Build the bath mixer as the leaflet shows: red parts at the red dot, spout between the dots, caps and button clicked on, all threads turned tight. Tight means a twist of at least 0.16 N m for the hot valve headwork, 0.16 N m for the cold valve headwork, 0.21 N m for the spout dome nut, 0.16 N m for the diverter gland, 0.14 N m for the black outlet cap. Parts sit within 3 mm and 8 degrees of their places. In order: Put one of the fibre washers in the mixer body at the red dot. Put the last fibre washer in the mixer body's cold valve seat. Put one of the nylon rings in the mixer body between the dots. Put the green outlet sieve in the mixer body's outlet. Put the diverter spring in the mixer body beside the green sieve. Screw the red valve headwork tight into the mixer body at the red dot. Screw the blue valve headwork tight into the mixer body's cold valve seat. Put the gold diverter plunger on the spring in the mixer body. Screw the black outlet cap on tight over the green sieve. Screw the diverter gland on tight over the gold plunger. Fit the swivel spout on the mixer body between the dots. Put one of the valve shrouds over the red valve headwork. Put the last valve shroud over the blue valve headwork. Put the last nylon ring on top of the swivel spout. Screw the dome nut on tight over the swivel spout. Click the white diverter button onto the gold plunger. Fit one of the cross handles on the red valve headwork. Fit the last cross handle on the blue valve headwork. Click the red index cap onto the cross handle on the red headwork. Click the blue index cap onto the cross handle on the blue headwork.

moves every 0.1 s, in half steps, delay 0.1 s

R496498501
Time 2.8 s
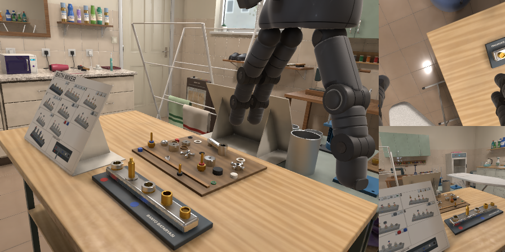C518 R530525326500600501468499595153t500408677i515590678m485590678e487427223

R499494501
R499484501e504490501
R496470501e504474501
R496458501e504462501
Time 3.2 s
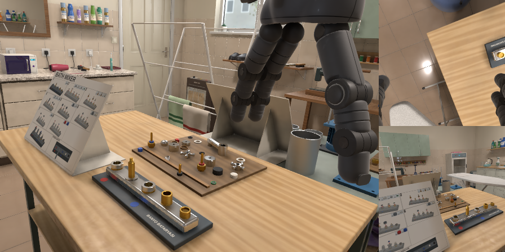C518 R530523326500600501468499595153t500408677i515590678m485590678e486426223

R496450501e501458501
R499444501e499456501
R499448501e501458501
R496452501e504460501
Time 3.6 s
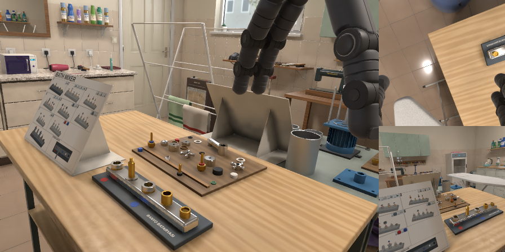C518 R530513326500600501468499595153t500408677i515590678m485590678e486417223

R496456501e504460501
R496456501e504460501
R496454501e504460501
R496456501e504460501
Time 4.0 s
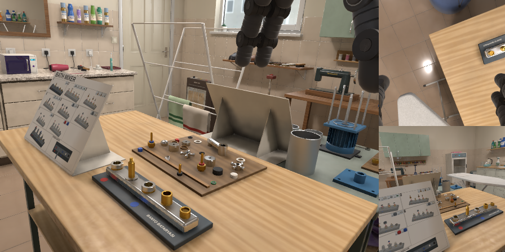C518 R530503326500600501468499595153t500408677i515590678m485590678e486407223

R499456501e504460501
R499454501e504460501
R496456501e504462501
R496458501e504462501
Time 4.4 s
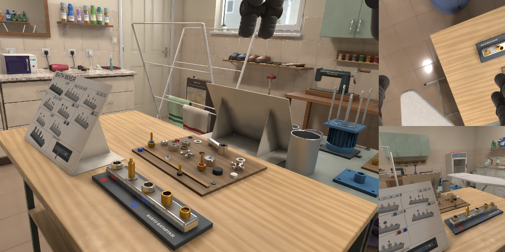C518 R530494326500600501468499595153t500408677i515590678m485590678e486398223

R496464501e508464500
R497476503e508474500
Re507490501
hold
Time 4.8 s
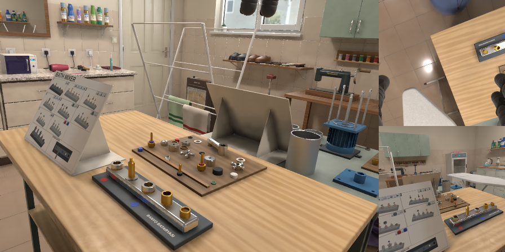C518 R530488326500600501469499595153t500408677i515590678m485590678e486390223

hold
hold
R496494501
B501503503
B502512511
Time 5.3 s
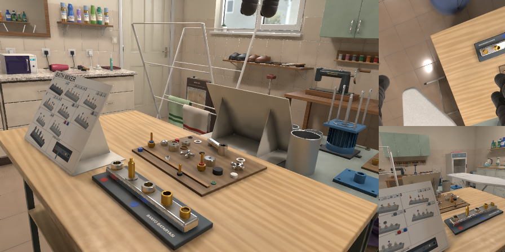C518 R530488326500600501468499595153t500408677i515590678m485590678e486390223

B504525522
B505537533
B506546543
B507554550
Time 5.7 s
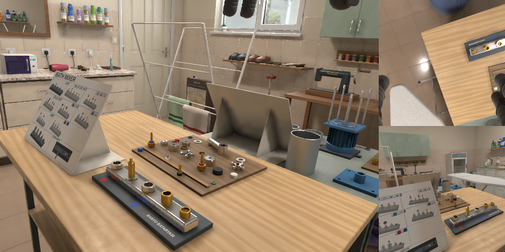C518 R525488346500600501463499593153t500408677i515590678m485590678e488389241

B508561555
B508563558
B508564558
B508562557
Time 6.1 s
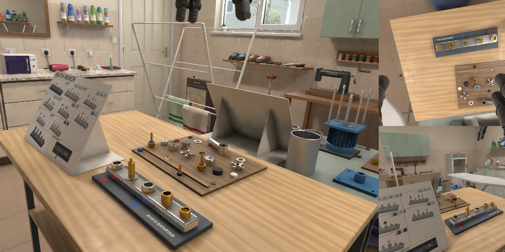C518 R507488397500600501448499586153t500408677i515590678m485590678e488389286

B507556552
B507550545
B506540536
B504529527
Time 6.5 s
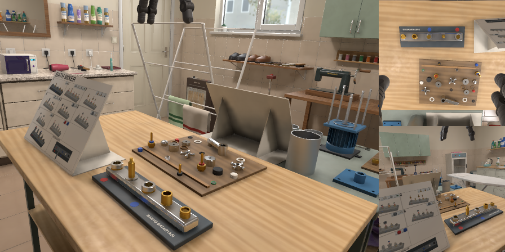C518 R482488442500600500436500577153t500408677i515590678m485590678e481389329

B502517515
hold
hold
hold
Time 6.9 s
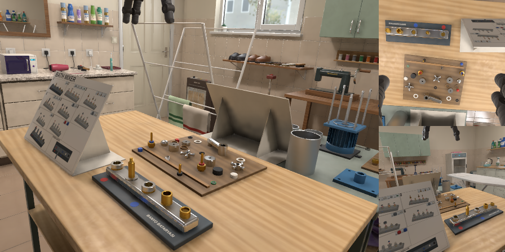C518 R472488456500600500432500573153t500408677i515590678m485590678e476389343

hold
hold
hold
hold
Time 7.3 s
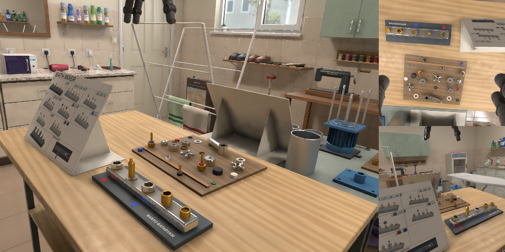C518 R473488456500600501432499573153t500408677i515590678m485590678e476389344

hold
hold
hold
hold
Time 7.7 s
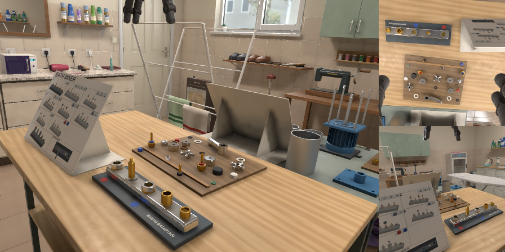C518 R473488456500600501432499573153t500408677i515590678m485590678e477389343

hold
hold
hold
hold
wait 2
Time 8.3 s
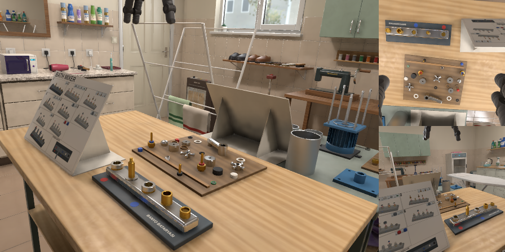C518 R473488456500600501432499573153t500408677i515590678m485590678e477389343

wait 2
R506498506t500507500i500493500m500493500
R516504513t500512500i500488500m500488500
R530528524t500511500i500489500m500489500
R546556534t500509499i500490499m500490499
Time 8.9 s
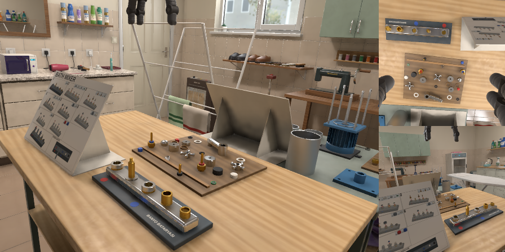C518 R476489458500600501432499573140t500418677i515580679m485580679e477390345

R557580542t500507500i500489500m500489500e533544549
R563594545t500506500i500489500m500489500e534550553
R563598545t500506500i500488500m500488500
R563598545t500507500i500489500m500489500
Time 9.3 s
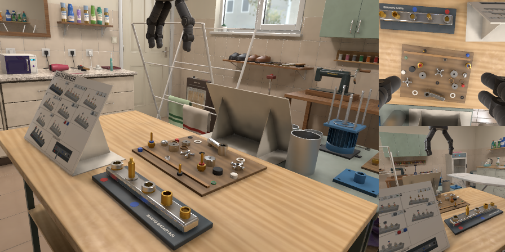C518 R489507467499600500432500573118t500427677i515567678m485567678e483398355

R563598542t500507500i500489500m500489500
R563598545t500508500i500488500m500488500e529564559
R563598545t500509500i500488500m500488500e523564562
R560596545t500509500i500488495m500488495e523570562
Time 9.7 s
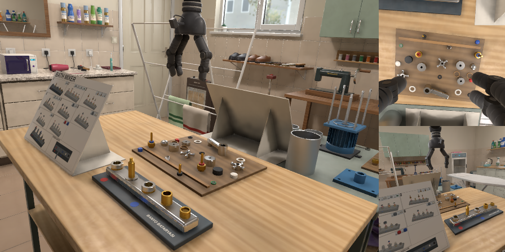C518 R504529477499600500432500573094t500436677i515553678m485553678e490412368

R560596542t500509500i500488489m500488489e522574558
R556590538t500509500i500487483m500487483e522576555
R544576532t500509499i500489487m500489487e530582541
R533560524t500511492i500490493m500490493e536584529
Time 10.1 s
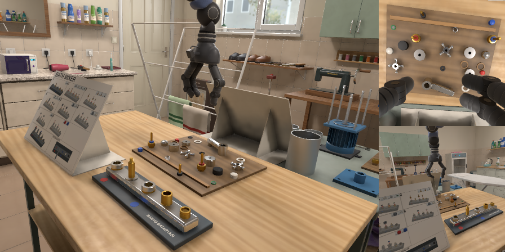C518 R517550485499600499432500573065t500447677i515535664m485535664e493426380

R519542513t500512487i500492498m500492498e530568518
R507524507t500512484e520546511
R500508503500500497500t500511489e509526508
Rt500509495
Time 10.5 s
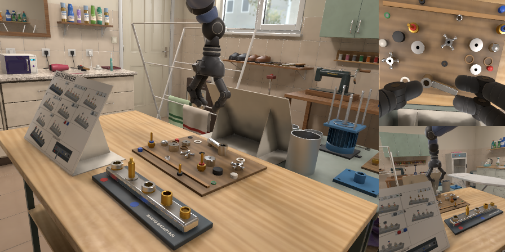C518 R521558488500600500432500573040t500464662i515526660m485526660e499439383

Rt500507499i500499500m500499500
R497498500500500500500t500505500
Rt500499500i500496499m500496499
R497500500t500502500i500499500m500499500
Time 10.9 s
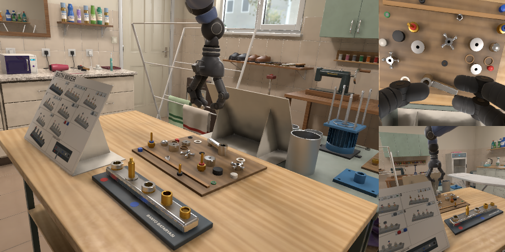C518 R521558488500600500432500573031t500472659i515525660m485525660e499440384

R497510500i500501500m500501500
R496526501
R496556501
R494582503e527576512
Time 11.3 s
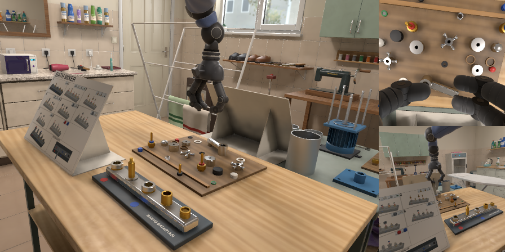C518 R521563489500600500432500573029t500473659i515525660m485525660e500442384

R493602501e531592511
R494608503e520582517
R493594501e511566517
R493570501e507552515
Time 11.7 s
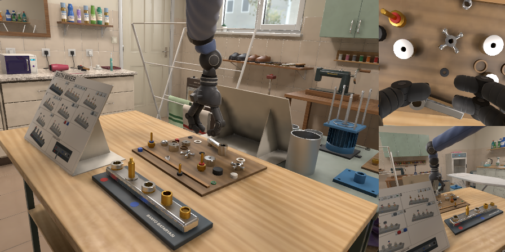C518 R520585489500600499432500573030t500473659i515525660m485525660e505457387

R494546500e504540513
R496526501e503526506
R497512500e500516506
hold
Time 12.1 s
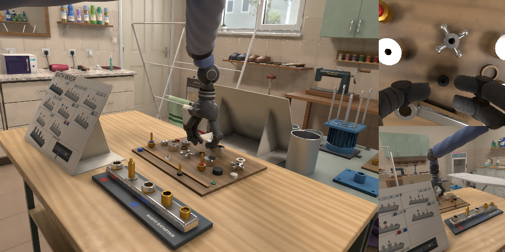C518 R520595489500600500432500573030t500473659i515525660m485525660e506465389

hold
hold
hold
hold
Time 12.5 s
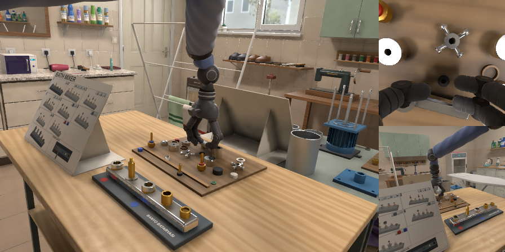C518 R520595489500600500432500573030t500473659i515525660m485525660e506465389

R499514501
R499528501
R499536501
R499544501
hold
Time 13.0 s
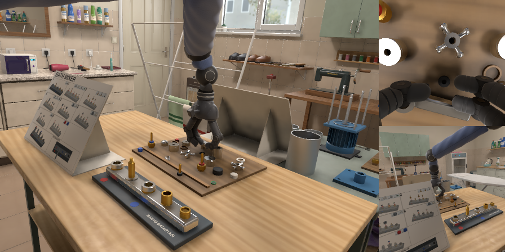C518 R520596489503600499433503574030t500473657i515525660m485525660e505466391

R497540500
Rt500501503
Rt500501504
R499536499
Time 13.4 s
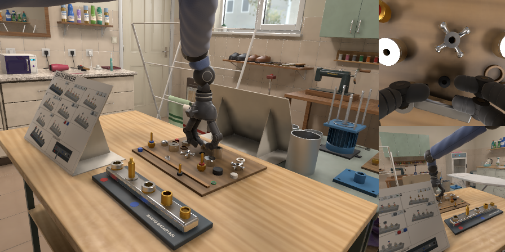C518 R520596490505600497433506574031t500472656i515525660m485525660e503466394

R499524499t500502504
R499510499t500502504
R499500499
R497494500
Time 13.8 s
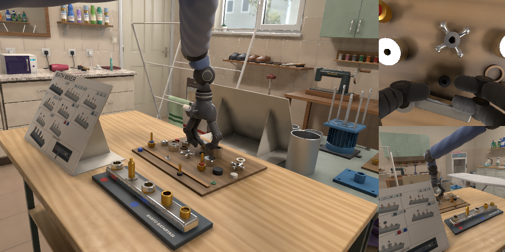C518 R520596490505600497433506574030t500473659i515525660m485525660e504466393

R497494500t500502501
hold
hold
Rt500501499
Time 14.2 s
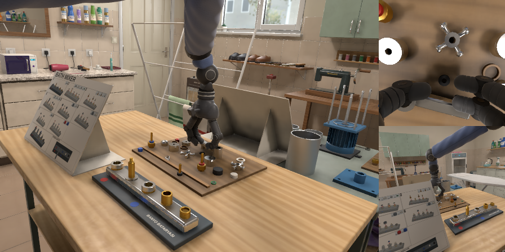C518 R520595490502600499433502574029t500474661i515525660m485525660e505465390

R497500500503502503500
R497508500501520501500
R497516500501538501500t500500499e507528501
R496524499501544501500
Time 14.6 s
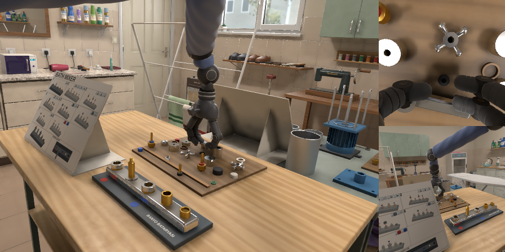C518 R520595490501600500437501578028t500475660i515525660m485525660e506467389

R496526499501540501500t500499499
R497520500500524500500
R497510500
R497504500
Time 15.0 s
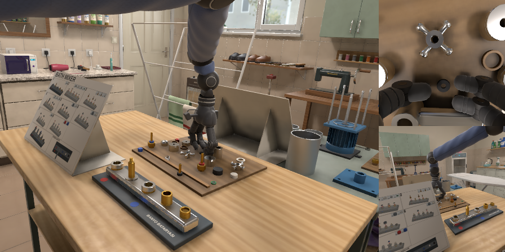C518 R520601490500600500460500592029t500474659i515525660m485525660e508472389

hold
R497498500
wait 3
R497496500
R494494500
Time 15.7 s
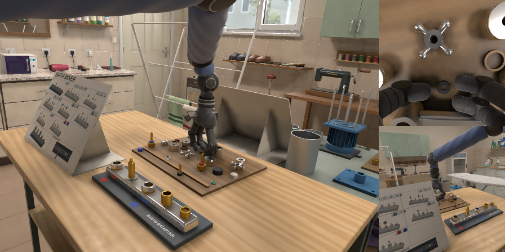C518 R520601490500600500460500592029t500474659i515525660m485525660e508473389

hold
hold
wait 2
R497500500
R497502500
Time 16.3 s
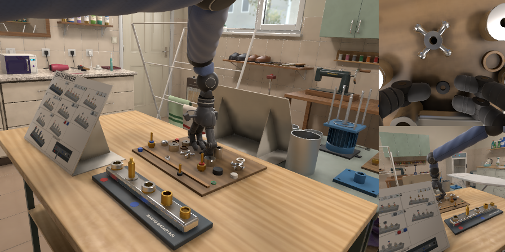C518 R520601490500600500460500592029t500474659i515525660m485525660e508473389

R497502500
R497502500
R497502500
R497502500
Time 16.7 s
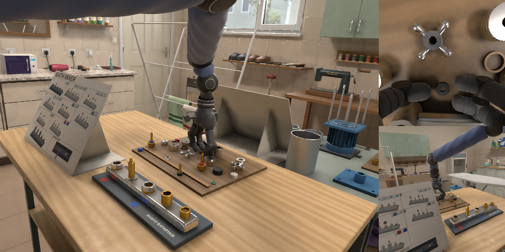C518 R519602490500600500460500592029t500474659i515525660m485525660e508473389

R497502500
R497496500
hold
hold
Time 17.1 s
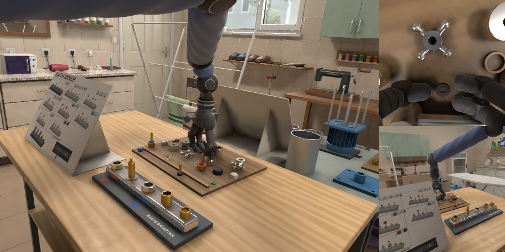C518 R519602490500600500460500592029t500474659i515525660m485525660e508474389

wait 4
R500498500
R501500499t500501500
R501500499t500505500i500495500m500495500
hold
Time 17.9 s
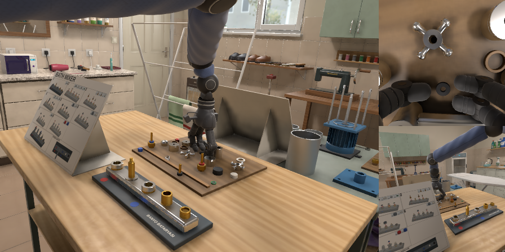C518 R520603490500600500460500592029t500474659i515525660m485525660e508474389

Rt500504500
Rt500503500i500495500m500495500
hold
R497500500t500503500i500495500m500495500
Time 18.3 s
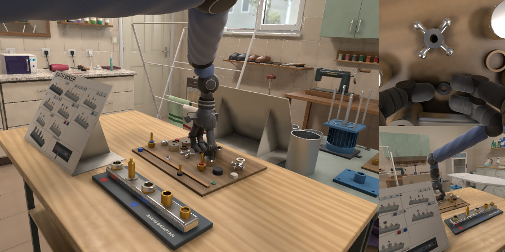C518 R520603490500600500460500592018t500479659i515519660m485520660e508474389

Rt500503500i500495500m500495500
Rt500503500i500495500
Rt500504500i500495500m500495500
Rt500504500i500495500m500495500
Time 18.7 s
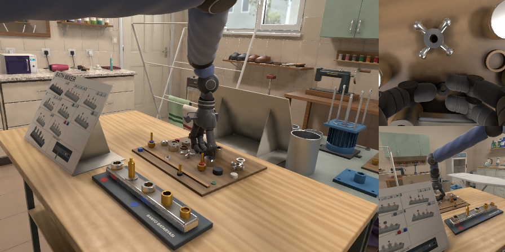C518 R520603490500600500460500592010t500482659i515513660m485515660e508474389

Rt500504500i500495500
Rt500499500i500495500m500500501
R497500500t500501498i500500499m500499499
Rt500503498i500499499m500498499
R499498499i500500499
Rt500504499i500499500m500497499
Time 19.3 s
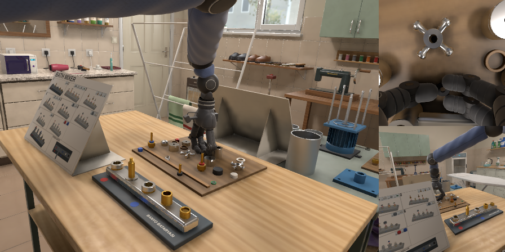C518 R520603490500600500460500592006t500483658i515510659m485513660e508474389

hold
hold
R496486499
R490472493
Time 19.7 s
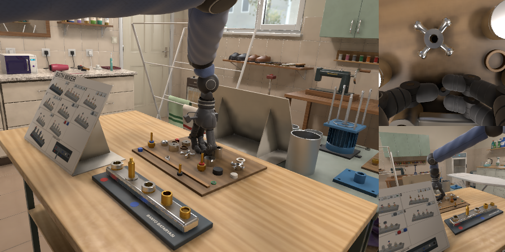C518 R520603490500600500460500592005t500484659i515510660m485513660e508474389

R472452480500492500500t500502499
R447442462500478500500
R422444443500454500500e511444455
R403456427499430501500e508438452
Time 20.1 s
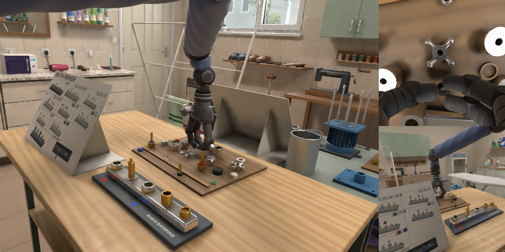C518 R515594485500600500453500589005t500484659i515510660m485514661e510467383

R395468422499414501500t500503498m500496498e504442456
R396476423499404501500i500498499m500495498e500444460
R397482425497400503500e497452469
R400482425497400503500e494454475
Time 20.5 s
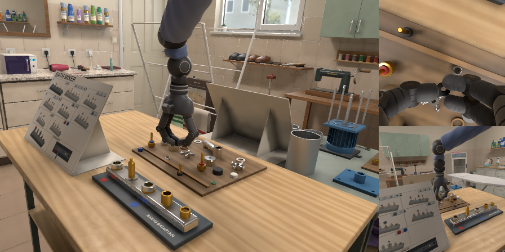C518 R493587469501600501411501546005t500484659i515510660m485513661e511453372

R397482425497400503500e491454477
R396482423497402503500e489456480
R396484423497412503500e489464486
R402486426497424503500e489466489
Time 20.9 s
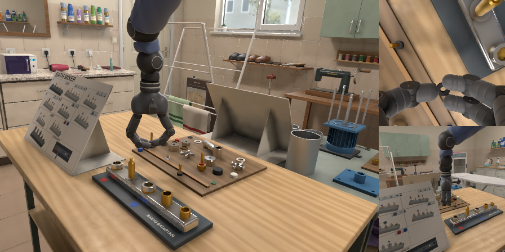C518 R472584453501600501403501475005t500484659i515510660m485513661e509442367

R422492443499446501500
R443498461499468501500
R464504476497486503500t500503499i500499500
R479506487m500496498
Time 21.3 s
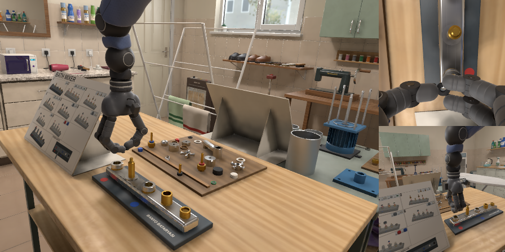C518 R456582440501600501422501437005t500484659i515510660m485513661e507436366

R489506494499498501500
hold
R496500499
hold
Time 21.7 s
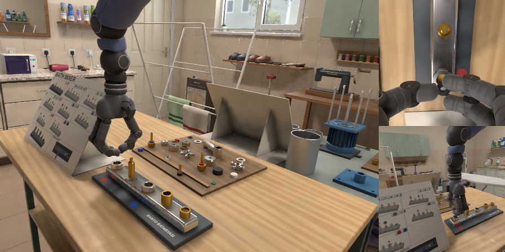C518 R453584438500600500424500436005t500484659i515510660m485513661e507437366

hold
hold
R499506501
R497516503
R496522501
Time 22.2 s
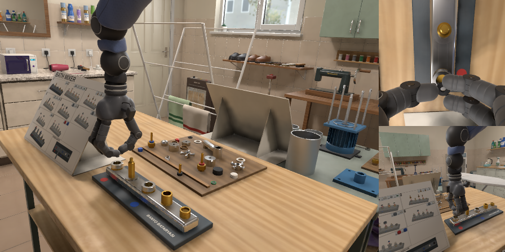C518 R453585438500600500424500436005t500484659i515510660m485513661e507438367

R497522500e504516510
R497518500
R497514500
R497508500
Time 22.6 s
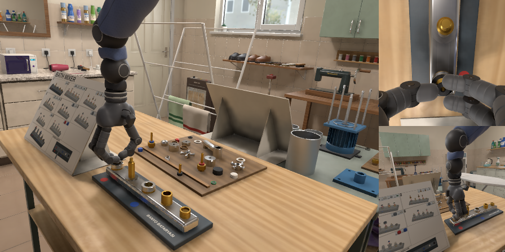C518 R453590439500600500424500436005t500484659i515510660m485513661e508440369

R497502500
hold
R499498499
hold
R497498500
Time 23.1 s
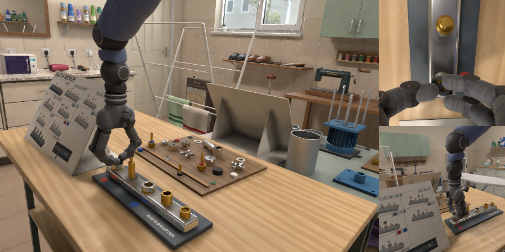C518 R453591438500600500424500436005t500484659i515510660m485513661e508442370

hold
R497498500
hold
R499498499
Rt500502499i500499500m500497498
Rt500501500i500499500m500499499
Rt500499500i500501500m500501500
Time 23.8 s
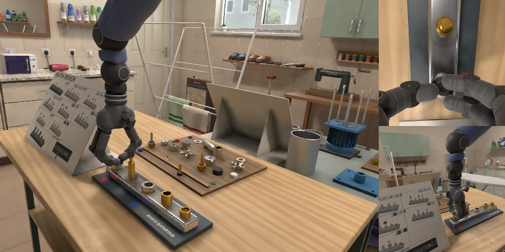C518 R453591438500600500424500436005t500484659i515509660m485513661e508442370

Rt500498500i500503500m500502500
Rt500496500i500504500m500504500
Rt500495500i500509500m500506500
Rt500497500m500504500
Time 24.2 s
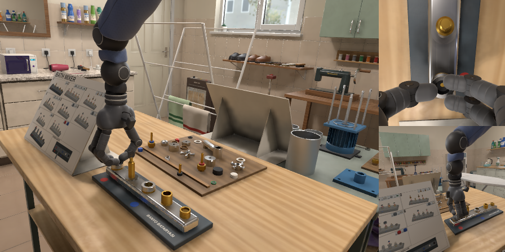C518 R453591438500600500424500436009t500482659i515512660m485515661e508442370

hold
hold
hold
R497496500
R497490500t500501499m500500499
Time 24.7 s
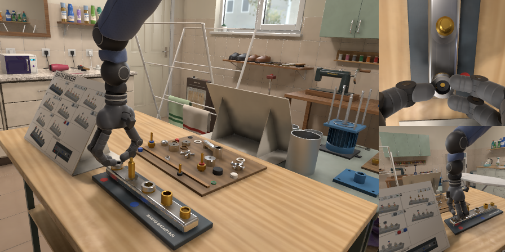C518 R453591438500600500424500436018t500479659i515519660m485519661e508442370

R497484500
R497480500
R497480500
R499486501
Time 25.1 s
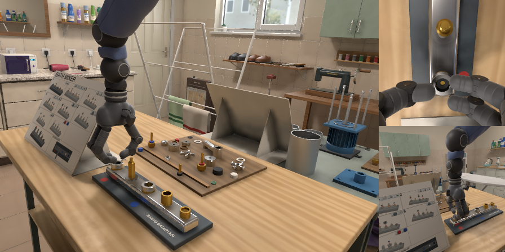C518 R453588438500600500424500436017t500480658i515519660m485519660e508440369

hold
hold
hold
R500486506t500496500i500504500m500504500
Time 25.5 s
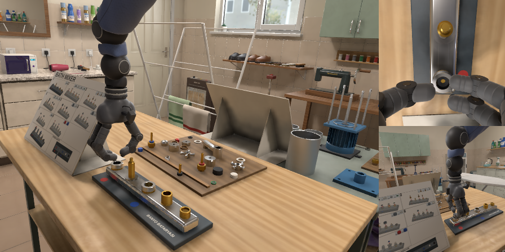C518 R453587438500600500424500436017t500480658i515519660m485519660e508439368

R510474515t500494500i500506500m500506500
R531478539e494490500
R554488567e493500516
R566500593e492514534
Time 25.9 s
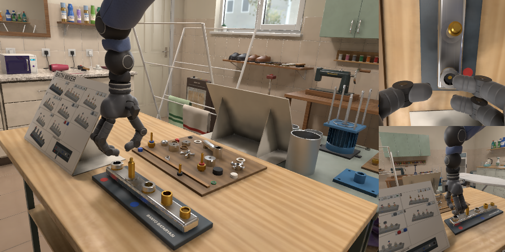C518 R457583443500600500424500436027t500475658i515524660m485524660e507437368

R569508607e488524550
R568512614e482528561
R566510615e479530567
R565510617e475532571
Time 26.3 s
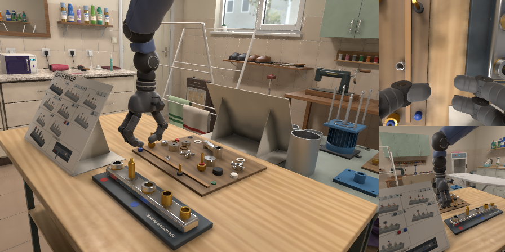C518 R472585465499600499424498436029t500474658i515525660m485525660e503441378

R562510617e474540572
R563512618503500497500e482568572
R563512618
R562512617
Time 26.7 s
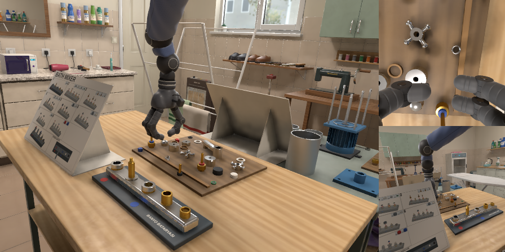C518 R486587490499600499424498436029t500474658i515525660m485525660e498450393

R559510617
R556510614
R555512604
R548512591
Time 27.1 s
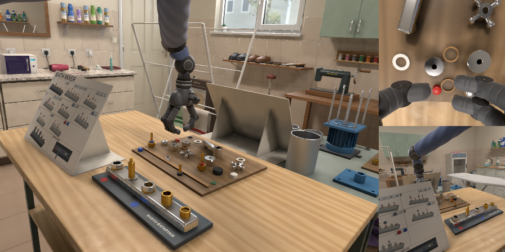C518 R500590515498600499424498436029t500474658i515525660m485525660e486462413

R537514573e438594574
R523516548e452584554
R510516524e469562534
R502508510
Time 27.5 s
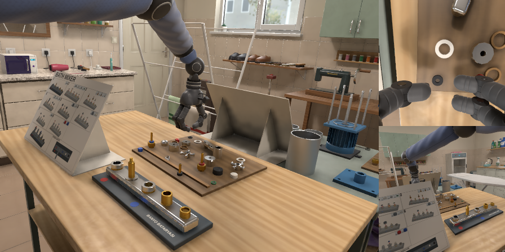C518 R509594531498600499424498436029t500474658i515525660m485525660e474478428

hold
hold
R499498499
hold
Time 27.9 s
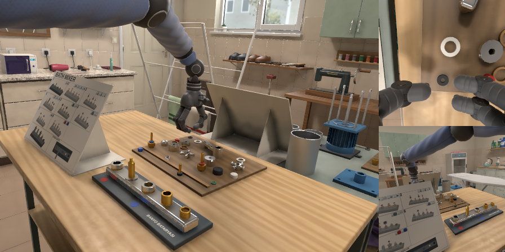C518 R509595532500600500424500436029t500474658i515525660m485525660e472481430

hold
R497506497
R497516497
R499526499
R497528500
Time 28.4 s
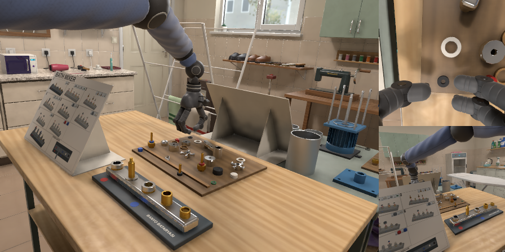C518 R509597532500600500424500436029t500474658i515525660m485525660e472482430

R497522500
R497514497
R497504497501500499500
hold
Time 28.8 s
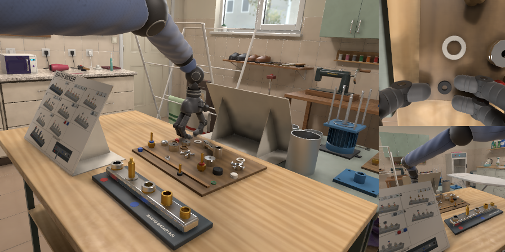C518 R510602533500600500424500436029t500474658i515525660m485525660e471486431

R497498497
hold
hold
hold
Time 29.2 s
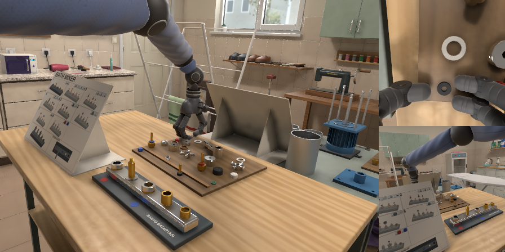C518 R510602533500600500424500436029t500474658i515525660m485525660e472486430

R497496497
hold
hold
R497498497
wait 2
Rt500506500i500495499m500495500
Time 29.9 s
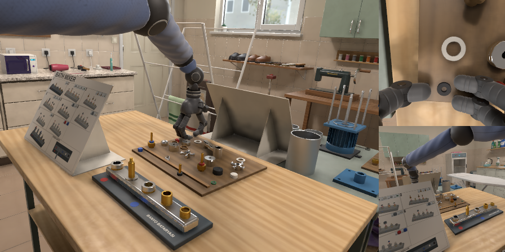C518 R510602532500600500424500436029t500474658i515525660m485525660e473486430

hold
Ri500495500m500495500
Rt500503500i500495500m500495500
Ri500495500m500495500
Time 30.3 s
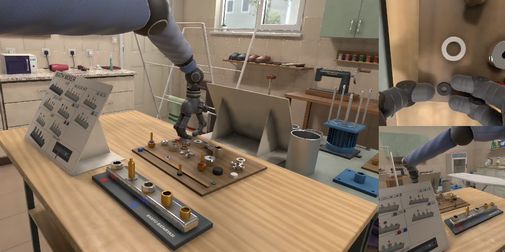C518 R510602532500600500424500436018t500480658i515520660m485520660e473486430

Rt500502500i500495500m500495500
Rt500503500i500495500m500495500
Rt500504500i500495500m500495500
Rt500504500i500495500m500495500
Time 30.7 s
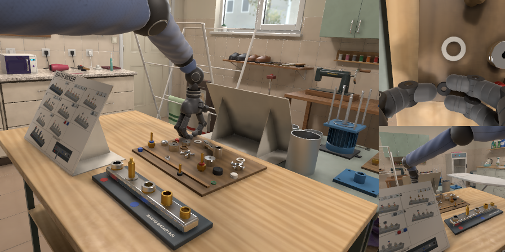C518 R510602532500600500424500436009t500482658i515514660m485514660e473486430

Rt500504500i500495500m500495500
Rt500499500i500495500m500500499
R497500497t500501499i500499499m500498499
Rt500503498i500498498m500497498
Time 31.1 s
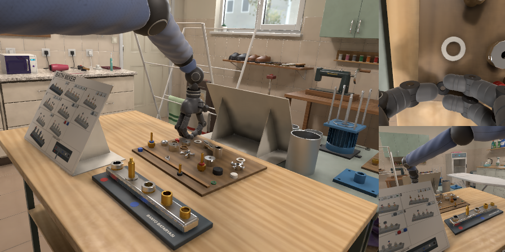C518 R510602532500600500424500436006t500483659i515510661m485512661e473486430

Rt500504498
R496500499i500499499
hold
hold
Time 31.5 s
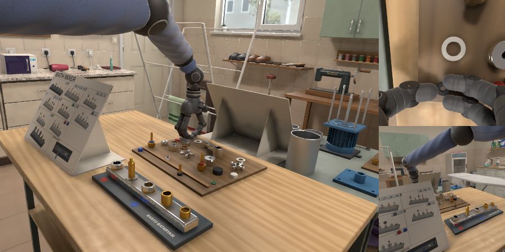C518 R510602532500600500424500436006t500483659i515510660m485512660e473486430

hold
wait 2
R496490493
R493478485
R490466459
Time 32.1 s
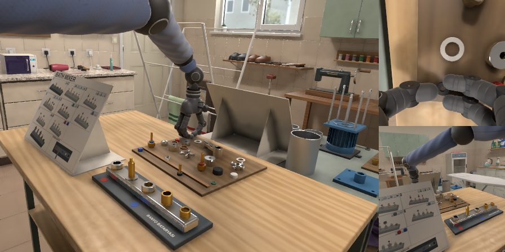C518 R510601532500600500423500436006t500483659i515511660m485512661e473485429

R482460432
R478462405
R472470391
R469478380
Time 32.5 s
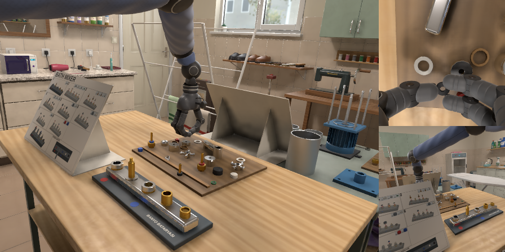C518 R506594516501600501424502436006t500483659i515511660m485512661e488473414

R466484377497498503500e567464403
R468486373e560468402
R466486372e556474400
R466486372
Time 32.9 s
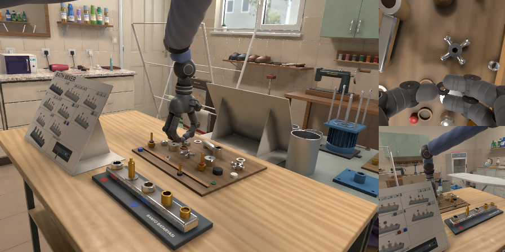C518 R499591489501600501424502435006t500483659i515511660m485512661e504463391

R468486373497498503500
R469486372
R466486372e534484402
R465486373e527482404
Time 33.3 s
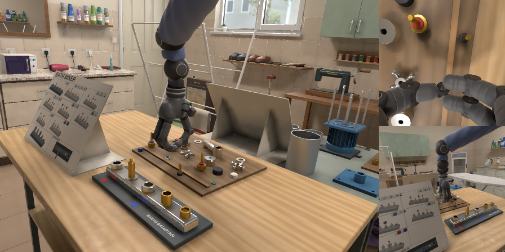C518 R493589462501600501425502434006t500483659i515511660m485512661e515458367

R466484372
R466486372496498501500
R468486373e520494399
R471490379e515496405
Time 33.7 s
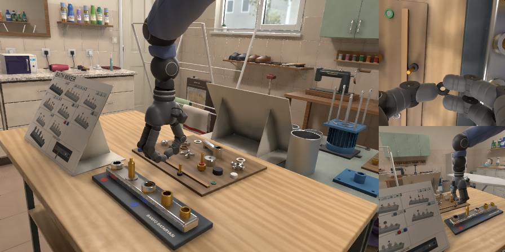C518 R486586434501600501425501434006t500483659i515511660m485512661e521455345

R472492386e513498404
R475496411499498501500e508504424
R482500438
R488504463
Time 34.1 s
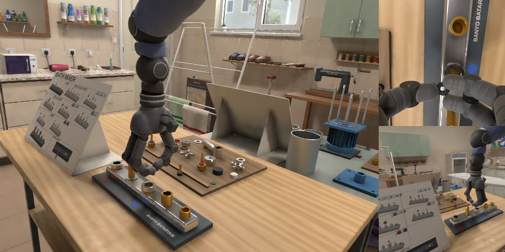C518 R481585413501600502426502433006t500483659i515511660m485512661e523454325

R493506479
R496504490
R497502494
R497500497
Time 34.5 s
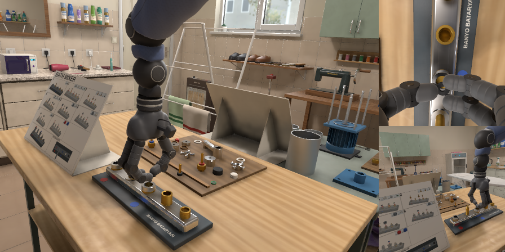C518 R480586409500600501426501433006t500483659i515511660m485512661e524455321

hold
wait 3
R496498501
R497498503
Ri500499500m500496498
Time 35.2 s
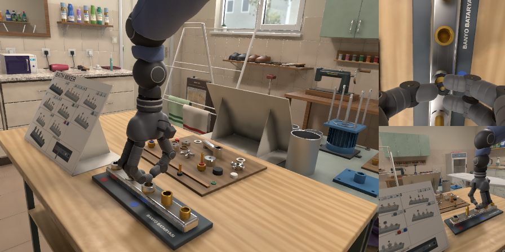C518 R480587408500600500426500433006t500483659i515511660m485512661e524455321

hold
hold
R497506500
R497514500
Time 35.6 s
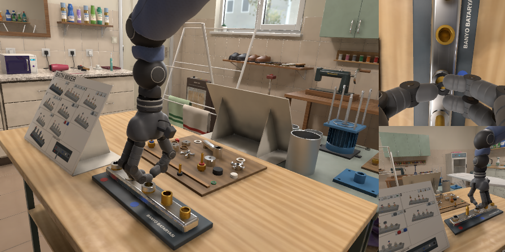C518 R480587409500600500426500433006t500483659i515511660m485512661e524455322

R499516501
R499512501
R497508500
hold
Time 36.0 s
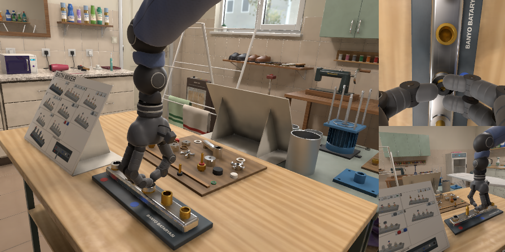C518 R480590409500600500426500433006t500483659i515511660m485512661e525458323

R497500500
hold
hold
hold
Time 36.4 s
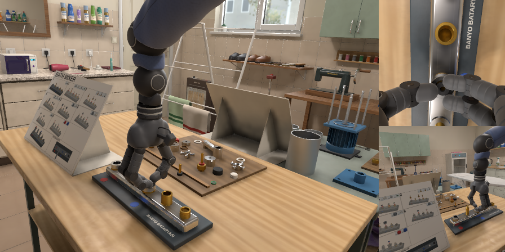C518 R480591409500600500426500433006t500483659i515511660m485512661e525458323

Rt500502499i500500499m500498499
Rt500499500i500499500m500499500
Rt500498500i500502500m500502500
Rt500497500i500503500m500503500
Rt500495500i500507500m500507500
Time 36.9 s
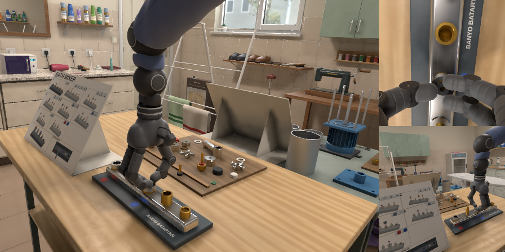C518 R480591409500600500426500433007t500483659i515511660m485512661e525458323

Rt500497500i500507500
Rt500499500
Rm500502499
hold
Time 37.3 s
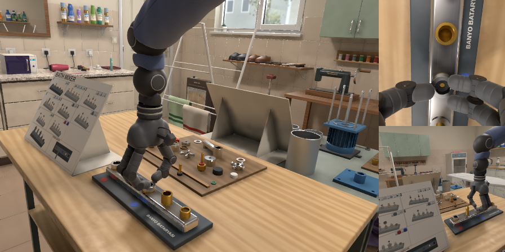C518 R480591409500600500426500433017t500479659i515518660m485519661e525458323

hold
R497494500
R497486500
R497480500
R497478500
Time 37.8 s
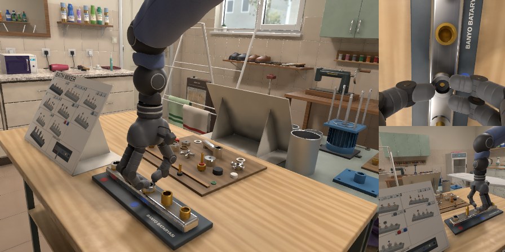C518 R480590409500600501426500433018t500479659i515519660m485519660e525458322

R497482500
R497490500497500500500e499492501
Re500496503
hold
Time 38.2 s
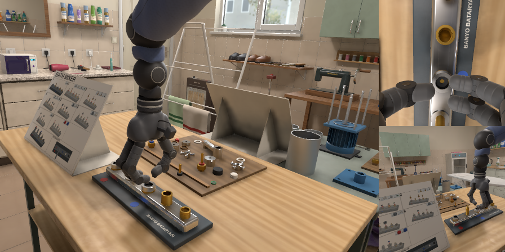C518 R480587409500600500426500433018t500479659i515519660m485519660e524455322

hold
R503486506t500492500i500508500m500508501
R511476514t500487501i500513500m500512500
R533474535t500489501
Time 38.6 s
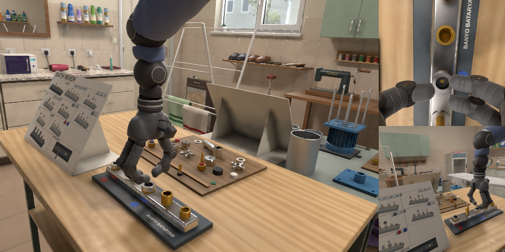C518 R481586409500600500426500433021t500477659i515520660m485521660e524455322

R557480556t500494500e497490517
R576488574e497494531
R587494585t500500499e499504544
R591500587501498499500e498510554
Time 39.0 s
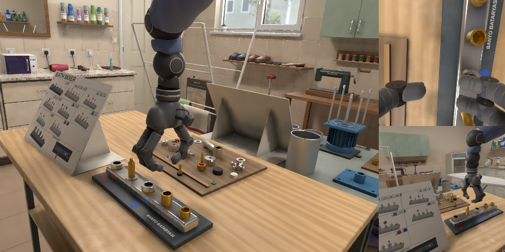C518 R492582420499600499426499433042t500467659i515531660m485531660e523452327

R593504588e496510561
R590506588e494512567
R591504590e491516575
R591506590503498497500e489520576
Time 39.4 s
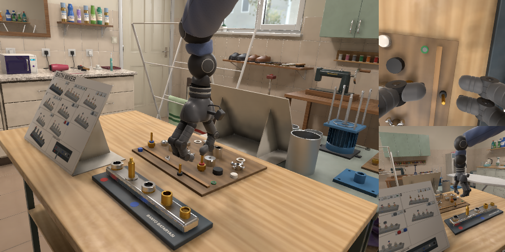C518 R513583439499600499426499432042t500467659i515532660m485531660e522454341

R591504590e487522582
R591506587e482526589
R591506587501498496500
R587512585
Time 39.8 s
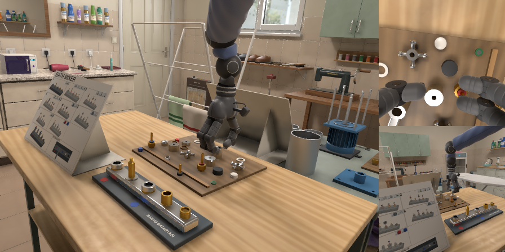C518 R533585459499600499427498432042t500467659i515532660m485531660e518457359

R580518578
R563528562
R544534543e486566560
R523532522e497562531
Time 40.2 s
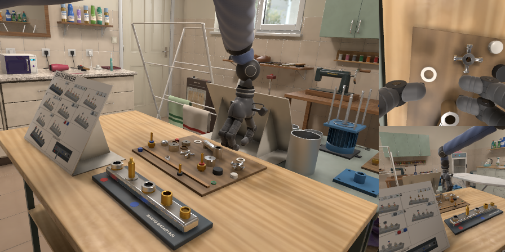C518 R551589475499600499428498431042t500467659i515532660m485531660e512466379

R507524507e500538514
R499510501
hold
hold
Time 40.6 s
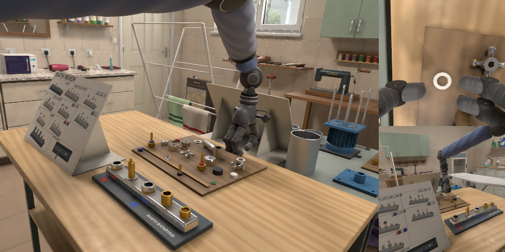C518 R554595478500600500428500431042t500467659i515532660m485531660e512473382

hold
R499508499
R500518500
R500526500
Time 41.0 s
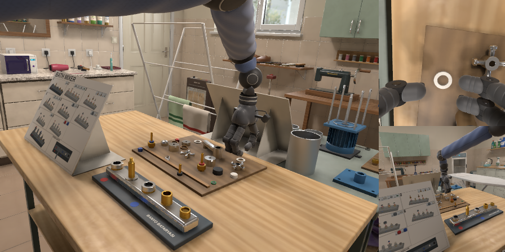C518 R554595479500600500428500431042t500467659i515532660m485531660e512474383

R499528501
R497522500
R496512499
hold
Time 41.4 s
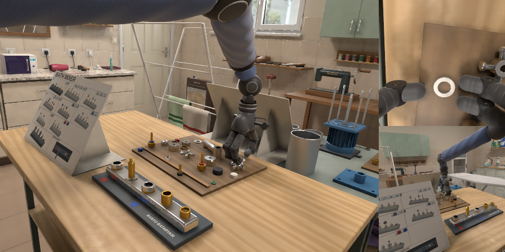C518 R555602479500600500428500431042t500467659i515532660m485531660e512478384

hold
hold
R497498500
Rt500505500i500496500m500496500
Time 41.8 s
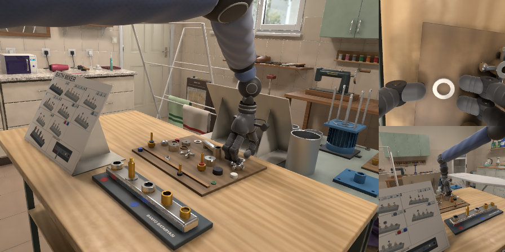C518 R554602479500600500428500431042t500467659i515532660m485531660e512478383

Rt500506500i500495500m500495500
Ri500495500
Rt500503500i500495500m500495500
Rt500502500i500495500m500495500
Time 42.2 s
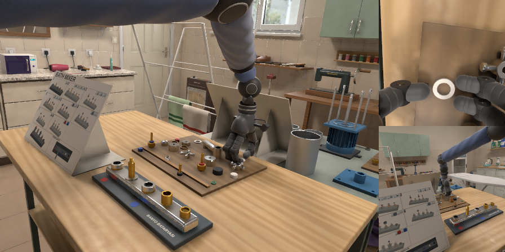C518 R554603479500600500428500431032t500473659i515527660m485527660e512478384

Rt500502500i500495500m500495500
Rt500503500i500495500m500495500
Rt500503500i500495500m500495500
Rt500504500i500495500m500495500
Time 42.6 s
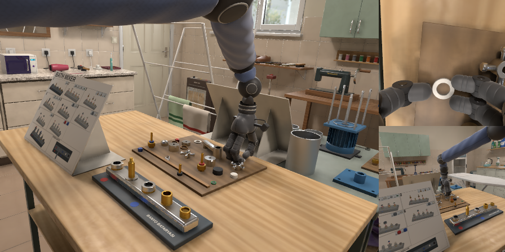C518 R554602479500600500428500431023t500475659i515521660m485521660e512478384

Rt500504500i500495500m500495500
Rt500501499i500499499m500499499
Rt500502497i500498497m500498498
R499500499
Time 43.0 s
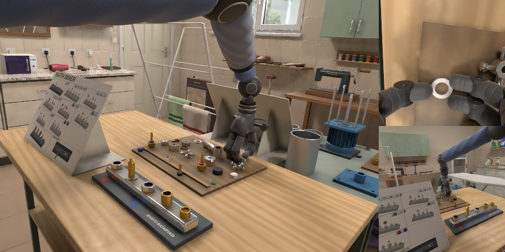C518 R554602479500600500428500431021t500476659i515519661m485519660e512478383

Rt500504499i500496499m500497499
Rt500504499
hold
R497498500
R497496500
R496488499
R491474497
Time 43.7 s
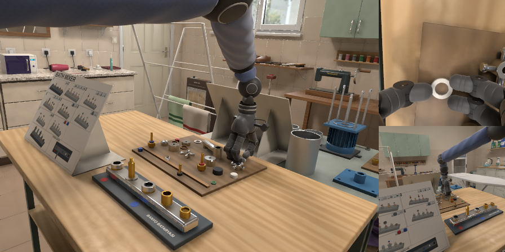C518 R555602479500600500428500431021t500476659i515519661m485519660e512478384

R477452489
R459438476
R432436458
R409446441
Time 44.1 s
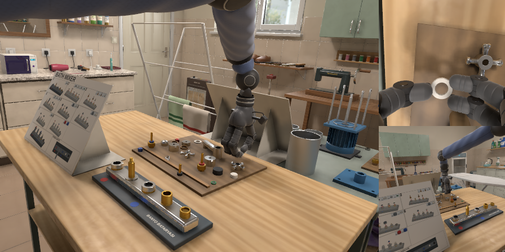C518 R550594476501600500428501431021t500476659i515519661m485519660e514471378

R396458434e522466426
R393468435499502504500e518472433
R390474435e515480439
R389476433e512482442
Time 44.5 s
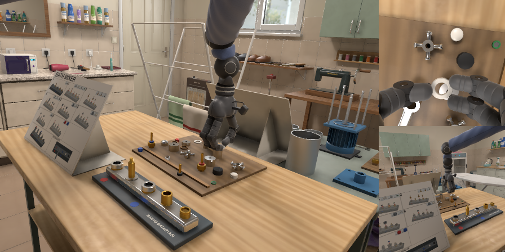C518 R529585463501600501427501431021t500476659i515519661m485519660e519462360

R389476433
R389474433499502501500
R389478433
R389478433497502503500e504488465
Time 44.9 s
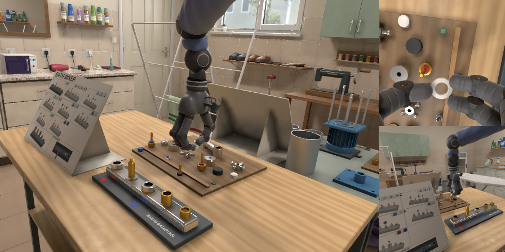C518 R506580448501600501426502432021t500476659i515519661m485519660e521458347

R389478433e503486469
R390478435e501488473
R396484437e501494482
R408490443497502503500e501496487
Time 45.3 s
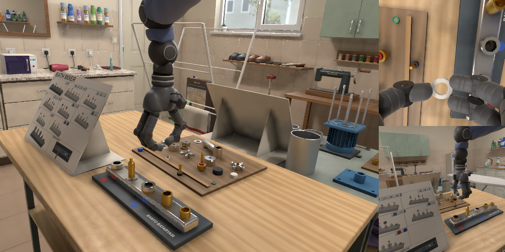C518 R483575434501600501426502433021t500476659i515519661m485519660e522454340

R429500458e503502494
R452510472e503510500
R473514485
R487512493
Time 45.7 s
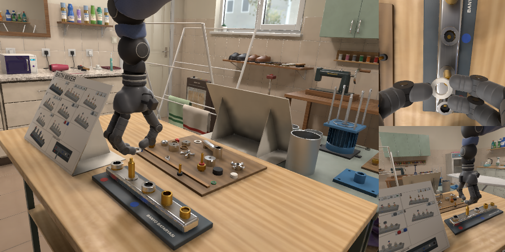C518 R468575424501600501425501434021t500476659i515519661m485519660e522453339

R493506499
R494504500
hold
hold
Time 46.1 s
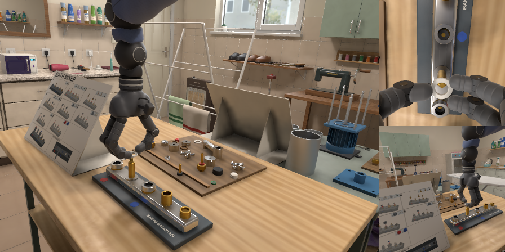C518 R466578423500600500425500434021t500476659i515519661m485519660e522455340

hold
R497506500
R497514500
R497520500
R497522500
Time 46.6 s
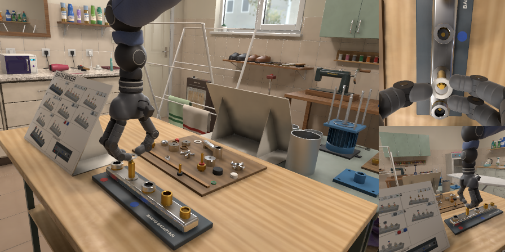C518 R466580423500600500425500434021t500476659i515519661m485519660e522456340

R496522499
R497520500t500504499i500496497m500496498
R497522500
R497524500
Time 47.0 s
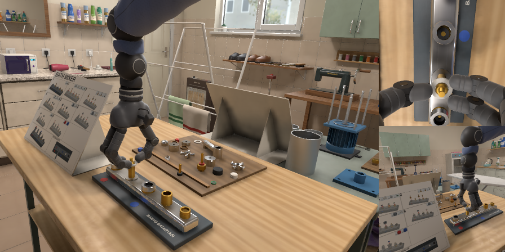C518 R466585423500600500425500434021t500476659i515519661m485519660e523460341

R497522500e504514501
R497520500
R497518500
R497516500
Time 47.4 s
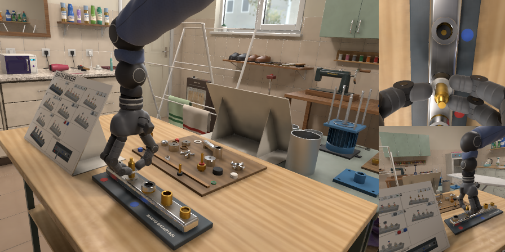C518 R466590423500600500425500434021t500476660i515519660m485518660e524463343

R497508500
hold
hold
Rt500503498i500497499m500498499
Rt500501500i500499500m500499500
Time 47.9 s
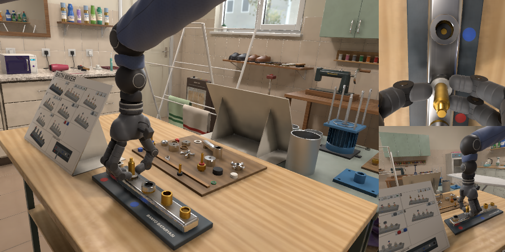C518 R466593423500600500425500434021t500476660i515519660m485518660e524465344

Rt500499500i500501500m500501500
Rt500498500i500502500m500502500
Rt500496500i500504500m500504500
Rt500496499i500507500m500507500
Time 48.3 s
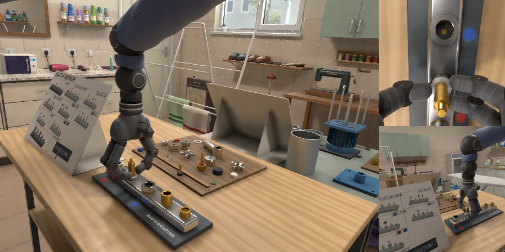C518 R466593423500600500425500434022t500475660i515519660m485519660e524465344

Rt500498499
Rt500500499
hold
Rt500501500
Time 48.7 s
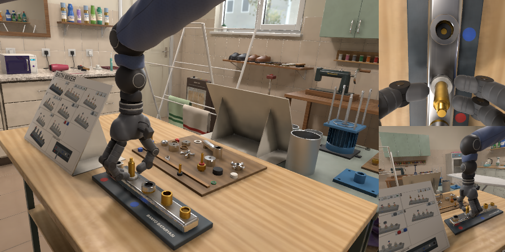C518 R466593423500600500425500434032t500472659i515526660m485526660e524465344

hold
R497492500
R497484500
R497478500
R497480500
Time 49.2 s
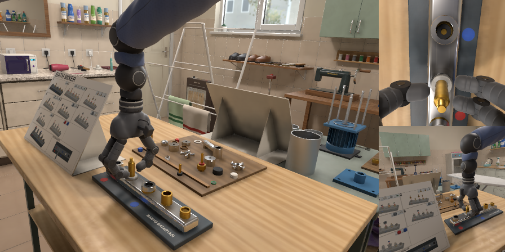C518 R466591423500600500425500434031t500472659i515526660m485526660e524464343

R497486500
hold
hold
hold
R497484500
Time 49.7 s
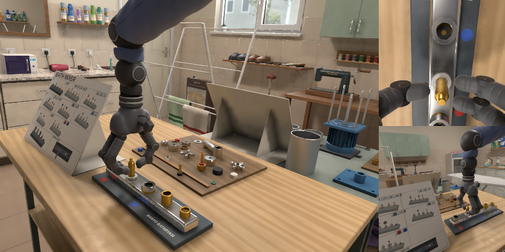C518 R466589423500600500425500434031t500472659i515526660m485526660e524462342

R500466500t500503500i500497500m500498500
R513442504500502500500t500502499i500499499e496464473
R533430507500508500500t500502500i500498500m500498500e494460463
R571452516500534500500t500501500i500499500e501486459
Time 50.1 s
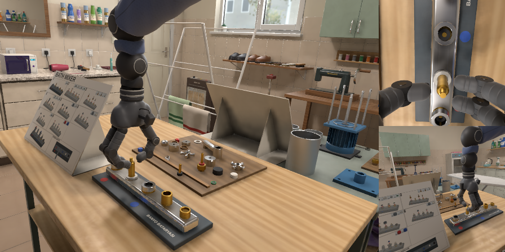C518 R468582423500600500425500434028t500474658i515525660m485525660e523458340

R605488524500564500500e510514462
R615516526499584499500i500499500m500498500e514530472
R611530524500592497500m500499500e513538484
R602536525500594497500e513542490
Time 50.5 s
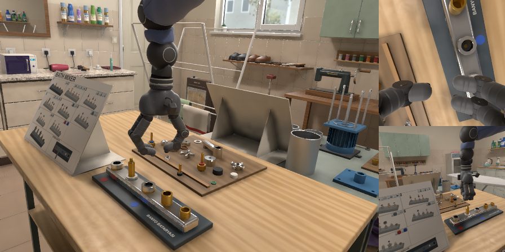C518 R488578428499600500405499470026t500475659i515524660m485523660e524458332

R599534522500594497500m500501500e503514503
R601536520499592496500e502512513
R599536522501584496500e506530511
R584540518500564497500e509538508
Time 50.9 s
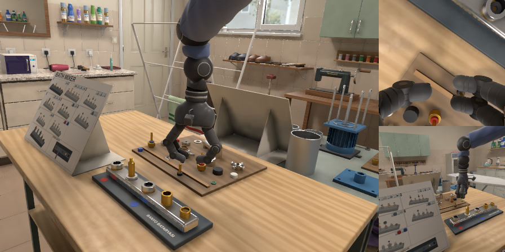C518 R510585433499600499408499538026t500475659i515523660m485523660e525462333

R567536515500544497500e506534514
R541528510501522496500
R518518504
R504508501
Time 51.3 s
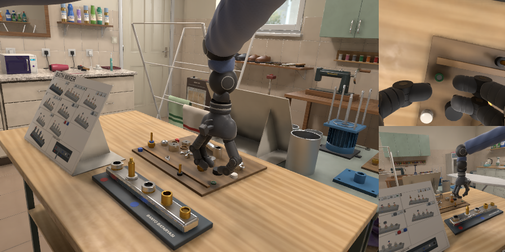C518 R526593436499600499426500568026t500475659i515523660m485524660e526468335

R499500501501500499500
hold
R497498500
R497500500
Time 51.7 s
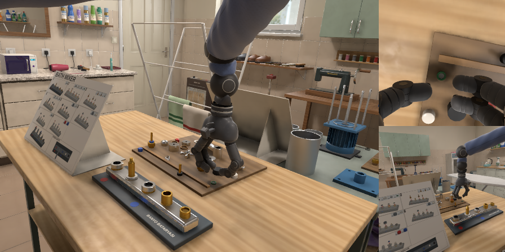C518 R527595436500600500427500568026t500475659i515523660m485524660e527469335

R497508500500498500500
R496516499500494500500
R496524499499492499500
R497528500500494500500
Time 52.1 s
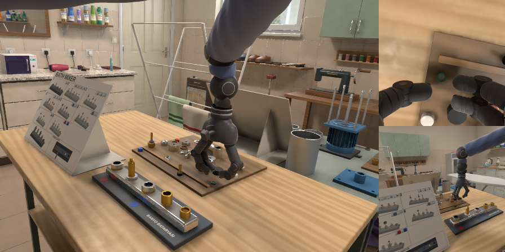C518 R526597436500600500425500566026t500475659i515523660m485524660e527471335

R497522500
R499512499
R497502500
hold
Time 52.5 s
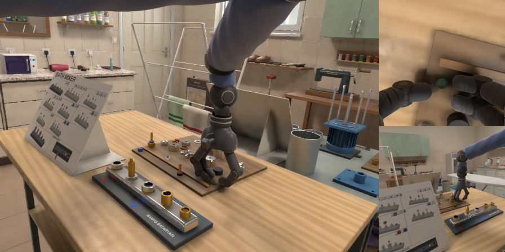C518 R527602436500600500423500564026t500475659i515523660m485524660e527474336

hold
hold
Rt500505500i500496500m500495500
hold
Ri500496500m500495500
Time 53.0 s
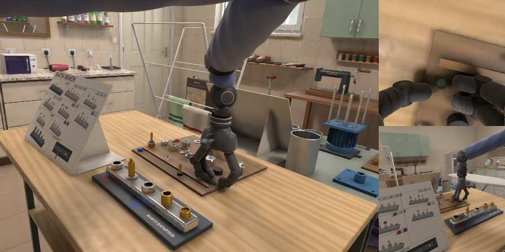C518 R526602436500600500424500564024t500476659i515522660m485523660e527474336

Rt500503500i500496500m500495500
Ri500496500m500495500
Rt500503500i500496500m500495500
Rt500503500i500496500m500495500
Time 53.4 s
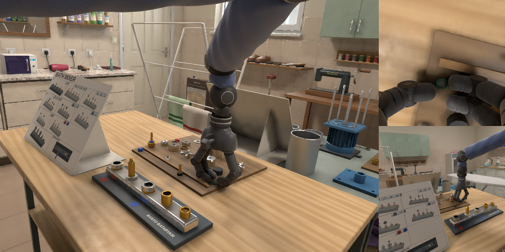C518 R526602436500600500424500564013t500481659i515517660m485516660e527474336

Rt500504500i500496500m500495500
Rt500504500i500496500m500495500
Rt500499500i500501500m500495500
R497498500t500501498i500498499m500500499
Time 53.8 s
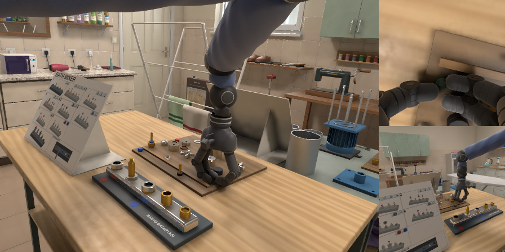C518 R526602436500600500424500564006t500484659i515514660m485510660e527474336

R497500500t500503497i500497498m500500498
Rt500504498i500496499m500499499
hold
R497500500
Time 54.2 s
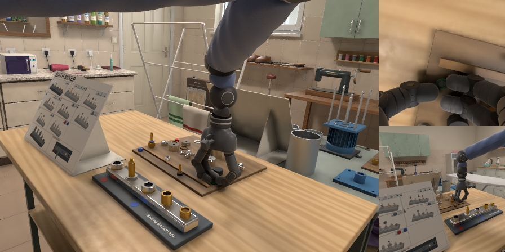C518 R526603436500600500424500564005t500484658i515515660m485509659e527474336

Ri500495498
R499498501
hold
hold
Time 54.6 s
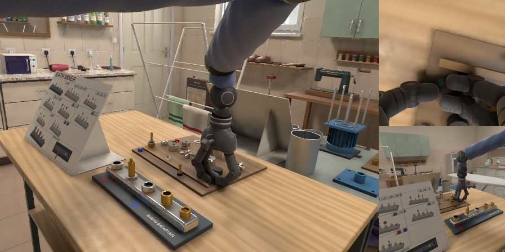C518 R526603436500600500424500564004t500484658i515515661m485507659e527474336

hold
R497488497
R494476492499498499500
R484462473499490499500
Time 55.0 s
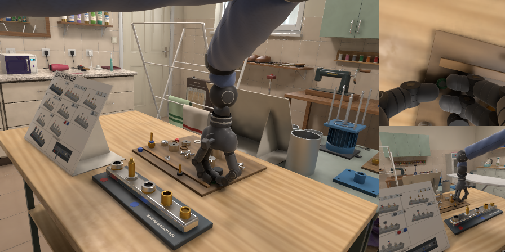C518 R526601436500600500423500564004t500485658i515515661m485507659e527474336

R474452452500476500500
R464452425500450500500e501470425
R455458408500426500500e496464415
R452468406499414501500e495470414
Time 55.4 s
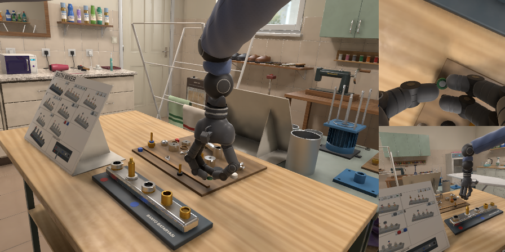C518 R521592423501600500409501541004t500485658i515515661m485507659e527468325

R455474408499410501500e494480418
R457478410497410503500e494486415
R455480408497410503500e491488415
R455482411499418501500e488494415
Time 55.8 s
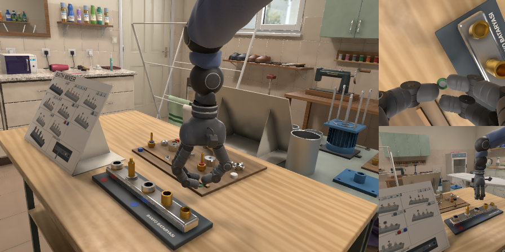C518 R511587403501600501403501476004t500485658i515515661m485507659e526462306

R457484416499432501500e487498420
R467490434499454501500
R477496455499472501500
R486502475t500502499i500494496
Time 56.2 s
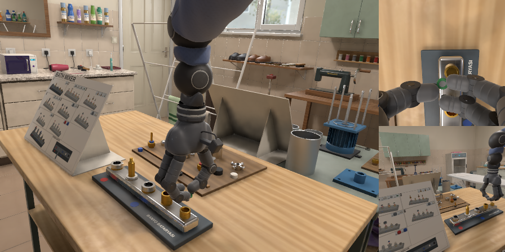C518 R504585387501600501423501437004t500485658i515515661m485507659e523461289

R490504487497496500500
R493502493
R496500496
hold
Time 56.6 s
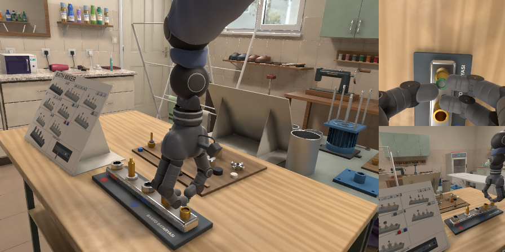C518 R503586384500600500425501434005t500484659i515514660m485507659e523462286

hold
hold
R497506500
R497516500
R497518500
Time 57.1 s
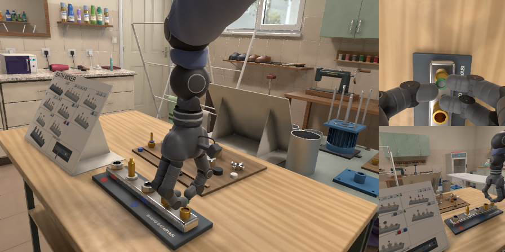C518 R503587384500600500425500434005t500484659i515514660m485507659e523462286

R497512500
R497508500
R497504500
hold
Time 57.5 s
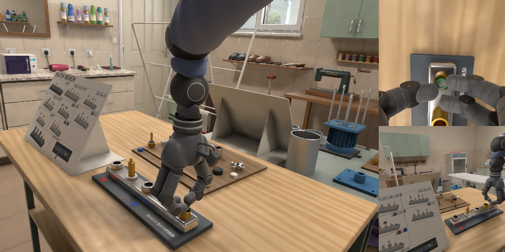C518 R503591384500600500425500434005t500484659i515514660m485507659e523464287

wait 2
Rt500502499i500498499
Rt500500499i500499500
Rt500498500i500502500m500502500
Rt500497500i500503500m500503500
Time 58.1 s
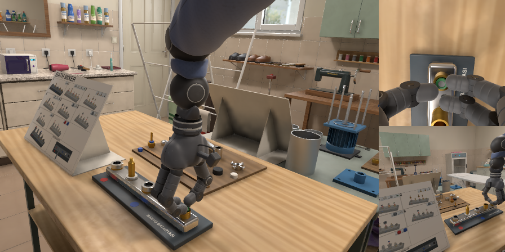C518 R503591384500600500425500434005t500484659i515514660m485507659e523465287

Rt500495500i500505500m500507500
Rt500497500m500510501
Ri500502500
hold
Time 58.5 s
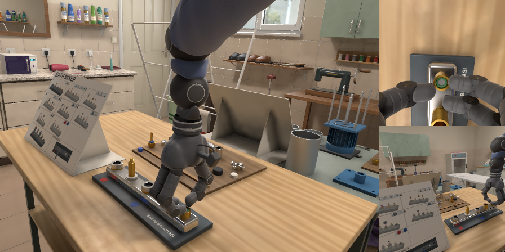C518 R503591384500600500425500434014t500479659i515518660m485514659e523465287

hold
hold
R497494500
R497486500
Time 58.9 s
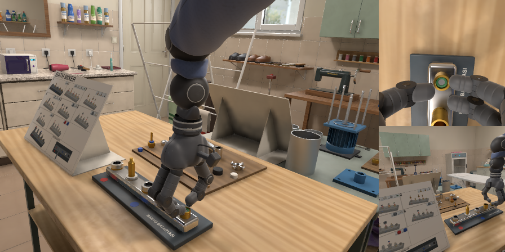C518 R503591384500600500425500434017t500479659i515519660m485519660e523465287

R497480500
R497478500
R497484500
R497490500
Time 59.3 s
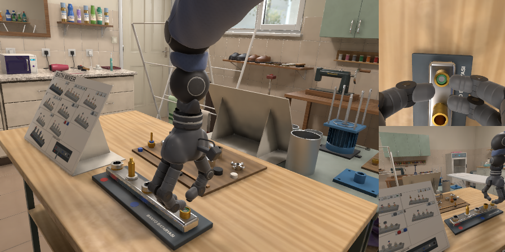C518 R503587384500600500425501434017t500479659i515519660m485519660e523463286

Re499496496
hold
hold
R497498500
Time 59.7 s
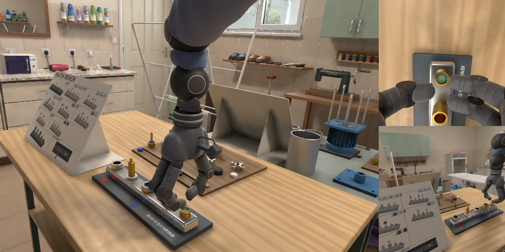C518 R503587384500600500425500434017t500479659i515519660m485519660e523462286

R497494506t500498500i500503500m500503500
R496484516
R492480540500490500500i500502500
R487484571500474500500
R483494601500452500500e511480606
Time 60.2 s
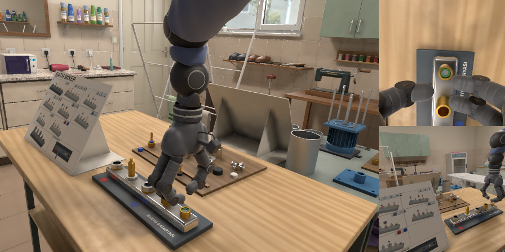C518 R502585388500600500427500432021t500478659i515521660m485521660e523460290

R481500622500432500500e507476630
R480506626500418500500e501482636
R479508625501410501500e494488632
R481510622501406501500e490490625
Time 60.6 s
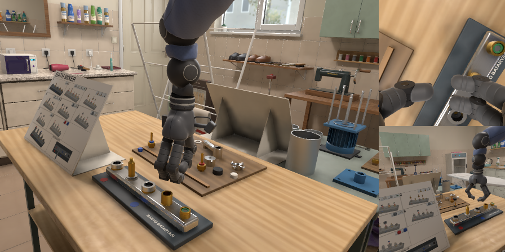C518 R498585412500600499466499406022t500477659i515521660m485521660e524455318

R481510619503404500500e483492620
R480510620503404500500e476494622
R480510623503404500500e470496619
R481512625503410500500e464498619
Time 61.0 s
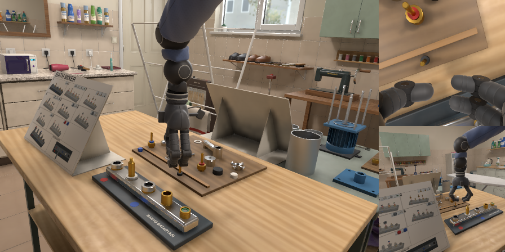C518 R494588439500600499536499407022t500477659i515521660m485521660e520452347

R481512622501420501500e461502614
R484512608503436500500e463508601
R485514586503456500500e468510578
R491514561503474500500
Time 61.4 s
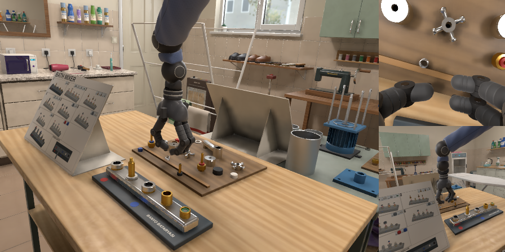C518 R491591465500600499583499444022t500477659i515521660m485521660e511451373

R495514534503488500500
R496510516
hold
R499496501501500499500
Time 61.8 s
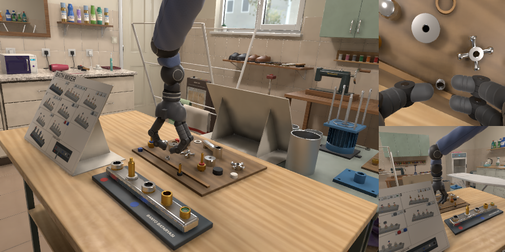C518 R489595474499600499589500455022t500477659i515521660m485521660e507453381

hold
hold
R499508501500502500500i500499500m500499500
R499518501500506500500
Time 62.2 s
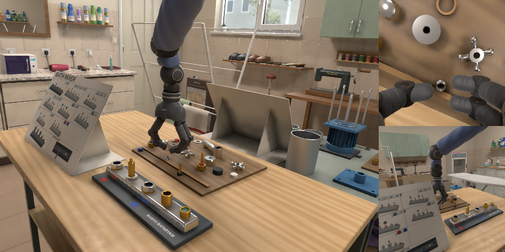C518 R489594474500600500589500455022t500477659i515521660m485521660e507453381

R497526500501506499500
R497528500501504499500t500501500
R497522500
R497512500
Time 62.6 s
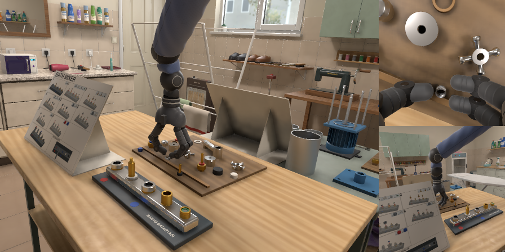C518 R489600474500600500588500452021t500477659i515521660m485521660e508457382

hold
hold
hold
Rt500505500i500495500m500495500
hold
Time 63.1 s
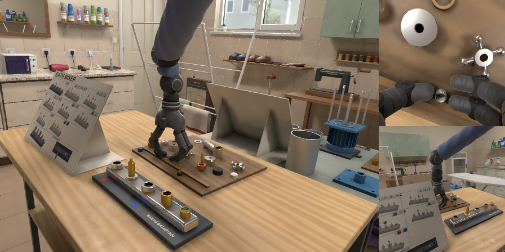C518 R489602474500600500587500451020t500478659i515520660m485521660e508459383

Ri500495500m500495500
Rt500503500i500495500m500495500
Rt500500499i500495500m500499500
Rt500498500i500495500m500501500
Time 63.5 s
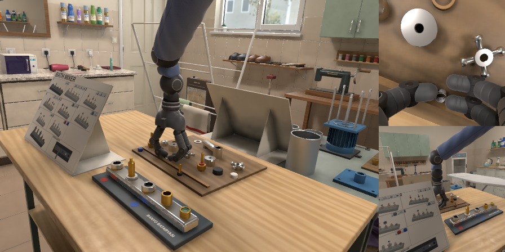C518 R489602474500600500587500452010t500483659i515515660m485515660e508459383

Ri500495500
Rt500501500i500500499m500499500
Rt500503499i500500499m500497499
Rt500504498i500499499m500496499
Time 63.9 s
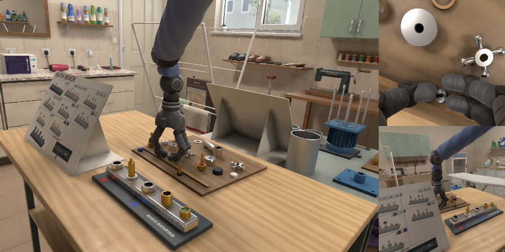C518 R489602474500600500587500452009t500481659i515509660m485516660e508459383

hold
Rt500503499
hold
Ri500499500m500496499
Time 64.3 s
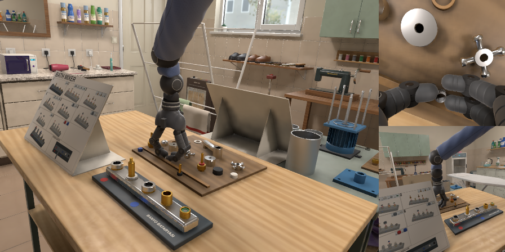C518 R489602474500600500587500452006t500483658i515509659m485515660e508459383

Rt500503499
R497492497
R499482493
R500468475500508500500
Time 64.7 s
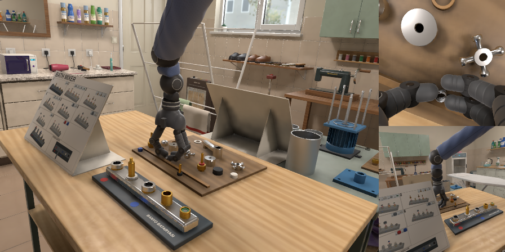C518 R490601474500600500587500452006t500484659i515508659m485515661e508458382

R499456443500522500500
R502454412500544500500
R503460388497568500500i500499500m500495497e540490396
R506466380497586500500t500503498e540496388
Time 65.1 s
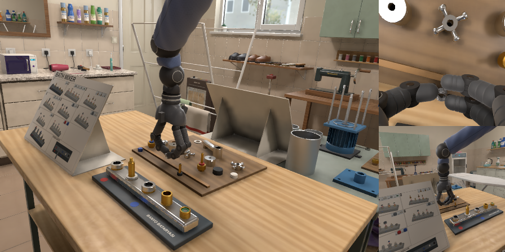C518 R490593460500600501573500432006t500484659i515508659m485515661e513454370

R505472381497594500500e539504384
R505478387497596500500e534512385
R503480388497598500500e529514385
R505478387497598500500e522512384
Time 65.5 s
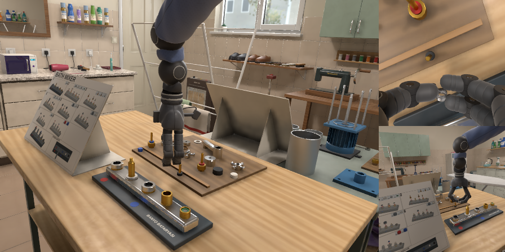C518 R492588434500600501512501401005t500484659i515507659m485515661e521454344

R505476384497598500500e516510378
R505478381497592500500e510512375
R503480380497582500500e504514373
R503488397497564500500e499514390
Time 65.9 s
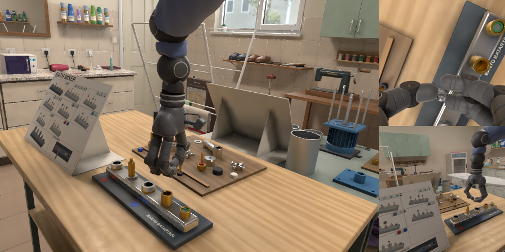C518 R493583409500600501445501416005t500484659i515507659m485515661e524456317

R502496424497542500500
R501500453497520500500
R498504476497508500500
R498506487
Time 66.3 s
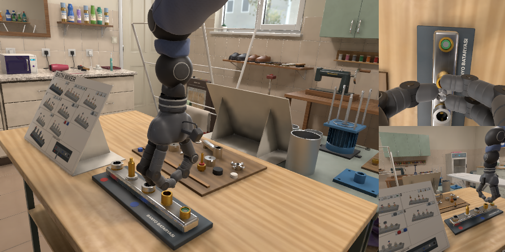C518 R494583394500600501425501434005t500484659i515507659m485515661e524458299

R497504494
R497500497
hold
hold
R497498500
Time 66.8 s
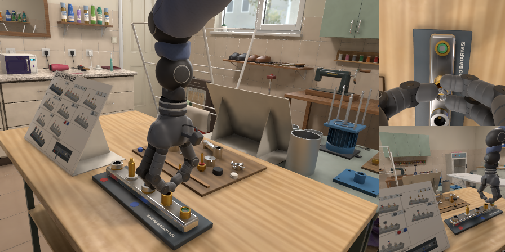C518 R494584393500600500425500434005t500484659i515507659m485515661e524459297

hold
R497502500
R497510503
R496516504
R497514503
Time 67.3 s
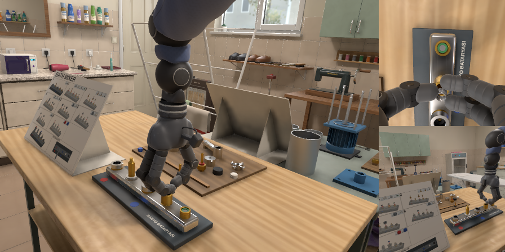C518 R494586393500600500425500434005t500484659i515507659m485515661e524460298

R497510500
R497506500
hold
hold
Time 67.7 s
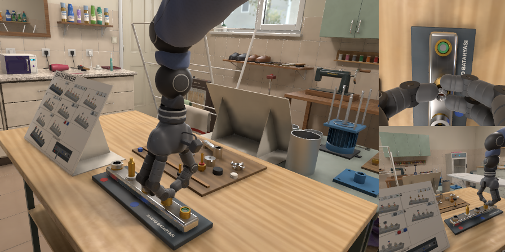C518 R494588393500600500425500434005t500484659i515507659m485515661e525462299

R497498500
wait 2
Rt500502500m500497499
Rt500499500m500499500
Rt500498500i500502500m500502500
Rt500497500i500503500m500503500
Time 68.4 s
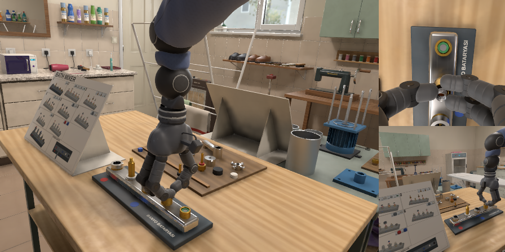C518 R494588393500600500425500434006t500483659i515507659m485515661e525462299

Rt500496500i500505500m500504500
Ri500510501m500504500
Rt500499500m500502500
Rm500500499
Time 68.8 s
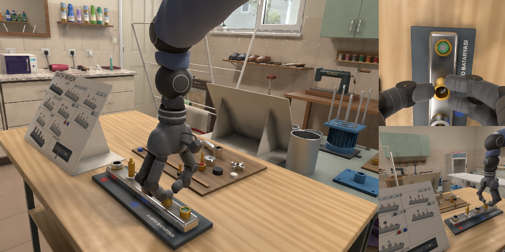C518 R494588393500600500425500434016t500479659i515514659m485520661e525462299

hold
Ri500501500
R497492500i500501500
R497482500
R497472500
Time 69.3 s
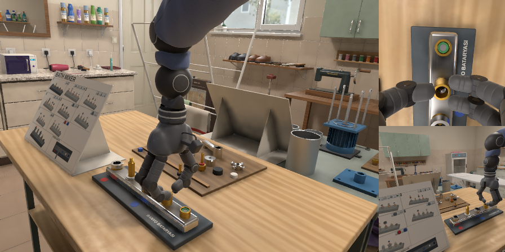C518 R494588393500600500425500434017t500479659i515518660m485519660e525462299

R497462500
R499460501e493478487
R497464500
R496476501
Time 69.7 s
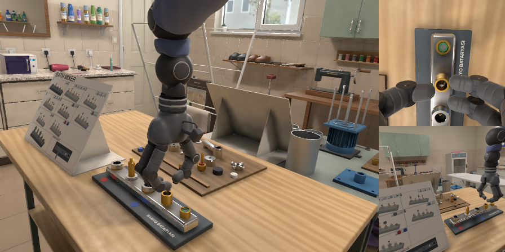C518 R494581393500600500425500434017t500479659i515519660m485519660e524458297

R496488501
hold
hold
Rt500498503i500503503m500503503
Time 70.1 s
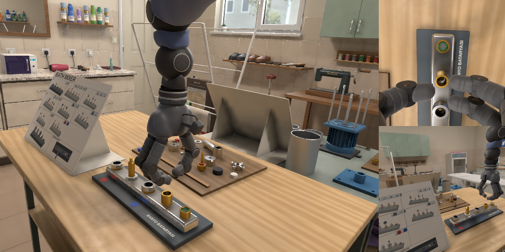C518 R494578393500600500425500434017t500479659i515519660m485519660e523456297

Rt500483513i500518513m500518513
Rt500460520i500544520m500543520
Rt500442515i500557515m500557515
Rt500449504i500550504m500550504
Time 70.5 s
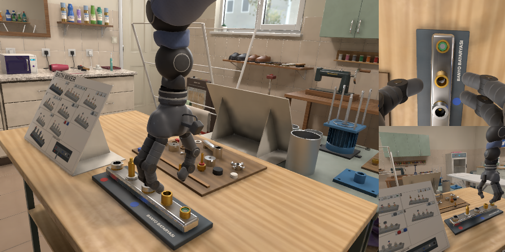C518 R494578393500600500425500434077t500451678i515550679m485550679e523456297

hold
Rt500487496i500513497m500513497
hold
hold
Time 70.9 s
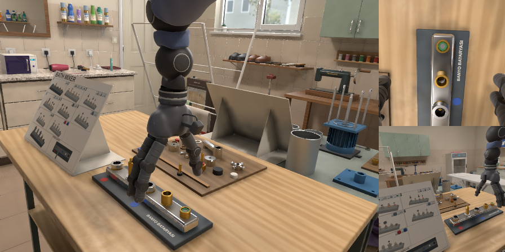C518 R494578393500600500425500434153t500409677i515589679m485589679e523456297

R502488510t500508500i500492500m500492500
R507480524500496500500t500512500i500488500m500488500
R517480554500486500500t500512500i500489500
R529486585500474500500t500509499i500490499m500491499e503486571
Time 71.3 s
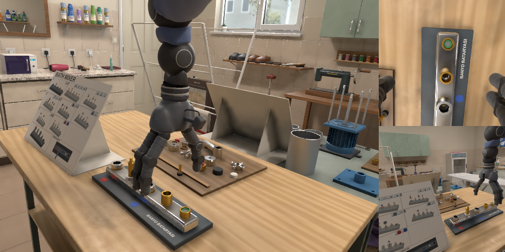C518 R496576397500600500426500432139t500419677i515580679m485580679e523455299

R538494607500456500500t500506499i500489499m500490499e501482596
R542500620500444500500t500505500i500489500m500489500e500490609
R544504624501436499500t500506500i500488500m500489500e495494613
R544508624503434500500t500507500i500487500m500488500e491496612
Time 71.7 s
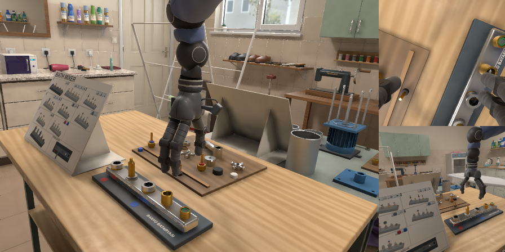C518 R504576421499600499454498411118t500427677i515567678m485568678e523451319

R544508618503438500500t500508500i500488500m500489500e488500606
R541510613503446497500t500508500i500488500m500488500e485504603
R533512594503460497500t500509500i500488500m500488500e485508586
R526512573503472497500t500509500i500488500m500488500
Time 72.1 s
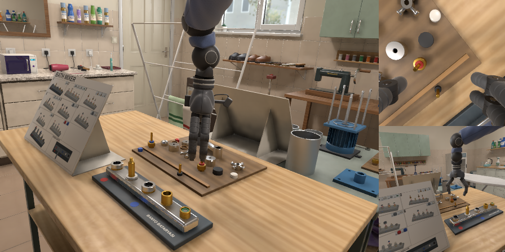C518 R513578446499600499496499400093t500437677i515551678m485553678e520450344

R516512547503484497500t500509500i500488500m500488500
R507510524t500509500i500488500m500488500
R503506508t500510500i500488500m500488500
Rt500512500i500495500m500490500
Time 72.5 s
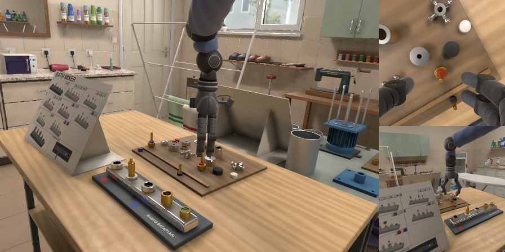C518 R517581455500600499506499400067t500448677i515537678m485539678e518452355

Rt500512500i500495500m500495500
Rt500512500m500497500
Rt500504500i500499500
Rt500502499i500496499m500496499
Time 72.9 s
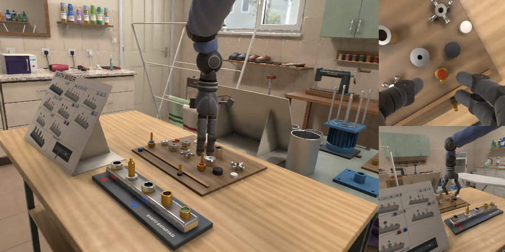C518 R517582455500600500506500400046t500463677i515531678m485531678e518452355

Rt500505500i500499500m500499500
Rt500505500
hold
Ri500499500m500499500
Rt500501500i500501500m500501500
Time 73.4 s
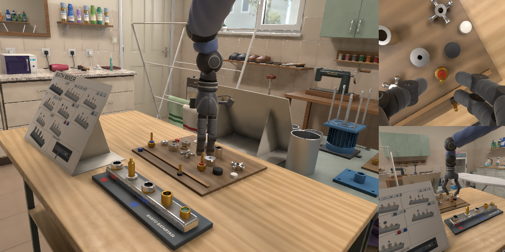C518 R517582455500600500506500400040t500468676i515530678m485530678e518452355

Rm500501500
Ri500501500
R497502500
R497512500
R496526501
R497538503
R499544501m500499500
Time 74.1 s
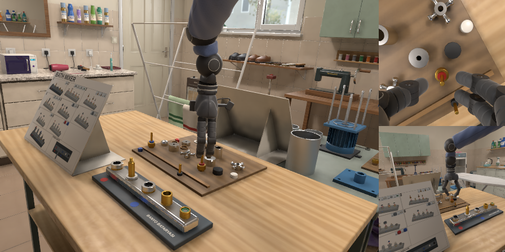C518 R517585455500600500506500400040t500468676i515530678m485531678e518454356

R497542500
R496534499
R497524500
R497510500
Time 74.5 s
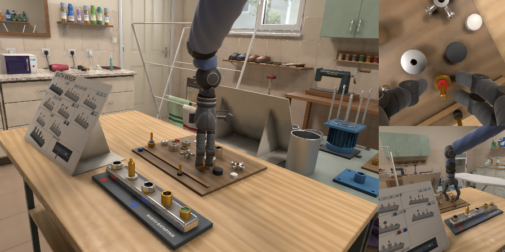C518 R517594455500600499506499400040t500468676i515530678m485530678e519460358

R497502500
hold
hold
Rt500503500i500497500m500497500
Rt500504500i500495500m500495500
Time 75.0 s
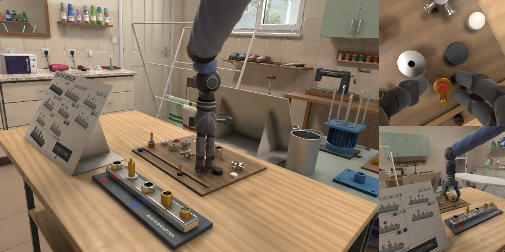C518 R517596455500600500506500400039t500468676i515530678m485530678e520461358

Rt500504500m500495500
Rt500504500i500495500m500495500
Rt500504500i500495500m500495500
Rt500504500i500495500m500495500
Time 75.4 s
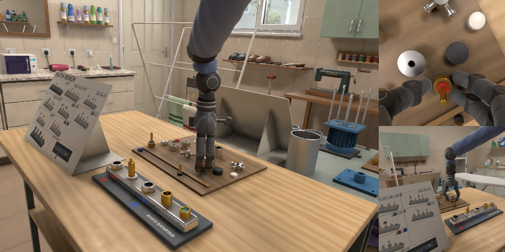C518 R517596455500600500506500400028t500474676i515524678m485524678e520461358

Rt500504500i500495500m500495500
Rt500504500i500495500m500495500
Rt500499500i500495500m500499500
Rt500501499i500499499m500498499
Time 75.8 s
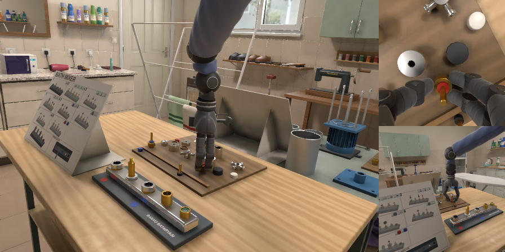C518 R517596455500600500506500400020t500477677i515519678m485520679e520461358

Rt500505498i500497498m500496498
Rt500508497i500496498m500495498
Rt500508498
Rt500507498
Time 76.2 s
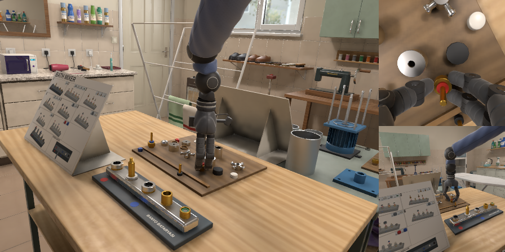C518 R517596455500600500506500400019t500477676i515518678m485519678e520462358

Rm500495499
hold
hold
R494486500
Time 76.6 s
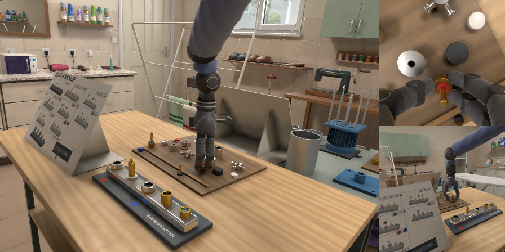C518 R517596455500600500506500400019t500478676i515519678m485519678e520462358

R489472497500498500500e497484494
R466452492500488500500e494468489
R442442485500472500500e491458486
R416448480500444500500t500507498i500495499m500494498e489454489
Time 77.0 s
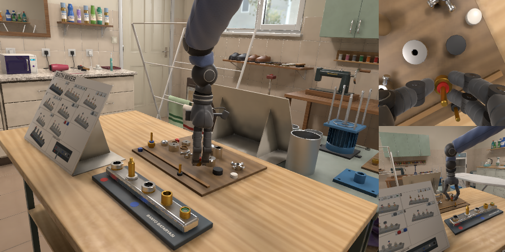C518 R512589454500600500512500401019t500478676i515519678m485519678e519457356

R402462474499418501500t500508497i500494498m500493497e486454494
R402474474499406501500t500509497m500492497e483458503
R411484477499404501500i500493498e483464509
R415488478499402501500e482466513
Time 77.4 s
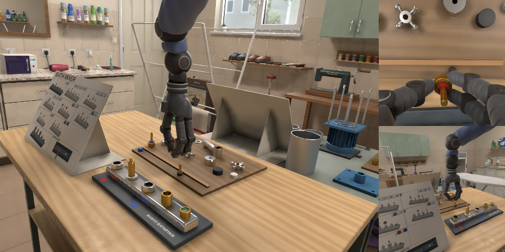C518 R493582449501600501566500425018t500478676i515518678m485518678e515446355

R415488478499402501500e482466513
R414490477499404504500e482470516
R411488477500404503500e479470519
R406490475499406501500
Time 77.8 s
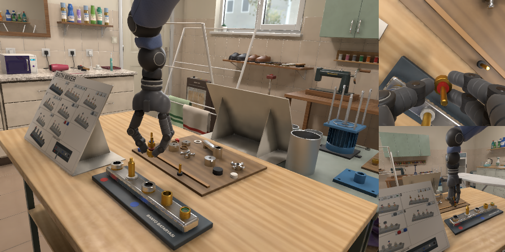C518 R475581444500600500599500489018t500478676i515518678m485518678e511438358

R405492474499414501500
R419498480499438501500
R442502485500462503500
R465506490500482503500
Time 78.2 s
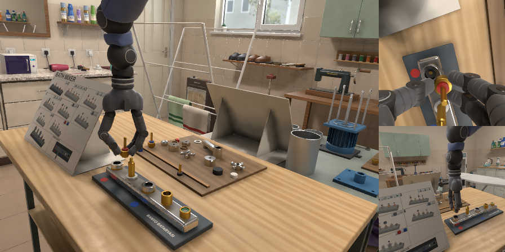C518 R457580439501600500590499543018t500478676i515518678m485518678e506432364

R480506495e497504509
R489504497
R493502499
hold
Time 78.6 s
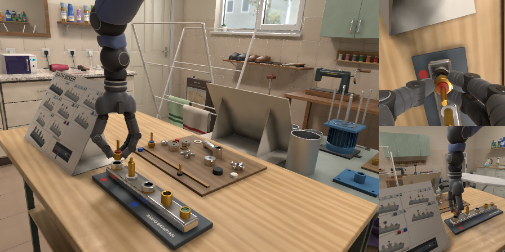C518 R453582438500600500588500548018t500478676i515518678m485518678e505432366

hold
hold
R496500501
R494504503
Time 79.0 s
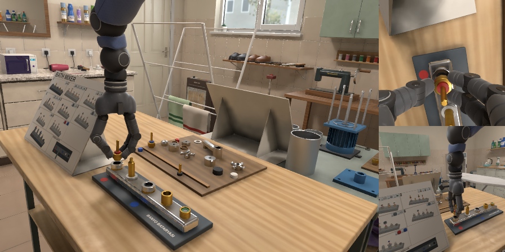C518 R453582438499600500588500547018t500478676i515518678m485518678e505433366

R496508501
R497508500
R497506500
R497504500
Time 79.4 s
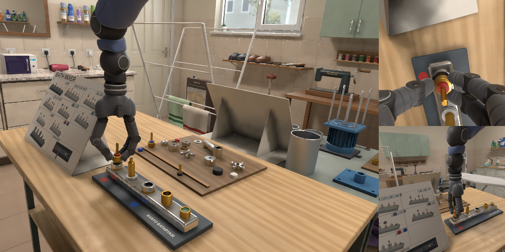C518 R453584438499600500588501547018t500478676i515518678m485518678e505434367

R497502500
R497498500
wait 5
R497498500499506499500
R497498500499540499500
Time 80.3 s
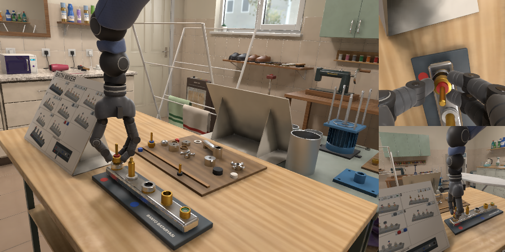C518 R453585438500600500588500547018t500478676i515517678m485518678e505435368

R497498500500576500500
R497498500500592500500e514522491
R497498500499596499500
R497498500499596499500
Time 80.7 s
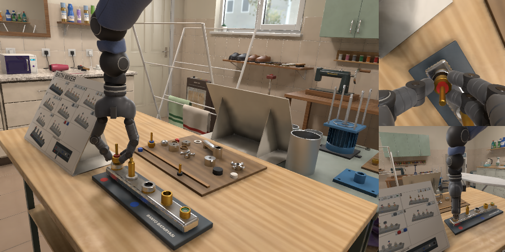C518 R453585438499600500600500502018t500478676i515517678m485518678e507438367

R497498500500598500500e513522493
R497498500501598499500
R497498500500596497500
R497498500499596499500e511520494
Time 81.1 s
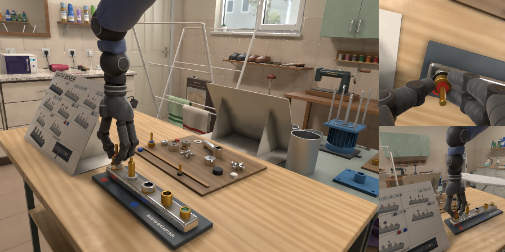C518 R453585438500600500576500435018t500478676i515517678m485518678e509441366

R497498500500596500500
R497498500500596500500
R497498500500596500500e511522494
R497498500499596499500
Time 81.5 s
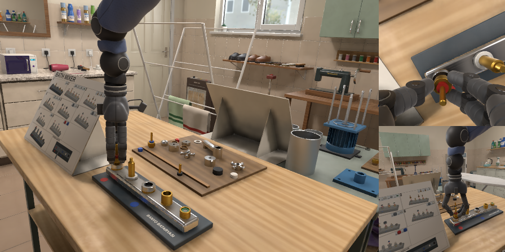C518 R453585438500600500514500401018t500478676i515517678m485518678e512446365

R496498499499596499500e510518496
R496498499500596500500
R496498499501596499500e508522494
R496498499499596499500
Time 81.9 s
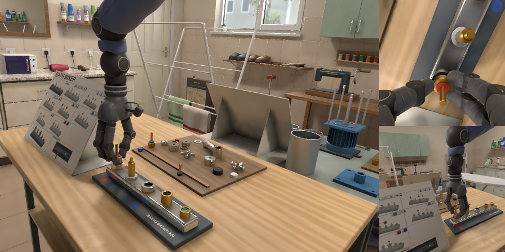C518 R453585438499600500445500417018t500478676i515517678m485518678e514449364

R494498500499596499500e508520497
R494498500500596500500
R494498500500596500500e508518494
R497498500500596500500
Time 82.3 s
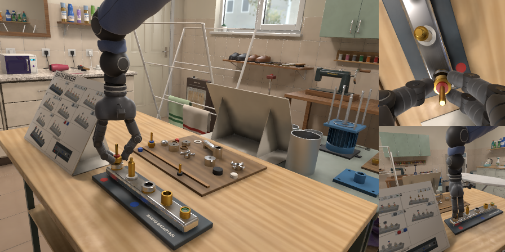C518 R453585438500600500403500474018t500477676i515517678m485518678e515453363

R496498501499596499500e507520499
R496498501499596499500e507516496
R496498501501598499500
R496498501501596499500e507520496
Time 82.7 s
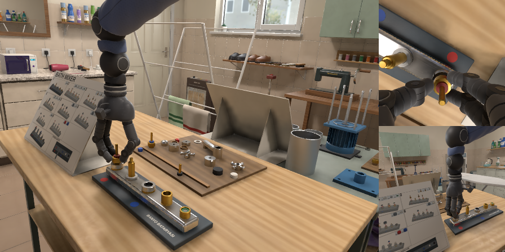C518 R453585438500600500410500544018t500477676i515517678m485517678e516456363

R496498501500596500500
R496498501500596500500e506518497
R496498501500596500500i500496498m500495498
R496498501499596499500e506516497
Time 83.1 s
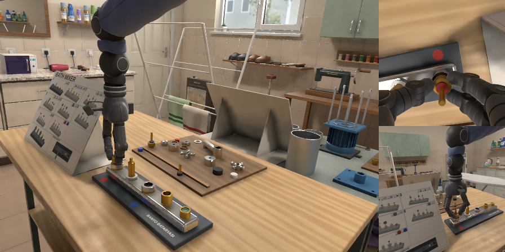C518 R453585438500600500463500593018t500477676i515517678m485518678e518460362

R496498501499598499500
R496498501500588500500t500507498i500497499m500496499e506516494
R496498501500556500500t500501500i500499500m500499500
R496498501500516500500t500499500i500501500m500501500
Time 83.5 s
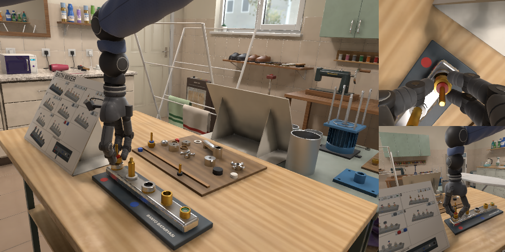C518 R453585438500600500531500595018t500477676i515517677m485518678e519463362

R496498501500464500500t500497500i500502500m500502500
R497500500500422500500t500497500i500504500m500503500e500492497
R499498499500406500500t500497500m500503500
R499498499500404500500m500503500e499488496
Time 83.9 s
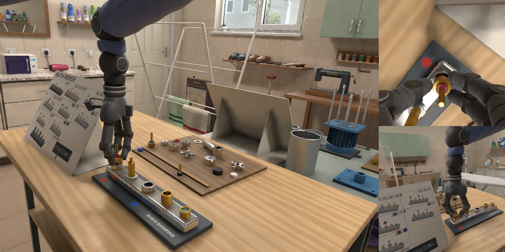C518 R452585438500600500512500599024t500474677i515519678m485520678e518462363

R499496501501406501500t500500499i500504500m500504500
R499496501501406501500t500501500e496484496
R499498499500404500500i500503500
R497498500500406500500
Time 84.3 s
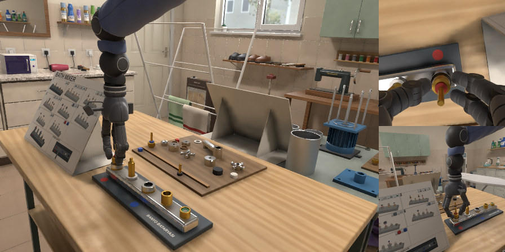C518 R453585438500600500444500583029t500473676i515524678m485524678e517459362

R499498501500406500500e497490500
R499498501500404500500
R497496500500406500500e497484497
R497498500500406500500t500499500
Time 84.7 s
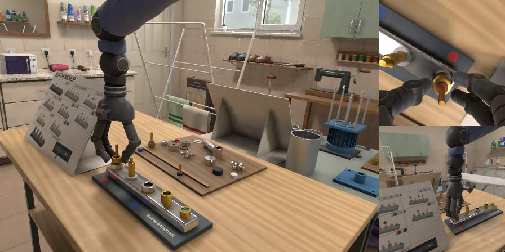C518 R453585438500600500403500525029t500473677i515525678m485525678e516456363

R497498500500406500500
R497498500500406500500e497490500
R499496501501406501500e493480499
R497496500501404501500
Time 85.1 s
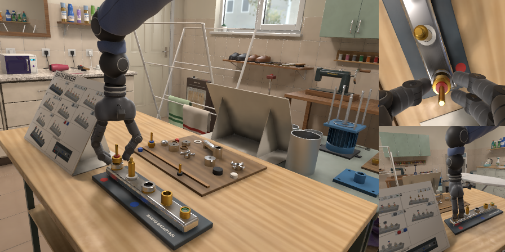C518 R453585438500600500410500456030t500473677i515525678m485525678e515453364

R497498500500404500500
R497498500500406500500e494488503
R497498500500406500500
R497496500500404500500
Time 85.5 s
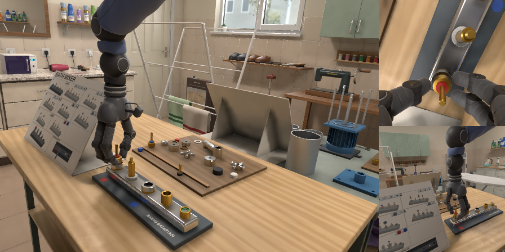C518 R453585438500600500461500408030t500473677i515525678m485525678e513449365

R497498500500406500500e493486501
R497498500500406500500
R496496501500406500500e493484501
R497498500501406501500
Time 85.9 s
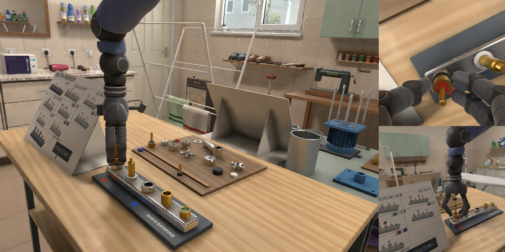C518 R453585438500600500531500405030t500473677i515525678m485525678e511445366

R497498500500404503500e494486500
R497498500500406500500
R497496500500406500500
R496498499500406500500t500501500m500499500e492486503
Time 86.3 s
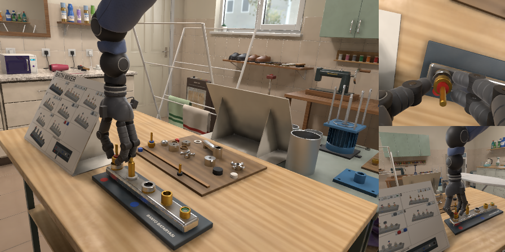C518 R453585438500600500586500449030t500473677i515525678m485525678e509441367

R497498500500420500500t500505500i500496500m500495500
R497498500500444500500
R499496499500468500500t500505500i500496500m500495500
R499496499t500501500i500496500m500495500
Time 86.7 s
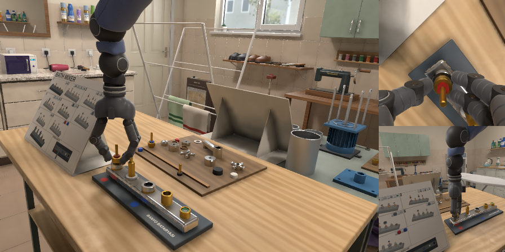C518 R452585438500600500600500504024t500476677i515522678m485522678e507438368

Ri500496501m500495500
Ri500496501m500499500
Ri500495500
R497498500500526500500t500504499i500498499m500497499
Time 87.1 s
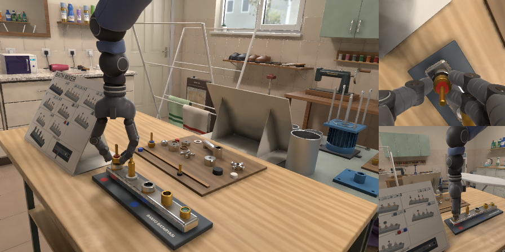C518 R453585438500600500600500510021t500476677i515518679m485519679e507438368

R497498500500564500500t500508498i500497498m500494498e508514494
R497498500500588500500t500509497i500495498m500492498
R497498500500596500500t500509496m500492497e513520493
R497498500499596499500t500510496i500493497m500491497
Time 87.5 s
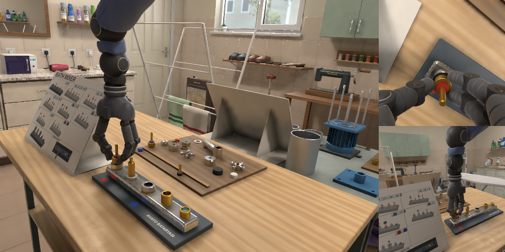C518 R453585438500600500592500462018t500477677i515518678m485518678e508440367

R497498500499596499500
R497498500501598499500e513520490
R497498500501596499500
R497496500499596499500
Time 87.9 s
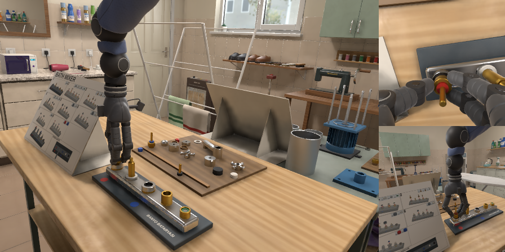C518 R453585438500600500543500410018t500478676i515517678m485518678e511444366

R497498500499596499500e513520493
R497498500500596500500
R496496499500598500500e510520493
R496498499499596499500
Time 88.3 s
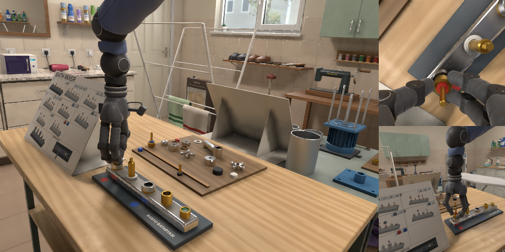C518 R453585438499600500473500404018t500478676i515517678m485518678e513448364

R496498499499596499500
R496496499499596499500e508520494
R496498499499598499500
R494498500500596497500e508518497
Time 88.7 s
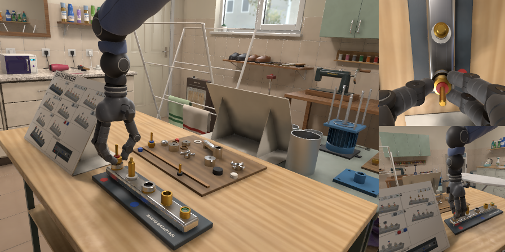C518 R453585438500600500416500446018t500477677i515517678m485517678e515452364

R496496501501596499500
R496498501500596500500e508516494
R496498501500596500500
R496498501499596499500
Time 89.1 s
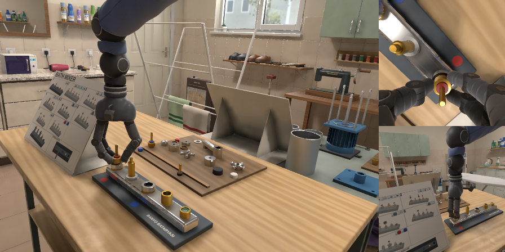C518 R453585438500600500401500516018t500477677i515517678m485517678e516455363

R496498501500596500500e506516494
R496498501500596500500
R496496501500598500500
R496496501499598499500e508522497
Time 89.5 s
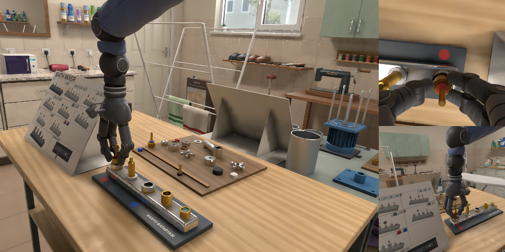C518 R453586438500600500436500577018t500477677i515517677m485517678e517458363

R496498501499596499500e507518499
R496498501500596500500
R496496501501596499500e507516493
R497498500500590500500t500508497i500496499m500494498
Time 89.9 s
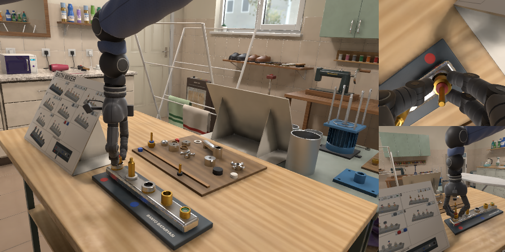C518 R453586438500600500504500600018t500477677i515516677m485517678e518462362

R496498501500564500500t500503499i500499499m500498499
Rt500499500i500501500m500501500
R497496500500474500500t500498500i500502500m500502500e496494501
R497496500500428500500t500497500i500503500m500503500
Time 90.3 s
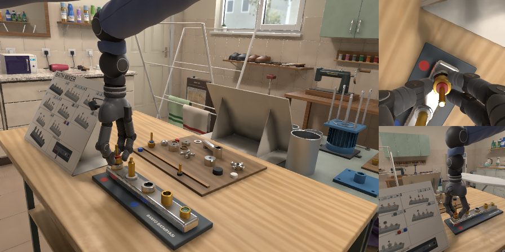C518 R453586438500600500538500592020t500476677i515518677m485518678e519464362

R497498500500408500500t500496500i500504500m500504500e497486497
R499500499500404500500
R499498499500404500500t500499500i500504500m500505500e497488497
R497496500500406500500t500501500i500504500
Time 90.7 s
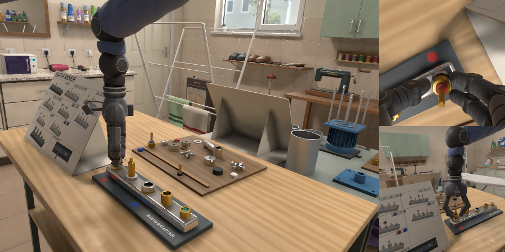C518 R453586438500600500472500596028t500472677i515522678m485522678e518461362

R497496500500406500500e497490500
R497498500500406500500m500501500
R499498501500404500500e499484496
R499498501500406500500
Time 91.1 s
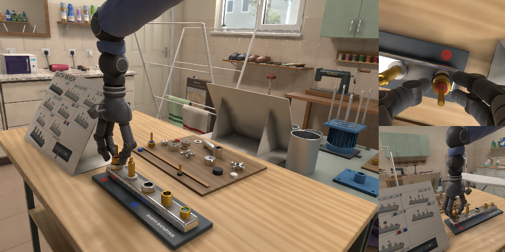C518 R453586438500600500416500554030t500473677i515525678m485526678e517458363

R497496500500406500500
R497498500499406501500e497490500
R499498501500406500500
R499498501500404500500e496482499
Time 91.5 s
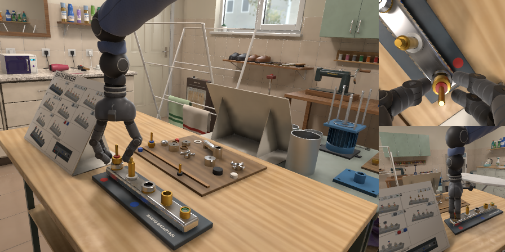C518 R453586438500600500401500486030t500473677i515525678m485526678e516455363

R497498500500406500500
R497496500500406500500
R497498500500406500500e497484497
R497498500501404501500
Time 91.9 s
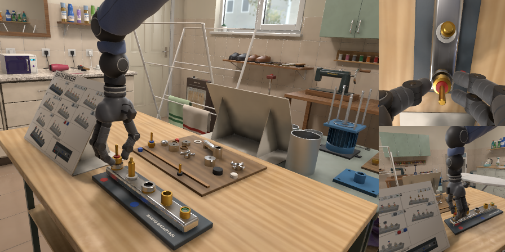C518 R453586438500600500435500424030t500473677i515525678m485526678e514451364

R497496500500406500500
R497496500500406500500e493488504
R497498500500406500500
R497498500500404500500e493484501
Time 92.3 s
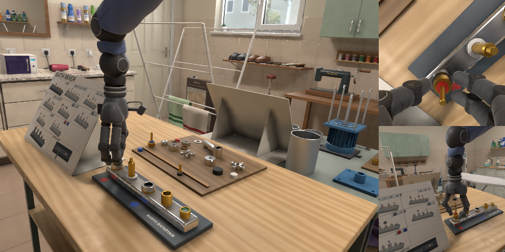C518 R453585438500600500500500400030t500473677i515525678m485526678e512447365

R497498500499404501500
R497496500499406501500e493484501
R497498500501406501500
R497498500501406501500e493484501
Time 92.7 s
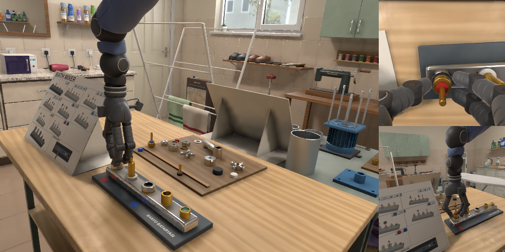C518 R453586438500600499566500425030t500473677i515525678m485526678e510444366

R497498500500406500500
R497496500500406500500
R497498500500416500500t500505500i500496501m500495500e494488500
R497498500500440500500
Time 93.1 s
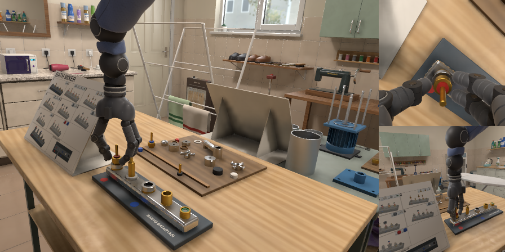C518 R453586438500600500599500485030t500473677i515525678m485525678e508440367

R497496500500464500500t500505500i500495500m500495500
R497496500500484500500t500500499i500494500m500495500
Rt500499500i500494500m500495500
Ri500495500m500499500
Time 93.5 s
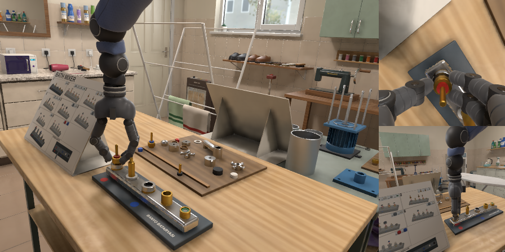C518 R452586438500600500600500509021t500476677i515519678m485520678e507438368

Rt500503499i500499499m500498499
R497498500500518500500t500508498i500497498m500496498
R497498500500556500500t500509497i500496498m500495498e510514493
R497498500500586500500i500495498m500494498
R497498500500594500500t500508497i500494498m500493498e513522493
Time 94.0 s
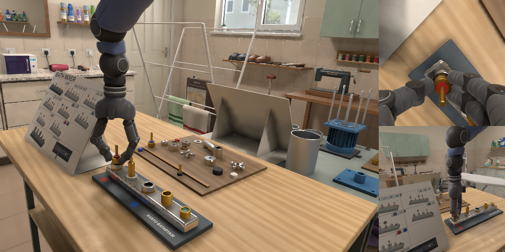C518 R453586438500600500599500490019t500477677i515518678m485519678e508439367

R497498500499596499500t500509497i500493498
R497498500500596497500t500510497m500492498
R497498500501596499500e511520491
R497498500500596500500m500492497
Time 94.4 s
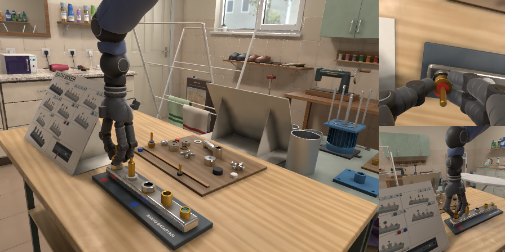C518 R453586438500600500568500427018t500478676i515517678m485518678e510443366

R497498500500596500500i500493497
R497498500499596499500e511520494
R496498499499596499500
R496498499499596499500e510520496
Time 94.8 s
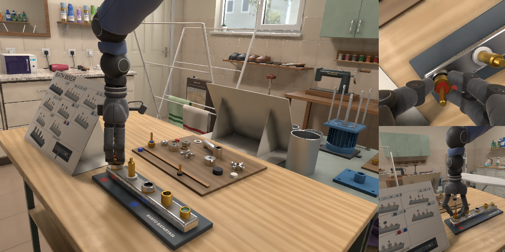C518 R453586438499600500503500400018t500478677i515517678m485518678e512447365

R496498499500596500500
R496498499500596500500e508516491
R496496499499596499500
R496498499499596499500
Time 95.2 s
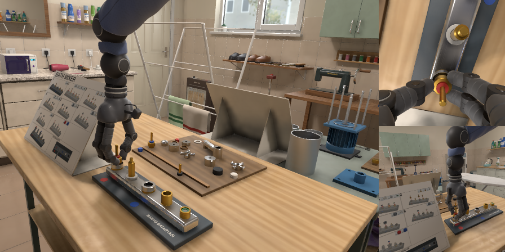C518 R453586438499600500436500423018t500478677i515517678m485518678e514451364

R496498499499596499500e511522494
R496498499500596500500
R494498500500596500500e507518496
R494498500499596499500
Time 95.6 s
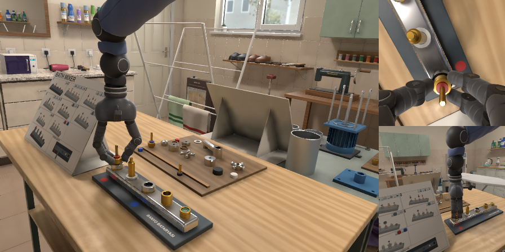C518 R453586438500600500401500485018t500477677i515517678m485518678e516455363

R494498500499596499500
R494498500500596500500e507522496
R496498501500598500500
R496498501500596500500e506516494
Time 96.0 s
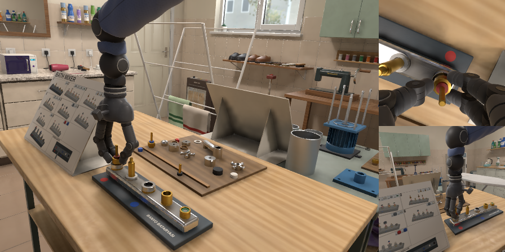C518 R453586438500600500416500554018t500477677i515517678m485518678e517458363

R494498500500596500500
R496496501500596500500
R496498501500596500500e506520497
R496498501499596499500
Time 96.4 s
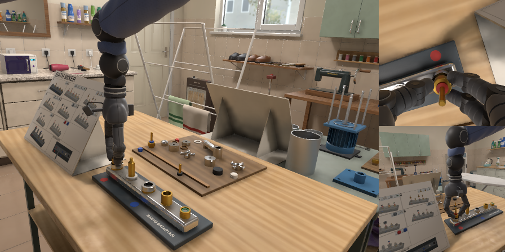C518 R453586438500600500474500596018t500477677i515517678m485518678e518461362

R496496501499594499500t500509497i500495499m500495499e506514497
R496498501501570499500t500504499i500498500m500498500
R496498501501536499500t500499500i500501500m500501500
R496498501500484500500t500498500i500502500m500502500
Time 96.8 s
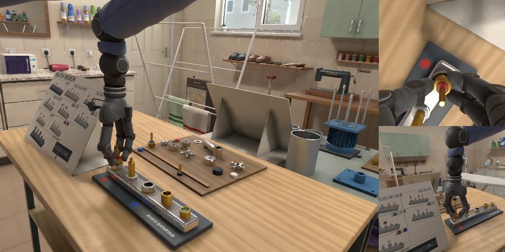C518 R453586438500600500537500593018t500477677i515517678m485518678e519464362

R497498500500436500500t500497500i500503500m500503500e500490494
R497498500500410500500t500496500i500504500m500504500
R497496500500404500500
R500496500499404501500t500499500i500504500m500504500e499488496
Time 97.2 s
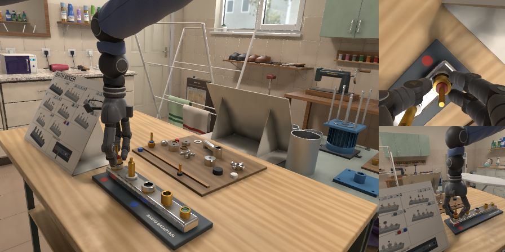C518 R452586438500600500502500600025t500473677i515520678m485521678e518462363

R500498500499404501500i500504500
R497498500501406501500e496488499
R497498500501406501500
R497496500500404500500
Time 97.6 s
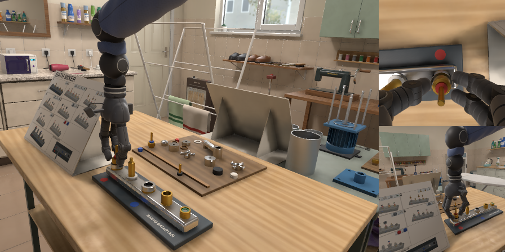C518 R453586438500600500436500577030t500472677i515525678m485525678e517459363

R497498500500406500500e494488503
R499498501500406500500
R499498501500406500500e497484497
R497498500500406500500
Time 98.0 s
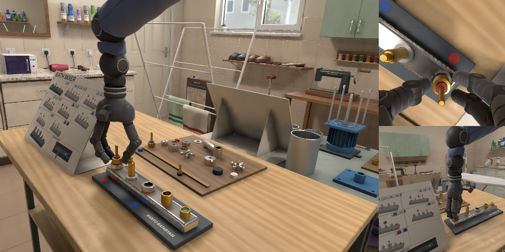C518 R453586438500600500401500516031t500472677i515525678m485525678e516456363

R497496500500404500500e496486499
R497496500500406500500
R497498500500406500500e497488500
R497498500501404501500
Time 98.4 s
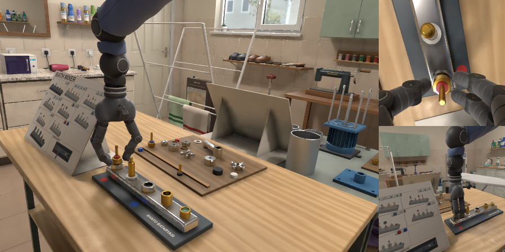C518 R453586438500600500415500448031t500472677i515525678m485525678e515452364

R497498500501406501500e494484497
R499498499500406500500
R496496501500404500500
R497498500500406500500e494488503
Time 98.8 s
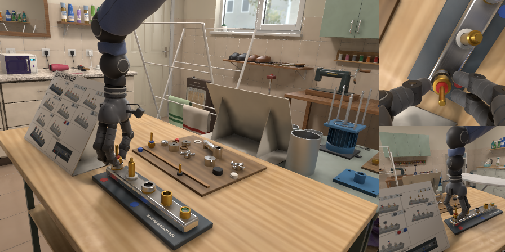C518 R453586438500600500471500404031t500472677i515525678m485525678e513449365

R497498500500406500500
R497496500500406500500e493484501
R497498500500404500500
R497498500500404500500e493486501
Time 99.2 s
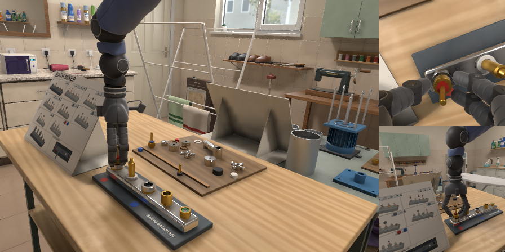C518 R453586438500600500540500408031t500472677i515525678m485525678e511445366

R497498500499406501500
R497496500499406501500e493484501
R497496500501406501500
R497496500501414501500t500506500i500495500m500494500e493486501
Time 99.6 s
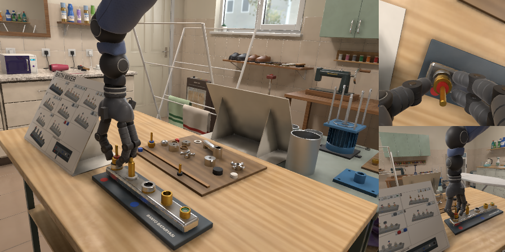C518 R453586438500600499591500458031t500472677i515525678m485525678e509441367

R497498500500434500500
R497498500500458500500t500506500i500495500m500494500
R497498500500482500500t500501500i500495500m500494500
Ri500495500m500499500
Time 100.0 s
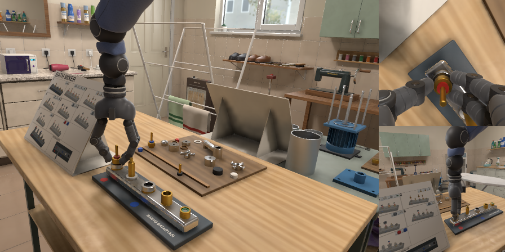C518 R452586438500600500600500507021t500477677i515521678m485520679e507438368

R497498500500500500500t500500499i500495500
R497498500t500505498i500499499m500496498
R497498500500512500500t500509497i500497498m500493498
R497498500500548500500t500510497i500496498m500493498
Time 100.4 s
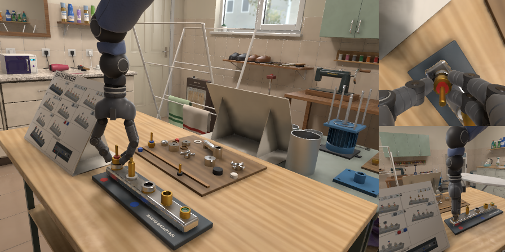C518 R453586438500600500600500508020t500477677i515518678m485519678e507438368

R497498500500580500500e510516493
R499498499499594499500i500495498m500492497
R497498500499596499500t500510497i500494498m500491497
R497498500500596497500t500511496i500493498e513520493
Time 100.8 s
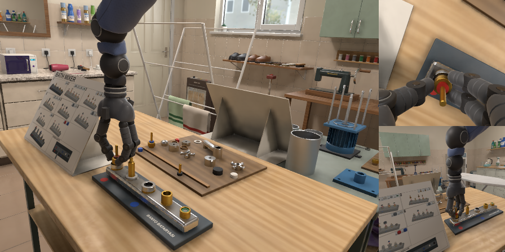C518 R453586438500600500587500451018t500478677i515518678m485518678e509441367

R499498499500598497500
R499498499500596500500
R497498500500596500500e513520490
R499498499499596499500
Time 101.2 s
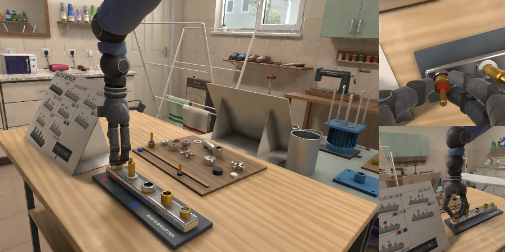C518 R453586438499600500533500406018t500478677i515518678m485518678e511446365

R496498499499596499500
R496498499499596499500e511520494
R496498499499596499500
R496498499500596500500e508518494
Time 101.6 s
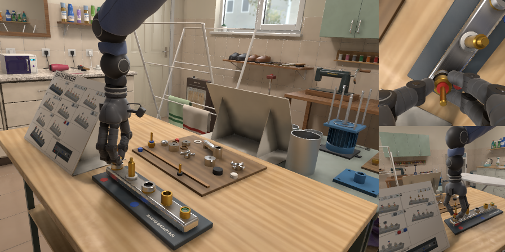C518 R453586438500600500462500407018t500478677i515518678m485518678e513449365

R496498499501596499500
R496498499499596499500
R496498499499596499500e510524496
R494498500500596500500e507520496
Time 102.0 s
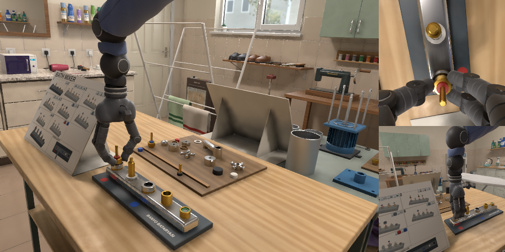C518 R453586438500600500410500456018t500478677i515517678m485518678e515453364

R494498500500598500500
R494498500500598500500e507520496
R494498500499596499500
R494498500499596499500e508516494
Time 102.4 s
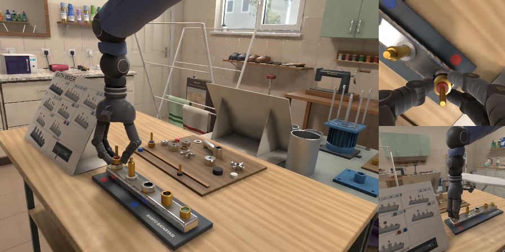C518 R453586438500600500404500527018t500478677i515517678m485518678e516456363

R496498501500596500500
R496498501501596499500
R496498501501596499500e506516497
R496498501500596500500
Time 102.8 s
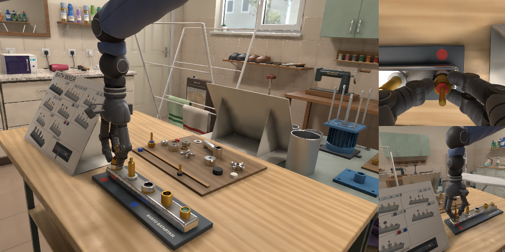C518 R453586438500600500446500584018t500478677i515517678m485518678e518460362

R496498501500596500500
R496498501499596499500e507516496
R496498501499596499500m500493498
R496498501500576500500t500505498i500497499m500496499
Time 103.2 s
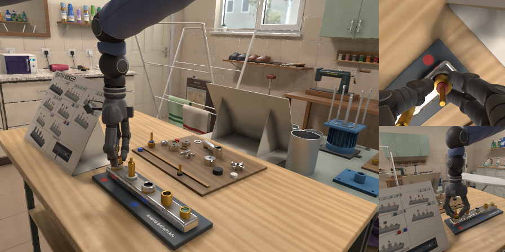C518 R453586438500600500515500599018t500478677i515517678m485518678e518463362

R496498501500544500500t500499500i500501500m500499500e504508496
R496498501500494500500t500498500i500502500m500501500
R496498501500442500500t500497500i500503500m500503500
R497498500500414500500t500497500i500504500m500504500e500488494
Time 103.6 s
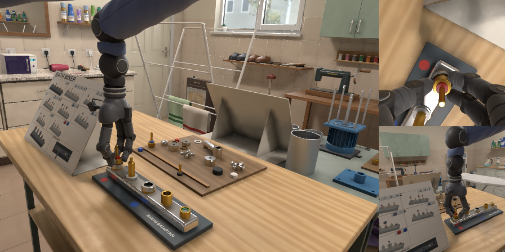C518 R453586438500600500530500595022t500475677i515519678m485519679e519464363

R499498499500406500500t500496499i500506500m500507499
R499496499500404500500t500498499i500505500m500505499
R497496500500406500500t500500499e499486496
R499498501500406500500t500501500m500501500
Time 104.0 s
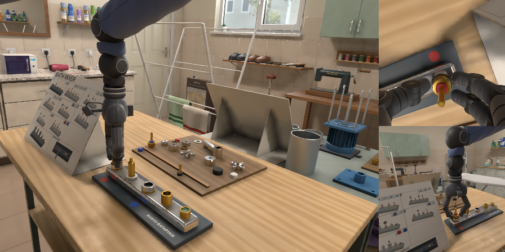C518 R453586438500600500462500592031t500472676i515524678m485525678e518462363

R499498501499404501500e497490500
R499498499499404501500
R497498500500406500500e499488499
R497498500500406500500
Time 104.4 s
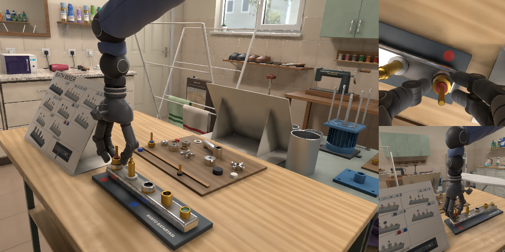C518 R453586438500600500410500544031t500473676i515525678m485526678e517458363

R497496500500406500500e496484499
R499496501501406501500
R499498501501406501500e494488500
R497498500500404500500
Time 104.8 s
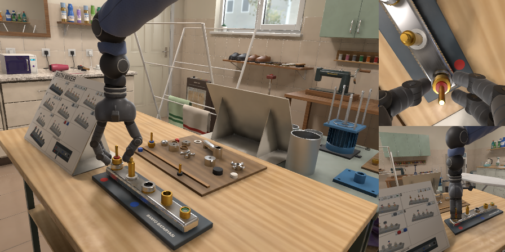C518 R453586438499600500403500475031t500473676i515525678m485526678e516455363

R497496500500404500500e493482501
R497498500500406500500
R497498500500406500500
R497498500501406501500e496488499
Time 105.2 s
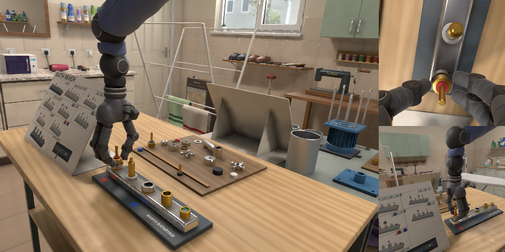C518 R453586438500600500443500418031t500473676i515525678m485526678e514451365

R499496501501406501500
R497496500500406500500
R496498499500406500500e493488504
R496498501500404500500
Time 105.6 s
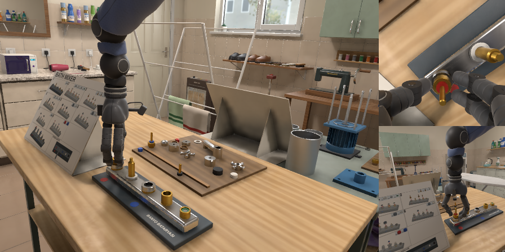C518 R453586438500600500511500401031t500473676i515525678m485526678e512448365

R496498501500404500500e493486504
R497498500500406500500
R499496499501406501500e493486499
R499498499500406503500
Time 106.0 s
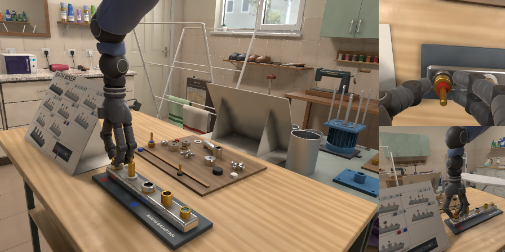C518 R453586438500600500574500432031t500473676i515525678m485526678e510444367

R497498500500406500500e492484503
R497496500500410500500t500503500i500496500m500496500
R496496501500430500500t500504500i500495500
R497498500500454500500t500504500i500495500m500495500e497492500
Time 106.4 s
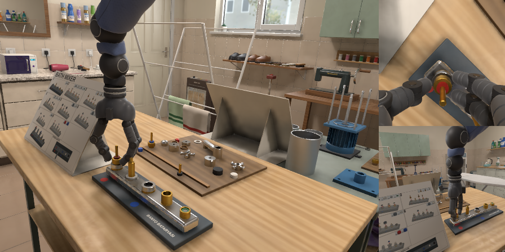C518 R453586438500600500600500494027t500474676i515523678m485524678e508440368

R499498499500476500500t500504500i500495500m500495500
Rt500499500i500495500m500496500
Rt500499500i500495500m500495500
Rt500502499i500499499m500499499
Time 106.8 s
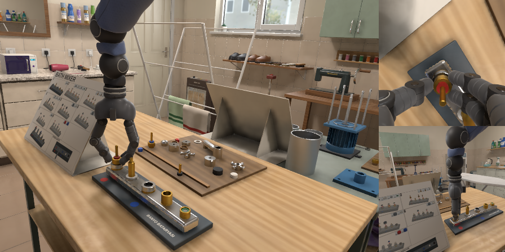C518 R453586438500600500600500509021t500476677i515518678m485520678e507438368

R497498500500506500500t500507498i500497498m500498499
R496498501500540500500t500512496i500494497m500494497
R497498500500576500500t500516494i500489496m500490496e511516491
R497498500500592500500t500516494i500488496m500488496
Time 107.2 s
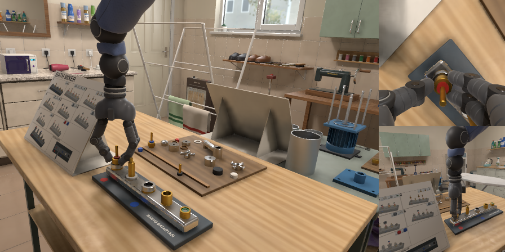C518 R452586438500600500599500489018t500478676i515518678m485519678e508439368

R497498500499594499500t500518493i500486495m500487495
R497498500499596499500t500520492i500485494m500486495
R497498500500596497500e513520493
R499498499501596499500
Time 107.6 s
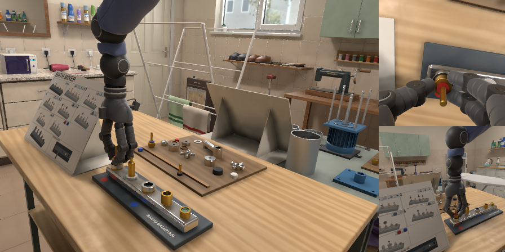C518 R453586438500600500568500426017t500479676i515517677m485518677e510444366

R497498500500596500500e511518491
R499498499500596500500
R497498500499594499500
R496498499499594499500e510520496
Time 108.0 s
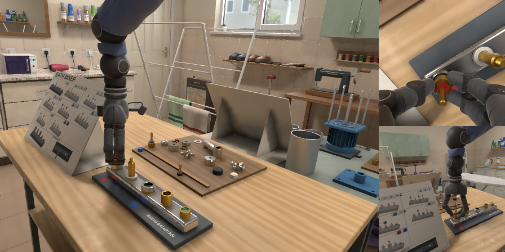C518 R453586438500600500502500400017t500478676i515517677m485518677e512447365

R496498499500594500500
R496498499500596500500e510518493
R496498499500596500500
R496498499499596499500
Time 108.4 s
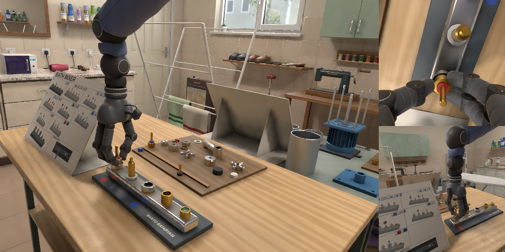C518 R453586438500600500437500423016t500478676i515517677m485517677e514451364

R496498499499596499500e510522496
R494498500500596500500
R494498500500594500500e506514494
R494498500499590499500
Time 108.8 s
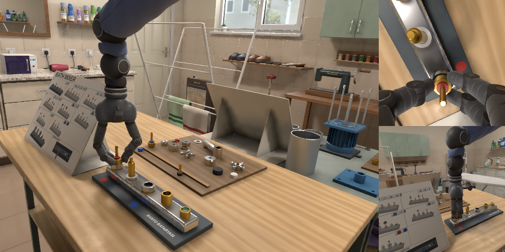C518 R453586438499600500401500484016t500478676i515517677m485517677e516455363

R494498500499578499500
R494498500501560499500
R494498500501546499500
R494498500500536500500
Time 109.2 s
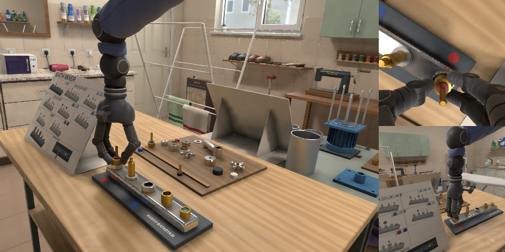C518 R453586438500600501407500536016t500478676i515516677m485517677e517457363

R496498501500532500500e501504499
R496498501499532499500
R496498501499532499500
R496498501500530500500
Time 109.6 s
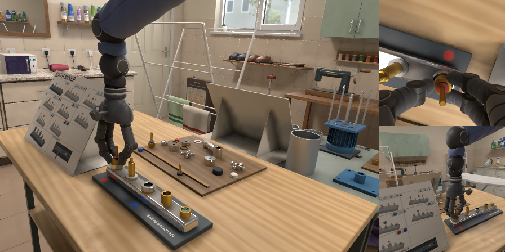C518 R453586438500600500419500558016t500478676i515516677m485517677e517458363

R496498501500522500500
R496498501500514500500
R496498501500512500500
R497498500500498500500
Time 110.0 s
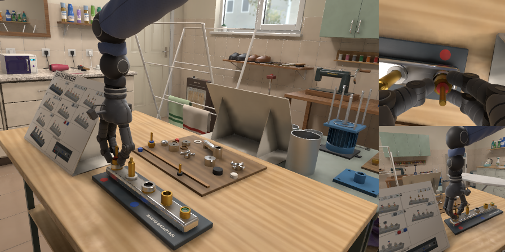C518 R453586438500600500428500569016t500478676i515516677m485517677e517460362

hold
hold
hold
hold
R497498500499510499500
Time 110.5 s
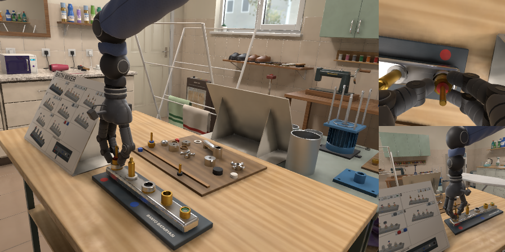C518 R453586438500600500427499568016t500478676i515516677m485517677e518460362

R497498500499518499500
R497498500500514500500
hold
Rt500520491i500488495
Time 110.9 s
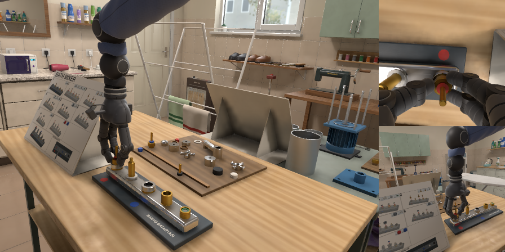C518 R453586438500600500432499574016t500478676i515516677m485518677e518460362

hold
Rt500515494i500491497m500489497
Rt500505498i500497499m500496499
R499496501t500499500i500501500m500501500
R499494501t500498500i500502500m500502500
Rt500497500i500503500m500503500
R497490500t500497500i500503500m500503500
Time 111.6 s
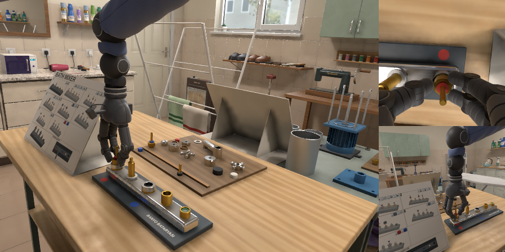C518 R453586438500600500433500574021t500476676i515518678m485520678e518460362

R497486500
R497482500t500500499
R497482500t500501500i500504500m500502500
R497486500t500500501i500504500m500502500
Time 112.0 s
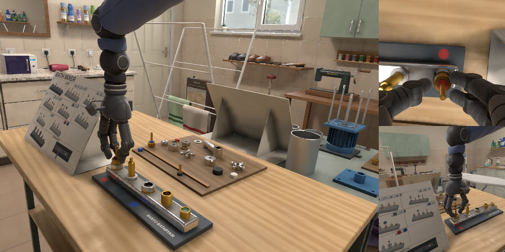C518 R453583438500600500433500574025t500474676i515521678m485523678e518459361

Rt500499501i500504500m500502500
Rm500502500
hold
R496496501t500496500i500504500m500504500
R497484500t500495500i500505500m500505500
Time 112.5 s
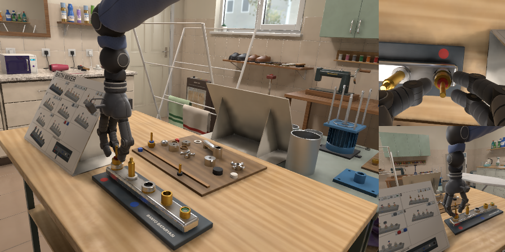C518 R453582438500600500433500574029t500473677i515525678m485525678e518458361

R501466504500498500500e496476490
R513444518500484500500
R527436535500466500500e484448490
R539456546500444500500e479454504
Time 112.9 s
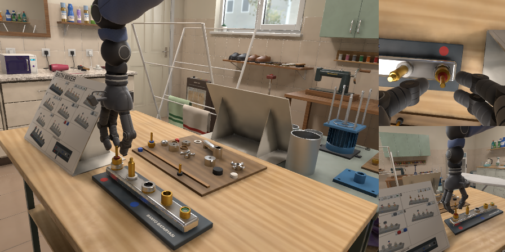C518 R454576439500600500429500571039t500469677i515530678m485530678e516453360

R541486552500426500500e483472514
R539502552500418500500e486486523
R532504553501416499500
R522506552501414499500
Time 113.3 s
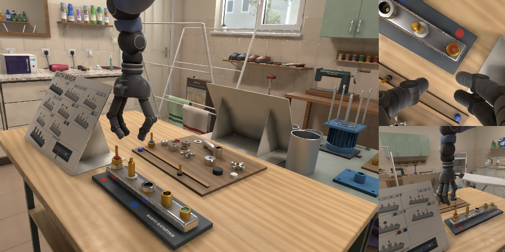C518 R463571450499600500404499527039t500469677i515530678m485530678e512445362

R516508552501412499500e482494538
R513506552501410499500e478488540
R509504554501410499500e475486540
R506506554503408500500e475488540
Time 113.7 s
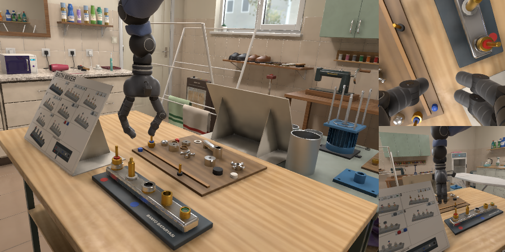C518 R468573462500600500407500462039t500469677i515530678m485530678e508442371

R505506555503406500500e471490547
R503504557501406499500e468488550
R502506558501406499500e464488551
R501506559501406501500e461488551
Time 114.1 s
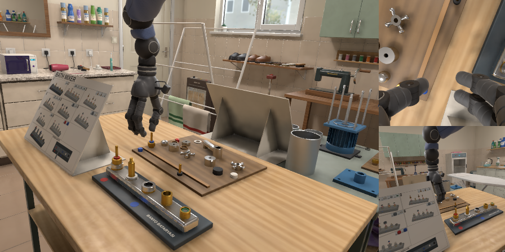C518 R470575474500600500454500411039t500469677i515530678m485530678e501439381

R501508562501408501500e457490556
R501510568503408500500
R501512571503414500500e462512561
R502516572501422499500e479538555
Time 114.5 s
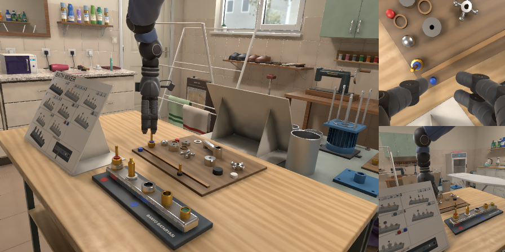C518 R470577488499600500522500402039t500469677i515530678m485530678e491436394

R502518555501448499500e492548543
R499518533503476500500
R497508514
R497500503501500499500
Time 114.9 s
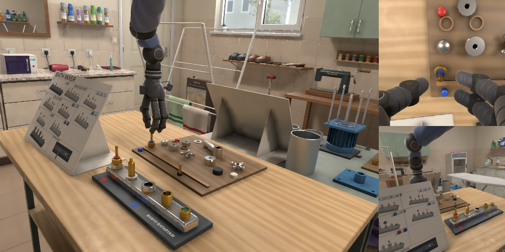C518 R471581499499600500558500419039t500469677i515530678m485530678e487443403

hold
R497498500
hold
R497506500
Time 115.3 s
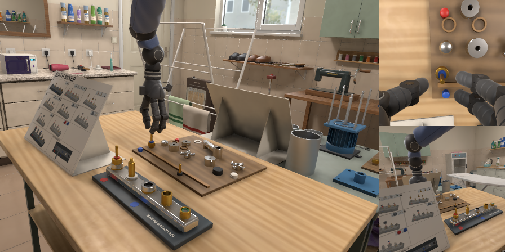C518 R471581500500600500559500419039t500469677i515530678m485530678e487443403

R497518500
R494530500
R494540500
R496544501
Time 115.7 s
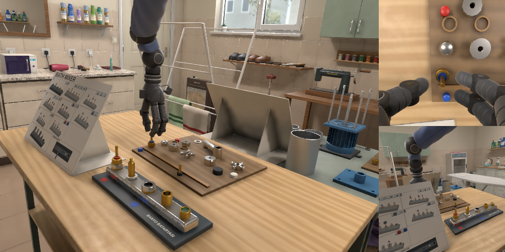C518 R471585500500600500558500419039t500469677i515530678m485530678e487446404

R497544500
R497532500
R496520499
R497508500
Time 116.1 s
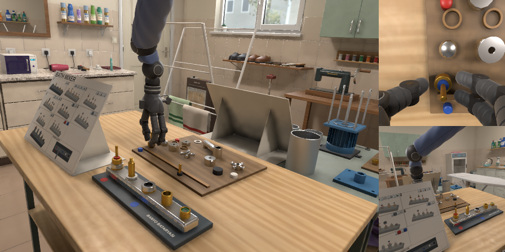C518 R471595500499600500558500419039t500469677i515530678m485530678e488452407

hold
hold
Rt500502500i500499500m500499500
Rt500505500i500496500m500496500
Rt500505500
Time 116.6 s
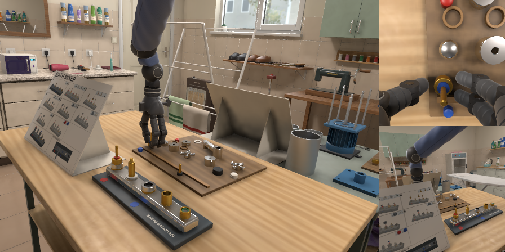C518 R471596500500600500558500419039t500469677i515530678m485530678e488453407

Rt500505500i500496500m500496500
Rt500505500i500496500m500496500
Rt500505500i500496500m500496500
Rt500505500i500496500m500496500
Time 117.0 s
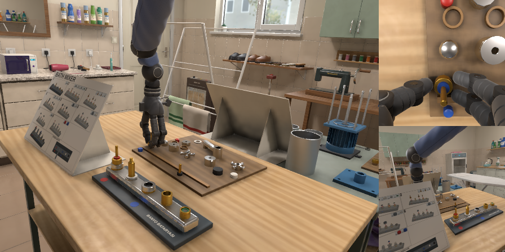C518 R471596500500600500558500419027t500475677i515525678m485525678e488453407

Rt500502500i500496500m500496500
Rt500500499i500496500m500496500
Ri500496500m500501500
Rt500504499i500499500m500499500
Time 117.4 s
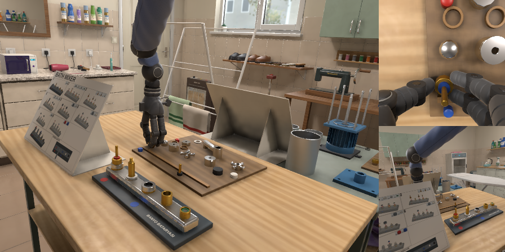C518 R471596500500600500558500419021t500478677i515521678m485521678e488453407

Rt500509498i500498499m500497499
Rt500510497i500496498m500494498
Rt500507498m500495498
Rm500494498
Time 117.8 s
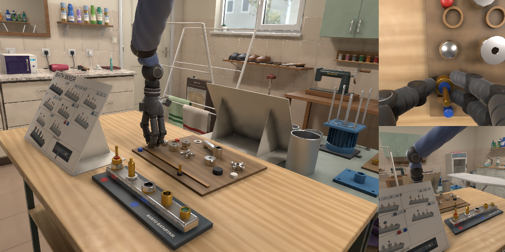C518 R471596500500600500558500419019t500480676i515521678m485522678e488453407

Ri500495498
Rt500507498
Ri500495498
R499490496
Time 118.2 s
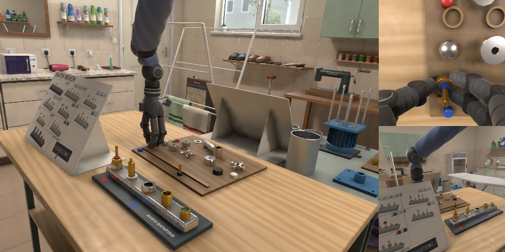C518 R471596500500600500558500419019t500480676i515521678m485521678e488453407

R498480490i500494498
R500468469500494500500t500508497m500494498
R502462441500486500500
R508460412500474500500t500509497i500493498m500493498e547476426
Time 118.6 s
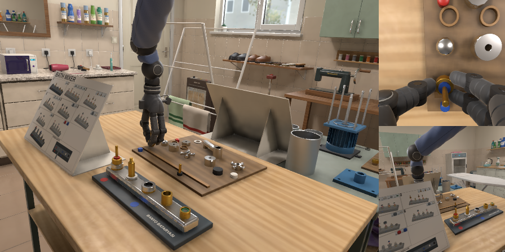C518 R471593497500600500560500420018t500480677i515521678m485521678e490450404

R507462392500464500500e553476412
R510466381499454501500
R509466377497448500500m500492498
R507468375497442500500
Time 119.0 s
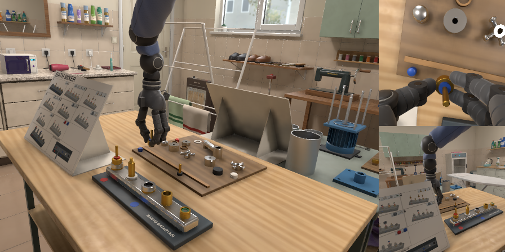C518 R473585475500600501578501438018t500481676i515521678m485521678e500441385

R507470375499440501500
R510470375499440501500
R510470373497440500500e513454398
R510470373497444500500e509456397
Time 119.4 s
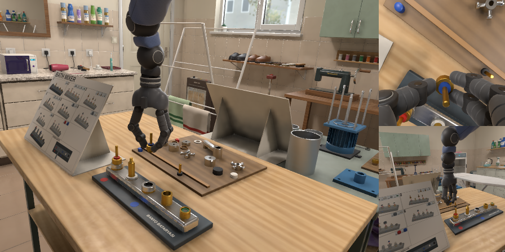C518 R476579448500600502597500477018t500481676i515521678m485521678e505431362

R509470374496448501500e510466390
R509482380496456501500e513484395
R509500388497466500500e516498404
R506518416497480500500e525522429
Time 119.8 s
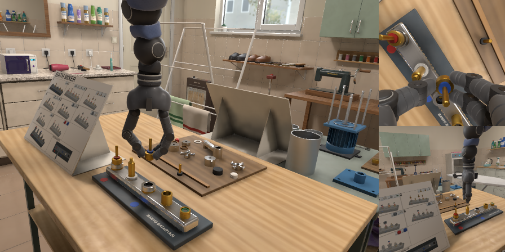C518 R478574421500600501599500515018t500481676i515521678m485521678e507423338

R502530452e535552459
R500532480497498500500e534558480
R499522496e525548491
R497512500e520536494
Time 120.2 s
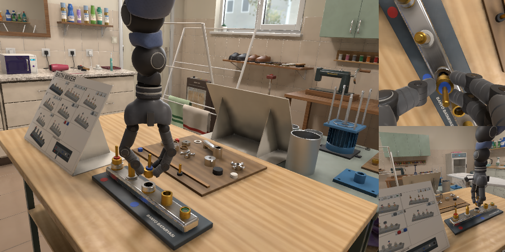C518 R479580409500600500597500524018t500481676i515521678m485521678e513431327

R497504500e517530491
Re513524490
R497498500
hold
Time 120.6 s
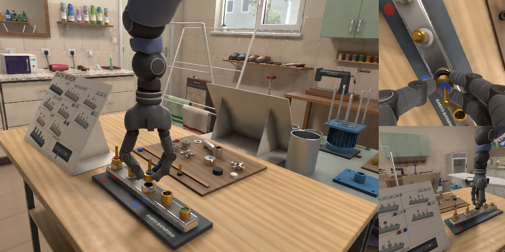C518 R480582408500600500597500524018t500481676i515521678m485521678e516436326

hold
hold
R497500500
R496504499e513524493
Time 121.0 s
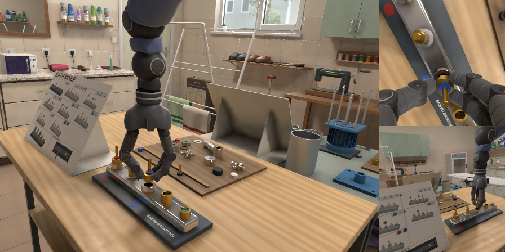C518 R479582408500600500597500524018t500481676i515521678m485521678e517437326

R494508500e518534490
R497510500e517538491
R497508500e514534491
R497504500e514528486
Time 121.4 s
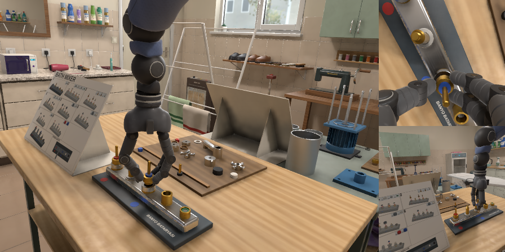C518 R479584408500600500597500524018t500481676i515521678m485521678e519442326

R497500500e513528487
R497496500e499498499
Re494486503
hold
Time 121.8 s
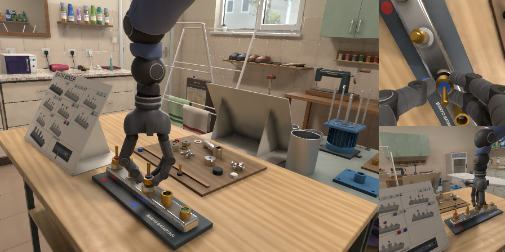C518 R479585408500600500597500524018t500480677i515520678m485521678e520445325

hold
hold
hold
R497498503500540500500
R497498503500580500500e506516491
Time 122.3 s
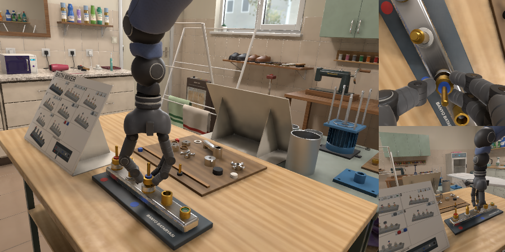C518 R479585408500600500597500524018t500480677i515520678m485521678e520444325

R497498503500596500500
R497498503500598497500e507516496
R499498501500598497500e506512497
R499498501500596500500
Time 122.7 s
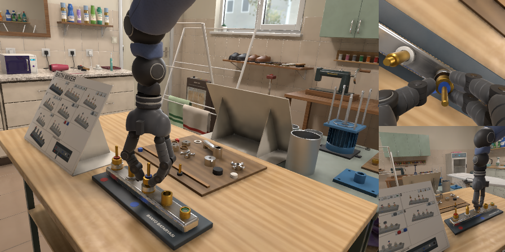C518 R479585409500600500592500460018t500480677i515520678m485521678e521446325

R499498501500596500500e506516491
R499498501499596499500
R499498501499596499500e506514494
R500498500501596499500
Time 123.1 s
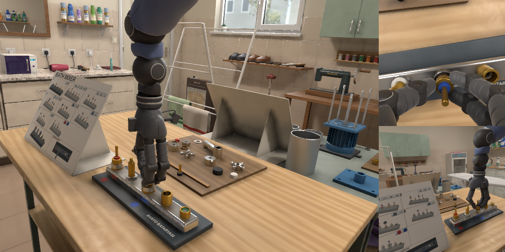C518 R480585409500600500542500409018t500480677i515520678m485521678e522449324

R500498500501596499500e506514489
R499498499499598499500
R499498499499596499500e504512496
R499498499500596500500
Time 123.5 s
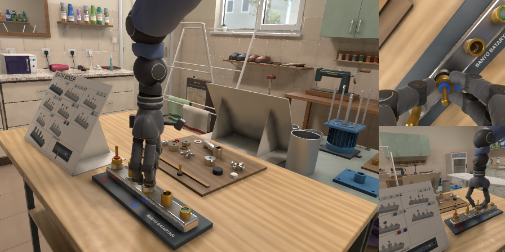C518 R480585409500600500471500404018t500480677i515520678m485520678e523451323

R499498499500596500500e504516493
R497498497499598499500
R496498499499596499500e506512494
R496498499500596500500
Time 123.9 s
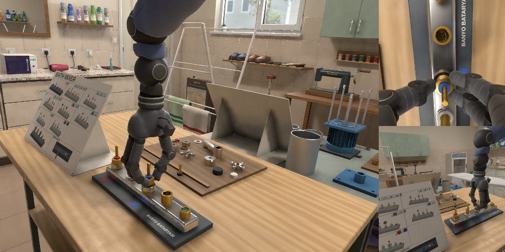C518 R481585409500600500415500448018t500480677i515520678m485520678e524453322

R496498499500596500500e504514490
R496498499499598499500
R496498499499596499500e504512493
R496498499500596500500
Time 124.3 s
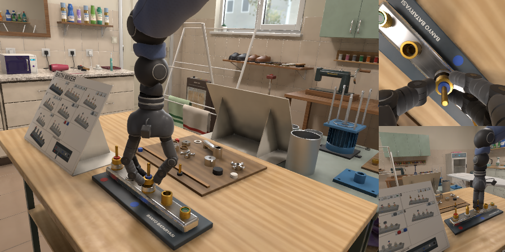C518 R481585408500600500402500518018t500480677i515520677m485520678e524456321

R496498499500596500500e504514490
R494498500500596500500
R494498500499596499500e504512496
R494498500499596499500
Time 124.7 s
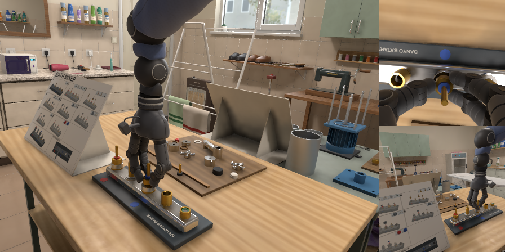C518 R481585408500600500438500578018t500480677i515520677m485520678e525458320

R494498500500598500500e501514496
R494498500501596499500
R493498501501596499500e503510494
R494498503500596500500
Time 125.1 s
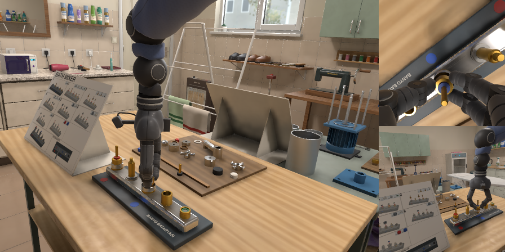C518 R480585408500600500506500600018t500480677i515520677m485520678e525460319

R494498503500588500500t500506498i500497499m500496498
R496498501500558500500t500502500i500499500m500499500e500508497
R496498501500518500500t500499500i500501500m500501500
R497498500500464500500t500498500i500502500m500502500
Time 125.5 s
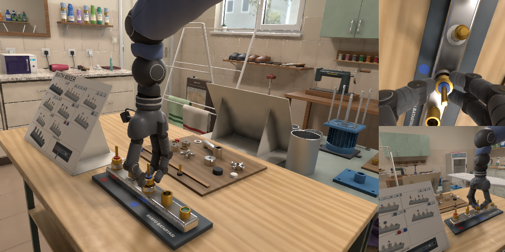C518 R480585408500600500561500579019t500479677i515520678m485521678e526461319

R499498499500422500500t500497500i500504500m500504500e500500494
R500498500500406500500t500494500i500505500m500504500
R500498500500404500500i500503500m500504500e500494494
R500498500500404500500t500497499m500501500
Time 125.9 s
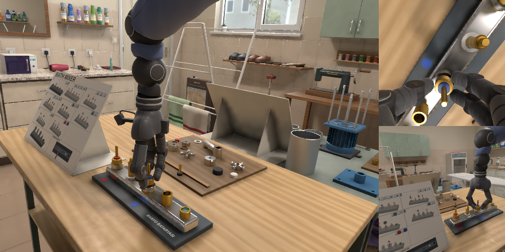C518 R480585408500600500520500598026t500475677i515524678m485524678e526460319

R500496500500406500500e499492496
R500496500500406500500
R500496503500404500500e499494499
R499498501500404500500
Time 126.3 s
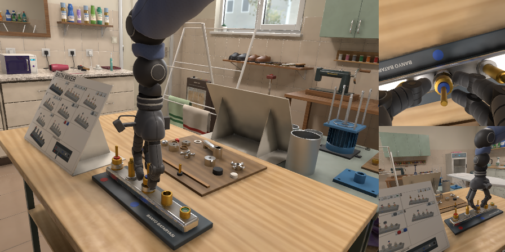C518 R480585408500600500451500587031t500472676i515525678m485525678e525458320

R499498501500406500500e499494499
R499498501500406500500
R499496504500406500500e499492501
R497496503500406500500
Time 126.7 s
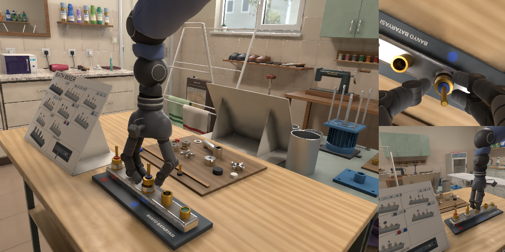C518 R481585408500600500406500534031t500472676i515525678m485525678e524456320

R497496503500406500500e497492500
R497498503499406501500
R497498503500404500500e497492503
R496498501501404501500
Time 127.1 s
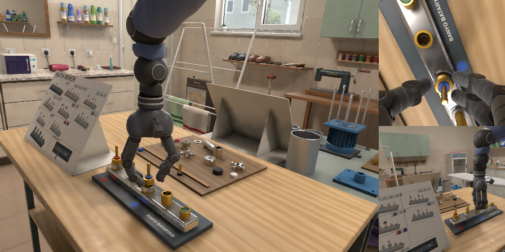C518 R481585409500600500407500464031t500472676i515525678m485525678e524454322

R496498501501406501500e496492501
R496498501500406500500
R496496501500406500500
R494496500500404500500e499494499
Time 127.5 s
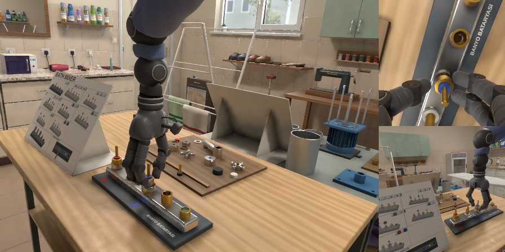C518 R480585409500600500453500412031t500472676i515525678m485525678e523452323

R494496500500406500500
R494498500501406501500e497492497
R494498500501406501500
R496496499500406500500
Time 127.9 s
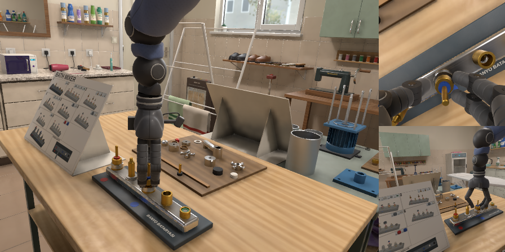C518 R480585409500600500523500403031t500472676i515525678m485525678e522449324

R496496499500404500500e497492500
R496498499500404500500
R496498499500406500500e497492500
R494498497500420500500t500504500i500496500m500495500e504506490
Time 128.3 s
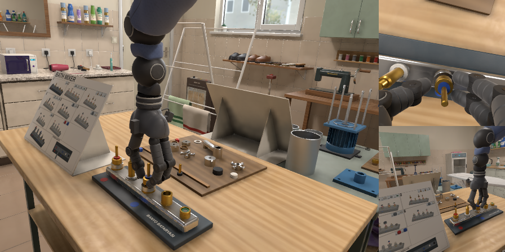C518 R479585409500600500581500441031t500472676i515525678m485525678e521447325

R496496499500444500500e513526481
R499498499500468500500t500504500i500496500m500495500
Rt500504500i500496500m500499500e507518490
Rt500504500i500501500m500501500
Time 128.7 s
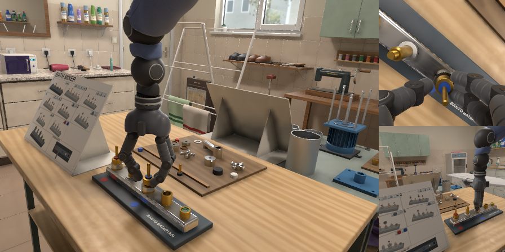C518 R479585409500600500598500482023t500476676i515522678m485521678e522449324

Rt500499500i500501500m500499500
Rt500502499i500497499m500496499
R497498500500526500500t500505498i500494499m500493498
R497498503500564500500t500504499i500496499m500496499
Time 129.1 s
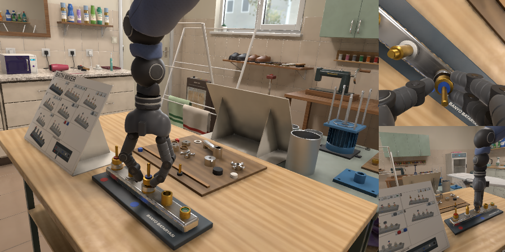C518 R479585409500600500599500483022t500478676i515522678m485521678e522450323

R497498503500588500500t500504498i500497499m500495498e506514494
R497498503500596500500t500505498i500496498
R497498503499596499500t500506498m500493498e506514497
R499496501499596499500t500507498i500494498e503510497
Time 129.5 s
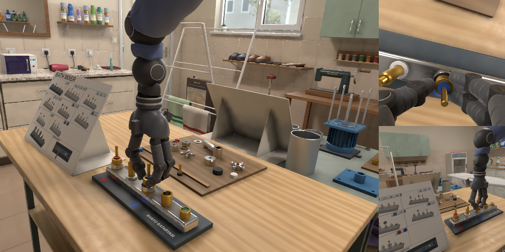C518 R480585409500600500573500432019t500479676i515520678m485520678e523453323

R499496501500596500500m500492498
R499498501501598499500e504514490
R499498501500598497500
R499496501499596499500
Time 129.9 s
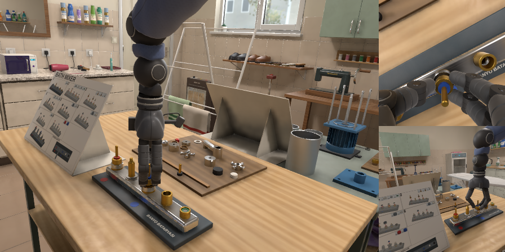C518 R480586409500600500509500400018t500480676i515520677m485520678e524455322

R500498500500596500500t500507497e504514490
R499498499500596500500
R499496499499596499500e504512493
R499498499499598499500
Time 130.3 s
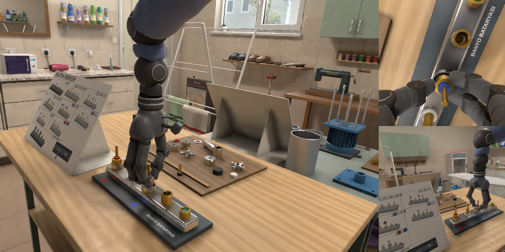C518 R480586409500600500441500419018t500479676i515520677m485520678e525457321

R497498500500596497500e504512493
R499496499501596499500
R499496499500596500500e503512489
R499498499499598499500
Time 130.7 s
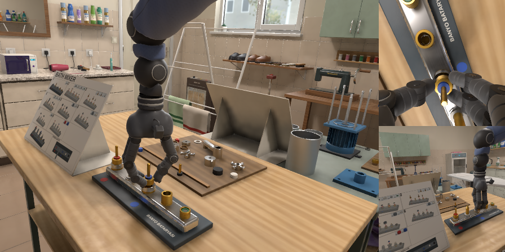C518 R481586409500600500402500479018t500479676i515519677m485519678e525459320

R496498499499596499500e503510494
R496496499500596500500
R496496499500596500500e503512491
R496498499499596499500
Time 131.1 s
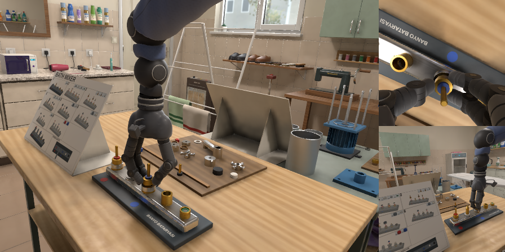C518 R481586408500600500413500549018t500479676i515519677m485519678e526461319

R496498499499596499500e501510499
R496496499499598499500
R494496500500596500500
R494498500501596499500e503510491
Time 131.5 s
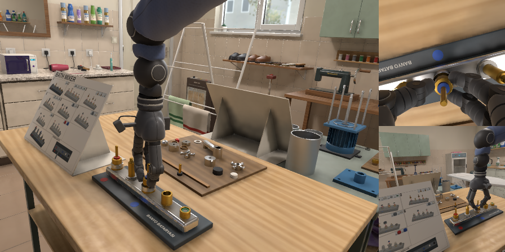C518 R480586408500600500468500595018t500479676i515519677m485519678e526463319

R494498500499596499500
R494496500499596499500
R494498500500592500500t500506498i500496499m500495498e501512493
R494498500500564500500t500502500i500499500m500498500
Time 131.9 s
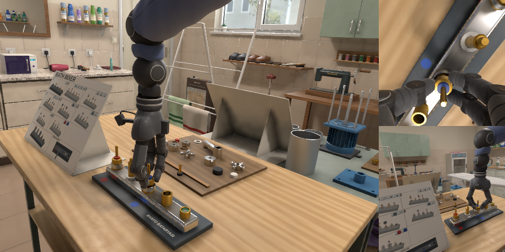C518 R480586408500600500539500592018t500479676i515519677m485519678e527465319

Rt500499500i500501500m500501500
R497496500500472500500t500498500i500502500m500502500
R499498499500428500500t500496500i500503500m500503500e500498494
R499498499500408500500
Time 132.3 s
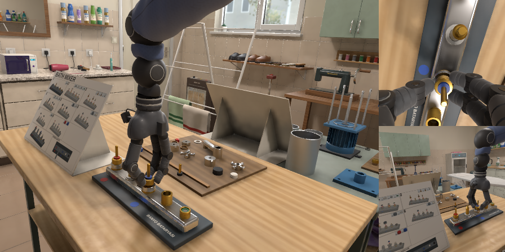C518 R480586408500600500556500583021t500477676i515521678m485521678e527465318

R500498500500404500500t500499500i500502500e500496494
R500498500500406500500i500502500m500503500
R500496500500406500500t500499500i500502500e499494496
R499496501500406500500
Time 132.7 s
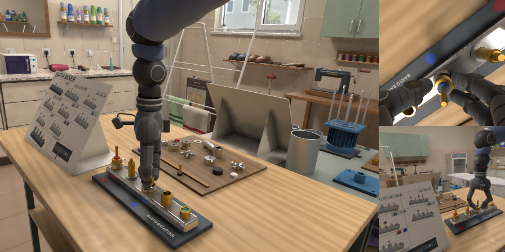C518 R480586408500600500489500599026t500475676i515523678m485524678e526464319

R499496501500406500500e499494499
R500498503500406500500
R500498503500406500500i500501501e499494499
R499498501500406500500
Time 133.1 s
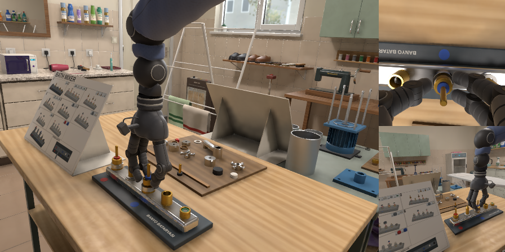C518 R480586408500600500427500568029t500474676i515525678m485526678e526462319

R499496501500406500500t500499500i500501500e499492499
R497498503500406500500
R497498503500406500500e499494501
R497498503500406500500
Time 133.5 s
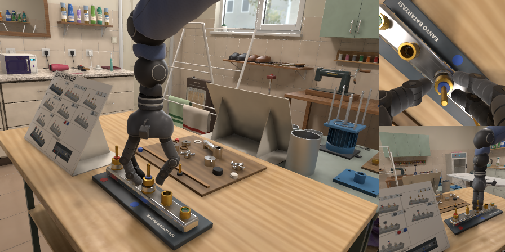C518 R481586409500600500400500503030t500473676i515526678m485526678e526460320

R497496503500404500500e497492500
R496496501500404500500
R496496501500406500500e499494499
R496498501500406500500
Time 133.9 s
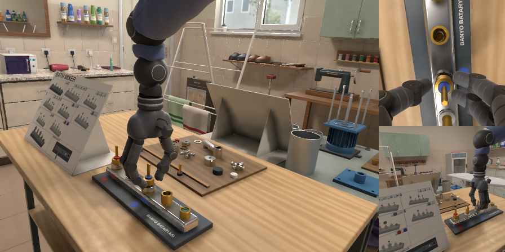C518 R481586409500600500422500437031t500473676i515526678m485526678e525458321

R496498501500406500500e499494499
R494498500500406503500
R493496501500404503500e499492499
R494496500500404500500
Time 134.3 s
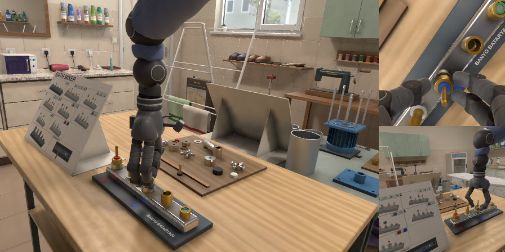C518 R480586409500600500482500402031t500473676i515526678m485526678e524456322

R494496500501406499500e497492500
R496498499500406500500
R496498499500406500500e499494496
R496498499501406501500
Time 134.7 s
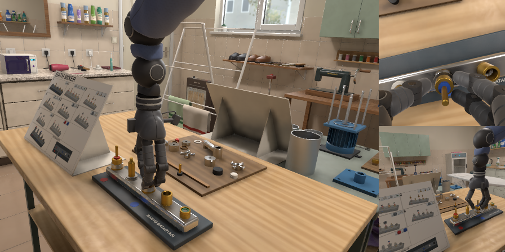C518 R480586409500600500552500414031t500473676i515526678m485526678e523454323

R496496499501404501500e497494494
R497496497500416500500t500504500i500495500m500494499
R496498499500440500500m500494499
R496498499500464500500t500504500i500495500m500495500
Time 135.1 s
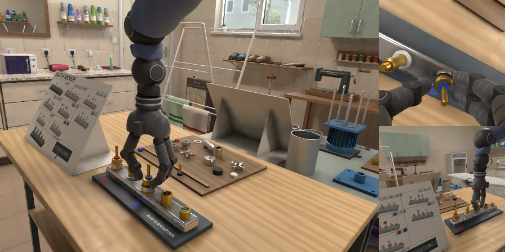C518 R479586409500600500594500466029t500474676i515525678m485525678e523451323

R497498500500484500500t500504500i500495500m500501500
Rt500504500i500501500m500501500
Rt500501501i500501500
Rt500501499i500497499m500496499
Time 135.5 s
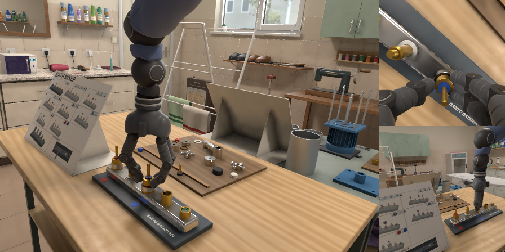C518 R479586409500600500598500482021t500479676i515522678m485522678e523451323

R497498500500518500500t500505498i500492498m500493498
R499498501500556500500e501504496
R499496501499586499500
R497496503499596499500t500506498m500494499
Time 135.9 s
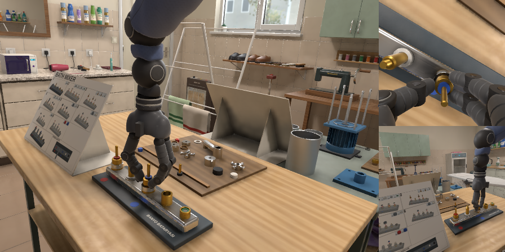C518 R479586409500600500590500456019t500479676i515520678m485520678e523452323

R497498503500596500500t500507497i500494498m500494498e504514493
R499496501500596500500t500508497i500493497m500492498
R499496501499596499500
R499498501500596497500m500493498e506514494
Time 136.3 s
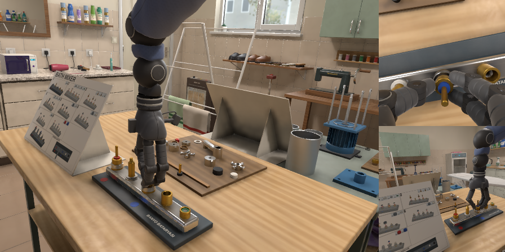C518 R480586409500600500538500408018t500479676i515520678m485520678e524454322

R499496501500596497500i500493498
R500496500500596500500e504512490
R500496500500596500500
R499496499499596499500
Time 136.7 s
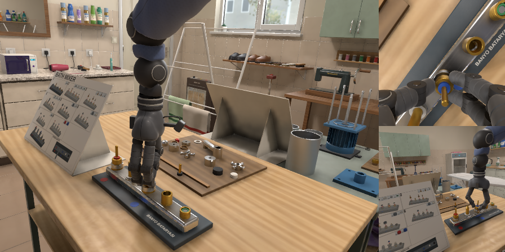C518 R480586409500600500467500405018t500479676i515520678m485520678e524456322

R499498499499596499500e504510490
R499498499500598497500
R499496499500598497500
R499496499500596500500e504514487
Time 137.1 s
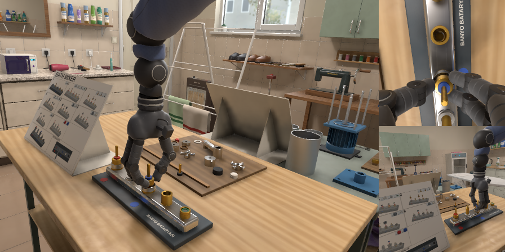C518 R481586409500600500413500451018t500479676i515519678m485519678e525458321

R499498499500596500500
R497496497499596499500e504510490
R496496499499596499500
R496498499499596499500e504512493
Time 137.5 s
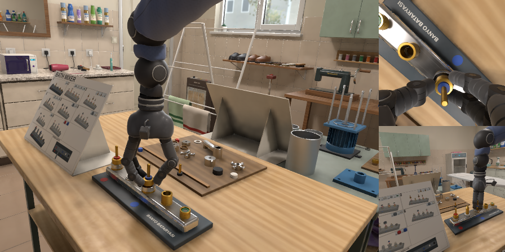C518 R481586408500600500402500521018t500479676i515519678m485519678e526460320

R496496499500596500500
R496496499501596499500e503510489
R496498499499596499500
R494498500499596499500e503510497
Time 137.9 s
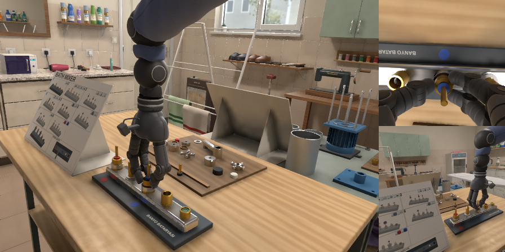C518 R480586408500600500441500581018t500479676i515519678m485519678e526462319

R494496500500596500500
R494496500500596500500e501508493
R494498500500596500500
R493498501499596499500
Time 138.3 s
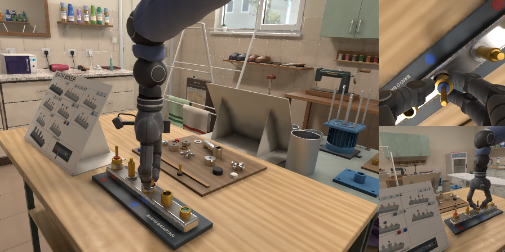C518 R480586408500600500509500600018t500479676i515519678m485519678e527464319

R494496500499594499500t500508497i500495498m500495498e504512493
R494496500500570500500t500503499i500498499m500498499
R494498500500536500500t500499500i500501500m500501500
R497496500500484500500t500498500i500502500m500501500
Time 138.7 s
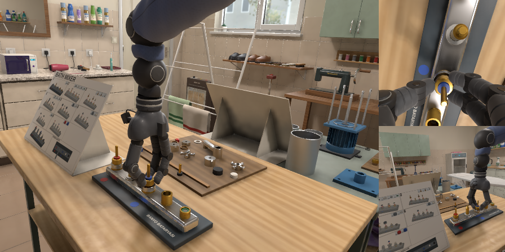C518 R480586408499600500563500578019t500479676i515520678m485520678e527466318

R497496500500436500500t500496500i500503500m500502500e500494494
R499498499500410500500t500496500i500503500m500503500
R500498500500404500500t500498500m500503500e500494494
R500498500500404500500
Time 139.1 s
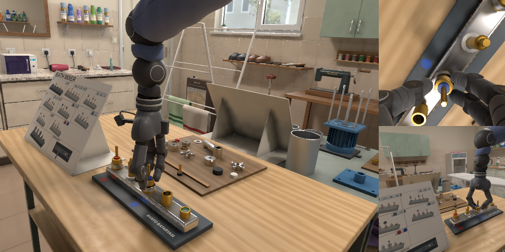C518 R480586408500600500520500598026t500474676i515523678m485523678e527465319

R500498500500406500500t500499500i500502500e500494494
R500498500500406500500m500501500
R500496503500406500500m500501500e500496497
R499496501500404500500e499492499
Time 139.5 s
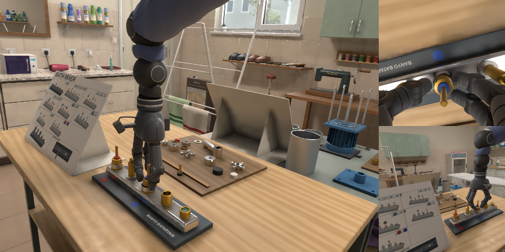C518 R480586408500600500451500587029t500474676i515525678m485525678e526463319

R499498501500406500500
R499498501500406500500e499494499
R500498503500406500500
R499496504500406500500e500494497
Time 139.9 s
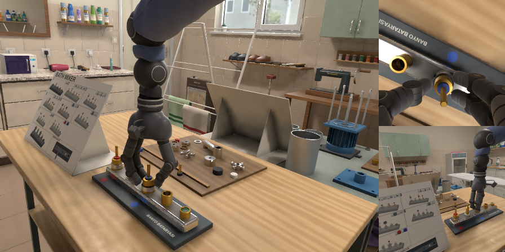C518 R481586408500600500406500533030t500473676i515525678m485525678e526461320

R497498503500406500500
R497496503500406500500e499492499
R496496501500404500500
R496496501500404500500e499492499
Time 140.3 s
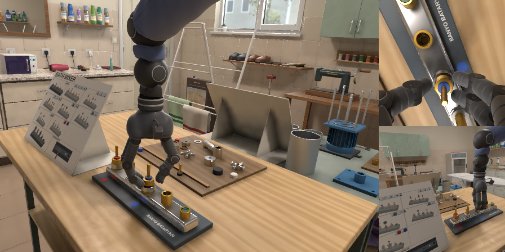C518 R481586409500600500407500464030t500473676i515525678m485525678e525459321

R496498501500406500500
R496498501500406500500e497494503
R496498501500406503500
R496496501501406501500e497496497
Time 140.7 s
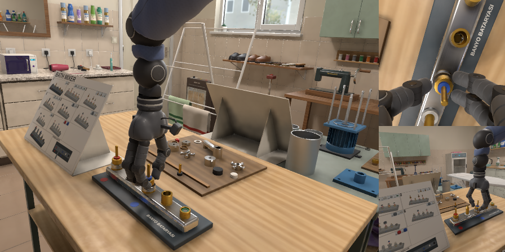C518 R480586409500600500454500411030t500473676i515525678m485525678e525457322

R494496500500406500500
R494496500500406500500e497492503
R494498500500406500500
R494498500501406501500e497492497
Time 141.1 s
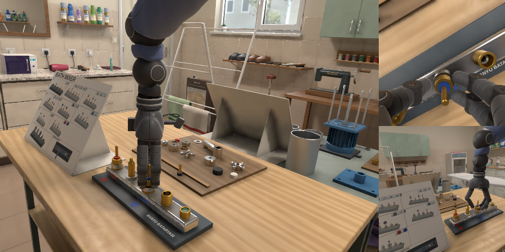C518 R480586409500600500523500403030t500473676i515525678m485525678e524455323

R496498499501406501500
R496496499500406500500
R494498497500406500500e499494499
R496498499500412500500t500504500i500495500m500495500
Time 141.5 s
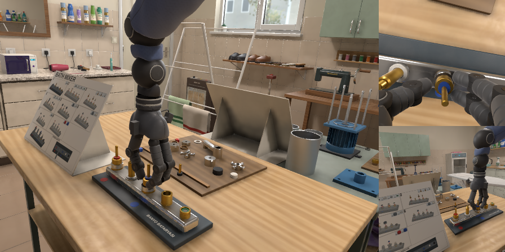C518 R479586409500600500581500441030t500473676i515525678m485525678e523453323

R497496497500434500500
R497496500500460500500t500504500i500495500m500495500
R497498500500480500500t500504500i500494500m500495500
Rt500504501i500499500m500500499
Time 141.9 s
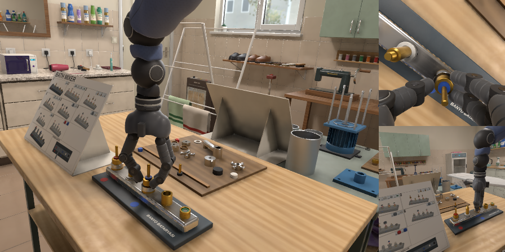C518 R479586409500600500598500481021t500478676i515521679m485521678e523452323

Rt500499500i500498499m500499499
Rt500503499i500495498m500496499
R497498500500512500500t500507497i500492497m500492498e500500494
R497496503500548500500t500509497i500491497m500492498
R497496503500582500500
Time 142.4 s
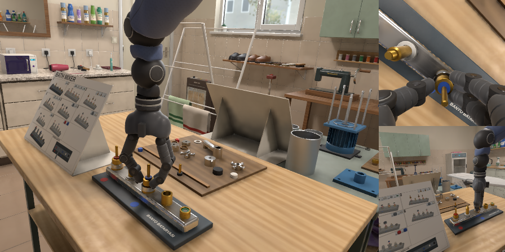C518 R479586409500600500598500478019t500479676i515520678m485520678e523451323

R497496503500596500500t500509497m500492498e504514493
R499496501500598500500
R499498501499596499500e504512496
R499498501499596499500
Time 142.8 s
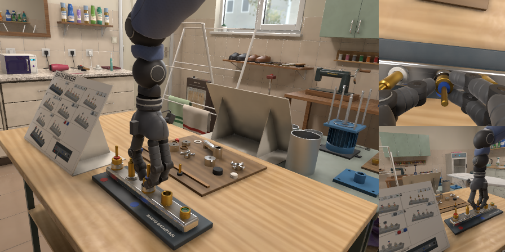C518 R480586409500600500564500423018t500480676i515520678m485520678e523454322

R499496501500596497500e504512496
R499496501501596499500
R499498501500596500500e506512489
R500496500499596499500
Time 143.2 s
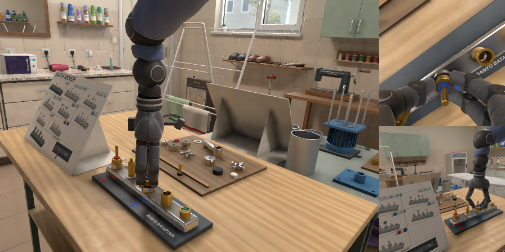C518 R480586409500600500497500400018t500480676i515520678m485520678e524456322

R500496500499596499500
R499498499500596497500e506514489
R499498499501596499500
R499498499500596500500e501510493
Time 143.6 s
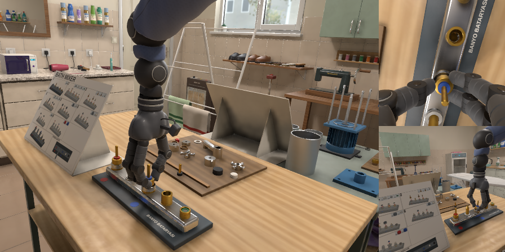C518 R481586409500600500432500427018t500479676i515520678m485519678e525458321

R499496499500596500500
R499498499499596499500
R497498497499596499500e504512493
R496498499499596499500
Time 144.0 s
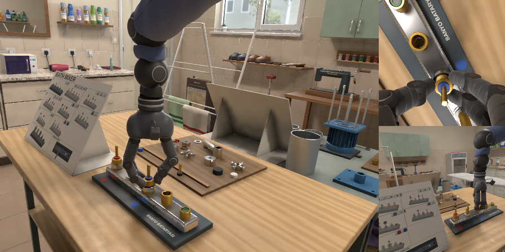C518 R481586409500600500400500491018t500479676i515519678m485519678e526460320

R496498499499596499500e504512493
R496498499500596500500
R496496499500596500500e503512489
R496496499500596497500
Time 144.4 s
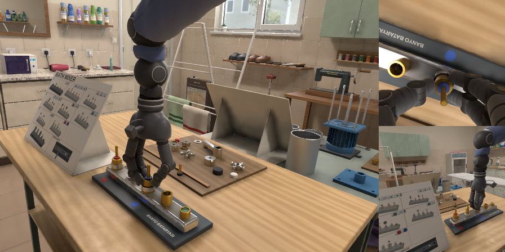C518 R480586408500600500419500559018t500479677i515519678m485519678e526462319

R494498497499596499500e503510494
R494498500500596500500
R494498500500598500500e501512496
R494498500499596499500
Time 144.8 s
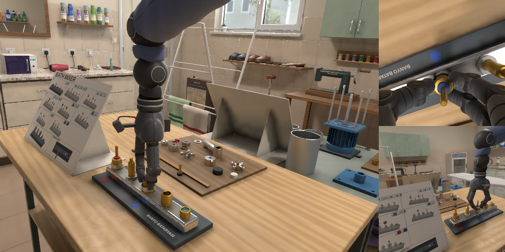C518 R480586408500600500478500598018t500479677i515519678m485519678e527464319

R499496501499596499500e503510494
R501496501500598497500i500497499
R501498499500578497500t500504498i500501500m500495498
R500496497500546500500t500499500i500502501m500499500e500502492
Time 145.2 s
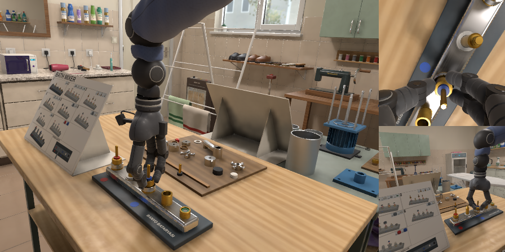C518 R479586408500600500548500588017t500480676i515515677m485522679e527466319

R501496496500496500500t500498500i500504501m500501500
R501498496500444500500t500497500i500505501m500502500
R503498497500412500500t500496500i500505500m500504500e499496496
R501498499500404500500t500496500i500507500m500504500
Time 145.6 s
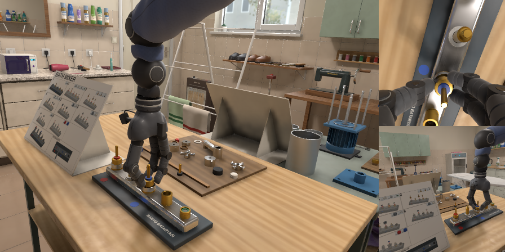C518 R479586408499600500549500587021t500477677i515518678m485523679e527466318

R500496500500404500500i500507500m500502499
R499498501500404500500i500505500m500500499e499494499
R499498501500404500500i500501500
R499496501500406500500e499494499
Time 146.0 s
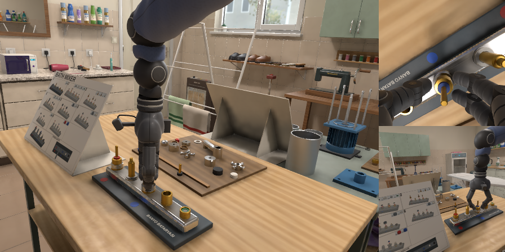C518 R480586408499600500479500598031t500473677i515526678m485526678e527464318

R500496500500406500500
R500498500500406500500e499494499
R500498503500406500500
R499496504500406500500e499492501
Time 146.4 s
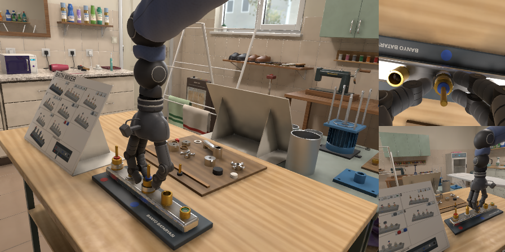C518 R481586408500600500420500560030t500473677i515526678m485526678e526462319

R497498503500406500500
R497498503501406501500e499494499
R497498503501404501500
R497496503500406500500
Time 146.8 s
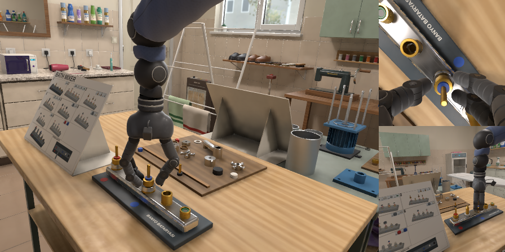C518 R481587409500600500400500493030t500473677i515526678m485526678e526460320

R496496501500404500500e497492503
R496496501500404500500
R496496501500406500500e499492499
R496498501501406501500
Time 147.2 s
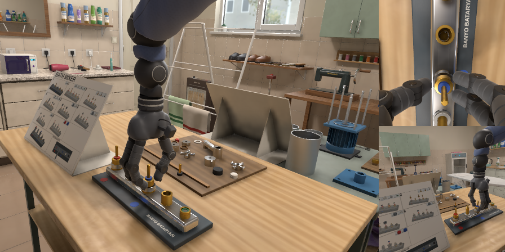C518 R480586409500600500430500429030t500473677i515526678m485526678e525458322

R496498501501406501500e497496500
R494498500500406500500
R494496500500406500500e499492499
R494498500501406501500
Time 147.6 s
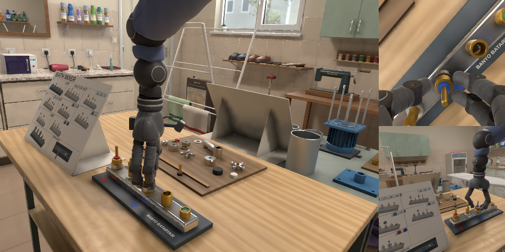C518 R480586409500600500493500400030t500473677i515526678m485526678e524456323

R494498500501406501500e497492497
R496498499500406500500
R496496499500404500500
R494496497500404500500e499494496
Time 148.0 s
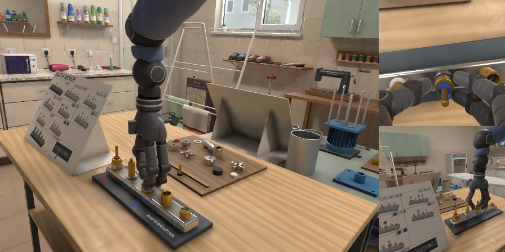C518 R480586409500600500560500420030t500473677i515526678m485526678e523454323

R494498497501410501500t500504500i500496500m500496500
R496498499500430500500t500505500m500495500
R499498499500454500500t500505500i500496500e500496497
R497496500500476500500t500505500i500495500m500495500
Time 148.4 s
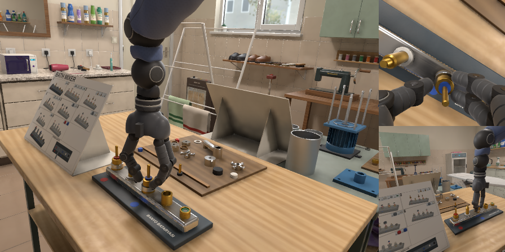C518 R479587409500600500596500472025t500476677i515523678m485523678e523452323

Rt500502500m500495500
Ri500499500m500499500
Rt500504498i500497498m500497498
R497498500500508500500t500509496i500494497m500493497
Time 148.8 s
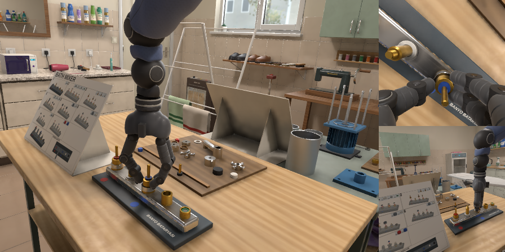C518 R479586409500600500598500482020t500479677i515521678m485521679e523451324

R499498501500540500500t500515494i500488496m500488496
R497496503500576500500t500520491i500484494m500484494e504512493
R497496503500592500500i500485495m500483494
R499496501499594499500e504512493
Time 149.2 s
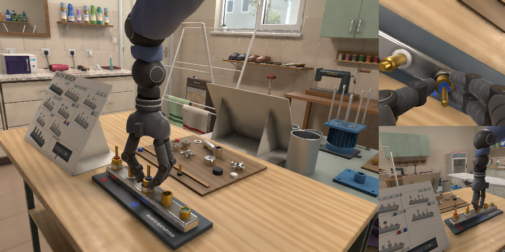C518 R479586409500600500589500454018t500480676i515520678m485520678e523452323

R497496500499596499500
R496496499500496500500e501504496
R491496497
hold
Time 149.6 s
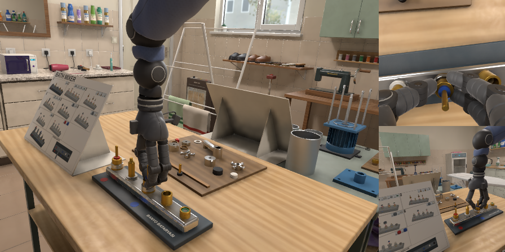C518 R480586410501600500561500420016t500481675i515517677m485523678e524454323

hold
hold
R494496497500510500500
R494496497500518500500
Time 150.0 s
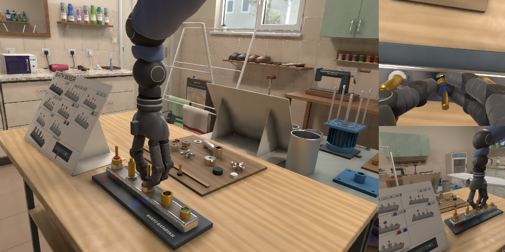C518 R480586410500600500569500428015t500482675i515514676m485523678e523453323

R494498497500514500500t500519492i500492497
hold
R494496497
hold
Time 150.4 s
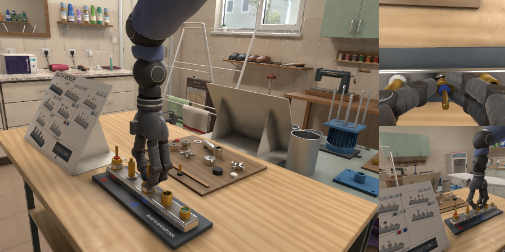C518 R480586410501600500562500421015t500482675i515514676m485523678e524454323

R494498497500500500500
R494498497500510500500
R494496497500518500500
R494496497500512500500
hold
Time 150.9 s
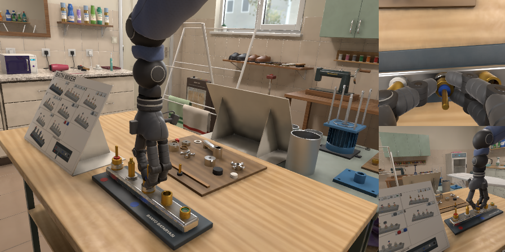C518 R480586410501600500556500417015t500482676i515515676m485523678e524454323

hold
R493498496500538500500
R490496493500578500500e503510491
R490496493500594500500e503508491
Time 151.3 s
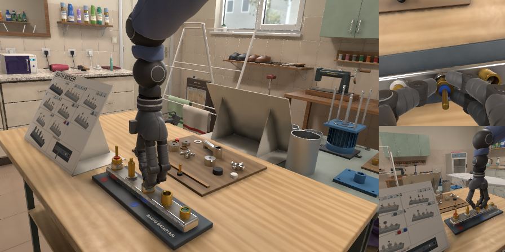C518 R480586410501600500545500411015t500482675i515515676m485523678e524455323

R491498494500596500500i500490496e503512494
R490496496500598500500e504514493
R490496496500598500500e504516493
R489498497500596500500e504516496
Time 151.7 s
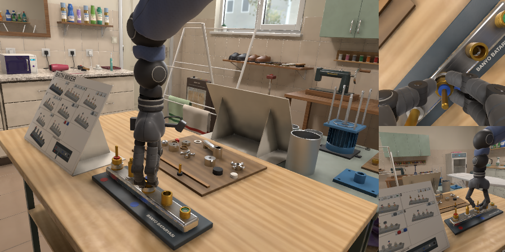C518 R481586409501600500475500403015t500481676i515514676m485522678e524456322

R490498499499596501500e504516496
R490498499499598501500e504516493
R492498500500600500500e504516493
R492496500500598500500
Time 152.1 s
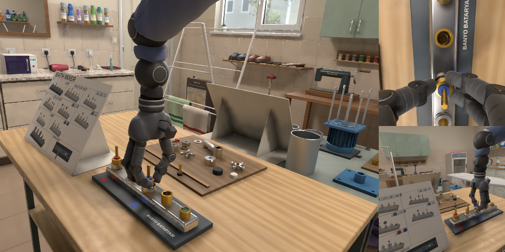C518 R481587408500600499417500445015t500481676i515514676m485522678e525458321

R492496503500596500500
R492498503499596499500e504512496
R494498503499596499500e501508499
R494496503500582500500
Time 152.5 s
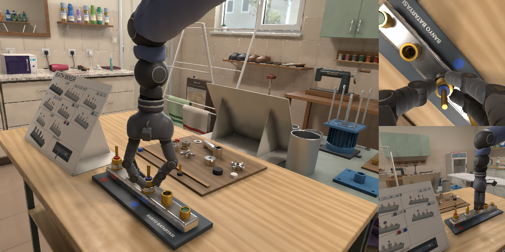C518 R481587407500600499401500514015t500481676i515514676m485522678e526461320

R496496504500566500500
R497498503500550500500
R499496504501538499500e500502494
R499496504501532499500
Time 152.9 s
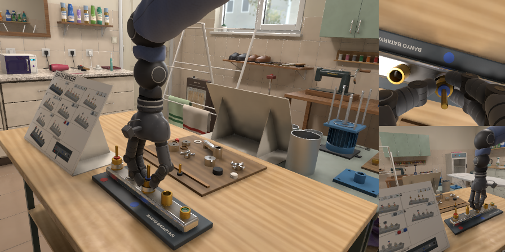C518 R480587407499600499421500562015t500481676i515514676m485522678e526463319

R499496504499532499500
R499496504500532500500
R499498504500532500500
R500496503500532500500
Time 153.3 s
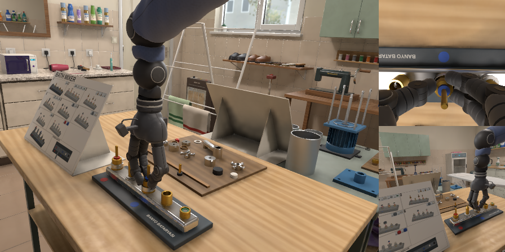C518 R480587407499600500438500579015t500481676i515514676m485522678e526463319

R500496503499530499500
R500498503500532497500e501500496
R500498503501532499500
R501496501500532500500
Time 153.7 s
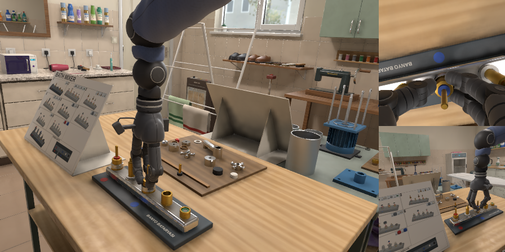C518 R480587407499600500459500591015t500481676i515514676m485522678e526464319

R501496501500532500500
R501498501499532499500
R501496501499532499500
R501496501500532500500e499500496
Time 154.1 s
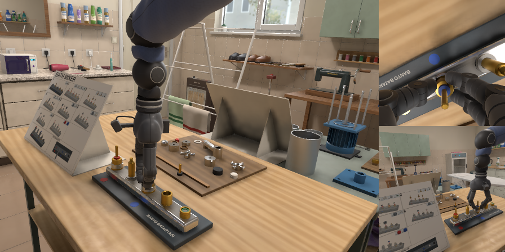C518 R479587407499600500482500598015t500481676i515514676m485523679e527465318

R501498501500532500500
R500496500499532499500
R501496499499532499500
R501498499500526500500
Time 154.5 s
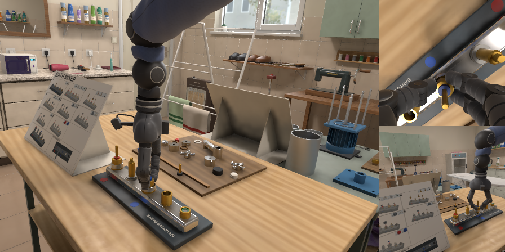C518 R479587408499600500505500600015t500482676i515514676m485523679e527465318

R501498499500518500500
R497498500500498500500
hold
hold
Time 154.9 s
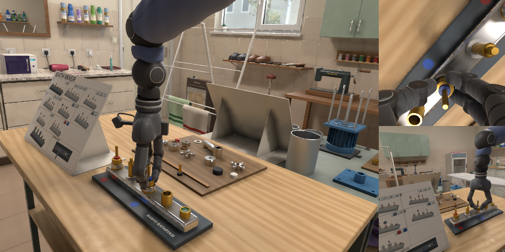C518 R479587408499600501515500599015t500482676i515514676m485523679e527466318

hold
hold
R499498499500508500500
R499498499500514500500
R499498499499512499500
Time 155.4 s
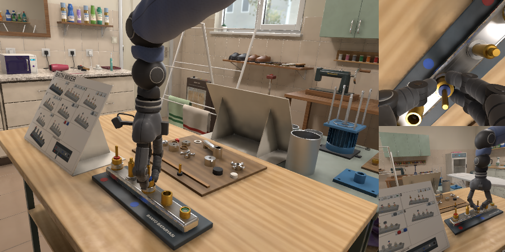C518 R479587408499600501516499599015t500482676i515514676m485523679e527466317

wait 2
R499496499t500514494i500493497m500484495
Rt500505498i500498499m500495498
R499494499t500499500i500501500m500501500
R499492499t500498500i500502500m500502500
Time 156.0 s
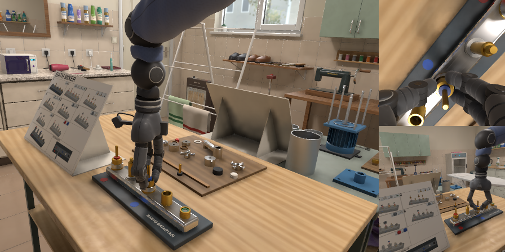C518 R479587408499600501520500598015t500482676i515514676m485524679e527466318

R500488500t500497500i500503500m500502500
R500484500t500496500i500504500m500503500
R500482500500500500500t500495500i500508500m500502499
R497480500t500495501i500508501m500500499
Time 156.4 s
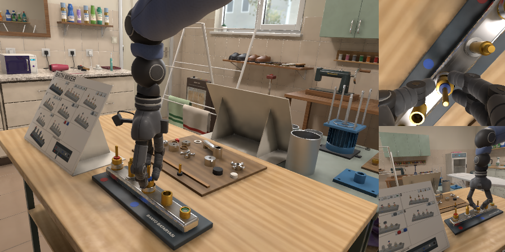C518 R479585407499600500521500598022t500478676i515518677m485527679e527465317

Ri500506501m500498499
R496494501i500502501
Rt500499500m500498500
hold
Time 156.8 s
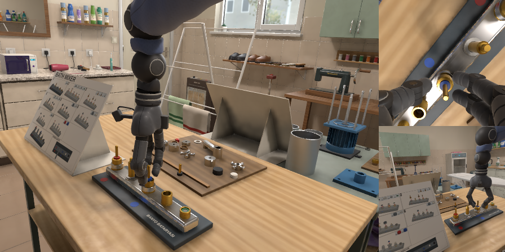C518 R479583407499600500521500598030t500474677i515525678m485527678e527464317

R497496500e499494496
R497484500e493472496
R499468501t500503500i500497500m500497500e487452493
R501442504t500504499i500497499e484448487
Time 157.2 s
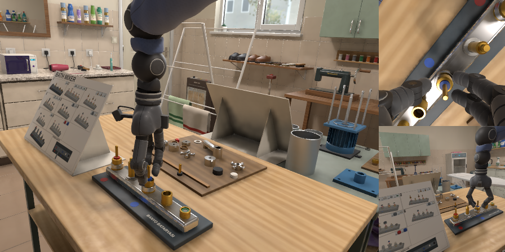C518 R479582408499600500521500598030t500473677i515525678m485526678e526461317

R506426514t500502500i500498500e486454489
R526446548t500504499i500497499m500497499e490472518
R547482583t500499500i500501500m500501500e496492555
R558520601t500499500i500500501m500500501e501512579
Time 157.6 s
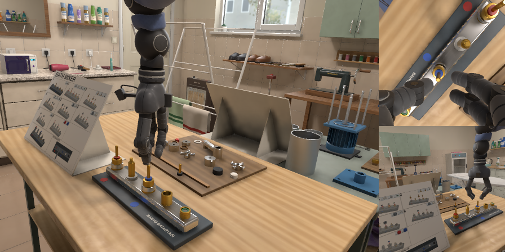C518 R482569412499600501521499598024t500476676i515522678m485523678e523451318

R556542600t500499501i500501501m500500501e502526583
R552550593500500497500e502534581
R546550582e501536574
R536546566e501534559
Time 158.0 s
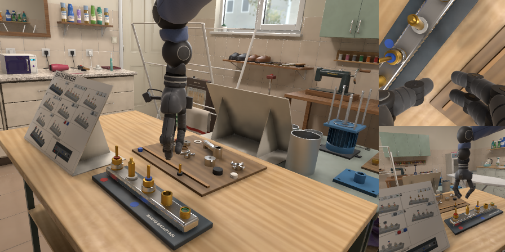C518 R494577433498600499521501598025t500476677i515523678m485523678e522454336

R527538549e500530542
R516528530e502524524
R506520514
R500510506
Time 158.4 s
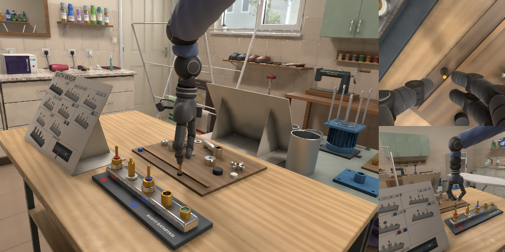C518 R501586445499600499521501598024t500476677i515523678m485522678e522459347

R499502501
hold
hold
R497506500
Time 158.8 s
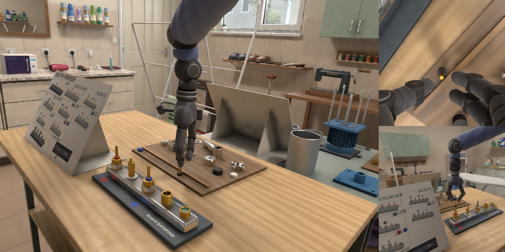C518 R501587445499600500521501598024t500476677i515523678m485522678e522461347

R499516499501500499500
R499526499
R497528497
R496522499
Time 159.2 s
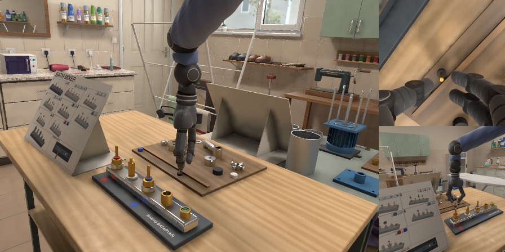C518 R502591445500600500521500598024t500476677i515523678m485522678e523463348

R497512500
hold
hold
R497498500
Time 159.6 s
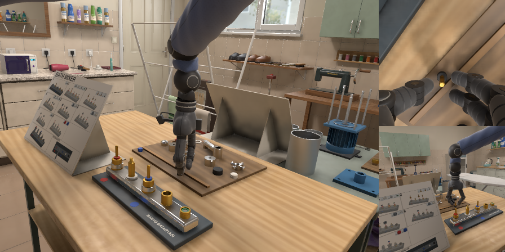C518 R502594445500600500521500598024t500476677i515523678m485522678e523465348

R497498500
Rt500505500i500495500m500495500
Rt500506500i500494500m500494500
Rt500506500i500494500m500494500
Rt500506500i500494500m500494500
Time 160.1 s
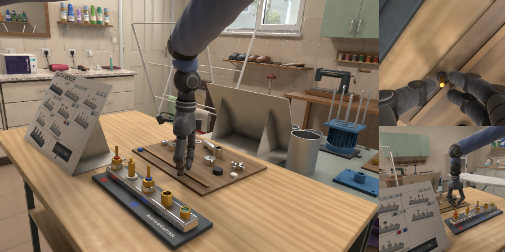C518 R502595445500600500521500598015t500481677i515519678m485518678e523465348

Rt500506500i500494500m500494500
Rt500506500i500494500m500494500
Rt500506500i500494500m500494500
Rt500505500i500494500m500495500
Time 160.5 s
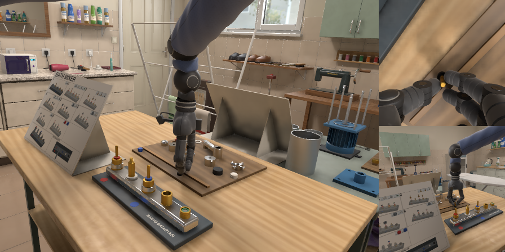C518 R502595445500600500521500598002t500488677i515512679m485511679e523465348

Rt500503498i500497498m500498498
Rt500505497i500495497m500497498
Rm500498498
Rt500506497i500493497m500497499
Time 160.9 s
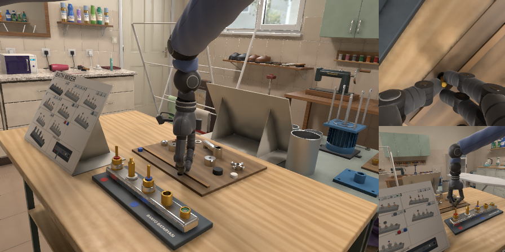C518 R502595445500600500521500598000t500490676i515512679m485507677e523465348

Rt500505498
hold
hold
R497488494
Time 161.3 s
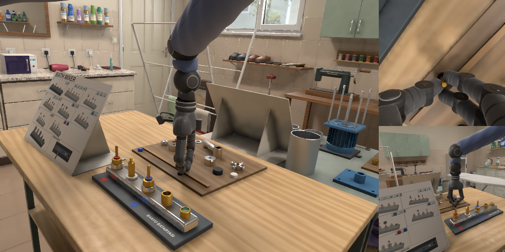C518 R502595445500600500521500598000t500490676i515511678m485505676e523465348

R496478487e498486490
R491466463499506499500
R488456438499512499500
R485454412500522500500
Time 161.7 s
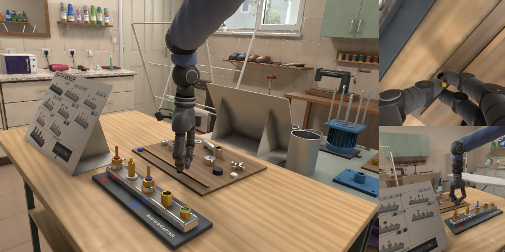C518 R501590439501600500524500597000t500490676i515511678m485505676e523462344

R482454393500530500500e509486394
R481458383499534501500e505488387
R481458386499536501500e500492385
R481466391499532501500e498500388
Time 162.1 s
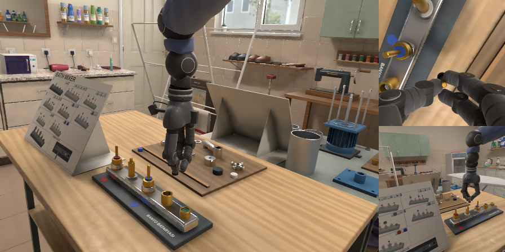C518 R497581417501600501544499590000t500490676i515511678m485505676e525458322

R484472403497526500500
R487480428497518500500
R490488451497510500500
R494496472
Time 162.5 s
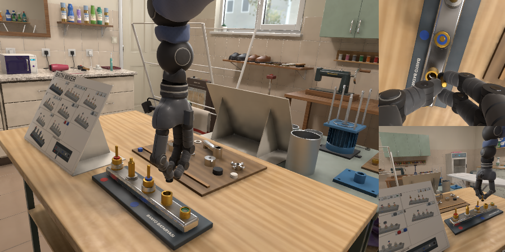C518 R495576398501600501559499581000t500490676i515511678m485505676e524458301

R496500484499502501500
R496500490
R497500494
R496500499497500500500
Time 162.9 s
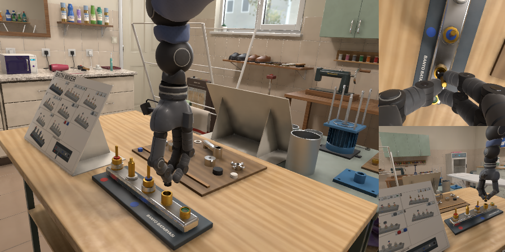C518 R494576394500600500560499580000t500490676i515511678m485505676e524459296

hold
hold
hold
R499498499
R497504497
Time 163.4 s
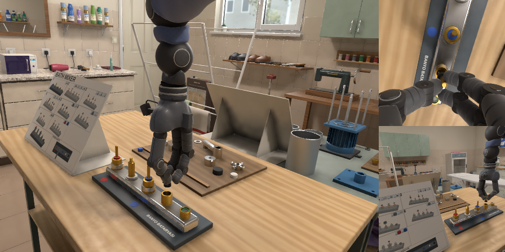C518 R494576394500600499560501580000t500490676i515511678m485505676e524459297

R497508497
R497508500501500499500
R497508500
R496508499
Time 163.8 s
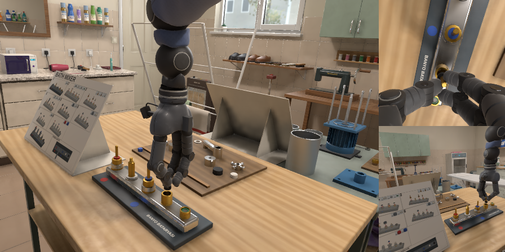C518 R494578394500600500560500580000t500490676i515511678m485505676e524461297

R497508500e501504496
R497506500
R496502501
R496500501
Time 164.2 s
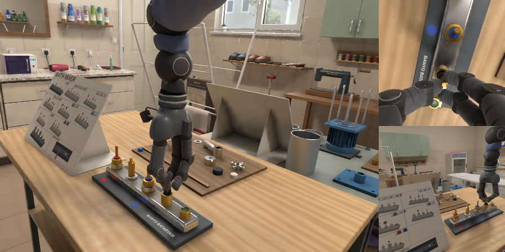C518 R494580394501600500560500580000t500490676i515511678m485505676e524461297

R497502500
R497502500
R497502500
R497504500
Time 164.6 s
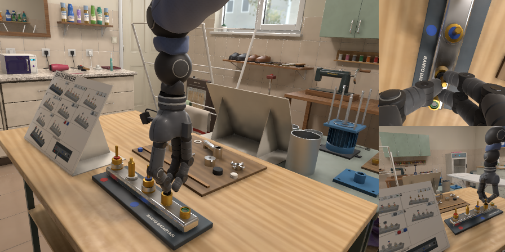C518 R494581394501600500560500580000t500490676i515511678m485505676e525462297

R497506500
hold
hold
hold
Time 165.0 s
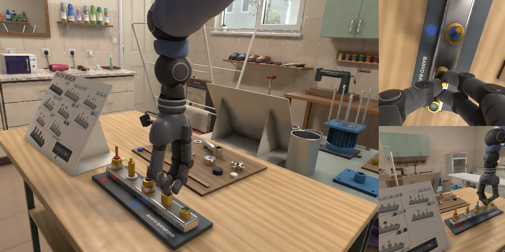C518 R494583394501600500560500580000t500490676i515511678m485505676e525462298

R497498500t500502499i500495498
Rt500501500i500499500m500499500
Rt500499500i500501500m500501500
R497496500t500498500i500503500m500503500
R497490500t500496500i500504500m500505500
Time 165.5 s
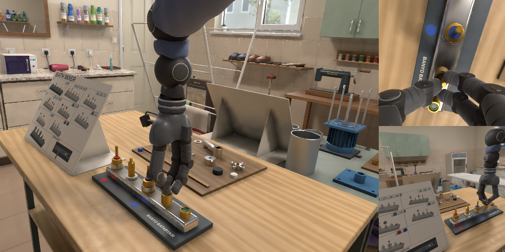C518 R494583394501600500560500580000t500489677i515512679m485505677e525463298

R497482500t500493500i500506500m500508501
R497478500i500504500m500508501
R496478501t500496500m500507501
Ri500500499
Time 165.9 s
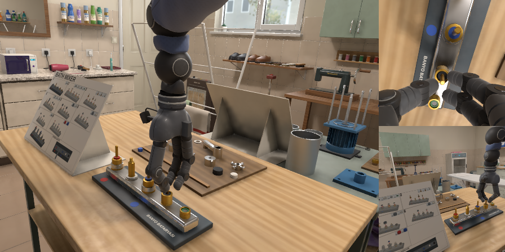C518 R494580394501600500560500580010t500483677i515518679m485513677e524461297

hold
R499498499
Rm500501500
hold
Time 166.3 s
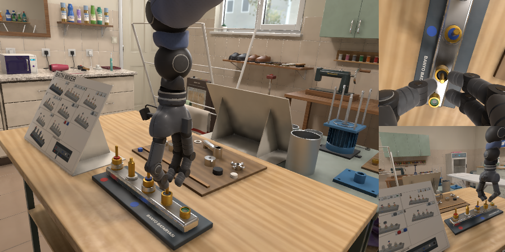C518 R494579394501600500560500580014t500481677i515518678m485517678e524461297

hold
R499484504t500491500i500508500m500509500
R504472513500496500500t500486500i500514500m500514500
R519470535500482500500e497480517
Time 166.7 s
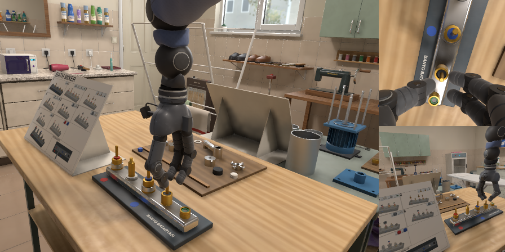C518 R494577394501600500560500580023t500476677i515521678m485521678e524460297

R533476558500464500500e498470540
R540488568500440500500e496470558
R539500566500422500500t500499500e499482558
R536506560500414500500e502492549
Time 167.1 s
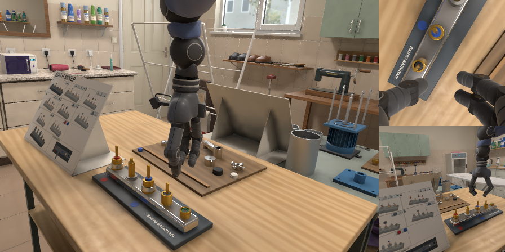C518 R502574406500600500529500596041t500467677i515531678m485531678e523454305

R533510555501412501500e500496548
R532512551503410500500e499496547
R529512548501410499500e499496547
R527512549501410499500e498496548
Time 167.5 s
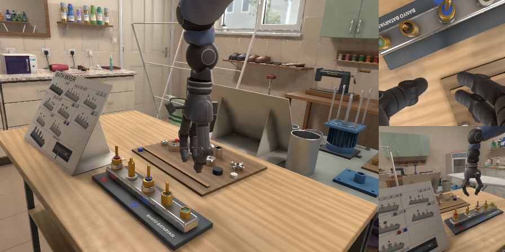C518 R510577418499600500463500593042t500467677i515531678m485531678e523452317

R527512549503410500500e496496547
R527512549503408500500e495496548
R529512548501408499500e493494552
R529514548501410499500e492494557
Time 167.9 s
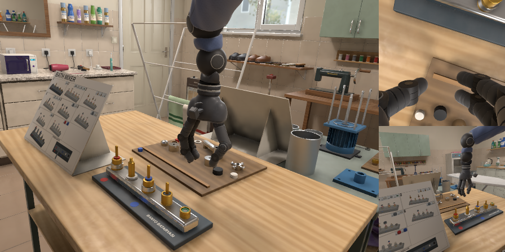C518 R516580429499600500413499549042t500467677i515532678m485531678e522450328

R532512553501408499500e489492560
R532516556501408499500e488498564
R534518559503410500500e486502568
R534520559503422500500e495522559
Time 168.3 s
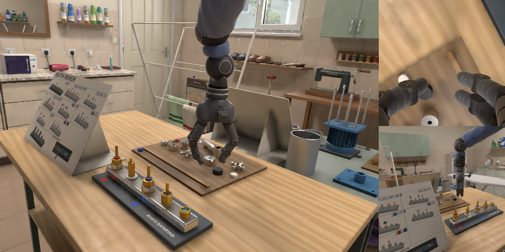C518 R524584441499600499402499482042t500467677i515532678m485531678e519448342

R532522553501438499500e508550547
R522522538501462499500e512556531
R511516520501484499500e511546514
R501506507
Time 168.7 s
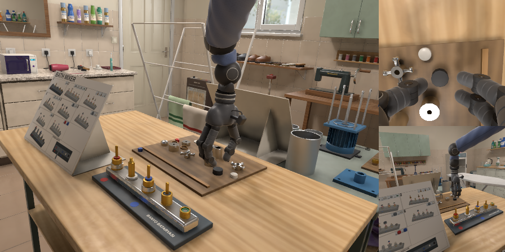C518 R530589451499600499416499446042t500467677i515531678m485531678e519454353

R499500501
hold
hold
R499506501e506522503
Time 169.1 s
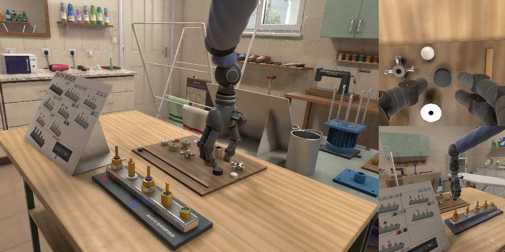C518 R530590451500600500416500445042t500467677i515532678m485531678e520457353

R499516501e510536501
R499526501e513546498
R499530499e510540501
R497522500
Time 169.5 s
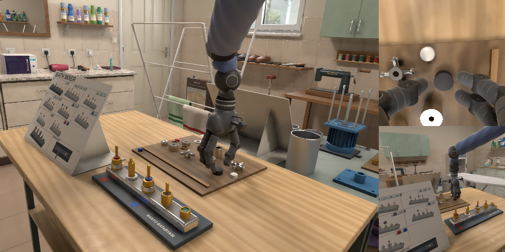C518 R531594452499600500416500445042t500467677i515532678m485531678e521462352

R496512501
hold
hold
hold
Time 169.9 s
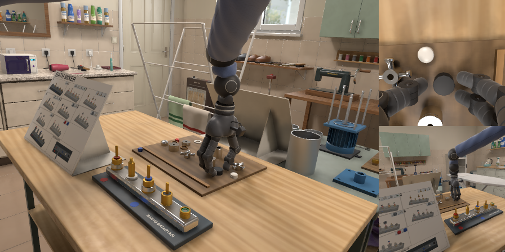C518 R531597452500600500416500445042t500467677i515532678m485531678e522465353

Rt500505500i500496500m500496500
R497498500
Rt500505500i500496500m500496500
Rt500505500i500496500m500496500
Rt500505500i500496500m500496500
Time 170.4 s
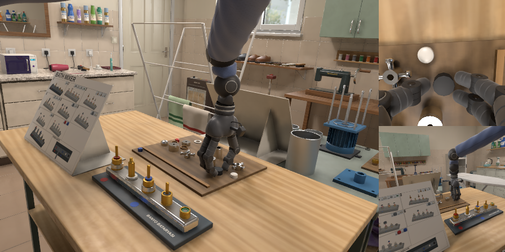C518 R531597452500600500416500445034t500472677i515528678m485528678e522465353

Rt500505500i500496500m500496500
Rt500505500i500496500m500496500
Rt500500499i500501500m500496500
Rt500502499i500499500m500499500
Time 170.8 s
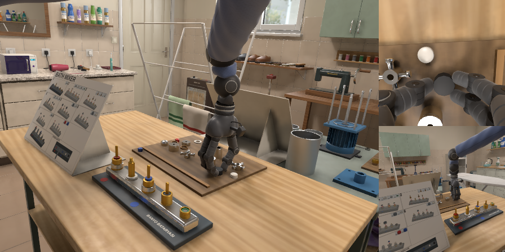C518 R531597452500600500416500445025t500477677i515525678m485523678e522465353

Rt500506498i500496499m500497499
Rt500509497i500494498m500496498
Rt500507498i500495499m500497499
Ri500495498m500496498
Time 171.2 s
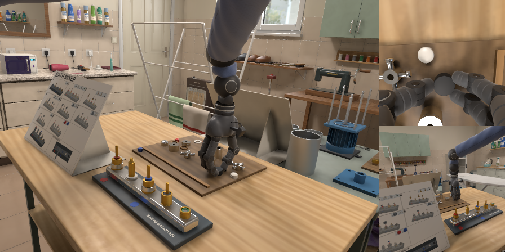C518 R531597452500600500416500445024t500478676i515524678m485523678e522465353

hold
Ri500494498
Rt500507498m500495499
hold
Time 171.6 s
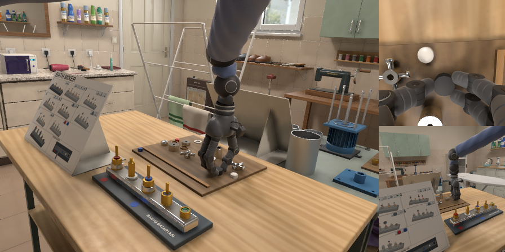C518 R531597452500600500416500445024t500478676i515524678m485523677e522465353

R496492496
R493482490
R486472472500486500500
R475464445500462500500t500508497
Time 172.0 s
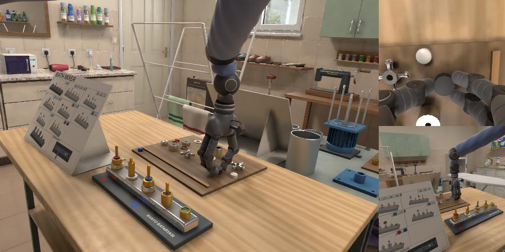C518 R530595450500600500417500444023t500478676i515524678m485523678e522465352

R468464424500436500500i500493498m500494498
R464468414500416500500t500509497e501458428
R464476414499406501500m500493498e498458431
R465480421499402501500e497464438
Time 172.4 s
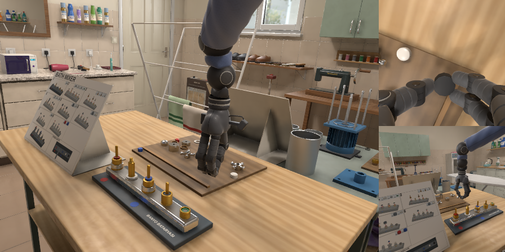C518 R523589434501600501455501411023t500478676i515524678m485523678e523456337

R468482427499402501500i500492498e495468442
R470484428499402501500e494470443
R468484430499404501500e492472442
R468482430499404501500e491474444
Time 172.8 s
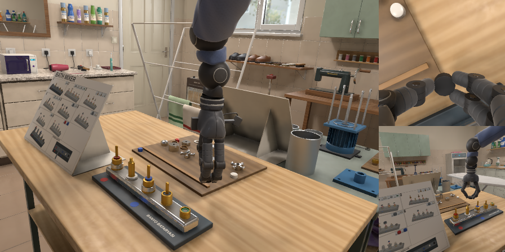C518 R517586418501600501527501404023t500478676i515524678m485523678e521448324

R470482428499404501500e491478438
R468482424499402501500e489480434
R465484418499404501500e488482429
R461484414499408501500e487488422
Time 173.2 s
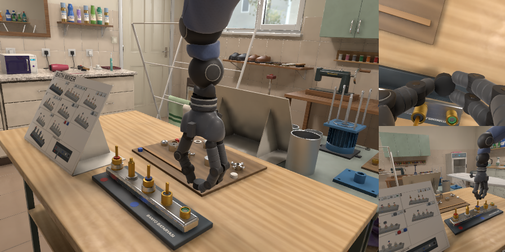C518 R511583401501600501585500447023t500478676i515524678m485523678e519442309

R464488420499424501500e492506422
R473496437499450501500e501532431
R480504458499472501500e508544449
R487508476e510544467
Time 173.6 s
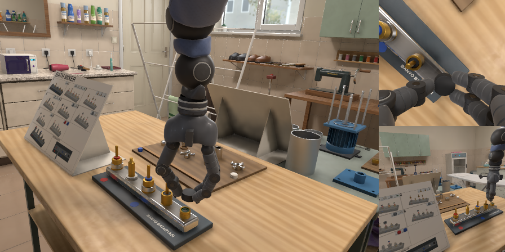C518 R504582385500600501600500493023t500478676i515524678m485523678e517442292

R493506490e508534486
R494504497e507528490
Re506520491
R499498499
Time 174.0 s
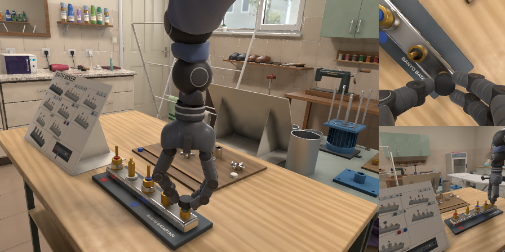C518 R503584383500600500600500495023t500478676i515524678m485523678e519449287

hold
hold
hold
R496500501e503512500
R494504500e506522497
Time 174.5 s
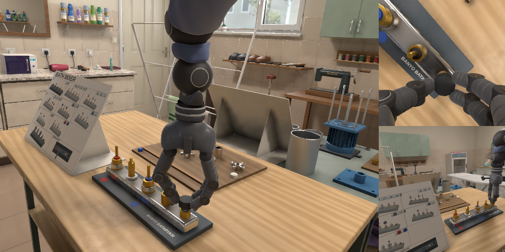C518 R503584383500600500600500495023t500478676i515524678m485523678e519450287

R496506499499500499500e508530494
R499506499e508530491
R497506500500500500500e507530490
R497504500e507528490
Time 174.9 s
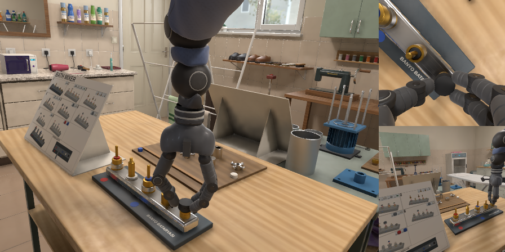C518 R503585383500600500600500495023t500478676i515524678m485523678e521454287

R497502500e506526491
R496500501e506526491
R497502500e504524490
R497502500
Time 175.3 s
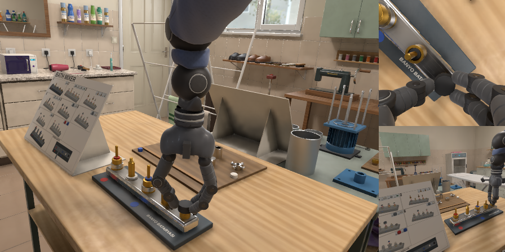C518 R503586383500600500600500495023t500478676i515524678m485523678e522459286

R497502500
R499500501
R499502501
R497498500
R497496500
hold
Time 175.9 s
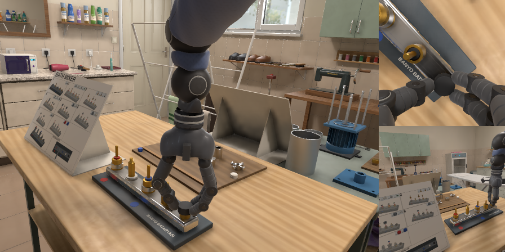C518 R503587383500600500600500495023t500478676i515523678m485522677e522461285

hold
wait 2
R497498503500540500500
R497498503500580500500
R497498503500596500500e501510496
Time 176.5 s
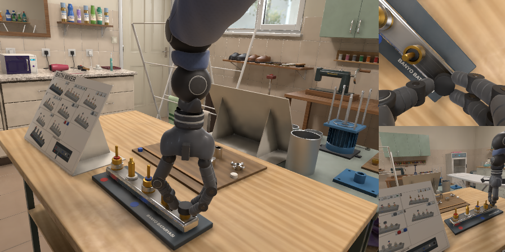C518 R503587383500600500599500483023t500478676i515523678m485522677e522461285

R497498503499598499500
R497498503499596499500
R499498501500596500500e500510494
R499498501500596500500
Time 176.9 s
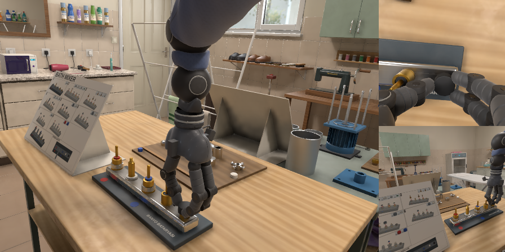C518 R503587383500600500563500422023t500478676i515523678m485523678e523463285

R499498501500598500500
R499498501500598500500e500510494
R499498501499596499500
R499498501499596499500
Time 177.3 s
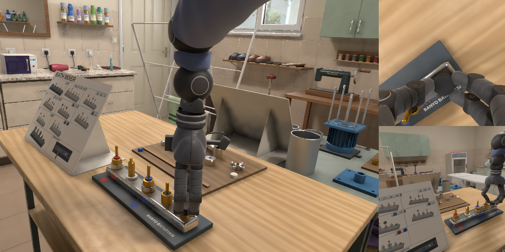C518 R504587384499600500495500400023t500478676i515523678m485522678e523464285

R500498500501596499500e500514489
R500498500501598499500
R499498499499598499500
R499498499499596499500e501510493
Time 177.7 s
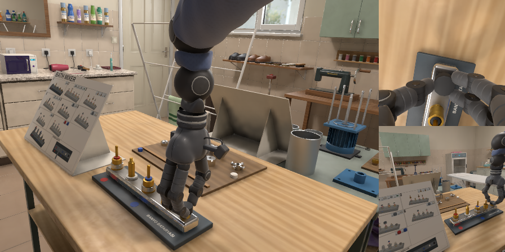C518 R504587384500600500430500429023t500478676i515523678m485522678e523466284

R497498500500596500500
R499498499500596500500e500510492
R499498499500598500500
R496498499499598499500e501508490
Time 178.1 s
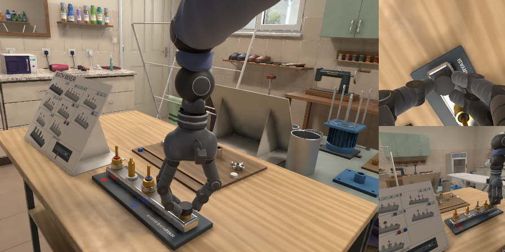C518 R505587383500600500400500493023t500478676i515523678m485522677e523468283

R496498499499596499500
R496498499499596499500e500506494
R496498499501596499500
R496498499501596499500
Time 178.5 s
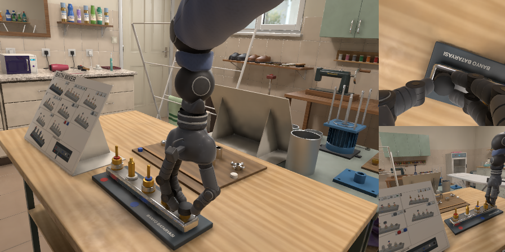C518 R505587382500600500421500561023t500477676i515523678m485522677e523469283

R496498499500596500500e500508494
R494498500499596499500
R494498500499598499500
R494498500500596500500e500510492
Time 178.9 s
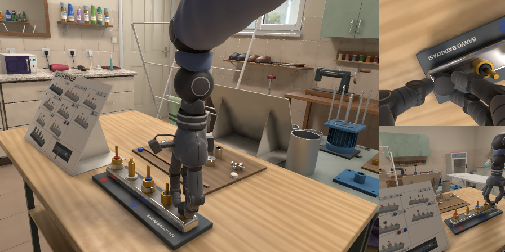C518 R504587382500600500482500598023t500477677i515523677m485522677e523470282

R494498500500594500500
R494498500500594500500e499506499
R494498503499594499500
R494498503499588499500t500507498i500496499m500496499
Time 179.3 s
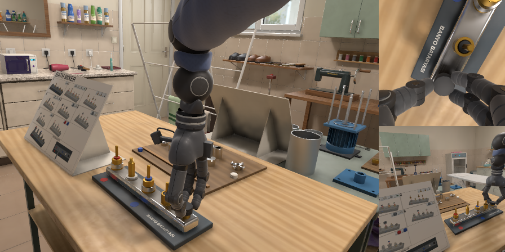C518 R504587382500600500551500586023t500477677i515523677m485522677e524471282

R496498501500560500500t500502500i500499500m500499500
Rt500499500i500501500m500501500
R497498500500468500500t500498500i500502500m500502500e499498499
R499500499500424500500t500497500i500503500m500503500
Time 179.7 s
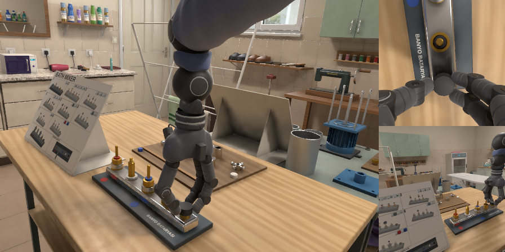C518 R503587382500600500583500556025t500476677i515524678m485523678e524472282

R499498499500408500500i500503500m500503500e499498496
R500498500500406500500i500501500
R500496500500406500500t500498500e499496496
R500496500501404501500
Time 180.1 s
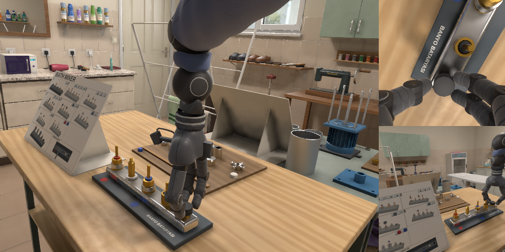C518 R504588382500600500534500594030t500473677i515527678m485526678e524471282

R500496503501404501500e499496493
R500498503500406500500m500501500
R500498503500406500500i500501500
R499498501500406500500e499498499
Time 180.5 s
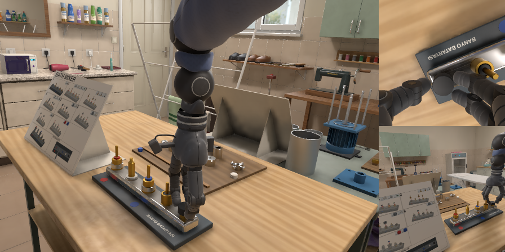C518 R504587382500600500464500593032t500472677i515526678m485526678e523470282

R499496501500406500500
R497496503500404500500e500496500
R497498503500406500500
R497498503500406500500e500496500
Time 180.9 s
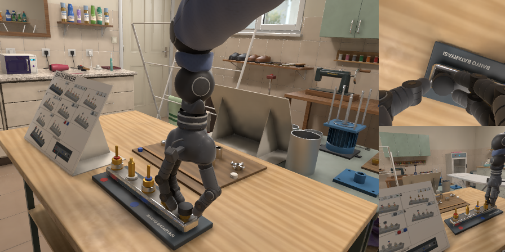C518 R505588383500600500412500547033t500472677i515527678m485527678e523469283

R497496503501406501500
R497496503501404501500e499496496
R496498501500406500500
R496496501500406500500e499492501
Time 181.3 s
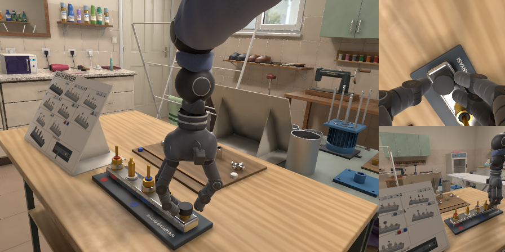C518 R504588383499600500403499478033t500472677i515527678m485527678e523467283

R496496501500406500500
R496496501501404501500
R494498500501406501500e499498499
R494498500501406499500
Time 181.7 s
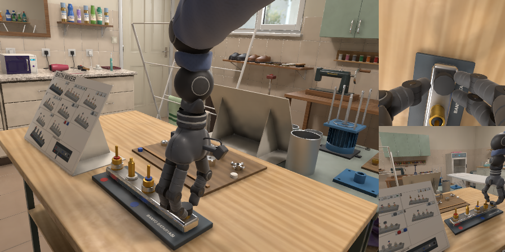C518 R504588384499600500441500419033t500472677i515527678m485527678e523466284

R496496501501404499500e499494499
R494496500500404500500
R494496500500406500500e499496499
R494498497501406501500t500503499i500499500m500499500
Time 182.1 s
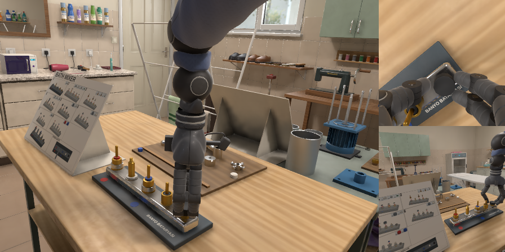C518 R504587384500600500509500400033t500472677i515527678m485527678e523464285

R494498497501422501500t500506499i500496500m500496500
R496498499500448500500e499498499
R497498500500472500500t500505500i500496500m500496500
R497496500500488500500t500499500i500501500m500496500
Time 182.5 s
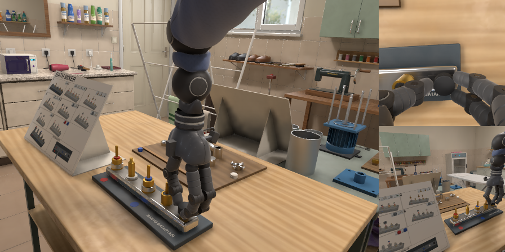C518 R503588383500600500561500421026t500476676i515525678m485524678e523463285

R497496500t500502499i500497499m500499499
Rt500506498i500494499m500497499
R497498500500502500500t500507497i500494498m500496498
R499496501500530500500t500506498m500496499
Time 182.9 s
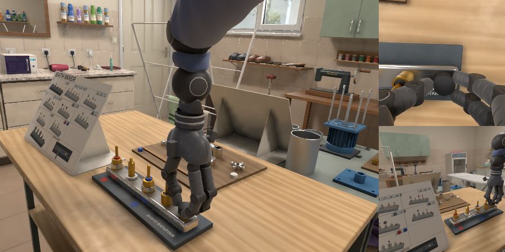C518 R503588383500600500565500424025t500477676i515525678m485523678e523463285

R499496501499568499500t500506498i500494498m500495499
R499498501499590499500t500507498e503510497
R500498503499596499500t500508498i500494499m500494499
R499496501500596500500t500509497i500493498m500494498e500506494
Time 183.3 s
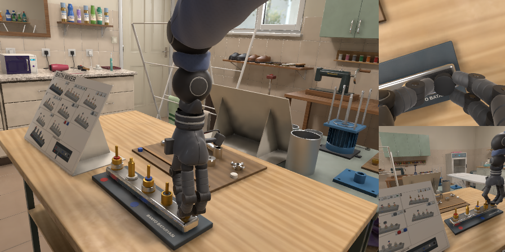C518 R503588383500600500528500404024t500477676i515524678m485523678e523464285

R499496501500596500500i500492498m500493498
R500498500499598499500
R500498500499598499500e501510493
R500498500500596497500
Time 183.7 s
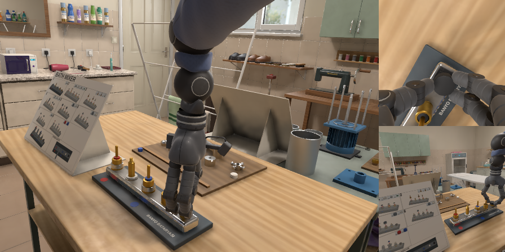C518 R504588384499600500457500410023t500478676i515524678m485522678e523466285

R499498499500596497500e500510492
R499498499500596500500
R499498499500596500500e500510492
R499498499500598500500
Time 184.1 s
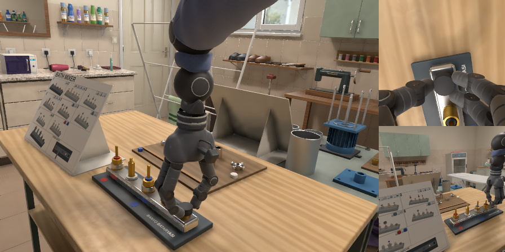C518 R505588383500600500408500461023t500478676i515524678m485522678e523467284

R497496497499598499500e501510493
R497498497499596499500
R496498499500596500500e499508493
R496496499500596500500
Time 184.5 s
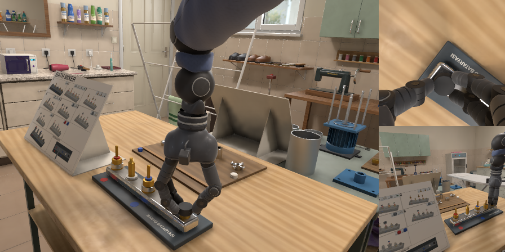C518 R505588383500600500405500532023t500477676i515524678m485522678e524469283

R496496499499596499500
R496498499499598499500e501508496
R494498500500598500500
R494496500500596500500e500508492
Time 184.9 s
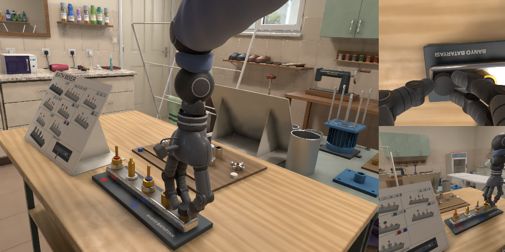C518 R505588382500600500451500587023t500477676i515523678m485522678e523470282

R494498500499596499500
R494498500499596499500e500506500
R494498500501596499500
R493498501501596499500
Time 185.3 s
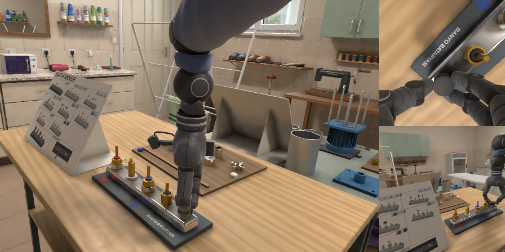C518 R504588382500600500521501598023t500477676i515523678m485521678e524471282

R493498501499596499500e503508497
R494498503499586499500t500506498i500496499m500497499
R496498501500556500500t500501500i500499500m500499500
R496496501500510500500t500499500i500501500m500501500e500504492
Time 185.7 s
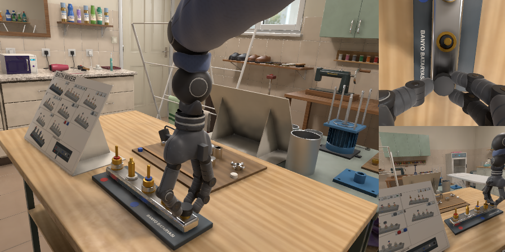C518 R504588382500600500579500561023t500477676i515523678m485522678e524472282

R497498500500458500500t500497500i500503500m500502500e499496496
R499498499500420500500t500497500i500503500m500503500
R500498500500404500500e499498493
R500498500500404500500i500501500m500502500
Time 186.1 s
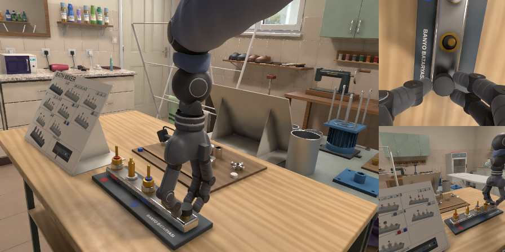C518 R504588382500600500563500577029t500474676i515526678m485524678e524472282

R500496500500406500500t500499500e499498496
R500496500500406500500t500499500m500501500
R500496503500404500500t500499500m500501500e499496501
R500498503500406500500t500499500
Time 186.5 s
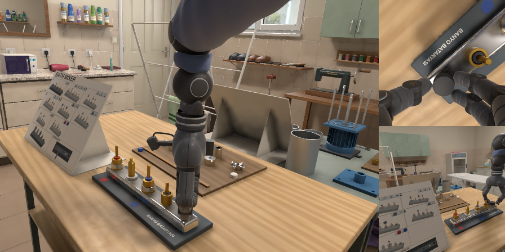C518 R504588382500600500497500600032t500473677i515527678m485526678e524471282

R500496503500406500500e499496499
R499498501499406501500
R499496501500406500500e499496499
R499498501501406501500
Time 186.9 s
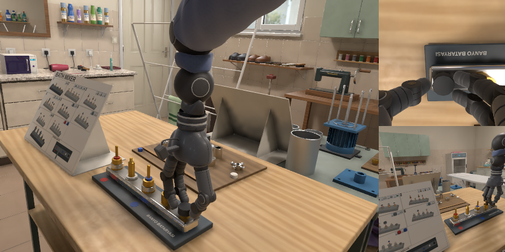C518 R505588383500600500432500573033t500472677i515527678m485527678e523469283

R497496503501406501500e499498499
R497498503500406500500
R497496503500404500500e500496503
R496498501500404500500
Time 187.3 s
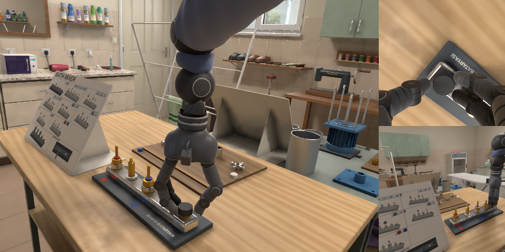C518 R505588383500600500401500511033t500472677i515527678m485527678e523468283

R494496503500406500500e500496500
R494496503500406500500
R496496501501406501500e497492500
R494498500501406501500
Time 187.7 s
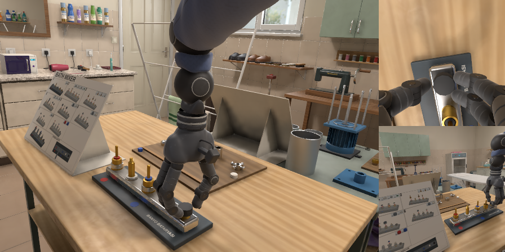C518 R504588384500600500418500443033t500472677i515527678m485527678e523467284

R494498500500406500500
R496496501501406499500e499498499
R496496501501406501500
R494496500501406501500e497494497
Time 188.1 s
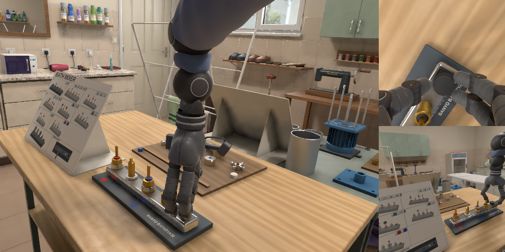C518 R504588384500600500475500403033t500472677i515527678m485527678e523465285

R494498497500406500500
R494498497500408500500t500503500i500497500m500497500
R496498499500426500500t500505500i500495500m500495500
R497496500500450500500t500505500i500499500e500500494
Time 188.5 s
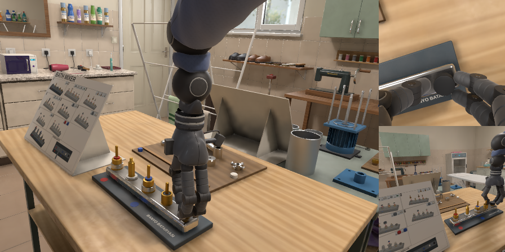C518 R503588383500600500544500410032t500472677i515527678m485526678e523464285

R497496500500476500500t500505500m500495500
R497496500500492500500t500501500i500498500m500499500
R497498500t500503499i500494499m500497499
Rt500507497i500491498m500494498
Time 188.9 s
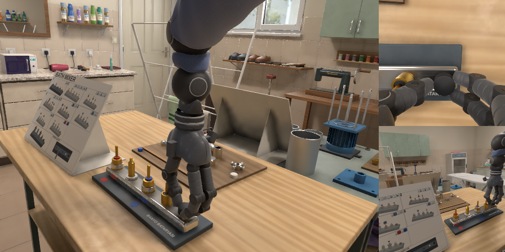C518 R503588383500600500564500423026t500476677i515526678m485523679e523463286

R497498500500506500500t500510496i500491497m500492497
R499496501500538500500t500506498i500494498m500495498
R497496503501574499500e500508494
R499498501501592499500t500506498i500494498
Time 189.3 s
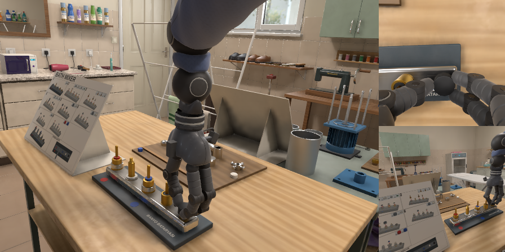C518 R503588383500600500554500416023t500477676i515524678m485522678e523464285

R499498501500596500500t500507497i500493498m500494498e500508494
R499498501499596499500t500509497i500492498m500493498
R500496503499596499500
R499496501500596500500e500510494
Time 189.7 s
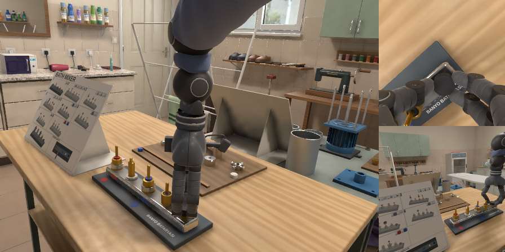C518 R504588384500600500487500401023t500477676i515524678m485522678e523465285

R500496500500596500500t500508497
R500496500500596500500
R499498499499598499500e501510490
R499498499499598499500
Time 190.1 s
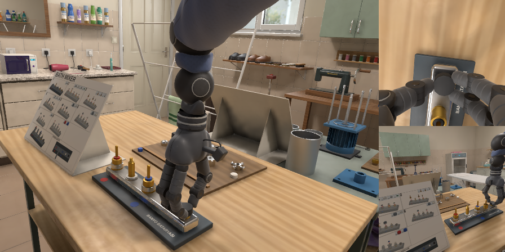C518 R504588384499600500425500434023t500477676i515524678m485522678e523467284

R499496499499596499500e500506492
R499498499500596500500
R499498499501596499500
R497496497499596499500e501510490
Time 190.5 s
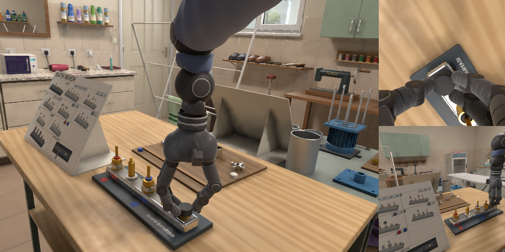C518 R505588383500600500400500501023t500477676i515523678m485521678e523468283

R497498497499596499500
R496498499499596499500e501508493
R496496499500596500500
R496498499500596500500e499506493
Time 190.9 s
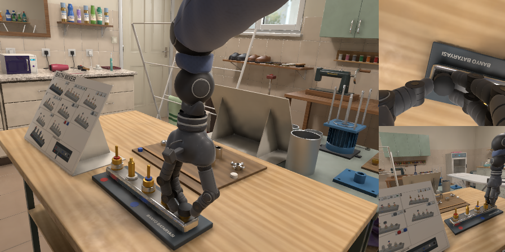C518 R505588382500600500426500567023t500477676i515523678m485521678e524470282

R496498499499596499500
R496496499499596499500
R494498500499596499500e501506496
R494498500500596500500
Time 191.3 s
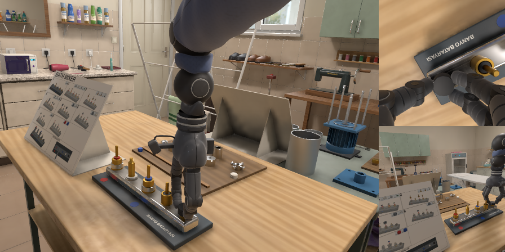C518 R504588382500600500489500599023t500477676i515523678m485521678e524471282

R494496500500596500500e499504496
R494498500499596499500
R493498501499596499500
R493496501500578500500t500505499i500497499m500497499
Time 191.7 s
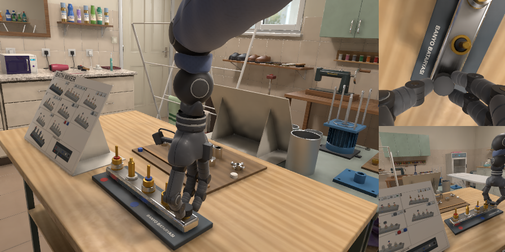C518 R504588382500600500558500582023t500477676i515523678m485521678e524471282

R494498500500548500500t500501500i500500501m500499500e500504494
R496498501500500500500t500498500i500501500m500501500
R497498500500448500500t500497500i500502500m500502500
R499498499500416500500t500497500i500503500m500503500e499500496
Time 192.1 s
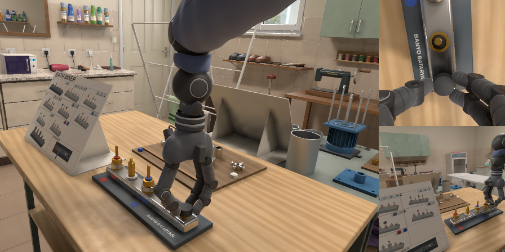C518 R503588382500600500582500557026t500476677i515524679m485522678e524472282

R500498500500404500500i500502500
R500496500500404500500m500502500e499496496
R500498500500406500500
R500496500500406500500t500499500m500501500e499498496
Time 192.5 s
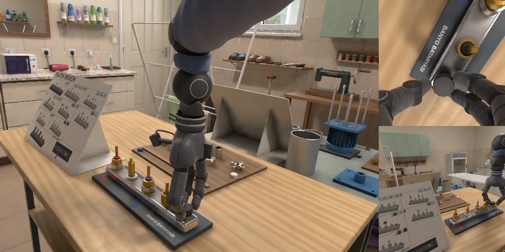C518 R504588382500600500529500596031t500473677i515527679m485525678e524471282

R499496501501404501500m500501500
R500496503501404501500e497494497
R500498503500406500500
R500496503500406500500
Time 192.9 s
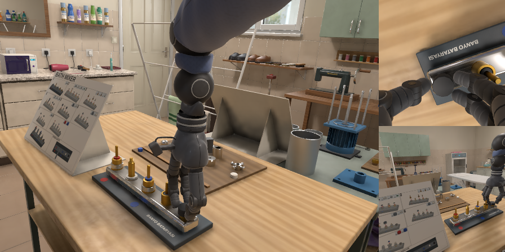C518 R504588382500600500458500591032t500472677i515527679m485526678e523470282

R499498501500406500500e500500497
R499498501500406500500
R497496503500406500500e500496500
R497496503500406500500
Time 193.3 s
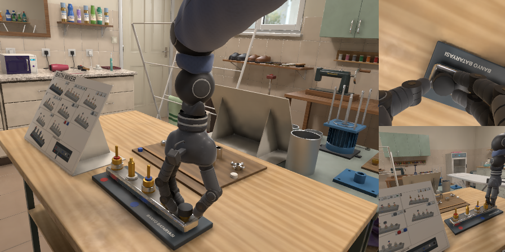C518 R505588383500600500409500541033t500472677i515527679m485527678e523469283

R497498503500406500500e500496500
R494498503501406501500
R494496503501406501500e499494499
R496496501500404500500
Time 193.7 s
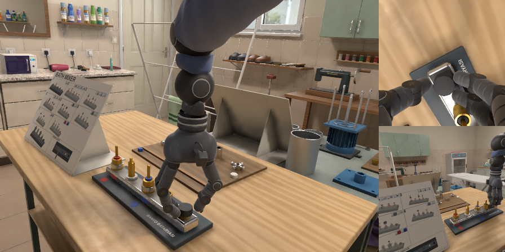C518 R504588383500600500404500472033t500472677i515527679m485527678e523468284

R496496501501406499500
R494498500500406500500e499496499
R494498500500404500500
R494496500501404501500e497496497
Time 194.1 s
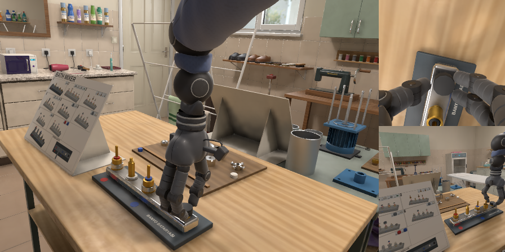C518 R504588384500600500446500416033t500472677i515527679m485527678e523466285

R494496500501406501500
R494496500500406500500e500496497
R496498499500406500500
R496498499500412500500t500505500i500494500m500495500e499496499
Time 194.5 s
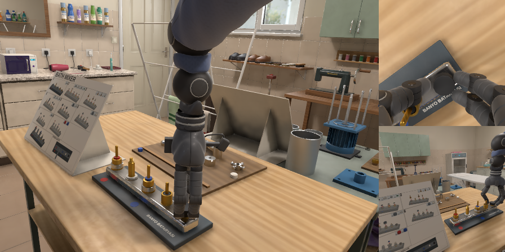C518 R503588383500600500515500401033t500472677i515527679m485527678e523465285

R496498499500432500500
R496496499500456500500t500505500i500498499m500495500
R497496500500478500500t500505500i500499499m500500499
Rt500503499i500495498m500498499
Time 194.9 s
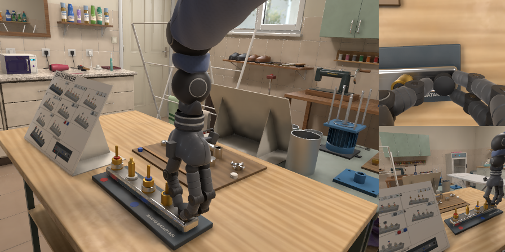C518 R503588383500600500562500421026t500476677i515525679m485523678e523463286

Rt500506498i500491498m500495499
Rt500506497m500493498
R497498500500510500500t500508497i500490498m500492498
R497498503500544500500t500513495i500487496m500489497e501506493
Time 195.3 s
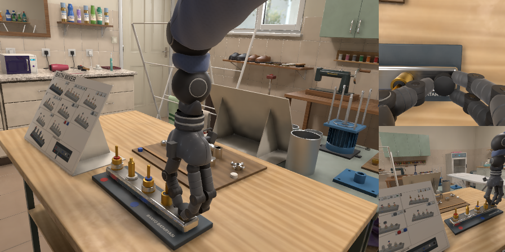C518 R503588383500600500564500423024t500477677i515524678m485522678e523464286

R497496503500578500500t500515494m500489496
R499496501500592500500t500516493i500485495m500487495e500508492
R499498501500596500500t500519492i500483494m500485495
R499496501500596497500t500520492i500482494m500485495
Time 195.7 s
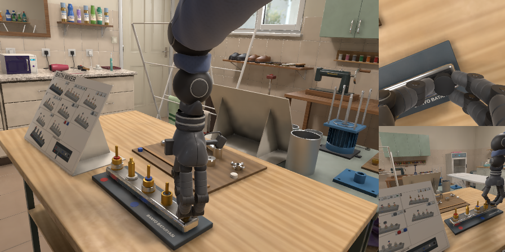C518 R504588383499600500521500402022t500478676i515523678m485522678e523464285

R499496501500594497500e501512493
R499496501500594500500
R500496500500594500500e500510494
R500498500500596500500
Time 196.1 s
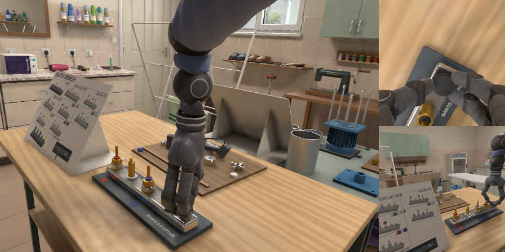C518 R504588384500600500452500412022t500478676i515523678m485521678e523466284

R500496500499594499500e500504494
R499496499499594499500
R499498499500594497500
R499496499501594499500e498510490
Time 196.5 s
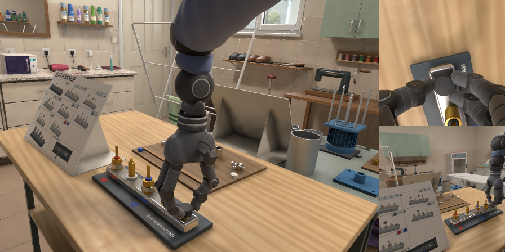C518 R505589383500600500406500465022t500478676i515523678m485521678e523467284

R499496499500594500500
R496498499500596500500
R496498499499596499500e501508490
R496496499499588499500
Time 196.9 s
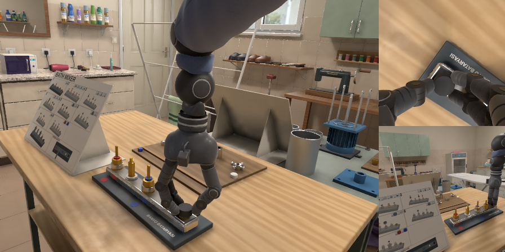C518 R505589383500600500406500535022t500478676i515522678m485521678e523469283

R496498499499572499500
R496498499500556500500
R497496500501544499500e499504493
R497498500499536499500
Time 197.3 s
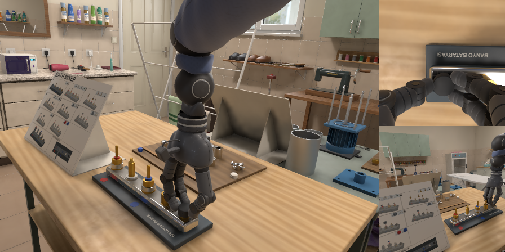C518 R505589382500600500439500579022t500478676i515522678m485521678e524471282

R497498500499532499500t500519492i500484495m500486495
R497496500500530500500t500515494i500488496m500490496
R497496500500530500500t500518493i500486495m500488496
R497498500500532500500t500515494i500488496m500490496
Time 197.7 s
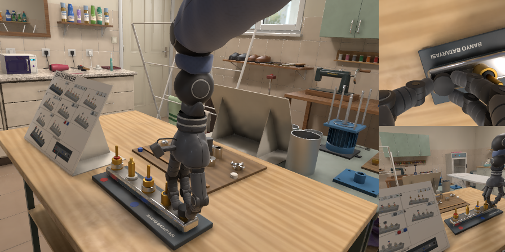C518 R504589382500600500462500592022t500478676i515522678m485521678e524471282

R496498501499532499500e501502496
R494496500499532499500t500516494
R497496500499532499500t500517493i500487495m500489496
R497498500500532500500t500519492i500485495m500487496
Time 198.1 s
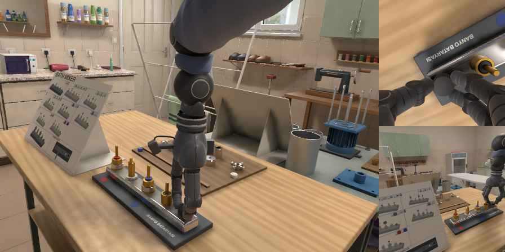C518 R504589382500600500485500599022t500477676i515522678m485521677e524471282

R496496499501532499500t500521491i500484494m500485495e497502494
R497496500501530499500
R496496501500522500500
R497496500500514500500
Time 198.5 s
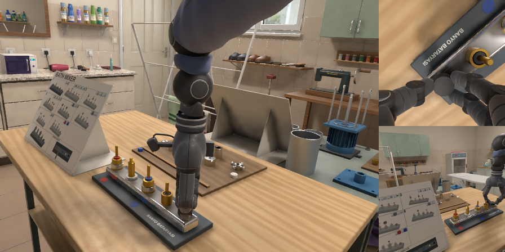C518 R504589382500600500507500600022t500478676i515522678m485521677e524471282

R497498500500498500500
hold
hold
hold
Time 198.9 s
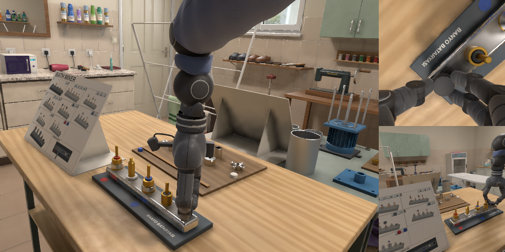C518 R504589382500600501510499600022t500478676i515522678m485521677e524472281

hold
R497496500500508500500
R497496500500516500500
hold
hold
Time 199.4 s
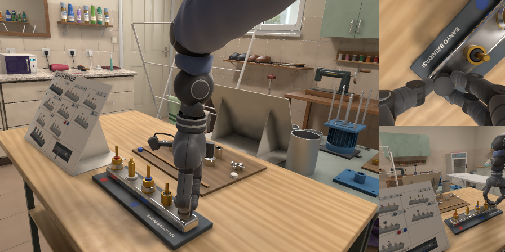C518 R504589382500600501515499599022t500478676i515522678m485521677e524472281

R497498500499502499500
hold
hold
R497496500t500516494i500488496m500489496
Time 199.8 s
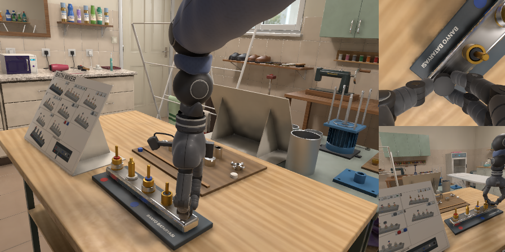C518 R504589382500600500516500599022t500478676i515522678m485521677e524472281

R497494500t500505498i500496499m500496499
Rt500499500i500501500m500501500
R497492500t500498500i500502500m500502500
R497488500t500497500i500503500m500503500
R499486501t500497500i500503500
R497482500
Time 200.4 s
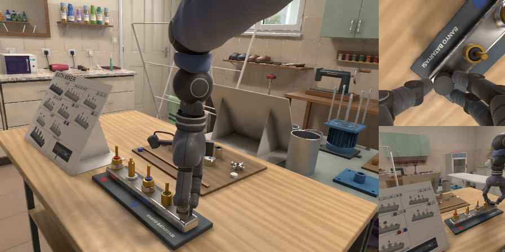C518 R504588382500600500517500599027t500475676i515525679m485524678e524471281

R497480500m500502500
R497486500t500499500
Rt500499500
hold
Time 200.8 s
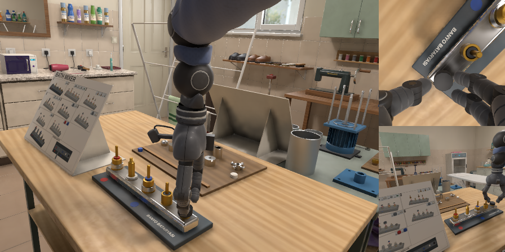C518 R504585382500600500517500599032t500473676i515527679m485526678e523470281

hold
R497486506t500494500i500505499m500506500
R497476520
R496474550500504500500e503460548
R498480579500508500500i500502500e505442583
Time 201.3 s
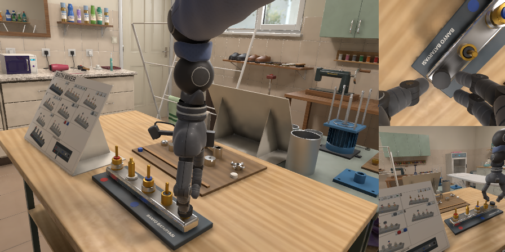C518 R504582384500600500517500599040t500468677i515530678m485531678e523469282

R498486605500512500500e508454606
R498494619500516500500
R500500623501520499500
R497506623501522499500
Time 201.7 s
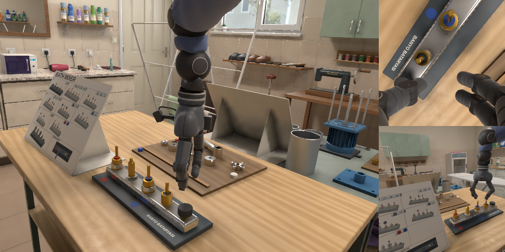C518 R504580405500600500526500597044t500466677i515532678m485532678e525459306

R497506626501524499500e500504617
R497506626501526499500e493504619
R497504626501526499500e490510613
R497506626501526499500e485516612
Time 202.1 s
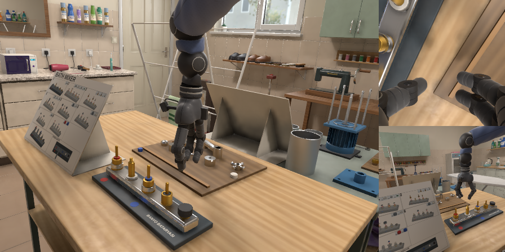C518 R504582432500600499543501590044t500466677i515532678m485532678e524459333

R500506626501528499500e481520610
R500506623501528499500e477522606
R498506624503526497500e470524611
R497506626503524497500e464526611
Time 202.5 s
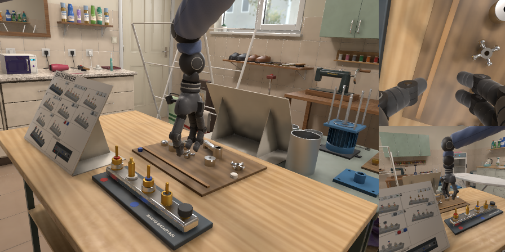C518 R504583459499600499560501580044t500466677i515532678m485532678e519462359

R497506626503524497500e459528611
R498506624503522497500e453532611
R498506619501520499500e447528605
R498508610501516499500
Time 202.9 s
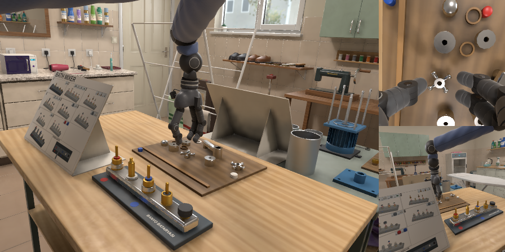C518 R504585487500600499573501568044t500466677i515532678m485532678e510467384

R499510592503512497500
R499512569503508497500
R500512542
R499510521
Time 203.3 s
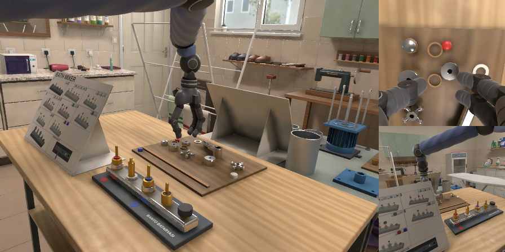C518 R504588507499600499580501561044t500466677i515532678m485532678e498473403

R499506507
hold
hold
R499506499
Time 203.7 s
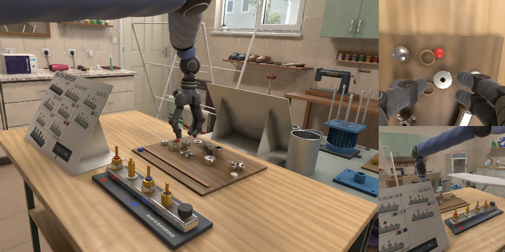C518 R504590510500600500580500560044t500466677i515532678m485532678e497474405

R499516499
R499526499
R499528499
R497522497
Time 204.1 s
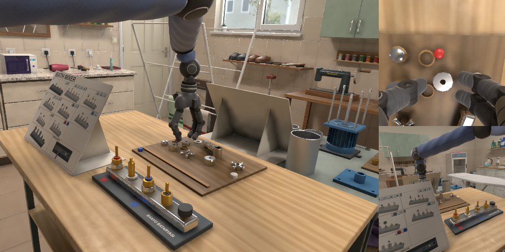C518 R504594510500600500580500561044t500466677i515532678m485532678e497477405

R497512497
R497504500
hold
hold
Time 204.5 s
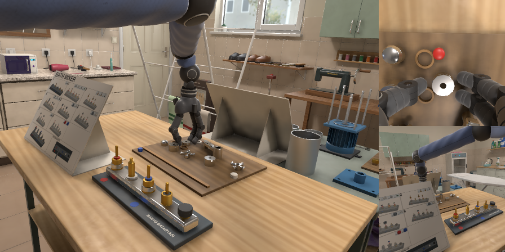C518 R504597510500600500580500560044t500466677i515532678m485532678e498479405

hold
Rt500505500i500496500m500495500
hold
Rt500505500i500496500m500495500
Rt500505500i500496500m500495500
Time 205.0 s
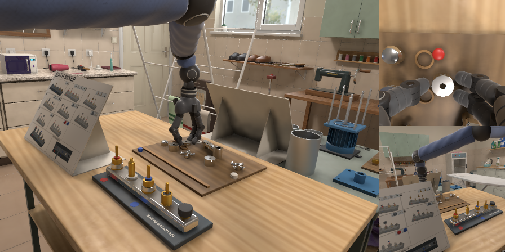C518 R504597510500600500580500560036t500470676i515529678m485528678e498479405

Rt500505500i500496500m500495500
Rt500505500i500496500m500495500
Rt500505500i500496500m500495500
Rt500501500i500499500m500499500
Rt500505498i500497499m500497499
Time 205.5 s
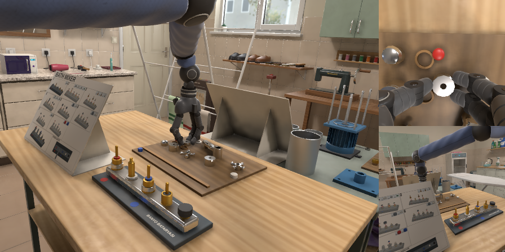C518 R504597510500600500580500561027t500475677i515525678m485523679e498479405

Rt500509496i500494498m500493497
Rt500512495i500492497m500491496
Rt500511496m500491497
Ri500491498
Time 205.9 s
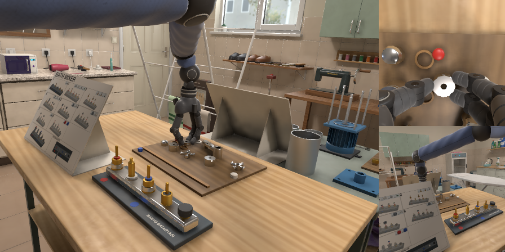C518 R504597510500600500580500561024t500477676i515524678m485523678e498479405

hold
hold
R497486497e497492500
R496472490500498500500
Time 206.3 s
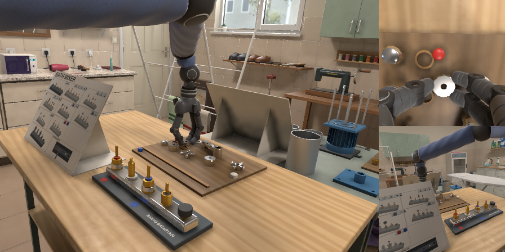C518 R504597510500600500580500560024t500477676i515524678m485523678e498479405

R494452469500492500500
R492442442500480500500
R492444408500458500500
R488454384500436500500e549438402
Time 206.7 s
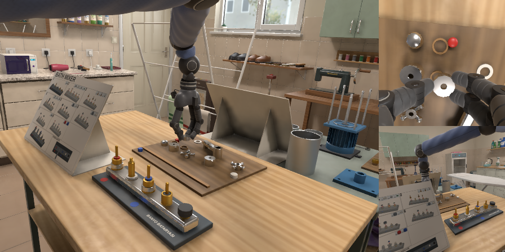C518 R503588501501600500572499569024t500477676i515524678m485523678e502472398

R486466374499418501500e543436396
R486474374497408503500e536446401
R486482380497404503500e530454404
R488482384497402503500e525456406
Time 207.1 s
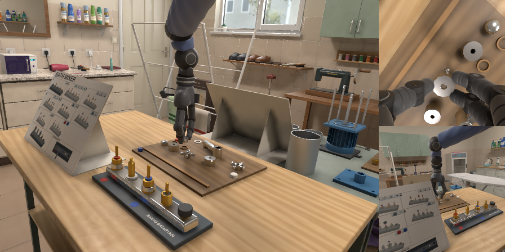C518 R501581474501600501518499598024t500477676i515524678m485523678e512458375

R488482387497402503500e518458414
R486482391497402503500e513458415
R486482394499404501500e511462415
R488482393499404501500e508466412
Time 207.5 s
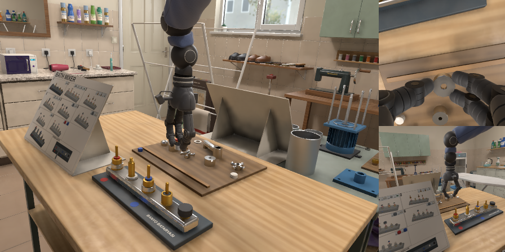C518 R498578450500600501448499585024t500477676i515524678m485523678e516447354

R488482387499402501500e503468408
R486482383497402500500e502470404
R486480377497404500500e500474397
R486482374497408503500e499476387
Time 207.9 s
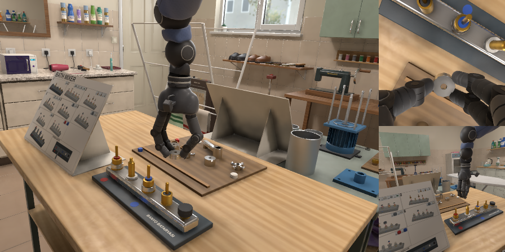C518 R496575426500600501404500530024t500477676i515524678m485523678e517439333

R485486376497420503500
R486492386499436501500
R489502414497460500500e509528414
R492512445497480500500e516548440
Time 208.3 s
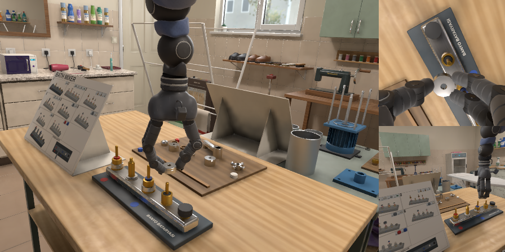C518 R494573400500600501403500476024t500477676i515524678m485523678e516436309

R496516476e518548470
R497516492497498500500e515542490
R497508500e513534496
R497504500t500510497i500491497e510528493
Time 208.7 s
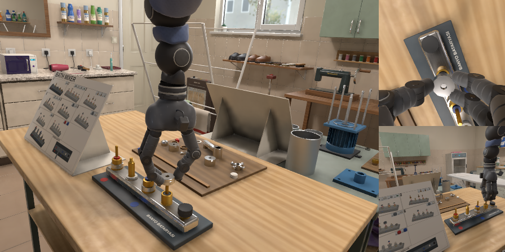C518 R493577395499600500405499470024t500477676i515524678m485523678e520445301

hold
hold
hold
hold
R497500500
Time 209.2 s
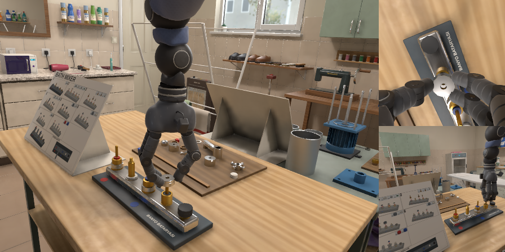C518 R493577395500600500404499471024t500476676i515524678m485522678e521448300

R497504500
R497506500
R497504500
R497502500
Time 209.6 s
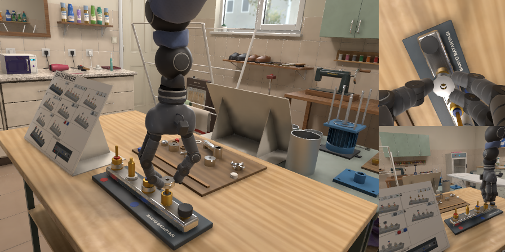C518 R493578395500600500404499471024t500476676i515524678m485522678e521449301

R497502500
R497502500
R497502500
R497504500
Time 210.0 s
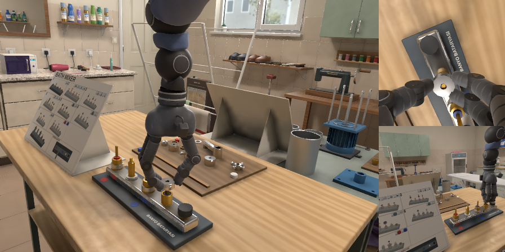C518 R493579395500600500404499471024t500476676i515524678m485522678e521449301

R497506497
R497508497
R497508500e507522493
R497508503e511532491
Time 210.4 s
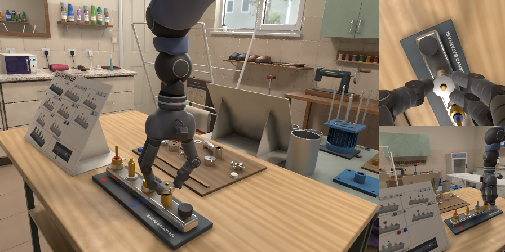C518 R493581395500600500404499470024t500476676i515524678m485522678e522451301

R497508500e511534489
R497508500e508526491
R497504500
R497502500
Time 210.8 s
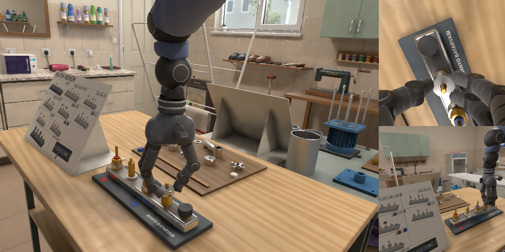C518 R493584395499600500404499471024t500476676i515524678m485522678e523456301

R497502500
R497502500
R497496500
hold
R497498500
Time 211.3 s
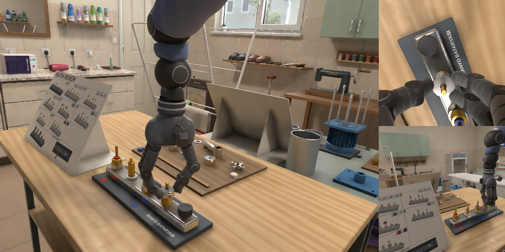C518 R493584395500600500404500471024t500476676i515523678m485522678e524457301

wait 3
R497498500501540499500
R496498499501582499500e501512490
R496498499500596500500t500510497m500493498
R494498500499596499500t500511497i500491497
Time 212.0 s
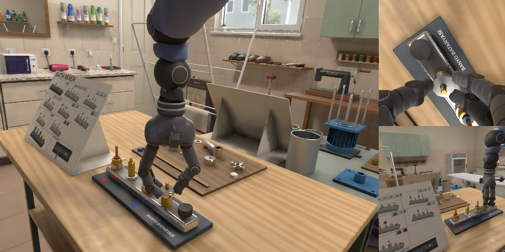C518 R493584395500600500400500500024t500476676i515523678m485522678e524458300

R494498500499598499500e503512497
R496498501500598500500
R496498501500598500500e503512491
R496498501500596500500
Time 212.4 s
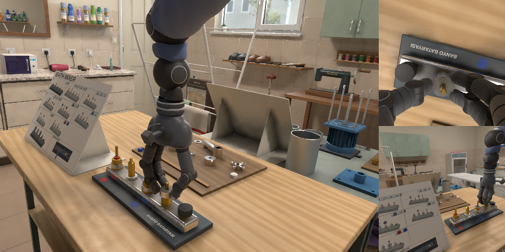C518 R493584394500600500426500567024t500476677i515523677m485522677e524460300

R496498501500596500500e501510496
R496498501500598500500
R496498501500598500500e501512493
R496498501501598499500
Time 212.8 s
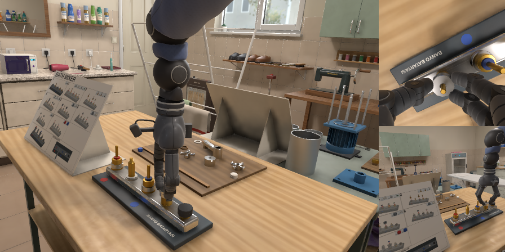C518 R493584394500600500489500599024t500476677i515523677m485522677e525461299

R496498504501596499500e501510496
R496498504500596500500
R497498503500584500500t500507498i500495499m500496499
R497498503500556500500t500501500i500499500m500499500e500506494
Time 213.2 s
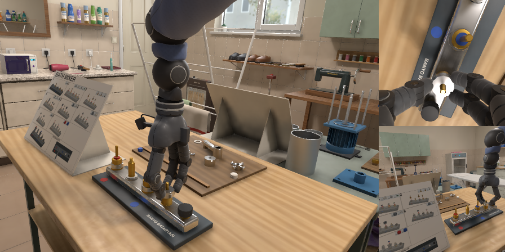C518 R493584394500600500558500582024t500476677i515522677m485522677e525463299

R497498503501512499500t500499500i500501500m500501500
R497498503501458499500t500498500i500503500m500503500
R497500500500420500500t500497500i500504500m500504500e500500497
R499500499500406500500i500503500
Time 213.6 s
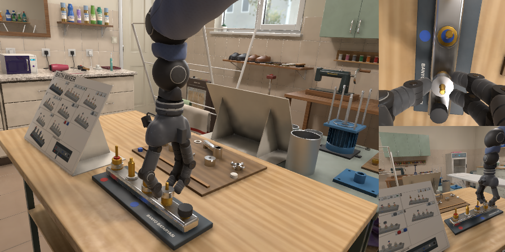C518 R492584395500600500566500575028t500473677i515524678m485523678e525463299

R499498499500406500500i500501500m500502500e499496496
R499496499500406500500
R499496501500406500500t500499499e500496494
R499498501501406501500i500501500m500501500
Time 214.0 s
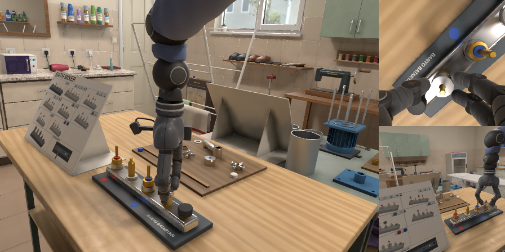C518 R493585395500600500502500600033t500471677i515526678m485526678e525462299

R500496500500406500500m500501500e499496496
R499498499500408500500m500501500
R497498500500408500500e499494499
R497498500500406500500i500501500
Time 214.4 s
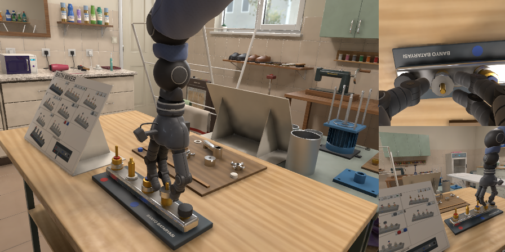C518 R493585395500600500436500577035t500470676i515527678m485527678e525460299

R499496501500406500500e499494499
R499496501500406500500
R499496501500406500500e499494499
R497498500500406500500
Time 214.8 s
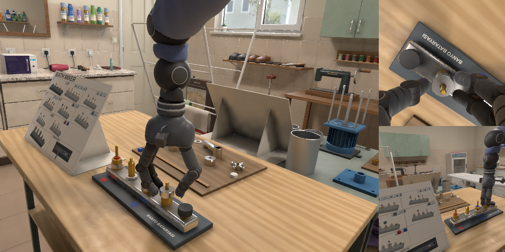C518 R493585395500600500402500517036t500470676i515528678m485528678e524459300

R499498501500406500500e499494499
R497496503500406500500
R497496503500408500500e499492499
R496498501500408500500
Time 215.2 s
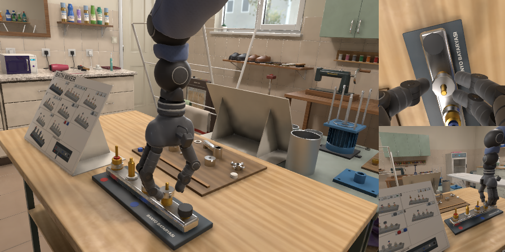C518 R493585395500600500414500449036t500470676i515528678m485528678e524457301

R497496500500406500500
R497496500501406501500e497496497
R496498501501408501500
R496498501500406500500
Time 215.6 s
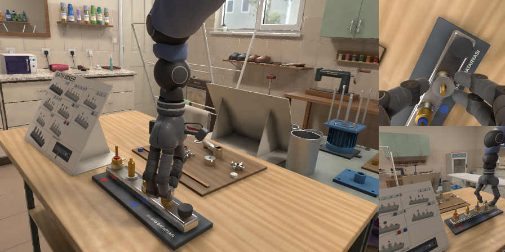C518 R493585395500600500468500405036t500470676i515528678m485528678e523455302

R497498500500406500500e497494503
R497496500500408500500
R494496500500410500500t500503500i500497500m500497500
R494496500500428500500t500505500i500496500m500495500e504514493
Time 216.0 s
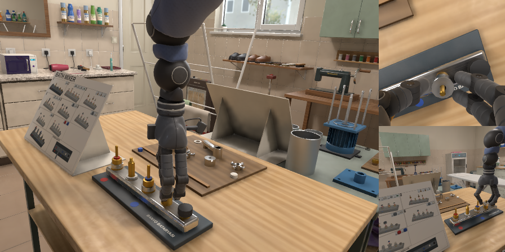C518 R493585395500600500537500407036t500470676i515528678m485528678e523453303

R497498500501450501500i500496500e507530484
R497498500500476500500t500505500i500496500m500495500
R497498500500492500500t500500501i500496500m500501500
Ri500496500
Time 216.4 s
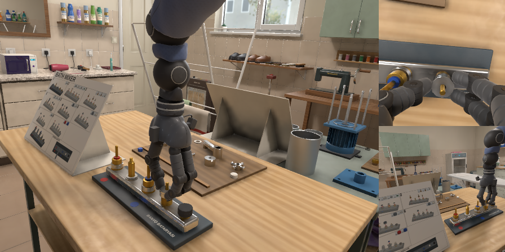C518 R493585395500600500570500428027t500474677i515524678m485523678e523456302

Rt500502499i500499500m500498499
R497498500500506500500t500507498i500497499m500493499
R499498501500536500500
R500498500499572499500t500507498i500496499
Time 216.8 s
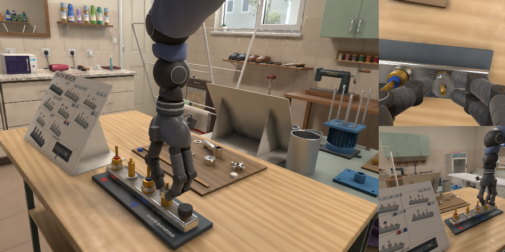C518 R493584395500600500569500428026t500475677i515523678m485524678e523456302

R500498500499592499500t500508497i500495498m500492498
R500498500501596499500t500509497i500494498m500492497e501514490
R499498499501596499500t500511496i500494498m500491497
R497498500499596499500t500512496i500493498m500490497
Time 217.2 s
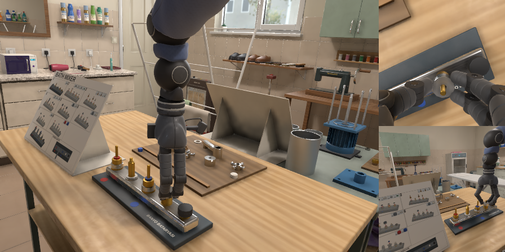C518 R493585395500600500515500401025t500476677i515522678m485523678e524458301

R497498500499596499500e503510497
R497498500499594499500
R497498500501594499500t500511496e501510490
R497498500501596499500
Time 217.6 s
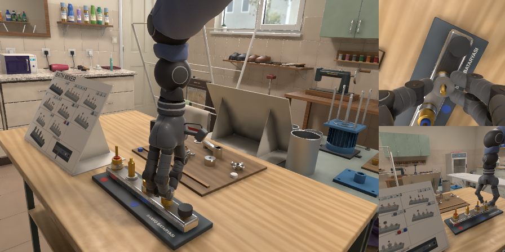C518 R493585395500600500446499416024t500476676i515522678m485523678e525460301

R497498500500596500500
R497498500499596499500e503512494
R496498501499594499500
R496498501499594499500e501506496
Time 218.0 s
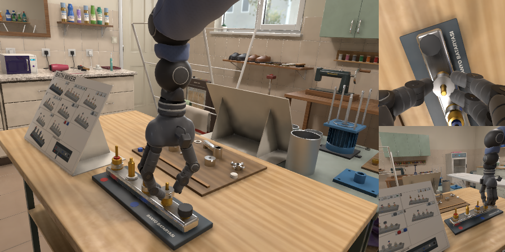C518 R493585395500600500404500472024t500476676i515522678m485523678e525462299

R496498501500596500500
R496498501501596499500e500508494
R496498501500594497500
R496498501499594499500
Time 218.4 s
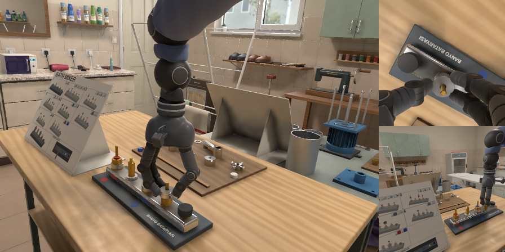C518 R493585394500600500409500542024t500476676i515522678m485522678e525463299

R497498503500596500500e501512493
R497498503500596500500
R497498503500594500500e500508497
R497498503499594499500
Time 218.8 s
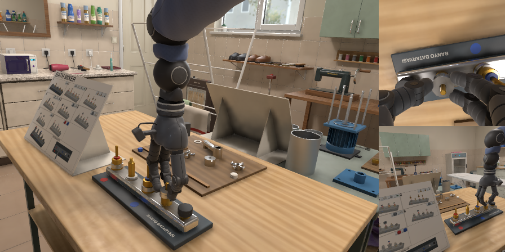C518 R493585394500600500459500591024t500476676i515521678m485522678e525465298

R497498503500594497500
R497498503500596497500e503510491
R497498503500596500500
R497498503500596500500e501508493
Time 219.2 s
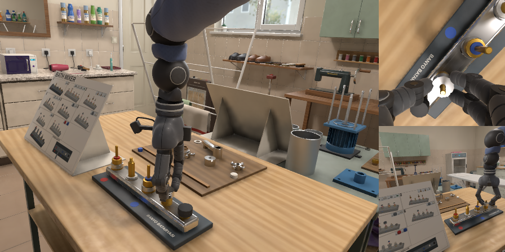C518 R493585394500600500529500596024t500475676i515521678m485522678e526466298

R497498503500578500500t500506498i500497499m500496499
R497498503499546499500t500501500i500501500m500499500
R499498501500500500500t500499500i500502500m500501500
R497498500500448500500t500498500i500503500m500503500e500500494
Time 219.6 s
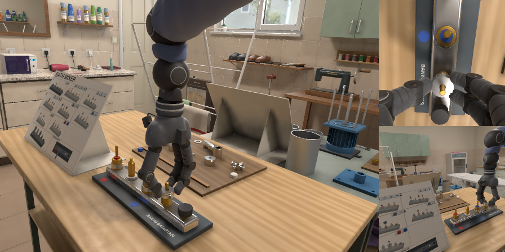C518 R492585395500600500575500566025t500474677i515521678m485522678e526467299

R499498499500416500500t500497500i500504500m500504500
R499498499500406500500e499496496
R499498499501406501500t500498499m500502500
R497496500501406501500i500502500m500502500e498496490
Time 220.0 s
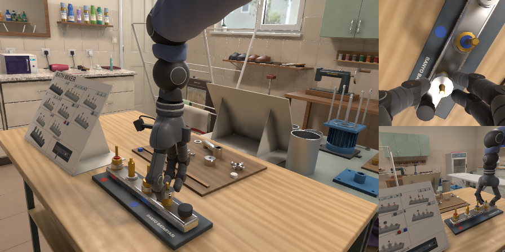C518 R493585395500600500532500595032t500471677i515525678m485526678e526466299

R499496501500406500500i500502500
R499496501500406500500e500496497
R499498501500406500500
R499498499500408500500i500501500e499496499
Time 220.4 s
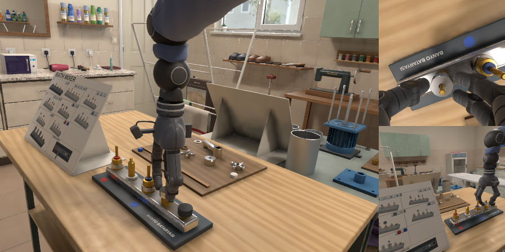C518 R493585395500600500462500593035t500470676i515527678m485528678e526465299

R499498499500408500500t500501501
R499496501500406500500e500496494
R499498501500406500500
R499498501500406500500e499492499
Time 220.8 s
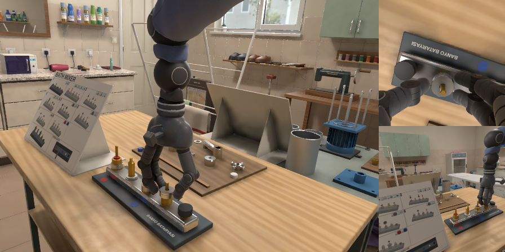C518 R493585395500600500411500547035t500471677i515528678m485528678e525463299

R497498500501406501500
R497496503501406501500
R499496501500406500500e500496497
R499496501500406500500
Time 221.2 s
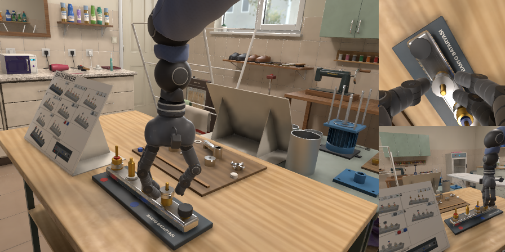C518 R493585395499600500403499478035t500471677i515528678m485528678e525462299

R496496501500408500500e499494499
R496498501500406500500
R497498500500406500500e499494499
R497498500501406501500
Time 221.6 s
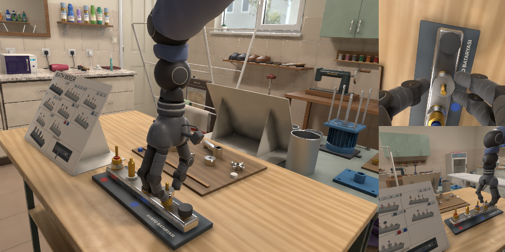C518 R493585395500600500441500420035t500471677i515528678m485528678e525460301

R496496501501406501500e499496496
R496496501500406500500
R496496501500406500500e499494501
R494498500500406500500
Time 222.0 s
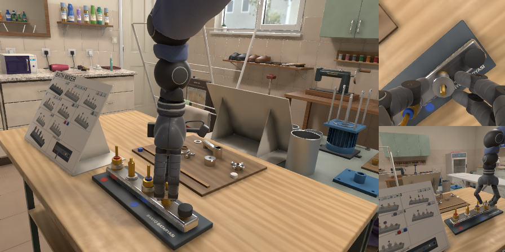C518 R493585395500600500507500400035t500471677i515528678m485528678e524458301

R496498499501412501500t500506500i500496500m500495500e497496497
R497498500501434501500
R497496500500458500500t500506500i500496500m500495500
R497496500500480500500t500500499i500496500m500499500
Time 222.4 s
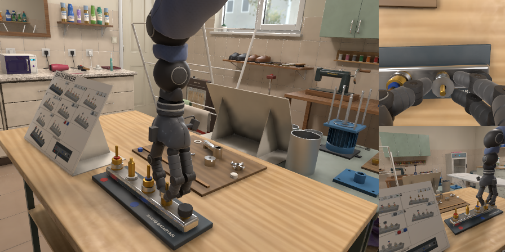C518 R493585395500600500564500423029t500474677i515525678m485525678e524457302

Ri500496500
Ri500495500m500500499
R497498500t500504499i500499500m500497499
R497498500500508500500t500509498i500498499m500494499
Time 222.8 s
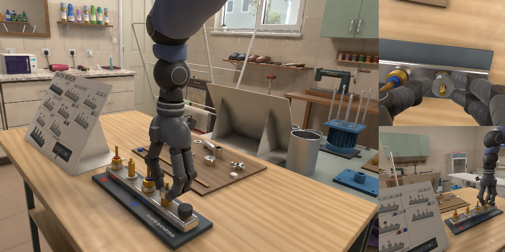C518 R493585395500600500571500429028t500473677i515522678m485525678e524457301

R497498500500542500500t500508498m500495499
R499498501500578497500t500508497i500496498m500494498e503508494
R500498500500594497500t500509497i500495498m500493498
R497498500499596499500t500510497i500494498m500492498e504512493
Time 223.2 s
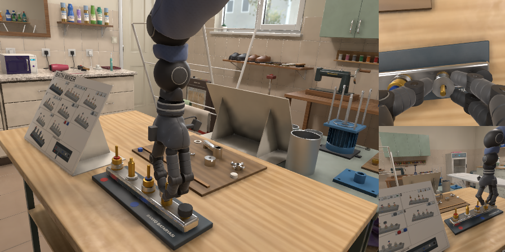C518 R493585395500600500546500411025t500476676i515522678m485524678e524458301

R499498499500596500500t500511497i500493498m500491498
R499498499500594500500t500511496i500492497m500490497e500508494
R497498500499594499500
R497498500499596499500i500493498
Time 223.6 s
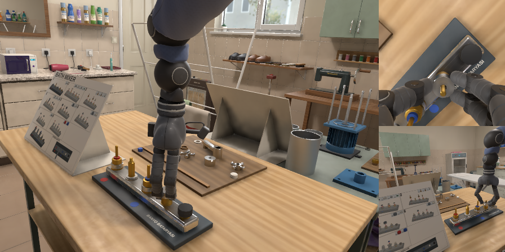C518 R493585395500600500476500403024t500476676i515522677m485523678e524459300

R497498500500596500500e501514493
R497498500501596499500
R496498499500594497500
R496498499499594499500e503510494
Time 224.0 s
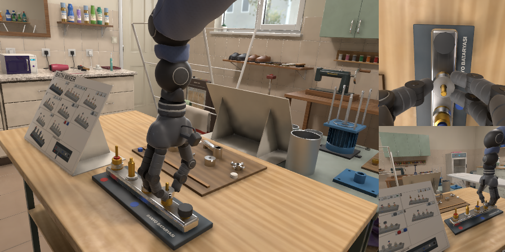C518 R494585395500600500418500443024t500476676i515522678m485523678e525461300

R496498501500596500500
R496498501500596500500e501510493
R496496501500596500500
R496498501499596499500e501508496
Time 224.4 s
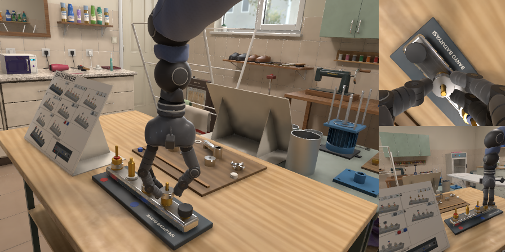C518 R493585394500600500401500510024t500476676i515521678m485523678e525463299

R496498501499594499500
R496496501499594499500e501510496
R497498503501596499500
R497498503501596499500e501512493
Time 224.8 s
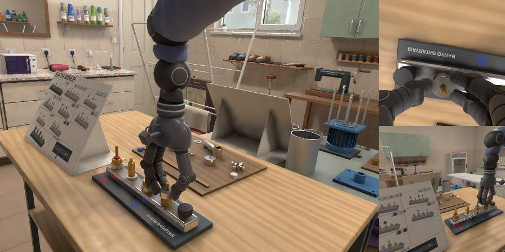C518 R493585394500600500432500573024t500476676i515521678m485523678e525464299

R497496503499594499500
R497498503499596499500e501506501
R497498503500596500500
R497496503501596499500e500510494
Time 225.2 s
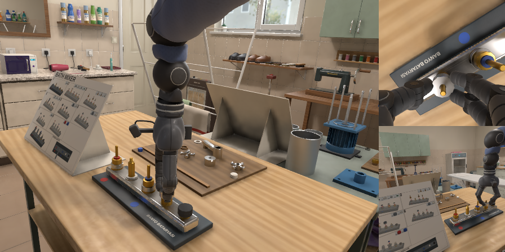C518 R493585394500600500497500600024t500476676i515521677m485522678e526465299

R497498503500594497500
R497498503499594499500t500511497m500493498e503510497
R499498504500572500500t500505499i500497499m500497499
R499498501500540500500t500499500i500501500m500501500
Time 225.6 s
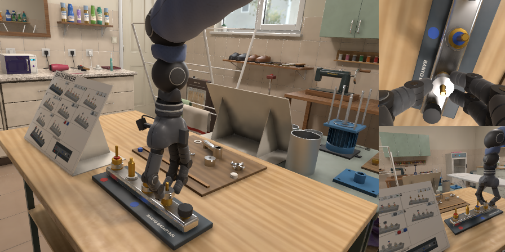C518 R492585395500600500563500578024t500475676i515521677m485522678e526467299

R499498501500490500500t500499499i500502500m500502500e500500494
R497498500500440500500t500498499i500503500m500503500e499496499
R499498499500412500500t500498500i500504500m500503500
R499496499501406501500t500498500e498498487
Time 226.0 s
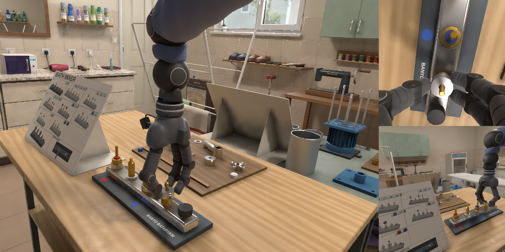C518 R493585395500600500560500580029t500473676i515523677m485525678e526467299

R499496499501406501500
R497496500500406500500
R499498501500406500500i500502500m500501500e500496497
R499498501500406500500
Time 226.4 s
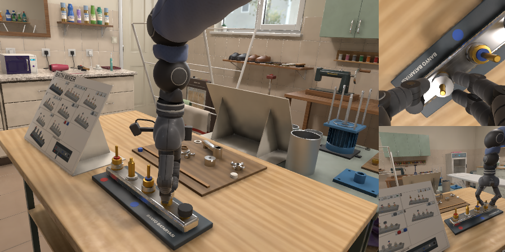C518 R493585394500600500494500600033t500471676i515526678m485527678e526466298

R499496501500406500500m500501500e500494494
R499496499500406500500
R500496500500406500500e500498494
R499498501500408500500e500496497
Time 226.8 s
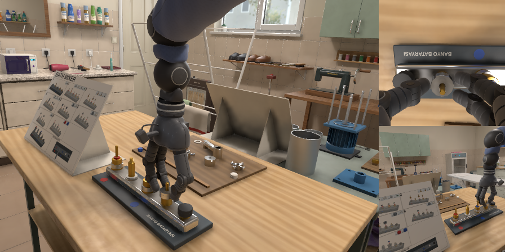C518 R493585395500600500430500571035t500471676i515527678m485528678e525464299

R499498501500408500500
R497498500500406500500e500498494
R497498500501406501500e497492494
R499496501501408501500
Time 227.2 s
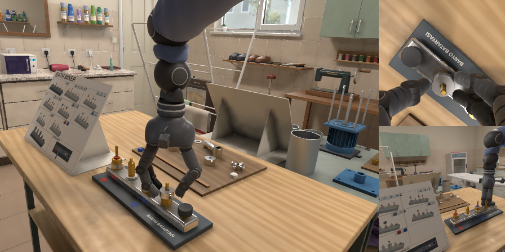C518 R493585395500600500400500509035t500471676i515527678m485528678e525463299

R497496503500406500500
R496498501500406500500e499496504
R497498503500406500500
R497496500500406500500e500496494
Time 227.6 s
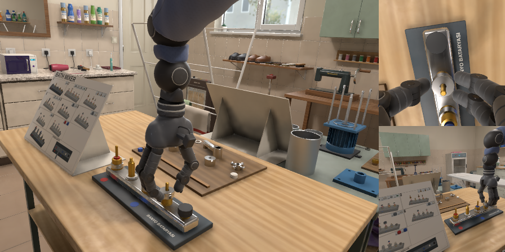C518 R493585395500600500419500442035t500471676i515527678m485528678e525461300

R497498500501406501500
R497498500501408501500e497494497
R496496501500408500500
R496494501500406500500
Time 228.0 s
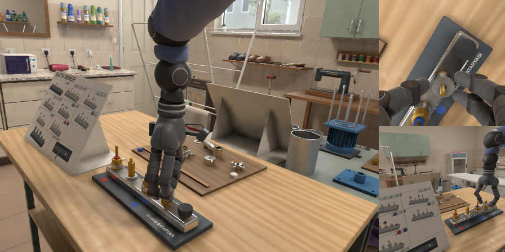C518 R493585395499600500476500403035t500471676i515527678m485528678e524459301

R496498501500406500500e500496497
R497498500501408501500
R496496499501416501500t500504500i500496500m500495500
R496498499500436500500e500496494
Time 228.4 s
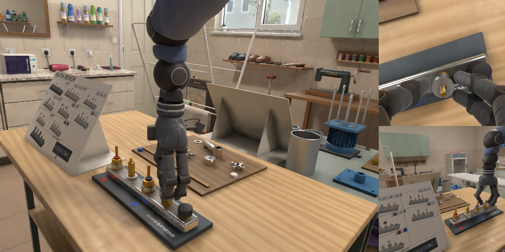C518 R493585395500600500544500410035t500471676i515527678m485528678e524458302

R497498500500460500500t500504500i500496500
Rt500499500i500496500m500495500
Ri500496500m500501500
R497498500501500499500i500496500m500501500
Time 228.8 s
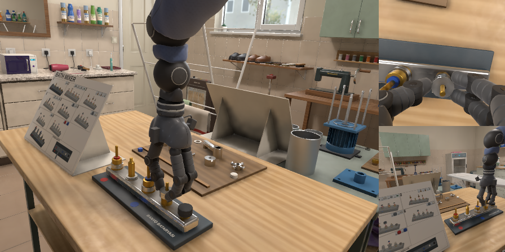C518 R493585395500600500571500430028t500474676i515523678m485524678e524457302

Rt500501500i500501500m500498499
Rt500506499i500498499m500494499
R496496501500516500500
R497496500500552500500i500496499
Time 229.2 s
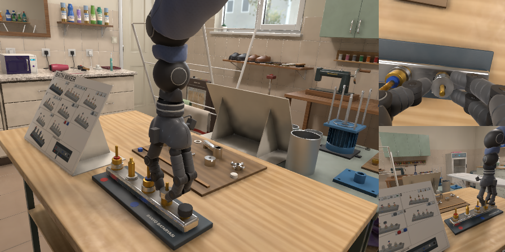C518 R493585395500600500571500430027t500473676i515522678m485524678e524457301

R499498501500582500500t500505498i500495499m500493498e501510496
R499498501499594499500t500506498m500492498
R499498501499596499500t500508497i500494498m500490497
R497498500500596500500t500509497i500493497e501512493
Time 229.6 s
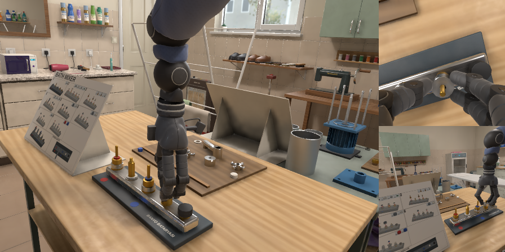C518 R493585395500600500526500404025t500475676i515521678m485523678e524458301

R497498500500596500500i500492497m500489496
R497498500499594499500
R497498500500594497500i500493498e503512491
R499498501500596497500m500490497
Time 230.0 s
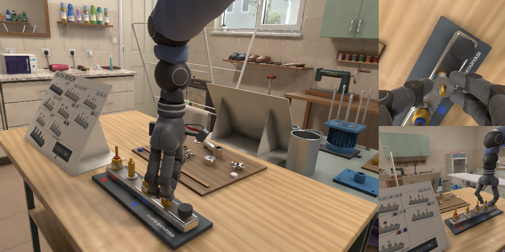C518 R493585395500600500456499410024t500475676i515520677m485523678e525460301

R497496500500596500500e500510494
R497498500500596500500
R499498501500596500500
R499498501499596499500e503510494
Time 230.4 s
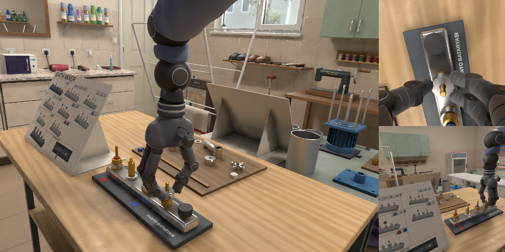C518 R493585395500600500408500461024t500475676i515521677m485522678e525462300

R496498501500594497500
R497498503500594497500e503508491
R499498501500594500500
R499498501500596500500e501510493
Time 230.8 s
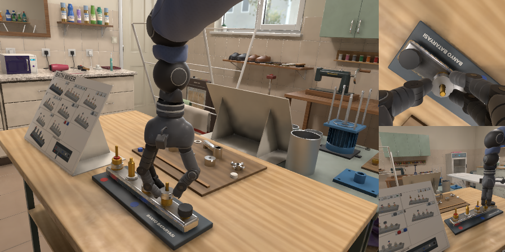C518 R493585394500600500405500531024t500475676i515520677m485522678e525463299

R499498501499596499500
R497498503499596499500e503510494
R497498503500596497500
R499498501500594497500e501510496
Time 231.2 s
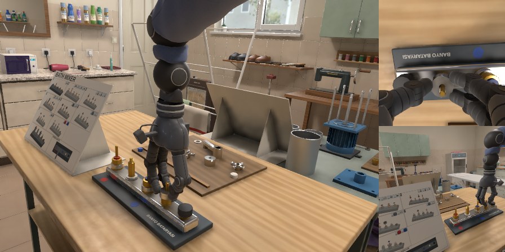C518 R493585394500600500449500586024t500475676i515520677m485522678e526465299

R499498501500594500500
R499498501500596500500e501508490
R499498501500596500500
R496498501499596499500
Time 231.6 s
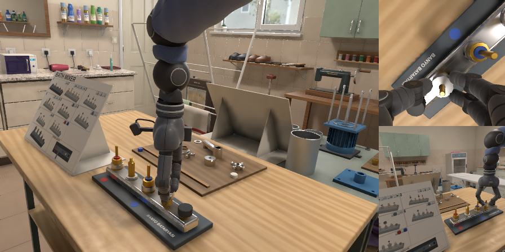C518 R493585395500600500518500598024t500475676i515520677m485521678e526466298

R496498501499592499500t500508497i500496498m500493498e503508494
R497498500500566500500t500503499i500498499m500497499
R497498500500530500500t500499500i500501500m500501500
R497498500500480500500t500498500i500502500m500502500
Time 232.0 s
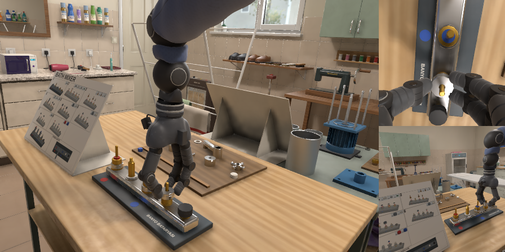C518 R493585395500600500573500569025t500474676i515520677m485522678e526467298

R497498500500432500500t500497500i500503500m500503500e500496494
R499498499500410500500t500497500i500503500
R499496499500406500500m500502500
R497496500500406500500e500498494
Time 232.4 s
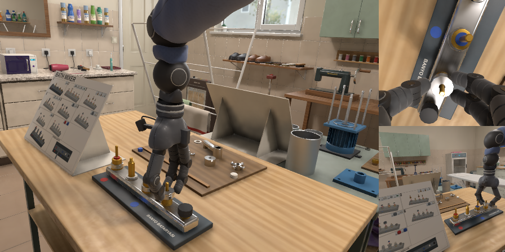C518 R493585395500600500542500591031t500471676i515523677m485525678e526467299

R497498500500406500500t500501500i500503500m500502500
R499498501500406500500e500494494
R500496500501406501500i500503500
R500496500501406501500m500501500e497494494
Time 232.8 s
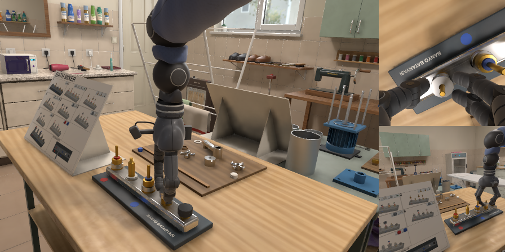C518 R493586395500600500473500596033t500471676i515526677m485527678e526466299

R497498500500406500500
R499496501500406500500
R499498501500406500500e499498501
R499498501500408500500
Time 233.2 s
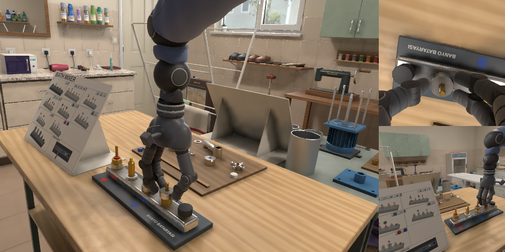C518 R493585395499600500417500555034t500471676i515527677m485528678e525464299

R497496500500406500500e499494499
R497496500501406501500t500499500
R499496501501408501500e499496496
R499498501500406500500
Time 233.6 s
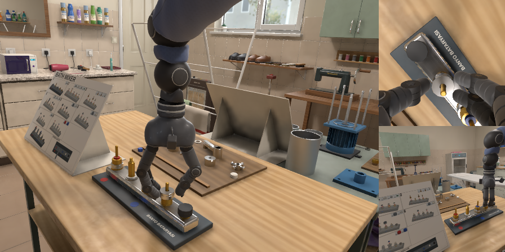C518 R493585395499600500401499488034t500471676i515527677m485528678e525463299

R497498503501406499500e499494499
R496498501500406500500
R497496500500408500500
R497496500501406501500e497496497
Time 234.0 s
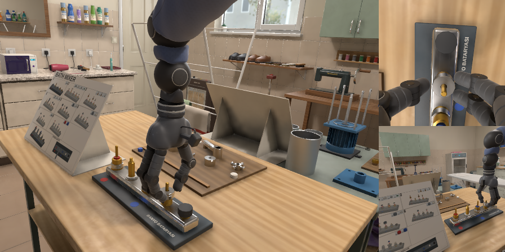C518 R493585395500600500432500426035t500470676i515527677m485528678e525461301

R497498500501406501500
R496496501500406500500
R496498501500406500500e499494501
R496498501500406500500
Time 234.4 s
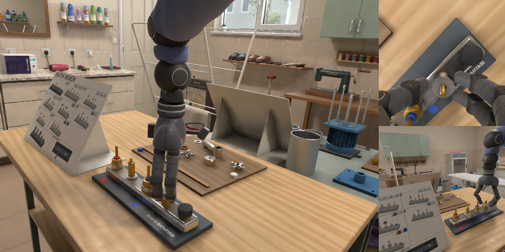C518 R493585395500600500496500400035t500470676i515527677m485528678e524460301

R494496500500408500500e500494494
R496496499501420501500t500504500i500496500m500495500
R497496500501442501500
R497498500500466500500t500504500m500495500
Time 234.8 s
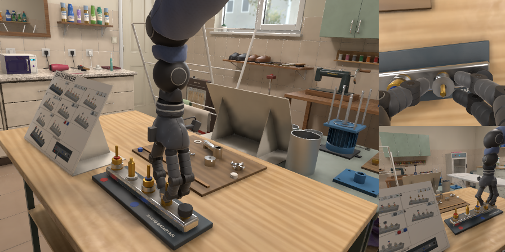C518 R493585395500600500559500419034t500471676i515527677m485527678e524458301

Rt500504501i500496501m500499500
Rt500499501
R497498500500500500500t500499500i500496500
Rt500503499i500499499m500498499
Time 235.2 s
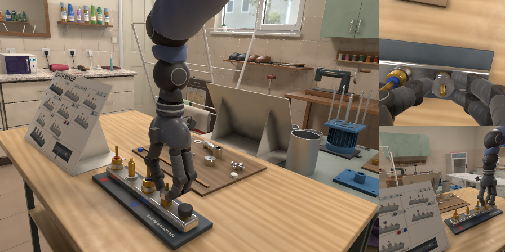C518 R493585395500600500571500429027t500474677i515523678m485524678e524458302

Rt500509497i500495498m500494498
R499498501500522500500t500511497i500494498m500493498e500500497
R499498501500560500500
R499498501500586497500i500494498m500493498e503508491
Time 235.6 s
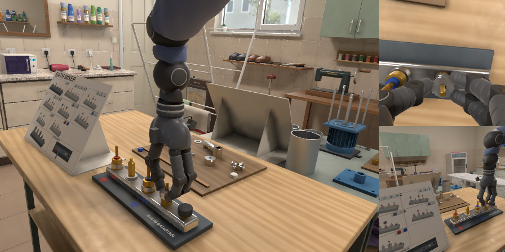C518 R493585395500600500566500425025t500475676i515521678m485524678e524457302

R499498499500594497500t500510497i500493498m500491498
R499498499499596499500t500511496i500492497m500490497e503510494
R499498499500596500500i500491497
R497498500500596500500e501512493
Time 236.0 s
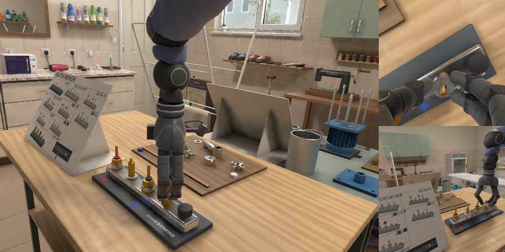C518 R493585395500600500505500400024t500476676i515521678m485523678e524459301

R497498500499594499500
R497498500499596499500
R497498500500596500500e501510490
R497498500500596500500
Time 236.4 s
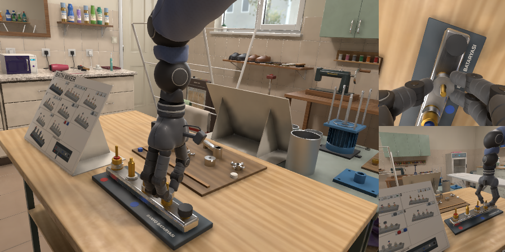C518 R493585395500600500438500422024t500476676i515521678m485523678e525461300

R497498500499594499500
R497498500499596499500e503512494
R496498501499596499500
R496498501500596497500e503508491
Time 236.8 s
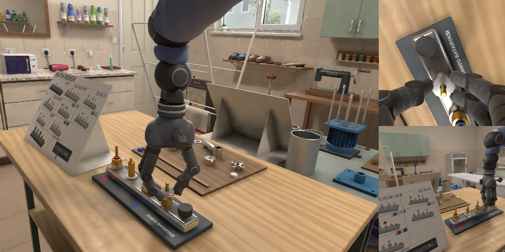C518 R493586395500600500402500482023t500476676i515521678m485523678e525462299

R496498501501596499500
R496498501500594500500e501510493
R496498501500594500500
R497498503499596499500e503512497
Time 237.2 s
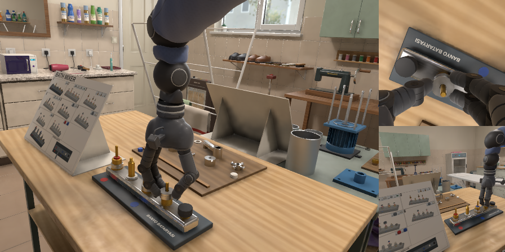C518 R493586394500600500414500551023t500476676i515521678m485523678e525464299

R497498503500596500500
R497498503500594500500e501508490
R497498503499594499500
R497498503499596499500
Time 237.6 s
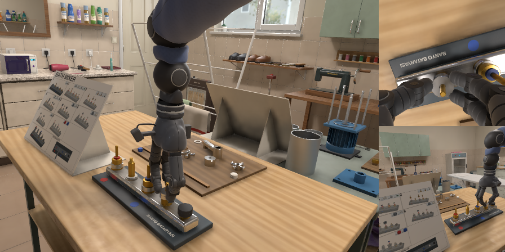C518 R493586394499600500469500595023t500475676i515520677m485522677e526466298

R497498503501596499500e500512494
R497498503501596499500t500513496i500493498m500492498
R497498503500594500500e500506497
R497498503500588500500t500509497i500495498m500495498
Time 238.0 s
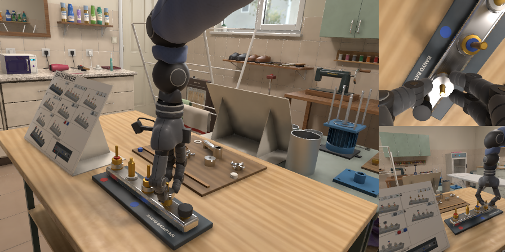C518 R493586395500600500539500592023t500475676i515520677m485522677e526467298

R497498503499560499500t500502499i500499499m500498499
R499498501500522500500t500499500i500501500m500501500
R499498501501468499500t500498500i500502500m500502500
R499496499501426499500t500497500i500504500m500503500e497496497
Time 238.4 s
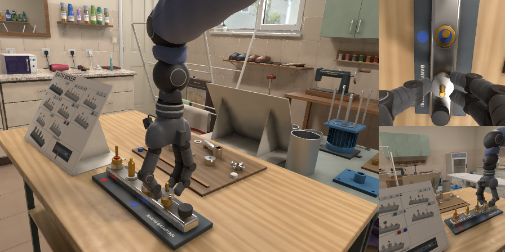C518 R493586395499600500575501567026t500474677i515521677m485523677e526468299

R499498499500408500500m500503500
R497498500500406500500t500498500e499496496
R497498500500406500500
R499496499500406500500t500500499i500503500m500501500e499496496
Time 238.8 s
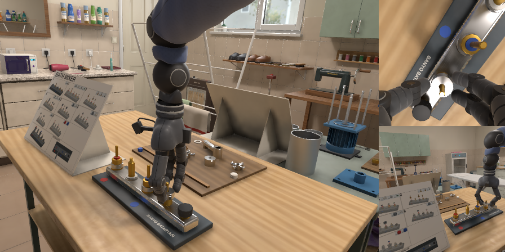C518 R493586395500600500522500597032t500471677i515524677m485526678e526466299

R499496499500406500500t500500499m500501500
R497496500500406500500t500501500e499496496
R497498500499406501500t500500501i500502501
R499496501500406500500e499498499
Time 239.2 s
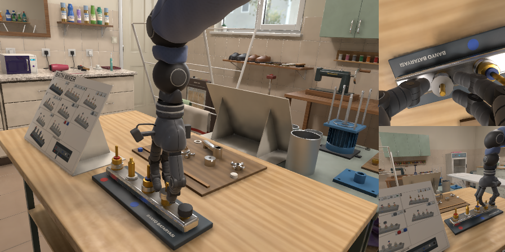C518 R493586394500600500453500588034t500471676i515527677m485527678e526465299

R499498501501408501500m500501500
R500498500500406500500e500498494
R500498500500406500500
R497496503500408500500e499492501
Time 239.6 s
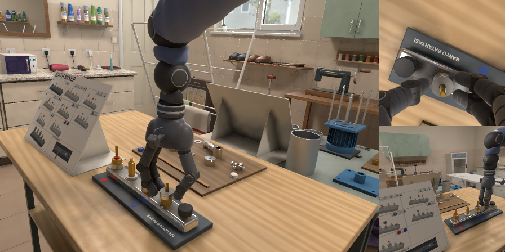C518 R493586395500600500407500537035t500470677i515528678m485528678e525464299

R496498501500408500500
R499496501500406500500e499494499
R499496501501406501500
R499496501501406501500e497494497
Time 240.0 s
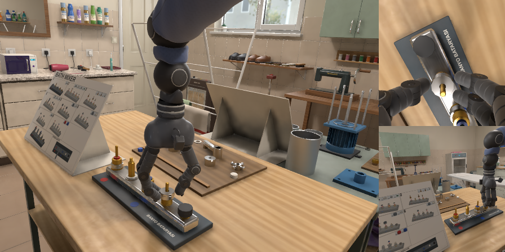C518 R493586395500600500405500468036t500470677i515528678m485528678e525462300

R497498500500406500500
R496498501500408500500
R496498501500408500500e500496497
R497496500500406500500
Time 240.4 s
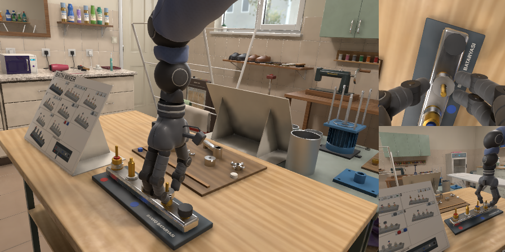C518 R493586395500600500449500414036t500470677i515528678m485528678e525461301

R496496501501406501500e497494500
R496498501501406501500
R497496500500406500500
R496496499500408500500t500503500i500498500m500499501e499496499
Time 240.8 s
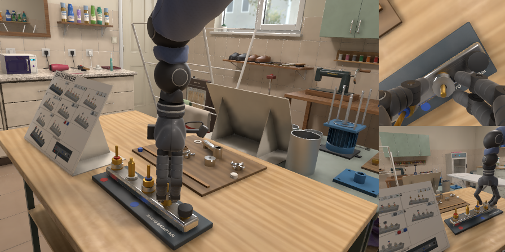C518 R493586395500600500517500402036t500470677i515528678m485528678e524459301

R496498501500424500500t500506500i500494500m500496501
R496498501500446500500t500506500m500495500
R497498500500472500500t500506500i500494500m500494500
R499498499501490501500t500500499i500494500m500499500
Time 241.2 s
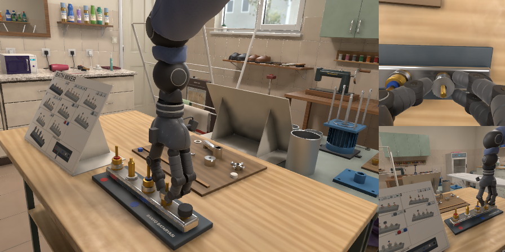C518 R493586395500600499568499426028t500475677i515524678m485526679e524457302

Rt500500499i500494499
R497498500t500506498i500498499m500496498
Rt500512497i500496498m500493498
R496496501499530499500t500516495i500493497m500490497e500500503
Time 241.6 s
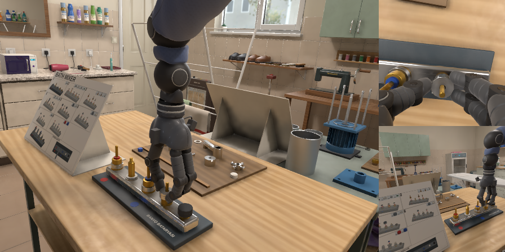C518 R493586395499600500571500429026t500474677i515521678m485524678e524458301

R497496500499568499500t500517494i500489496m500487496
R499498499500592497500t500517494e503510491
R499498499501598499500t500518493i500487495m500484495
R499498499500596500500t500521492i500485495m500483494e501510493
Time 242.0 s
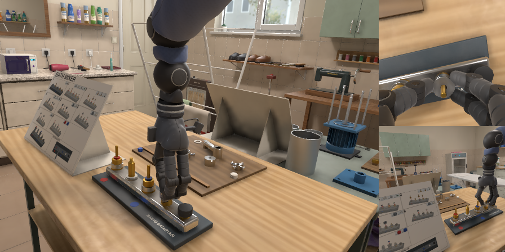C518 R493586395500600500535500406023t500477677i515521678m485524678e524458301

R499498499499596499500t500522491i500484494m500482494
R497498500499598499500
R496498499500598500500e501512490
R496498499500598500500
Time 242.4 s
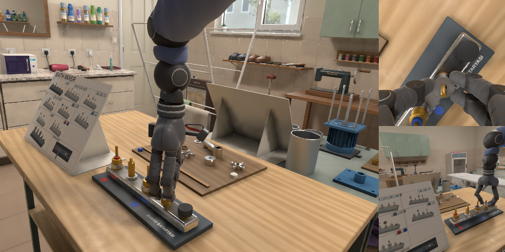C518 R493586395500600500464500407022t500478677i515521678m485524678e525460301

R496498499499598499500
R494498500499598499500e503508494
R494498500500598500500
R494498500500598500500
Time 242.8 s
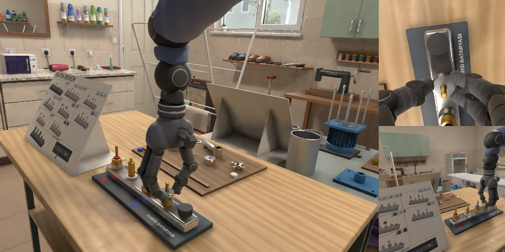C518 R494586395500600500410500455022t500477677i515520678m485523678e525462300

R496498501500598500500e501510493
R494498503499596499500
R494498503499594499500
R496498504500582500500e501510493
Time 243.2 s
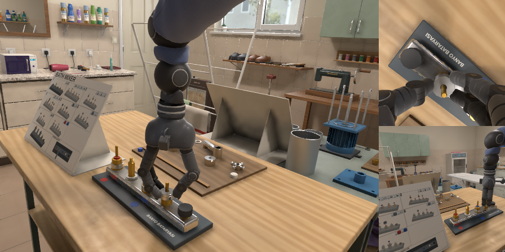C518 R493586394500600500404500527022t500477677i515520678m485523678e525463299

R497498503500568500500
R496498504501554499500
R496498504501540499500
R497498503500534500500
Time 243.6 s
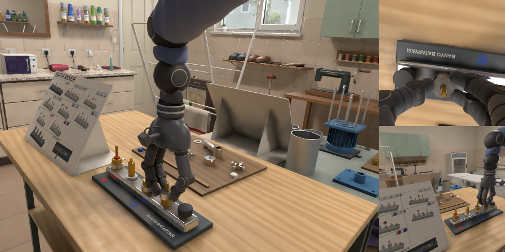C518 R493586394500600500430500572022t500477677i515520678m485523678e525465299

R499498504500532500500e500502497
R499498504500526500500
R499498504500518500500
R499498504500512500500
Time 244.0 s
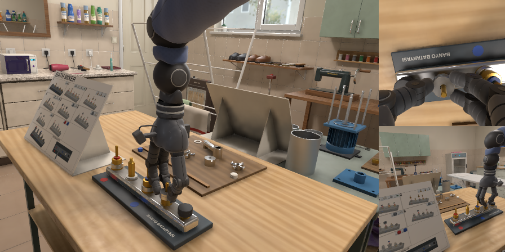C518 R493586394500600500449500586022t500477677i515520678m485523678e526465299

R497498500500498500500
hold
hold
hold
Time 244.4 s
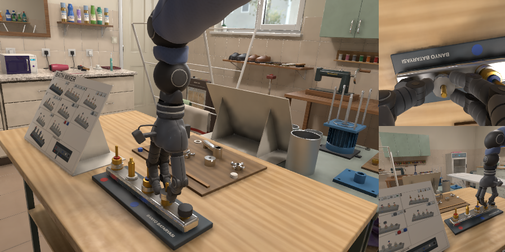C518 R493586394499600500450500587022t500477677i515520678m485523678e526465298

hold
R499498501500506500500
R499498501500510500500
R497498500500508500500
hold
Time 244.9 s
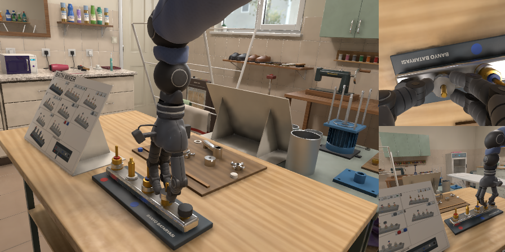C518 R493586394499600500453500588022t500477677i515520678m485523678e526466298

hold
R499496501499502499500t500511496i500492497m500491497
Rt500499500i500499500m500499500
R499494501t500498500i500501500m500501500
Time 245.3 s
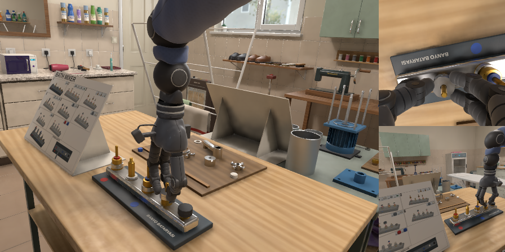C518 R493586394500600500454500589023t500477677i515520678m485524678e526466298

Rt500498500i500503500m500502500
R497490500t500497500i500504500m500503500
R497486500t500496500i500506500m500504500
R497482500i500505500m500503500
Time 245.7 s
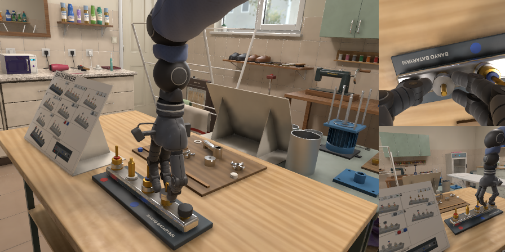C518 R493585394500600500454500589030t500473677i515524678m485527679e525465298

R497480500m500501500
R497486500i500501500
hold
hold
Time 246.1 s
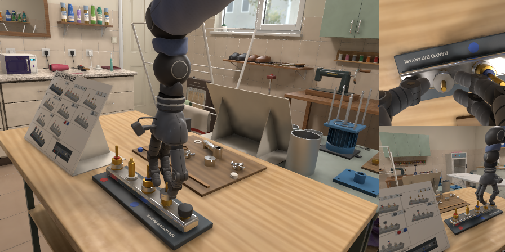C518 R493582394500600500454500589036t500471677i515528678m485529679e525464297

R499484504
R502470513
R512462542500492500500e496470530
R525464575500482500500e491442564
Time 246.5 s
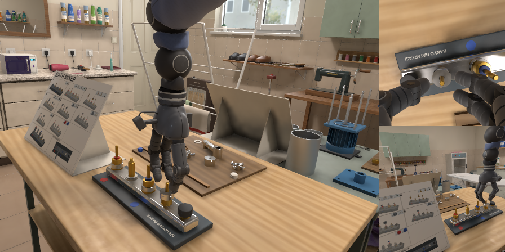C518 R494578396500600500454500589036t500470677i515528678m485529679e525462298

R535478604500468500500e491446595
R541494618500454500500e495472605
R544506621501444499500e497492606
R544512621503438500500e494500609
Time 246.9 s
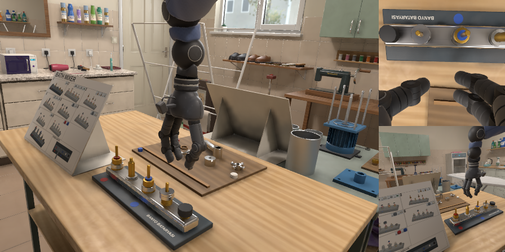C518 R502575419499600499431500573036t500470677i515528678m485529679e523452318

R541512621503432500500e495516605
R542512623504428499500e491520606
R542514623504428499500e483512612
R542514623503430497500e474506615
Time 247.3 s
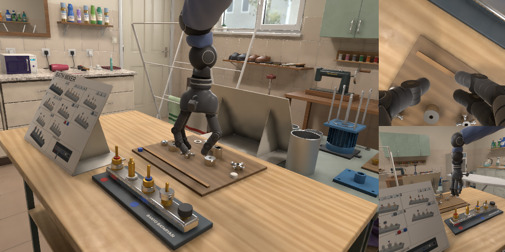C518 R512578446499600499404499529036t500470677i515528678m485529679e521453342

R542514623503430497500e467508616
R542514620503434497500e461512616
R542514617504442499500e459518616
R539516611503450497500e460534609
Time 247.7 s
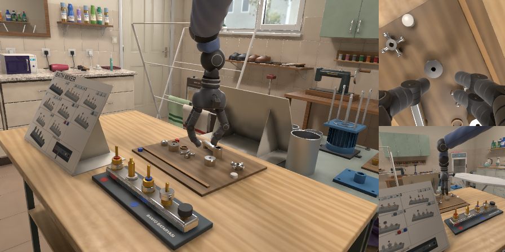C518 R521582472499600499402499480036t500470677i515528678m485529679e513453368

R532516593503464497500e466542592
R523518570503476497500e475550571
R516514544503486497500e489548543
R506514523e497540523
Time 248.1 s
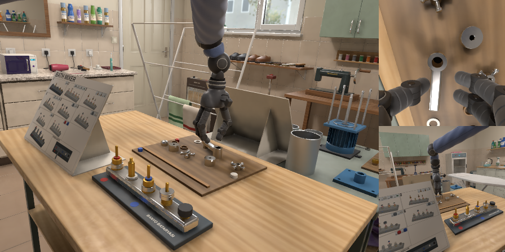C518 R528585491499600500410499456036t500470677i515528678m485529679e505460388

R501508507e500524511
Re500516508
hold
hold
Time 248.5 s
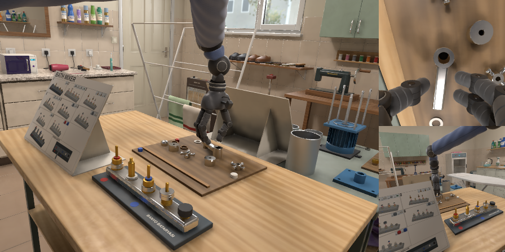C518 R529587493500600500411500455036t500470677i515528678m485529679e505464391

R500506500500502500500
R501518499
R500528497500502500500
R500530497
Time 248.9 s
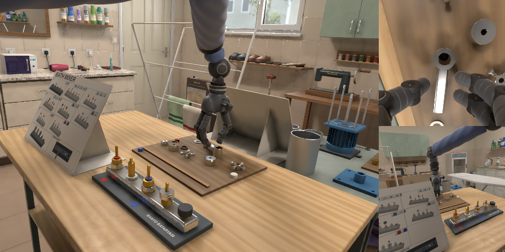C518 R529590493500600500410500456036t500470677i515528678m485529679e505466391

R499524499500502500500
R497514500
hold
hold
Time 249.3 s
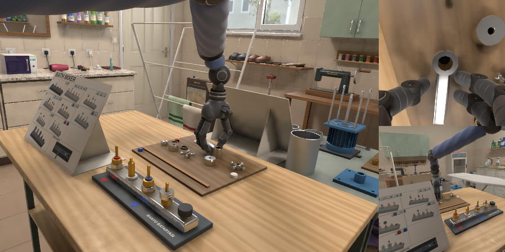C518 R529595492500600500410500457036t500470677i515528678m485529679e506470392

hold
Rt500506500i500494500m500494500
R499498499
Rt500506500i500494500m500494500
Rt500506500i500494500m500494500
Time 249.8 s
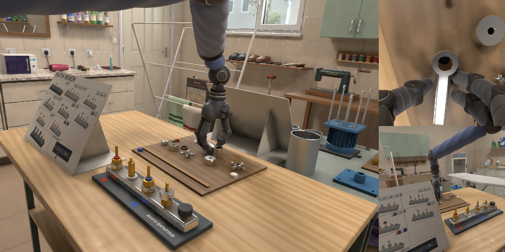C518 R530595492500600500410500457026t500476677i515524678m485524679e506470391

Rt500506500i500494500m500494500
Rt500506500i500499500m500493500
Rt500504498i500496498m500496498
Rt500511495i500490496m500491496
Rt500518491i500484494m500486493
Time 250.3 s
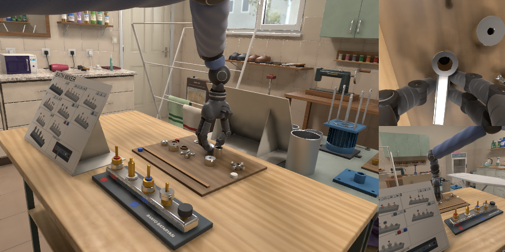C518 R529595492500600500410500457019t500480678i515521679m485520679e506470391

Rt500520491i500484494m500484494
Ri500484494
hold
hold
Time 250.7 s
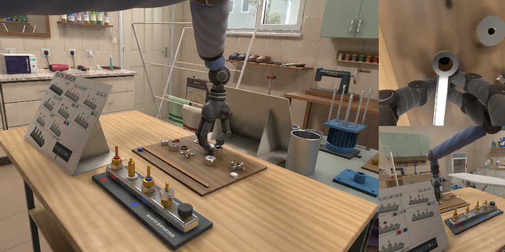C518 R530595492500600500410500457016t500481676i515520678m485519678e506470391

hold
hold
R497494500
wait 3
R494486497
R491472492
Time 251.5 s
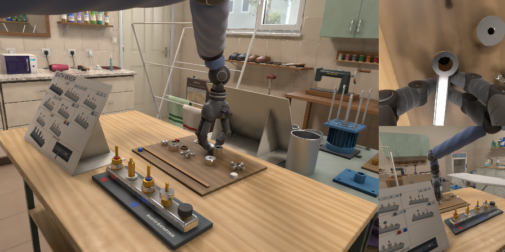C518 R529595492500600500410500457016t500481676i515520678m485519678e506470391

R477456478500494500500
R461446459500484500500
R441446437500466500500
R424450420500450500500e518438431
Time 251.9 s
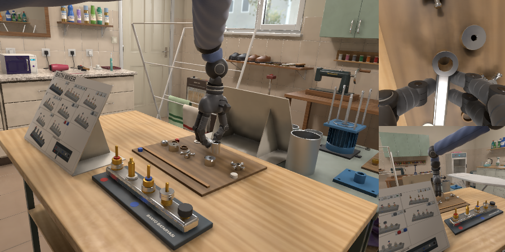C518 R525588488500600500412500452016t500481676i515520678m485519678e508463385

R416458412499436501500e512438431
R414464410499428501500e508442435
R416470409497420503500e505446435
R413470409497414503500e501446439
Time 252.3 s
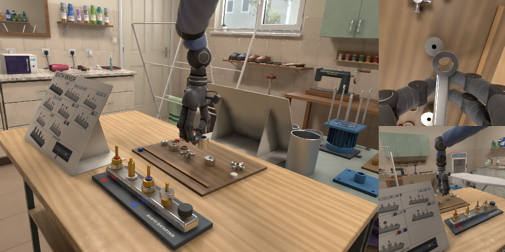C518 R509579469501600501441502419016t500481676i515520678m485519678e511449368

R413470409497412503500e499450441
R413470409497414503500e509472436
R413470409497414503500e515490433
R414472407497416503500e508484438
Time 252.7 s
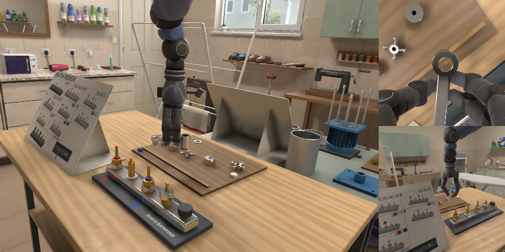C518 R490573450501600501502501400016t500481676i515520678m485519678e512438354

R413470409497422503500e498470445
R414472410497430503500e495468451
R420480416499442501500e497476455
R427490426499456501500e500488466
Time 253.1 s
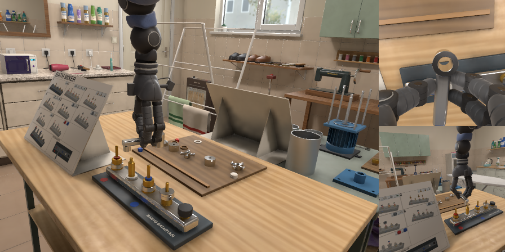C518 R473568430501600501556500417016t500481676i515520678m485519678e512432341

R446502444497474503500e503500480
R466510466497488503500
R480514483
R489512492
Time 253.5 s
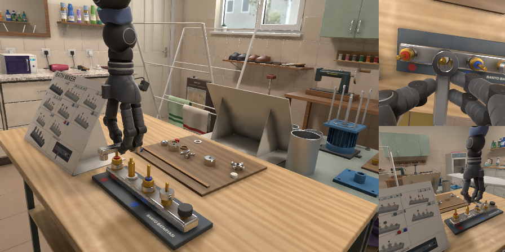C518 R461568417500600501573500432016t500481676i515520678m485519678e512430337

R494506497
hold
R497498500
hold
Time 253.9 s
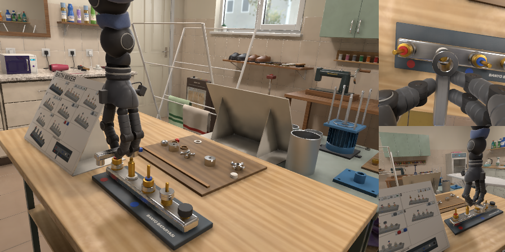C518 R460570416500600500573500432016t500481676i515520678m485519678e512431337

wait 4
R497498500
hold
R497498500
hold
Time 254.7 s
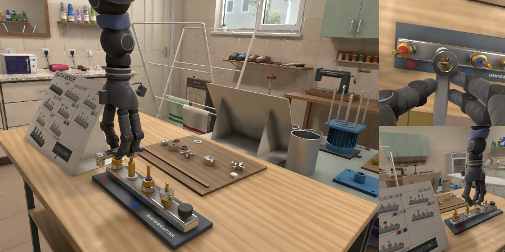C518 R460571416499600500573500432016t500481676i515520678m485519678e513432338

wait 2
R496502501
R494506500500498500500
R494508500
R497508500
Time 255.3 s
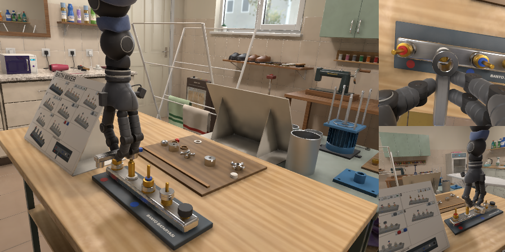C518 R460572416499600500574501433016t500481676i515520678m485519678e513433338

R497508500
R497506500
R497506500
R497504500
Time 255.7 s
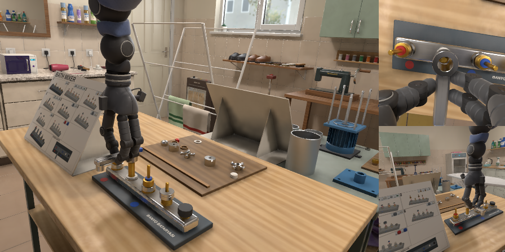C518 R460575416499600500574501433016t500481676i515520678m485519678e514434339

R497502500
R497502500
R497502500
R497500500
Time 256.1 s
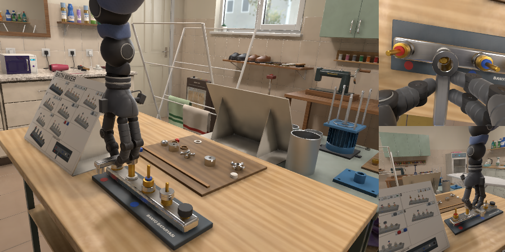C518 R460576416499600500574501433016t500481676i515520678m485519678e514435340

R497500500
R496502499
R497504500
R497506500e500504503
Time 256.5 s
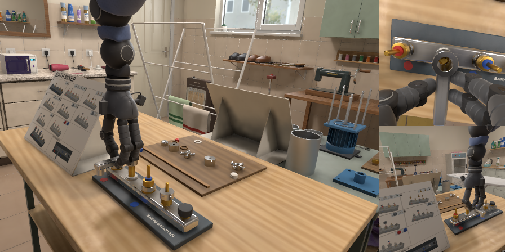C518 R460577416499600500574501433016t500481676i515520678m485519678e514436340

R497506500
R496506501
R497508500
R497508500
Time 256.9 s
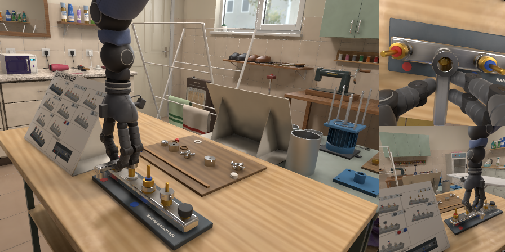C518 R460579416499600500574500433016t500481676i515520678m485519678e514437342

R497508500
R497508500
R497508500
R497508500
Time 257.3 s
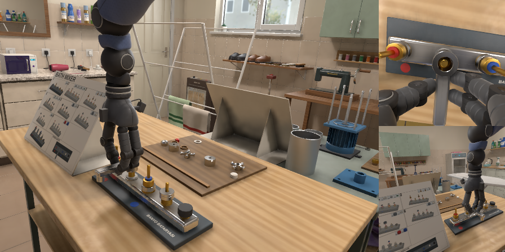C518 R460582416499600500574501433016t500481676i515520678m485519678e515439343

R497508500
R497508500
R497508500
R497508500
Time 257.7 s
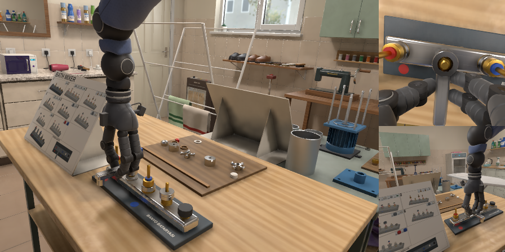C518 R460584416499600500574501433016t500481676i515520678m485519678e516441344

R497504500
R497500500
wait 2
R497498500t500515494i500486495m500486495
R497500500t500506498i500494498m500494498
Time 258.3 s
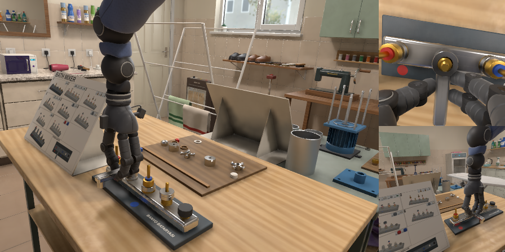C518 R460586417499600500574501433016t500481676i515520678m485519678e516442345

Rt500499500i500501500m500501500
R497496500t500498500i500502500m500502500
R497494500t500498500i500503500m500503500
R497494500t500497500i500504500m500504500
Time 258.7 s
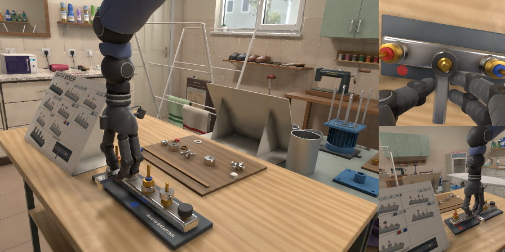C518 R460586416499600500574501433021t500478677i515521678m485521679e516442345

R497490500t500495500i500504500m500504500
R497486500i500502500
R497482500i500501500
R497480500
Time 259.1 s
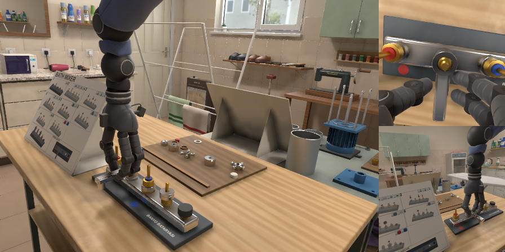C518 R460584417499600500574501433029t500474677i515525678m485525678e516441344

R497486500
R497492500
Re499496499
hold
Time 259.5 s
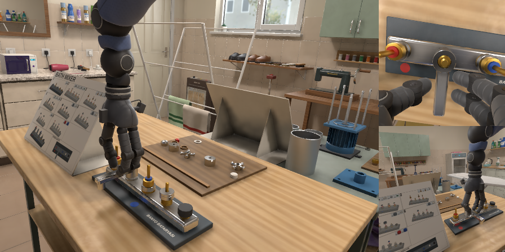C518 R460582416499600500574501433030t500473677i515526678m485525679e515440343

hold
R497486500t500496500i500504500m500504500
R503470503t500491500i500510500m500510500
R521456518i500509500
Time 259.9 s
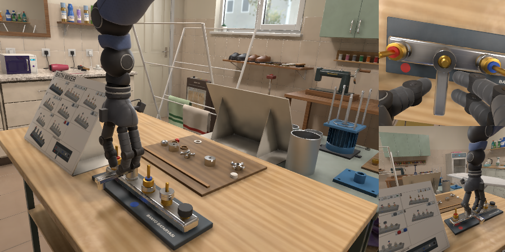C518 R460581416499600500574501433032t500472677i515526678m485526679e515438343

R544452538
R568468559t500498500e494490497
R588492573e499504516
R597510578e503518528
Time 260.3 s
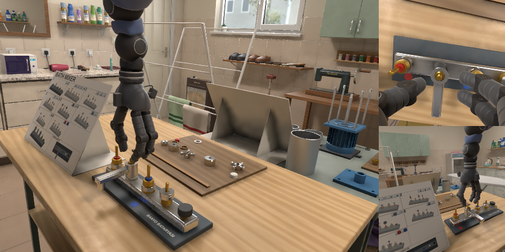C518 R469573424499600500574501433049t500464677i515535678m485535679e513434340

R598520577e506526534
R595524577e505530544
R595524577e502530549
R595524577e508546549
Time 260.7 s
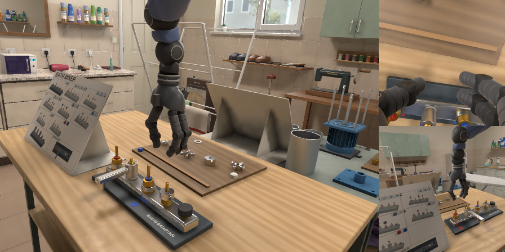C518 R491576441498600499574501433049t500464677i515535678m485535679e514438348

R593524577e515566545
R590526574e510566549
R584528569e510572549
R567526557e506562545
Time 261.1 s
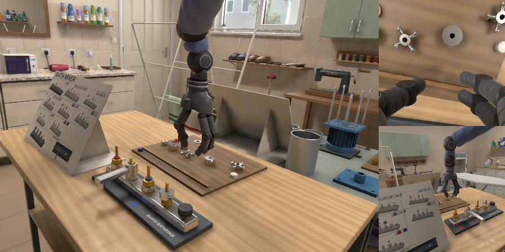C518 R512582457498600499574501433049t500464677i515535678m485535679e515449359

R551526542e500544540
R530518527
R514514514
R503508506
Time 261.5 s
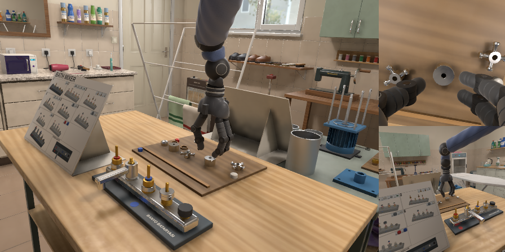C518 R524588467498600499574501432049t500464677i515535678m485535679e515458367

hold
hold
R496506499
R496516499
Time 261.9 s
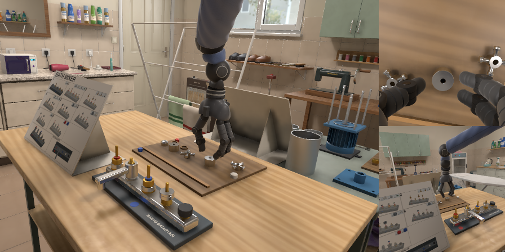C518 R525589468499600500574500433049t500464677i515535678m485535679e515459367

R496526499
R497530500
R497524500
R497512500
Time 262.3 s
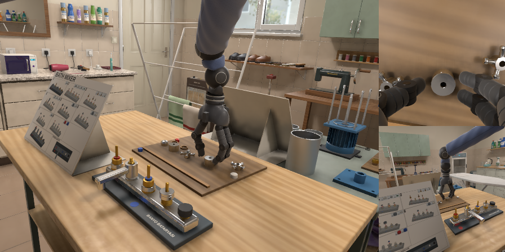C518 R524595467499600500574500433049t500464677i515535678m485535679e516462368

hold
hold
hold
hold
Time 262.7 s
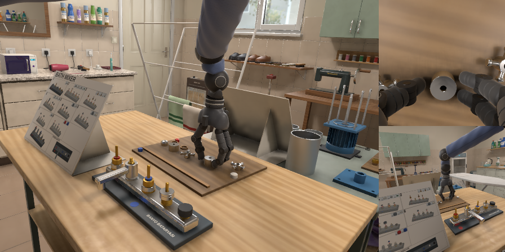C518 R524596467500600500574500433049t500464677i515535678m485535679e516464368

Rt500506500i500495500m500494500
hold
Rt500506500i500495500m500494500
Rt500506500i500495500m500494500
Rt500506500i500495500m500494500
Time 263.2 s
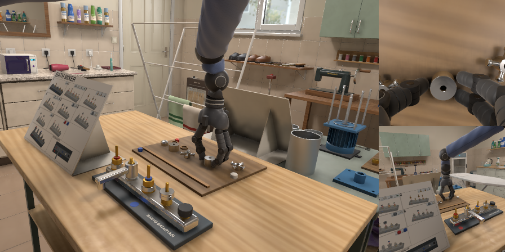C518 R524597467499600500574500433038t500470677i515531678m485530679e516464368

Rt500506500i500495500m500494500
R499498499t500500499i500495500m500499500
Rt500504498i500498499m500496498
Rt500510497i500494498m500492497
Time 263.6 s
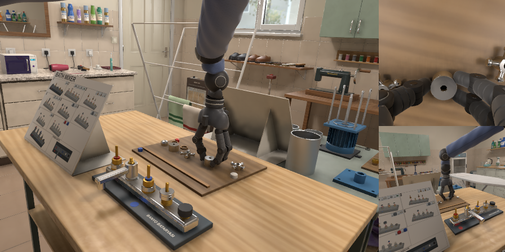C518 R525596467500600500574500433031t500473677i515526679m485526679e516464368

Rt500516495i500491497m500488496
hold
Ri500490497
hold
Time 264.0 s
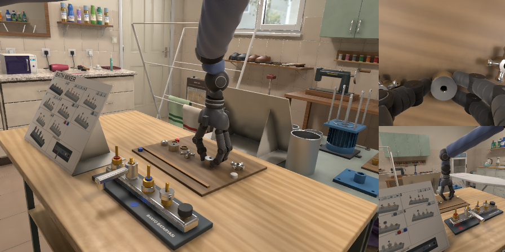C518 R525597467500600500574500433028t500475676i515525678m485525678e516464368

hold
R493486499
R483476495500502500500
R459462485500514500500
R435454475500530500500
R413450465499550499500e514500460
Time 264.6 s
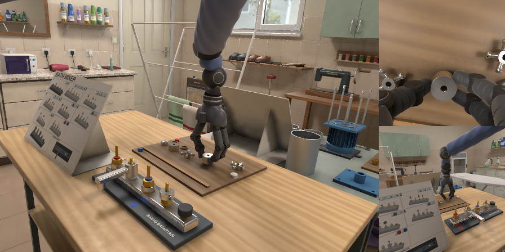C518 R521593466499600500571501429028t500475676i515525678m485525678e517461366

R401452461499566499500t500516494i500489496m500487496
R403458461499572501500
R408462466499572501500
R411466465499572501500
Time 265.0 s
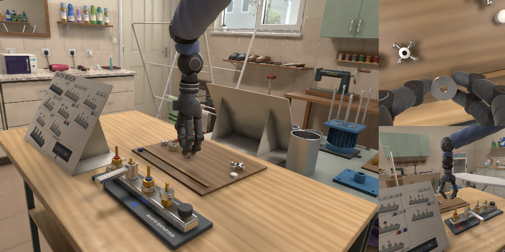C518 R501583458500600501533501406028t500475676i515525678m485525678e519460357

R409466464497574500500e503496489
R411466465497574500500e501494493
R408464466499572501500e500496497
R405464463499572501500e500496497
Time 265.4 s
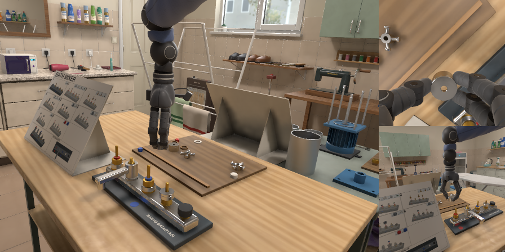C518 R483576450501600501479501402028t500475676i515525678m485525678e520459354

R402466460499568501500e492480506
R396474460497558503500e476444516
R403486464497542503500e463420523
R436510477499522501500e471442521
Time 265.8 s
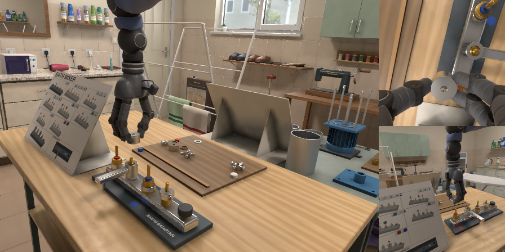C518 R462569442501600501435501424028t500475676i515525678m485525678e517452355

R470526488499508501500
R490526496
R499518499
R499508499
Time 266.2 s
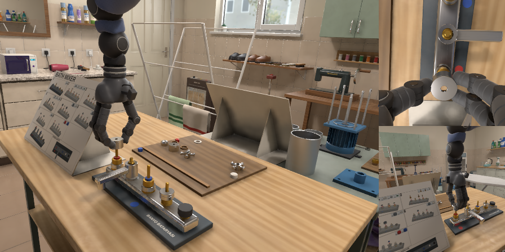C518 R453573438501600500428501431028t500475676i515525678m485525678e514446359

R496502499
hold
hold
hold
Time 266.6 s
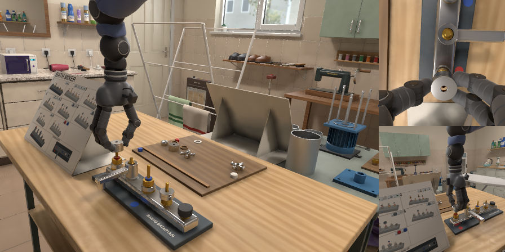C518 R453575438500600500428500431028t500475676i515525678m485525678e514447360

R499500501
R499504501
R497506503
R496504501
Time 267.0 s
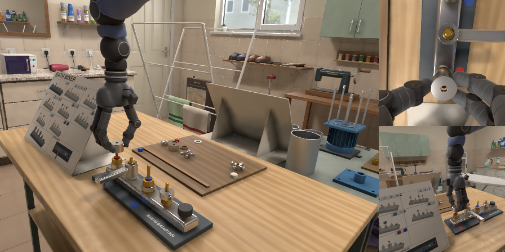C518 R454576438500600500428500431028t500475676i515525678m485525678e514447360

R497502500
R497502500
R497502500
R497502500
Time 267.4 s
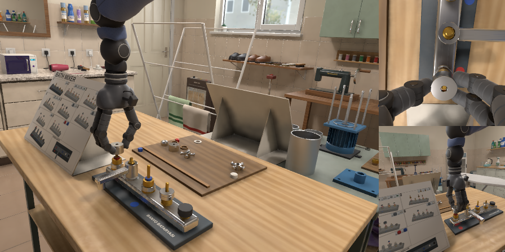C518 R453577439500600500428500431028t500475676i515525678m485525678e514448360

R497502500
R497502500
R497504500
R497506500
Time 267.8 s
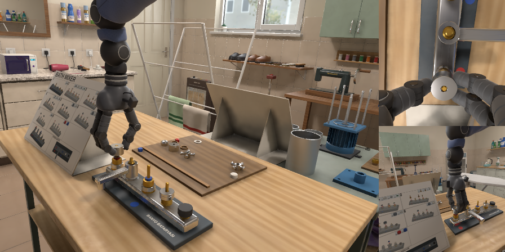C518 R454578438500600500428500431028t500475676i515525678m485525678e514449361

R497508500
R497508500
R497508500
R497508500
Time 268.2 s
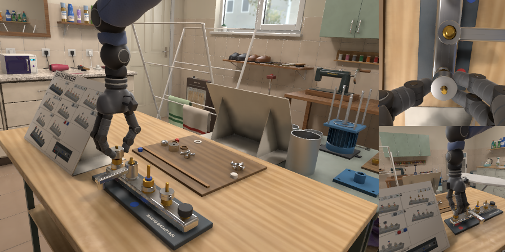C518 R454580438500600500428500431028t500475676i515525678m485525678e515451361

R497508500
R497508500
R497510500
R497510500e500506503
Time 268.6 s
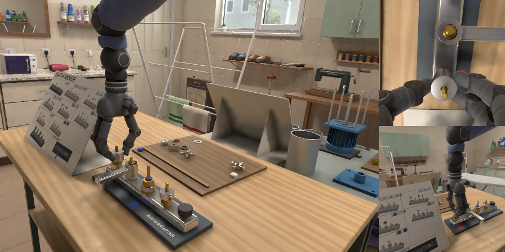C518 R454583438500600500428500431028t500475676i515525678m485525678e515452362

R497508500
R497504500
R497502500
hold
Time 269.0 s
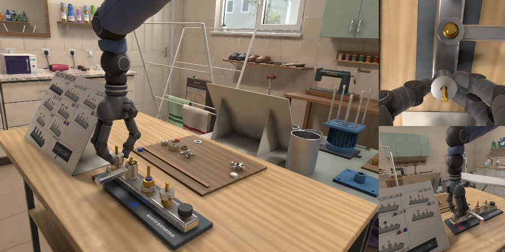C518 R454585438500600500428500431028t500475676i515525678m485525678e515453363

hold
R497498500t500514495i500490497
R497500500t500506498i500495499m500494499
Rt500499500i500501500m500501500
R497496500t500498500i500502500m500502500
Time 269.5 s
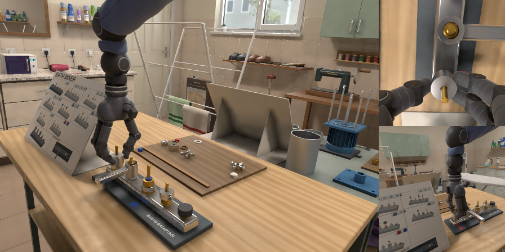C518 R454585438500600500428500431029t500474676i515526678m485526678e515453363

R497494500t500498500i500503500m500503500
R497494500t500497500i500504500m500504500
R497490500t500497500
R497486500t500497500
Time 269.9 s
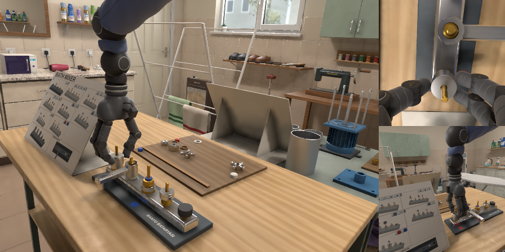C518 R454584438500600500428500431036t500471676i515530678m485530678e515453363

R497482500t500497500
R497480500
R497486500
hold
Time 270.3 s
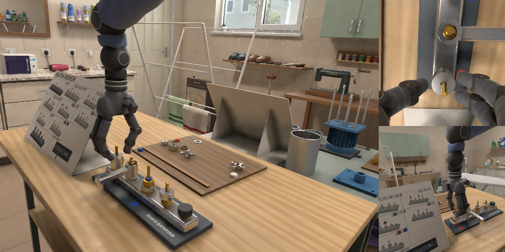C518 R454581438500600500428500431041t500468677i515531678m485531679e515451362

hold
R499482501t500496500i500504500m500504499
R500464503
R510444518e491466489
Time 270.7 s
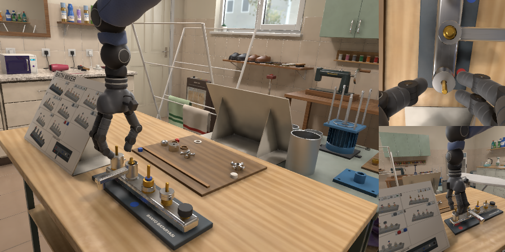C518 R454579439500600500428500431045t500466677i515533678m485533678e515450361

R524436538500498500500m500502500e486462494
R546460570500492500500e485484519
R563496596497484500500e488510544
R573522608499480499500e486522560
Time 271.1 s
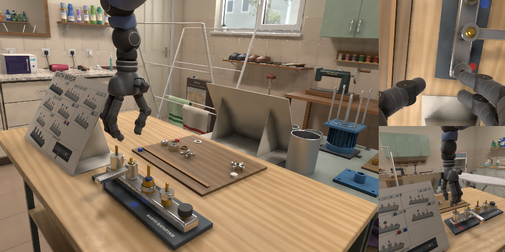C518 R461569450500600500431500428049t500464677i515535678m485535678e512444361

R570534608501478499500e485528564
R569538604501476499500e482530567
R569538601501476499500e478532571
R567540600503478497500e475534571
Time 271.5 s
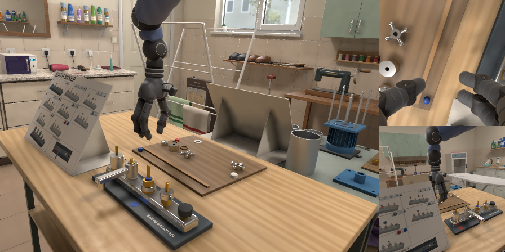C518 R477577473499600498444498417049t500464677i515535678m485535678e508448376

R563540596504482499500e474538570
R552538579503486497500
R539532560503490497500
R523526537
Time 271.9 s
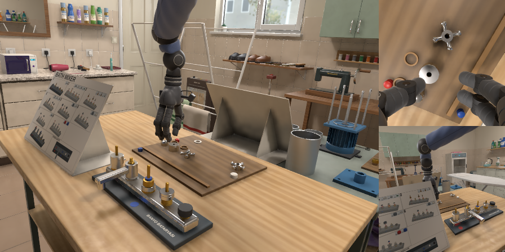C518 R490585492499600498455498411049t500464677i515535678m485535678e502455391

R511518520
R503510506503500497500
R499504501
hold
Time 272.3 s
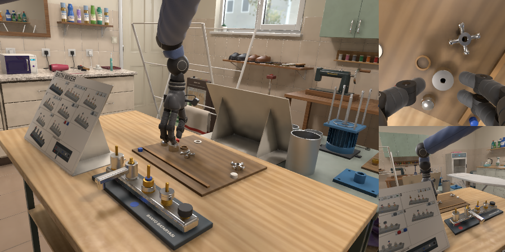C518 R493589495500600499456499410049t500464677i515535678m485535678e500459395

hold
R496506499
R496516499
R497526500
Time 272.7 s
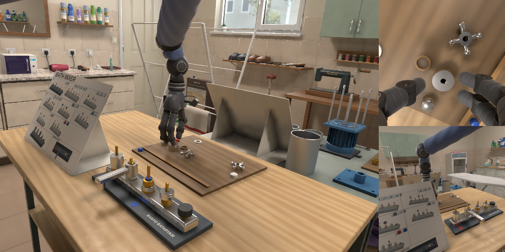C518 R493590495500600500456500410049t500464677i515535678m485535678e500460395

R496528501
R496524501
R497514500
hold
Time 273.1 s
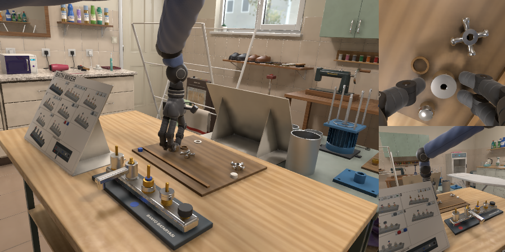C518 R493596496500600500456500410049t500464677i515535678m485535678e501464396

hold
hold
R497498500
Rt500504500i500496500m500497500
Rt500505500i500495500m500496500
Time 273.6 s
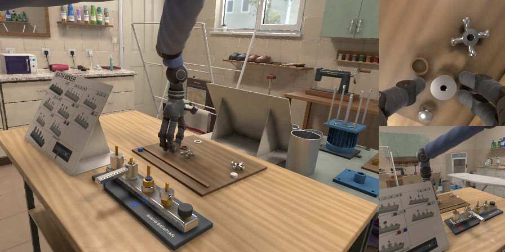C518 R493597496500600500456500410049t500464677i515535678m485535678e501464396

Rt500505500i500495500m500496500
Rt500505500i500495500m500496500
Rt500505500i500495500m500496500
Rt500505500i500495500m500496500
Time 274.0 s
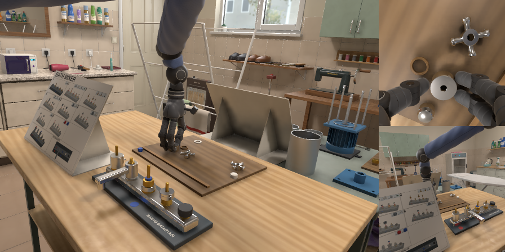C518 R493597496500600500456500410037t500470677i515528678m485530678e501464396

Rt500505500i500499500m500496500
Rt500499500m500496501
Rt500501500i500499500m500501501
Rt500507498i500494499m500497499
Rt500514496i500490497m500493497
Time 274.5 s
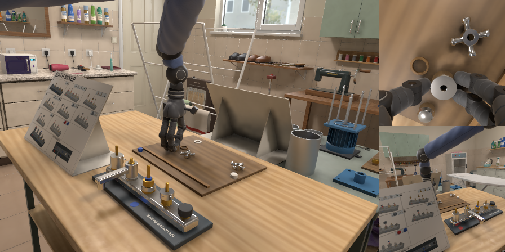C518 R493597496500600500456500410033t500472677i515528678m485527679e501464396

Rt500517494i500487496m500489496
Ri500487496
Ri500486496m500489497
hold
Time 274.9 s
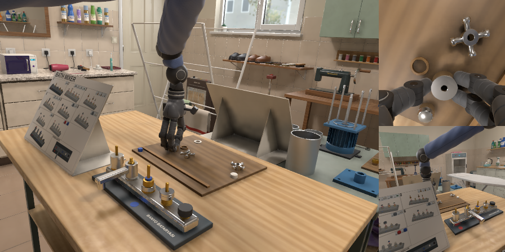C518 R493597496500600500456500410029t500475676i515527678m485526678e501464396

hold
R497488494
R496476484
R493464462500502500500
R487458436500506500500e525468446
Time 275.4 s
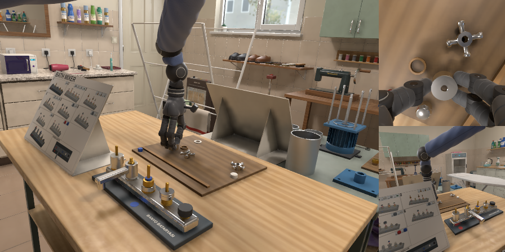C518 R492594493500600500456500410029t500475676i515527678m485526678e502463395

R485454410500510500500e535464425
R482454393500514500500e540468408
R482456381499516501500e540472399
R480460380499518501500e536474398
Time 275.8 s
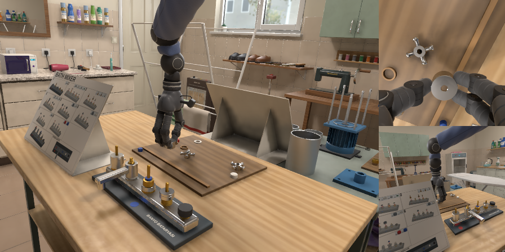C518 R490585473501600501449501414029t500475676i515526678m485526678e509454378

R480460380499518501500
R479460379496520501500
R479460379496520501500
R480460380496518501500
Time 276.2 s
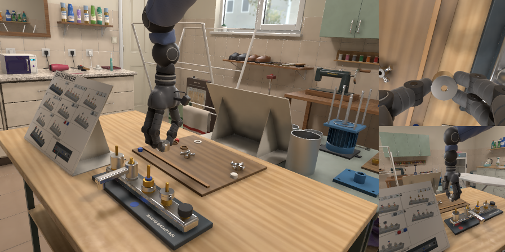C518 R486576447501600501437501422029t500475676i515526678m485526678e516448354

R480462380499518501500e513484390
R480464380499516501500e507484390
R481476386496512501500
R482490401496508501500
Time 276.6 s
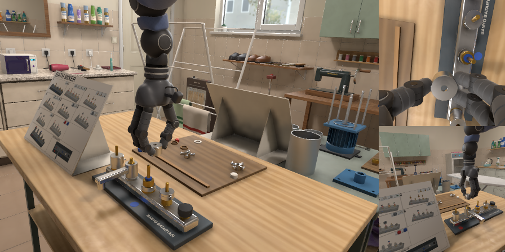C518 R482569421501600502428502431029t500475676i515526678m485526678e520444329

R488512438
R494528472
R496528493
R497516500497502500500
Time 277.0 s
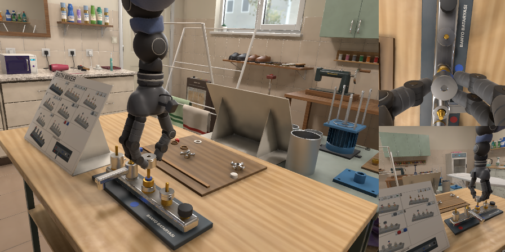C518 R481573409500600500426500432029t500475676i515526678m485526678e521447318

R497508500
R497502500500500500500
R497500500
hold
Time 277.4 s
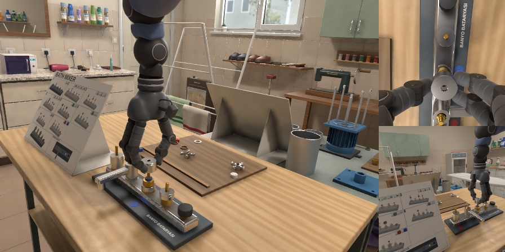C518 R481575409500600500426500433029t500475676i515526678m485526678e522449319

hold
R497496500
hold
R497502500e501500496
R497506500
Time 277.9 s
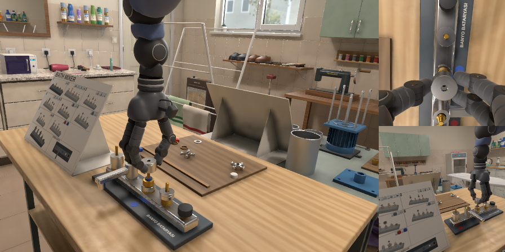C518 R481575409500600500426500433029t500475676i515526678m485526678e522449319

R497506500
R497504500
R497502500
R497500500
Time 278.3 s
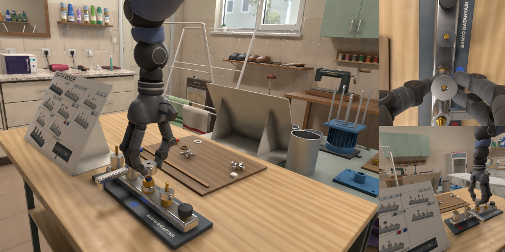C518 R481577409500600500426500433029t500475676i515526678m485526678e522449319

R496500501
R496502501
R497504500
R497506500
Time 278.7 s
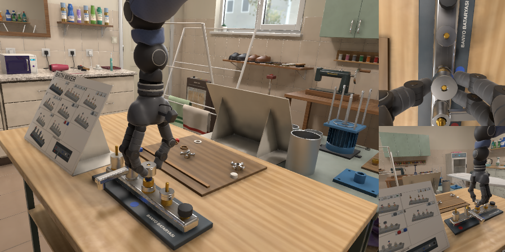C518 R480578409500600500426500433029t500475676i515526678m485526678e522450320

R497508500
R497510500
R497510500
R497508500
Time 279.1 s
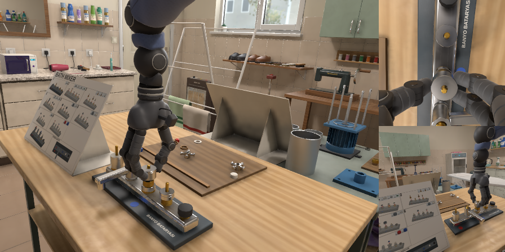C518 R481580409500600500426500433029t500475676i515526678m485526678e523452320

R497508500
R497508500
R497508500
R497508500
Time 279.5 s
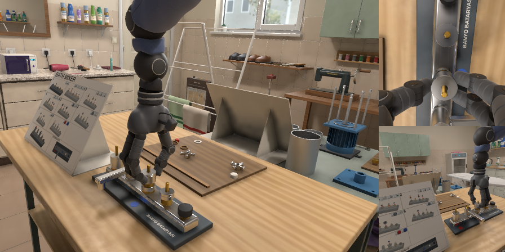C518 R480583409500600500426500433029t500475676i515526678m485526678e523453321

R497508500
R497506500
hold
hold
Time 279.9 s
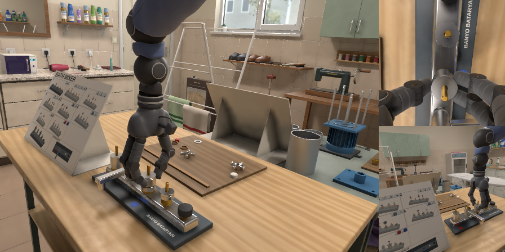C518 R480585409500600500426500433029t500475676i515526678m485526678e524455322

hold
R497498500t500509498i500491498m500493498
R497500500t500501500i500498500m500499500
R497498500t500499500i500501500m500501500
Rt500498500i500503500m500503500
R497494500t500497500i500504500m500504500
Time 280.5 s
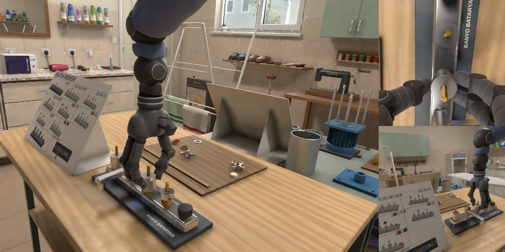C518 R480585409500600500426500433032t500473677i515527679m485527678e524455322

R497492500m500504500
R497484500t500497500m500502500
R497474500e496486487
R499460501t500498499e493476485
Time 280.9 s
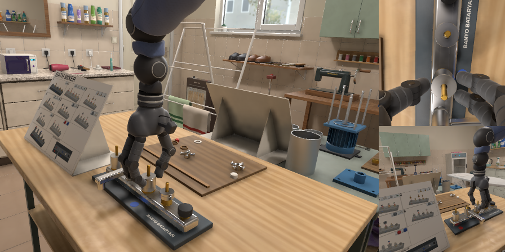C518 R480584409500600500426500433039t500470677i515531679m485531678e524454321

R499450501e493472479
R497450500t500499500
R497460500
R497478500
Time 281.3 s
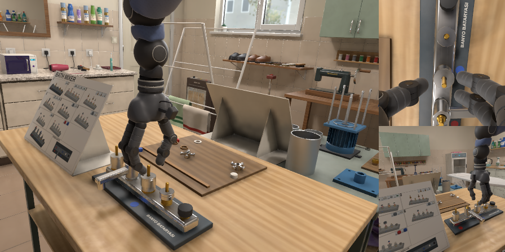C518 R481574409500600500426500433041t500468676i515531679m485531678e522448318

hold
hold
Rm500501500
R497496500t500491503i500508502m500509503
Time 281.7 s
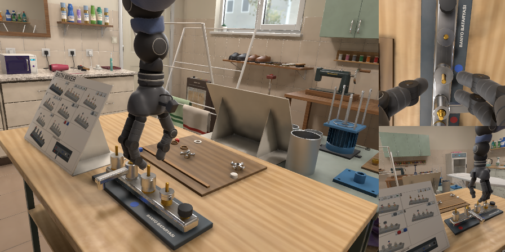C518 R481572409500600500426500433041t500468677i515531679m485531678e521447318

Rt500474506i500527505m500523505
Rt500454503i500541503m500544503
Rt500454497i500548497m500544498
Rt500468494m500530496
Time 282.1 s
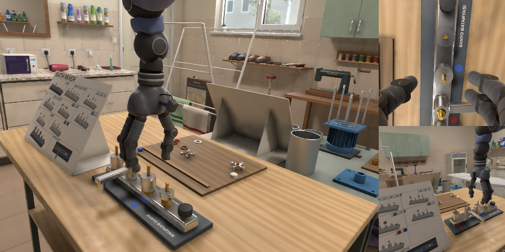C518 R481572409500600500426500433093t500441683i515557684m485555683e521447318

Rt500484495i500518495m500519495
hold
hold
R499486507t500504500i500496500m500496500
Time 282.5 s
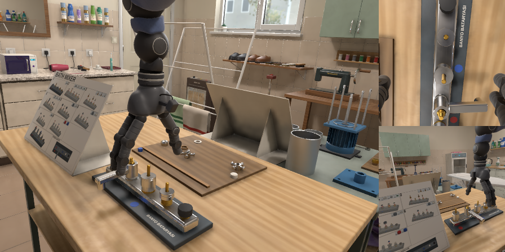C518 R481572409500600500426500433153t500409677i515589678m485589678e521447318

R503476520t500512500i500488500m500488500
R513478549t500512500i500488500m500488500
R523488579t500510499i500489499m500489499e495494559
R532504604t500507500i500489500m500489500e494500584
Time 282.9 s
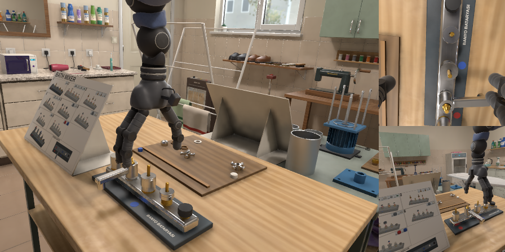C518 R482569414500600500426500433137t500419677i515579678m485579678e520445321

R536514617t500506500i500489500m500488500e492510599
R536522620t500506500i500488500m500488500e494520600
R536526620t500506500i500488500m500488500e490524599
R536528620t500507500i500488500m500488500e485528601
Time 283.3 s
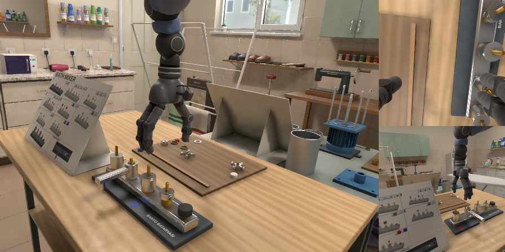C518 R490571438499600499426499433115t500428677i515565678m485565678e518446342

R538528621t500508500i500488500m500488500e483530601
R538526621t500509500i500488499m500488498e477532603
R538528621t500509500i500488494m500488493e471534604
R538528621t500510500i500488488m500488487e466538604
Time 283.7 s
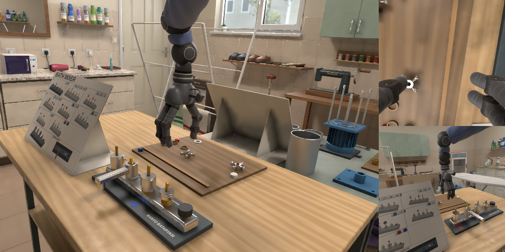C518 R499578465499600499426498433090t500437677i515550678m485550678e514451365

R536528620t500510500i500487484m500488485e461542605
R536528620t500510498i500491488m500491489e454546606
R536528620t500511491i500497494m500497495e446550609
R536528617t500512486i500498499m500498499e439558611
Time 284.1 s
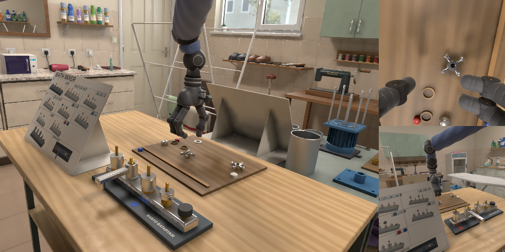C518 R507584491499600499426498433061t500450676i515533662m485533661e504459389

R535528610t500512485i500499500m500499500e432558607
R526528590t500508495i500498499m500498499e437560590
R519524569t500501504i500496498m500496498e444558574
R515520542t500497503i500500499m500501500
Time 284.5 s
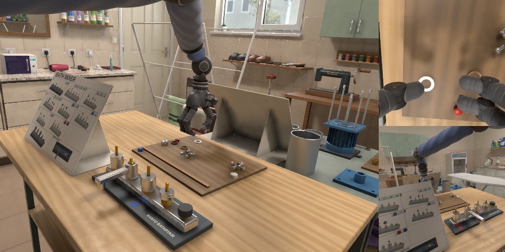C518 R515591514499600499426498433044t500465661i515532660m485532660e490470412

R507516521503500497500t500501495i500501501m500501501
R503508508t500502495i500501501m500501501
Rt500503497i500498500m500497499
Rt500501498i500501500m500501500
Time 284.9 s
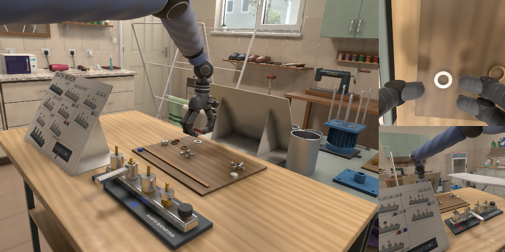C518 R517595520499600500426499433044t500465660i515531660m485531660e485476418

Ri500499500m500499500
Ri500501500m500502500
Rm500501500
R497498497
R499498496
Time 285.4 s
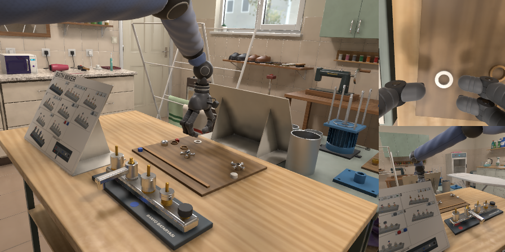C518 R517595520500600500426500433042t500467658i515531660m485531660e485476418

hold
hold
hold
R496506499
R496516499
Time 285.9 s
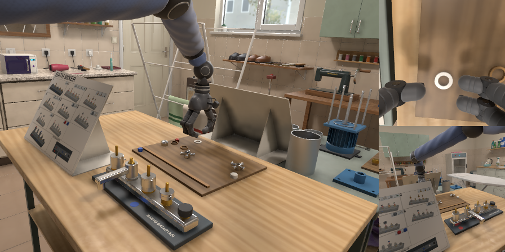C518 R517595520500600500426500433042t500467658i515531660m485531660e485476418

R499526499
R499528499
R497522500
R497512500
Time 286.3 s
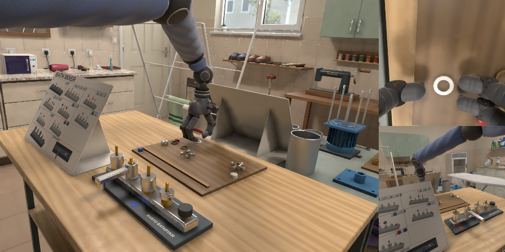C518 R517600520500600500426500433042t500467658i515531660m485531660e485480418

hold
hold
hold
hold
Rt500505500i500496500m500496500
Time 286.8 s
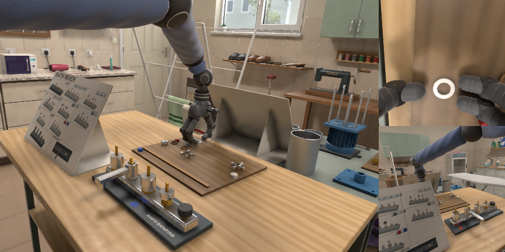C518 R517602520500600500426500433042t500467658i515531660m485531660e485481419

Rt500506500i500495500m500495500
hold
Rt500503500i500495500m500495500
Rt500502500i500495500m500495500
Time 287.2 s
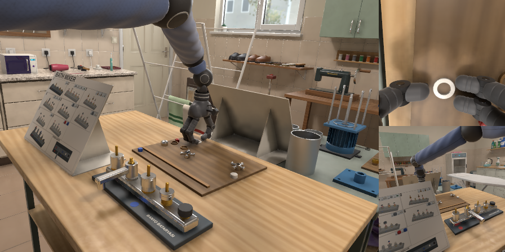C518 R517602520500600500426500433032t500472658i515526660m485527660e485481419

Rt500502500i500495500
Rt500503500i500495500m500495500
Rt500504500i500495500m500496500
Rt500504500i500495500m500496500
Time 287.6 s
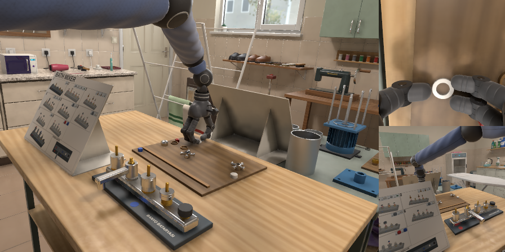C518 R517602520500600500426500433024t500475659i515520660m485521660e485481419

Rt500504500i500495500m500496500
Rt500500499i500499500m500499500
R496500499t500502498i500498499m500498499
Ri500498498
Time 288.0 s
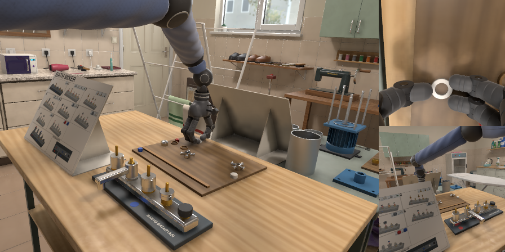C518 R517602520500600500426500433021t500476659i515518661m485519660e485481418

Rt500505499i500497499m500497499
R499500499
Ri500497499
Rt500504498
hold
hold
R496498499
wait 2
R494490494
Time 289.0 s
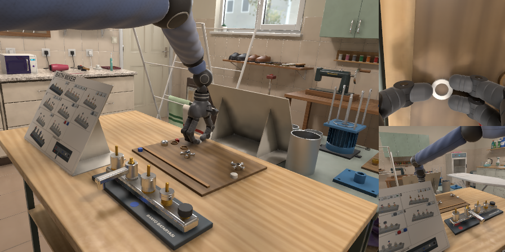C518 R517602520500600500426500433021t500476659i515519661m485520661e486481418

R490478485
R478468462
R465462438
R454460413
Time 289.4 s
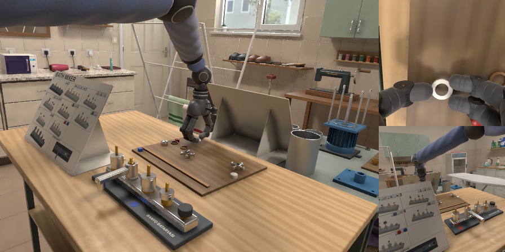C518 R515599516500600500426500433021t500476659i515519661m485520661e490476413

R444462397
R440466390e554456410
R438468389
R438470389
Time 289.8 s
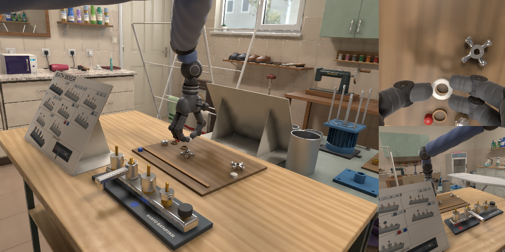C518 R504591495501600501426502433021t500476659i515519661m485520661e504464393

R440470387
R438470389e532474419
R438470386e526474422
R438470386e523478422
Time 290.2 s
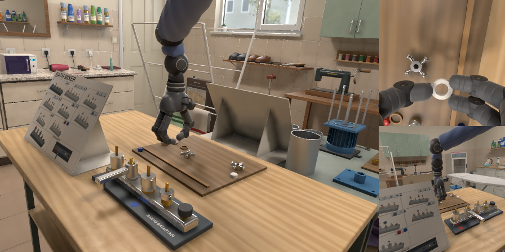C518 R492585472501600502426502433021t500476659i515519661m485520661e513457372

R440470387e521484425
R438470389e519482423
R440472390e515484428
R442476396e513486429
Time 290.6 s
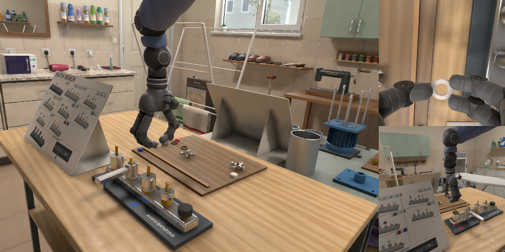C518 R479579447501600501426502433021t500476659i515519661m485520661e517452354

R448482404
R460490427
R471498452
R481506473
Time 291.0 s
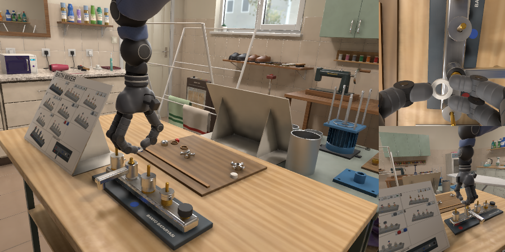C518 R469576427501600502426502433021t500476659i515519661m485520661e520449341

R489508486
R493506493
hold
R497500500
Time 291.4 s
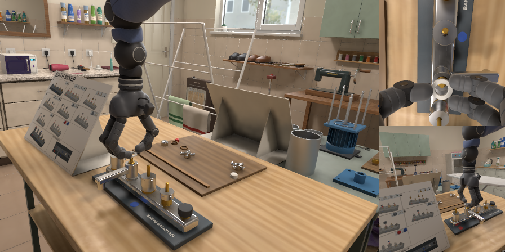C518 R466578423500600500426500433021t500476659i515519661m485520661e520450340

hold
hold
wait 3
R497496503
hold
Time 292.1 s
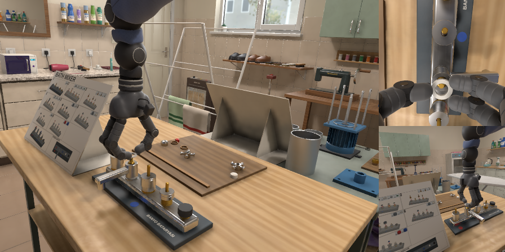C518 R466578423500600500426500433021t500476659i515519661m485520661e520451340

hold
hold
R497508497
R497518497
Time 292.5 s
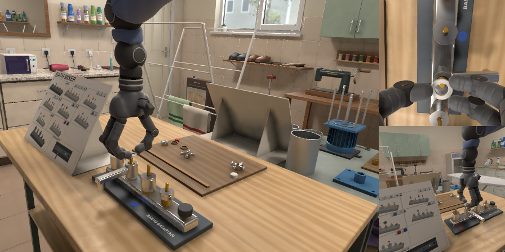C518 R466578423500600500426500433021t500476659i515519661m485520661e520450340

R499520499e503512503
R499516499
R497510500t500503499i500496498m500496498
R497504500
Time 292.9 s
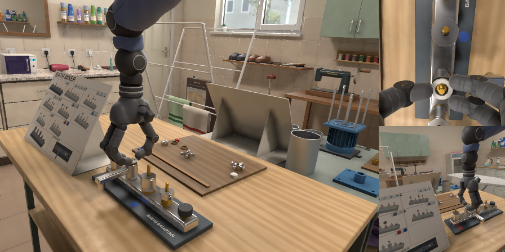C518 R466582423500600500426500433021t500476659i515519661m485520661e521452341

R497500500
hold
hold
hold
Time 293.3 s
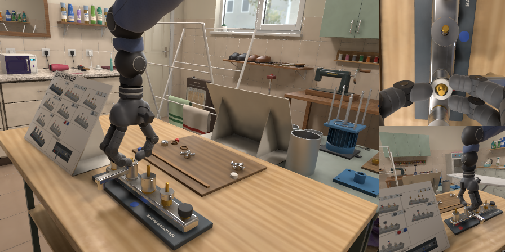C518 R466583423500600500426500433021t500476659i515518660m485519660e521453341

Rt500502499i500498499m500498499
Rt500500501i500499500m500499500
Rt500498500i500502500m500502500
Rt500497500i500503500m500503500
Rt500495500i500505500m500505500
Rt500497499i500507500m500506500
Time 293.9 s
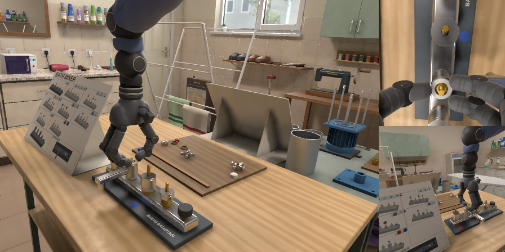C518 R466583423500600500426500433024t500474660i515520660m485521660e521453341

Rt500499499m500504500
hold
Rt500501500
hold
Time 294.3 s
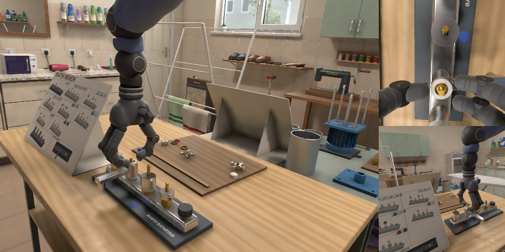C518 R466583423500600500426500433032t500472659i515526660m485526660e521453341

R497494500
R497488500
R497482500
R497478500
R497482500
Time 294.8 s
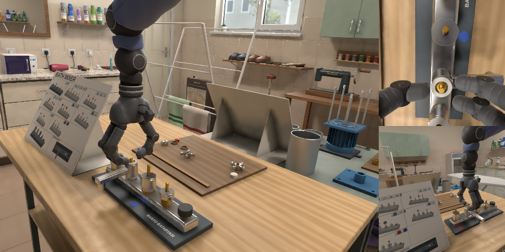C518 R466581423500600500426500433032t500472659i515526660m485526660e521452341

R497490500
hold
hold
R500488508t500497500i500503500m500504500
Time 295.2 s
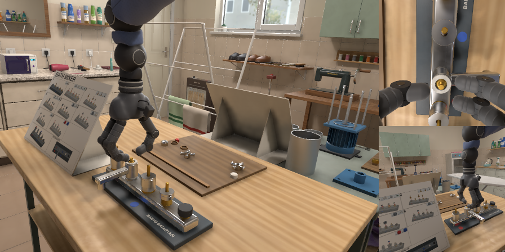C518 R466579423500600500426500433032t500472659i515526660m485526660e521451340

R502480521499498499500
R506482548499494499500
R511492578500490500500e486496554
R519504603500486500500e484504574
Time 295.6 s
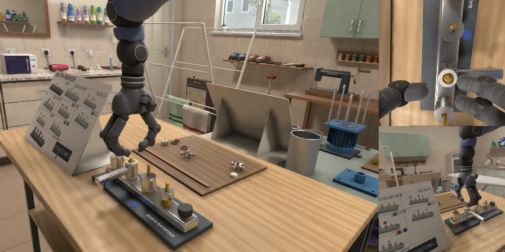C518 R467576428500600500427500431037t500470659i515529661m485529660e519449344

R521514616500480500500e481510585
R521522621501474499500e477518592
R522526620501472499500e474522592
R522526620503470500500e470522591
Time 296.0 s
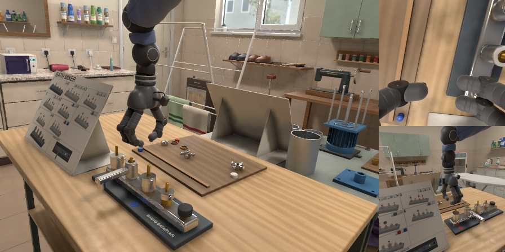C518 R472579452500600499438499422038t500470659i515529661m485530660e514450363

R522524620504470499500
R522526620503470497500
R521526619503472497500
R519526614504476499500
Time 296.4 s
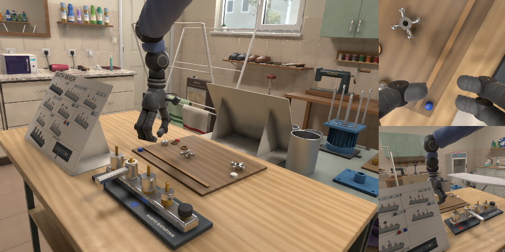C518 R478585478499600499457499410038t500470659i515529661m485530660e506455384

R519526606504480499500e451528584
R516524586503484497500e455528574
R512522565503490497500e465530558
R507518541
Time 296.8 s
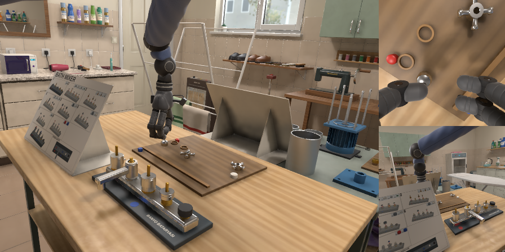C518 R482591501500600499472499404038t500470659i515529661m485530660e495460402

R503516520501498499500
R500508508
hold
hold
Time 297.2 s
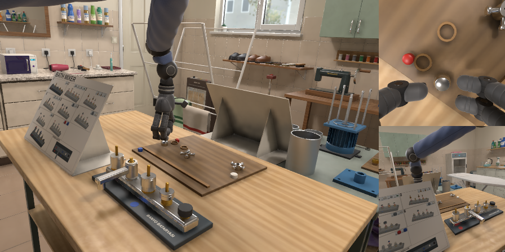C518 R483595507500600499474499403038t500470659i515529661m485530660e492464408

hold
R496508499
R496518499
R497526500501500499500
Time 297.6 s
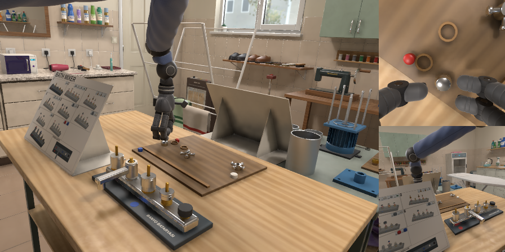C518 R483595507500600500474500403038t500470659i515529661m485530660e492464408

R497528500
R496524499
R497514500
R497504500
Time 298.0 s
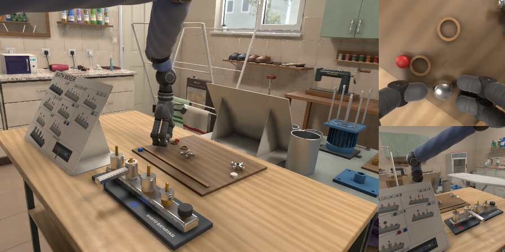C518 R483602507501600500474500403038t500470659i515529661m485530660e492468408

hold
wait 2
Rt500507500i500495500m500495500
hold
Ri500495500m500495500
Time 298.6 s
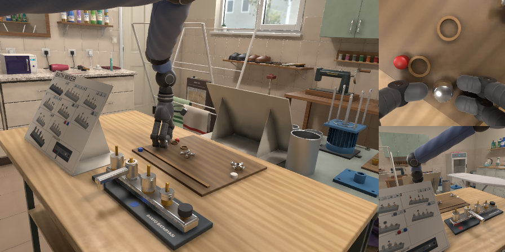C518 R483602507501600500474500403035t500471659i515528660m485529660e493469408

Ri500495500m500495500
Ri500495500m500495500
Rt500502500i500495500m500495500
Rt500498500i500495500m500495500
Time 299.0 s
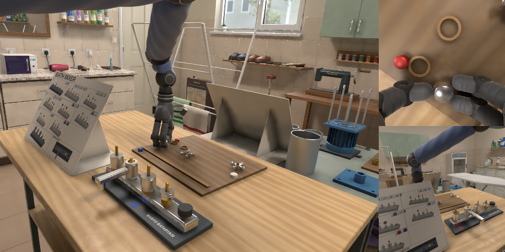C518 R483603507501600500474500403023t500476659i515522660m485522660e493469408

Ri500499500m500495500
Rt500501499i500499499m500499499
Rt500505497i500498498m500499498
Rt500507497i500496498m500498498
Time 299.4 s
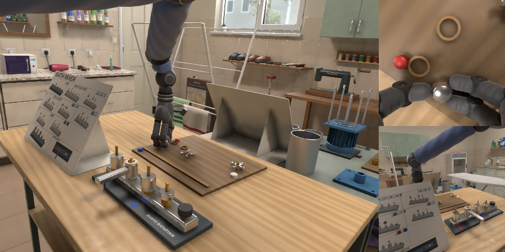C518 R483602507501600500474500403021t500475659i515519661m485518660e493469408

Rt500505498
Rt500505499i500496499m500497499
Rm500496499
Ri500495498
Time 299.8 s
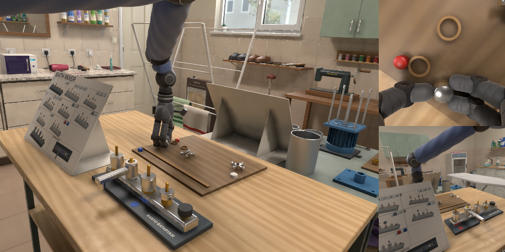C518 R483603507501600500474500403019t500478658i515519660m485518659e493469408

hold
hold
R497488494
R496476484500498500500
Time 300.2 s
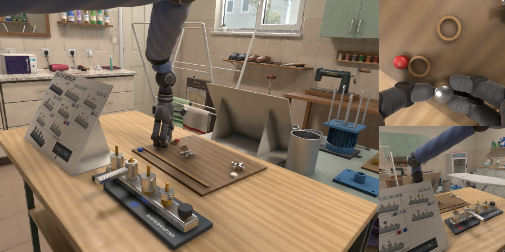C518 R483602507501600500474500403018t500478658i515519660m485518660e493469408

R491464460500484500500
R484458434500464500500
R479456407499440501500t500505498i500494498m500496498
R478458391499420501500t500506497i500494497m500495498e525426429
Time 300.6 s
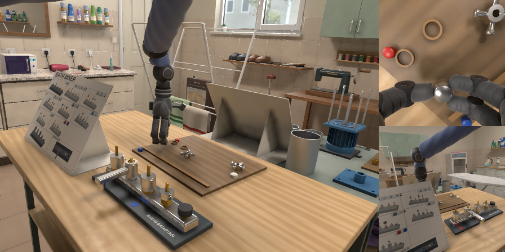C518 R481595497501600501493501400018t500478658i515519660m485518660e497461401

R476462390499410501500i500493497e518426431
R476466396497408503500t500507497e511432435
R478470400497406503500e508436438
R479470404499406501500m500495498
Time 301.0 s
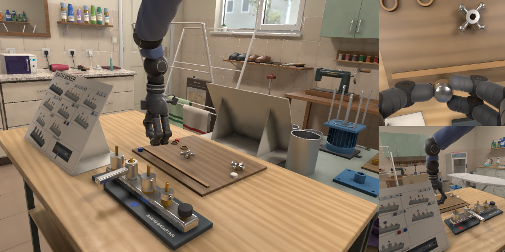C518 R476588473500600501556501417018t500478658i515519660m485518660e501444385

R479470404499404501500
R479470401496404501500
R476466396496406501500e494442438
R476468393499408501500e499448426
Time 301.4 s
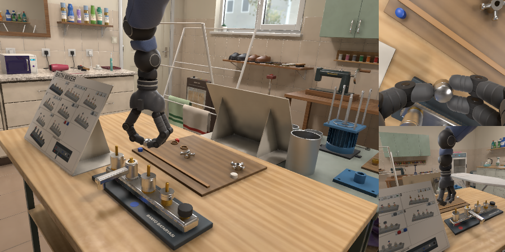C518 R472582452500600501597500474018t500478658i515519660m485518660e501431371

R475470391499416501500e529488408
R476474398499432501500e554532399
R484488420497454503500e556552417
R490496445496474501500e542548446
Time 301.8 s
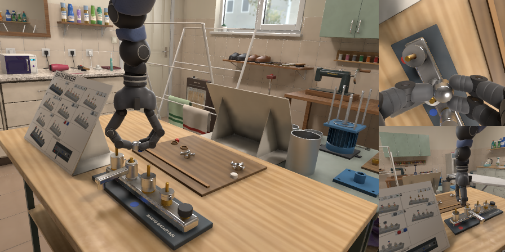C518 R467576430500600501595500531018t500478658i515519660m485518660e506427351

R491502472497490500500e522534474
R491506486
R496504493
R497502497
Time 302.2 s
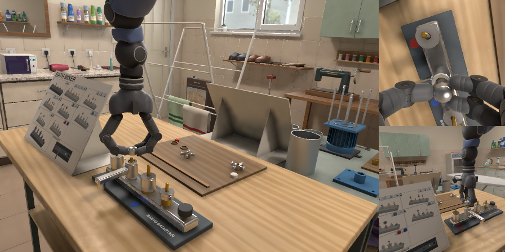C518 R466577424500600500593500538018t500478658i515519660m485518660e512433344

hold
hold
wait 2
R497500500
R496504499
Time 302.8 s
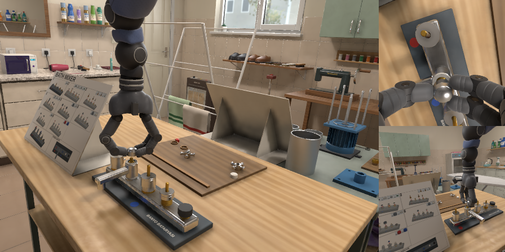C518 R466578423499600500593501538018t500478658i515519660m485518660e512434344

R496508499
R496508499
R497504500
R497502500
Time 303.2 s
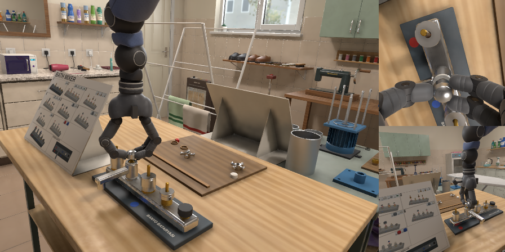C518 R466580423499600500593501538018t500478658i515519660m485518660e513435345

R497502500
R497502500t500506498m500494497
R499502501
R497502500
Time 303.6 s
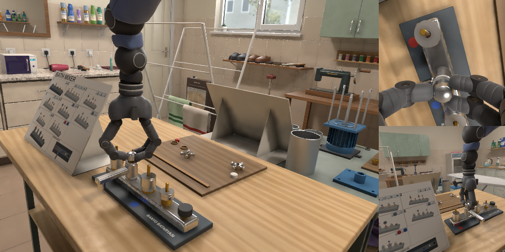C518 R466581423499600500593501538018t500478658i515519660m485518660e513436345

R497502500
R497498500
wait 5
R497498500499540499500t500504498i500495497m500496498
R497498500499580499500
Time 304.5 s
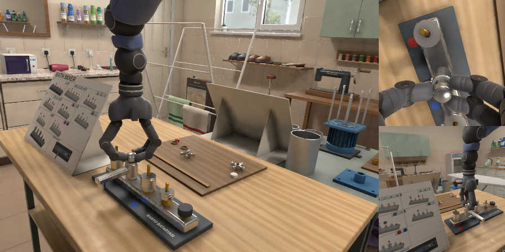C518 R466581423500600500593500538018t500478659i515518660m485518660e513436345

R497498500500594500500t500505498i500494497e508514491
R497498500500596500500t500506497m500495498
R496498499499596499500t500507497i500493497
R497498500499596499500e510518496
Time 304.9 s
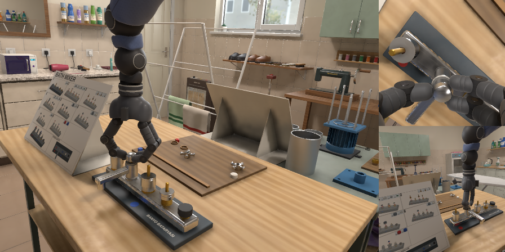C518 R466581423500600500596500474018t500477659i515518660m485517659e515439345

R497498500500596500500
R497498500500598500500e508518491
R497498500500596500500
R497498500499596499500
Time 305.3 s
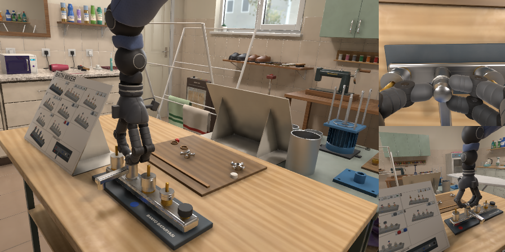C518 R466581423499600500554500416018t500477659i515518660m485517660e516442344

R497498500499596499500e508516494
R497498500501596499500
R497498500501596499500e508514491
R497498500500596500500
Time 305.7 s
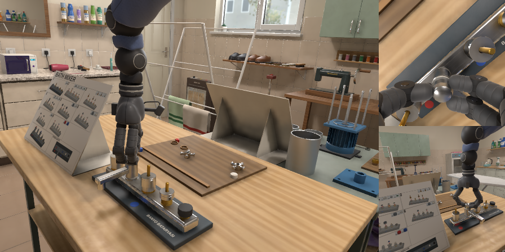C518 R466581423500600500485500401018t500477659i515518660m485517660e518445343

R497498500499596499500
R497498500499596499500e507518496
R497498500500596497500e506512494
R496498499501596499500
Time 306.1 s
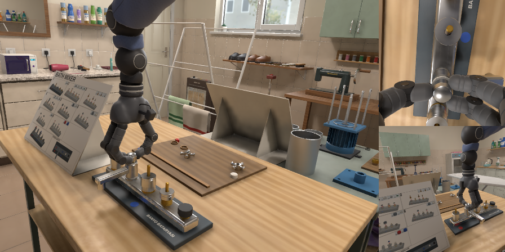C518 R466581423500600500423499436018t500477659i515518660m485517660e519448343

R496498499500596500500e506516494
R497498500499596499500
R497498500499596499500e506514497
R496498499501596499500
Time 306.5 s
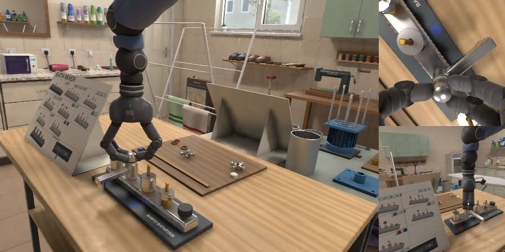C518 R467581423500600500400500503018t500477659i515518660m485517660e520450342

R496498499500596497500e507514493
R496498499499596499500
R496498499499596499500e506512497
R496498499499598499500
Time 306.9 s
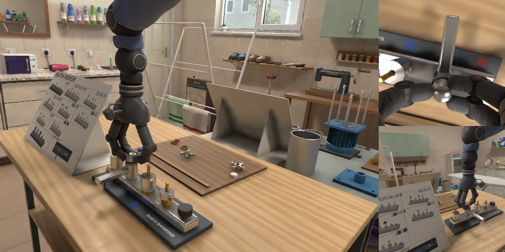C518 R467581423500600500427500568018t500477659i515518660m485517660e521453341

R496498499499598499500e506510494
R496498499499596499500
R496498499500596497500
R494498500499596499500e506514497
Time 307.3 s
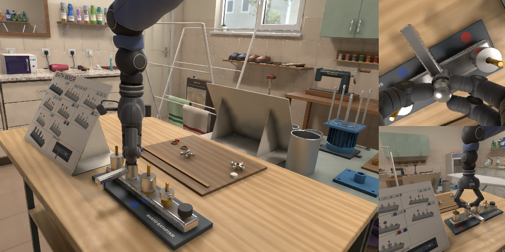C518 R467582423500600500492500600018t500477659i515518660m485517660e522455341

R494498500500586500500t500505498i500496498m500497499
R494498500500558500500t500501500i500499500m500499500
R496498499500518500500t500499500i500501500m500501500
R497498500500462500500t500497500i500502500m500502500e497494500
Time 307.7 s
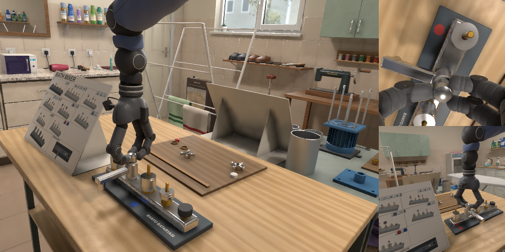C518 R466581423500600500549500587019t500477659i515519660m485518660e523458340

R497496500500422500500t500496500i500503500m500503500
R497494503500408500500t500496500i500503500m500504500
R499496501500406500500t500498500e497492500
R499496501500404500500i500503500m500503500
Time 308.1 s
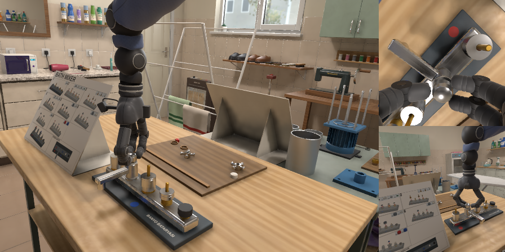C518 R466581423500600500507500600026t500473659i515522660m485521660e522456340

R497496500500406500500t500501500e497488497
R497496500500406500500
R496496501500406500500m500501500e497490500
R496498501500406500500
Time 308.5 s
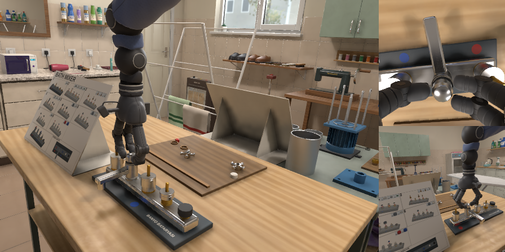C518 R466581423500600500440500580029t500473659i515524661m485524660e521453341

R497498500500406500500e497494500
R499498501500406500500
R499496501500406500500e497490497
R497496500500406500500
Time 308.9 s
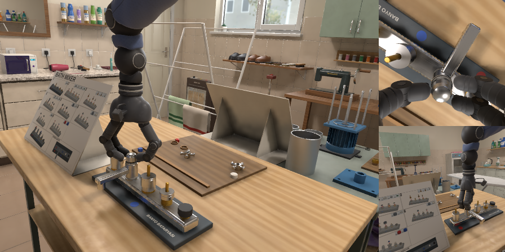C518 R466581423500600500402500521029t500473659i515525661m485524660e520451342

R497496500500406500500e497490497
R497498500500406500500
R496498501501406501500e499492496
R496498501501406501500
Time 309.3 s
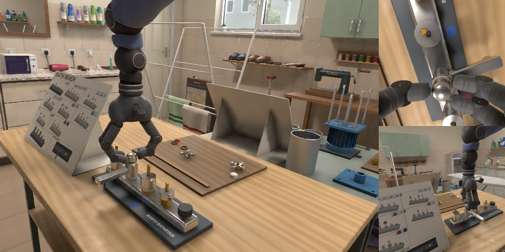C518 R466581423500600500412500452029t500473659i515525661m485524660e519448342

R497496500500406500500e497490500
R497498497500406500500
R496498499500406500500e496490499
R497498500500406500500
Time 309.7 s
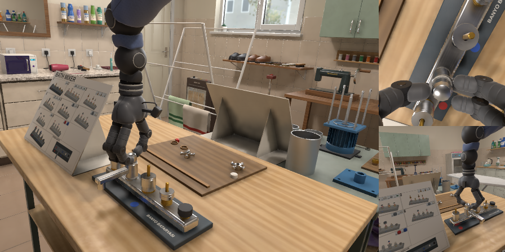C518 R466581423500600500465500406029t500473659i515525661m485524660e518445343

R497496500500406500500e496490501
R497496500500406500500
R497496500500406500500e497492500
R497498500501406501500e494488497
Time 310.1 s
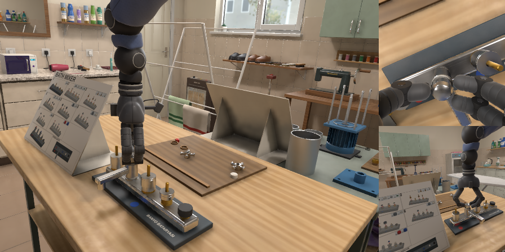C518 R466581423500600500535500406029t500473659i515525661m485524660e517443344

R497498500501408501500
R497498497500406500500
R499496499500406500500e494488500
R497496500500406500500
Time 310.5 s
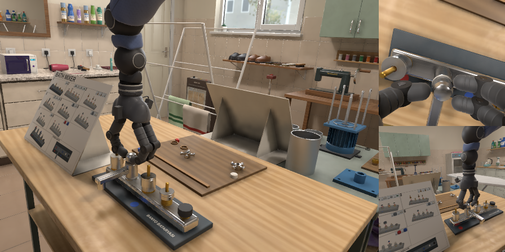C518 R466581423500600500588500452029t500473659i515525661m485524660e515440344

R497498500500416500500t500506500i500494500m500495500
R497498500500436500500
R499498499500462500500i500494500m500495500
R499498499500484500500t500498499i500494499m500495500
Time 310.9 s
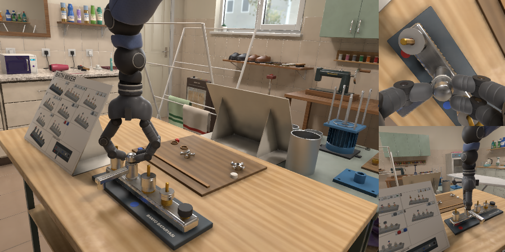C518 R466581423500600500599500511022t500477659i515521661m485521660e514438345

Ri500500499m500495500
Rt500502498i500498498m500499499
R496498499500500500500t500506497i500496498m500499498
R494498500500514500500t500507497i500495498m500498498e510516493
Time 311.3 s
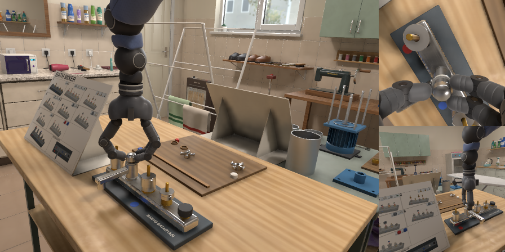C518 R466581423500600500598500518021t500475659i515519660m485518661e514438345

R496496501500552500500t500505498e521542487
R497496500499582499500t500505498i500494498m500496498
R497496500499594499500t500505498
R496498501499596499500t500507497i500493497m500495498
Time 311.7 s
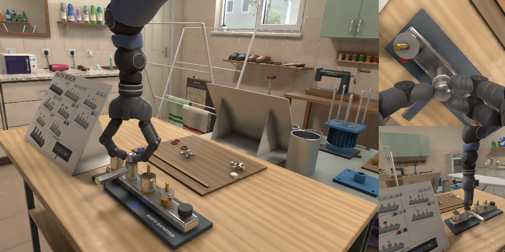C518 R466581423500600500599500484019t500477658i515519660m485518660e517443343

R497498500501596499500e507518493
R497498500501596499500
R497498500500596500500e507516493
R497498500500596500500
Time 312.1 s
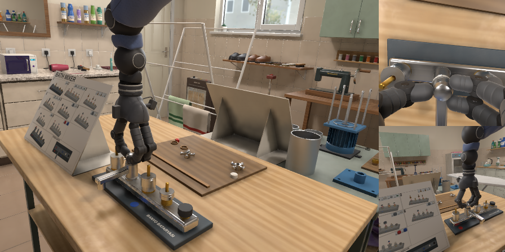C518 R466581423500600500564500423018t500478658i515519660m485517660e518446342

R497498500499596499500
R497498500499596499500e507516496
R497498500499596499500
R497498500500594497500e507510493
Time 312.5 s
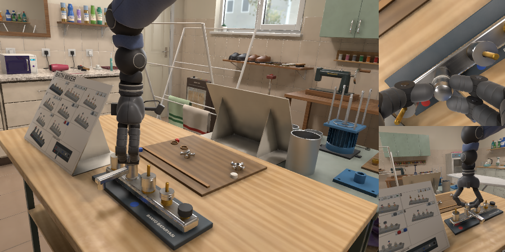C518 R466581423499600500496500400018t500478658i515519660m485517660e520449342

R497498500501594499500
R496496499500596500500e506514491
R496496499500596500500
R497498500499596499500e501502499
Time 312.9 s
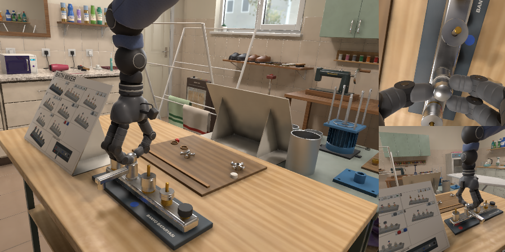C518 R466581423500600500431500427018t500477658i515518660m485517660e521452341

R496498499499594499500e497494503
R496498499499592499500
R496498499501592499500e506512491
R496498499501594499500
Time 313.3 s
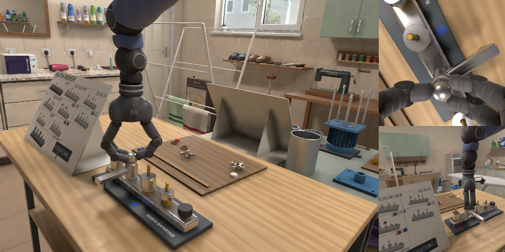C518 R466581423500600500401500490018t500477658i515518660m485517659e521452341

R496498499500596500500e506514494
R496498499500596500500
R496498499499596499500e504514499
R496498499499596499500
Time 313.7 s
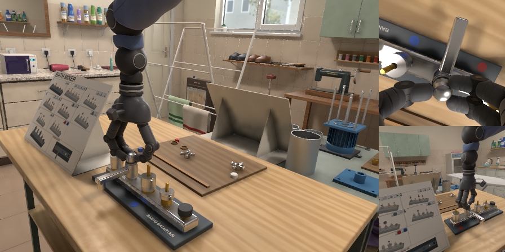C518 R467581423500600500418500558018t500477658i515518660m485517660e522454341

R496498499500596500500e504514493
R496498499500596500500
R496498499499594499500
R494498500499596499500e506514497
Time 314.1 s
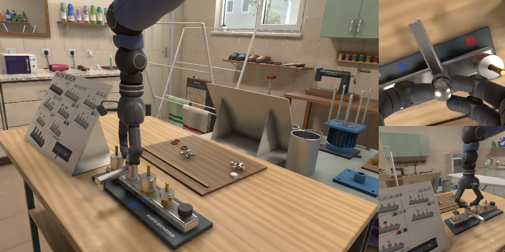C518 R467581423500600500477500597018t500477658i515518660m485517660e522456340

R494498500501596499500
R496498499501582499500t500504499i500496498m500497499e503510494
R496496499500552500500t500501500i500499500m500499500
R496498501499512499500t500499500i500501500m500501500
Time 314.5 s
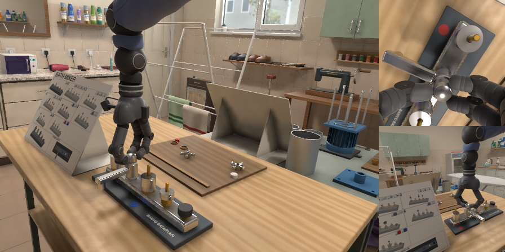C518 R467581423500600500543500590019t500477658i515519660m485518660e523458340

R497498500500458500500t500497500i500502500m500502500
R497498500500420500500t500496500i500503500m500504500e500494494
R497498500500406500500t500496500i500503500
R497496503500406500500t500499499m500503499
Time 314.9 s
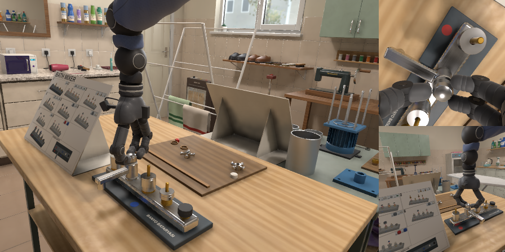C518 R466581423500600500523500597024t500474659i515521661m485520660e523458340

R497496503500406500500i500503500m500503500e499492499
R499498501500406500500t500501500i500502499
R497498500500404500500e499490496
R497498500500406500500
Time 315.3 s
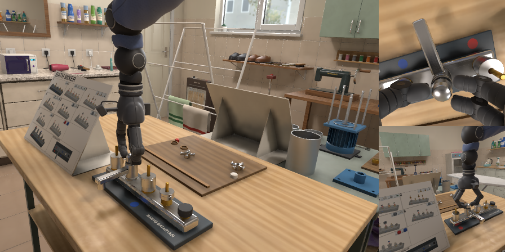C518 R466581423500600500453500588029t500473658i515524661m485524660e522455341

R497496500500406500500e499490496
R497496500500406500500
R496498501500406500500e499492499
R496498501499406501500
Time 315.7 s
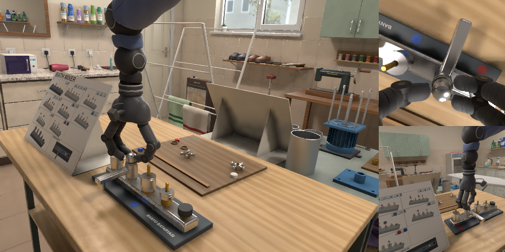C518 R466581423500600500407500536029t500474658i515525660m485524660e521453341

R499498501499406501500e499494499
R497498500500406500500
R497496500501406501500e496492499
R497496500501406501500
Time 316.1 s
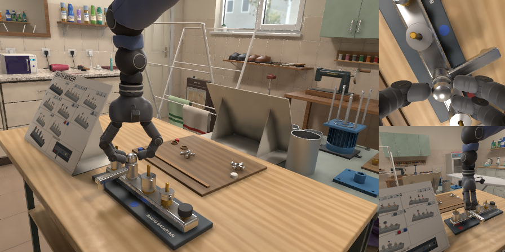C518 R466581423500600500406500467029t500473658i515525660m485524660e520451342

R497498500500406500500e497490500
R496498499500406500500
R496496501500408500500e496490501
R497498500501406501500
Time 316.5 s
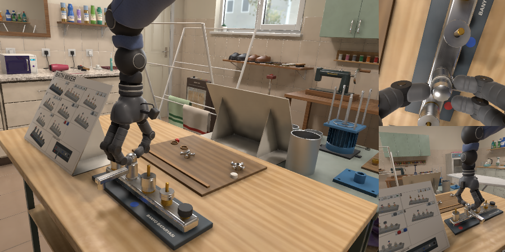C518 R466581423500600500450500413029t500473658i515525660m485524660e519448342

R497498500501406501500e496492499
R499498499500406500500
R497496500500406500500e496490501
R496498499501406501500
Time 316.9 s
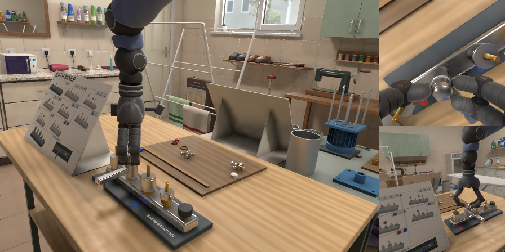C518 R466581423500600500519500402029t500473658i515525660m485524660e518445343

R496498499501406501500e496492499
R499498499500406500500
R497496500500406500500e496490501
R497496500500406500500
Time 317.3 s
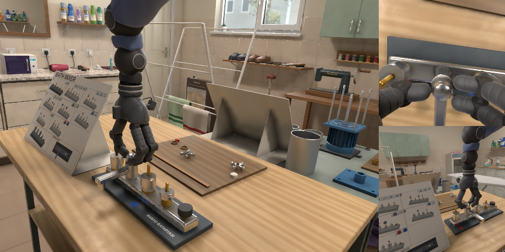C518 R466581423500600500578500438029t500473658i515525660m485524660e517443344

R499496499500406500500e496488499
R499498499501418501500t500506500i500495500m500495500
R497498500501440501500
R497498500500464500500i500495500m500495500
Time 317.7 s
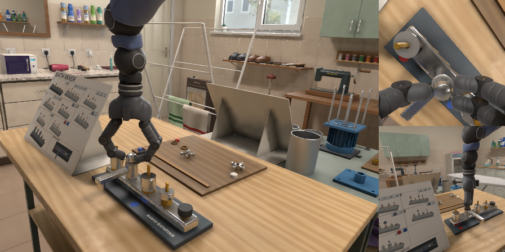C518 R466581423500600500600500501026t500475658i515524660m485523660e515440344

Rt500498500i500500501m500495500
R499498501500496500500t500499500i500499500m500499500
Rt500502499i500498499m500499499
Rt500505497i500496498m500497498
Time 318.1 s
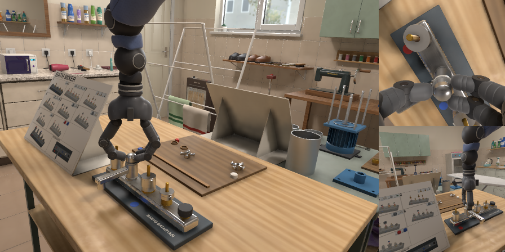C518 R466581423500600500598500518022t500476659i515521661m485519661e515440344

R497498500499520499500t500503498i500498499m500499499e500500500
R497496500499556499500t500503498i500498499m500498499
R497496500500584500500t500504499i500497499e507512493
R497498500500596500500t500505498m500497498
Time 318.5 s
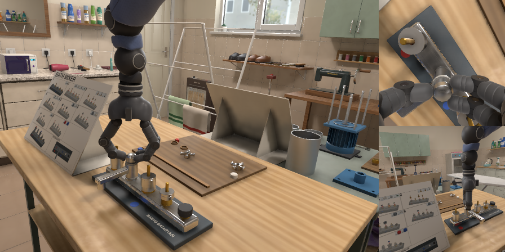C518 R466581423500600500600500499020t500477658i515520660m485519660e515440344

R497498500500596497500i500496498m500496498
R497498500500596497500t500506497i500495498e508514491
R497498500500596500500
R497496500500596500500t500507497i500494497m500495498
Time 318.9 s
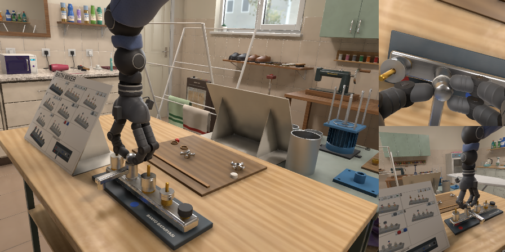C518 R466581423500600500574500433019t500477658i515519660m485518659e517443344

R497496500499596499500e508514494
R497498500499596499500
R497498500500596497500e507514496
R497498500501594499500
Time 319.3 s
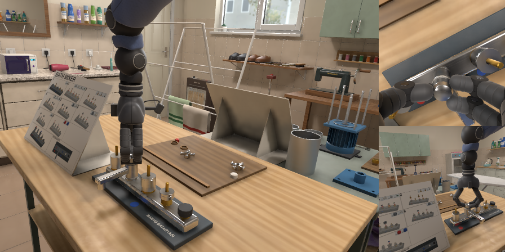C518 R466581423500600500511500401019t500477658i515519660m485518659e518446343

R497498500500594500500e507514493
R497498500500596500500
R496498499499596499500e506514497
R496498499499596499500
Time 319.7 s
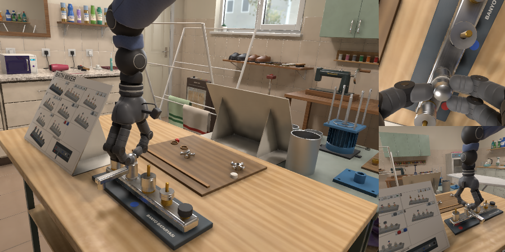C518 R466581424500600500444500417019t500477658i515519660m485517659e519449342

R496498499500596500500e506514491
R496498499501596499500
R496496499500596497500
R496498499499596499500e507514496
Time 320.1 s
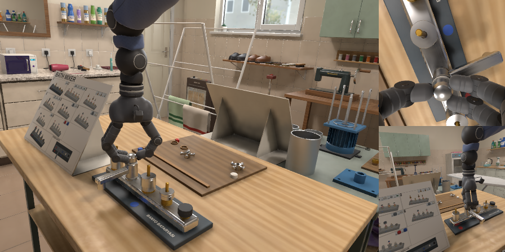C518 R467581423500600501403500476019t500477658i515519660m485517659e520451341

R496498499500596500500
R496498499500594500500e504516496
R496498499500594500500
R496498499499596499500e506510494
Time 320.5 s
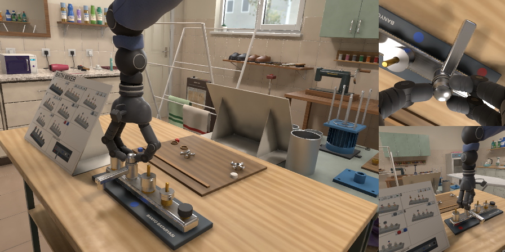C518 R467581423500600500411500546019t500477658i515519660m485518659e521454341

R496498499499596499500
R494498500499596499500
R494498500500594500500e506514494
R494498500501594499500
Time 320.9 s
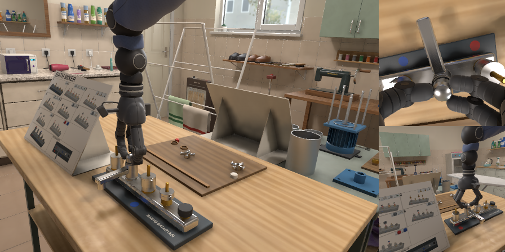C518 R467581423500600500464500593019t500477658i515519660m485518659e522456340

R494498500500596497500e504512499
R496498499499596499500
R497498500500580500500t500504498i500497499m500497499e504512493
R497498500500548500500t500499500i500499500m500499500
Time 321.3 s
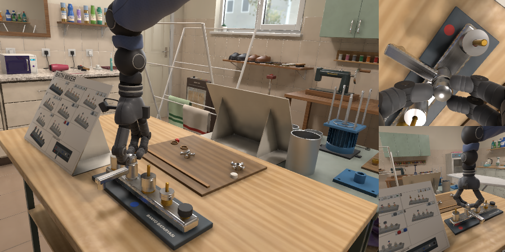C518 R467582423500600500534500594019t500478658i515519660m485518659e523458340

R497498500500500500500t500498500i500501500m500501500
R497498500500448500500t500497500i500503500m500503500
R496498501500416500500t500497500i500504500m500504500e499492499
R496498501500406500500
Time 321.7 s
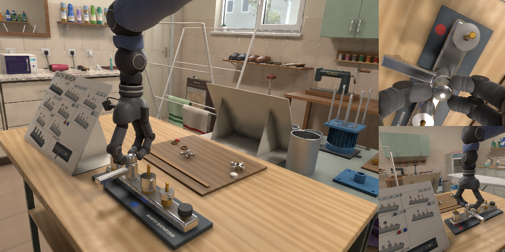C518 R466582423500600500537500593023t500475658i515521660m485519660e523459340

R497496500500404500500t500499500e497490497
R499496501500406500500i500501500m500503500
R499496501500406500500i500501500e497492500
R497498500500406500500t500501500
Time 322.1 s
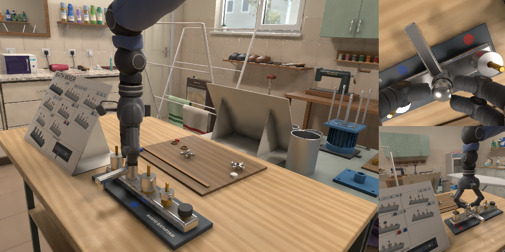C518 R466581423500600500467500595028t500473658i515524660m485523660e522456341

R497498500500406500500e499492496
R497498500500406500500
R497496503500406500500e499492499
R496496501500406500500
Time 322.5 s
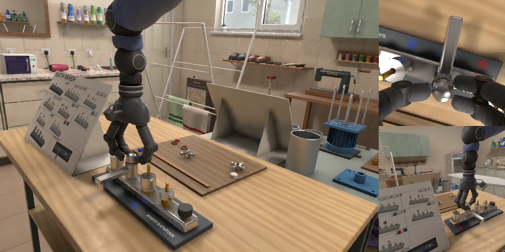C518 R466582423500600500413500550028t500474658i515524660m485524660e521454341

R497498500500406500500e499492499
R497500500499406501500
R497498500500406500500e497490497
R497498500501408501500
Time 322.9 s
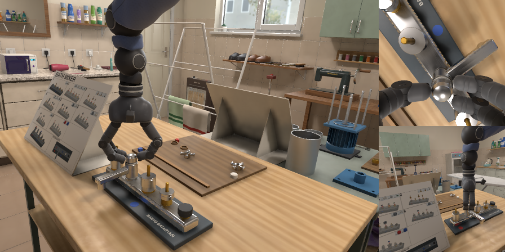C518 R466582423500600500402500481028t500474658i515524660m485524660e521452342

R496496501501408501500e496492499
R497496500500406500500
R497496500500404500500e496490501
R496498499500406500500
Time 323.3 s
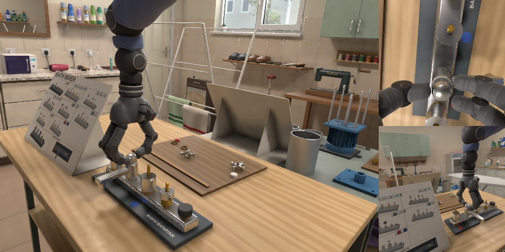C518 R466581423500600500437500422028t500474658i515524660m485524660e519449342

R496498499500406500500e497492500
R497498500500406500500
R497496500501406501500e494492500
R497496500501408501500
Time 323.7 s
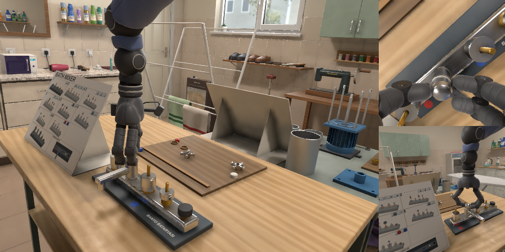C518 R466582423500600500504500400028t500474658i515524660m485524660e518446343

R497496500500406500500e497492500
R499498499500406500500e496490501
R497498500500406500500
R497498500500406500500e497488497
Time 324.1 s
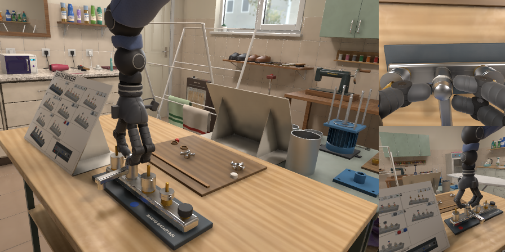C518 R466582423500600500568500427028t500474658i515524660m485524660e517443344

R499498499501406501500
R499496499501406501500t500501500i500499500m500499500e496490496
R499498499500422500500t500505500i500495500m500495500
R497498500500444500500
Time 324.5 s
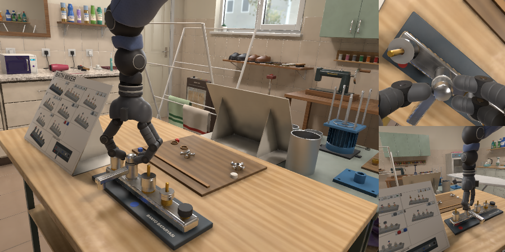C518 R466582423500600500599500489028t500474658i515524660m485524660e516441344

R497498500500468500500t500499500i500495500m500495500
Rt500498500i500499500m500495500
R497498500500498500500m500495500
Rt500501500i500499500m500501500
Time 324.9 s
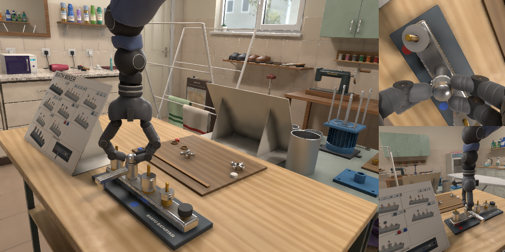C518 R466582423500600500599500516022t500475659i515520660m485519660e515440344

Rt500504499i500496499m500499499
R497496500500526500500t500506498i500495498m500497498
R497498500499564499500m500496498e506512497
R497498500499588499500
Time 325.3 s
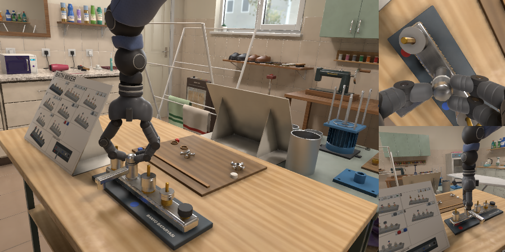C518 R466582423500600500600500502020t500477659i515519660m485518660e516440344

R496498501500594500500t500505497i500495497m500496498e507514493
R497498500501596499500i500494497
R497498500500596497500t500506497m500495498
R497498500499594499500t500507497i500492497m500494498e508516494
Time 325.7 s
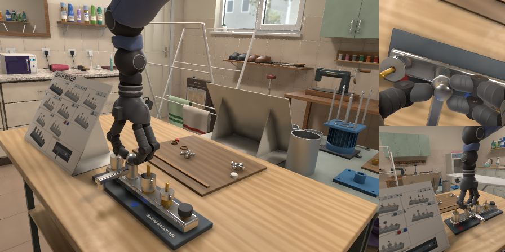C518 R466582423500600500577500436019t500477658i515519660m485517659e517443344

R497496500500594500500
R497496500500596500500e507518493
R497498500500596500500
R496498501500596497500e508512494
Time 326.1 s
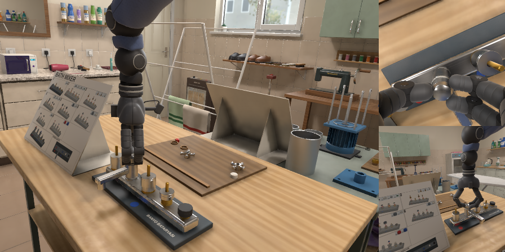C518 R466582423499600500516500401019t500477658i515519661m485517660e518446343

R497498500500594497500
R497498500500594500500e506516494
R497498500500596500500
R497498500500596500500
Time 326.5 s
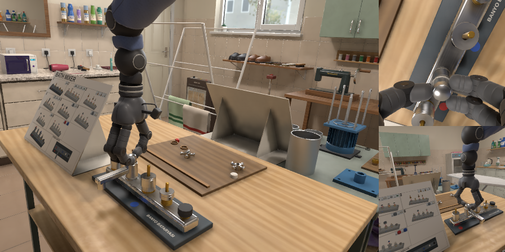C518 R466582423500600500447500415019t500477658i515519661m485517660e519448342

R497498500499596499500e506514497
R497498500500596497500
R497498500500594497500e506512494
R499498499500594500500
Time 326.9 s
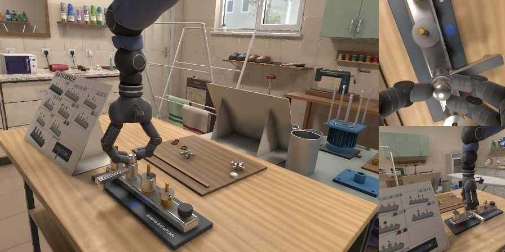C518 R466582423500600500404500471019t500477658i515519661m485517660e520451342

R499498499500596500500e506512491
R497498497499596499500
R496498499499596499500
R496498499499596499500e506516497
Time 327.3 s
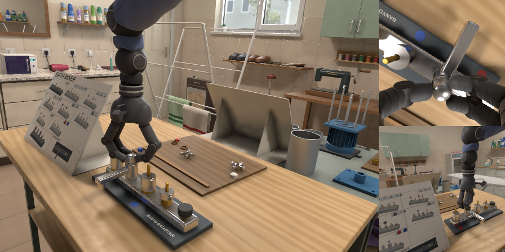C518 R467582423500600500409500541019t500477658i515519661m485517660e521453341

R496498499500596497500
R496498499500594497500e507512493
R496498499500594500500
R496498499500596500500e506514491
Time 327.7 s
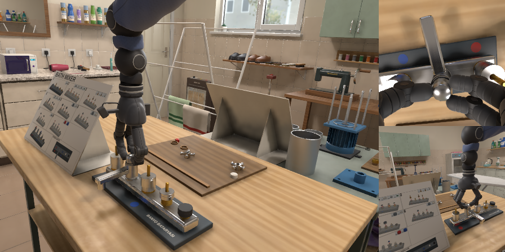C518 R467582423500600500458500591019t500477658i515519661m485517660e522456341

R496498499499596499500
R496498499499596499500e504512499
R496498499499594499500i500493496m500495498
R496498499499572499500t500503499i500497498m500498499
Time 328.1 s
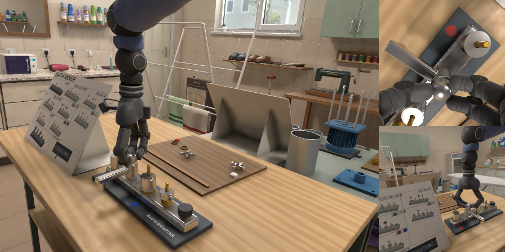C518 R467582423500600500529500596019t500477658i515519661m485517660e523458340

R496498499500540500500t500499500i500501500m500501500
R496498499500490500500t500498500i500502500m500502500e500498494
R497498500500440500500t500497500i500503500m500503500e499490496
R496498501500412500500t500496500i500504500m500504500
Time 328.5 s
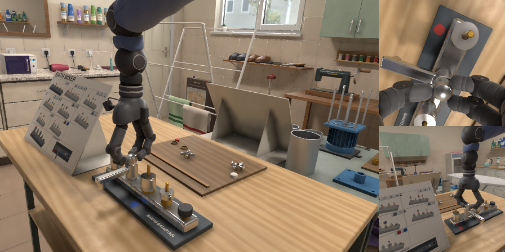C518 R466582423500600500541500591023t500475659i515521661m485519660e523459340

R499498501500404500500e499494499
R499498501500406500500t500499500
R499496501500406500500t500501500i500502500m500503500e500490494
R497496500500406500500i500501499
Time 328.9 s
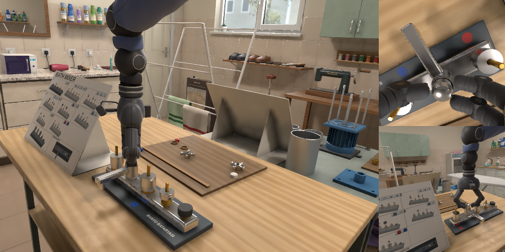C518 R467582423500600500472500596029t500472658i515524661m485522660e522457341

R496496501500406500500e499492499
R496498501500406500500t500501500
R497498500500406500500e499490496
R497498500500406500500
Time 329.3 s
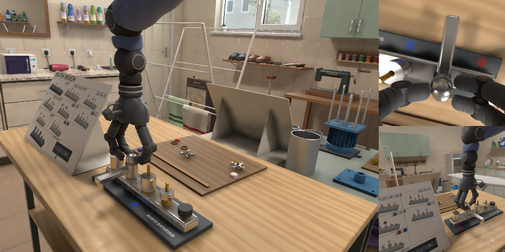C518 R466582423500600500416500554029t500474658i515525660m485525660e522455341

R497496503500406500500e499492499
R497498500499406501500
R497498500499406501500e497492500
R497498500500408500500
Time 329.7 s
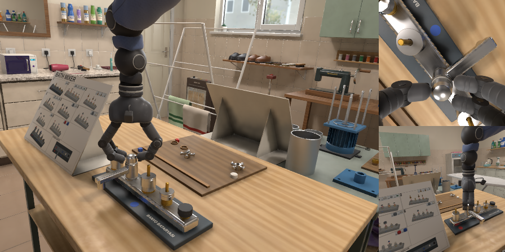C518 R466582423500600500401500486029t500474658i515525660m485525660e521452342

R496496501501406501500e497490497
R496496499501406501500
R497496500500406500500
R497498500500406500500e497492500
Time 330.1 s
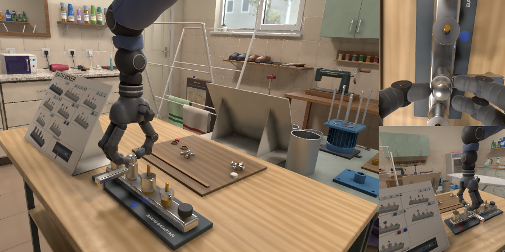C518 R466582423500600500434500425029t500474659i515525660m485525660e520450342

R497498500500406500500
R496498499501406501500e496490496
R496498499501408501500
R497496500500408500500
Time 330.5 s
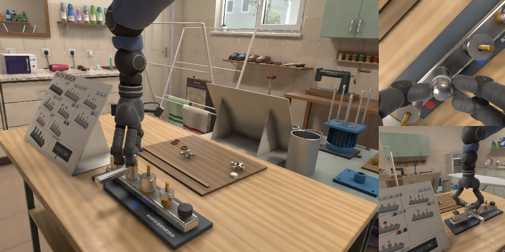C518 R466582423499600500499500400029t500474659i515525660m485525660e519447343

R497496500500406500500e496490501
R497498500500404500500
R497498500501406501500e496490499
R499498499501408501500
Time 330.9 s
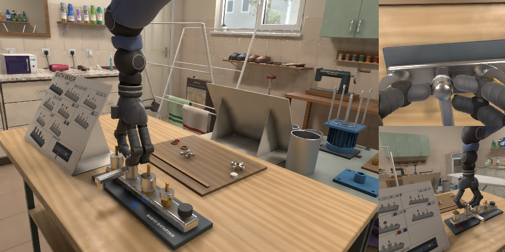C518 R466582423500600500565500424029t500474659i515525660m485525660e517444344

R499496499500406500500
R499498499500406500500e496490501
R497498500500408500500t500502500i500498500m500497500
R497498500500426500500t500505500i500495500m500495500
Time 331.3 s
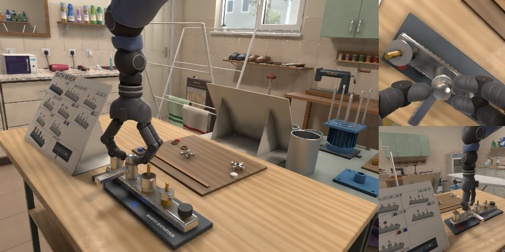C518 R466582423500600500599500484029t500474658i515525660m485525660e516441344

R497496500500450500500m500495500
R497496500500474500500t500499500i500495500m500495500e499496496
R499498499500490500500i500495500m500495500
Rt500499500i500499500m500499500
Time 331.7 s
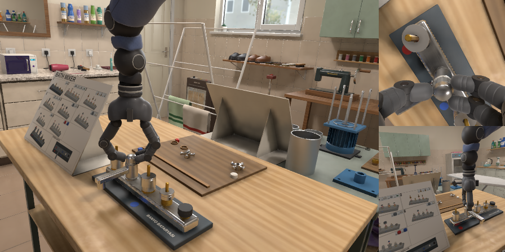C518 R466582423500600500599500517022t500476659i515520660m485519661e515440345

R497498500t500503499i500499499m500499499
R496498501500504500500t500506497i500497498m500498498
R496498501500534500500t500508496i500495497m500495497
R497498500500570500500e507516496
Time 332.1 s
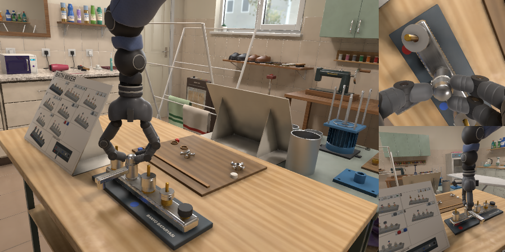C518 R466582423500600500599500513020t500477658i515520660m485518660e515440345

R497496500500590500500t500507497i500494497m500494497
R497496500500594497500i500494498e508516494
R497498500500594497500
R496496501500596500500e507514493
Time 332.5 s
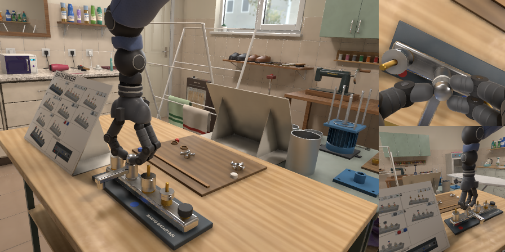C518 R466582423500600500586500449019t500477658i515519660m485518660e516443344

R497496500500596500500
R497498500500594500500
R497498500500596500500e507516493
R497498500499596499500
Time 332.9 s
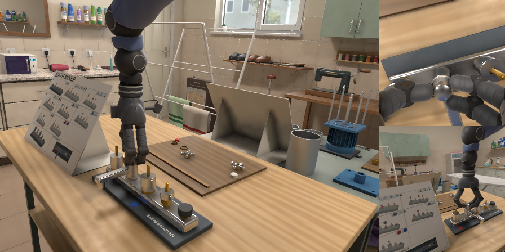C518 R466582423499600500531500405019t500477658i515519660m485518660e518446343

R497498500500594497500
R497498500501596499500e508516489
R499498499500594500500
R499498499499594499500
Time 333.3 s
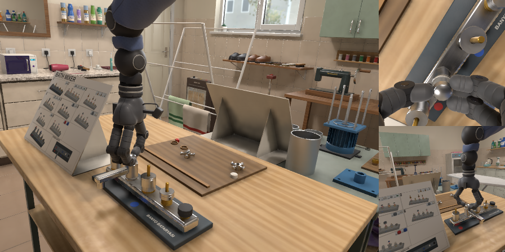C518 R466582424500600501461500408019t500477658i515519660m485518660e519448342

R497498500499596499500e507514496
R497498500500596500500
R497498497501594499500e506514491
R497498497500594497500
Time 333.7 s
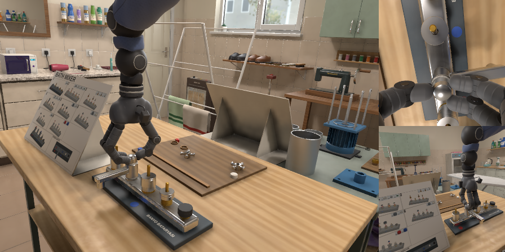C518 R466582424499600500410500456019t500477658i515519660m485518660e520451342

R496498499499596499500
R496498499500596500500e506516494
R496498499500596500500
R496498499499594499500e504512499
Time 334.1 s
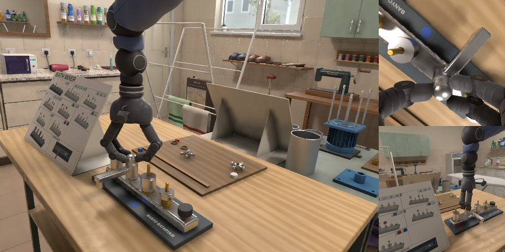C518 R467582423500600501403500526019t500477658i515519660m485518660e521453341

R496498499499594499500
R496498499499596499500e506512494
R496498499500596500500
R496498499500596497500
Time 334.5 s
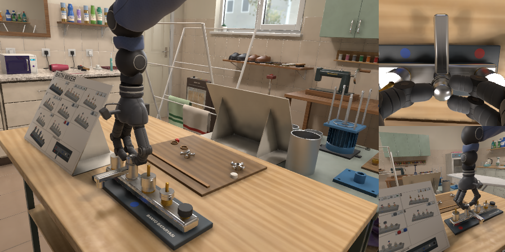C518 R467582423500600500444500583018t500478658i515518660m485518660e522455341

R496498499499596499500e504512499
R496500501500586500500t500504499i500496498m500496499
R499500501500556500500t500501500i500500499m500498499
R500500500500516500500t500498500i500502500m500500499
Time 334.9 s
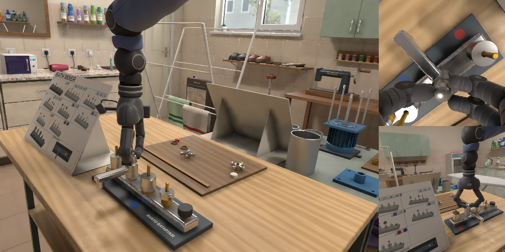C518 R466582423500600500506500600018t500478657i515517660m485520660e523458340

R500502500500464500500t500497500i500504500m500501499e499498499
R500502500500422500500t500496501i500505501m500502500
R499500501500404500500m500503500e499492499
R497496503500402500500t500498500
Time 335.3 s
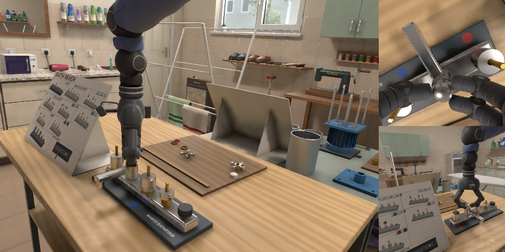C518 R467582423500600500472500596025t500475658i515522660m485521660e523457341

R496496501500404500500t500500501i500502500m500503500e499492499
R497498500500404500500i500502500
R497498500501404501500e497494497
R496498501501404501500
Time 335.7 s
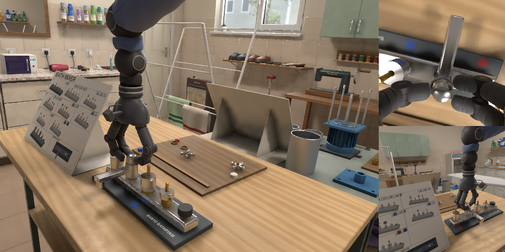C518 R466582423500600500415500553028t500474659i515524660m485524660e522455341

R496498501500404500500e497490500
R497498500500412500500t500506500i500495500m500495500
R497496500500434500500t500501500
R497498500500460500500i500495500m500495500e500496497
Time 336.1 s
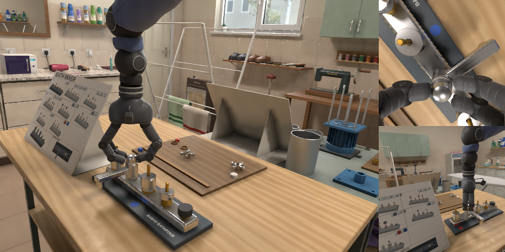C518 R466582423500600500401500488025t500476659i515522660m485522660e521453342

R496498501500480500500i500495500m500495500
Ri500495500m500495500
Ri500499500m500495500
Rt500502499i500499499m500500499
R497498500500506500500t500506497i500496498m500498498
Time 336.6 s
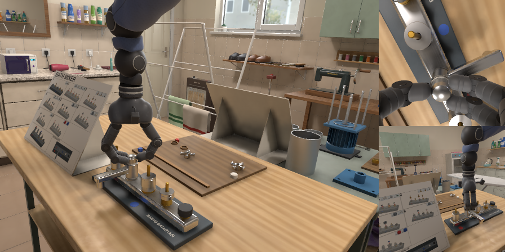C518 R466582423500600500403500475021t500474659i515518661m485517660e520452342

R497498500500518500500t500511495i500492496m500494496
R497496500500528500500t500513494i500490495m500492496
R497496500501530499500m500492496
R497496500501532499500t500513493i500489494m500490495
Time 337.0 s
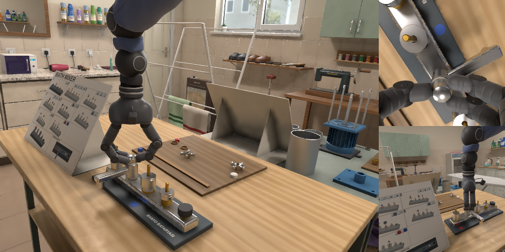C518 R466583423499600500401499487018t500476659i515517660m485517659e521453342

R499496501499534499500t500515492i500488494m500488494
R499496501499532499500m500487494e500500500
R497496503500522497500t500515492
R499496501501514499500i500488493
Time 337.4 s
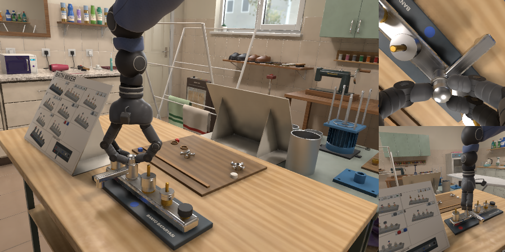C518 R466583423499600500400499510018t500477658i515516660m485517660e521453341

R499496501501512499500
R497498500500498500500
hold
hold
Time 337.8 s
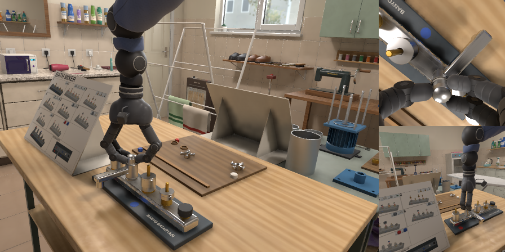C518 R466583423499600500401499515018t500477659i515516660m485517660e521454341

R497498500500502497500
hold
hold
R497498500500508497500
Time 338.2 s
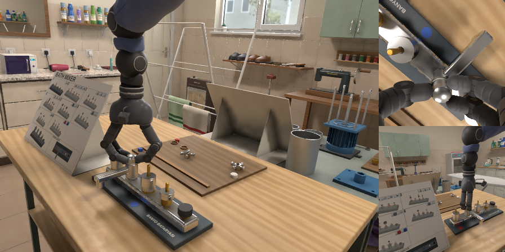C518 R466583423499600500401499514018t500477659i515516660m485517660e521454341

R497498500500514497500
R497498500499512499500
hold
hold
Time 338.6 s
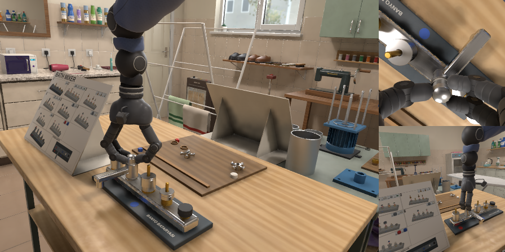C518 R466583423499600500402499520018t500477659i515516660m485517660e521454341

R497496500t500512494i500490495m500489495
Rt500505498i500496498m500496498
R497494500t500499500i500501500m500501500
R497492500t500498500i500502500m500502500
R497490500t500497500i500503500m500503500
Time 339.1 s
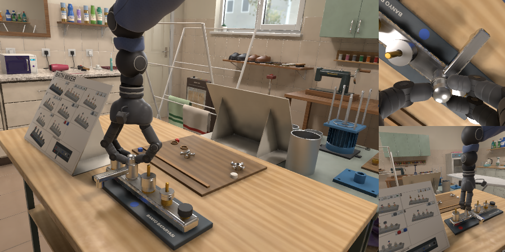C518 R466582423499600500402499520019t500476659i515517660m485518660e521454341

R497486500t500496500i500504500m500504500
R497482500i500507500m500505500
R497480500t500501500i500505500
R497486503
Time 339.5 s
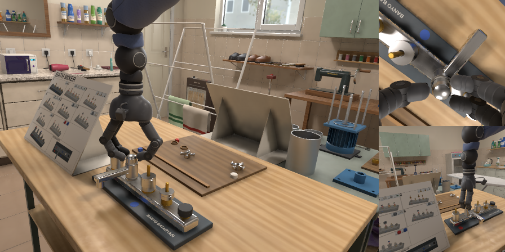C518 R466580423500600500402500521028t500472659i515521661m485522660e521452340

hold
hold
hold
R500486500t500498500i500503500m500502500
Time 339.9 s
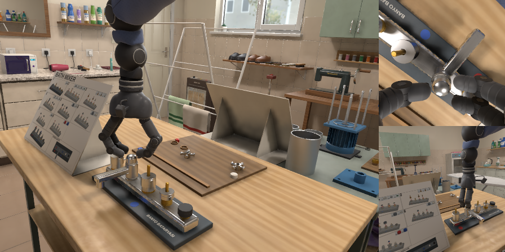C518 R466579423500600500402500521028t500474659i515524661m485525660e521452340

R509474503e498482482
R534470511500498500500m500502500
R564476521500494500500
R591494527500486500500
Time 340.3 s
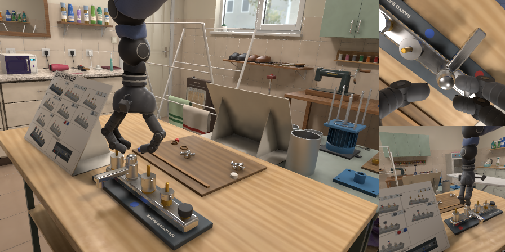C518 R470575424500600500402500520032t500472659i515527661m485526660e520449338

R608512530501480499500e507514484
R611526533500478497500e507516496
R609530534500474497500e507520504
R609532534500472497500e507524510
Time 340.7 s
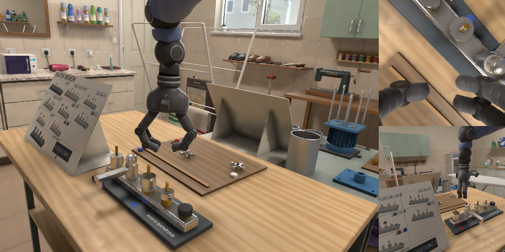C518 R492576431499600500400499507033t500472659i515527661m485527660e521451335

R611532533503470497500e504520516
R612532534503470497500
R611532533501472496500
R604534532501476496500
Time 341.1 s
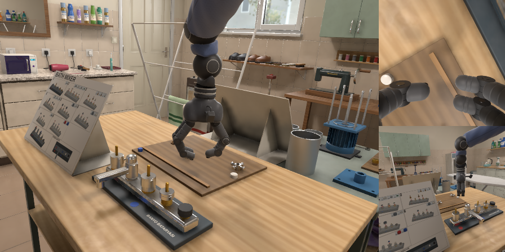C518 R517584438499600500401499485033t500472659i515527661m485527660e522455338

R595532529501480496500e509550528
R575530523500486497500e509552525
R558528518500490497500
R535520512
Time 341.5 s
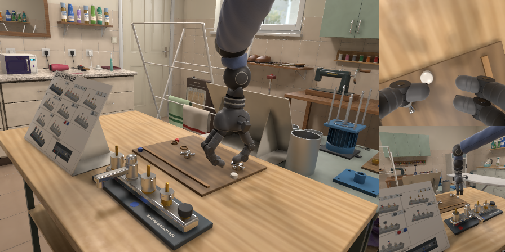C518 R538591444499600499404499471033t500472659i515527661m485527660e523463345

R514514506
R503506503
R499500501501500499500
hold
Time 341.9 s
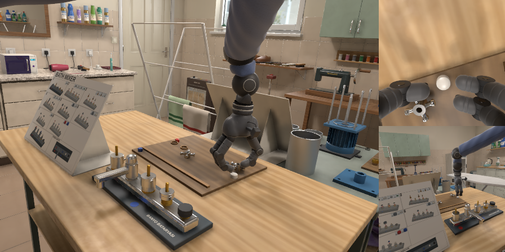C518 R543595446500600500405500469033t500472659i515527661m485527660e523466347

hold
R494506500
R494516500
R496526501
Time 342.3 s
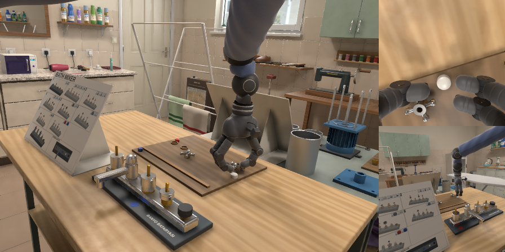C518 R543596446500600500405500469033t500472659i515527661m485527660e524467347

R499528501
R497522500
R497512500
hold
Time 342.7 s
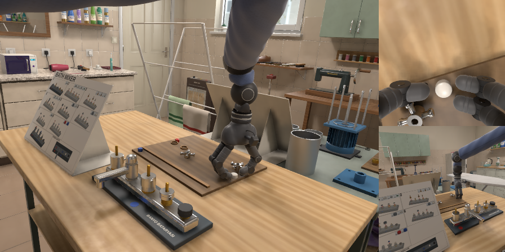C518 R543602446500600500405500469033t500472659i515527661m485527660e524470348

R497498500
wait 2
Rt500506500i500495500m500495500
hold
Ri500495500m500495500
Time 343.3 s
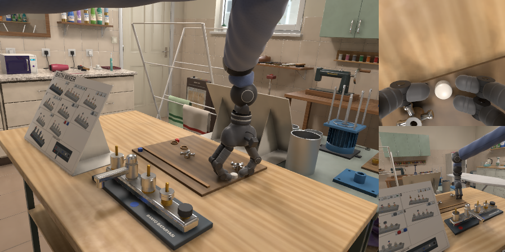C518 R543603446500600500405500469031t500473659i515526660m485526660e524471348

Rt500503500i500495500m500495500
Ri500495500m500495500
Rt500502500i500495500m500495500
Rt500503500i500495500m500495500
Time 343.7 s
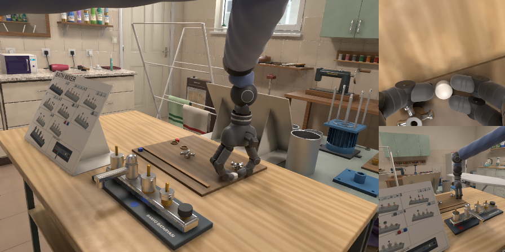C518 R543603446500600500405500469019t500478659i515520660m485519660e524471348

Rt500504500i500495500m500495500
Rt500499500i500499500m500498500
Rt500501499i500499499m500499499
Rt500503497i500497498m500498498
Rt500505497i500497498
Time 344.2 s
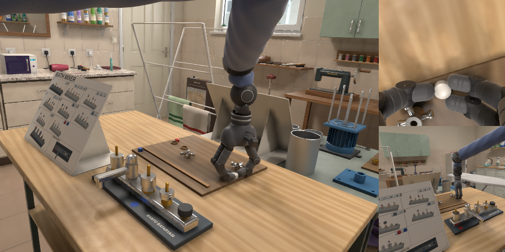C518 R543603446500600500405500469015t500479659i515516661m485515660e524471348

Rt500505498i500496498m500497499
hold
hold
R493486496
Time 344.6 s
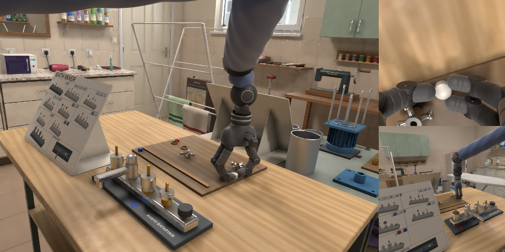C518 R543603446500600500405500469013t500480658i515516660m485515660e524471348

R486476489
R469462469500496500500
R447454448500490500500e504468445
R429450427500484500500e504462425
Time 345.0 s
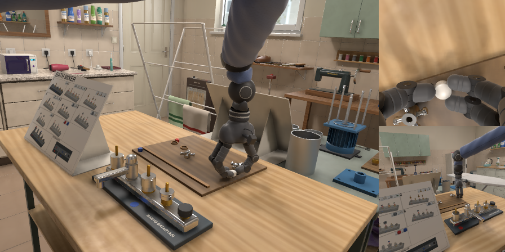C518 R540599443500600500405500468013t500480658i515516660m485515660e525468344

R416450415500480500500e502466418
R409454410499476501500e501472414
R409456410499474501500e498476417
R409458410497474503500e496480418
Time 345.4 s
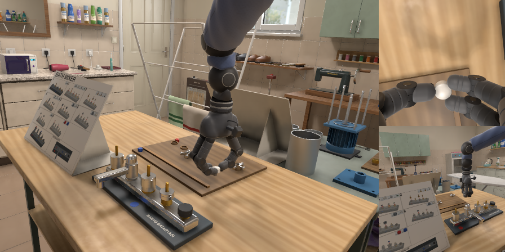C518 R523589426502600501411502454013t500480658i515516660m485515660e525459326

R409458410497476503500e494480421
R410462412497478503500e492484422
R417466419497480503500e492488428
R434478436497486503500e494496446
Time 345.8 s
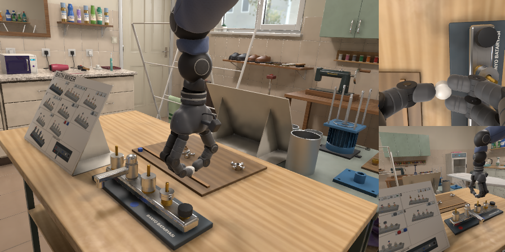C518 R504580406502600501421502439013t500480658i515516660m485515660e523454307

R454492455e497502466
R473502476497498503500
R484504487
R491504494m500496498
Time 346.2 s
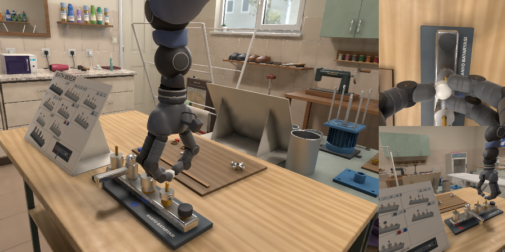C518 R494578396501600501425501434013t500480658i515516660m485515660e522453299

R494502497
hold
hold
hold
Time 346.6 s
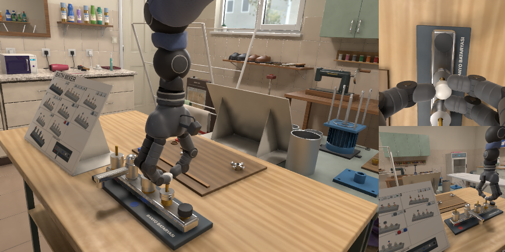C518 R493579395500600500425500434013t500480658i515516660m485515660e522454299

R497500500
R497504500
R499506501
R499504501
R497502500
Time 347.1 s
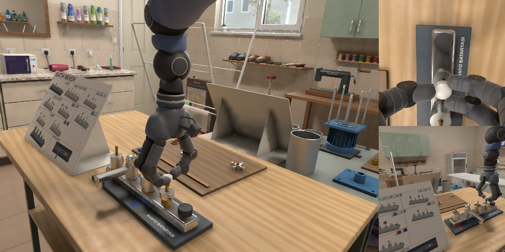C518 R493580395500600500425500434013t500480658i515516660m485515660e523455299

R496502499
R497502500
R497502500
R497502500
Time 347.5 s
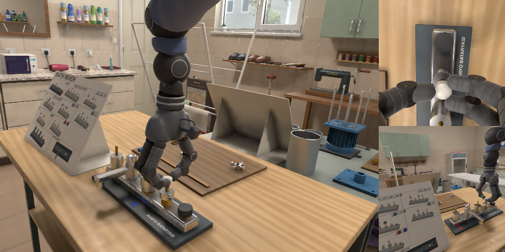C518 R493581395500600500425500434013t500480658i515516660m485515660e523455300

R497502500
R497502500
hold
hold
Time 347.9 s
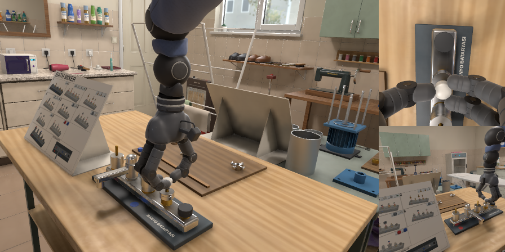C518 R493582395500600500425500434013t500480658i515516660m485515660e523456300

hold
R497500500t500506498i500493497m500494497
Rt500510495i500490495m500491495
R497502500
Rt500510495i500490495
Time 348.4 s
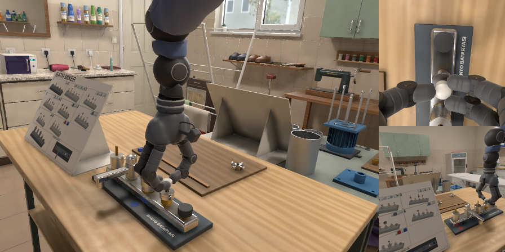C518 R493583395500600500425500434012t500481658i515516660m485514660e523456300

R497502500t500510496
hold
R497504500
hold
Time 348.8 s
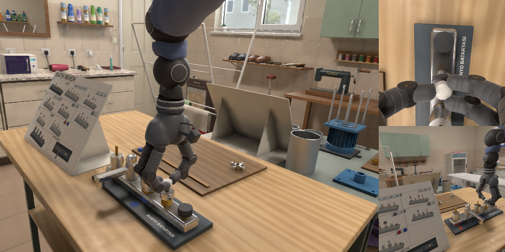C518 R493583395500600500425500434012t500481658i515516660m485514659e523457300

R497506500
hold
R497506500
hold
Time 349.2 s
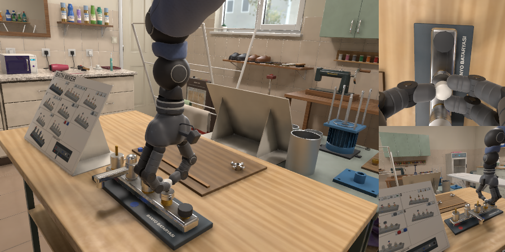C518 R493584395500600500425500434012t500481658i515516660m485514659e524457300

hold
R499504499
hold
R499502499
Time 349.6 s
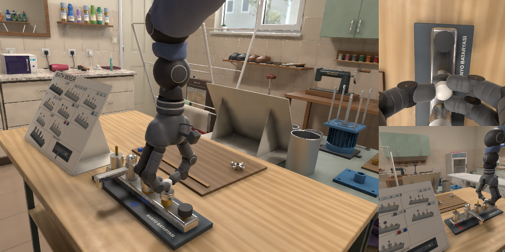C518 R493584395500600500425500434011t500481658i515515659m485514659e524457300

R497500500t500507497i500493497m500493497
R497498500t500502499i500497499m500498499
Rt500499500i500501500m500501500
Rt500498500i500502500m500502500
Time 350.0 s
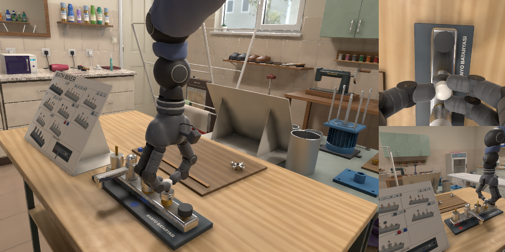C518 R493584395500600500425500434013t500480658i515515659m485515659e524457300

Rt500497500i500503500m500503500
Rt500496500i500504500m500504500
Rm500504500
R497498500t500499500i500503500m500504500
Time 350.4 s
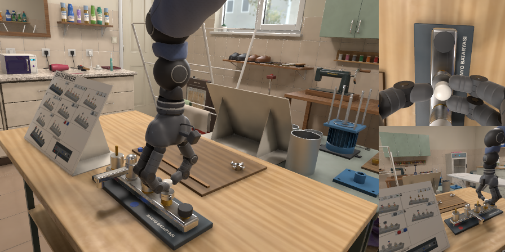C518 R493584395500600500425500434020t500476658i515519659m485518659e524457300

Ri500502500
Rm500502501
R497496500t500500501i500501501
R497490500m500501501
R497484500i500501500
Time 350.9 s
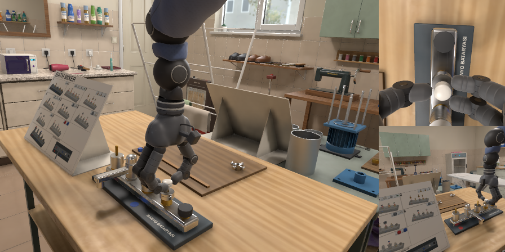C518 R493584395500600500425500434024t500476658i515521660m485522660e524457300

R497480500e496488493
R497478500
hold
R497494500
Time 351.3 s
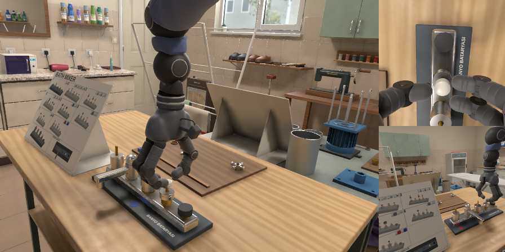C518 R493581395500600500425500434024t500476659i515522660m485522660e523454300

hold
hold
R500486506t500494500i500506500m500507500
R509476514
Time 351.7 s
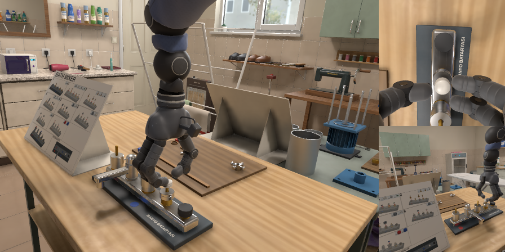C518 R493580395500600500425500434025t500475659i515523660m485522660e523454299

R529476537m500505500
R550484560
R566498581e503496565
R577512593e505500578
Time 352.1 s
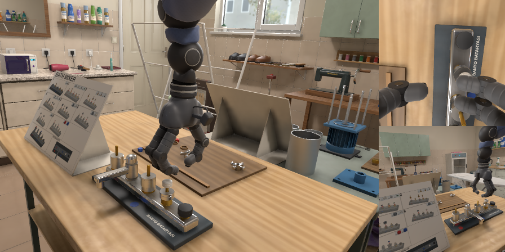C518 R501576405500600500425500434036t500470659i515528660m485528660e523453304

R580518595e505510583
R579522594e505518583
R579522594e504524585
R579522594e499522589
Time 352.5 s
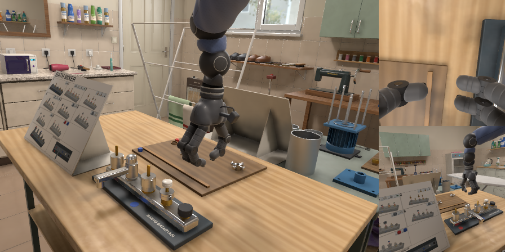C518 R519581425499600499425499434037t500470659i515528660m485528660e523453323

R579522594e497526592
R579522594e492528596
R576524591e490532593
R570524586e487534593
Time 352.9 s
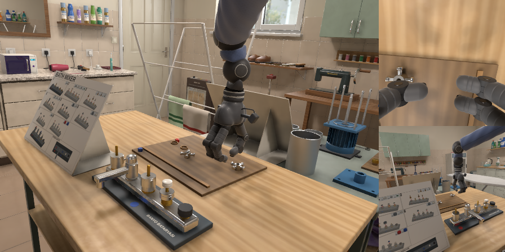C518 R537586446499600499425498434037t500470659i515528660m485528660e522458344

R559522569
R544520552
R527518532
R513514515
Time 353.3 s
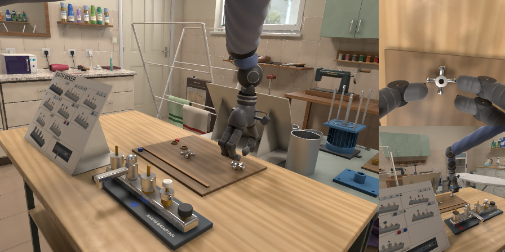C518 R548591460499600499425499434037t500470659i515528660m485528660e519464361

R503506506
R499500501
hold
hold
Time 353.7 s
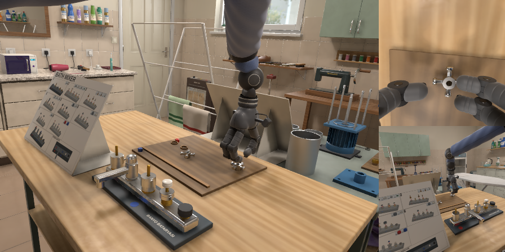C518 R550593461500600500425500434037t500470659i515528660m485528660e518466364

R497506500501498499500
R497516500501496499500e507532501
R497526500500496500500e509546506
R499530499e506540508
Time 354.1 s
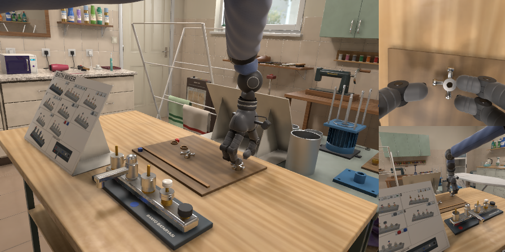C518 R550596461500600501426501432037t500470659i515528660m485528660e519468363

R497522500e503528508
R497512500
hold
hold
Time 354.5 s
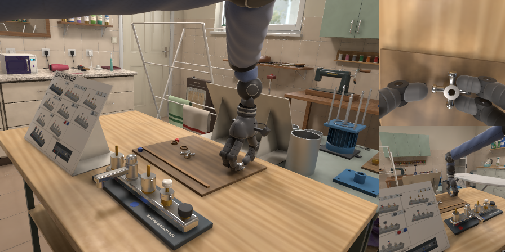C518 R550601462500600500427500432037t500470659i515528660m485528660e520473364

hold
Rt500507500i500495500m500495500
hold
Ri500499500m500495500
Rt500498500i500500499m500499500
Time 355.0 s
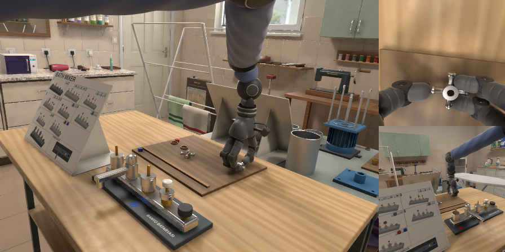C518 R550601461500600500427500432029t500474659i515525660m485525660e520473363

Rt500501498i500497499m500497499
Rt500505496i500494498m500495497
Rt500505497i500496499m500496498
Rt500506498i500496499m500495498
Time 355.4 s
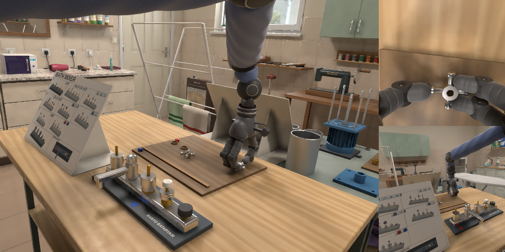C518 R550601461500600500427500432027t500474658i515524659m485524660e520473363

Ri500496499
hold
Ri500495498m500495498
Rm500494498
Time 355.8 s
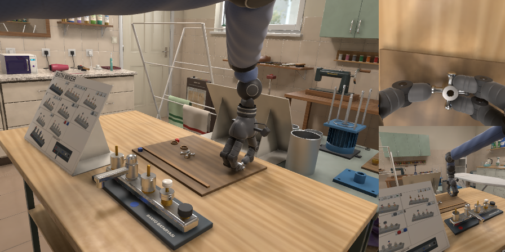C518 R550601461500600500427500432027t500475658i515524659m485524660e520473363

Rt500506497
Ri500495498
Rt500507497
R497496497i500494498
hold
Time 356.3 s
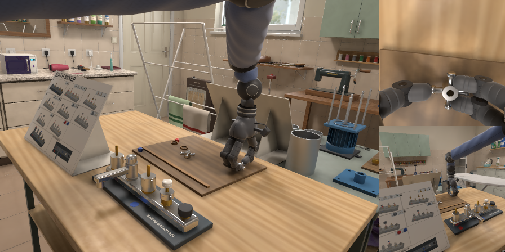C518 R550601461500600500427500432026t500475658i515524659m485523660e520473363

hold
hold
R492486500m500493497
R482476496t500508497i500494498
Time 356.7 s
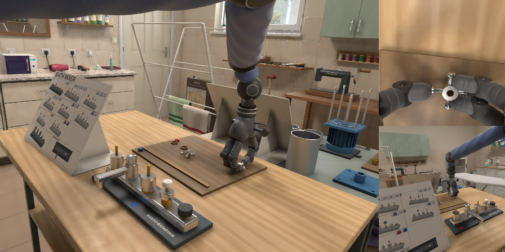C518 R550601461500600500427500432026t500475658i515523659m485523660e520473363

R456464491
R428456485
R402454480
R385456474
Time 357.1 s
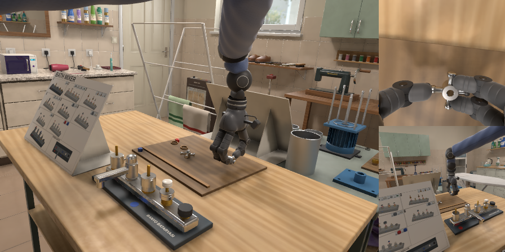C518 R539593459501600501426501432026t500475658i515523659m485523660e521468358

R377458474e500474477
R374462471499502501500e497474483
R374462474e497478489
R372464473e496482496
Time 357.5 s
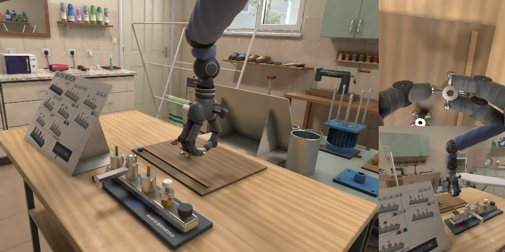C518 R513585453502600501426502433026t500475658i515523659m485523660e521462351

R372464473497500503500e496482499
R374464471e493484507
R372462473497502503500e492482511
R374464474e489480517
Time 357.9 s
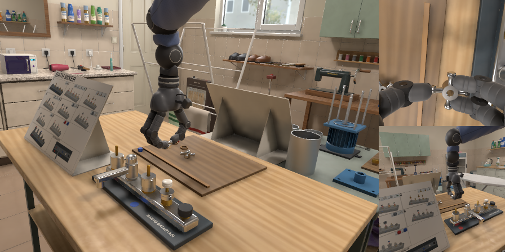C518 R486578447501600501426502433026t500475658i515523659m485523660e520456350

R378468476e485476524
R389476476e473452530
R415484481e475458529
R439494488e487482519
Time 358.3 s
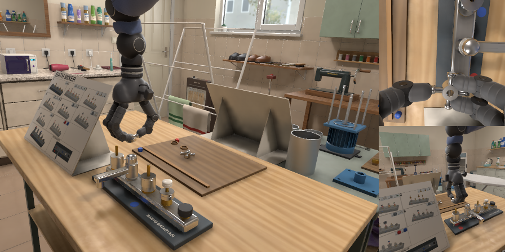C518 R462572441501600501425501434026t500475658i515523659m485523660e516448355

R463502492
R480506497
R489506500
hold
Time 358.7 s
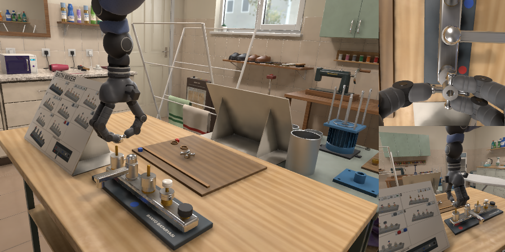C518 R455573440500600500425500434026t500475658i515523659m485523660e514446359

R496500499
R497498500
hold
hold
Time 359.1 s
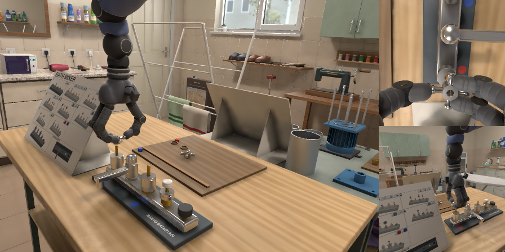C518 R455574440500600500425500434026t500475658i515523659m485523660e514447359

R497498500
R497502500500502500500
R497506500
R497506500
R497502500
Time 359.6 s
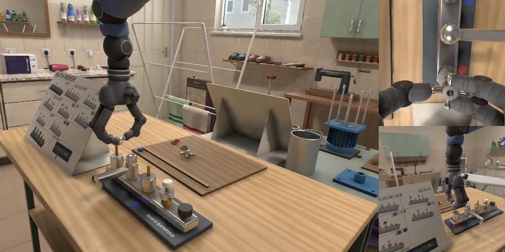C518 R455575440500600500425500434026t500475658i515523659m485523660e514447360

R497502500
R497502500
R497502500
R497502500
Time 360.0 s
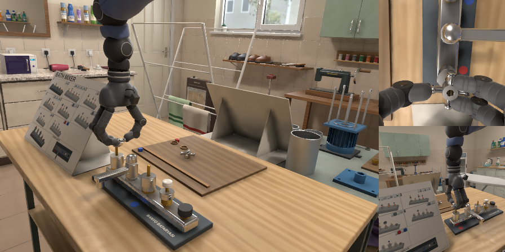C518 R455576440500600500425500434026t500475658i515523659m485523660e514448360

R497502500
R497502500
R496504499
R496508499
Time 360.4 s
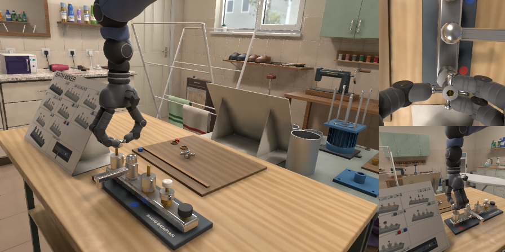C518 R455577440500600500425500434026t500475658i515523659m485523660e514449360

R497510500
R499508501
R497508500
R497508500
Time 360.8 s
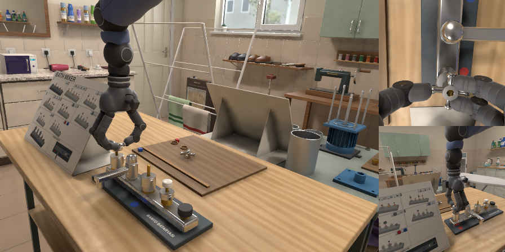C518 R455579440500600500425500434026t500475658i515523659m485523660e515451361

R497508500
R497508500
R497508500
R497506500
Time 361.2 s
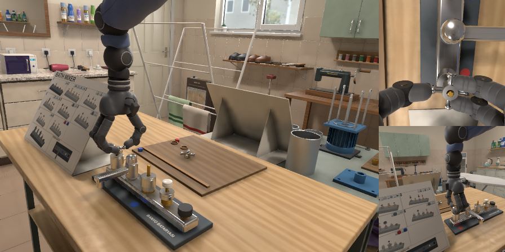C518 R455582440500600500425500434026t500475658i515523659m485523660e515452362

hold
hold
hold
R497498500t500504499i500497499m500496499
R497500500t500501500i500499500m500499500
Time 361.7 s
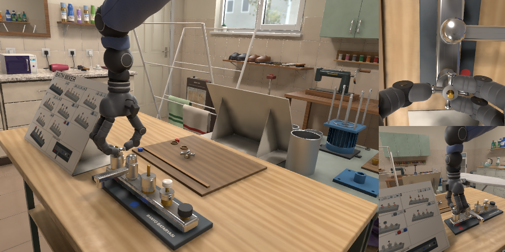C518 R455583440500600500425500434026t500475658i515523659m485523660e515453362

R497498500t500499500i500501500m500502500
Rt500497500i500503500m500503500
R497496500t500497500i500504500m500503500
R497494500t500498500
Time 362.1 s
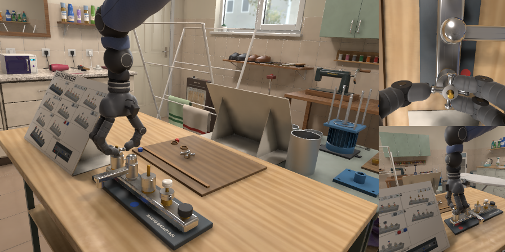C518 R455583440500600500425500434029t500473659i515525660m485525660e515453362

R497490500t500499499e499492496
R497486500m500501500
R497480500t500499500
R497480500
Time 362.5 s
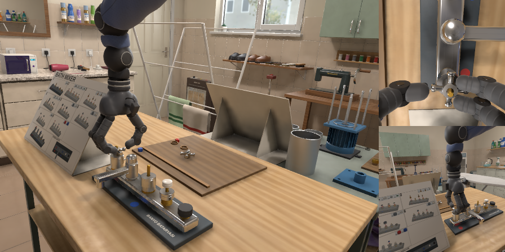C518 R455581440500600500425500434034t500471658i515528660m485527660e515452362

R497486500
hold
hold
hold
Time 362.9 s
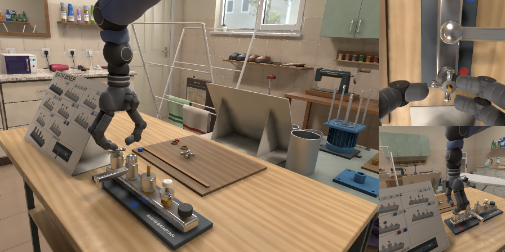C518 R455579440500600500425500434035t500471659i515528660m485528660e515450361

hold
R500486503t500499500m500501500
R509476508
R530476527501496499500
R551484545500490500500e497494500
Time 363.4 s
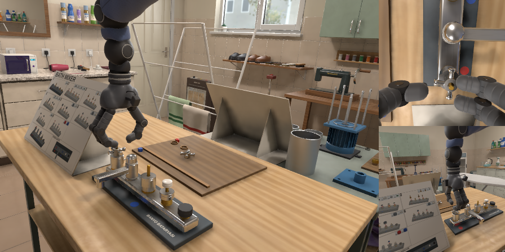C518 R456576441500600500425500434036t500470659i515528660m485528660e514449360

R573500563500480500500e497502511
R586516573500470500500e497514523
R588528573501462499500e496518530
R587532574501458499500
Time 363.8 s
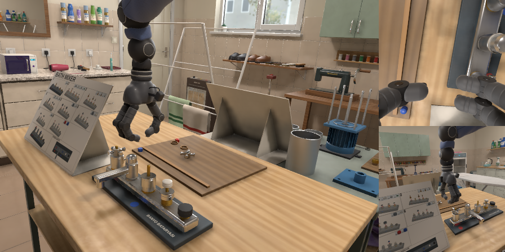C518 R471576453499600500435499424036t500470659i515528660m485528660e513449363

R587532574501458499500
R587532574503458497500
R581532569503462497500e486522548
R574532564503468497500e484522551
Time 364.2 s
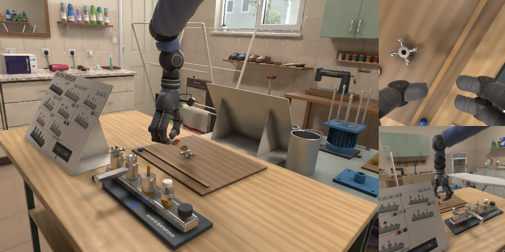C518 R491584469499600499462499408036t500470659i515528660m485528660e511453372

R560530553503478497500e486524543
R546528539503486497500
R527522524503492497500
R513514513
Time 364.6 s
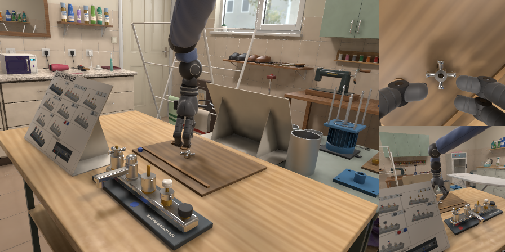C518 R505591481499600499479499402036t500470659i515528660m485528660e508458382

R501506504
hold
R497498500500500500500
hold
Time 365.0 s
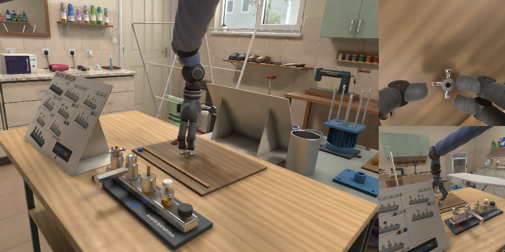C518 R507593482500600500480500402036t500470659i515528660m485528660e508459383

hold
hold
hold
R496506501500498500500
R494516503500496500500
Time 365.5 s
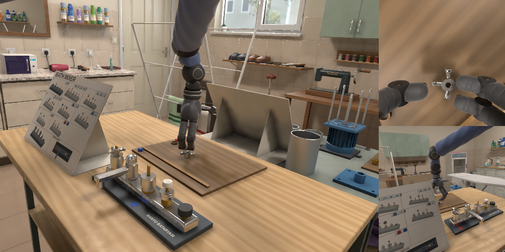C518 R507593482500600500480500402036t500470659i515528660m485528660e508459383

R493526501500496500500
R494528500500496500500
R497522500
R497512500
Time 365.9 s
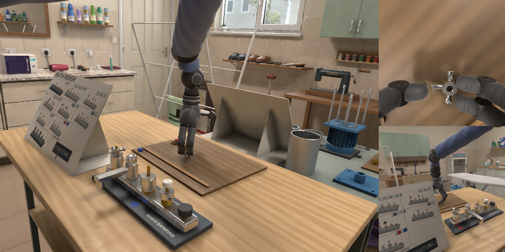C518 R506599483500600500483500401036t500470659i515528660m485528660e508463385

hold
hold
Ri500501500
hold
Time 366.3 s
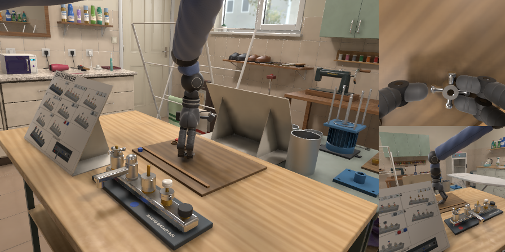C518 R506601483500600500484500401036t500470659i515528660m485528660e508464385

Rt500505500i500496500m500495500
hold
Ri500495500m500495500
Rt500499500i500501500m500498500
Rt500501499i500498499m500498499
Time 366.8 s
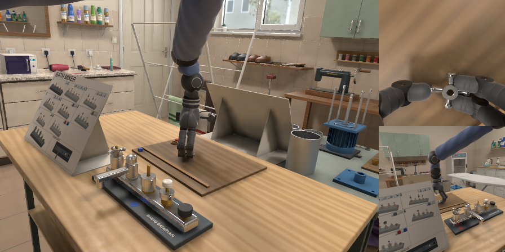C518 R506601483500600500483500401029t500474659i515525660m485524661e508464385

Rt500504497i500496498m500495497
hold
Ri500497499m500497498
Rm500497499
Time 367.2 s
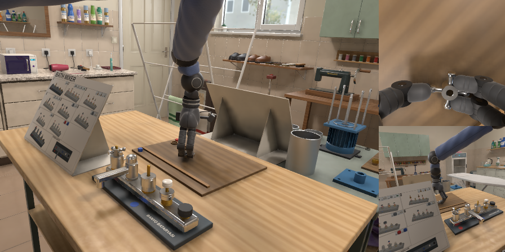C518 R506601483500600500483500401027t500474658i515524659m485523659e508464385

Ri500497499
Rt500505499i500496499m500495499
R499496499
R497488494
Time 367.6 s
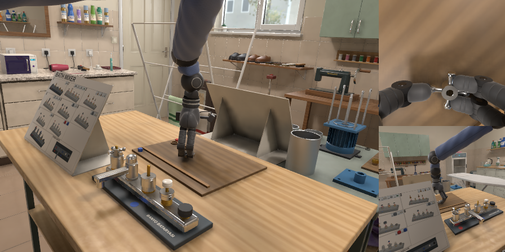C518 R506601483500600500483500401027t500474658i515524659m485523660e508464385

R493478487
R486464466501504499500t500506498i500495499
R478454442499512499500
R471450415500520500500t500507497m500494498e523466430
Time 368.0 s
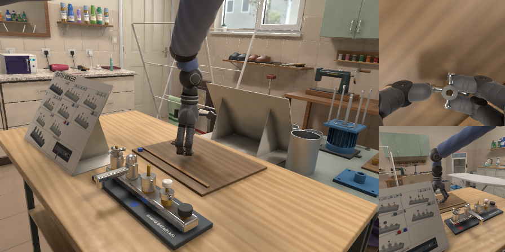C518 R504596477500600501481501402026t500475658i515523660m485523660e510461380

R464452400500526500500i500494498
R461452391499532501500t500508496i500493497m500493497
R461454389499536501500
R459456387499538501500t500509496i500493497m500492497e522482404
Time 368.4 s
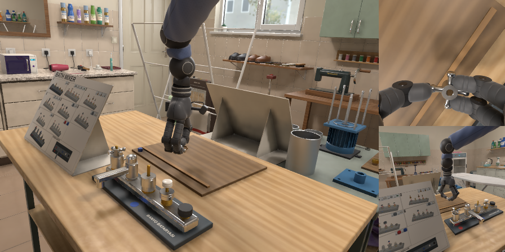C518 R497586456501600501461502408025t500475658i515523660m485522660e516453361

R459456387496540501500e517480405
R459456387496538501500e515484402
R461458389496534501500e512488402
R462464396497528503500e508490407
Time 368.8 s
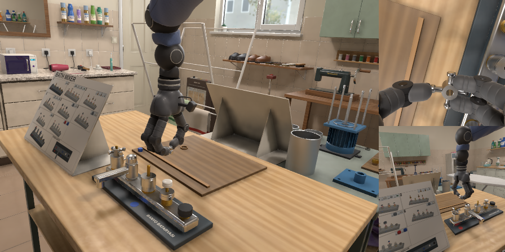C518 R489577431501600501437502422025t500475658i515523660m485522660e520449339

R465470407497522503500
R474482430496516501500
R481492454
R487500473
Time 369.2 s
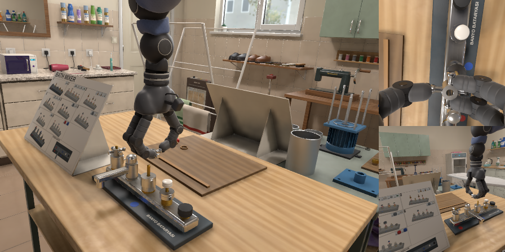C518 R483572413501600501426501433025t500475658i515523660m485522660e521447321

R493504485
R496504493
R497502497500502500500
R496500499
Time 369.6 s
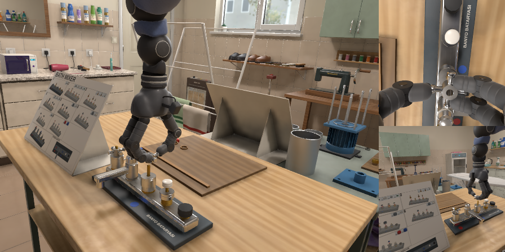C518 R482573411500600500426500433025t500475658i515523660m485522660e521448319

hold
hold
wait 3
R497502500500498500500
R497506500
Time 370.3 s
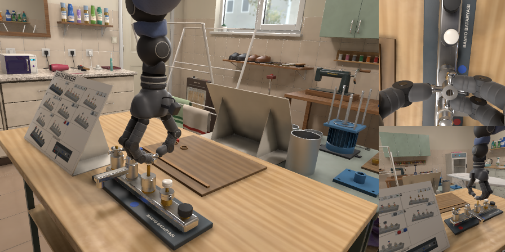C518 R482574410500600500426500433025t500475658i515523660m485522660e522448319

R497506500
R497502500
R497500500
R497502500
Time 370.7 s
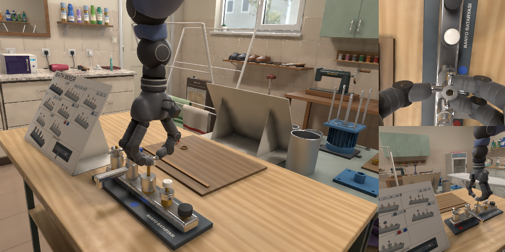C518 R482575410500600500426500433025t500475658i515523660m485522660e522449319

R497502500
R496502501
R496500501
R497502500
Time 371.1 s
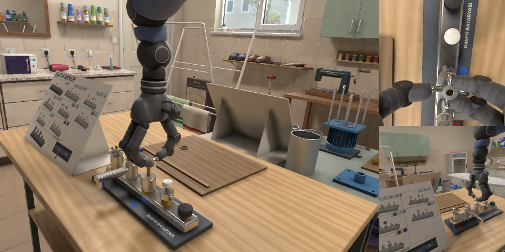C518 R482576410500600500426500433025t500475658i515523660m485522660e522450319

R497504500e500502500
R497506500
R497506500
R497508500
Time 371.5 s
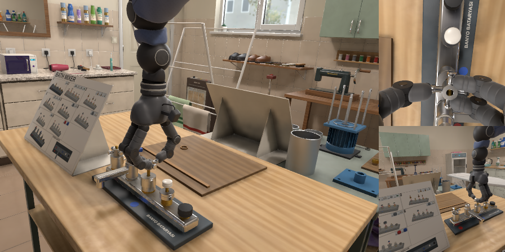C518 R482578410500600500426500433025t500475658i515523660m485522660e522450320

R497510500
R497508500
R497508500
R497508500
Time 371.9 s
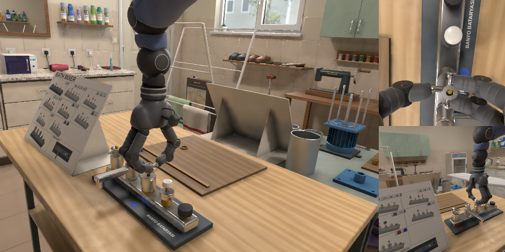C518 R482580410500600500426500433025t500475658i515523660m485522660e523451321

R497508500
R497504500
R497500500
R497498500
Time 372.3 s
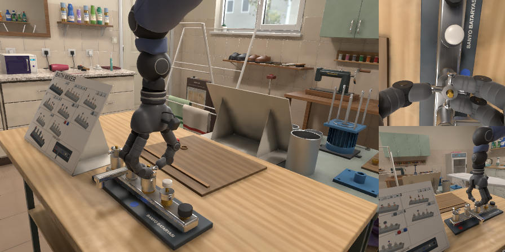C518 R482582410500600500426500433025t500475658i515523660m485522660e523453321

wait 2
R497498500t500506497i500494497m500495498
Rt500502499i500498499m500498499
Rt500499500i500501500m500501500
R497496500t500498500i500502500m500502500
Rt500497500i500503500m500503500
R497494500i500503500m500503500
R497490500t500498500
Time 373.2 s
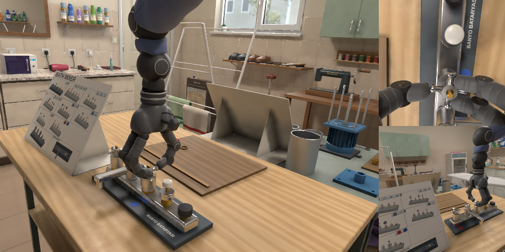C518 R482583410500600500426500433030t500473658i515525660m485525660e523453321

R497484500t500499500m500502500
R497480500
R497480500
R497486500
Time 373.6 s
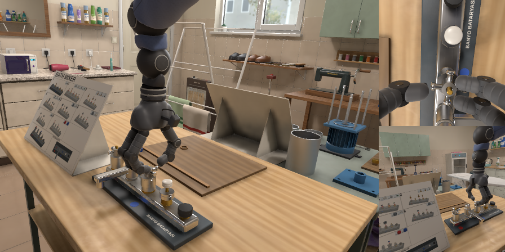C518 R482580410500600500426500433034t500471658i515527660m485527660e523452320

hold
hold
hold
hold
R497486506
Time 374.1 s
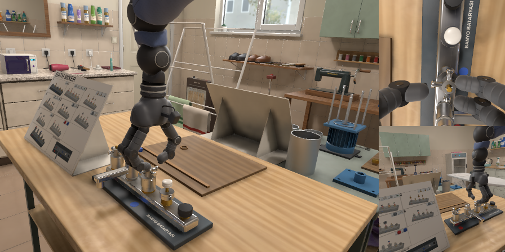C518 R482579410500600500426500433034t500471658i515527660m485527660e523451320

R499474516t500505500i500496500m500496500e494484506
R503472542500506500500t500503499i500498499m500498499e492480528
R506478573500516500500t500503500i500497500m500497500
R511492600499530499500t500501499i500498499m500498499
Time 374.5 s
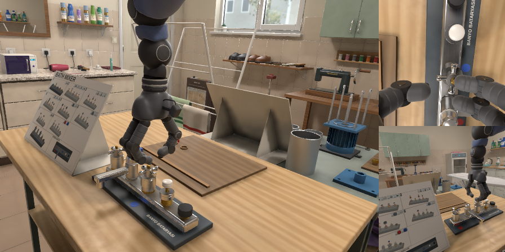C518 R483575415500600500425500434029t500474658i515525660m485525660e521448323

R514506617499542499500t500504498i500496498m500496498
R514516623501552499500t500499500i500499500m500499500e491522603
R514520620501560499500t500502500i500498500m500497500e488526601
R514520620501566499500t500499501i500501501m500500501e485534601
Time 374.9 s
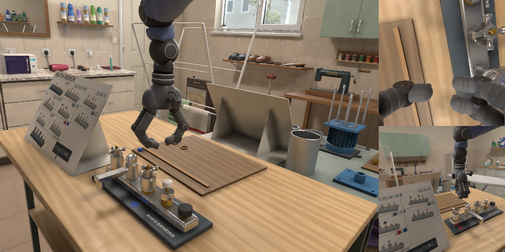C518 R486576439500600499409499458024t500476657i515522659m485522659e519449345

R514522620503568497500t500503500i500498500m500498500e484542599
R514522620503570497500t500499501i500501501m500501501e481546596
R515524621503572497500t500499501e475548599
R515524621501570496500
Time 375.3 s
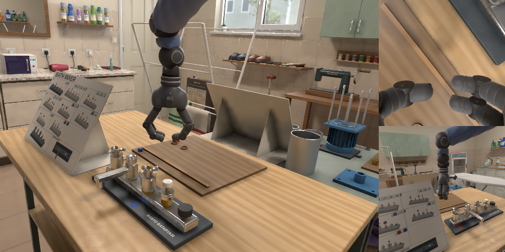C518 R489581465499600499400499508023t500477658i515522659m485521660e515457367

R515522621501568496500m500501500
R514522620503566497500
R512524619503562497500e446538601
R514524614503554497500e433524605
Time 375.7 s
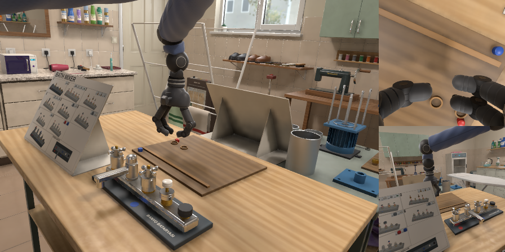C518 R493586491499600499417500556025t500475659i515523660m485523660e507467389

R512520607503544497500e433530597
R511520586503532497500
R509522565503522497500
R506518540503512497500
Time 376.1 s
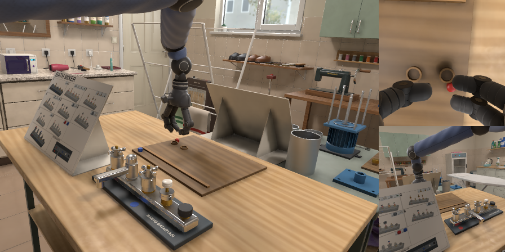C518 R495592514499600499440500580025t500475659i515523660m485523660e493473410

R503514520
R501506507
hold
hold
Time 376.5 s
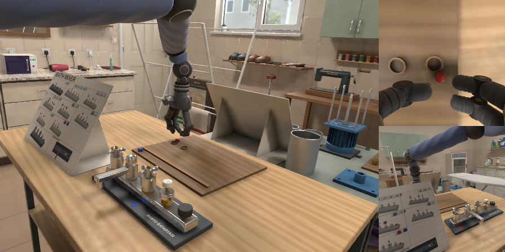C518 R497595520499600500444500583025t500475659i515523660m485523660e488478415

hold
R497506497
R499516496
R499526496
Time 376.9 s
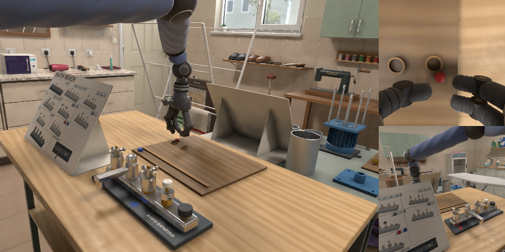C518 R497596520500600500444500583025t500475659i515523660m485523660e489478415

R497530497
R497524497
R499512499
R497502500
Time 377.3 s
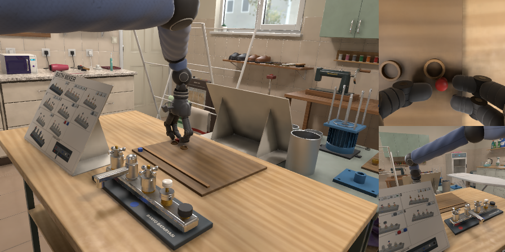C518 R497602519500600500444500583025t500475659i515523660m485523660e489482415

R497500500
R497498500
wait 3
R497500500t500505500i500496500m500496500
Ri500495500m500495500
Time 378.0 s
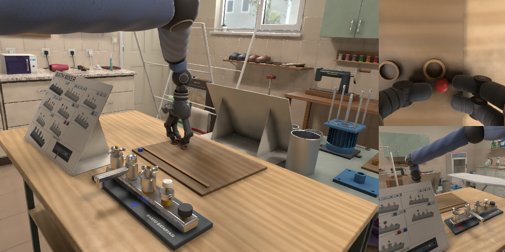C518 R497603519500600500444500583025t500476659i515523660m485523660e489483415

R499498499499500499500t500505500i500495500
Rt500503500i500495500m500495500
Rt500503500i500495500m500495500
Rt500503500i500495500m500495500
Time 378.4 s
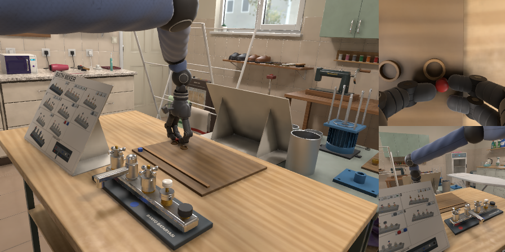C518 R497603519500600500444500583014t500481659i515517660m485517660e489483415

Rt500498500i500501500m500495500
Ri500501500m500495500
Rm500495500
Rm500495500
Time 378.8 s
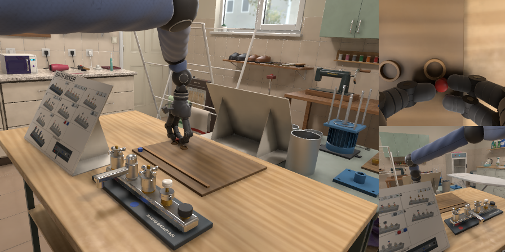C518 R497603519500600500444500583012t500480659i515516660m485511660e489483415

Rt500502500i500499500m500500499
Rt500505499i500497499m500500499
Rm500500499
Ri500497499
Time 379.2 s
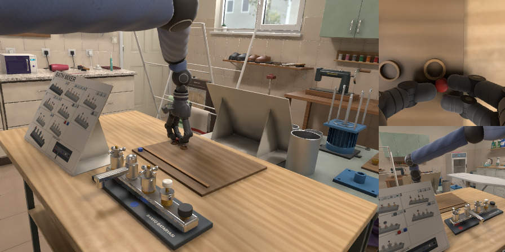C518 R497603519500600500444500583008t500482659i515516660m485509659e489483415

Ri500496499m500499500
hold
Rm500499500
R496498499t500503499
R494490494
R491480486500498500500
R483466463500490500500
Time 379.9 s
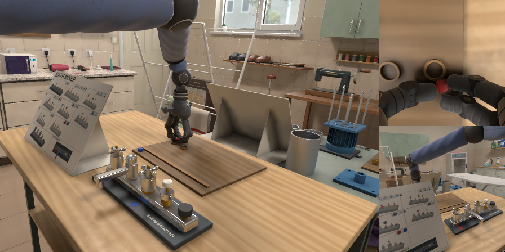C518 R497602519500600500444500583007t500483659i515516660m485508659e489482415

R471458438500478500500e538458450
R461456414500460500500t500502499i500497499m500499500e546446433
R455456397499446501500m500498500e546436422
R460466410499448501500t500504501i500496501m500499501
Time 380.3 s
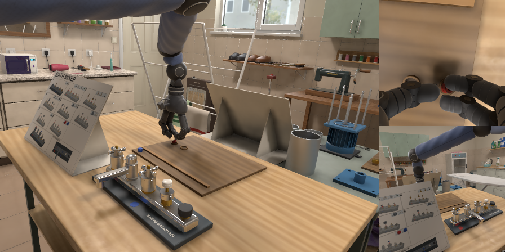C518 R492595507501600500431500572002t500486658i515512659m485508659e498472403

R477482455
R493496490497492503500t500504501i500496501
Rt500500499i500499500
Rt500502499i500498499m500497499
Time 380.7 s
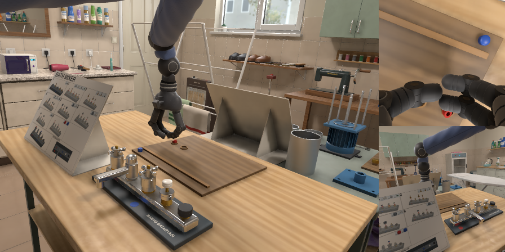C518 R486590495501600501416500554000t500490659i515508660m485507660e502465394

Rt500502499
hold
R501494507500488500500t500499500i500502500m500502500
R506492517500470500500t500492501i500508500m500509501
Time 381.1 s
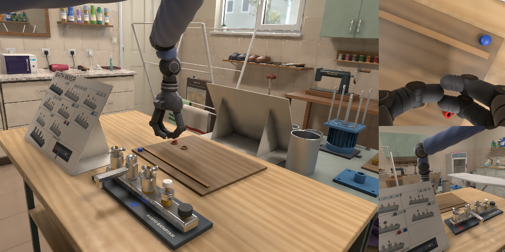C518 R487590495500600500416500554000t500491658i515507660m485505659e502465394

R509494525500446500500t500486502i500514501m500512500
R510498527500422500500t500487502i500514501m500515501e471478530
R509500525500408500500t500492500e466474531
R509500523503402500500i500504500e469476529
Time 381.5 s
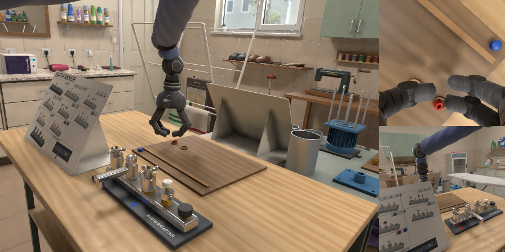C518 R489590500500600500402500518017t500479659i515519660m485517660e498461399

R510502521503400500500e469478529
R509502520500400500500e465480533
R507502521500402500500e464480531
R507502521503400500500e462480533
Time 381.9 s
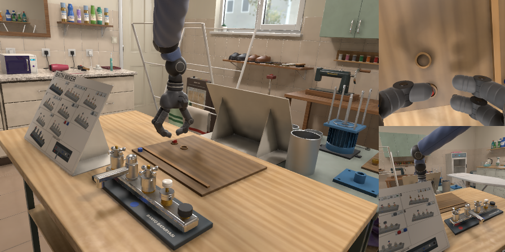C518 R491591504500600500416500447025t500476659i515523660m485523660e491455405

R510502521503400500500e461482534
R512502523501400499500
R510506524500416500500e472506529
R507508521501438501500e495530520
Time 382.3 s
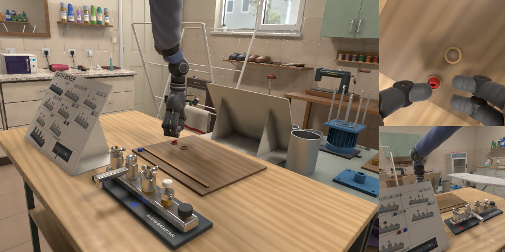C518 R494592509500600500475500403025t500476659i515523660m485523660e482450412

R506506514501464501500e503530511
Re503518506
hold
hold
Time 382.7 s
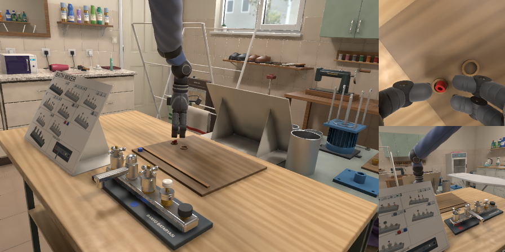C518 R496594513499600500506500400025t500476659i515523660m485523660e481453414

R497500500
R494508500500504497500e506524506
R494516500500508497500e514538503
R496524499500510500500e517546503
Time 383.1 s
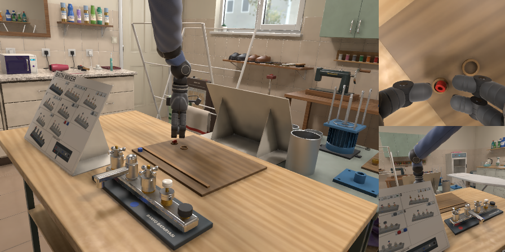C518 R495594513500600500504500400025t500476659i515523660m485523660e482454414

R496528499500508500500e517550503
R494522500e514544503
R496512499e510536504
Re504522504
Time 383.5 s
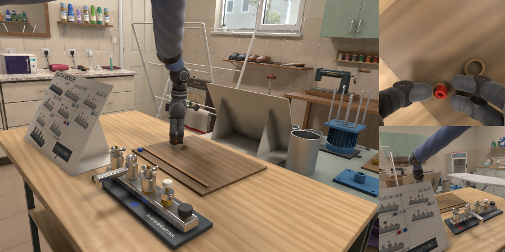C518 R495600512500600500499500400025t500476659i515523660m485523660e486462413

hold
R497498500
hold
hold
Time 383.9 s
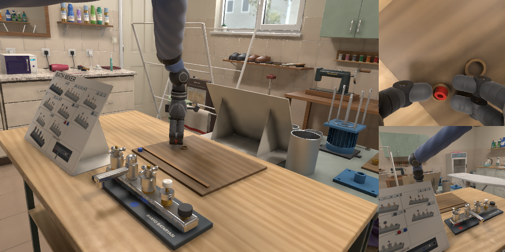C518 R495601512500600500499500400025t500476659i515523660m485523660e487463413

hold
hold
R500496500t500505500i500496500m500495500e504522504
Rt500506500i500495500
Ri500495500m500494500
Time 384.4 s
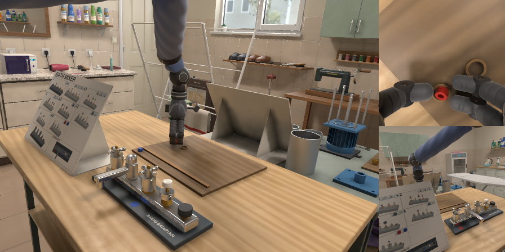C518 R495601512500600500499500400020t500478659i515521660m485521661e487465413

Rt500503500i500495500m500494500
Rt500503500i500495500m500494500
R497498500t500503500i500495500m500494500
Rt500498500i500495500m500500499
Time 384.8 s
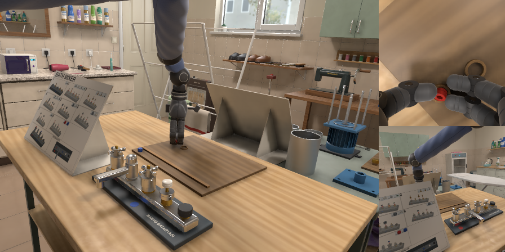C518 R495601513500600500499500400011t500482659i515515660m485515661e488465412

Ri500495500
Ri500495500
Rt500502499i500500499m500498499
Rt500504499i500500499m500496499
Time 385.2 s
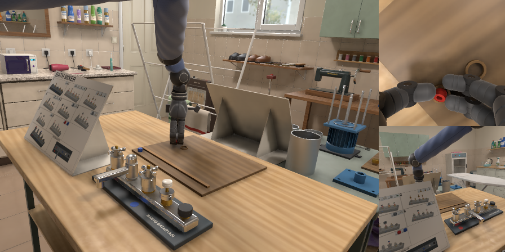C518 R495601513500600500499500400010t500480659i515509660m485515660e488465412

Rt500505498i500499498
Rm500496498
Rt500504498m500495498
Ri500499500
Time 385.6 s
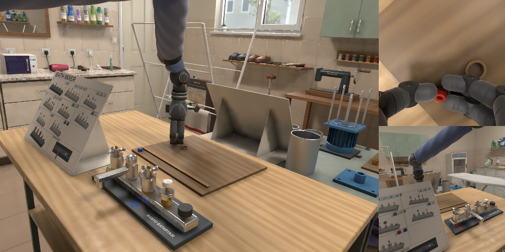C518 R495601513500600500499500400007t500482659i515509658m485515661e488465412

Rt500503499i500500501
Rt500502499i500501501m500496498
R497496500
R497494500
R497490500e504516501
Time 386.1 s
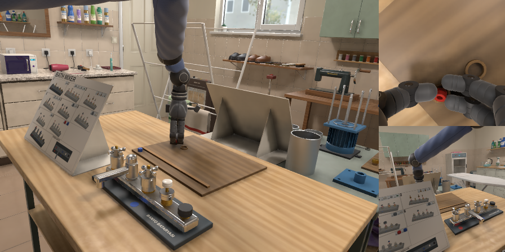C518 R495601513500600500499500400008t500482659i515509659m485515661e488465412

R497486500e507518499
R499484499e506516500
R497484500
R499486499
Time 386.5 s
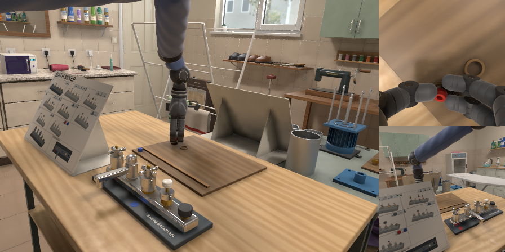C518 R495599513500600500499500400008t500482659i515509659m485515661e489466411

R497490500
hold
R497496500
hold
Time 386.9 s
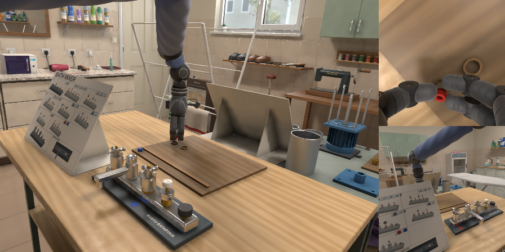C518 R495597513500600500499500400008t500482659i515509659m485515661e489466411

R499496499
R501488496
R510480490500498497500
R525476480503492489500
R538478470507486479500e522480466
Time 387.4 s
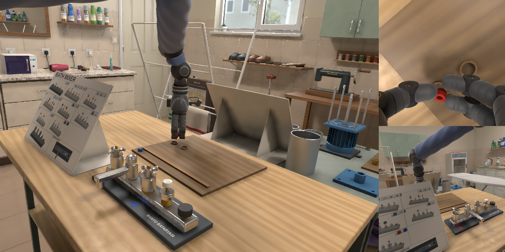C518 R497595511502600501500501400008t500482659i515509659m485515661e490464410

R539484466508482472500e531488457
R539488469510480467500e522488469
R535492473507478465500
R529494473507480465500e508486483
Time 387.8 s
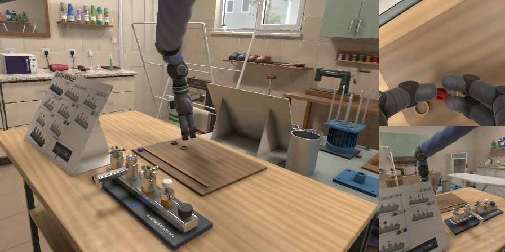C518 R507592505522597509515506401008t500482659i515509659m485515661e495459401

R527494476504480465500m500495498e521514479
R528498474504480465500t500503499i500499500e528530477
R529500476502480463500e521532487
R529498476501482462500e518532490
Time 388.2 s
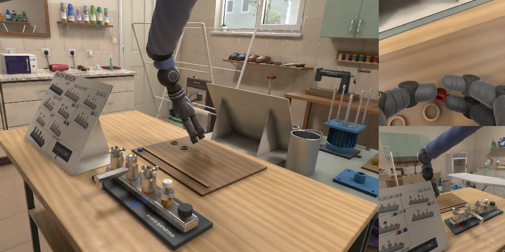C518 R514591499545588517531503405008t500482659i515509659m485515661e499458396

R527500476500482463500t500504498i500499499m500495497e507522501
R527500476498484462500e497512509
R529498476500484460500m500494497e504530507
R531500474497486460500i500499500e507536504
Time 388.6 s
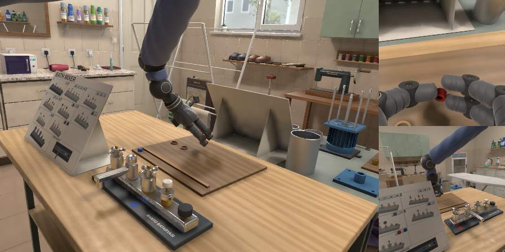C518 R522591494564573524543493410007t500482659i515508659m485515661e501461394

R538502470497486460500
R539504469497488460500
R539510469497490466500e500528511
R537516471497494475500e520554491
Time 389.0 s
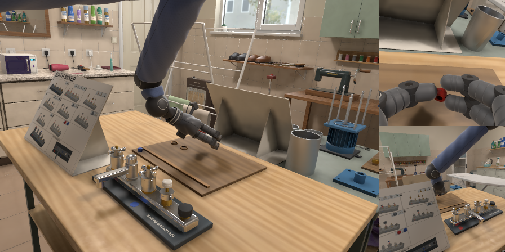C518 R531591488579553530548478415007t500482659i515507659m485515661e502466396

R525520480497498486500e522554486
R508522491e508536500
R497510500
hold
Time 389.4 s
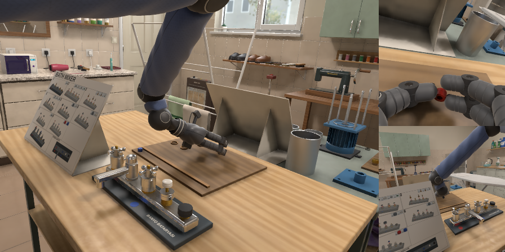C518 R536596485582547531547473416007t500482659i515507659m485515661e505474394

R497496500501500499500
hold
R499498499
hold
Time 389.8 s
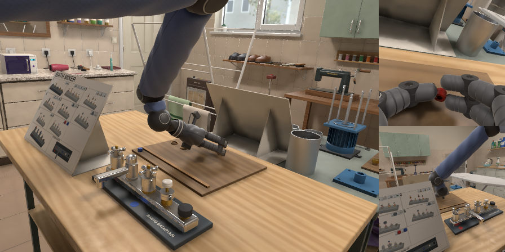C518 R536596485583547531547473416007t500482659i515507659m485515661e504474395

hold
R496500501
R496504501
R497506500
R497506500
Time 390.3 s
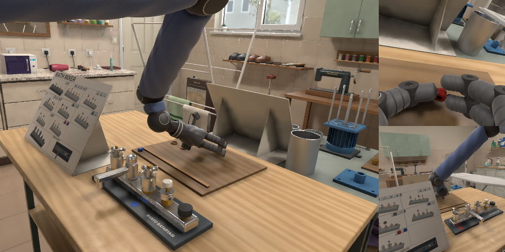C518 R535596485583547531547473416007t500482659i515507659m485515661e504475395

R497506500
R497504500
R497504500
R496504499
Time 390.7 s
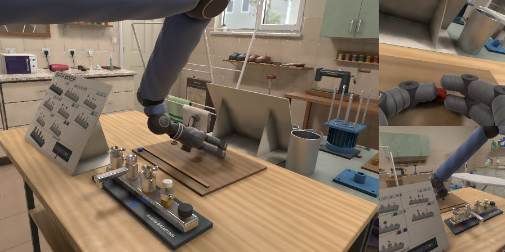C518 R536598485583547531547473416007t500482659i515507659m485515661e504476396

hold
R497496500
hold
hold
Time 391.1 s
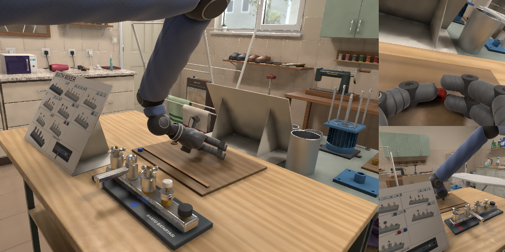C518 R535599485583547531547473416006t500482659i515507659m485515661e504477396

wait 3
Rm500495498
Rt500501499m500498499
Rt500499500i500501500m500501500
Rt500497500i500503500m500502500
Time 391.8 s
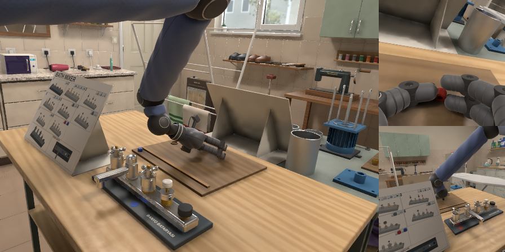C518 R536599485583547531547473416007t500482659i515507659m485515661e504477396

Rt500496500i500504500m500504500
Rt500495500i500505500m500505500
Rt500494500i500511501m500506500
Ri500510501m500504499
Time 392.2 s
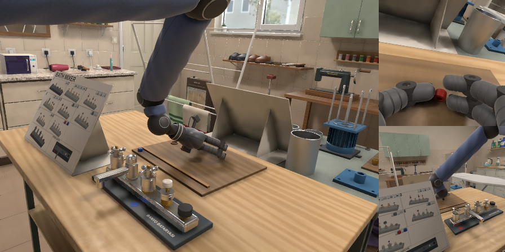C518 R536599485583547531547473416014t500478659i515511659m485518661e504477396

Rt500496500i500508501m500502499
hold
Rt500495501i500504500m500503500
R497496500t500491502i500506500m500505500
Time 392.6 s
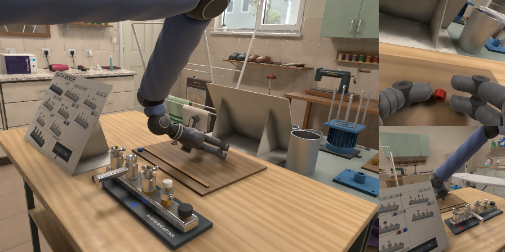C518 R536599485583547531547473416024t500475658i515521660m485522660e504477396

R497494500t500491501
R497494500t500493500
hold
hold
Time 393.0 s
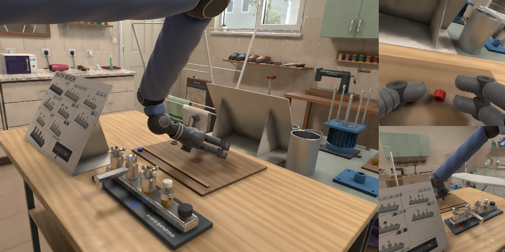C518 R536598485583547531547473416037t500467659i515527660m485527660e504476395

Rt500499500
R496496499t500501500
R487490496t500502500
R476484493499500501500
R474478492496502510500t500504500
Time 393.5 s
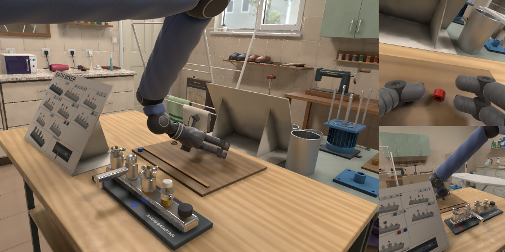C518 R535598485583547531547473416038t500467659i515527660m485527660e504476395

R479474493493502521500t500504500
R490476496492502531500
R496484499490504535500
R499484501490504538500
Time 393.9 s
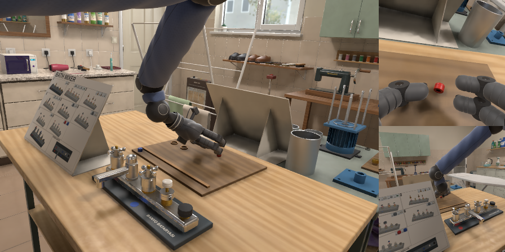C518 R531594483576559528550476417034t500471659i515527660m485527660e507470389

R499486504490502538500
R501486504490502538500
R503486503490504538500
R504486501490504538500
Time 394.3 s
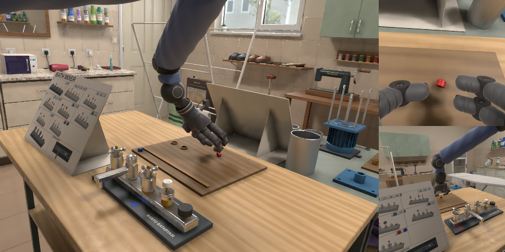C518 R530592483558579521553484417033t500471659i515527660m485527660e512467378

R506488503488504538500
R509490503488504538500
R509492503489504537500
R509494503489506537500
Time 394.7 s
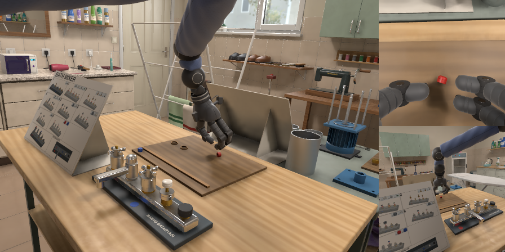C518 R532590484534593513554492416033t500471659i515527660m485527660e515468374

R510492504488506535500
R510494504488504533500
R510496504488504530500
R506496503492504520500
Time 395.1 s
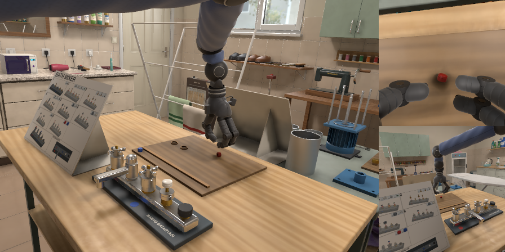C518 R534590484509600504552498415033t500471659i515527660m485527660e514472378

hold
R499496499500500500500
hold
R497498500500498500500
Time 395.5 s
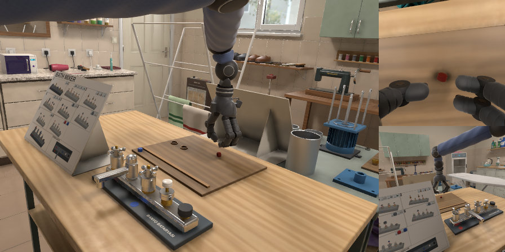C518 R534590484500600500551500414033t500471659i515527660m485527660e513474381

R500506503500486500500
R504516504500472500500t500502500i500497500m500497500
R504522504500468500500t500501500i500499500m500499500e490504518
R501518504501472499500t500501500i500498500m500498500e492502517
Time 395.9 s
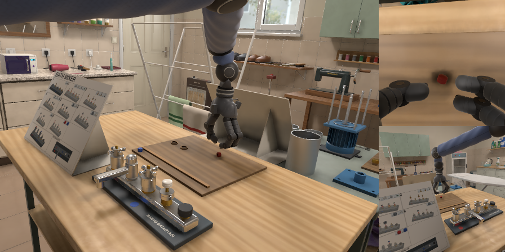C518 R535592485500600500560500420033t500472659i515527660m485526660e512474382

R500508503501482499500e496506510
Rt500502499i500498499m500497499e499512507
Rt500500499i500500501m500499500
Rt500502500i500499500m500498500
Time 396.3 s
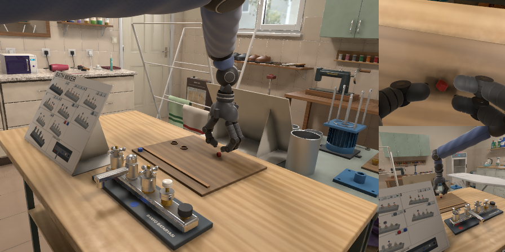C518 R536595485500600500570500429029t500473658i515525660m485524660e511474384

Rt500500501i500500501m500500501
R497504500500504500500t500502499i500498499m500498499
R500514500500508500500t500501500i500499500m500501500
R500524500500510500500
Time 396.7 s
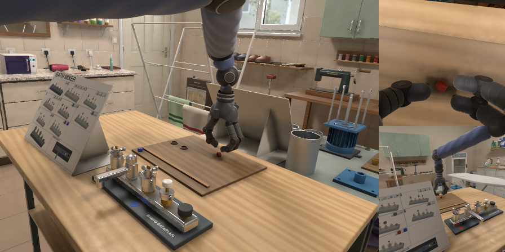C518 R536595485500600500569500428027t500474658i515524660m485523660e511474384

R497530500500508500500
R497524500
R497512500
R497502500
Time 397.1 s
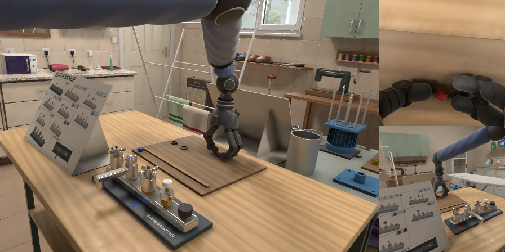C518 R536602485500600500565500424027t500475658i515523660m485524660e512479385

hold
R497498500
hold
hold
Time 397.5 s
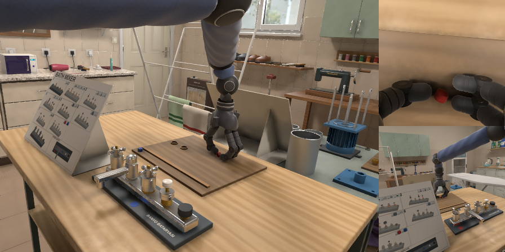C518 R536602485500600500565500424027t500475658i515523660m485524660e512479385

hold
Rt500505500i500495500m500495500
hold
Ri500495500m500495500
Rt500503500i500495500m500495500
Ri500495500m500495500
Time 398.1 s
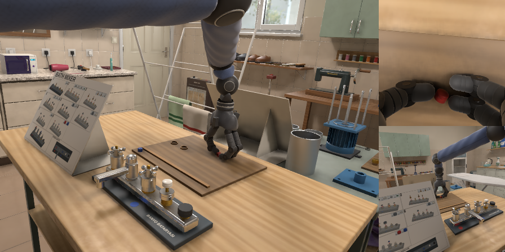C518 R536602486500600500565500424018t500479658i515519660m485519660e512479385

Rt500503500i500495500m500495500
Rt500503500i500495500m500495500
Rt500499500i500495500m500501500
Ri500495500
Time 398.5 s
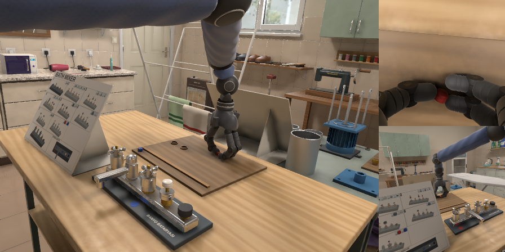C518 R536602485500600500565500424010t500482659i515513660m485515661e512479385

Ri500495500m500501499
Rt500503499i500500499m500497499
Rt500505498i500500498m500495498
Ri500500499
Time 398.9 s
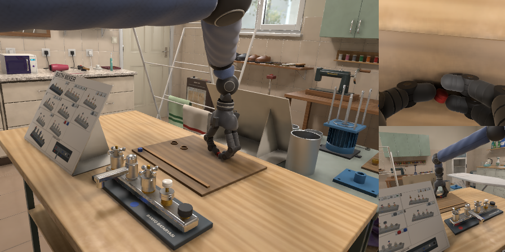C518 R536602486500600500565500424009t500481658i515508660m485516660e512479385

hold
Rm500495499
Rt500503499
hold
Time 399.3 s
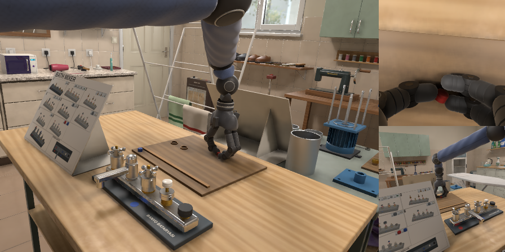C518 R536602486500600500565500424007t500483658i515508659m485515660e512479385

R497494500500506500500i500499500m500495498
R499486499503518503500
R499482499506536508500
R499482496510558515500
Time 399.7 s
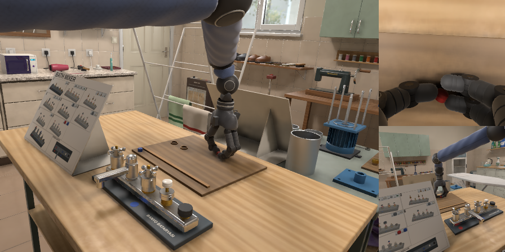C518 R536601486499600501561502421006t500483658i515508659m485515661e512479383

R497484497510570521500
R500484497509576523500
R499486499506576525500
R500488497505574530500
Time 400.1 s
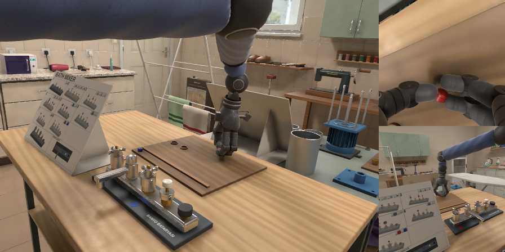C518 R536598485488599511515513402006t500483658i515507659m485515661e518486373

R500490497503574531500
R499488499499572533500
R499488499496570535500
R499490499496570538500
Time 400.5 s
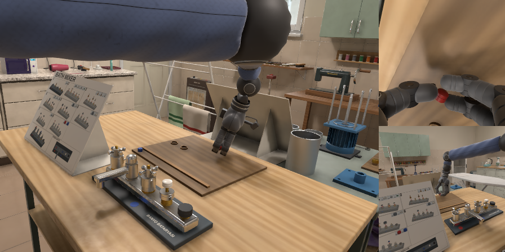C518 R536596485476594523458511410006t500483658i515507659m485515661e523496363

R500492497493570541500
R500490497490566541500
R499490499489564543500
R499490499486564545500
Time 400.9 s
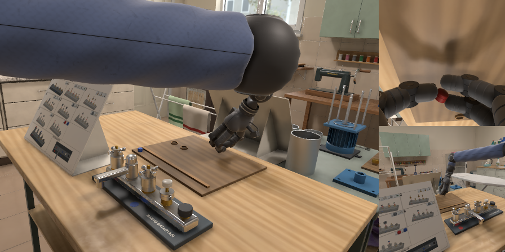C518 R537594485464587534419488443006t500483658i515507659m485515661e525507356

R499492499483562548500
R499492499482560550500e500530486
R499492499481558551500e500524486
R499488499479554553500t500503500m500494497
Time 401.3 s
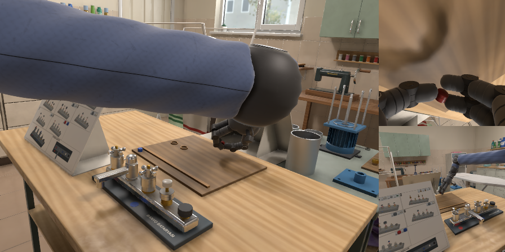C518 R537593485453576544413453488006t500483658i515507659m485515661e525516350

R499492499478552554500
R499494499476550555500e496534493
R499492499474548558500
R497488497472546560500e494534500
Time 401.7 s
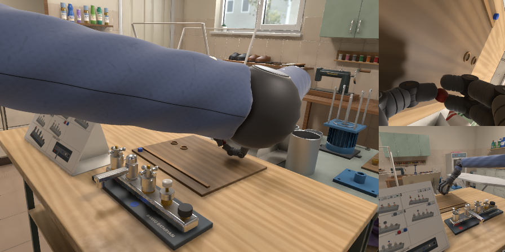C518 R537591485444564553442424529006t500483659i515507659m485514660e525523347

R496492499471544561500e494534500
R497490497468540561500e493526504
R496490499468536564500e492524511
R497490500468534564500e492526514
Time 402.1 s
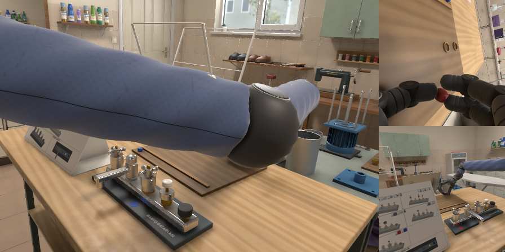C518 R537589485437549560493420559006t500483659i515507659m485514660e524530345

R497490500467530565500e489524517
R496490499464528565500e492522514
R496484499465524564500e492522517
R497480497467520563500e493516516
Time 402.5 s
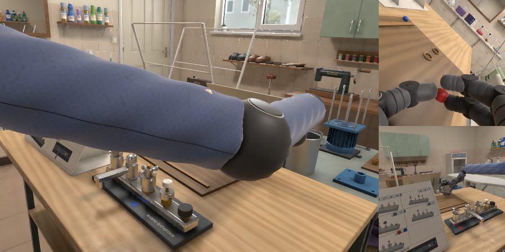C518 R537587485431533565543447573006t500483659i515507659m485514660e522536345

R497496500474514550500e490512521
R496534499486506526500
R492556500
R494544500
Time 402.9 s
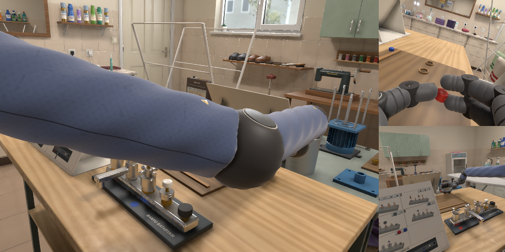C518 R537588485429521567564480574006t500483659i515507659m485514660e520539347

R496522499
R496506499
hold
hold
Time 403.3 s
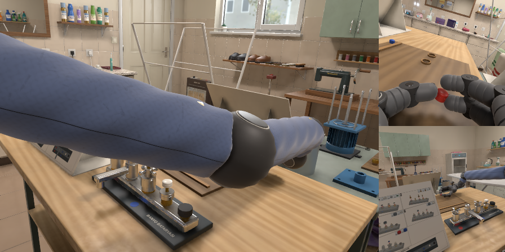C518 R537595485429521567564480574006t500483659i515507659m485514660e519541350

hold
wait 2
R492496500
hold
hold
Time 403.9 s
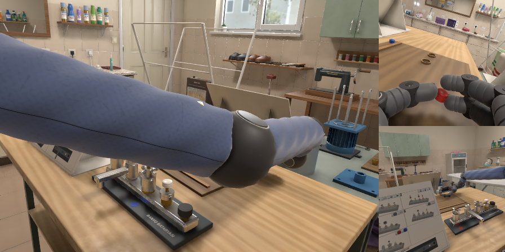C518 R537595485429521567564480574006t500483659i515507659m485514660e519541350

hold
R494500500
R494504500
R494506500
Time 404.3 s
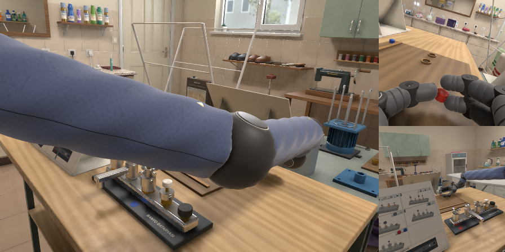C518 R537595485429521567564480574006t500483659i515507659m485514660e519541350

R496506499
R496506499
R494504500t500504497m500496498
R494502500500502500500
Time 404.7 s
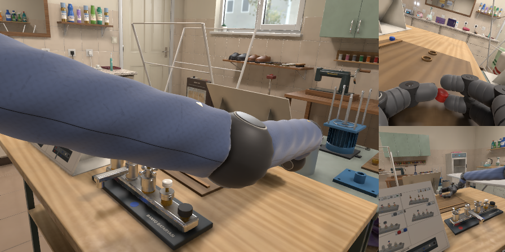C518 R537597485429521567564480574006t500483659i515507659m485514660e519542351

R494502497
R494502497
R494500500
R494500500
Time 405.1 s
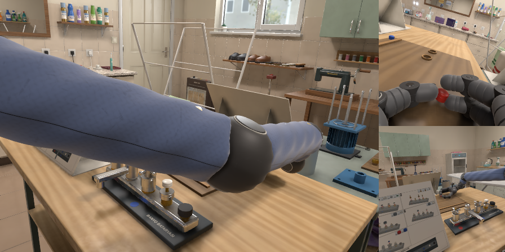C518 R537598485429521567564480574005t500484658i515507659m485515660e519543350

R494500500
hold
R496496499
hold
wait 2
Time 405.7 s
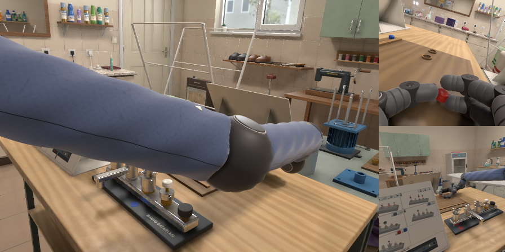C518 R537598485429521567564480574005t500484658i515507659m485515660e518543351

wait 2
R494496500t500501499m500497499
Rt500499500m500499500
Rt500499500i500502500m500502500
Rt500498500i500503500m500503500
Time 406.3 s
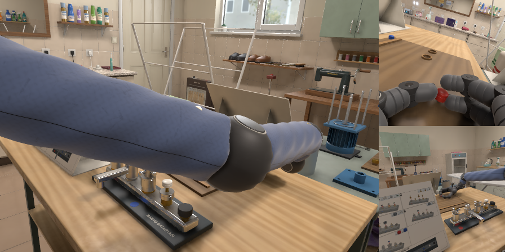C518 R537598485429521567564480574007t500482659i515507659m485515661e518543351

Rt500497500i500505500m500504500
Rt500493500i500512501m500507500
Rt500496500i500511501
Ri500508501m500503500
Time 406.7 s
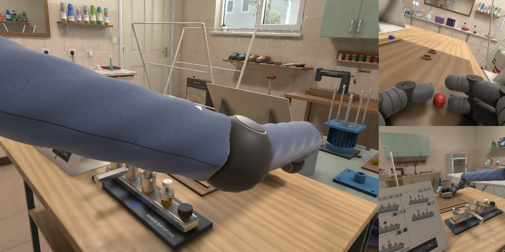C518 R537598485429521567564480574019t500477659i515516659m485521661e518543351

hold
Ri500502500m500499499
R496494499t500495500i500506500m500504499
R496492499
R494492500m500504500
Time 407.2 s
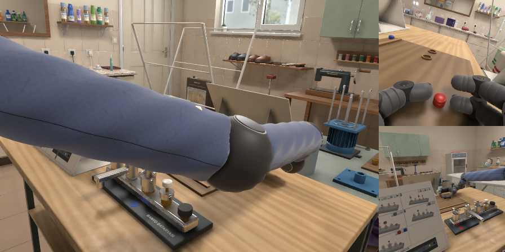C518 R537598485429521567564480574025t500476659i515522660m485523660e519543351

hold
hold
hold
R506492489
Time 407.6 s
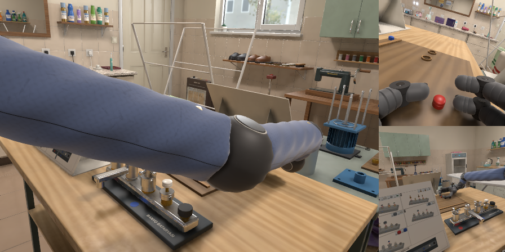C518 R537598485429521567564480574033t500472659i515526660m485527660e519543350

R515488479499500499500e510474504
R517482477491500492500e515462490
R510478484481500485500e517458486
R503478491474502480500e517458486
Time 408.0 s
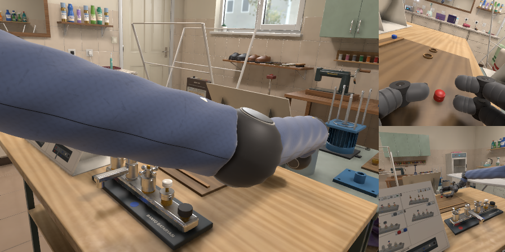C518 R540596481430526566564481575033t500472659i515527660m485527660e520539348

R497482497472502478500
R497486500470502476500
R494486503469502475500
R493488501470502473500
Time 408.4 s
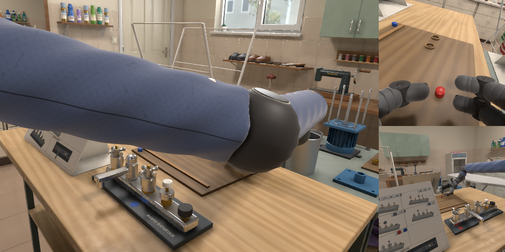C518 R541593481437550560562487577033t500472659i515527660m485527660e524531344

R494486500470502473500
R496486501470504473500e509432525
R493486504470504473500e506426531
R493486504471504475500e502434541
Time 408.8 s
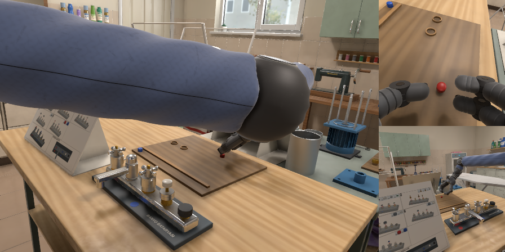C518 R541592481450573548562492578033t500472659i515527660m485527660e526519345

R490490504471504475500e498432545
R492490506470504473500e492424557
R493488504470504473500e486418562
R490488507471504472500e484412565
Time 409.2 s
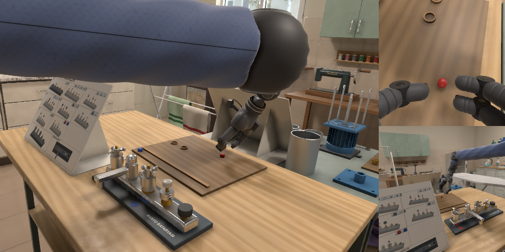C518 R540591482466589532564497577033t500472659i515527660m485527660e526504352

R489492506471506472500e477422570
R490490507471506472500e468428581
R487494507471506472500e458428594
R487494510473504473500e453434594
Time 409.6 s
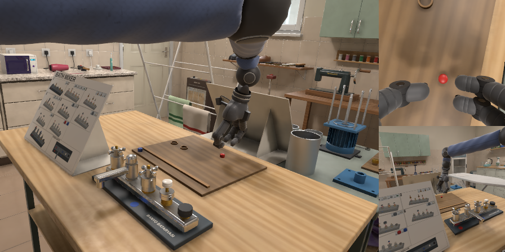C518 R539590482486598514567499574033t500472659i515527660m485527660e521486365

R487496510476504476500e451448587
R492496506484502485500e467474557
Re485496527
R499498499499500499500
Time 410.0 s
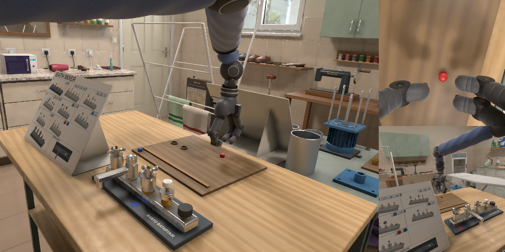C518 R538590483500600500569500573033t500472659i515527660m485527660e513474380

hold
hold
R494496500
R497502500
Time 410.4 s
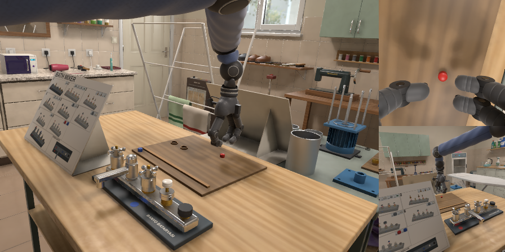C518 R538590484500600500569500573033t500472659i515527660m485527660e513474381

R501514499
R503522497t500503500
R501522499t500505499i500498499m500498499
R500514500t500502500i500499500m500499500
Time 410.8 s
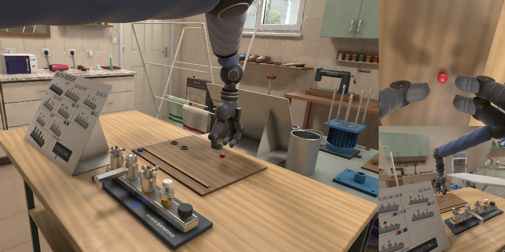C518 R539594483500600500569500573031t500473658i515526660m485527660e513476381

Rt500502500i500499500m500498500
Rt500503499i500498499m500498499
Ri500498499m500498499
hold
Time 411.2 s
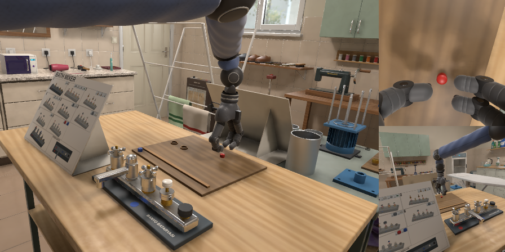C518 R539595483500600500569500573025t500477658i515525659m485524659e513478382

Rt500498501i500501501m500501501
Rt500499500i500499500m500499500
R500498500t500498501i500499501m500499501
Rt500501500i500499500m500499500
Rt500499501i500499501m500499501
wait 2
R499506499
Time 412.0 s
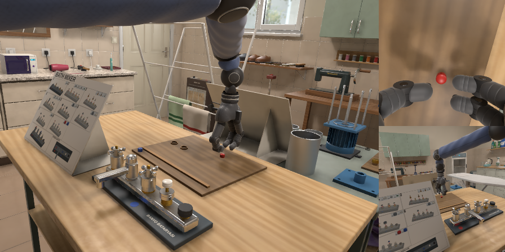C518 R539595483500600500569500573025t500476658i515523660m485523660e513478382

R497516497
R497524497
R497528500
R497522500e497518509
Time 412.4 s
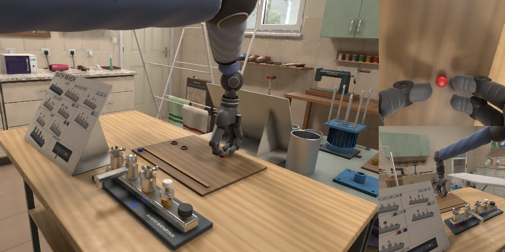C518 R540599483500600500569500573025t500476659i515523660m485523660e513480382

R497512500e496510510
R497502500
hold
hold
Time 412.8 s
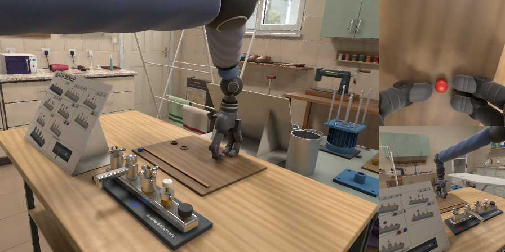C518 R540602483500600500569500573025t500476659i515523660m485523660e513482382

hold
R497498500t500504500i500496500m500496500
Rt500505500i500495500m500495500
Ri500495500m500495500
Rt500503500i500495500m500495500
Rt500503500i500495500m500495500
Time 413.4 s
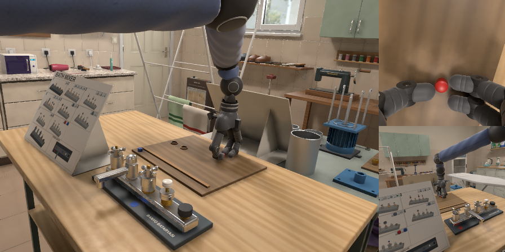C518 R540603483500600500569500573016t500480658i515519660m485519660e513482382

Rt500503500i500495500m500495500
Rt500498500i500500499m500495500
Rm500495500
Rm500495500
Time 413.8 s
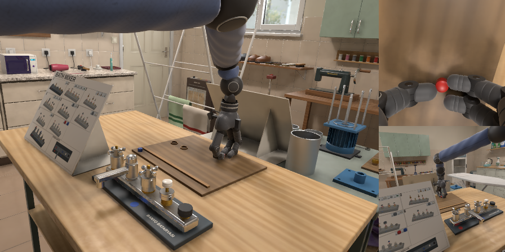C518 R540602483500600500569500573011t500481659i515516661m485513660e513482382

Rt500501500m500500499
R496498499t500504499i500498500m500499499
hold
hold
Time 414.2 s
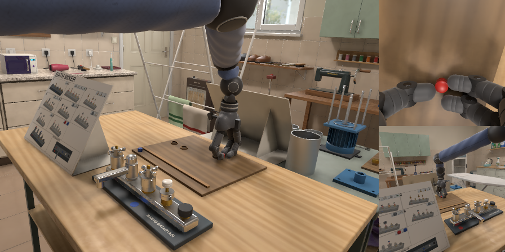C518 R539603483500600500569500573010t500481659i515516660m485510659e513482382

Rt500502499i500497499m500499500
Rt500502499
Rm500499500
Ri500496499
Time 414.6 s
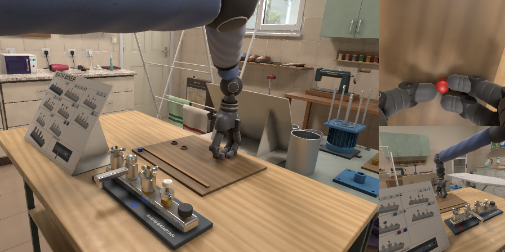C518 R539603483500600500569500573008t500482658i515516660m485509659e513482382

Rt500502499
R493488496
R483478492
R463466481500496500500
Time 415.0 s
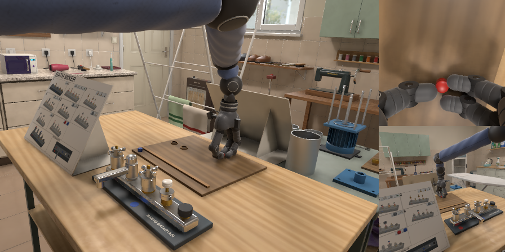C518 R539601483500600500569500573007t500482658i515516660m485508659e513481382

R437458467500492500500
R413454454500488500500e518468450
R396456446500484500500e516462446
R386460442499480501500e512466453
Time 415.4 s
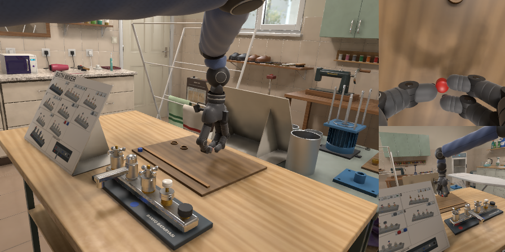C518 R524593475501600501563499577007t500482658i515516660m485508659e517475372

R386462442499478501500e510472459
R386464442497476503500e508476463
R388462440497474503500e505476469
R386462442497476503500e503476475
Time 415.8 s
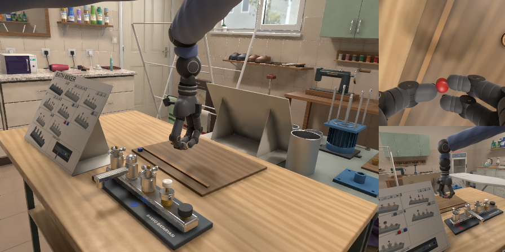C518 R500585462501600501549498587007t500482658i515516660m485508659e520467361

R386464442497476503500e501478479
R386464442497476503500e500478483
R388464443497478503500e496468487
R392468444497482503500e483446500
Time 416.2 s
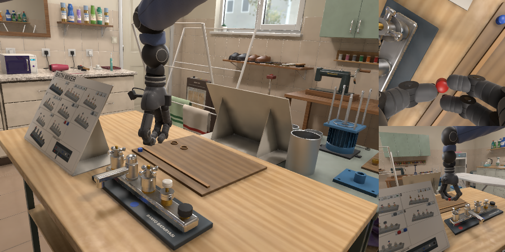C518 R476578449501600501533498594007t500482658i515516660m485508659e520461356

R401474450497486503500e482448504
R422484463499490501500e489474506
R446498472e497494503
R470504485497498503500e501508504
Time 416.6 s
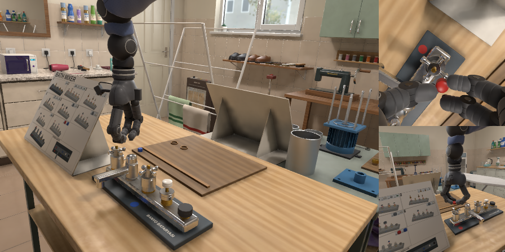C518 R458574439501600501524498597007t500482658i515516660m485508659e516451357

R482506493e504508501
R489504497e503508500
R493502499
hold
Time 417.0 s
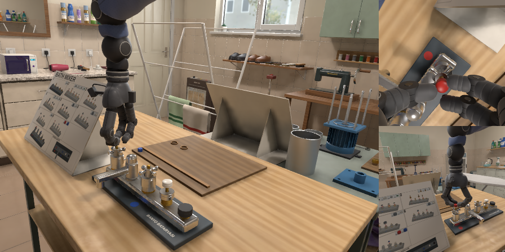C518 R455575438500600500524500597007t500482658i515516660m485508659e516451358

hold
hold
R499500501t500502500i500496498m500499500
R497504500
R497506500
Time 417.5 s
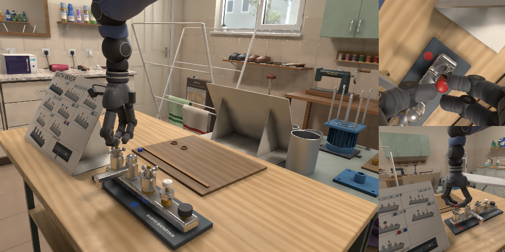C518 R455576438500600500524500597007t500482659i515516660m485508659e516452358

R497506500
hold
R497502500
R497502500
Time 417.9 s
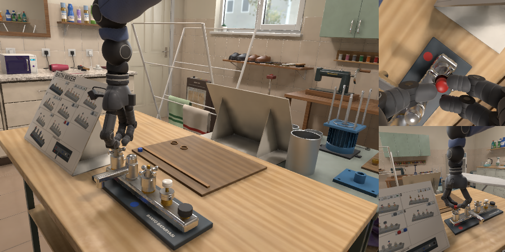C518 R455577438500600500524500597007t500482659i515516660m485508659e516453359

R497504500
hold
R497500500
R497500500
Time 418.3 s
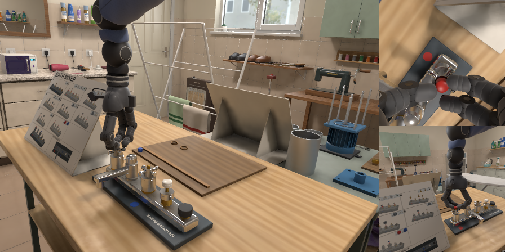C518 R455578438500600500524500597007t500482659i515516660m485508659e516453359

hold
hold
hold
R497498500t500505498i500494497m500498499
R497500500t500508496i500491495m500496497
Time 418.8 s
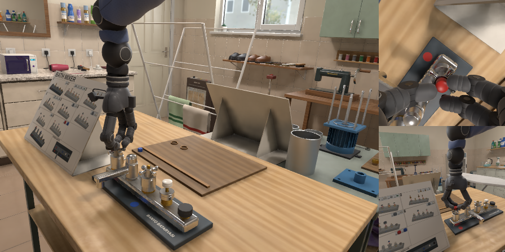C518 R455579438500600500524500597007t500482659i515516660m485508659e517454359

R497502500t500509495i500490494m500495497
R497504500t500509496i500489494m500496498
hold
R497504500
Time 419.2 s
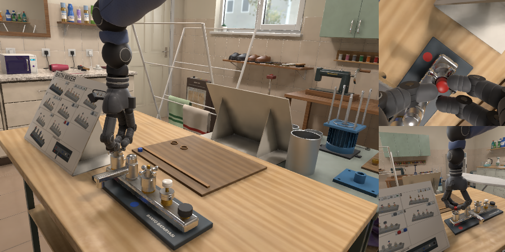C518 R455579438500600500524500597004t500484658i515516660m485503656e517454359

R497506500i500488494
R497506500
R499506501
R499508501
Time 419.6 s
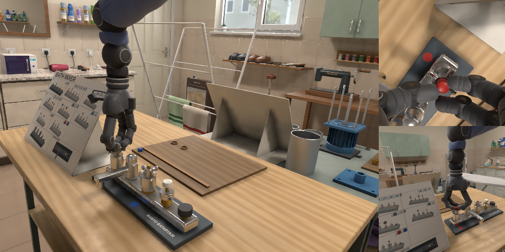C518 R455580437500600500524500597002t500485657i515516660m485502656e517455359

hold
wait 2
R497502503
R497500503t500505498i500491496
Rt500502499i500497499
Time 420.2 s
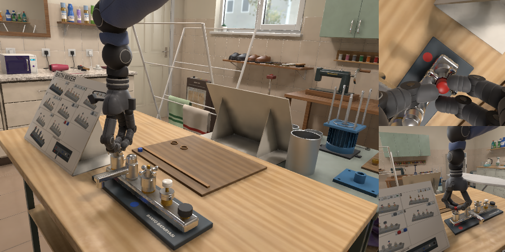C518 R455580437500600500524500597002t500485657i515515659m485502656e517455359

Rt500499500i500501500m500501500
R497500500t500499500i500502500m500502500
Rt500498500i500504500m500504500
Rt500496500i500504500m500505500
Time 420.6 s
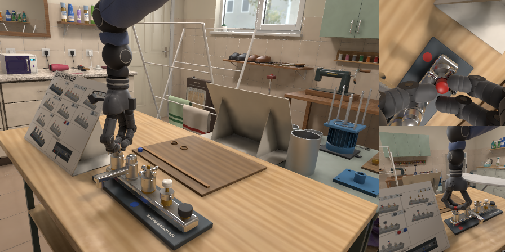C518 R455580437500600500524500597005t500483658i515517659m485503656e517455359

Rt500495501i500506501m500513502
Rt500495502i500504501m500513503
Ri500500501m500510503
Rt500501500i500498500m500505502
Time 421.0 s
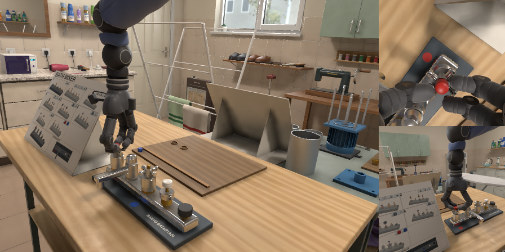C518 R455580438500600500524500597018t500478658i515522659m485514658e517455359

R497496500i500497500
R499490501t500502500
R499484501
R497480500
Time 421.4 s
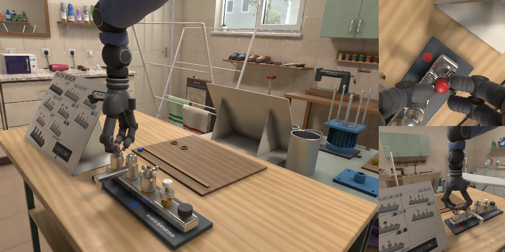C518 R455580438500600500524500597018t500479658i515520660m485519660e517455359

R496480499
R496486501
hold
R497498500
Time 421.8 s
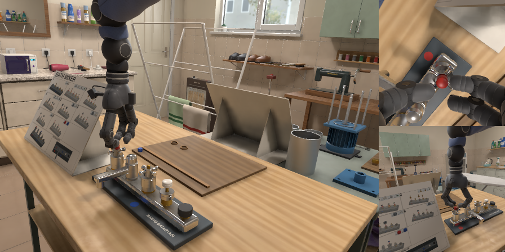C518 R455576438500600500524500597018t500479659i515519660m485519660e516453358

hold
hold
hold
R503486506t500497500i500504501m500504501e499490496
R510478515500494500500e494476494
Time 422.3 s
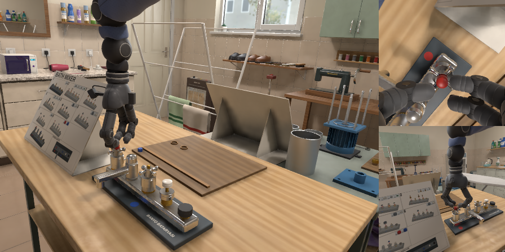C518 R455576438500600500524500597018t500479659i515519660m485519660e516453358

R526484531500466500500t500497500i500503500e489472503
R541496543500436500500m500502500e489480509
R544506546500422500500e493492513
R539512541500418500500e496496513
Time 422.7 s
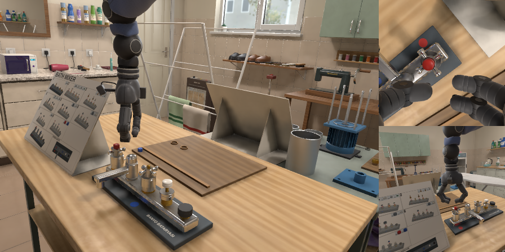C518 R462574445499600500492500600025t500476659i515523660m485523660e514447359

R533512535503414500500e493498516
R527512535503412500500e492494517
R526514534501412499500e490498524
R520514537501410499500e488498530
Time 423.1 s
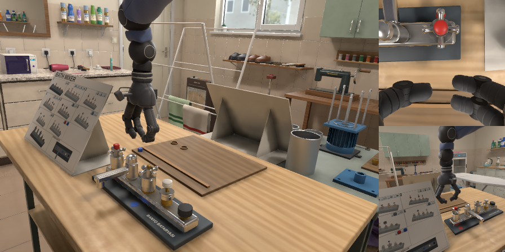C518 R469577453499600500433499574025t500475659i515523660m485523660e512445363

R514516537500408500500e485494533
R510514538501408501500e481490534
R506516540503408500500e479494538
R499514541503406500500e475492543
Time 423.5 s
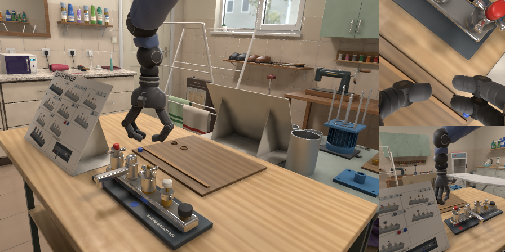C518 R473581461499600499401499515025t500475659i515523660m485523660e508443371

R493514541501404499500e471490547
R488514541501402499500e468490550
R483514543501404501500e467490551
R478514543501404501500e461488554
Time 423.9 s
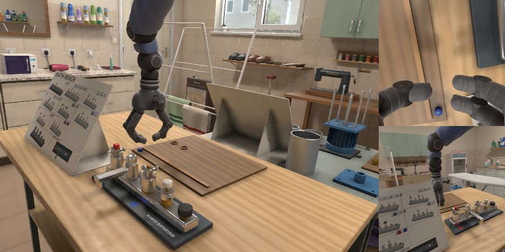C518 R471585470499600499416499445025t500475659i515523660m485523660e501441381

R474516541503402500500e457490556
R468518544503404500500e455492557
R465518547501406499500e461506557
R465522550501410499500e491546547
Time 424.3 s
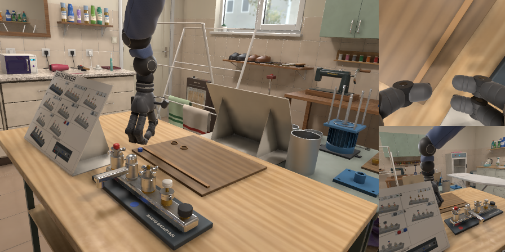C518 R466589480500600499474499404025t500475659i515523660m485523660e491437393

R466524546501426501500e513572532
R479522530501456501500e510556524
R487516516500482500500e500530517
R492506506501496499500
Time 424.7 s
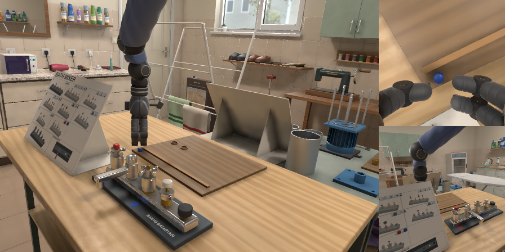C518 R461594488500600499519499402025t500475659i515523660m485523660e490447401

hold
hold
hold
R496508501
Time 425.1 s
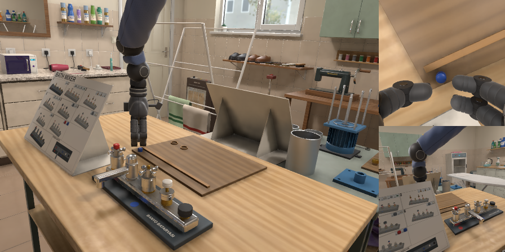C518 R460595488500600500519500402025t500475659i515523660m485523660e490448402

R496518501
R496526501
R496528501
R497524500
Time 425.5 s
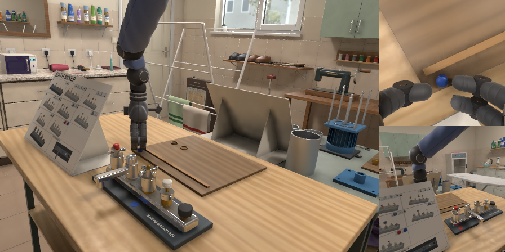C518 R460600489500600500519500402025t500475659i515523660m485523660e490451403

R499514499
R497504500
hold
R497498500
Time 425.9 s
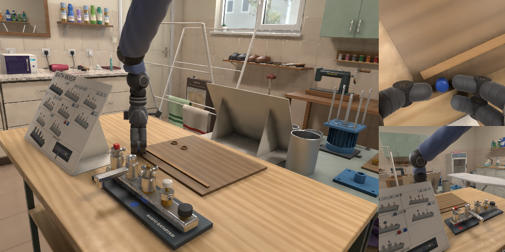C518 R460603489500600500519500402025t500476659i515523660m485523660e491453404

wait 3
R499500501t500505500i500496500m500496500
Rt500506500i500495500m500495500
Rm500495500
Rt500503500i500495500m500495500
Rt500502500i500495500m500495500
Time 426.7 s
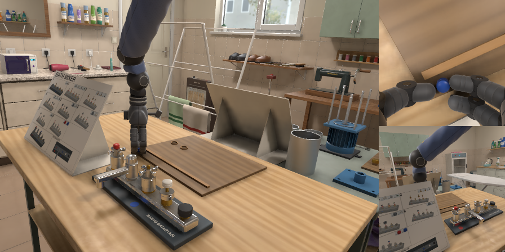C518 R460603489500600500519500402016t500480658i515519660m485519660e491454404

Rt500503500i500495500m500495500
Rt500499500i500501500m500495500
Ri500501500m500495500
Rm500495500
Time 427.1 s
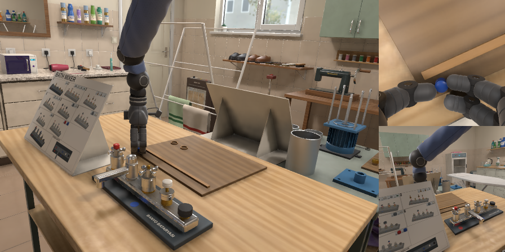C518 R460603489500600500519500402011t500481659i515515660m485513660e491453404

Rt500501500m500498500
Rt500502499i500498499m500500499
Rt500503499m500500499
Rt500503499i500497499m500499499
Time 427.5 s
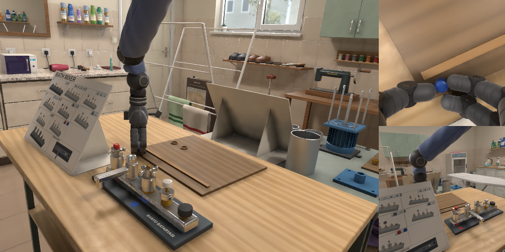C518 R460603489500600500519500402010t500481658i515516660m485509660e491454404

hold
hold
R500486497
R504474490
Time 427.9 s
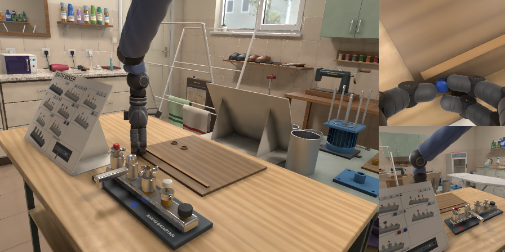C518 R460603489500600500519500402008t500482658i515516660m485509659e491454405

R520460469500508500500
R535450445500518500500e533468440
R543448416500532500500e547466415
R540450394500542500500e556472398
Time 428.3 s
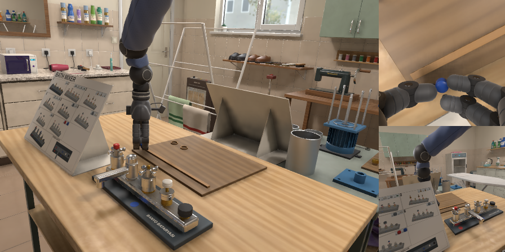C518 R464595482500600500513500401008t500482658i515516660m485509659e495448396

R531454379499550501500e556476386
R524452378497556500500
R519452378497558500500
R514450377497558500500
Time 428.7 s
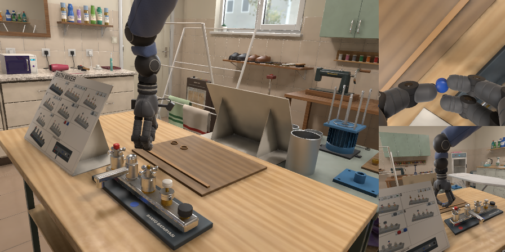C518 R472585458500600501477501403008t500482658i515516660m485509659e506441371

R513452375497556500500e531482377
R513454375497552500500e524480372
R513460378496544501500e519488375
R512472388496534501500
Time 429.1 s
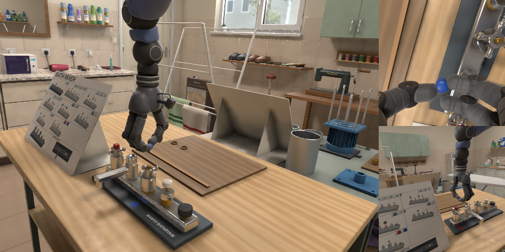C518 R476575431500600502439501421008t500482658i515516660m485509659e514436342

R508490415497522500500e522526409
R502506443497510500500e526546439
R501516470e518540473
R500514489497502500500
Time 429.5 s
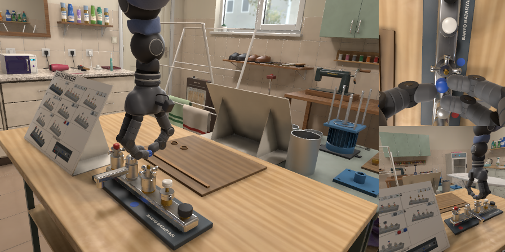C518 R478573412500600501426501433008t500482658i515516660m485509659e518441322

R497508497
R496504499
hold
hold
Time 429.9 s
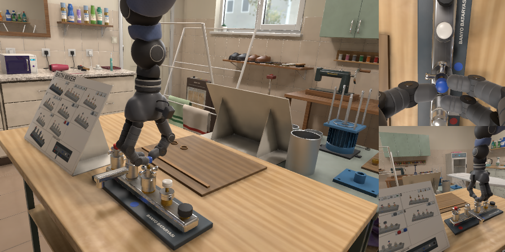C518 R479576410500600500426500433008t500482658i515516660m485509659e519443321

hold
R499500501
R499504501
R497506500
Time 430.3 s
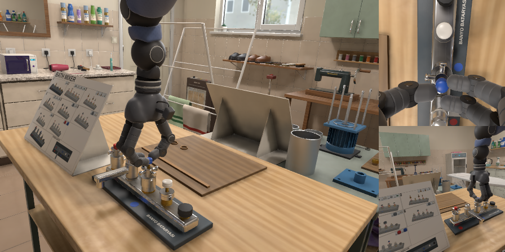C518 R479576410500600500426500433008t500482658i515516660m485509659e520444321

R497504500
R497502500
R497502500
R497502500
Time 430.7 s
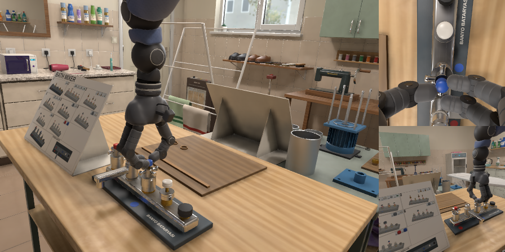C518 R479578410500600500426500433008t500482658i515516660m485509659e520444322

R497502500
R497502500
hold
hold
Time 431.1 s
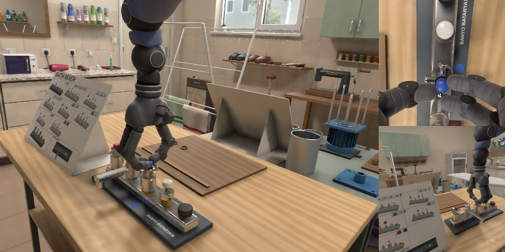C518 R479579410500600500426500433008t500482658i515516660m485509659e520445322

hold
R496500501t500503499i500495498m500499499
Rt500506498i500493497m500496498
R497502500t500509496i500491496m500494497
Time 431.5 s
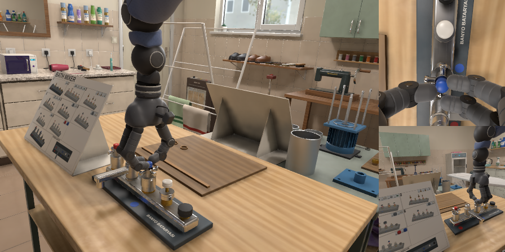C518 R479579410500600500426500433007t500483658i515515660m485508659e520445322

R497502500
R497502500i500489495m500496498
R497504500t500508496
R497506500m500499500
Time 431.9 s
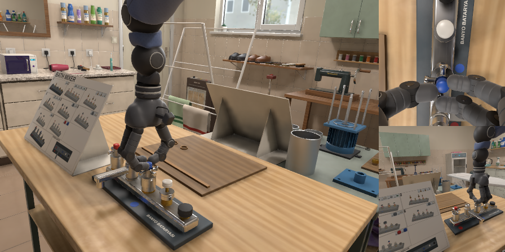C518 R479579410500600500426500433003t500484658i515516660m485502656e520446323

hold
R497508500
R496508499
hold
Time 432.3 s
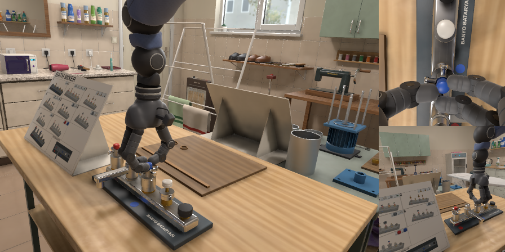C518 R479580410500600500425500433002t500485657i515515659m485502656e521446323

hold
R497502500
R497500500t500505498i500493498
Rt500502499i500497499
R496500499t500499500i500500499m500501500
Rt500498500i500501500m500502500
Rt500497500i500503500m500504500
Rt500496500i500504500m500505500
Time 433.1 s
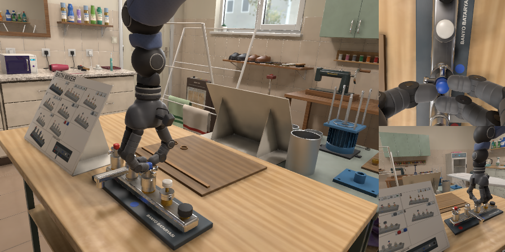C518 R479580410500600500426500433005t500483657i515516659m485503656e521446323

Rt500495501i500506501m500513502
Rt500495502i500503501m500513503
Rt500495503i500499501m500510503
Rt500500501m500505502
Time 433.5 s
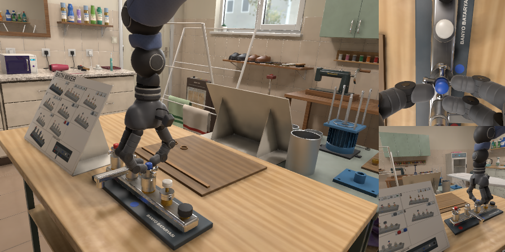C518 R479580410500600500426500433018t500478658i515521659m485514658e521446323

R499496501t500502500
R499492501t500503500
R497484500
R497478500
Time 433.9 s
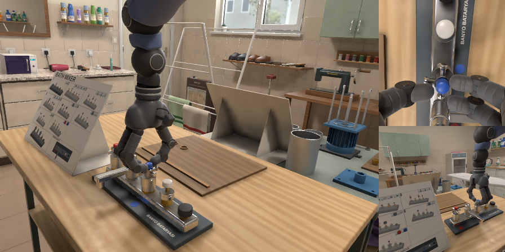C518 R479580410500600500426500433018t500479658i515519660m485519660e521446323

R497478500
hold
R497496500t500499500
R497498500
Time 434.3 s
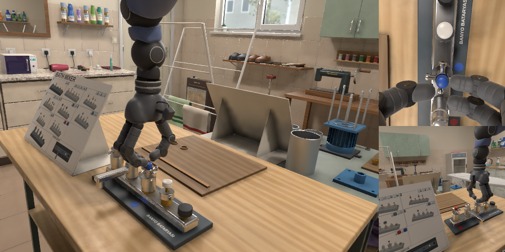C518 R479576410500600500426500433017t500480658i515519660m485519660e520444321

hold
R497496500t500496500i500504500m500505500
R497486500t500488500i500513500m500513500e496488496
R497474500t500488500i500513500m500513500e494484492
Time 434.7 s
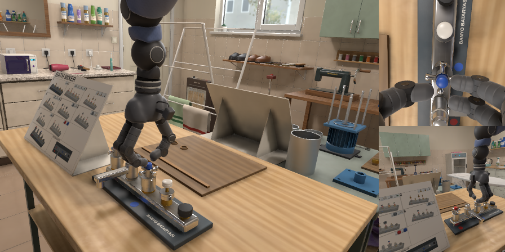C518 R479576410500600500426500433023t500476659i515521660m485521660e520444321

R499450504e490476485
R502432510
R512422525
R517426539
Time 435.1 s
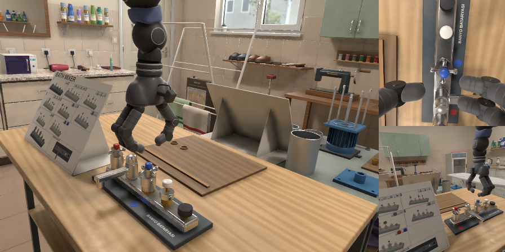C518 R480565411500600500426500433044t500466658i515533660m485533660e517438319

R519438544e483468517
R514454537
R510468527
R504480516
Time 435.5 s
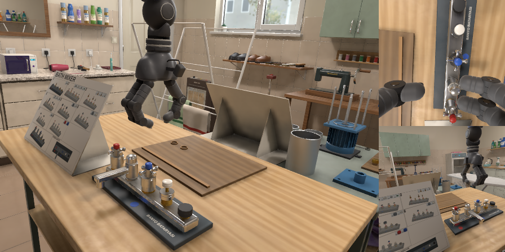C518 R484553420499600500426500433045t500466658i515533660m485533660e514431321

R500490506
hold
hold
hold
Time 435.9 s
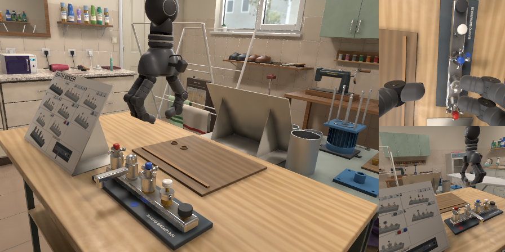C518 R484551421500600500426500433045t500466658i515533660m485533660e513430322

hold
hold
hold
hold
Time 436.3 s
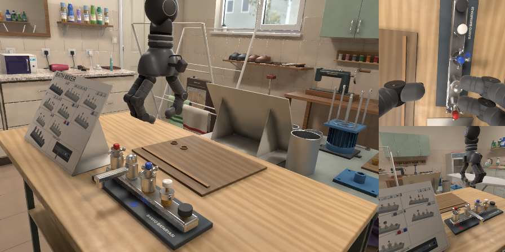C518 R484551421500600500426500433045t500466658i515533660m485533660e513430322

hold
hold
hold
hold
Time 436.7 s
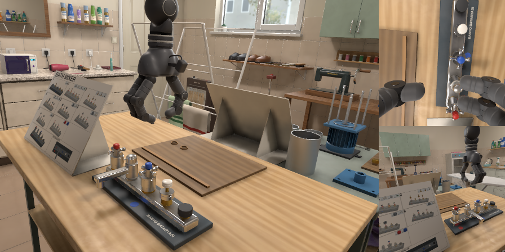C518 R484551421500600500426500433045t500466658i515533660m485533660e513430322

done
